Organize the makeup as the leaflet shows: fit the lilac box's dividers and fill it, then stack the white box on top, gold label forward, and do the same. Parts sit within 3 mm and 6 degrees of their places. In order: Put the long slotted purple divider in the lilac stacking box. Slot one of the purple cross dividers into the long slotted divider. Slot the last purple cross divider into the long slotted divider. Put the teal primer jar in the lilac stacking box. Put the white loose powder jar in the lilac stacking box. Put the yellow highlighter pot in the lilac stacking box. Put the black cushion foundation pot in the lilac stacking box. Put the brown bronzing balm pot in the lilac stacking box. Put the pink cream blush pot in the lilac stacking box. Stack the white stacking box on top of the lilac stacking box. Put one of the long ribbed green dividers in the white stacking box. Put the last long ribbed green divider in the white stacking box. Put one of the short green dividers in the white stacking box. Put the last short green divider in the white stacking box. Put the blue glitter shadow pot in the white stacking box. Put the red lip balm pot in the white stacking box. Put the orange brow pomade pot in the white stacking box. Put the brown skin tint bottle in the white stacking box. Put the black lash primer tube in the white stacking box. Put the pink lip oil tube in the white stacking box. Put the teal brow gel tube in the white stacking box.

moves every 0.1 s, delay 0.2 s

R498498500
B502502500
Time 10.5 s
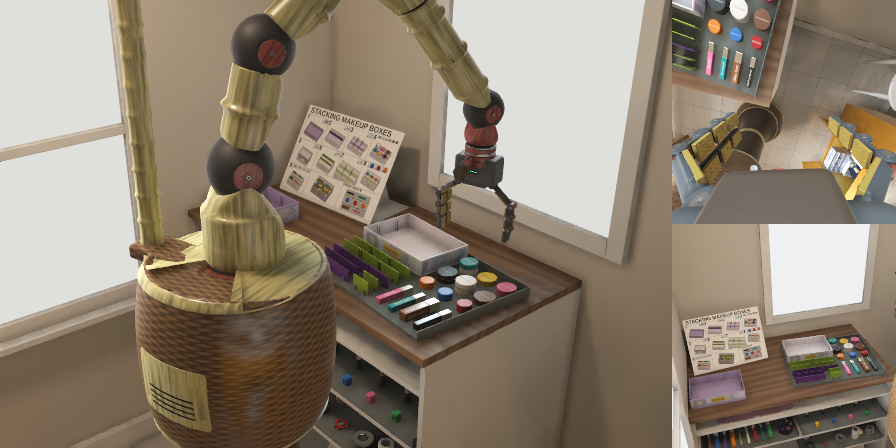C525 R570697649500600500582500443132e503550625

B506508500
B512517500
B519526500
B526534500
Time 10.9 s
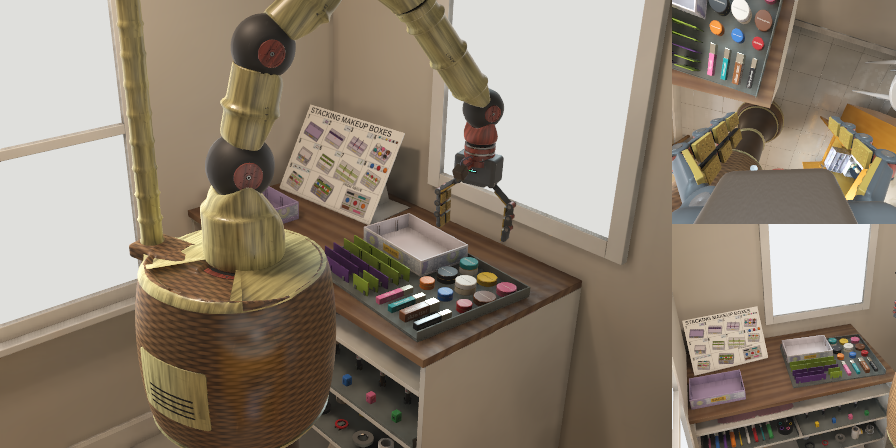C525 R569697651500600500582500443132e502550626

B531541500
R499499500 B535547499
B538552499
B540555500
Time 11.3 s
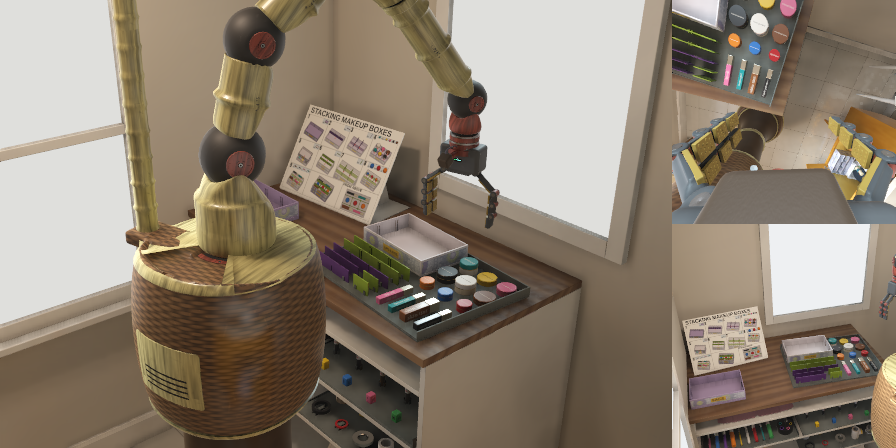C525 R563697669500600500582500443132e497550642

B541556500
B542556500
B541554499
B538551500
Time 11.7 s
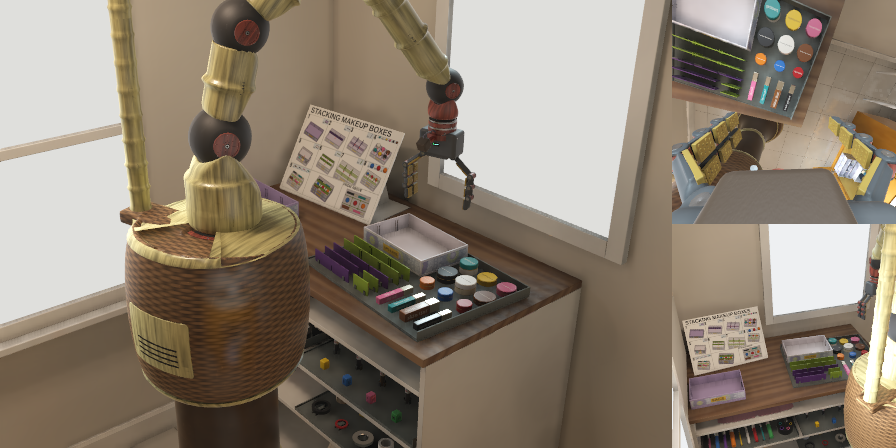C525 R554697694500600500582500443132e488550666

B534546500
B530541500
B525534499
B519526500
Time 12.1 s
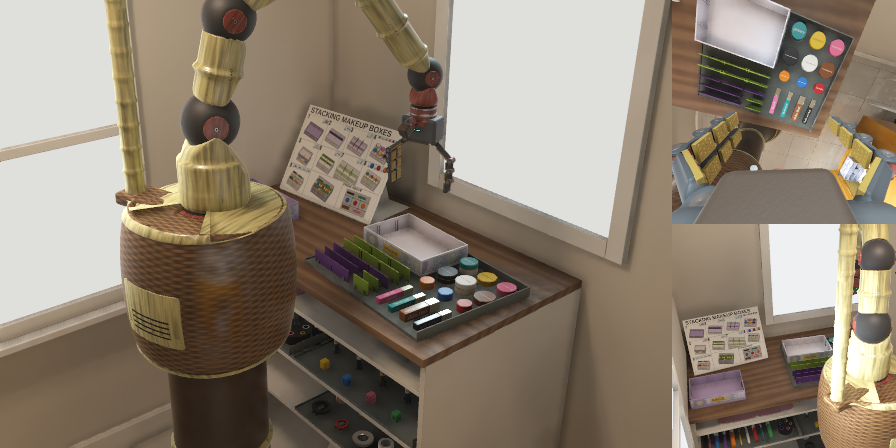C525 R546697717500600500582500443132e480550690

B513516500
B506508500
hold
hold
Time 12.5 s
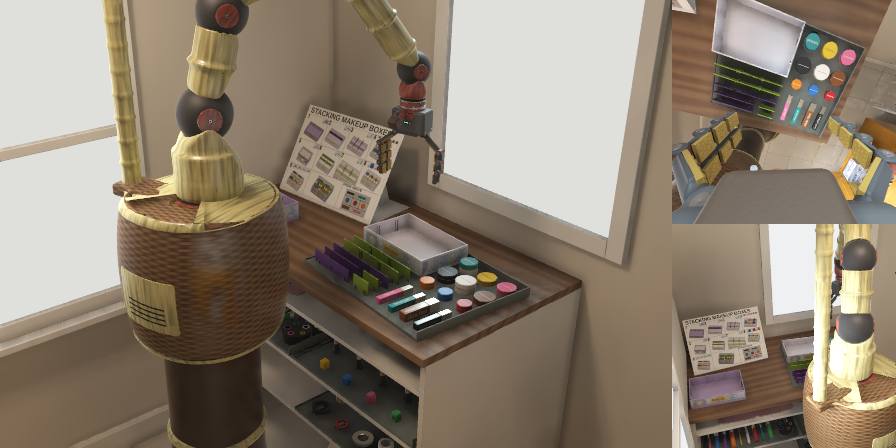C525 R541696729500600500582500443132e475549703

hold
hold
hold
hold
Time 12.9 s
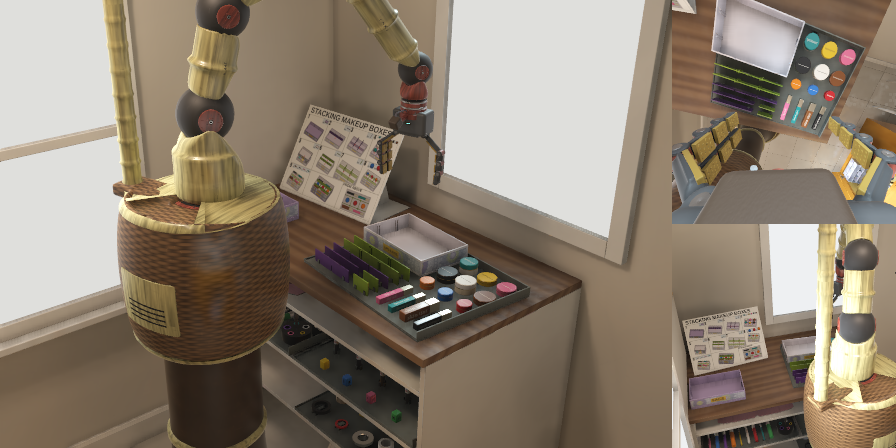C525 R542697728500600500582500443132e475550704

hold
hold
hold
hold
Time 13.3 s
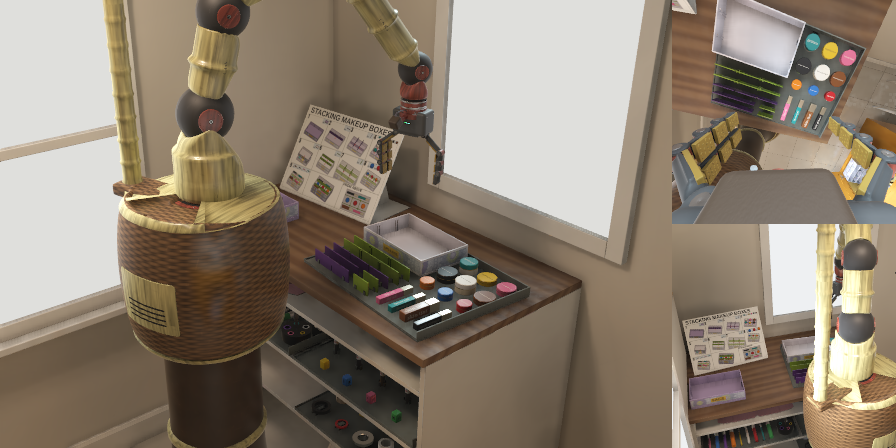C525 R542697728500600500582500443132e475550704

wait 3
R498498500
R497497500
hold
hold
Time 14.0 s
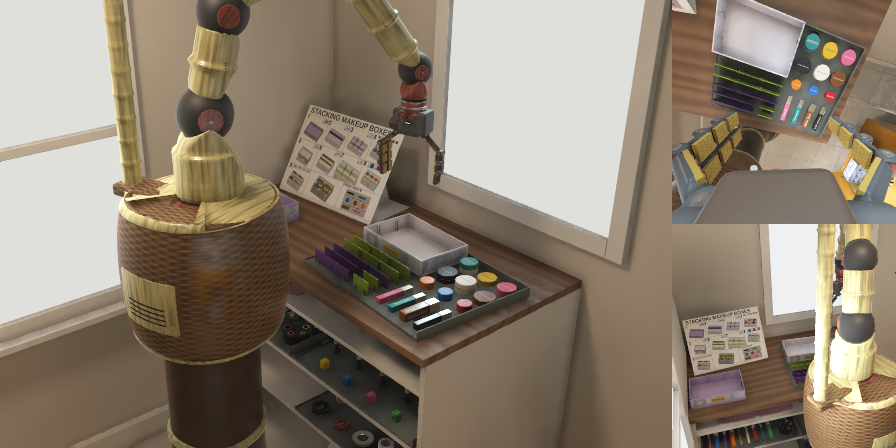C525 R542697728500600500582500443132e475550704

hold
R496494501500497500460
R492493503500493500460
R487500507500488500460
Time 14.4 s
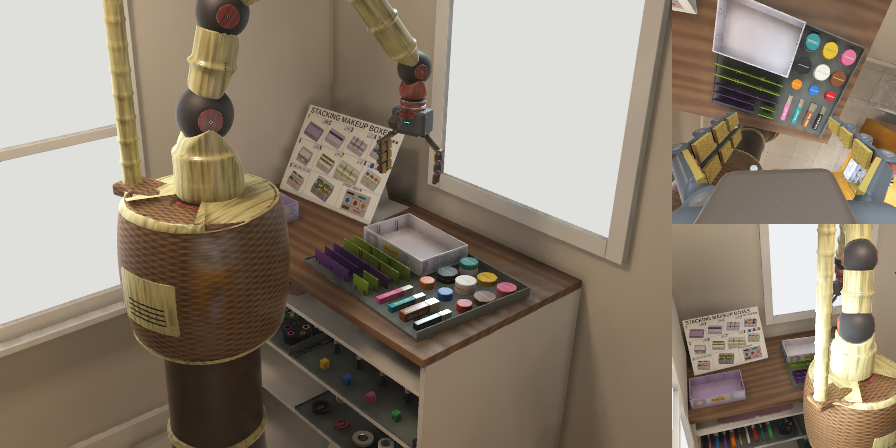C525 R541696728500600500582500443132e475549704

R483512509500484500500
R483522511500482500500
R483526511500482500500
R483529511501481500500
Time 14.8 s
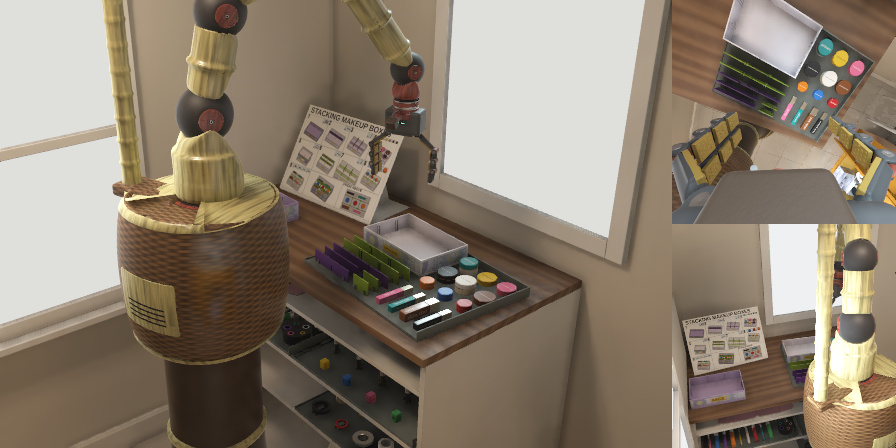C525 R537699731500600499591500459132e473549705

R482530510501481500500
R482530510501482499500
R482530510501482499460
R482530511501482500460
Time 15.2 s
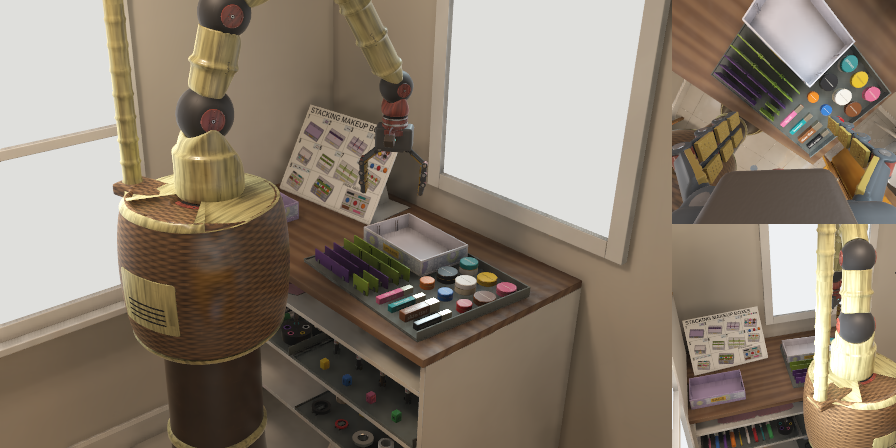C525 R530711736499600500599501485127e477554710

R482530511500481500460
R483530511500481500460
R482531510500481500460
R482530510501482500460
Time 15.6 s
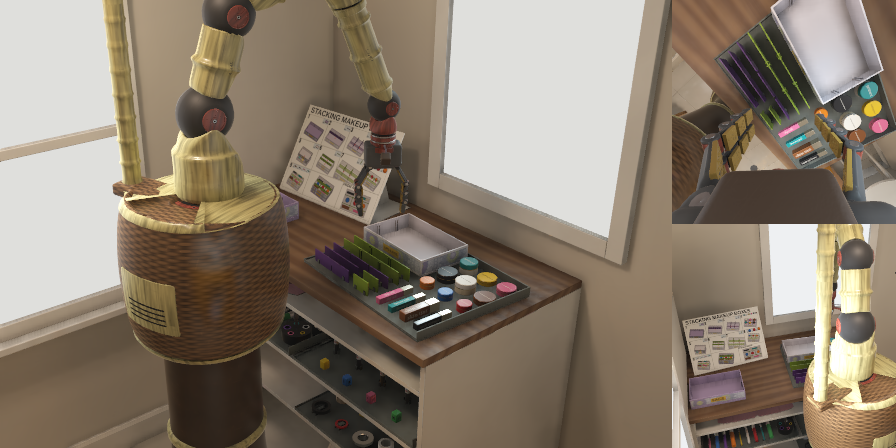C525 R524724740500600499599500511093e481560717

R482530510501482499460
R483531510501482499460
R484532510501483500460
R486531508501485500461
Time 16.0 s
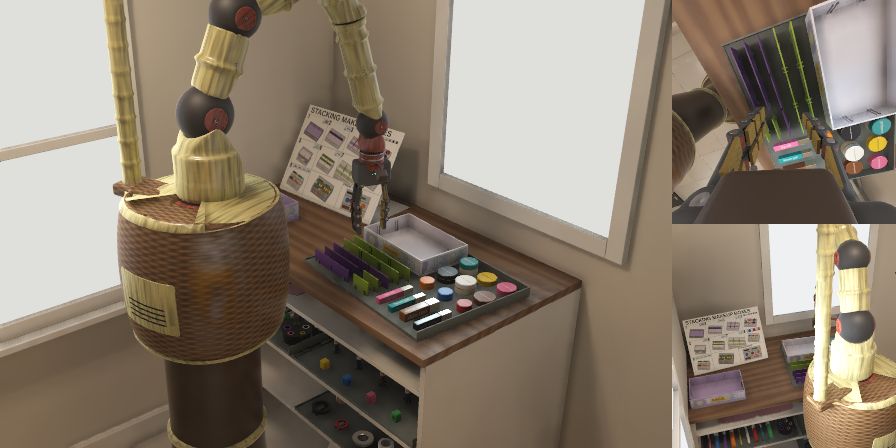C525 R517737745500600499593500536056e485569724

R489528506500488500500
R492522504500492500500
R495517502501496500500
R497513501501498499500
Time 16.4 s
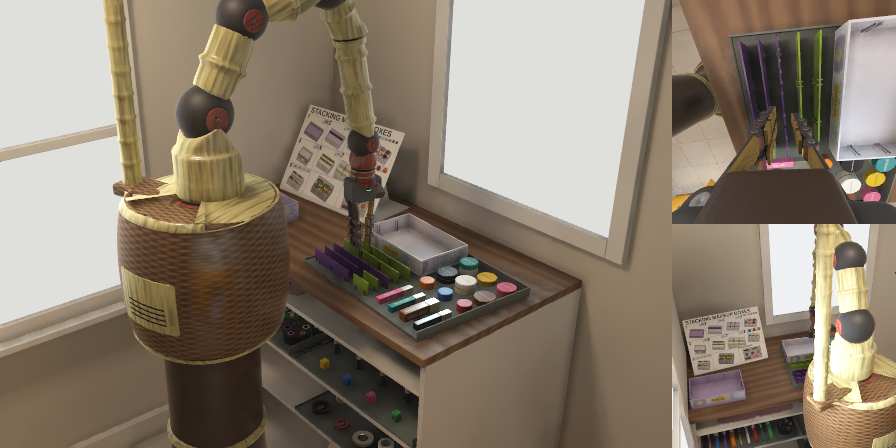C525 R512750748500600499584501554020e488579731

R498510500
hold
R499501499
hold
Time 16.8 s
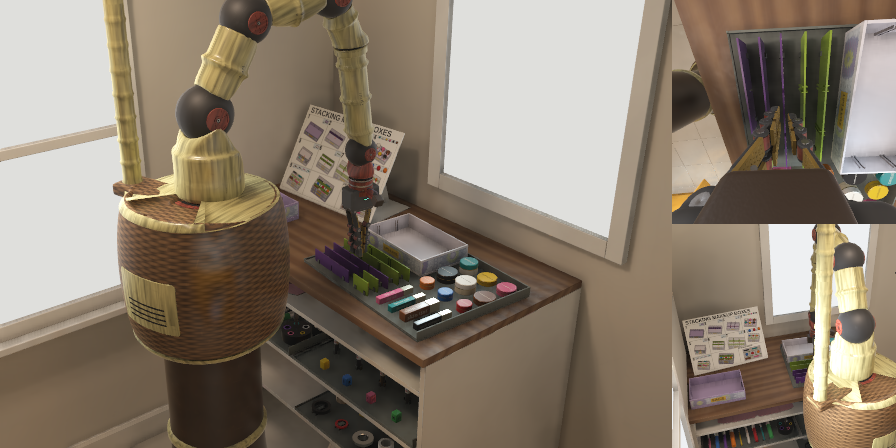C525 R511756748500600500583500556013e491584734

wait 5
R500498500
hold
hold
R499499499
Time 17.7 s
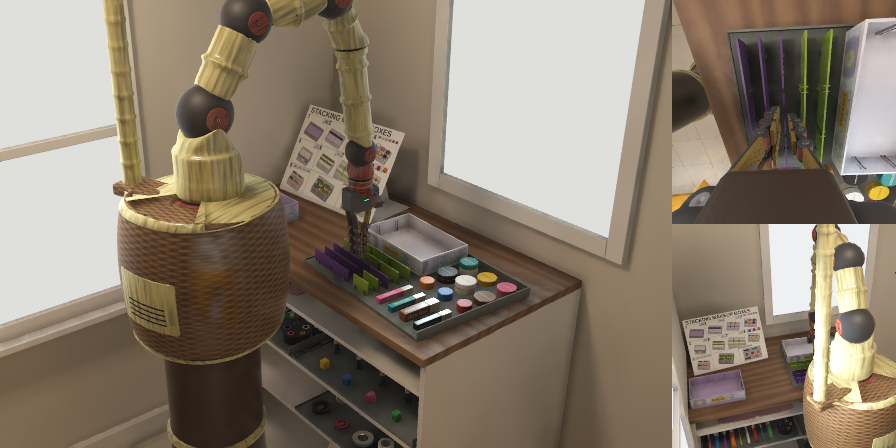C525 R511756748500600500583500556013e491585734

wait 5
R499504500
R499511500
R498518500
R499520500
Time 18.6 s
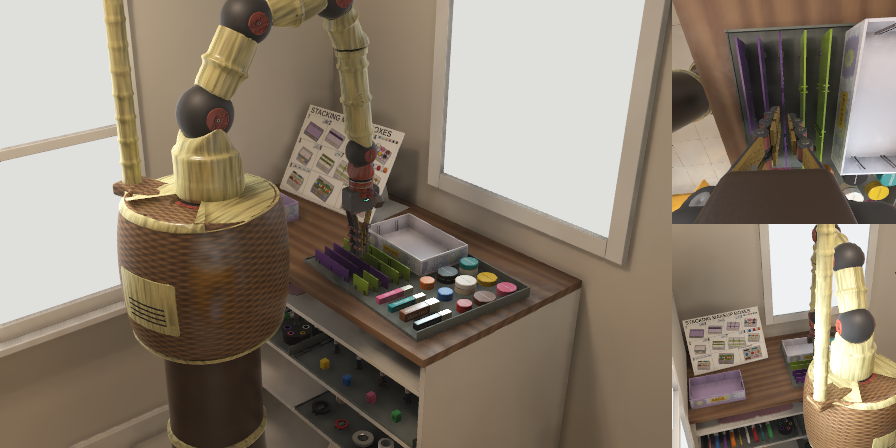C525 R512756749500600500583500556013e491585734

R499519500
R499515499
R499508499
R499502499
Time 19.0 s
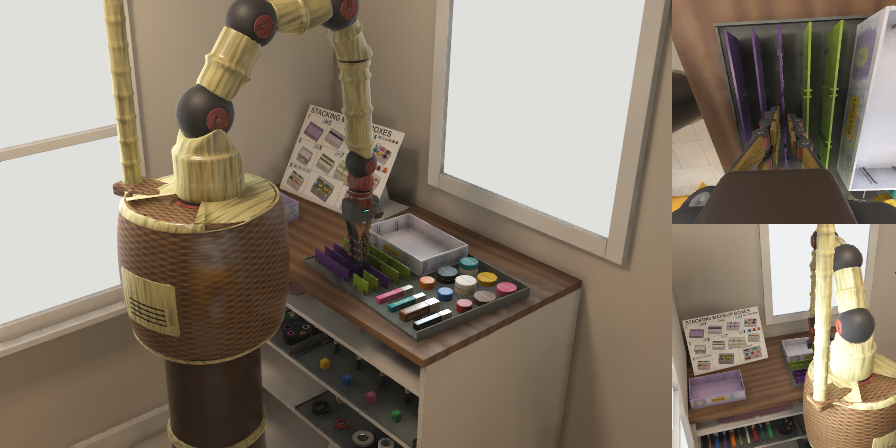C525 R512765749500600500583500556013e494593737

hold
R499498499500500500487
hold
hold
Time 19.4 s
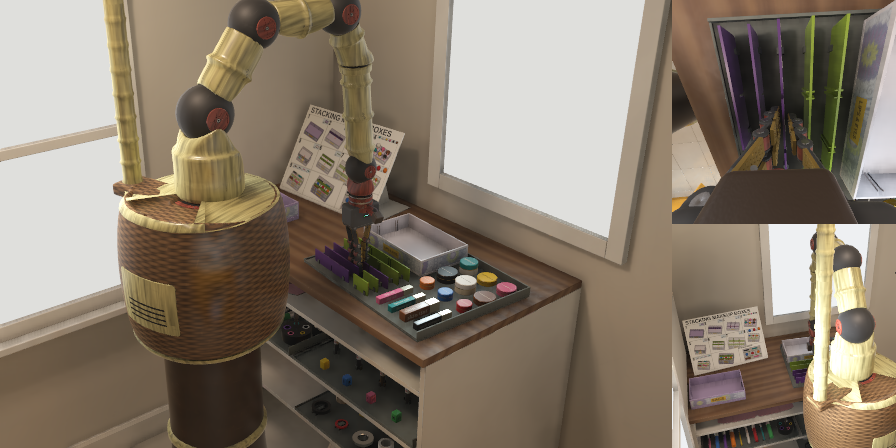C525 R511767749500600500583500556013e495595737

hold
R499499500
hold
hold
hold
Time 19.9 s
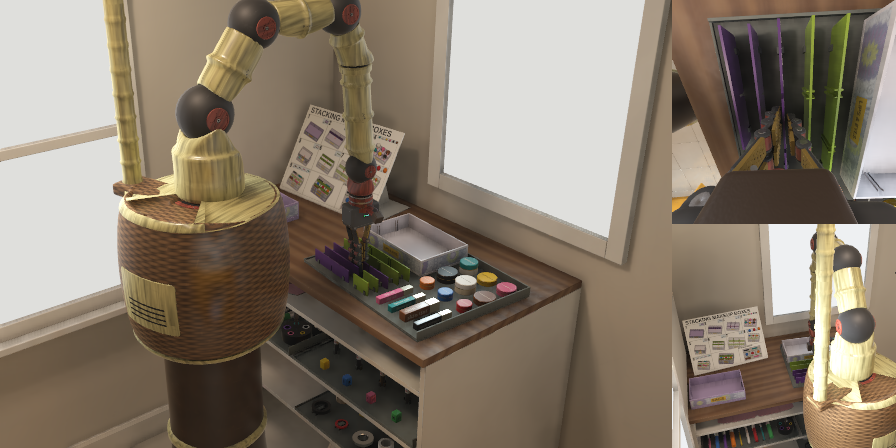C525 R511767749500600500583500556007e495595737

hold
hold
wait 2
R499491500
R499482500
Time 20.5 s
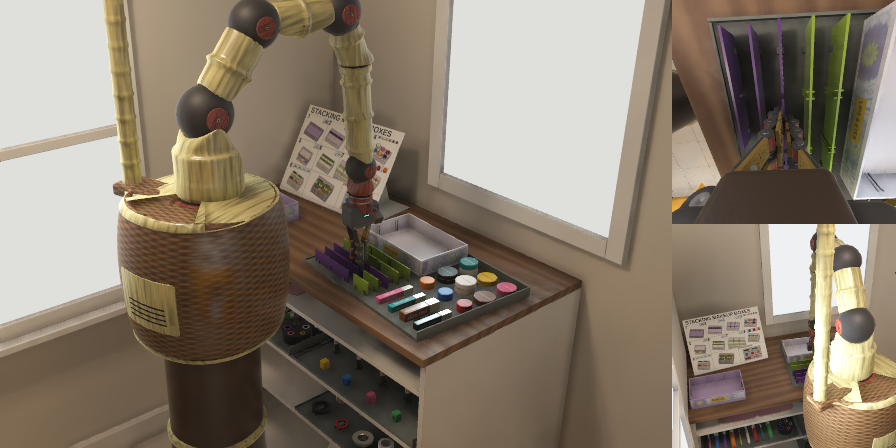C525 R511767749500600500583500556002e495595737

R499469500
R496462502
R487462515
R475469530
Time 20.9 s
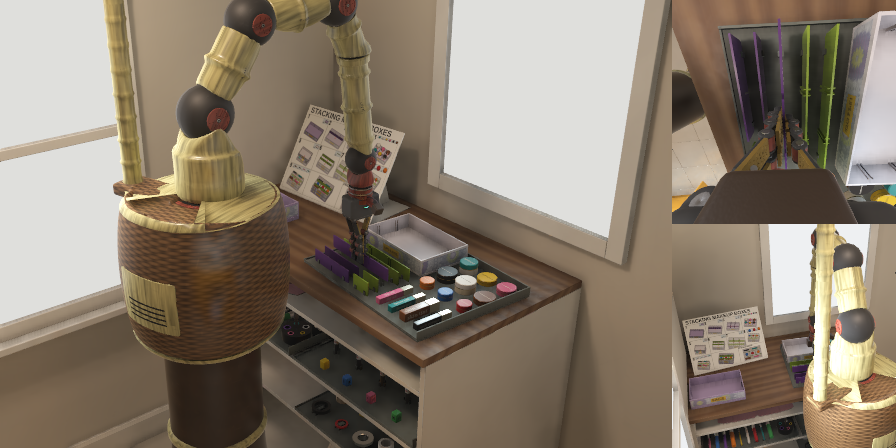C525 R511759749501600500583499556002e493589736

R466480541500499501500
R463488545
R462494545500499501500
R462496545
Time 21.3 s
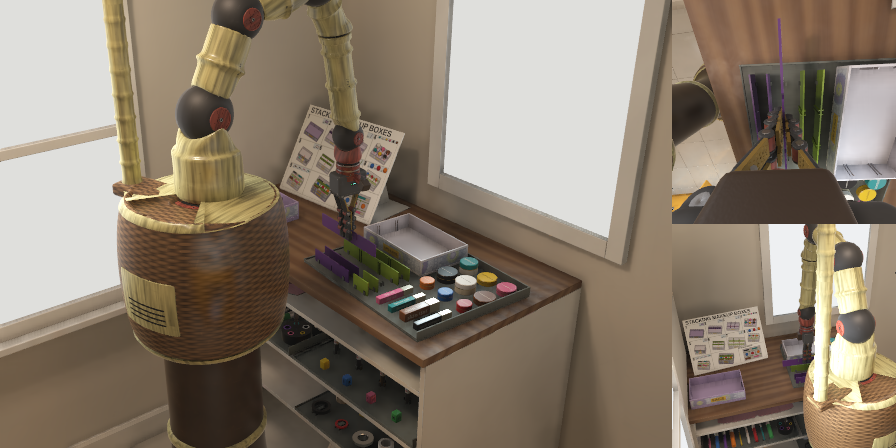C525 R502748761501600500582500557002e481579740

R461497545501499501500
R462496545
R463496545501499501500
R462497545
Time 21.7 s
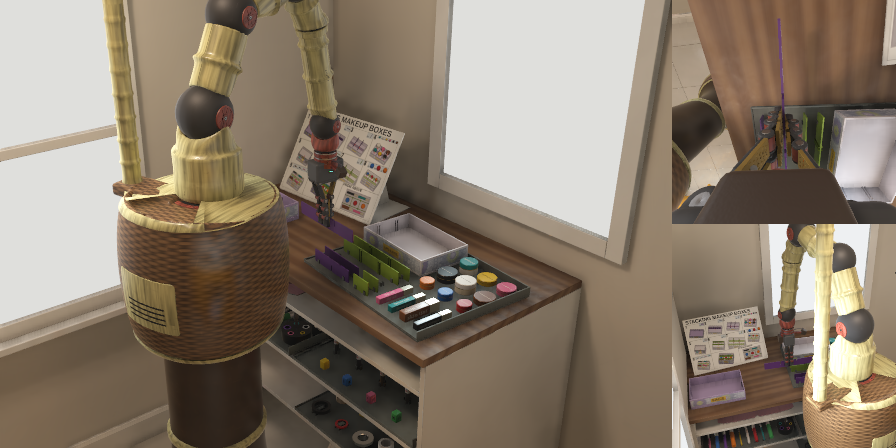C525 R486747780501600499582500558002e469578751

R462497546501499501500
R463497546
R463496545501499501500
R463497544
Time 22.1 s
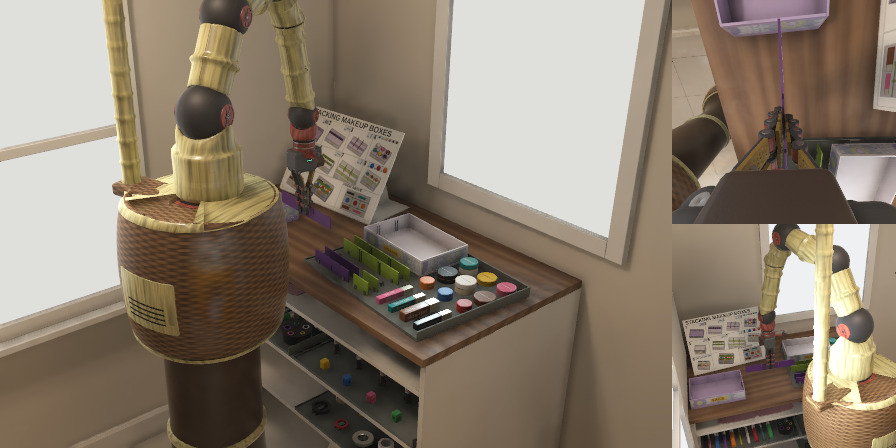C525 R471746798501600500581500559002e456580760

R463496545501499500500
R463497545
R463497545500499501500
R463496545501499501500
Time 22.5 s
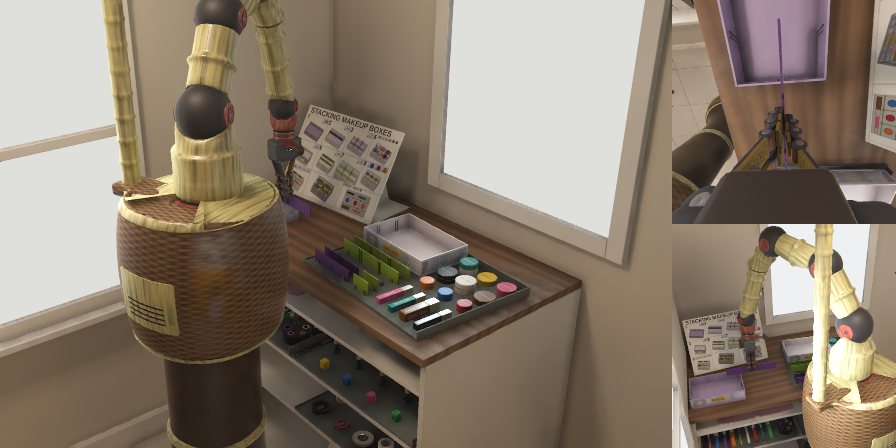C525 R457745817501600500580499560002e445582768

R464496544501499501500
R465496543
R468499538501499501500
R472502534
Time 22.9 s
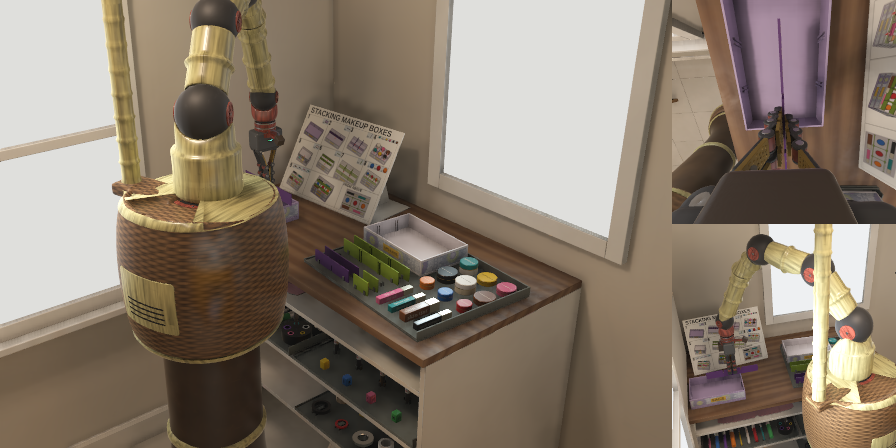C525 R442745835501600499580500561002e434587775

R479507525
R485510518
R492511509501499500500
R497510503
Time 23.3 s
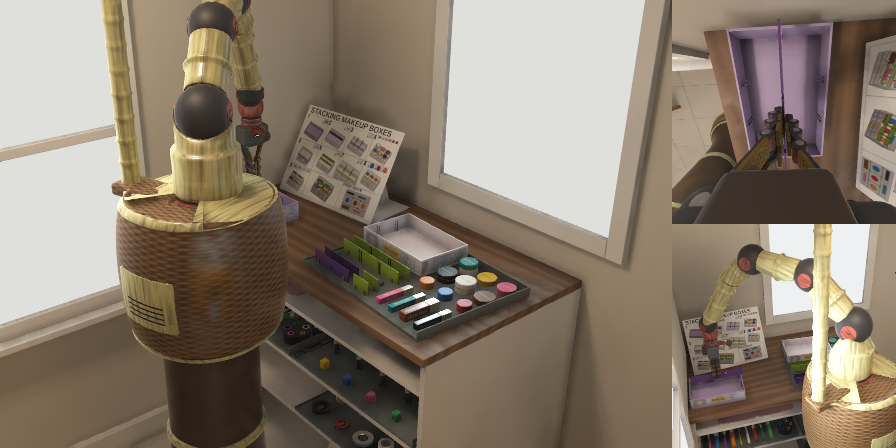C525 R431747848500600499579500561002e427595781

R499509499
R500507498
R500503499
hold
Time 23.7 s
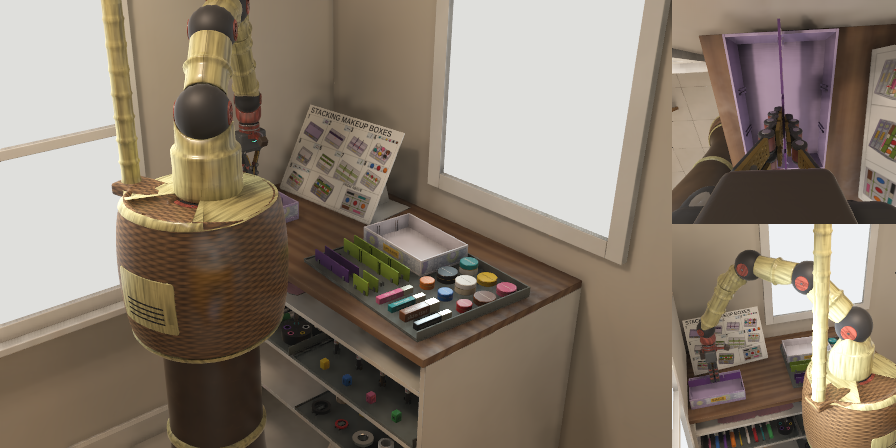C525 R429752850500600500579500562002e426600783

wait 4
R501497498
hold
R501498498
hold
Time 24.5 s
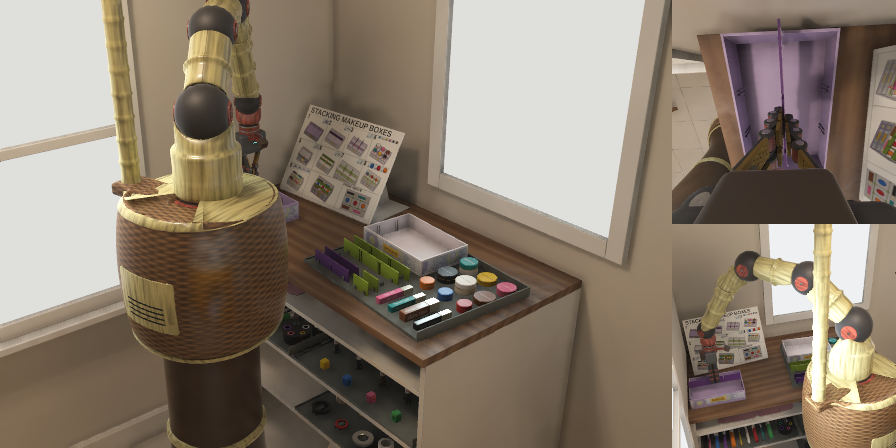C525 R430753850500600500579500562002e426601784

hold
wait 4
R500499498
R501500497
R501502497
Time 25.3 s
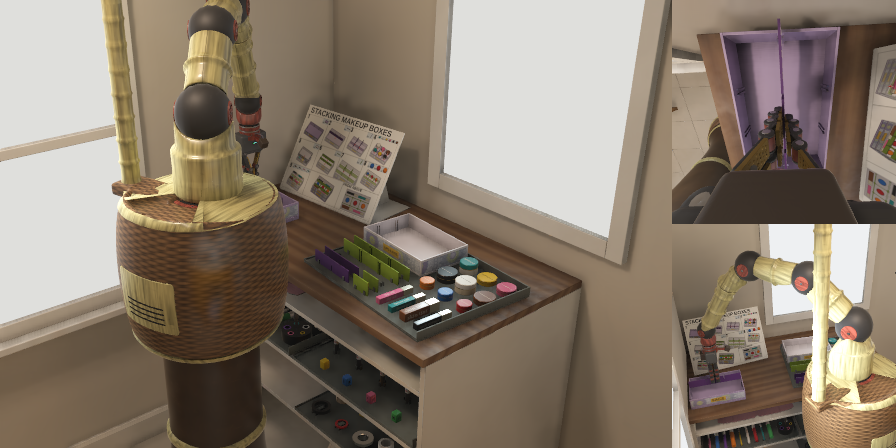C525 R430753850500600500579500562002e426601784

R501503498
R500504499
R500504499
R500504498
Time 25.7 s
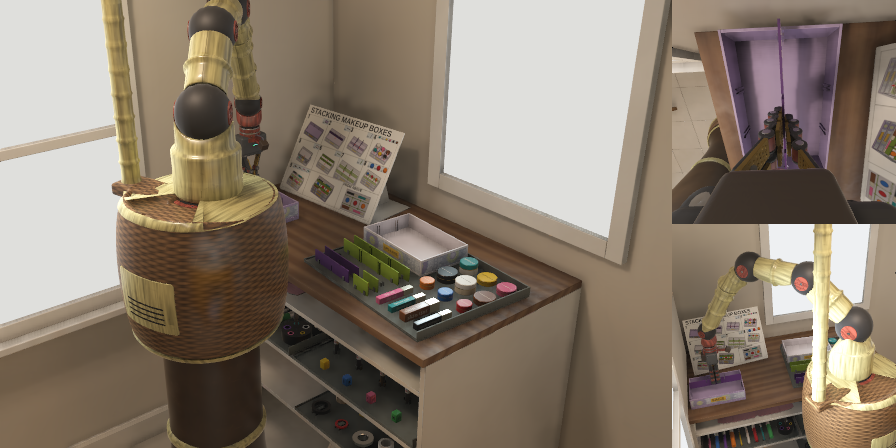C525 R430754850500600500579500562002e426602784

R500503498
R500503498
R500503499
R500504498
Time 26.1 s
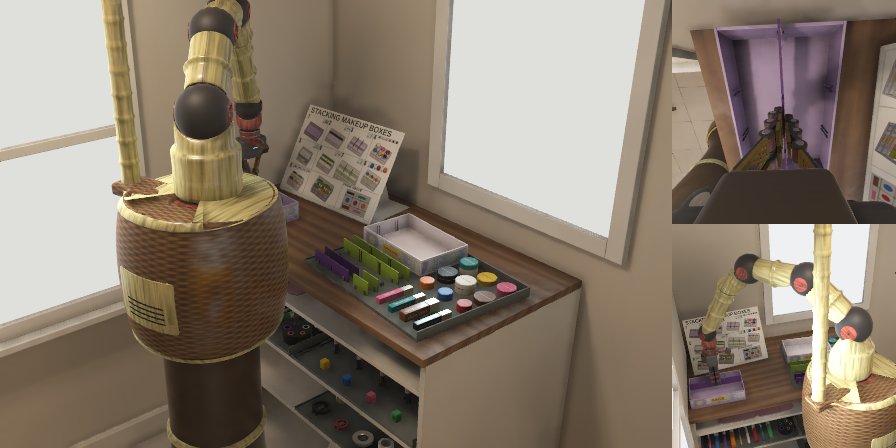C525 R430757850500600500579500562002e426603785

R500504499
R500504499
R501504499
R501503499
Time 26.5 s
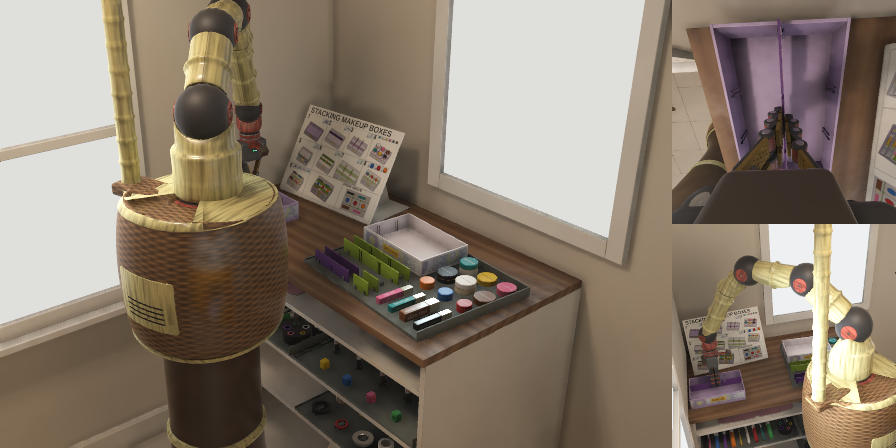C525 R430759850500600500579500562002e426605785

R501503498
R500503498
R500504498
R500504499
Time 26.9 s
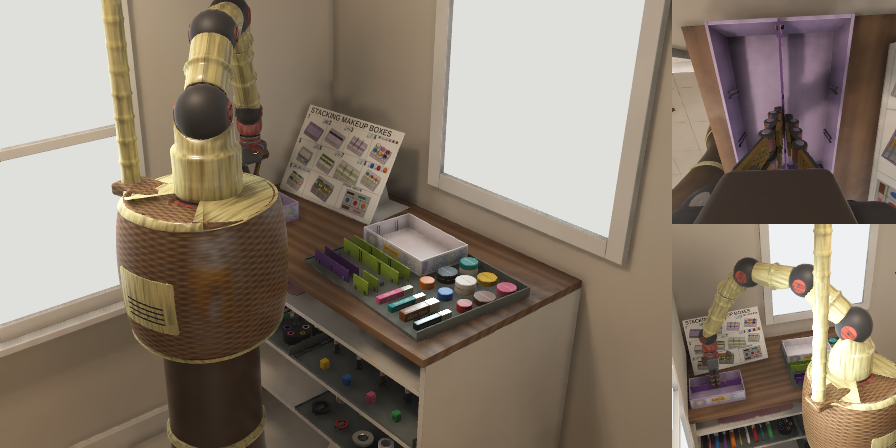C525 R430761850500600500579500562002e426607786

R500504499
R500503498
R500503498
R500503498
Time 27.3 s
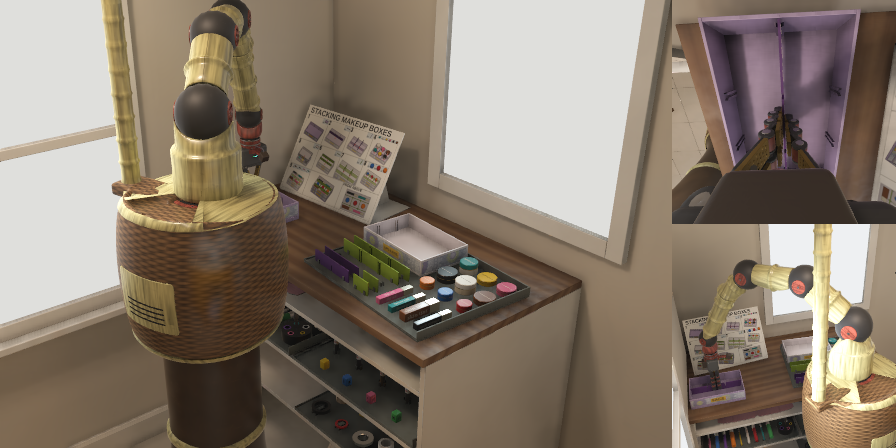C525 R430764850500600500579500562002e426609787

R500504499
R501503499
hold
R500498499
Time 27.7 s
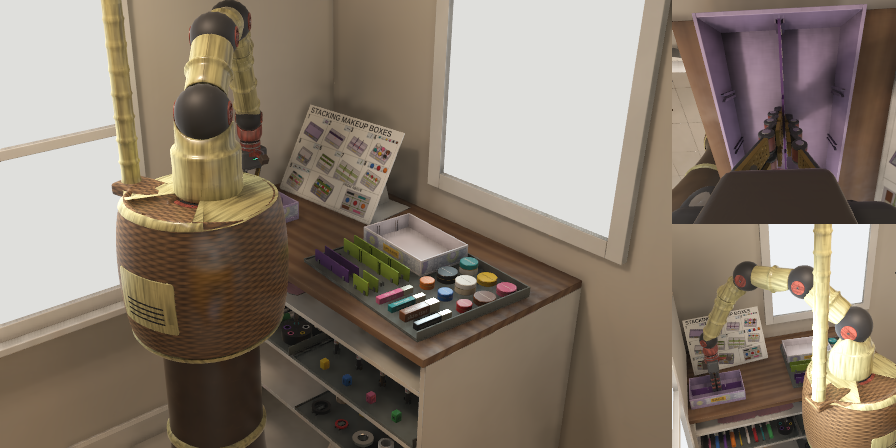C525 R430766850500600500579500562002e426611787

hold
hold
hold
hold
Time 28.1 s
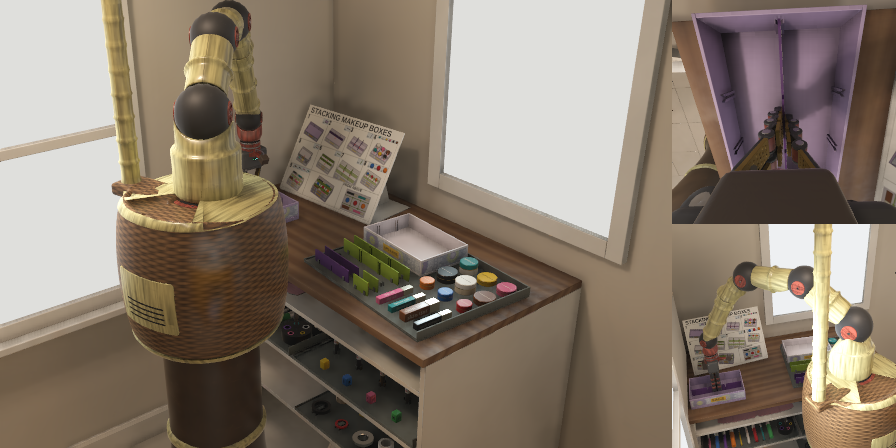C525 R430766850500600500579500562002e426611787

hold
R501498498500500500510
R501498498500501500508
hold
R500498499500500500500
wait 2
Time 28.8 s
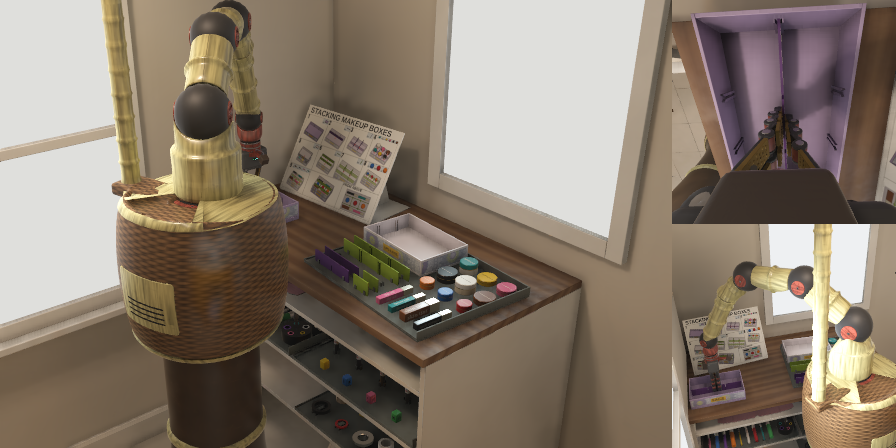C525 R430766850500600500579500561004e426611787

hold
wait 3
R500490498
R501480498
R502465496
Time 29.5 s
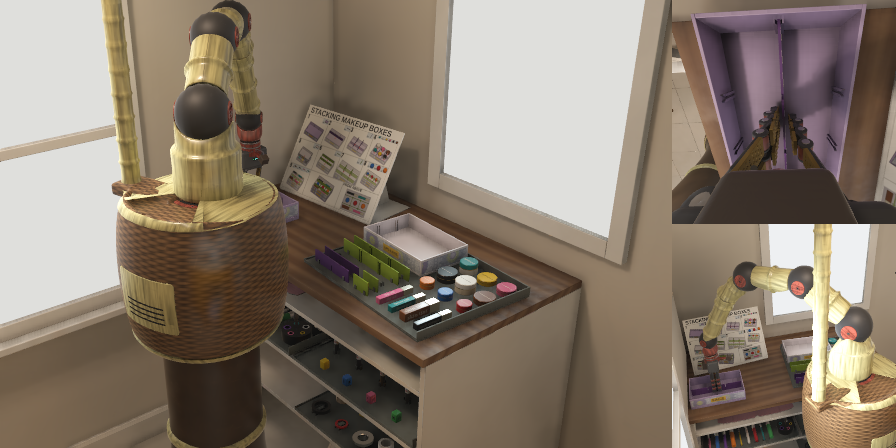C525 R430766850500600500579500562014e426611787

R506458490
R516462477
R526475463500501500500
R532487454
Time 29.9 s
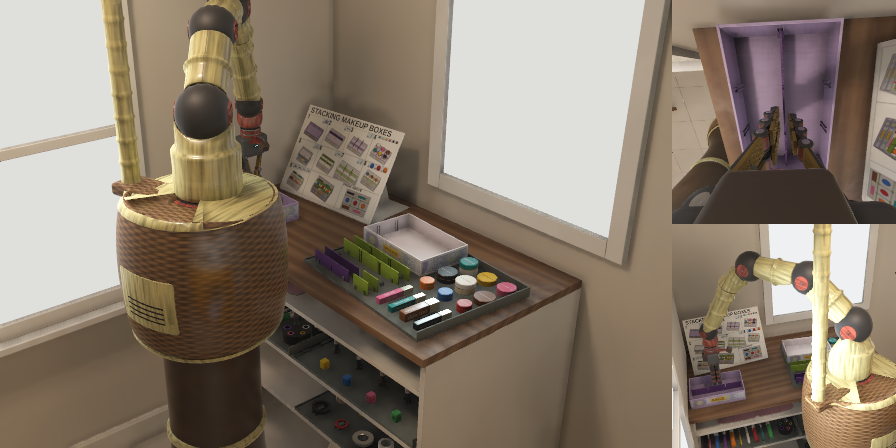C525 R431752848500600500579499562014e427601783

R534493453
R534497453499501500500
R533499452
R533499452499501500500
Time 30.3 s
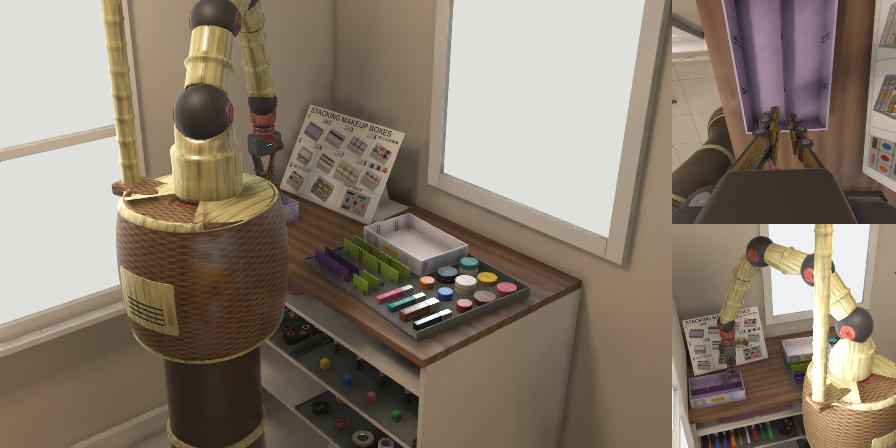C525 R444748830500600501579499561014e434589776

R533498452
R533498452499501500500
R533498452
R533499452500501499500
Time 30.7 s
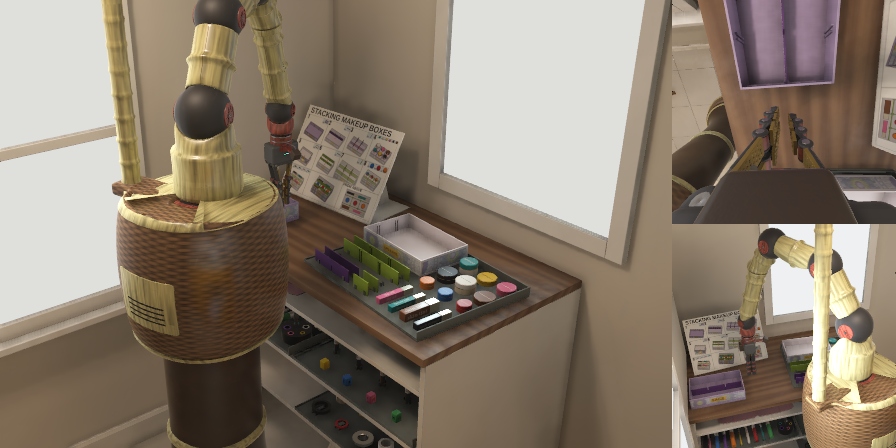C525 R457748811500600500580500560014e444584768

R533499452500501499500
R533499452
R534498453499501500500
R534498453
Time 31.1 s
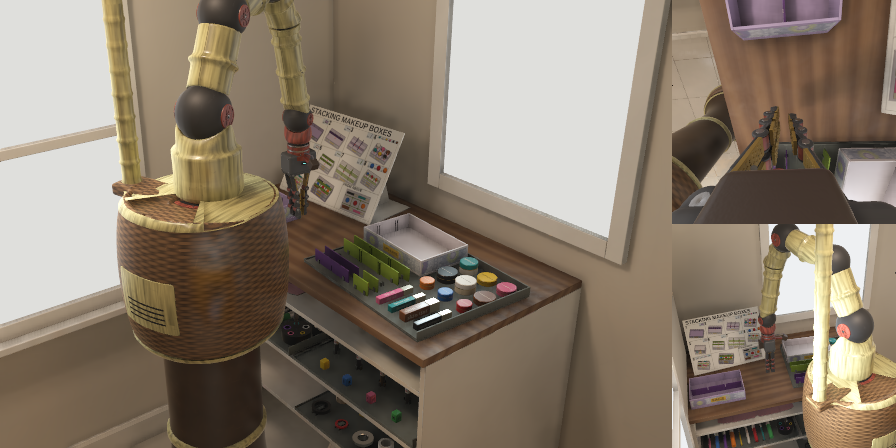C525 R471748792500600501581500559014e454580760

R534498452499501499500
R533499452500501499500
R533499452500501499500
R533500453
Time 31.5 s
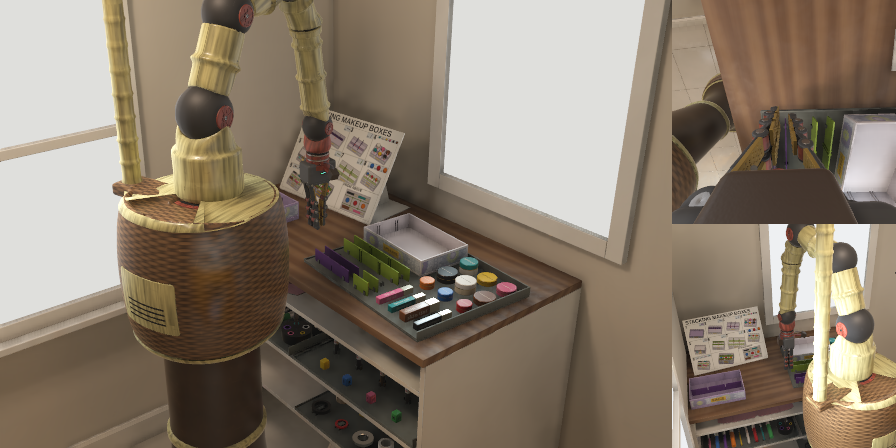C525 R484748773500600500582500558014e466578751

R532500456499501499500
R528503461
R523506467
R516511476
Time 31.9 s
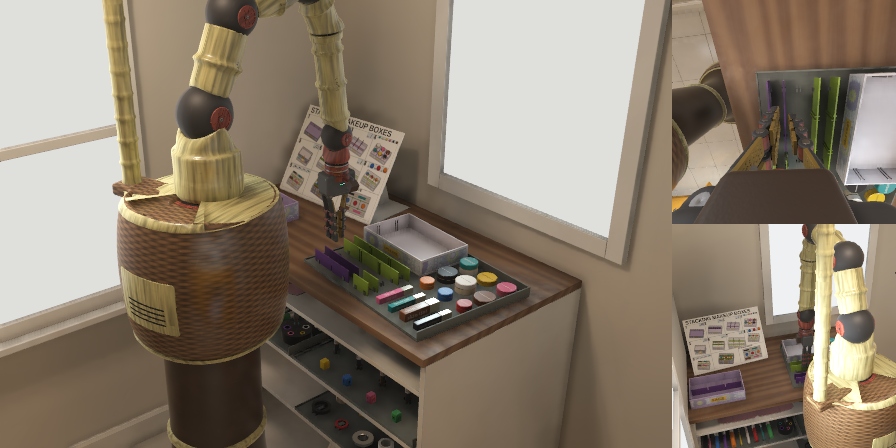C525 R497748755500600501582500557014e477577739

R510513485
R505513493
R502510498500501500500
R500505500
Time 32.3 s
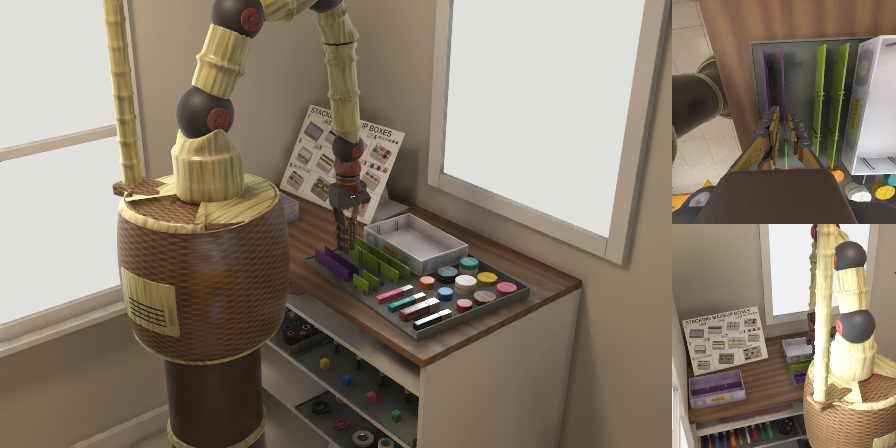C525 R503753746500600500582500557014e485581734

R499501499
hold
hold
hold
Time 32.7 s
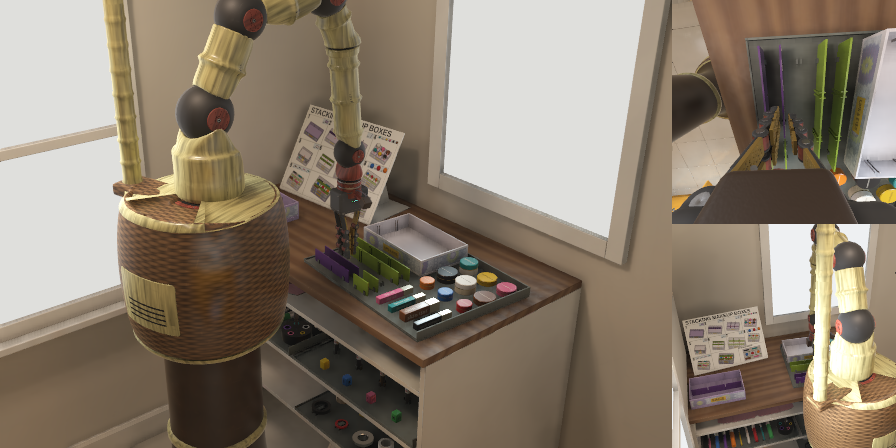C525 R503755746500600500583500556014e487583734

R499499500
R499499501
hold
R499499500
hold
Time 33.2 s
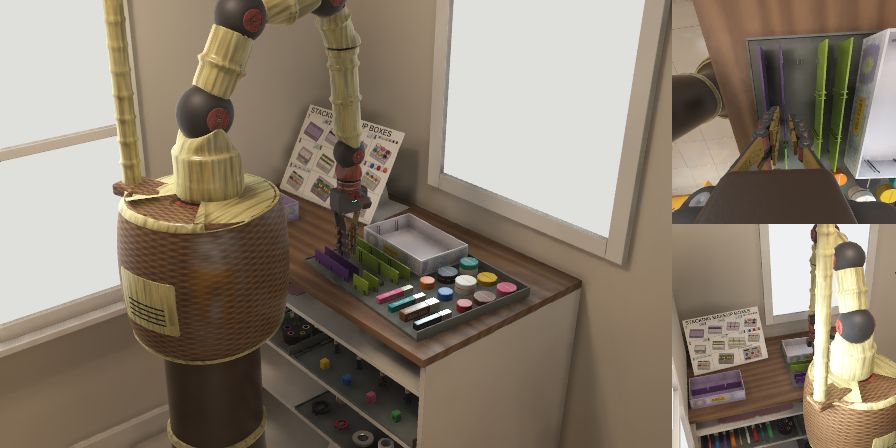C525 R503756747500600500583500556014e487584734

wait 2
R498504499
R498511499
R498519499
R499522500
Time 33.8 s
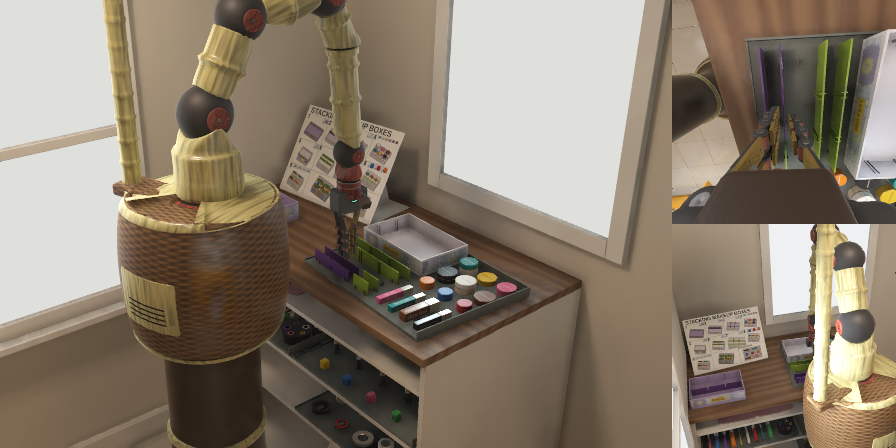C525 R503756747500600500583500556014e487584735

R499520500
R499516500
R499508499
hold
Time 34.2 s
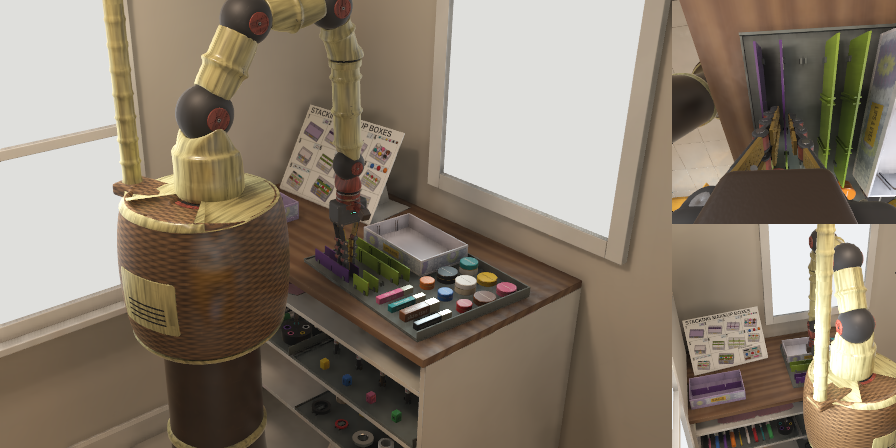C525 R503765747499600500583501556014e490592737

hold
R499499499500499500486
hold
R500499500500500500500
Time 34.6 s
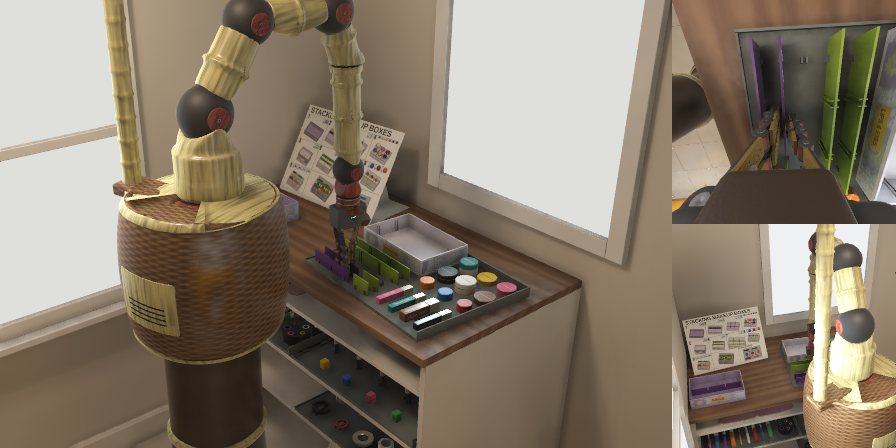C525 R503767747500600500583500556014e491594738

hold
R499498499
hold
hold
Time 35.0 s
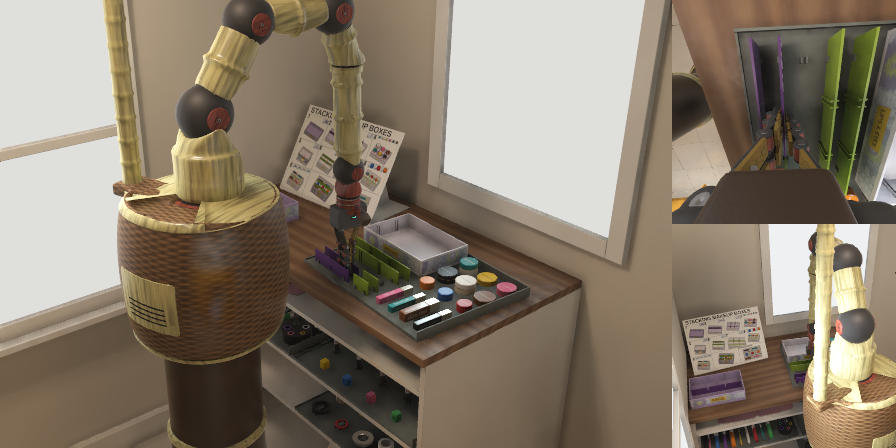C525 R503767747500600500583500556003e491594738

hold
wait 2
R499492499
R499484499
R499471500
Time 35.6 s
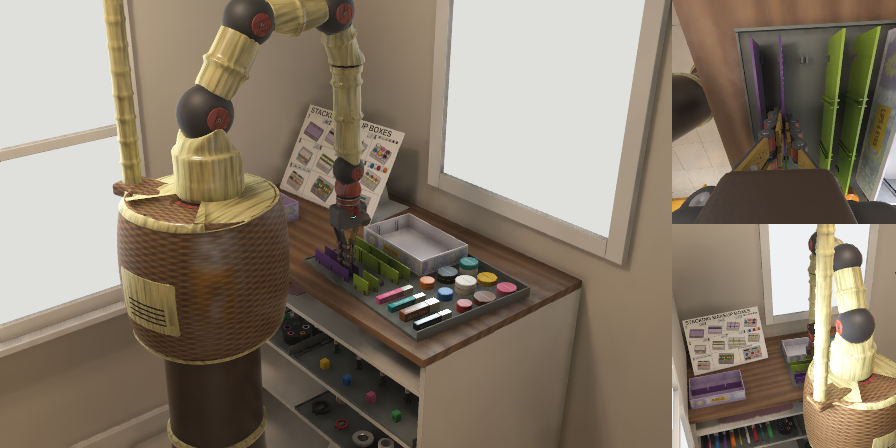C525 R503767747500600500583500556002e491594738

R497464502500501500500
R488463515500506500500
R476469528500512500500
R467479539500516500500
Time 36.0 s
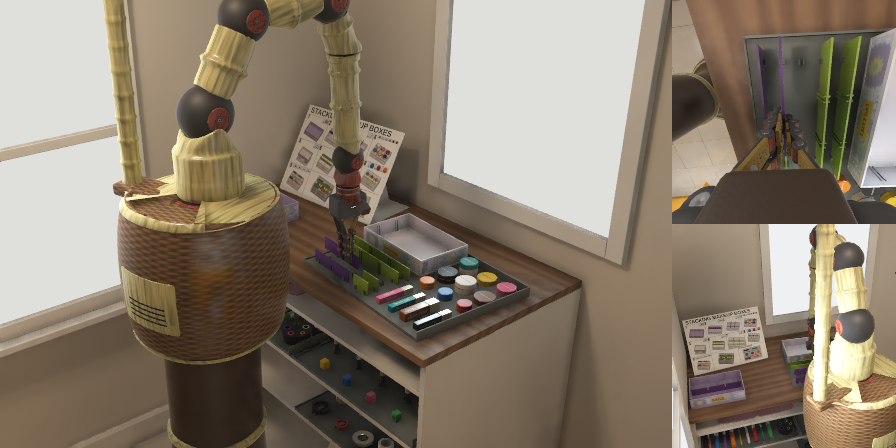C525 R503758747500600500583500556002e487585735

R464487544500517500500
R463494545500518501500
R463496545500518501500
R463497543501518501500
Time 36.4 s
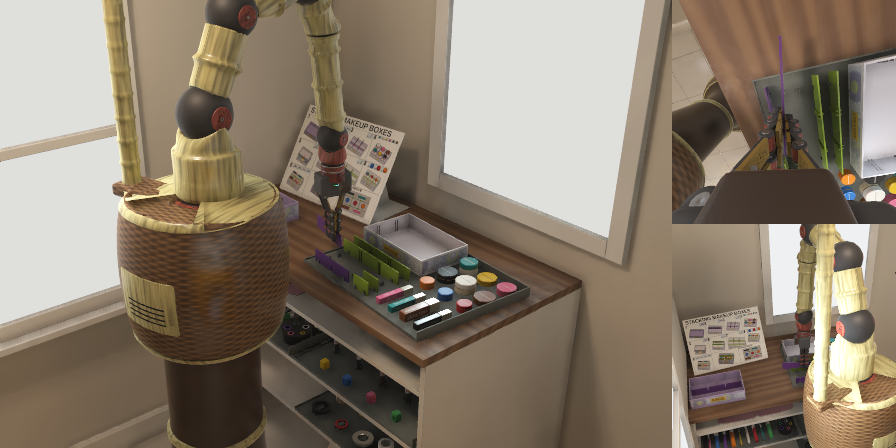C525 R492749761501600500592499539002e474578743

R463496543501518501500
R463496544501518501500
R463497545501518501500
R464497545501519501500
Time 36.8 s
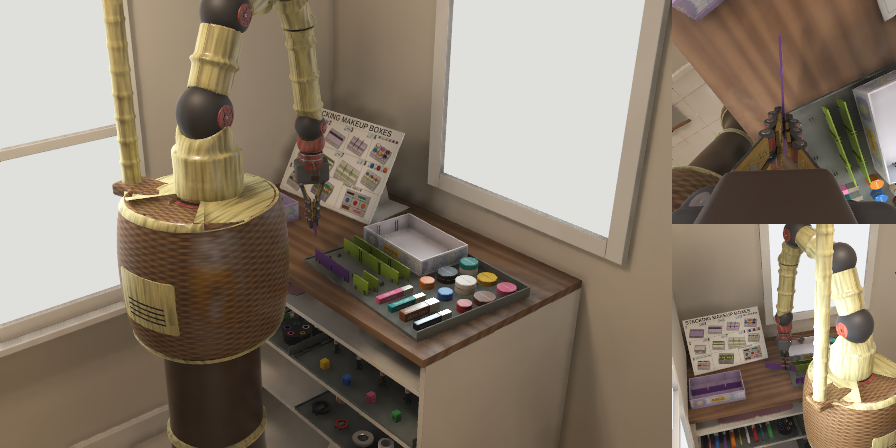C525 R477748779501600499599499515002e461578753

R464497544501519501500
R464496544501518501500
R464497543501518501500
R464497544501518501500
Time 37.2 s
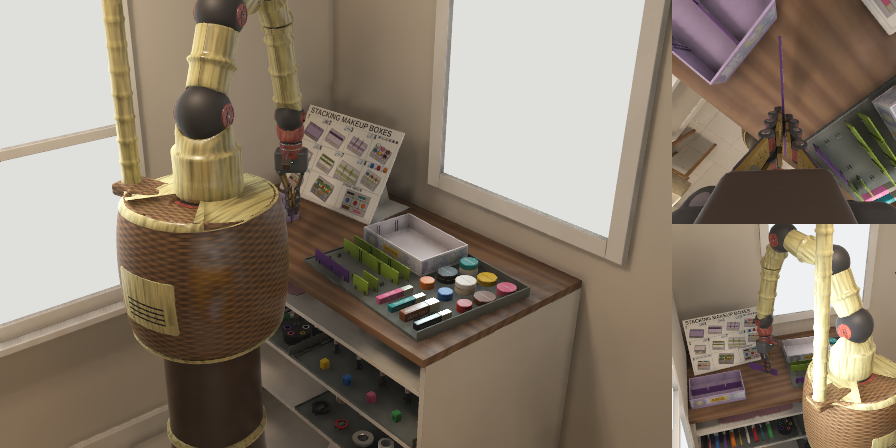C525 R463747797501600499599499489002e449580762

R464497544501519501500
R464496544501519501500
R464496544501518501500
R464496544501518500500
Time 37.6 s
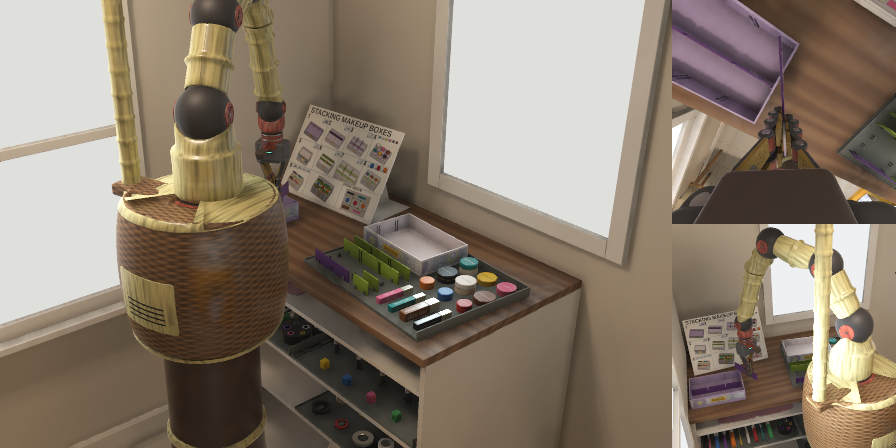C525 R448746815501600499594499465002e438583769

R465496544501518500500
R465496543501518501500
R466497541501517501500
R470500537501515500500
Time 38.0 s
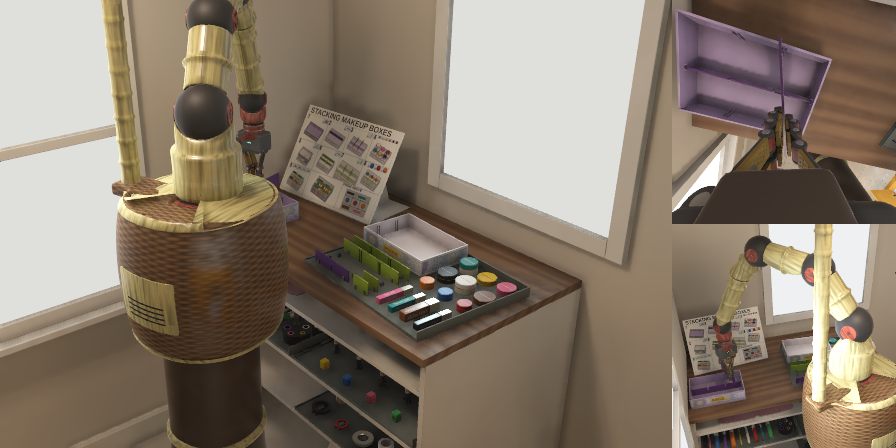C525 R434745833501600499581499442002e428588775

R474503531501513500500
R480507523501510501500
R487509516502507501500
R493511508501504500500
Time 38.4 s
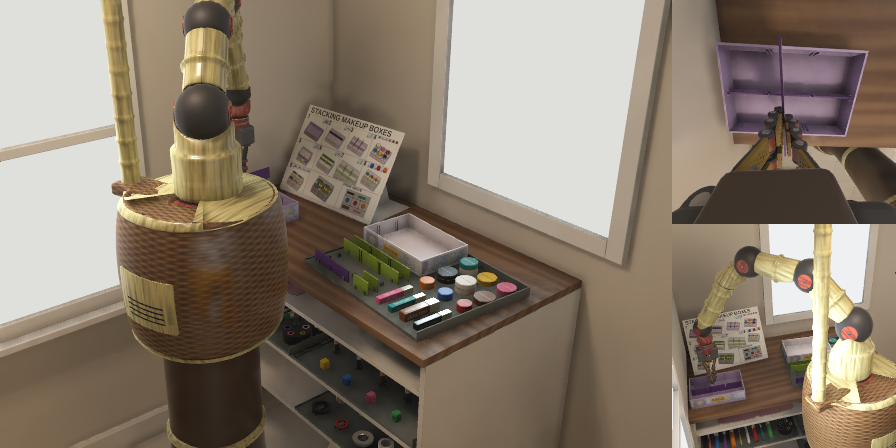C525 R421746849501600499567498426002e421596781

R497510502501502500500
R499508499
R500507498
R501503499
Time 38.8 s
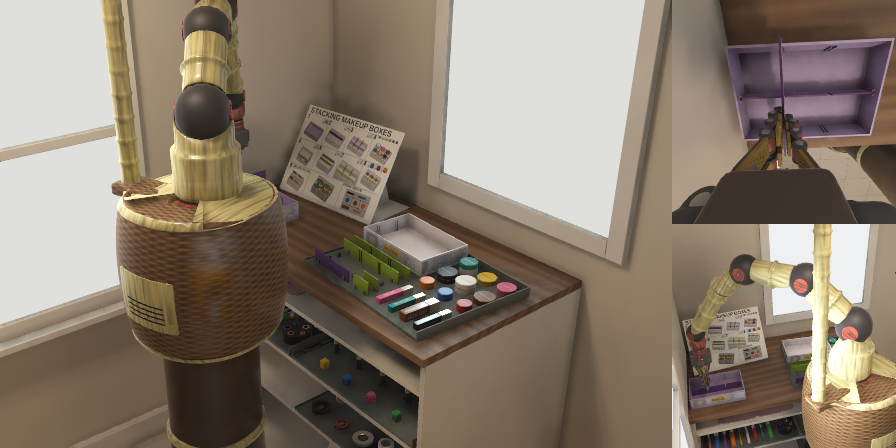C525 R417751854500600499561499421002e418602784

hold
hold
hold
hold
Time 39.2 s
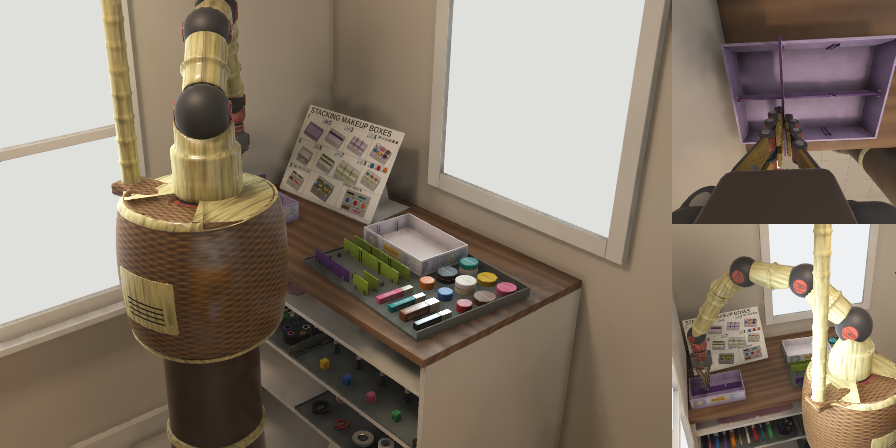C525 R417753854500600500561500421002e419604785

hold
hold
R501497498
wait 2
R500498498
hold
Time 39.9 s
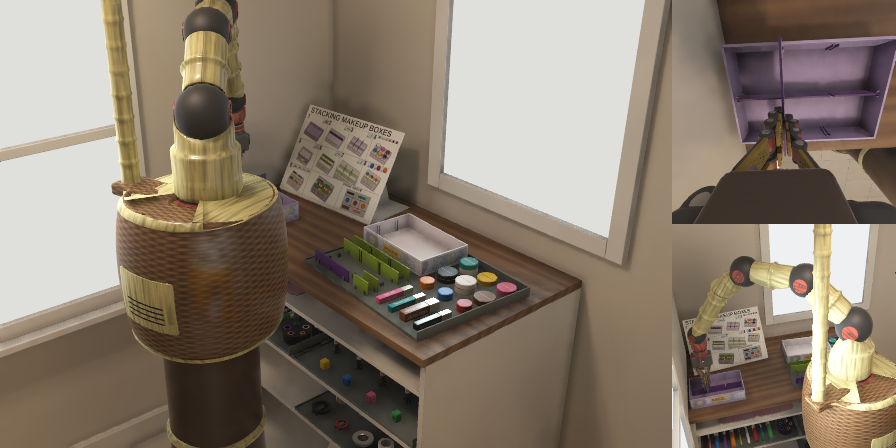C525 R417753854500600500561500421002e419603785

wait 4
R501499499
R501501499
R501503499
R500504498
R500504498
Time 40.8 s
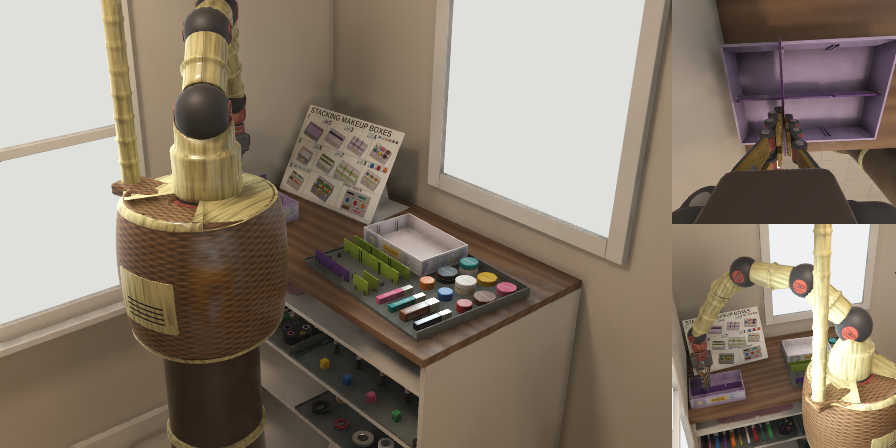C525 R417754854500600500562500421002e419604785

R500504498
R500504498
R500503498
R500503499
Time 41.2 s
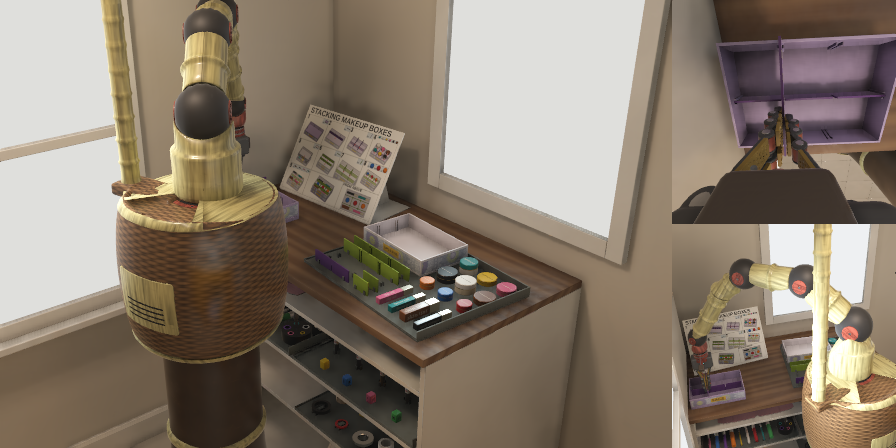C525 R417756854500600500561500421002e419606785

R501503499
R501504498
R501504498
R500504498
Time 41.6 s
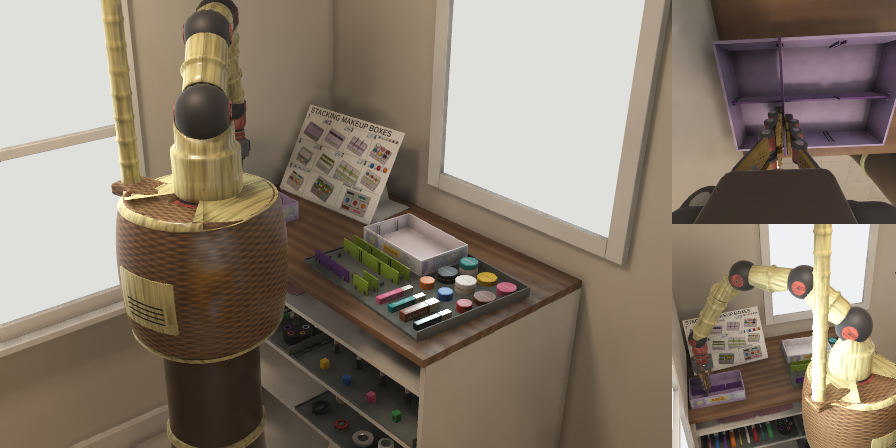C525 R417758854500600500562500421002e419607786

R500504498
R500504498
R501503499
R501503499
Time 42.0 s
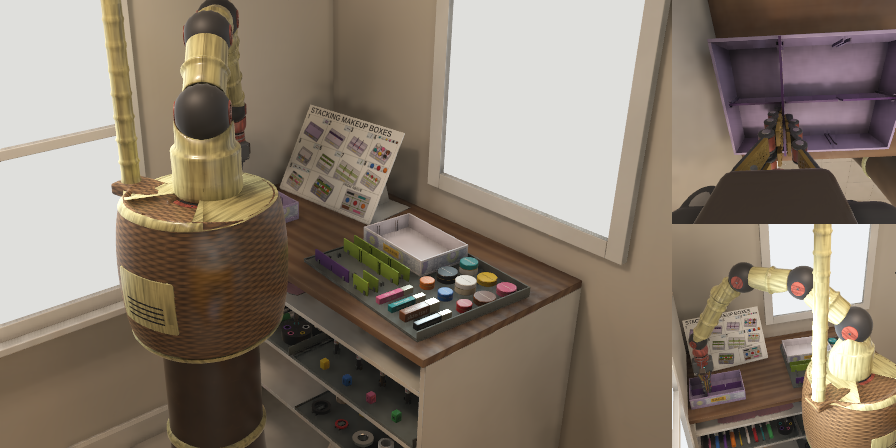C525 R417761854500600500562500421002e419609786

R500503498
R500504498
R500504498
R501504499
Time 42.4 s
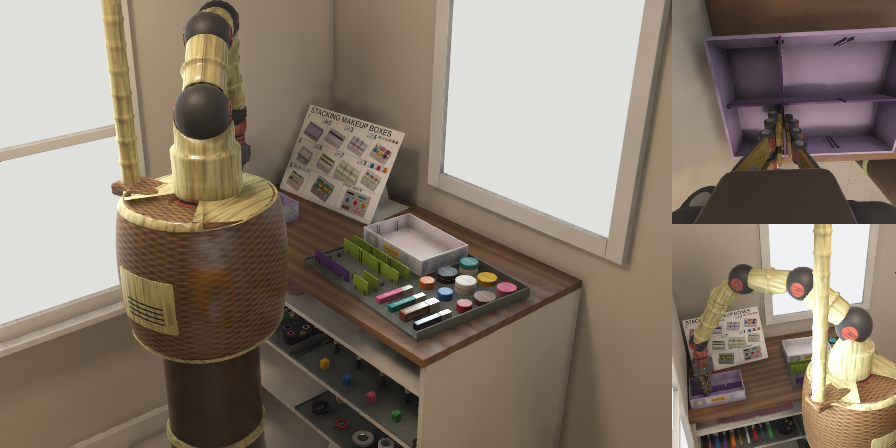C525 R417763854500600500562500421002e419611787

R501504499
R500503498
R500503498
R500502498
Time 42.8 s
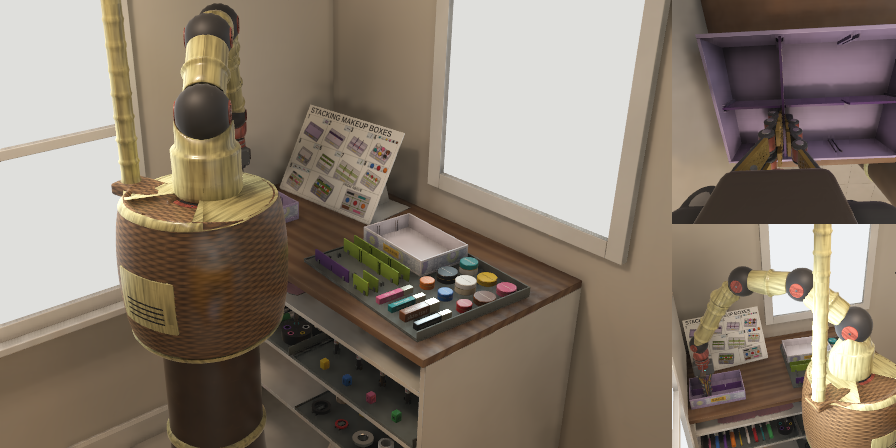C525 R417766854500600500562500421002e419613788

R500498498
hold
hold
hold
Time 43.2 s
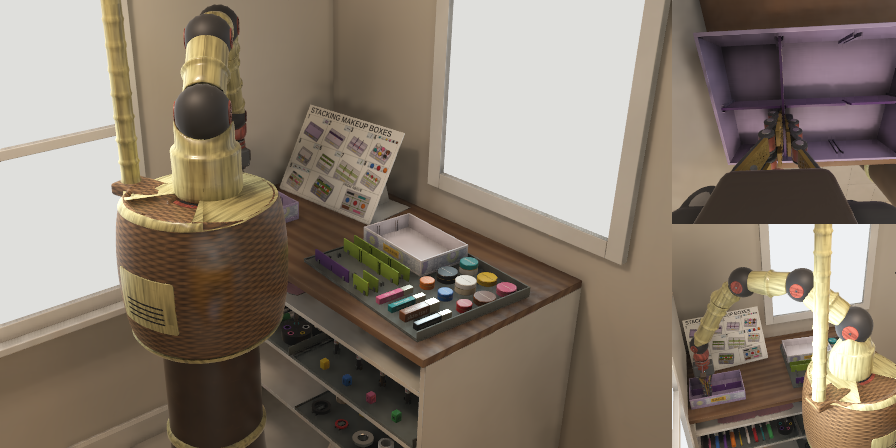C525 R417766854500600500562500421002e419614788

hold
hold
R501498499500500500510
R501498499500500500508
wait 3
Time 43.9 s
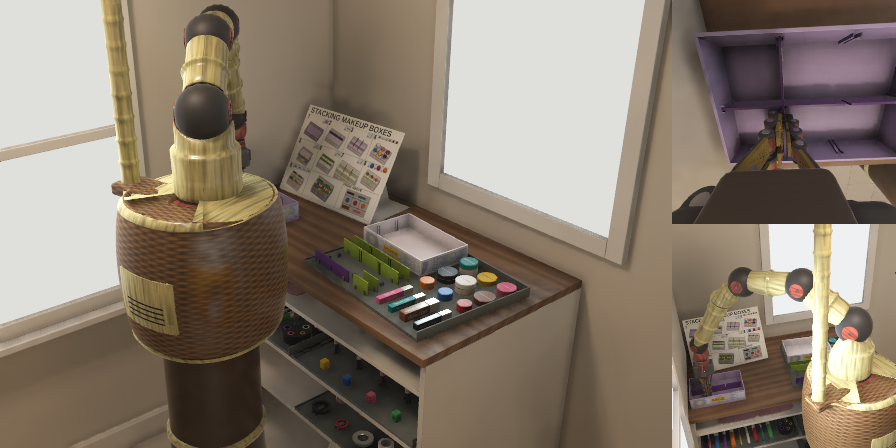C525 R417766854500600500562500421005e419614788

hold
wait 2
R500490498
R500480498
R502465497501499500500
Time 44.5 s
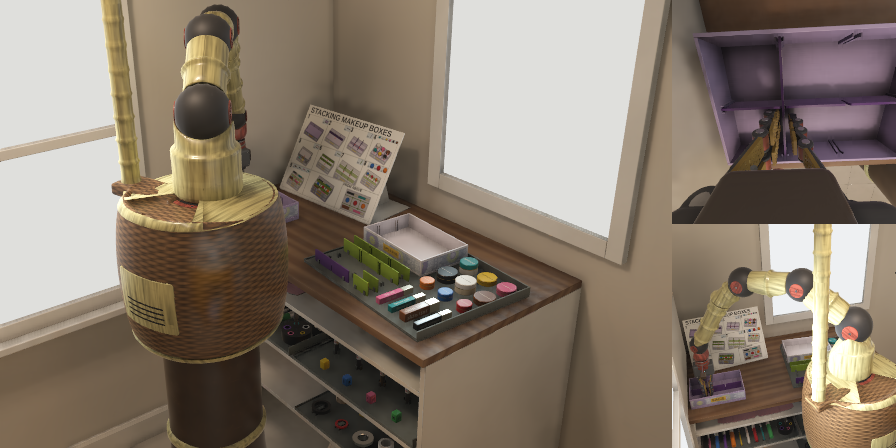C525 R417766854500600500562500421014e419614788

R505457492500497500500
R515461478500492500500
R525473464499487500500
R532487454499483500500
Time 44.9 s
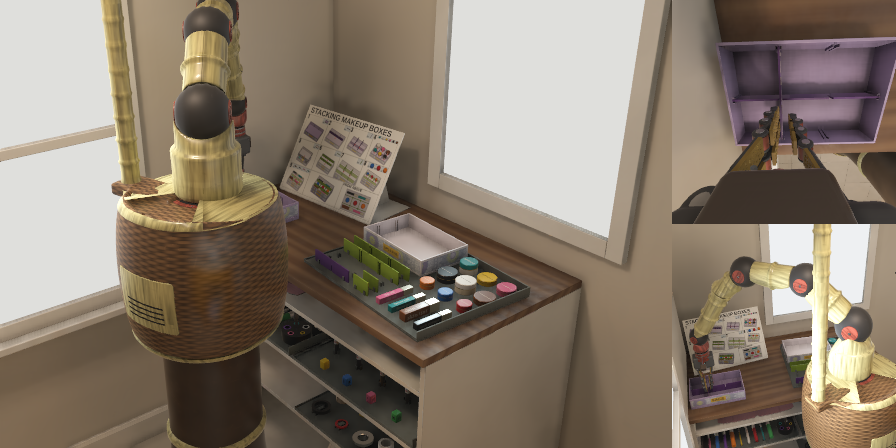C525 R419753852500600501564500423014e419604784

R533493453499482500500
R533497452499482500500
R533498453500482500500
R533499452500482500500
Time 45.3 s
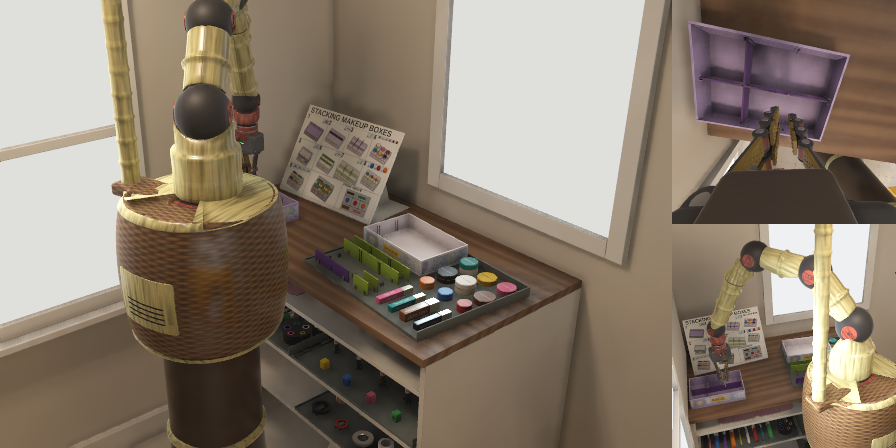C525 R431748834500600500580500440014e426591777

R533499452499482499500
R533498453499482499500
R533498453499482499500
R533498452499482500500
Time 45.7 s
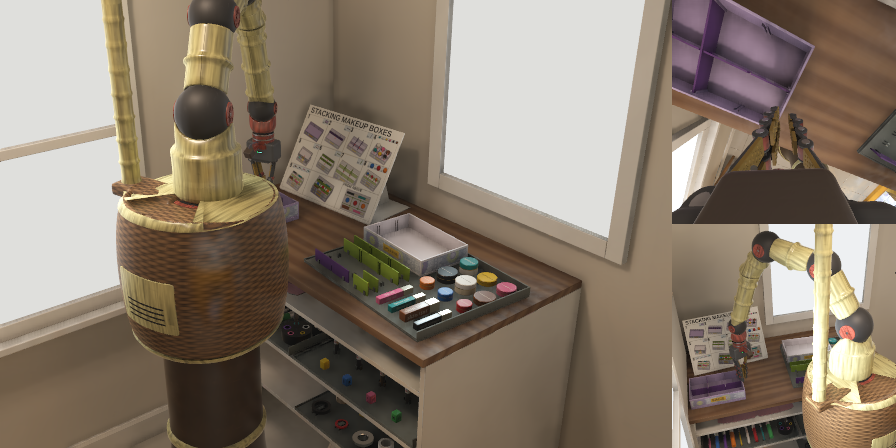C525 R444748816500600500592500462014e435585770

R533498452500482500500
R533499452500482499500
R533499452500482499500
R533499452499482499500
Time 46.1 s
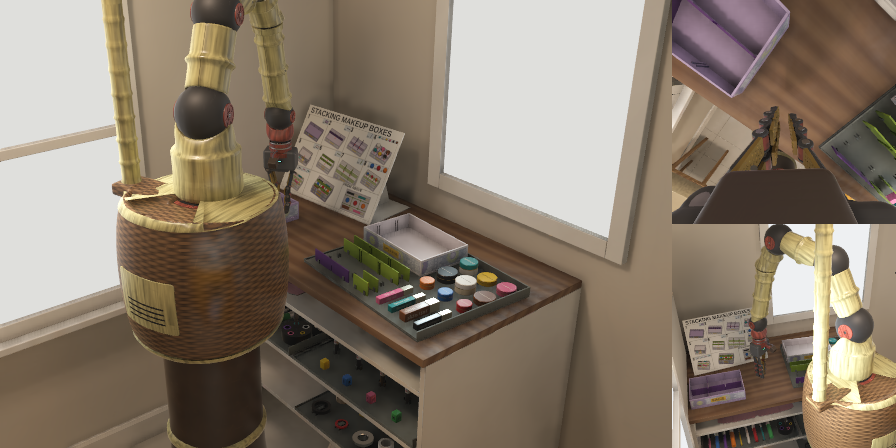C525 R458748797499600501599501486014e445580763

R533498453499483499500
R533499452499482500500
R533499453500482500500
R533499452500482499500
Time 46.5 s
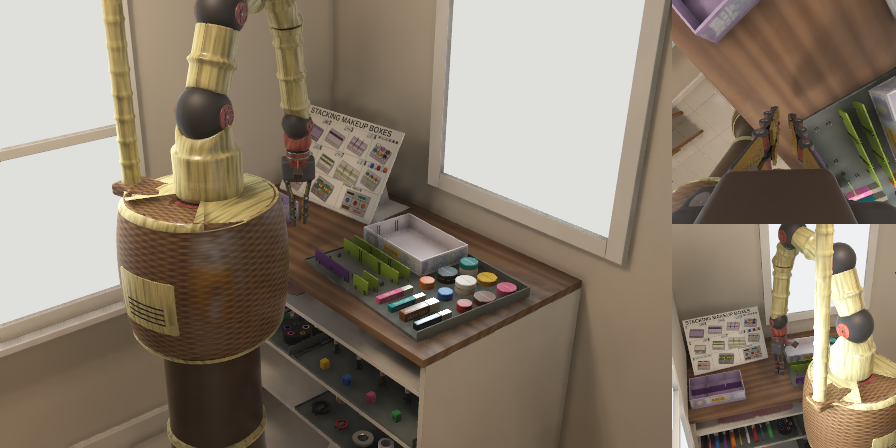C525 R471748778500600500599500511014e456578754

R533498452499482499500
R532499454499482499500
R531501456499483499500
R528504461500486499500
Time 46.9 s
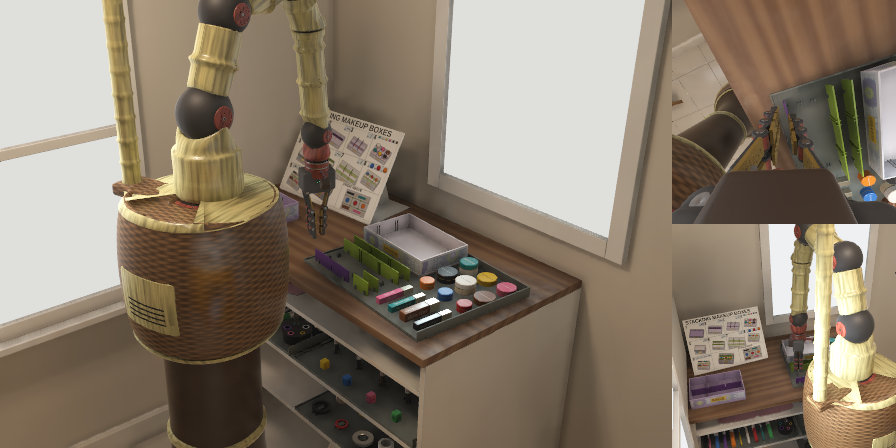C525 R484748759499600500593500535014e469576744

R523506467500488500500
R517510477500491500500
R511512485500494500500
R505513492
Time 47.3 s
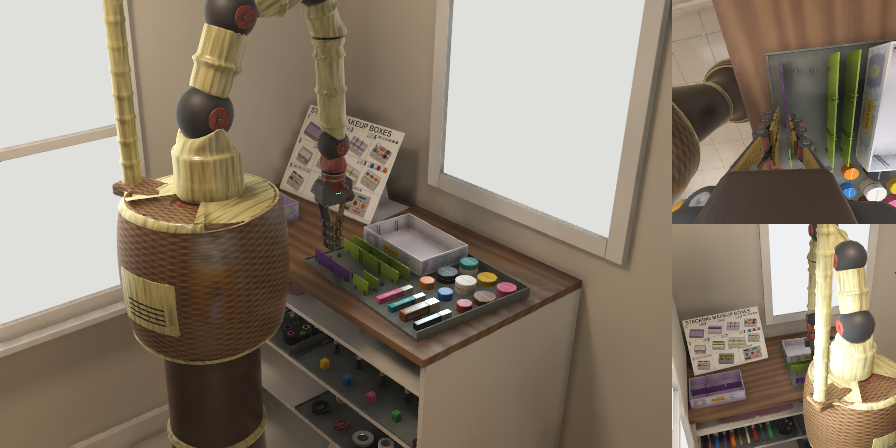C525 R494750744499600500585500553014e480577734

R501511497500499499500
Re504508506
hold
hold
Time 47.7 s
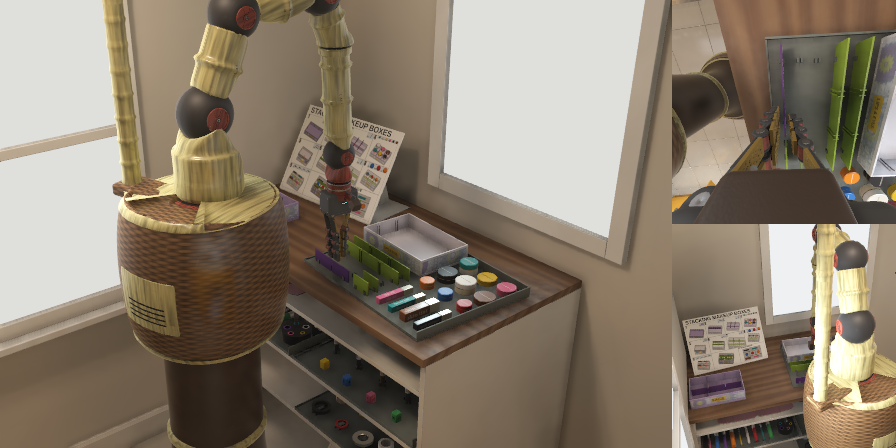C525 R497755742500600500583500556014e484582732

R499499499
hold
hold
hold
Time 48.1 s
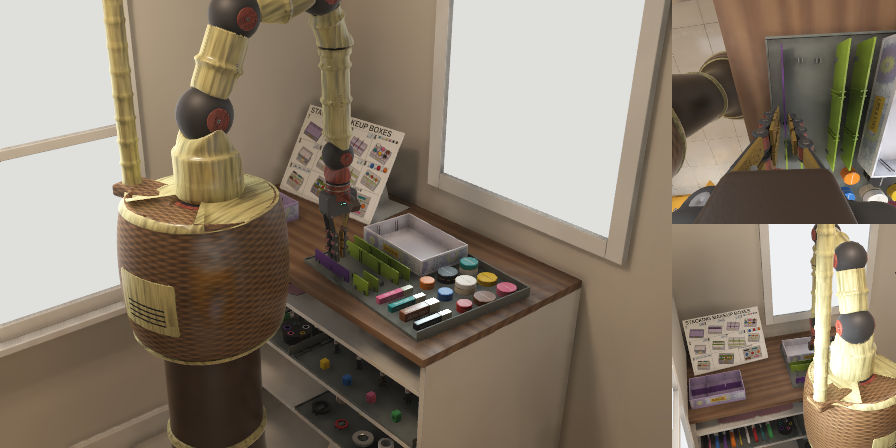C525 R496755742500600500583500556014e484583732

hold
R499499500
hold
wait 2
R499505501
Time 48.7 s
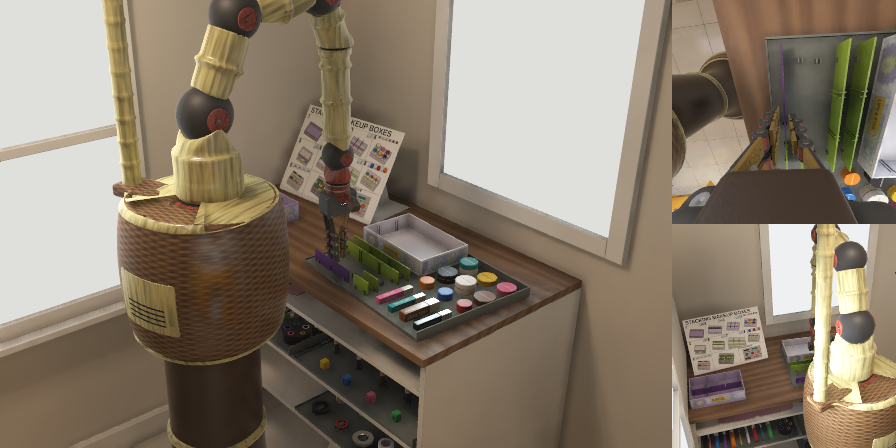C525 R496756742500600500583500556014e484583733

R499511501
R499518501
R499521500
R499521500
R499517499
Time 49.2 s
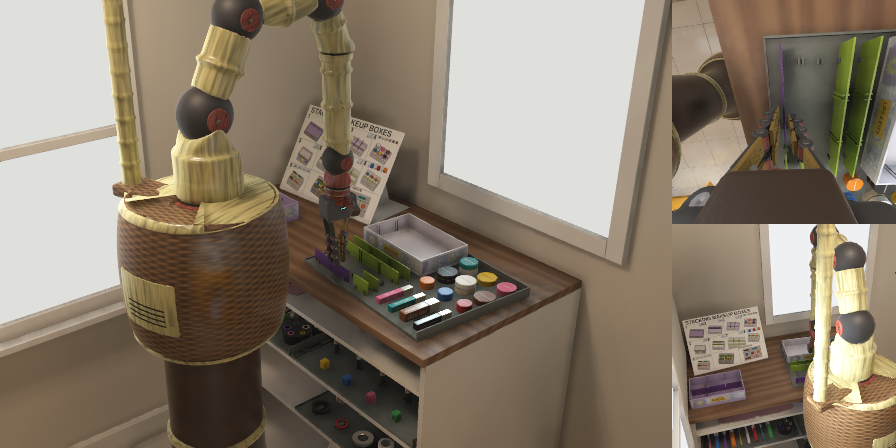C525 R496760742500600500583500556014e486587735

R499509498
hold
hold
R499498500500500500486
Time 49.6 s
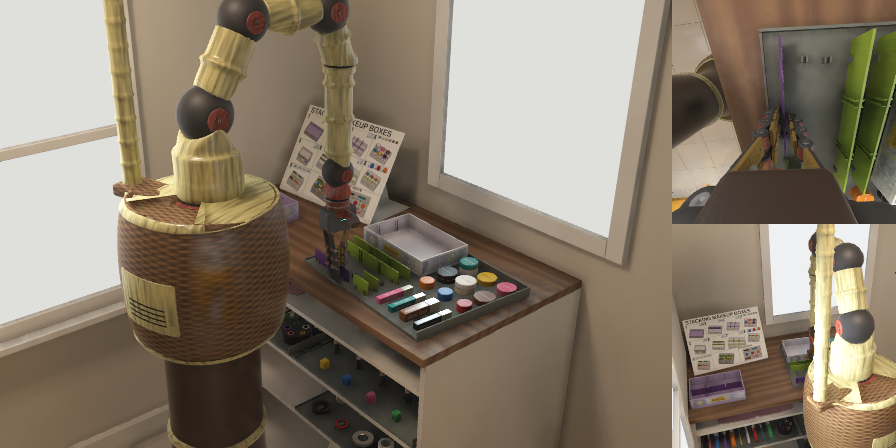C525 R496768742500600500583500556014e488594737

Re480505485
Re480505485
Re480505484
Re480505484
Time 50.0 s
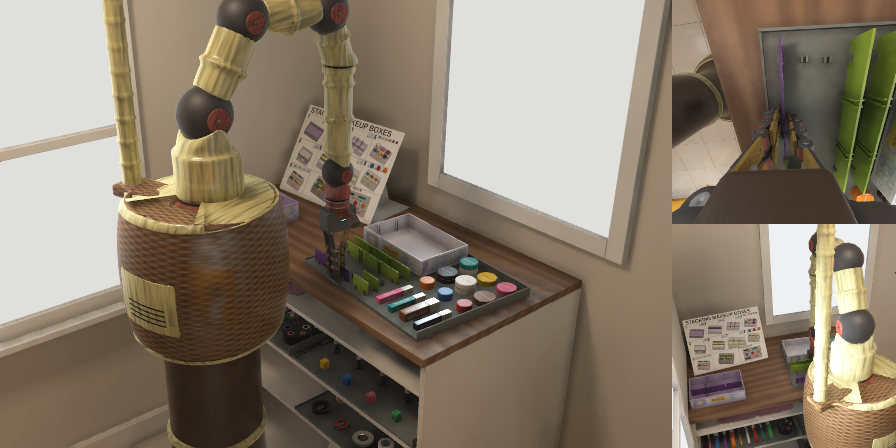C525 R496767743500600500583500556014e488594737

Re480505484
Re480505484
Re479504484
Re480505484
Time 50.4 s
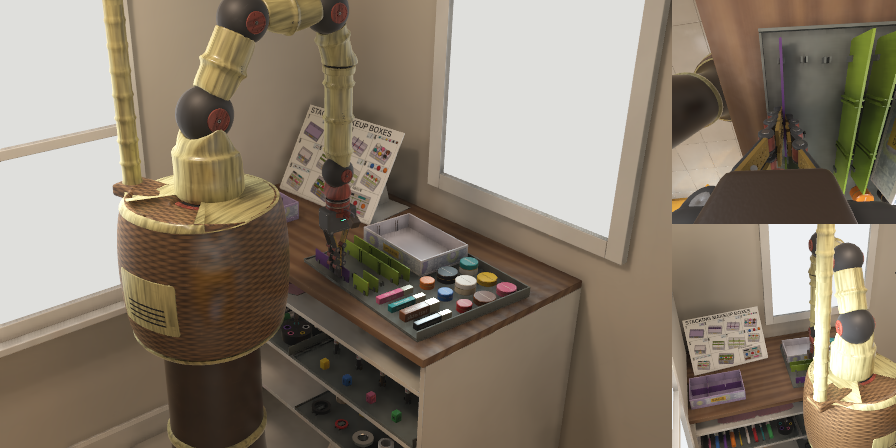C525 R496767743500600500583500556003e488594737

Re480505484
Re480505484
Re480505484
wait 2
R499492499
R499484499
R500472500
R497464502500501500500
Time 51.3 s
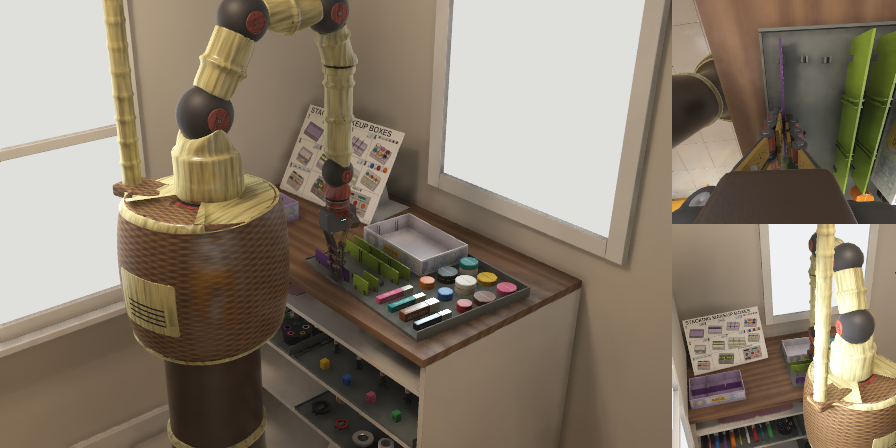C525 R496767742500600500583500556002e488593736

R489463514500507500500
R480468527500513500500
R472479538499517501500
R470487543500518501500
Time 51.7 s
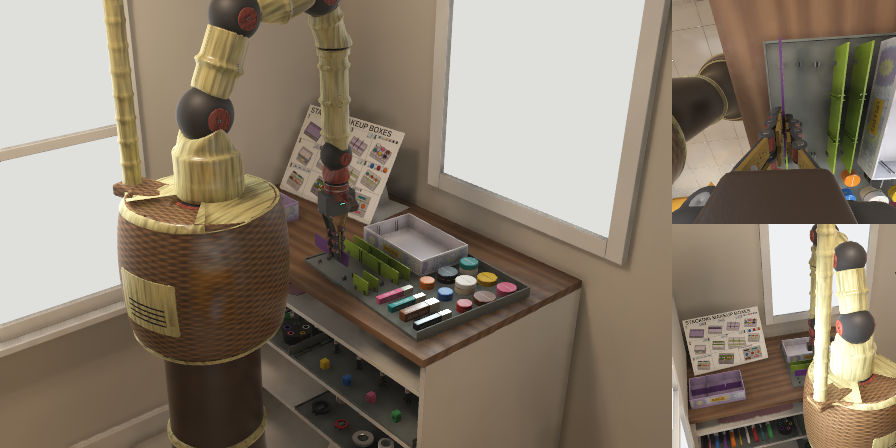C525 R495754744501600501585499553002e482582734

R469494543500519501500
R469496542501520501500
R469497542501520501500
R469496542501520501500
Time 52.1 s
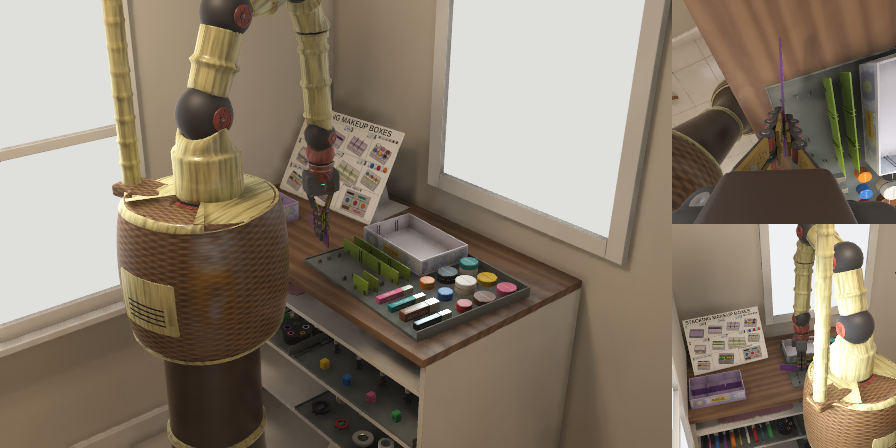C525 R484748761501600500595500531002e470577744

R469496542500520500500
R469497542500520500500
R470497542501519501500
R470496542501519501500
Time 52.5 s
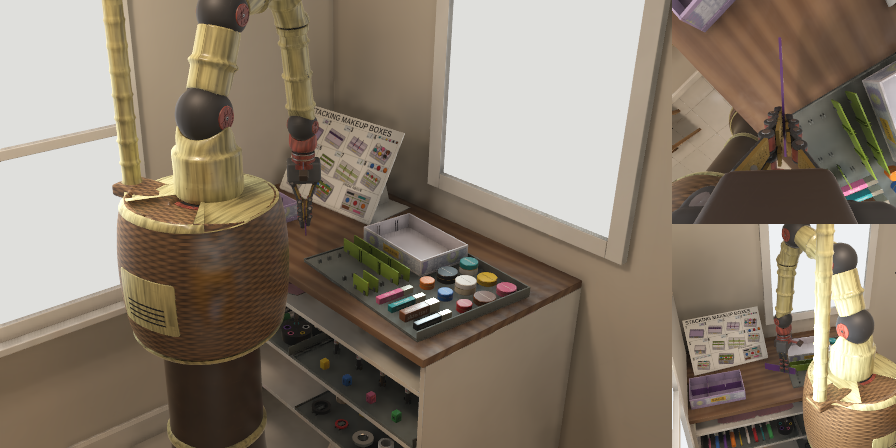C525 R472747778501600499600499503002e458577753

R470496542501520501500
R470496542501520501500
R470497542501519501500
R470497542501519501500
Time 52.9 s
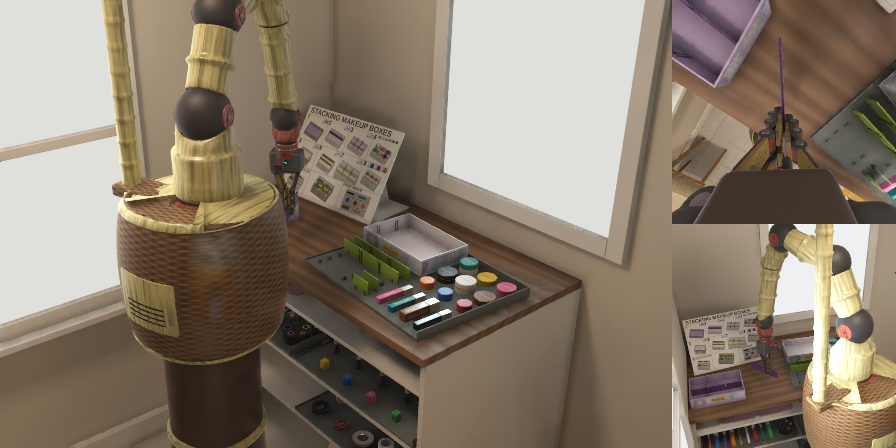C525 R460746795501600499597499477002e447579761

R470496542501520500500
R471496541501520500500
R471496541501519501500
R471497540501519501500
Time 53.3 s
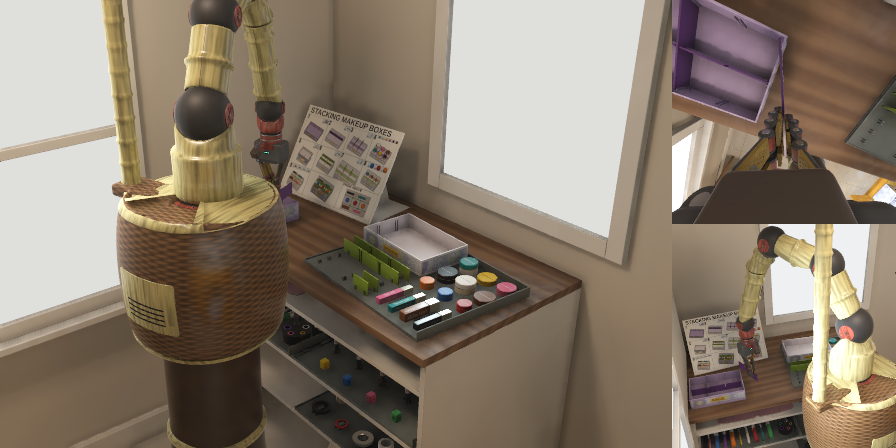C525 R448746812501600499587499451002e438582767

R474499537501517501500
R477503531501515500500
R483507524501512500500
R488510516501508500500
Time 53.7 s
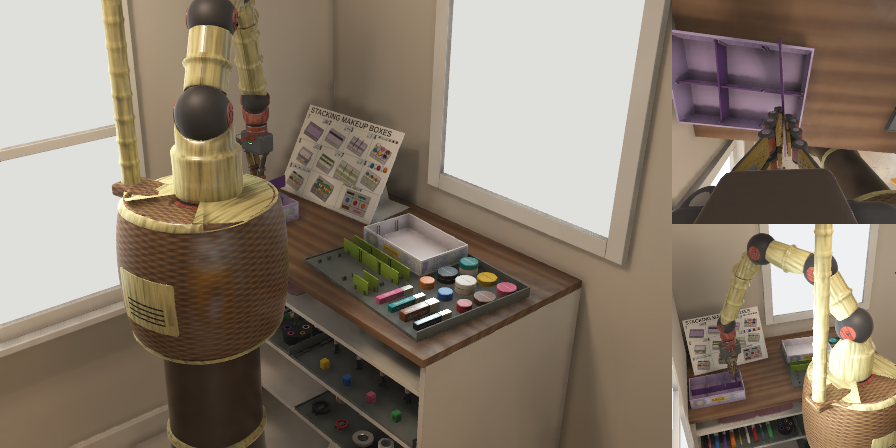C525 R436745829500600499571499430002e430587773

R494511508501504501500
R498509502
R500508499
R500506499
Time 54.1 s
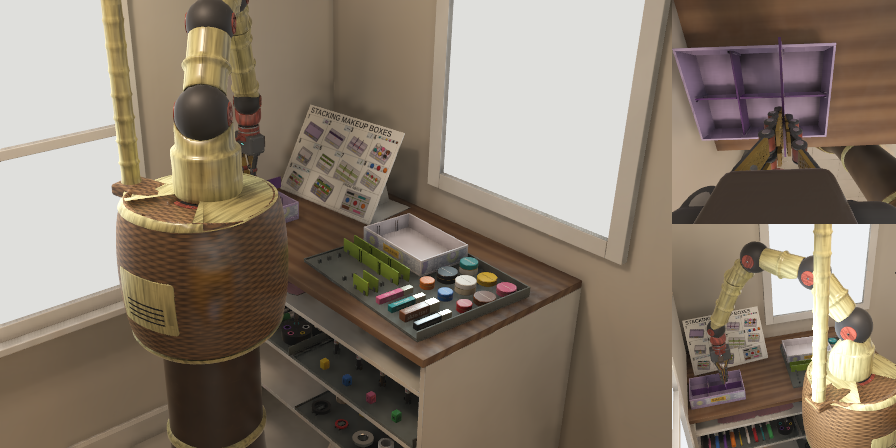C525 R431750837500600499562499422002e427593778

R500504499
hold
hold
hold
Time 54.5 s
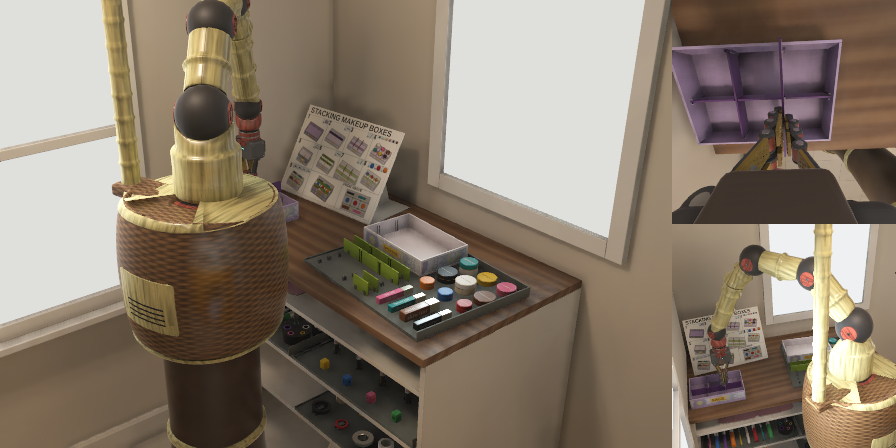C525 R430753837500600500562500422002e427595779

hold
hold
R501498497
hold
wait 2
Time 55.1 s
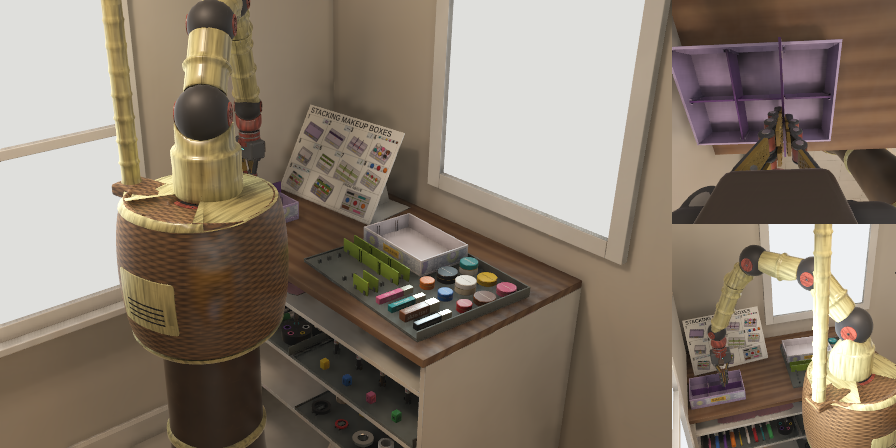C525 R431753837500600500562500422002e427595779

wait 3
R501499499500501500500
R501501499
R501502499
R501503499
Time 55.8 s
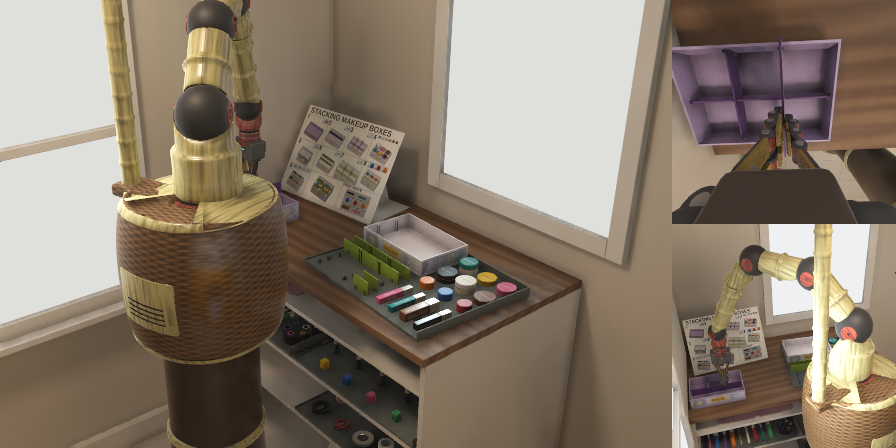C525 R431753837500600500561500421002e427595779

R500503499
R500504499
R500504499
R500504498
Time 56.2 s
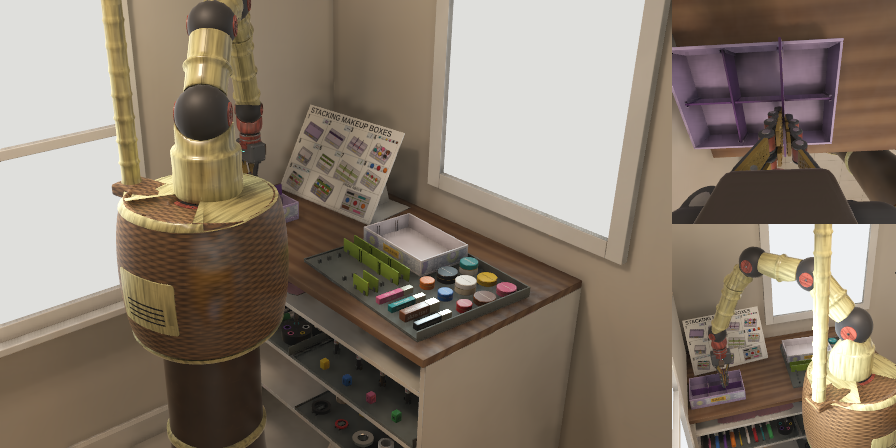C525 R431755837500600500561500421002e427597780

R500504498
R500503499
R501503499
R501503499
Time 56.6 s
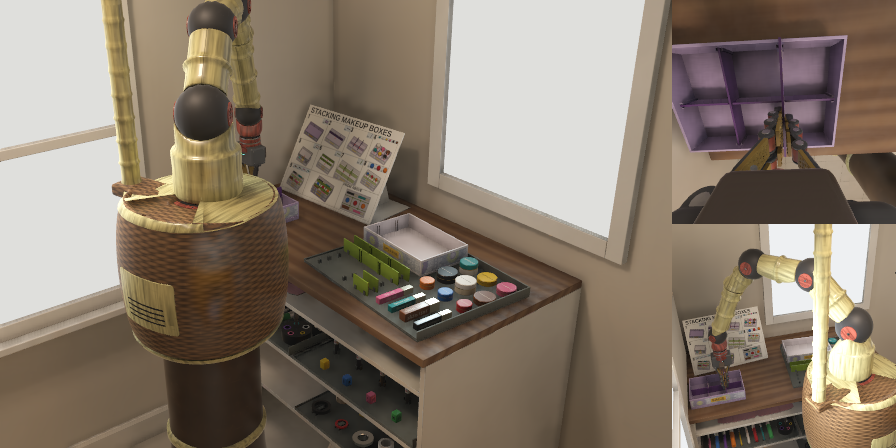C525 R431758837500600500561500421002e427599781

R500504498
R500504498
R500504498
R501504499
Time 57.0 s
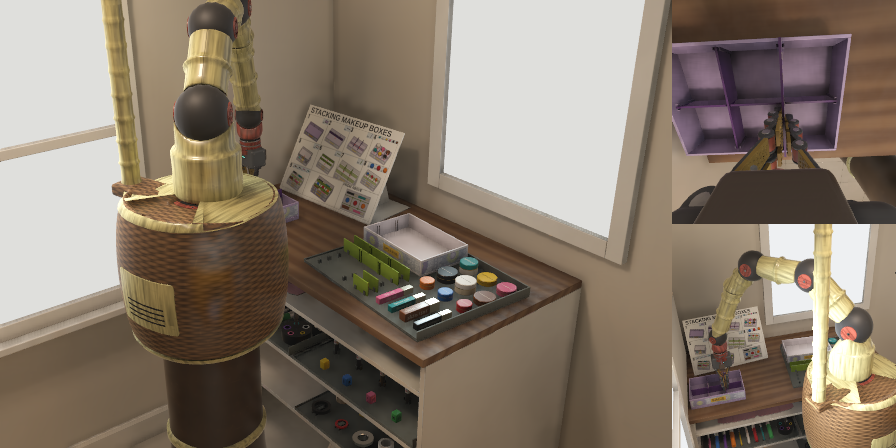C525 R431760837500600500561500421002e427601781

R500504499
R500504498
R500503498
R501503499
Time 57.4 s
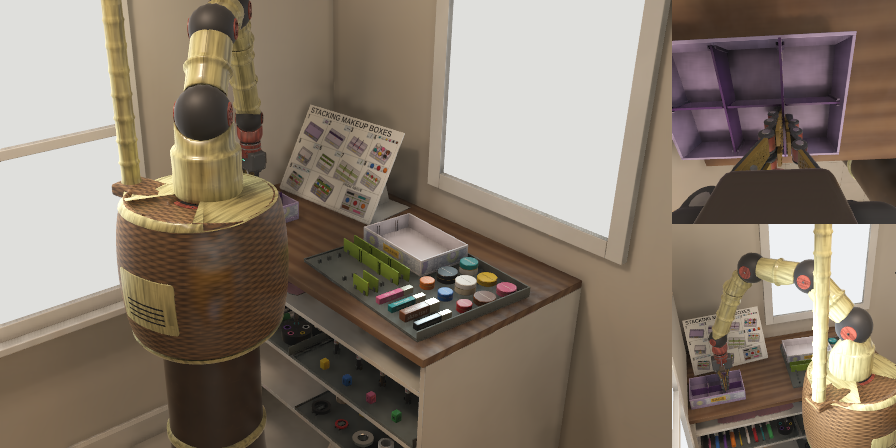C525 R431762837500600500561500421002e427603782

R501504499
R500504499
R500504498
R500504498
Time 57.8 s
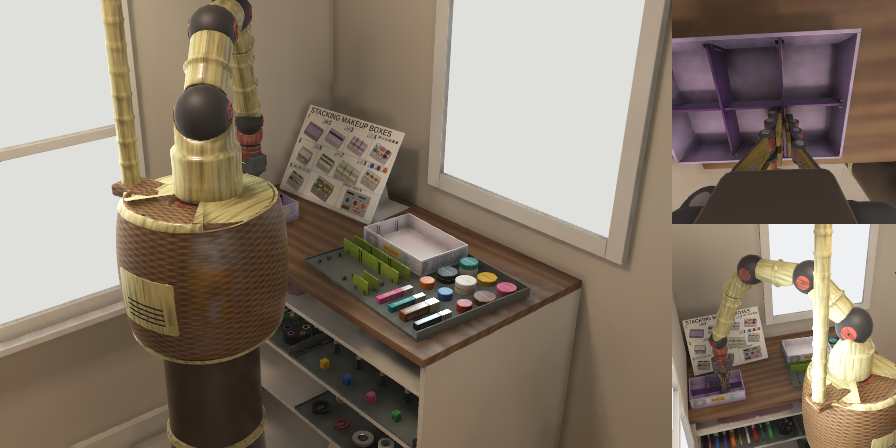C525 R431765837500600500562500421002e427604783

hold
R500498498
hold
hold
hold
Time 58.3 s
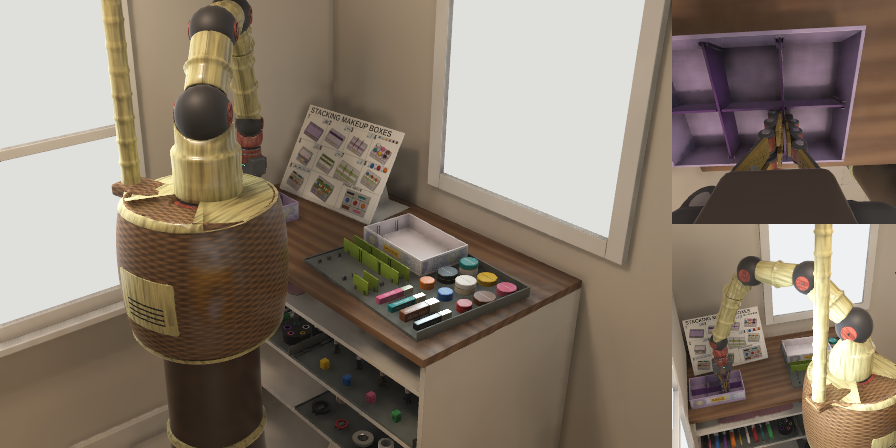C525 R431766837500600500562500421002e427606783

hold
hold
R500498499500500500510
R501498499500500500508
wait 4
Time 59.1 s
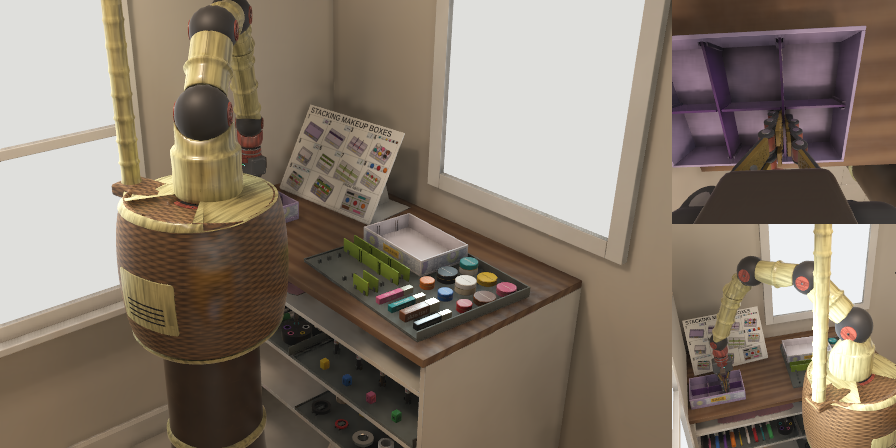C525 R431766837500600500562500421005e428606783

hold
hold
R500489499
R500479498500500500540
R504464497501500500540
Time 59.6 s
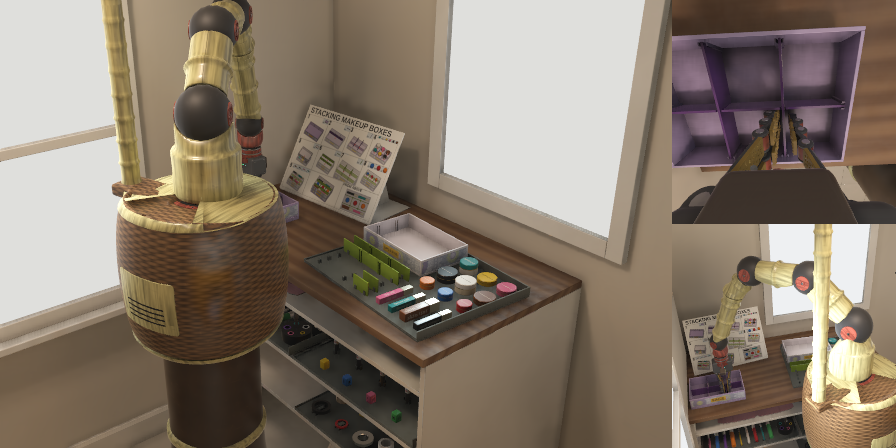C525 R431766837500600500562500421014e428606783

R510457492500498500540
R525462484500495500540
R540476475499492500540
R550489470499490500535
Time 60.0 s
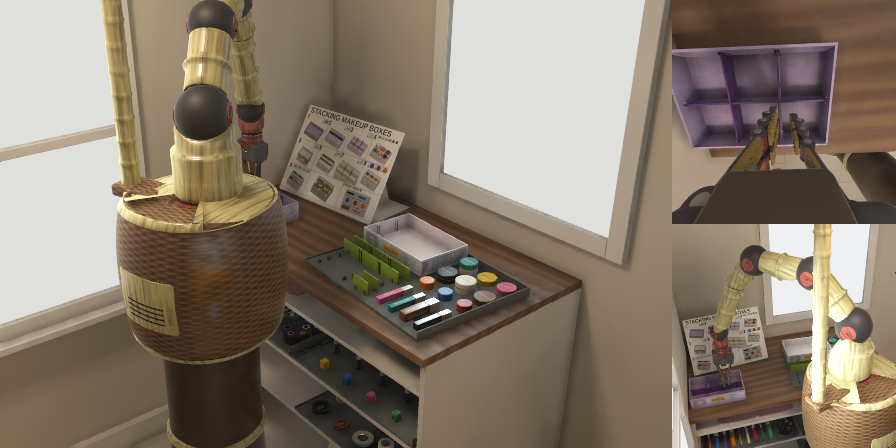C525 R434752836500600501563500422022e428596779

R552494470500490500500
R552498469500490500500
R551499468499489499500
R551499469499489499500
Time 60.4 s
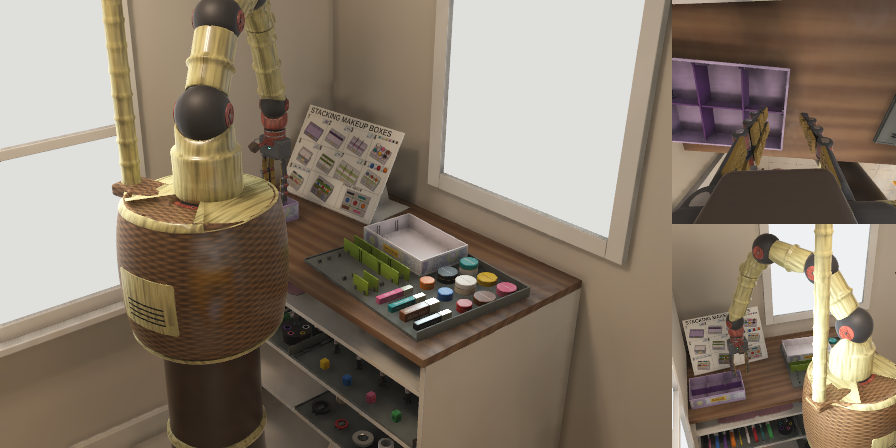C525 R453748824499600501573501431056e440588772

R551498469500490499500
R551499468500490499500
R551499469500490499500
R551499469499489499500
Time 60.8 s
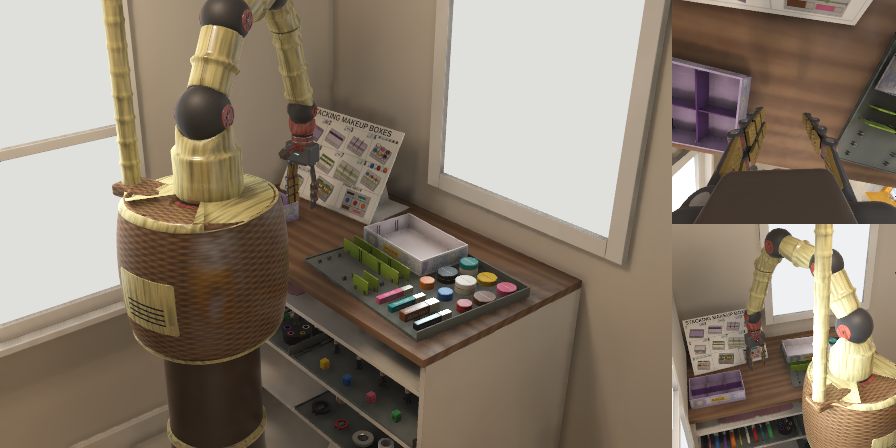C525 R473748812499600500582501443060e453586767

R552499469499489499500
R551499469500490499500
R551499469500490499500
R551499469500490499500
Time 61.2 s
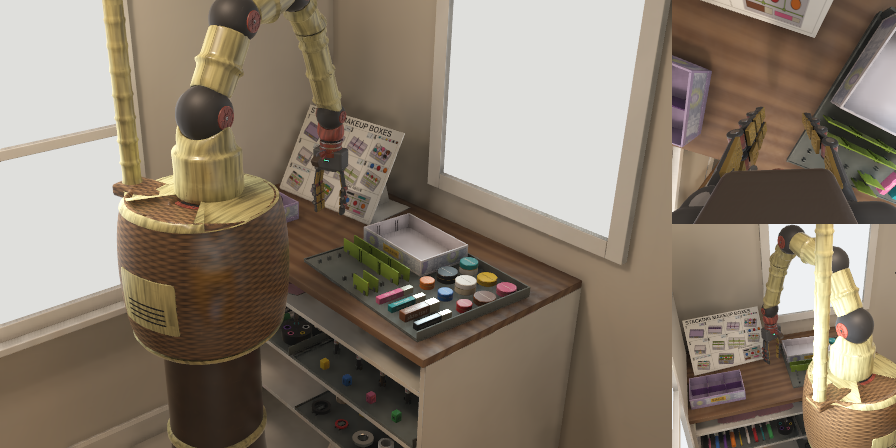C525 R494748800500600500590500456060e466586760

R552499469500489499500
R552499469500490499500
R551499469499490499500
R551499469499490499500
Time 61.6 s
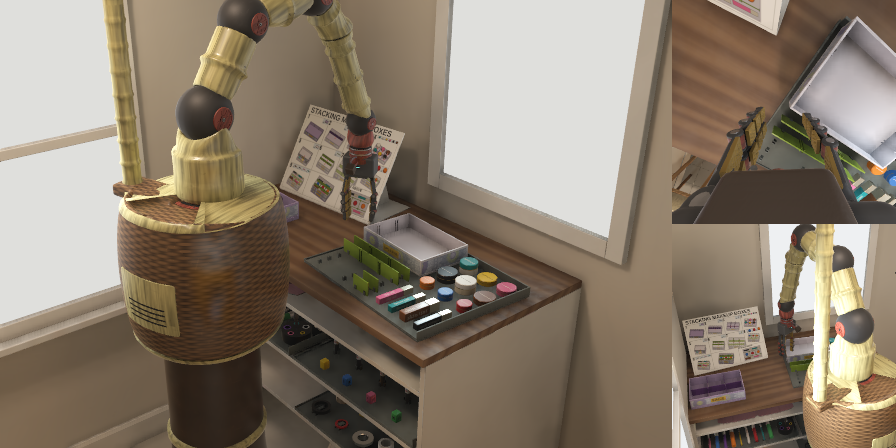C525 R515749788500600501595501469060e479587751

R551499469499489499500
R552498470500489499500
R551499469500490499500
R551499470500490499500
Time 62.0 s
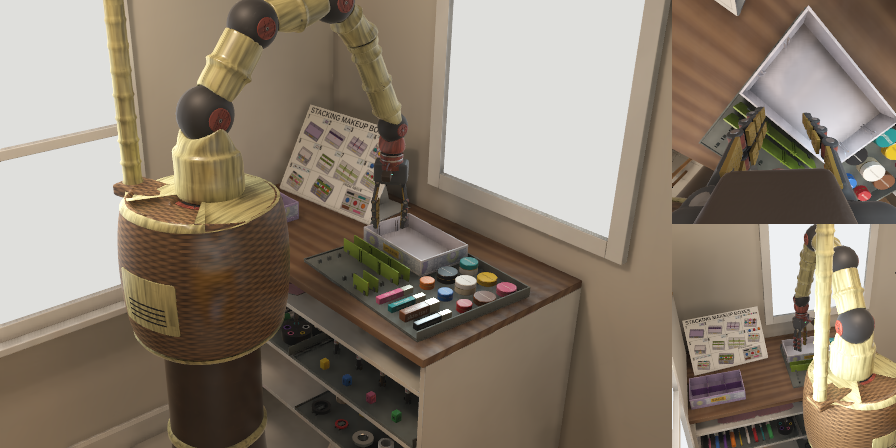C525 R536749776500600500599501484060e491589742

R550499470499490499500
R550498470499490499500
R549499470500490499500
R549499471500490499500
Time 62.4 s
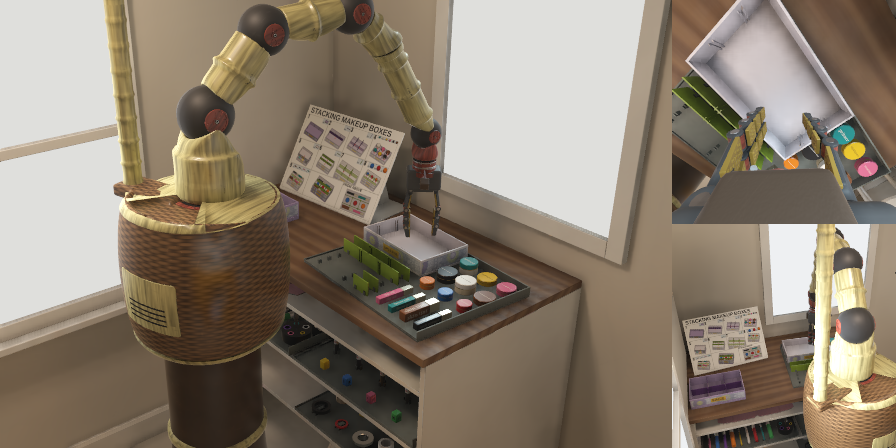C525 R556749763499600500600501498060e502594733

R547500472500490499500
R542502475500491499500
R535506479500493499500
R524510485499495499500
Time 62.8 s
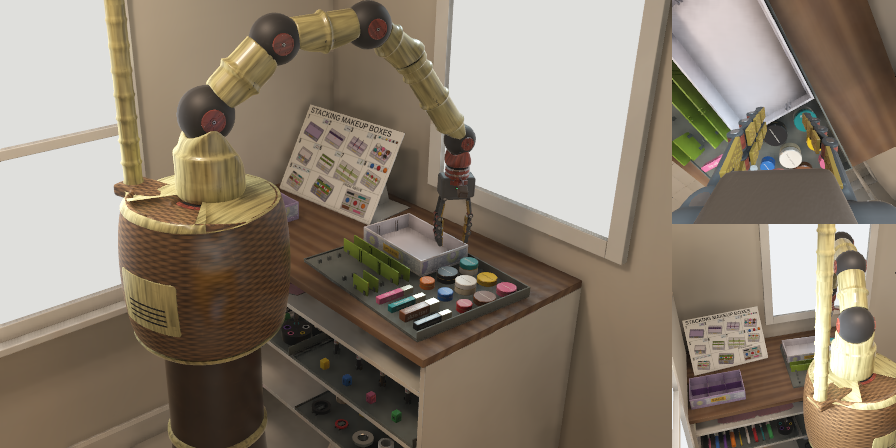C525 R577750752499600500599501512060e512600725

R515512490499497499500
R506512495500498499500
R502511498
hold
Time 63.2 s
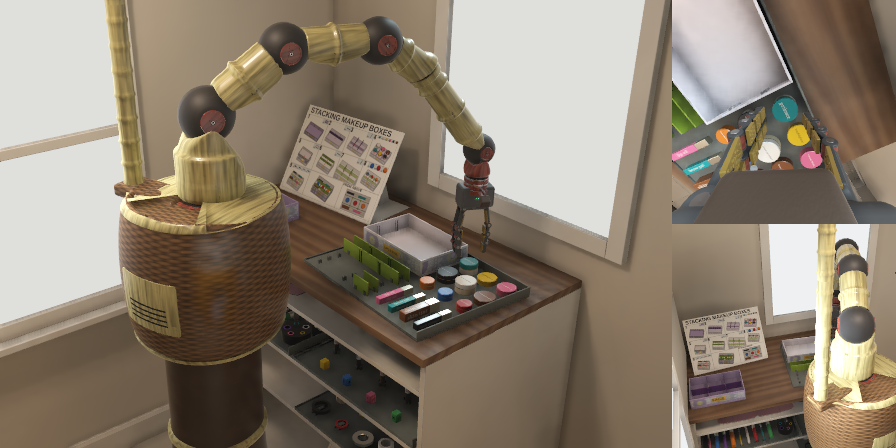C525 R586755746499600500598501519060e517608721

hold
hold
hold
R498499500
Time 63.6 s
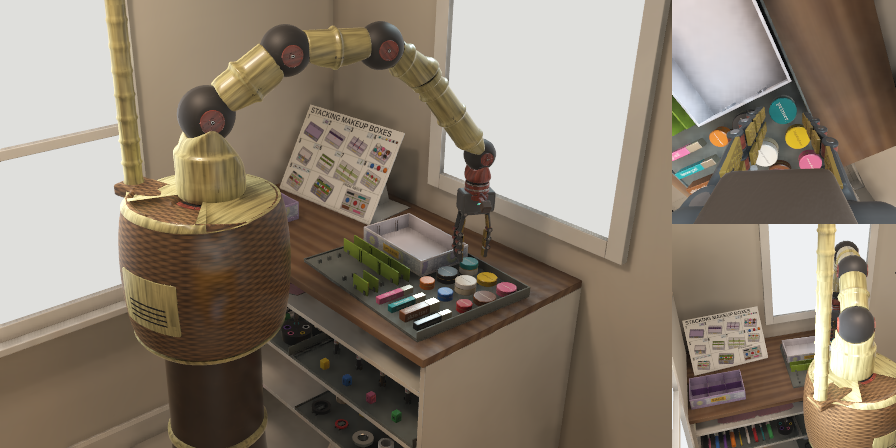C525 R587757746499600500598501519060e518611721

hold
hold
R497498501
hold
hold
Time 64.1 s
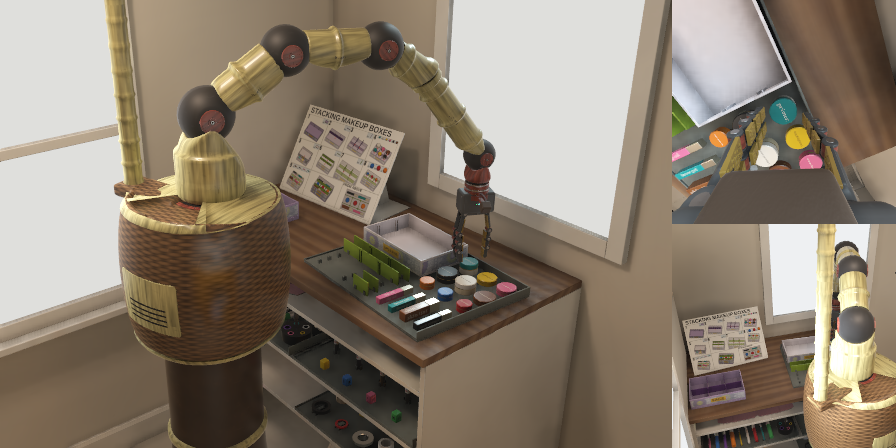C525 R587757746499600500598500519060e518611721

R498498500
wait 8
R499497499
hold
hold
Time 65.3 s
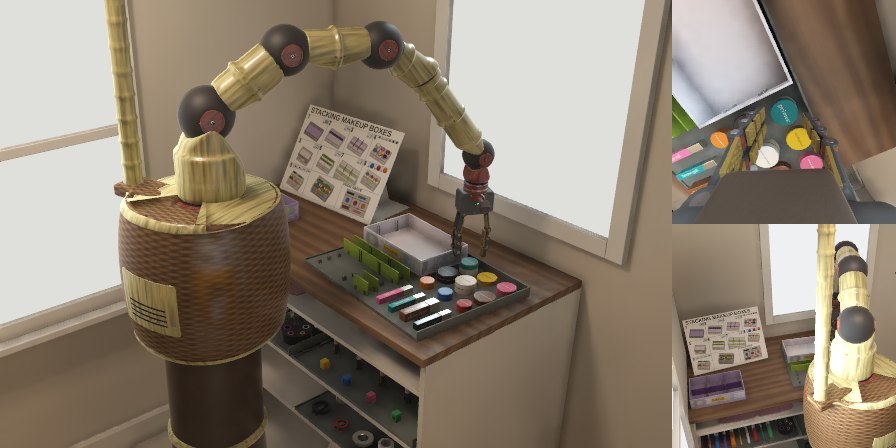C525 R586757746499600500598500519060e518611721

hold
R498503498
R499508498
R499511498
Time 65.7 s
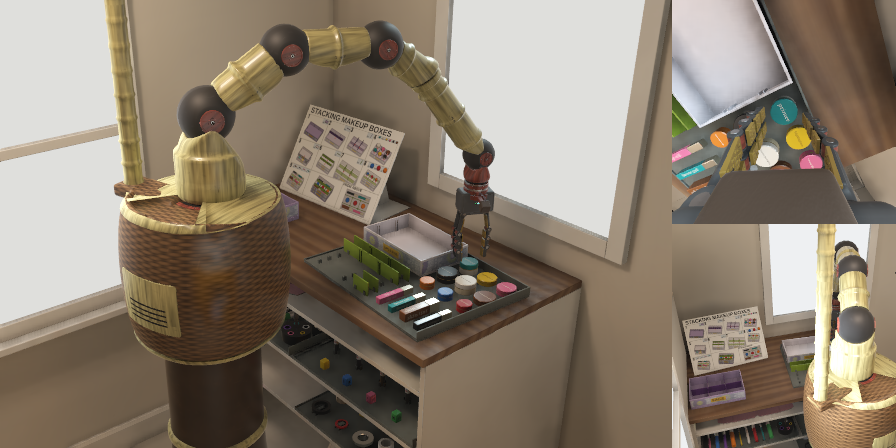C525 R586757746500600500598500519060e518611721

R500509499
R499505499
R498501499500500499500
hold
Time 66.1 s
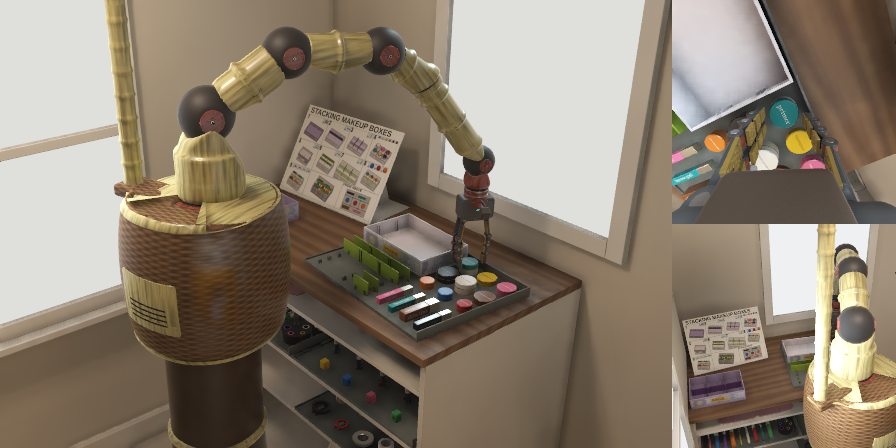C525 R586762746499600500598501519060e519614721

R498497500500500499487
hold
hold
hold
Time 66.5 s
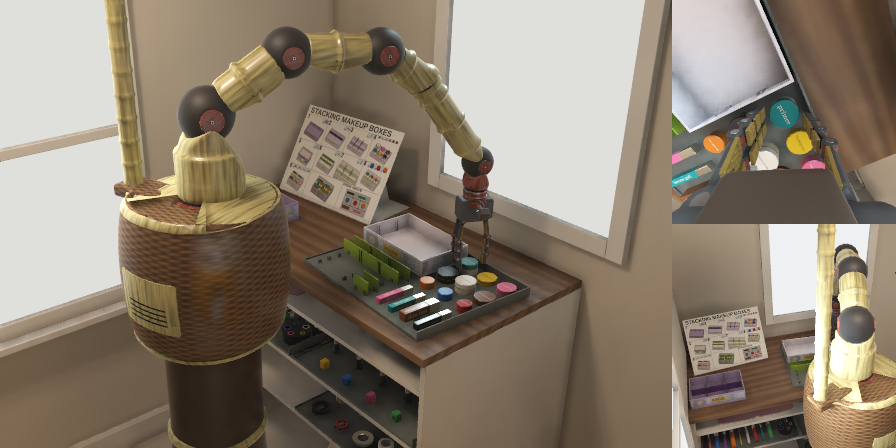C525 R586762745500600500598500519060e519614721

hold
hold
hold
hold
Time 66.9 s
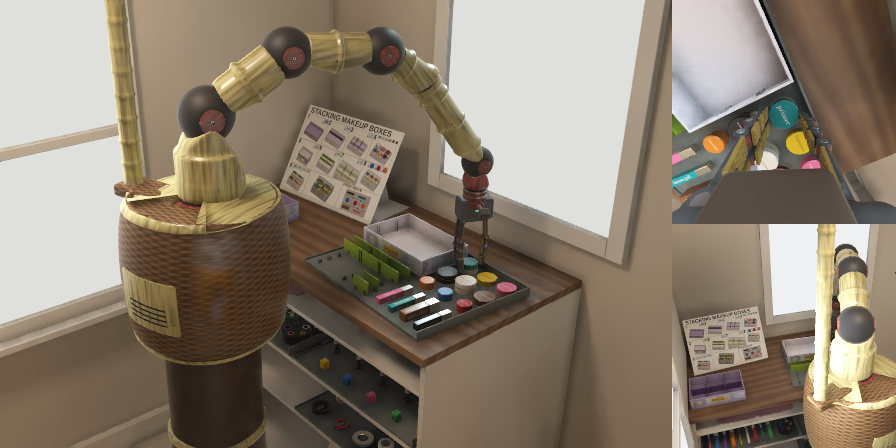C525 R586762746500600500598500519050e519614721

R498490500
R498479500
R499463500
R496453501500501500500
R483454510500503500500
R467464520500505501500
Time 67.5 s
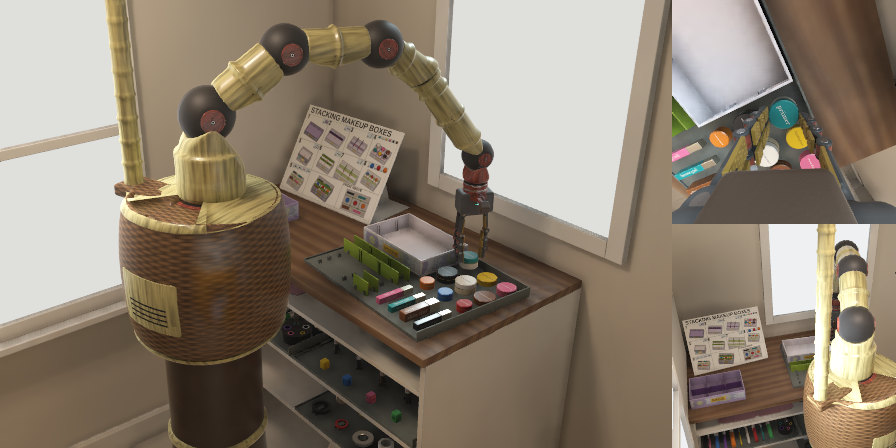C525 R586755746500600500598500519050e517608721

R455479528500507501500
R452488531500509501500
R449495531500509501500
R450497531500509501500
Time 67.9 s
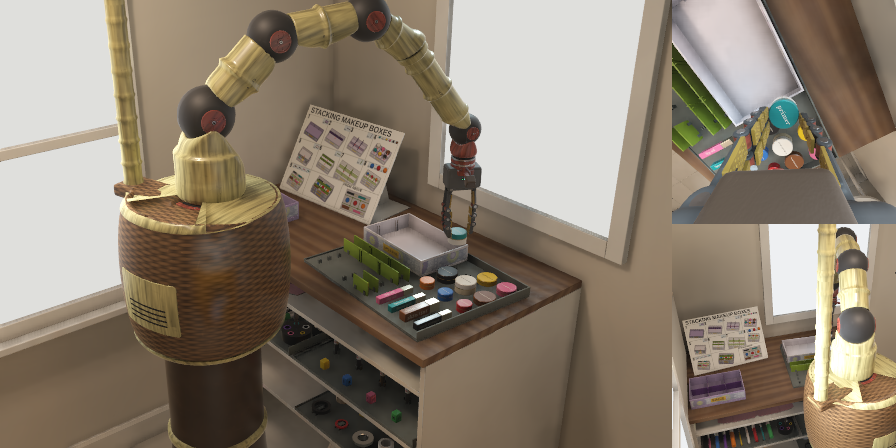C525 R576741752501600500599499513050e509594723

R449498530500509501500
R449498531500509500500
R448498531500508500500
R449497531500508501500
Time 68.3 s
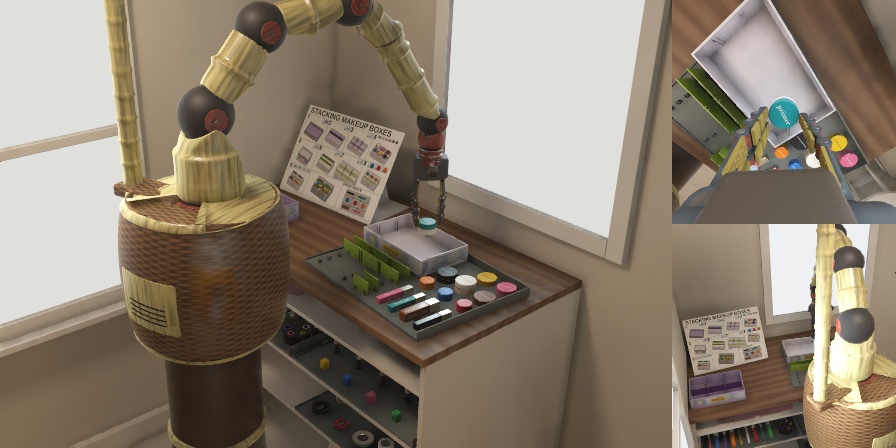C525 R556740765500600500600500500050e499588732

R450498531500508501500
R450498531501509501500
R449498531501509501500
R449498530501509501500
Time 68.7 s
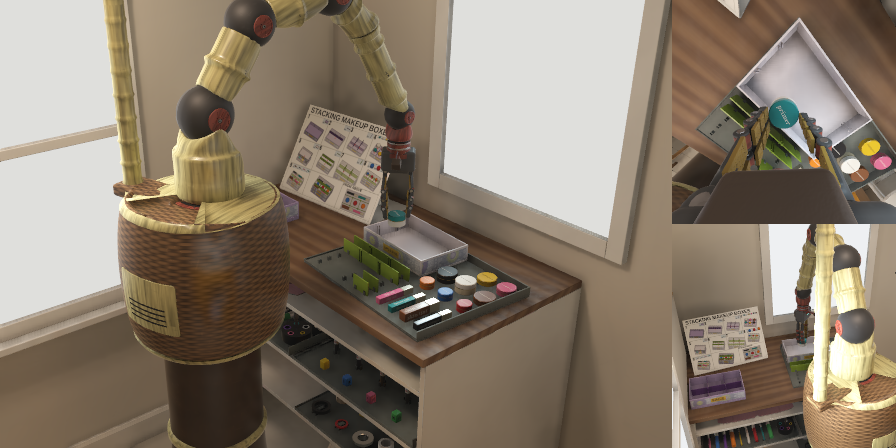C525 R536740778501600499599499488050e489584740

R450497531500508500500
R450497531500508500500
R450498531500508501500
R450499530501509501500
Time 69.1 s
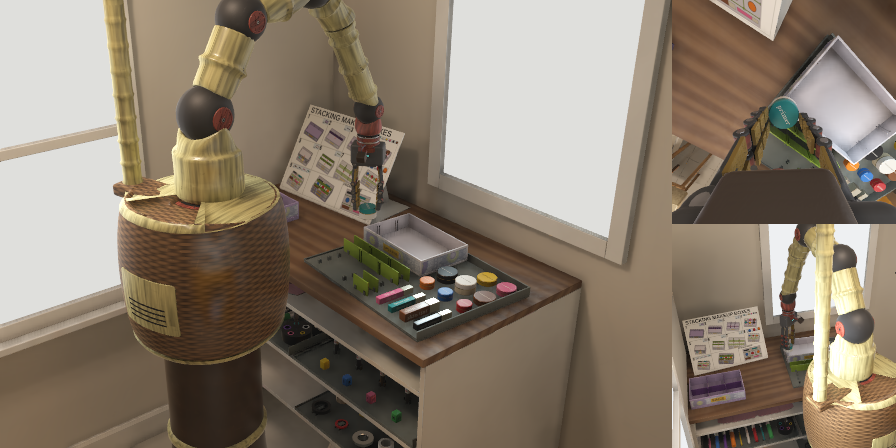C525 R515740790501600500597499476050e478581748

R451498531501509501500
R450497530501509501500
R451497530501508501500
R451498530501508501500
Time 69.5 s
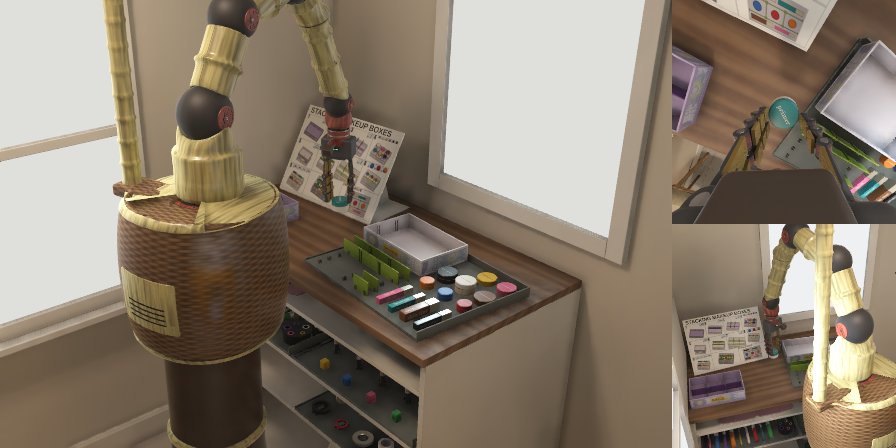C525 R495740803501600499593499464050e465581756

R451498531501509501500
R451498531500509501500
R451498530500508501500
R451498530501508501500
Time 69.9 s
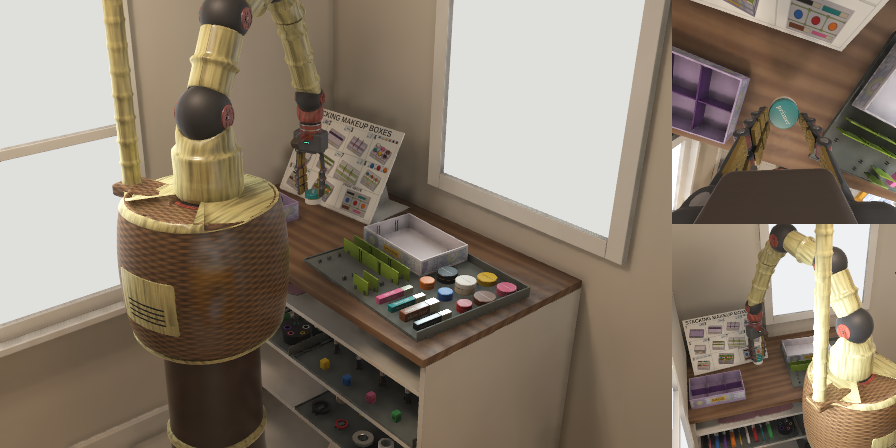C525 R475739816501600500588499453050e453581763

R451497530501509501500
R451497530501509501500
R451498530501509501500
R451497531501508500500
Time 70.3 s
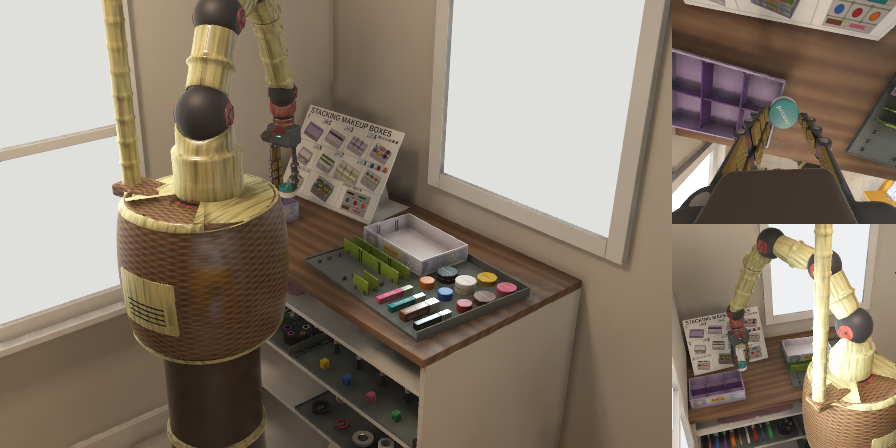C525 R455739829501600500582499443050e441584770

R451497530500508500500
R451497530500508501500
R452498530501509501500
R453499528501509501500
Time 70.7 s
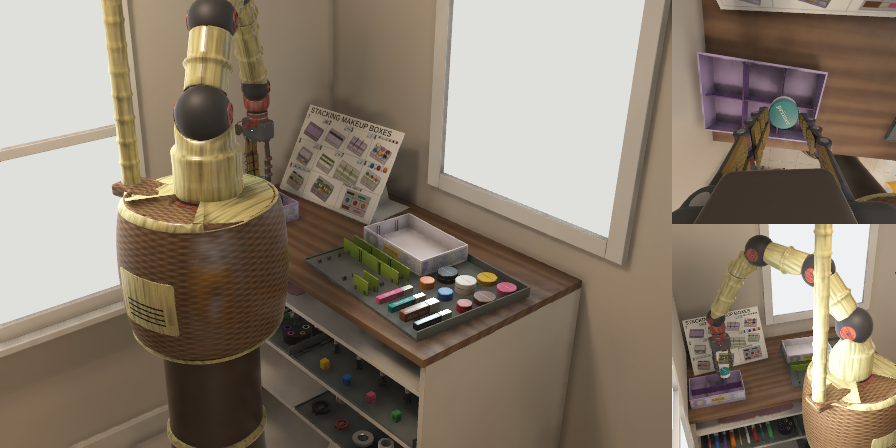C525 R435739841501600499574499433050e429588775

R457501525501508501500
R463503522501506501500
R473507517501505500500
R481510511
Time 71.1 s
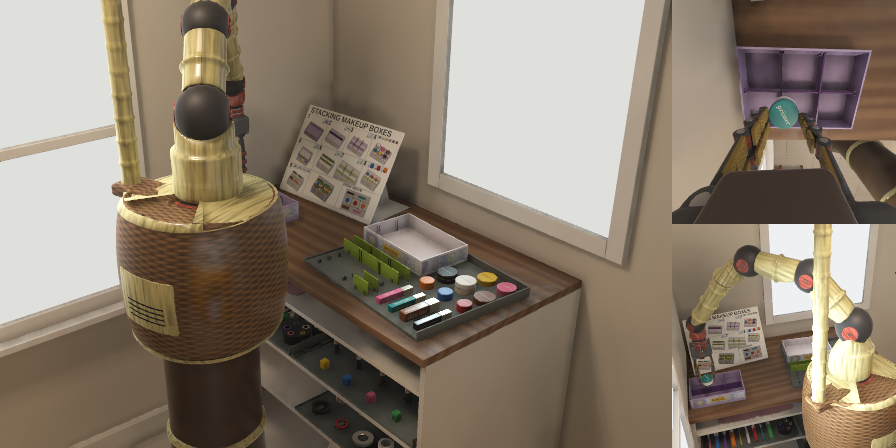C525 R416740853500600499566499425050e418594780

R490511505501502501500
R496510502
R499508500
R500507498
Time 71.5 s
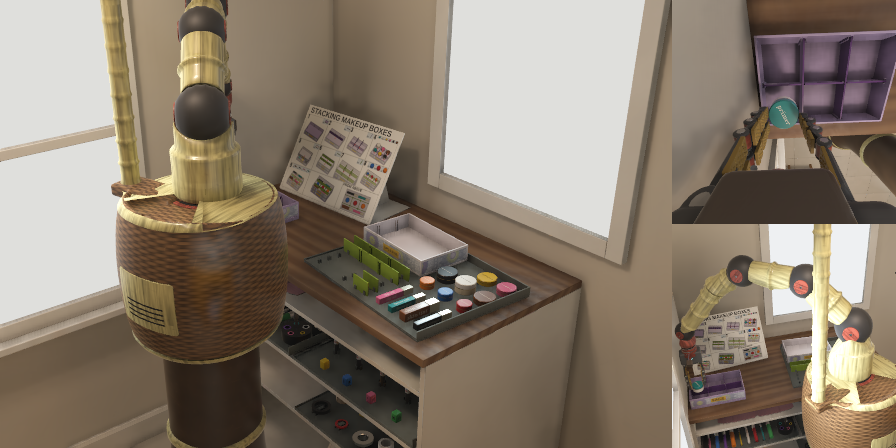C525 R407744859501600499562499422050e413601783

R500503498
hold
hold
hold
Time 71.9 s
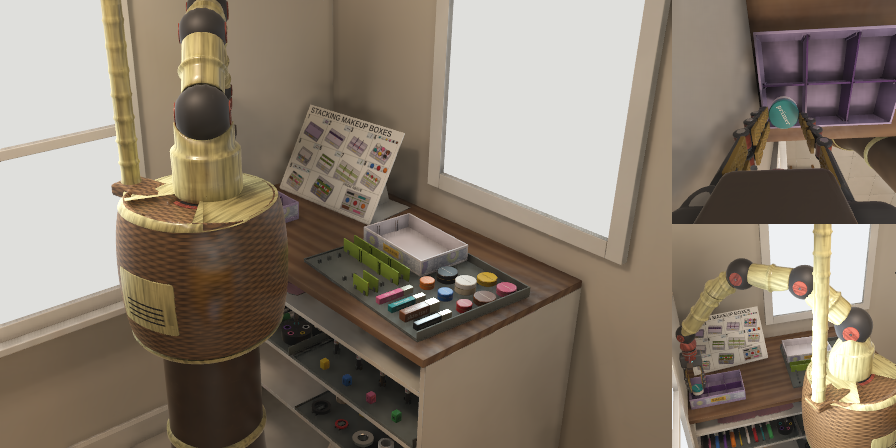C525 R407748859500600500562500421050e413604784

hold
hold
R502498498
hold
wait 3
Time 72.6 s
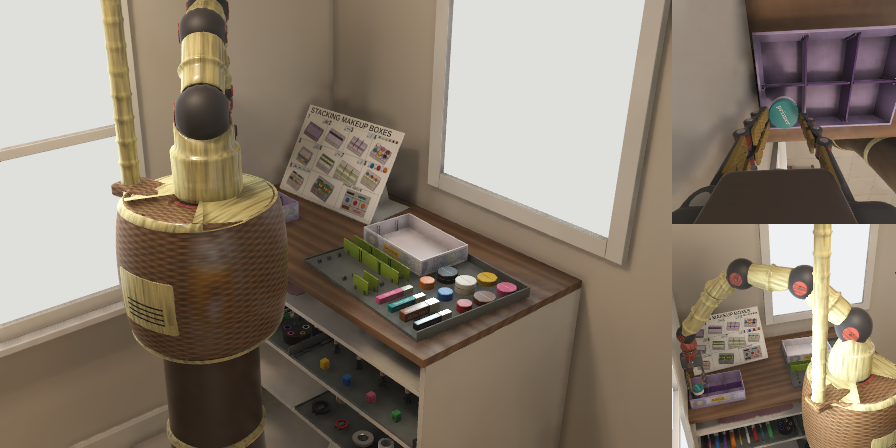C525 R407748859500600500562500421050e413603784

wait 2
R500503498
R500509498
R500516497
R500518498
R500518498
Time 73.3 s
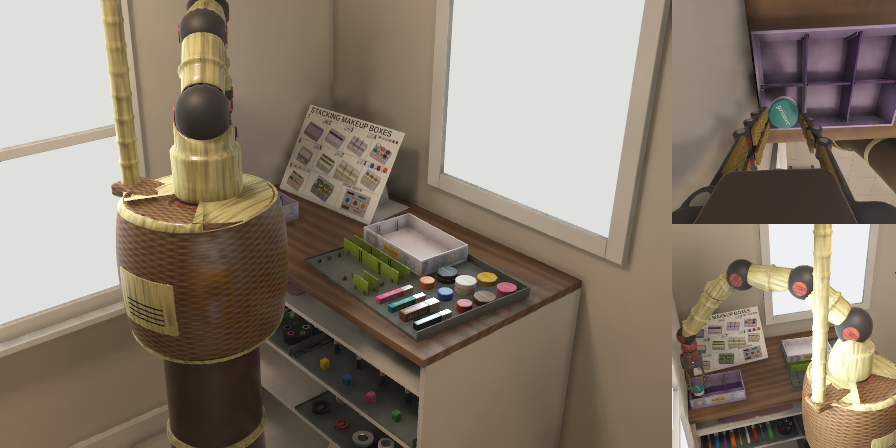C525 R407750859500600500562500421050e413605785

R501516499
R501511498
R501506498
R500502499
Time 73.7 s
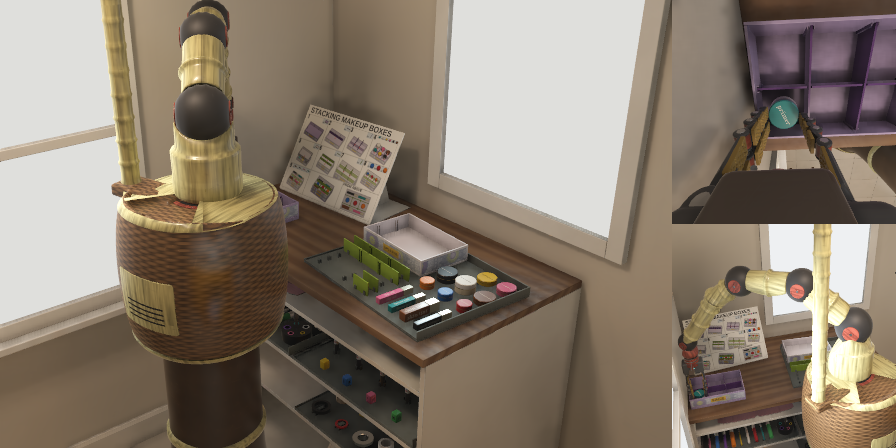C525 R407758859500600500562500421050e413611787

hold
hold
R500497499
hold
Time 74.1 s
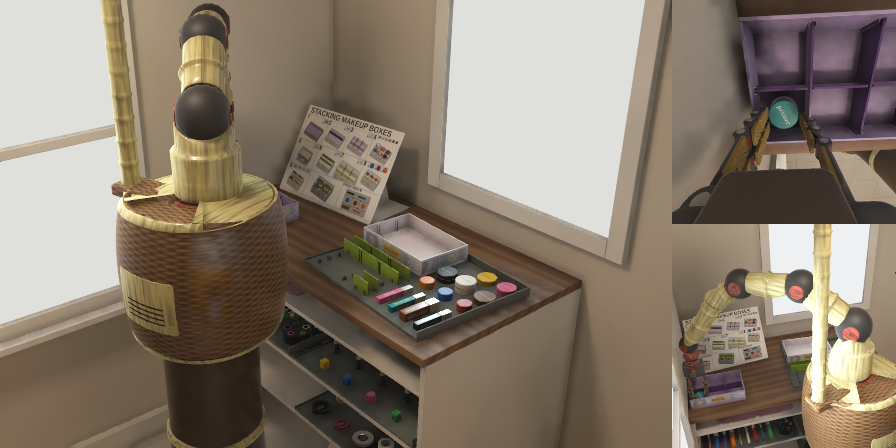C525 R407760859500600500562500421050e413613787

hold
hold
hold
hold
R500498498500500500503
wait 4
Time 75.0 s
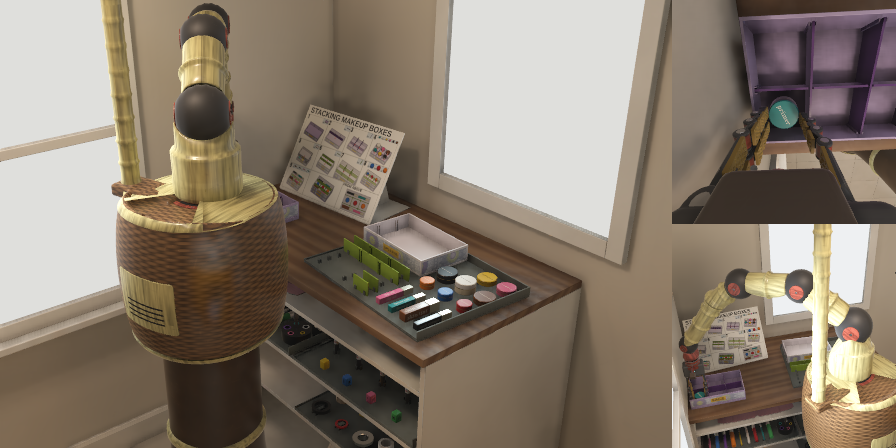C525 R407760859500600500562500421052e413613787

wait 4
R500489499
R502480498500500500518
R511470491501498500500
R523470479500495500500
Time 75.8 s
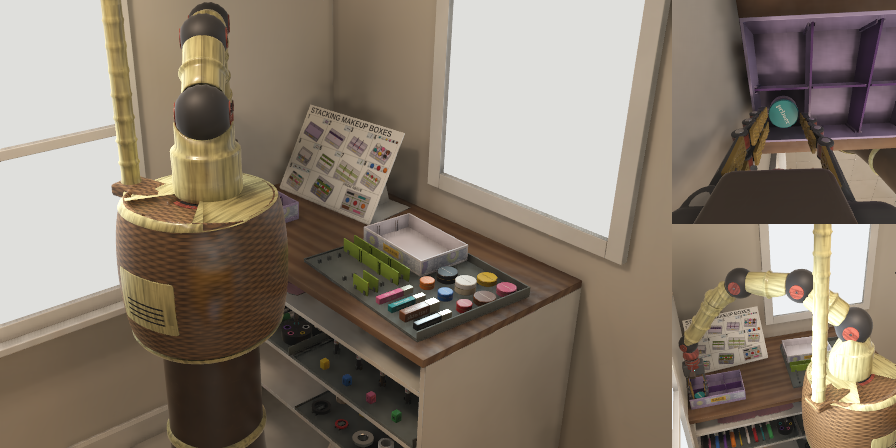C525 R407758859500600500562500421053e413612787

R535475471500492500500
R543486465499491500500
R546495462499490500500
R546498463499490500500
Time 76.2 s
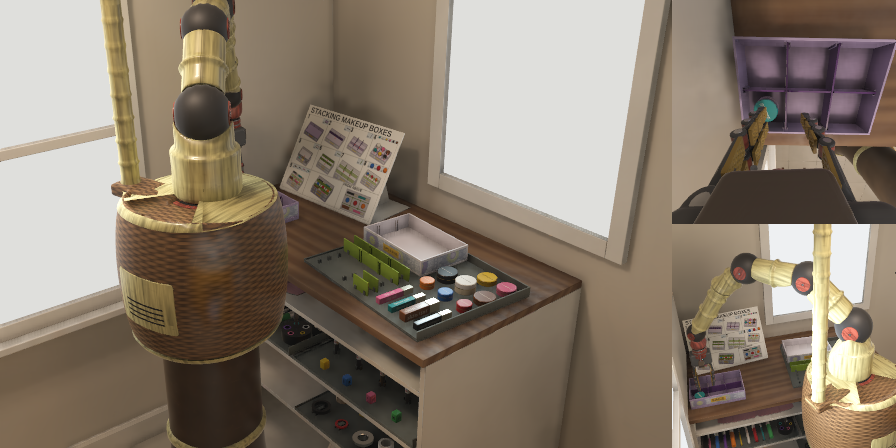C525 R417748851500600501568501426058e418600782

R546499462499489499500
R546499462500489499500
R546499462500490499500
R546499462499490500500
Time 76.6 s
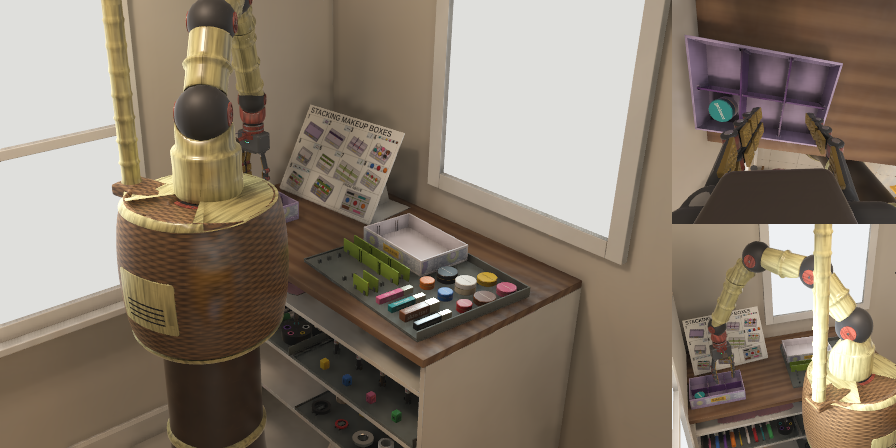C525 R436748836500600500578500437070e429592777

R546499462499490499500
R546499462499490499500
R546499463500490499500
R546499463500489500500
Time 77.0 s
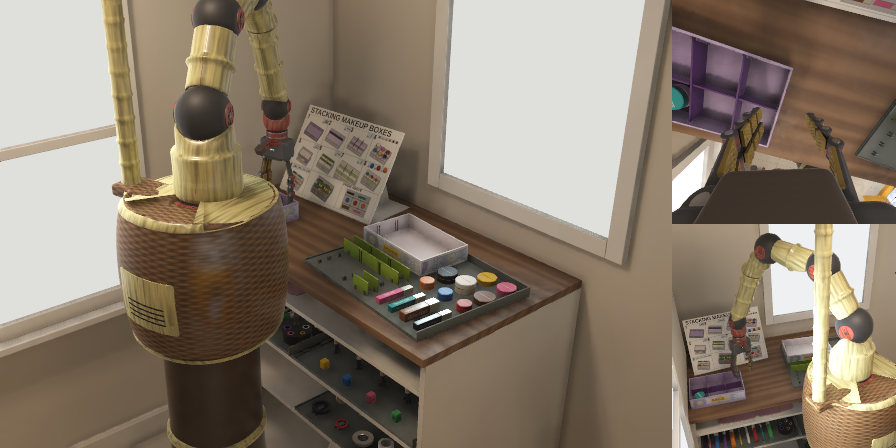C525 R454748821500600500586500449070e441588771

R546499462500489499500
R547498462499490499500
R546499462499490499500
R546500463499490499500
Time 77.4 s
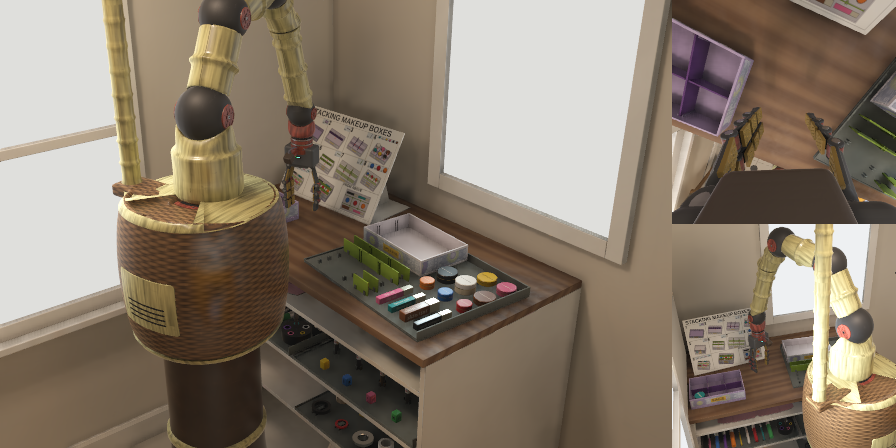C525 R473748807500600501593501463070e453585764

R546499463500490499500
R547499463500490499500
R547499462500489499500
R546499462499489499500
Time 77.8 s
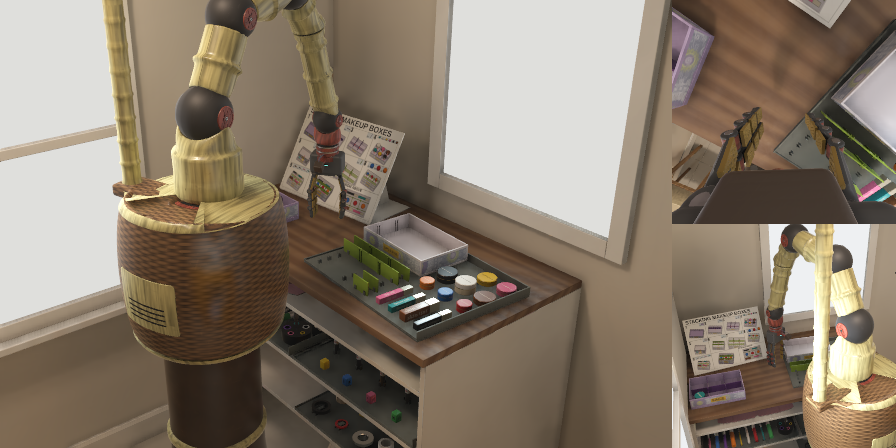C525 R492749792500600500597501476070e466584756

R546499463499490499500
R547499463500490499500
R547499463500490499500
R546499463499490499500
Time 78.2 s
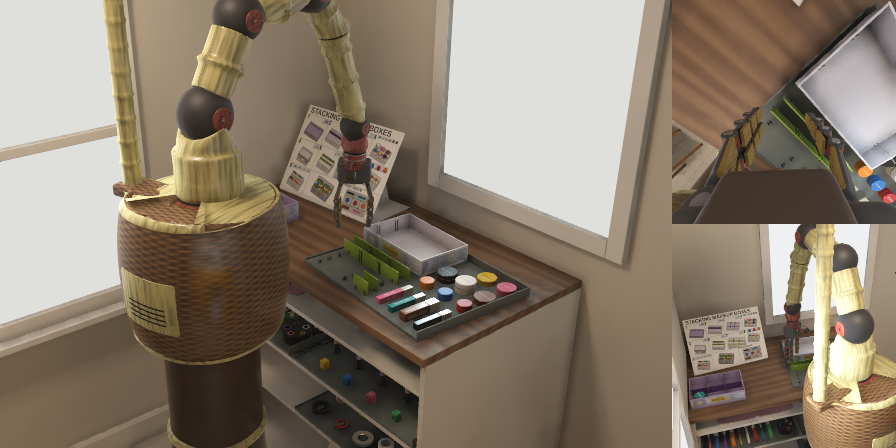C525 R510749777500600500600500491070e478584747

R546499463499490499500
R547499464500490499500
R546499463500490499500
R546499463499490499500
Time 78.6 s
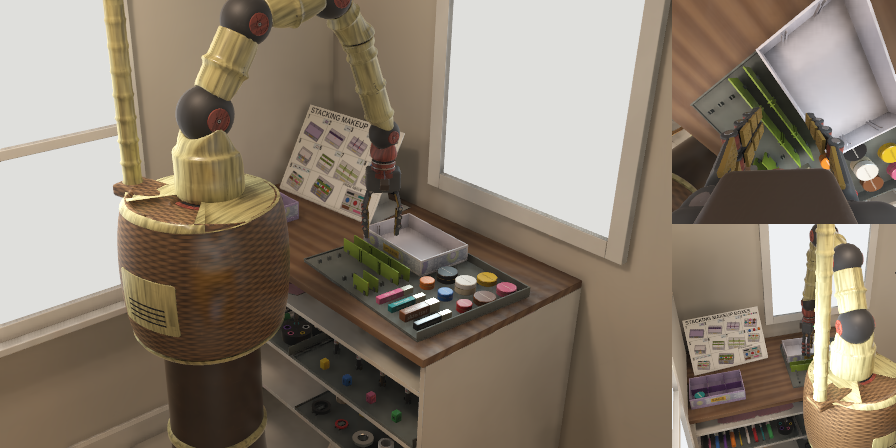C525 R529749762500600500600500506070e490585736

R546499464499490499500
R546499465499489499500
R545499464499489499500
R545498464500490499500
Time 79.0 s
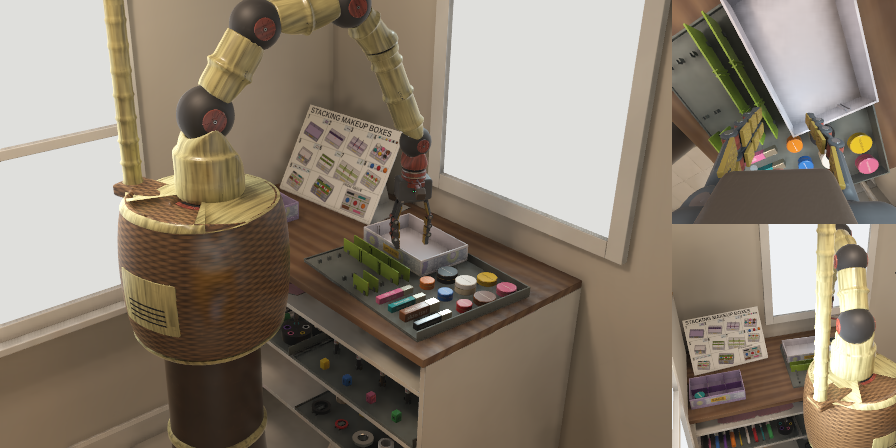C525 R548749748499600501598501520070e500588725

R545498464500490499500
R543500465499491499500
R538503470499492499500
R531507475499493499500
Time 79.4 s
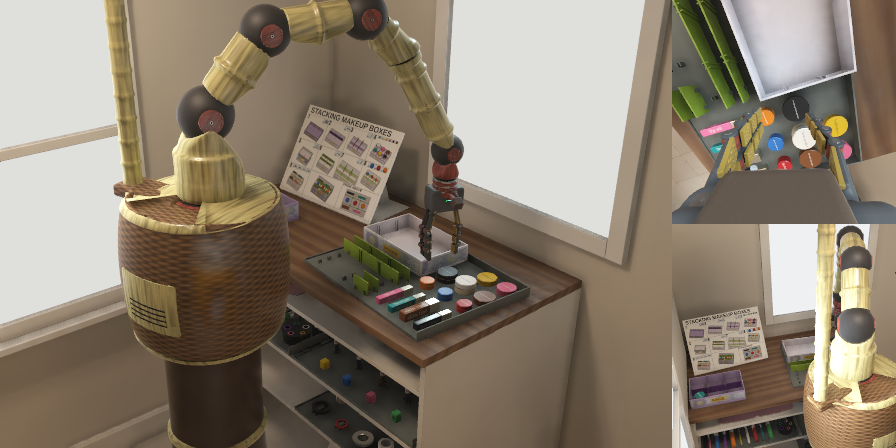C525 R566750733499600501594500535070e509593715

R522510482500494499500
R514512488500496499500
R507512494
R502510498
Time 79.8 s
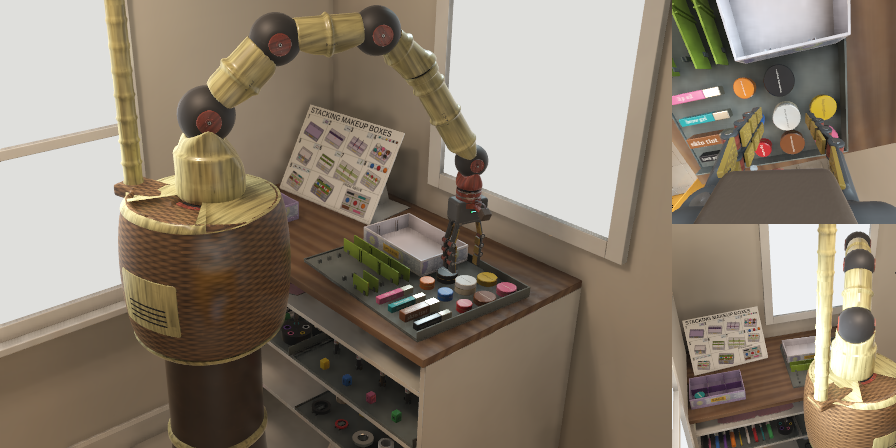C525 R578754723499600500590501543070e516600708

R499505500
R498501500
hold
hold
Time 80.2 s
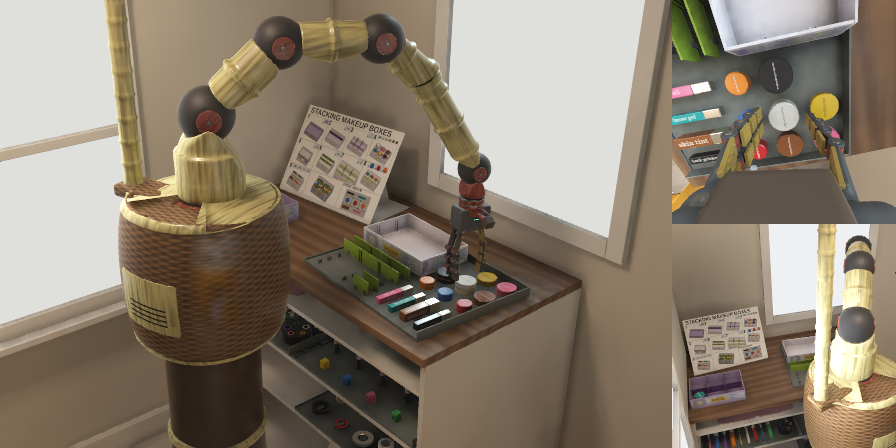C525 R580758722499600500590500544070e518604708

hold
hold
R497498501
hold
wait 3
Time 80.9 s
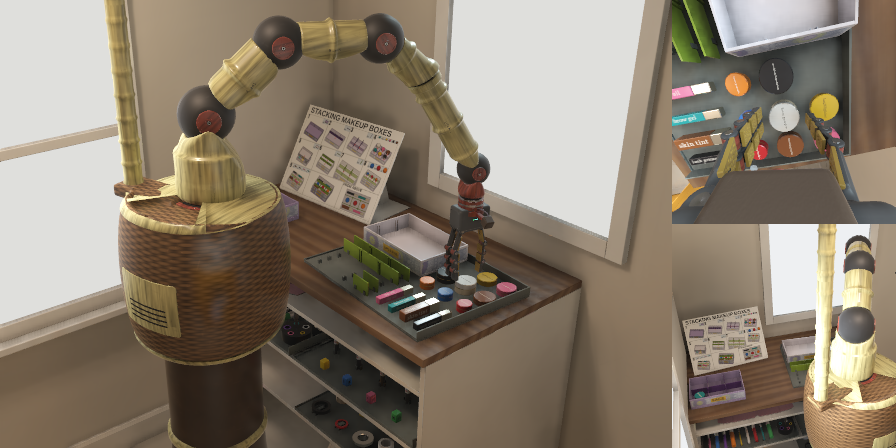C525 R579758723500600500590500544070e518604708

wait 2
R498503500
R498508500
R498512500
R499510500
R499505500
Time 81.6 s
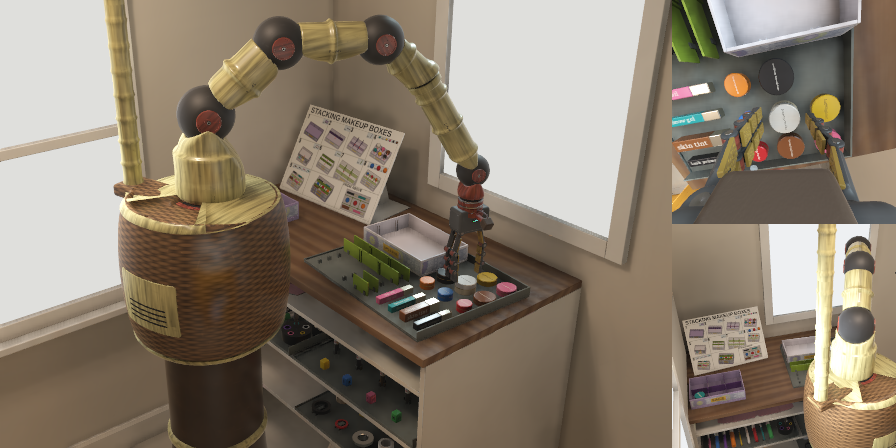C525 R579760723500600500590500544070e518606708

hold
hold
R498498500500500500483
hold
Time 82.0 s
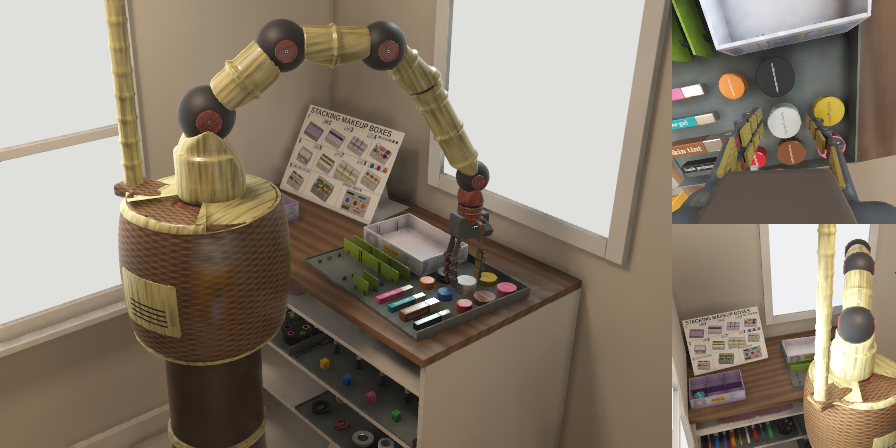C525 R579763723500600500590500544070e519608708

hold
hold
hold
hold
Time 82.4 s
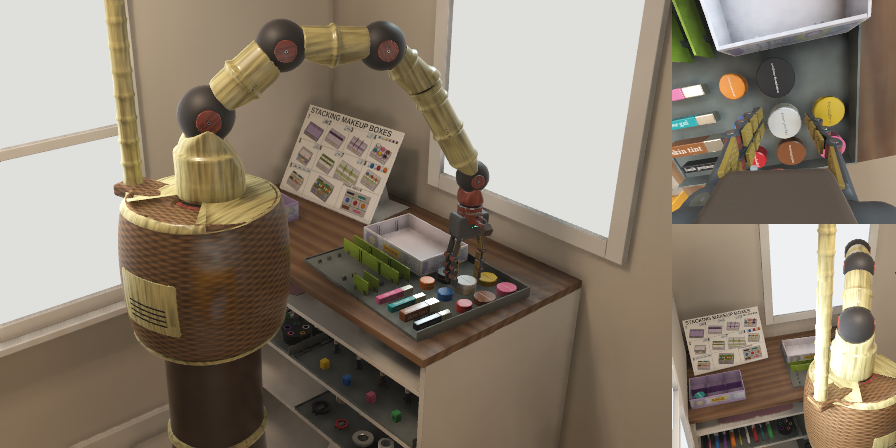C525 R579763723500600500590500544065e519608709

R499498499
hold
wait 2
R499489500
R498480501
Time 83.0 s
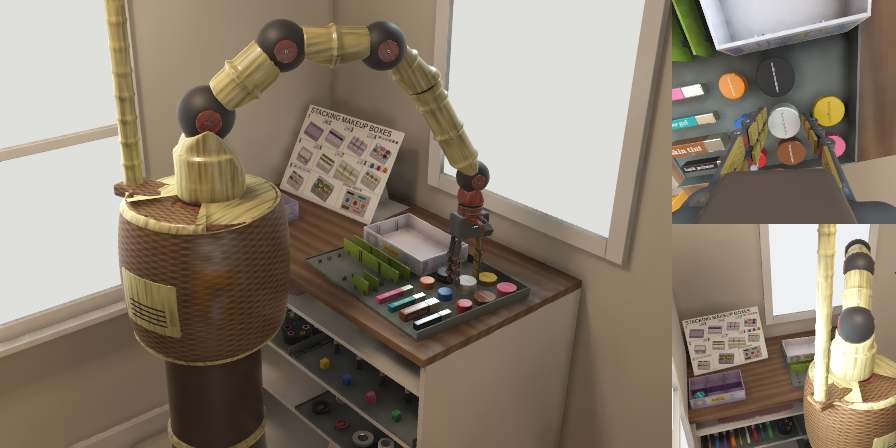C525 R579763723499600500590500544055e519608708

R493467506500498499500
R484463512500495500500
R473467524500491500500
R463479533500487500500
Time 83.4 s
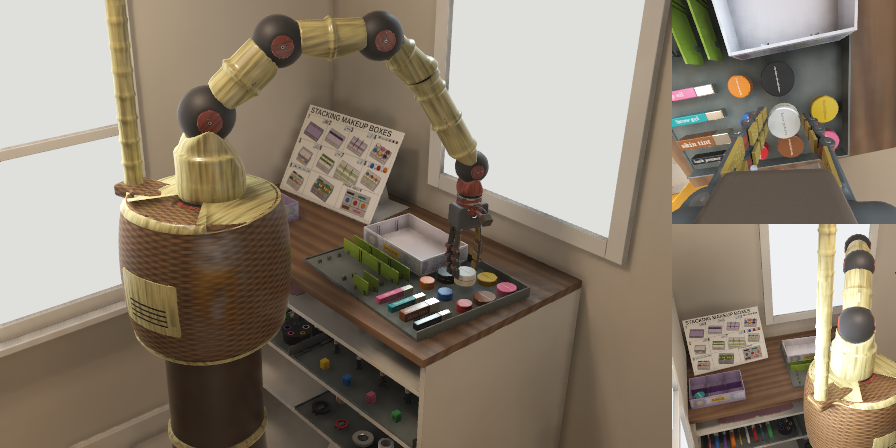C525 R578755724500600500589500545055e517603709

R457490539500484500500
R458493540500484500500
R457495540500484501500
R457496539500484501500
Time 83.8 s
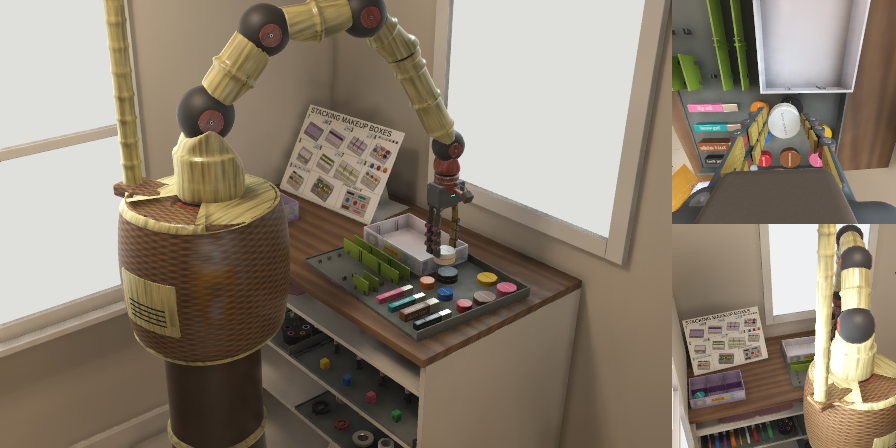C525 R564747738501600500579499561055e508592716

R456496539500484501500
R457496539500484501500
R458496540501485500500
R457496539501485501500
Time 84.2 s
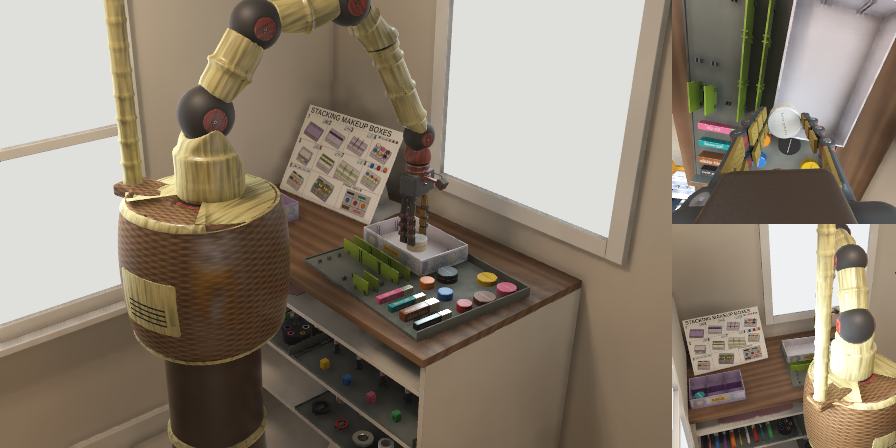C525 R547746754500600499564500577055e499587726

R456496539501484501500
R457496540500484500500
R457496540500484500500
R457496540501484501500
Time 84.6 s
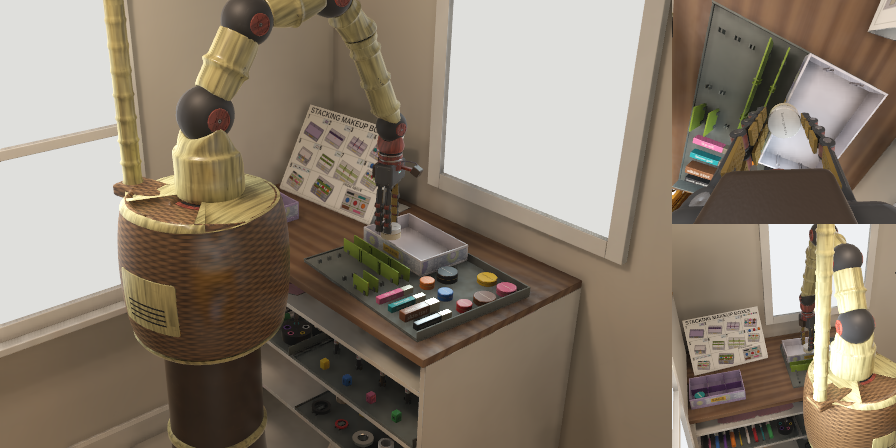C525 R530745770500600500545500589055e490585737

R457496539501484501500
R458496539501484501500
R458496539501484501500
R458496539501485501500
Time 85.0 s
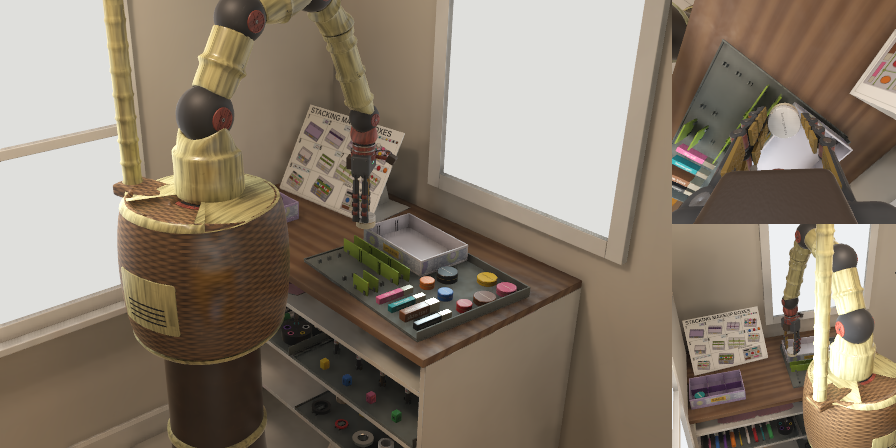C525 R513745786501600499524500597055e479583747

R458496539500485500500
R459495540501484500500
R459496539501484501500
R458496538501484501500
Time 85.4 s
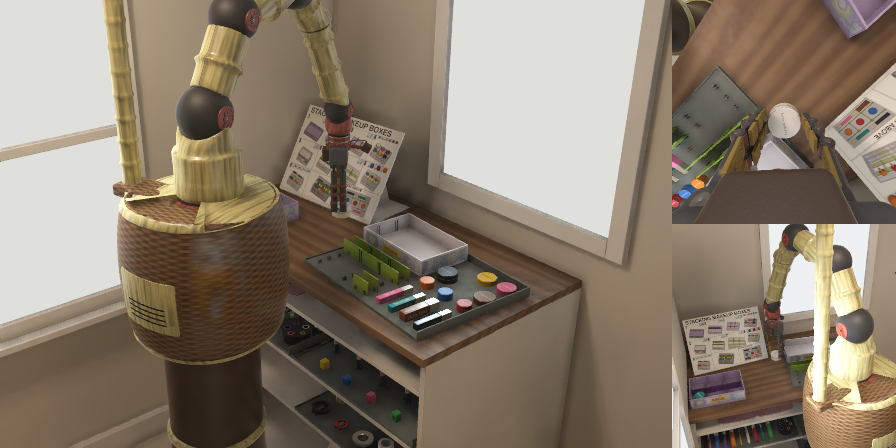C525 R496744802501600499503501600055e468584756

R458496538500484501500
R459495540501484501500
R459496539501485501500
R459497538501485501500
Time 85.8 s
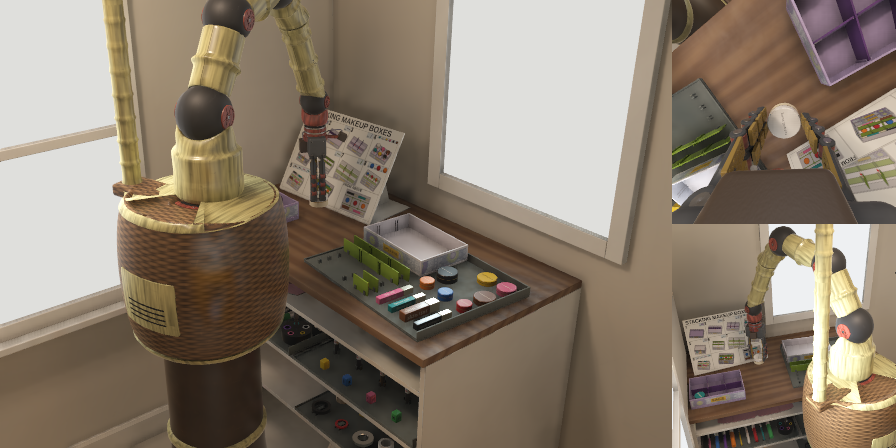C525 R479742819501600499480501598055e457585764

R459496538501484501500
R458496538501484501500
R458495538501484500500
R458495539501484500500
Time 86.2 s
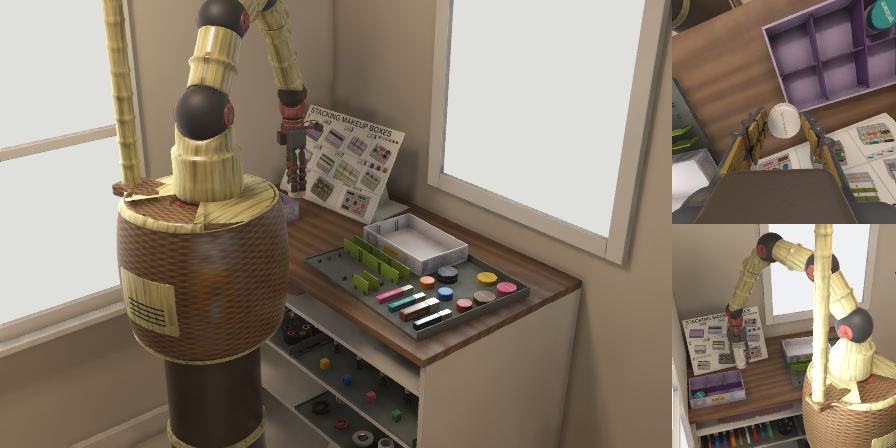C525 R462742835500600499459501591055e446589771

R459496538500485501500
R459496538501485501500
R460496538501485501500
R460496537501485500500
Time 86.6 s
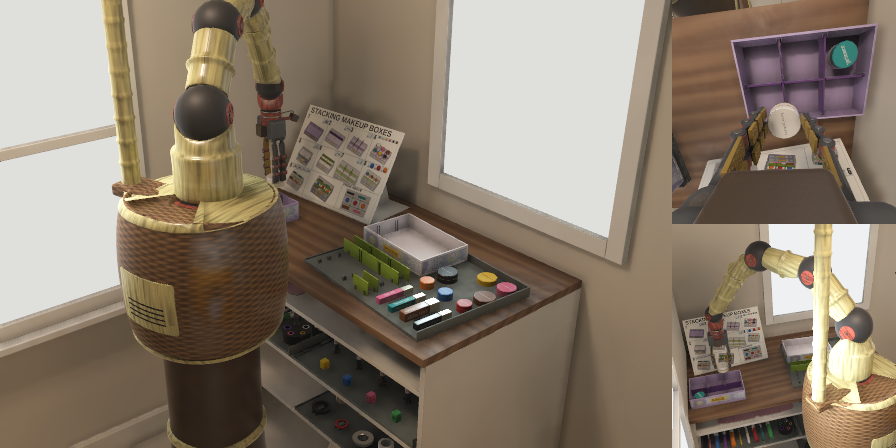C525 R445741851500600499440501580055e435594778

R464499533501486500500
R468503528501488501500
R477507521501491501500
R484509514501494501500
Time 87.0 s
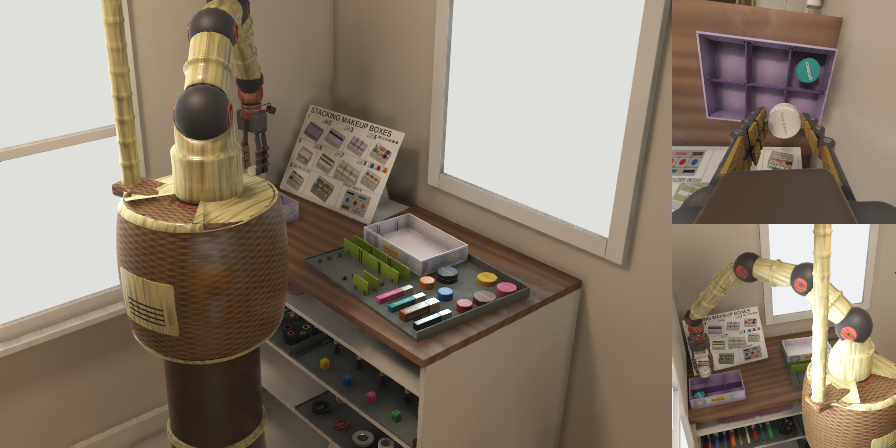C525 R429741866501600499425501567055e426602784

R492510506501496500500
R497509502
R499508500
R500507498
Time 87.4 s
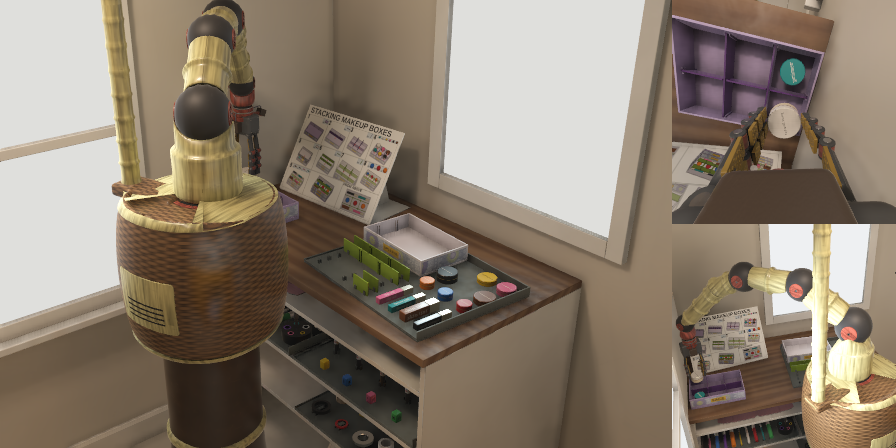C525 R423746872501600499420501560055e422610788

R500504498
hold
hold
hold
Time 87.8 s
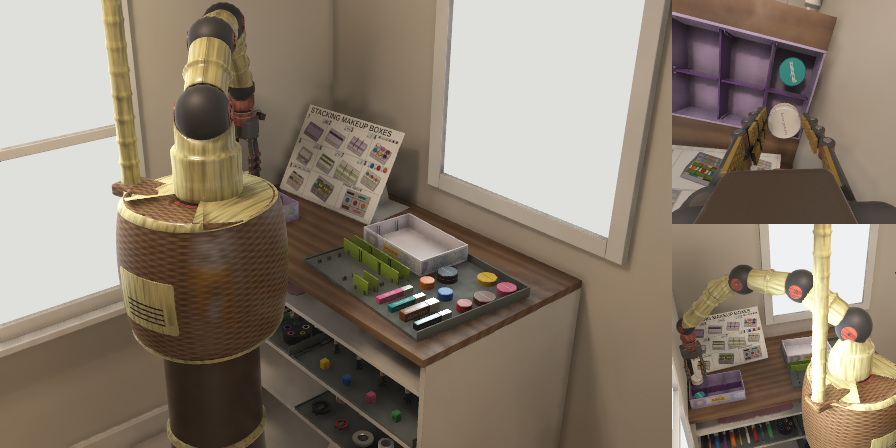C525 R423749872500600500420501560055e422613789

hold
hold
R502497498
R502497497
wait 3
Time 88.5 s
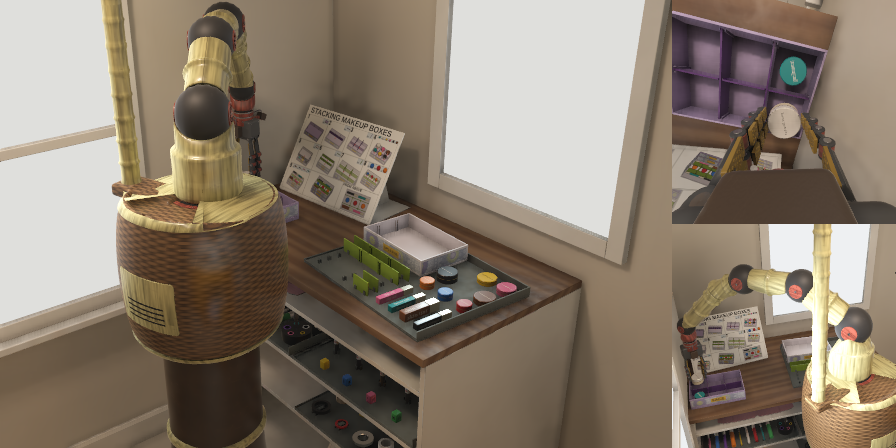C525 R423749871500600500420500560055e422612789

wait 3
R501504499
R501510499
R500516499
R500516499
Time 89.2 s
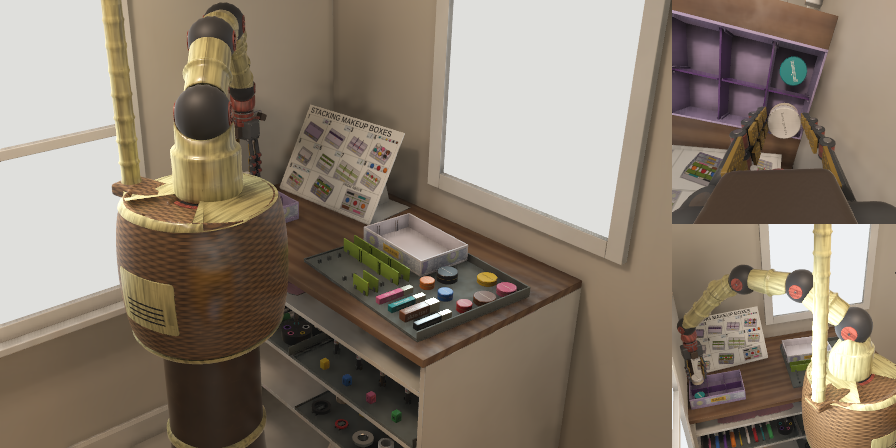C525 R424750871500600500420500560055e422613789

R500512498
R500507498
R500501499
R500499498
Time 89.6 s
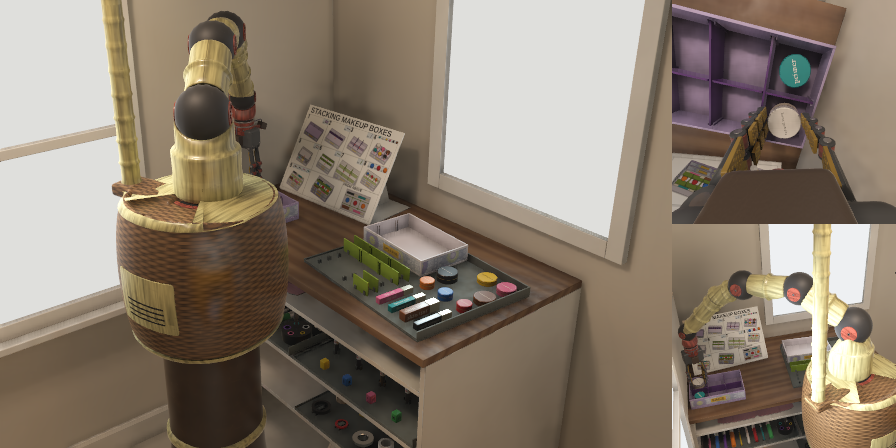C525 R423757872500600500420501560055e422618790

hold
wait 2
R501498499500500500503
hold
hold
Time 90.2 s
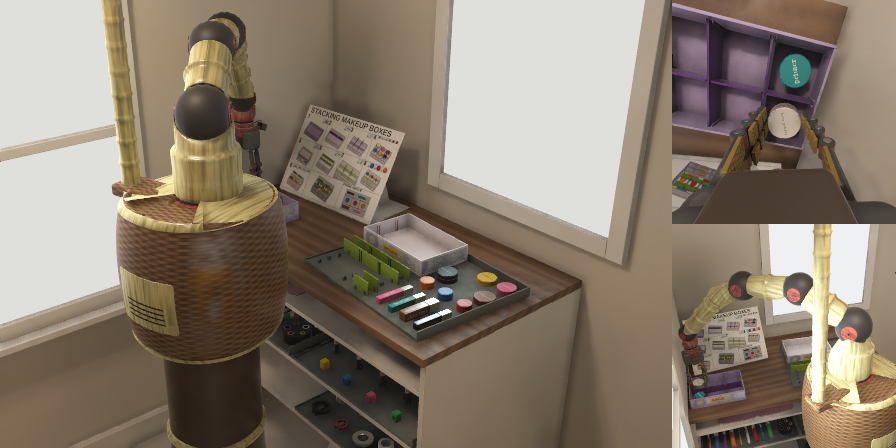C525 R423757871500600500420500560055e422619790

hold
hold
hold
hold
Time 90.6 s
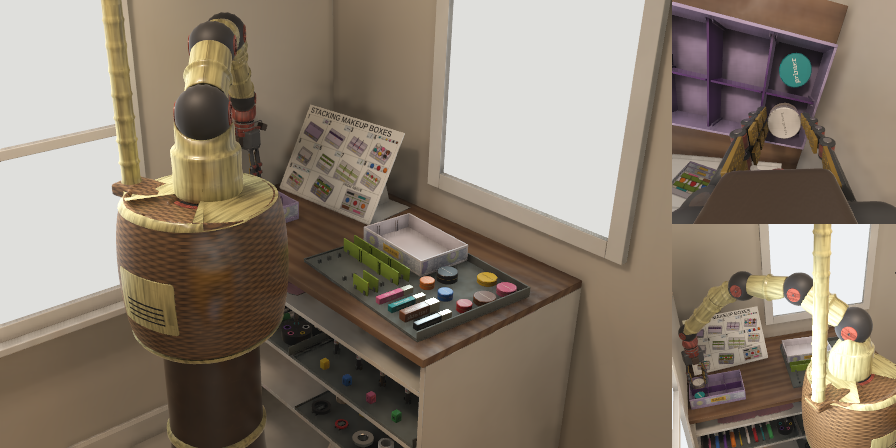C525 R424757872500600500420501560057e422619790

hold
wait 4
R501490498500501500509
R504482495500502500500
R515476487501507500500
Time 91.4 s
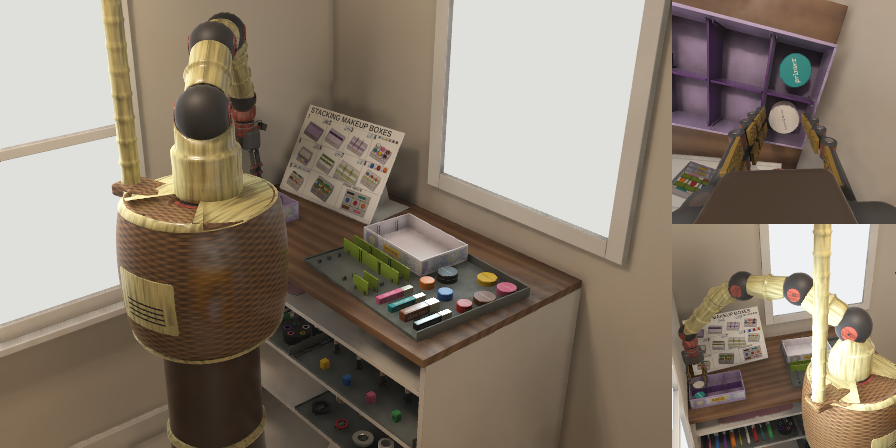C525 R424757872500600500420501560058e422619790

R527478475500512501500
R537484468500516501500
R542491465500518500500
R543498463499519500500
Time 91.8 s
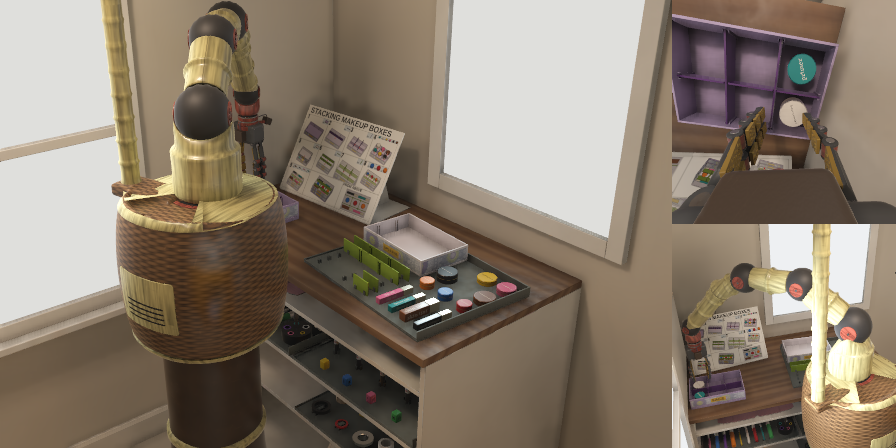C525 R429750867500600500426500567063e426610787

R543499463499520500500
R543500463499520500500
R543499463499519499500
R543499463499519499500
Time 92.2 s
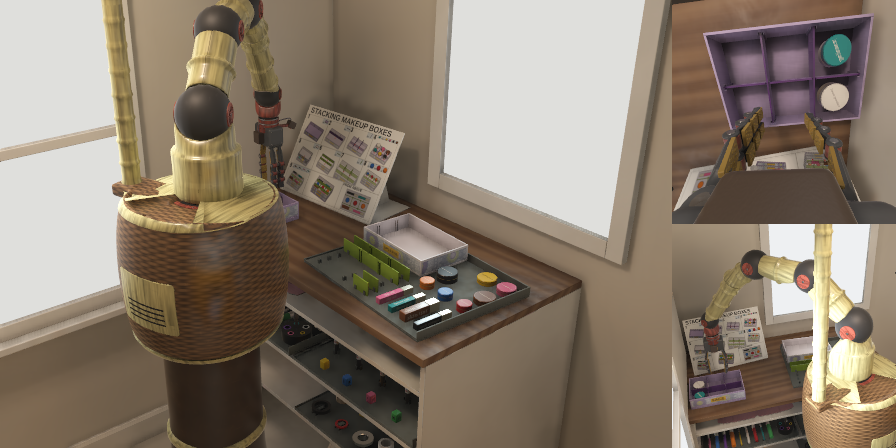C525 R446749853499600500446499584067e436601782

R543499463500519499500
R544500463500520500500
R544500464500520500500
R544499464499519500500
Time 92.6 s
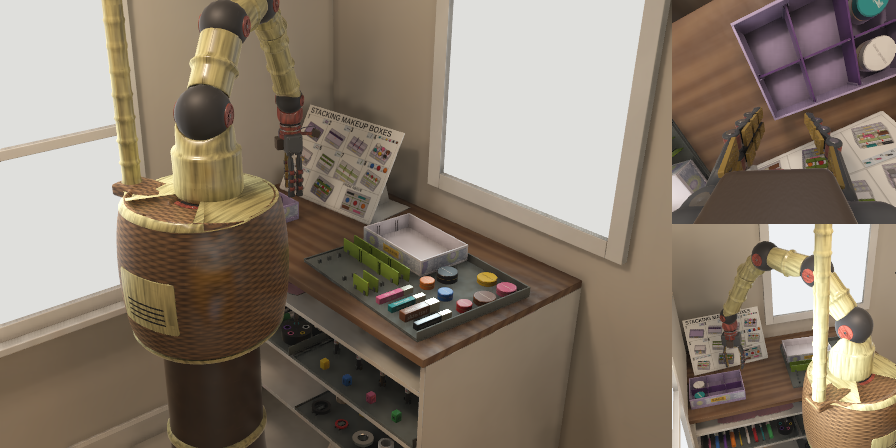C525 R463749839500600500471500596067e446596776

R543500463499519499500
R543499463499519499500
R542500463500519499500
R543500464500519500500
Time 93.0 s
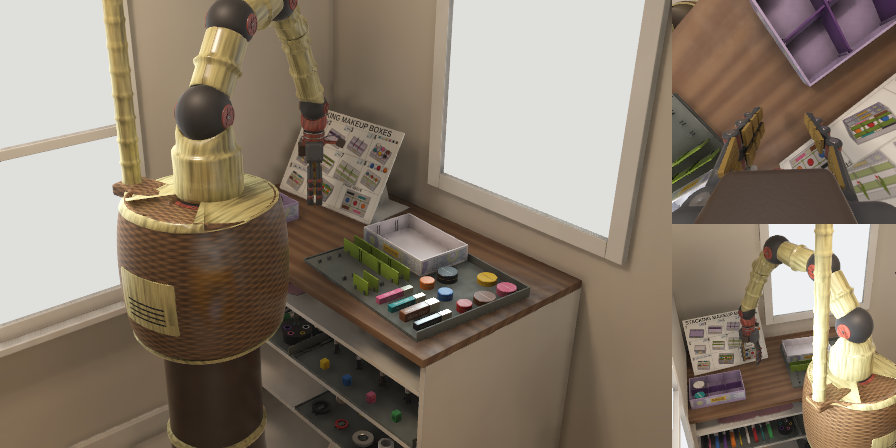C525 R481750824499600500498500600067e458593769

R543500463499520500500
R544499464499520499500
R543500463499519499500
R543500464500519499500
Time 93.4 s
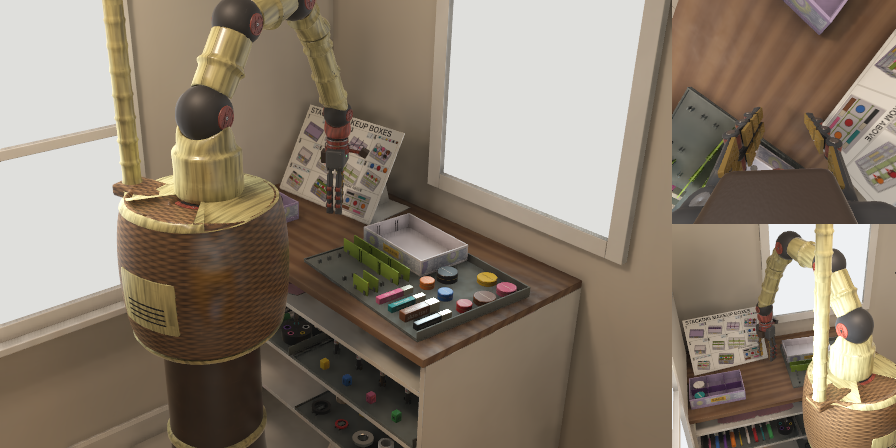C525 R498750810499600500525500597067e469592762

R543499463500519500500
R543499463500520500500
R543500463499520499500
R543500464499519499500
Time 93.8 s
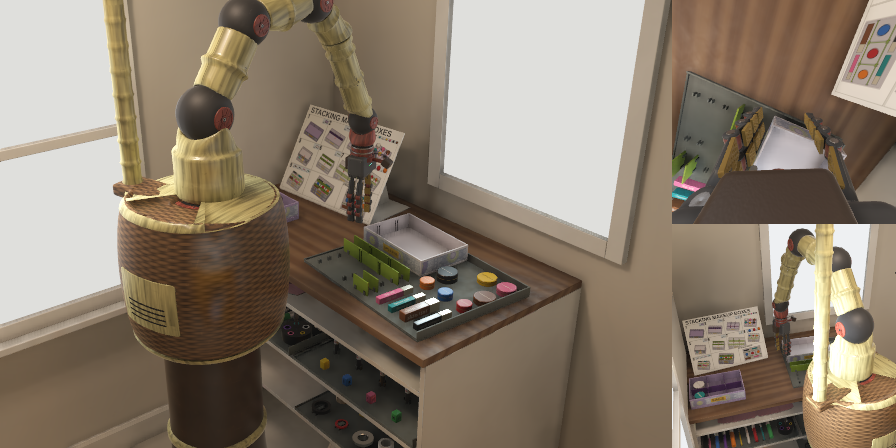C525 R516751796499600500550500587067e480592753

R543500464499519499500
R543499464500519499500
R543500464500519499500
R542500464500519500500
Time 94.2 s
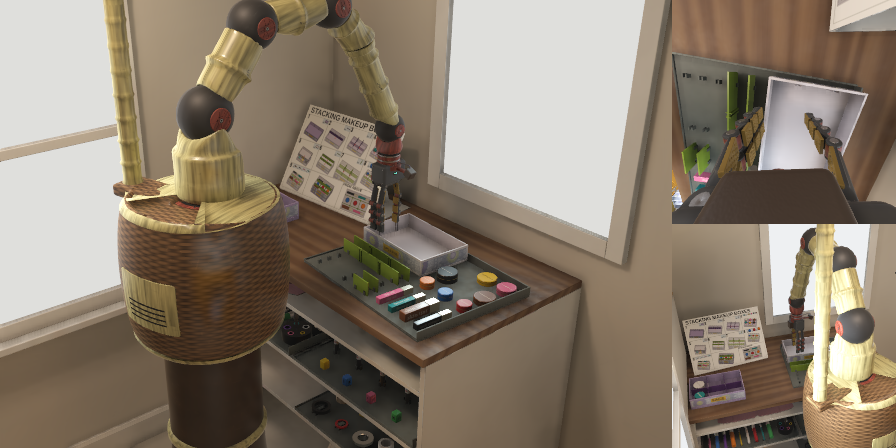C525 R534751781499600500572500570067e491593744

R542500464499520500500
R542499465499520499500
R542499465499519499500
R542499465500519499500
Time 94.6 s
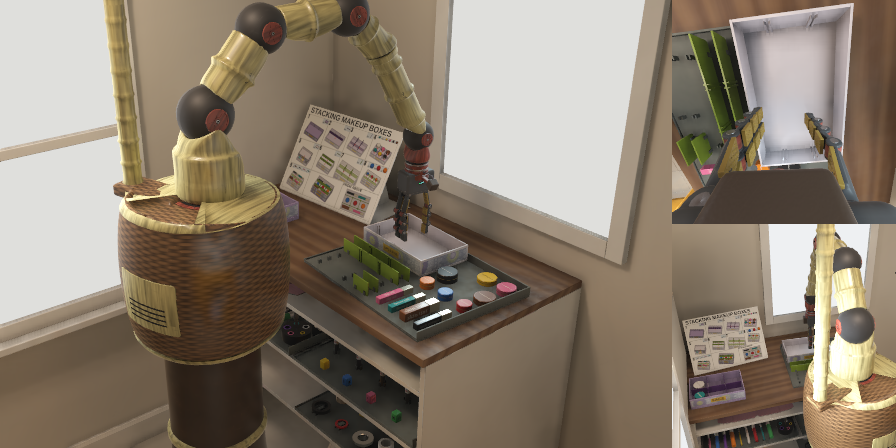C525 R551752767499600500588501548067e501596735

R541500464500519499500
R542499464500520499500
R541499464499519499500
R541500466499519499500
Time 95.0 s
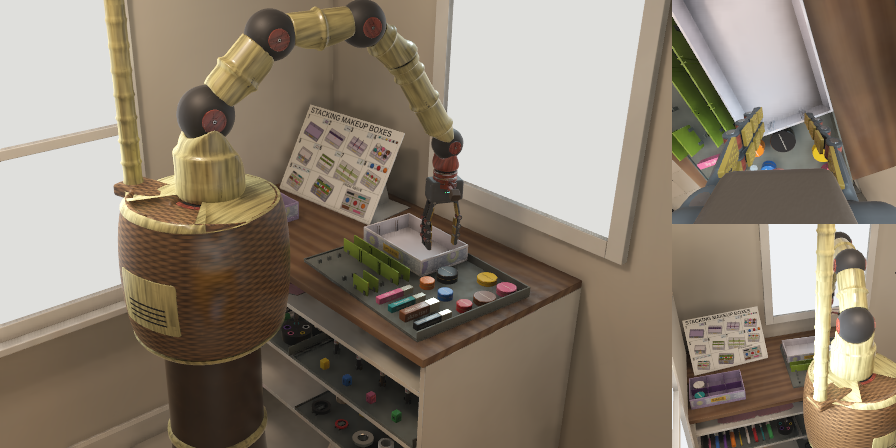C525 R569752753499600501598501522067e510600725

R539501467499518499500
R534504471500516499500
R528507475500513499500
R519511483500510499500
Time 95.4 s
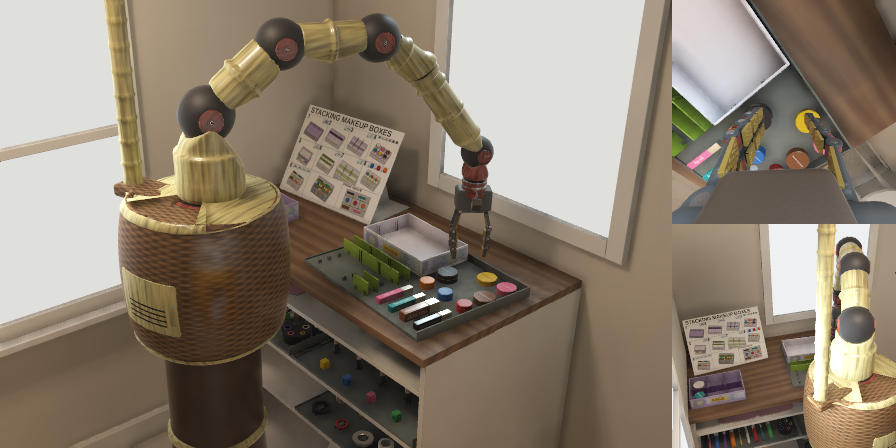C525 R586753739499600500600501495067e517607716

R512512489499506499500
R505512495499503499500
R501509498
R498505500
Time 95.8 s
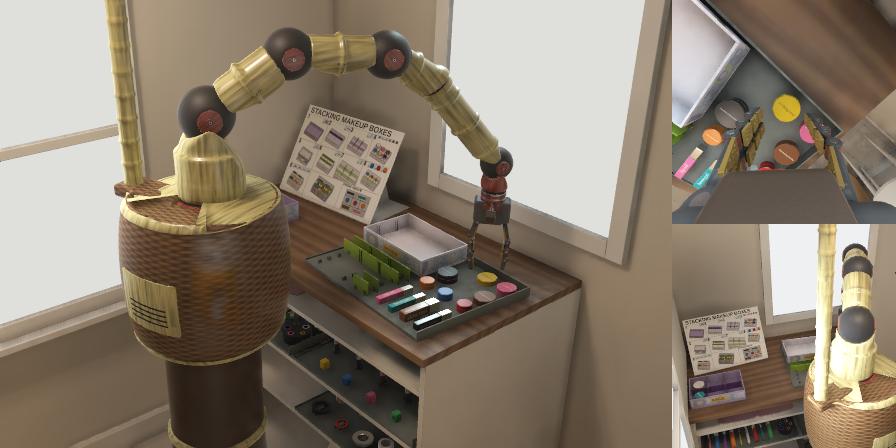C525 R595758731499600500598501481067e522615712

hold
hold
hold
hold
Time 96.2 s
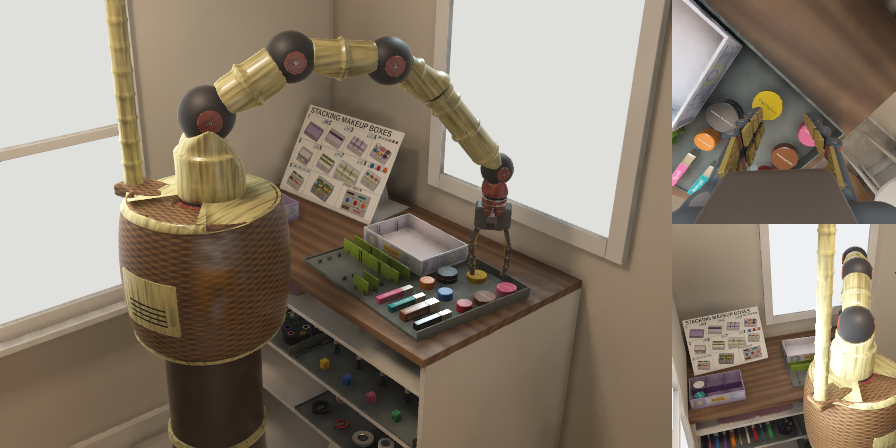C525 R596761730500600500598500480067e523617712

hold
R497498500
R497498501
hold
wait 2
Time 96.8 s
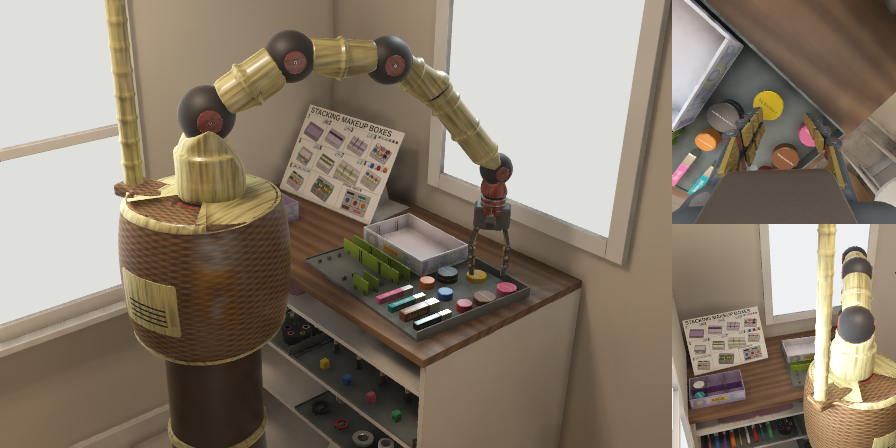C525 R595761731500600500598500480067e523617712

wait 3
R498490500500502500500
R497482501500505500500
R495478504501510500500
R492482507500516500500
R492489509500519500500
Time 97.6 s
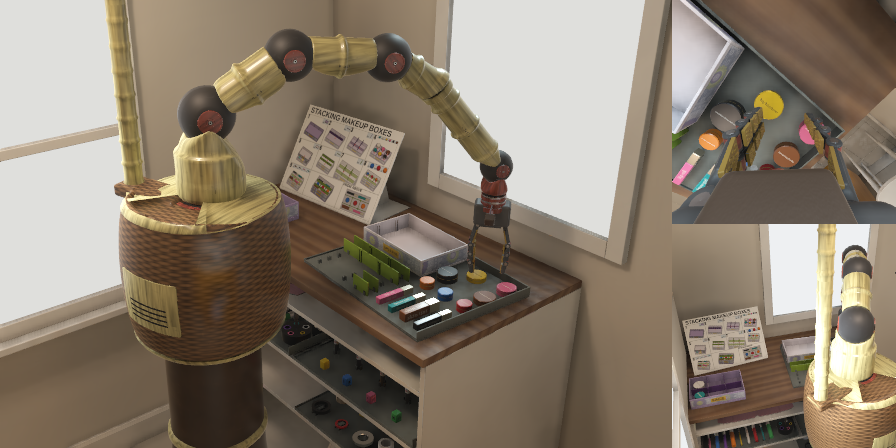C525 R595758731500600500597500477067e522615712

R493494509500520500500
R492500508500520500500
R493502508500519500500
R493509506500516500500
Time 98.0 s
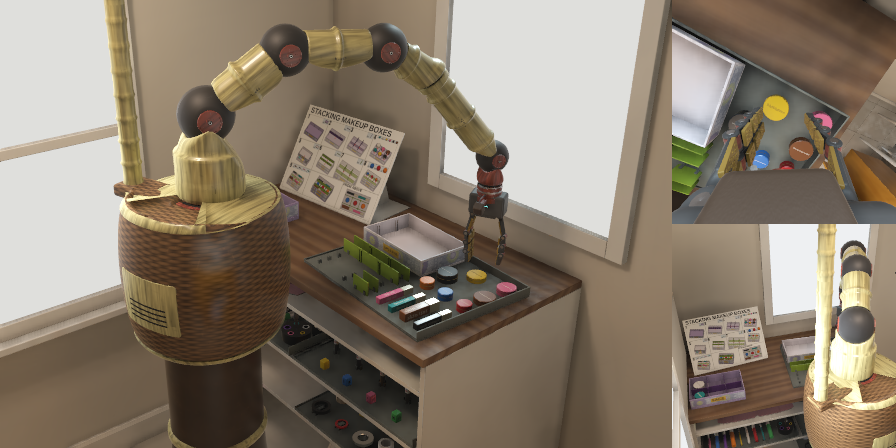C525 R593754734500600500589500454067e520610713

R495514505500512500500
R496516502
R498511501
R499505500
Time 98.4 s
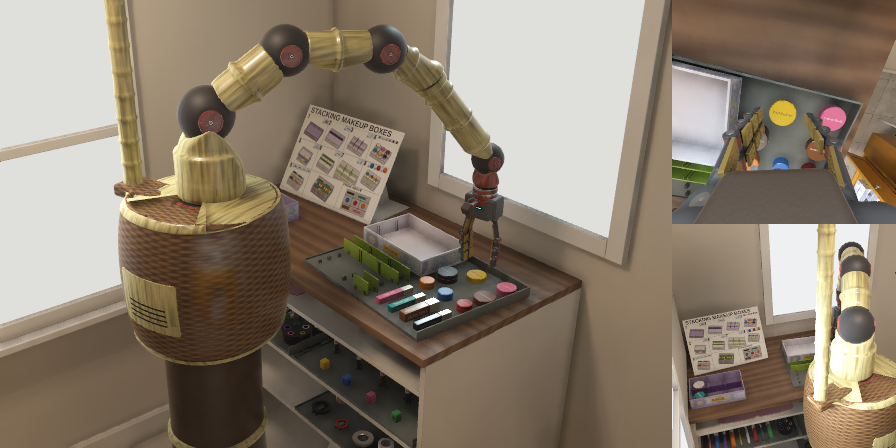C525 R591758737500600500576500435067e520613715

hold
hold
hold
Re504502501
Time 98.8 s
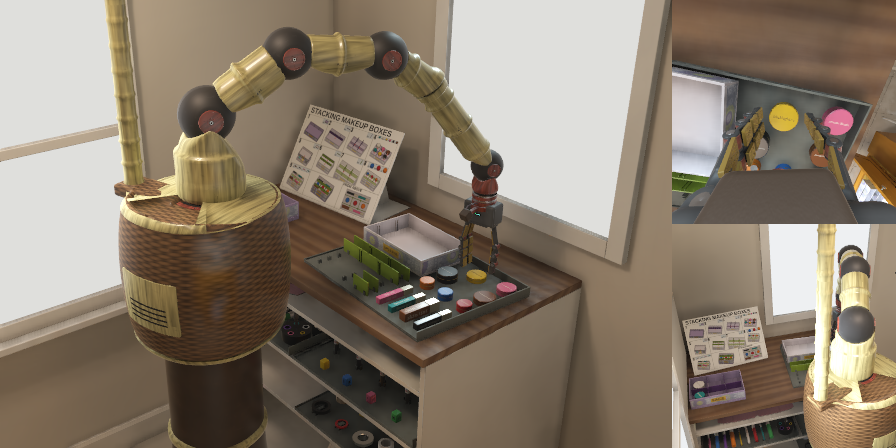C525 R591761737500600500575500434067e521616716

hold
R498498499500501500500
hold
hold
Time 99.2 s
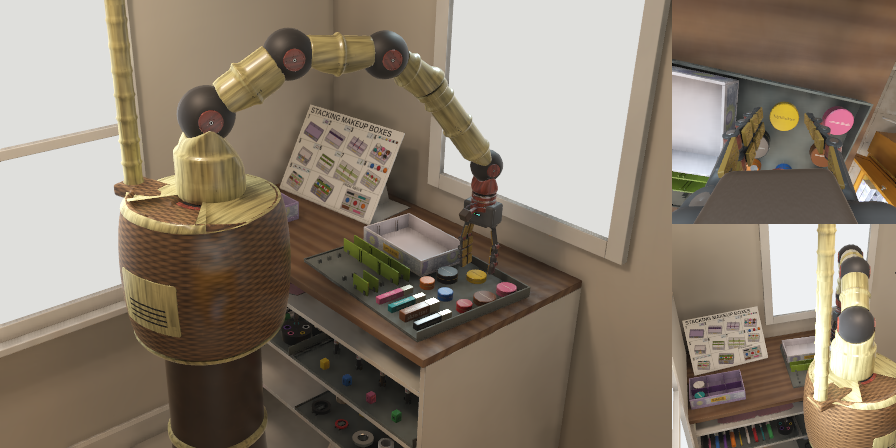C525 R590761737500600500575500434067e521615716

hold
R499503500
R499508501
R499511501500499500500
R499509500
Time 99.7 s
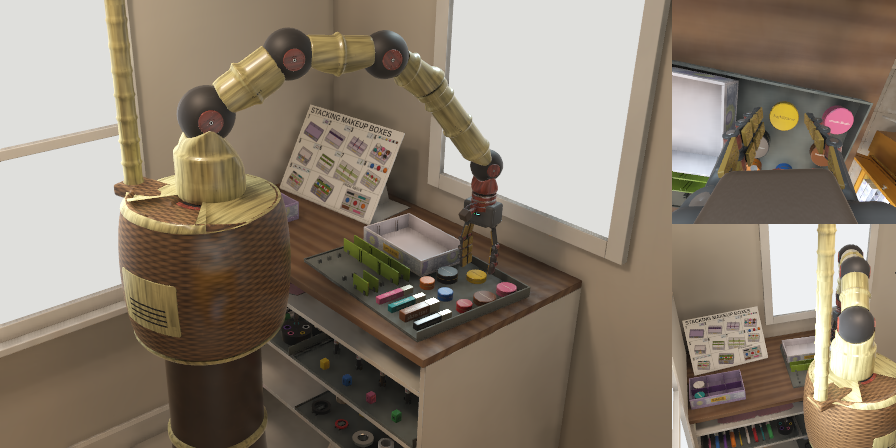C525 R591762737500600500575500433067e521615716

R498505499
hold
hold
R499498500500500500484
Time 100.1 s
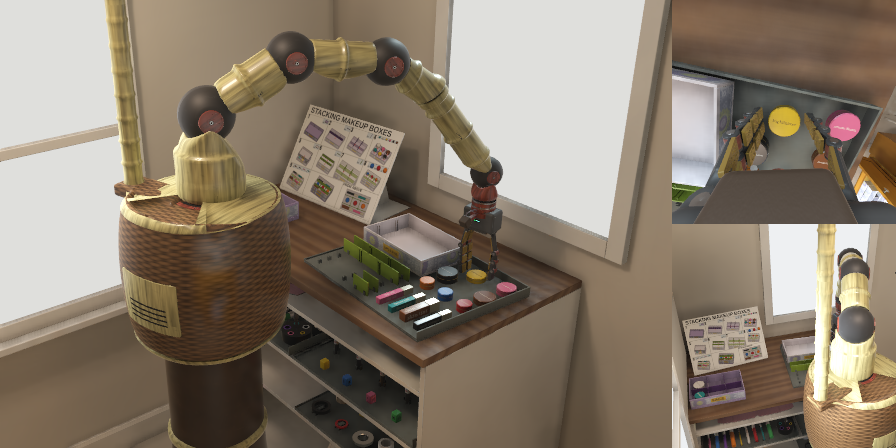C525 R591766737500600500575500434067e522619716

R499498500
hold
hold
hold
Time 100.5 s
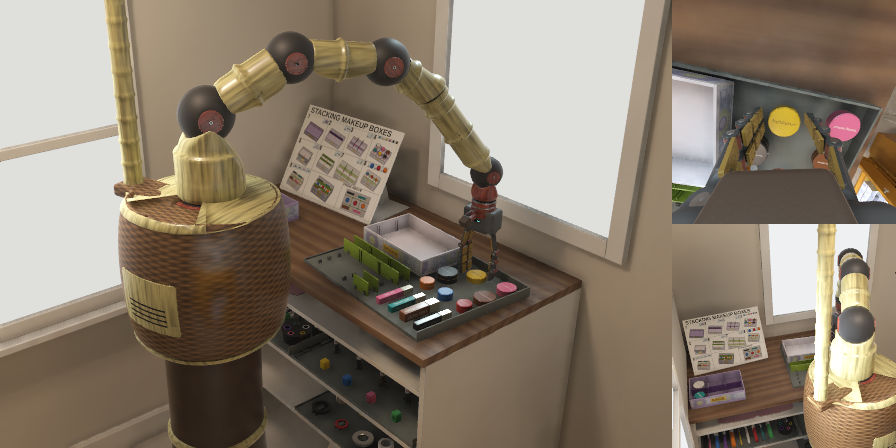C525 R591766737500600500575500434067e522619716

hold
hold
hold
hold
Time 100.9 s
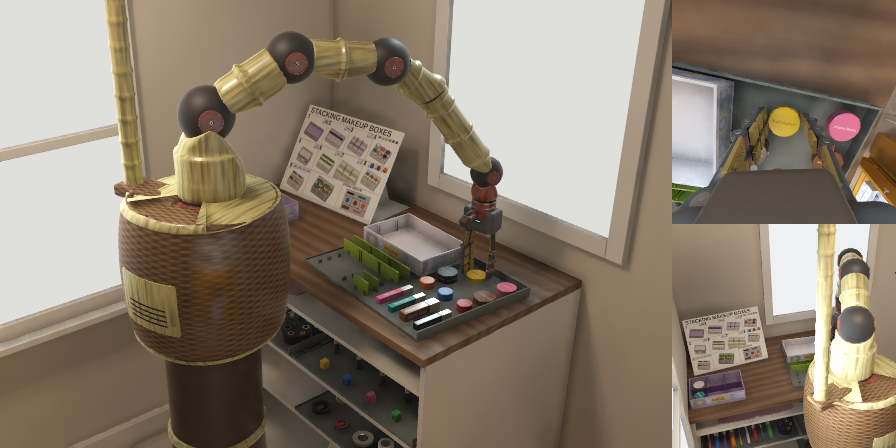C525 R591766737500600500575500434053e522619716

hold
R499490500
R498480500
R494465503
R486459507500501500500
R474462516
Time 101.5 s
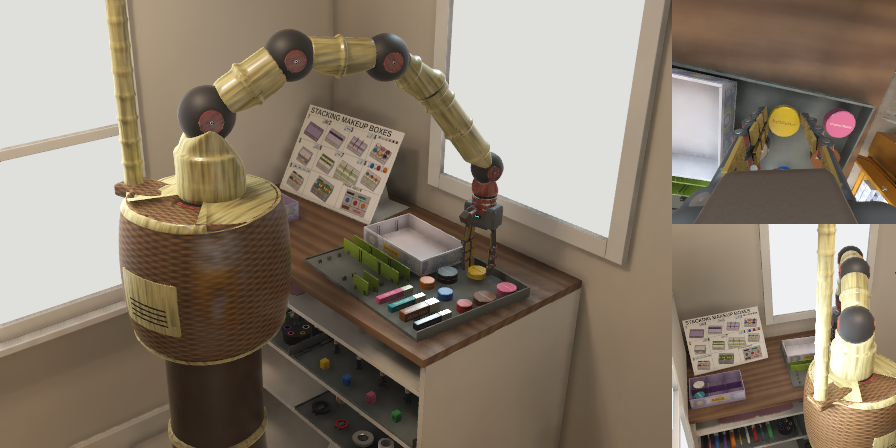C525 R591762738500600500575500434053e521617716

R461472524500501500500
R452484529500501500500
R452490530500502500500
R451496530500502501500
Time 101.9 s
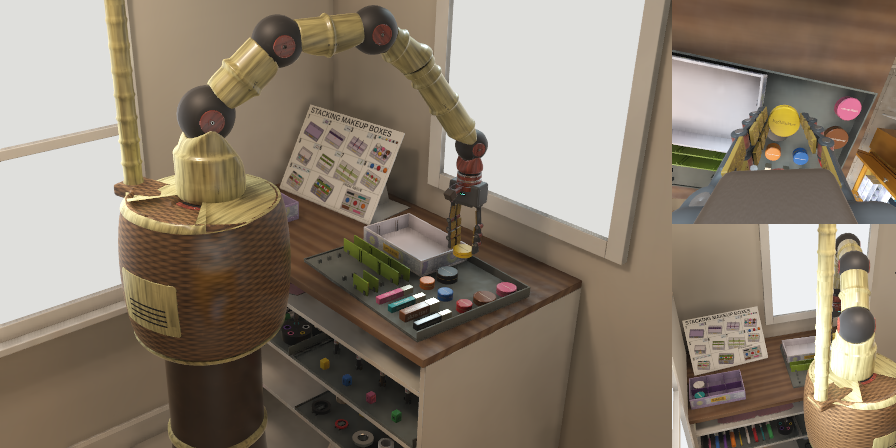C525 R579749745501600500574499433053e514602719

R451497530
R451497530500501501500
R450496530500501501500
R450496531501502501500
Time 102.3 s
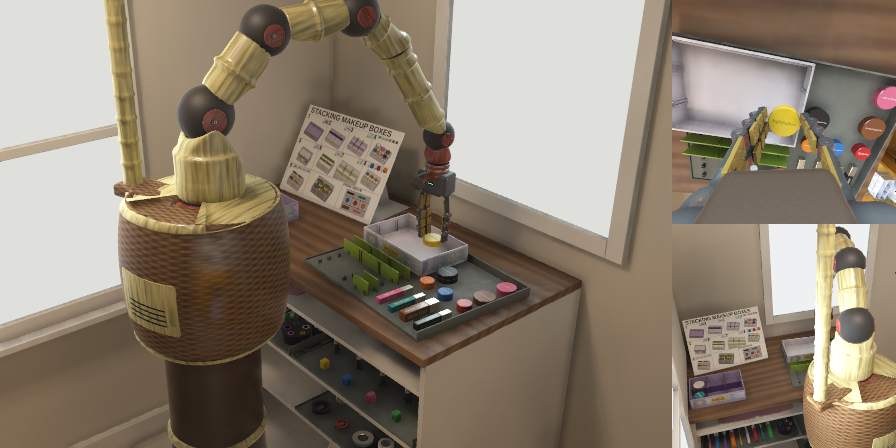C525 R560748757501600500573499431053e505594727

R450497530
R451497530500502501500
R451497530
R451497531500501500500
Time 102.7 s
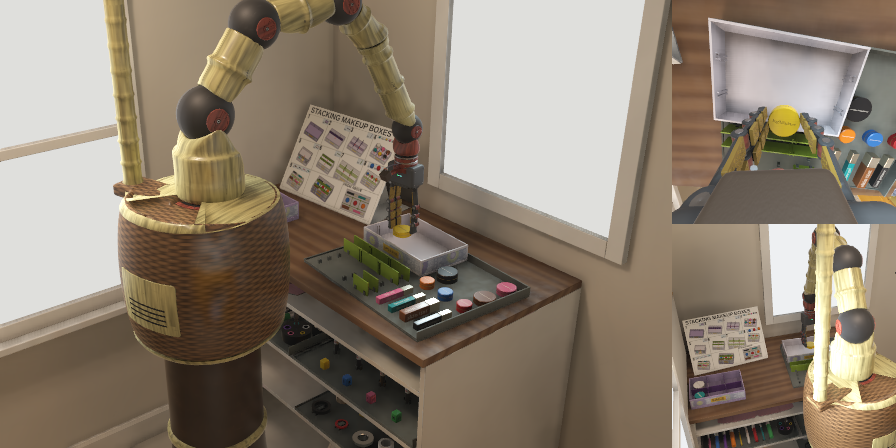C525 R540747770500600500571500430053e495589736

R450497530501501500500
R451496531501502501500
R450497530
R452497530500501501500
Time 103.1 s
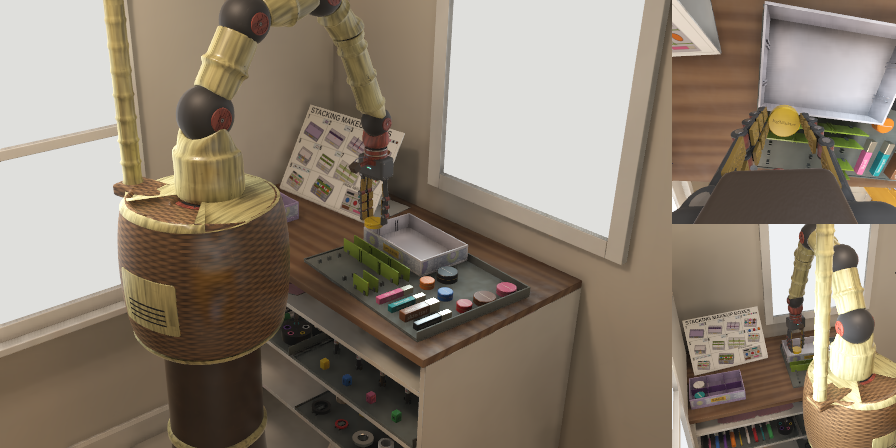C525 R521746782501600500570499428053e484586745

R451497529500501500500
R452497530501502500500
R452496530501502501500
R452496530
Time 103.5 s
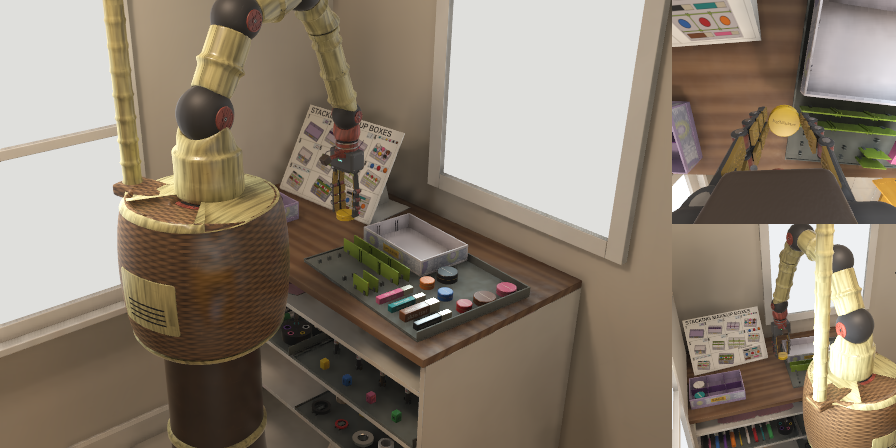C525 R501746795501600499568499427053e472584753

R452497530501501501500
R452497530501502501500
R453497530
R453496530501502501500
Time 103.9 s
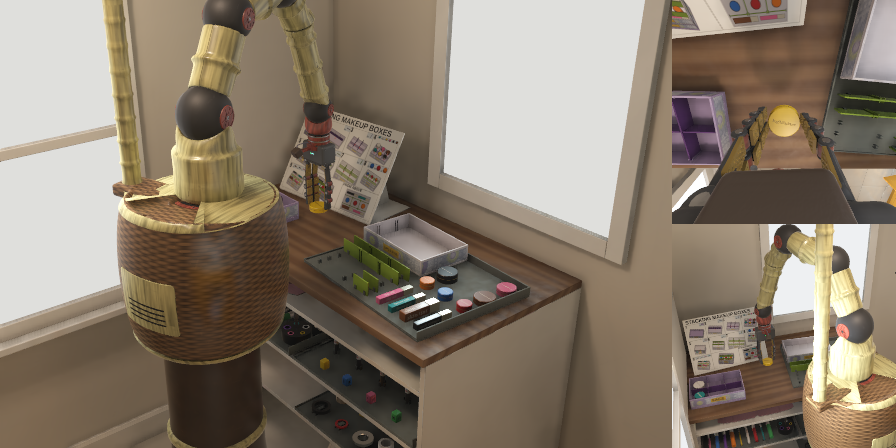C525 R481745807501600500567499425053e460584760

R452497530
R452497530500501501500
R452497530500501501500
R453496530501502501500
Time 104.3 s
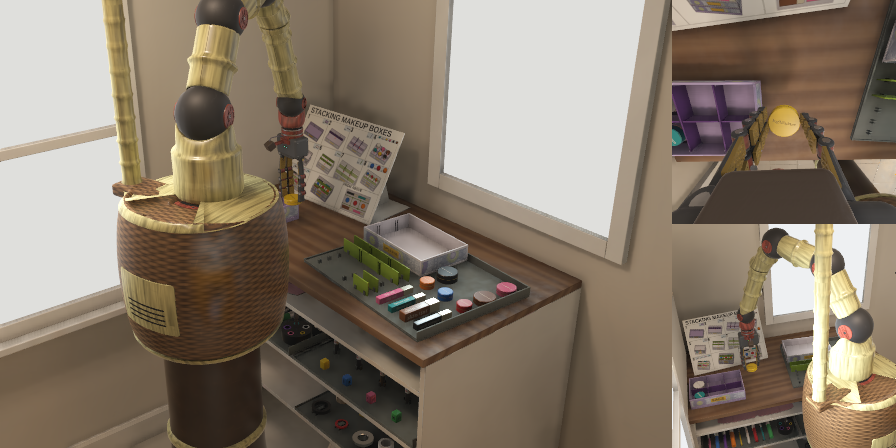C525 R462744820501600500565499424053e447585767

R453496529
R453497529501501501500
R454498528500501501500
R459500526500502501500
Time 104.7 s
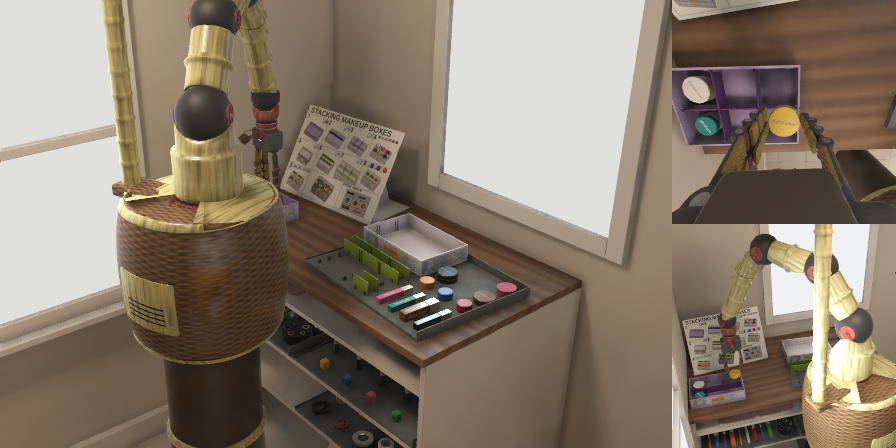C525 R442744832501600500563499423053e435587772

R465503521
R474507516
R482510510
R491511504
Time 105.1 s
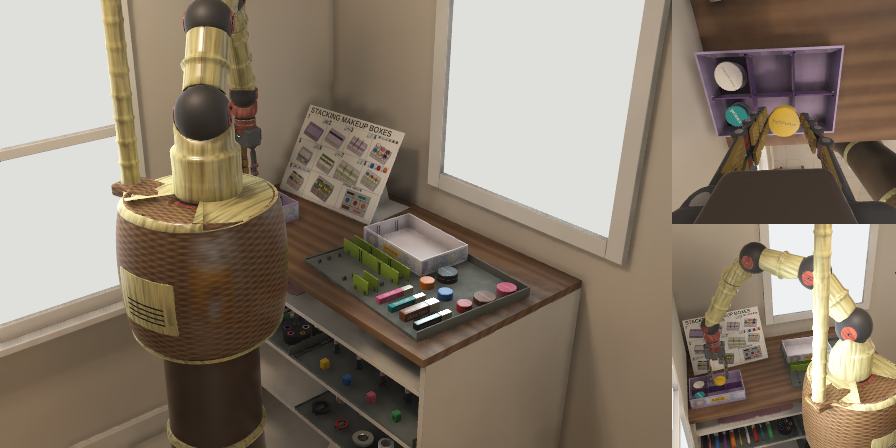C525 R426745843500600499562499421053e425592777

R497509502
R500508499501501500500
R500507498
R500504498501500500500
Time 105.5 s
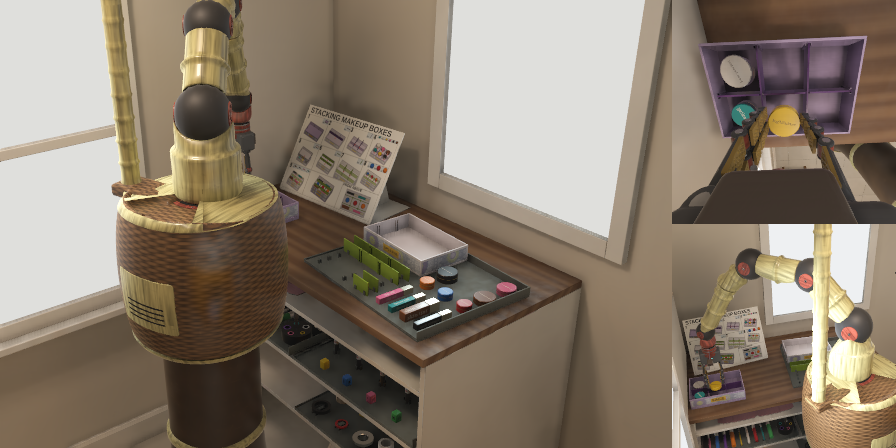C525 R423750845500600499562499421053e422597780

hold
hold
hold
hold
hold
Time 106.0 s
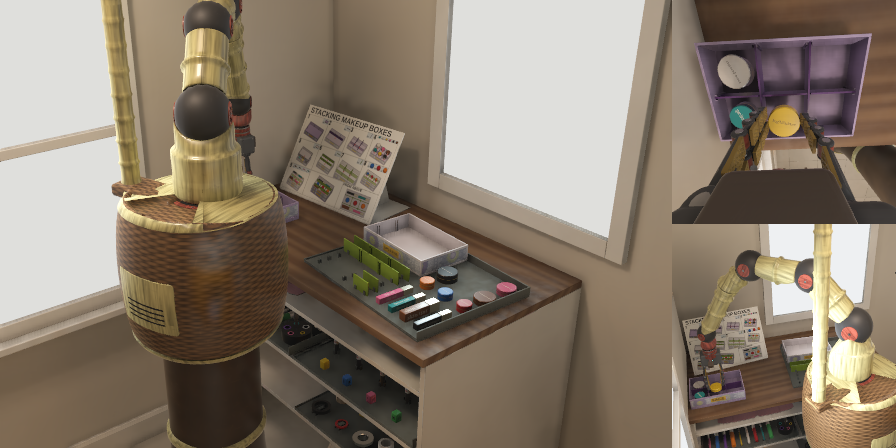C525 R423752845500600500561500421053e422599780

R501498498
R502498498
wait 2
R500498498
hold
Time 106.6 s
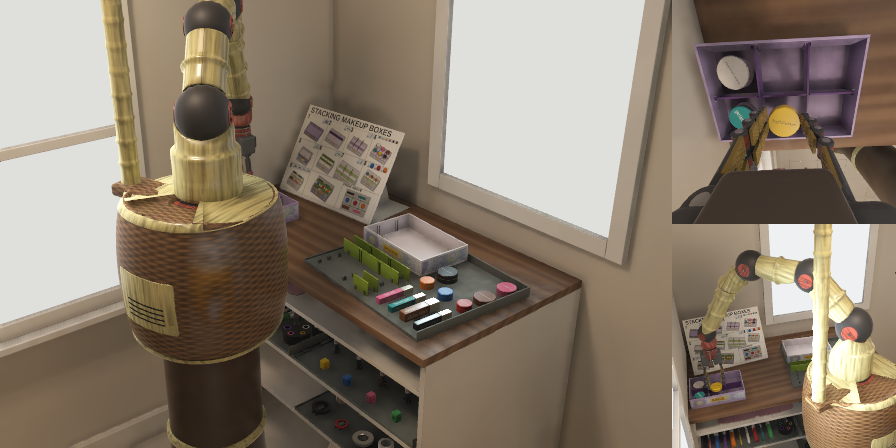C525 R423752845500600500561500421053e422599780

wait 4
R500503498
R499509497
R499514497
R500514499
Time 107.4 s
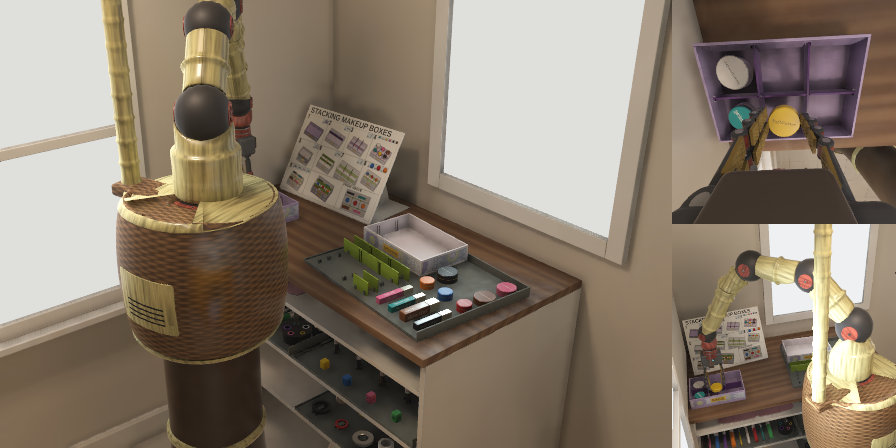C525 R423753845500600500561500421053e422599780

R500511499
R500507498
R500501499
hold
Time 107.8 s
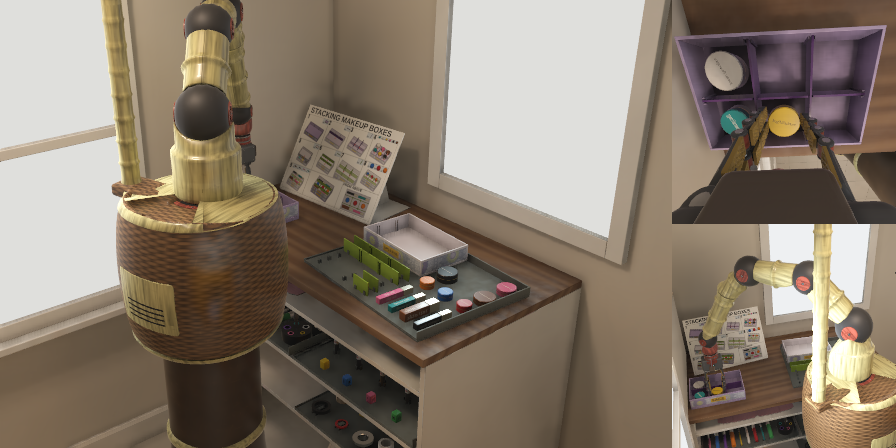C525 R423759844500600500561500421053e422604782

hold
R500498498500500500503
hold
R500498499
hold
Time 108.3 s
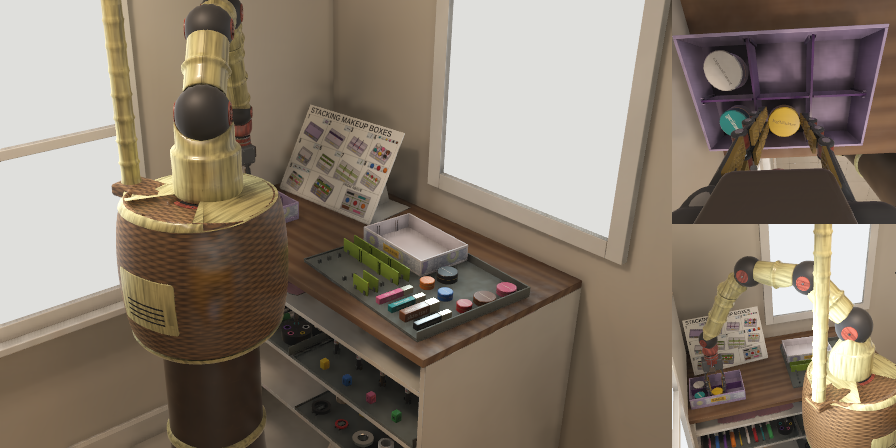C525 R423760844500600500561500421053e422604782

hold
hold
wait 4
R501490498500500500516
R503481497
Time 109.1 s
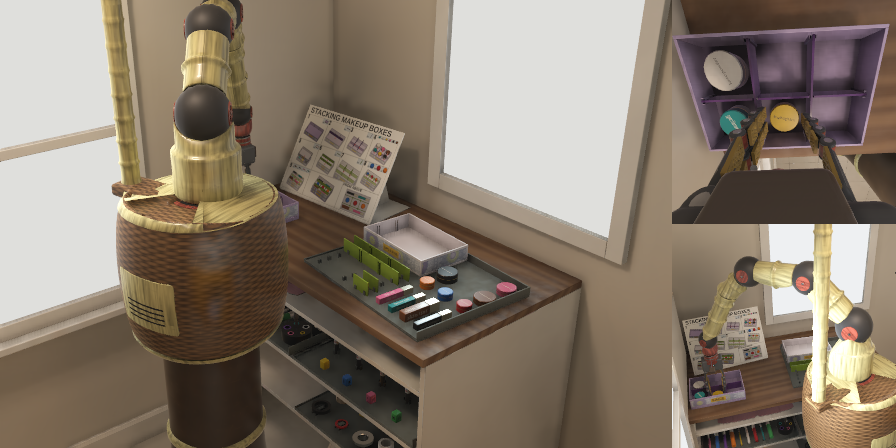C525 R423760844500600500561500421056e422604783

R513472490500503500500
R524471480500506500500
R537478472500509500500
R544487467500511500500
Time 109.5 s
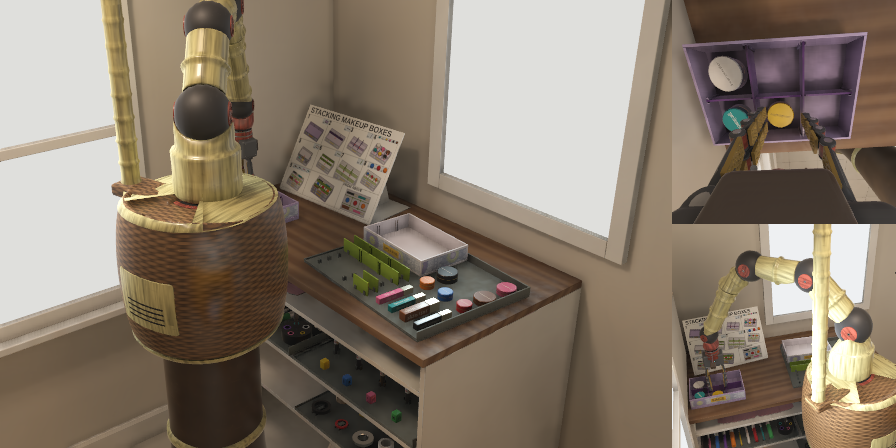C525 R426753842500600500559500420056e423599780

R548496463499512500500
R547498465500511500500
R547500464499511500500
R547500464499511499500
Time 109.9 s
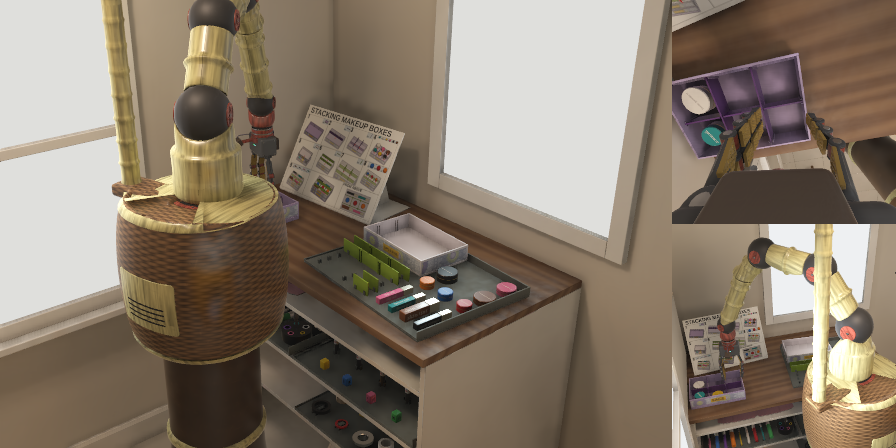C525 R443748829500600500547501412072e433590774

R547500464499512499500
R547499464500512499500
R548499464500511499500
R548499464500511499500
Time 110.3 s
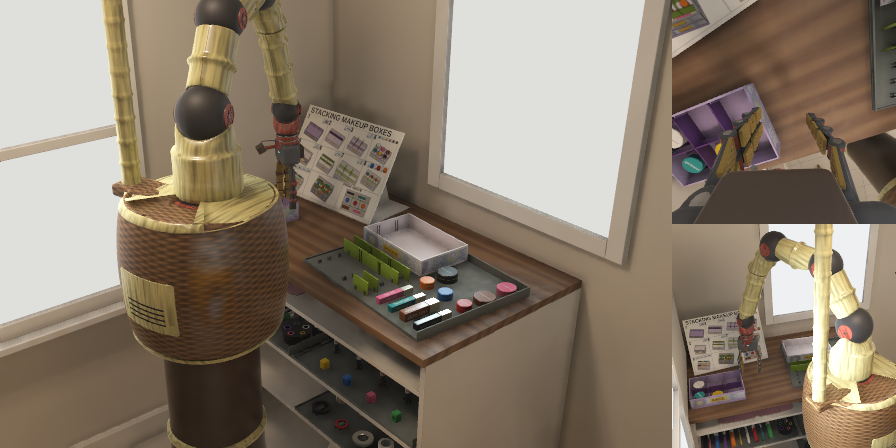C525 R462749815500600500532500405072e446587768

R547500463499511500500
R547500464500512500500
R548500464500512499500
R548500464499511499500
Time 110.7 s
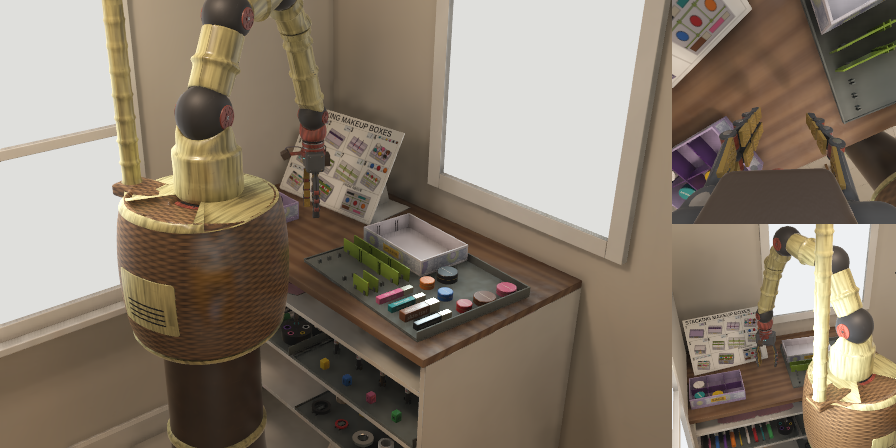C525 R481749801499600500517500401072e459585761

R548499464499511499500
R547499465499511499500
R547500464500512499500
R547500464500512499500
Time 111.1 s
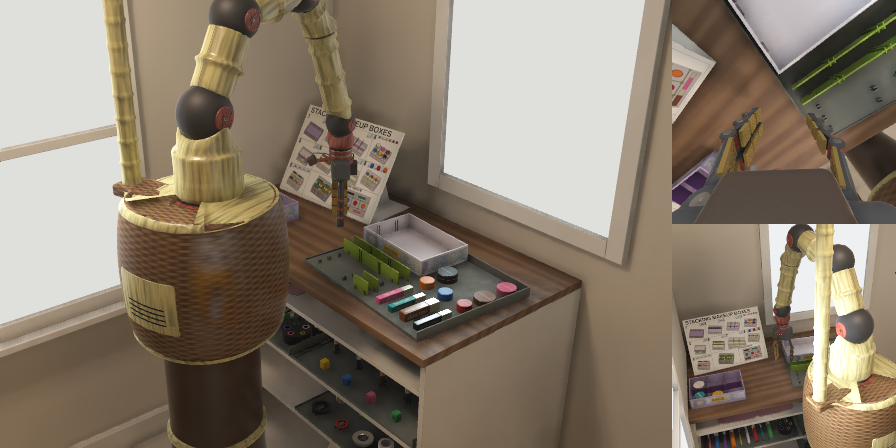C525 R501750787499600500500500400072e472585753

R548500464499511499500
R548500465499511499500
R548500465499511500500
R547499465500512499500
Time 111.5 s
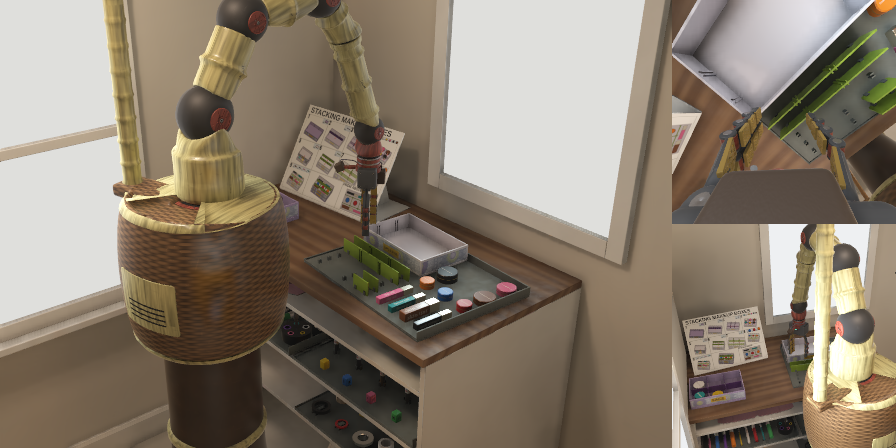C525 R520750773500600500484500401072e484586743

R547499465500512499500
R547499464499511499500
R546500464499511499500
R547499466499511499500
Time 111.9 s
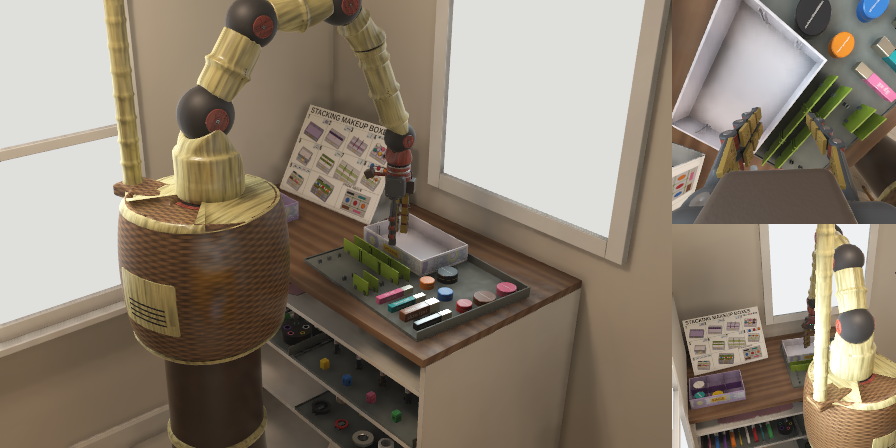C525 R539750759499600501468501405072e495588733

R546500467500511499500
R544501468500511499500
R538503470499510499500
R531506475499508499500
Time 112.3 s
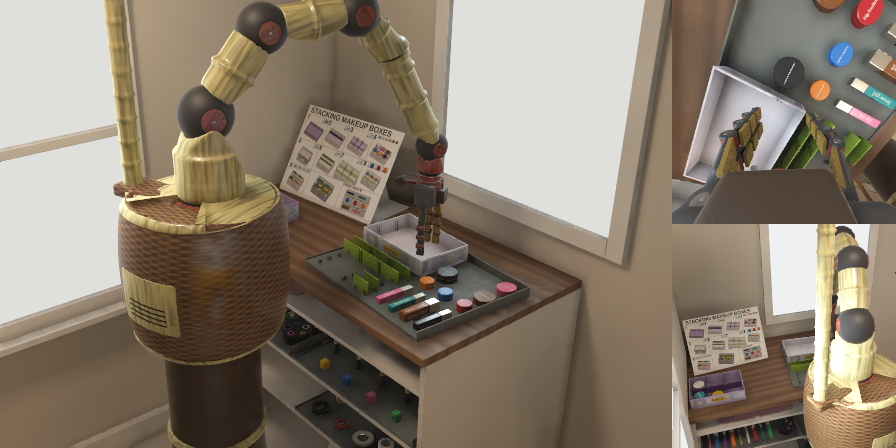C525 R558751745499600501454500411072e505593723

R522510483499506499500
R514513489500504499500
R506513495
R502510498
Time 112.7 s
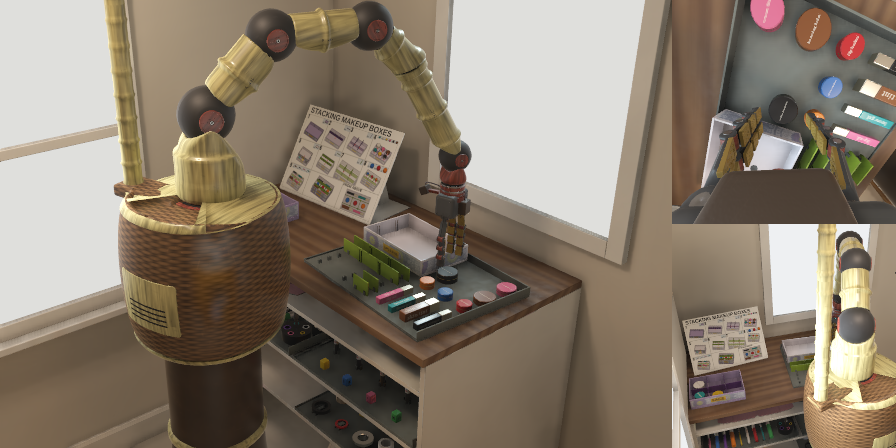C525 R570755736499600500445500417072e512599716

R500505500
hold
hold
hold
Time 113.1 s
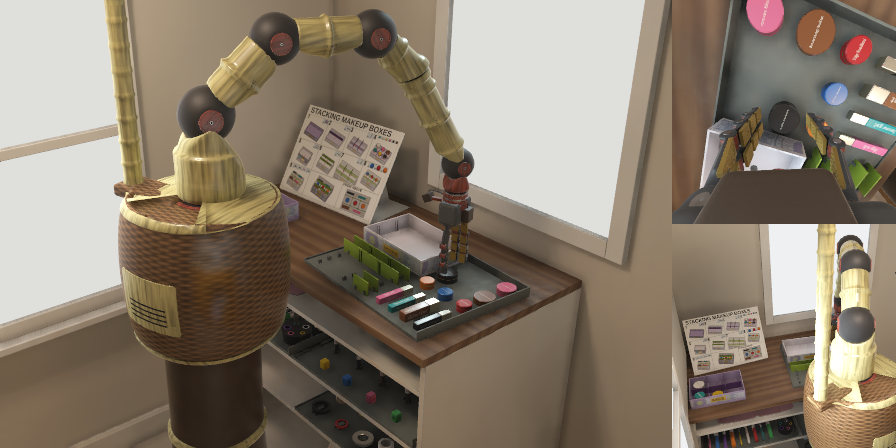C525 R572759735500600500444500417072e514603716

hold
R498498500
R497498500
R497498501
R497498500
R498498500
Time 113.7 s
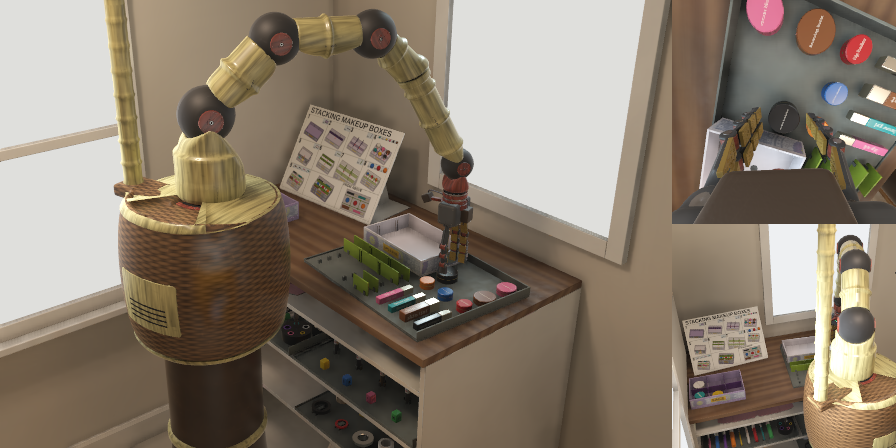C525 R571759735500600500444500417072e514603716

hold
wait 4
R499503500
R499508500
R499512500
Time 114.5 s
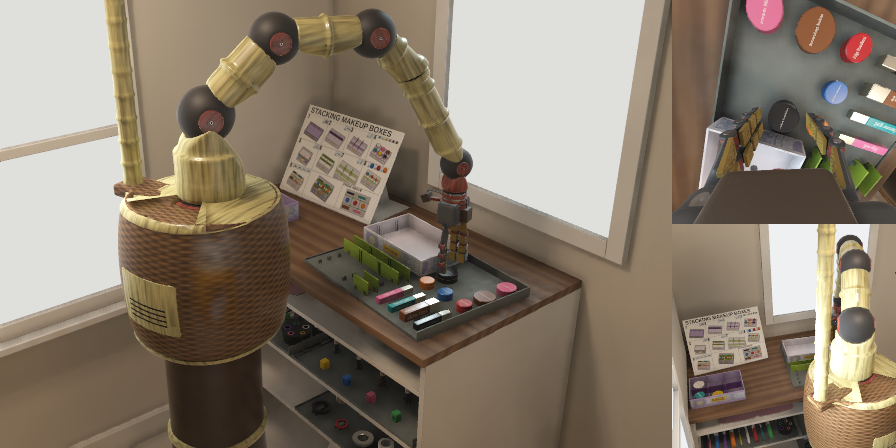C525 R571759735500600500444500417072e514603716

R500510501
R499505500
hold
Re505502504
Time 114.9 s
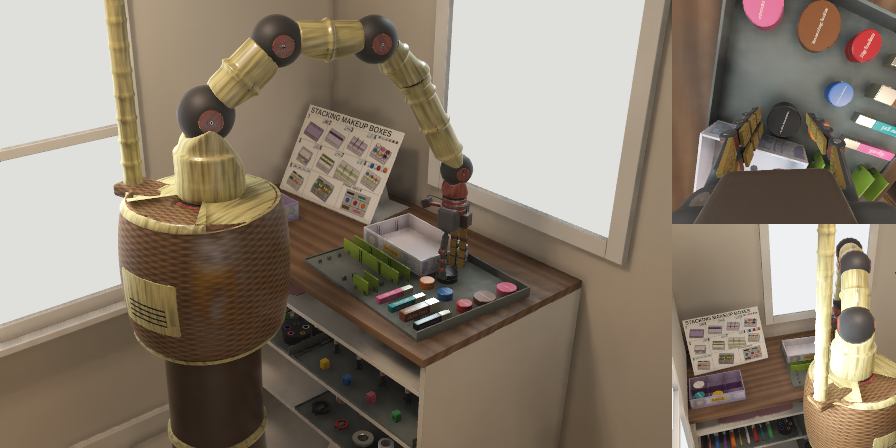C525 R571764736500600500444500417072e515607717

R499498500500500500483
hold
hold
hold
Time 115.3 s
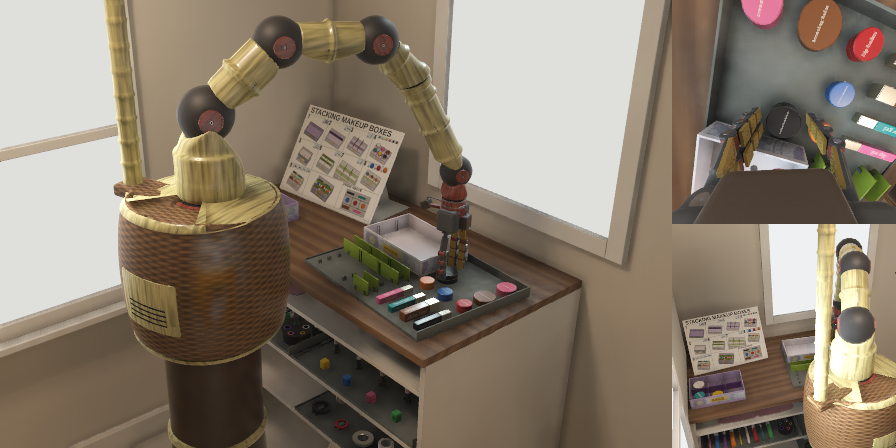C525 R571764735500600500444500417072e516607717

hold
hold
hold
hold
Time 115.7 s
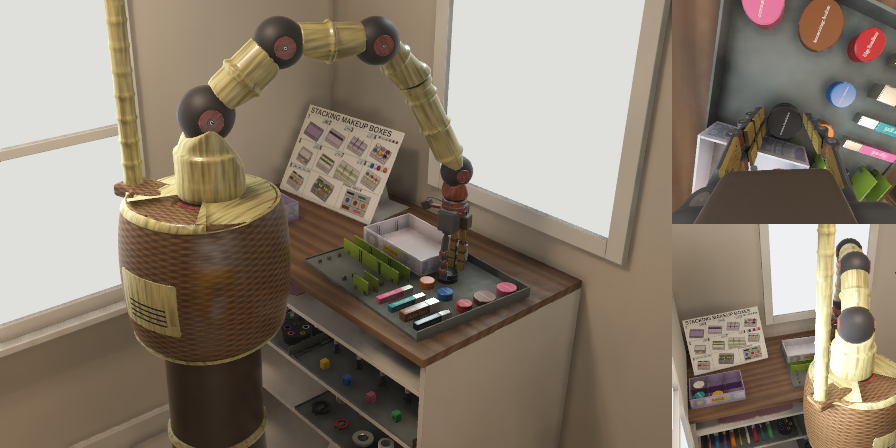C525 R571764736500600500444500417059e516607717

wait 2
R499489500
R499479500
R499463500
R495454501
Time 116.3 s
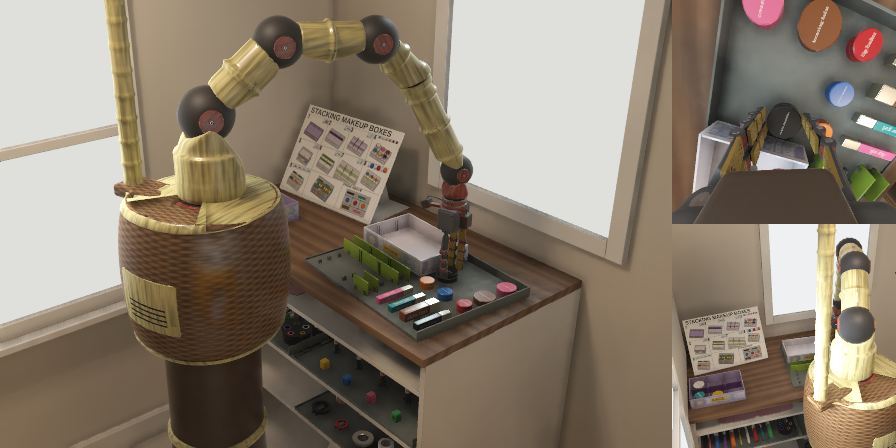C525 R571762736500600500444500417057e516607717

R484454510
R469464519500499500500
R456479528499498500500
R453488532499498500500
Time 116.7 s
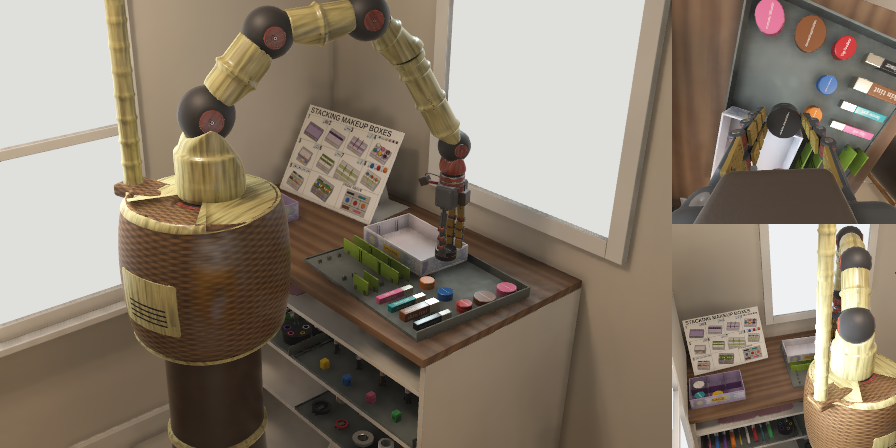C525 R568746738500600501444501417057e510593716

R450495533500498501500
R451497532500498501500
R451498531500498501500
R450498531500498501500
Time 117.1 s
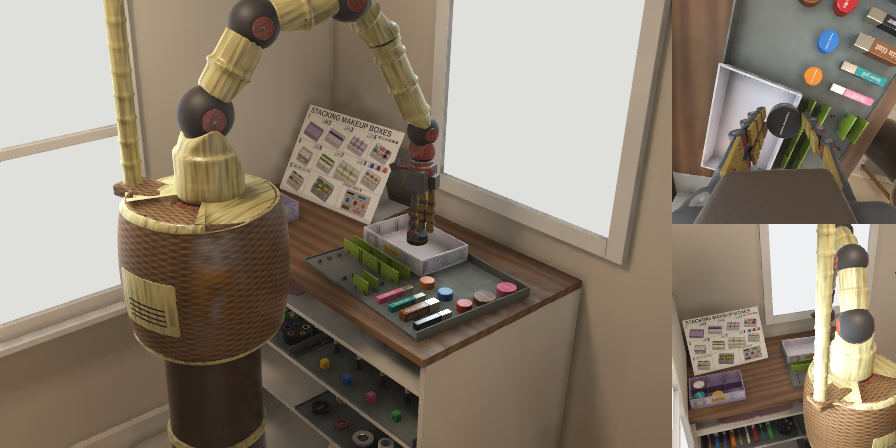C525 R549742751501600500447500415057e499585724

R450497532501497501500
R450497532
R450498531501498501500
R451498532501498500500
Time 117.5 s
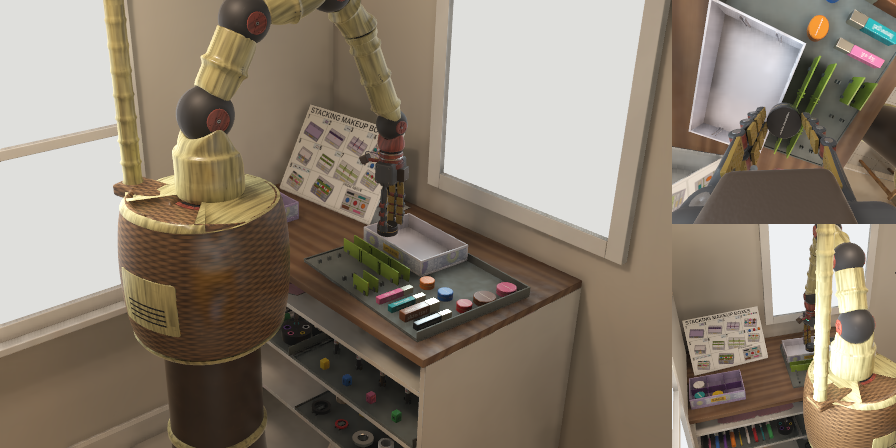C525 R529742764500600500449500414057e489581733

R451498532500497501500
R451498532
R451498532501498501500
R451498532501498500500
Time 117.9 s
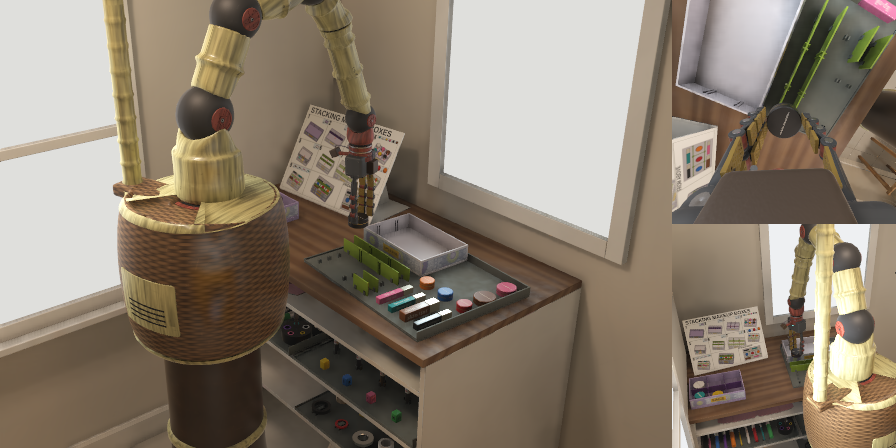C525 R510742777501600499452500412057e478579742

R451498532501498501500
R451498532501498501500
R452498531501498501500
R452497531500497501500
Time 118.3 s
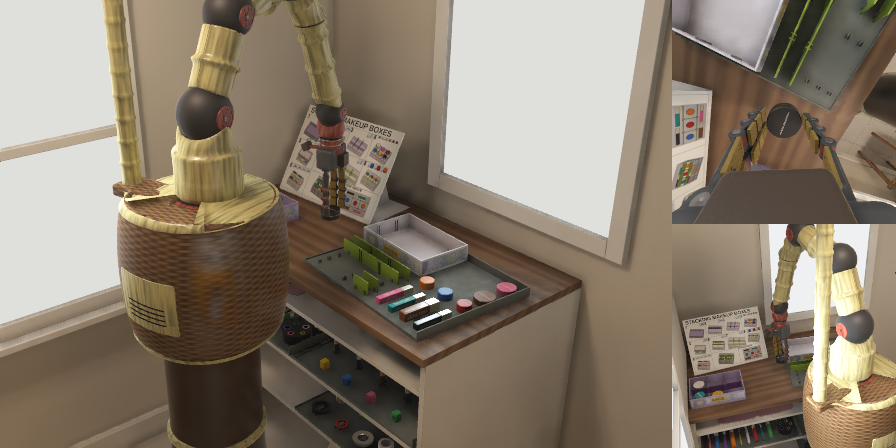C525 R490742790501600500454500411057e466578751

R452497532
R452498532501498501500
R452498532501498501500
R452498531501498501500
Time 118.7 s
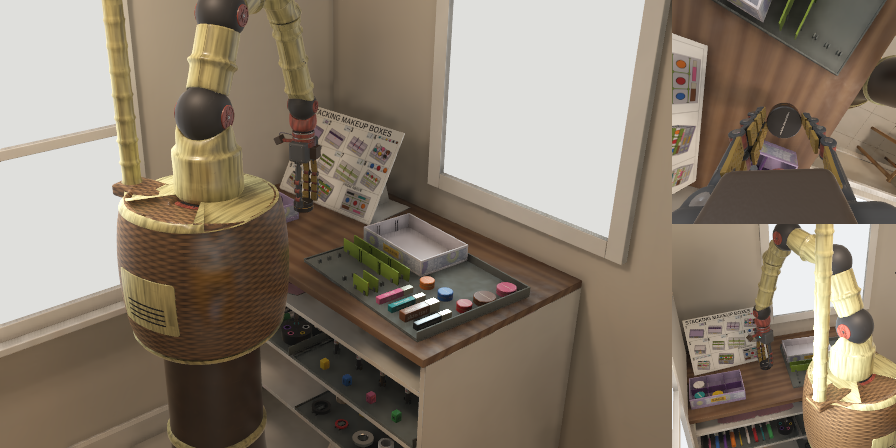C525 R470741803501600499457500410057e453578758

R453497532501498501500
R454499530501498501500
R459501527501498501500
R464504524501498501500
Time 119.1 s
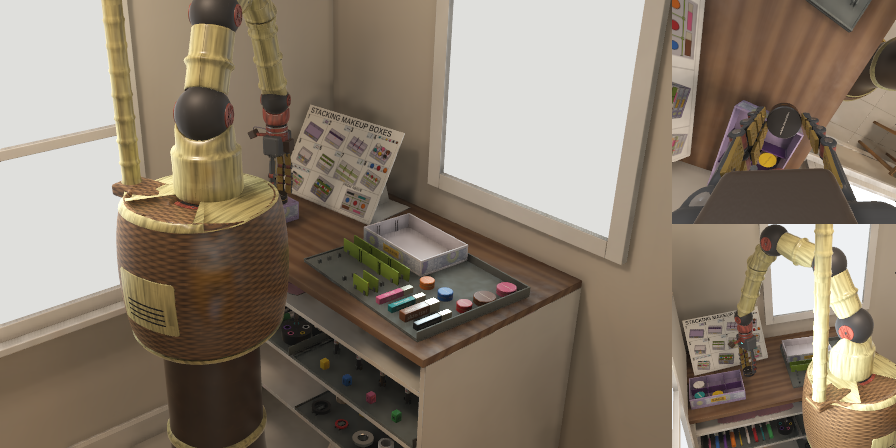C525 R451741816501600499460500408057e441580765

R473508518
R481511512500499501500
R491511506
R496509502
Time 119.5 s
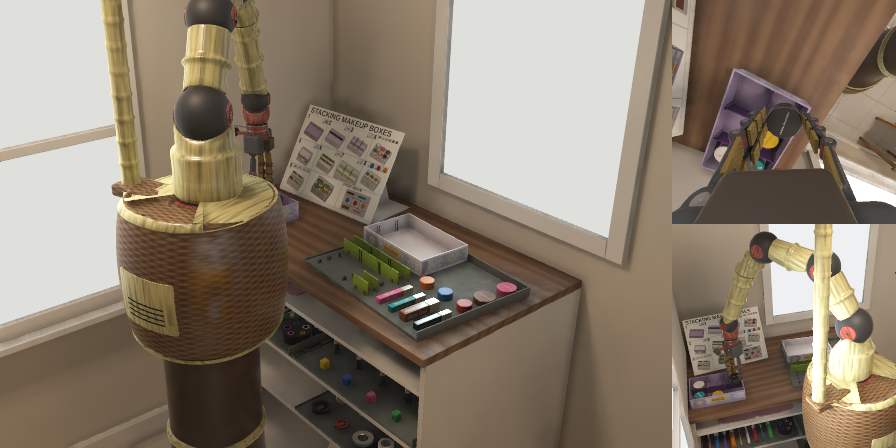C525 R437744825501600500462500408057e431584770

R500508499
R500507498
R500504499
R500500499501500500500
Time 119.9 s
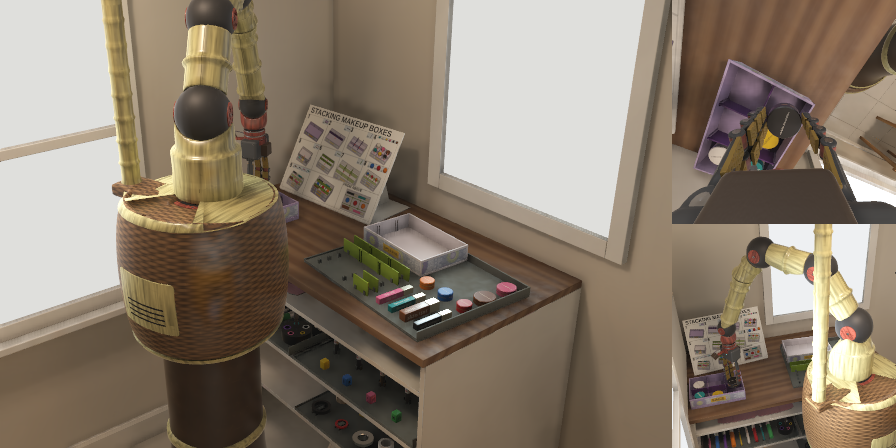C525 R436749826500600499462499407057e430588773

hold
hold
hold
hold
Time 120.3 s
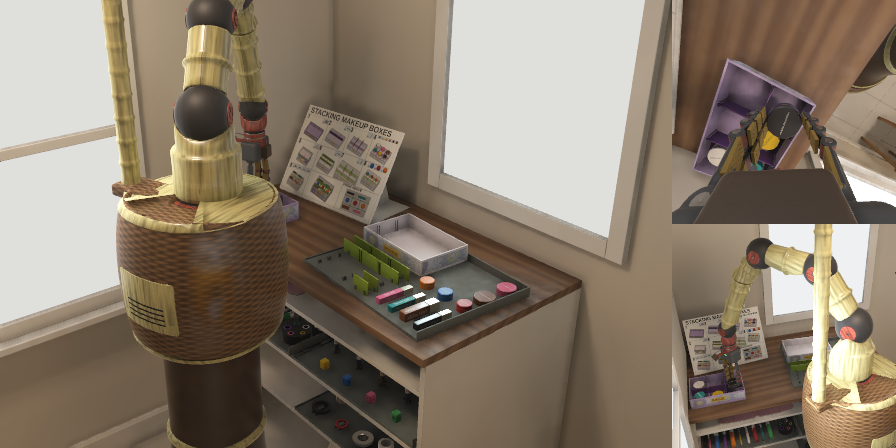C525 R436750826500600500463500407057e430589773

hold
R502499498
hold
hold
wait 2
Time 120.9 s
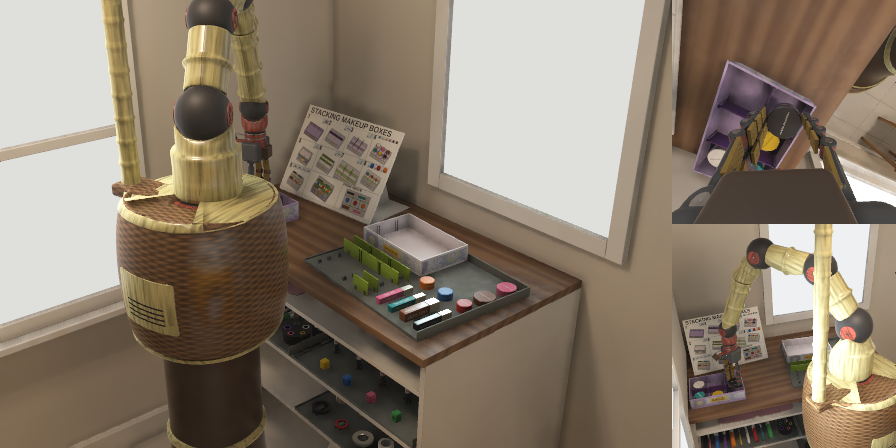C525 R436750826500600500462500407057e431590773

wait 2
R500503498
R500510498
R500515498
R500515499
R500512498
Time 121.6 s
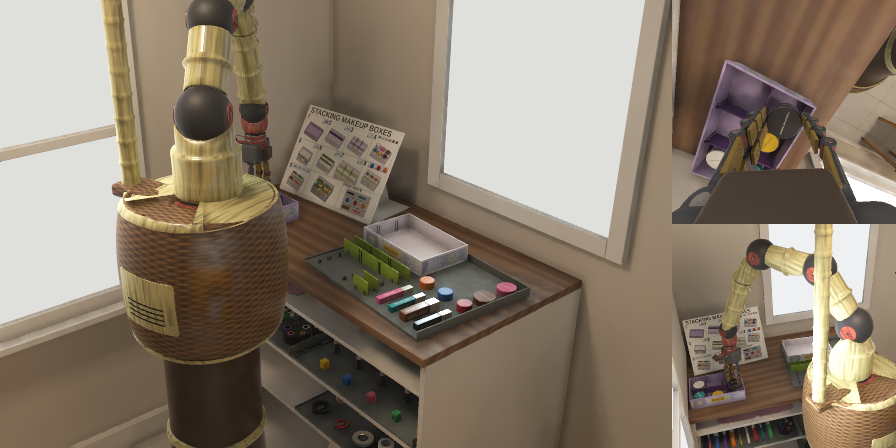C525 R436752826500600500462500407057e431591774

R500507498
R500502499
hold
hold
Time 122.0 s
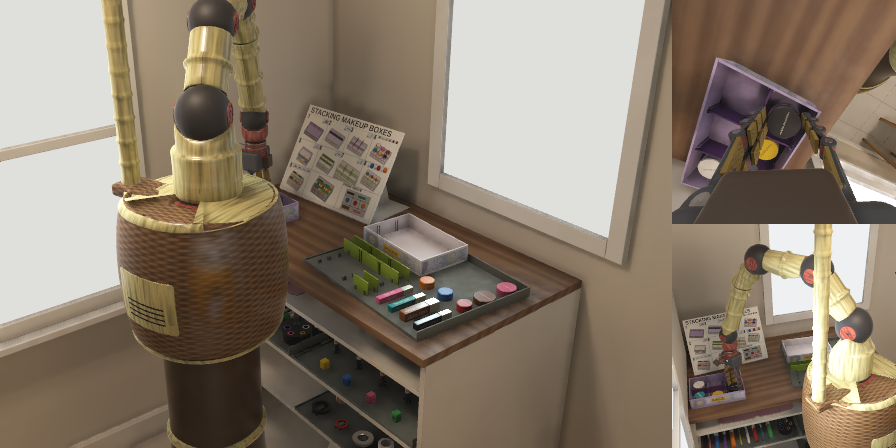C525 R436758826500600500462500407057e431596776

hold
R501498499500500500503
hold
hold
hold
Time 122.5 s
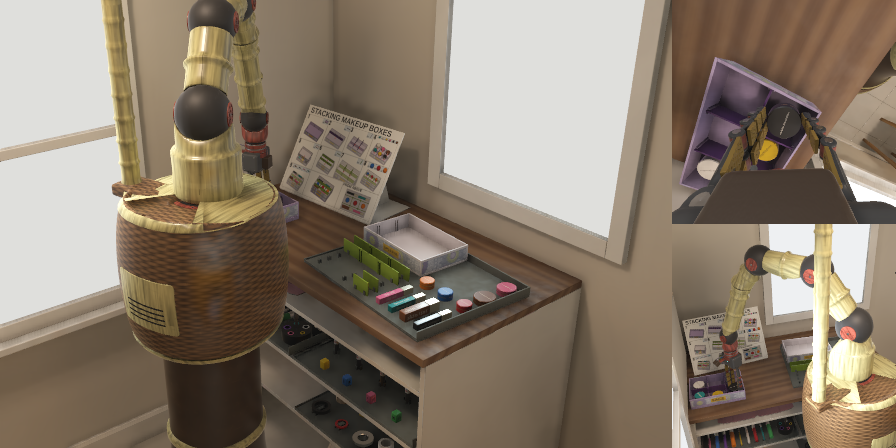C525 R436758826500600500462500407057e431596776

hold
hold
hold
hold
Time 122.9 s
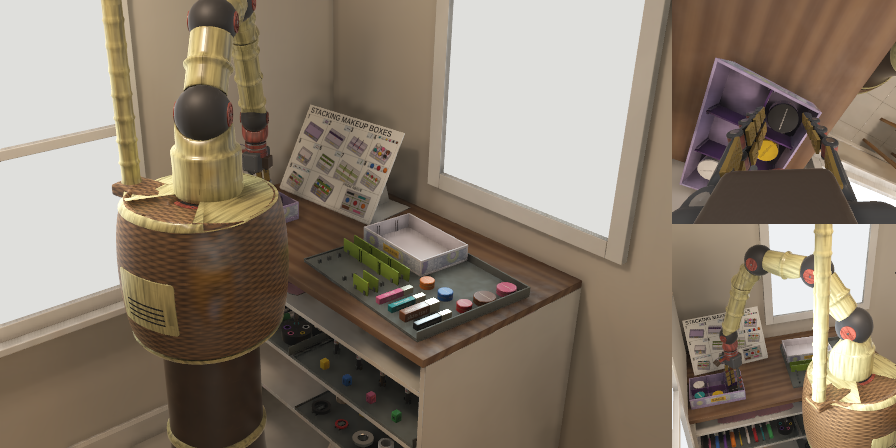C525 R436758826500600500462500407061e431596776

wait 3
R500490498500500500510
R503482496
R514475488
R527476477
R538483469
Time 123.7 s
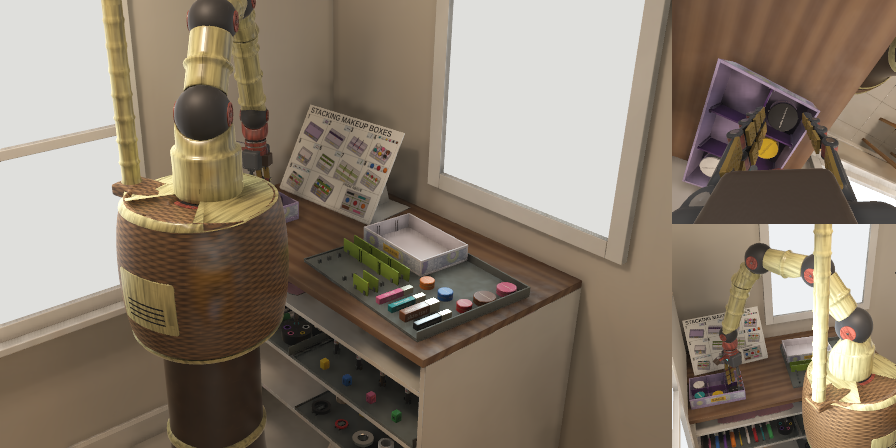C525 R436755826500600500462500407061e431593775

R544491466
R546497463
R545499464500499500500
R545500463
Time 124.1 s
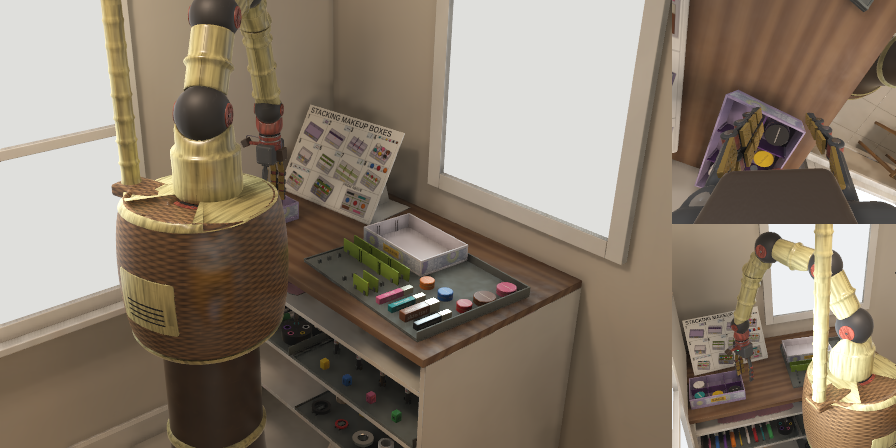C525 R450749815500600500462500407071e440586768

R545500463
R545500463
R546500464499499499500
R546501463
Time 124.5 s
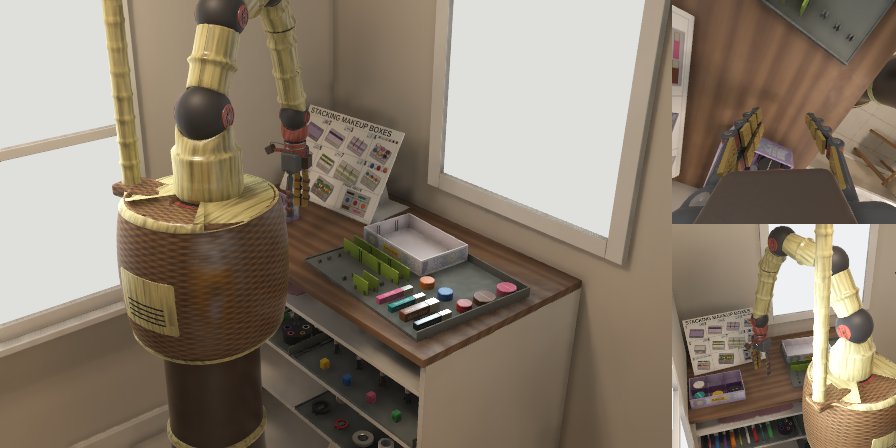C525 R468749801499600501463500407071e453583761

R546501463
R545500463
R545500463
R546500463
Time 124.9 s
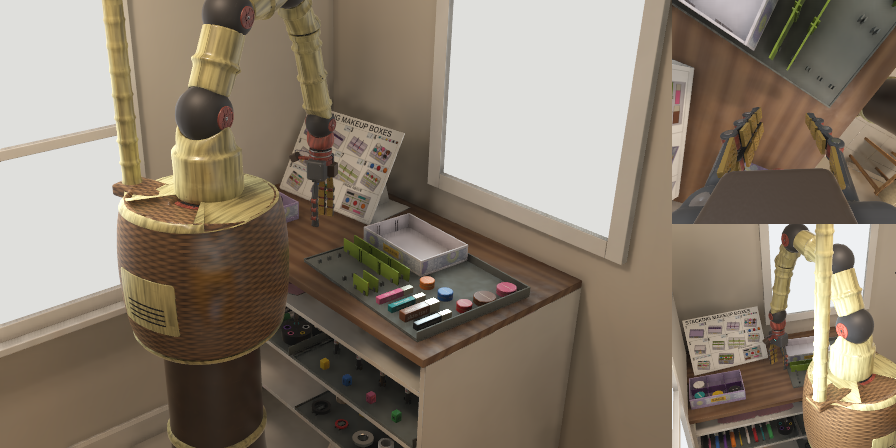C525 R487750787499600500464500407071e466583754

R546500464
R546500464500499499500
R546501464
R546501463
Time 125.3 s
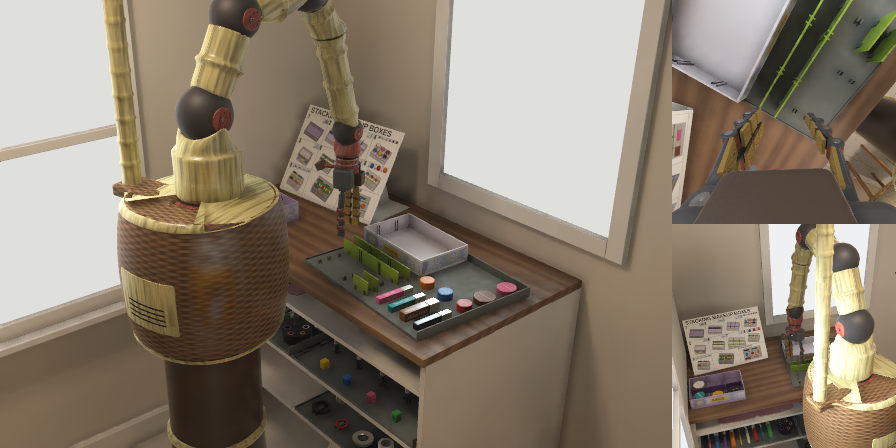C525 R505750772499600500464500407071e478583744

R545500464
R545500464499499499500
R546500464
R545500464
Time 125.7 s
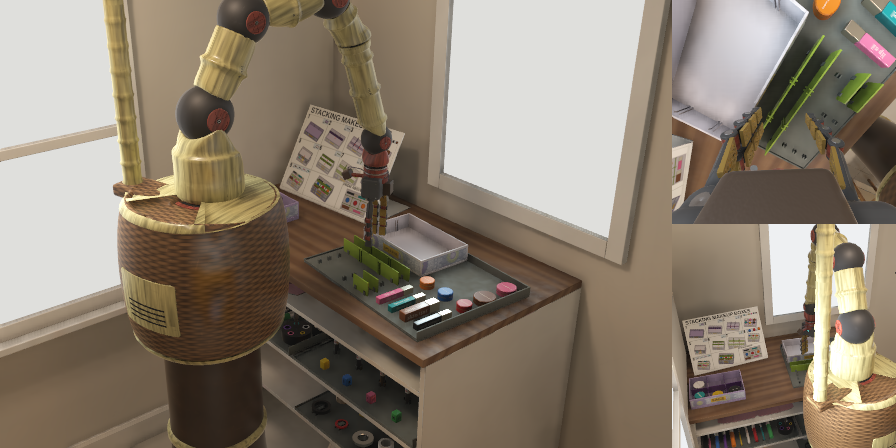C525 R523751758499600501465501406071e490585733

R545500464
R545500465
R545500465
R545499465499499499500
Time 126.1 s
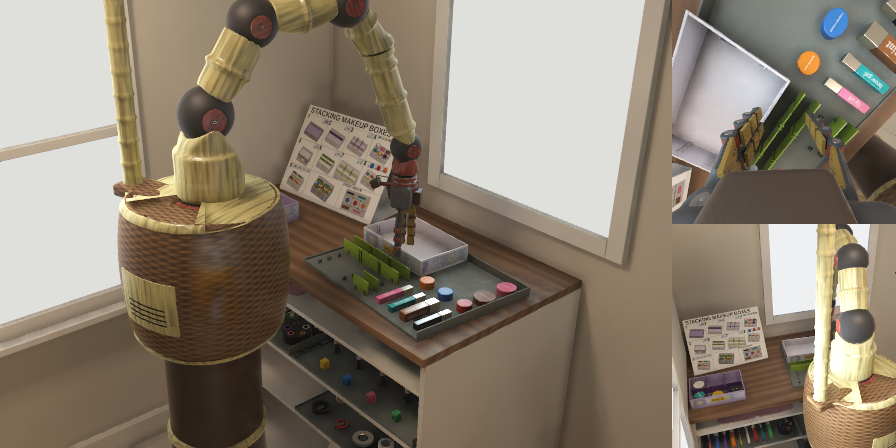C525 R542752743499600501466500406071e500588723

R544500464
R544499464
R543500464
R544500466
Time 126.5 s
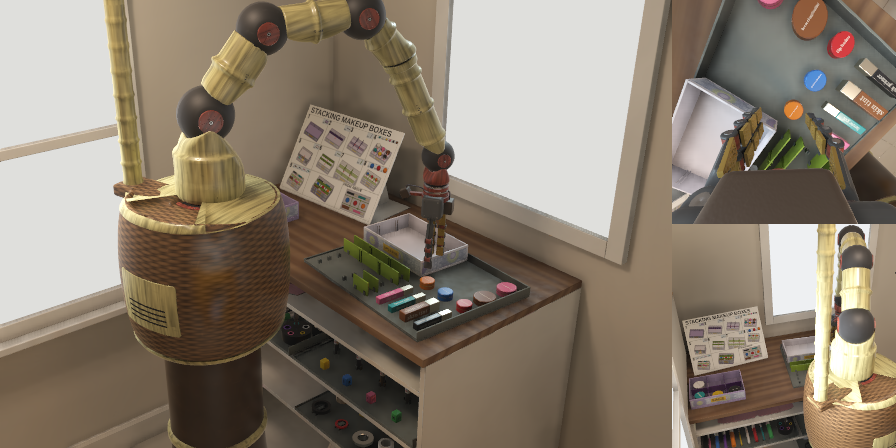C525 R560752729500600500467500406071e509593712

R541502467
R536504471
R530506475500499499500
R520510483
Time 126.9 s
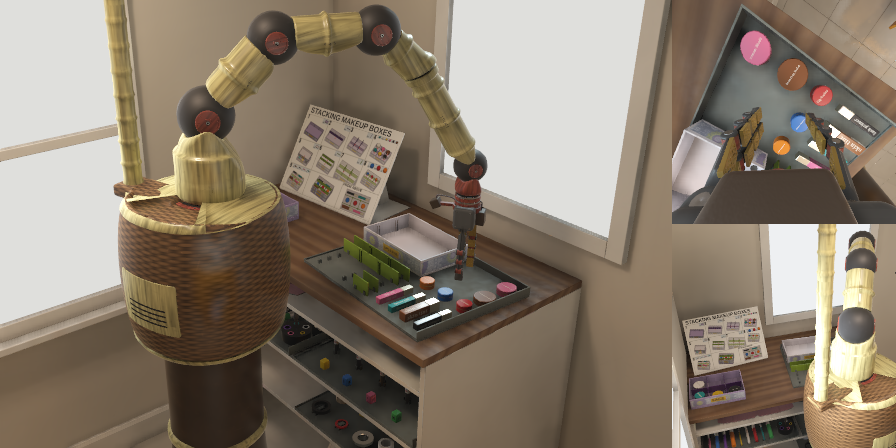C525 R578753715499600500467500406071e516600703

R514512489
R505513495
R501510498
R499505500
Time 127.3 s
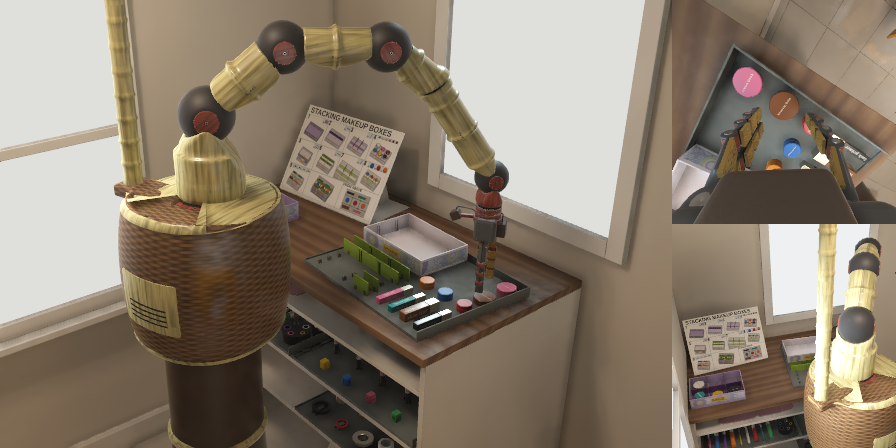C525 R588758707499600501467500405071e521607698

hold
hold
hold
hold
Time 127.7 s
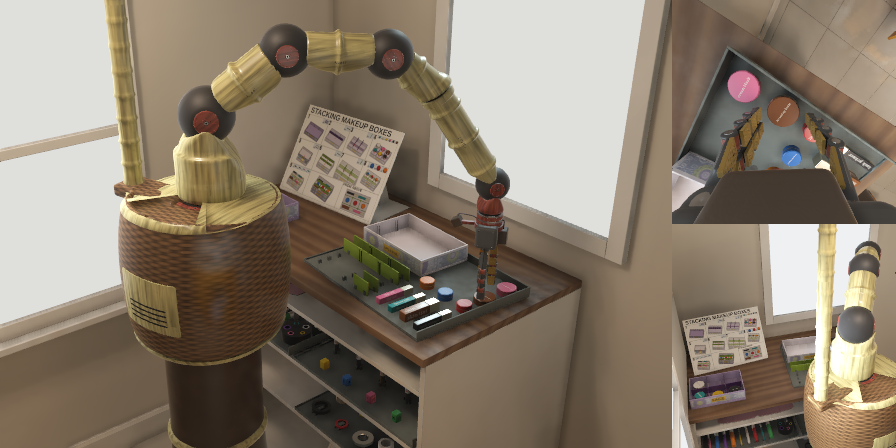C525 R589761707500600500467500405071e522610698

R498498500
R497498501
hold
hold
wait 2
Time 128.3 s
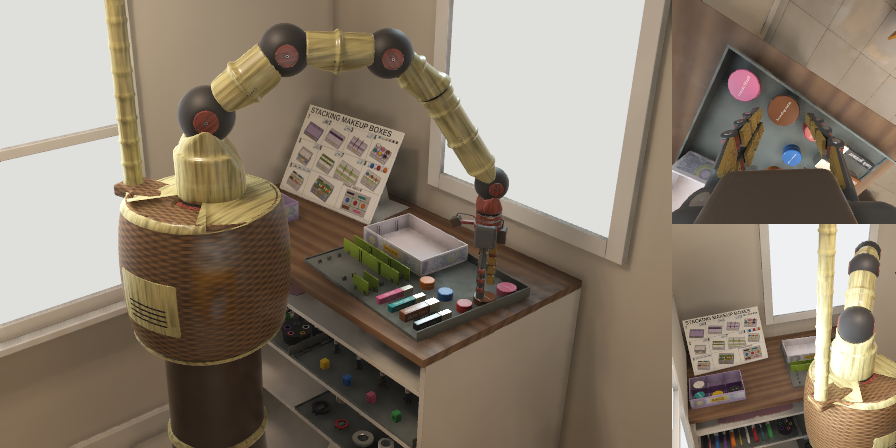C525 R588761707500600500467500405071e522610698

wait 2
R499502500
R500507500
R500511500
R499510500
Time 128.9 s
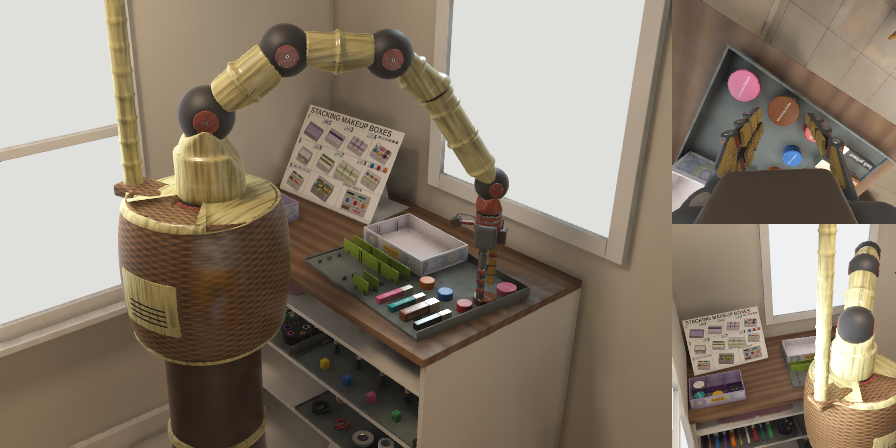C525 R588762707500600500467500405071e522610698

R499506500
hold
hold
R498498500500501500485
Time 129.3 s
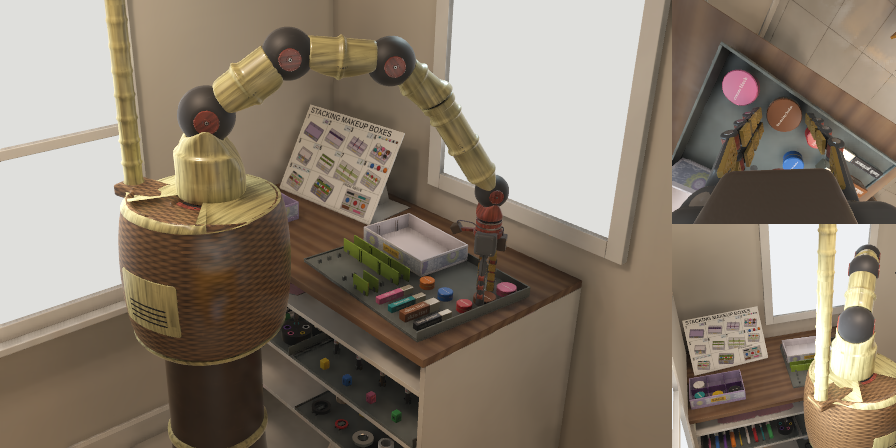C525 R589766707500600500467500405071e523614699

R498498500
R498498500500500500500
hold
hold
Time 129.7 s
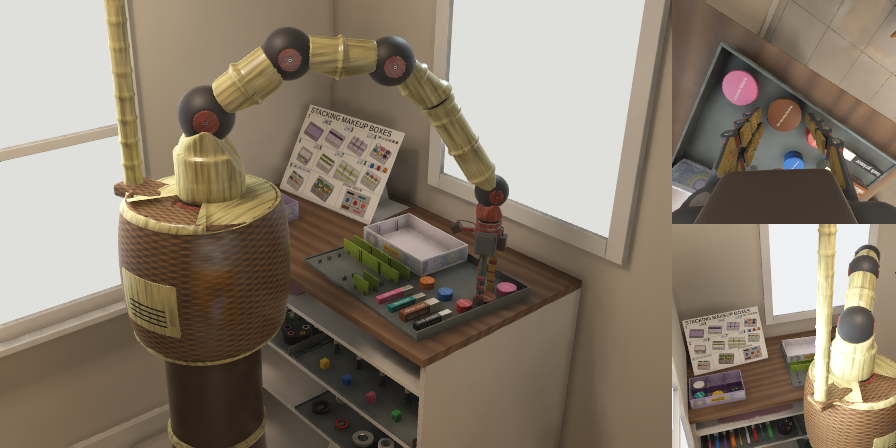C525 R589766707500600500467500406069e523614699

hold
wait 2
R499490499
R498480500
R493468506500498499500
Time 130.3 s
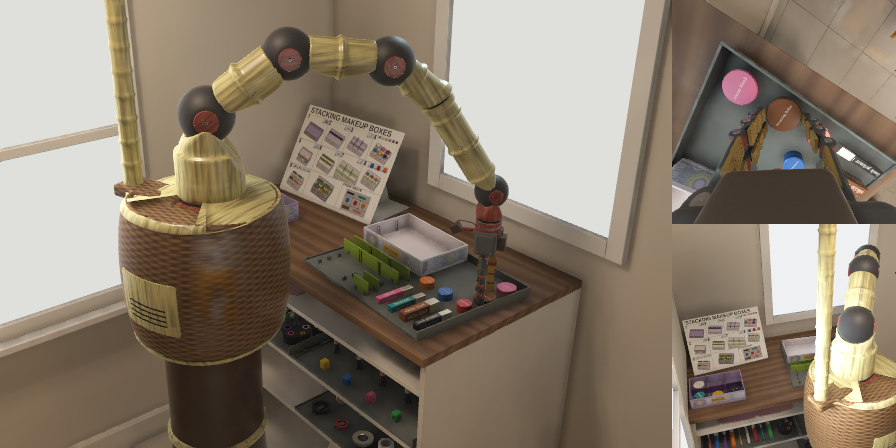C525 R589766707500600500467500406057e523614699

R484463514500495500500
R473469525500490500500
R464479533500487501500
R457489538500485501500
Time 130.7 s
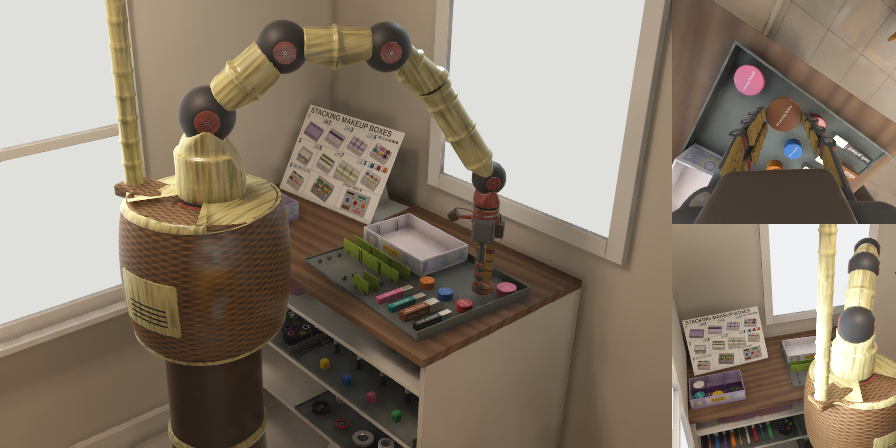C525 R586756710501600500470500405057e520605700

R458493539500484500500
R457495539500484500500
R457496539500485501500
R457495539500485501500
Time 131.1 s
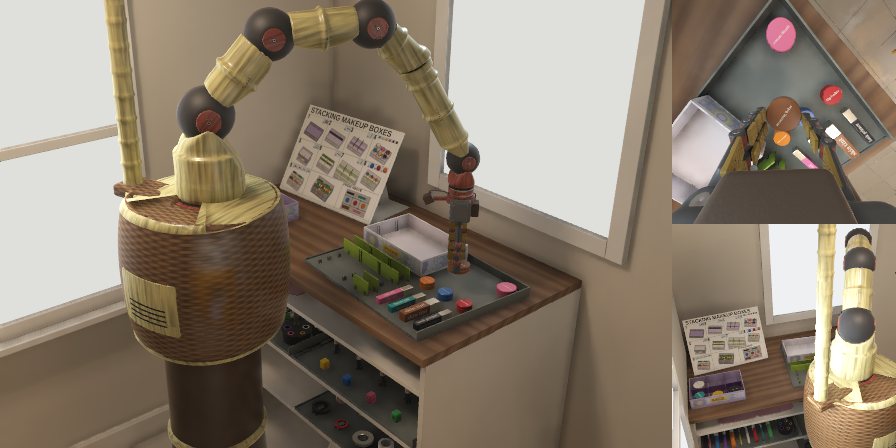C525 R571751724501600500489500401057e512595709

R457496539500485501500
R457495539501484500500
R457496539501484501500
R458495538500484501500
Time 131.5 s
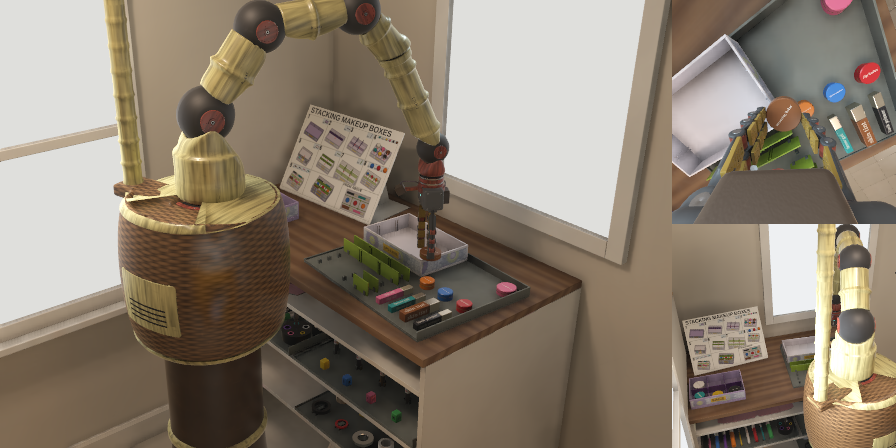C525 R554750740500600499511499401057e504590720

R458496539500485501500
R457496539501485500500
R457496539501485500500
R457495539501484501500
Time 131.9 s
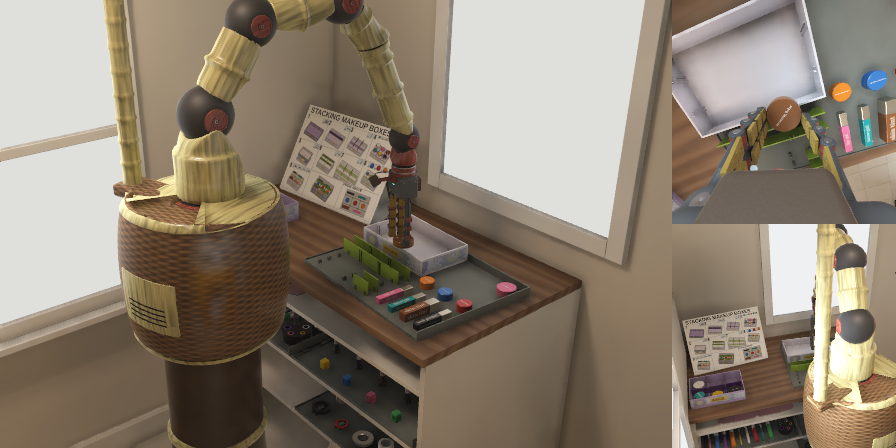C525 R538748756500600499532499405057e495586730

R458495539501484501500
R458496539500485501500
R458496539500485500500
R458496539501485500500
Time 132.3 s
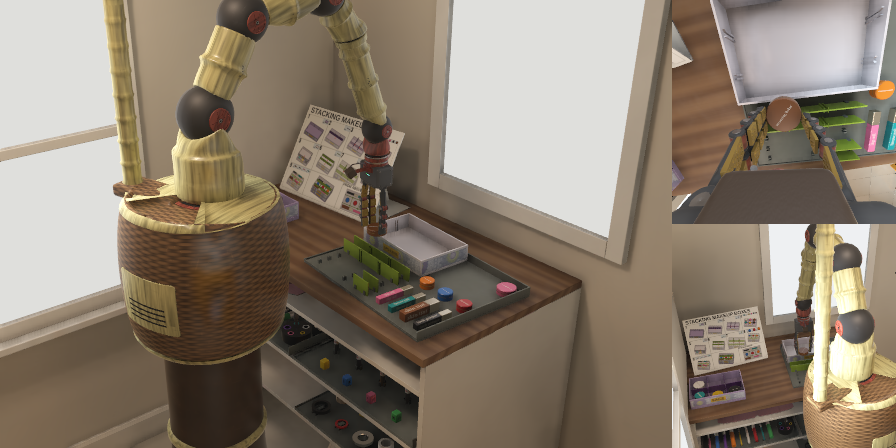C525 R520747772500600500552500415057e484584741

R457496539501484501500
R458496538501485501500
R458495539501485501500
R459495538501485501500
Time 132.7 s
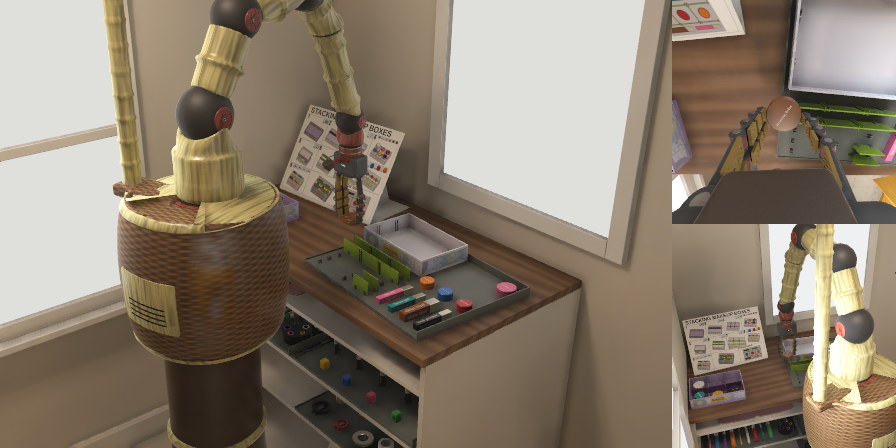C525 R503746788501600499569499428057e473583750

R459495539501484501500
R459496539501484501500
R459496538500485501500
R459496538500485501500
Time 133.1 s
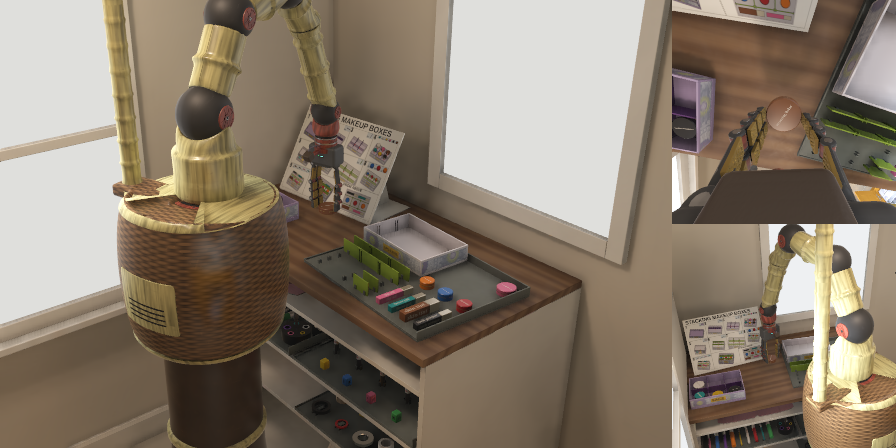C525 R487745804501600500583499444057e462584759

R459495538501484500500
R459496538501484500500
R461496536501485501500
R465499533501487501500
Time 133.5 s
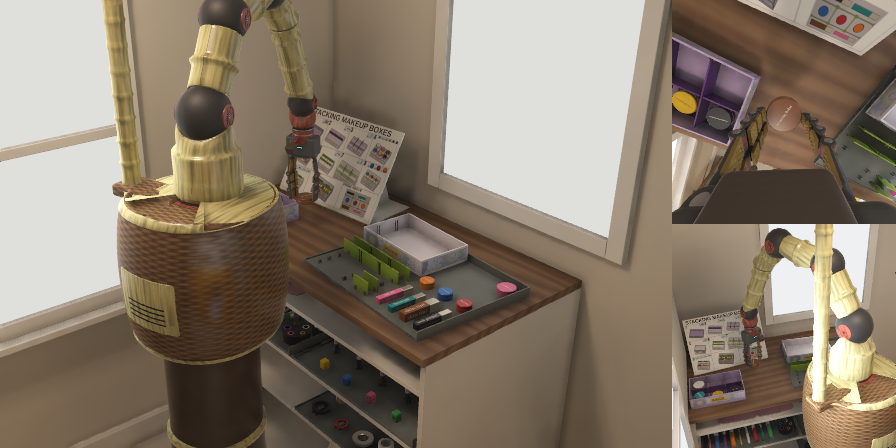C525 R470744820501600499593499464057e450586767

R470502529501489501500
R477507520501492501500
R484510514501494501500
R492510507
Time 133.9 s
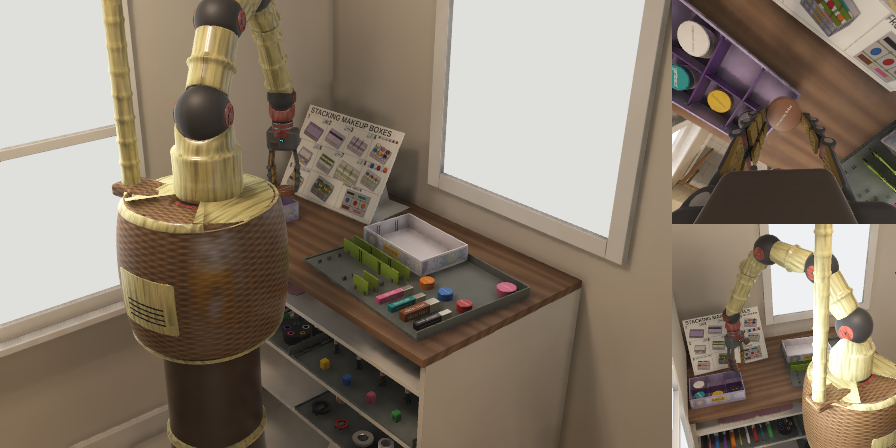C525 R455745834501600499598499482057e441590773

R497510502
R500508499
R500507497500499500500
R500503499
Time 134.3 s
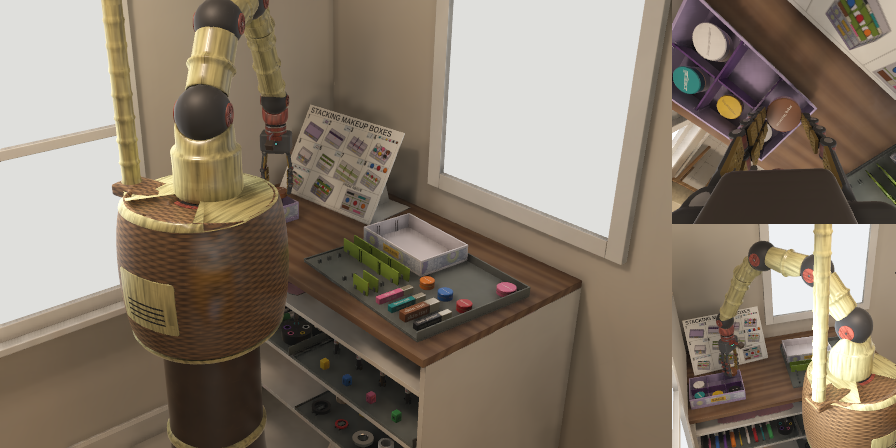C525 R450749838500600500599500487057e439595776

hold
hold
hold
hold
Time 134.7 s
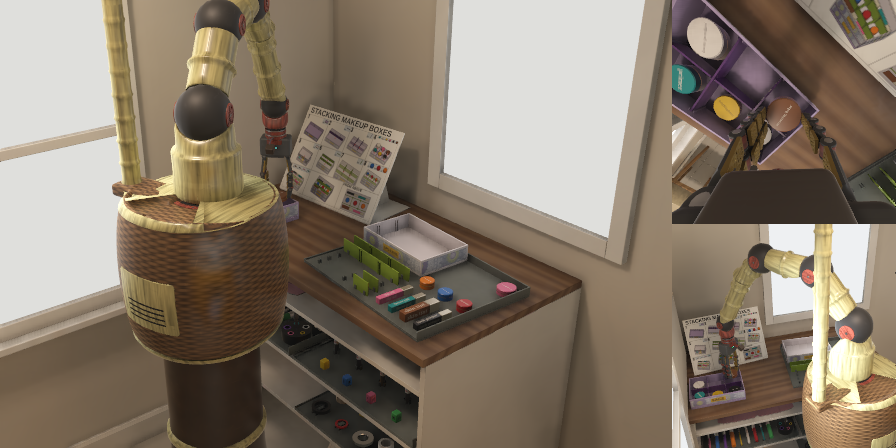C525 R450752838500600500599500488057e439597777

hold
R501498498
R502498498
R502498497
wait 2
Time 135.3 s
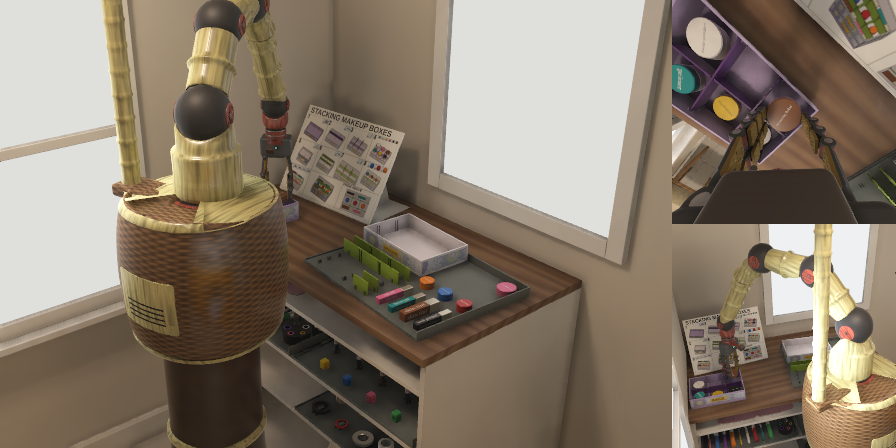C525 R451752838500600500599500488057e439597777

hold
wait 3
R500503499
R500507500500501500500
R499511499
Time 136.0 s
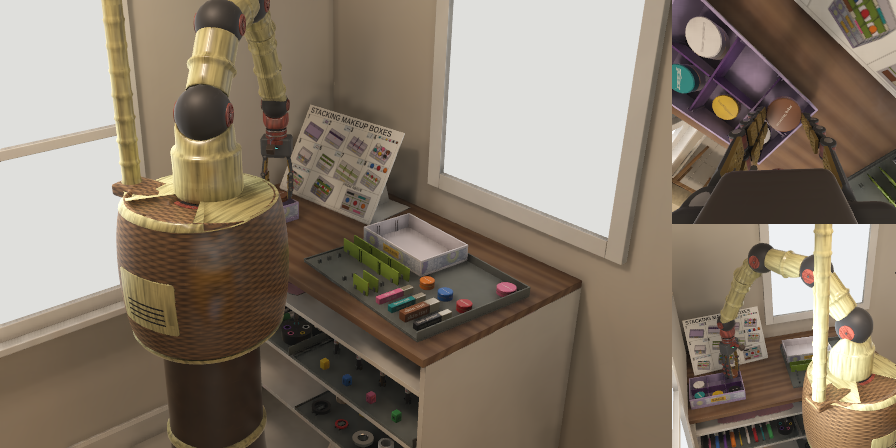C525 R451752838500600500599500488057e439597777

R500511499
R500509498
R500505499501500500500
R500501499
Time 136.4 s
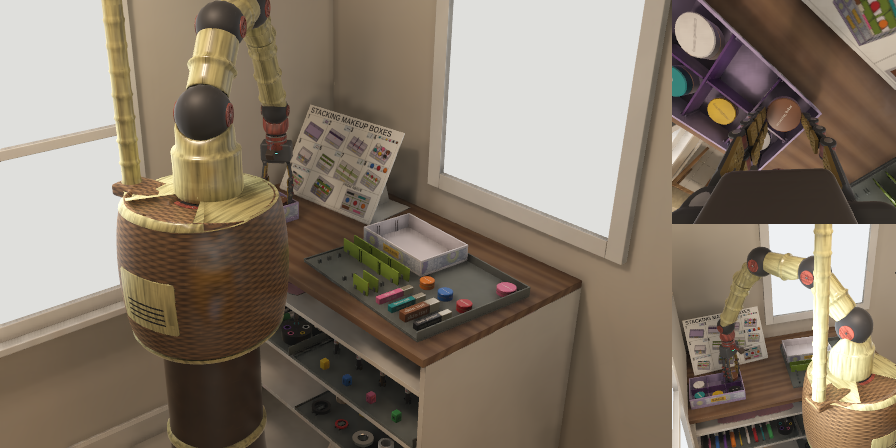C525 R451757838500600499599500487057e439600779

hold
hold
R500498498500500500503
hold
hold
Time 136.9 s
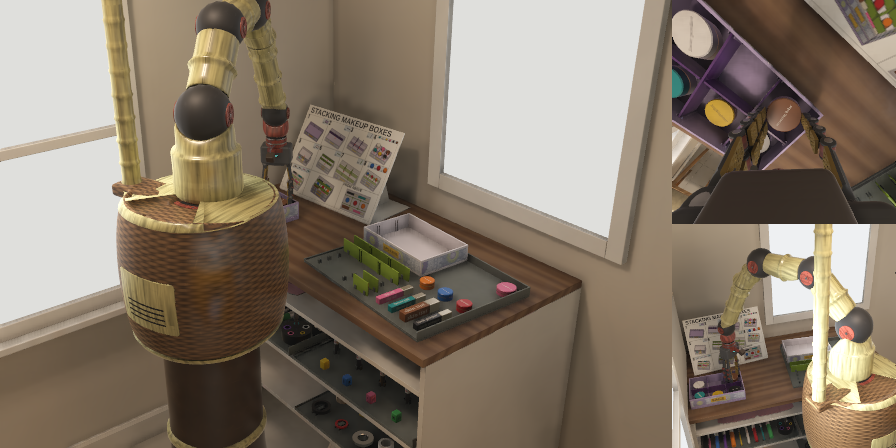C525 R451758838500600500599500487057e439602779

hold
hold
hold
hold
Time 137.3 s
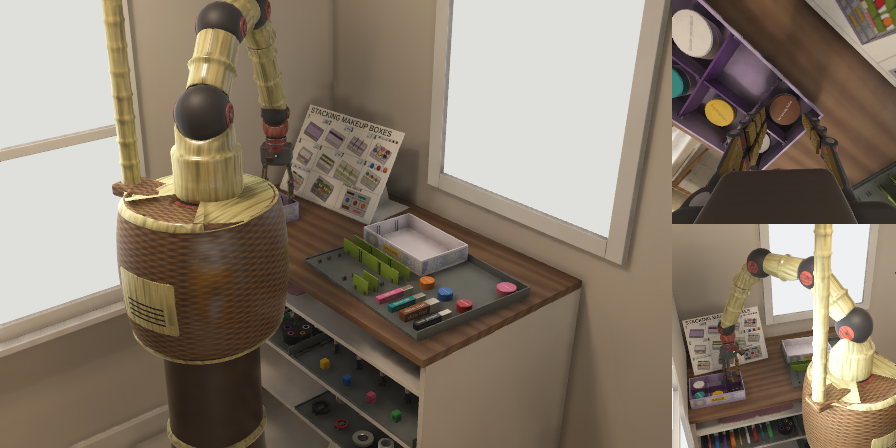C525 R451758838500600500599500487060e439602779

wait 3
R501490499
R504481497
R515474487
R528476475500499500500
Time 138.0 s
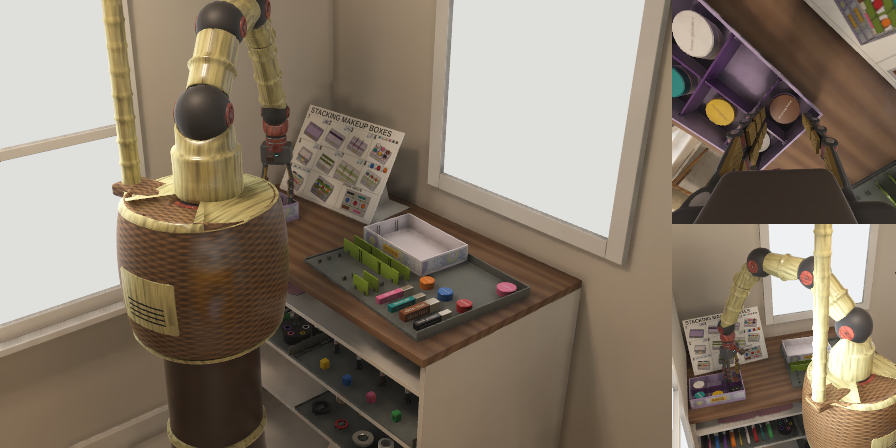C525 R451756838500600500599500487060e439601779

R539483468
R545491464500498500500
R546498463
R546499463499498500500
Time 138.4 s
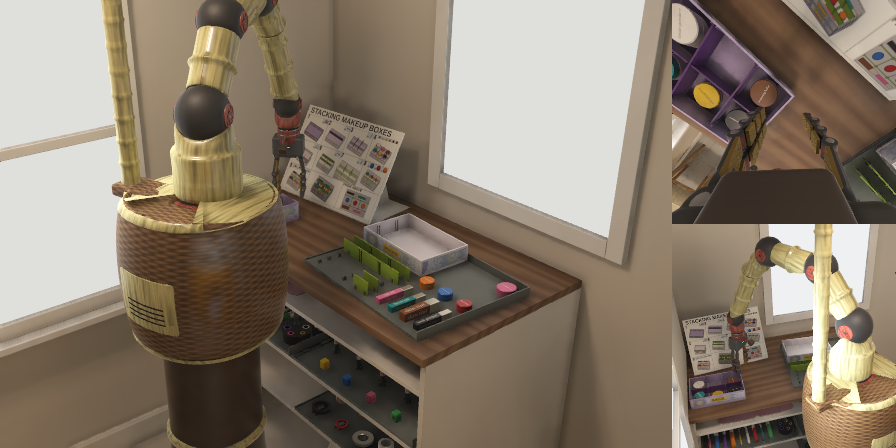C525 R463749829500600500599500489060e445592773

R545499463
R546500462500498499500
R546500462
R547499463500498499500
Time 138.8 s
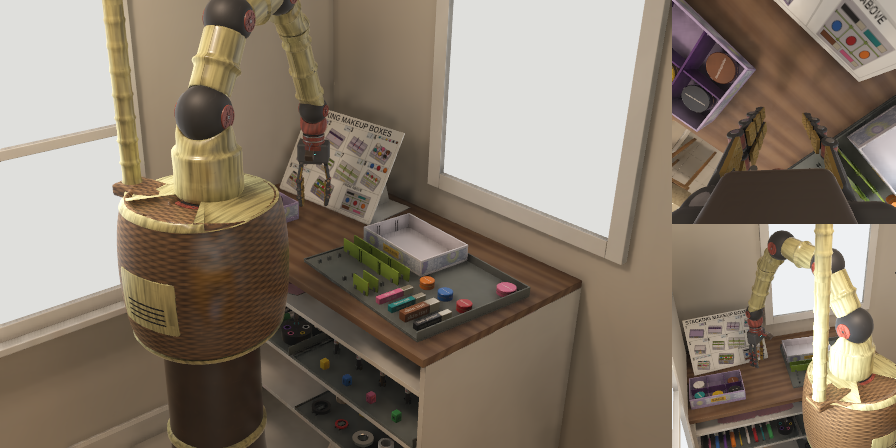C525 R481749814499600500600501491060e457589766

R546499463
R546501462499499500500
R546501463499499500500
R546500463499498499500
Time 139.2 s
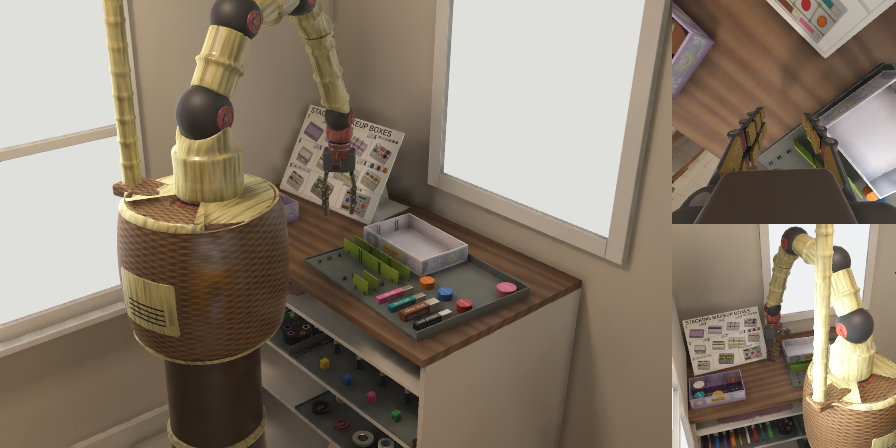C525 R500749799500600501600500493060e469588758

R546500463500498499500
R546500462
R546500462500499499500
R546500463499498499500
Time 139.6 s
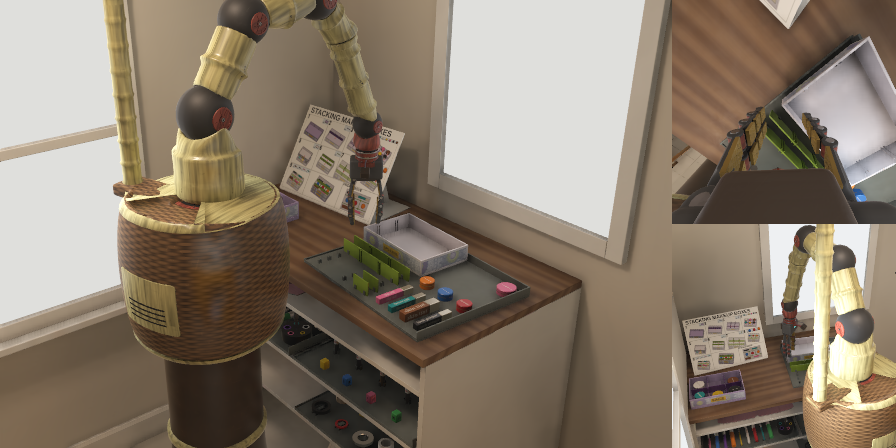C525 R519750785499600501600501496060e481589749

R546499464
R546499464499499499500
R545500463500499499500
R545500464500498499500
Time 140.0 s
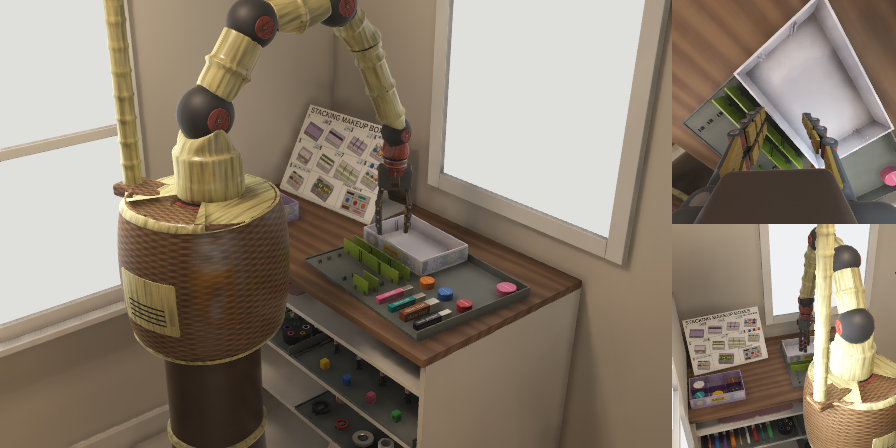C525 R537750770499600500600501498060e493591739

R545500464
R546499464499498499500
R546499464
R545499464499498499500
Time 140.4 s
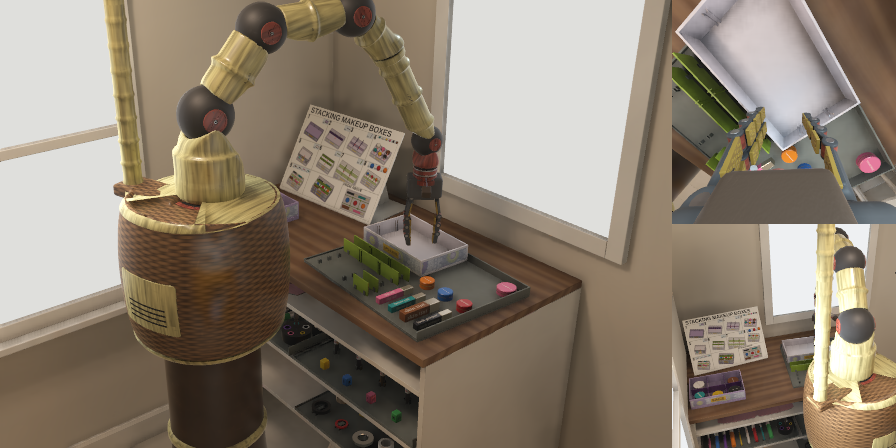C525 R556751755499600501600501500060e503594729

R544499464
R544499464500499499500
R545499464500499499500
R545500464500498499500
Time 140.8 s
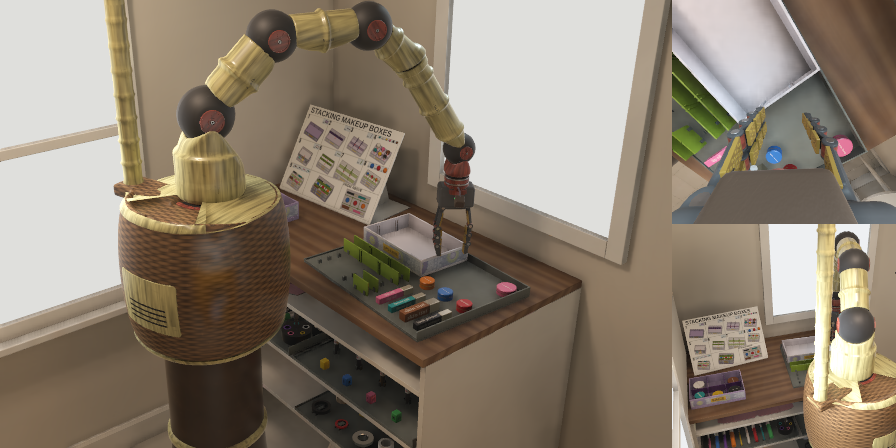C525 R575752740499600500600501502060e512600719

R544500465
R542501466499499499500
R537503470499499499500
R530506474
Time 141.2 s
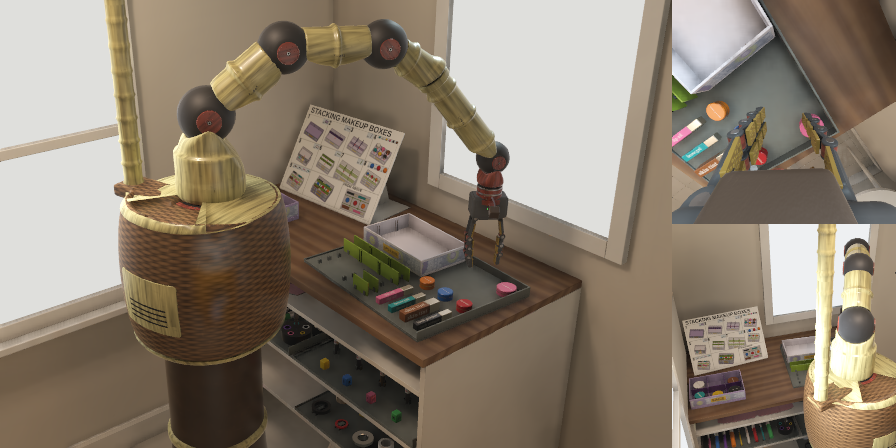C525 R593752726499600501600501504060e520608710

R521510482500499499500
R514512488
R506513495
R501510498
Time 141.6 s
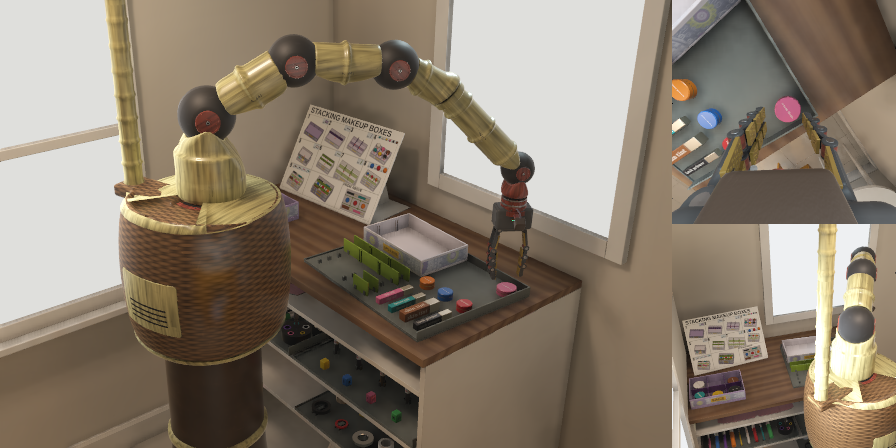C525 R605756717499600500600501506060e526618703

R498505499
hold
R499498500500500499500
R499498500
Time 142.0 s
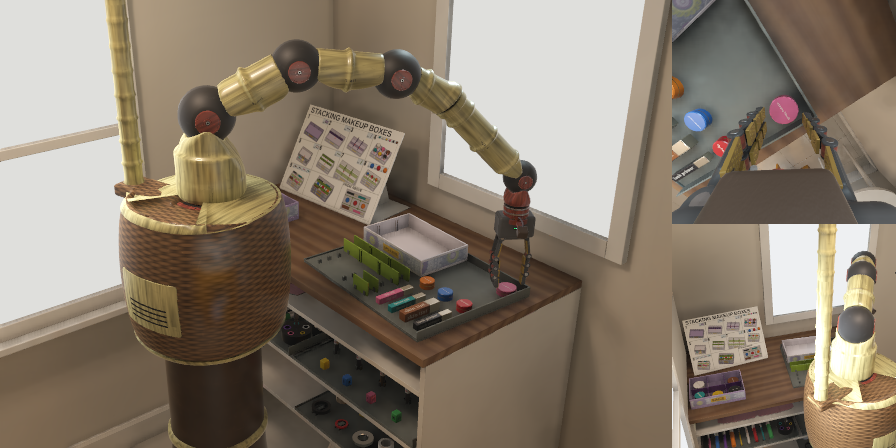C525 R606760716499600500600501506060e527623703

hold
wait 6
R497497501
hold
hold
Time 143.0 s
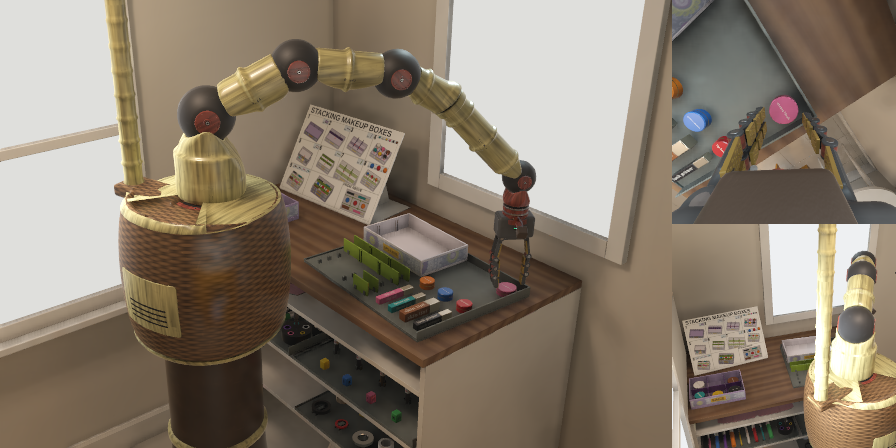C525 R606760716500600500600500506060e527623703

hold
R498503500
R498508501
R497511501
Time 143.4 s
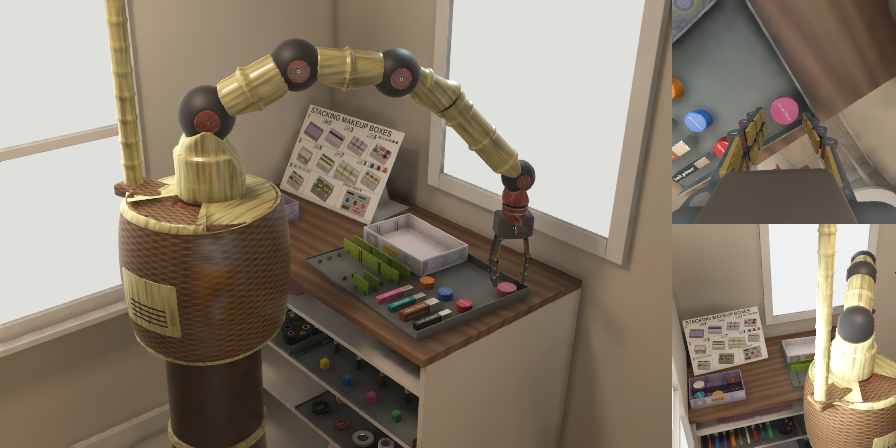C525 R606760716500600500600500506060e527622703

R498510501
hold
R498501500
hold
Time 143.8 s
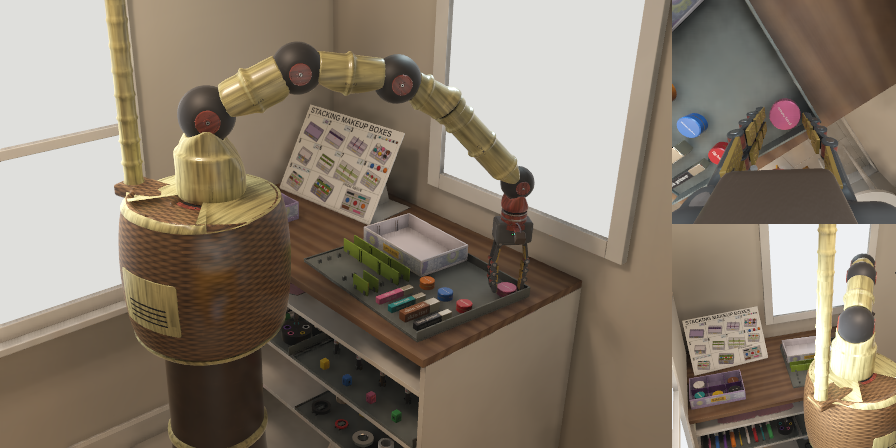C525 R606765716500600500600500506060e527626703

R498498499500500500489
hold
hold
hold
hold
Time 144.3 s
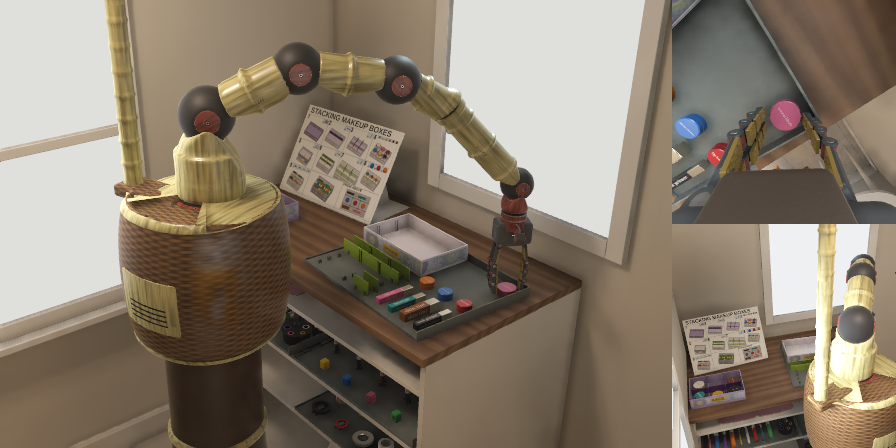C525 R606765716500600500600500506060e527626703

hold
hold
hold
R498489500
R497480501
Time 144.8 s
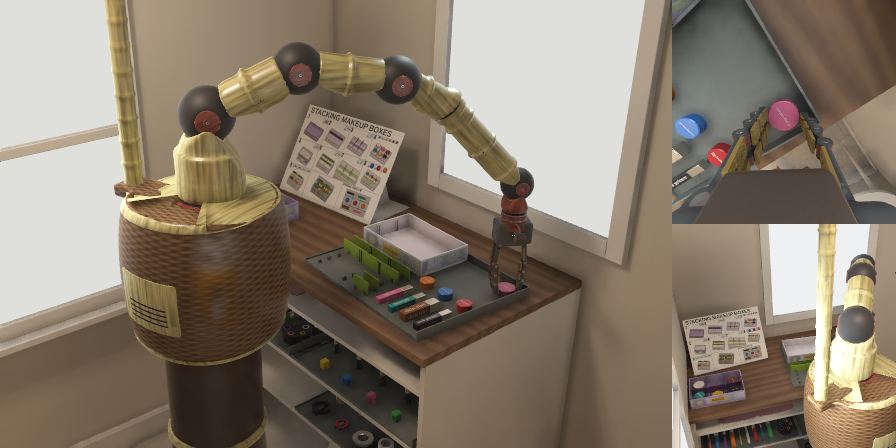C525 R606765716500600500600500506051e527626703

R491467507500501499500
R481464514500503500500
R469469524500505500500
R460480532500506501500
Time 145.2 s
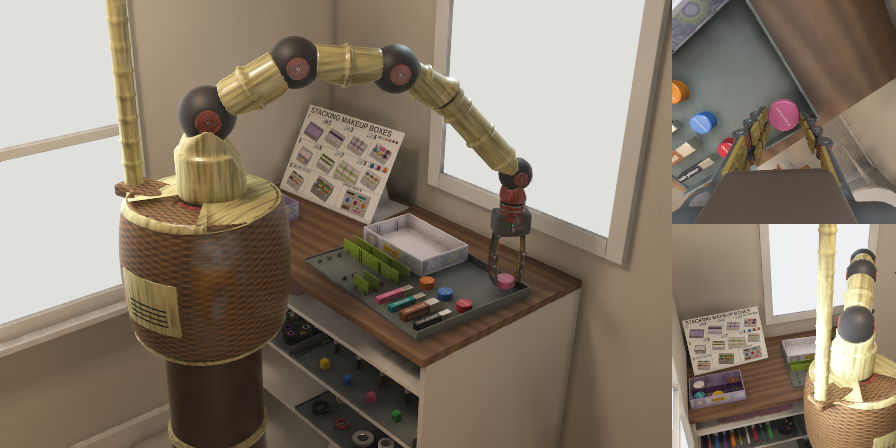C525 R604757718500600500600500505051e526620704

R453490536500507501500
R455493538500508500500
R454496537500508501500
R454496537500507501500
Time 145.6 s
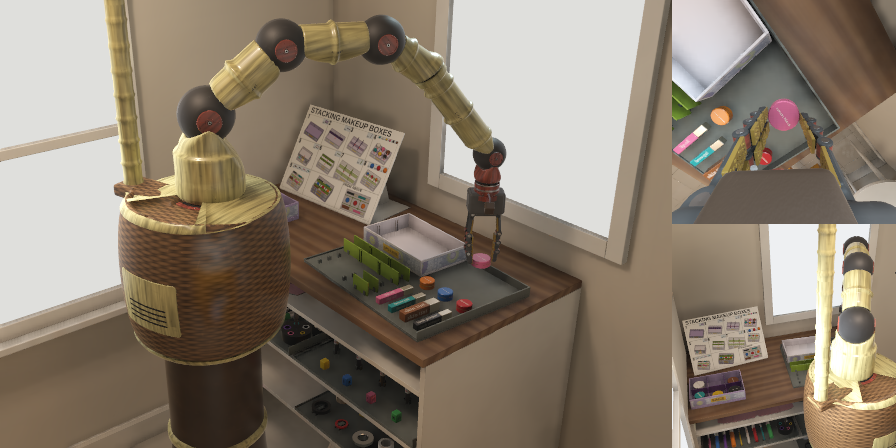C525 R588750731501600500600499496051e518605711

R453496536501507501500
R453495537501507500500
R453496536500507501500
R454496537500507501500
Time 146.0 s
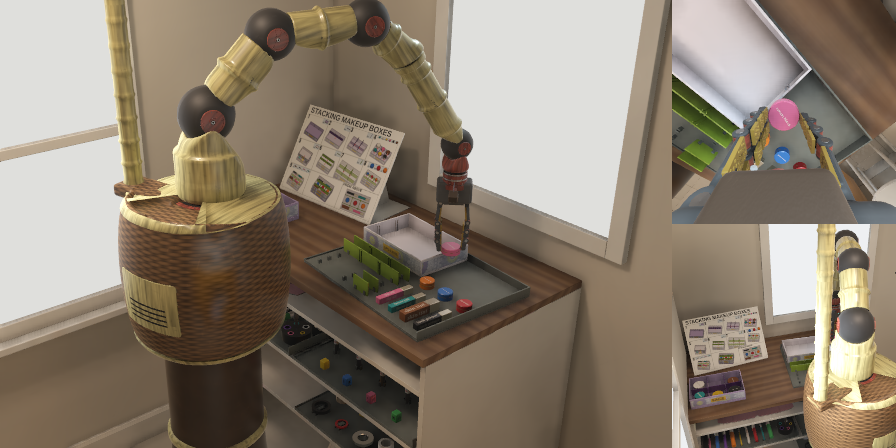C525 R570749746501600500599499486051e510598720

R454496537500508501500
R454496537501508500500
R453496536501507501500
R454496536501507501500
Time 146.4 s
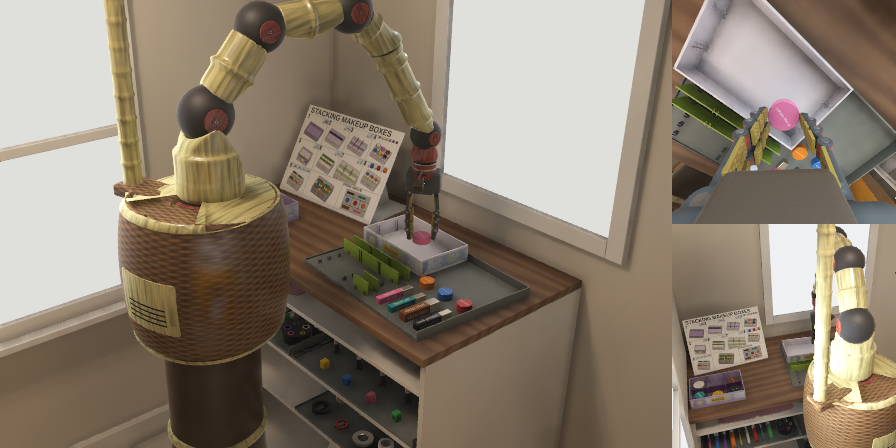C525 R552748761501600499597499475051e501592730

R454495537500507501500
R453496537500507501500
R454496537501507500500
R454496537501507500500
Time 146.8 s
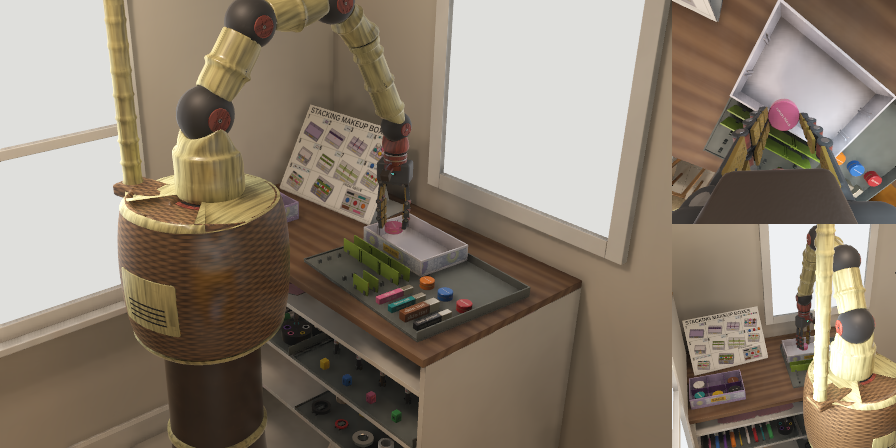C525 R533747776500600499594500465051e491589740

R454496536501507501500
R454496537500507501500
R455496536500508501500
R455495537501508501500
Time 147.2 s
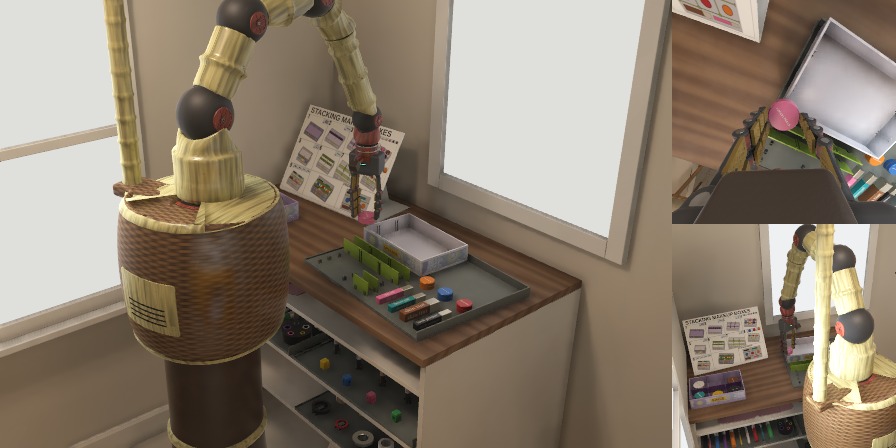C525 R515747791501600500590499456051e480587749

R455495536501507501500
R455495536501507500500
R455496536501507500500
R455496536501507501500
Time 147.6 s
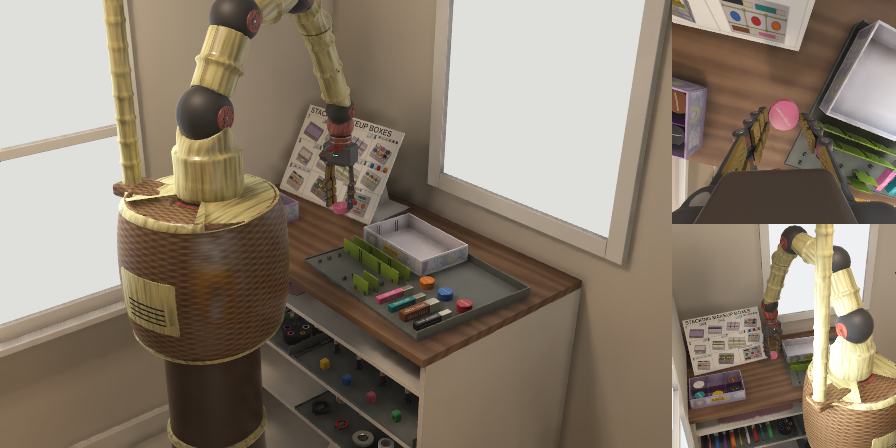C525 R496745806500600499585499447051e468587758

R456496536501507501500
R456496536500507501500
R456496536501508501500
R455496536501508501500
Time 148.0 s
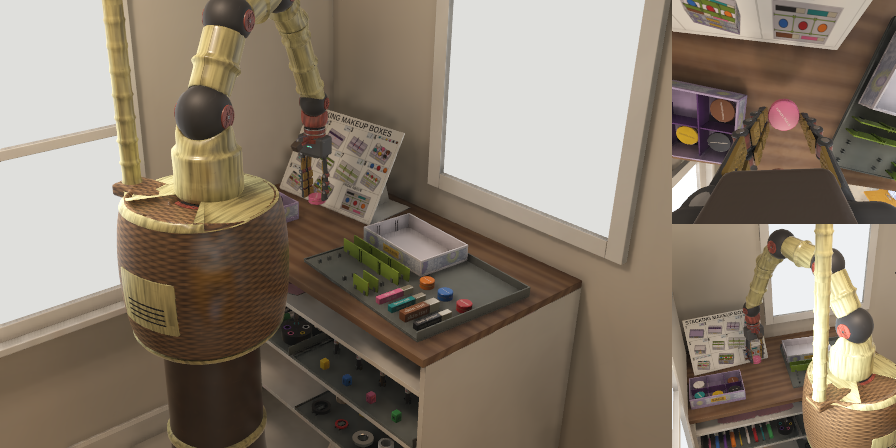C525 R478745821501600500579499438051e456588766

R455496535501507501500
R455495536500507501500
R456496535501507501500
R457497534501507500500
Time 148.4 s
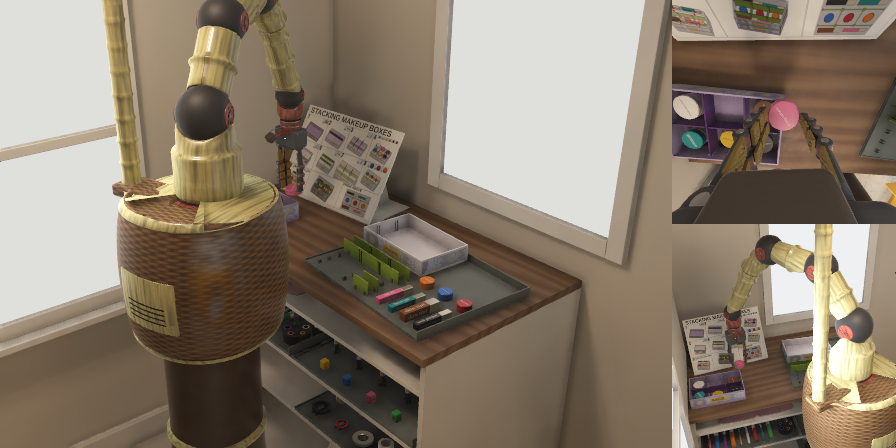C525 R460744836500600499572499430051e445591772

R461499531501506500500
R466502527501506501500
R475506520501504501500
R483510513501503501500
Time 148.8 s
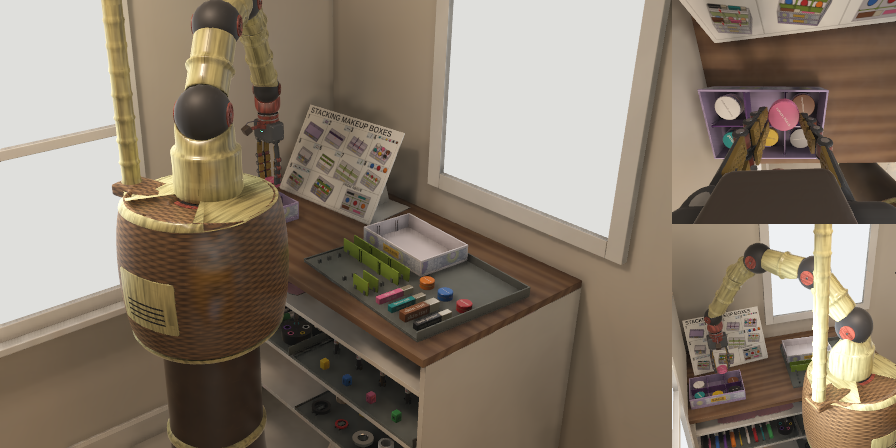C525 R443744850501600499565499424051e434596779

R490511507
R496510502
R499508500
R500507498
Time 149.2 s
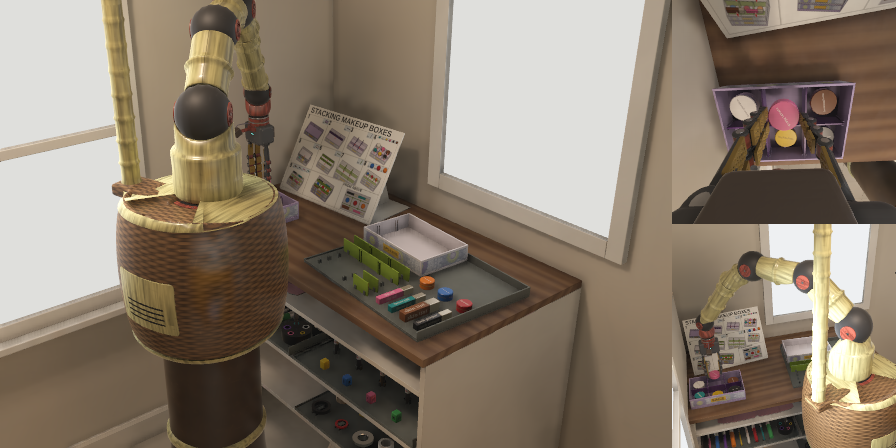C525 R436748856500600500562500421051e430602783

Re500508509
hold
hold
hold
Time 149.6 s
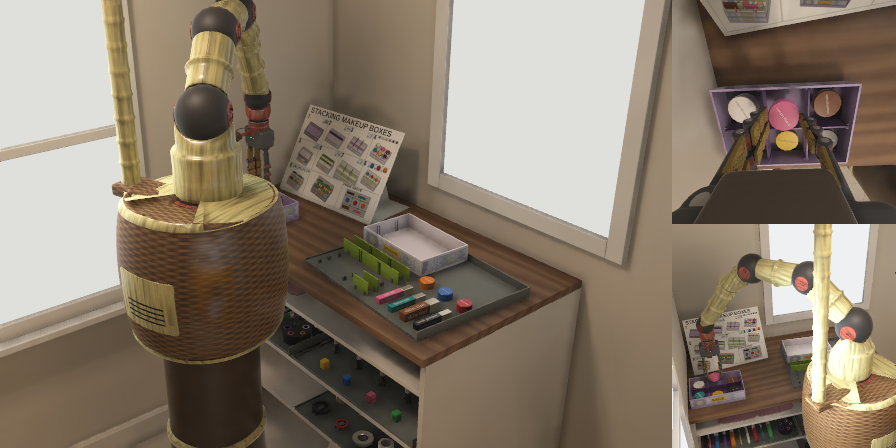C525 R436751856500600500562500421051e430604784

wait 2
R501499498
R502499498
hold
R501497498
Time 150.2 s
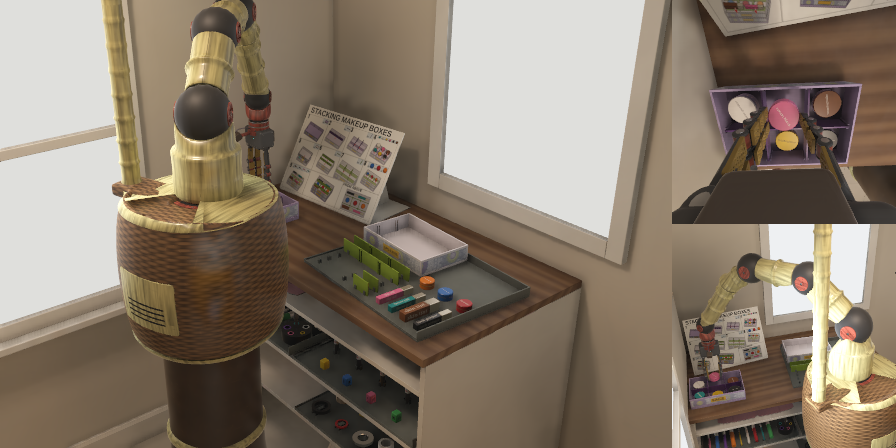C525 R436751856500600500562500422051e430604784

hold
hold
hold
hold
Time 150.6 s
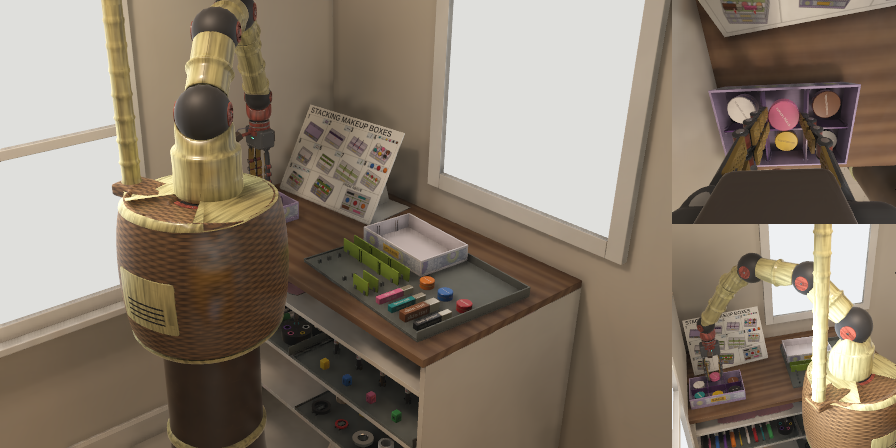C525 R437751856500600500562500421051e430604784

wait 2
R501505498500501500500
R501512497
R501519497
R501518499
R500515498
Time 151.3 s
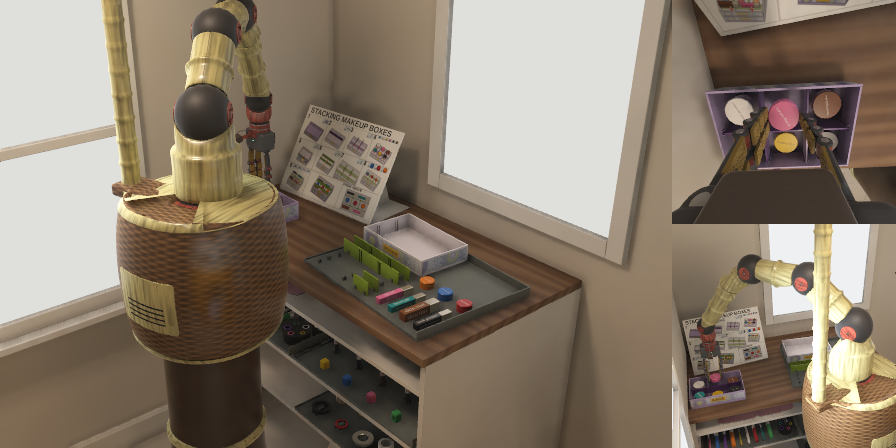C525 R437754855500600500561500421051e430606785

R500509498
hold
hold
hold
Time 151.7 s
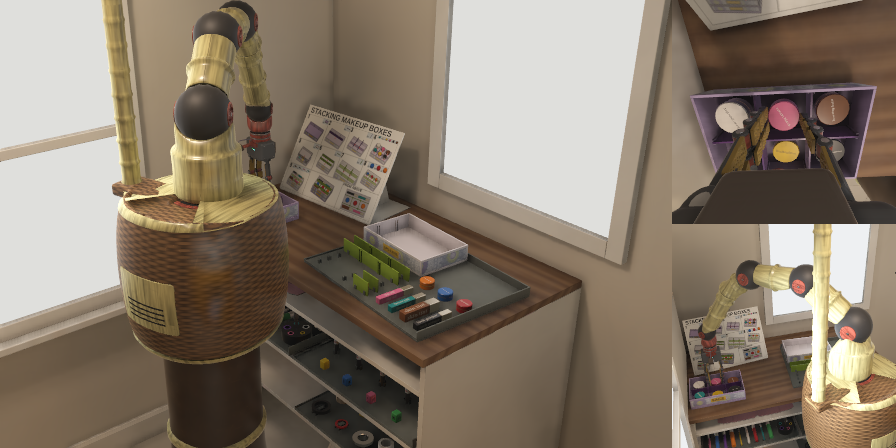C525 R437761855500600500561500421051e430611786

hold
hold
R500498499500500500503
hold
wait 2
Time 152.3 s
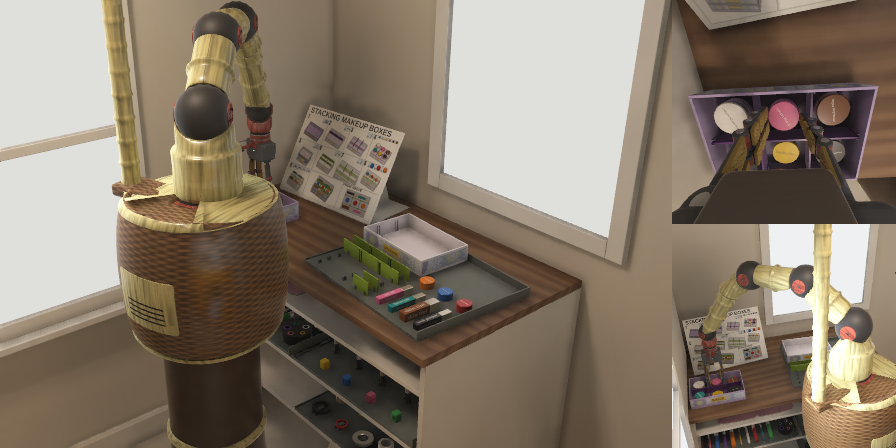C525 R437761855500600500561500421051e431611786

hold
hold
hold
hold
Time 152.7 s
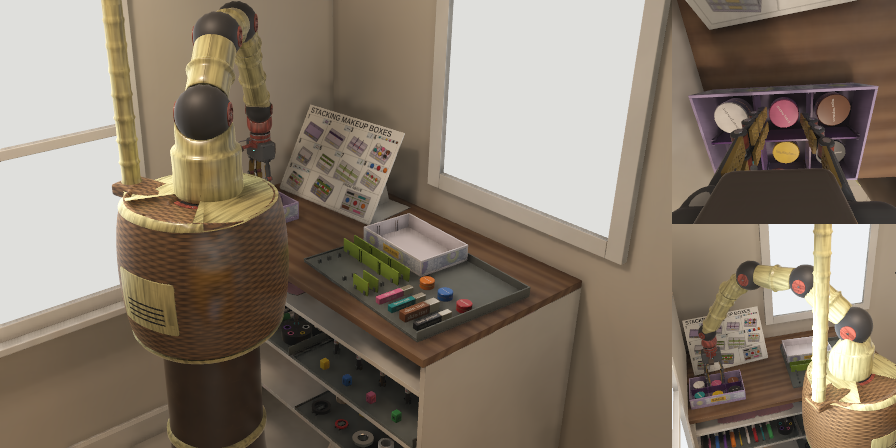C525 R437761855500600500561500421054e430611786

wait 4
R501490498
R502481497500499500461
R509470491500496500500
R518467481500493500500
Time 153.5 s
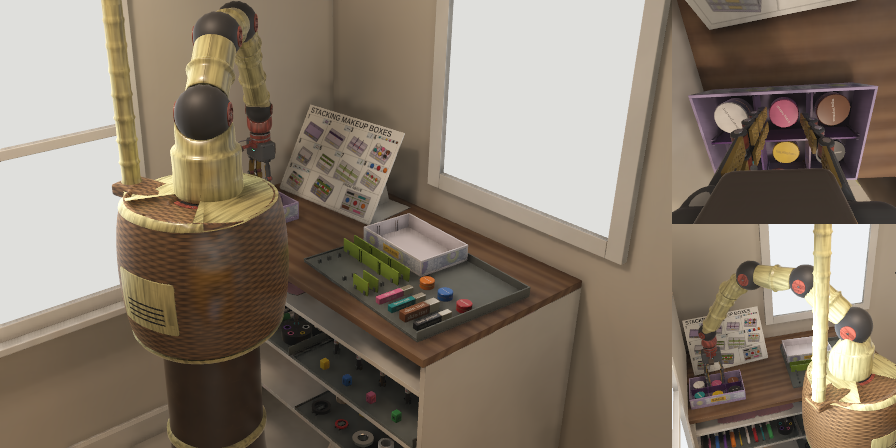C525 R437760855500600500561500421054e430611786

R530472471500488500500
R537482464500484500500
R542492460499481500500
R543495460499481500500
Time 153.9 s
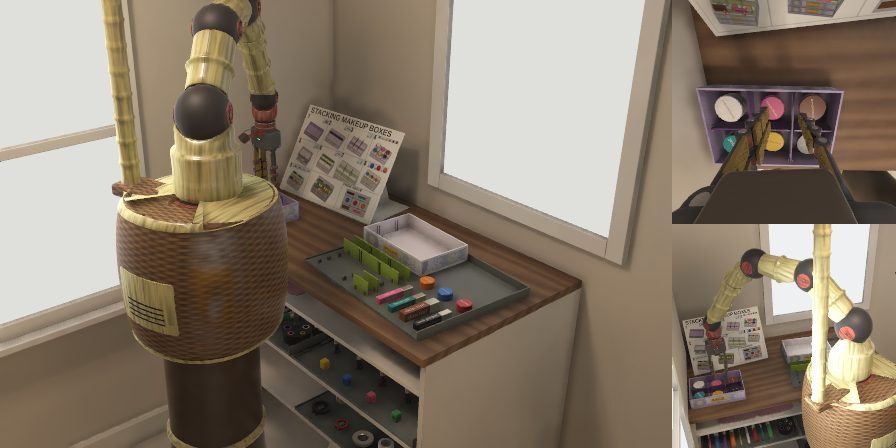C525 R443749849500600501569501427043e434599780

R542497460499481499500
R542497459499481499500
R542496459500481499500
R542496458500482500500
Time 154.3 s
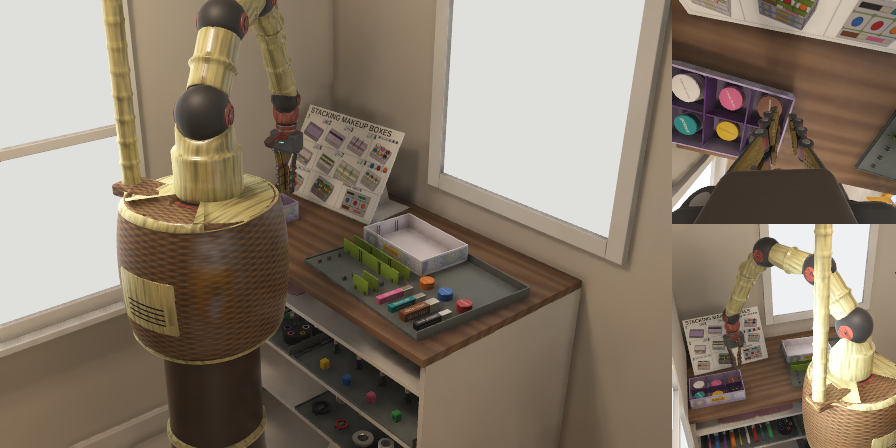C525 R460747834500600500585501448015e445592773

R542496459500481500500
R543497459499481499500
R543497460499481499500
R542497460499481499500
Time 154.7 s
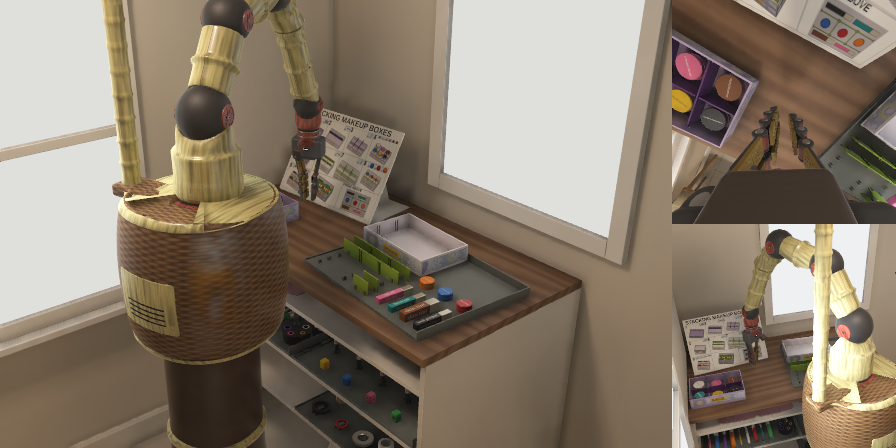C525 R477746817499600501596501472015e456587766

R542497460499481499500
R542497460500481499500
R543497459500481500500
R543496459499482500500
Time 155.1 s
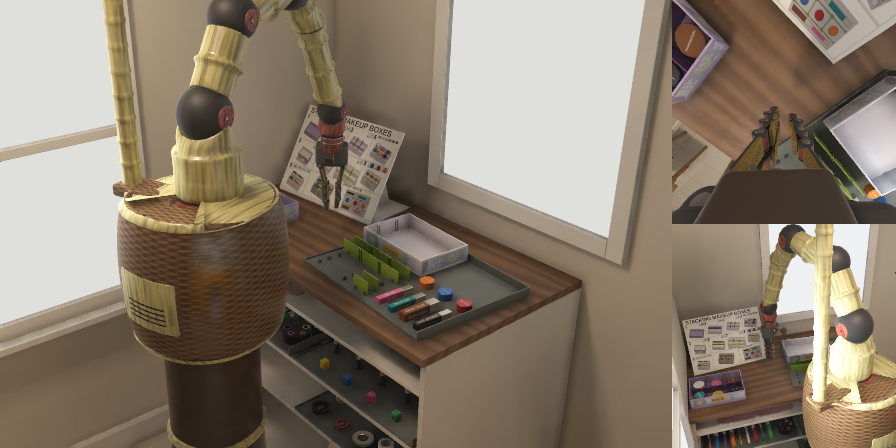C525 R494745802500600500600500498015e467584757

R543496460499482499500
R542497461500481499500
R541497461500481499500
R540498462500482499500
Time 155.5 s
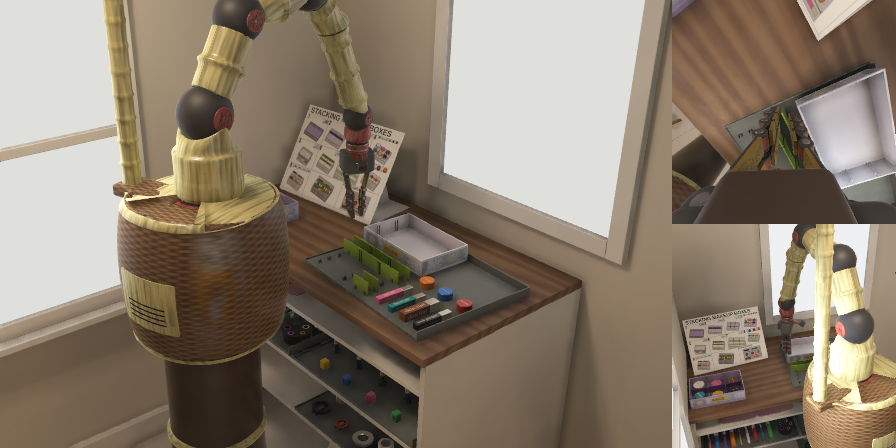C525 R512745786499600500597501524015e478583748

R536501466499484499500
R530505471499487499500
R521509480499491499500
R513512487500494499500
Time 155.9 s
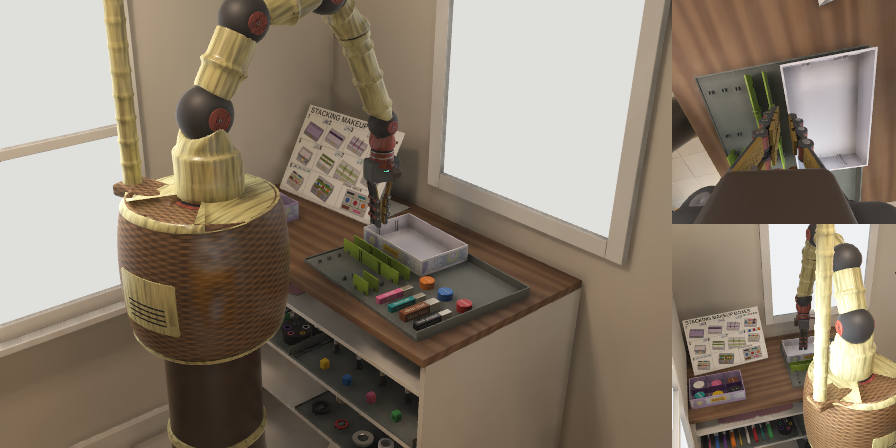C525 R528745770499600501588500547015e488584738

R506512494
R501510498500498499500
R499506500
hold
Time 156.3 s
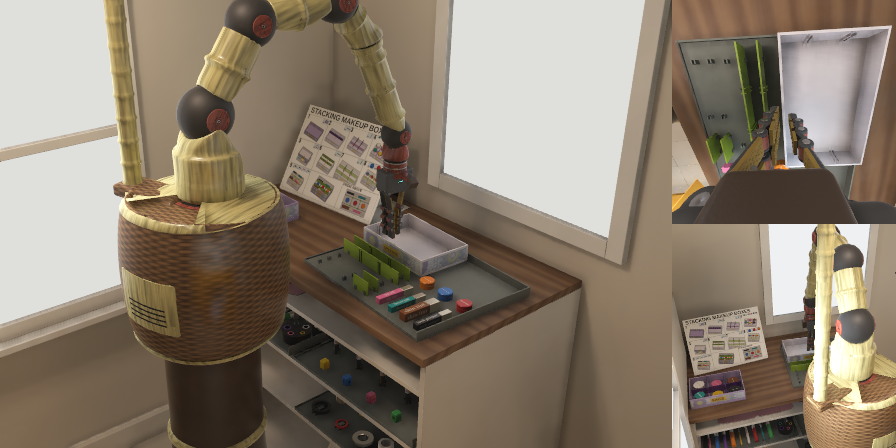C525 R535750764499600501583500556015e493588735

hold
hold
hold
hold
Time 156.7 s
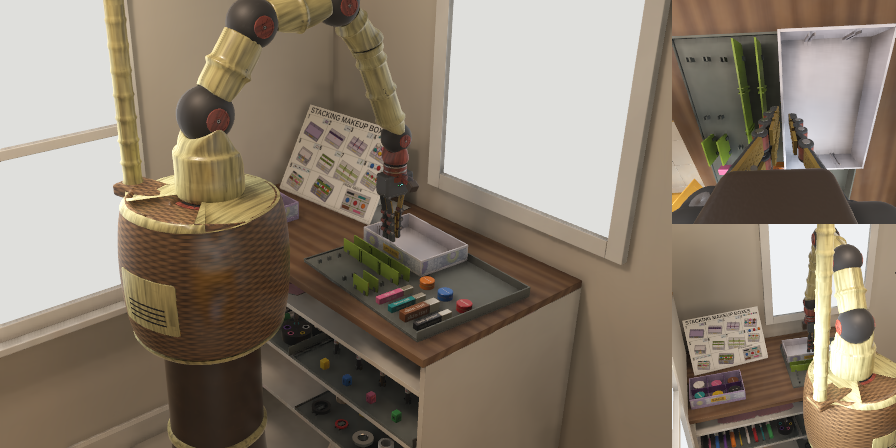C525 R535752764500600500583500556015e494589736

hold
R498498501
R497498501
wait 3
R498506499500501500500
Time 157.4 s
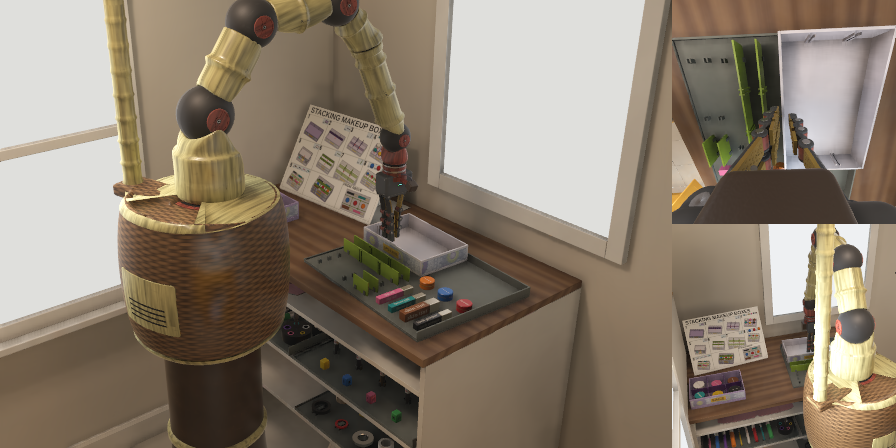C525 R534752765500600500583500556015e494589736

R498514498
R497523497
R499525498
R499524499
R499519500
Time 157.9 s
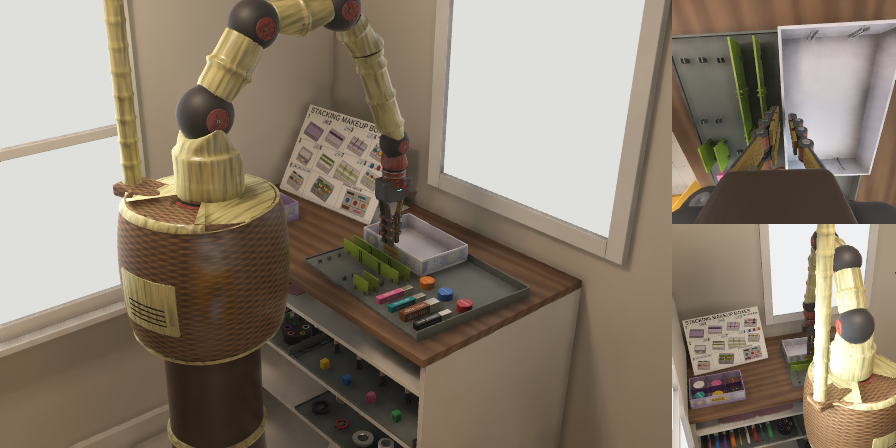C525 R534757764500600500583500556015e495594737

R498511499
hold
R499498500
R499498500500500500485
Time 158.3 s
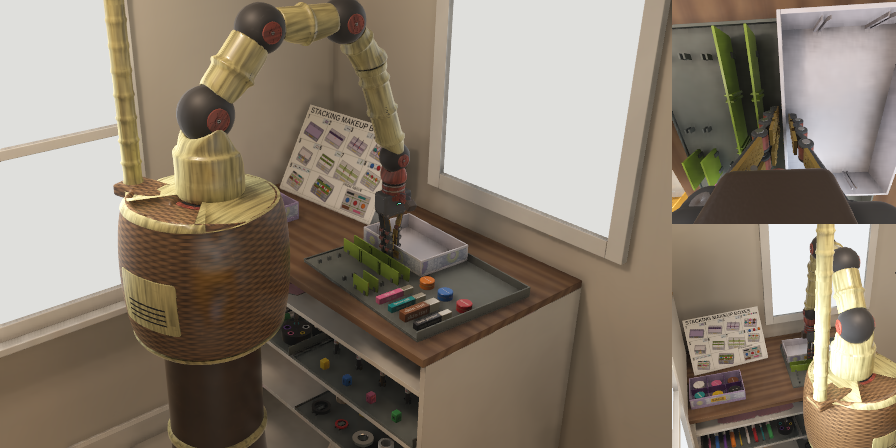C525 R534766764500600500583500556015e498601739

hold
hold
hold
hold
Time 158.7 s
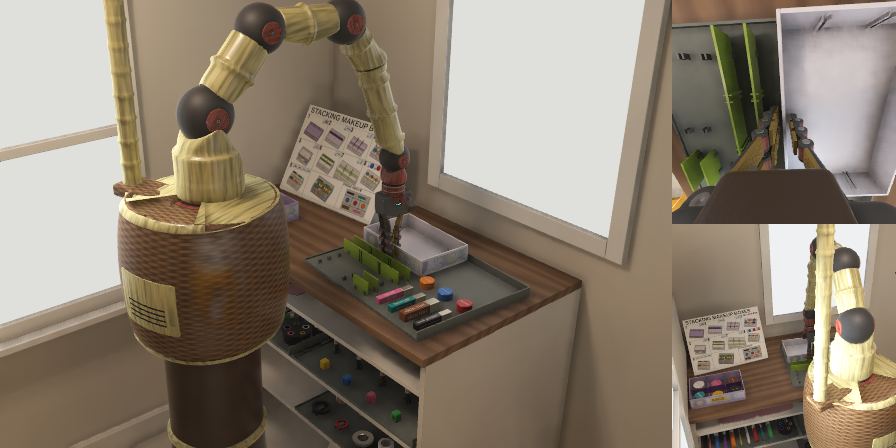C525 R534766764500600500583500556015e498601739

hold
hold
hold
hold
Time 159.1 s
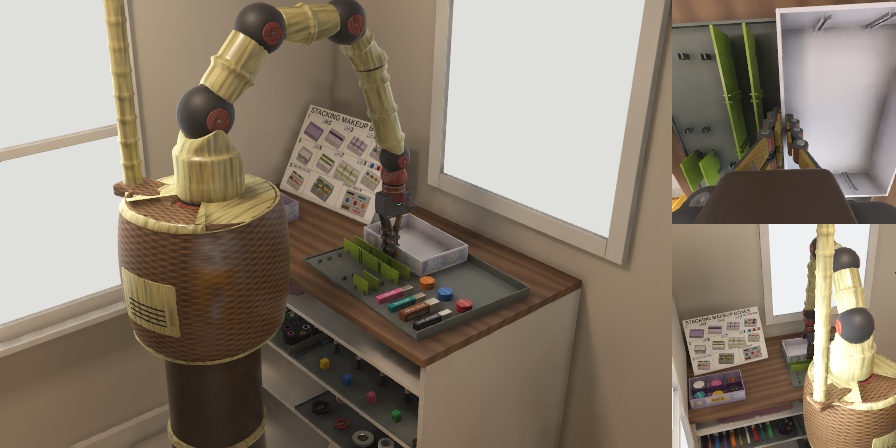C525 R534766764500600500583500556004e498601739

hold
R498491499
R498482499
R494469500
R487462502
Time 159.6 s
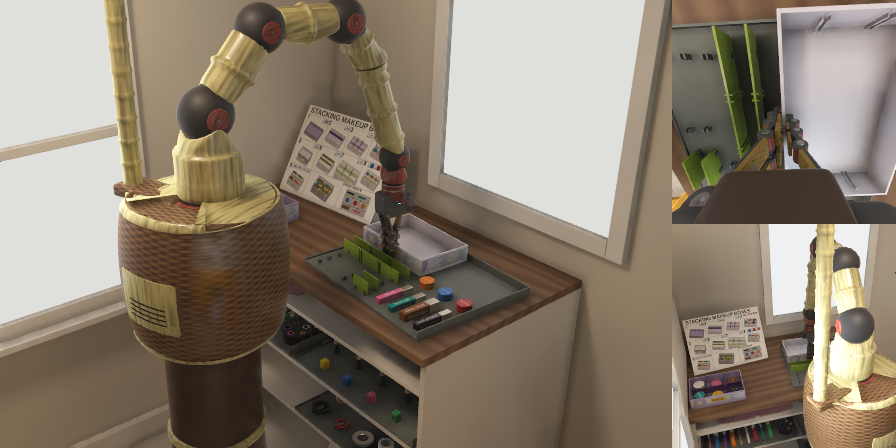C525 R534764764499600500583500556004e498600739

R469465502
R453476503500499499500
R443487505
R441492509
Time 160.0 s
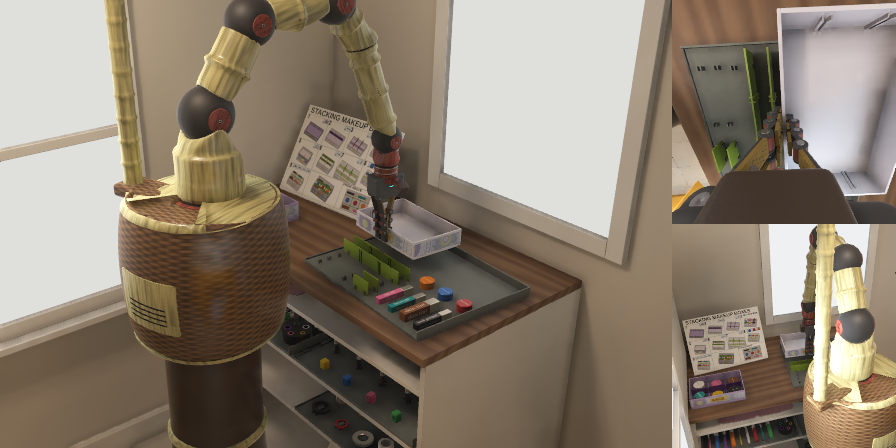C525 R526752765500600500583500556004e491589737

R443495513501499500500
R444495516
R445495520
R446494523
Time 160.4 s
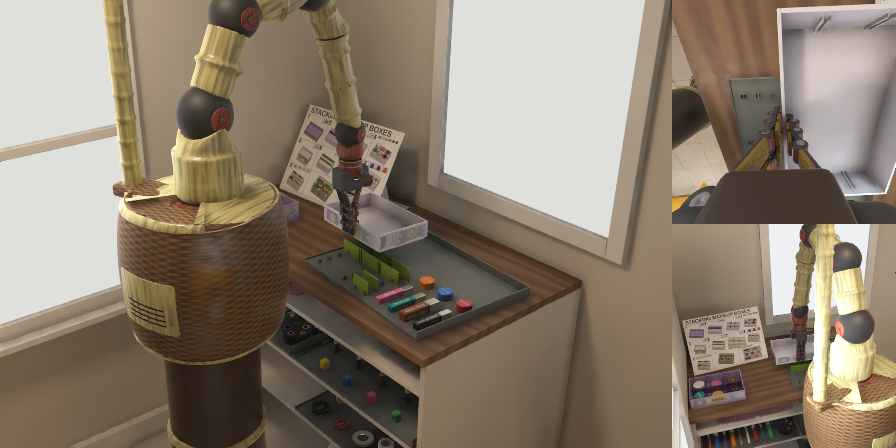C525 R503749769501600500582499557004e478582742

R448494526501499501500
R450494529501498500500
R452494532
R453494534
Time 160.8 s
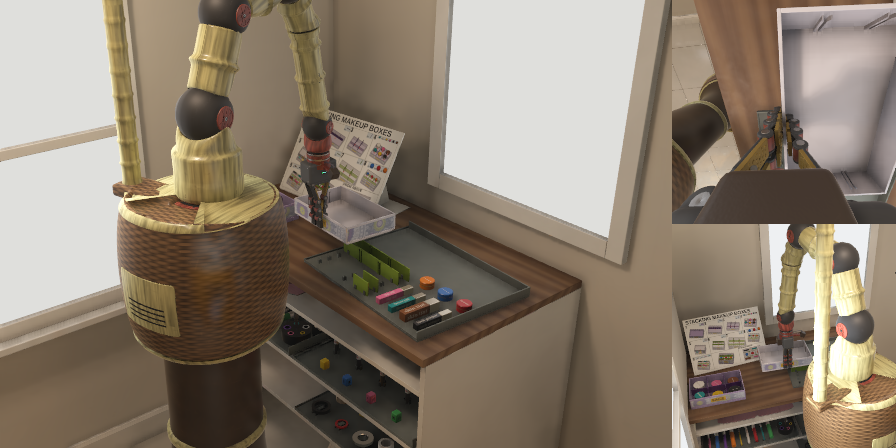C525 R481748779501600500582499558004e464579749

R455494537501499501500
R456494538
R457494539
R459494540502499500500
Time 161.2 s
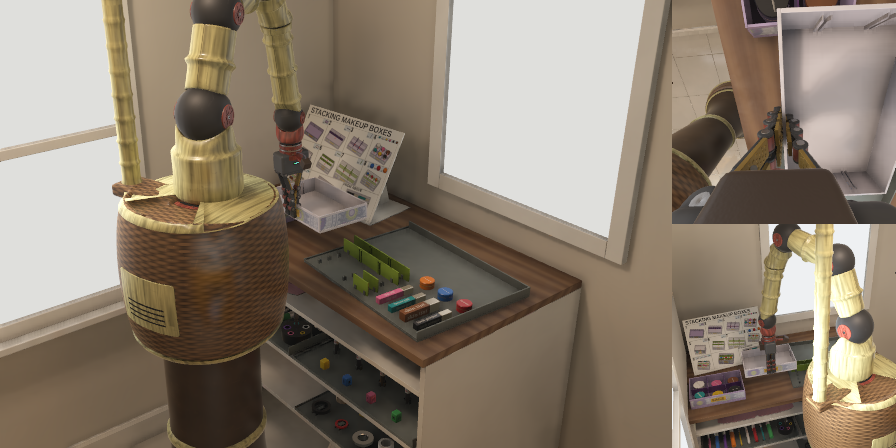C525 R462746793502600500581499559004e450579757

R459494541
R459494541
R459494542501499501500
R460494542
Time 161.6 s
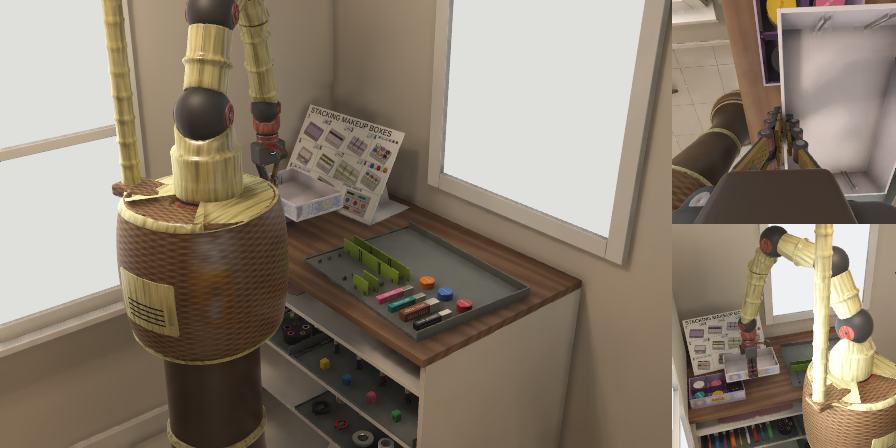C525 R445745809502600500580499560004e437580763

R460494541501499500500
R461494540
R464497536502499500500
R469500531
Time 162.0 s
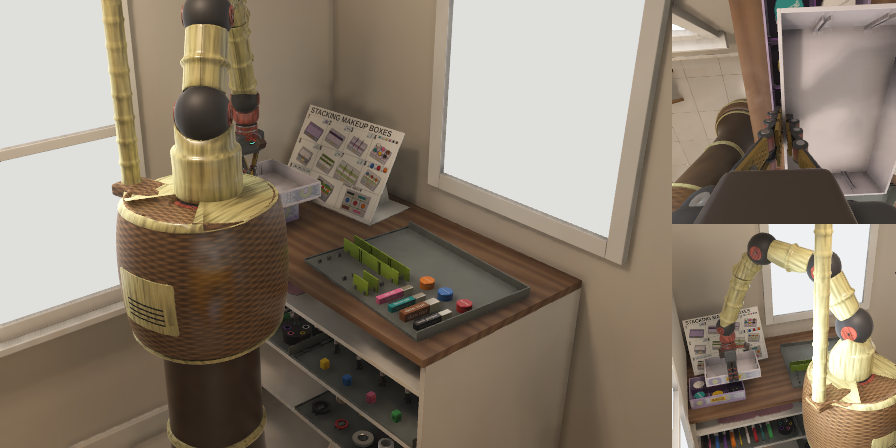C525 R429743826501600499579499561004e427584769

R477505524
R484508517
R491510509
R497509503
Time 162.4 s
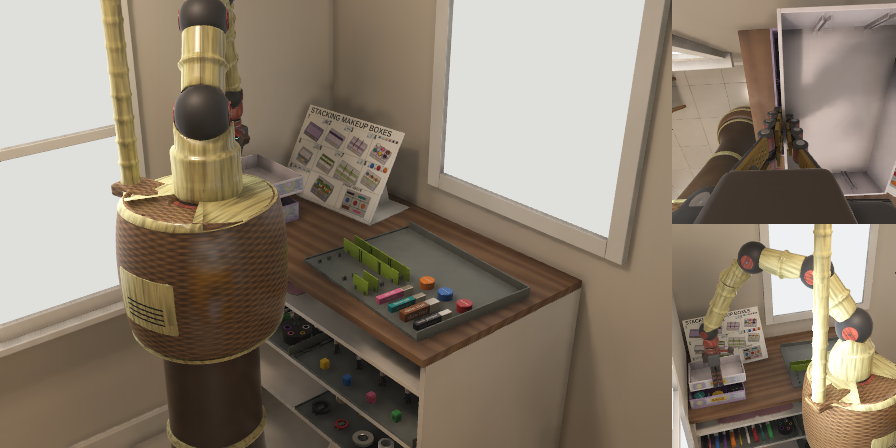C525 R417745838501600500579499561004e419590775

R500508499
R501506499
R500503499
hold
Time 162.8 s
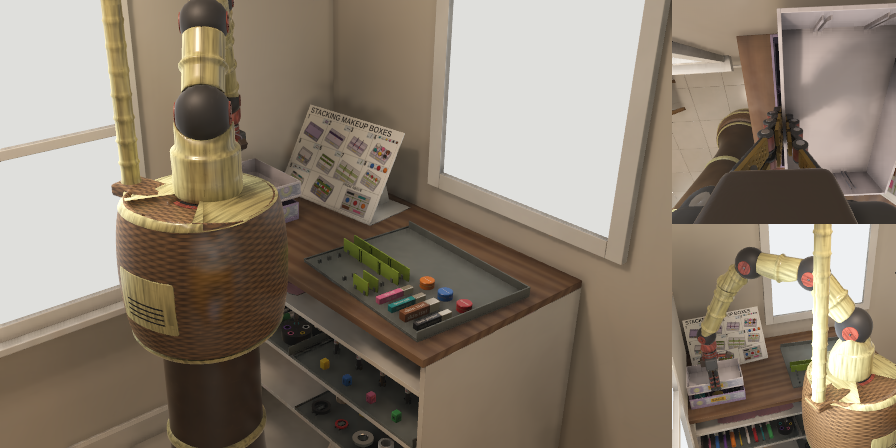C525 R416750840501600500579499561004e417594777

hold
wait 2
R501497499
R502497499
R502497498
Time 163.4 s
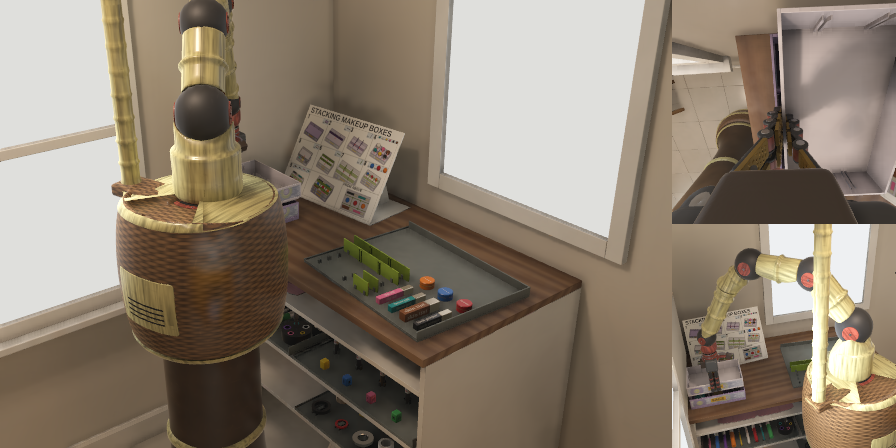C525 R415751840501600501579499561004e417595778

hold
R501497498
hold
hold
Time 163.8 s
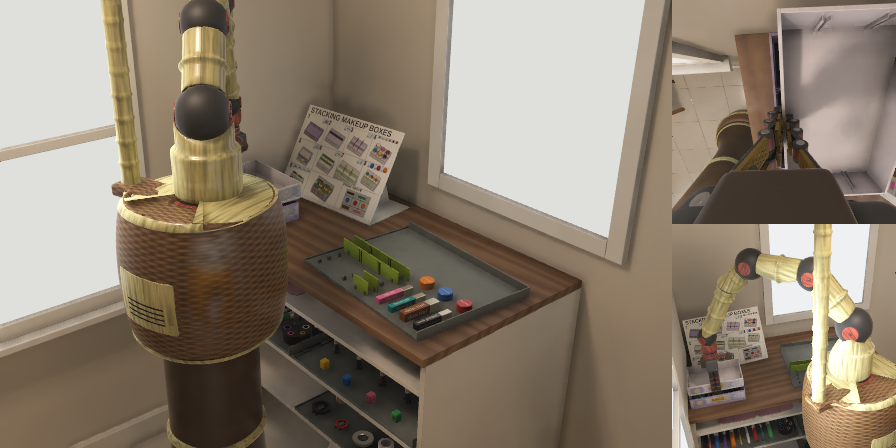C525 R416751839501600501579499561004e418595778

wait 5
R500497498
hold
hold
hold
R499498498501499499500
R497498497
R496498496
R496498496
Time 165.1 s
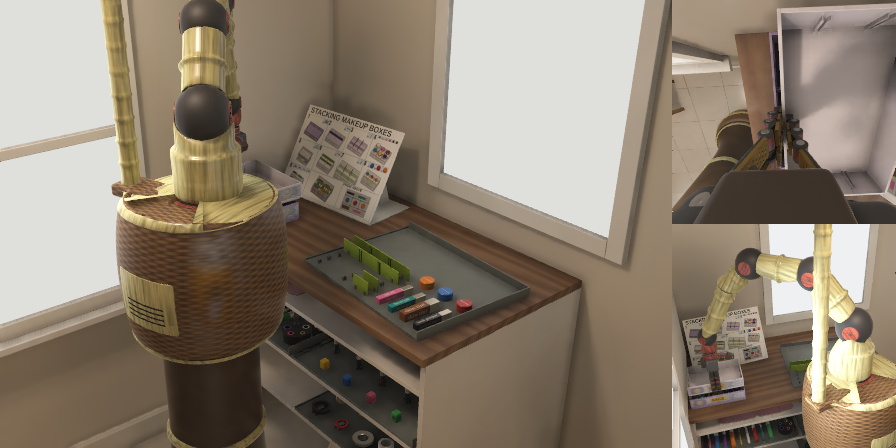C525 R416751839501600501579499562004e418595777

R496498496
R496498495
R496499496
R497500496
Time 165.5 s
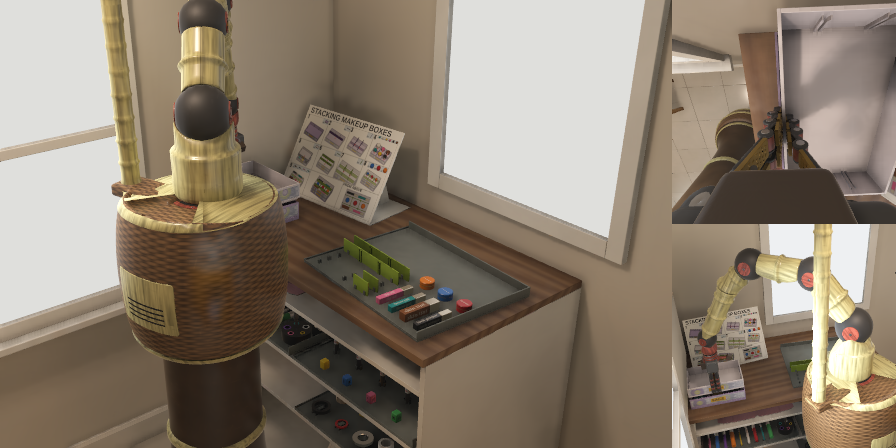C525 R414751838501600501579498562004e416595777

R499501497
R500502498
R500503499
R500503499
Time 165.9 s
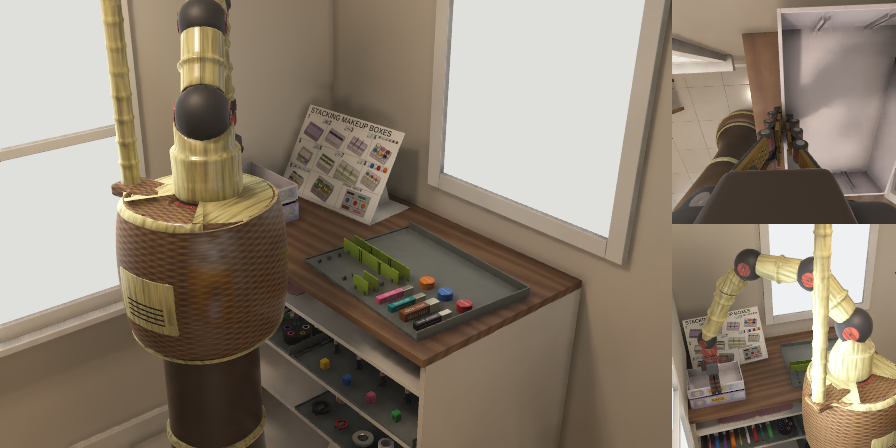C525 R413752837501600501578498562004e415595777

R500502499
R500503498
Re500507509
R500502499
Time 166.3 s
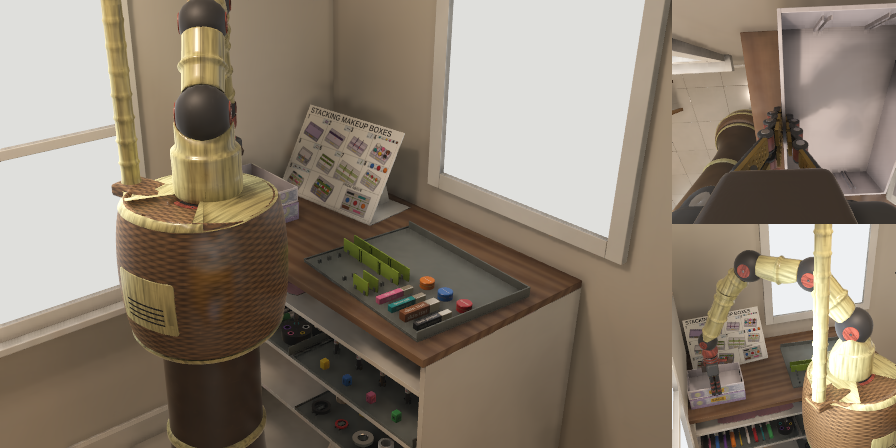C525 R413754837501600502579498562004e416597778

R500498499
hold
hold
hold
hold
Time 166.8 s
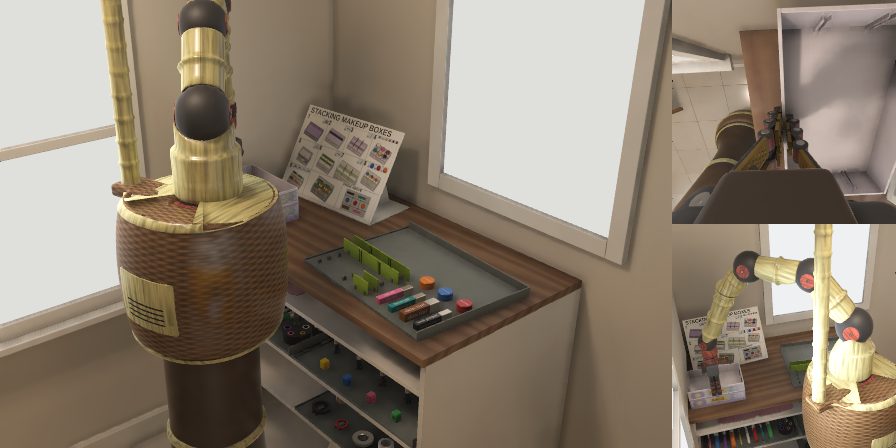C525 R413755837502600501579498562004e415597778

hold
R500498499500500500512
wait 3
R500499498500499500500
hold
hold
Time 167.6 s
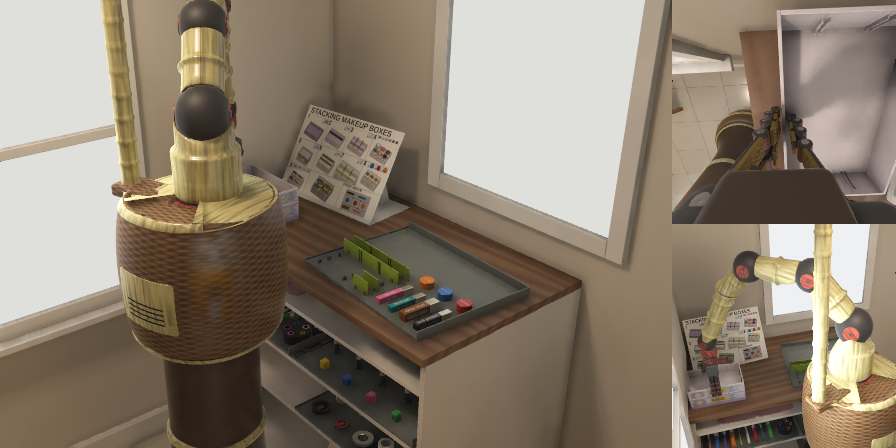C525 R413755837502600501579498562017e415597779

hold
R500489498
R500479498500500500496
R502464498
R507458494
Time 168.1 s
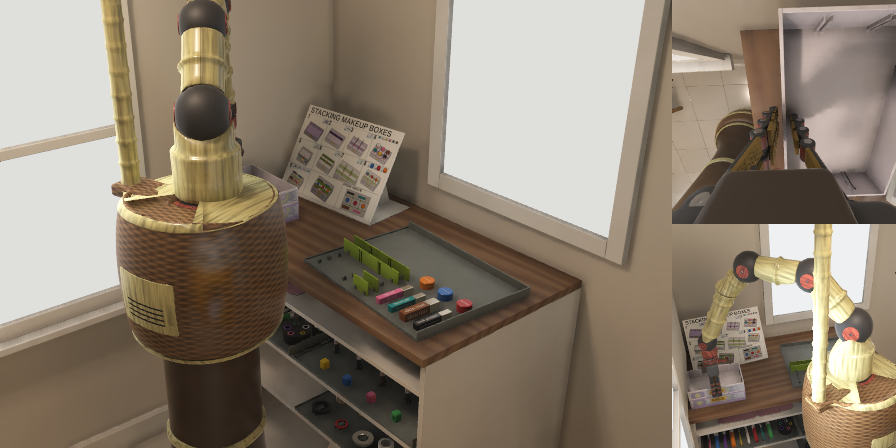C525 R413754837501600500578499562018e415596778

R521462485500501500500
R536476474
R545490468
R548498467500501501500
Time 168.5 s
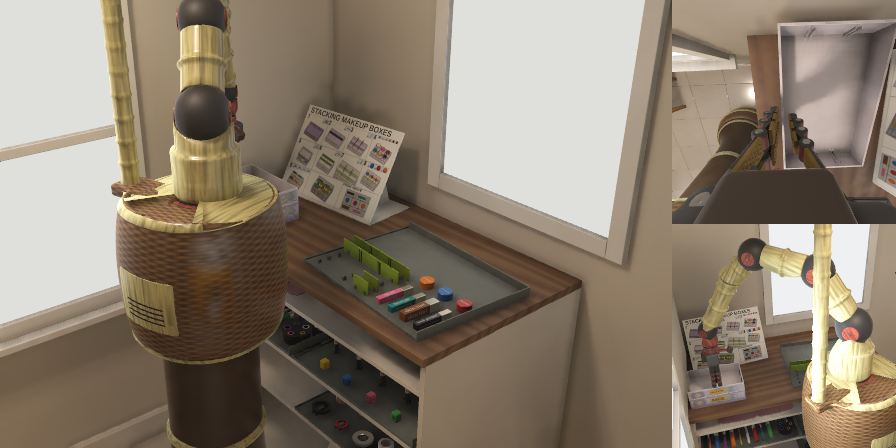C525 R416740835502600501578498562014e418585772

R547502466
R547503466499501500500
R547502467499501499500
R547503466
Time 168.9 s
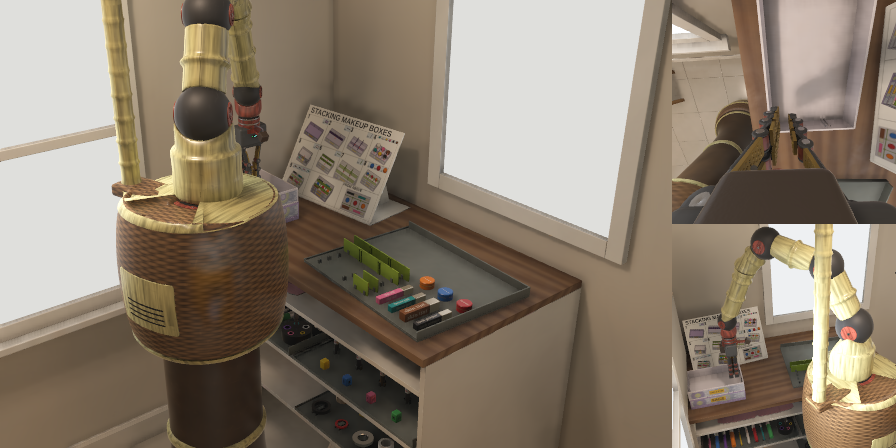C525 R435738822500600501579499561014e429579766

R547503466500501499500
R547503466
R548503466
R548503466499501499500
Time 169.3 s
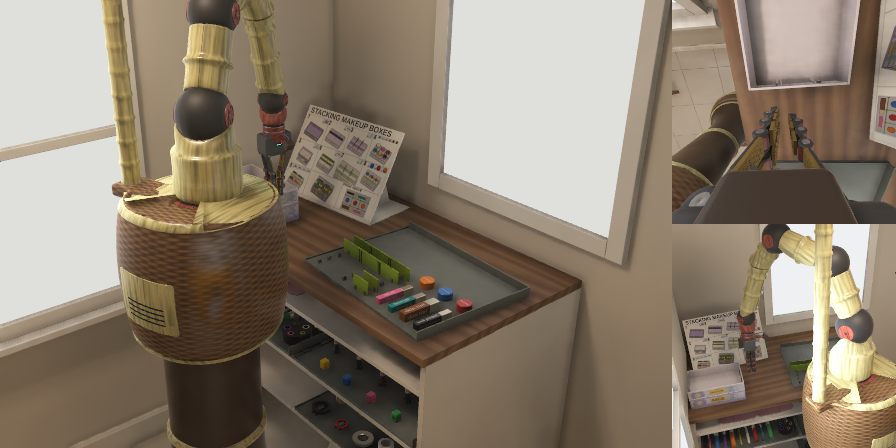C525 R454740809500600501580499560014e441577761

R547504466
R547504467500501500500
R547503466500501500500
R548503466
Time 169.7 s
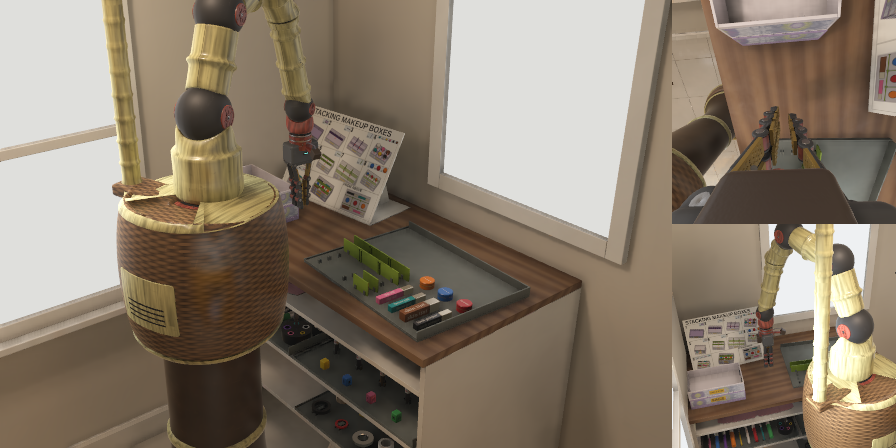C525 R473742796500600500581500559014e454577756

R548503466499501499500
R548503467
R548503467
R547503467500501499500
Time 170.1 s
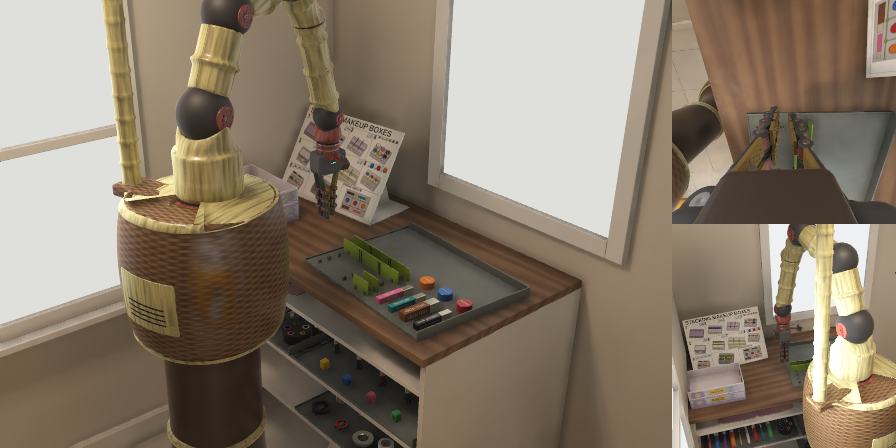C525 R492744782499600501581500558014e468578748

R546504468
R544504469
R539507473499501499500
R532510478
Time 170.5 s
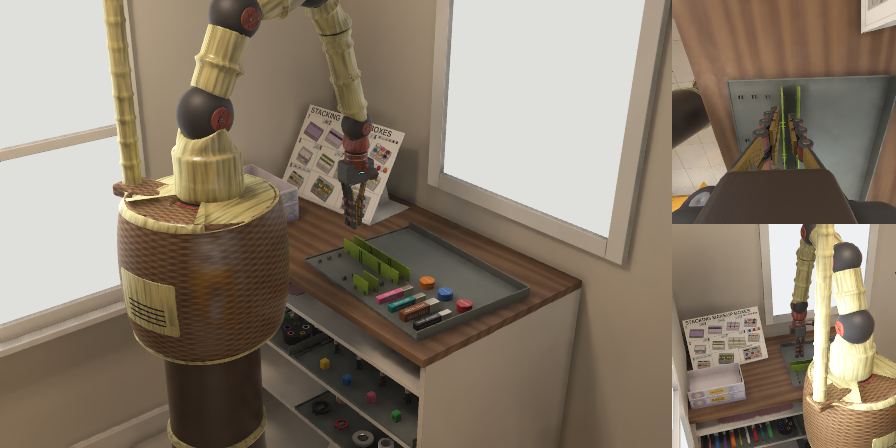C525 R511746769499600501582500557014e480580740

R522513485
R514514490
R506513495
R501510498
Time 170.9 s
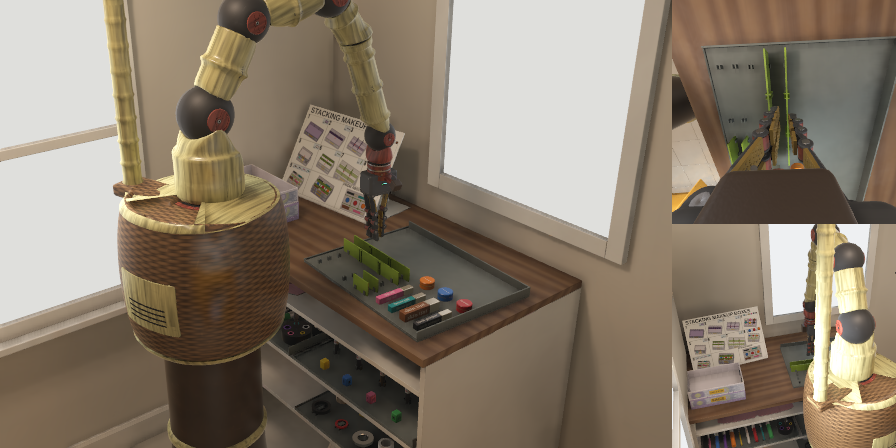C525 R524750760499600500583501556014e490585735

R499505500
hold
hold
hold
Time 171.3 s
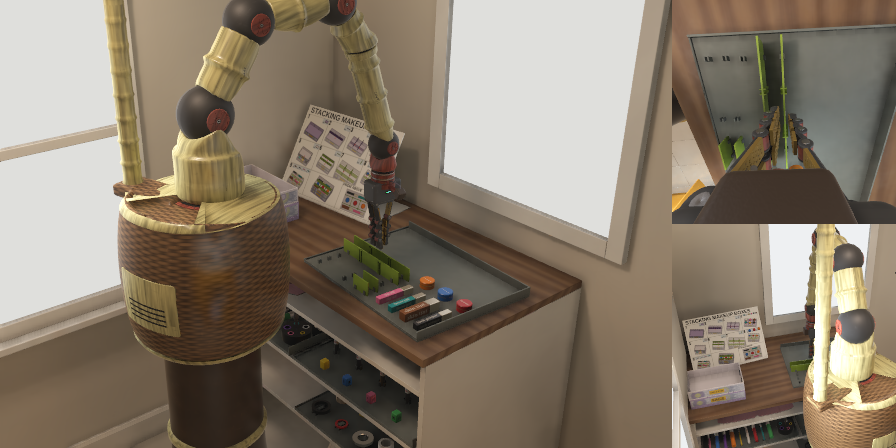C525 R526755759499600500583501556014e492589735

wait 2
R498499500
hold
R498499500
hold
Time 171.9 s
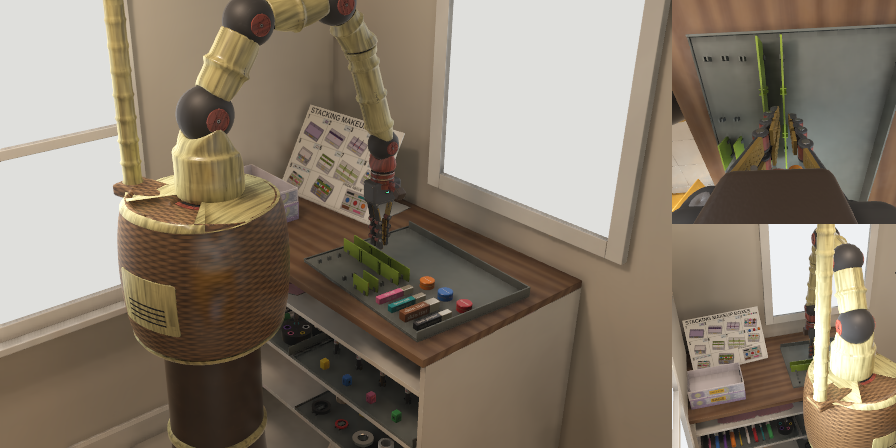C525 R526755759500600500583500556014e492589735

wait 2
R500504499
R500511499500501500500
R500518498
R500520499
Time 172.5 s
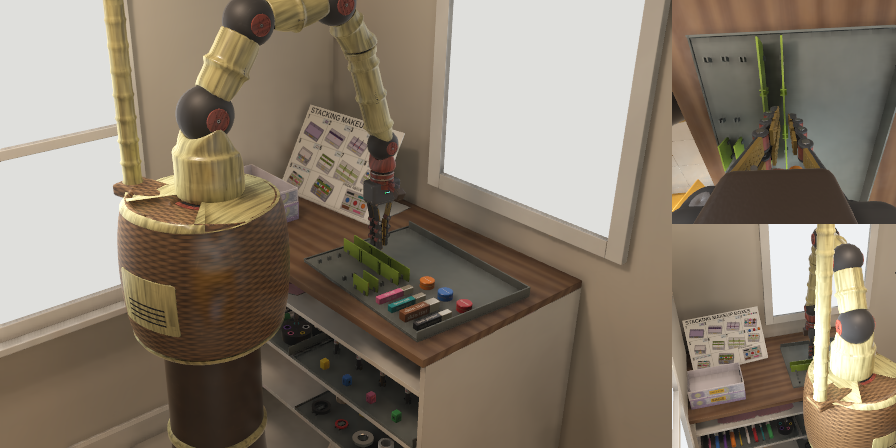C525 R526755759500600500583500556014e492589735

R500519499
R499516499
R499508500
hold
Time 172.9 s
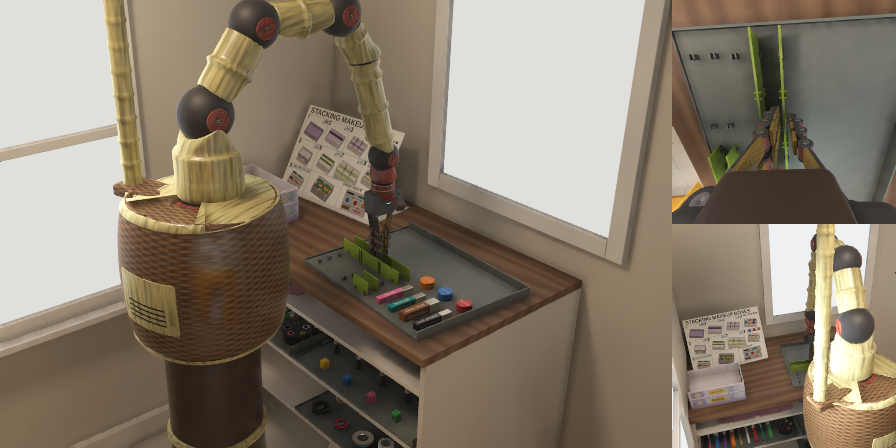C525 R526764759499600500583501556014e495596737

hold
R499498499500500500486
hold
hold
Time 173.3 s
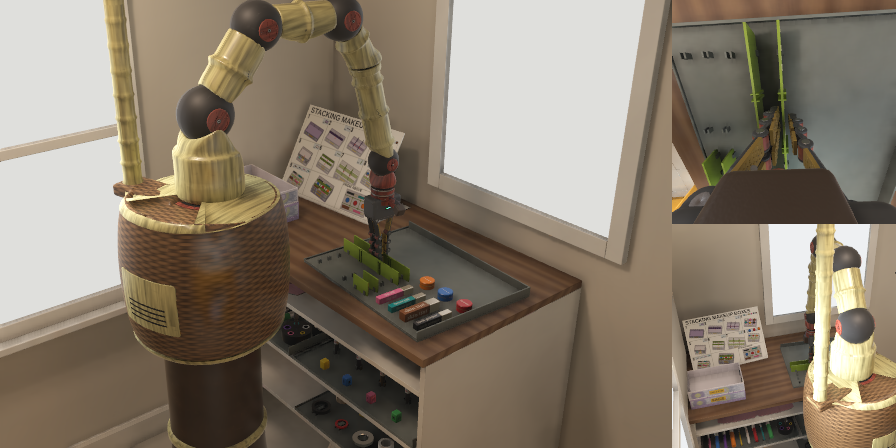C525 R526766759500600500583500556014e496599738

hold
hold
hold
hold
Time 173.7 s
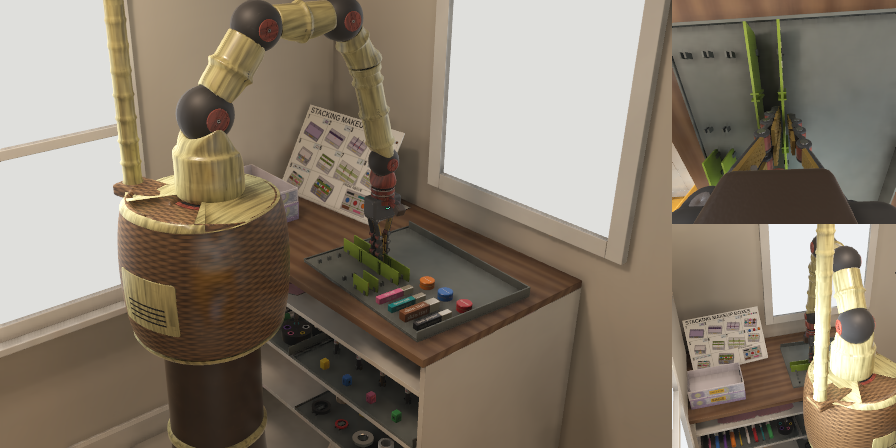C525 R526766759500600500583501556008e496599738

hold
hold
hold
R499491500
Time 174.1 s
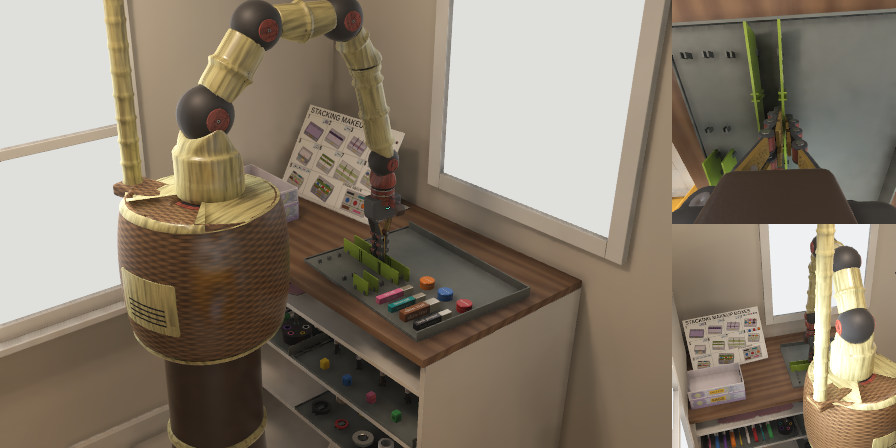C525 R526766759500600500583501556002e496599738

R499482500
R498469500
R495461503
R485460515
R473466527500499500500
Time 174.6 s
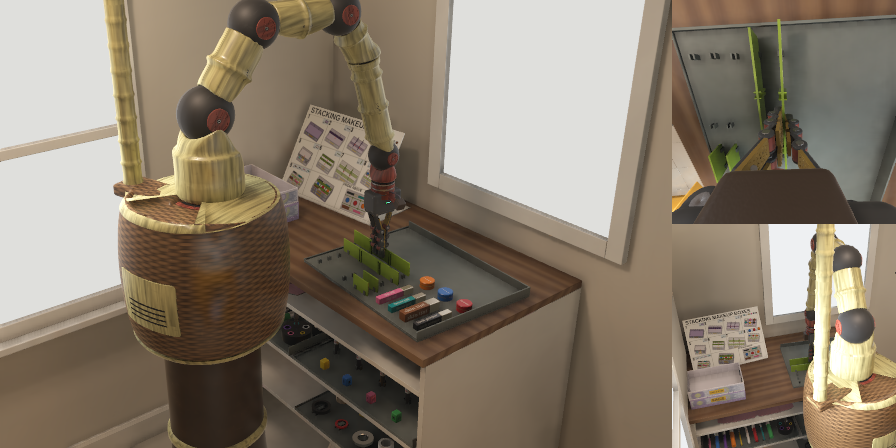C525 R526760759500600500583500556002e494593736

R463476537
R459484541
R458489543500499501500
R459491543
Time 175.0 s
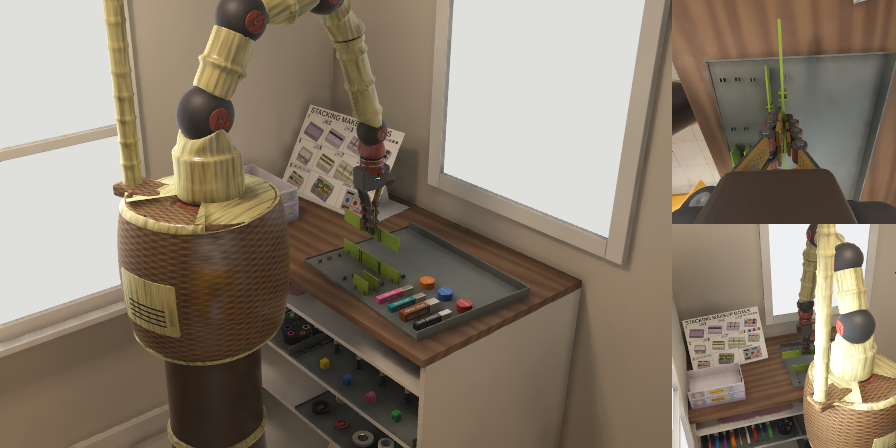C525 R517747768501600500583499556002e483582739

R459491542501499501500
R459491542501499501500
R459490542
R459491543501499501500
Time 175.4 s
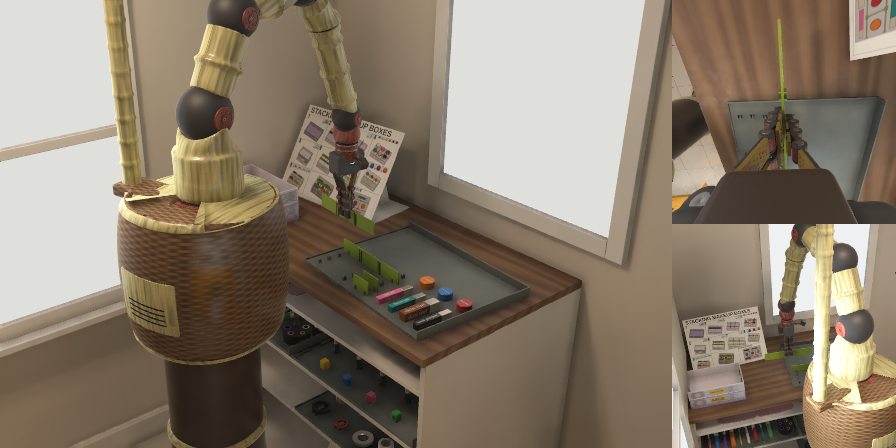C525 R501744786501600499582500557002e471580749

R459491542501498501500
R460492542
R460491542
R460491542500499501500
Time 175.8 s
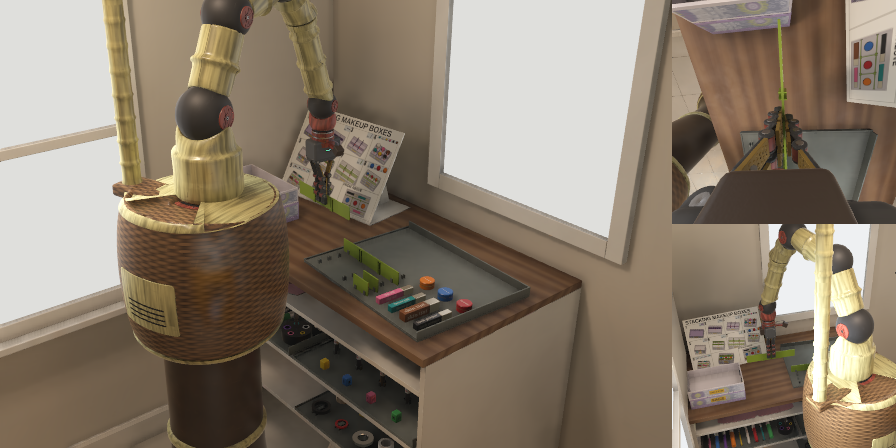C525 R484740803501600500581500559002e459580757

R460491542
R460491541
R459491541501499501500
R460491542
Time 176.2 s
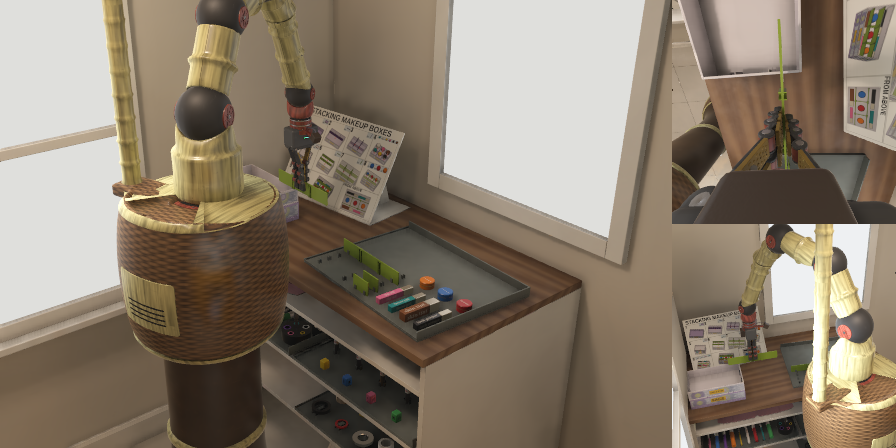C525 R468737821501600499580500560002e448581764

R460491542501499500500
R461492540501499500500
R463494537501499501500
R468497533501499501500
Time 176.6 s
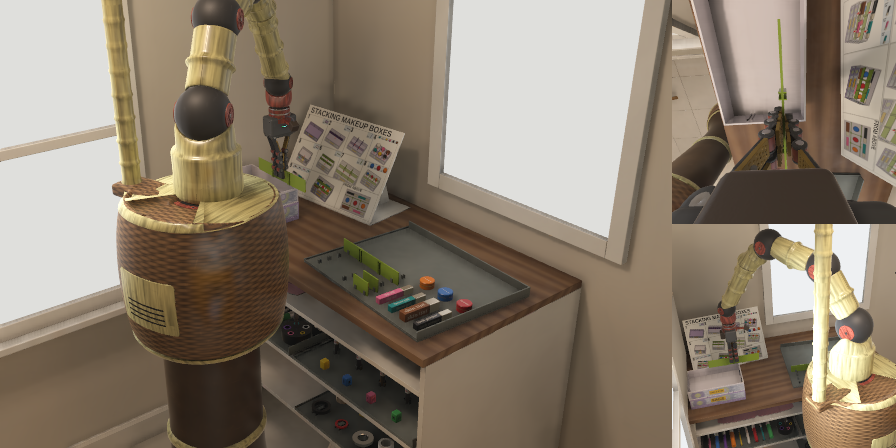C525 R452734838501600499580500560002e438584771

R475503525
R483507518
R490510508
R496509503
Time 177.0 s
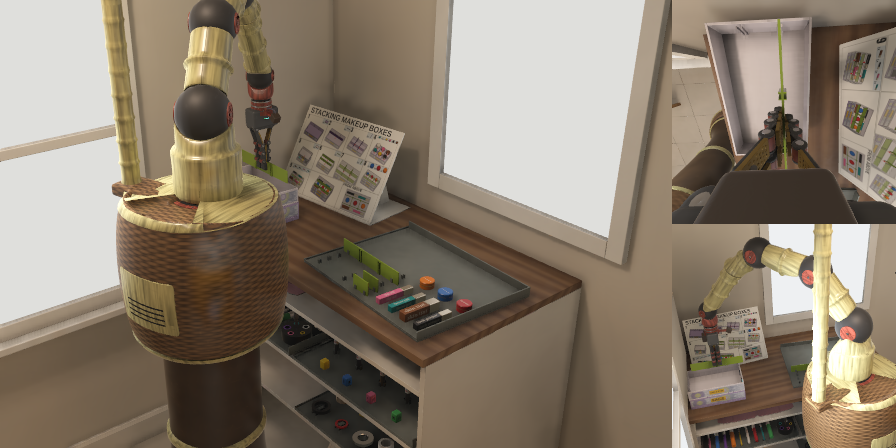C525 R438734852501600500579500562002e431590777

R499509500
R500507499
R500504498
hold
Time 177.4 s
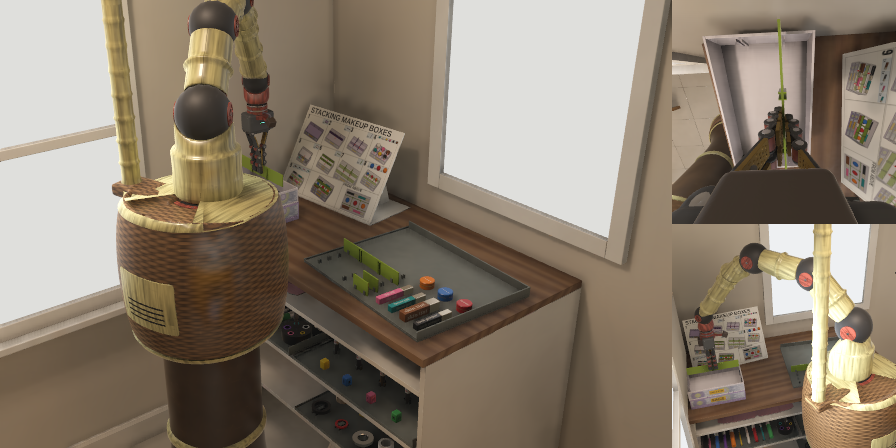C525 R436739855500600500579500561002e429595780

hold
hold
hold
R501498499
R502498498
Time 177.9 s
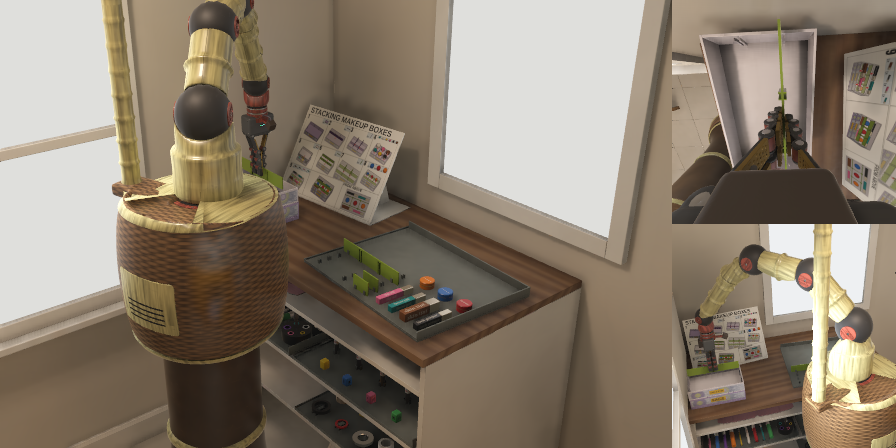C525 R436740855500600500579500561002e429595780

hold
hold
hold
hold
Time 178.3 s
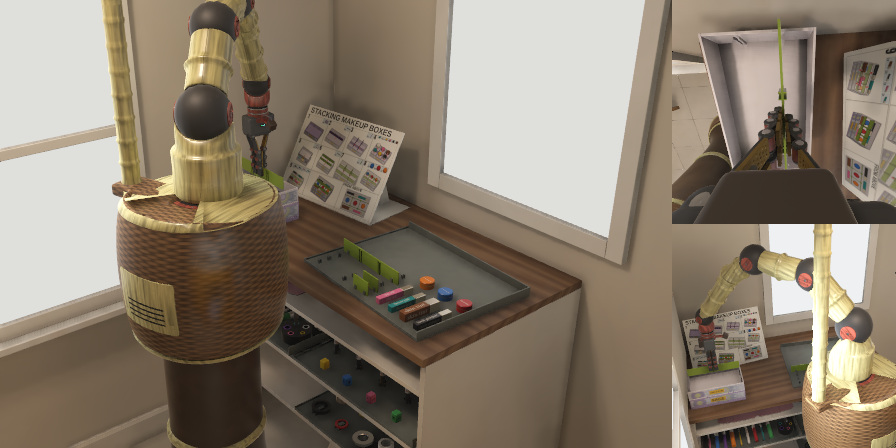C525 R436740855500600500579500561002e429595780

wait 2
R501499498500499500500
R502501497
R502503497
R502503498
R501503499
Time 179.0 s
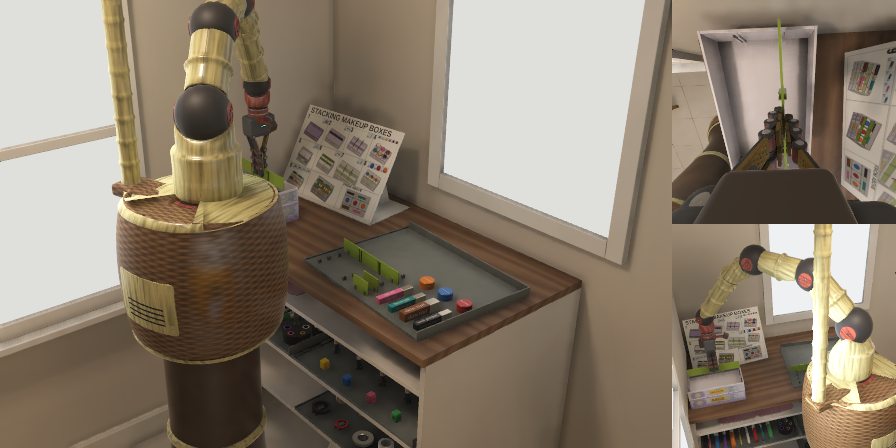C525 R436741854500600500578500562002e430596780

R500504499
R500505498
R500505498
R500505498
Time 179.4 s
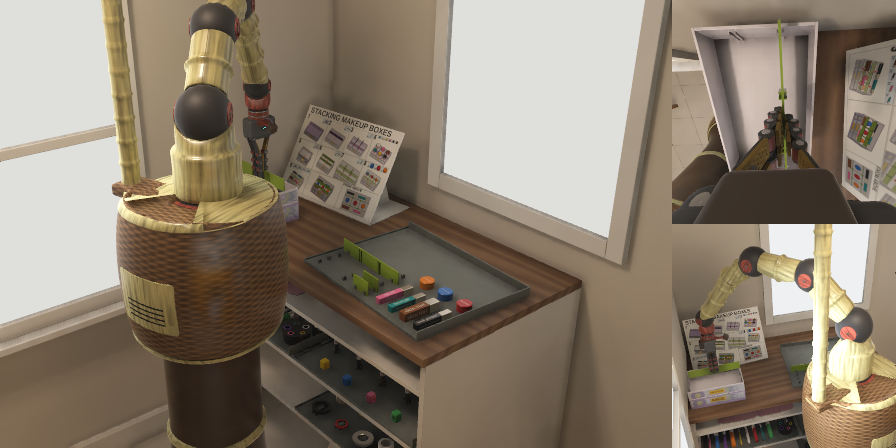C525 R437743855501600499578500562002e430598781

R500505498
R500505498
R500505499
R500505499
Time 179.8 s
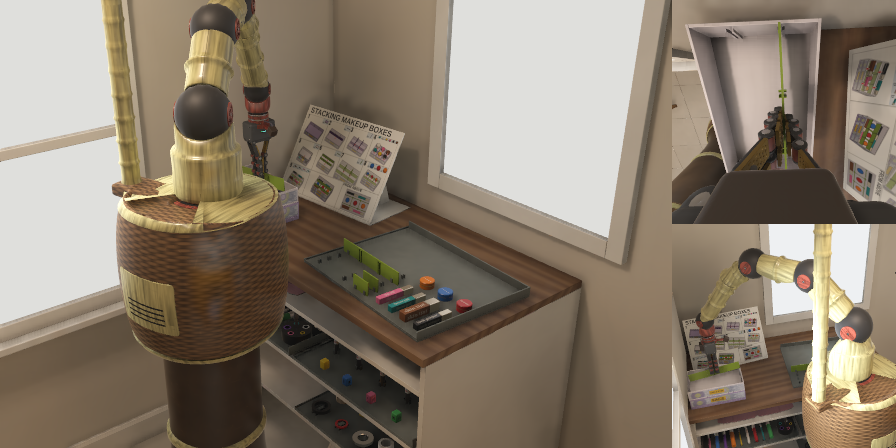C525 R437745854501600499578500562002e430599782

R500505499
R500504498
R500498498
hold
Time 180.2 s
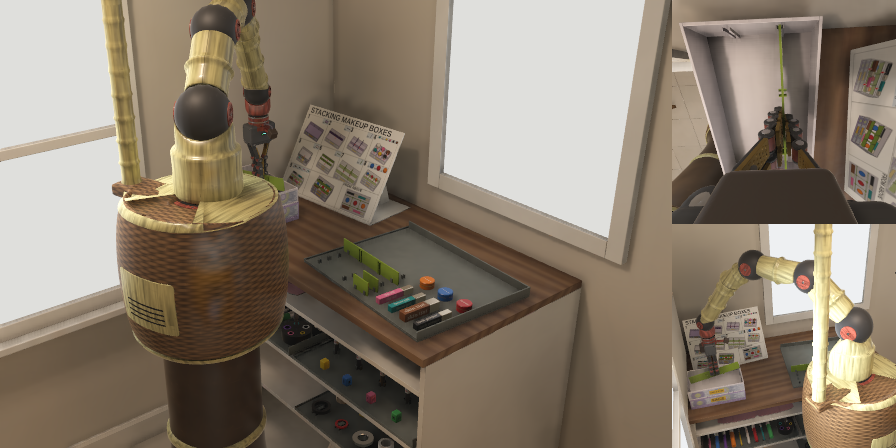C525 R437747855501600499578500562002e430601782

hold
hold
R501498498500500500500
hold
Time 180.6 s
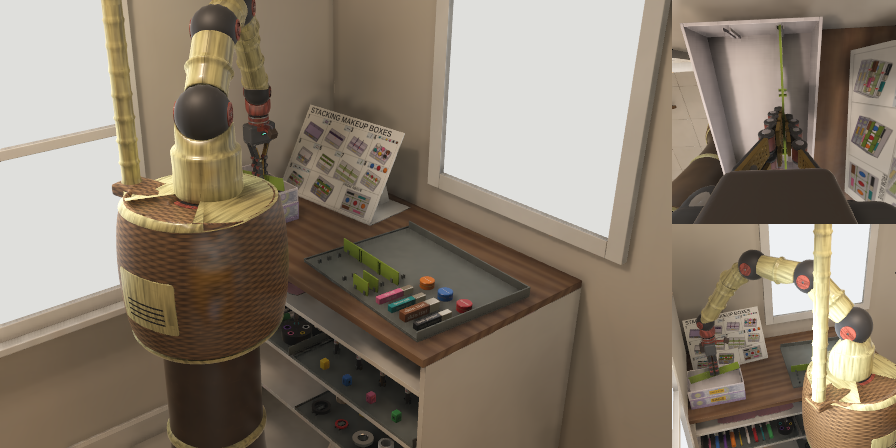C525 R437747855500600500578500562002e430601782

R501499498
R500501498
R500503498
R500506498
R500498499
R500498498
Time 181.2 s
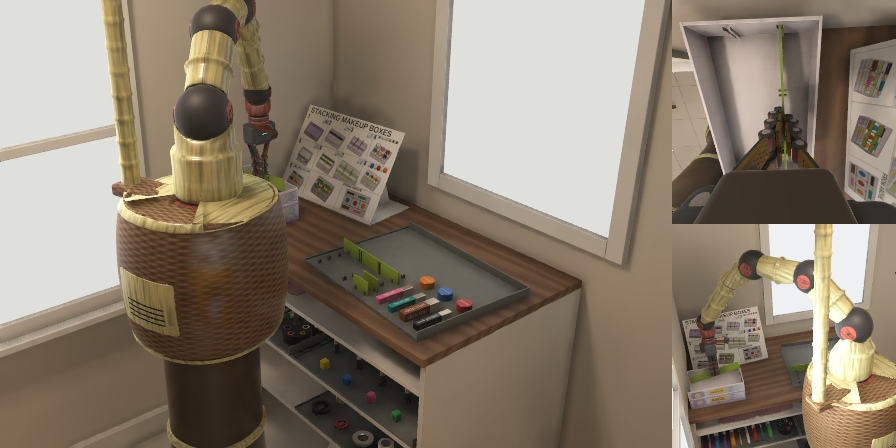C525 R437747855500600500578500562002e430601782

hold
hold
hold
hold
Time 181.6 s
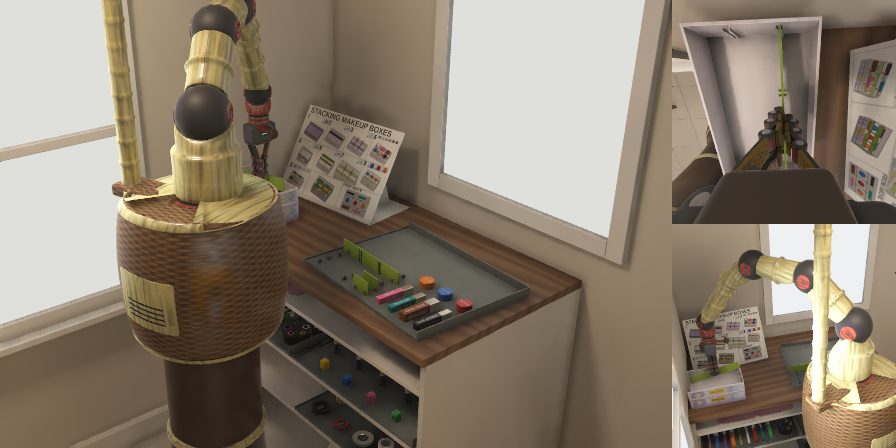C525 R437747855500600500578500562002e430601782

hold
R500500499
R500502499
R500505499
R500507499
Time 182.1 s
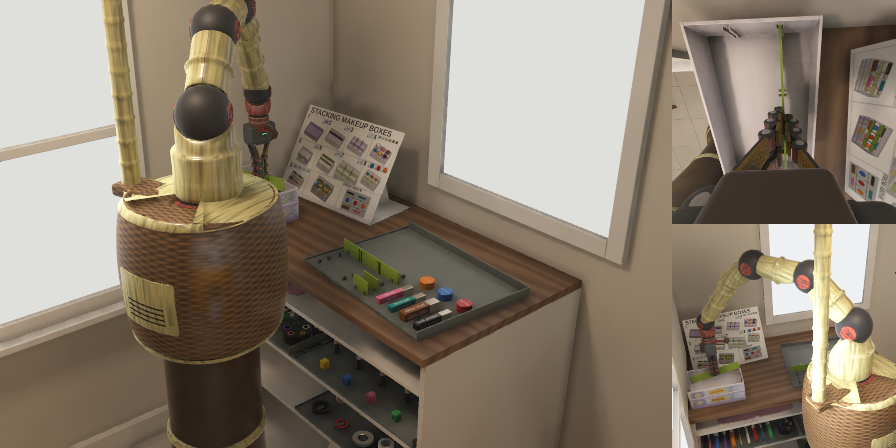C525 R437747855500600499578500562002e430601782

R500498499
hold
hold
hold
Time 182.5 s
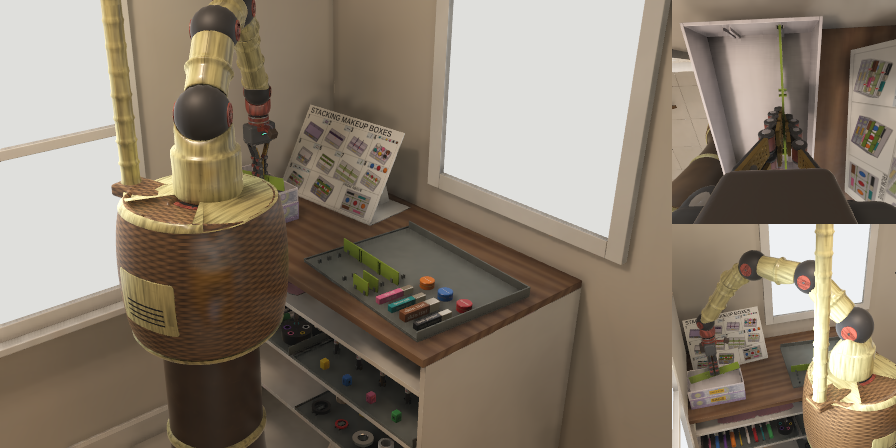C525 R437747855500600500578500562002e430601783

hold
hold
R500494497
R500489498
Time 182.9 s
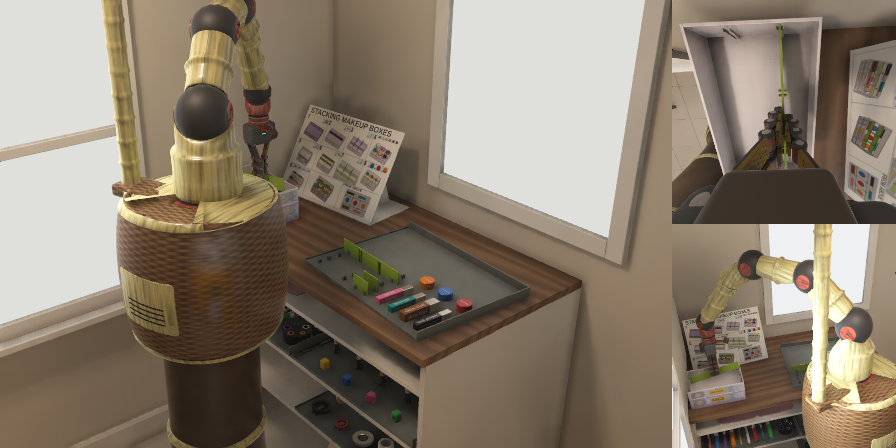C525 R437747855500600500578500562002e430601782

R500485499
R500485499
R501486498
R501488498
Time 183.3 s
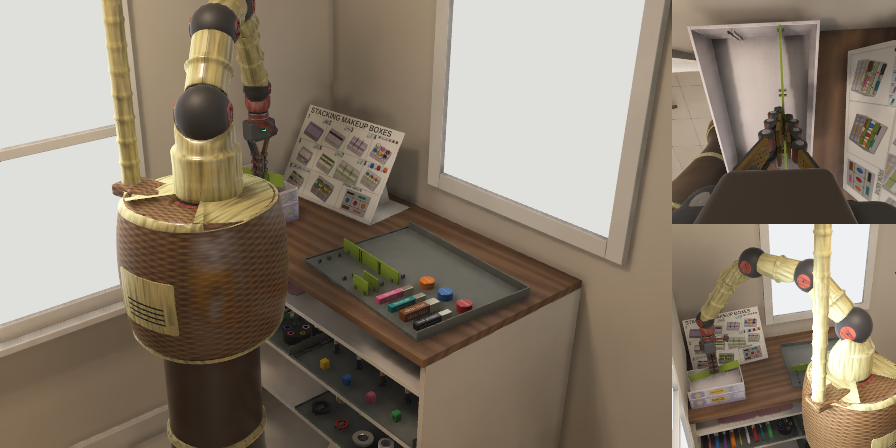C525 R437744855500600500578500562002e430598781

R501491499
R500495499
hold
hold
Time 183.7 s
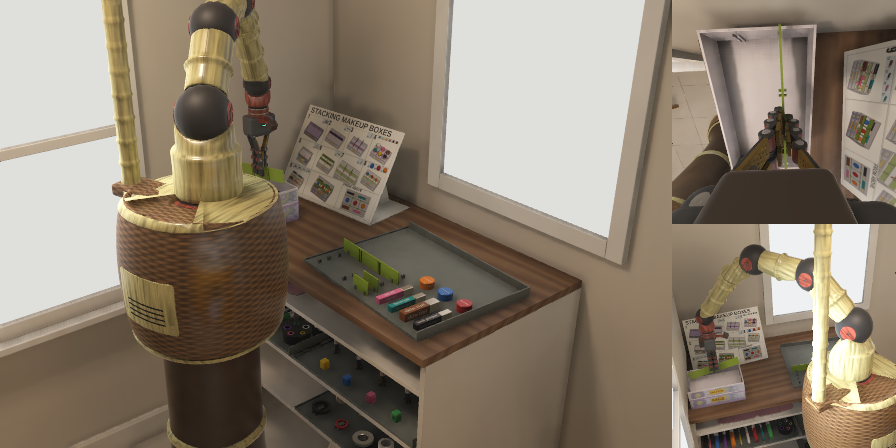C525 R437740854500600499578500562002e430596780

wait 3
R500498499
R499500501
R498501502
R498502501
R499502500501501500500
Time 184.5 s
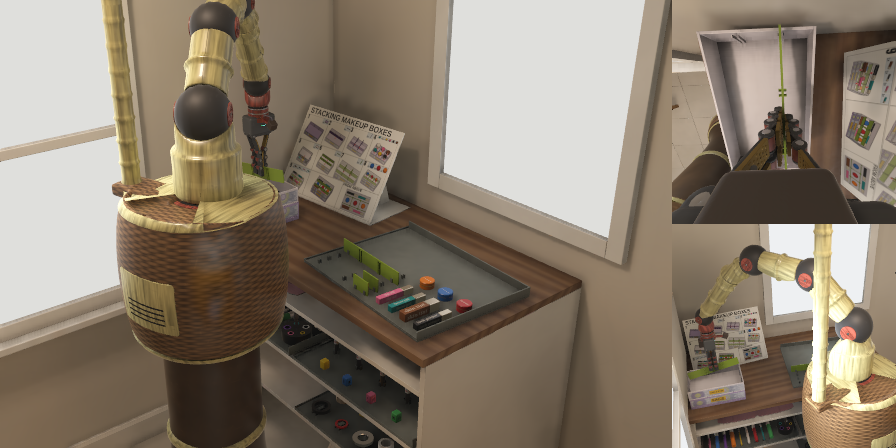C525 R436741855500600499578500562002e430596780

R500503498
R500504499
R500505499500500500500
R500504499
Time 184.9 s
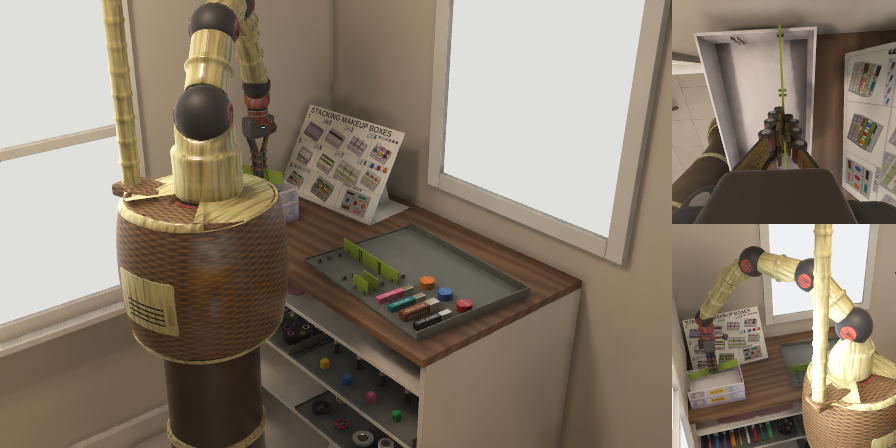C525 R436742855500600500579500562002e429597781

R500503500
R499503500
R499497499
hold
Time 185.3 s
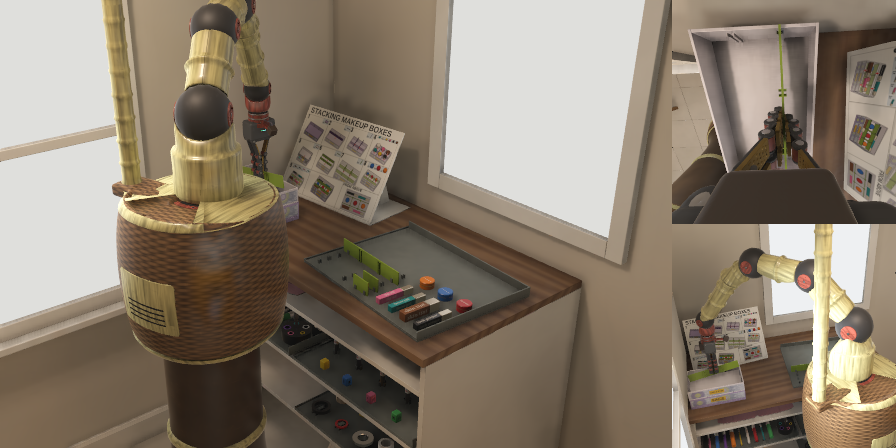C525 R436745855500600500579500562002e430599782

hold
hold
hold
hold
R500498500
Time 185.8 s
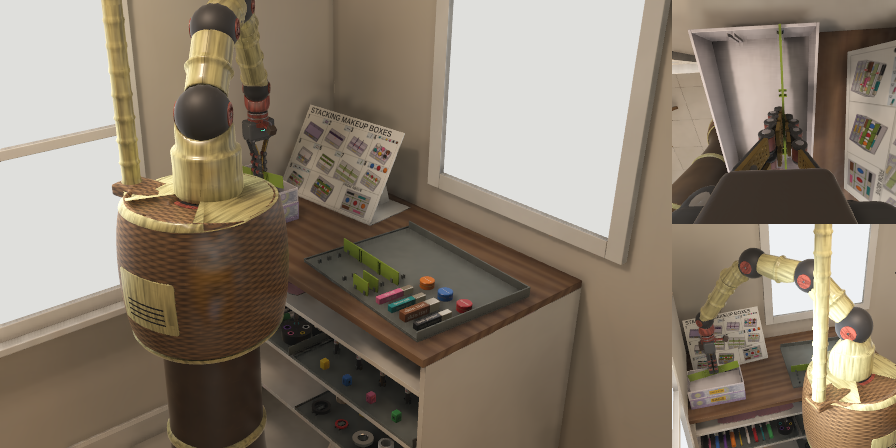C525 R436744855500600500579500561002e429599782

R500500501
R500502501
R500503501
R499504501
R499504501
R500498499500500500500
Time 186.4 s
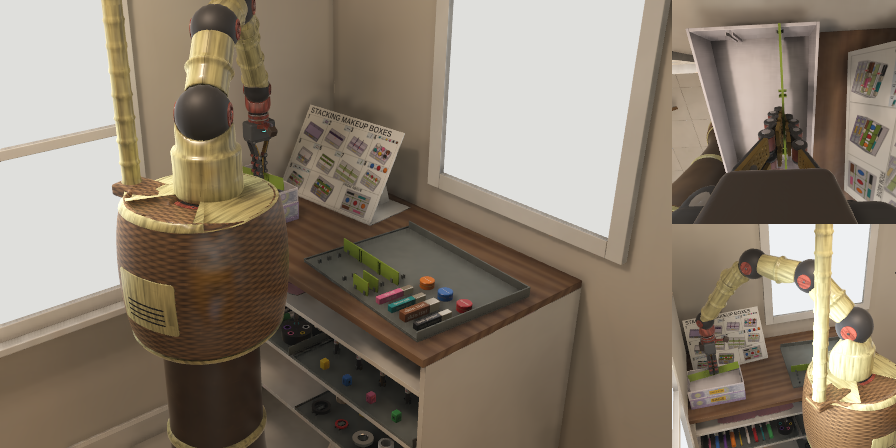C525 R436745855500600500579500562002e430600782

hold
hold
hold
hold
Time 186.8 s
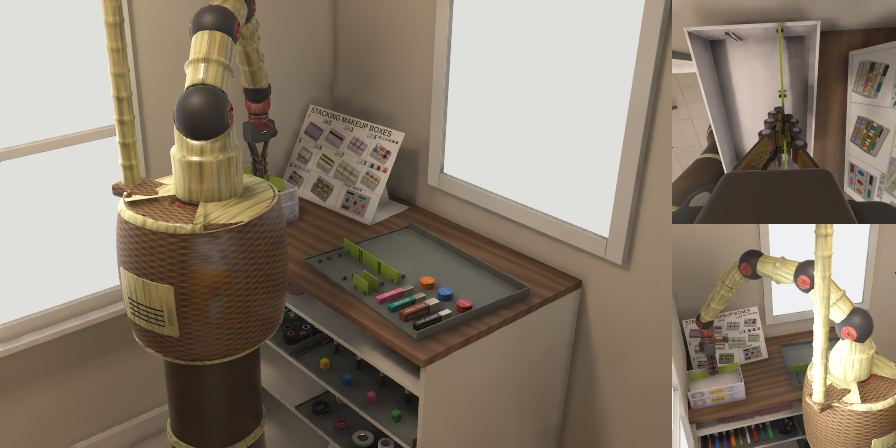C525 R436746855500600500578500562002e430600782

hold
R499498500
R499500500
R499502500
R499504500
R499507500
R500498499
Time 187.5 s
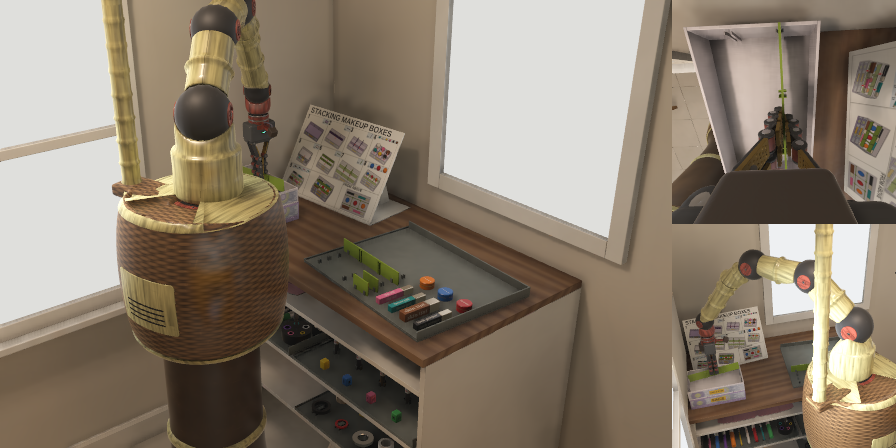C525 R436746855500600500578500562002e430601782

hold
hold
hold
hold
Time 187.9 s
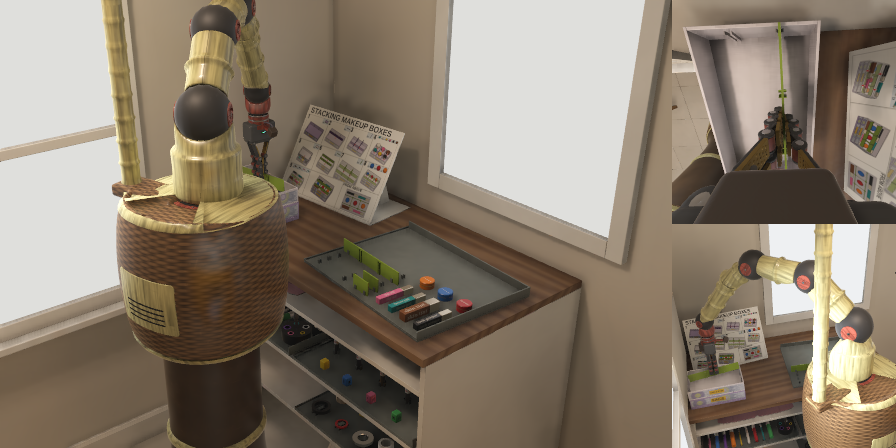C525 R436746855500600499578500562002e430601782

hold
R499495500
R499491500
R499487500
R499485500
R500486500
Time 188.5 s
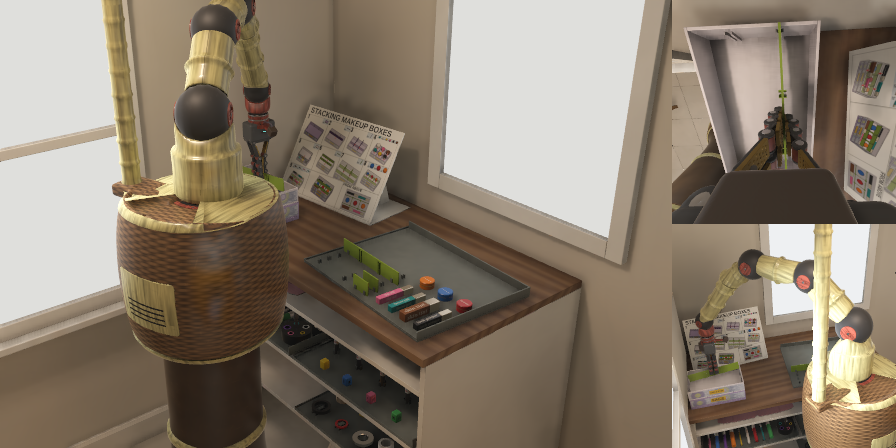C525 R436745855500600499579500562002e429600782

R500488499
R500492499
hold
hold
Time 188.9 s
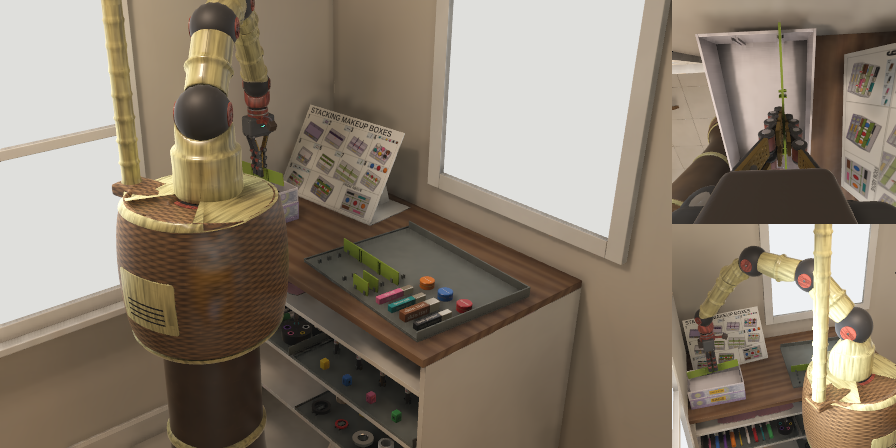C525 R436741856500600500578500562002e429597781

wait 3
R501499498
R501500497
R501502496
R501504497
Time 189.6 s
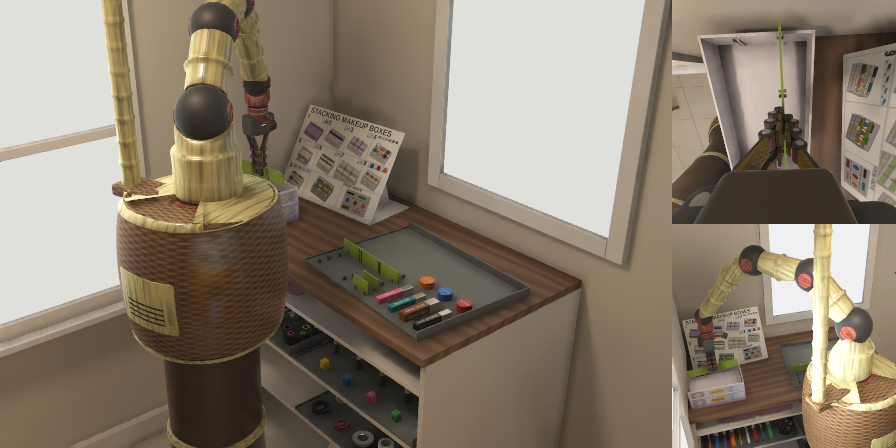C525 R436740856500600500579500562002e429596781

R501504498
R500504499
R500504499
R500504498
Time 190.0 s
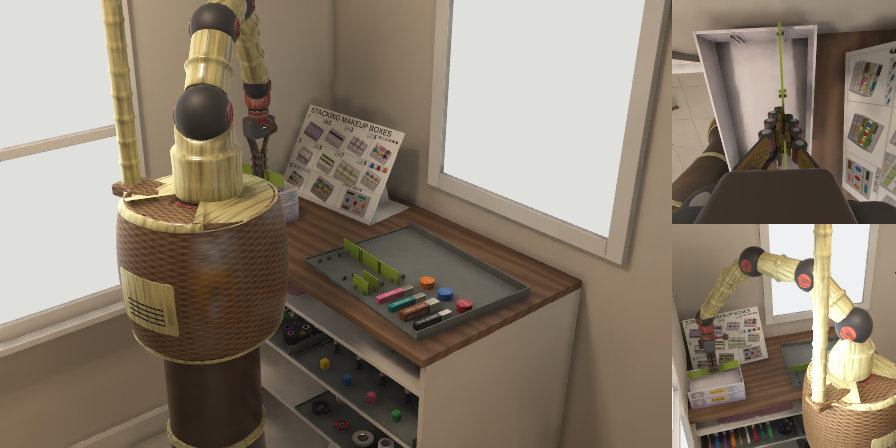C525 R436743855500600500579500562002e430597781

R500504498
R500503498
R500504498
R500504499
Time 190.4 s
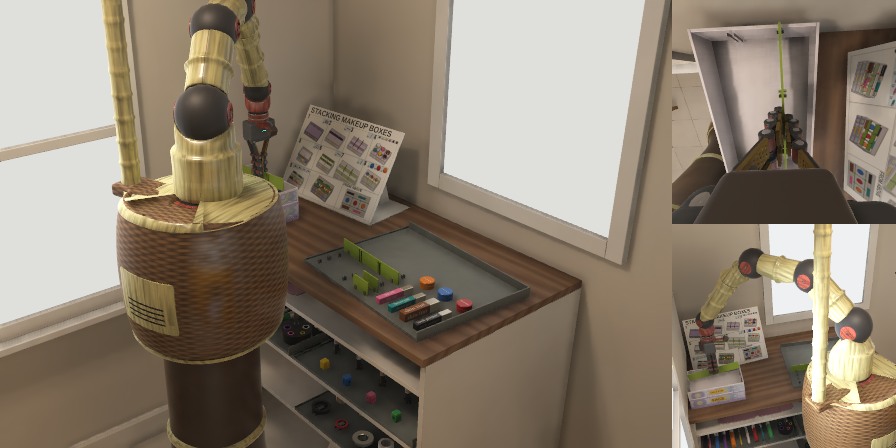C525 R436745855500600500579500562002e430599782

R500504499
R500498498
hold
hold
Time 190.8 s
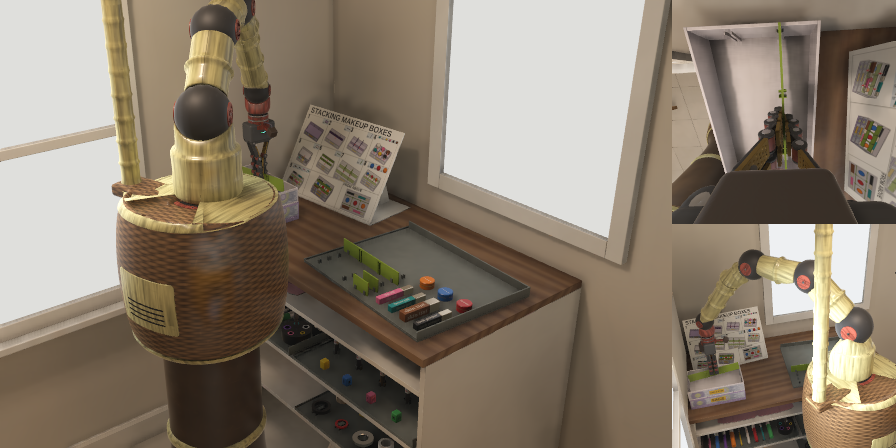C525 R436746855500600500579500562002e430601782

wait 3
R501499499
R501501499
R501504499
R500506499
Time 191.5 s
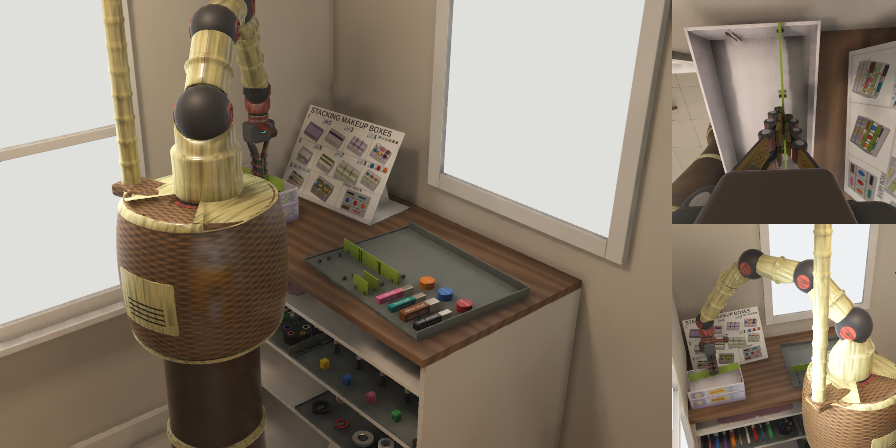C525 R436746855500600500579500562002e430600782

R500498499
hold
hold
hold
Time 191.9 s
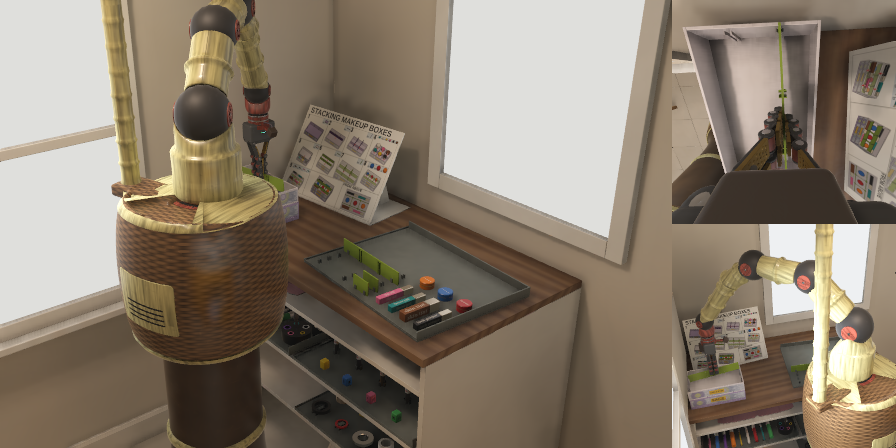C525 R436746855500600499579500562002e430601783

hold
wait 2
R501500499
R501502499
R501505499501501500500
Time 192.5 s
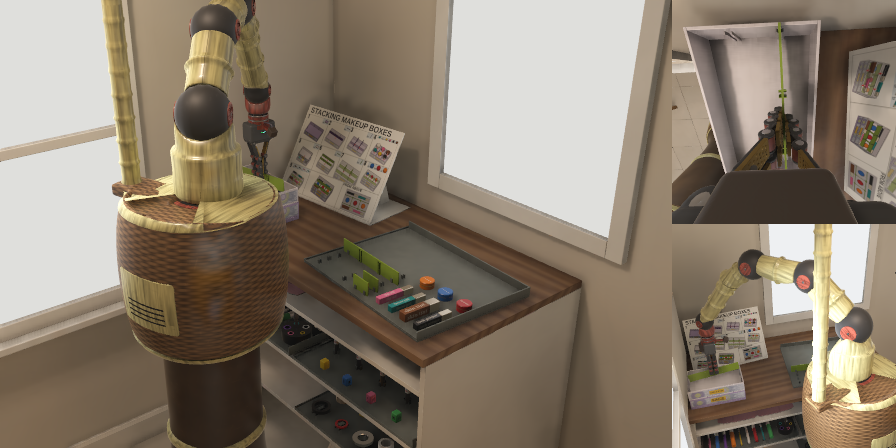C525 R436746855500600499579500562002e430600782

R501507499
R501498499500500500500
hold
hold
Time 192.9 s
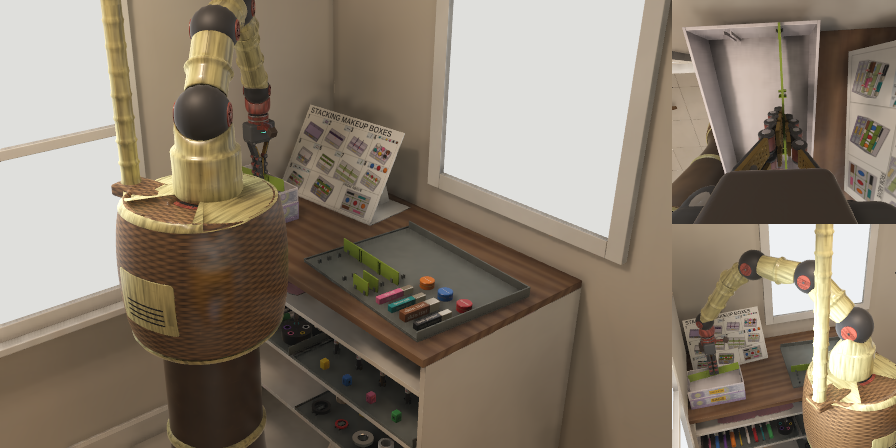C525 R436746855500600500579500562002e430601783

R500498498
hold
hold
R500494498501501501500
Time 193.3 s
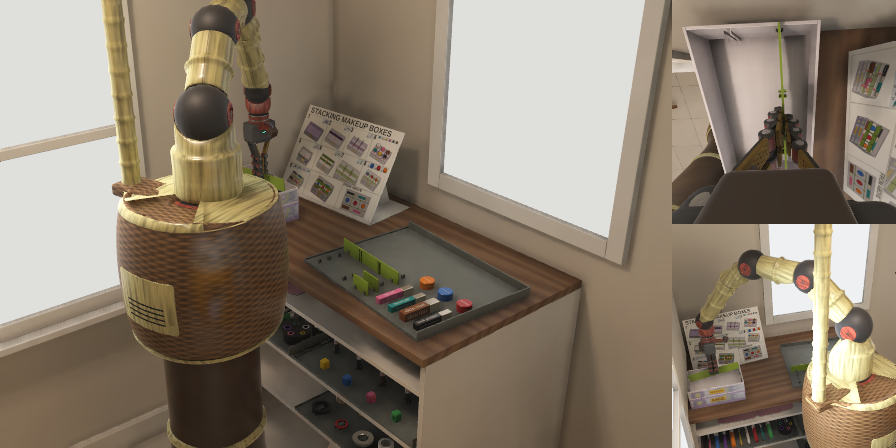C525 R437746856500600499578500562002e430601782

R500491498
R500487498
R501487498
R501487499
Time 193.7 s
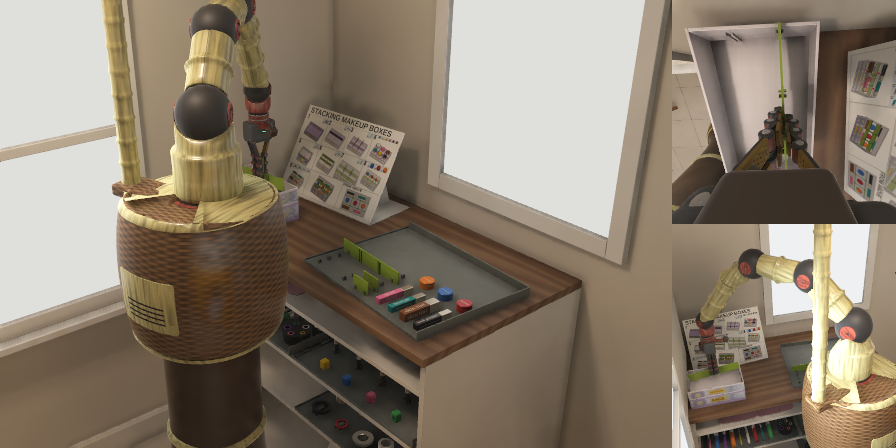C525 R436745855500600500579500562002e430599782

R501489499
R500492499
hold
hold
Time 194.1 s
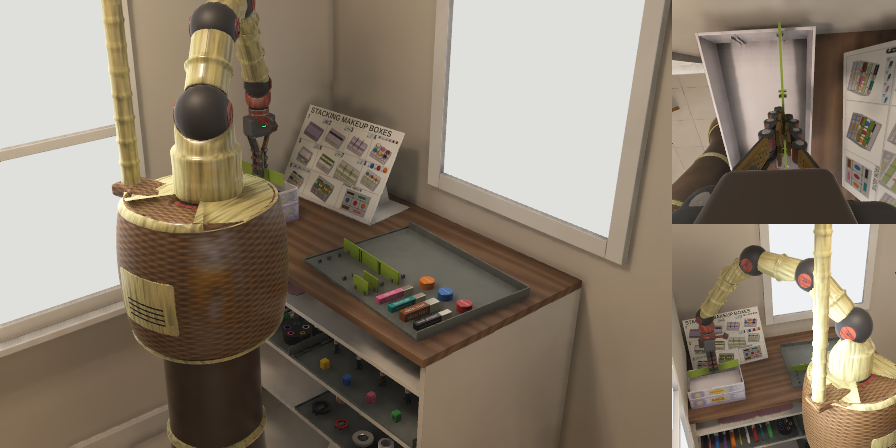C525 R437741855500600500579500561002e430596780

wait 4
R500499499
R500501499
R500503499
R500504499
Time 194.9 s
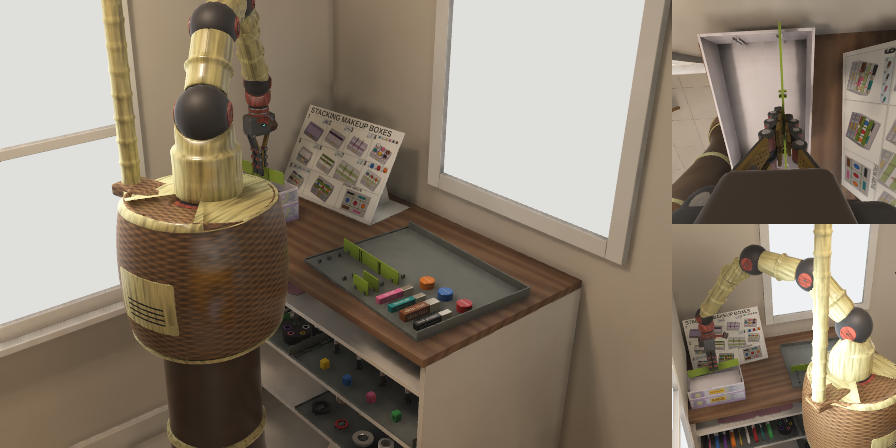C525 R437740855500600500579500561002e430596780

R500504499
R501504499
R501503499
R501503498
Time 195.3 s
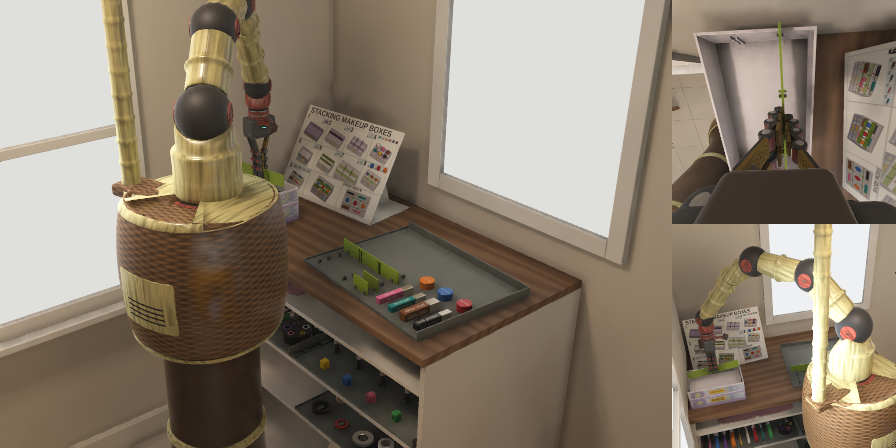C525 R436742855500600500579500562002e430598781

R500503499
R500504499
R500504499
R500504499
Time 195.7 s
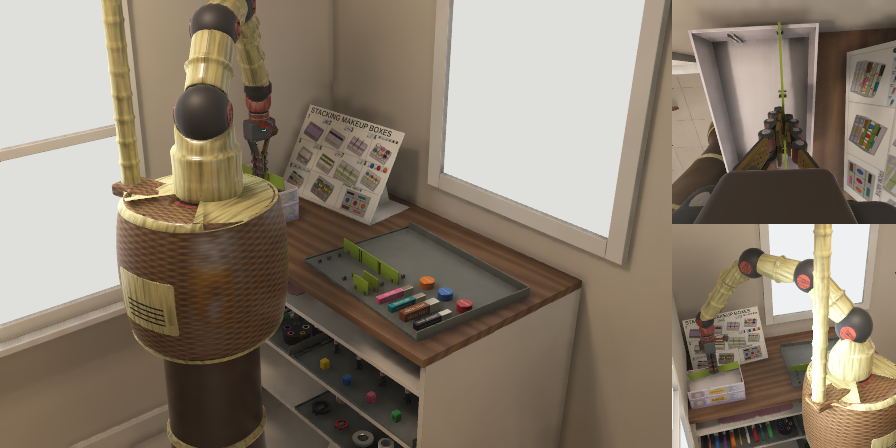C525 R437745855500600500579500562002e430599782

R500498499
hold
hold
hold
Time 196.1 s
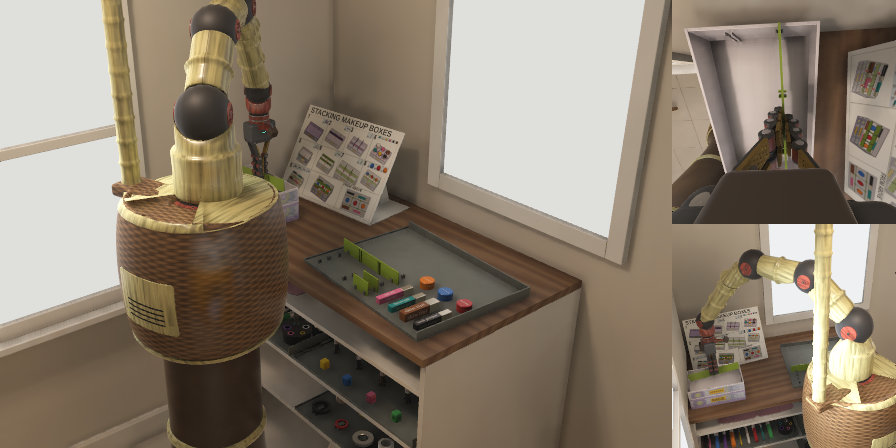C525 R437746855500600500579500562002e430600782

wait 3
R500499499
R500502498
R500504498
R500506498
R500498499
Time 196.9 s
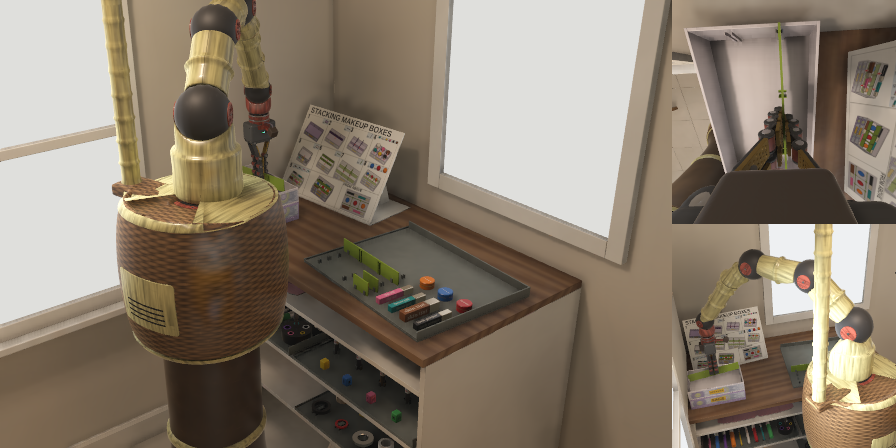C525 R437746855500600500579500562002e430600782

hold
hold
hold
hold
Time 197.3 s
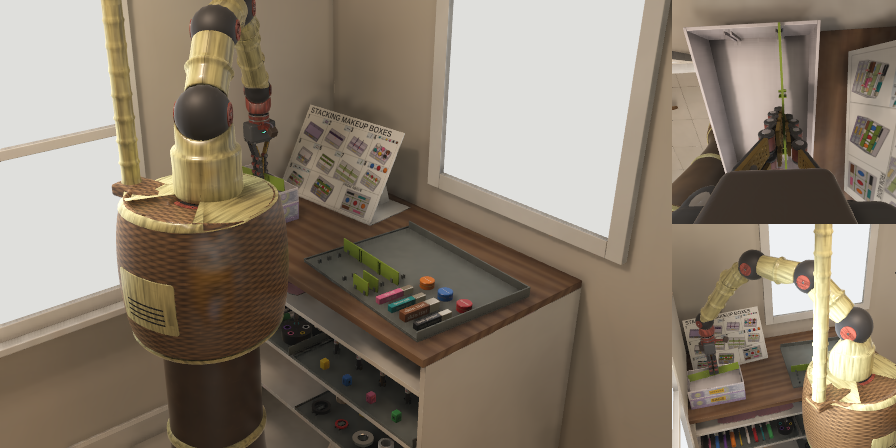C525 R437746855500600499579500562002e430601782

hold
R500498498
R500500498
R500502497
R501504497
R501507497
R500498498500500500500
hold
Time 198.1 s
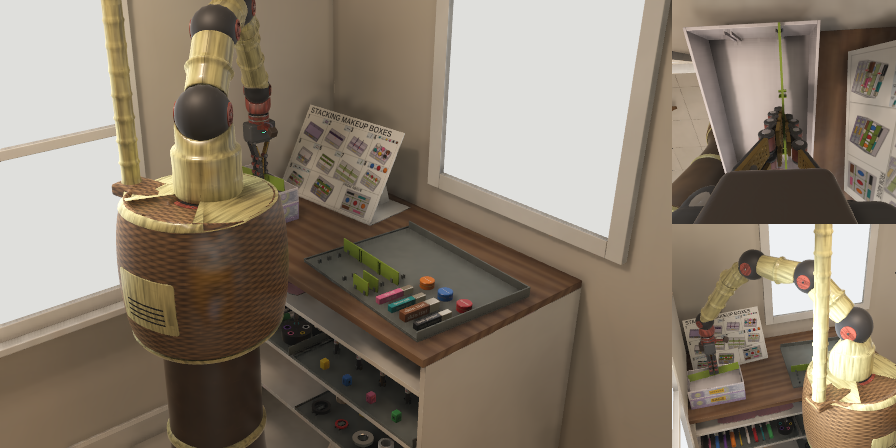C525 R437746855500600500579500562002e430601782

hold
hold
hold
hold
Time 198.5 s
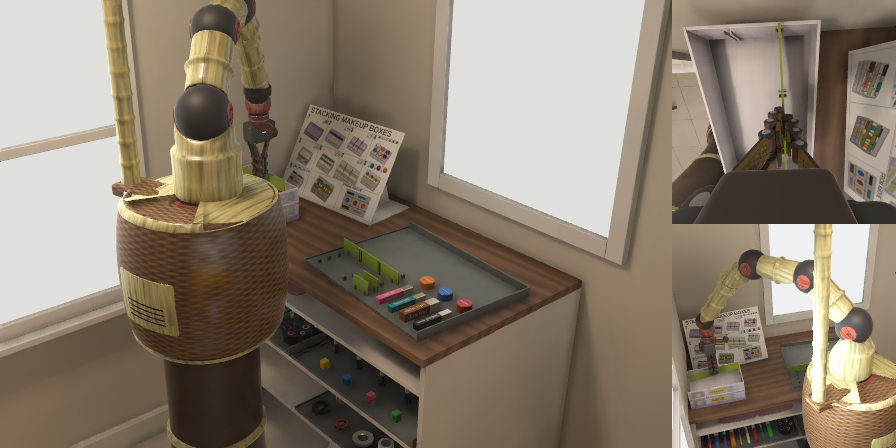C525 R437746855500600499579500562002e430600782

R501494497
R501490497
R501487498
R500487499
R500488499
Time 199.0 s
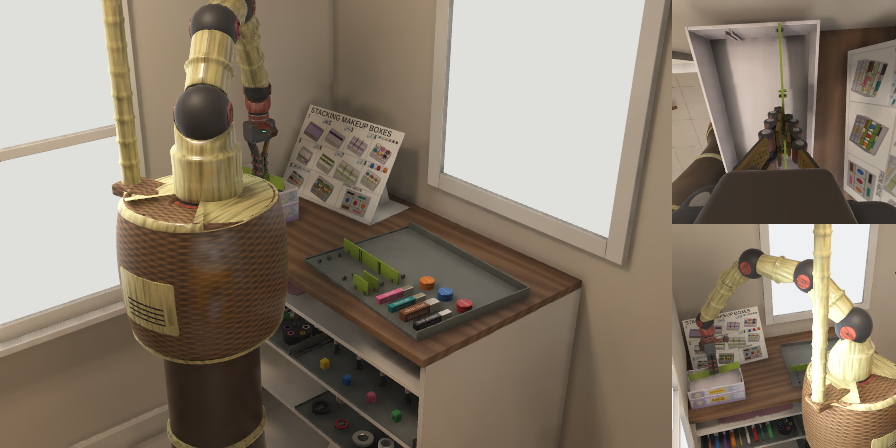C525 R437745855500600500579500562002e430599782

R500489498
hold
hold
R500498499
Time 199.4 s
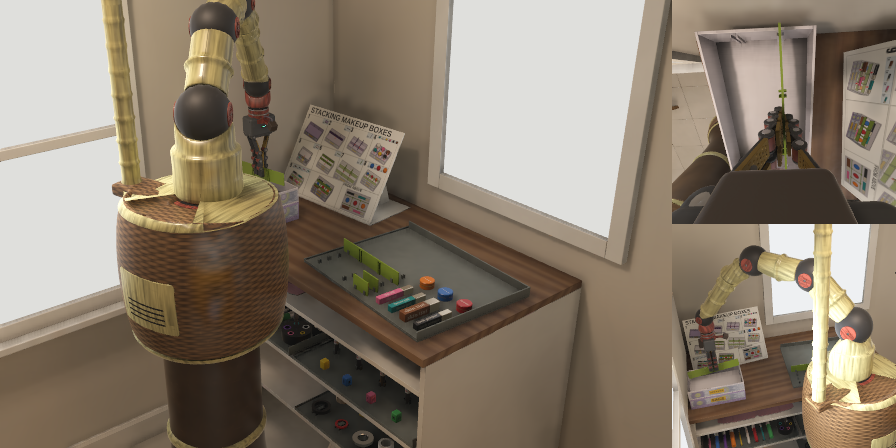C525 R437741855500600500579500562002e430596780

hold
hold
hold
R500498497503500503500
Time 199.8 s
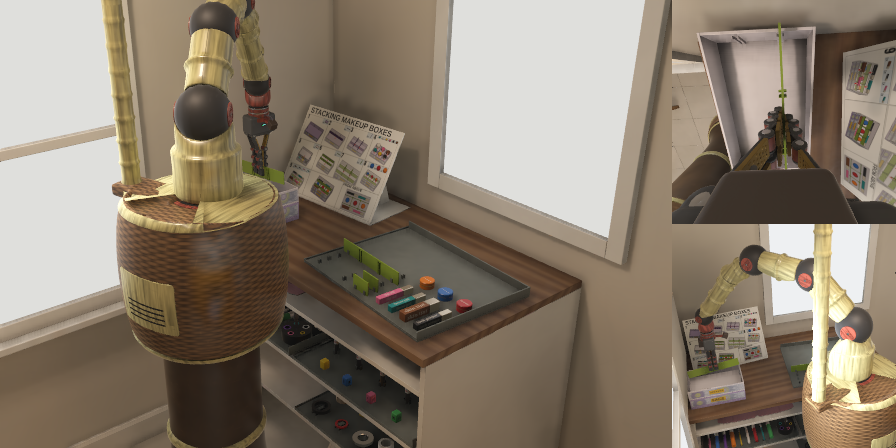C525 R437740855500600500579500562002e430596780

R500498497506500505500
R501498497508500506500
R501497498507500505500
R500497498505500503500
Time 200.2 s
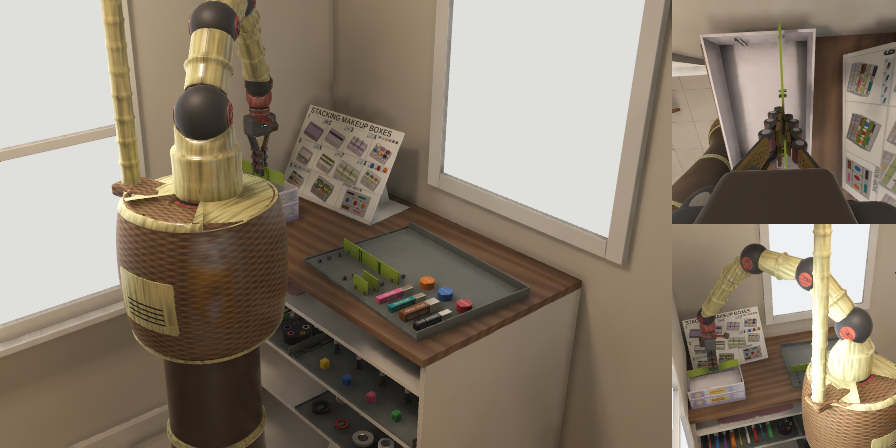C525 R436740855497600503579500562002e431595779

hold
hold
hold
hold
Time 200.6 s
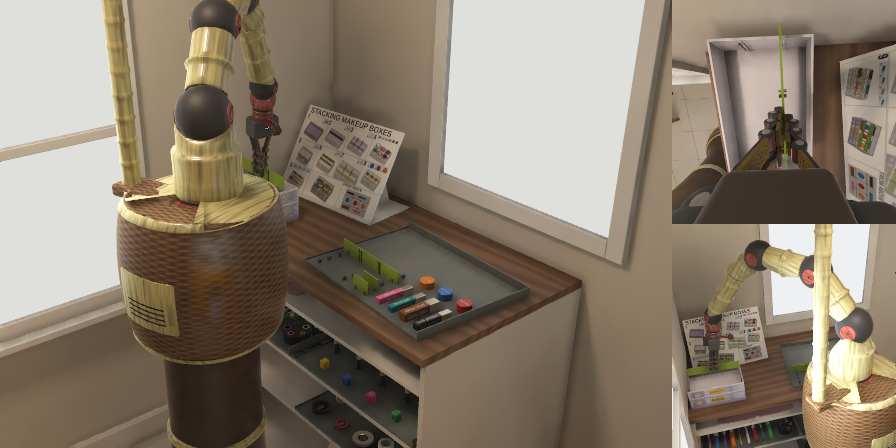C525 R437740855493599510579499562002e433592777

hold
hold
hold
R500498499
hold
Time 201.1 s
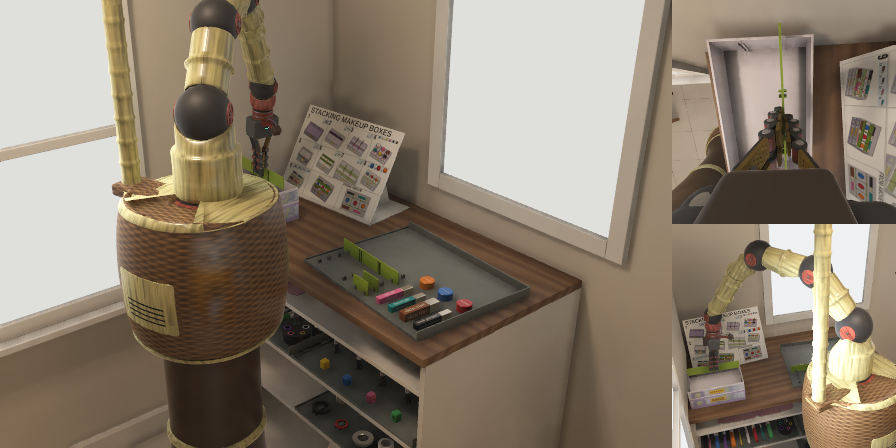C525 R437740855493599510579500562002e433592777

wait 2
R501499499
R501501499
R501503499
R500504499
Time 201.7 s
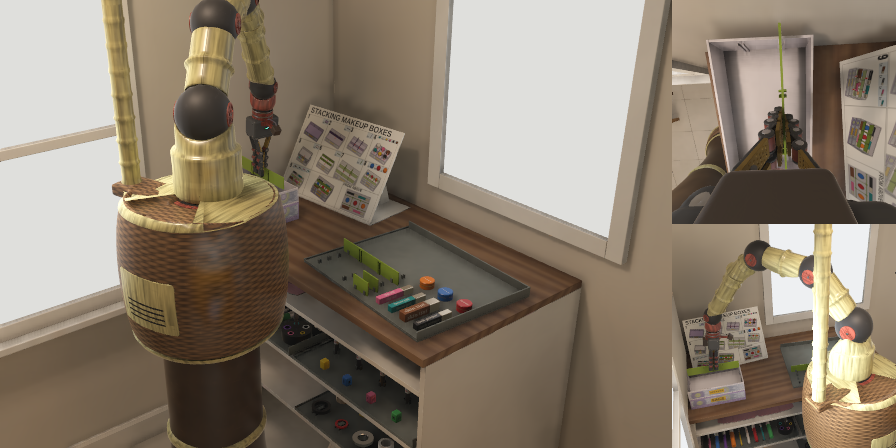C525 R437740855493599510579500562002e433593777

R500504499
R500504498
R500503498
R501503498
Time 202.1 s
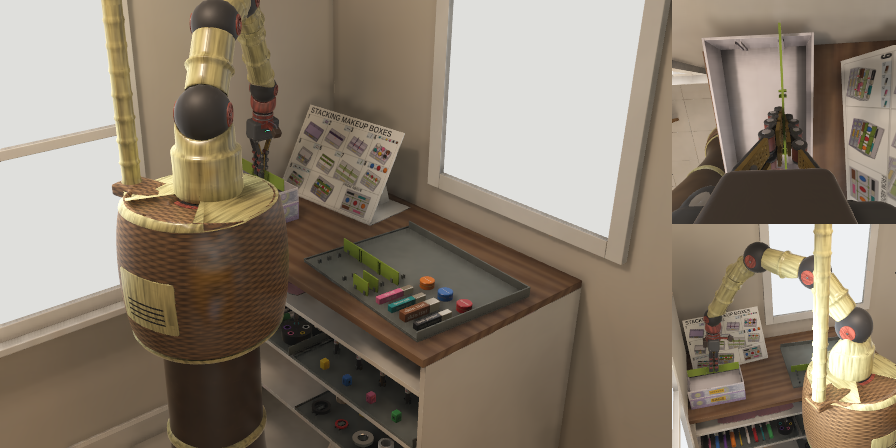C525 R437742855493599510579500562002e433594778

R501504499
R500504499
R500504499
R500503499
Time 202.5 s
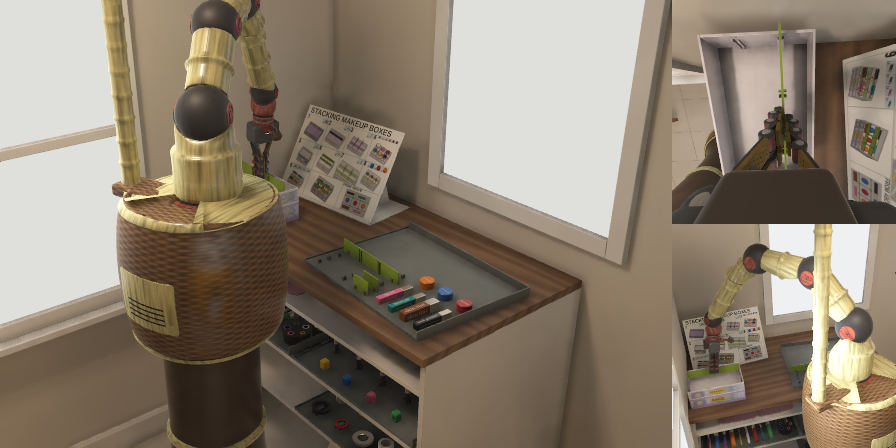C525 R437745855493599510579500562002e433596779

R500504498
R500504498
R500504498
R501504498
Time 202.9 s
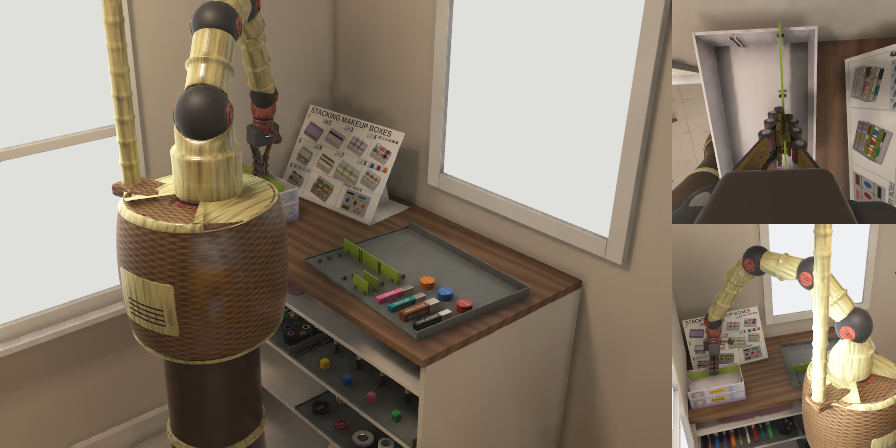C525 R437747855493599510579500562002e433598780

R501504498
R500503498
R500503499
R500503499
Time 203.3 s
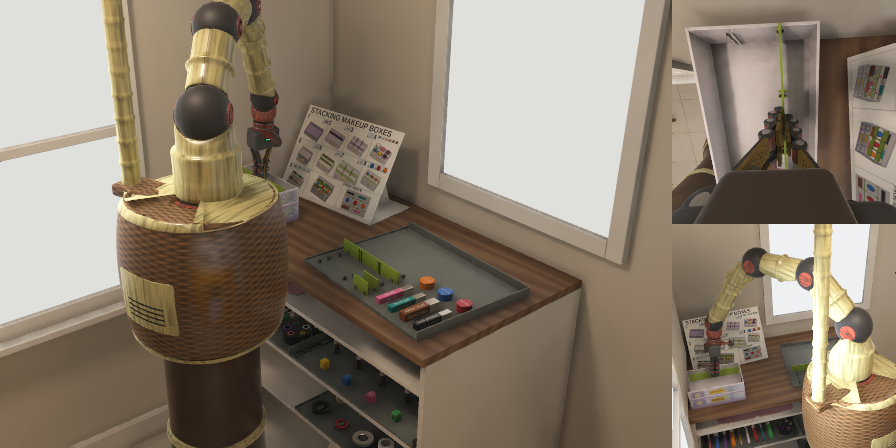C525 R437750855493599510579500562002e433600780

R500504498
R500504498
R500503498
hold
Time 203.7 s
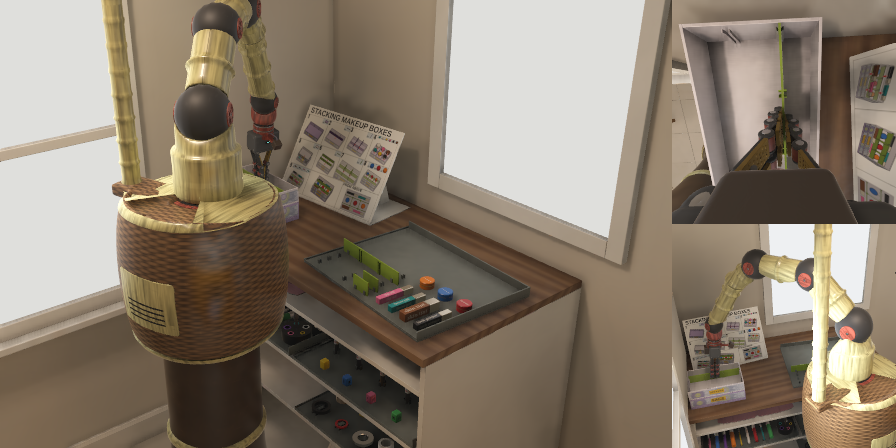C525 R437752855493599510579500562002e433601781

R500498498
hold
hold
hold
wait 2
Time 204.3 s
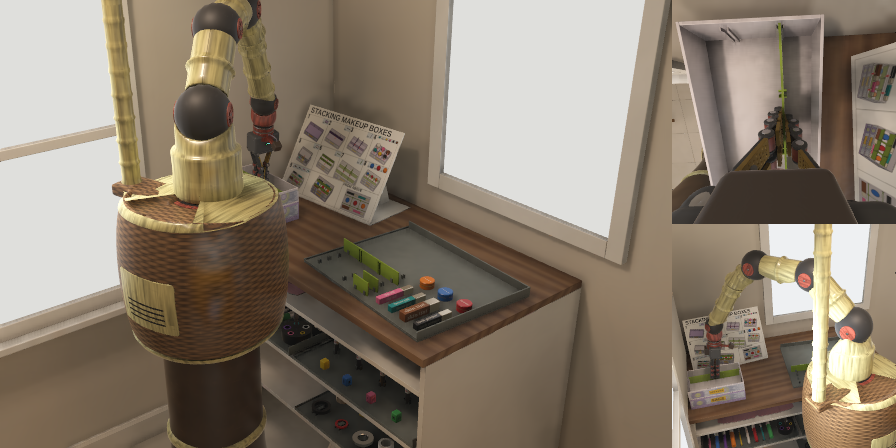C525 R437753855493599510579500562002e433602781

R501498499500500501510
R501498499500500501508
hold
hold
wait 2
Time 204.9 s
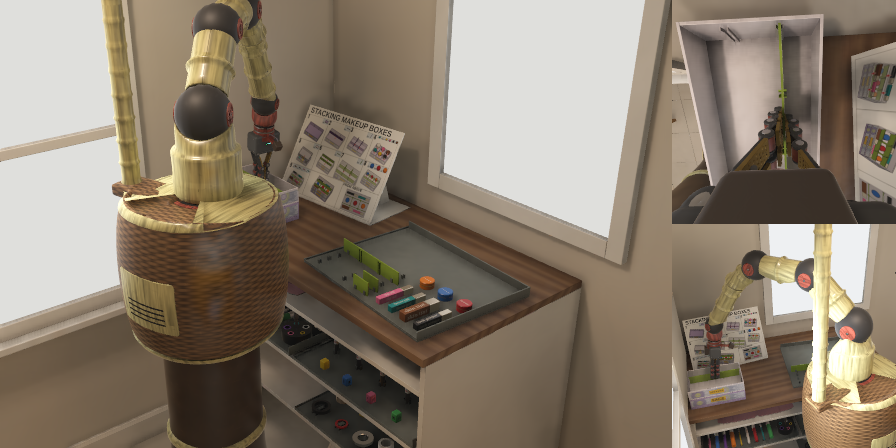C525 R437753855492599510579500562003e434602781

hold
hold
R500489498
R500479498
R503465495
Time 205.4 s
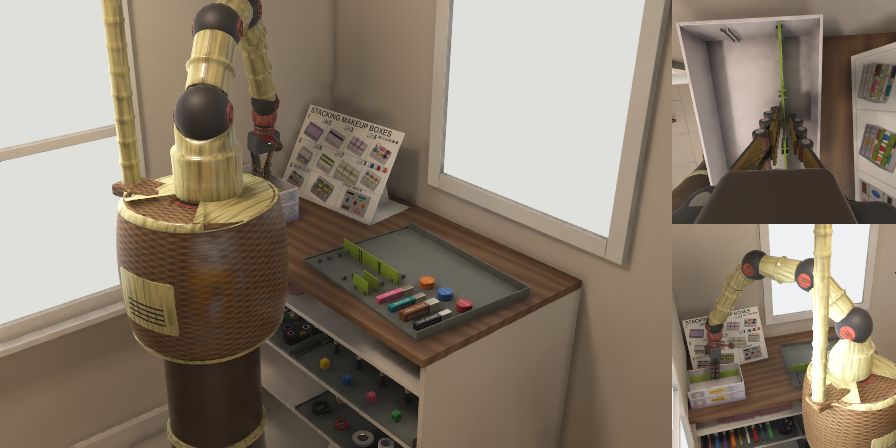C525 R437753855492599510579500562014e434602781

R508460488
R520466475499501499500
R530481461
R537495454498501499500
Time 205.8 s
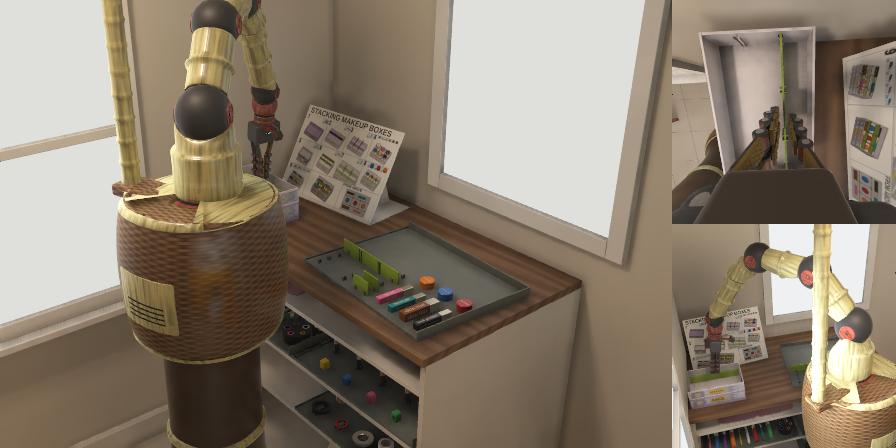C525 R438742853492599510579500562014e434593777

R538500454498501499500
R537503453
R536504453498501499500
R537504453498501499500
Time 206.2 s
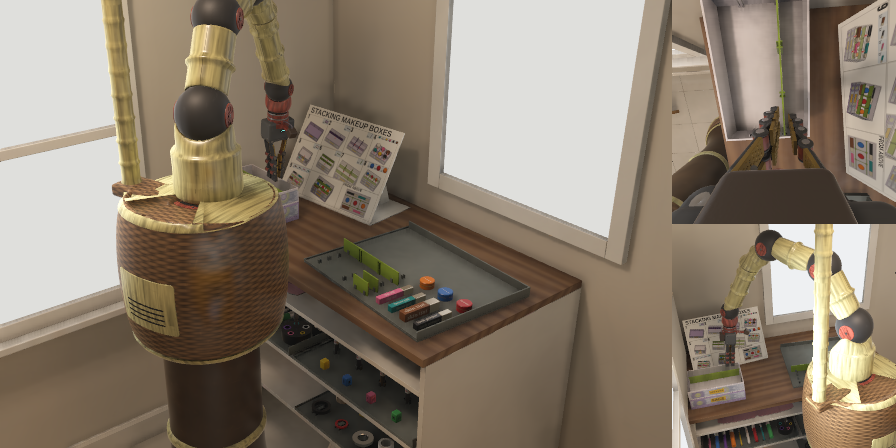C525 R451737837493599509580500560014e441584769

R537504453498501498500
R537504453
R537504453498501499500
R537504454498501499500
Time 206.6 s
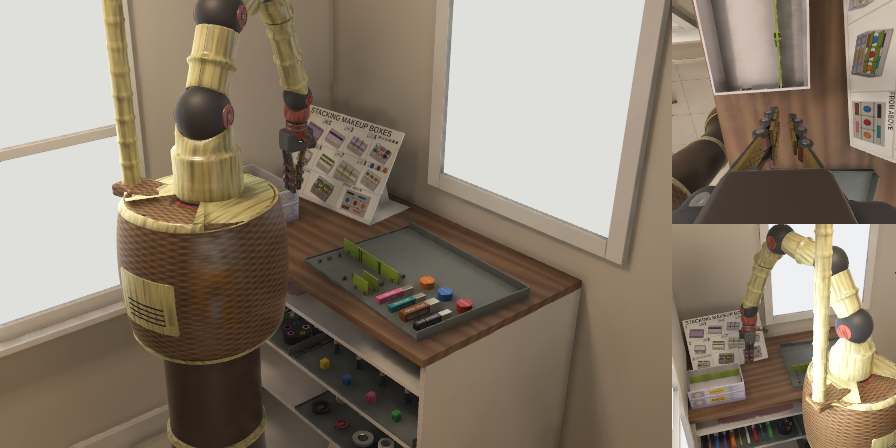C525 R466739819494600507580500559014e450581762

R537505453498501498500
R537505453498501498500
R537504453498501498500
R537504453
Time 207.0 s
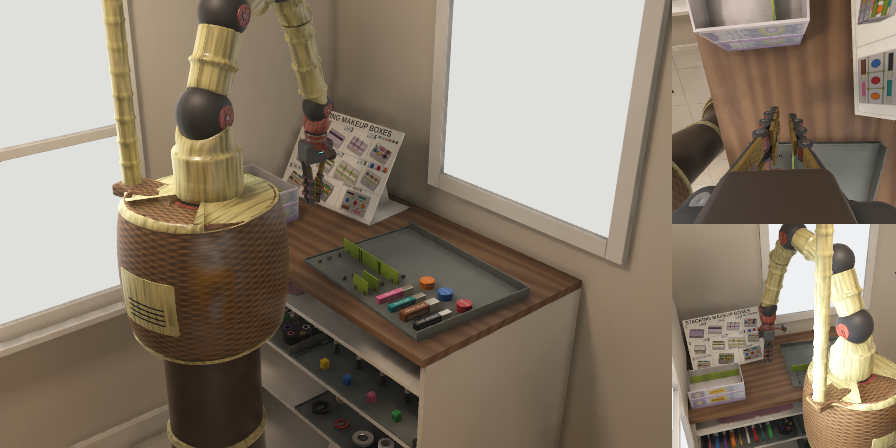C525 R481742800496600505581500558014e460579754

R537504454498500498500
R537504453498501498500
R537504453498501498500
R537504455498501498500
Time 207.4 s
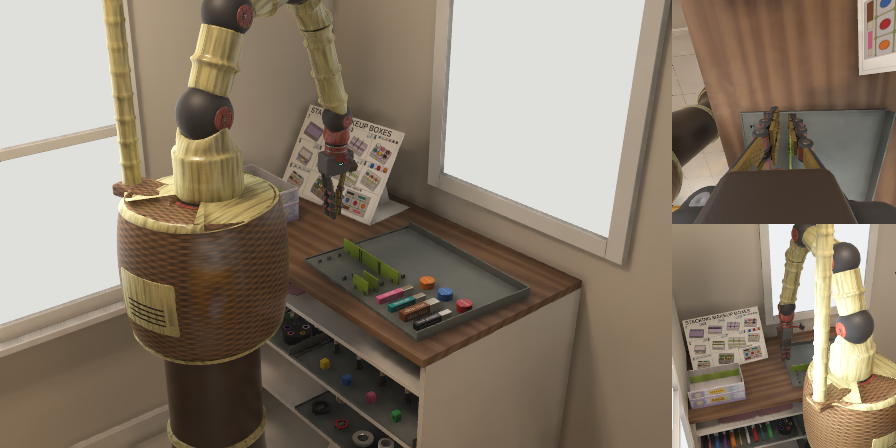C525 R496744782497600504582500558014e470579745

R535506457
R530509462498501499500
R525511468498501499500
R518513477
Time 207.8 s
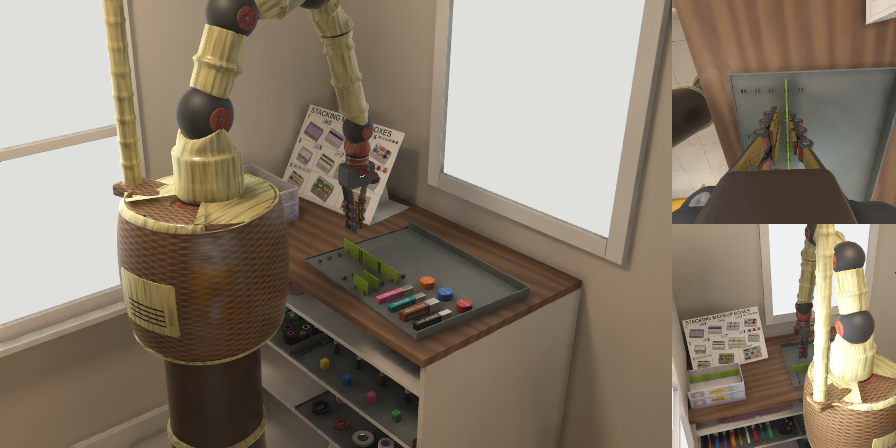C525 R510746764498600502582500557014e480580736

R511514485499500498500
R504514493
R501511498
hold
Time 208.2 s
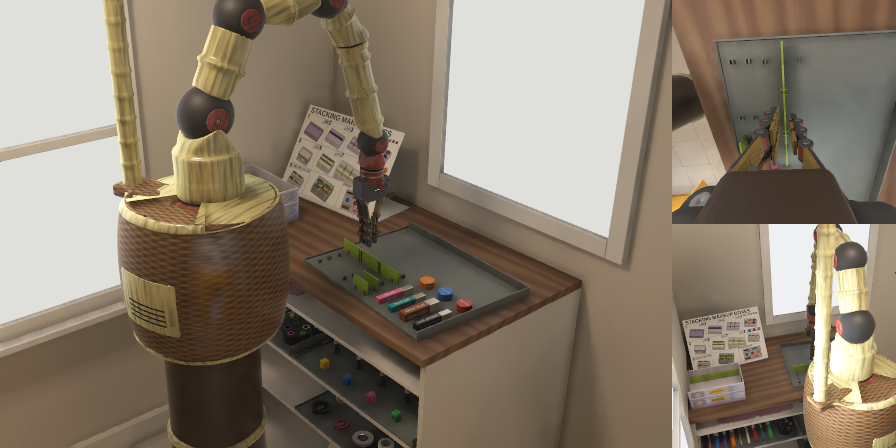C525 R518752754499600501583500556014e488585731

hold
R499498500
hold
hold
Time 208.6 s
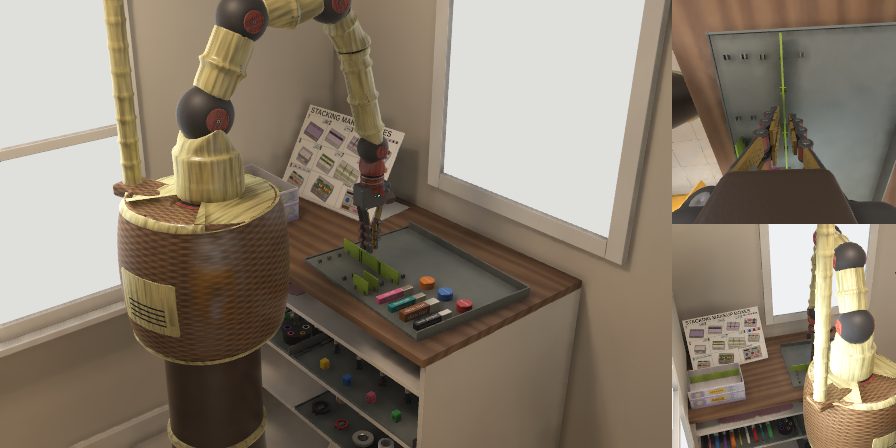C525 R519755753500600500583500556014e489587732

hold
hold
R499499501
R498499501
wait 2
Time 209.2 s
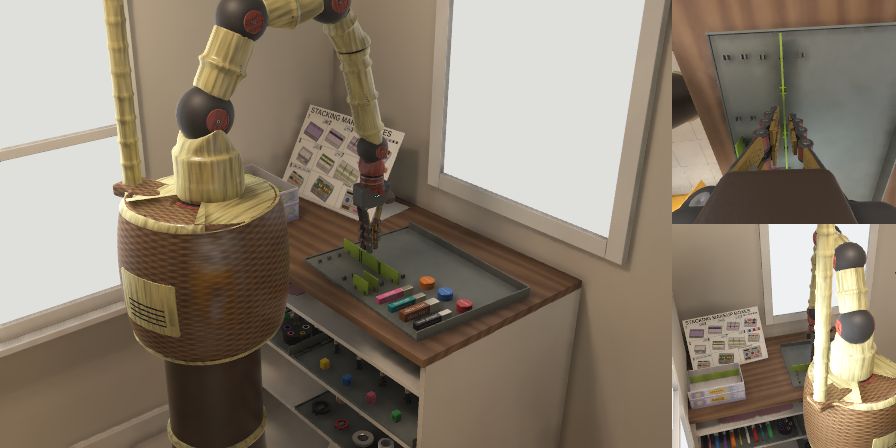C525 R519755754500600500583500556014e489587732

hold
R499504499
R500511498
R499518498
R500521499
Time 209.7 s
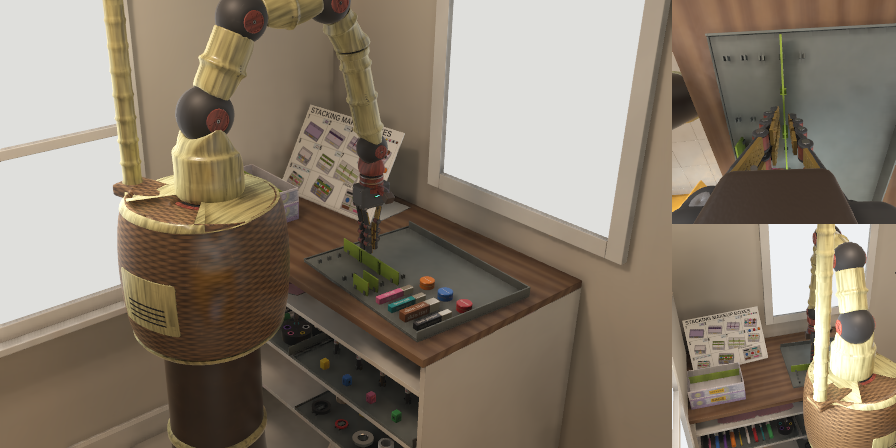C525 R519756754500600500583500556014e489588733

R499519500500500500500
R498516499
R499508500
hold
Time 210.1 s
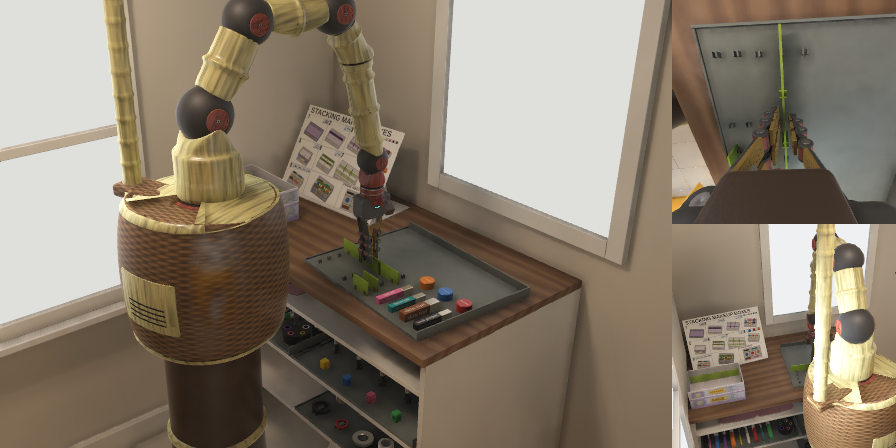C525 R519764754500600500583500556014e492595735

hold
R498498499500500500486
hold
hold
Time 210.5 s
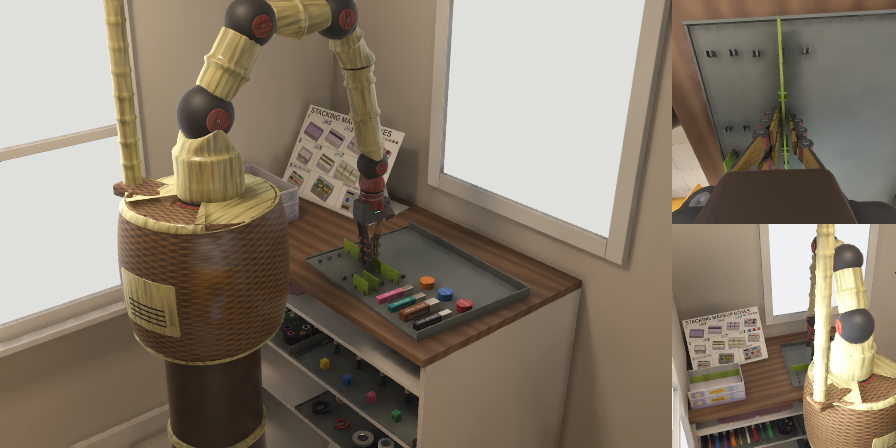C525 R519766754500600500583500556014e493597735

hold
hold
hold
hold
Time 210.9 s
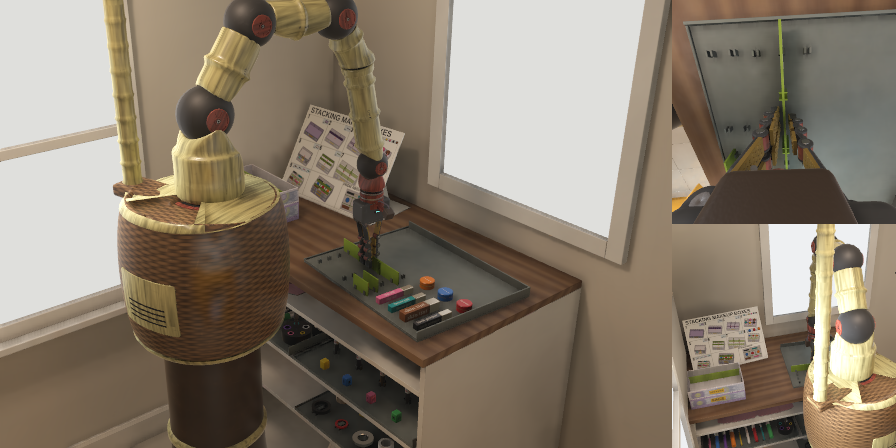C525 R519766754500600500583500556013e493597736

hold
hold
hold
hold
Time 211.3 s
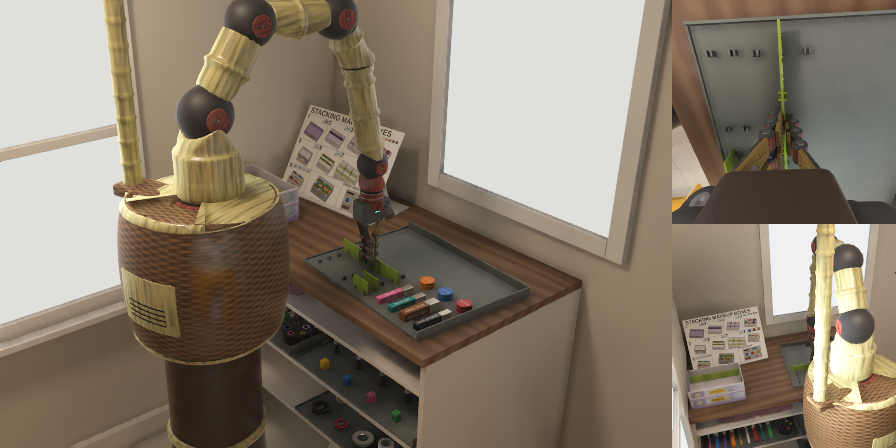C525 R519766754500600500583500556002e493597736

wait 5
R498492499
R498484499
R498472499
R496464500
R488461511
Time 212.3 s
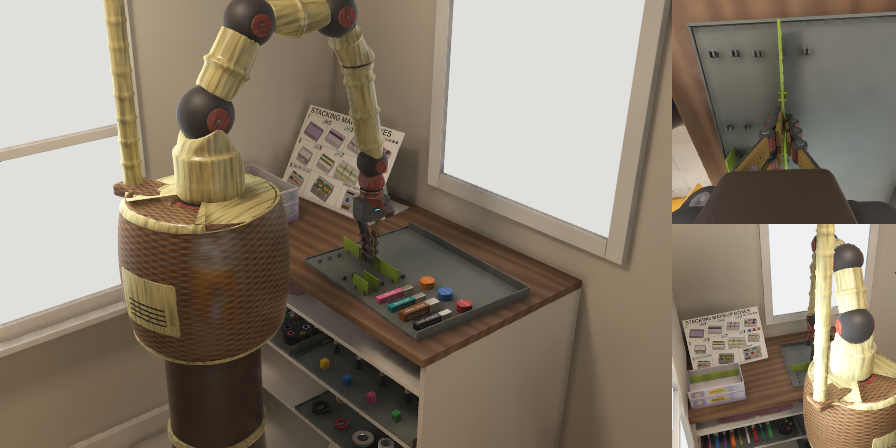C525 R519764754500600500583500556002e492595735

R476465523
R467473533500499500500
R462481537
R459488538500499501500
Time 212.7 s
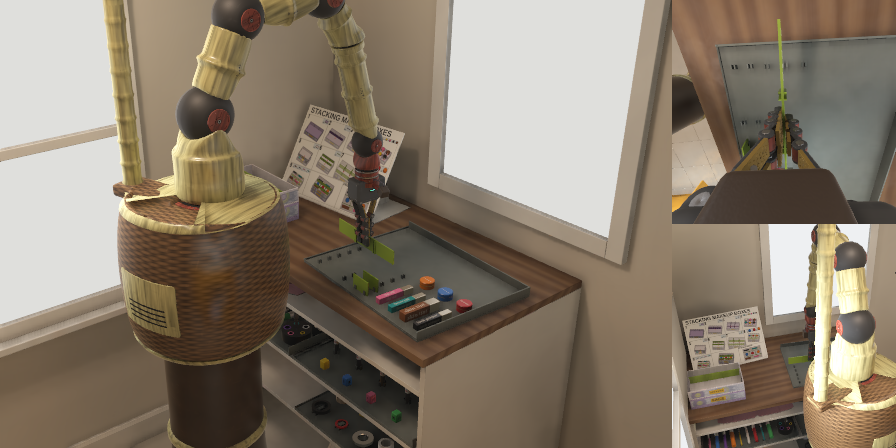C525 R514750757500600500583500556002e484583734

R459491538500499501500
R459492538
R459491538501499501500
R459491538
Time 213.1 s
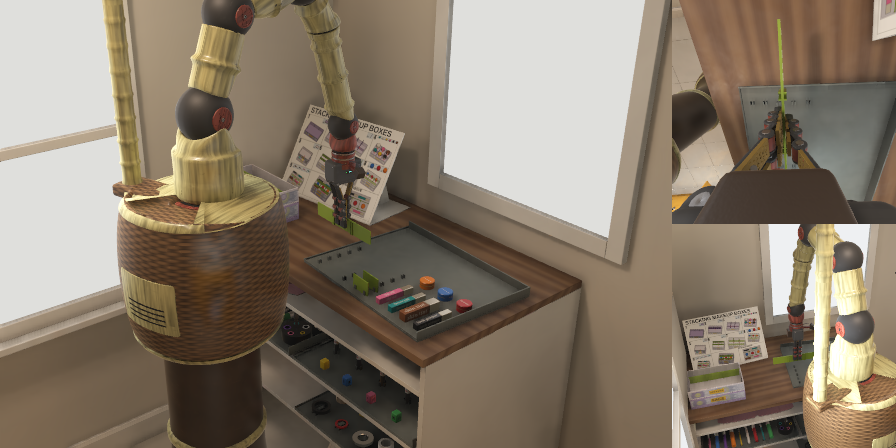C525 R498745773500600499582500557002e472578743

R460491538501499501500
R460492538
R460492539501499501500
R460492538
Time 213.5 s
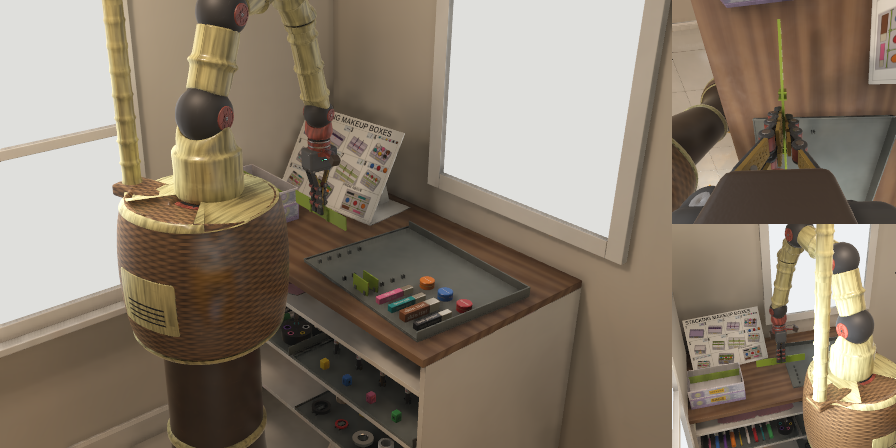C525 R482742788500600499581500558002e460577751

R460491538501499501500
R460491538
R460491538501499501500
R460491538
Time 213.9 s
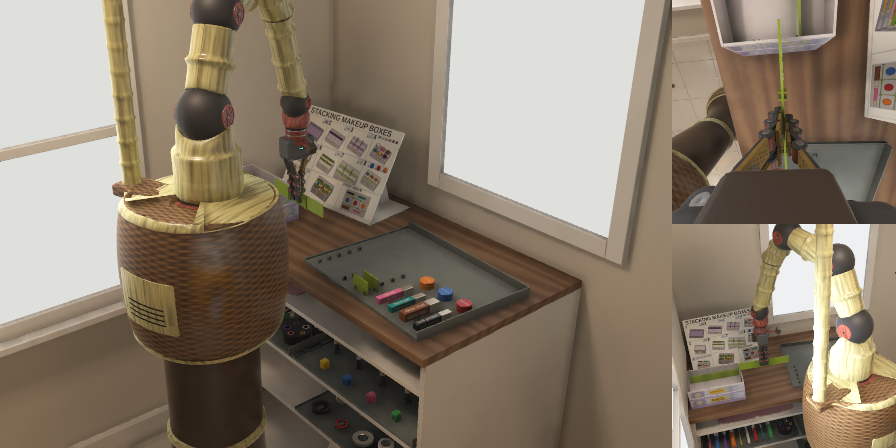C525 R466739804500600500581500559002e448577757

R460491538501499500500
R459492537
R460491538500499501500
R461492536
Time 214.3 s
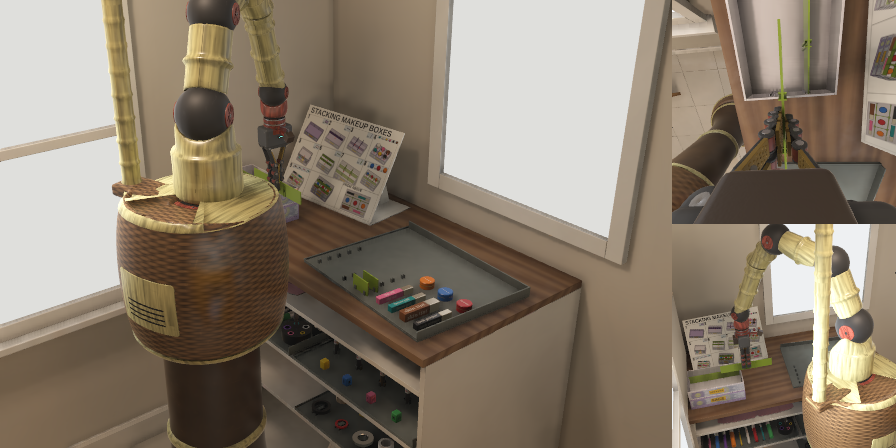C525 R449736819501600500580500560002e437578763

R462492536501499501500
R465496532
R470499528
R478504519
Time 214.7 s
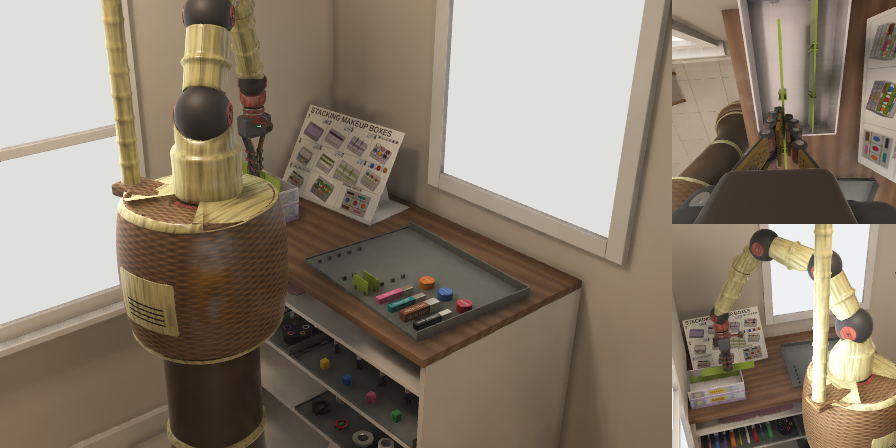C525 R433734835500600499579500561002e428582769

R485508514501499501500
R492510506
R497509502
R500507499
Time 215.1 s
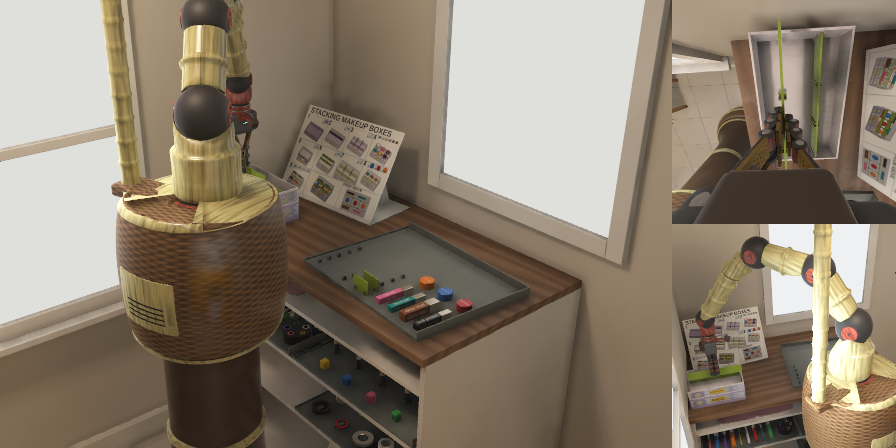C525 R423735844500600500579500561002e422587774

R500507498
R500504498
hold
hold
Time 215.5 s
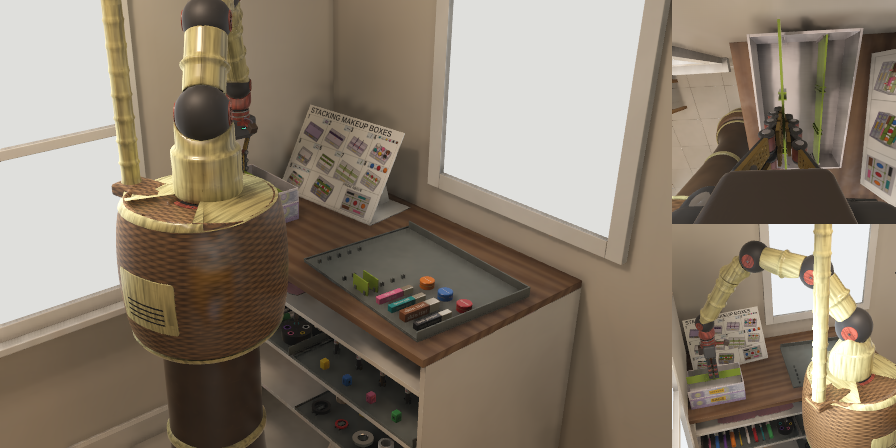C525 R422740845500600500579500562002e422590776

hold
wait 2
R502498498
hold
hold
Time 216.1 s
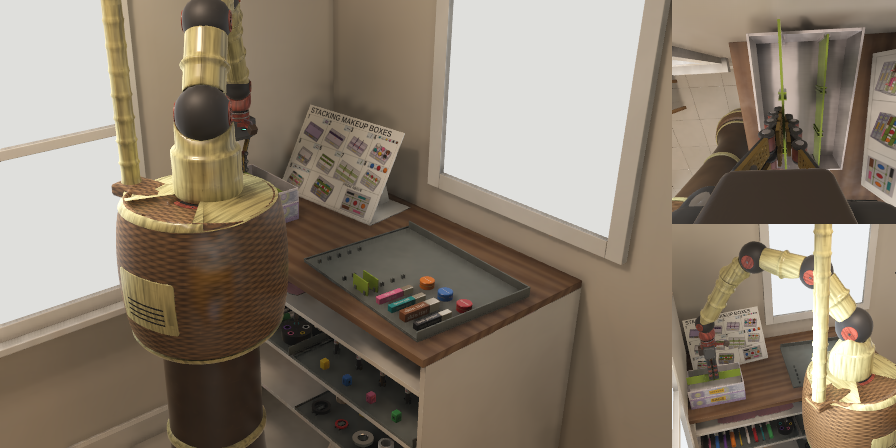C525 R422740845500600500579500562002e422591776

hold
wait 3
R501499498
R501501498
R501503498
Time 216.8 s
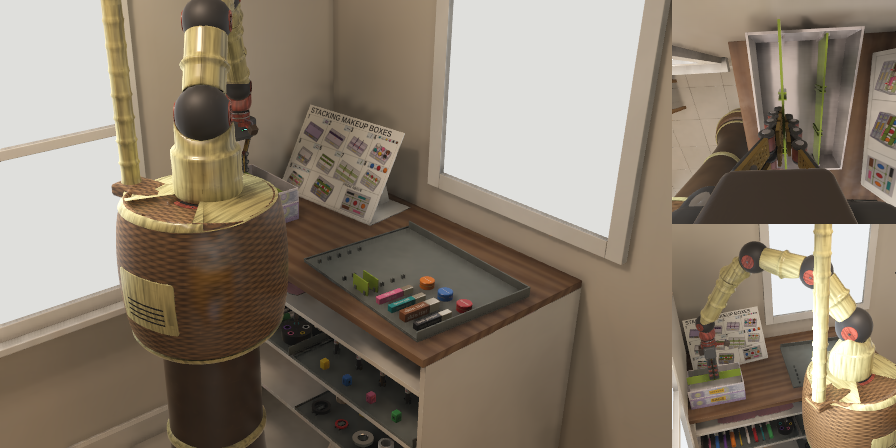C525 R423740845500600500579500562002e422591776

R501503498
R501504498
R500504498
R500504499
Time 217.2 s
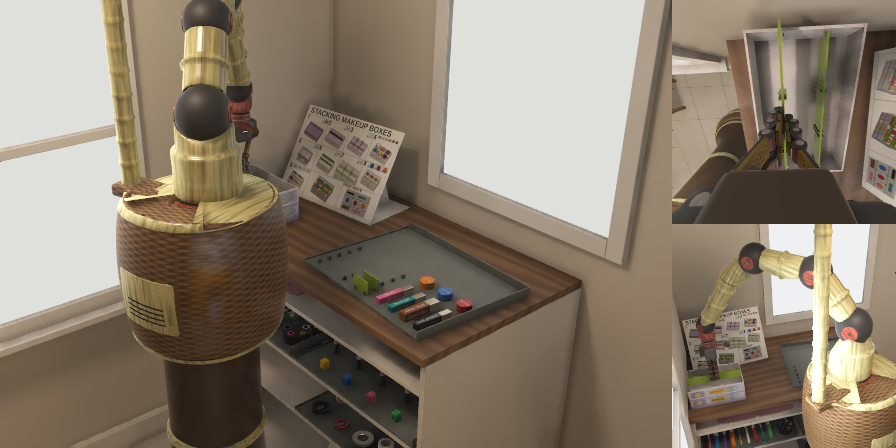C525 R423742845500600500579500562002e422592776

R500503499
R500503499
R500503499
R500504499
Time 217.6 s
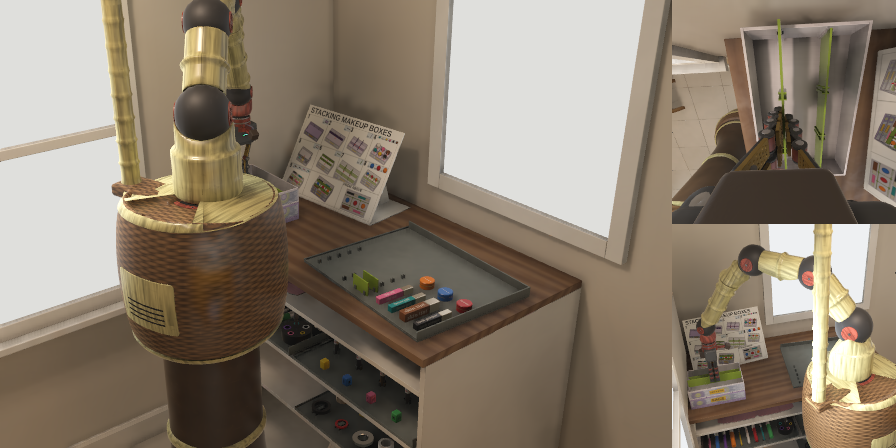C525 R423744845500600500579500562002e422593777

R500504499
R501504498
R501503498
R500503498
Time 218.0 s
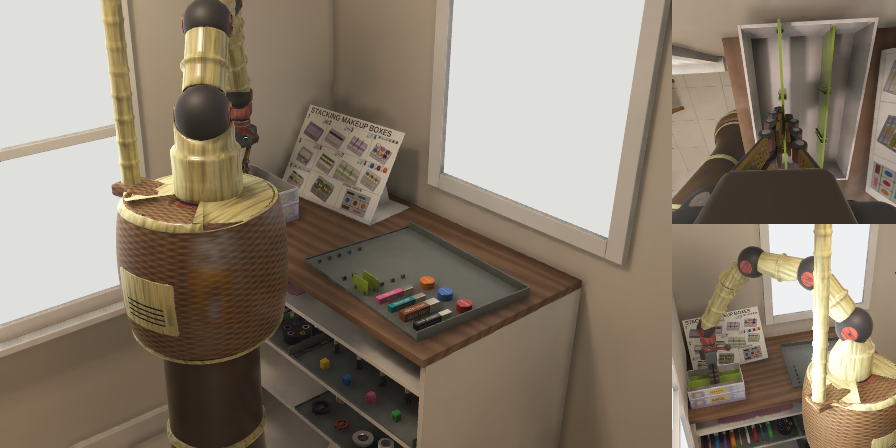C525 R423747845500600500579500562002e422595778

R500504499
R500504499
R500504499
R500503498
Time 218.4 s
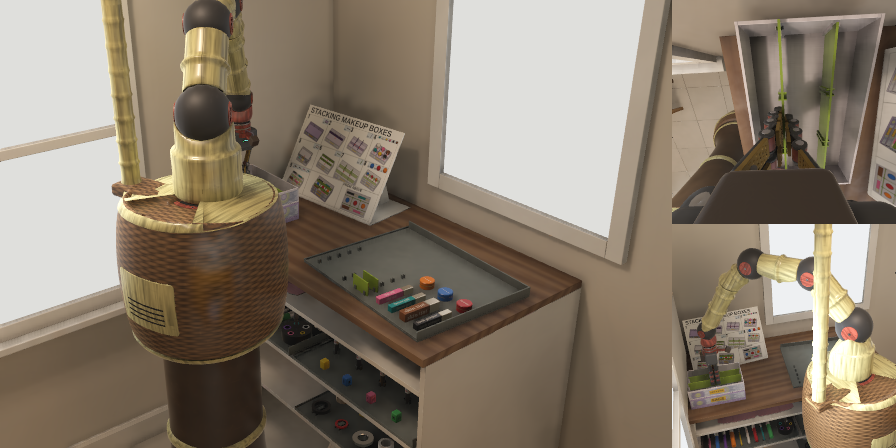C525 R423749845500600500579500562002e422597779

R500504498
R500504498
R501504499
R501502499
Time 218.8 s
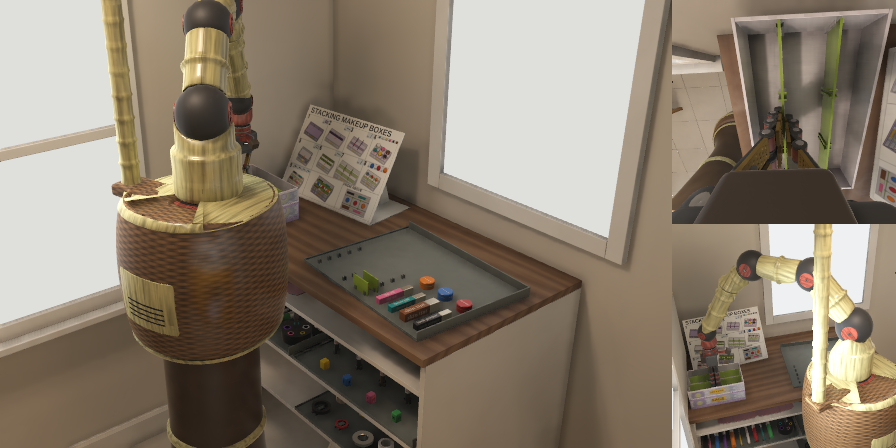C525 R423752845500600500579500562002e422599779

hold
hold
R500499499500500500510
R500499499500500500508
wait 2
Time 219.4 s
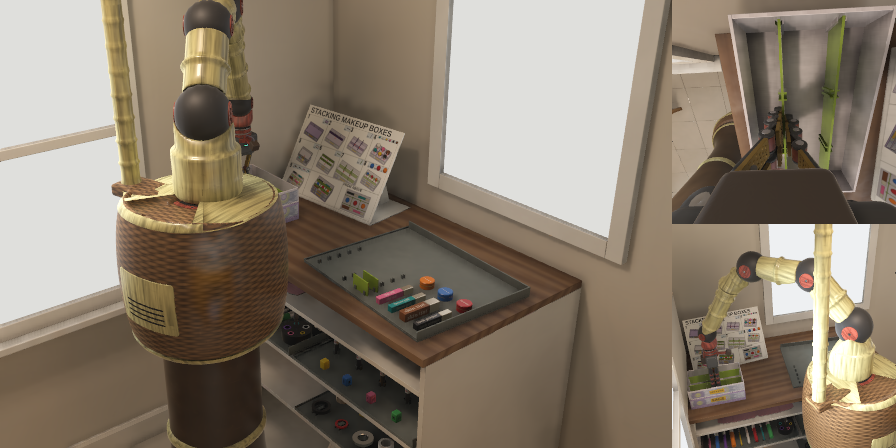C525 R423753845500600500579500562002e422600780

hold
R500498498
hold
hold
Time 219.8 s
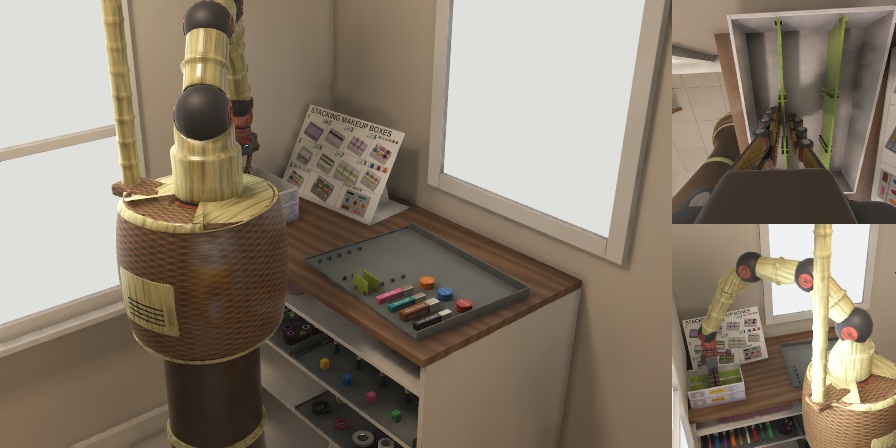C525 R423753845500600500579500562014e422600780

hold
R500489499
R501479498
R504465495
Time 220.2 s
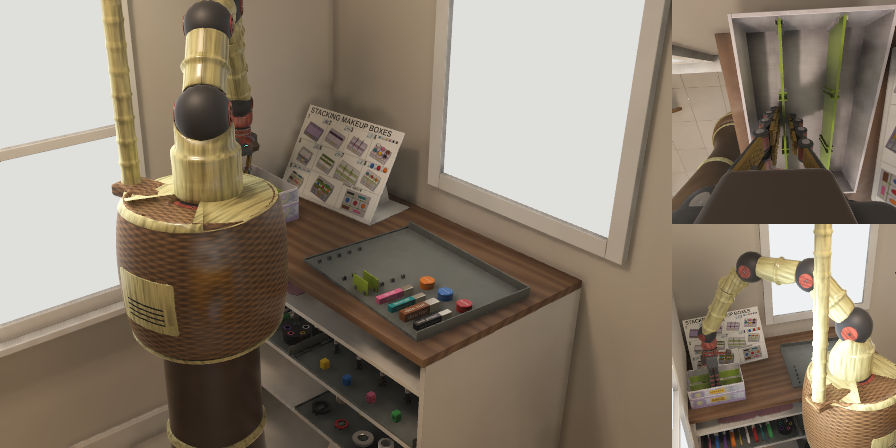C525 R423753845500600500579500562014e422600780

R508460487
R519466475
R529480462500501500500
R536494454
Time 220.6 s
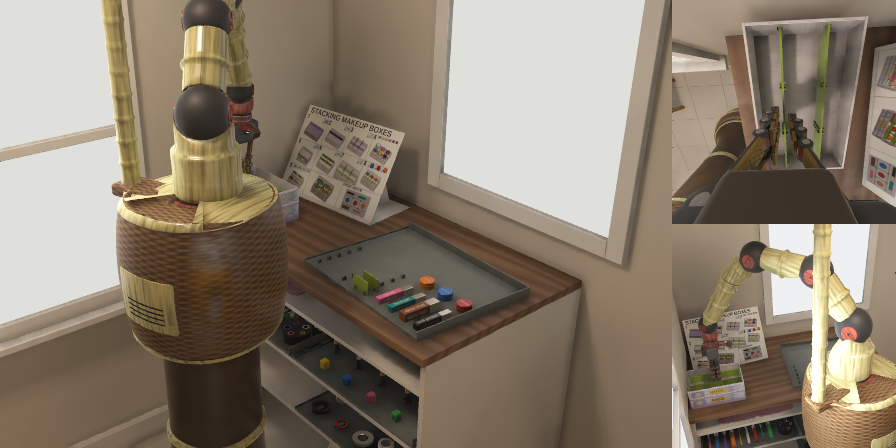C525 R425740842500600501579500562014e423591775

R537499453499501500500
R536502453
R535503453499501499500
R535503452
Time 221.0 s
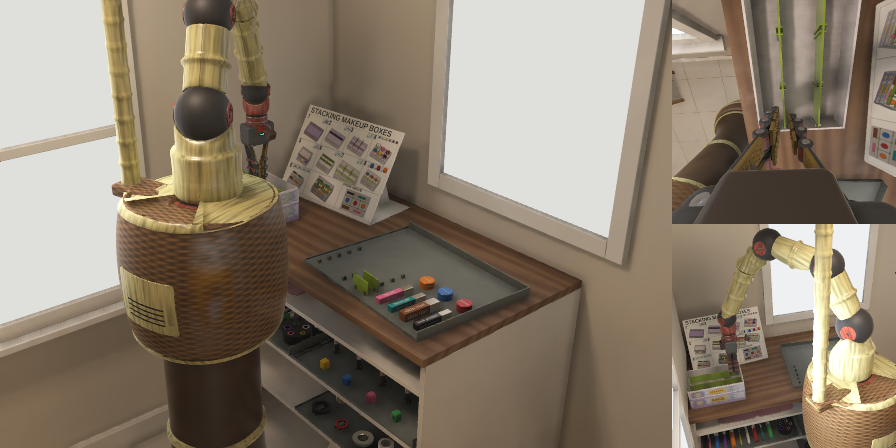C525 R439738825499600501579500561014e431581767

R536503453
R537503453500501500500
R536503453
R536503453
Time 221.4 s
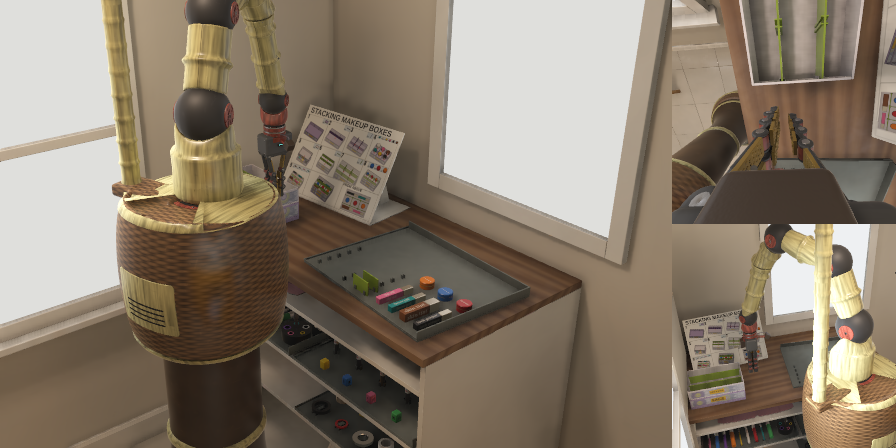C525 R453739806500600501580500560014e440577760

R536503454499501499500
R536503453
R536503453
R536503453
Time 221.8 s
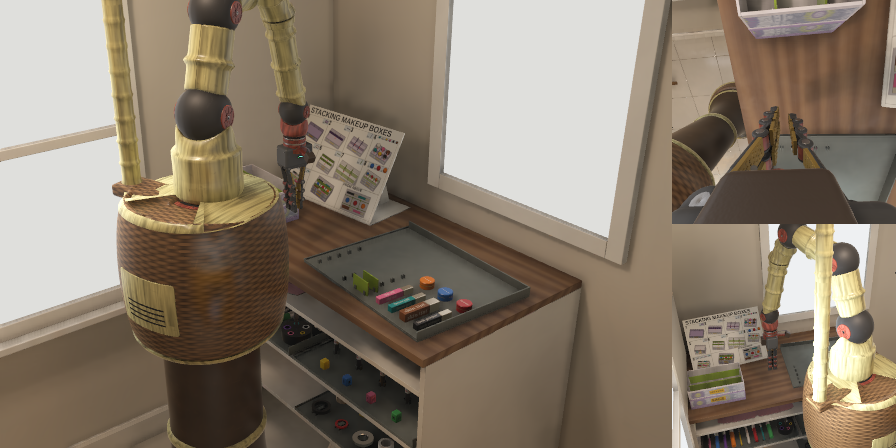C525 R468741788499600501581500559014e451575752

R536503454500501499500
R536503454
R536503453499501499500
R537503454499501499500
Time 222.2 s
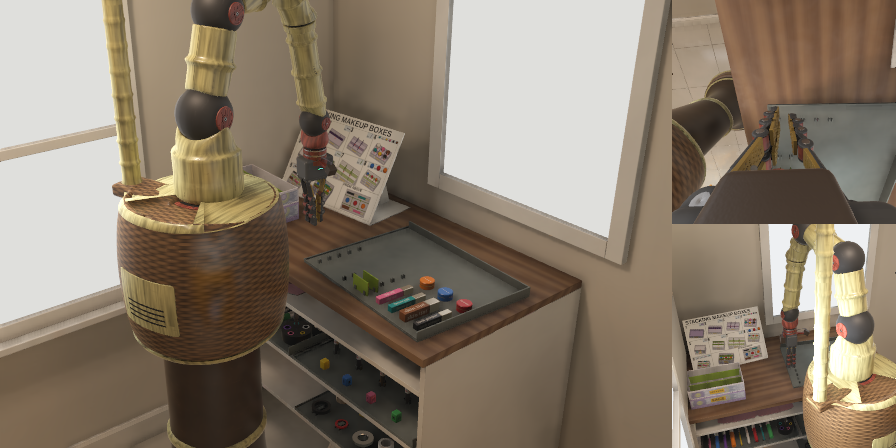C525 R482743769499600501581500558014e462574743

R536503453
R536503453
R536503453499501499500
R535504454
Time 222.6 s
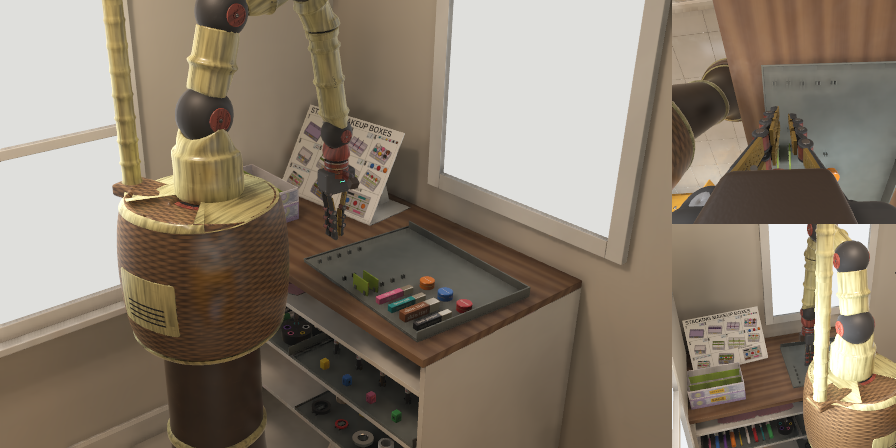C525 R497745751499600501582500558014e474575733

R533505457
R530507462499501499500
R525510469
R518512478
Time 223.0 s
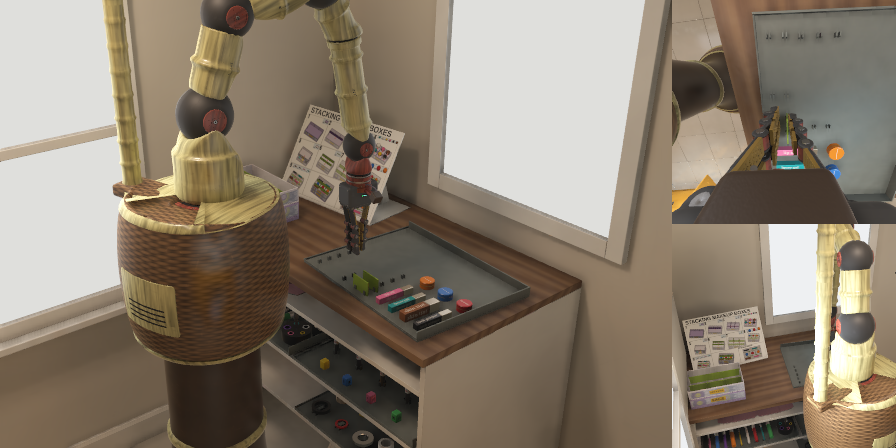C525 R511747733499600501582500557014e485576721

R511514486
R505513493
R500511497
R499505500
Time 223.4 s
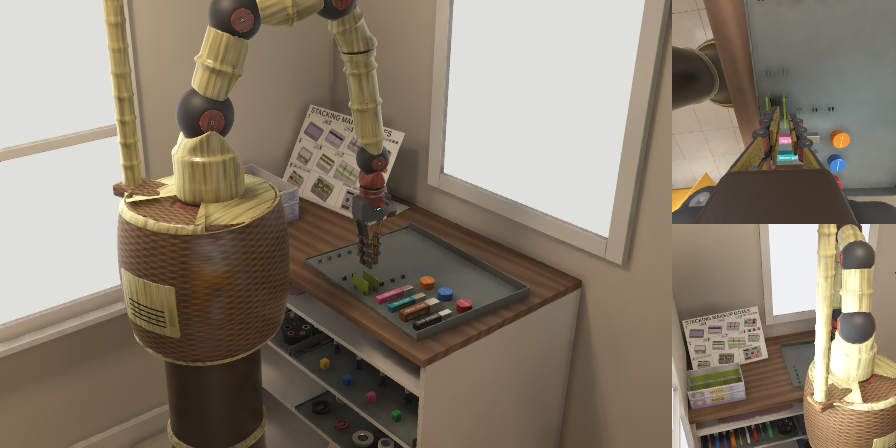C525 R518753725500600500583500556014e492581715

R499501500500500500500
hold
hold
hold
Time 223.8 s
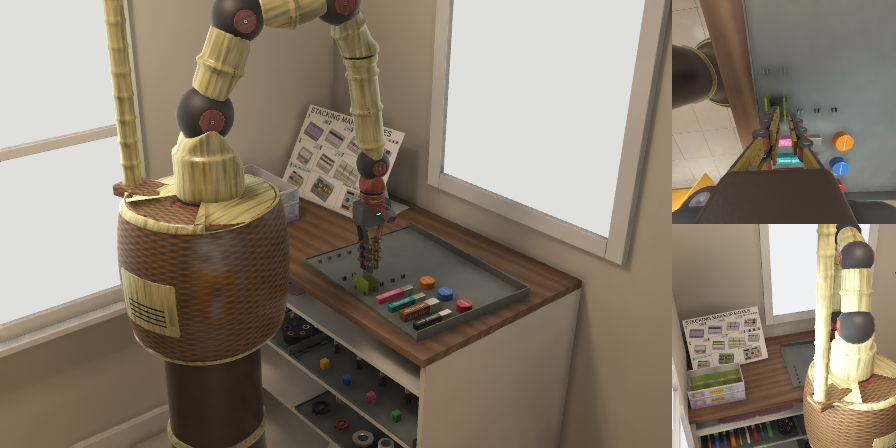C525 R518755725500600500583500556014e494584715

hold
hold
R498499501
R497499501
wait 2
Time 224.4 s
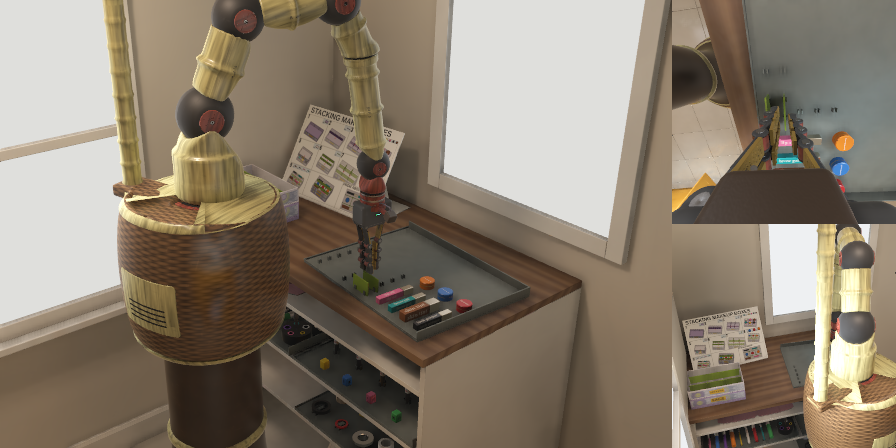C525 R518755725500600500583500556014e494584715

R499498500
hold
R499500500
R500505500
R500511500
R500516500
R500517500
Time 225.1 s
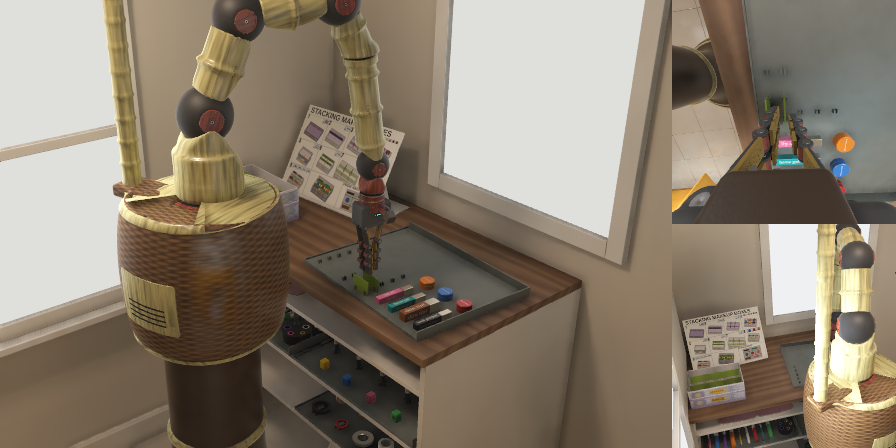C525 R518756725500600500583500556014e495585715

R498515499
R498511499
hold
R499500500
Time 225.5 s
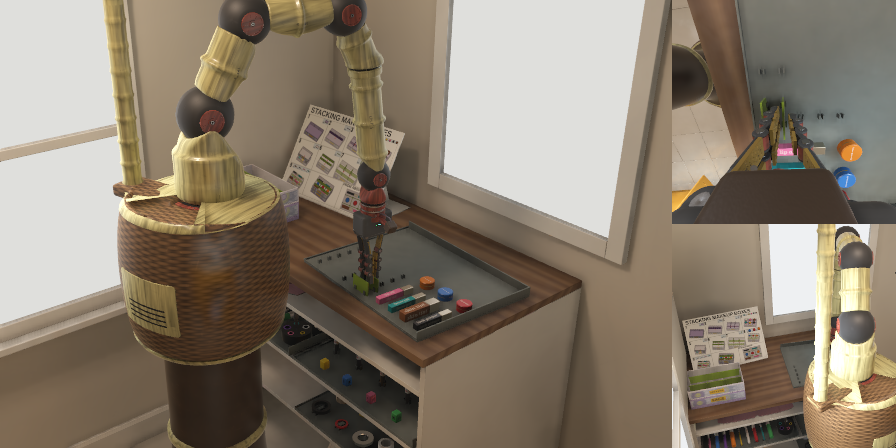C525 R518763725499600500583501556014e498592717

R499498500500500499486
hold
hold
hold
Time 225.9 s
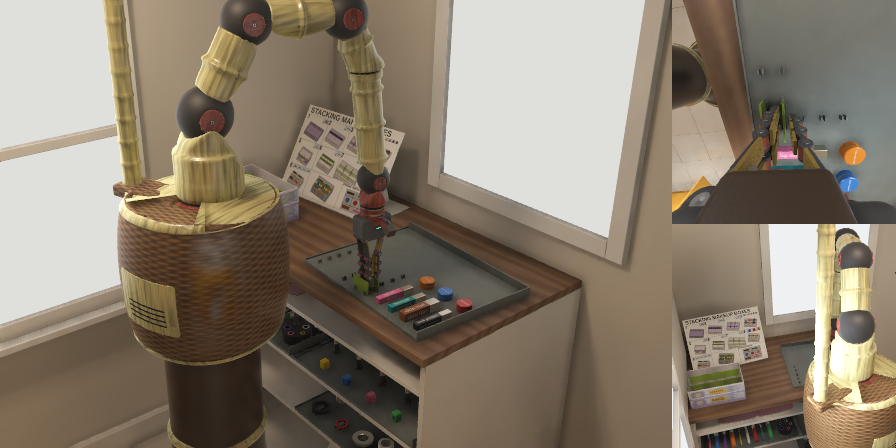C525 R518765725500600500583500556014e498593717

hold
hold
hold
hold
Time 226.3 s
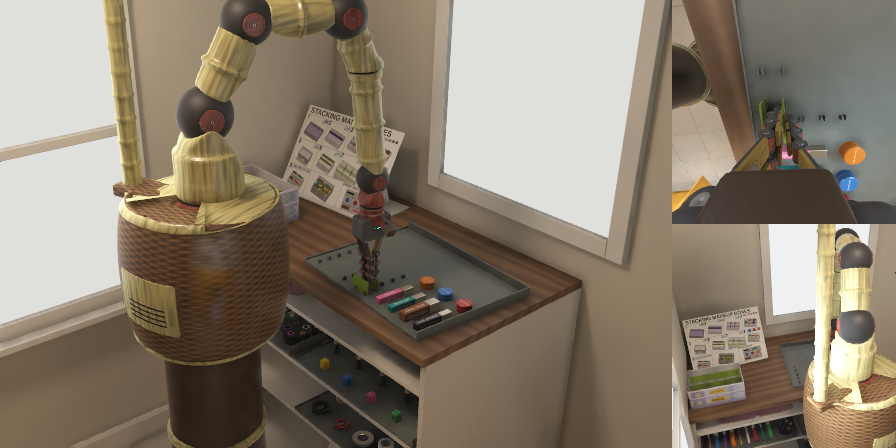C525 R518765725500600500583500556003e498593717

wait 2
R499491500
R499483500
R499470500
R496462503500501500500
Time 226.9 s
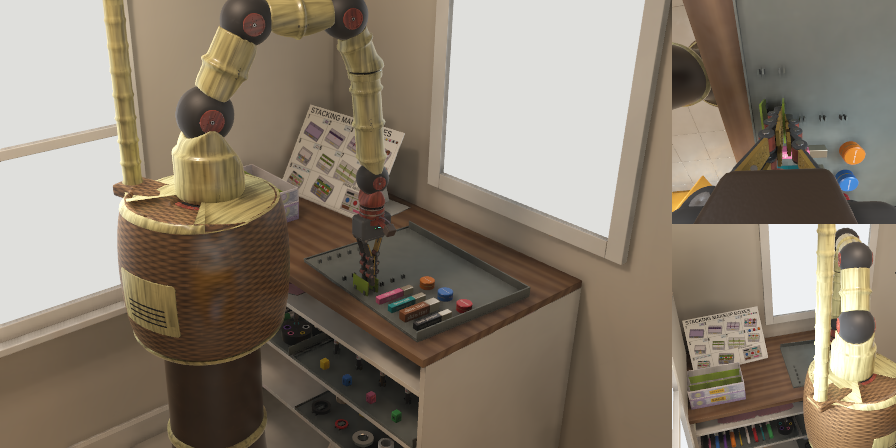C525 R518764725500600500583500556002e498592717

R488461516500505501500
R477467530500510501500
R470476541500513501500
R467484546500514500500
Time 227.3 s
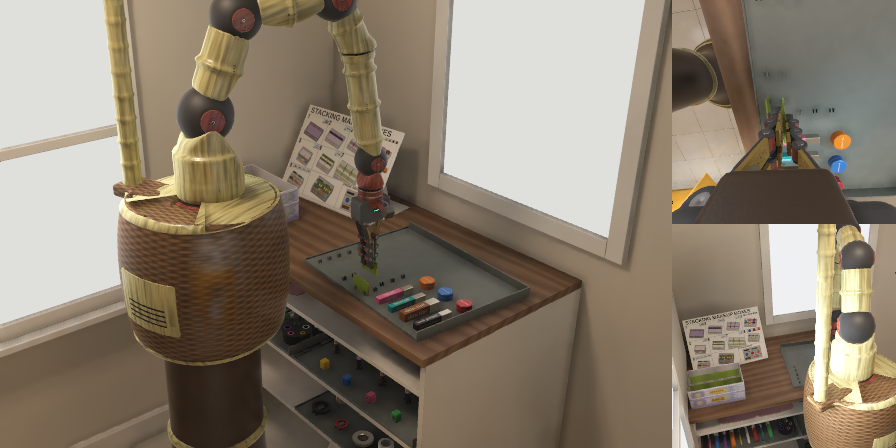C525 R516751727500600500584500554002e491581716

R466490547501515501500
R465492547501516501500
R465492547501516501500
R465492547501516501500
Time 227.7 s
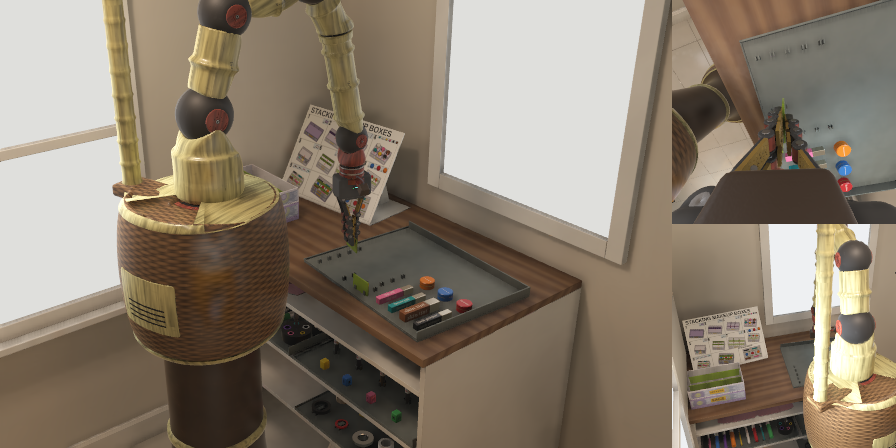C525 R504744745501600499593500537002e479575727

R465493547501515501500
R465493547501515501500
R465493548501516501500
R466493548501516501500
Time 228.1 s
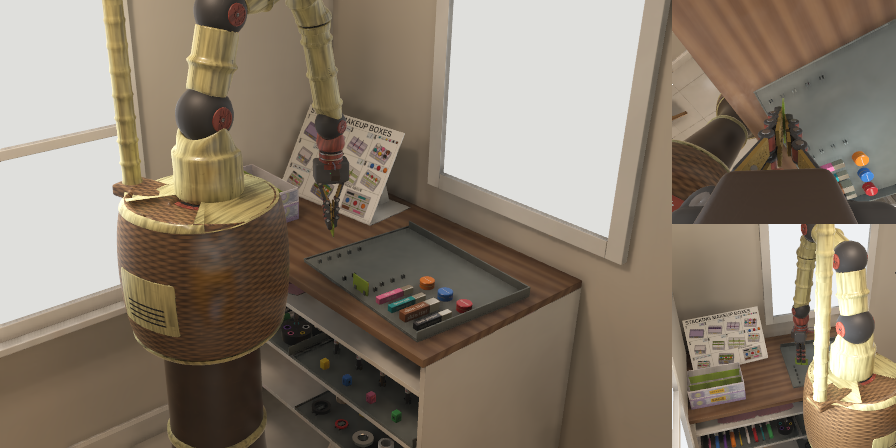C525 R490741764500600499599500516002e468573738

R466493547501516501500
R466493547501515501500
R466492547501515501500
R466493547501516501500
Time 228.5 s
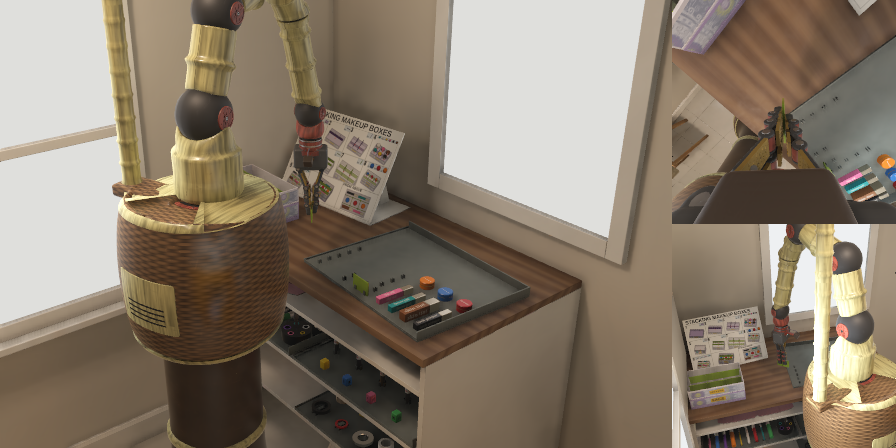C525 R477739783501600499600499494002e457573748

R466493547501516501500
R466493547501516501500
R466493547501515501500
R467492547501515500500
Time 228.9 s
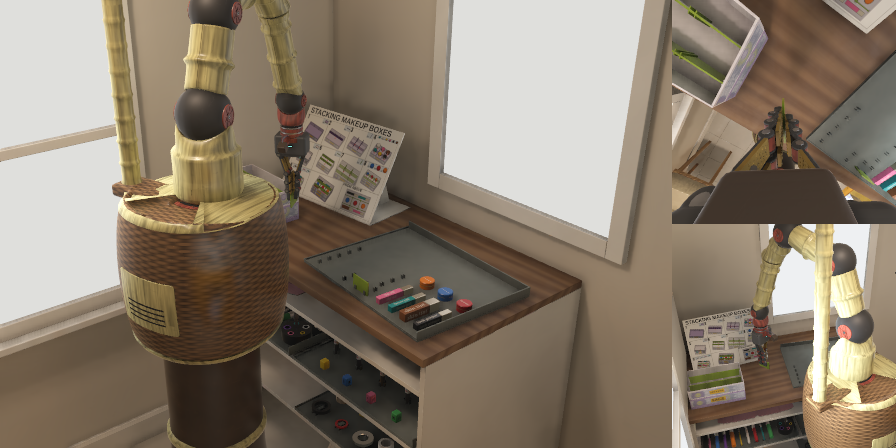C525 R463737802500600499596499473002e446574756

R467492547501516500500
R466492546501516501500
R466493546501515501500
R467493546501515501500
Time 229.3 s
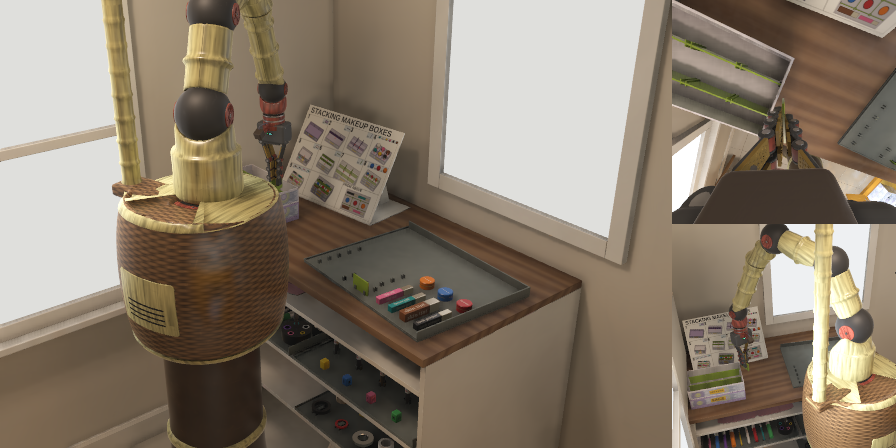C525 R449734821501600499588499453002e437578764

R467493546501515500500
R468493545501515500500
R470495540501514501500
R474499535501512501500
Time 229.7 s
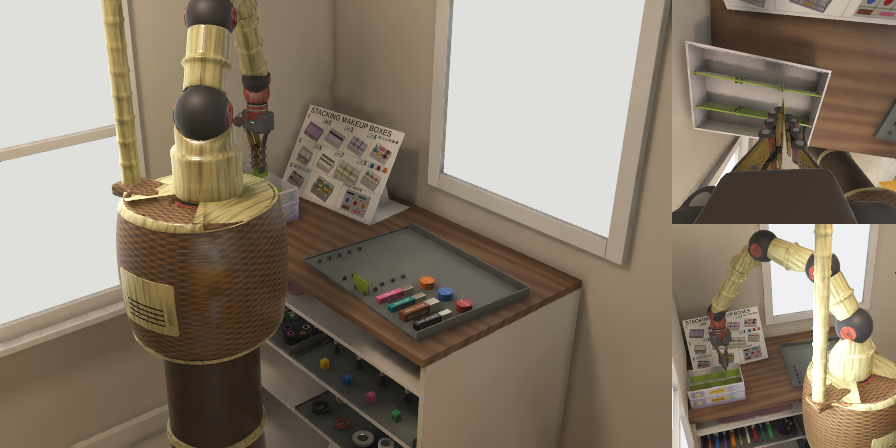C525 R436732841500600499576499435002e429583771

R480504526501509501500
R486508518501507500500
R493510510
R497510503
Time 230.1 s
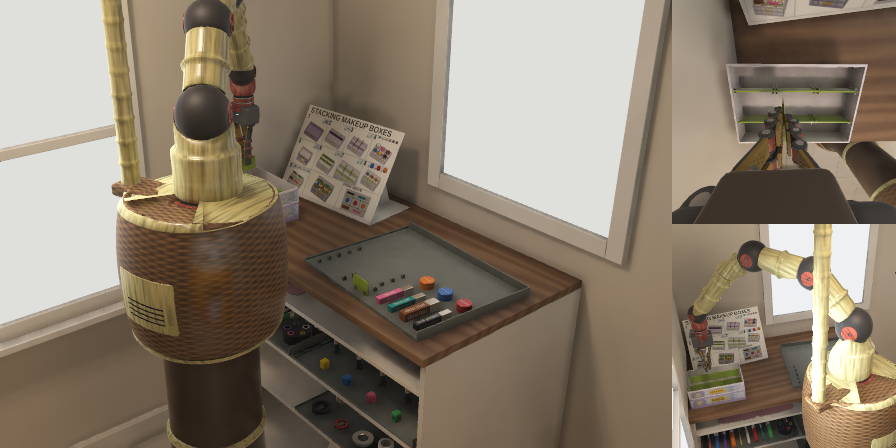C525 R425732856500600499564499423002e423591778

R500508500
R500507498
R500504498
hold
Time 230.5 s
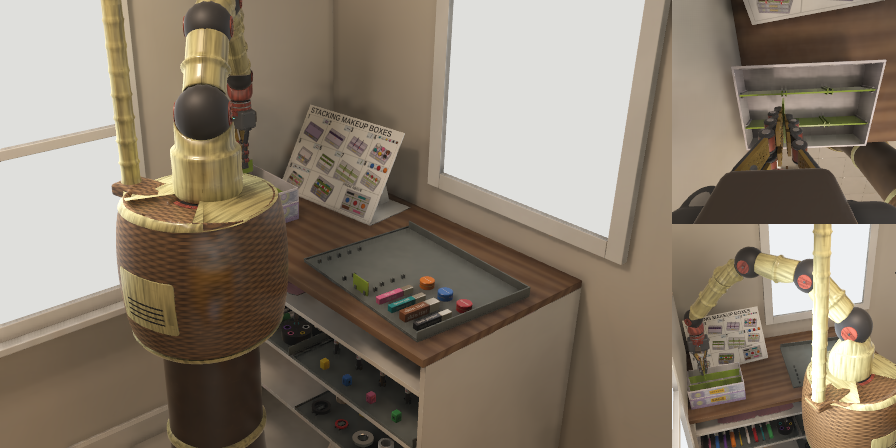C525 R423737859500600500562500421002e422596781

hold
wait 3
R502497498
R502497497
hold
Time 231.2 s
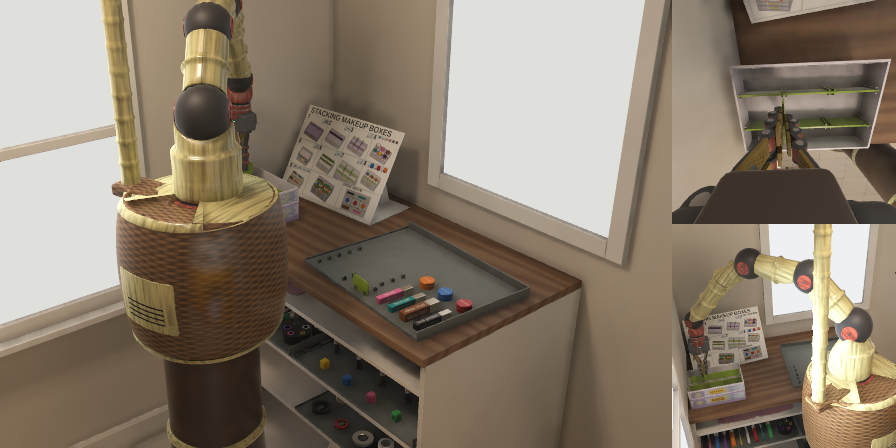C525 R423739859500600500562500421002e422597781

hold
hold
hold
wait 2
R500499499
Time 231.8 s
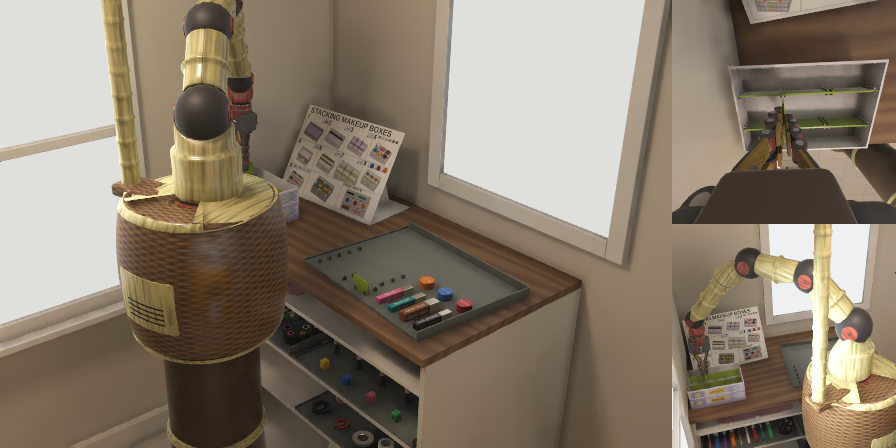C525 R423738858500600500562500421002e422596781

R500501499500501500500
R500503498
R500504498
R500504498
R500504499
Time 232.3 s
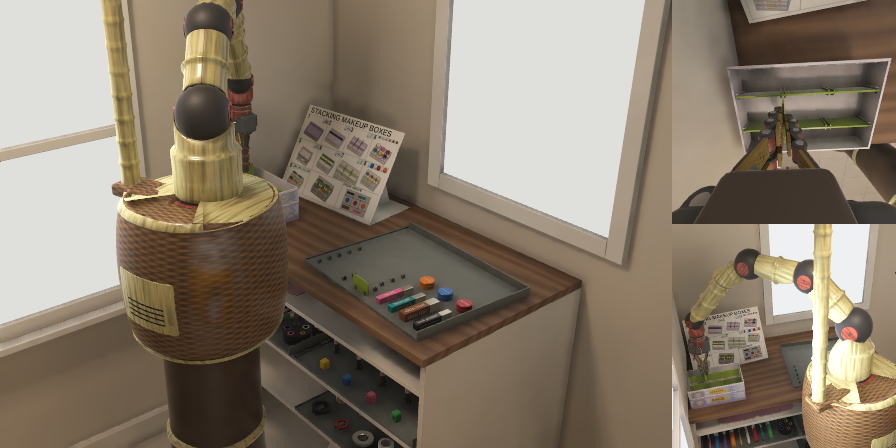C525 R423740858500600500561500421002e422597781

R500504499501500500500
R500504498
R500504498
R500504498
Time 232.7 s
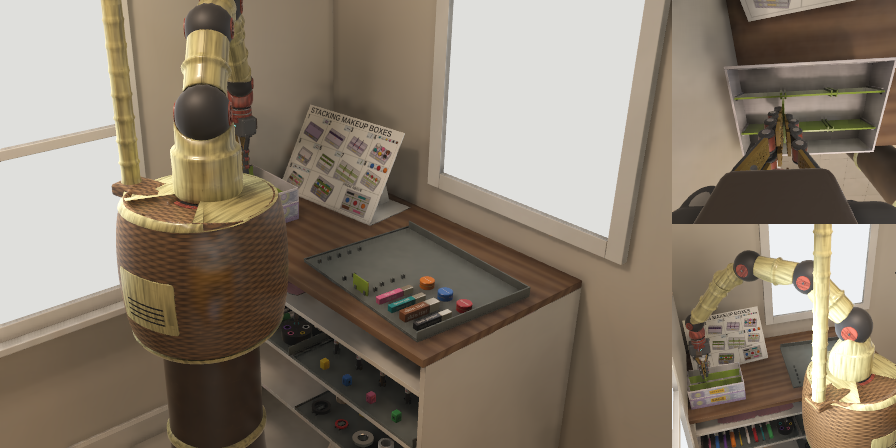C525 R423742859500600500561500421002e422599782

R500504499
R500504499
R501504498
R501504498
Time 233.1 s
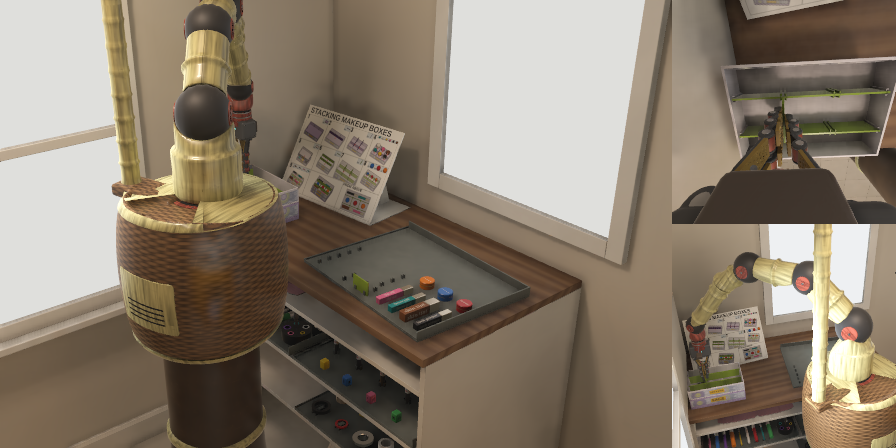C525 R423745859500600500561500421002e422601782

R500504498
R500504498
R500503498
R500503499
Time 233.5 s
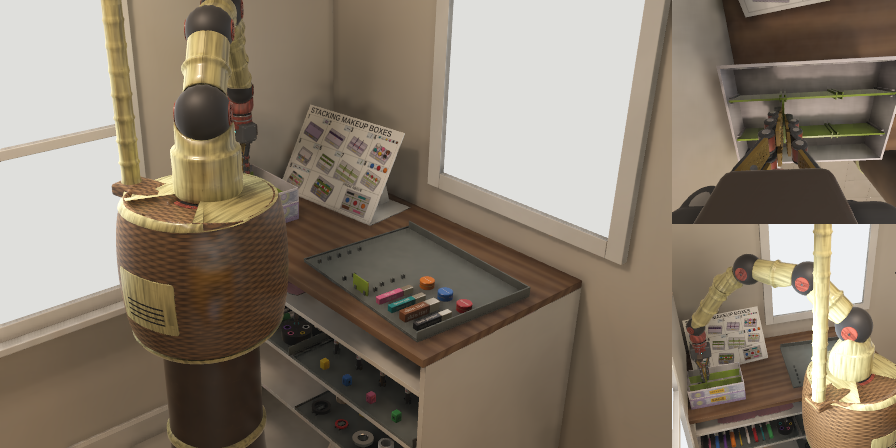C525 R423747858500600500561500421002e422602783

R500503499
R500504499
R500504499
R500504498
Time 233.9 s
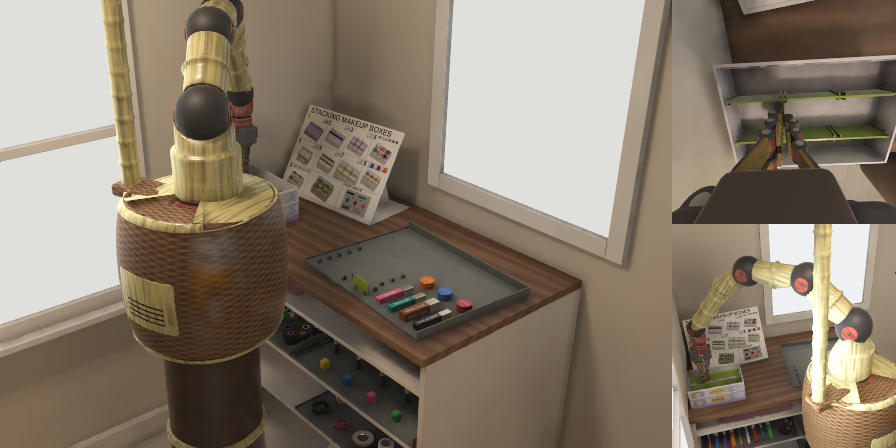C525 R423749858500600500561500421002e422604784

R501502498
R501500498
R500498498
hold
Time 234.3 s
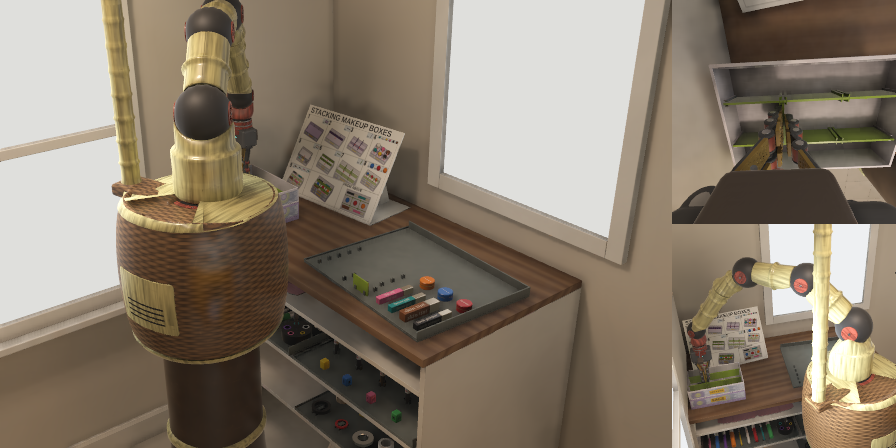C525 R423751858500600500561500421002e422605784

hold
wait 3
R501498499500500500510
R501498499500500500508
hold
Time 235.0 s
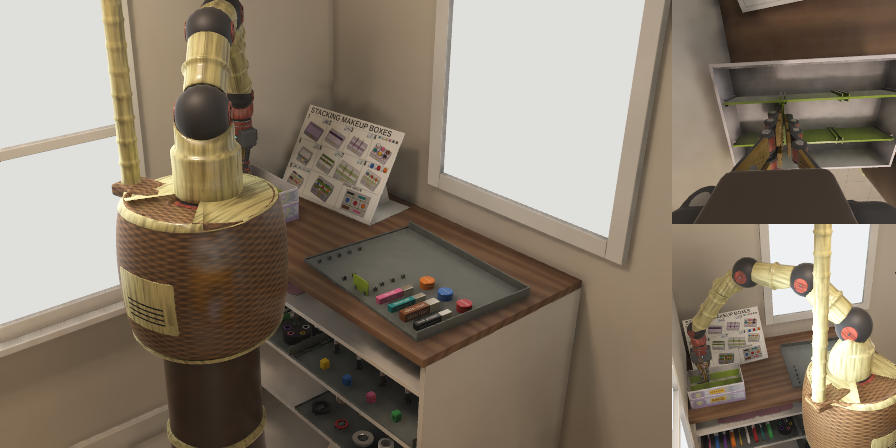C525 R423751858500600500561500421002e422605784

hold
hold
hold
hold
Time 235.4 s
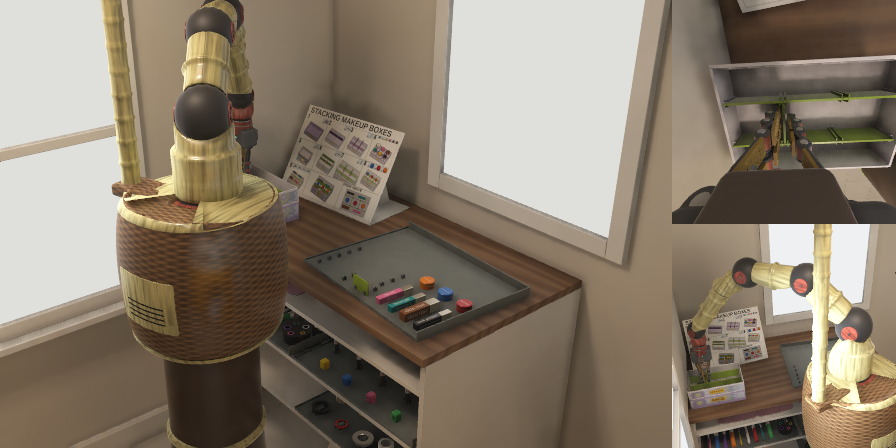C525 R423751858500600500561500421015e422606784

hold
R500498498
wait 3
R500490499
R501480497
R505468492500498500500
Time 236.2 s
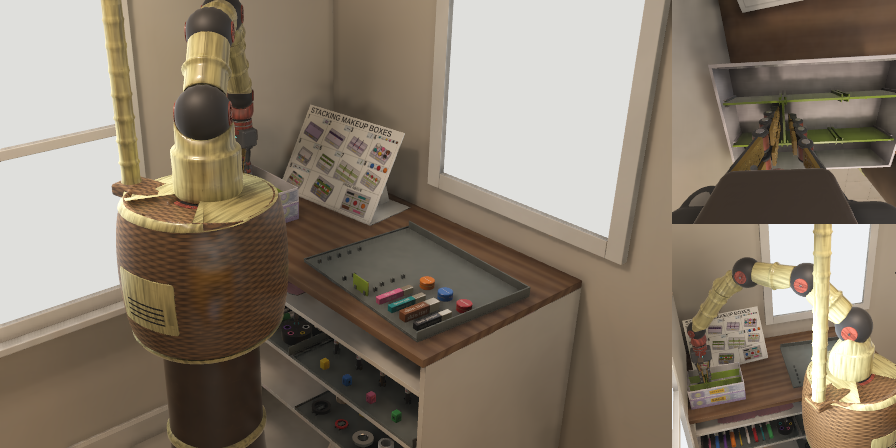C525 R423751858500600500561500421014e422605784

R511464482500495500500
R519471469500491500500
R526483458500487500500
R531496450499485500500
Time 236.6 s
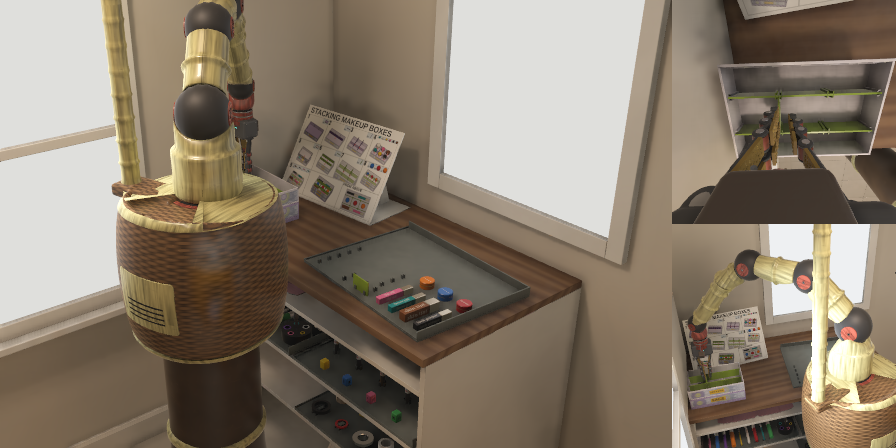C525 R425741856500600500564500423014e423596780

R532500451499485500500
R531503451499485500500
R531502451499485500500
R530502450499485500500
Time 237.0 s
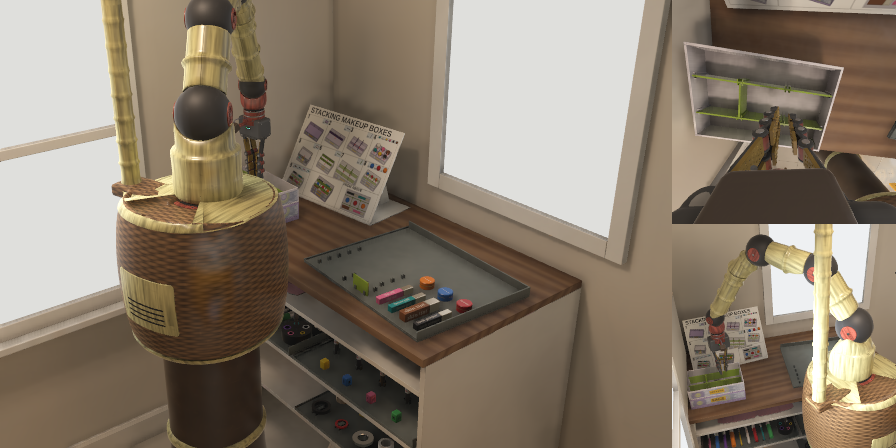C525 R436738838500600501577501436014e430586772

R531502450499485500500
R531502450500485499500
R531503450500485499500
R530503451499485499500
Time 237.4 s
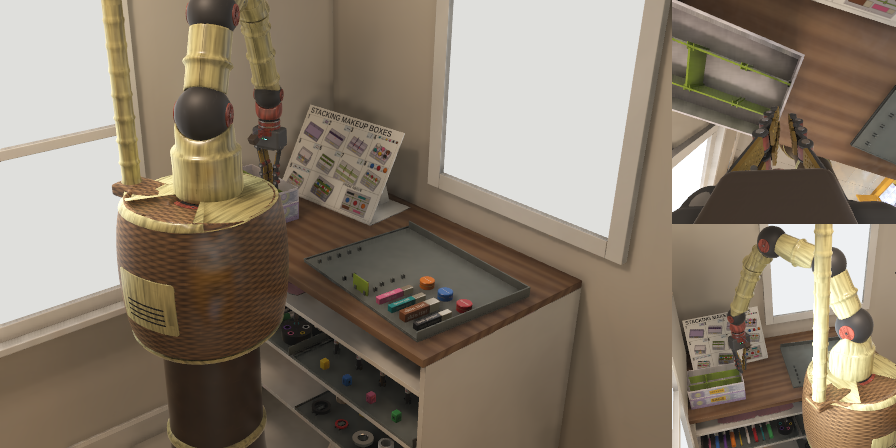C525 R449739818499600501589501454014e438580764

R531503451499485500500
R531502451499485500500
R531502450500485499500
R531502451500485499500
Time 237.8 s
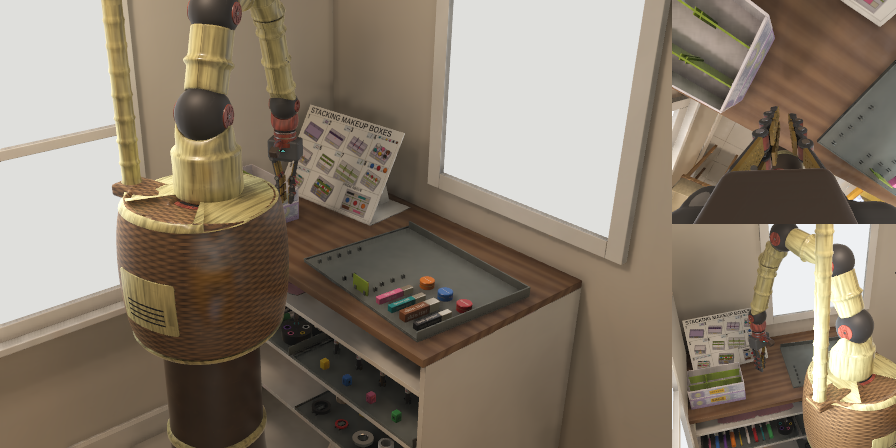C525 R461741799499600501597501474014e447576757

R531503451499485499500
R531503451499485499500
R531503451499485499500
R531502450500485500500
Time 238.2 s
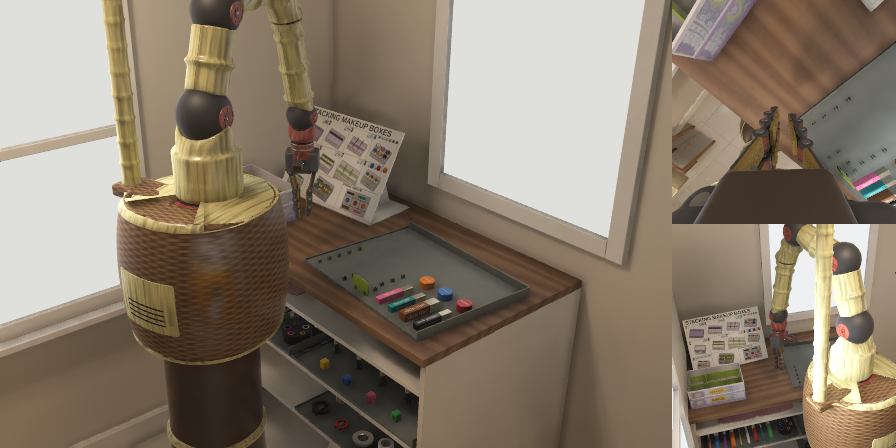C525 R473742779499600501600501495014e457574748

R531503450500484499500
R532503451499485499500
R531503451499485499500
R531503451499485499500
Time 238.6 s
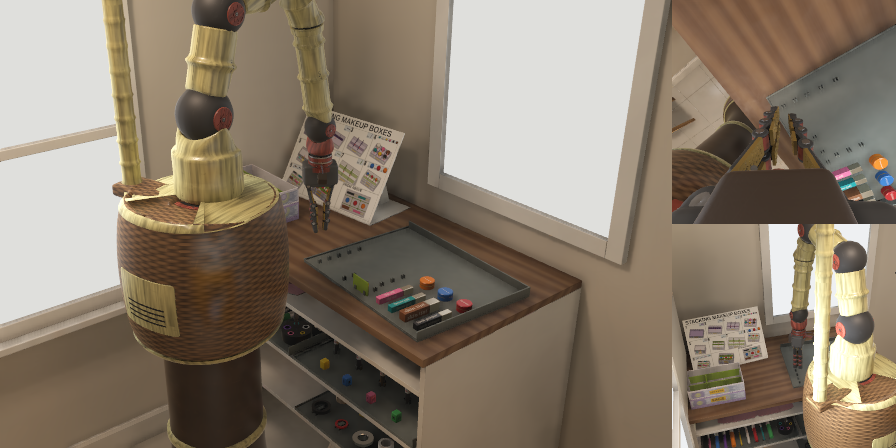C525 R486744760499600501599501516014e468574738

R531503451499485499500
R530503452499485499500
R529504454499486500500
R525507460500488500500
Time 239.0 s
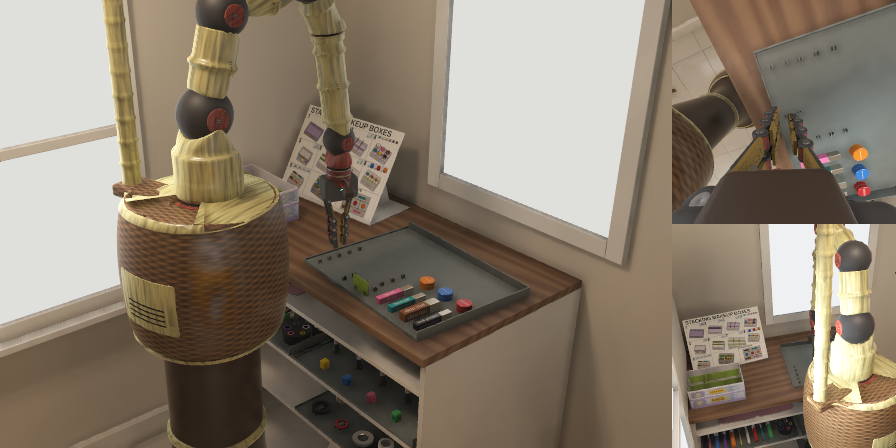C525 R498746740500600501593500537014e479575726

R521509468500490499500
R515512477499493499500
R509514485499495499500
R504514493
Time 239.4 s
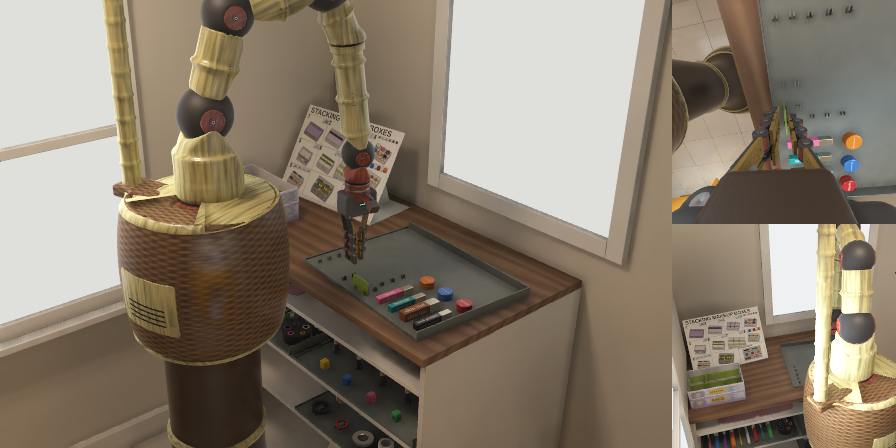C525 R509749724499600501585500552014e488578714

R501511497
R500505500
hold
hold
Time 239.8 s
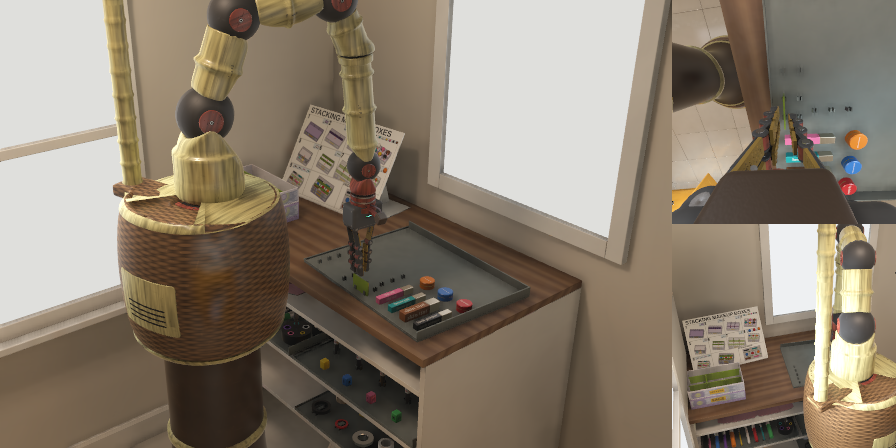C525 R512755720499600500583500556014e493583712

R498499499
hold
hold
hold
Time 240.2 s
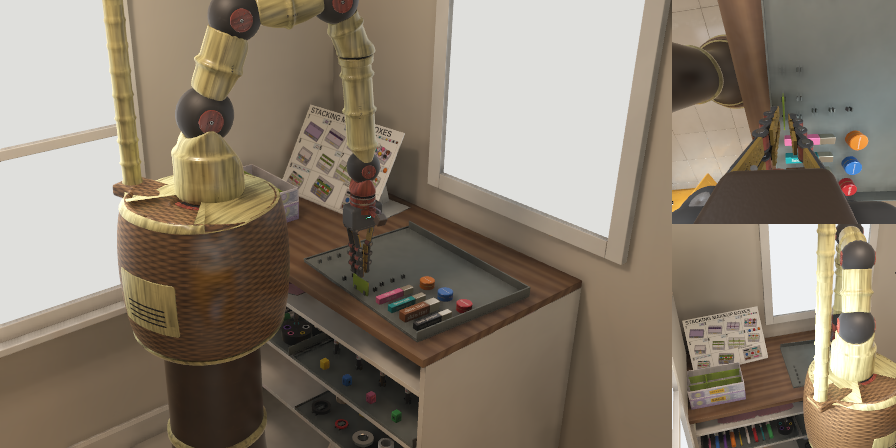C525 R512755720500600500583500556014e493583713

R498499501
R497499501
hold
R498498500
hold
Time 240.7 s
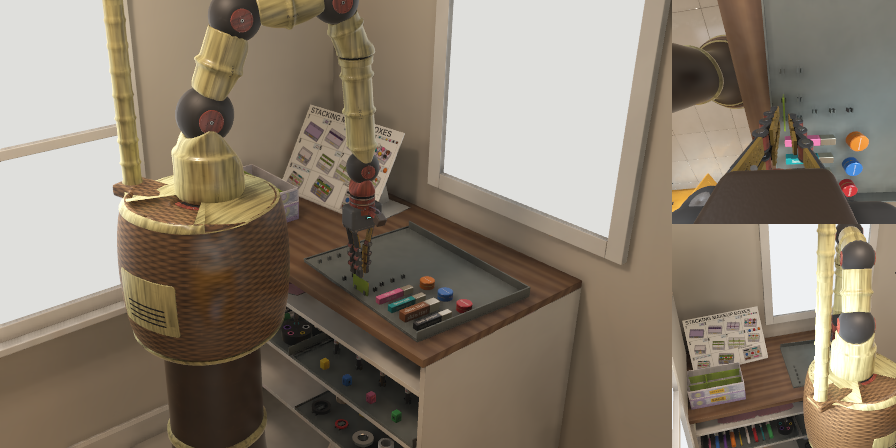C525 R511755720500600500583500556014e493583713

hold
R499504500
R500509499
R499515499
R500517500
R498516500
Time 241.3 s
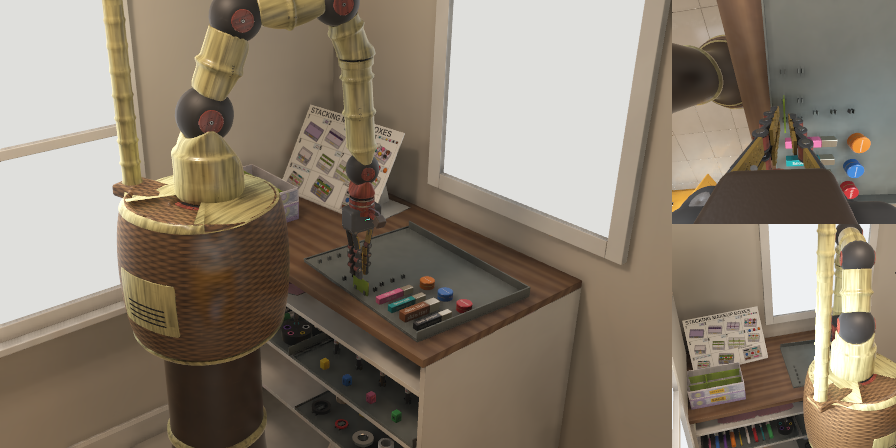C525 R511757720499600500583500556014e494585714

R499512500
R498506499
hold
hold
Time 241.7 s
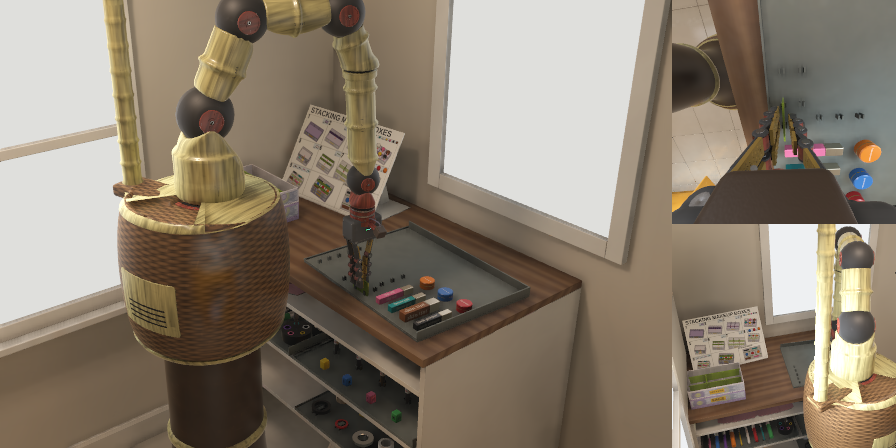C525 R511764721499600500583501556014e497591715

R499498500500500499486
R499499500
hold
hold
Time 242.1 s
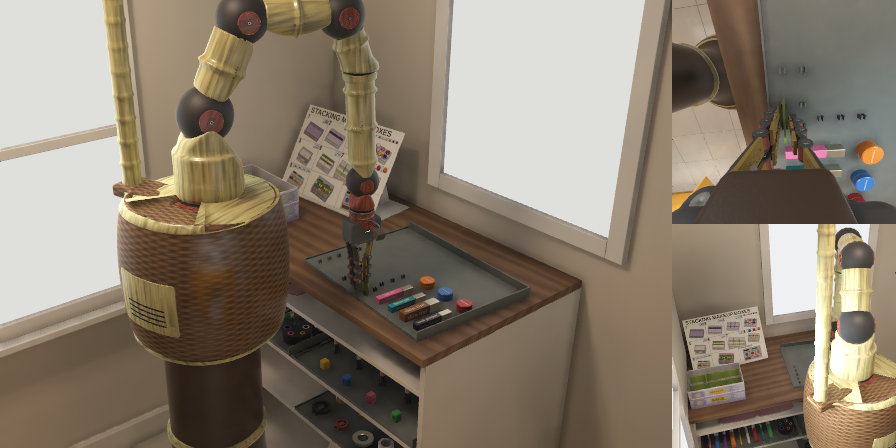C525 R511765720500600500583500556014e497592715

hold
hold
hold
hold
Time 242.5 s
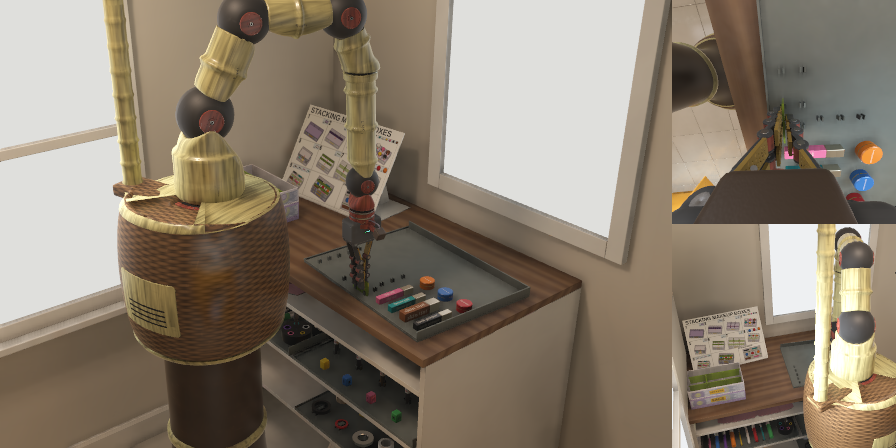C525 R511765721500600500583500556003e497592715

R499491500
R499482500
R499470500
R497462503500501500500
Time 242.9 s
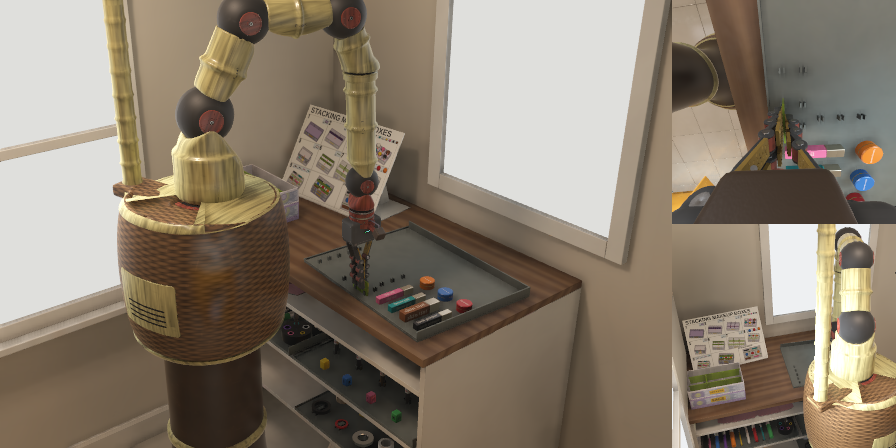C525 R511764720500600500583500556002e497591715

R489460516500506501500
R479465531500511501500
R472475544500515501500
R469484549500517500500e470489532
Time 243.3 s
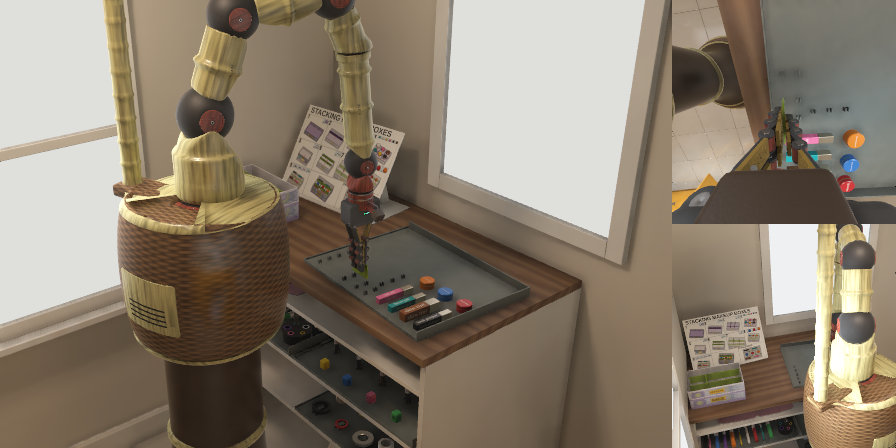C525 R510751723500600500585499553002e490579714

R468489551500518501500e471495533
R468491550501518501500e472497532
R468491550501518501500e474497531
R467492550501518501500e474499530
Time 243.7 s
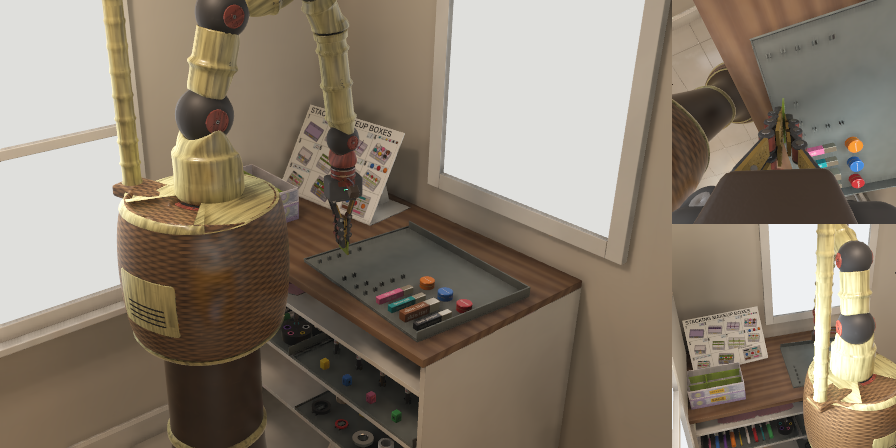C525 R498744741501600499594500533002e477573726

R467492551501518501500e473500529
R467492550501518501500e473500527
R468492550501518501500
R468492550501518501500
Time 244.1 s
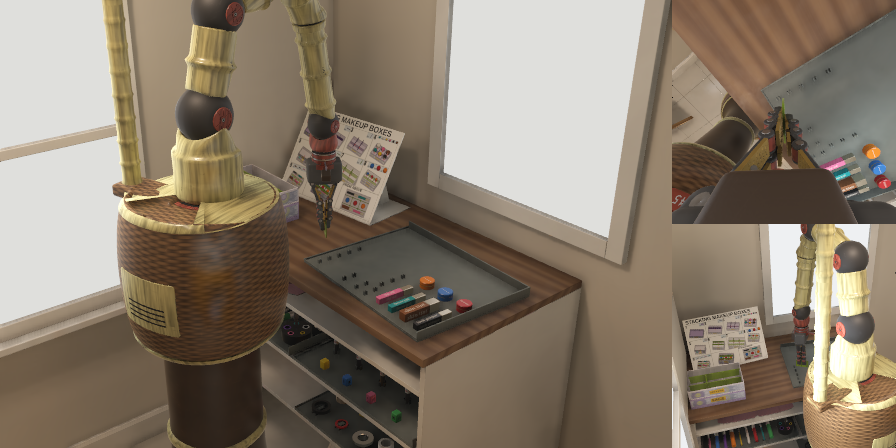C525 R486741761501600499600500509002e465571738

R469492550502518501500
R468492550501518501500
R469491550501518501500
R468492550501518501500
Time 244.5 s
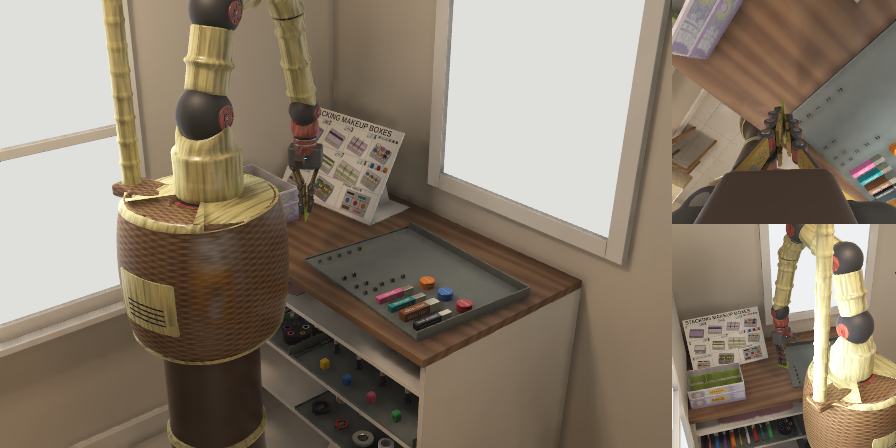C525 R473738781501600499599499484002e454571747

R469492550501518501500
R468492549501518501500
R469492550501518500500
R468492549501518500500
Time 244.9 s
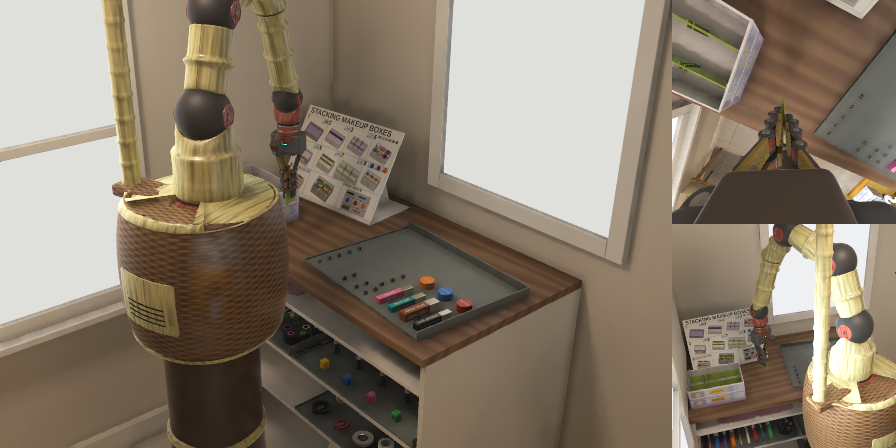C525 R461735802500600499592499460002e445573755

R469492549501518501500
R469492548501518501500
R472494544501516501500
R475498538501514501500
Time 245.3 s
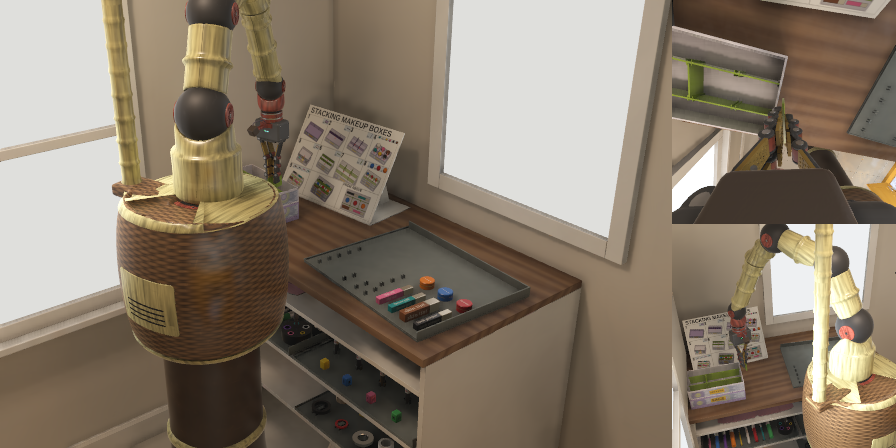C525 R448732822501600499579499439002e436576763

R481504529501511501500
R487508521501508500500
R493510511501505500500
R497510504
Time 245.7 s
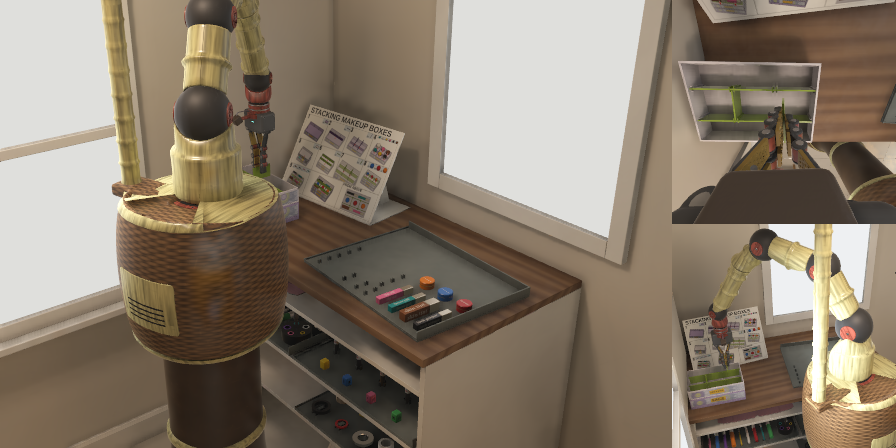C525 R438732838500600499565499424002e431582770

R499509500
R500507499
R500503499
hold
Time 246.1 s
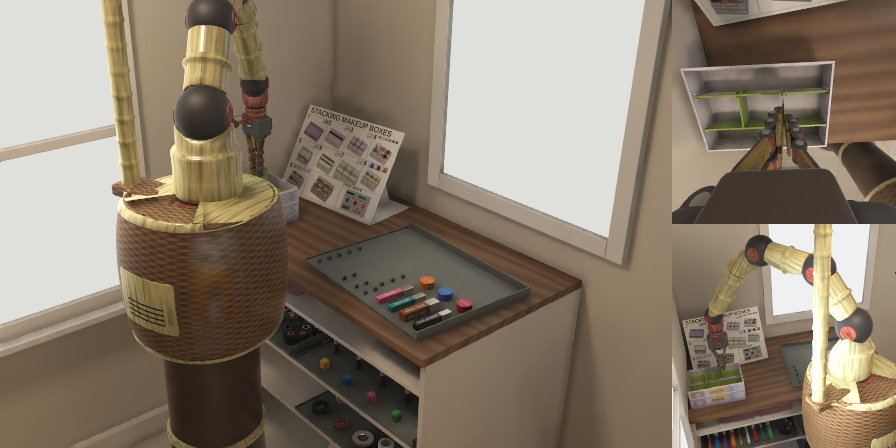C525 R436737842500600500562500421002e429587774

hold
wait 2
R501498498
R502498497
hold
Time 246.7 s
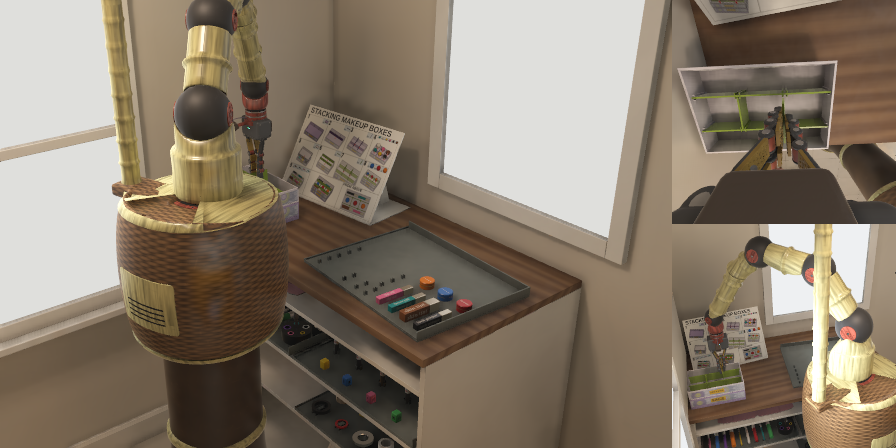C525 R436738842500600500562500421002e429588774

hold
hold
hold
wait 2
R501499498
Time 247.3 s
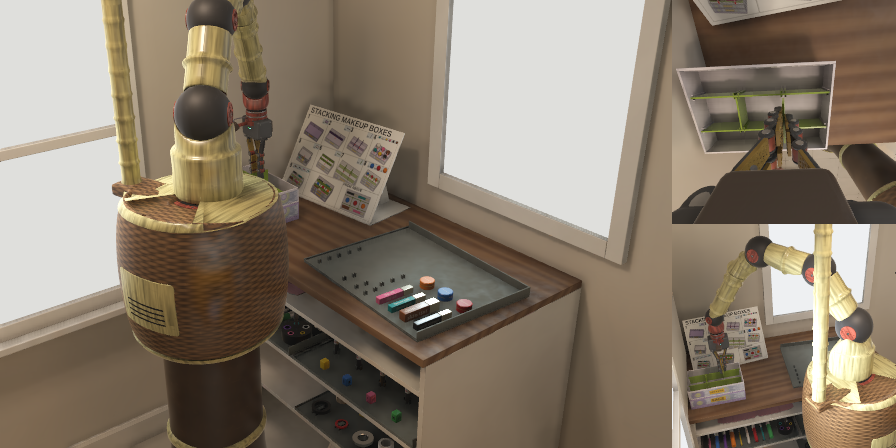C525 R436738841500600500562500421002e430588774

R501501498
R500503498
R500504499
R500504499
R500504499
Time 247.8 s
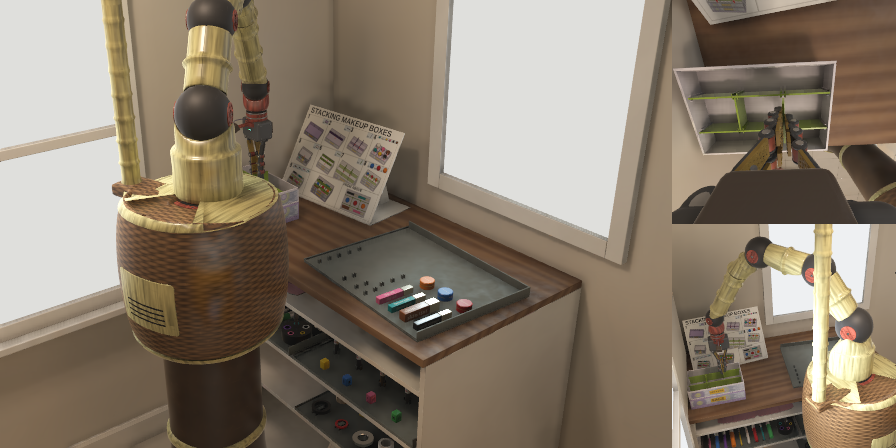C525 R436740841500600500562500421002e430588774

R500504498
R500504498
R500504498
R500504499
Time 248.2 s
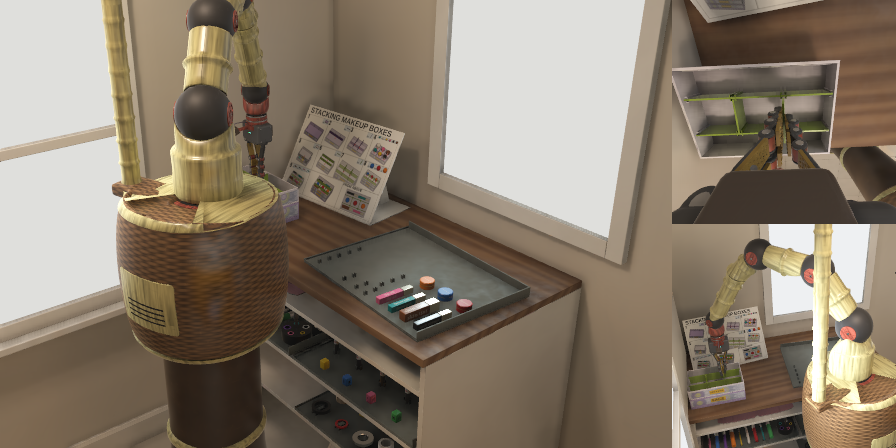C525 R436742841500600500562500421002e430590775

R500504498
R500504498
R501504498
R500504498
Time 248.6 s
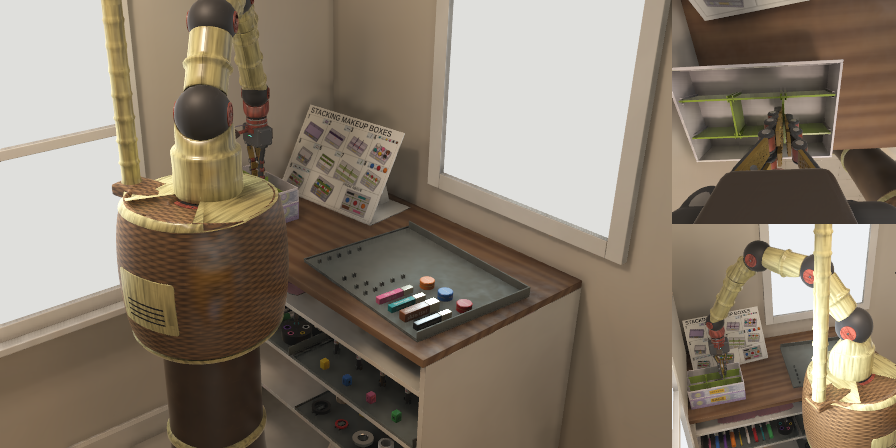C525 R436745841500600500562500421002e430592776

R500504499
R500504499
R500504499
R501504498
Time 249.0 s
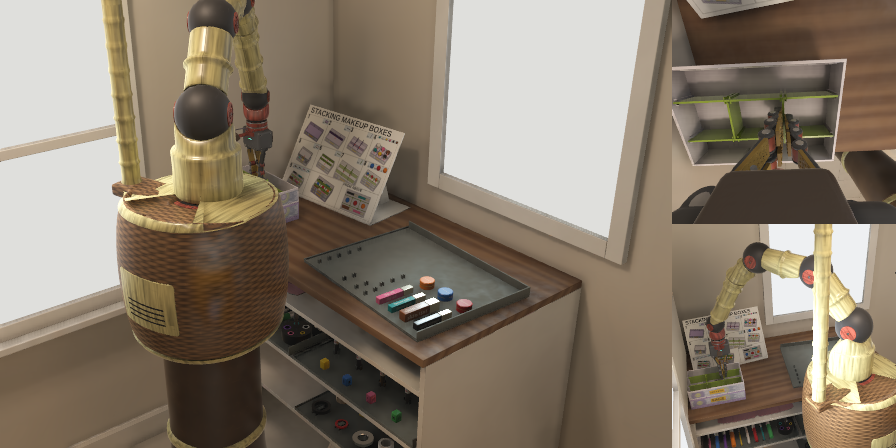C525 R436747841500600500562500421002e430594777

R501504498
R500504499
R500504499
R500503499
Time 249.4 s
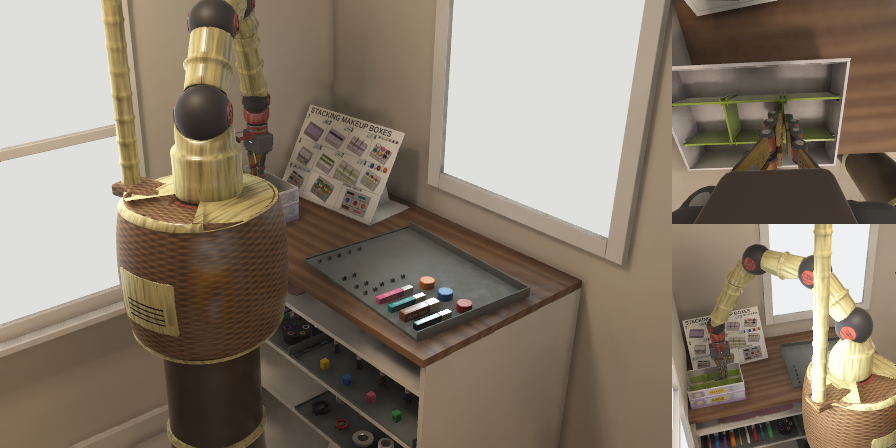C525 R436749841500600500562500421002e430595778

R500502498
hold
hold
R500500498500500500510
R500500498500500500508
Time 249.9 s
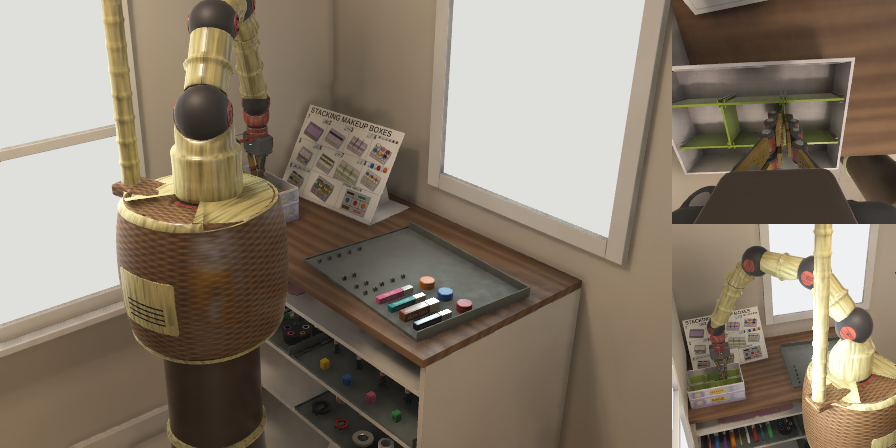C525 R436751842500600500562500421002e430597778

hold
hold
hold
R501497499
hold
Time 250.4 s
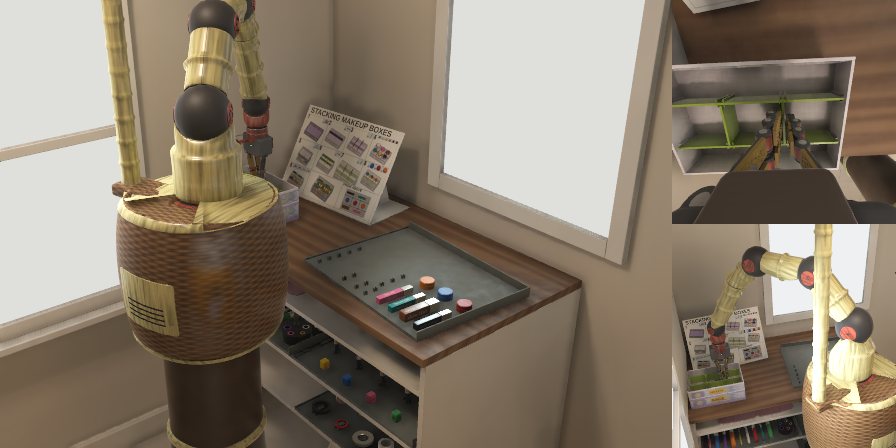C525 R436752841500600500562500421012e430597779

hold
hold
hold
hold
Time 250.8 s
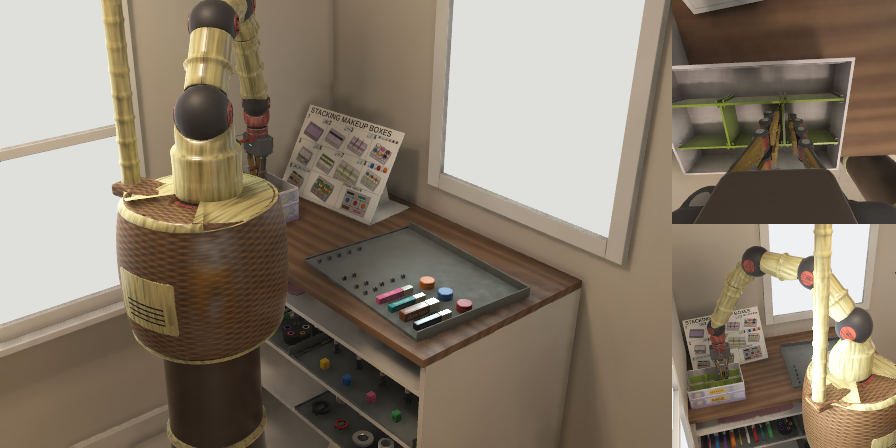C525 R436751841500600500562500421014e430597778

hold
R500490498
R501481497500500500540
R505468494
R512464487
R524470476
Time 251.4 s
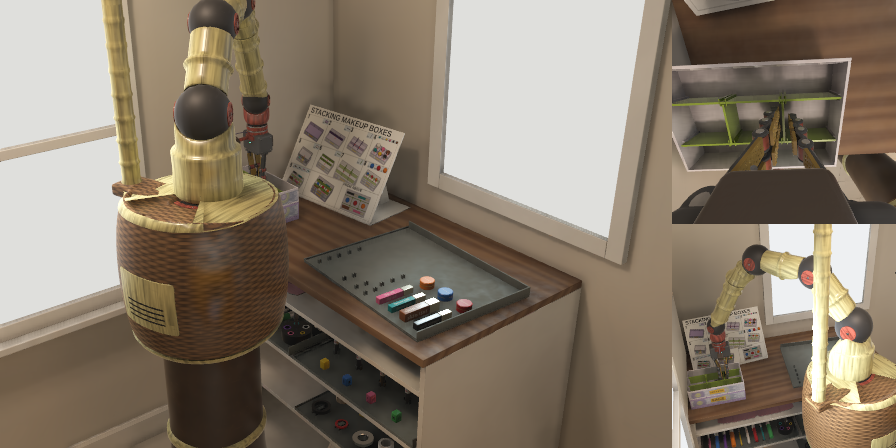C525 R436748841500600500562500421014e430595777

R534484465
R540496459
R540501459
R540503459500499500500
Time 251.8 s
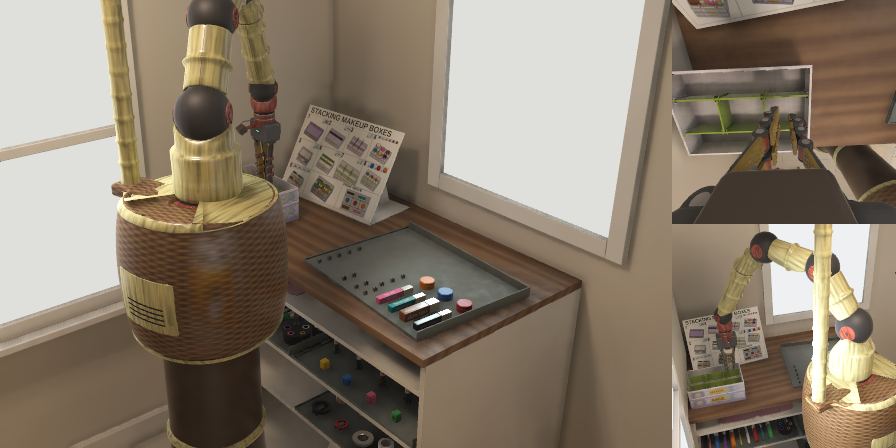C525 R445738833500600500562500421014e435584770

R540503459
R540503458
R540503459
R540503459
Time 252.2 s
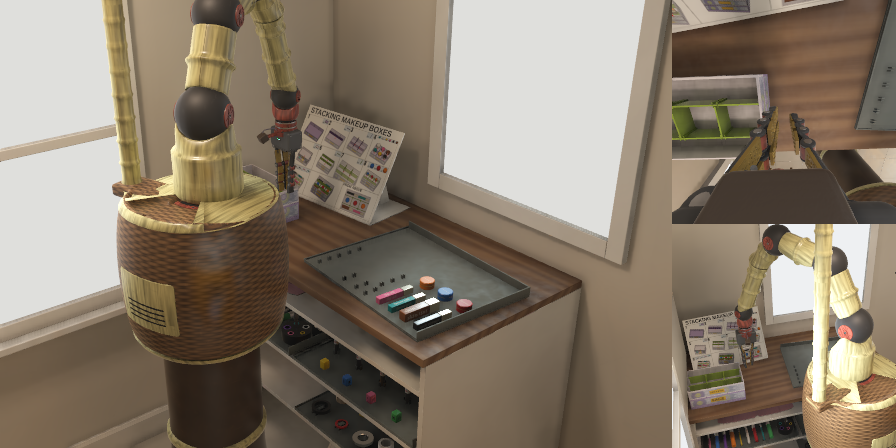C525 R461739817499600501562501422022e445580763

R540503459
R540504459499499499500
R540504459
R540504459
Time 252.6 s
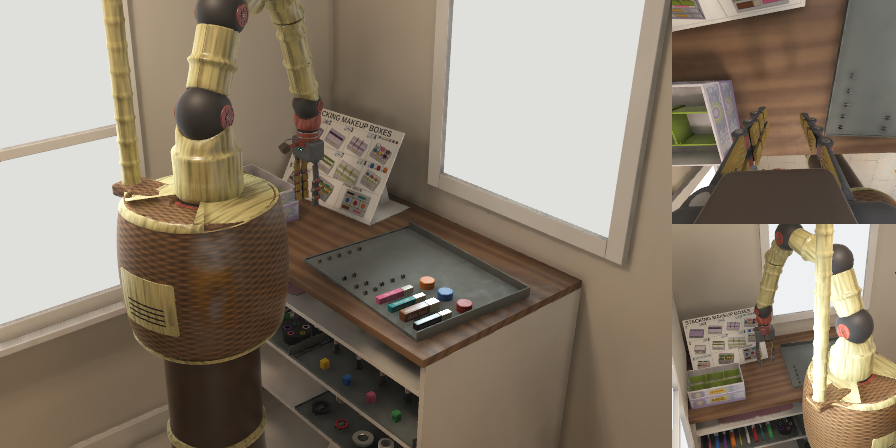C525 R477741800499600501562501422054e456578756

R540503458
R540503458
R540503459
R540504459500499499500
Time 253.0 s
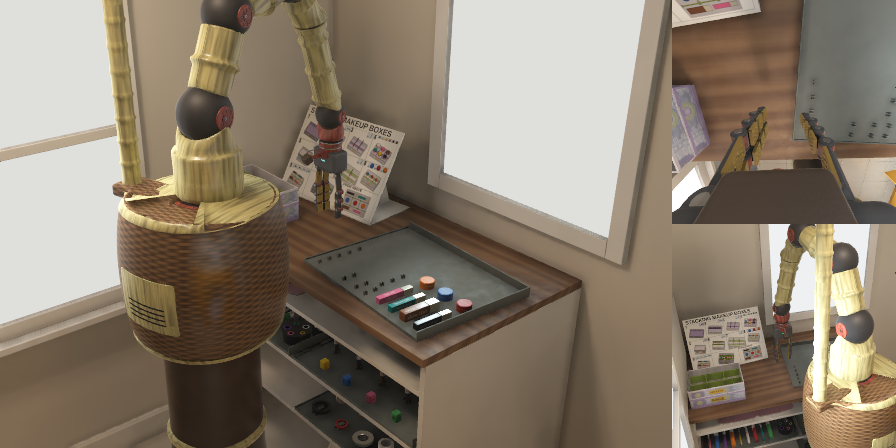C525 R493743784499600500563501422054e468578748

R540504459
R540504459
R540503460
R540504460
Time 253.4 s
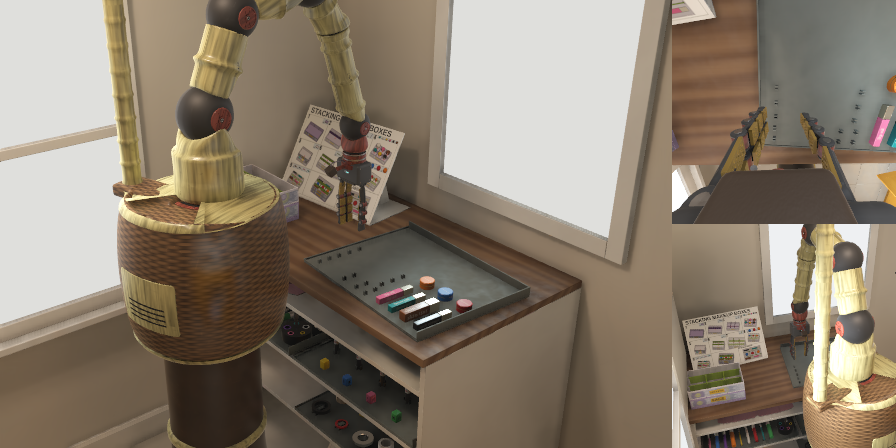C525 R509745768499600501564501423054e479580739

R540504460499499499500
R540504459
R540503459
R540503460
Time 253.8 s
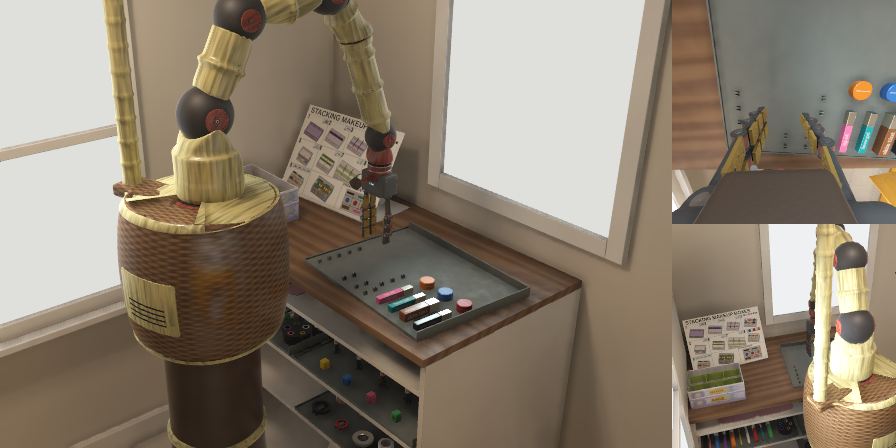C525 R525747752499600501564501423054e490582728

R540503460
R540503460
R540503460499499499500
R538504462
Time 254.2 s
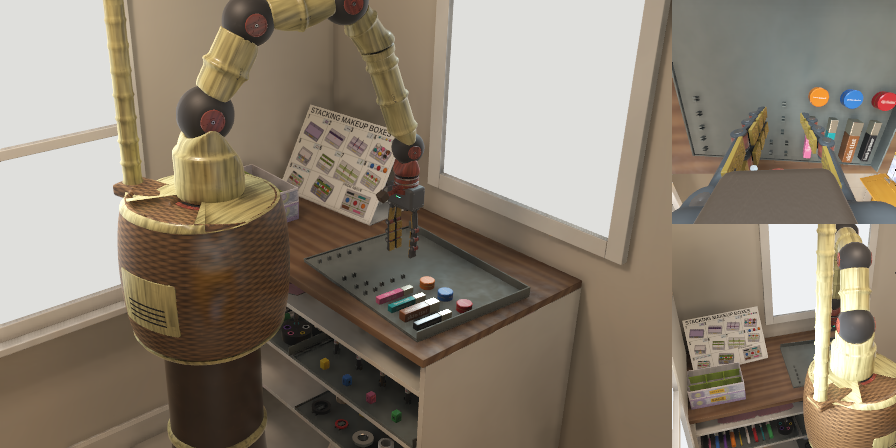C525 R542749735499600501565501424054e499586717

R535505464
R531507468
R526509473
R518512481
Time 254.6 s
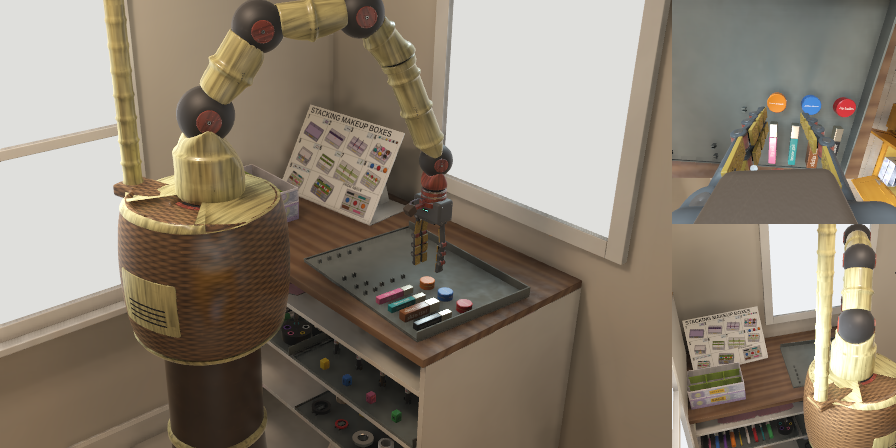C525 R557752720499600501565501424054e508591707

R511514489
R504512495
R501510498
R499505500
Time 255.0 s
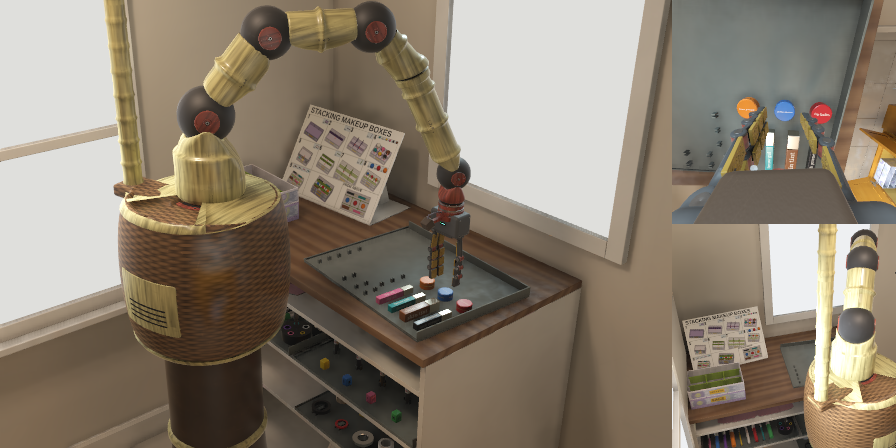C525 R566757711499600500565501424054e513597702

hold
hold
hold
hold
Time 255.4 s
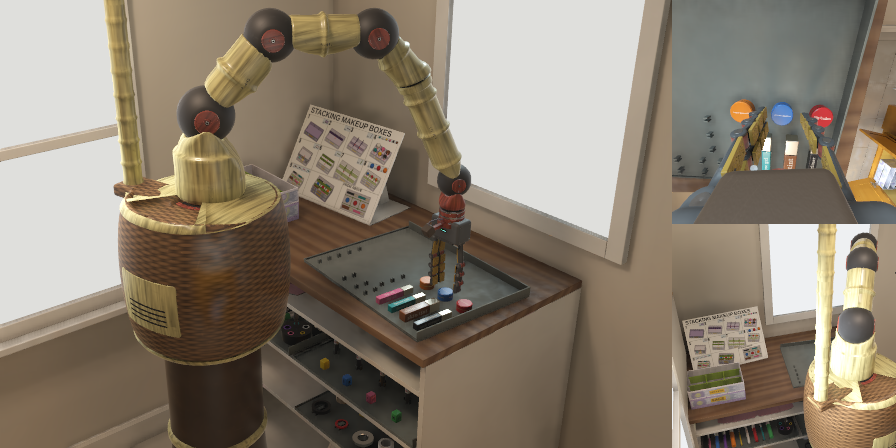C525 R566760711500600500565500424054e514600702

hold
hold
R498498501
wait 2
R498498500
hold
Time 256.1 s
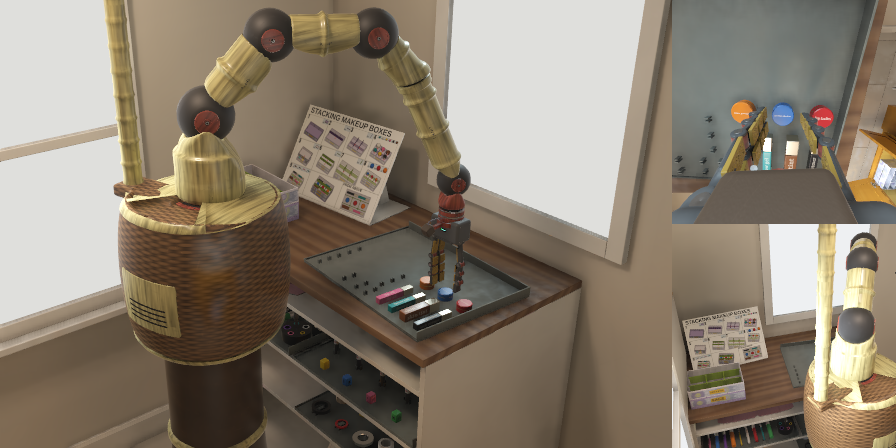C525 R566760711500600500565500424054e514600702

hold
R498503500
R497507500500499500500
R496511500
R498509500
R498506500
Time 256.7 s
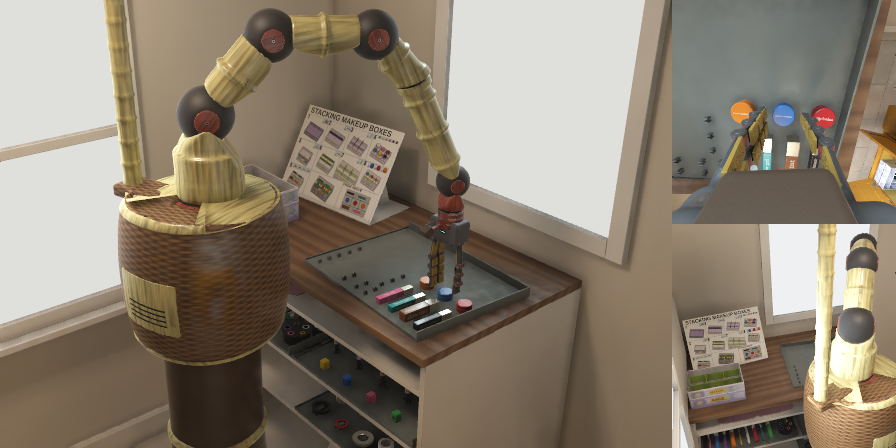C525 R565762711500600500566500424054e514601702

hold
hold
R498498500500500500482
R498498500
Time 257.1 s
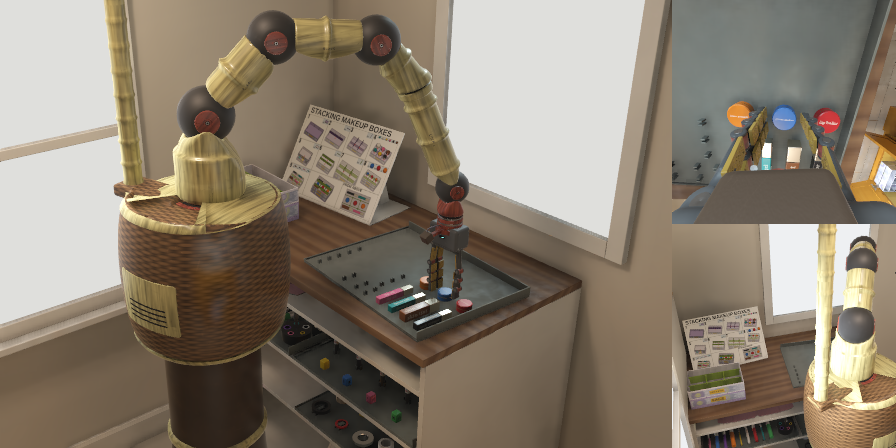C525 R565765712500600500566500425054e515604703

hold
hold
hold
hold
hold
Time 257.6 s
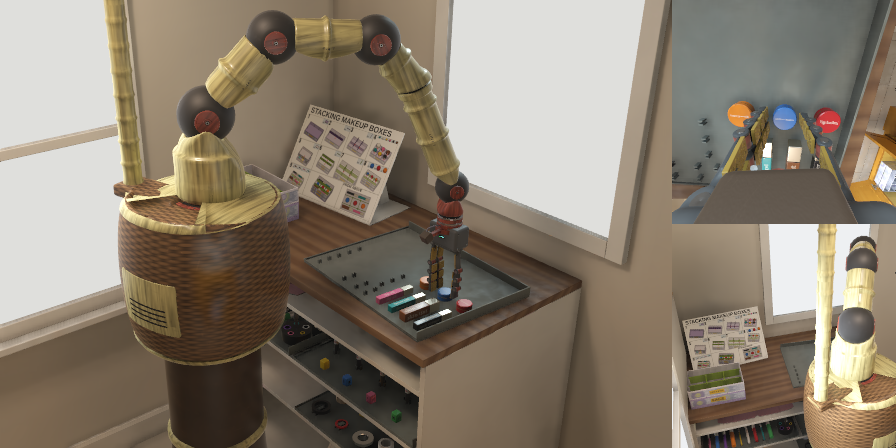C525 R565765712500600500566500425046e515604703

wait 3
R498490501
R495481504
R485474515
R472474526
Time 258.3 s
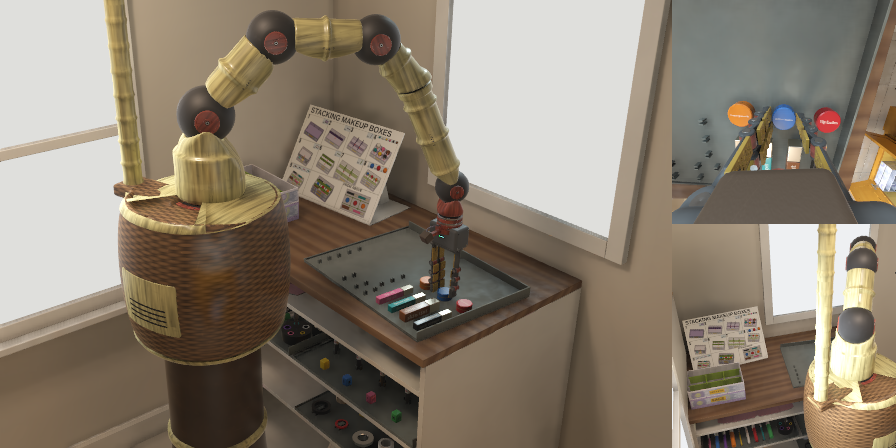C525 R565764712499600500566500425039e515603703

R463479536500501500500
R460484540
R459489542
R459491542
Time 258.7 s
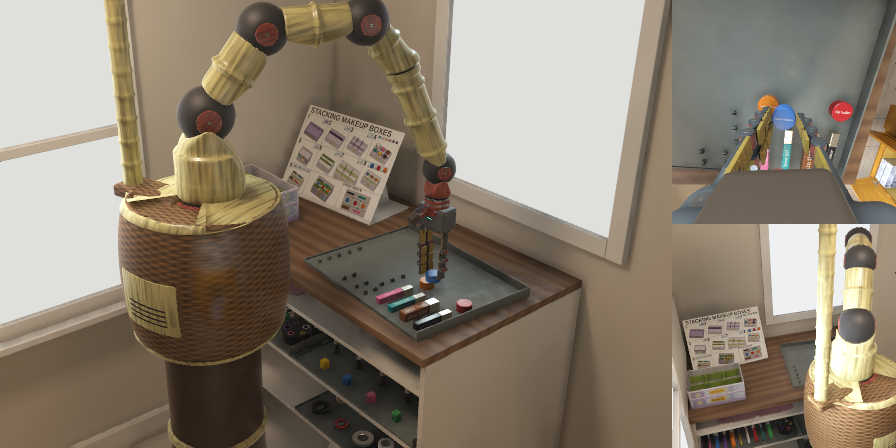C525 R556755721500600500566500424039e508593708

R459491542
R458491542
R458491542
R458492542501501501500
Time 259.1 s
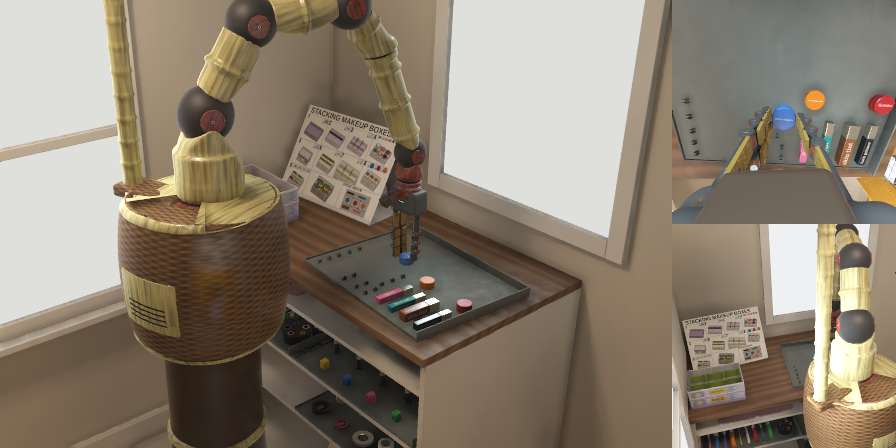C525 R540752738500600499565499424039e499587720

R458492542
R458491543
R458491543
R458491543
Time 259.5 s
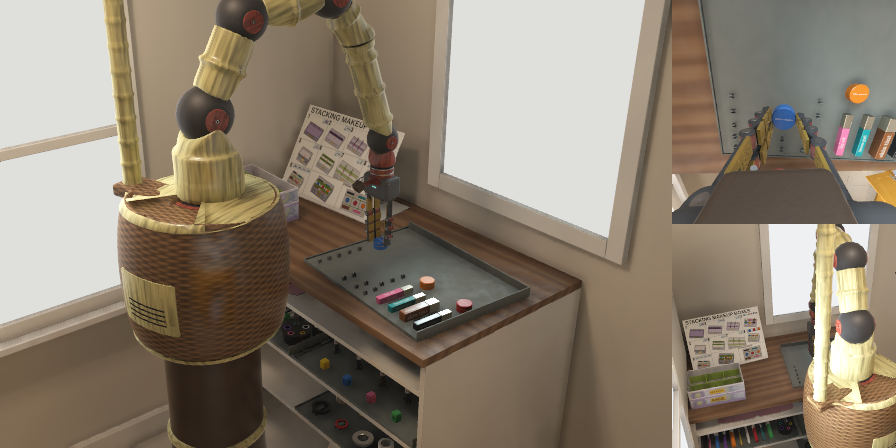C525 R523749755500600500564500423039e489583731

R458492542
R459491542501501500500
R459491542
R459491543
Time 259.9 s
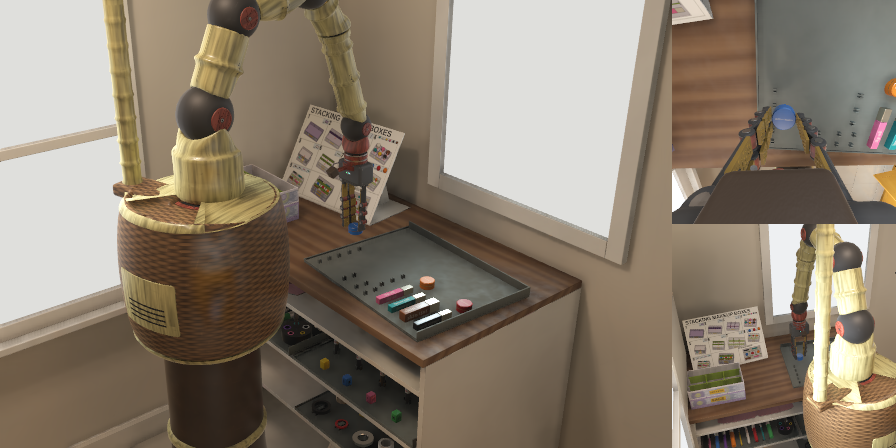C525 R507746772500600500564500423039e477580742

R459492543
R459492543
R459492542
R460491542
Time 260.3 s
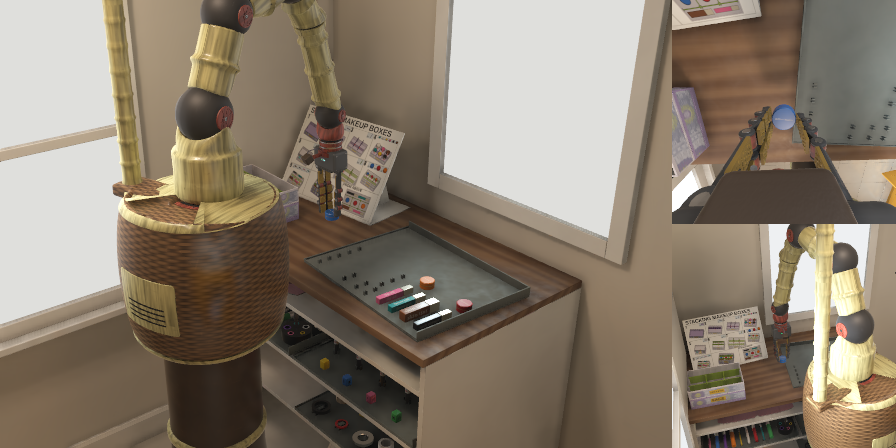C525 R490743790501600500564499423039e464579751

R460491542501501501500
R460491542
R459491542
R460491543
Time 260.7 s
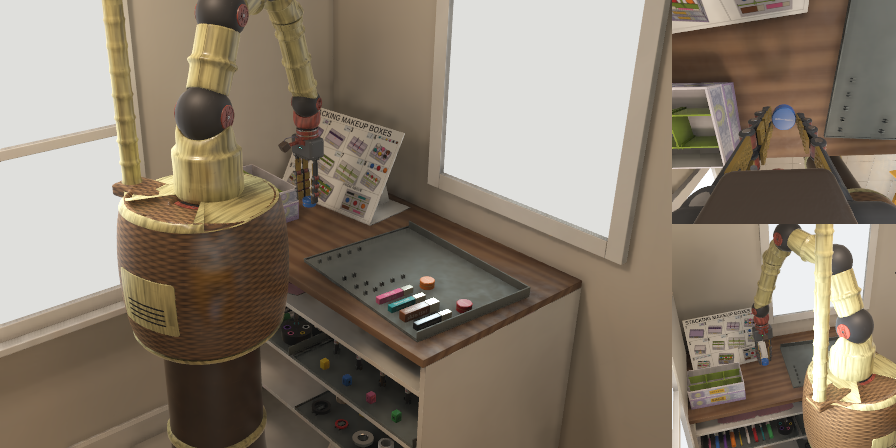C525 R474740807501600500563499423039e453579759

R460491542
R460491541
R460491542501501501500
R459491542
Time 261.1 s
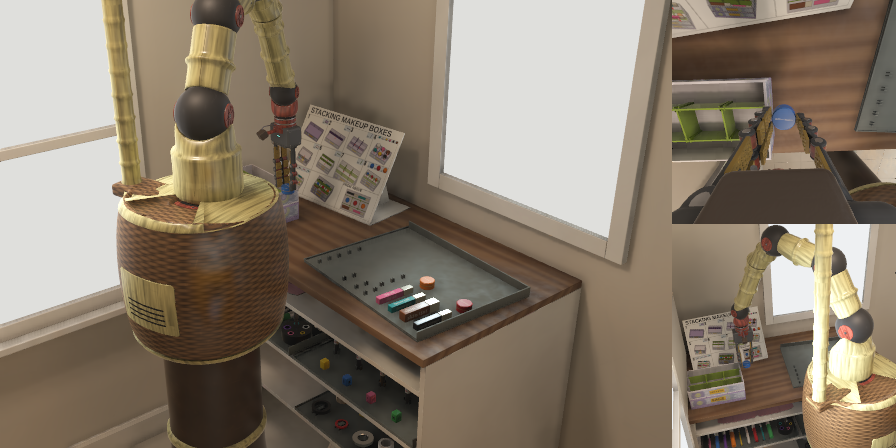C525 R457737824501600500563499422039e442581766

R459491541
R460490541
R460491541
R461492541
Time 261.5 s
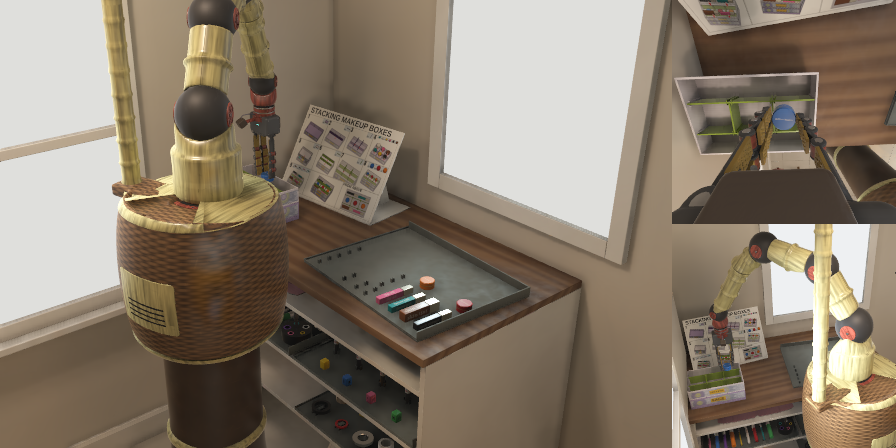C525 R440734842501600500562499422039e432585772

R464495537501501501500
R468498532
R475503524
R482507518
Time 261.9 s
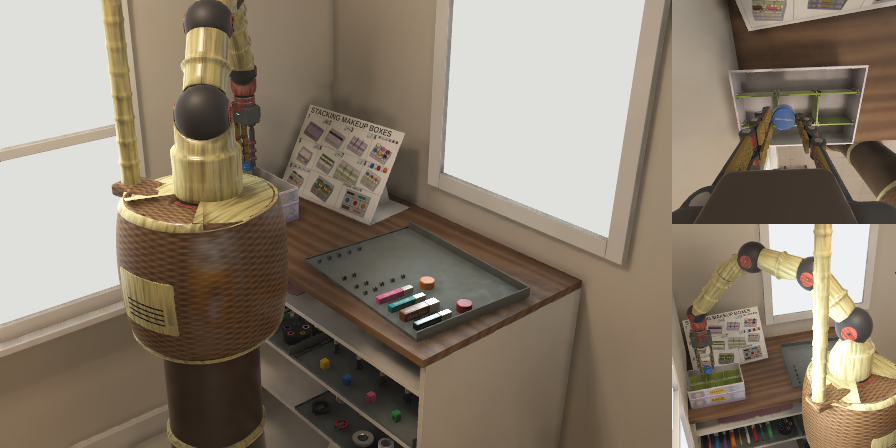C525 R425732858500600500562499421039e423592779

R490510509
R496509504
R500508499
R501507498
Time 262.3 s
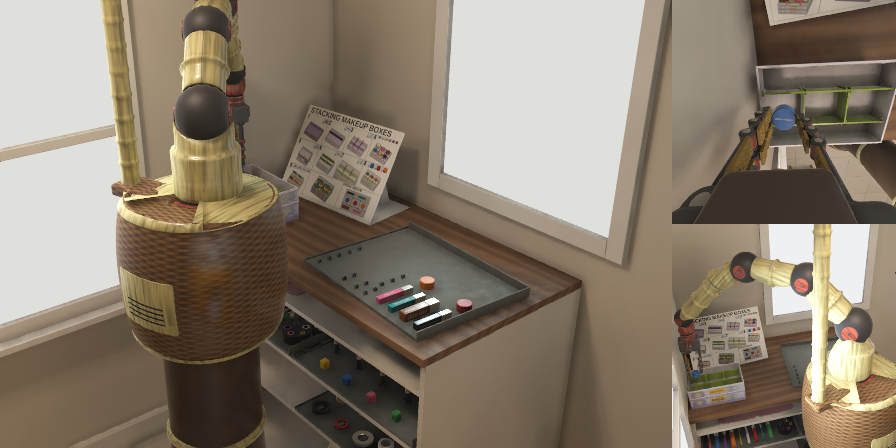C525 R416735867500600500562500421039e419600783

R500504498
hold
hold
hold
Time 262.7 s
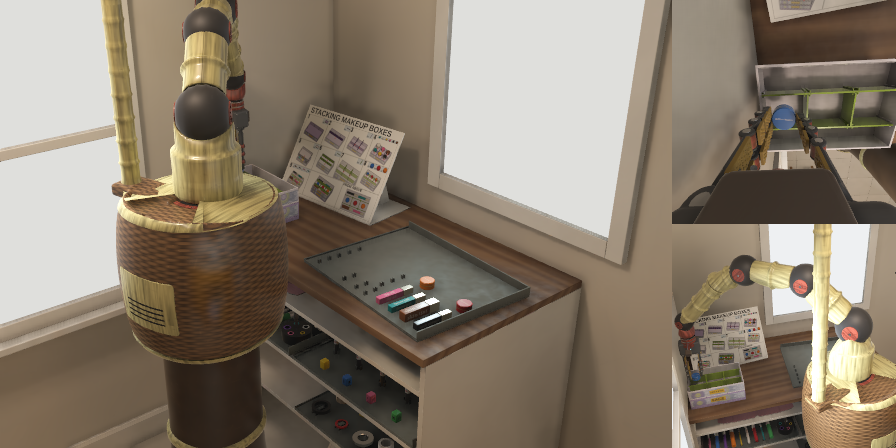C525 R416739867500600500562500421039e419602784

R501498498
hold
hold
R502498497
hold
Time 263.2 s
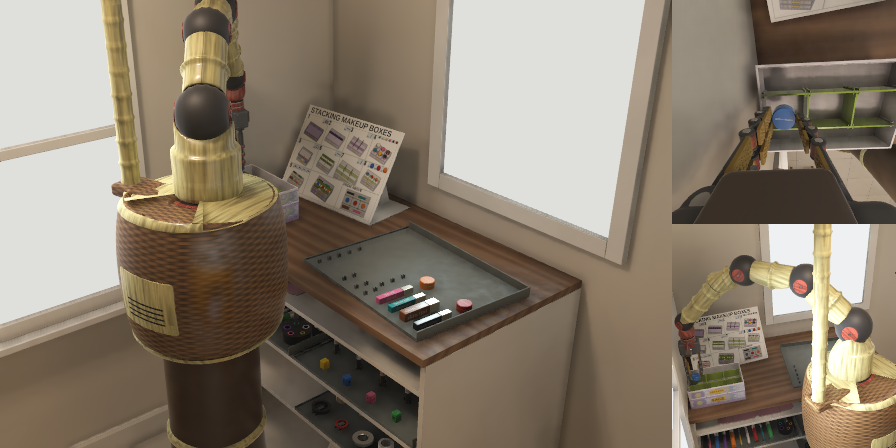C525 R416739867500600500562501421039e419602784

hold
hold
hold
hold
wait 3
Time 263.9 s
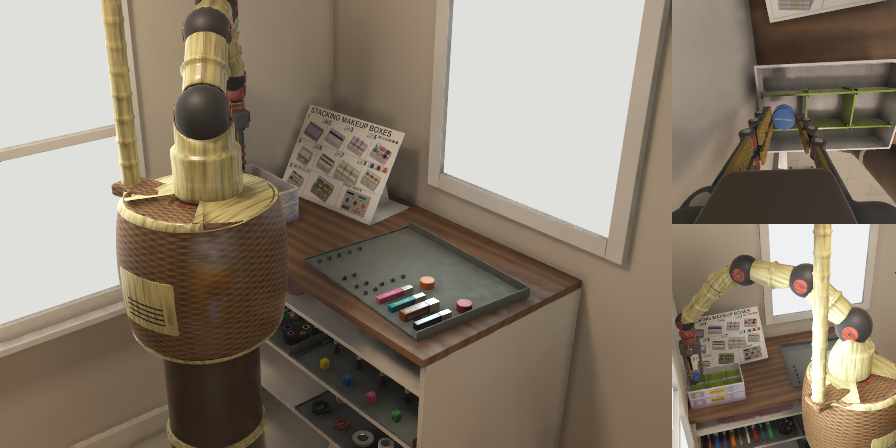C525 R417739867500600500562500421039e419602784

R500497498
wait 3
R500504498
R499510498
R499516498
R500516499
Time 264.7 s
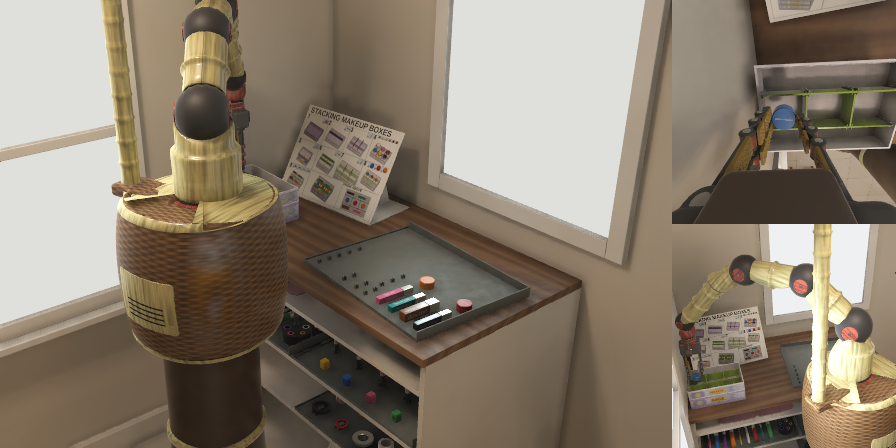C525 R417739867500600501562501421039e419602784

R501517498
R501515498
R500511498
R500507498
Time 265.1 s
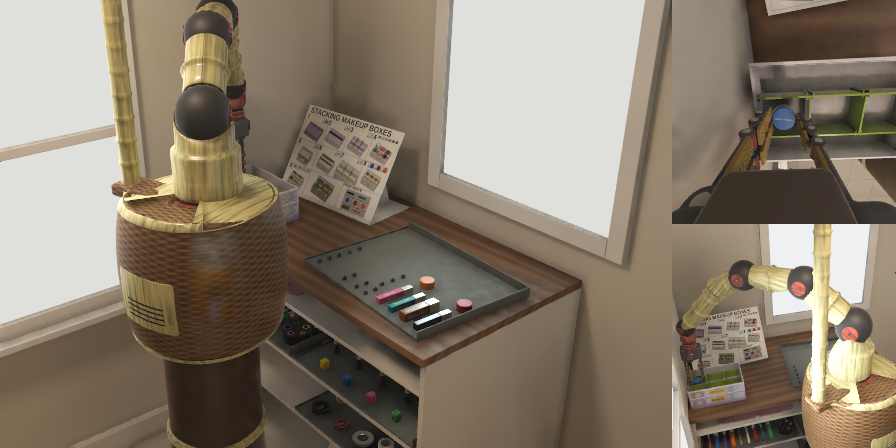C525 R416747867500600500562500421039e419608786

R500502499
hold
hold
hold
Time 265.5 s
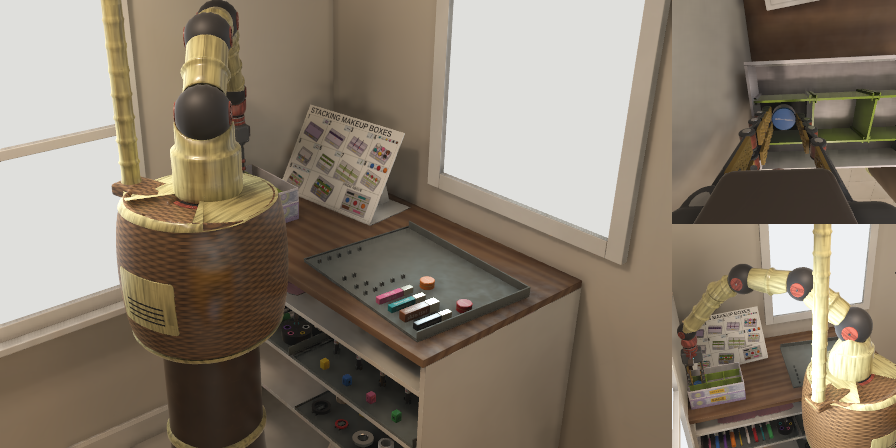C525 R416751867500600500562500421039e419611787

R500498498500500500503
hold
hold
hold
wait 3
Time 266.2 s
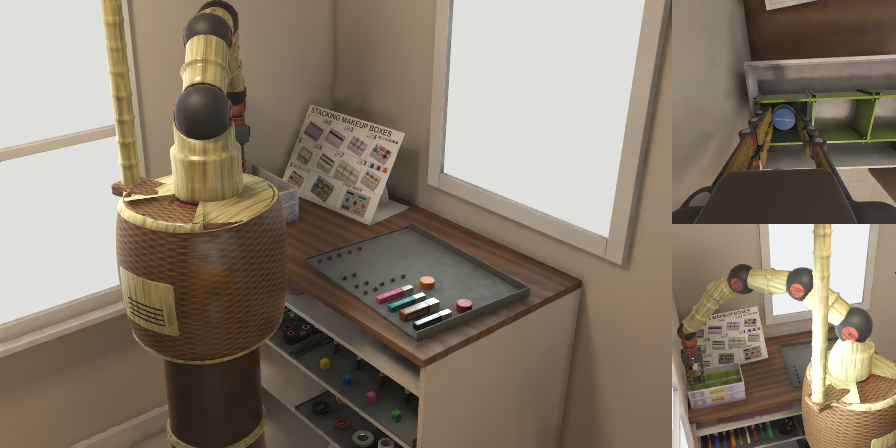C525 R416751867500600500562500421041e418611787

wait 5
R500490498
R501480497500500500512
R506467493500501500500
R513462486500503500500
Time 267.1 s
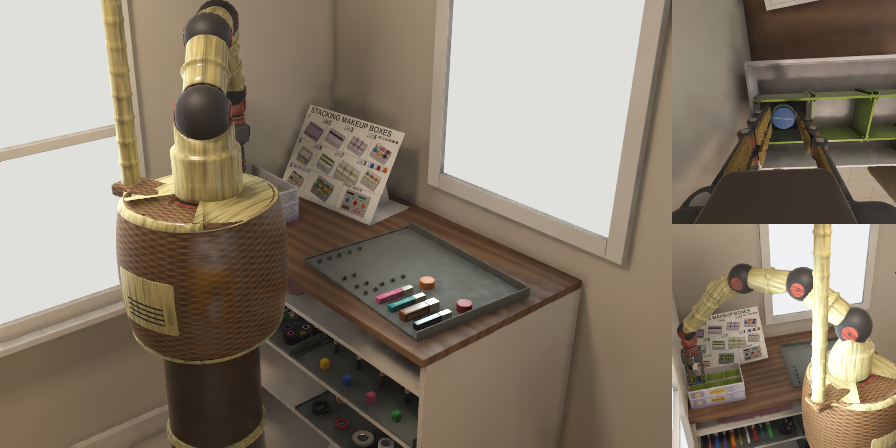C525 R416749866500600500562500421042e418610787

R524470474500505500500
R533483463499507500500
R539495457499508500500
R539499458500508500500
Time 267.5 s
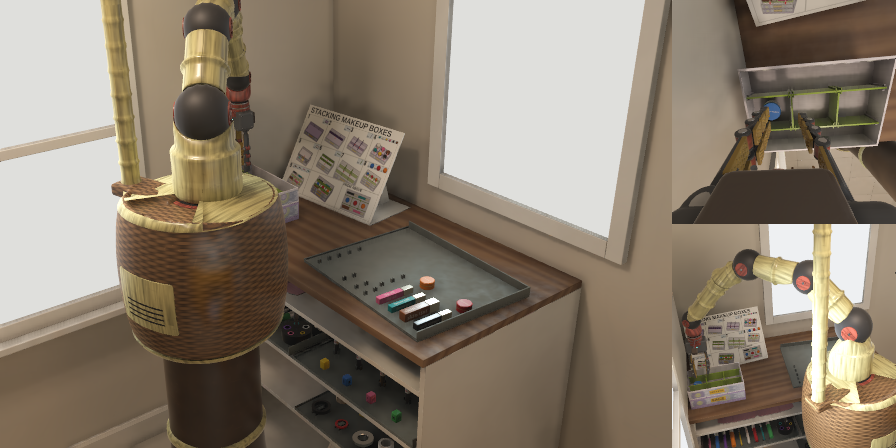C525 R423737859500600501558501418050e421598782

R539503457499507500500
R539503457499508500500
R539502457499508499500
R539502456500508499500
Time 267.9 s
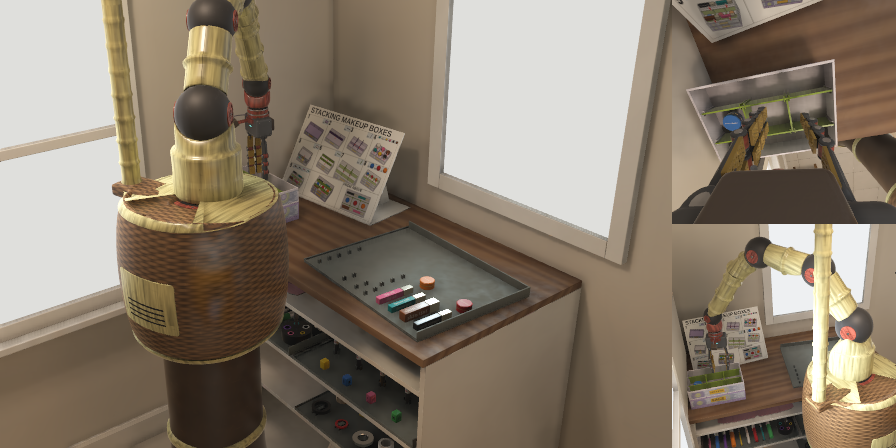C525 R439738843499600500549501413054e430589775

R539502456500508499500
R539503456499508500500
R539502458499508500500
R540502458499508500500
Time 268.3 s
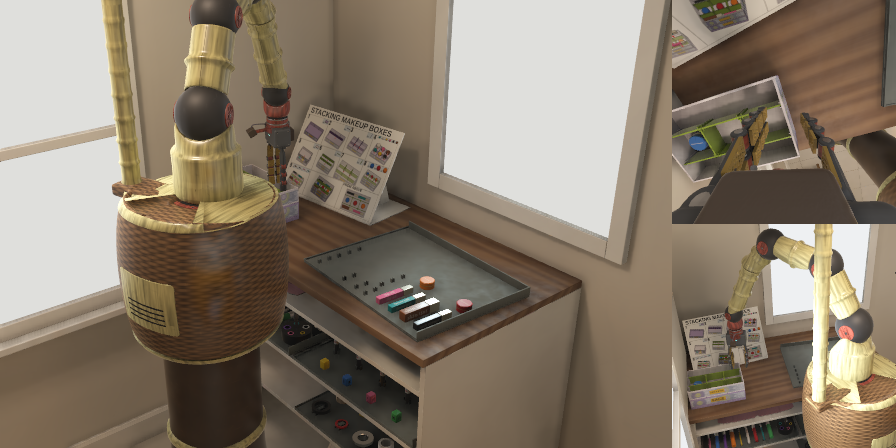C525 R454739826500600501538501407054e440583768

R539502457499508499500
R539502457499508499500
R539503457500508499500
R539503457500508500500
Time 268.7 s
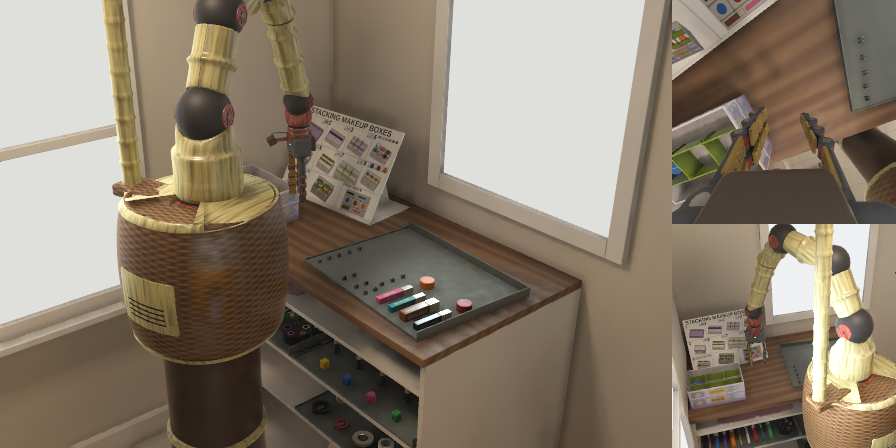C525 R470741809499600500527500404054e450580761

R539503457500507500500
R539502458499507499500
R539502457499508499500
R539502457499508499500
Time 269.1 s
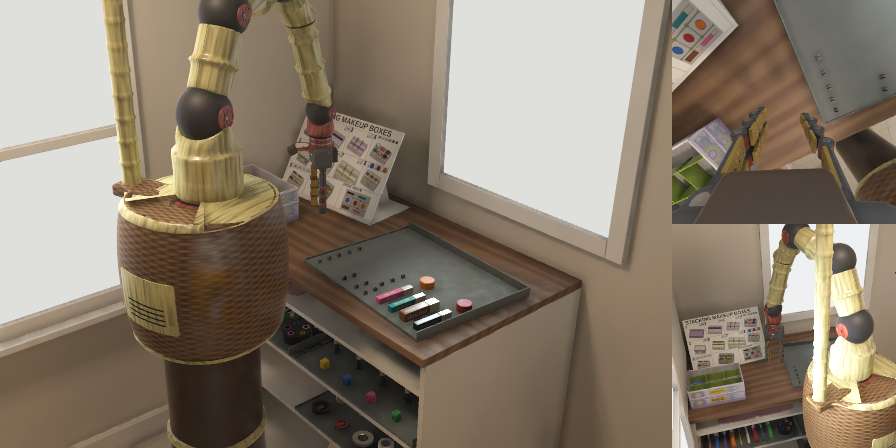C525 R486743792499600501517501401054e461579753

R540502457500508499500
R540503457499508499500
R539503457499508500500
R539503458499508500500
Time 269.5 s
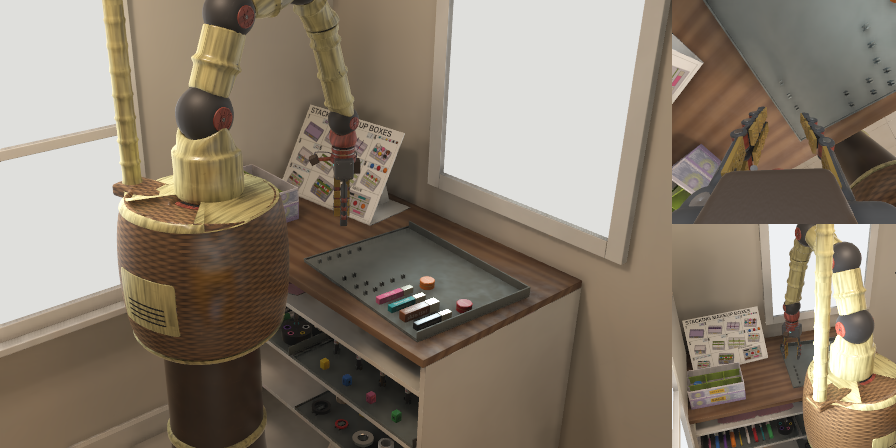C525 R502744775500600501506501400054e472579744

R539502458500508499500
R539502457499508499500
R539503457499508499500
R539503458499508499500
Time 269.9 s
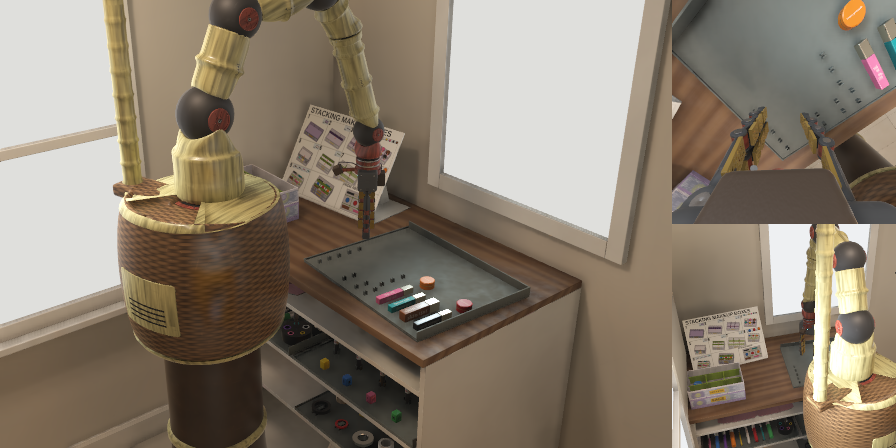C525 R518746758499600501494501400054e484580734

R538503458499508499500
R539502458499508499500
R539502458499508499500
R539502458499508499500
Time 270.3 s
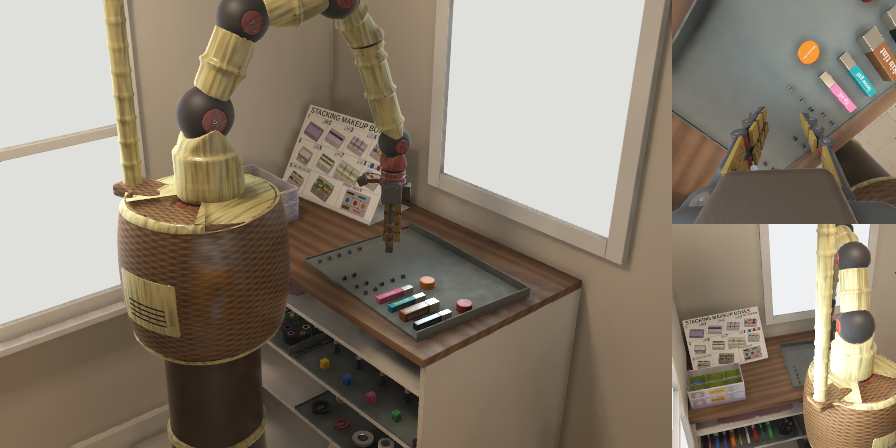C525 R533748741499600501483500401054e493583723

R538502458499508499500
R538503459500508499500
R539502459500508499500
R539502459499508499500
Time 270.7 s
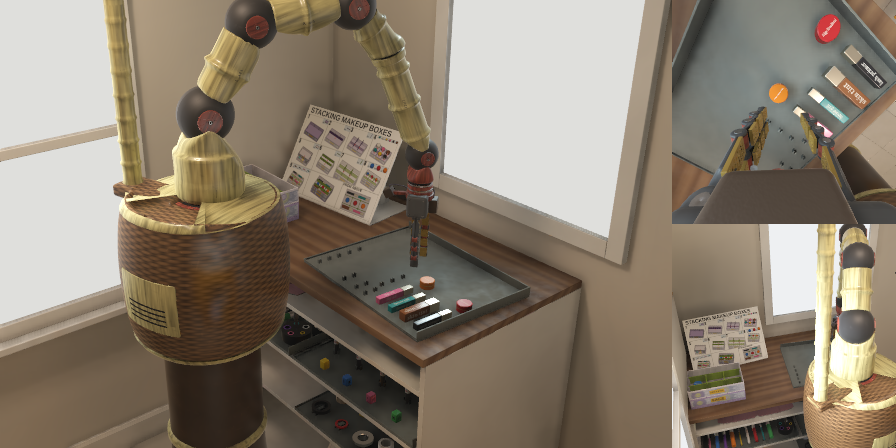C525 R549749724499600501472500404054e502586711

R537503459499507499500
R535504462499507499500
R530506466499506500500
R525508472499505499500
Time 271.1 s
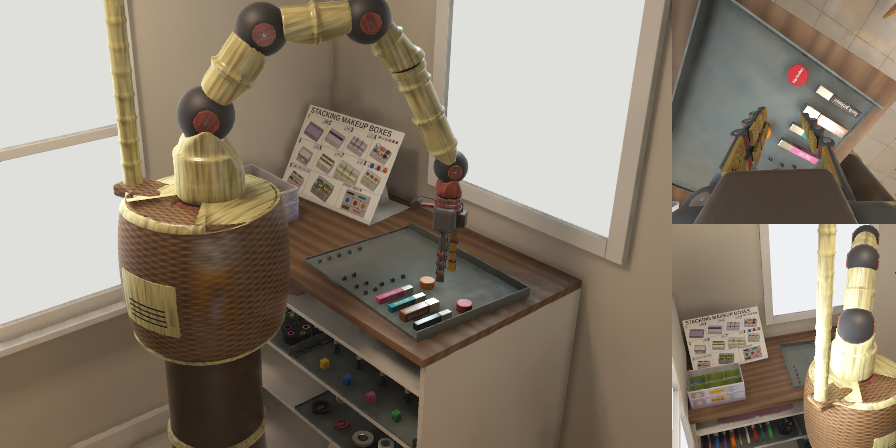C525 R565751707500600501462501407054e510592700

R517512480499504499500
R511513488
R505513495500501499500
R501510498
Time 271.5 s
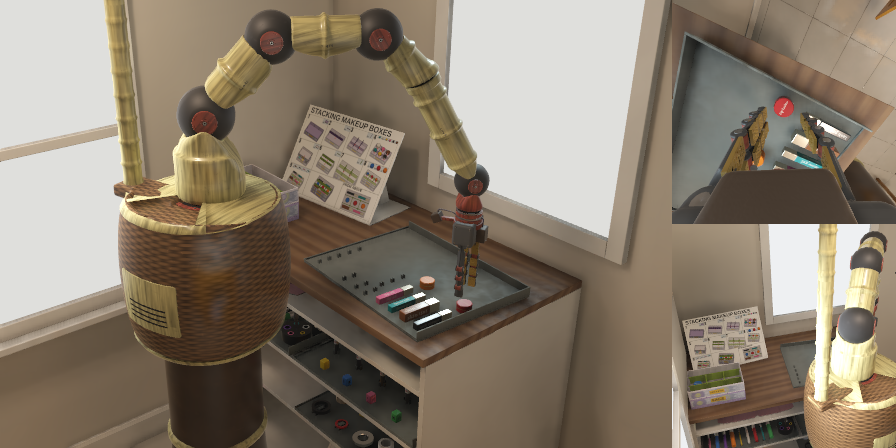C525 R575756697499600500456500410054e515598693

hold
R499500500
R499498500
hold
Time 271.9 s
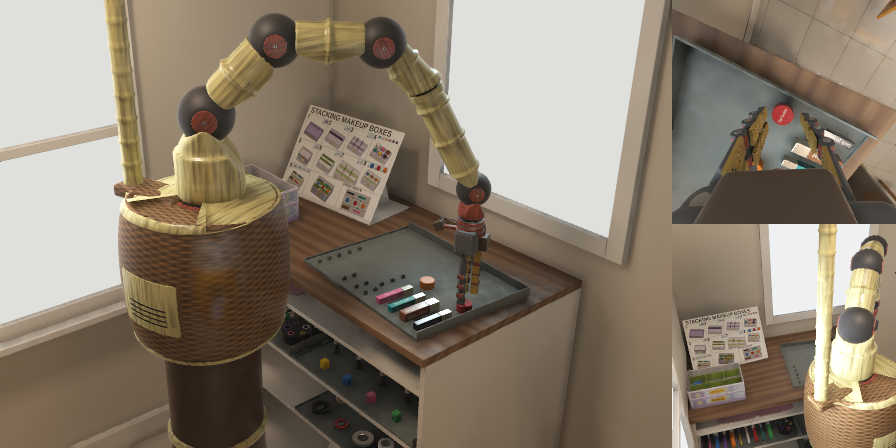C525 R576760696500600500455500410054e517603692

hold
hold
R498498500
R497498501
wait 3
R499503501
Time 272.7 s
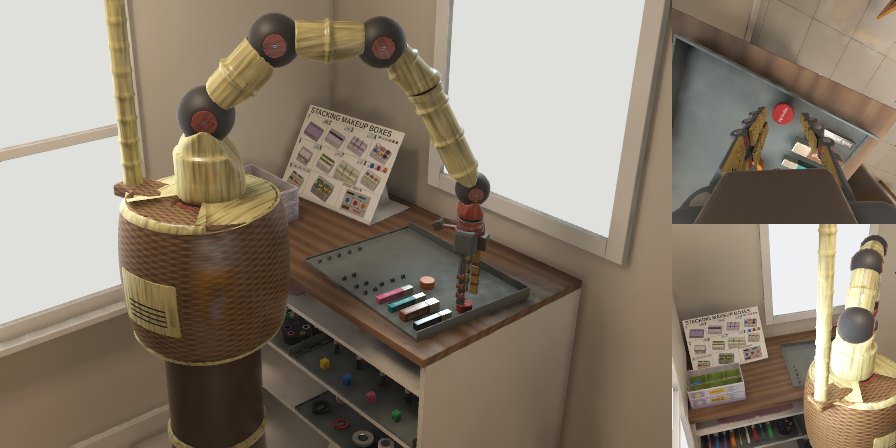C525 R575760697500600500455500410054e517603692

R499508502500501500500
R499512502
R499510501
R499505500
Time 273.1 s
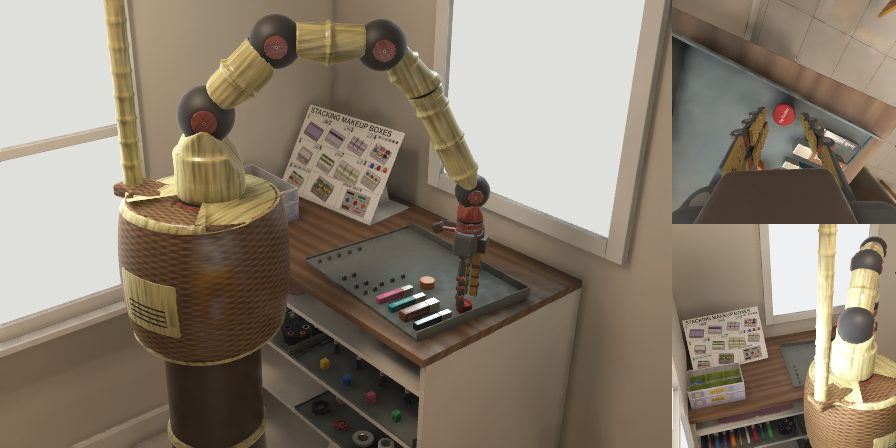C525 R575763697500600500455500411054e518604693

hold
hold
R498498500500500500482
hold
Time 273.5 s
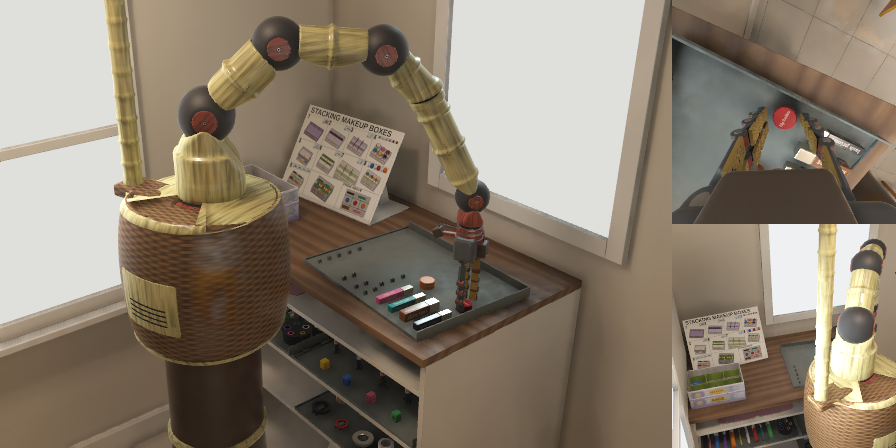C525 R575765697500600500455500411054e519607693

hold
hold
hold
hold
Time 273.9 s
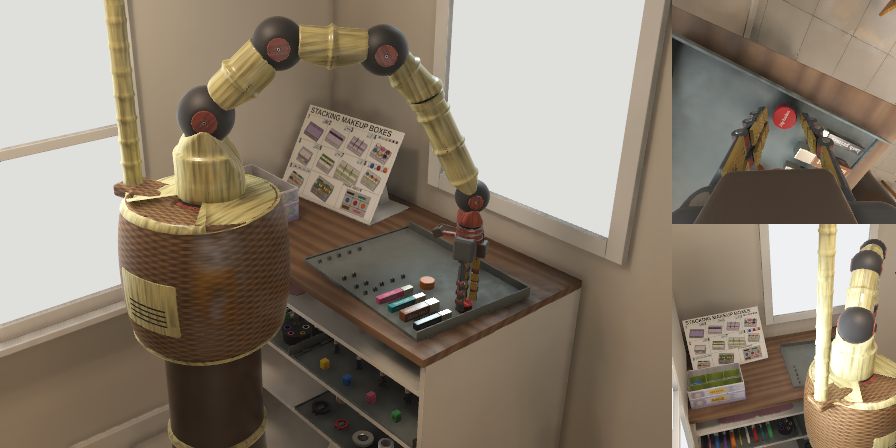C525 R575765697500600500455500411050e519607693

hold
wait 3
R499490499
R498480500
R493468506500498500500
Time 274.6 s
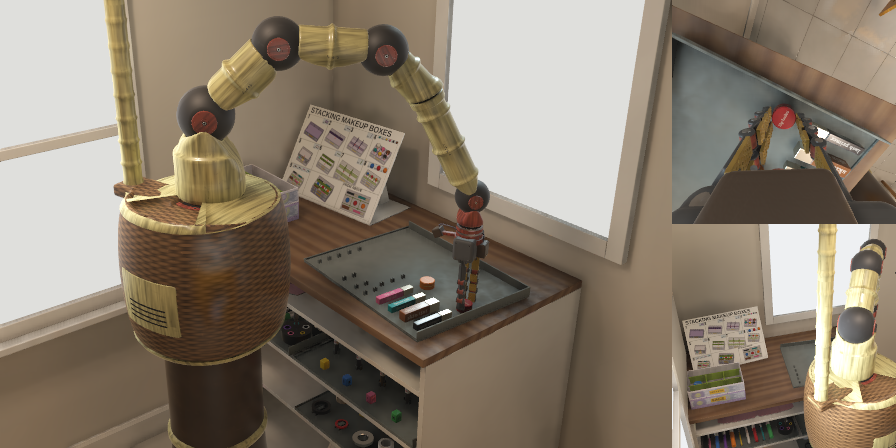C525 R575765697500600500455500411039e519607693

R484463514500497500500
R475467525500495500500
R466477534500493501500
R460487540500491501500
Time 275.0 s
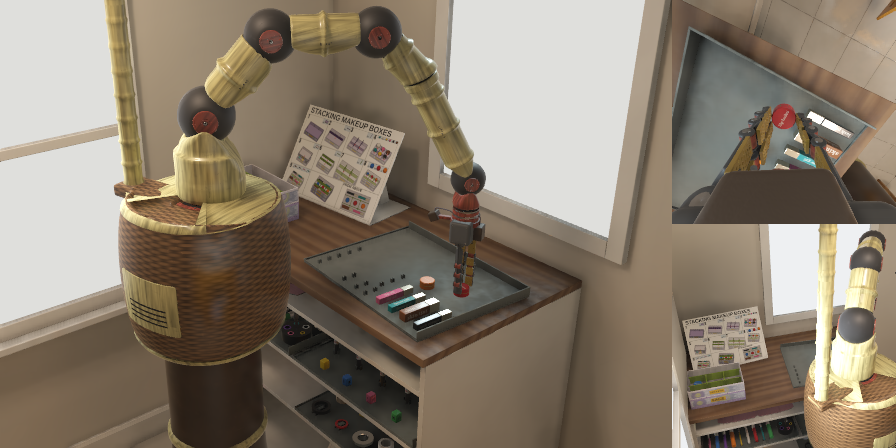C525 R572753701501600500457501410039e515598694

R460491541500491500500
R460493540500491501500
R460493540501491501500
R460492540501491501500
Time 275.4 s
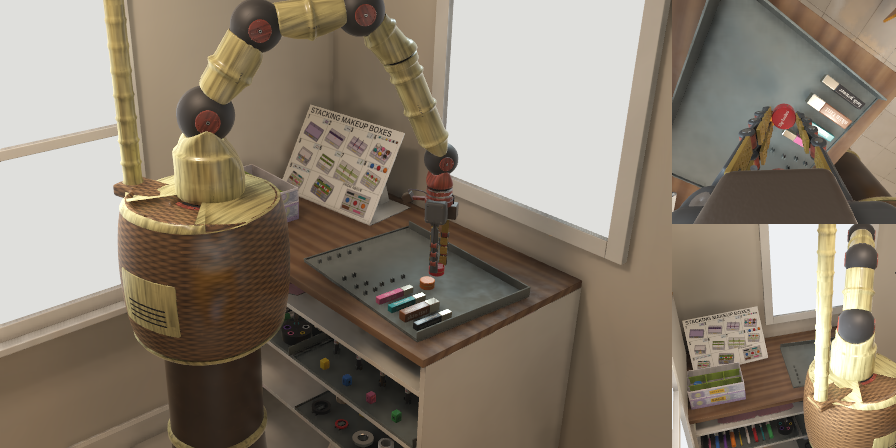C525 R557748717501600500468500405039e507588704

R459493540501492500500
R459492541500492500500
R459493541500491501500
R460493541501491501500
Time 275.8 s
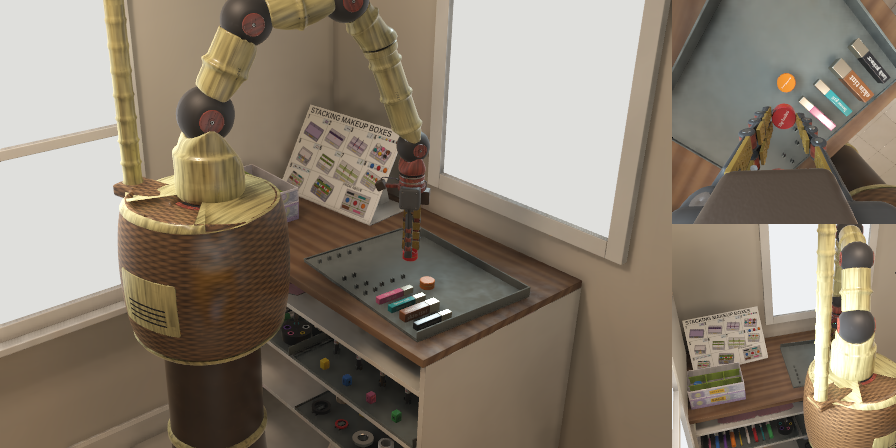C525 R541746733501600500480500402039e498583714

R459493540501491501500
R460492541501491500500
R459493541501491501500
R460493541501492501500
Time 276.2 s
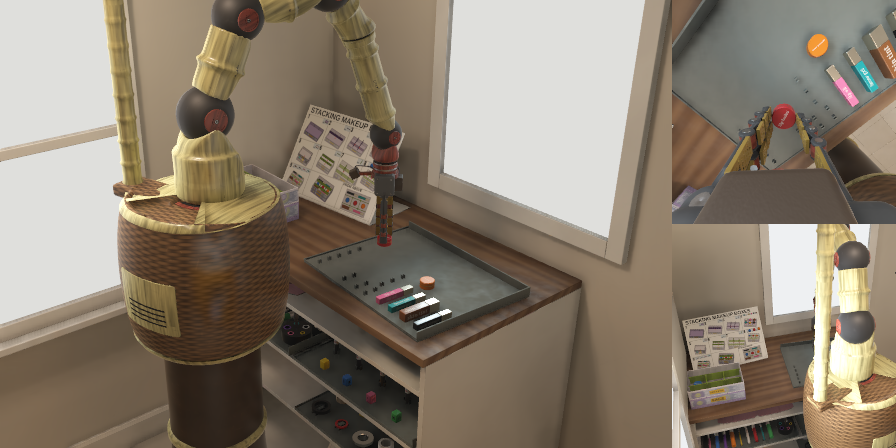C525 R525743750500600499492499400039e489579725

R459493540501492501500
R460493541501491500500
R460493541501491501500
R460493541501491501500
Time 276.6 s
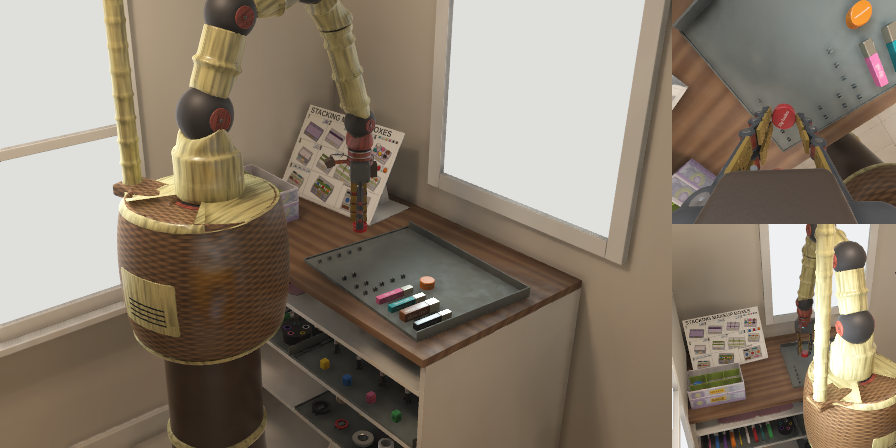C525 R509741766500600500504500400039e478576735

R461493541501491501500
R461493541501491501500
R461493540500492501500
R461492540501492501500
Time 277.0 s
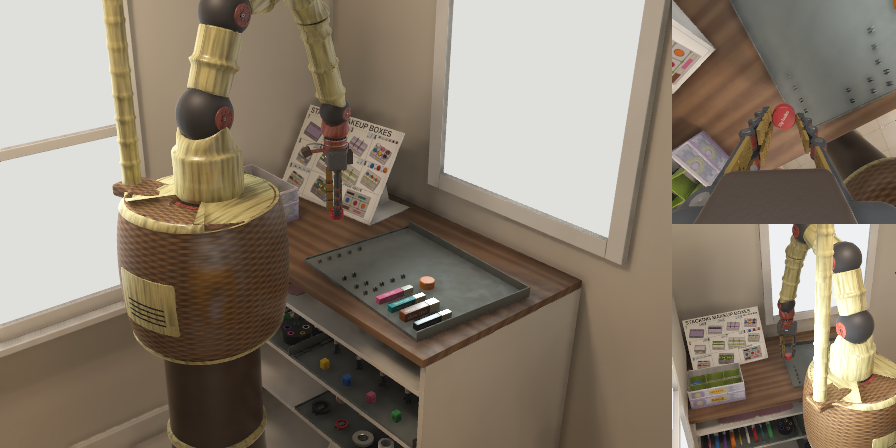C525 R493739783501600500517500401039e467575745

R461493540501491501500
R461493541501491501500
R461493541501491500500
R461492540501491501500
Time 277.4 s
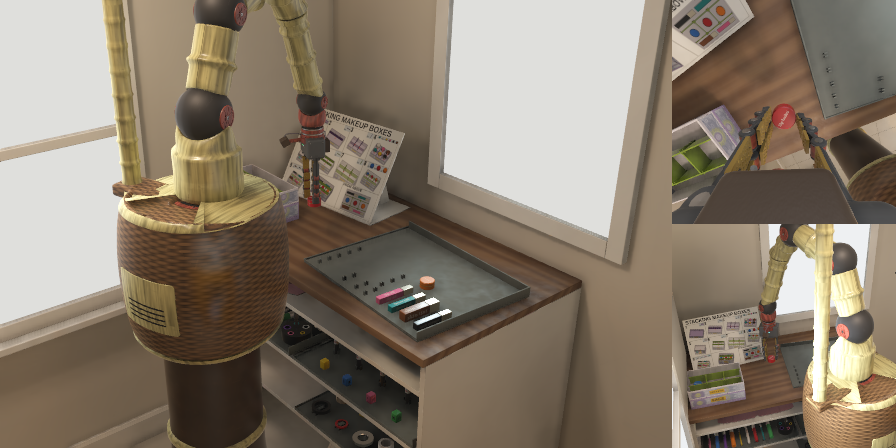C525 R477737799500600500529499404039e456575753

R461492540501491501500
R461492541501492501500
R461493540500492501500
R462493540501491501500
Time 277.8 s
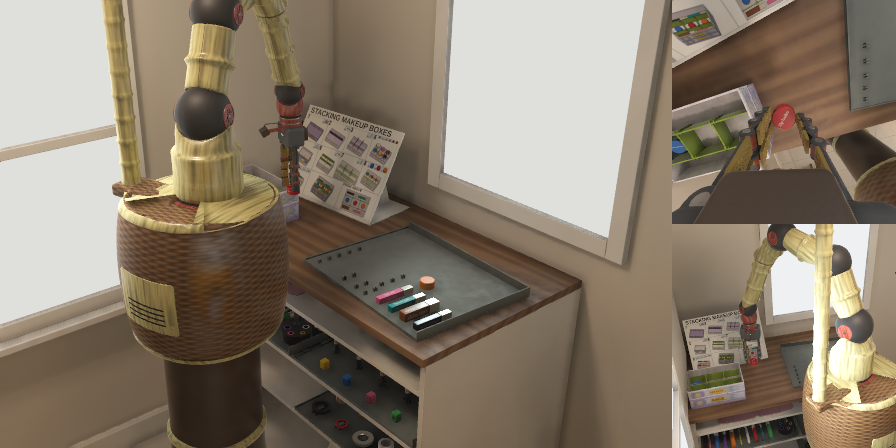C525 R461734816500600500540500409039e445576760

R462493540501491501500
R462493539501491500500
R463493539501492500500
R466496534501493501500
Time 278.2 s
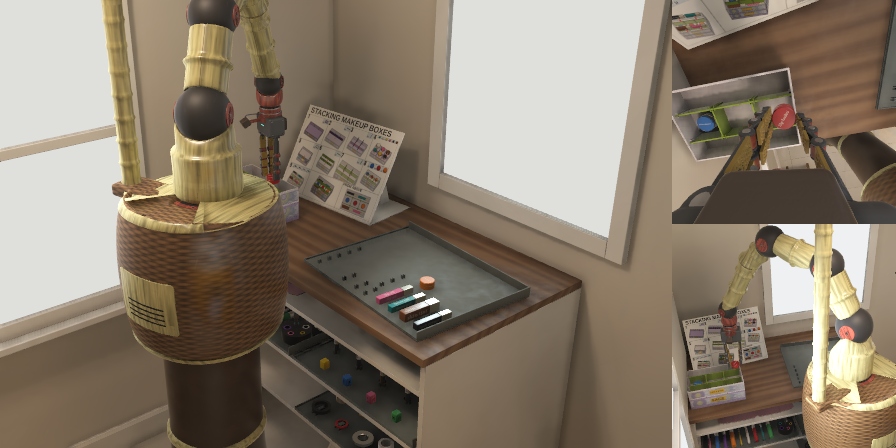C525 R445732833500600500551500414039e436580767

R471500529501494501500
R478505521501495501500
R485508515501496500500
R492510507
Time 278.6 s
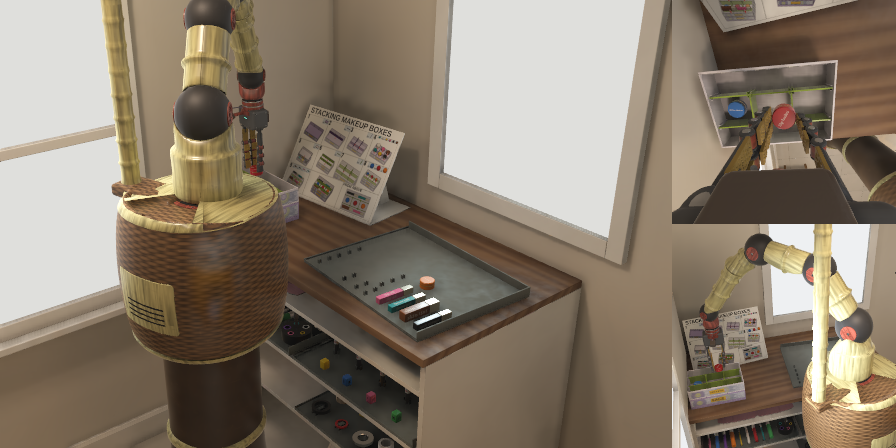C525 R432732846500600500559500419039e428585773

R497509503
R499508500
R500507498
R500504498
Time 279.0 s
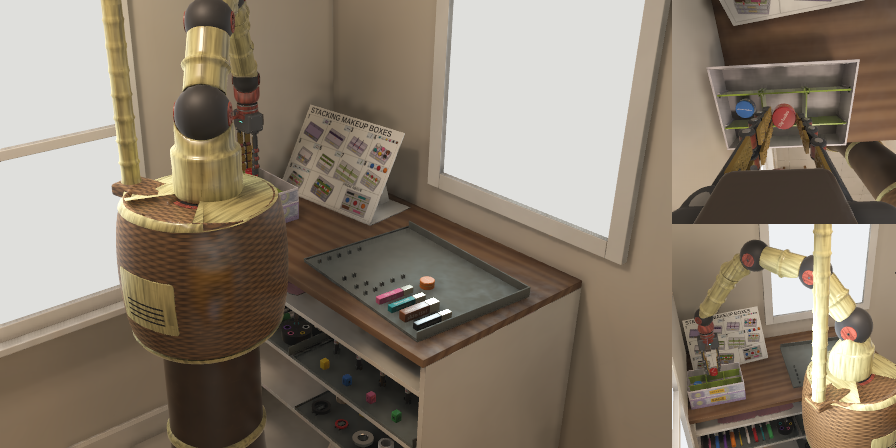C525 R429737850500600500561500421039e425590776

hold
hold
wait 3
R502498498
R502498497
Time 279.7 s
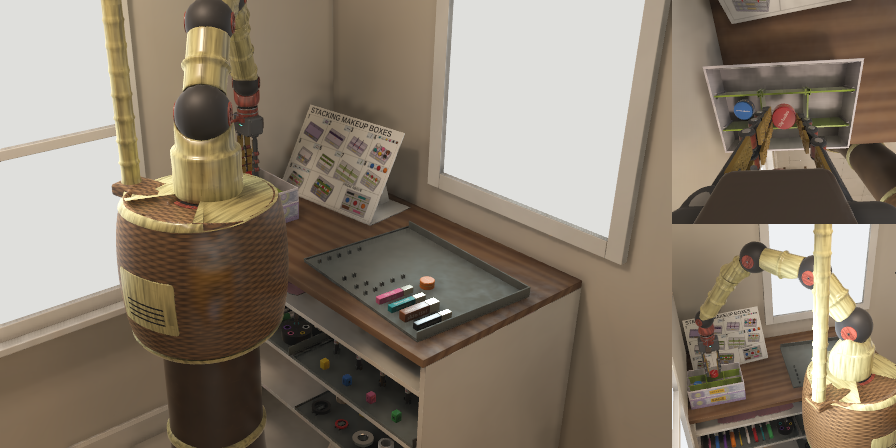C525 R429739850500600500561500421039e425592777

hold
hold
hold
hold
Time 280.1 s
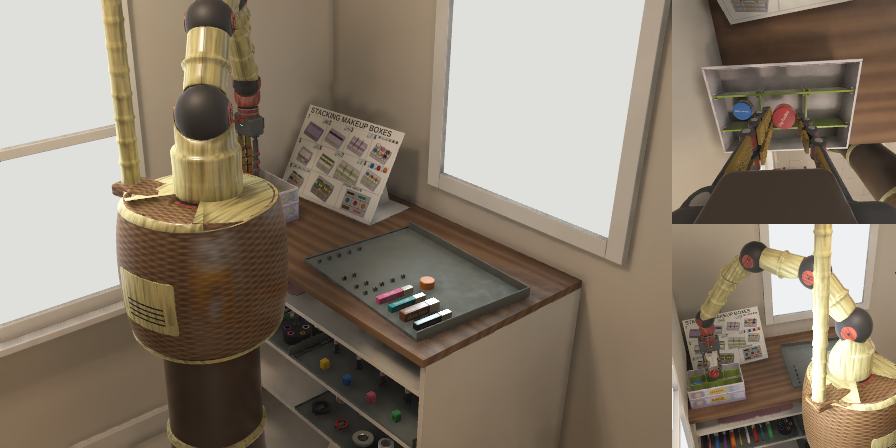C525 R429739849500600500561500421039e426592777

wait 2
R500504499
R500510499
R500517499
R500518499
R500518498
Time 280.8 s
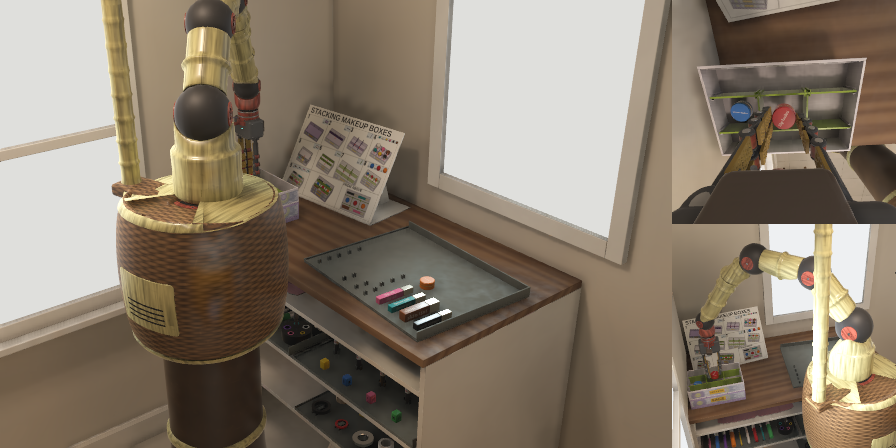C525 R429742850500600500561500421039e426593778

R500517498
R500512499
R500508498
hold
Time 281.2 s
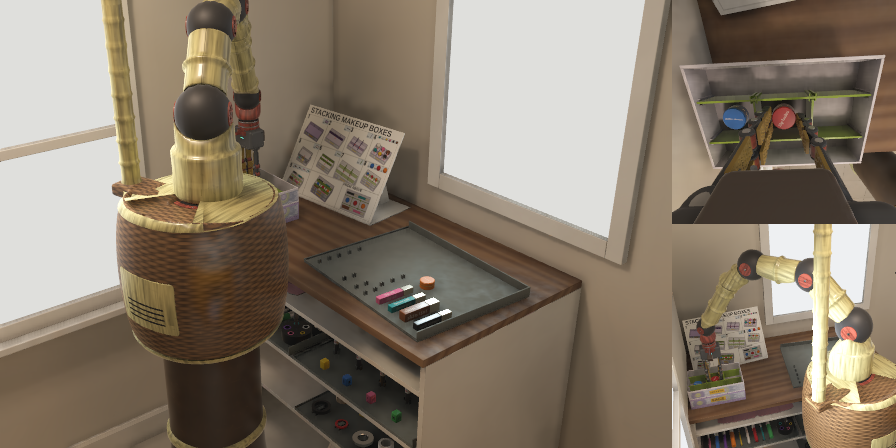C525 R429750850500600500561500421039e426599780

hold
hold
hold
R501499499500500500510
R501499499500500500503
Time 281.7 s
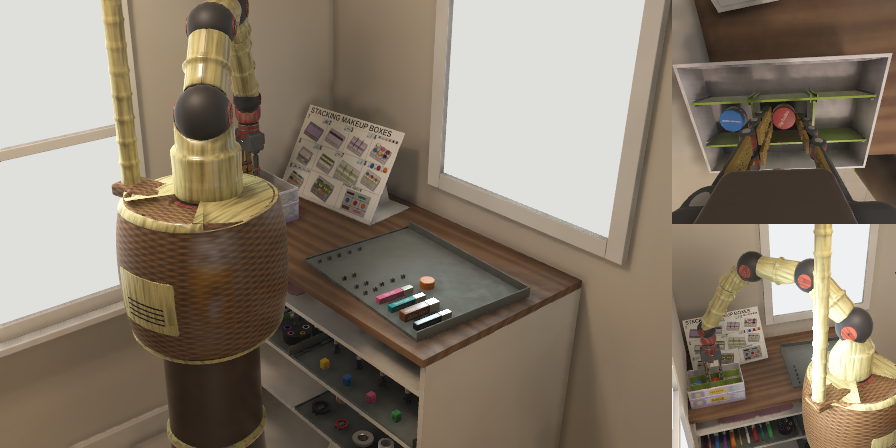C525 R429751850500600500561500421039e426601781

hold
R500499498
hold
hold
hold
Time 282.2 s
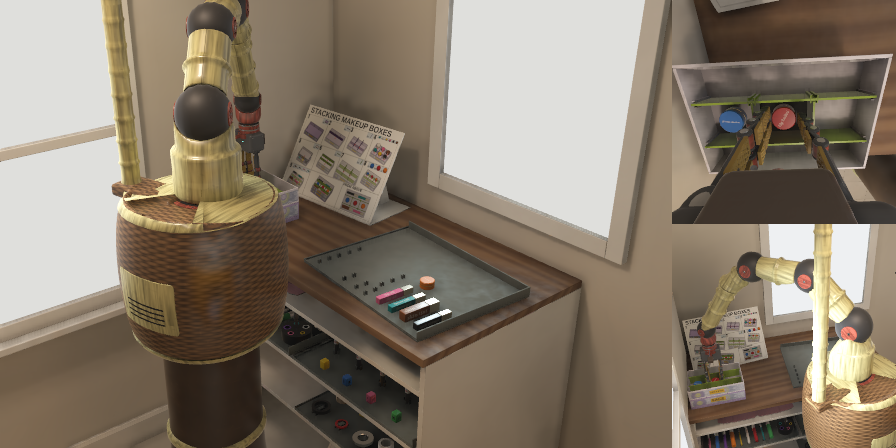C525 R429752850500600500561500421043e426601781

hold
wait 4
R500489499
R501480498500500500512
R506467494
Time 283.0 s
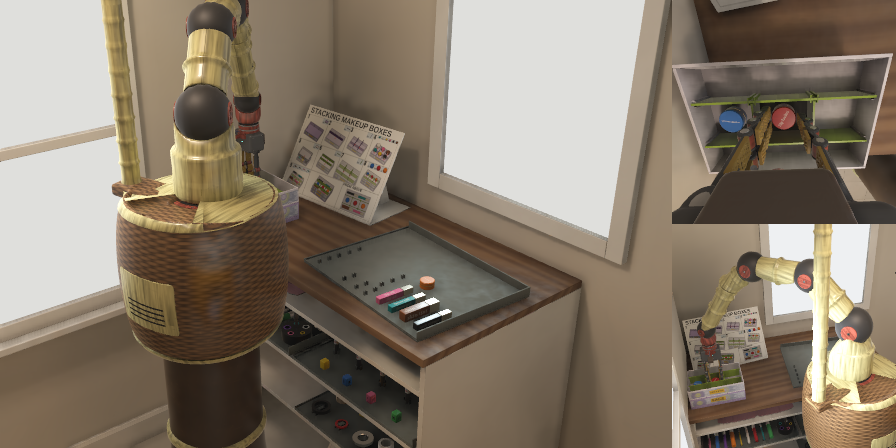C525 R429751850500600500561500421042e426601781

R513463486
R525470475500499501500
R535484464
R541496459
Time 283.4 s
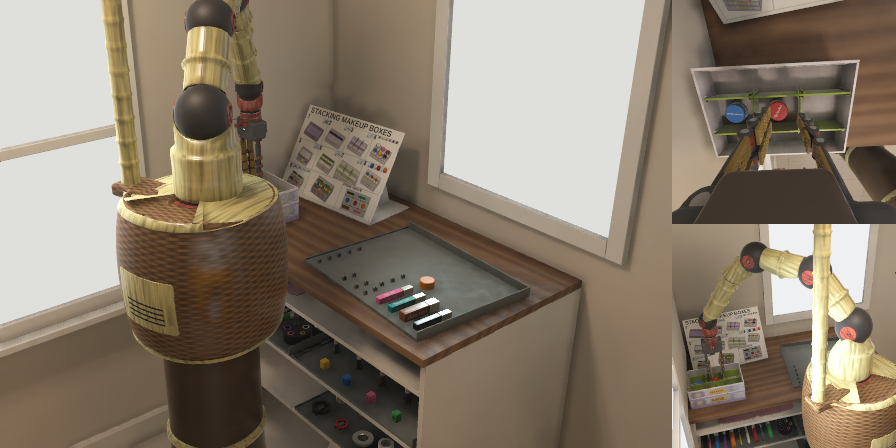C525 R432739847500600501561500421043e427592777

R542501459
R542503459
R541504458
R541503459500499499500
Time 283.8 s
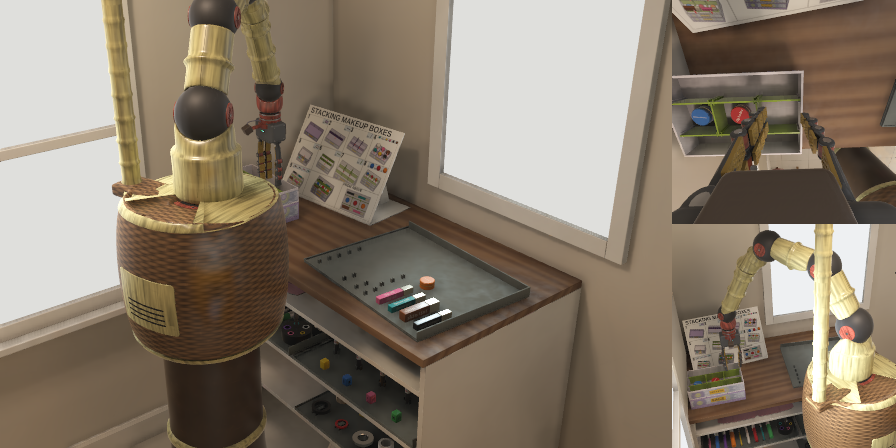C525 R449738831499600501562501422054e436584770

R541504458
R541504458
R541504458
R542504459
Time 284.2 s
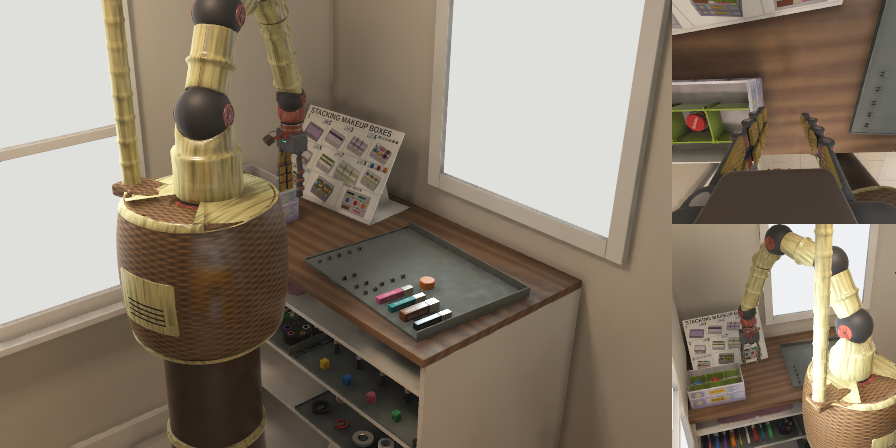C525 R465740815499600501563501422054e447581763

R542504459499499499500
R541504458
R541503459
R541504459
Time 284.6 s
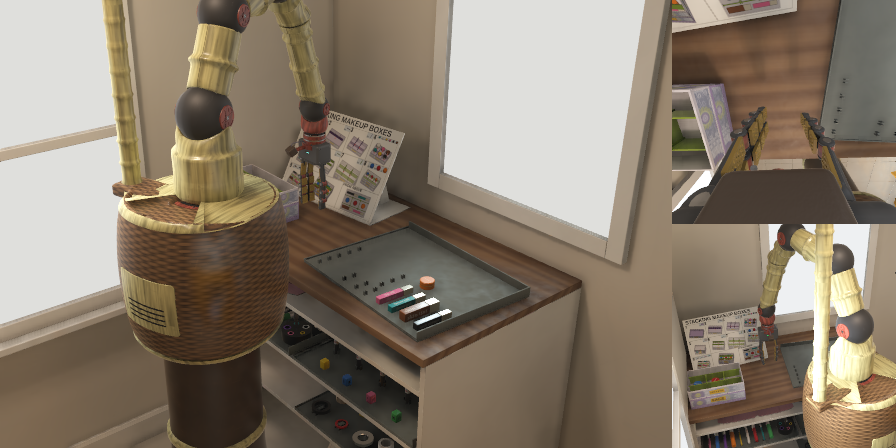C525 R482743798499600501563501423054e458580756

R542504459
R542504458
R542504459
R541504459500499499500
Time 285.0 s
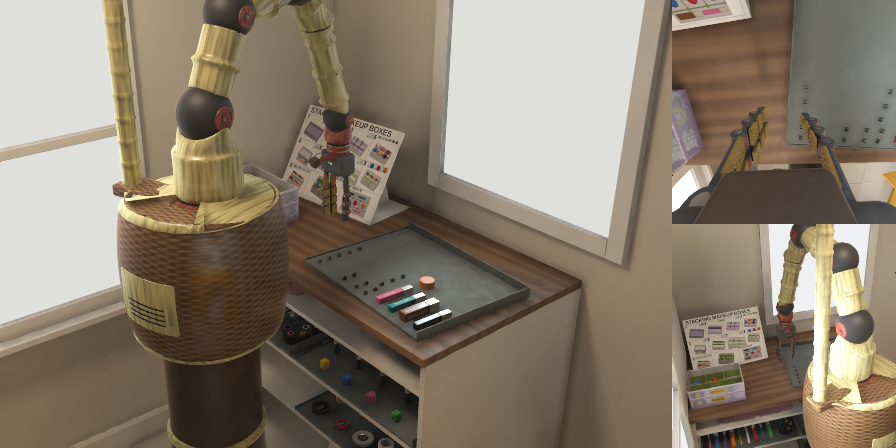C525 R499745782499600500564501423054e470580748

R541504459
R541504459
R541504459
R542504459499499499500
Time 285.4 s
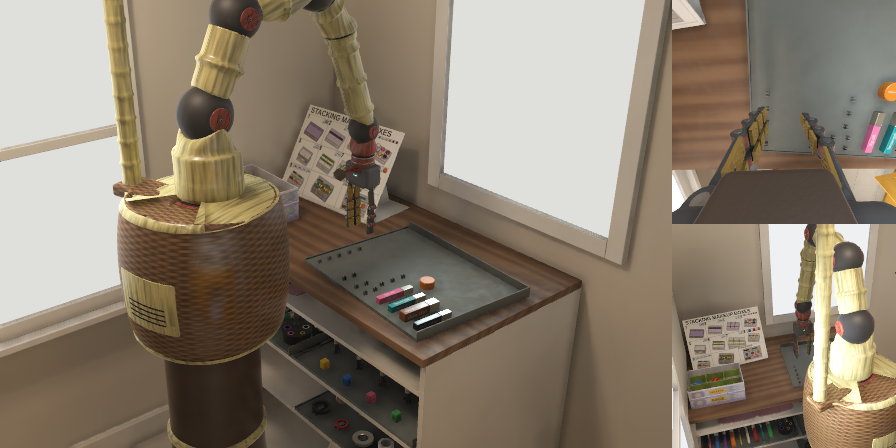C525 R515747766499600501564501423054e481581738

R542504459
R541504459
R541504460
R539505461
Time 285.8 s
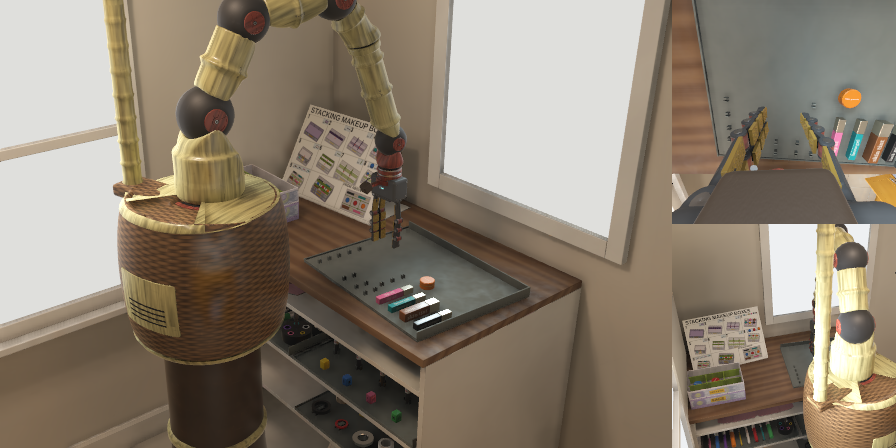C525 R532749749499600501565501424054e492584728

R538505463
R533507468
R527509473499499499500
R519512481
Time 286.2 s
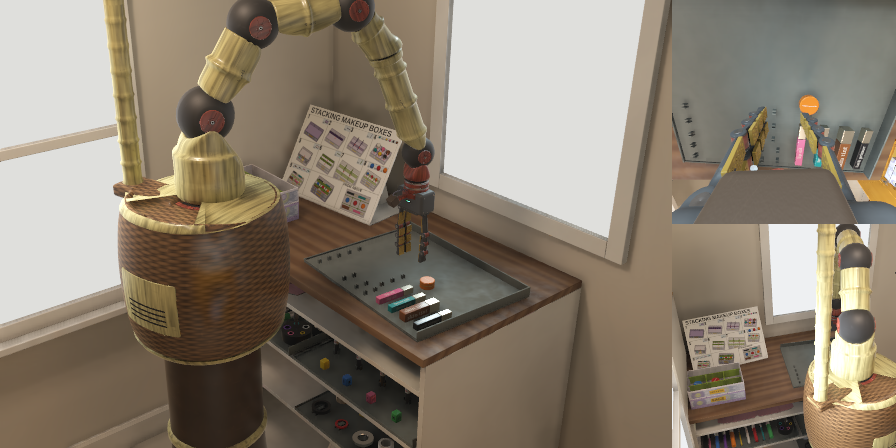C525 R548752734499600501565501424054e502589717

R512514488
R505513494
R501510498
R499505500
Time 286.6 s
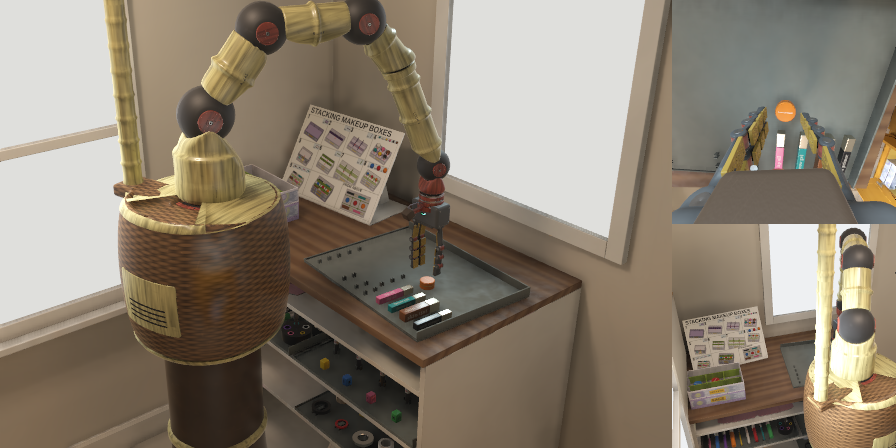C525 R555757727499600500566501425054e508595712

R498501500
R499498500
hold
hold
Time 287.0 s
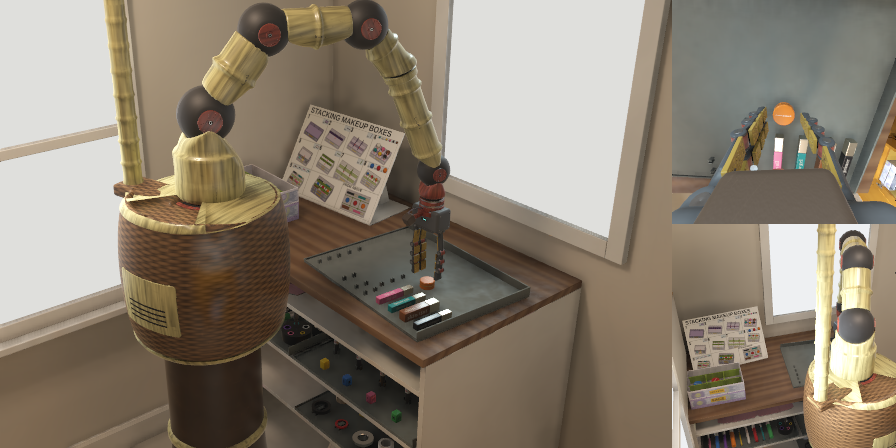C525 R555760726500600500566500425054e509597712

hold
hold
R498498501
R497498501
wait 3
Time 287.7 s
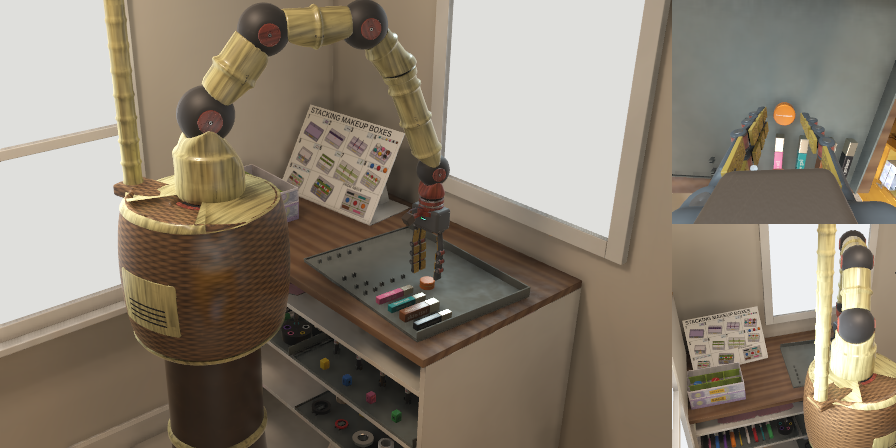C525 R555760727500600500566500425054e509597712

R499503499
R498508499
R498512499
R499510500500501500500
R498506500
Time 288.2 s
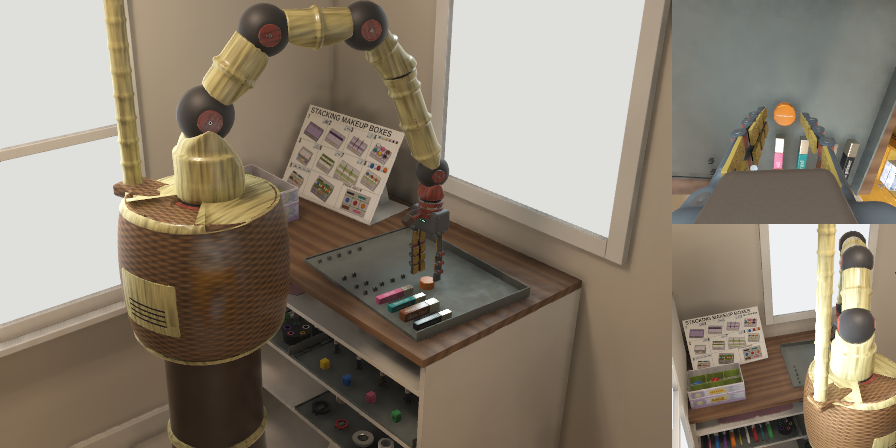C525 R555762727500600500566500425054e509599713

hold
hold
R499498499500500500482
hold
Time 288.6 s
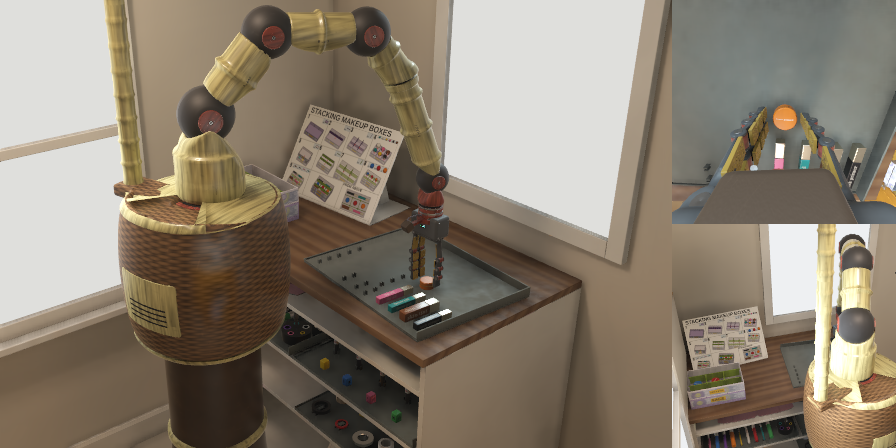C525 R555765727500600500565500424054e510601713

hold
R499498500
hold
hold
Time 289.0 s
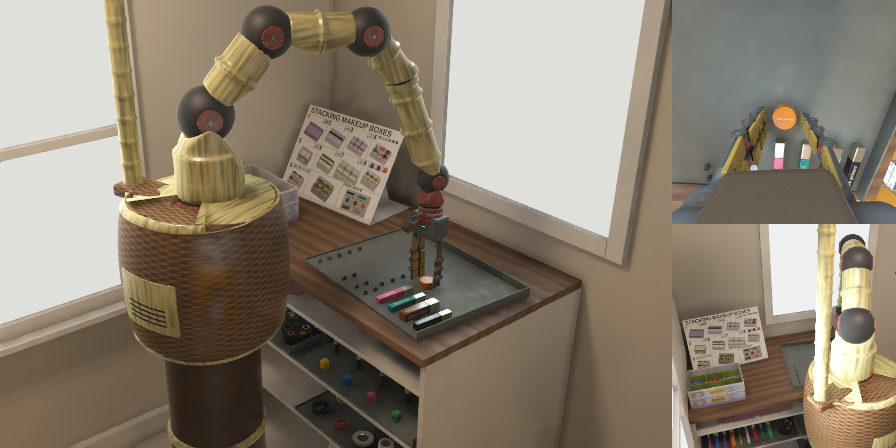C525 R555765727500600500565500424054e511602713

hold
hold
hold
hold
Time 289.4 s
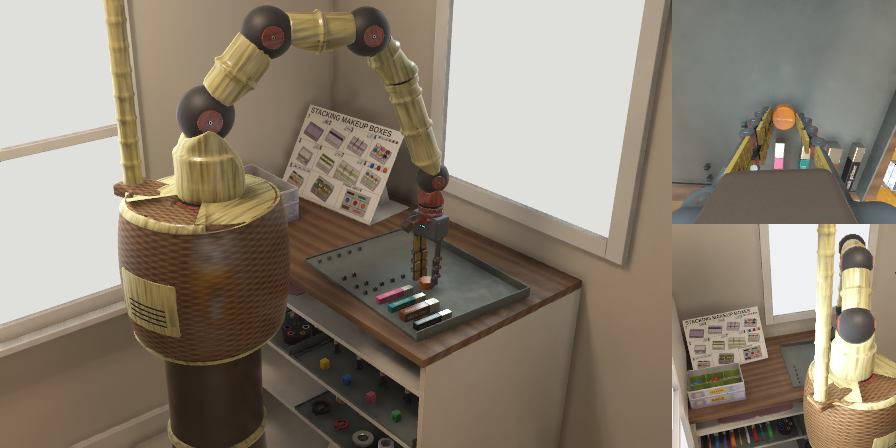C525 R555765727500600500565500424039e511601713

R498490501
R495482503
R486475512
R474474522
R466476531
R462481536
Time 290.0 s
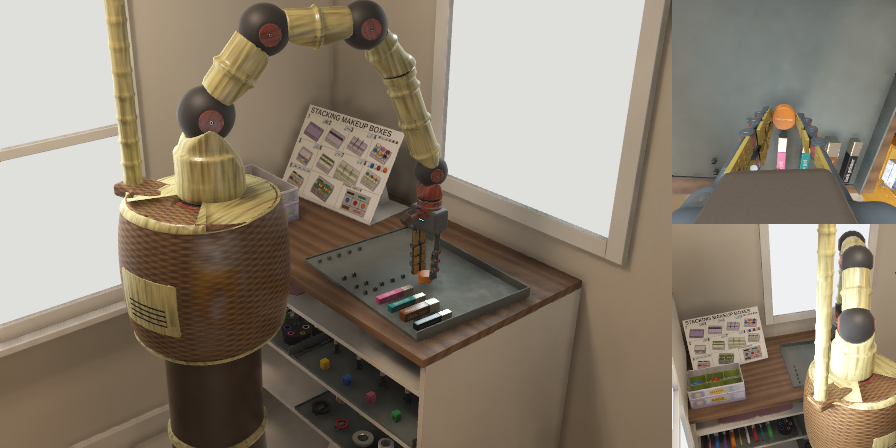C525 R553760728500600500565500424039e508596714

R460486537
R459488537
R459489537501501500500
R459489537
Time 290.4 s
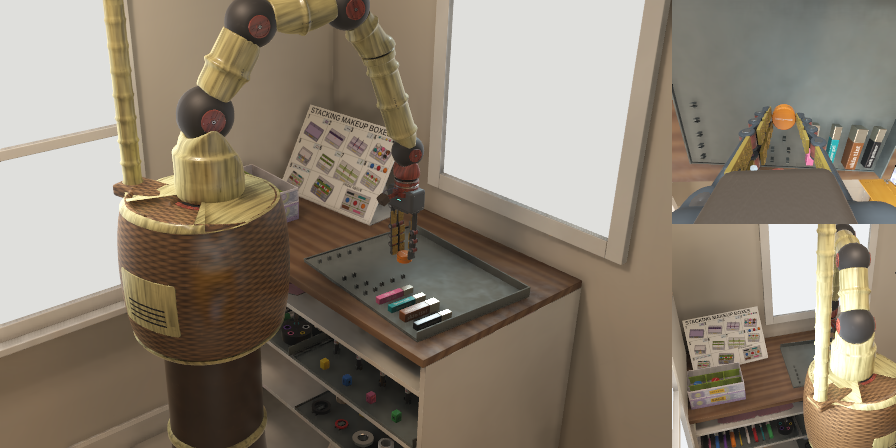C525 R539752742500600499565499424039e498588723

R459489538
R458489538
R458490538
R459489538500501501500
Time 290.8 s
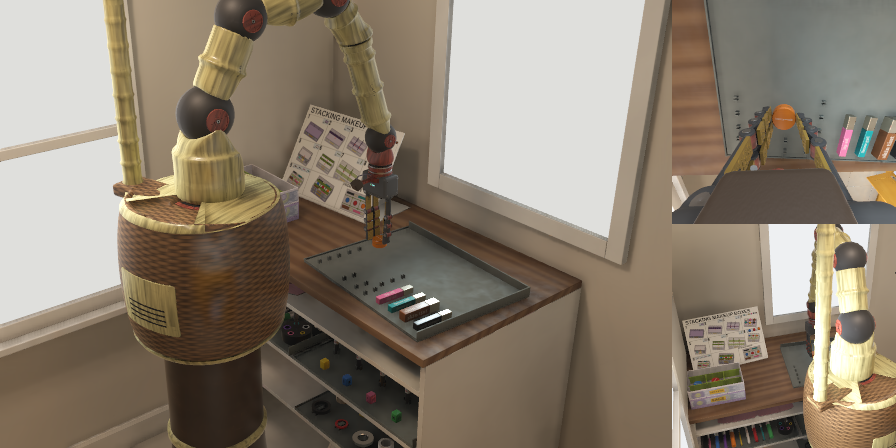C525 R523748757501600500564499423039e487583732

R459489537
R459489537
R459490537
R459489538
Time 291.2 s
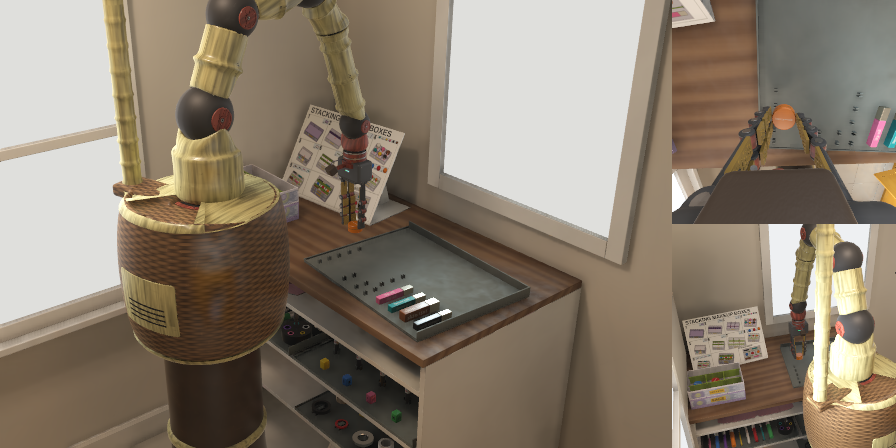C525 R506744773501600499564499423039e475579742

R459489538501501501500
R460489538
R460489538
R460489538
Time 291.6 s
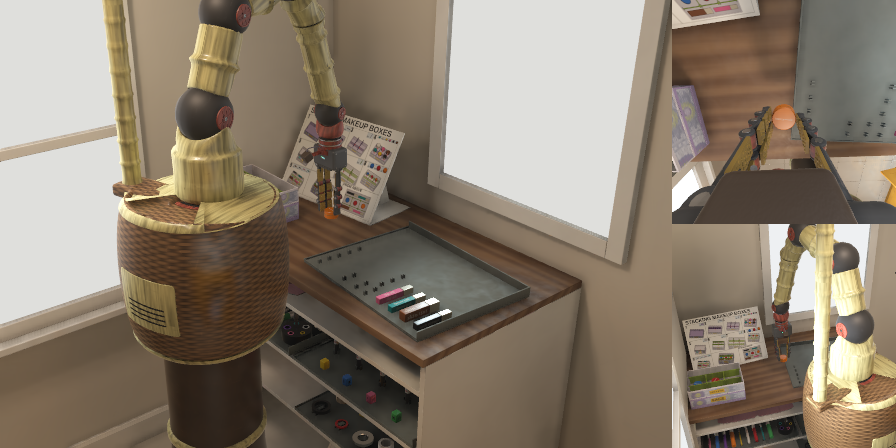C525 R490741788501600499563499423039e463577749

R460489537
R461489537501501501500
R461489538
R460489537
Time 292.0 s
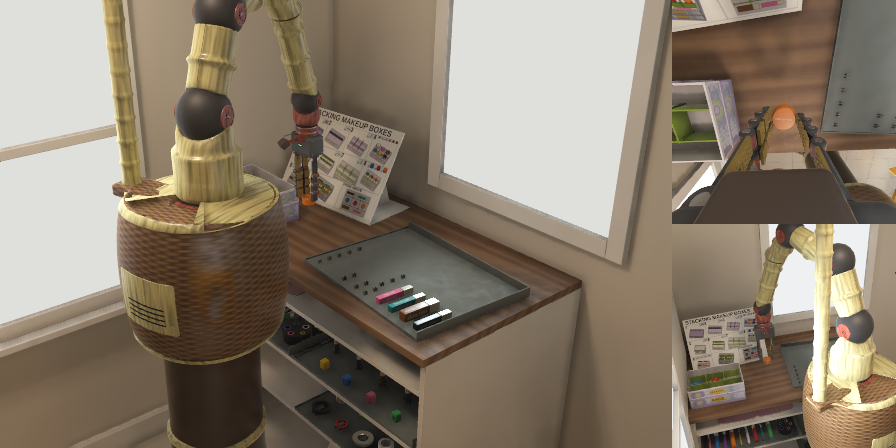C525 R473737804501600499563499422039e452576756

R460490537
R462490536
R466494532501501501500
R470497528
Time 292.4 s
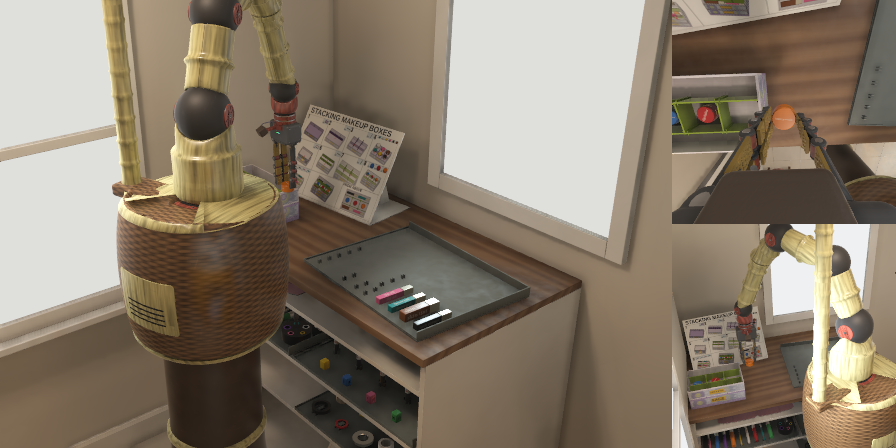C525 R457733819501600500562499422039e441577762

R477503520
R484507515
R492510507
R497509502
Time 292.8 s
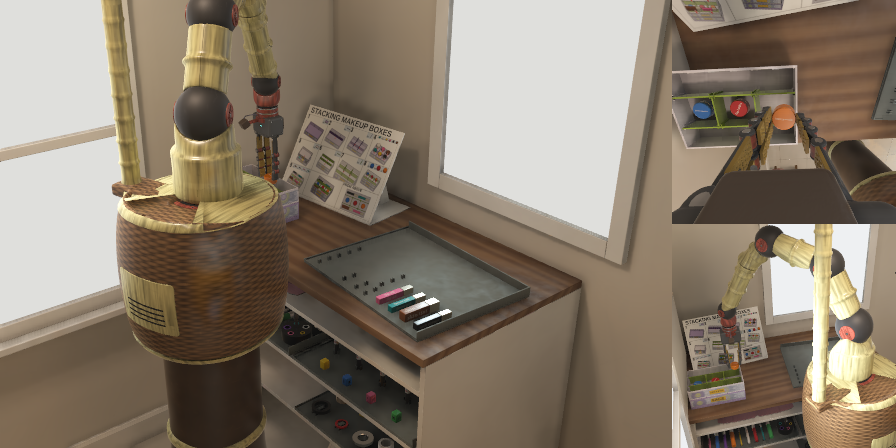C525 R445733831501600500562500421039e434580767

R499508499
R500507498
hold
hold
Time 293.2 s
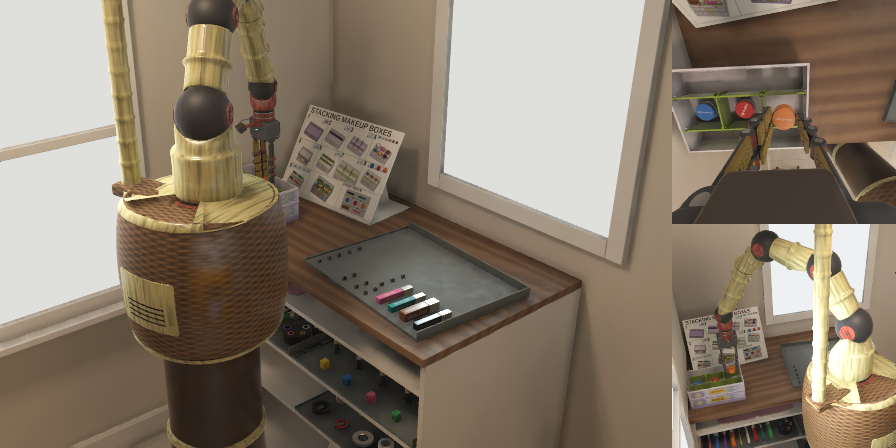C525 R442737834500600500562500421039e433584770

hold
hold
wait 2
R501498498
hold
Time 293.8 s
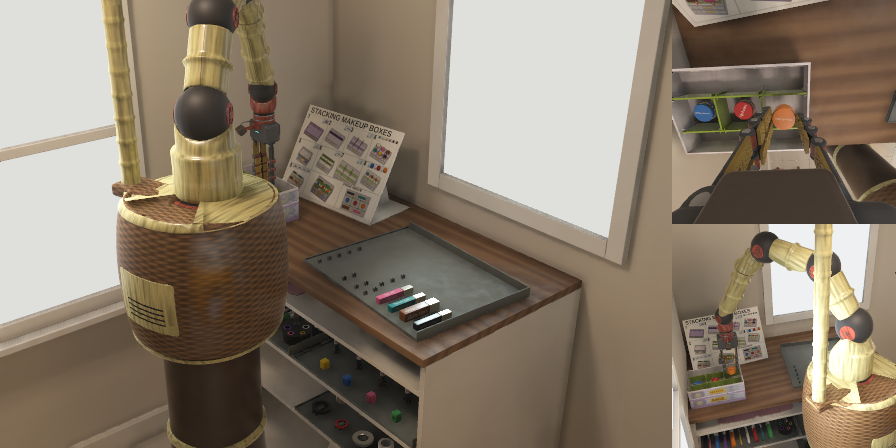C525 R442738833500600500562500421039e433585770

R501498498
R501498498
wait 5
R500504498
R500510498
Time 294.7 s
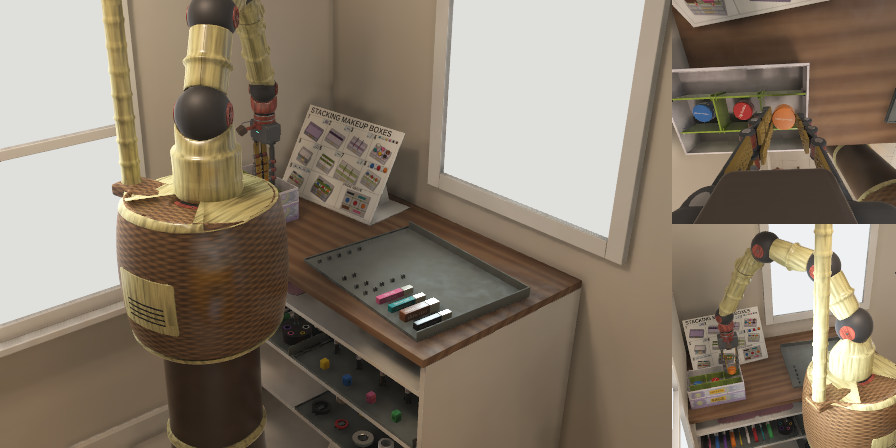C525 R443738833500600500562500421039e434585770

R500516498
R500518499
R500518499
R500516498
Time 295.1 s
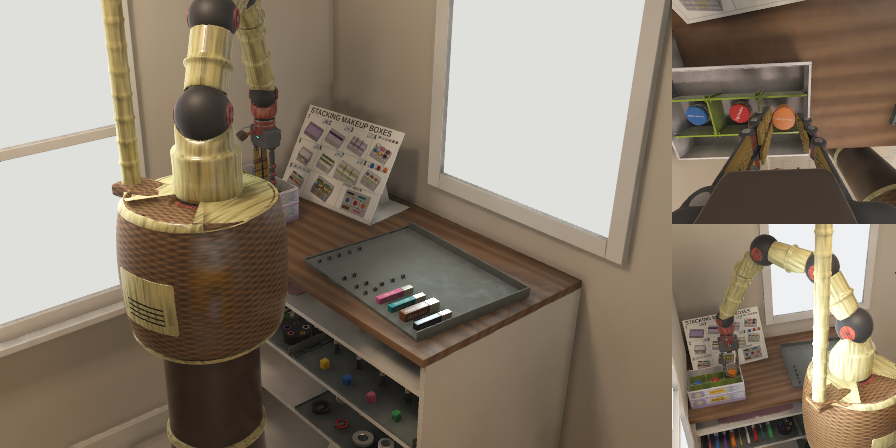C525 R443743833500600500562500421039e434587772

R500511498
R500507498
hold
hold
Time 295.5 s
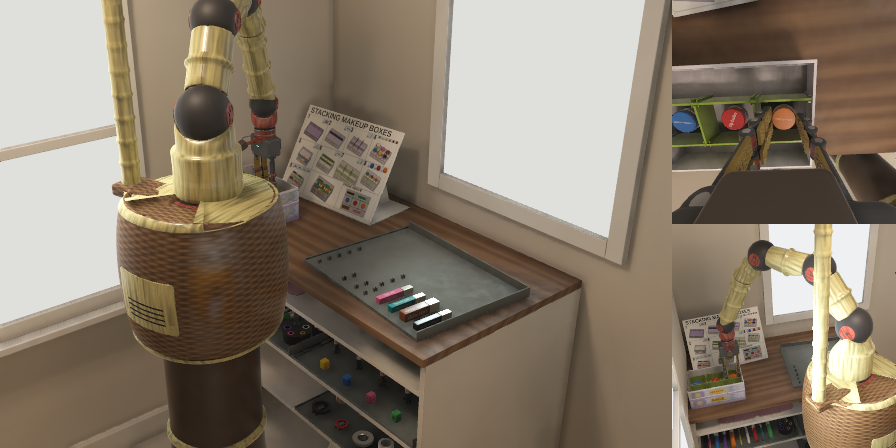C525 R443750833500600500562500421039e434593774

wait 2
R500499498500500500503
hold
R500498499
hold
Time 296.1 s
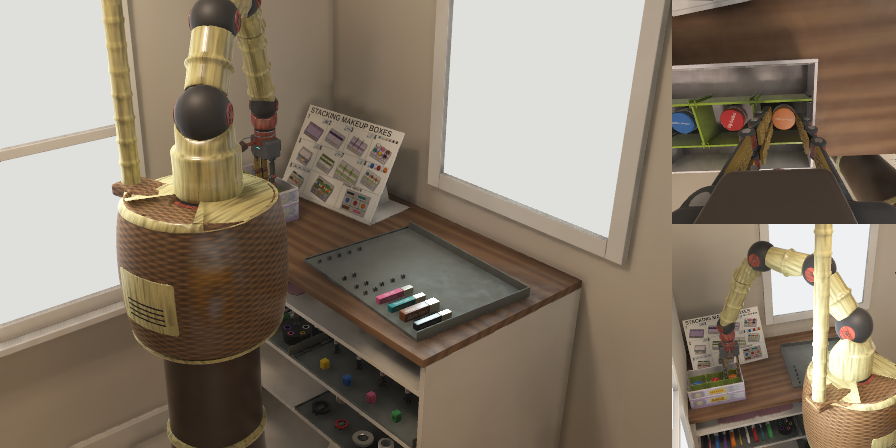C525 R443751833500600500562500421039e434593775

hold
hold
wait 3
R500490498
R501481497500500500497
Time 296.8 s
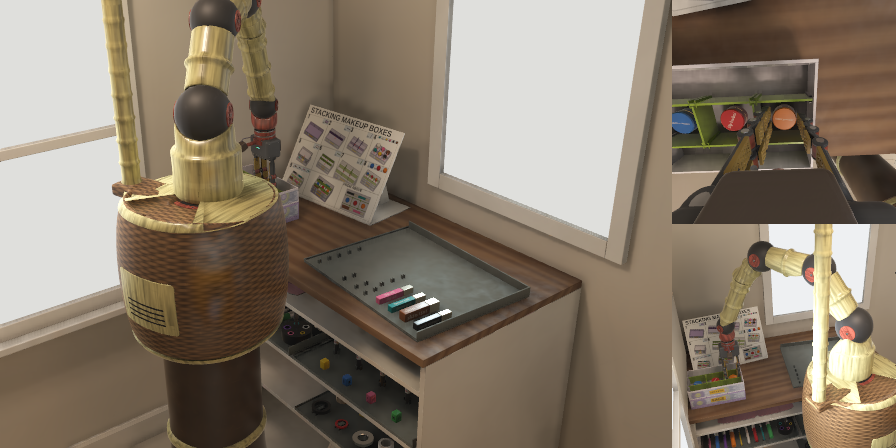C525 R443751833500600500562500421042e434594775

R505469492
R511465482
R520472469500501500500
R527485457
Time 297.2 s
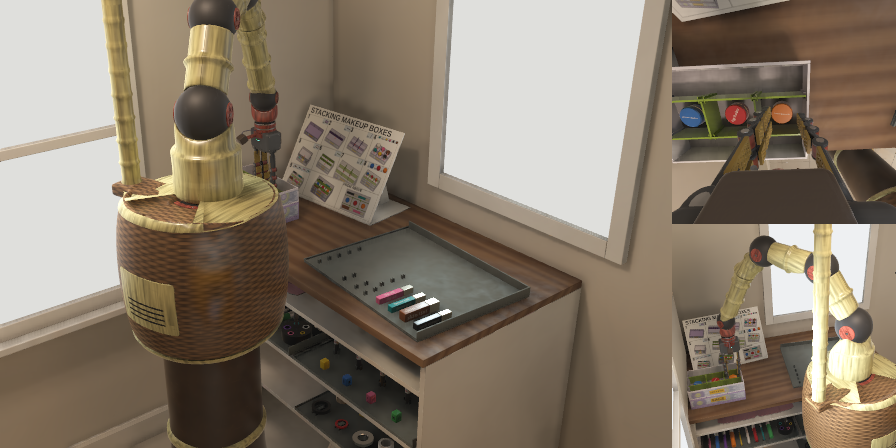C525 R444743831500600501562500421042e434588772

R531497451
R532501451
R531504451499501500500
R531504451
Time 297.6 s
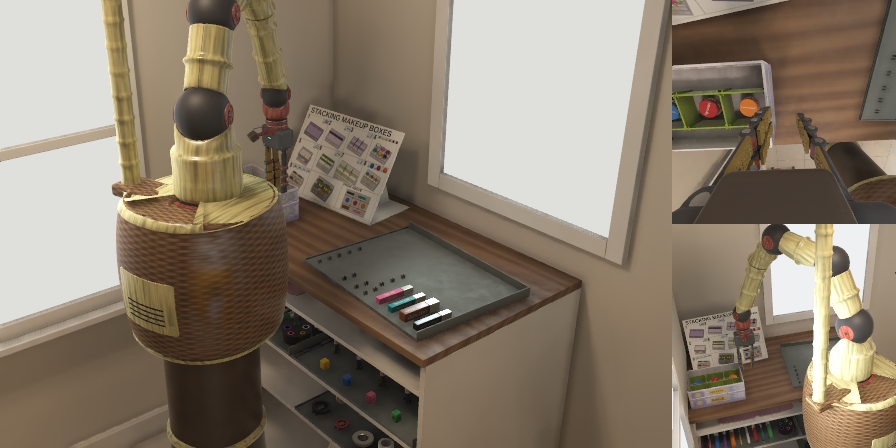C525 R454738815500600501561501421039e440579762

R531504451
R531503450
R531503451
R531504451499501499500
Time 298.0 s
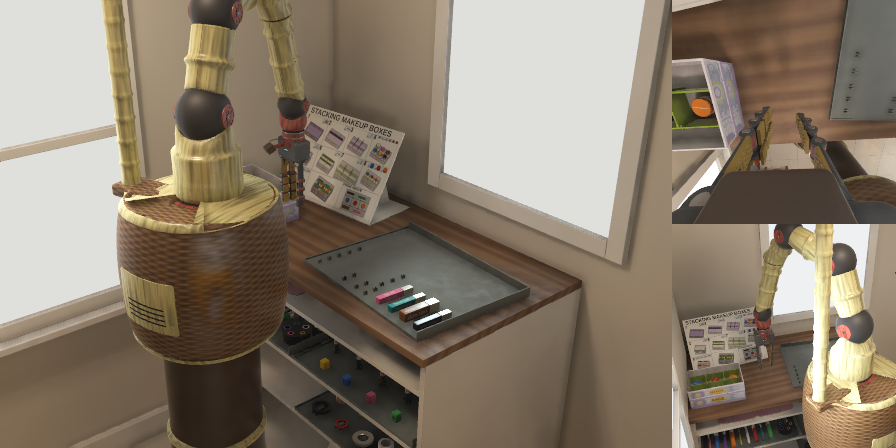C525 R467740796499600501560501420039e449576755

R532504451
R531504451
R531504451
R531504451500501500500
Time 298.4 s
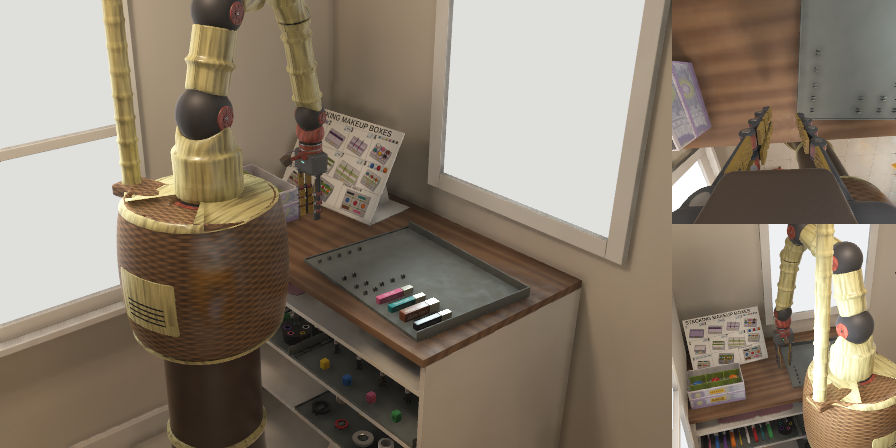C525 R480742776500600500560501420039e459574746

R532504450
R532503451
R532504451
R531504451499501499500
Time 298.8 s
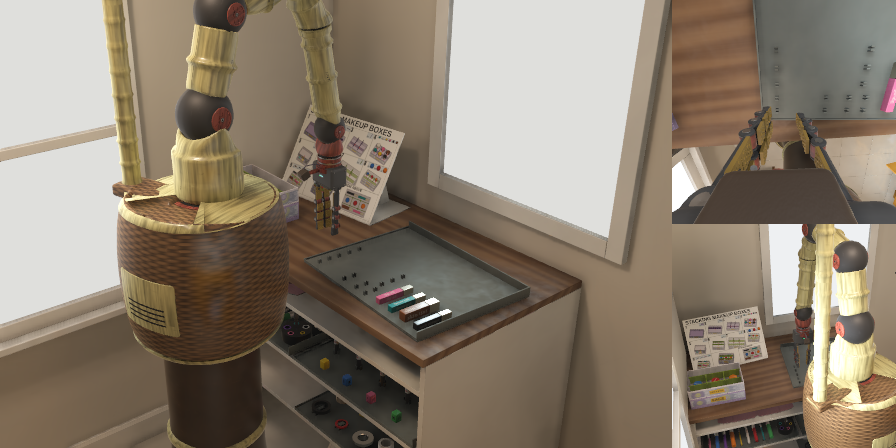C525 R492744757499600501559502419039e470574736

R531504451
R531504451
R532504451
R532504451499501499500
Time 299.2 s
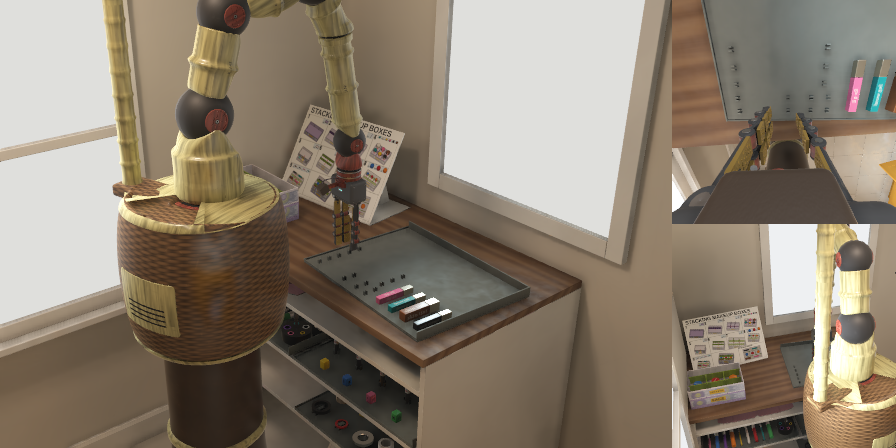C525 R505746738499600501558501419039e481575724

R531504451
R531504451
R531504452
R531503452
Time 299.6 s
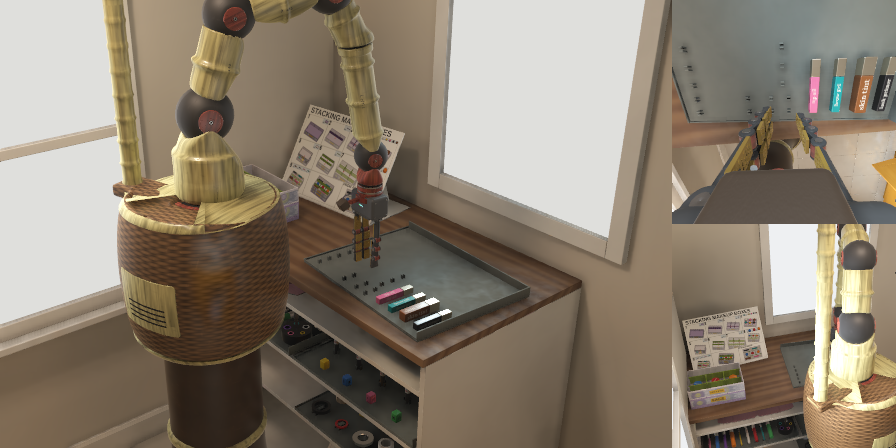C525 R517748718499600501558502418039e490577710

R530504453499501499500
R528505455
R525508461
R521510468
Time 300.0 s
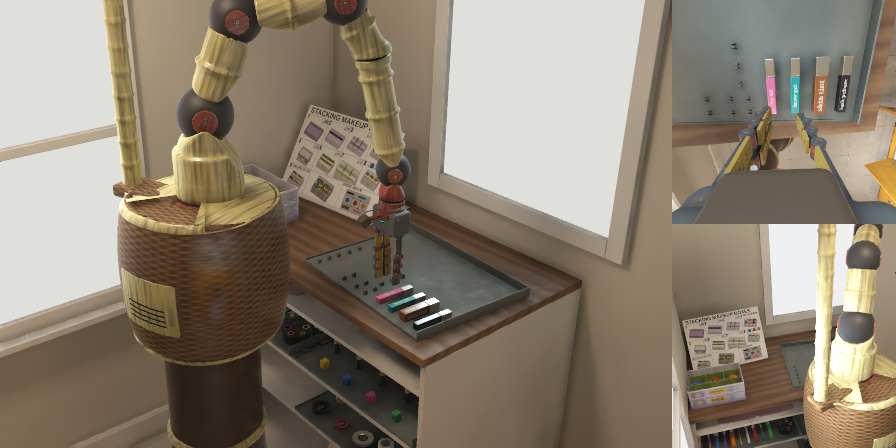C525 R530750699499600501557502418039e497581696

R515513477
R509513486
R503513493
R501510497
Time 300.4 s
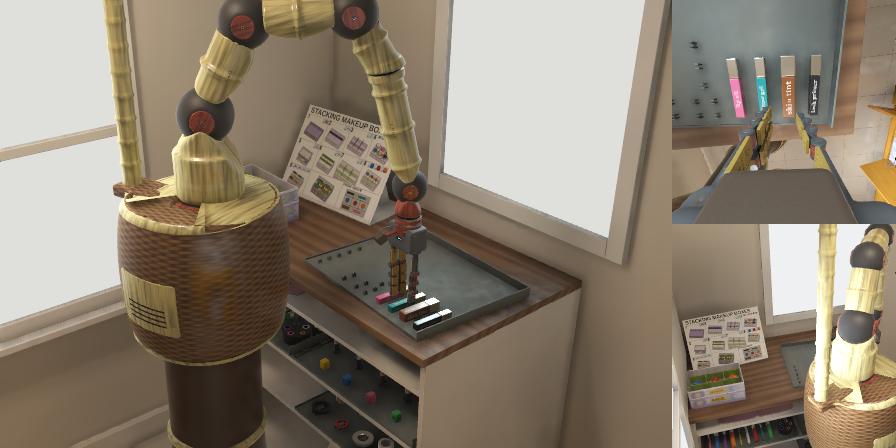C525 R537755687499600501557501418039e503586687

R499505499
R499501500
hold
hold
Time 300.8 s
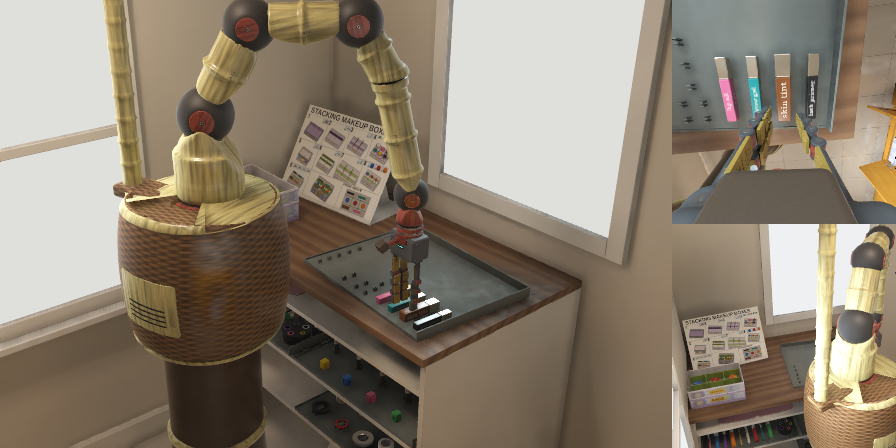C525 R538759686500600501557501418039e505590686

hold
hold
hold
R498498501
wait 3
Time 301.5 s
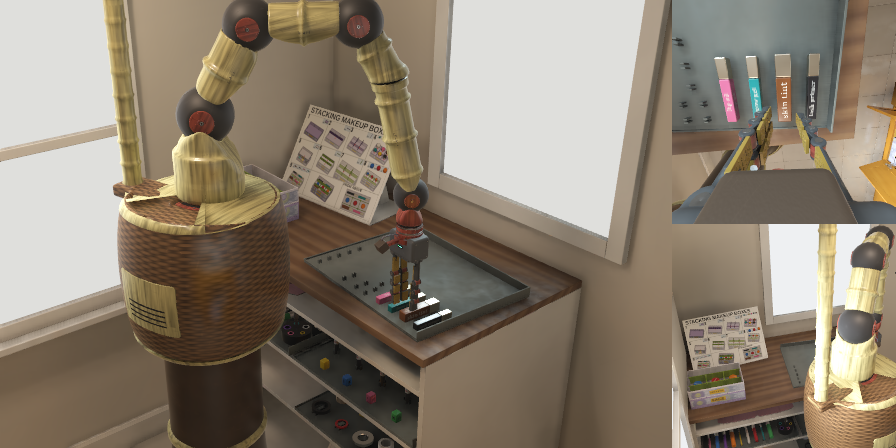C525 R538759686500600500557500418039e505590686

R499504500500501500500
R500509500500502500500
R499513500
R500511500
R498507500
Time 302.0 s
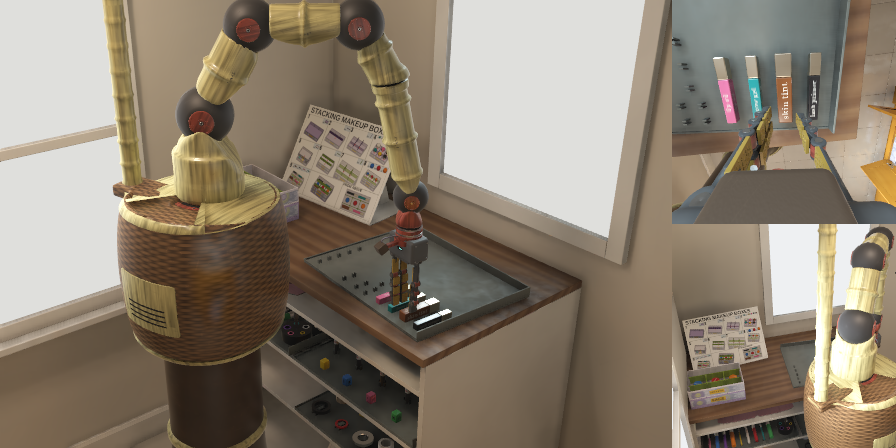C525 R538761686500600500556501417039e506592686

hold
hold
R498498499500500500483
hold
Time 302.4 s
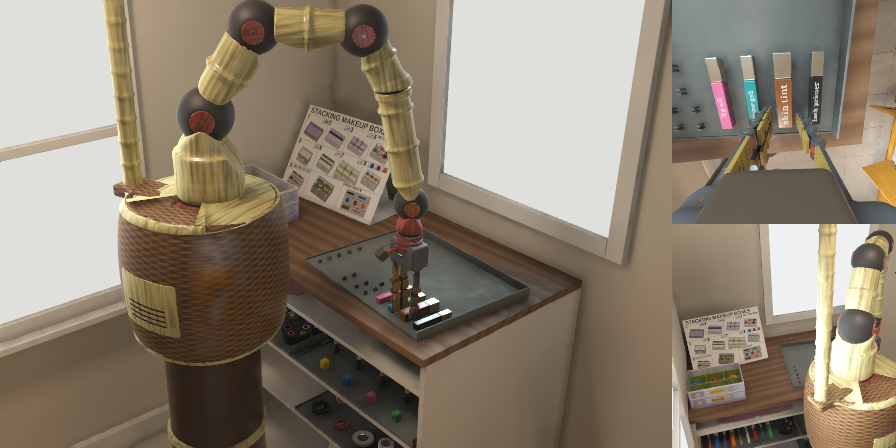C525 R538765687500600500555500417039e508595686

hold
hold
R499498500
hold
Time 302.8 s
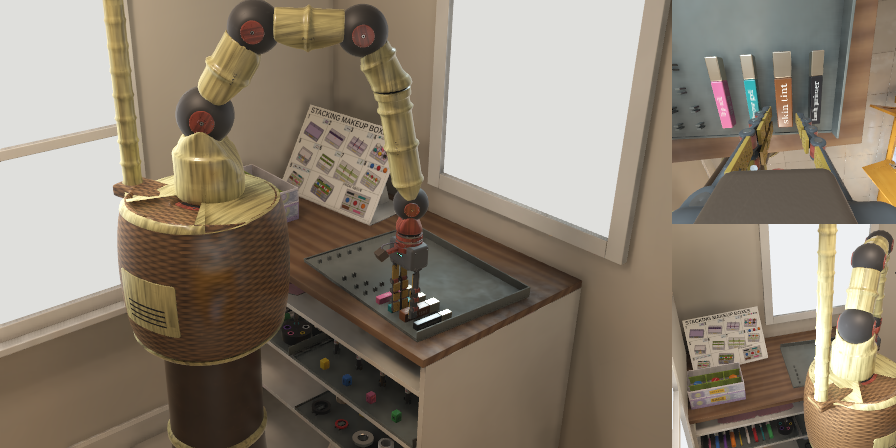C525 R538765686500600500555500417036e508595686

hold
R499498500
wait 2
R499490500
R498480501
R493469509500502500500
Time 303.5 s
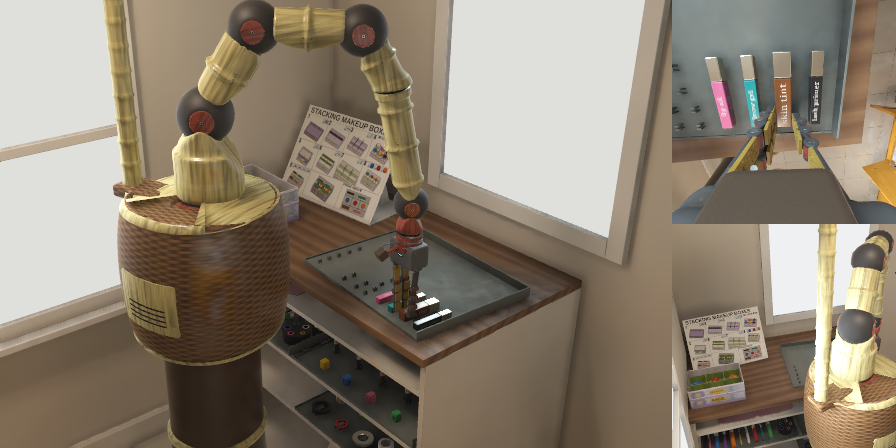C525 R538765686500600500555500417025e508595686

R483465519501505501500
R474469531501508501500
R468477539502510501500
R464485545502511502500
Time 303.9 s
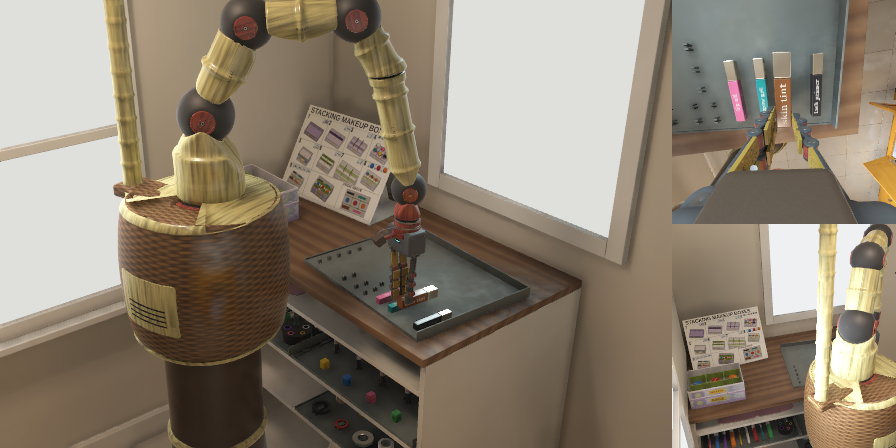C525 R536755690499600501553501415025e502586689

R464489546502511503500
R463491546502511503500
R463491545503512502500
R462491545503512502500
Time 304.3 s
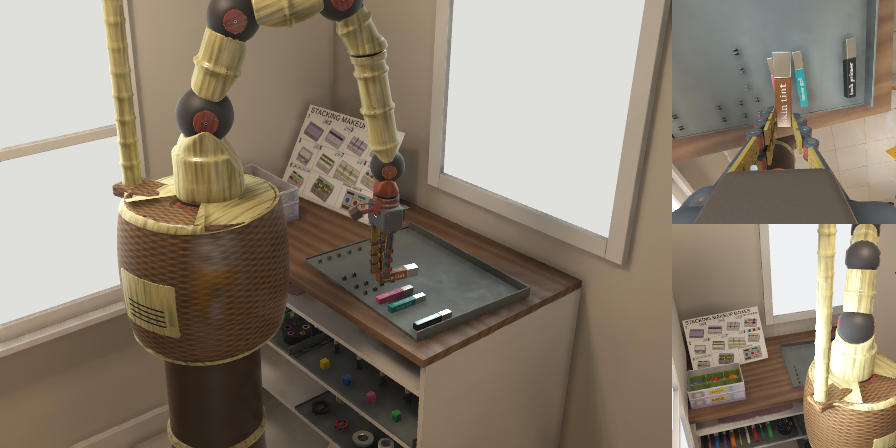C525 R523748707498600502540503408025e495578700

R462491546503512503500
R463490546503511503500
R463490546503511503500
R463491546503511503500
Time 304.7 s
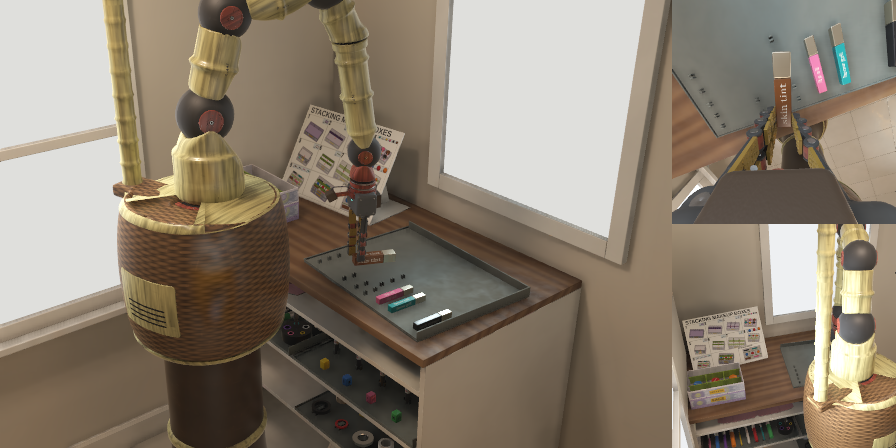C525 R508745725496600505525506403025e486574712

R463491546502512504500
R463490546502512504500
R463490546503512504500
R464490547503511503500
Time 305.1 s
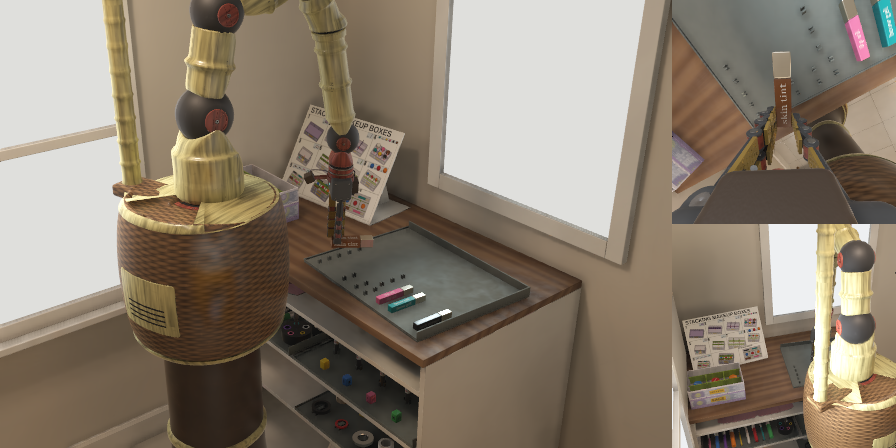C525 R494742744494600508509508401025e476571723

R463491546502511503500
R464490546502511504500
R464491546502512504500
R465490546502512504500
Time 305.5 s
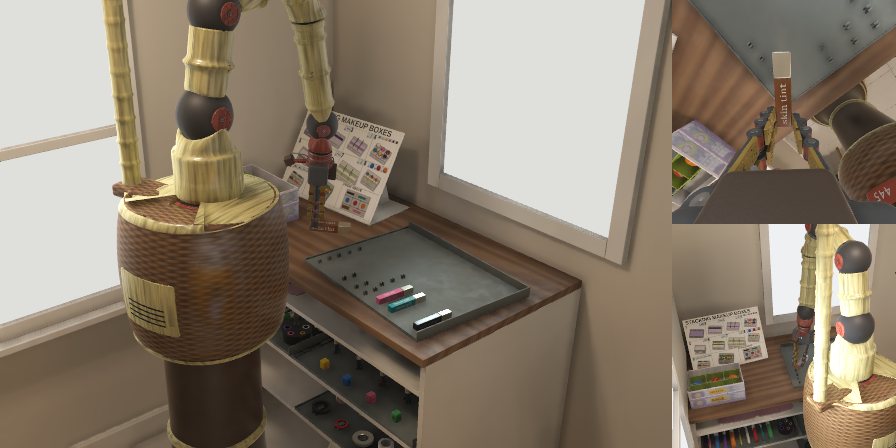C525 R479738763492599510493510401025e465569734

R464490545502511504500
R464490545502511504500
R464491546502511504500
R464491546502512504500
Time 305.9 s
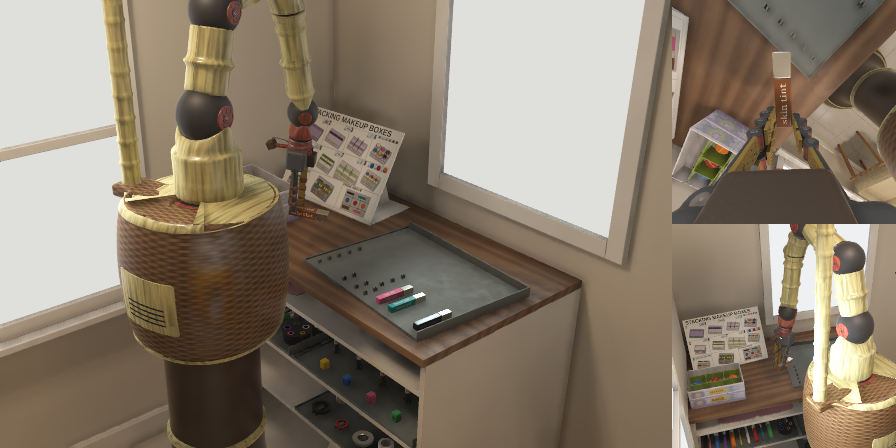C525 R465735781490599513477510403025e456567744

R465490546502512505500
R465490545502511505500
R465490545502511504500
R464490545501511504500
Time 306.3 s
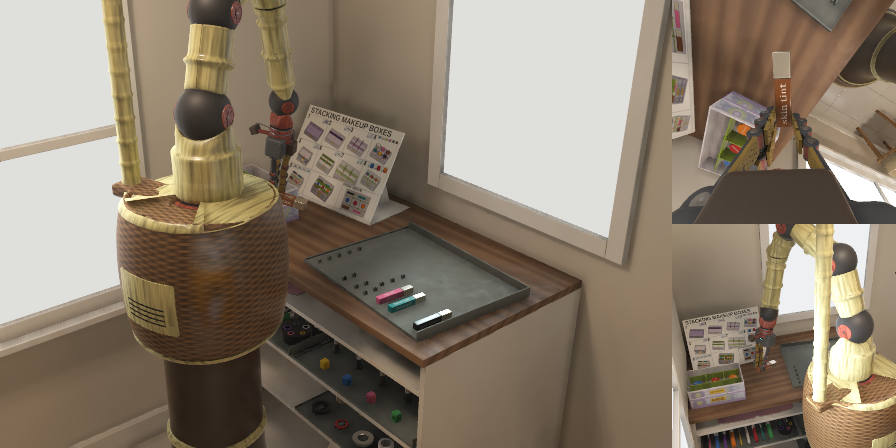C525 R450732800487598516461510408025e446566753

R464490546501511504500
R465490546501511505500
R465490545501511505500
R465490545501511505500
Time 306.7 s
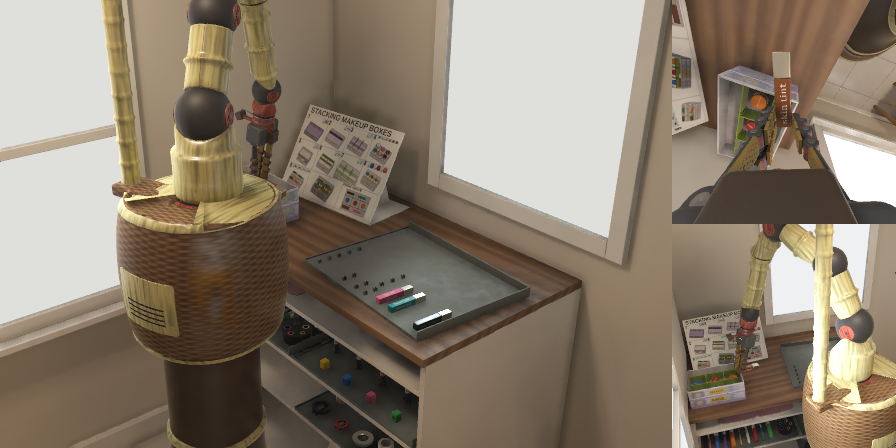C525 R436729818485597519447508416025e437566761

R465490545501511505500
R465490545501511505500
R466491544501511504500
R468494540501510504500
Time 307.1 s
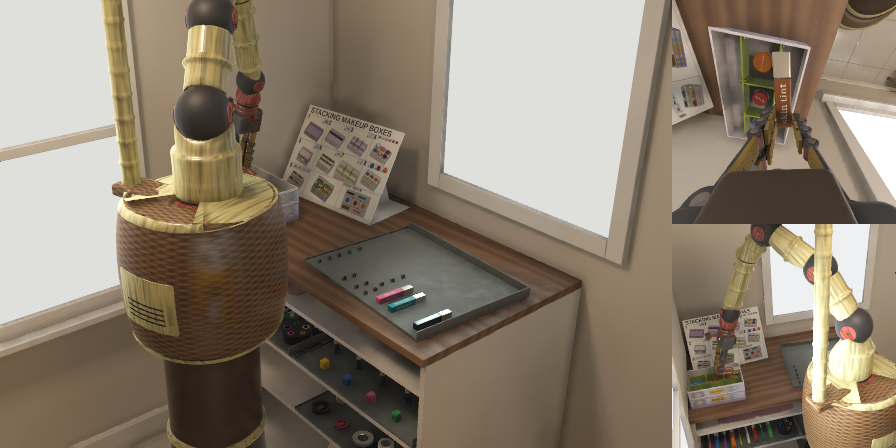C525 R421726837482596522434505425025e429569767

R472497535501509504500
R479502527501507503500
R485507519501505502500
R492509510
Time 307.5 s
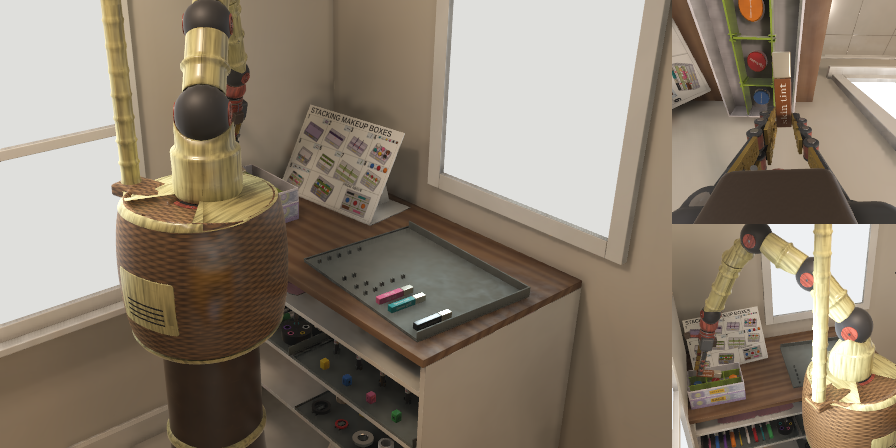C525 R408724854481595524424501435025e422573773

R497510503501501501500
R500509499
R501508498
hold
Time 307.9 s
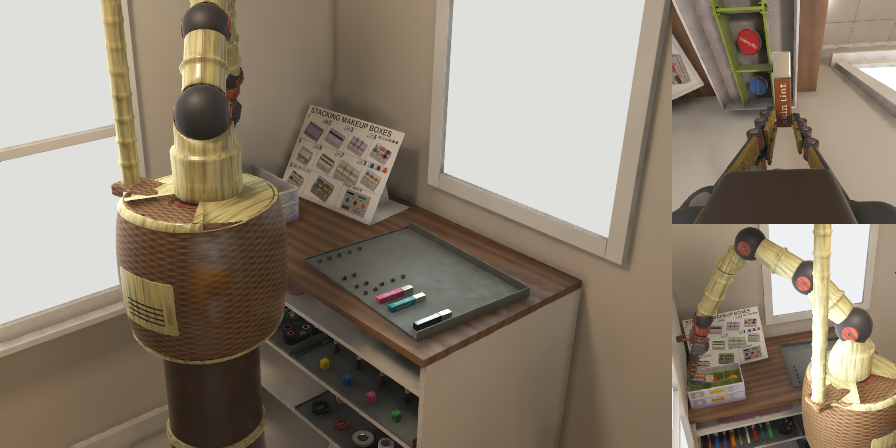C525 R404728860480595526421500438025e419578777

hold
hold
R500498498
hold
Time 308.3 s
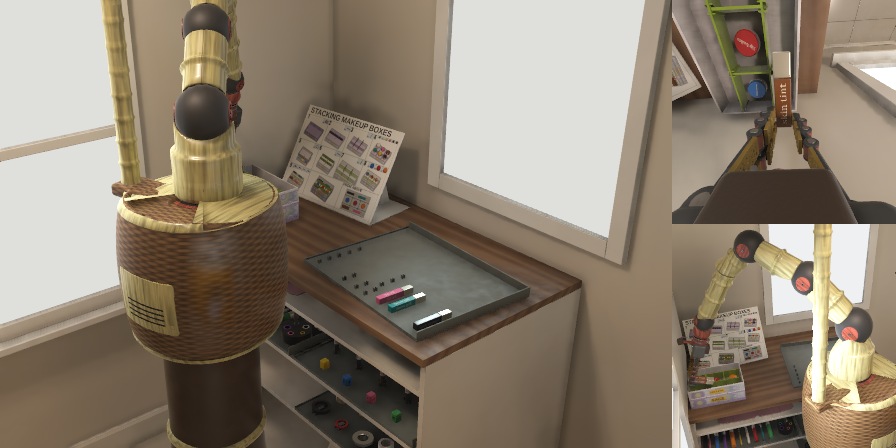C525 R404730860480595526421500438025e419580778

hold
hold
R501498497
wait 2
R501498498
hold
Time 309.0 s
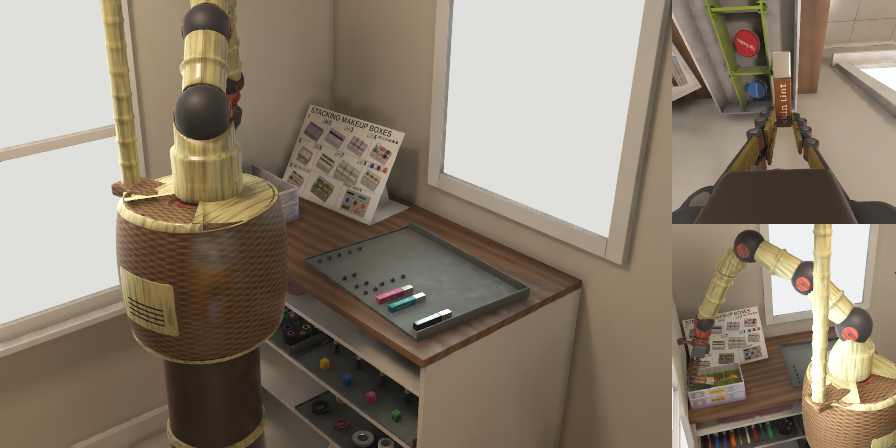C525 R404731859480595526421500438025e419580778

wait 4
R500498497
R500500497
R500502496500499500500
R500504497
R500504498
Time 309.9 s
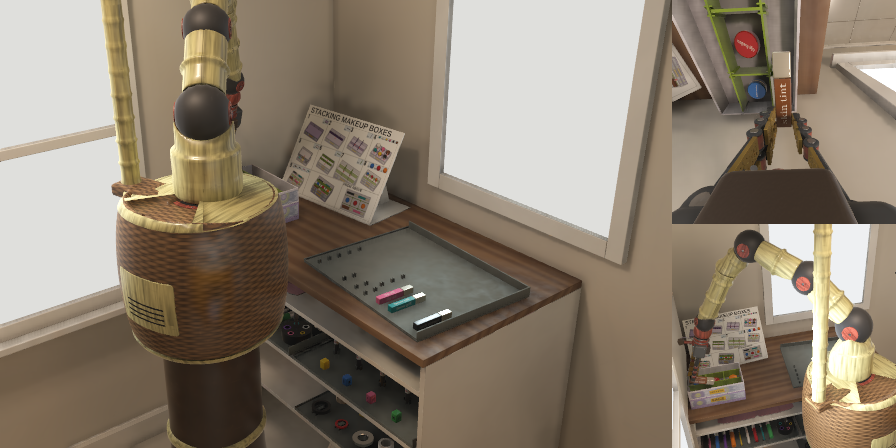C525 R404731859480594526421500438025e419580778

R500504498
R500504498
R500504498
R501504498
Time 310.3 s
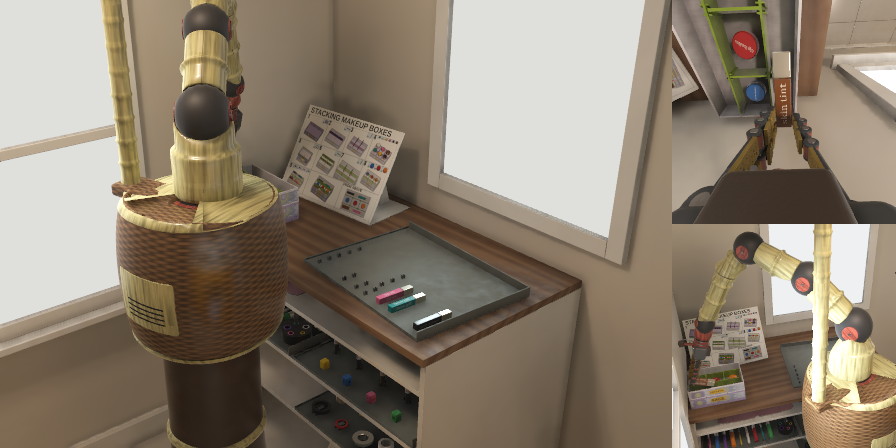C525 R404733859480595526422500438025e419582778

R501504498
R501504498
R500503498
R500503498
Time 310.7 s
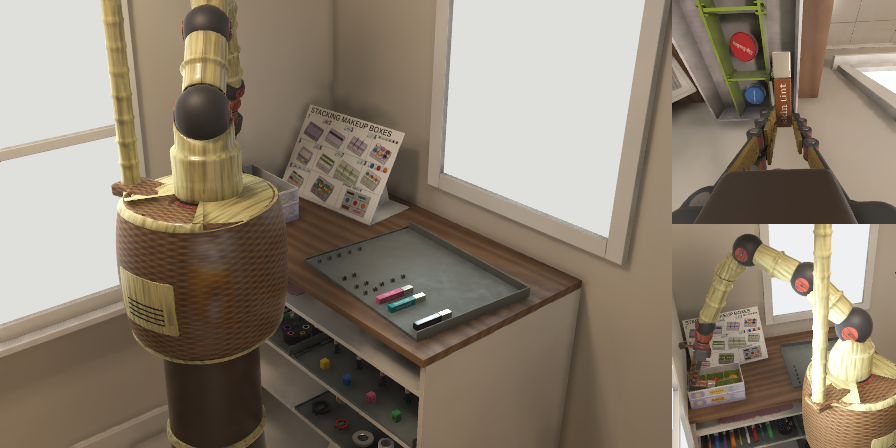C525 R404736859480595526422500438025e419584779

R500503498
R500504498
R500504498
R501504498
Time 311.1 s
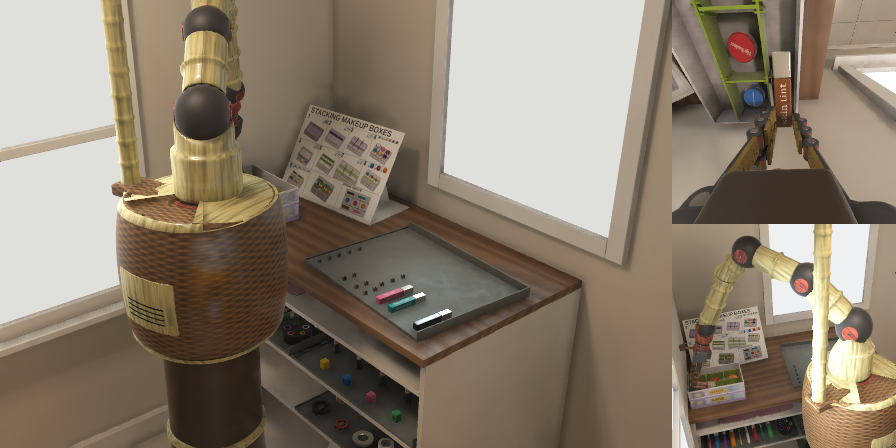C525 R404738859480595526422500438025e419585780

R501504498
R501504498
R500504498
R500504498
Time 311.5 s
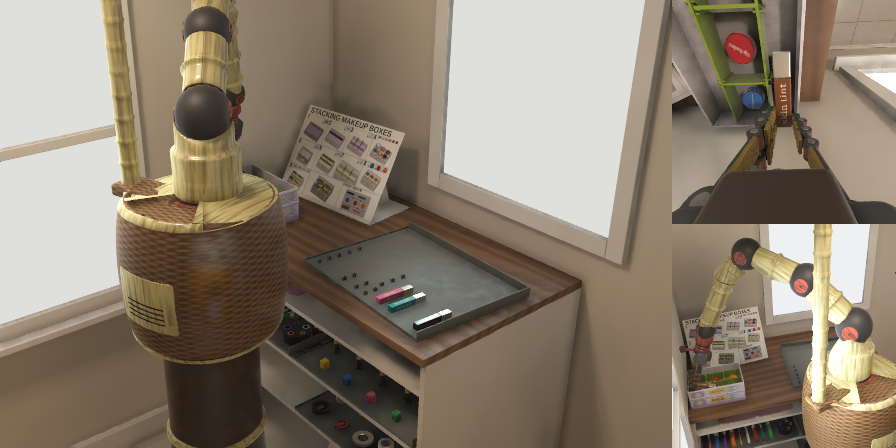C525 R404741859480595526422500438025e419587781

R500504498
R500502498
hold
hold
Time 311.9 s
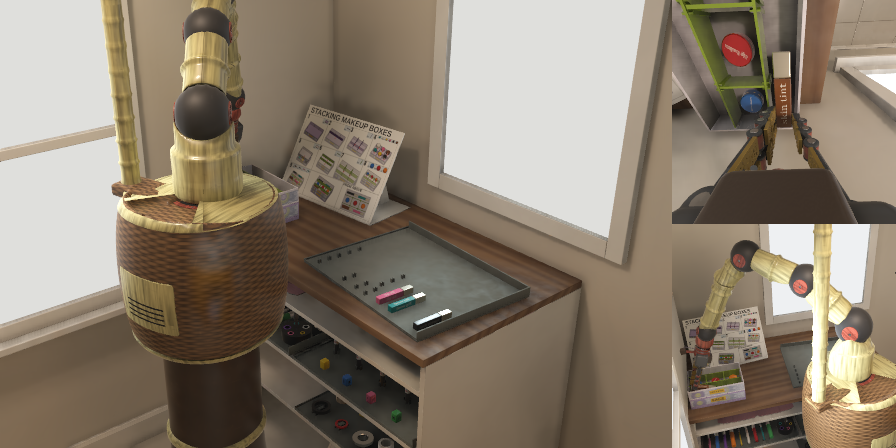C525 R404743859480595526422500438025e419589782

R501498498500500500503
hold
hold
R500498498
hold
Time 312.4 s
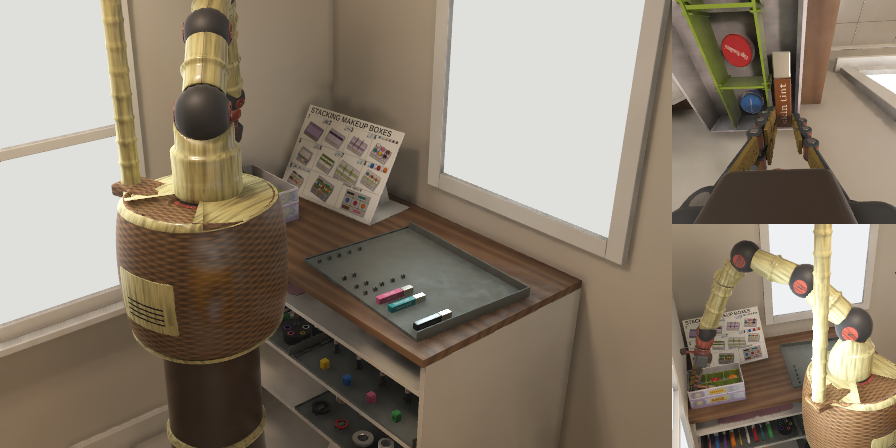C525 R404743859480595525422500438025e419590782

hold
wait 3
R501490497501500500504
R504483493501499500500
R514478481500496499500
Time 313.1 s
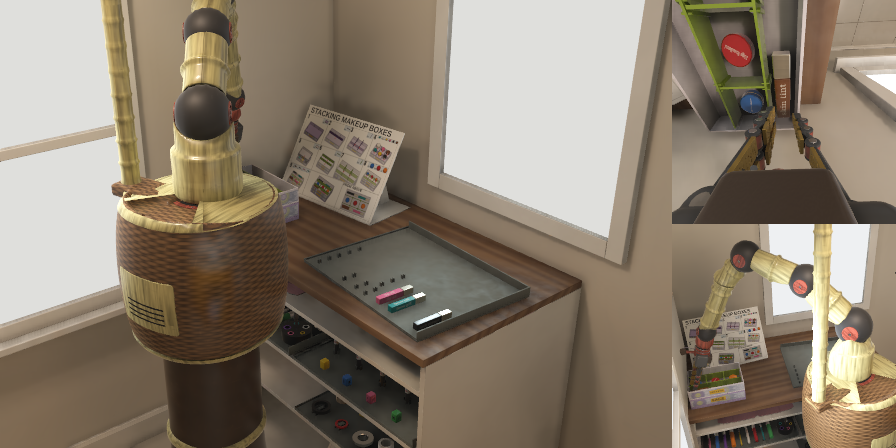C525 R404743859480595525422500438028e419589782

R524482467500493498500
R532489458500491496500
R535496454500490496500
R535502452499490496500e520492490
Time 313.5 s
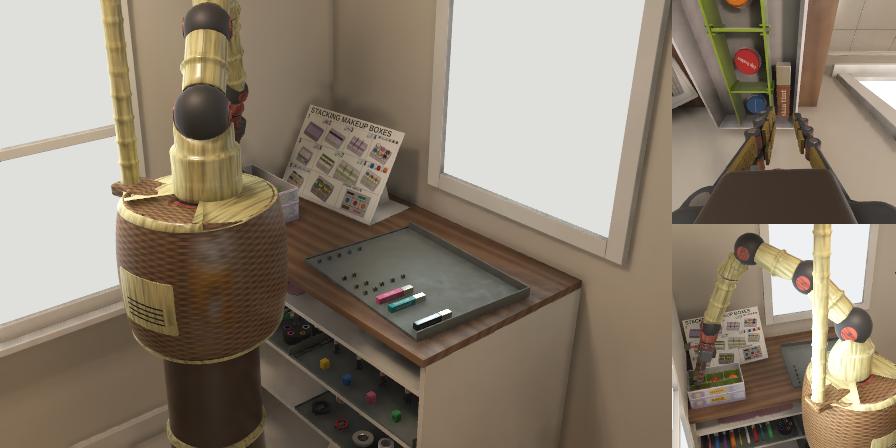C525 R409737853480595525425502434031e422582777

R535504453500490496500e521493491
R535505452500490496500
R536504452499489496500
R536504451499489496500
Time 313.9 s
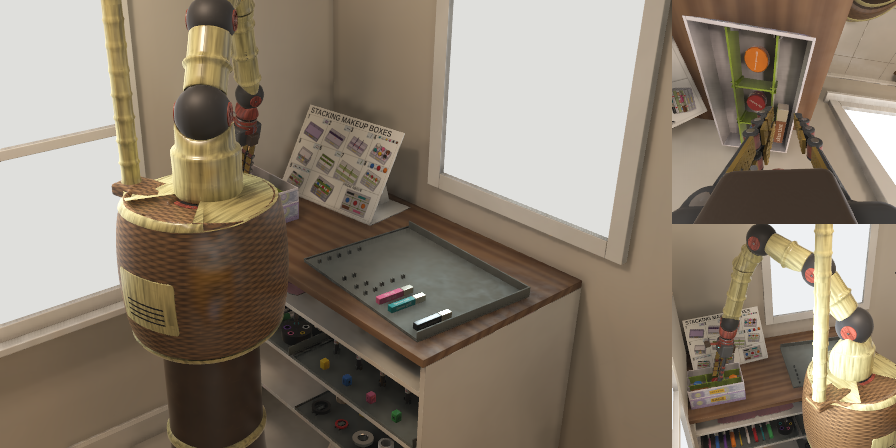C525 R423737835482596523435506424032e430576771

R536504451499490496500
R535504452499490496500
R535504453499490495500
R535505452499489496500
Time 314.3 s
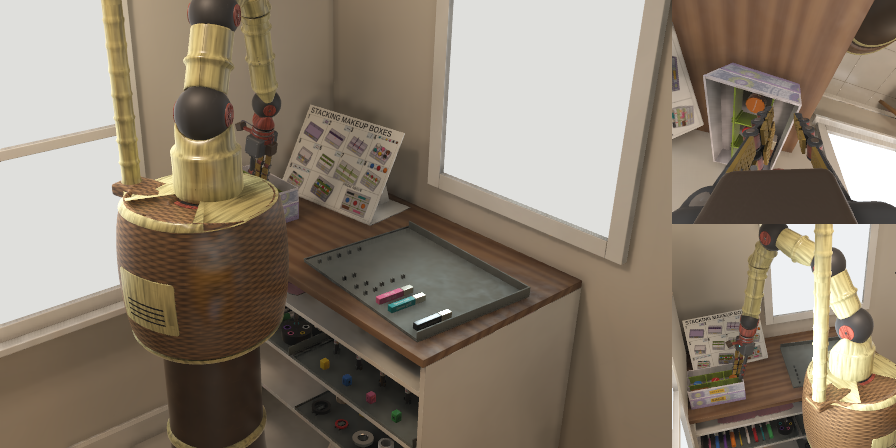C525 R437739816484597520447509415032e440574763

R536504452499489496500
R536504452499489496500
R536504453499490496500
R536504453499490496500
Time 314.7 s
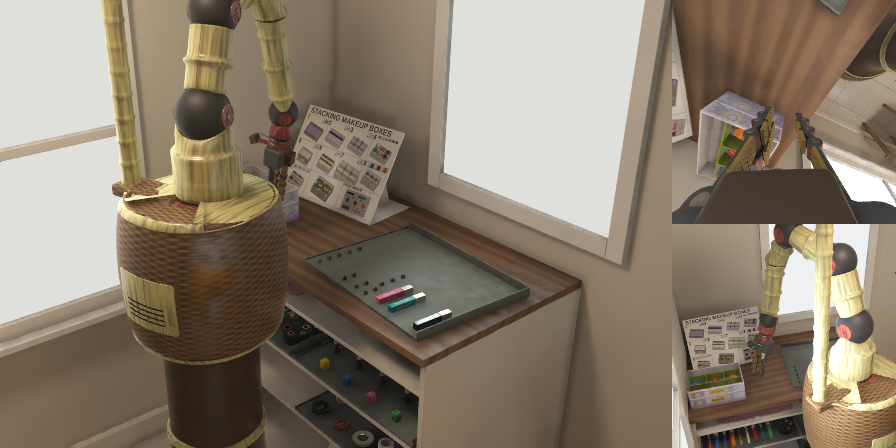C525 R452741797486597517461511409032e449574753

R536503453499490496500
R536504452499489496500
R536504452499489496500
R536504453498489496500
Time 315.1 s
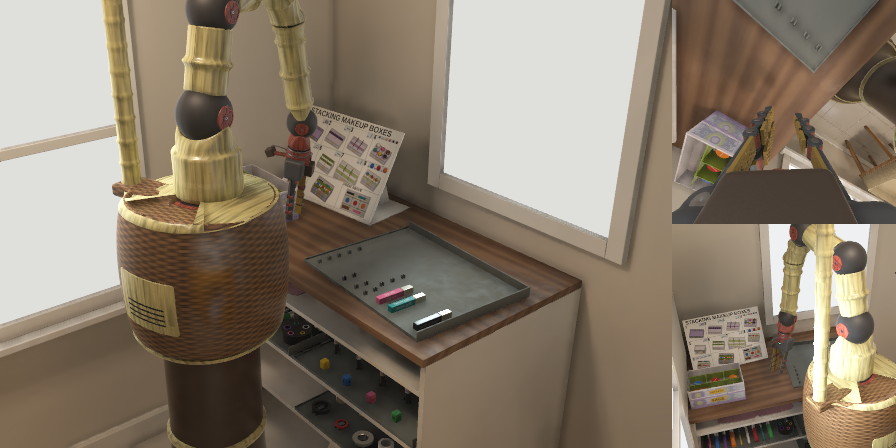C525 R466742779488598515475512404032e458574742

R536504453498490496500
R536504453498490496500
R536504453498489496500
R536504452498489496500
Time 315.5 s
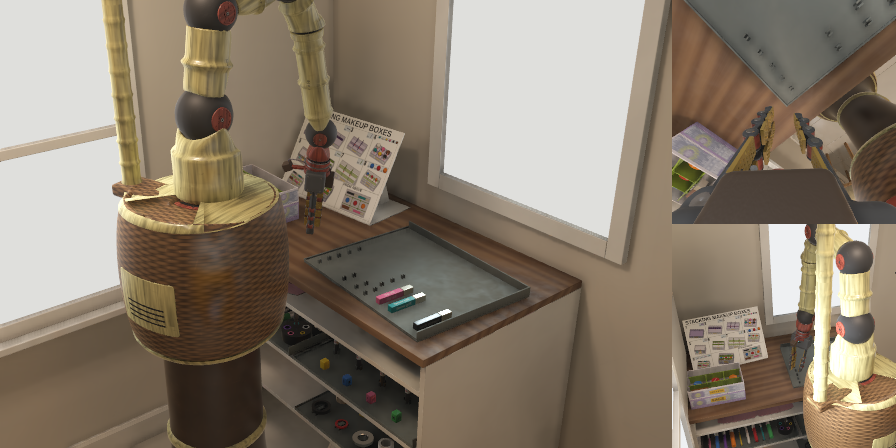C525 R480744760490599513490512401032e467575731

R536504452498489497500
R536504453498490497500
R536504453498490496500
R536504453497489496500
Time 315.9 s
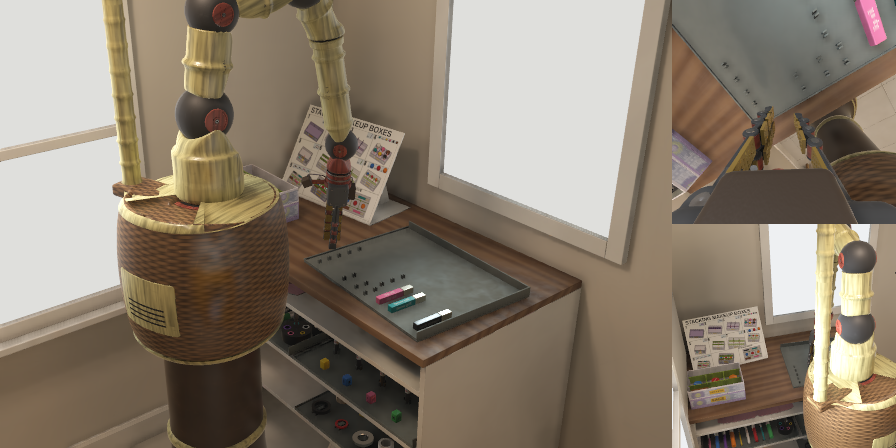C525 R495746741492599511506511401032e477577719

R535504453497489497500
R535504454497489497500
R535504453497490497500
R536504453497489496500
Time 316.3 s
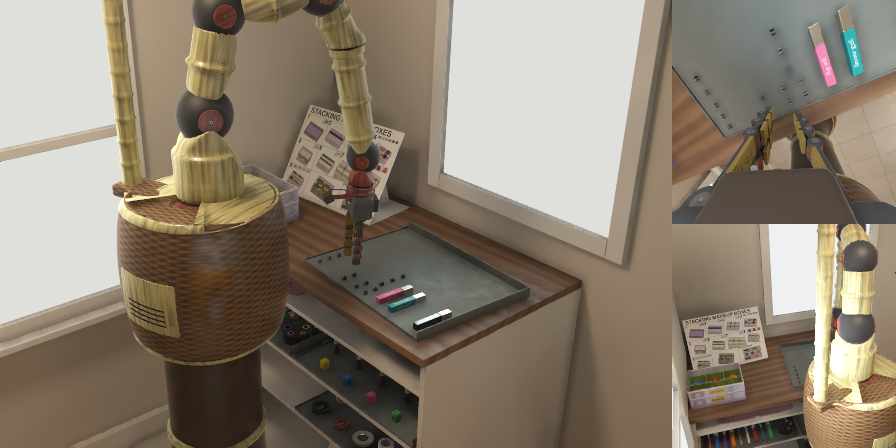C525 R509748723494599508521509403032e486579708

R535504453497489497500
R535503454497489497500
R535503454497490497500
R535503455497490497500
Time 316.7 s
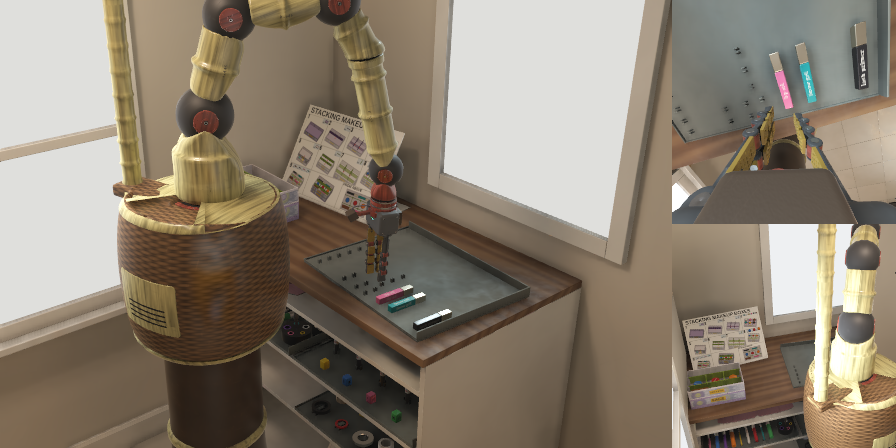C525 R523750704496600505536506407032e494581696

R533505456497490498500
R529507462497491498500
R524510468498493498500
R518512477498495498500
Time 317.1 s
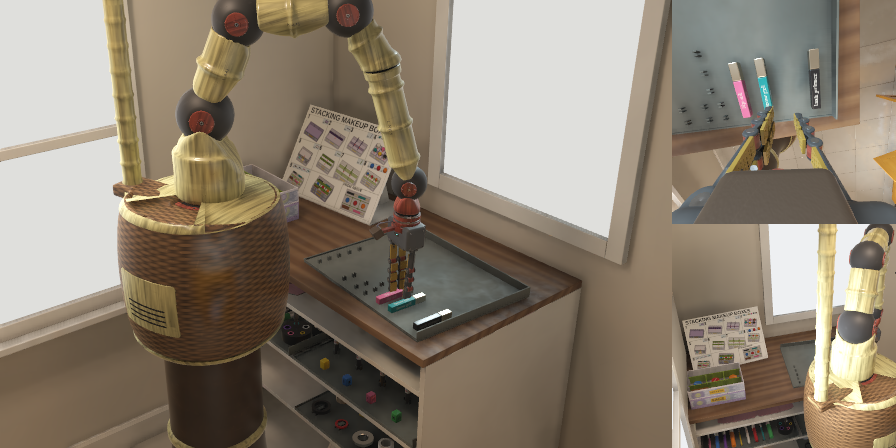C525 R537752686498600503549503413032e500585685

R511513485498497498500
R504513493499498499500
R501511498
hold
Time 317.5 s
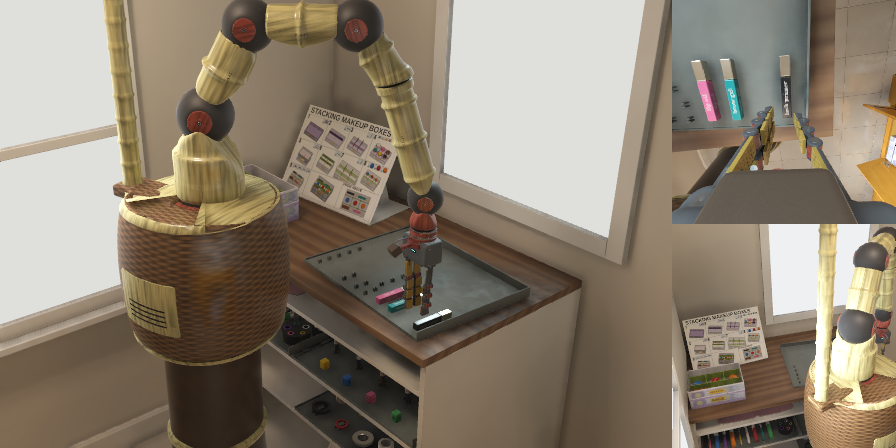C525 R545758676499600501556501417032e505591679

R499501500
hold
hold
hold
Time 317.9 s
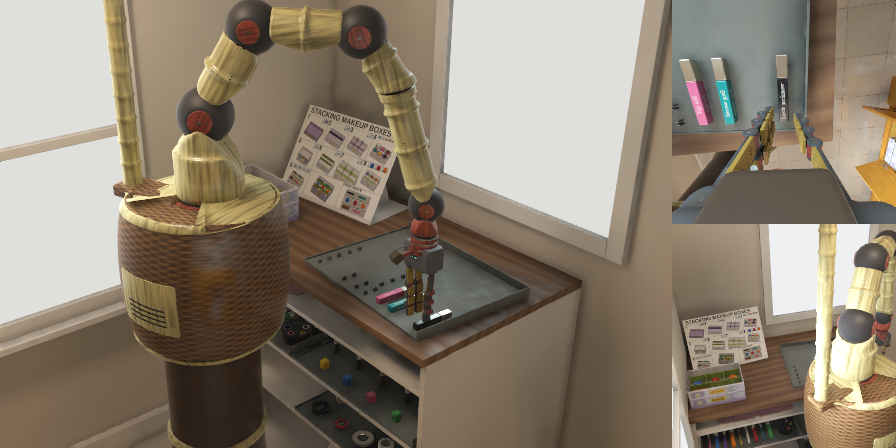C525 R546761676500600500556501417032e507594679

hold
R497498501
hold
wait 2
R499504500
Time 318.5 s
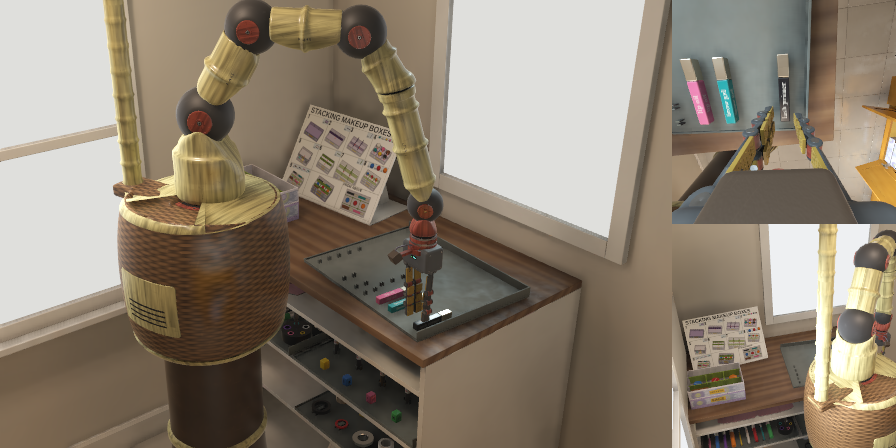C525 R545761676500600500556501417032e507594679

R499510501
R498513501500501500500
R500511500
R499506500
hold
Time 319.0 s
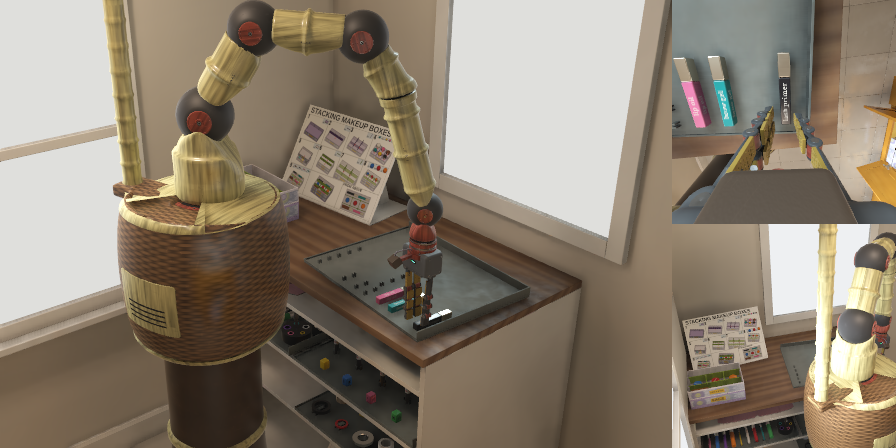C525 R545765676499600500556501417032e508597679

hold
R498498500500500499483
hold
hold
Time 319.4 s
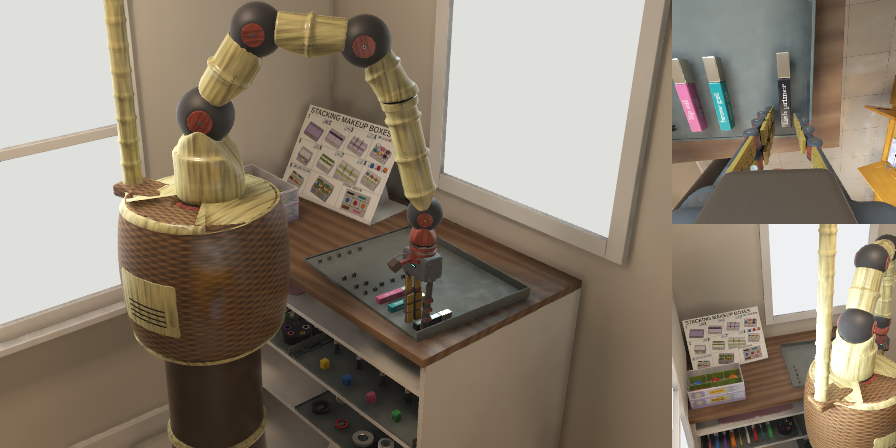C525 R545767676500600500556501417032e509599679

hold
hold
hold
hold
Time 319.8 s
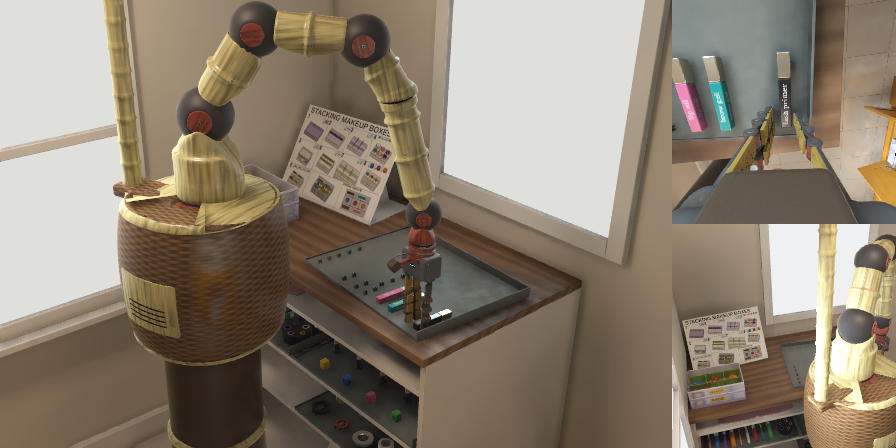C525 R545767677500600500556500417030e509599679

hold
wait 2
R499490499
R498480501
R495467507500501500500
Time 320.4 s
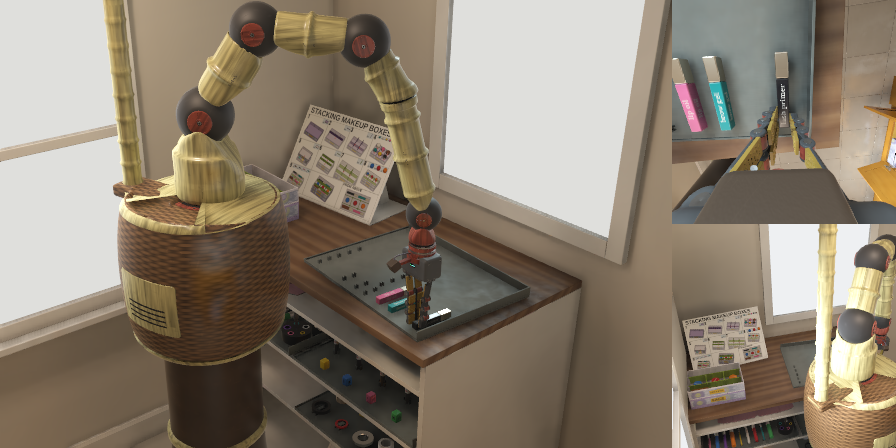C525 R545767677500600500556500417018e509599679

R488462517501504501500
R481466531501507502500
R474476542502509503500
R470485549503510503500
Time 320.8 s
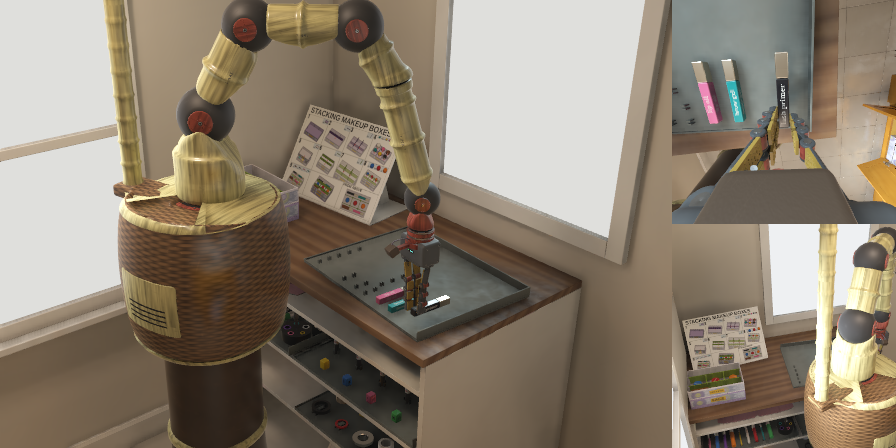C525 R543756679500600501554500416018e504589681

R470488551503511503500
R469490551503511503500
R469491550503511503500
R468491550503511503500
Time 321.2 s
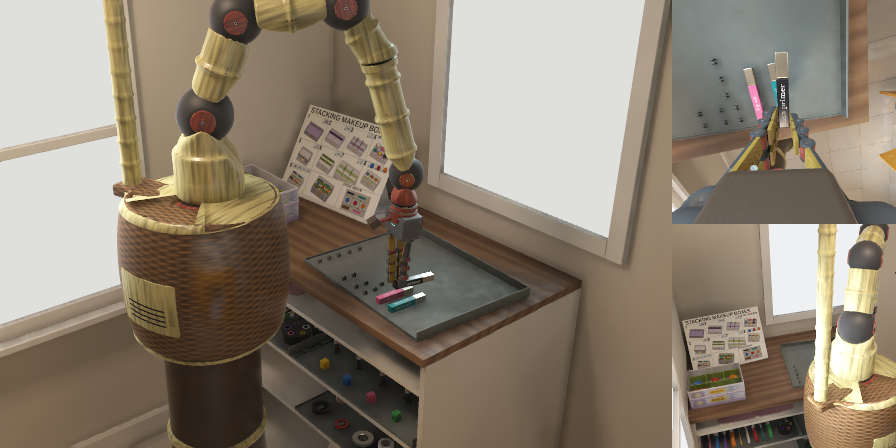C525 R533749698497600503542504409018e497581692

R468491551503511503500
R468491551503511503500
R468492551504512504500
R469491551504511504500
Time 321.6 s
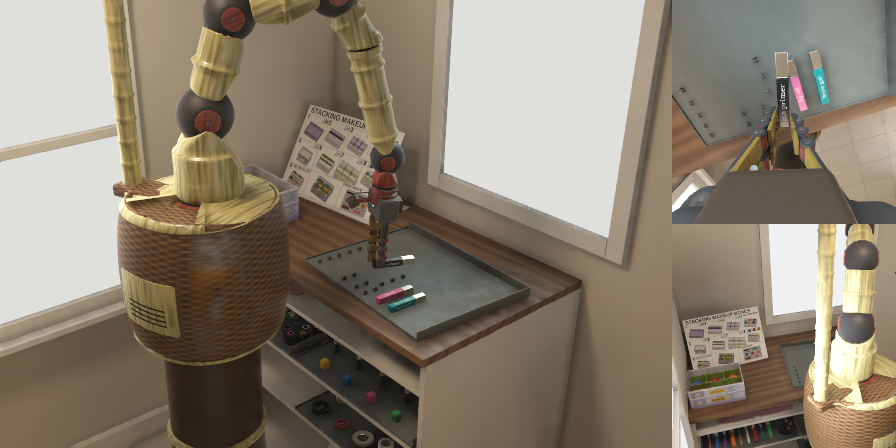C525 R521745718495600506528507404018e491577705

R469491551503511504500
R469491551503511504500
R469491551503511504500
R469491551503511504500
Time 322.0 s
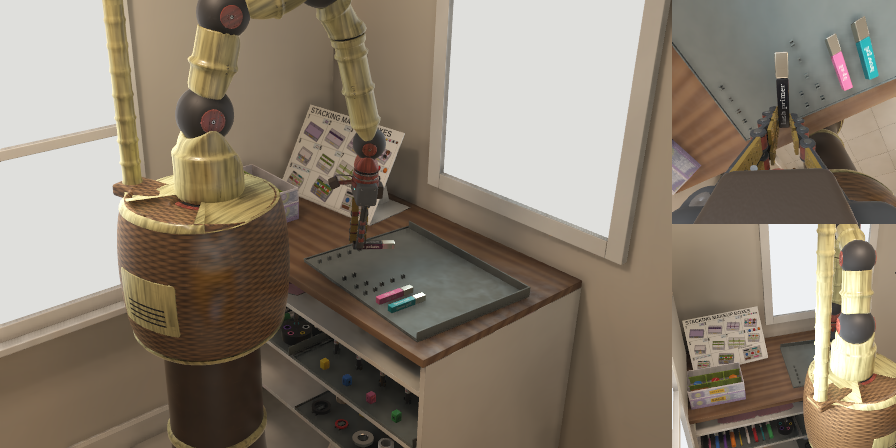C525 R509742738492599510513511401018e484575716

R469490551503511504500
R469491551503511504500
R469491550503511505500
R468491550502511505500
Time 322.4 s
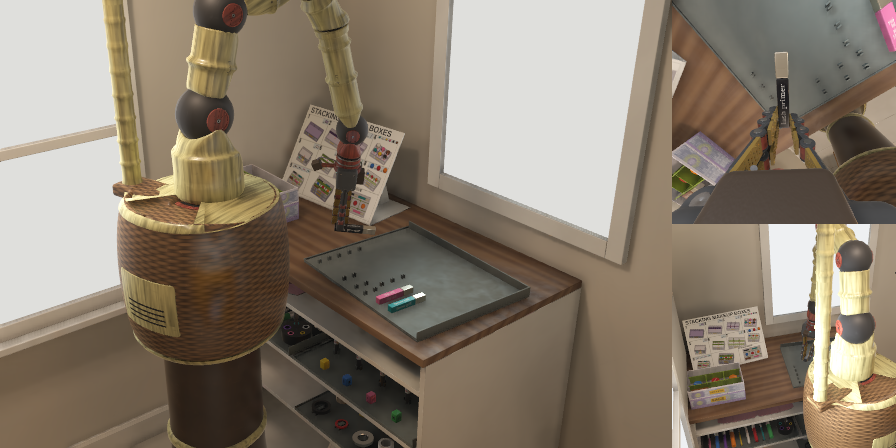C525 R497739759489598514497513401018e476573727

R469490551502511505500
R470491551502511505500
R470491550502511505500
R470490550502511505500
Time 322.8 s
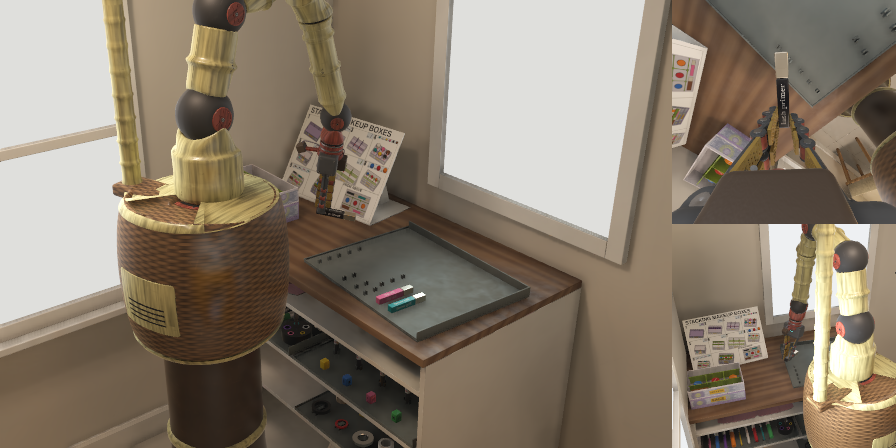C525 R484736779486598517481514403018e468571738

R469490550502511505500
R470491550502511505500
R470491550502511505500
R471491551502510505500
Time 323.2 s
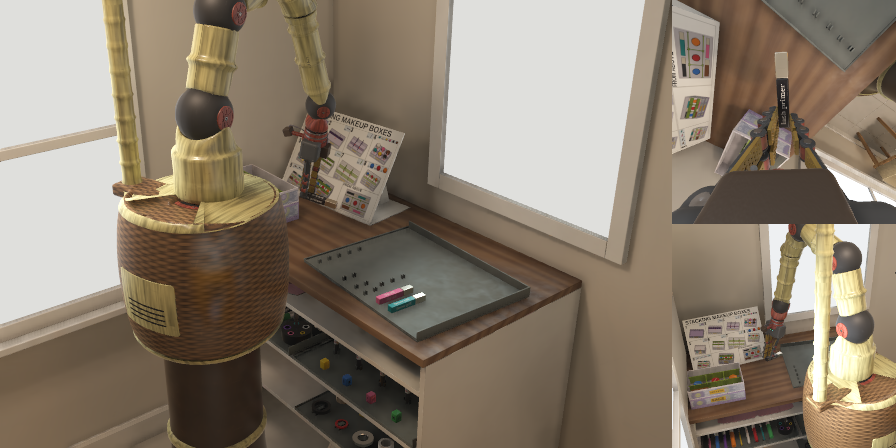C525 R472733800483596521466514407018e460571747

R471490550502510506500
R470490550502511506500
R470490550502511506500
R470491551501511505500
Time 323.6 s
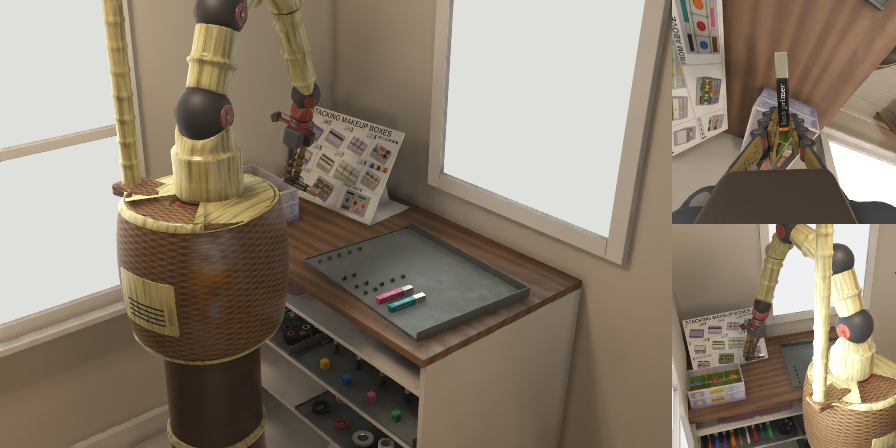C525 R460730820481595524452513413018e453572756

R470491550501510506500
R470490550501510506500
R471490550501510506500
R471490550501511505500
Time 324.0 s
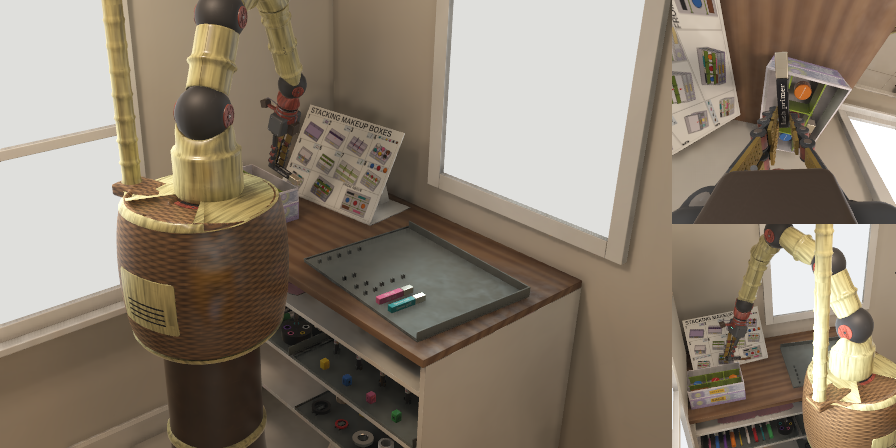C525 R448727841478593528439509421018e446575764

R471491548501510506500
R473493544501509506500
R477497539501508505500
R482503530501507504500
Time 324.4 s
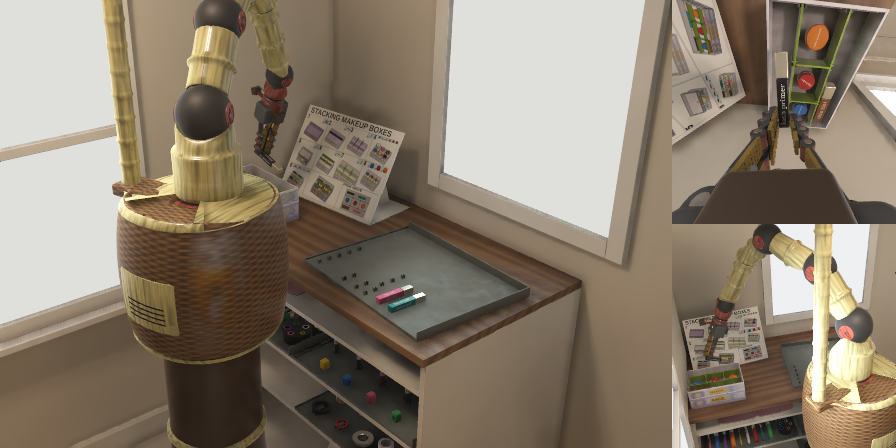C525 R436724861475592531428504430018e439580772

R487508522501505503500
R493510512
R497510504
R500509499
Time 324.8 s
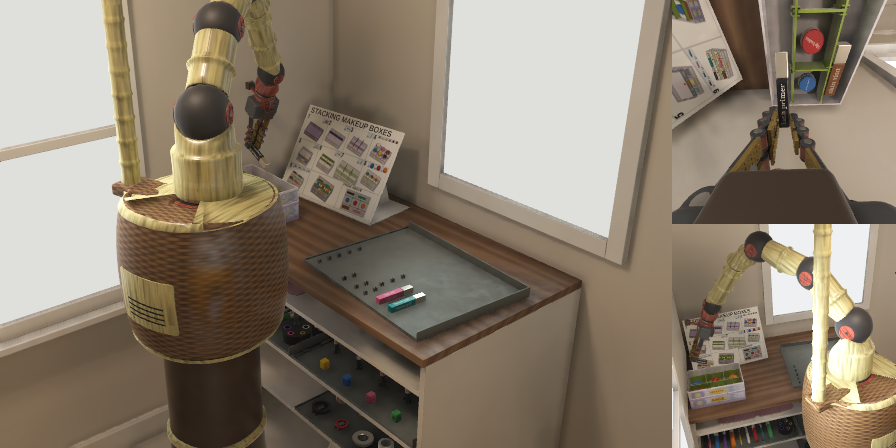C525 R428725875473590533422500437018e436586778

R500507498501501500500
R500504499
hold
hold
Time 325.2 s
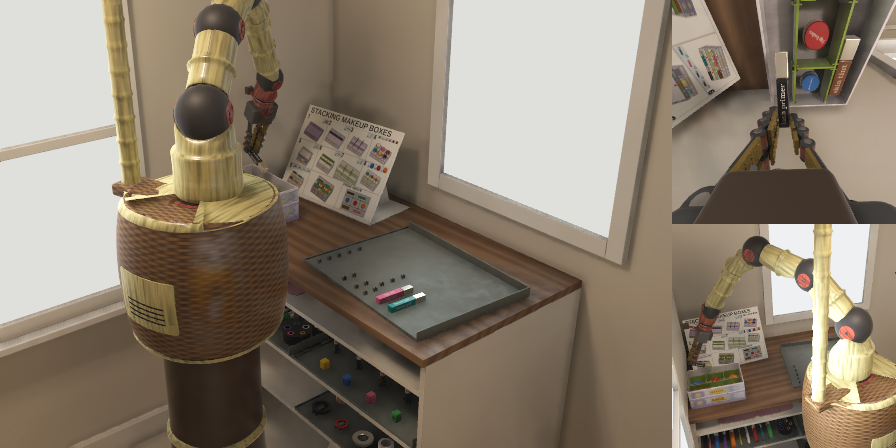C525 R428729876473590534421500438018e435590780

hold
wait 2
R501498498
R502498497
R502498496
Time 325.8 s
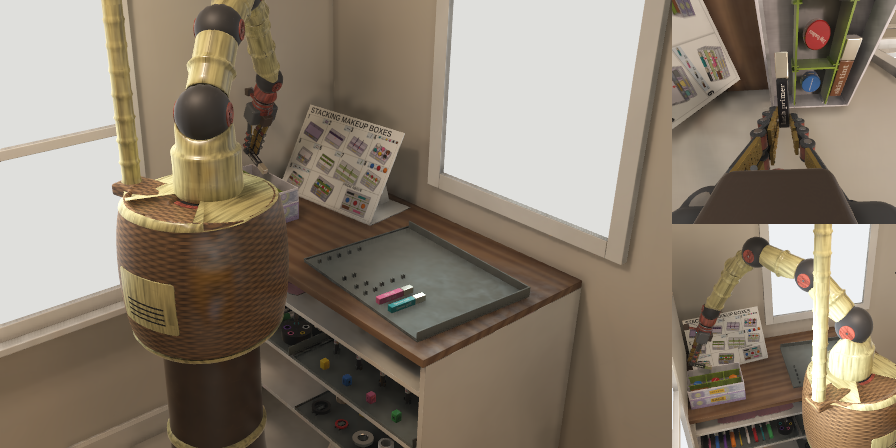C525 R427730876473590534421500438018e435590780

hold
R500497498
hold
hold
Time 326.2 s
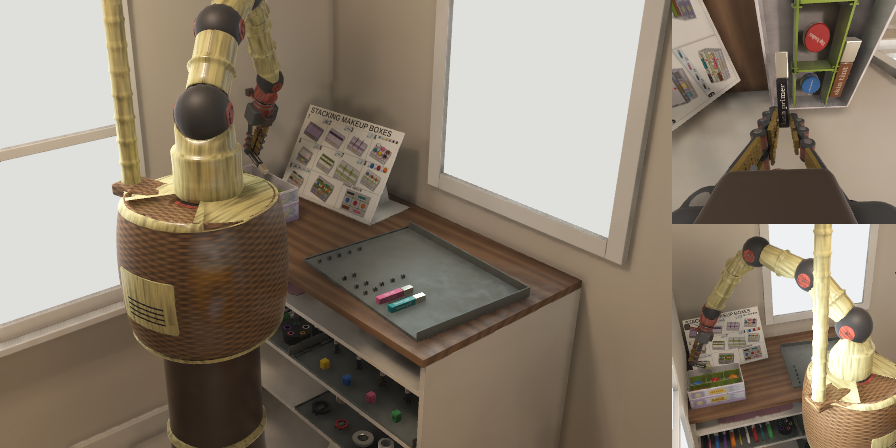C525 R428730876473590534421500439018e436590780

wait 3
R500504498500499500500
R499510498501498500500
R499517498
R500518499
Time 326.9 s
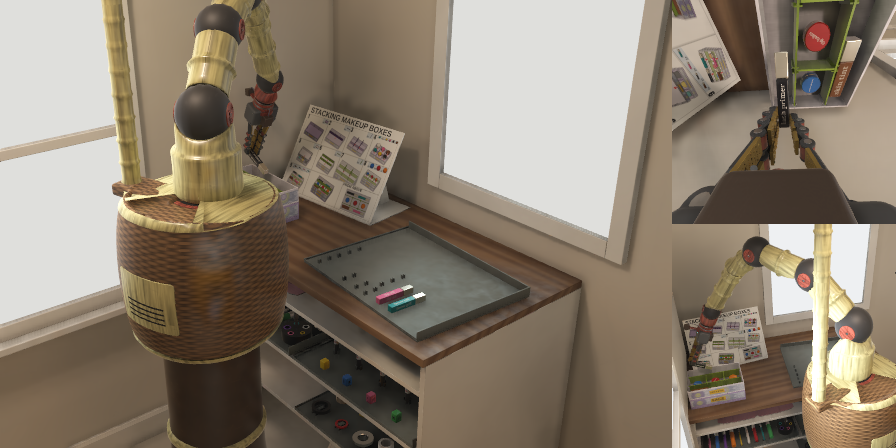C525 R428730876473590534421500438018e436591780

R501518498
R501516498
R500512497
R500506498
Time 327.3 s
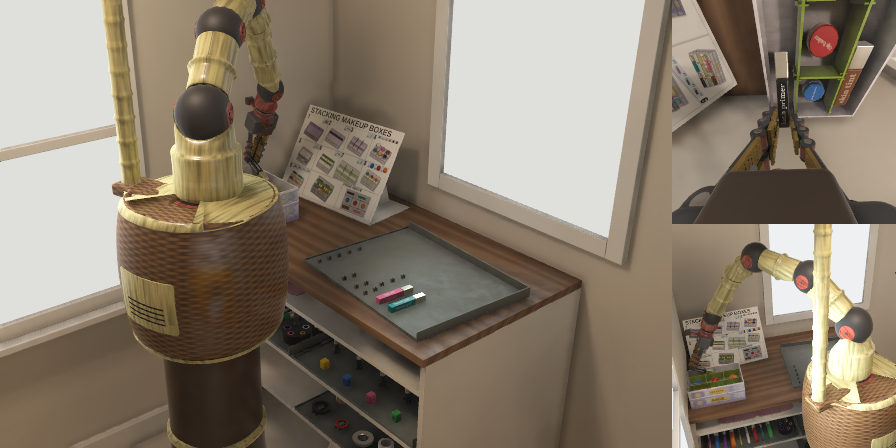C525 R428738876473590534422501437018e436596783

R500502498
hold
hold
hold
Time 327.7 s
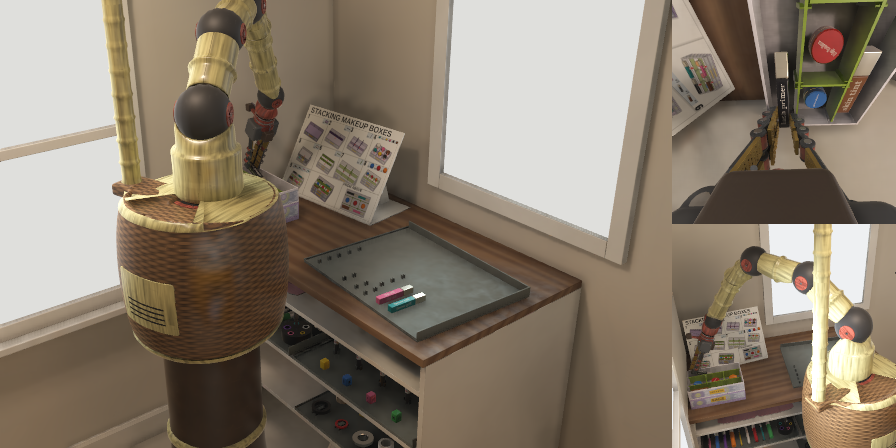C525 R428742876473590535422501437018e436599784

R500498498500500500503
hold
hold
hold
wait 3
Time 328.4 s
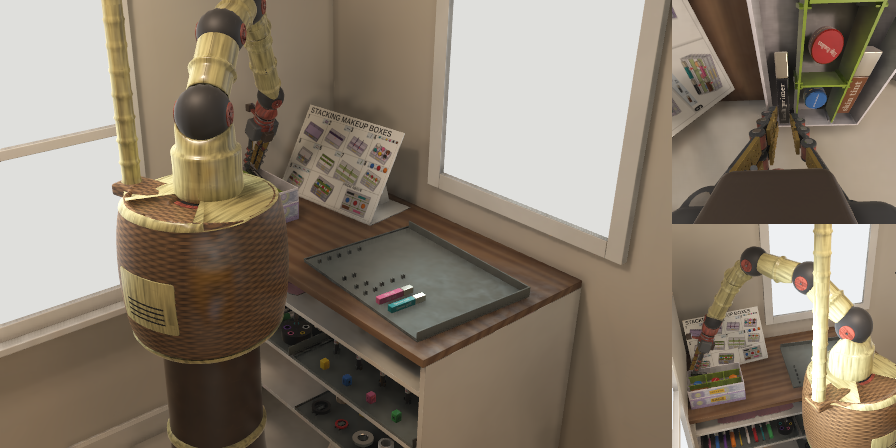C525 R428743876473590534422501437021e436600784

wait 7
R501490498499500500511
R503482497497500499500
R507477495491499498500
R512480490485498497500
R517487489481498497500
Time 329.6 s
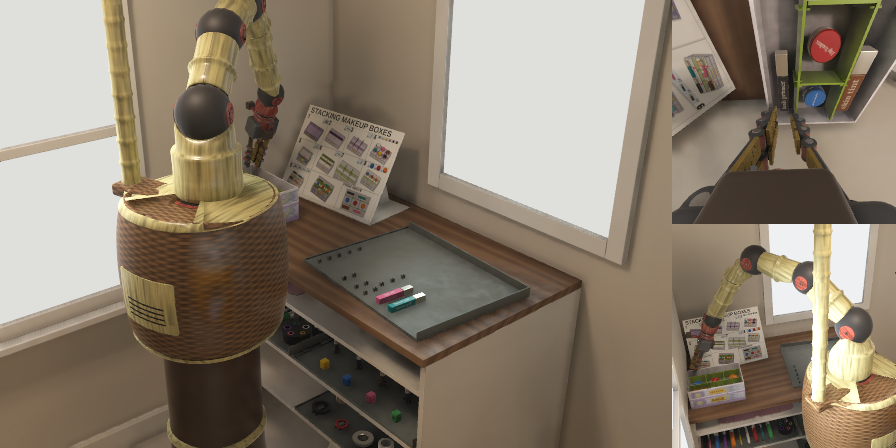C525 R428740876473591533422500437021e436597783

R519493488479498496500
R519499488479498496500
R518502488480497496500
R515508489483498497500
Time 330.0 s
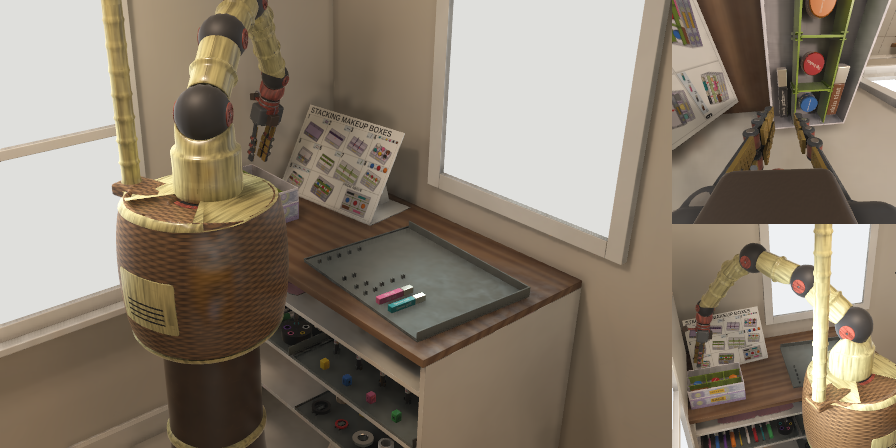C525 R434734872476597510424488436032e437598786

R511513491488498497500
R506514494493499498500
R502511496
R500505498
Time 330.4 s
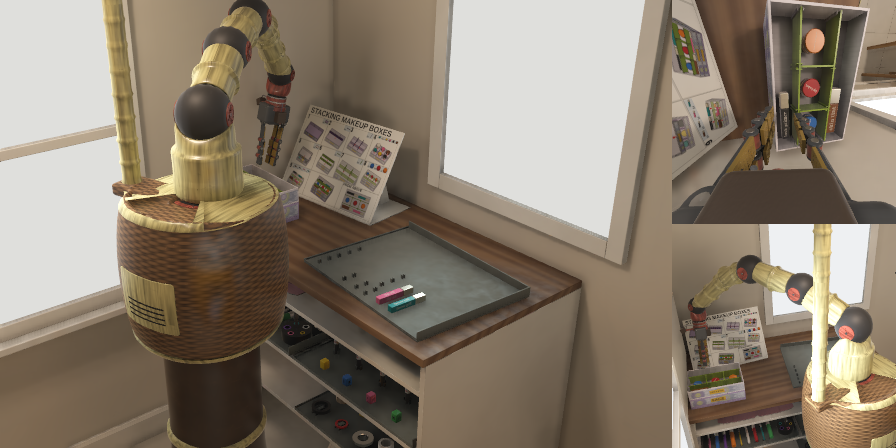C525 R440738869480597487425477438032e439610791

hold
hold
hold
hold
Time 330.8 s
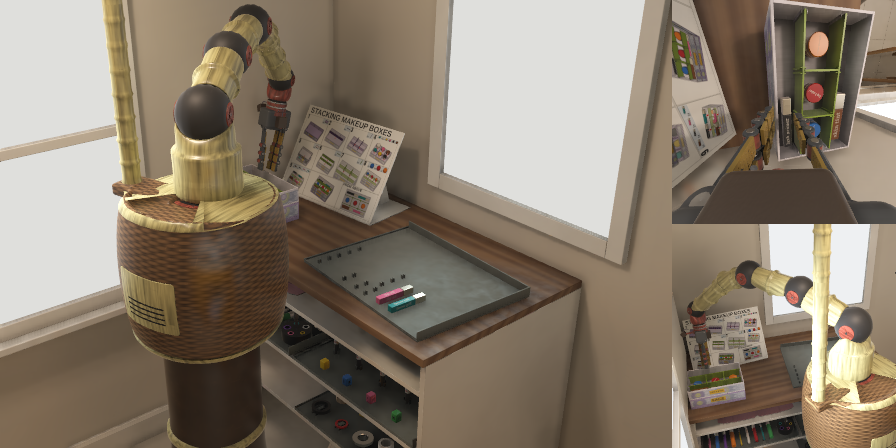C525 R440741869481597485425476439032e439614792

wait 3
R499503498
R499509498
R499514498
R500515499
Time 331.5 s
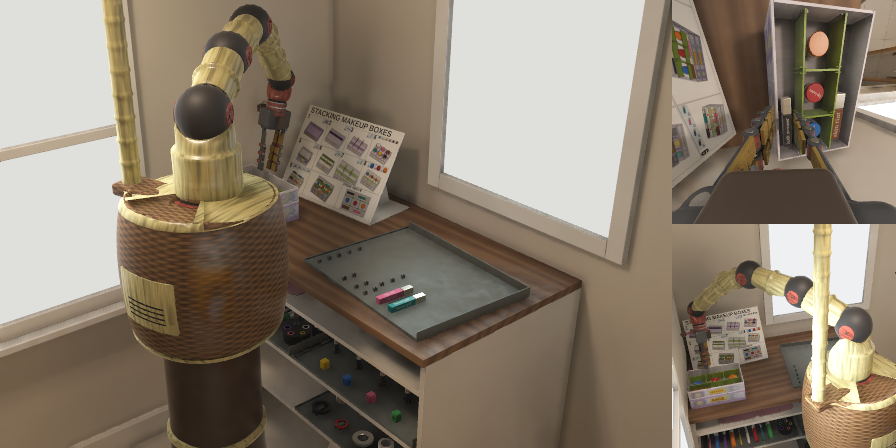C525 R440742869481597485425476439032e439615792

R500514499
R500513498
R500510498
R501506499
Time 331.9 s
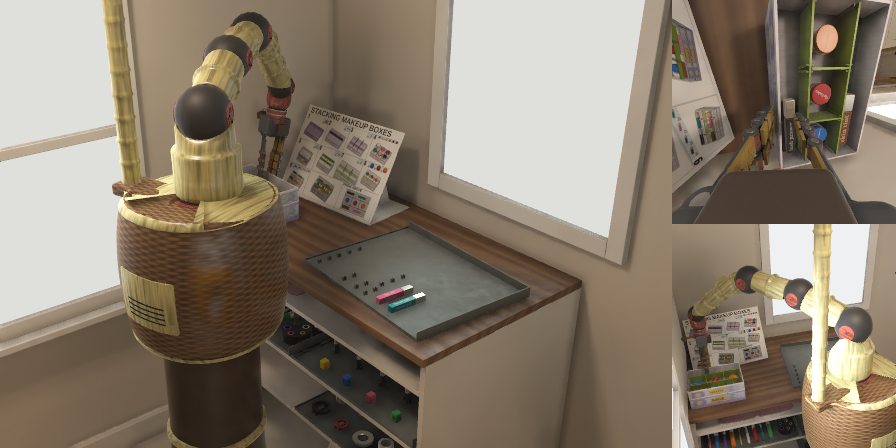C525 R440748869481597484425476439032e439620793

hold
hold
R501499497
R502499496
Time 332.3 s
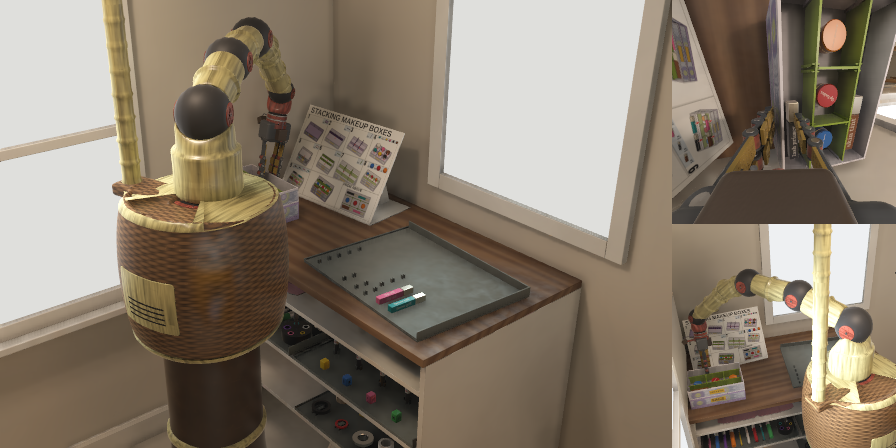C525 R440752869481597485425476439032e439623794

hold
hold
hold
hold
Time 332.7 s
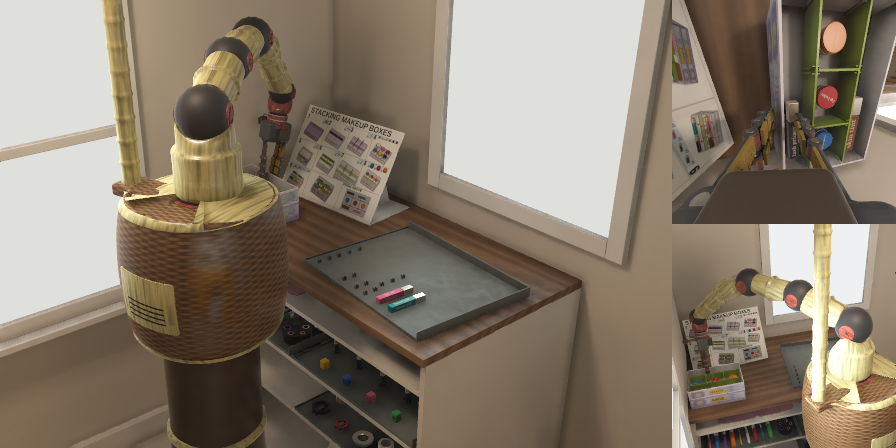C525 R440752868481597485425476439032e439623794

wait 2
R500497498
R500493498
R500486498
R500478498
R502466495
R505459489501498500500
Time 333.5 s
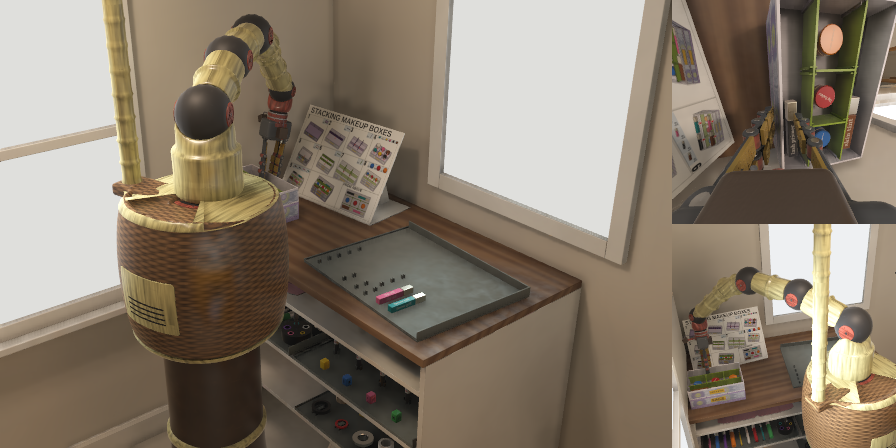C525 R441749868481597485425476439032e439621793

R513464474502494500500
R520479458503489501500
R526494449503487501500
R528499449503487500500
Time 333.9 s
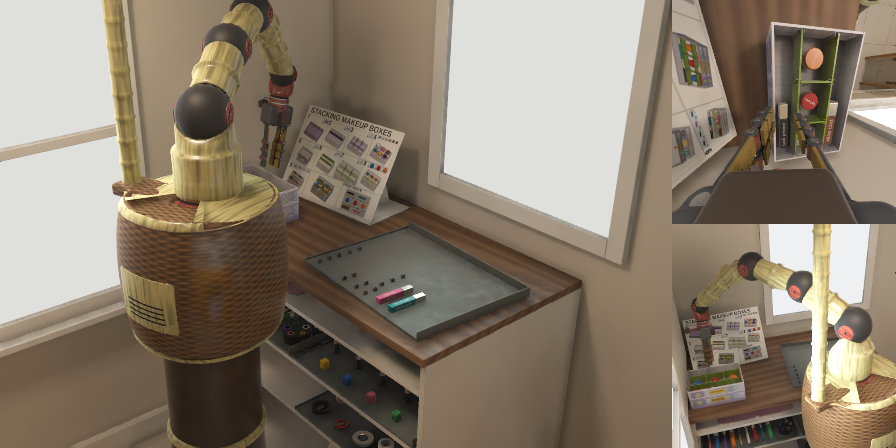C525 R444736862482597486428477434032e440606789

R527504448502487500500
R526504449503487500500
R526505448503487500500
R526504449503487499500
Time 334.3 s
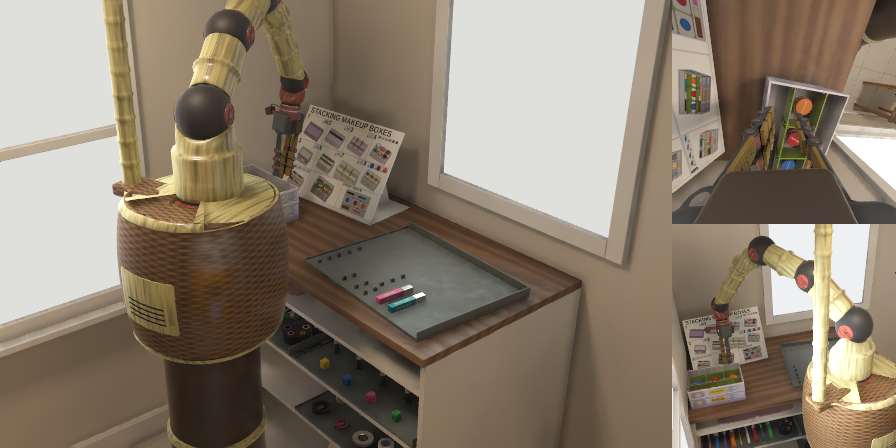C525 R455737841484598488442481421032e446592781

R526504448502487499500
R526504449502487499500
R526504449502487499500
R526505449502487499500
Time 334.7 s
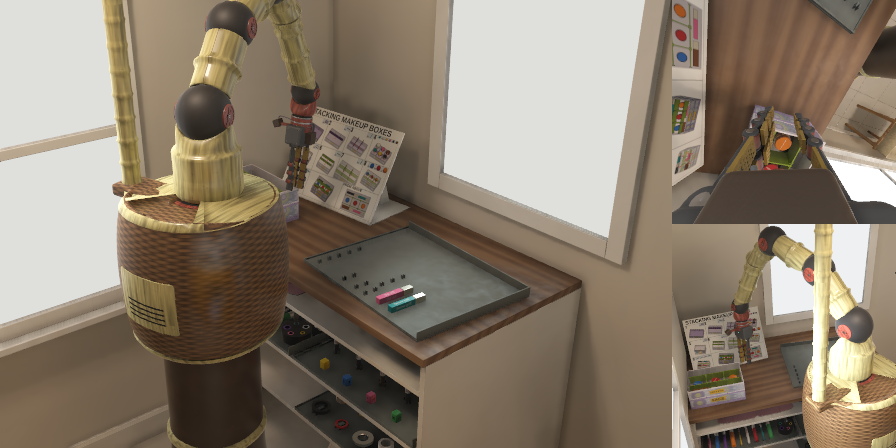C525 R465739821486599490457485411032e453584773

R526504448502487499500
R526505448502487499500
R526504449503486499500
R526505449502486499500
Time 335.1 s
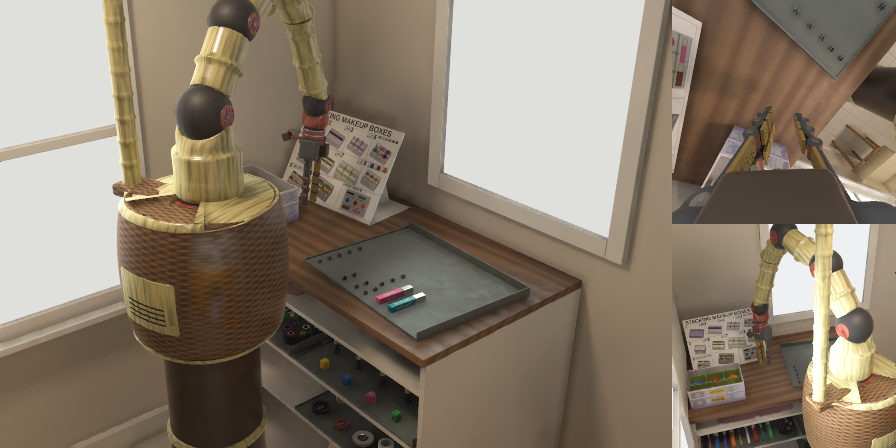C525 R476741801489599491474489404032e460580765

R526504449502487499500
R526505449502487499500
R526505449502487499500
R526505448502487499500
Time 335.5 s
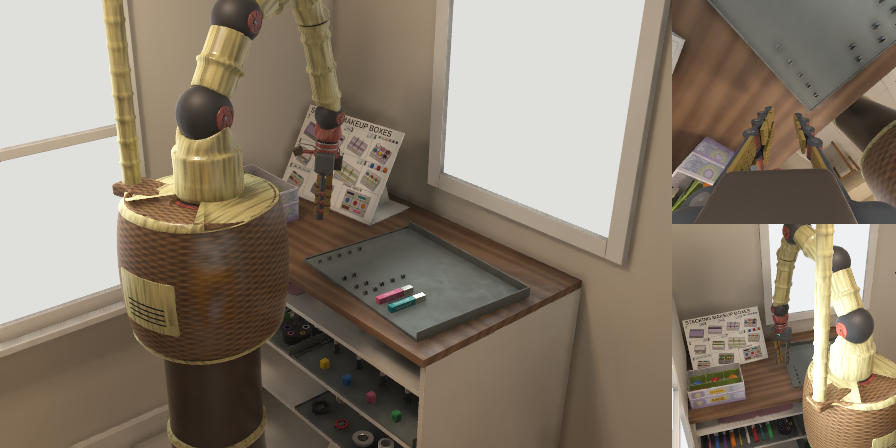C525 R486744781491599494492493401032e469577755

R526504448502487498500
R526505449502487498500
R526505449501487498500
R527505449501487498500
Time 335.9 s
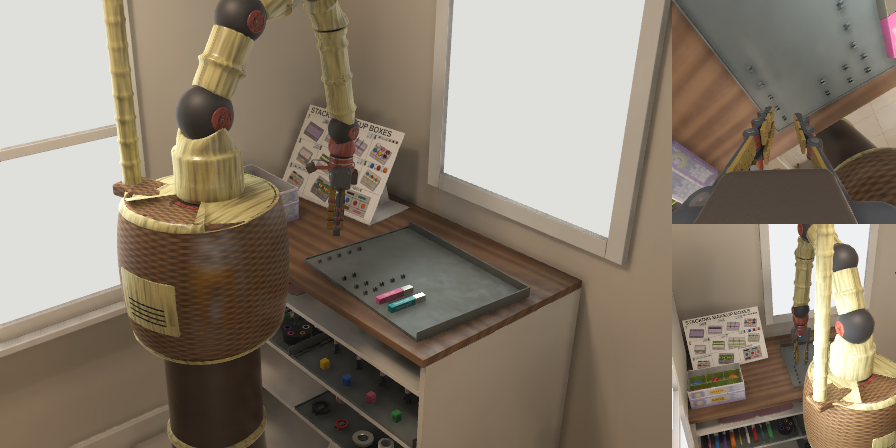C525 R496746760493600496510497401032e479576744

R526505449501487498500
R526505450501487498500
R526505449501487498500
R526505449501487498500
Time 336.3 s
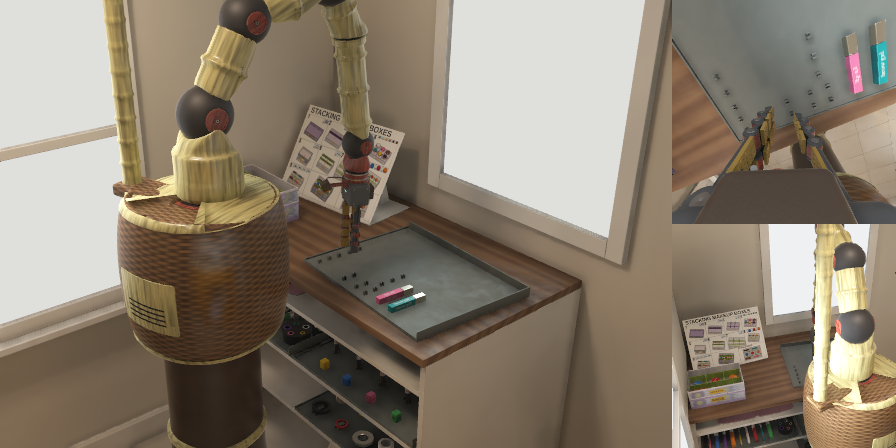C525 R507749740495600498528499404032e490577731

R525505451501487498500
R523506454501488498500
R520508460500489498500
R516511467500491498500
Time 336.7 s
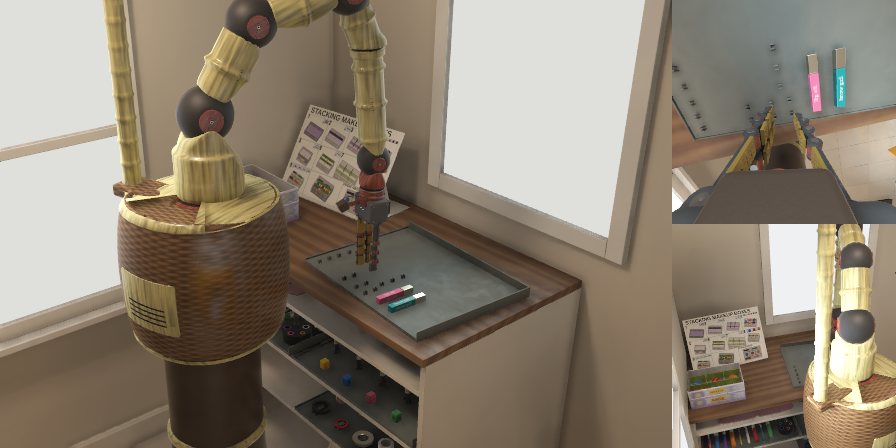C525 R517752720498600500546501411032e500579715

R512514477500494499500
R508514486500497499500
R503513493
R501510498500499499500
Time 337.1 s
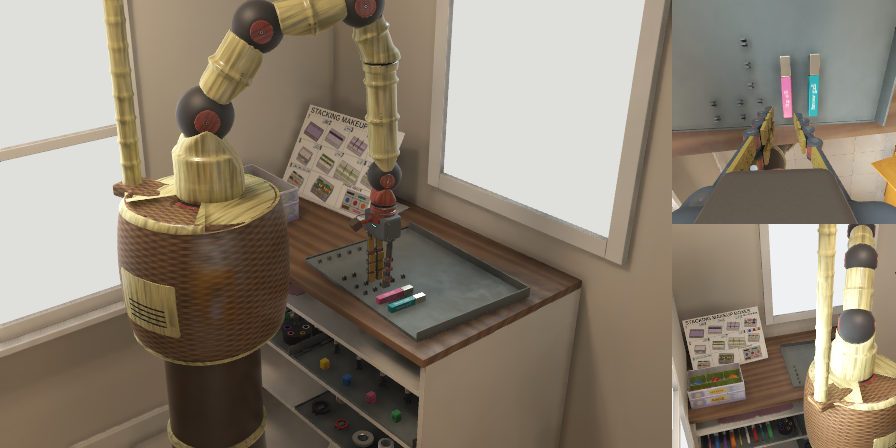C525 R524757708499600500555501416032e507584704

R499505499
R499501500
hold
hold
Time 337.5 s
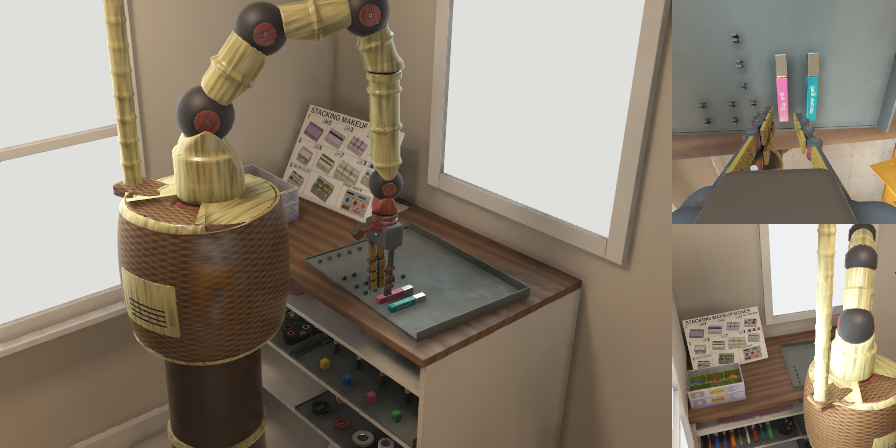C525 R524761706499600500556500417032e509588703

hold
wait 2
R498498501
R497499501
hold
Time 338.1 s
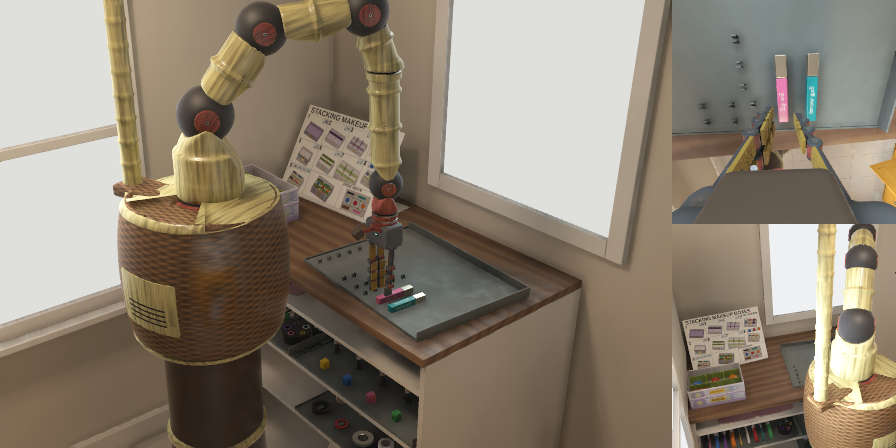C525 R525761707500600500556500417032e509588703

hold
R499498500
hold
R499500500
R499505500
R500510500
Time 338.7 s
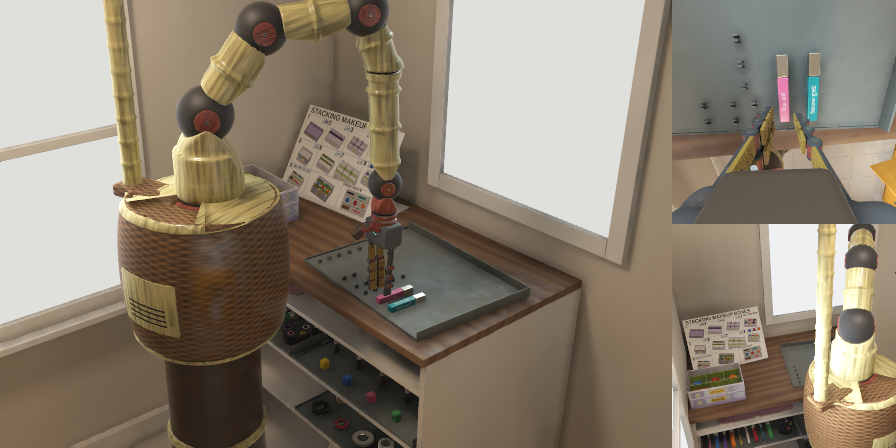C525 R524761707500600500556500417032e509588704

R499513500
R498511499
R498505499
Re508501502
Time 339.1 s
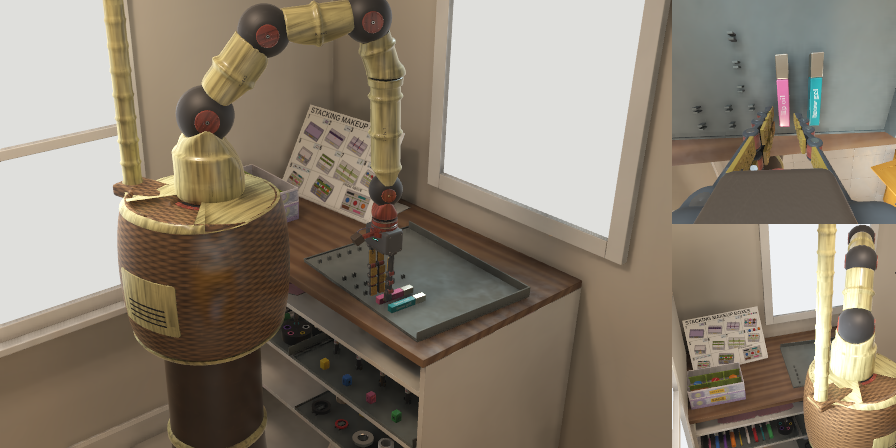C525 R524766707499600500556500417032e511592704

hold
R498498500500500500483
hold
hold
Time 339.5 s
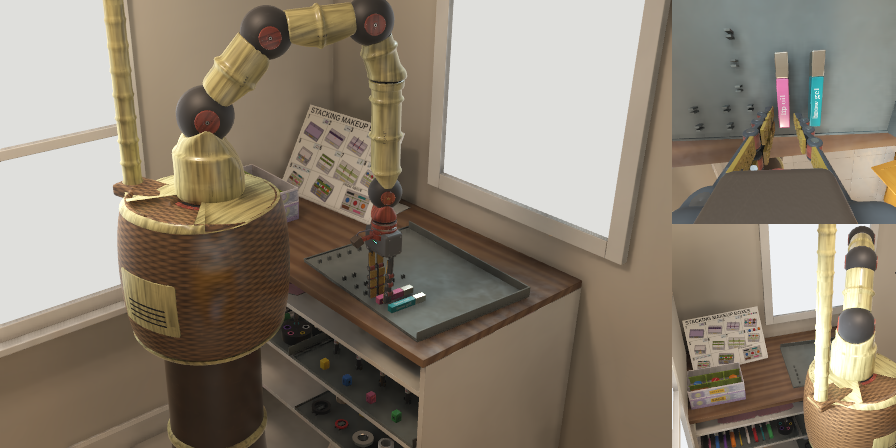C525 R524766707500600500556500417032e512593704

hold
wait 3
R499499500
hold
hold
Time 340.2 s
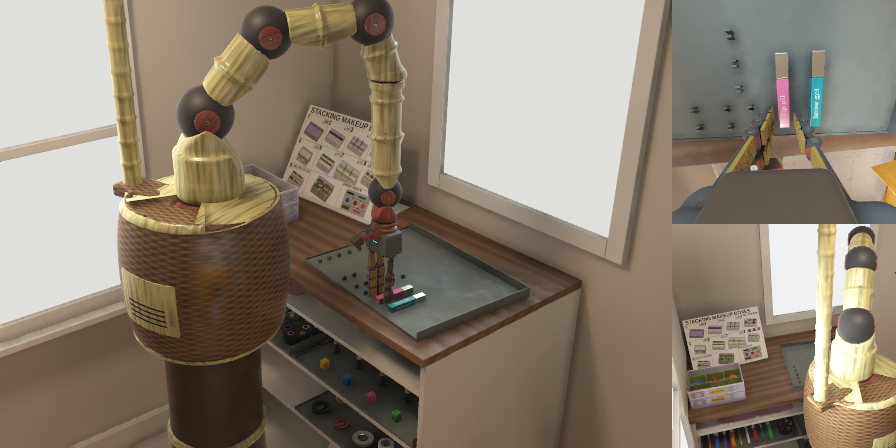C525 R524766707500600500556500417029e512593705

hold
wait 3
R499490499
R497480501500501500500
R492468509501504500500
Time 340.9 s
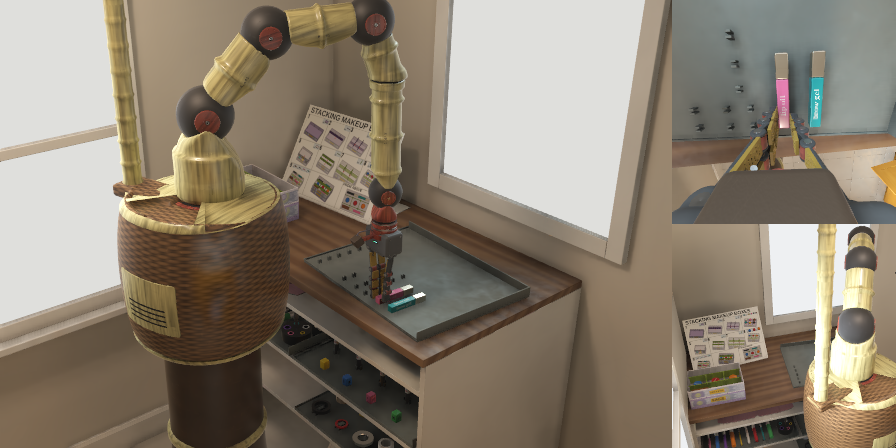C525 R524766707500600500556500417018e512593705

R483464519502506501500
R475467531503510502500
R467475540503513503500
R463482545503515504500
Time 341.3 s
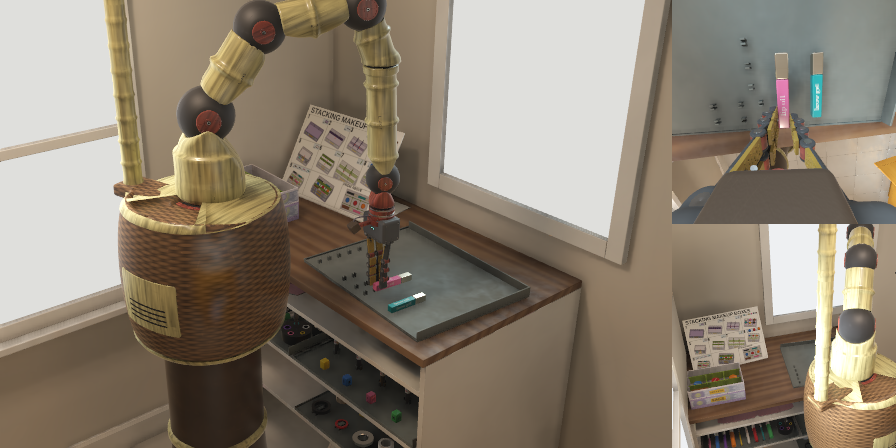C525 R522756710499600501552501415018e505584706

R463485546504515504500
R464487546504516504500
R463487546504516505500
R462487546504515505500
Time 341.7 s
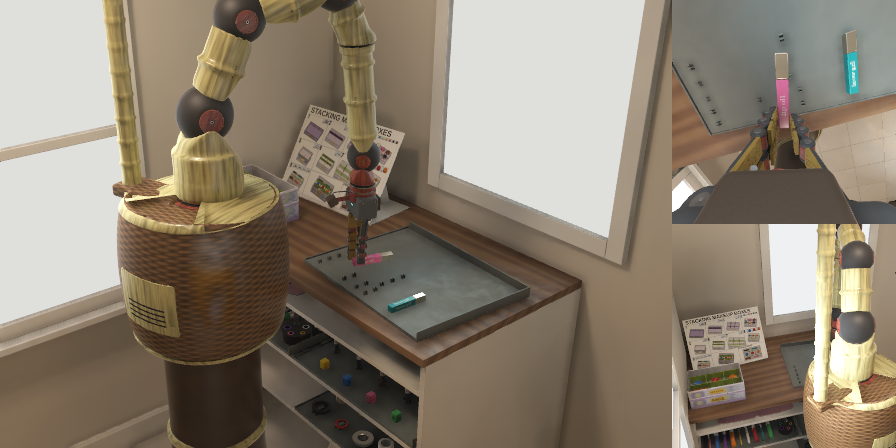C525 R508748727496600504534505406018e492576716

R463486546504515505500
R462487546504516505500
R463487546504516506500
R463487546503515506500
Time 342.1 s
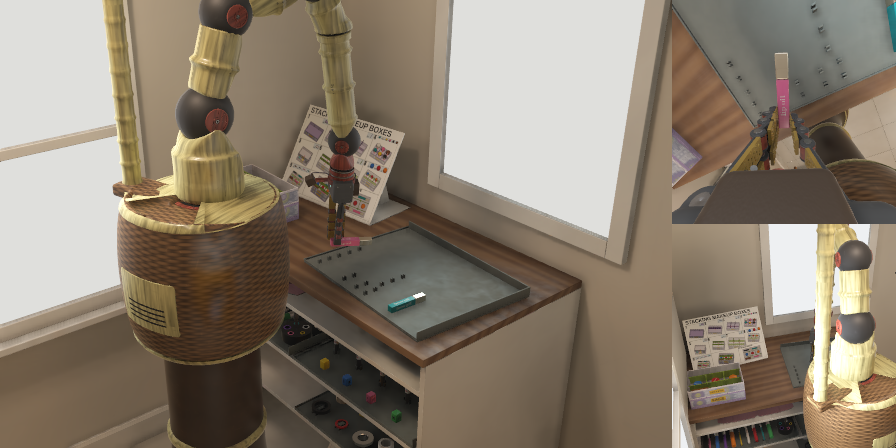C525 R494744746493599509513510401018e479573726

R463487546503515506500
R463487546503515506500
R463487546503515506500
R463487546503515507500
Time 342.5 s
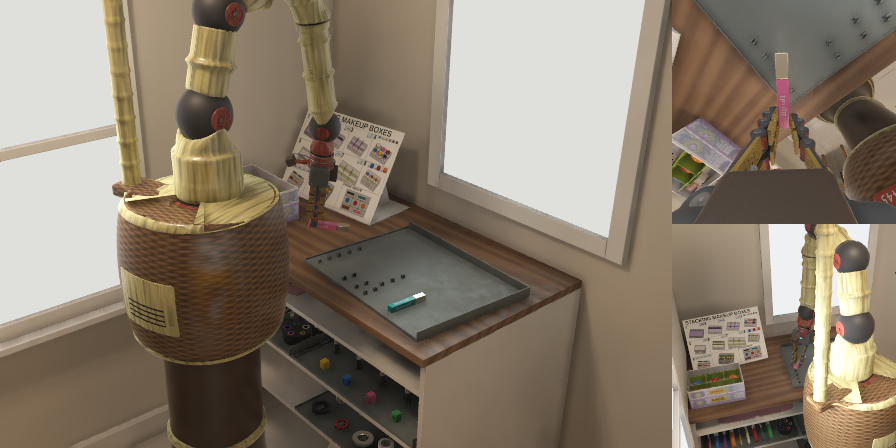C525 R479739764489598514491513401018e468570735

R463487546503516507500
R464487546502515507500
R464486546502515507500
R464487546502515507500
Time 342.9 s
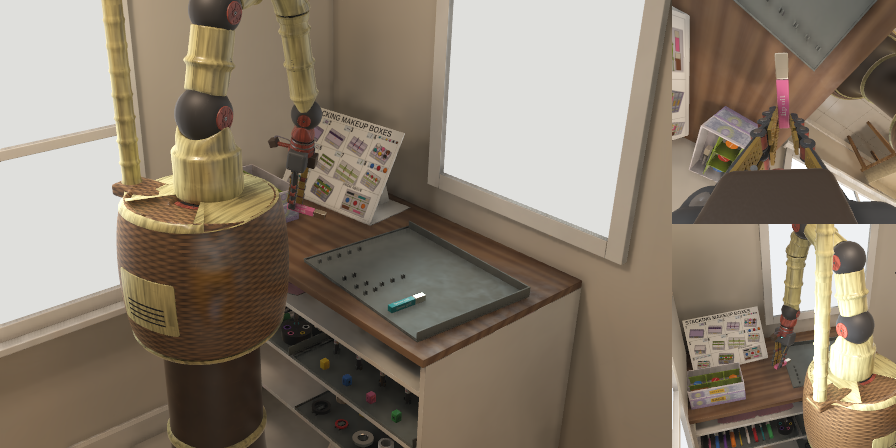C525 R464734783485597520469514406018e458567743

R464487545502515508500
R464487545501515508500
R464486545501515508500
R464487545501514508500
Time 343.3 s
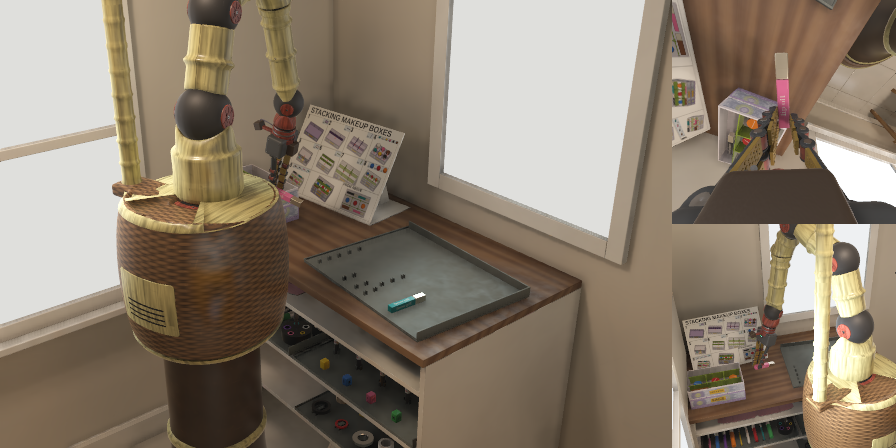C525 R449730802481595525449512415018e448566750

R464487545501514508500
R467490541501513507500
R471493537501512507500
R477500529501510506500
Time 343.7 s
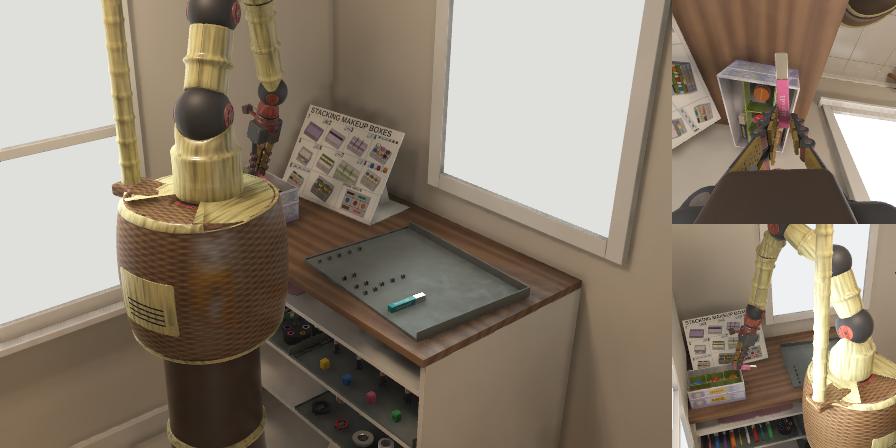C525 R435725820477593529432506427018e440566757

R483505522501507505500
R491510511501504503500
R496510504501502501500
R500510499
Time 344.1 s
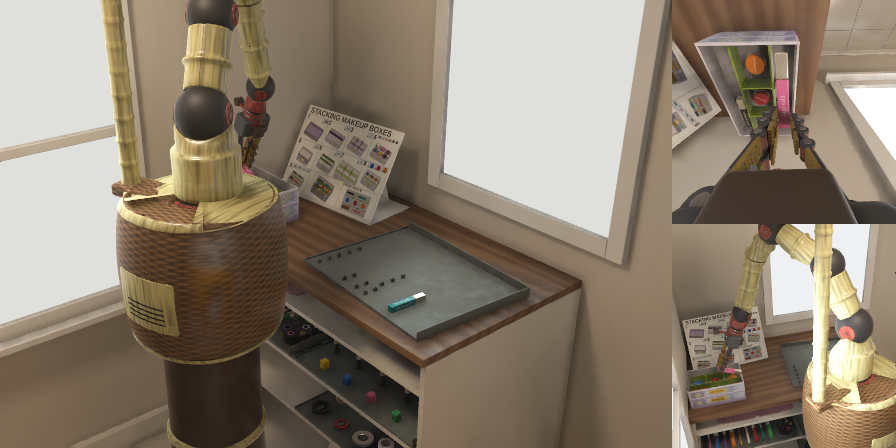C525 R425725833474591532422500437018e434569763

R501507499
R501505498
hold
hold
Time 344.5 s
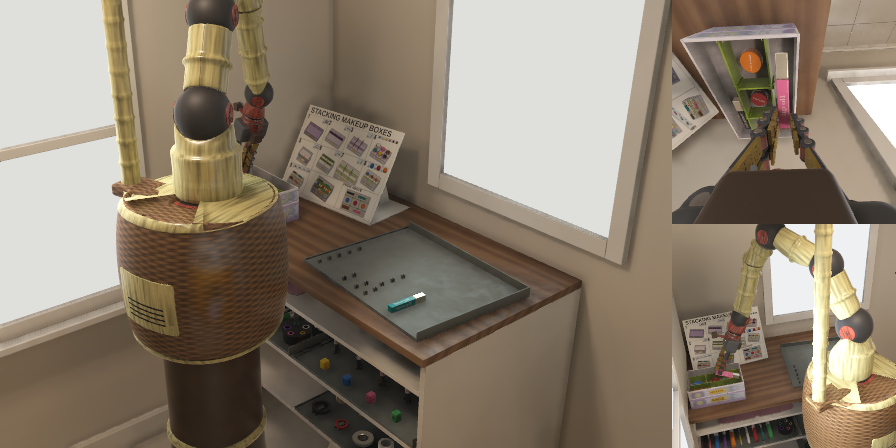C525 R424730835474591533421500438018e434573765

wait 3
R501498498
R501498497
hold
hold
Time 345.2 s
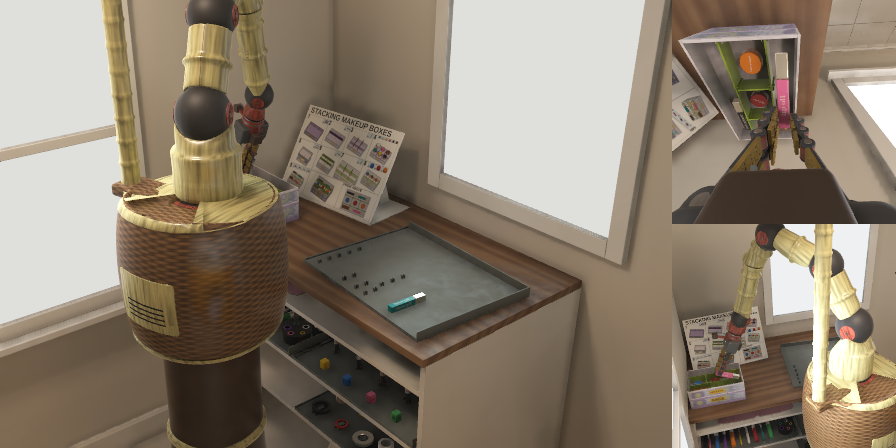C525 R424730835474591533421500438018e434573765

hold
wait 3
R501504497
R501510496500499500500
R500517496
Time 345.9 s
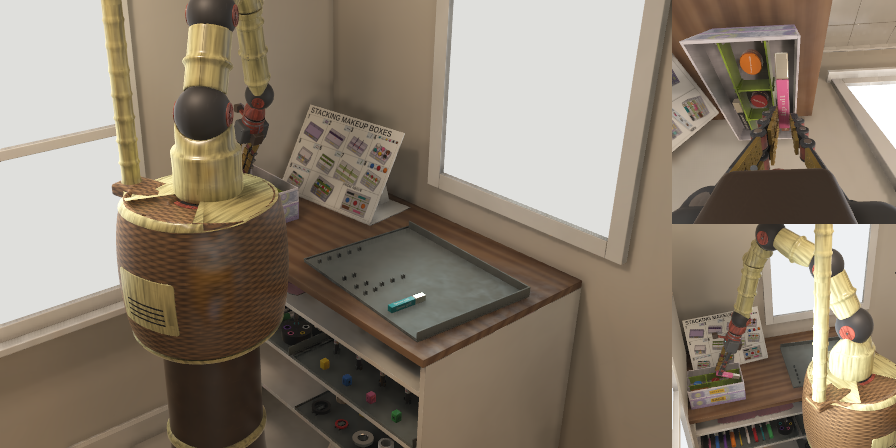C525 R424730834474591533421500438018e434573765

R500519498
R500519498
R500517498
R500513498
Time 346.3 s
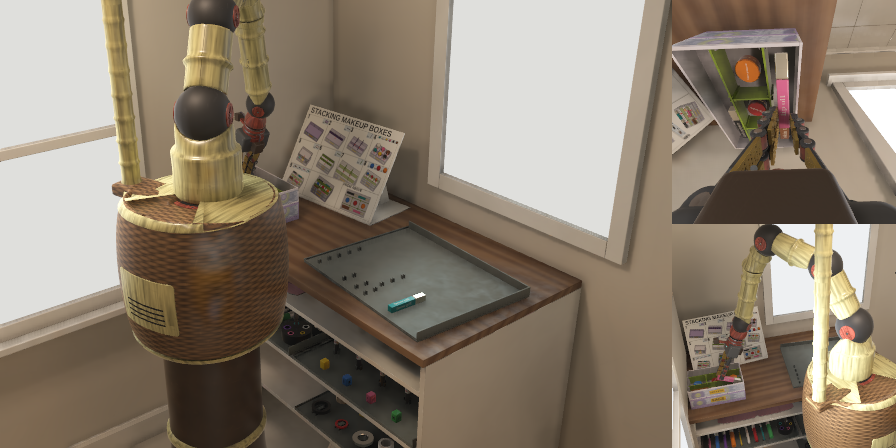C525 R424738834474591533422500438018e435578767

R500508497
R501502498
hold
hold
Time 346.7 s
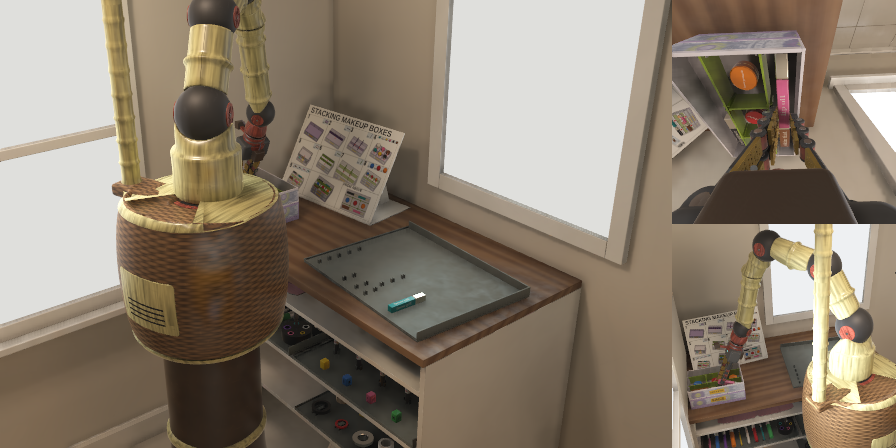C525 R424743834474591533422500438018e435584769

hold
R500498499501500500510
hold
hold
R500499498500500500500
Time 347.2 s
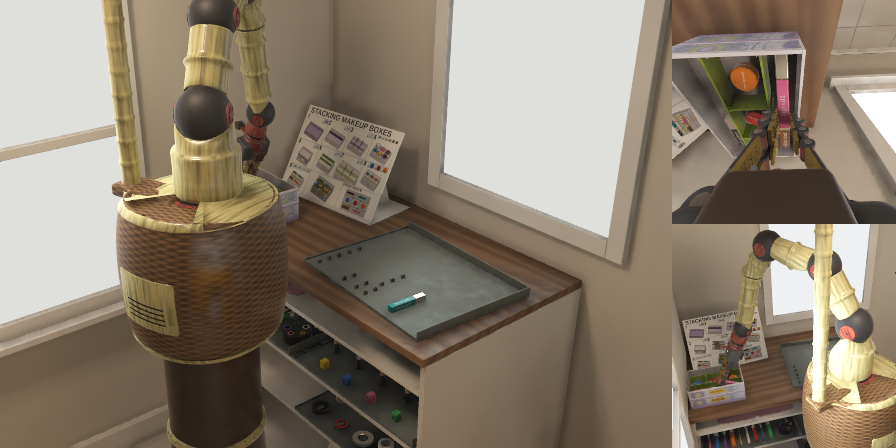C525 R424743834474591533422500438018e435584769

hold
R500499498500500500492e500499510
hold
hold
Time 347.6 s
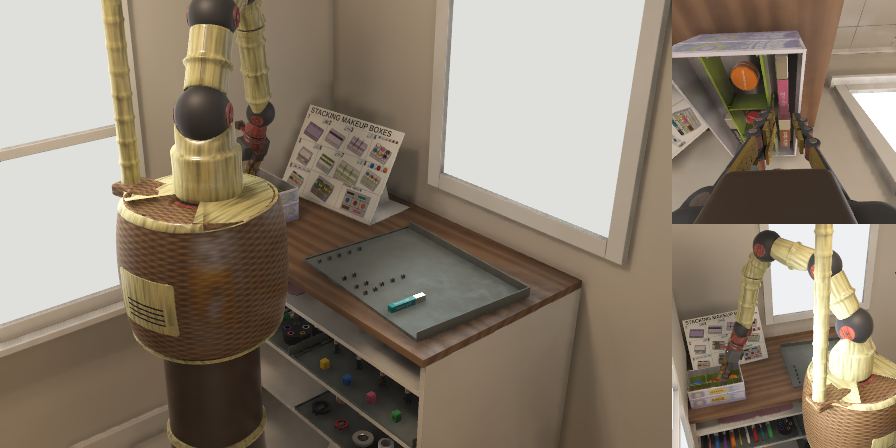C525 R424743834474591533422500438028e435584769

hold
hold
hold
hold
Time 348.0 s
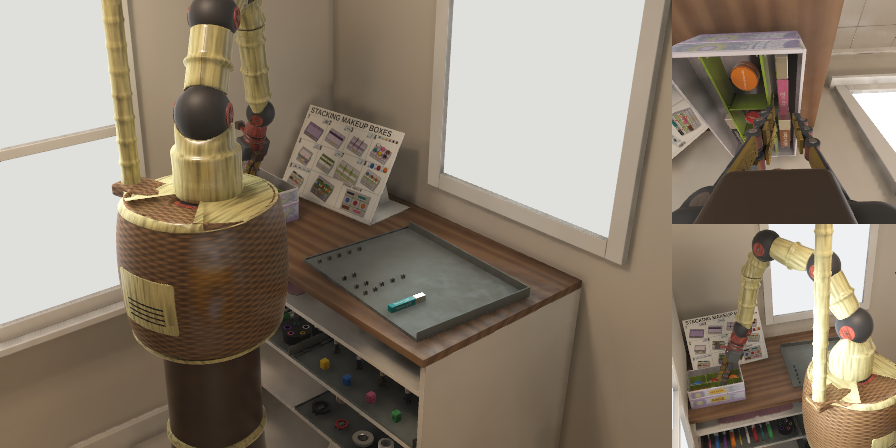C525 R424743834474591533422501438026e435584770

hold
R500498498
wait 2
R501490497500500500512
R504482494500499499500
R513479482500495497500
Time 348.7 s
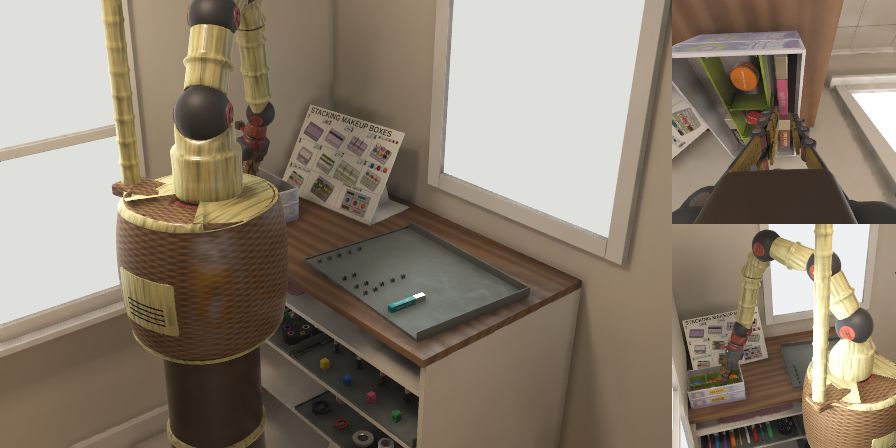C525 R424743834474591533422500438020e435584770

R523483467500491495500
R532491457500488494500e519487486
R536497453500487494500e522492486
R537504452500486493500e525497488
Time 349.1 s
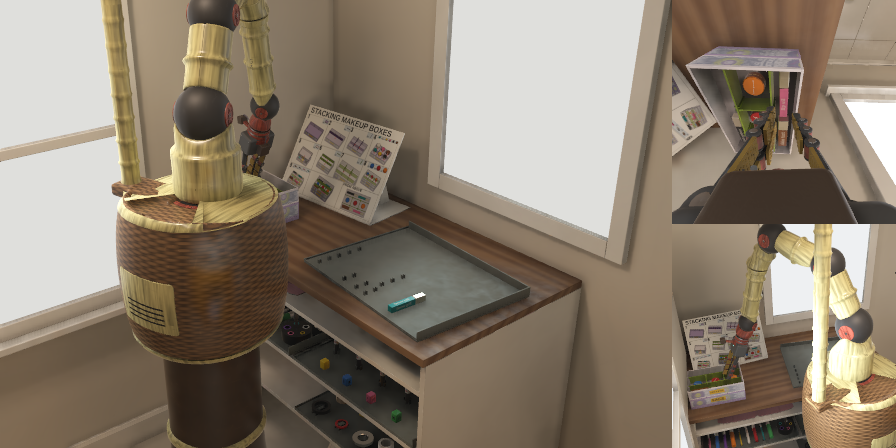C525 R430736826476592532427504432030e438576765

R536506452500486493500e523499486
R535506453499486493500
R535506452499486493500
R536505452499486493500
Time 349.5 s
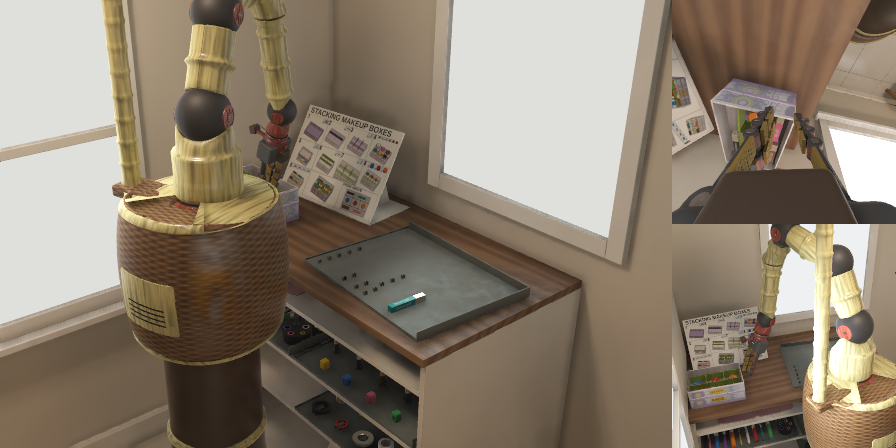C525 R445738807478594528442511419032e447573757

R537506451499486493500
R537506451499486493500
R537506452498486494500
R536506452498486494500
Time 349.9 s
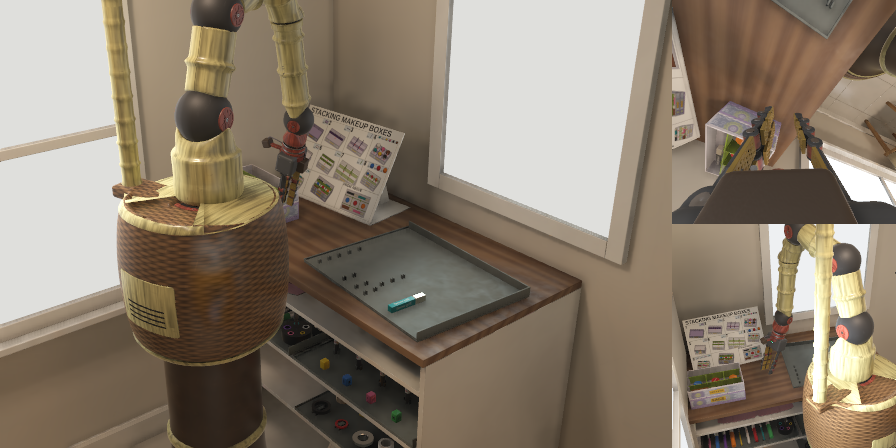C525 R460740788482596523460515410032e456573748

R536506452498486494500
R536506452498486494500
R536506452498486494500
R537506452498486494500
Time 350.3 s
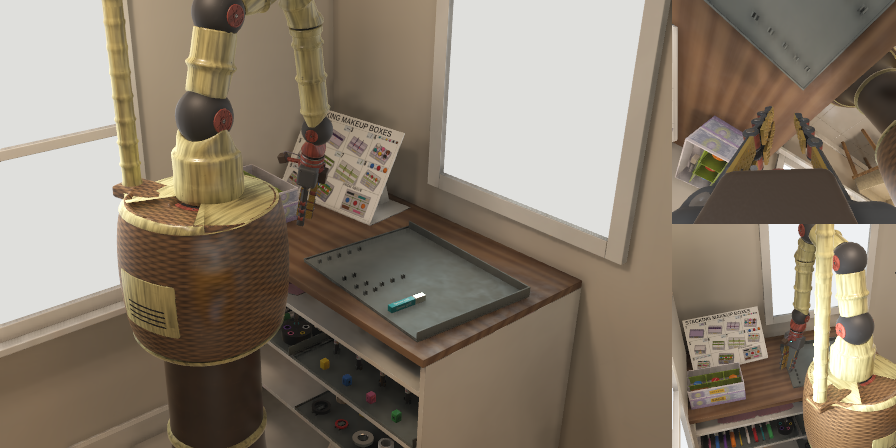C525 R474743770485597519479516403032e466574738

R537506452498485494500
R537506452497485494500
R536506452497486494500
R536506453497486495500
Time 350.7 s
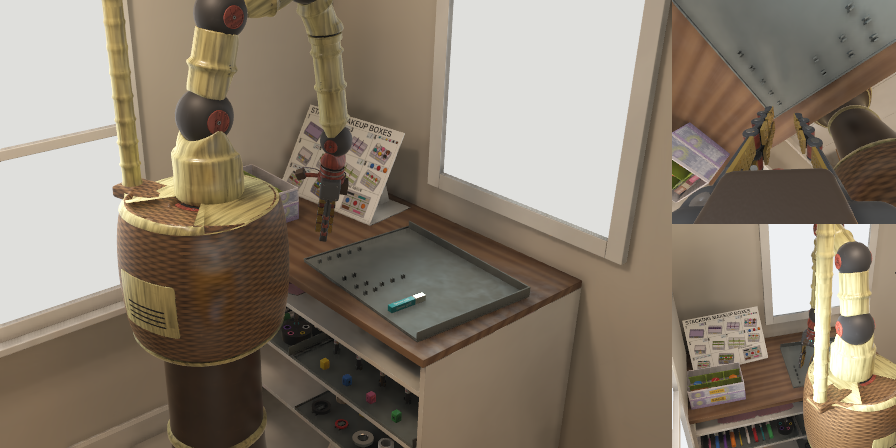C525 R489745751488598515500515401032e476575728

R535506453497485495500
R536506453496485495500
R536506452496486495500e533505478
R536506453496486495500
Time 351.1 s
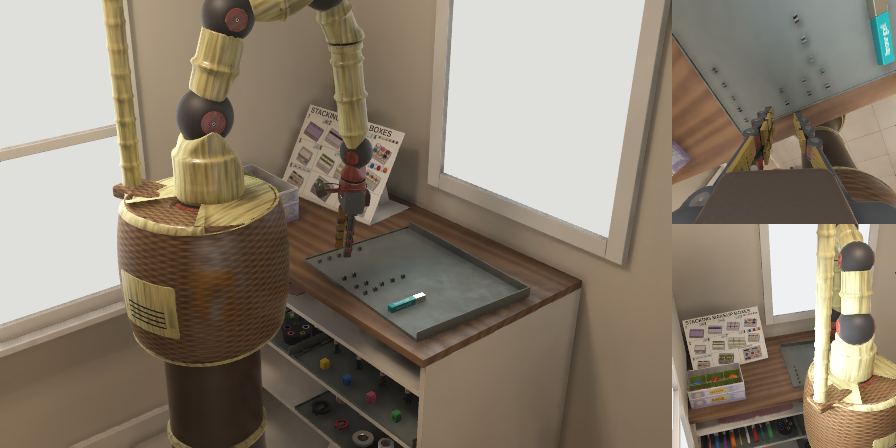C525 R503748732492599510521512403032e487577717

R535506453496485495500
R534507454496485495500
R532507456496486496500
R528510461497488497500
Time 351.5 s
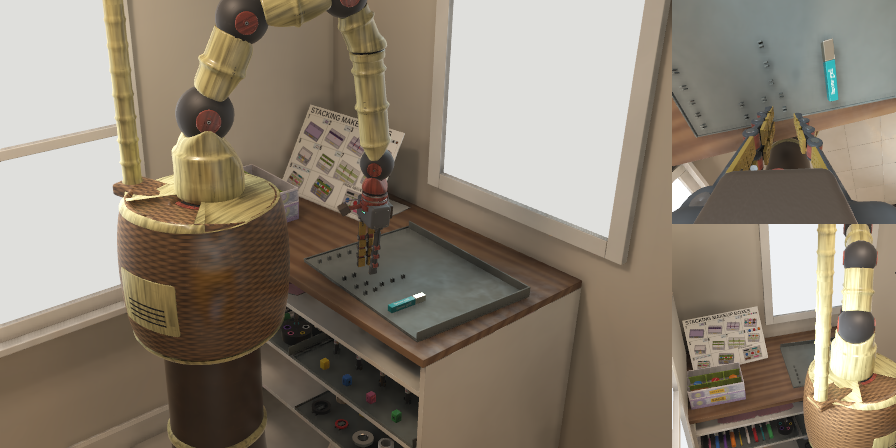C525 R518750714496600505541506409032e498579706

R524512468497490497500
R516514477497493498500
R510515485498496498500
R504514492
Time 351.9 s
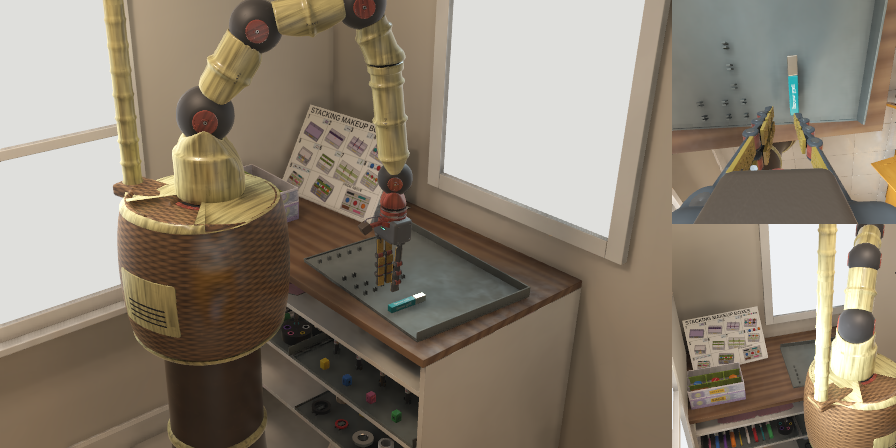C525 R530755699499600502555502416032e507583696

R501511497499499499500
R500506499
hold
hold
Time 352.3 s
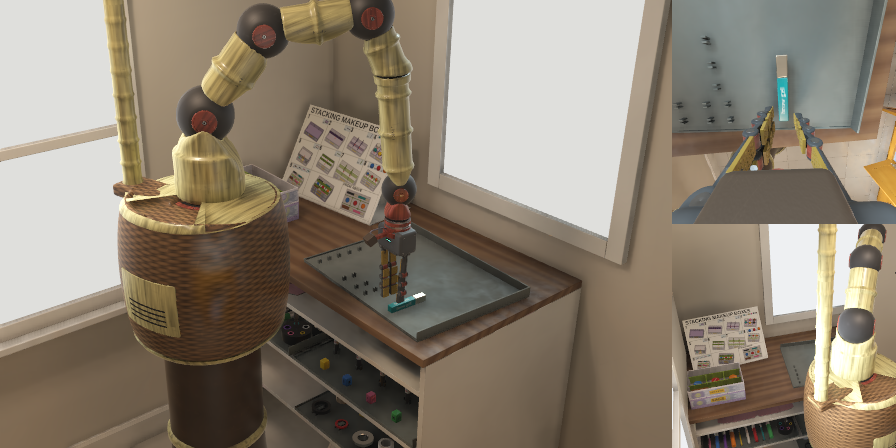C525 R532760696499600500557500418032e511588694

hold
hold
R498498500
R497498501
hold
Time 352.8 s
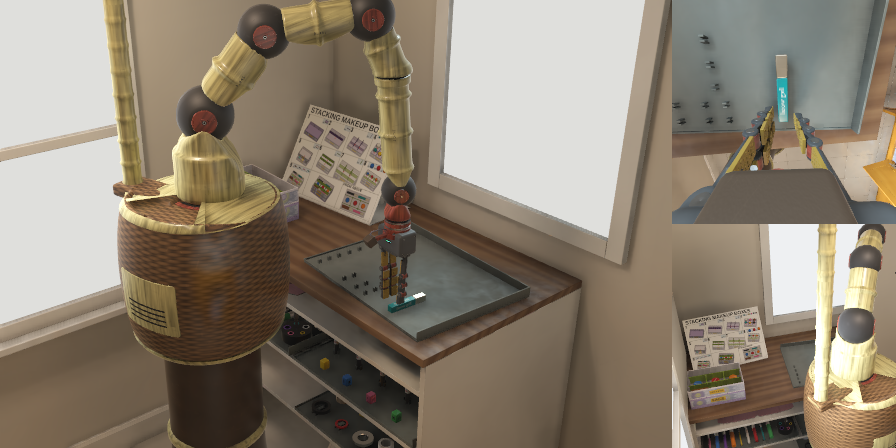C525 R532761696500600500557500418032e512589694

hold
hold
R499504500500501500500
R499510501
R499514501500501500500
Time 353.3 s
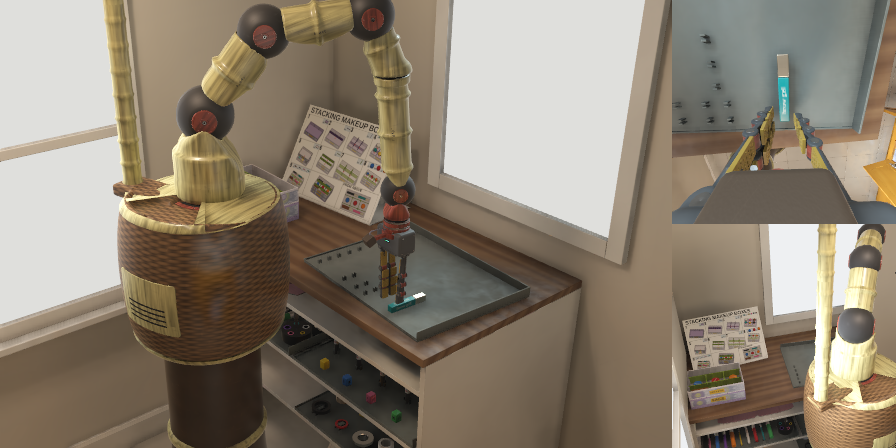C525 R531761697500600500557500418032e511589695

R500512500
R499507499
hold
hold
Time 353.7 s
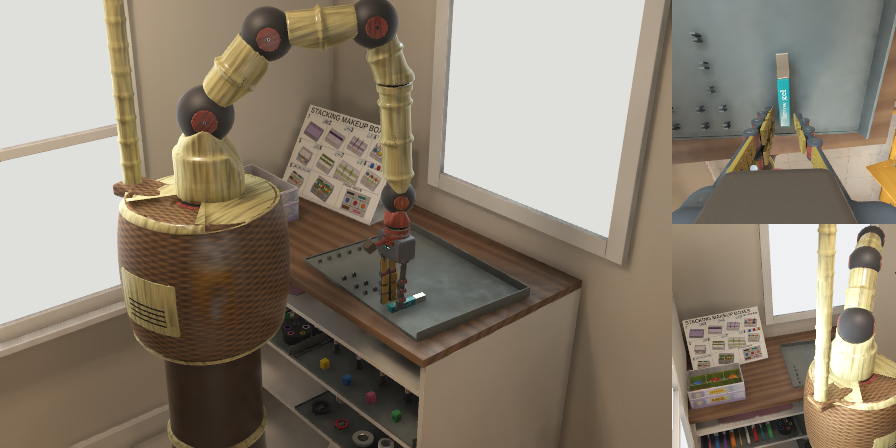C525 R531766697499600500556500417032e514593695

R498497500500500499483
hold
hold
Re506502500
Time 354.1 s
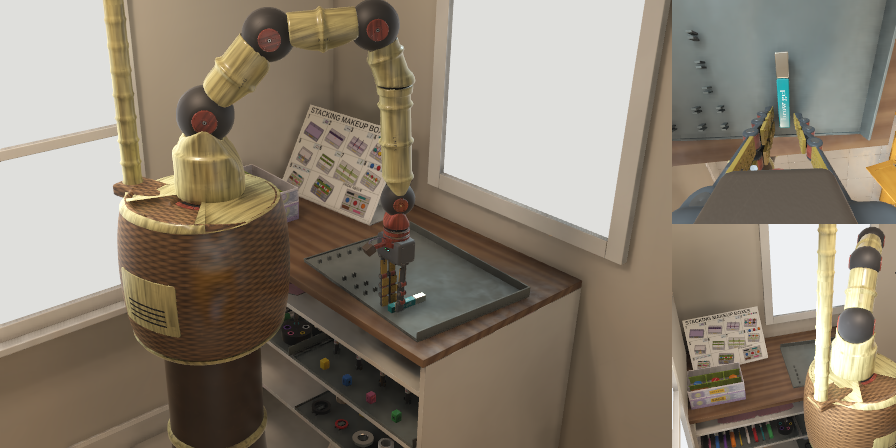C525 R531767697500600500556500417032e514594695

hold
R499499500
hold
hold
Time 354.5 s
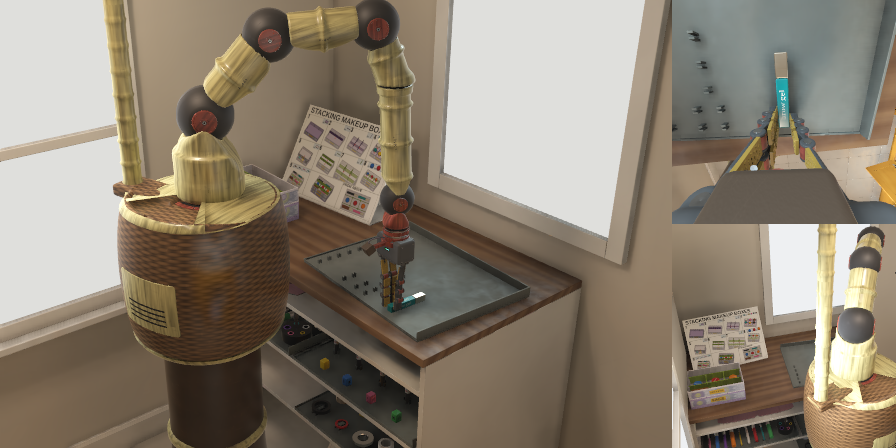C525 R531766697500600500556500417018e515594695

R499490500
R497481503501501500500
R491472515501505501500
R482470529502508502500
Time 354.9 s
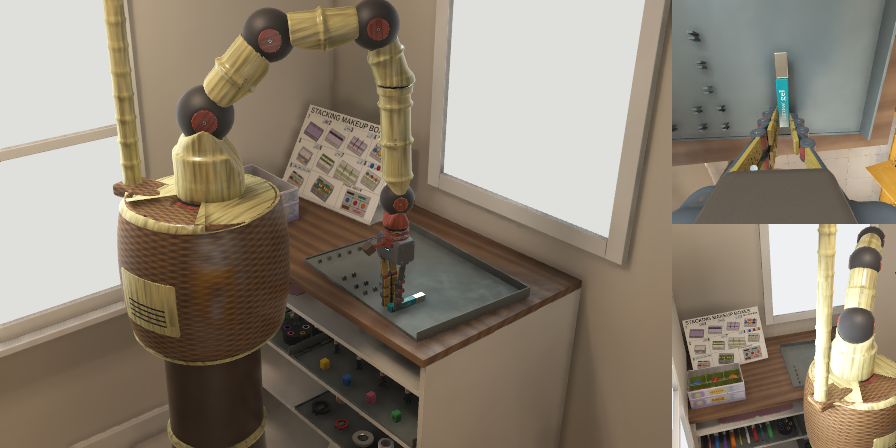C525 R531766697500600500556500417018e514593695

R477473541503511502500
R473479548503513503500
R471484550503514504500
R472486551504514504500
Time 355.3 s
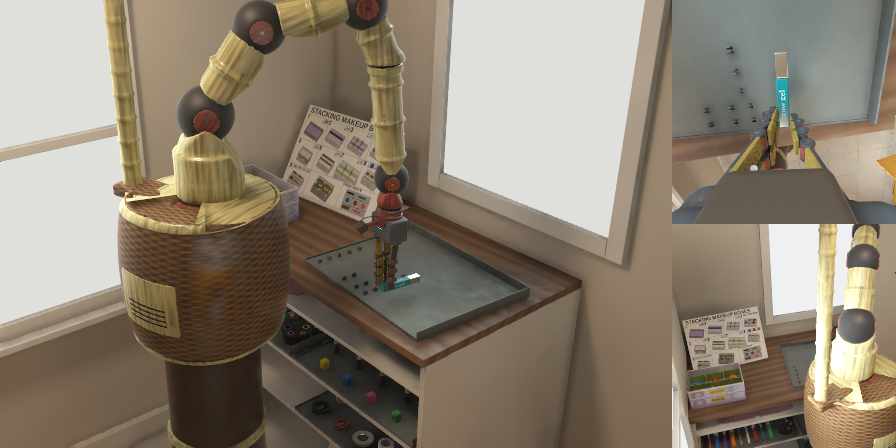C525 R526755707499600502548502412018e507583702

R471487551504514504500
R470486551504514504500
R470486551504515505500
R471486552504515505500
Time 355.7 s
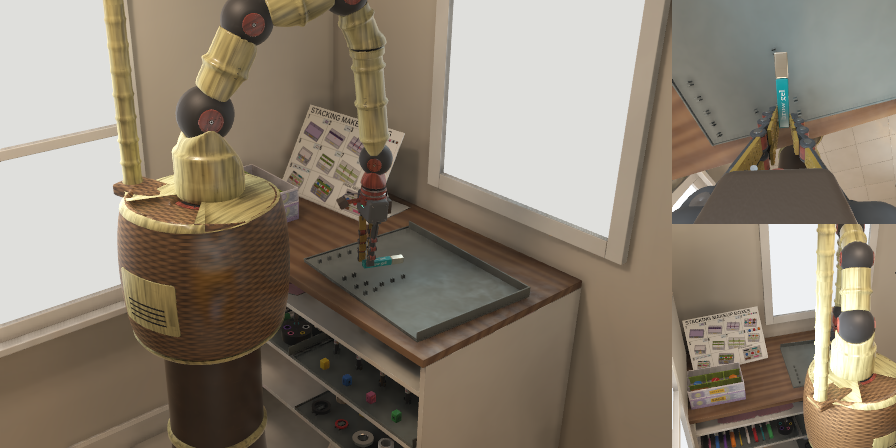C525 R515750727495600506530507405018e497578715

R471487552503514505500
R471487552503514505500
R471487551503514505500
R471487551503514505500
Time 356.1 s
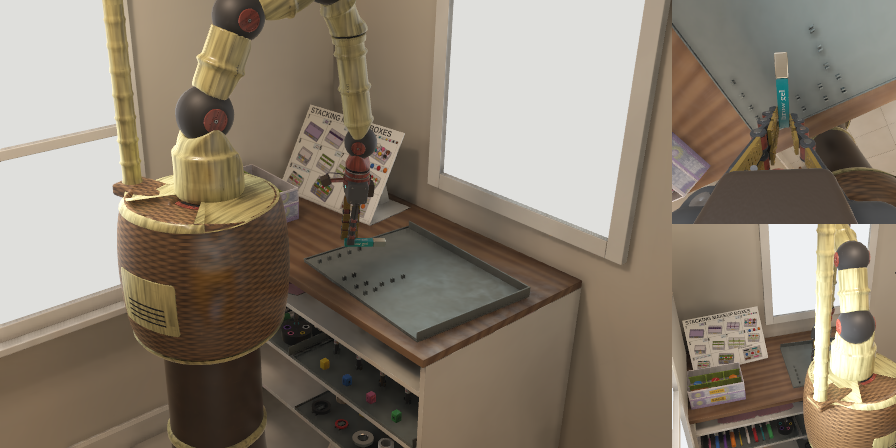C525 R503745748491599511509511401018e488575727

R470487550503514505500
R470487551503514506500
R471487551503514506500
R472487551503514506500
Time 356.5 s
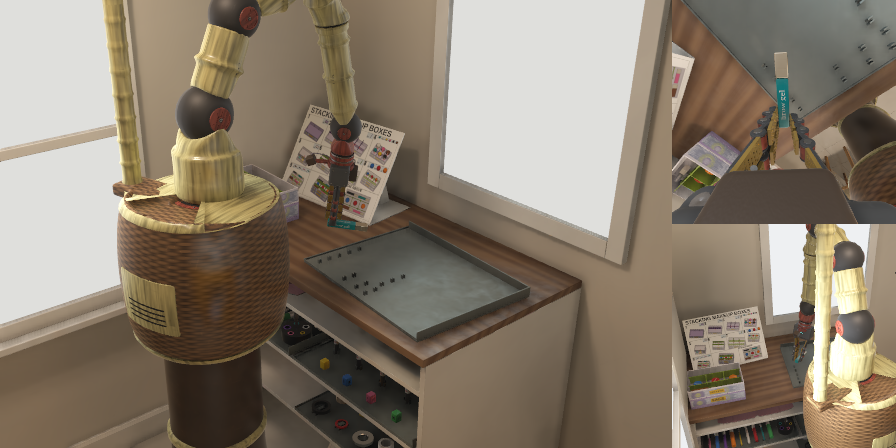C525 R492740769488598515489514402018e478572737

R472486550502514506500
R472486551502514507500
R471487551502514507500
R472487551502514507500
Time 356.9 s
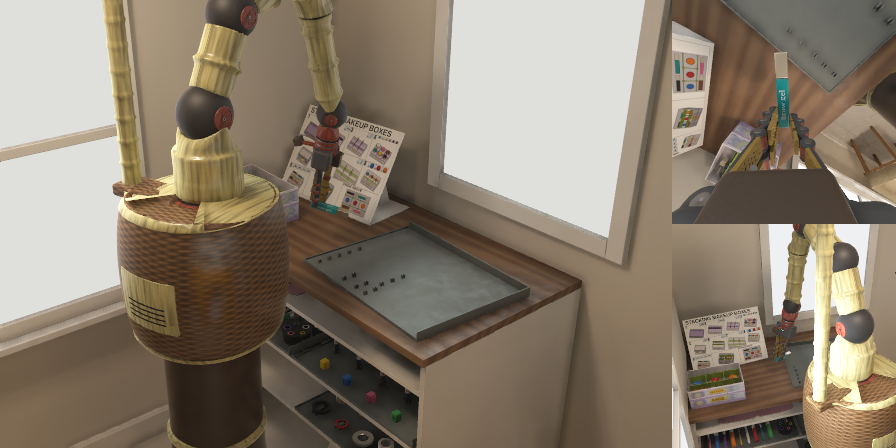C525 R481735789484597520470515406018e469570746

R472486550502514507500
R472486550502514507500
R472487550501514507500
R472486551501514507500
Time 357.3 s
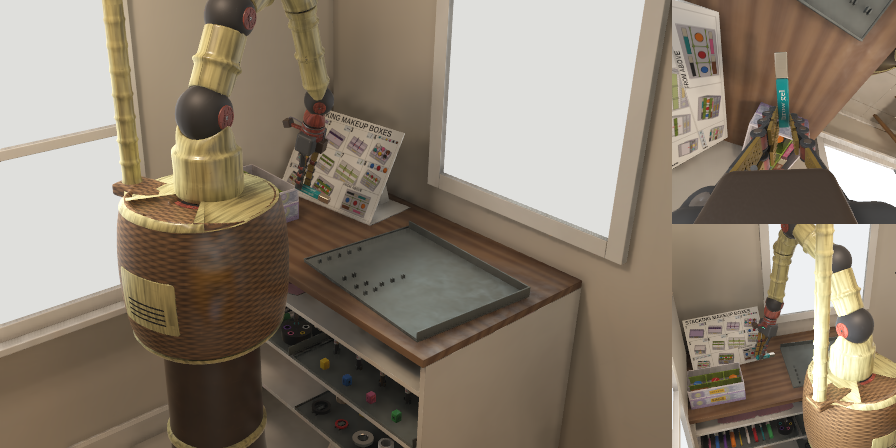C525 R469731810480595525451512414018e461569755

R472487550501513508500
R473487549501513507500
R475490546501512507500
R478493541501511506500
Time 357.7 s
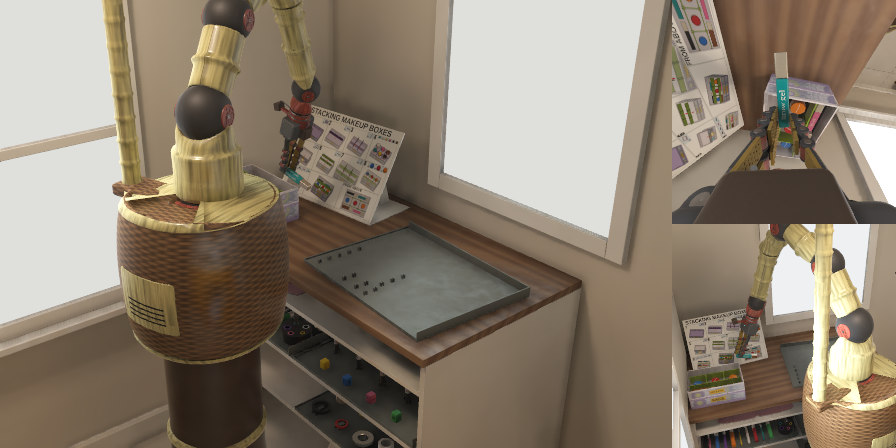C525 R457726831477593529435507425018e453570762

R483500532501509506500
R488505524501507504500
R493510512
R497510505501502501500
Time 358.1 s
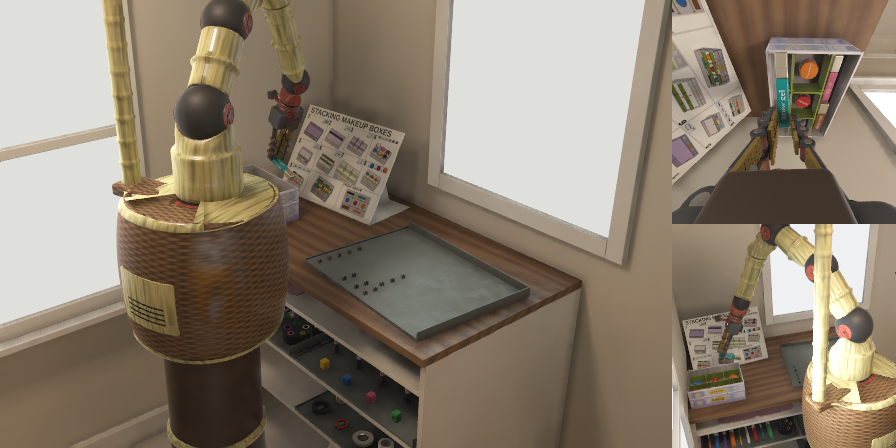C525 R448724848474591533424502435018e448574768

R499509500
R500507498
R500504498
hold
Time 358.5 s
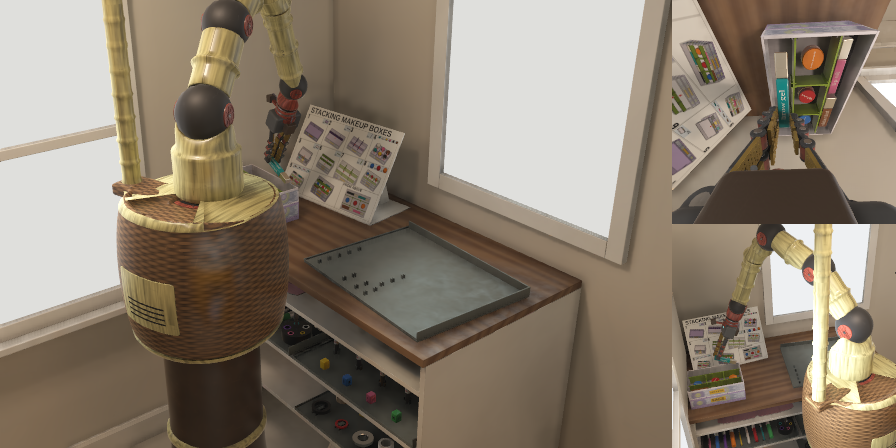C525 R446729852473590534421500438018e448578771

hold
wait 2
R501498498
R502498497
hold
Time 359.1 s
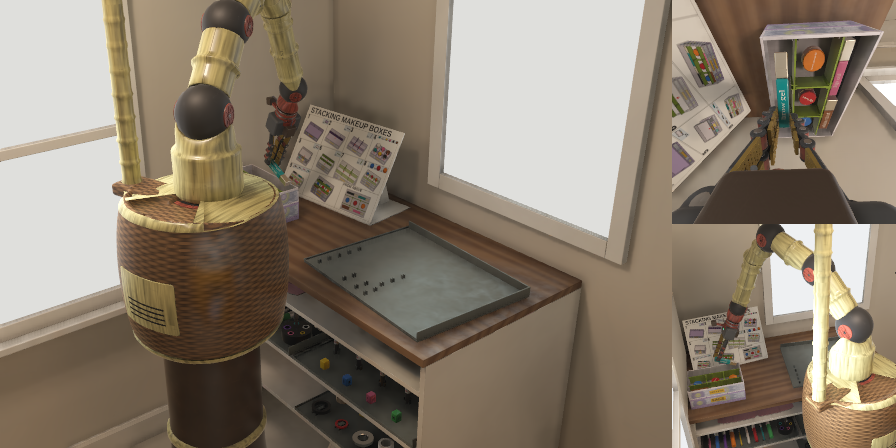C525 R446730852473590535421500438018e448579772

R501498497
hold
hold
hold
hold
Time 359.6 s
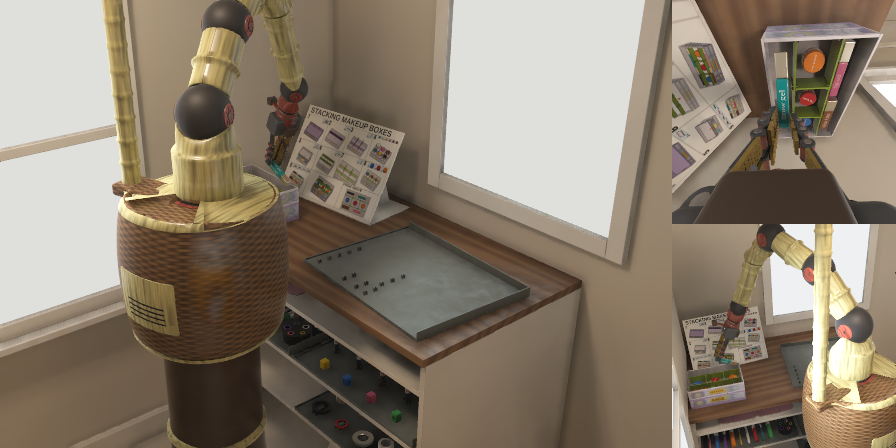C525 R447730851473590535421500438018e448579772

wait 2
R500504498
R500511499
R500517499
R500518499500501501500
R500518498
R500517497500500500500
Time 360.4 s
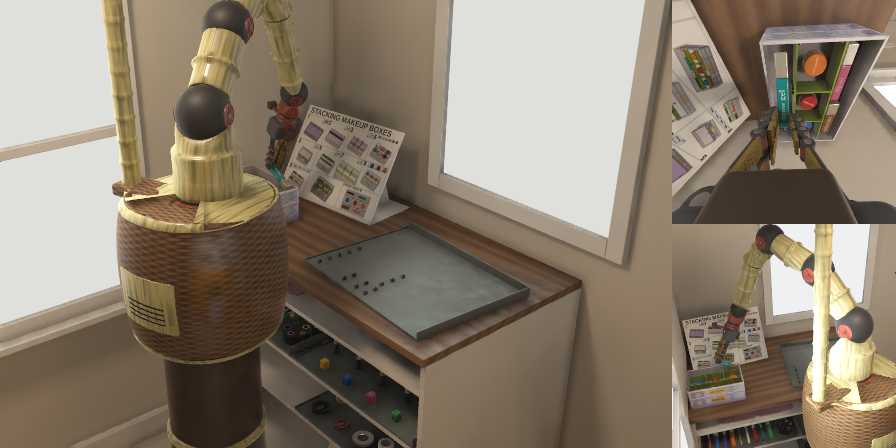C525 R447734852473590534421500438018e449583773

R500511499
R500508498
hold
hold
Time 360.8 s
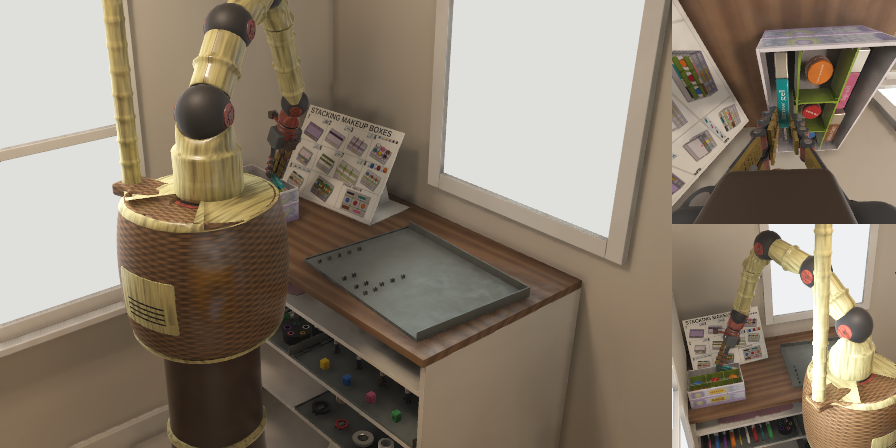C525 R447742852473590534421499438018e449588776

hold
hold
R500498498500500500503
hold
hold
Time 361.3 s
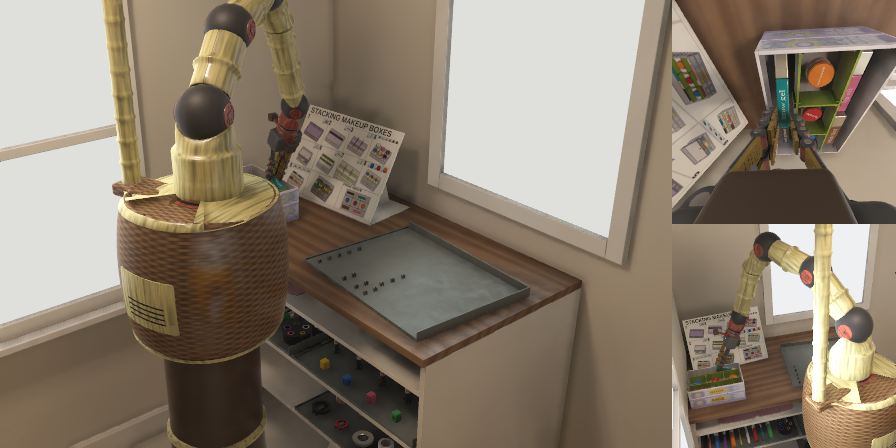C525 R447743851473590534421500439018e450589776

hold
hold
hold
hold
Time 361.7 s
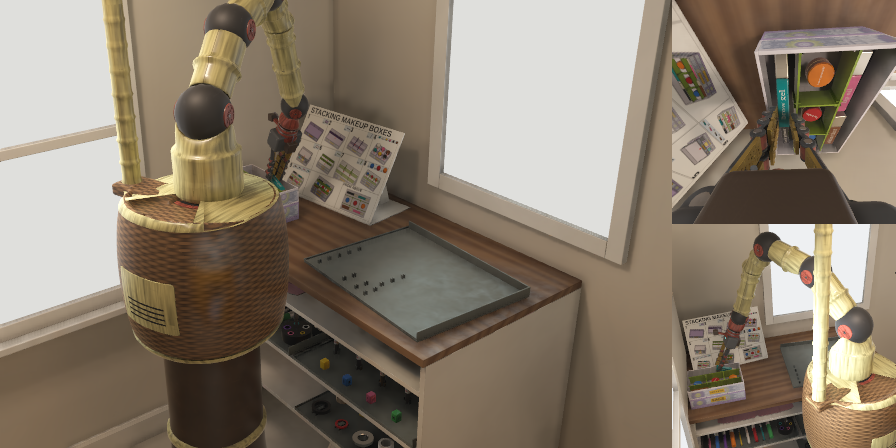C525 R447743851473590534421499439021e450589776

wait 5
R500490497500500500539
R502482494
R506471484498500498500
R511468470494500495500
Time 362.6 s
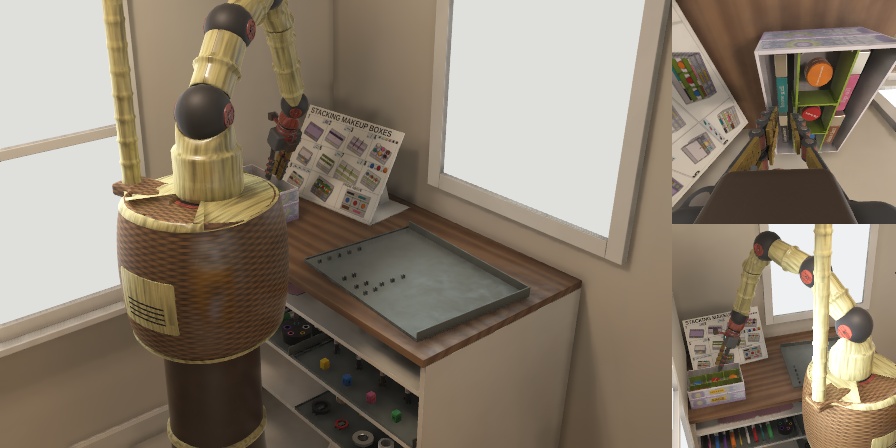C525 R447741851473590534421500439021e449588776

R516466460492500493500
R519470454490500493500
R520474450489500492500
R521476450489500492500
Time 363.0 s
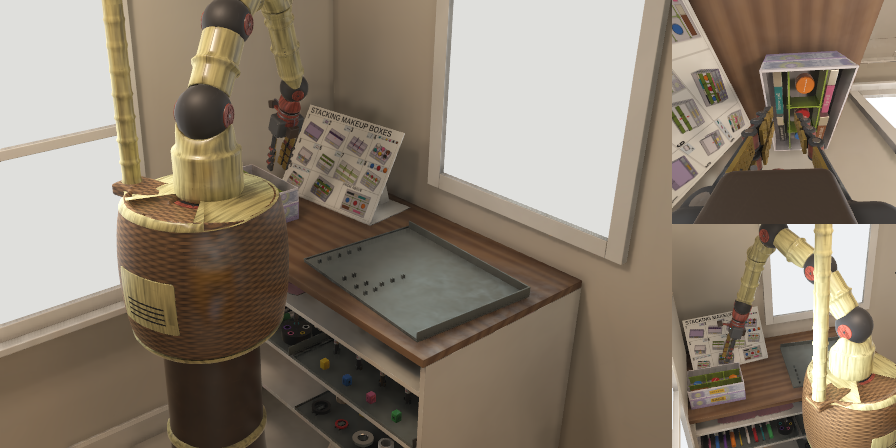C525 R452729840479594527421500439039e449575769

R521477449489500492500
R521476449488500492500
R520477451488500491500
R518479455490500492500
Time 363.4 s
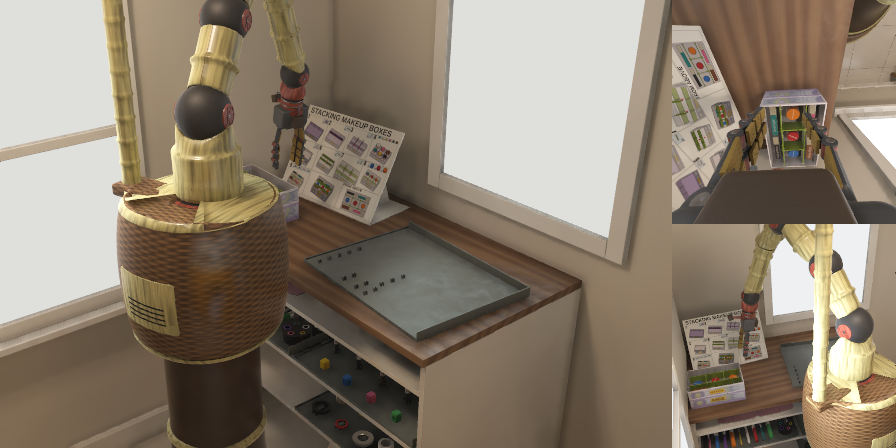C525 R460719820489598514421500439060e448563759

R514484465492499494500
R510488476494499496500
R506494487496500497500
hold
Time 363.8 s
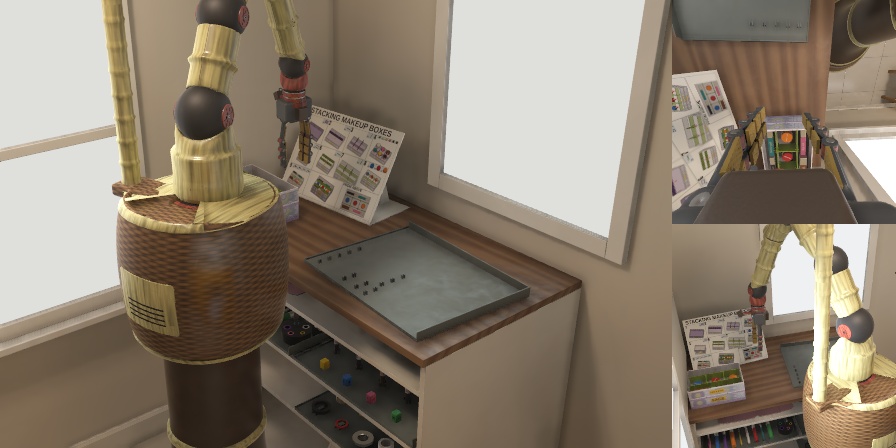C525 R466712804498600503421500439060e447554750

hold
hold
hold
hold
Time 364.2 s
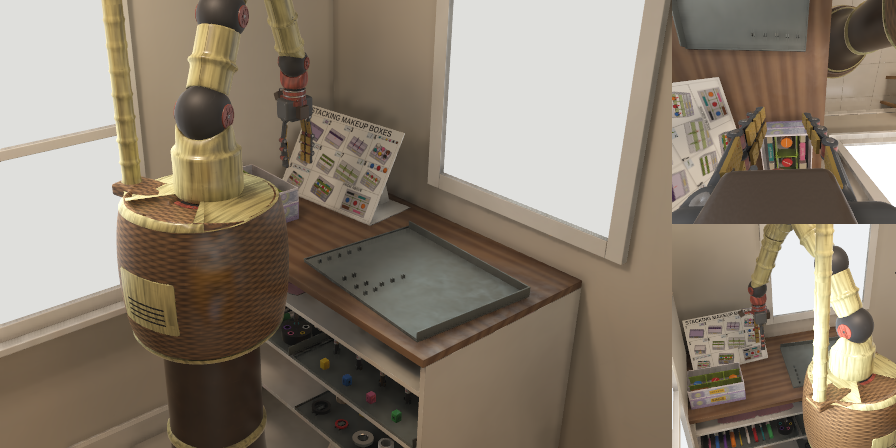C525 R467711803500600500421500439060e446553749

hold
hold
hold
hold
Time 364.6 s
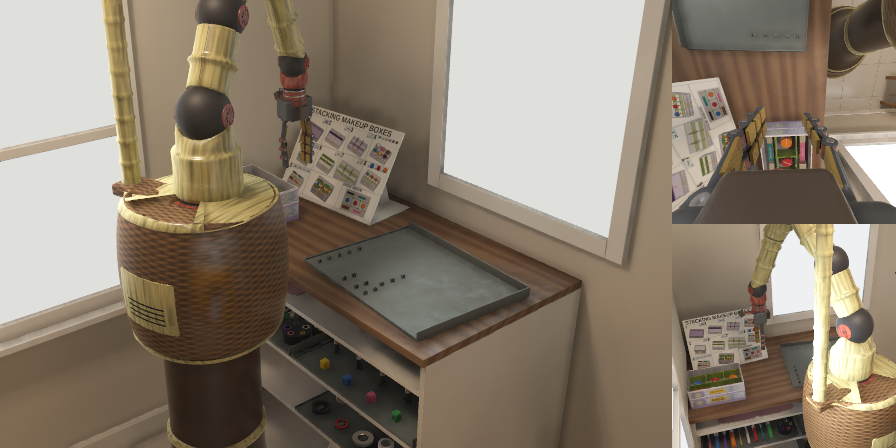C525 R467711802500600500421500439060e446553749

hold
hold
hold
hold
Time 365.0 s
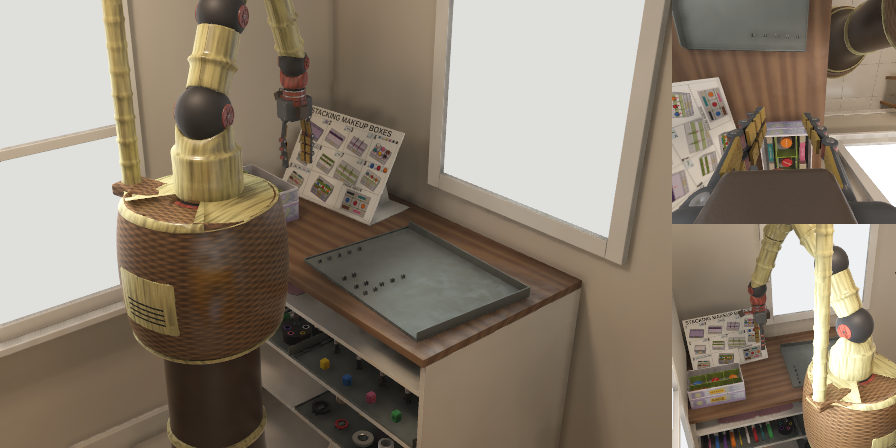C525 R467711803500600500421500439060e446553749

done
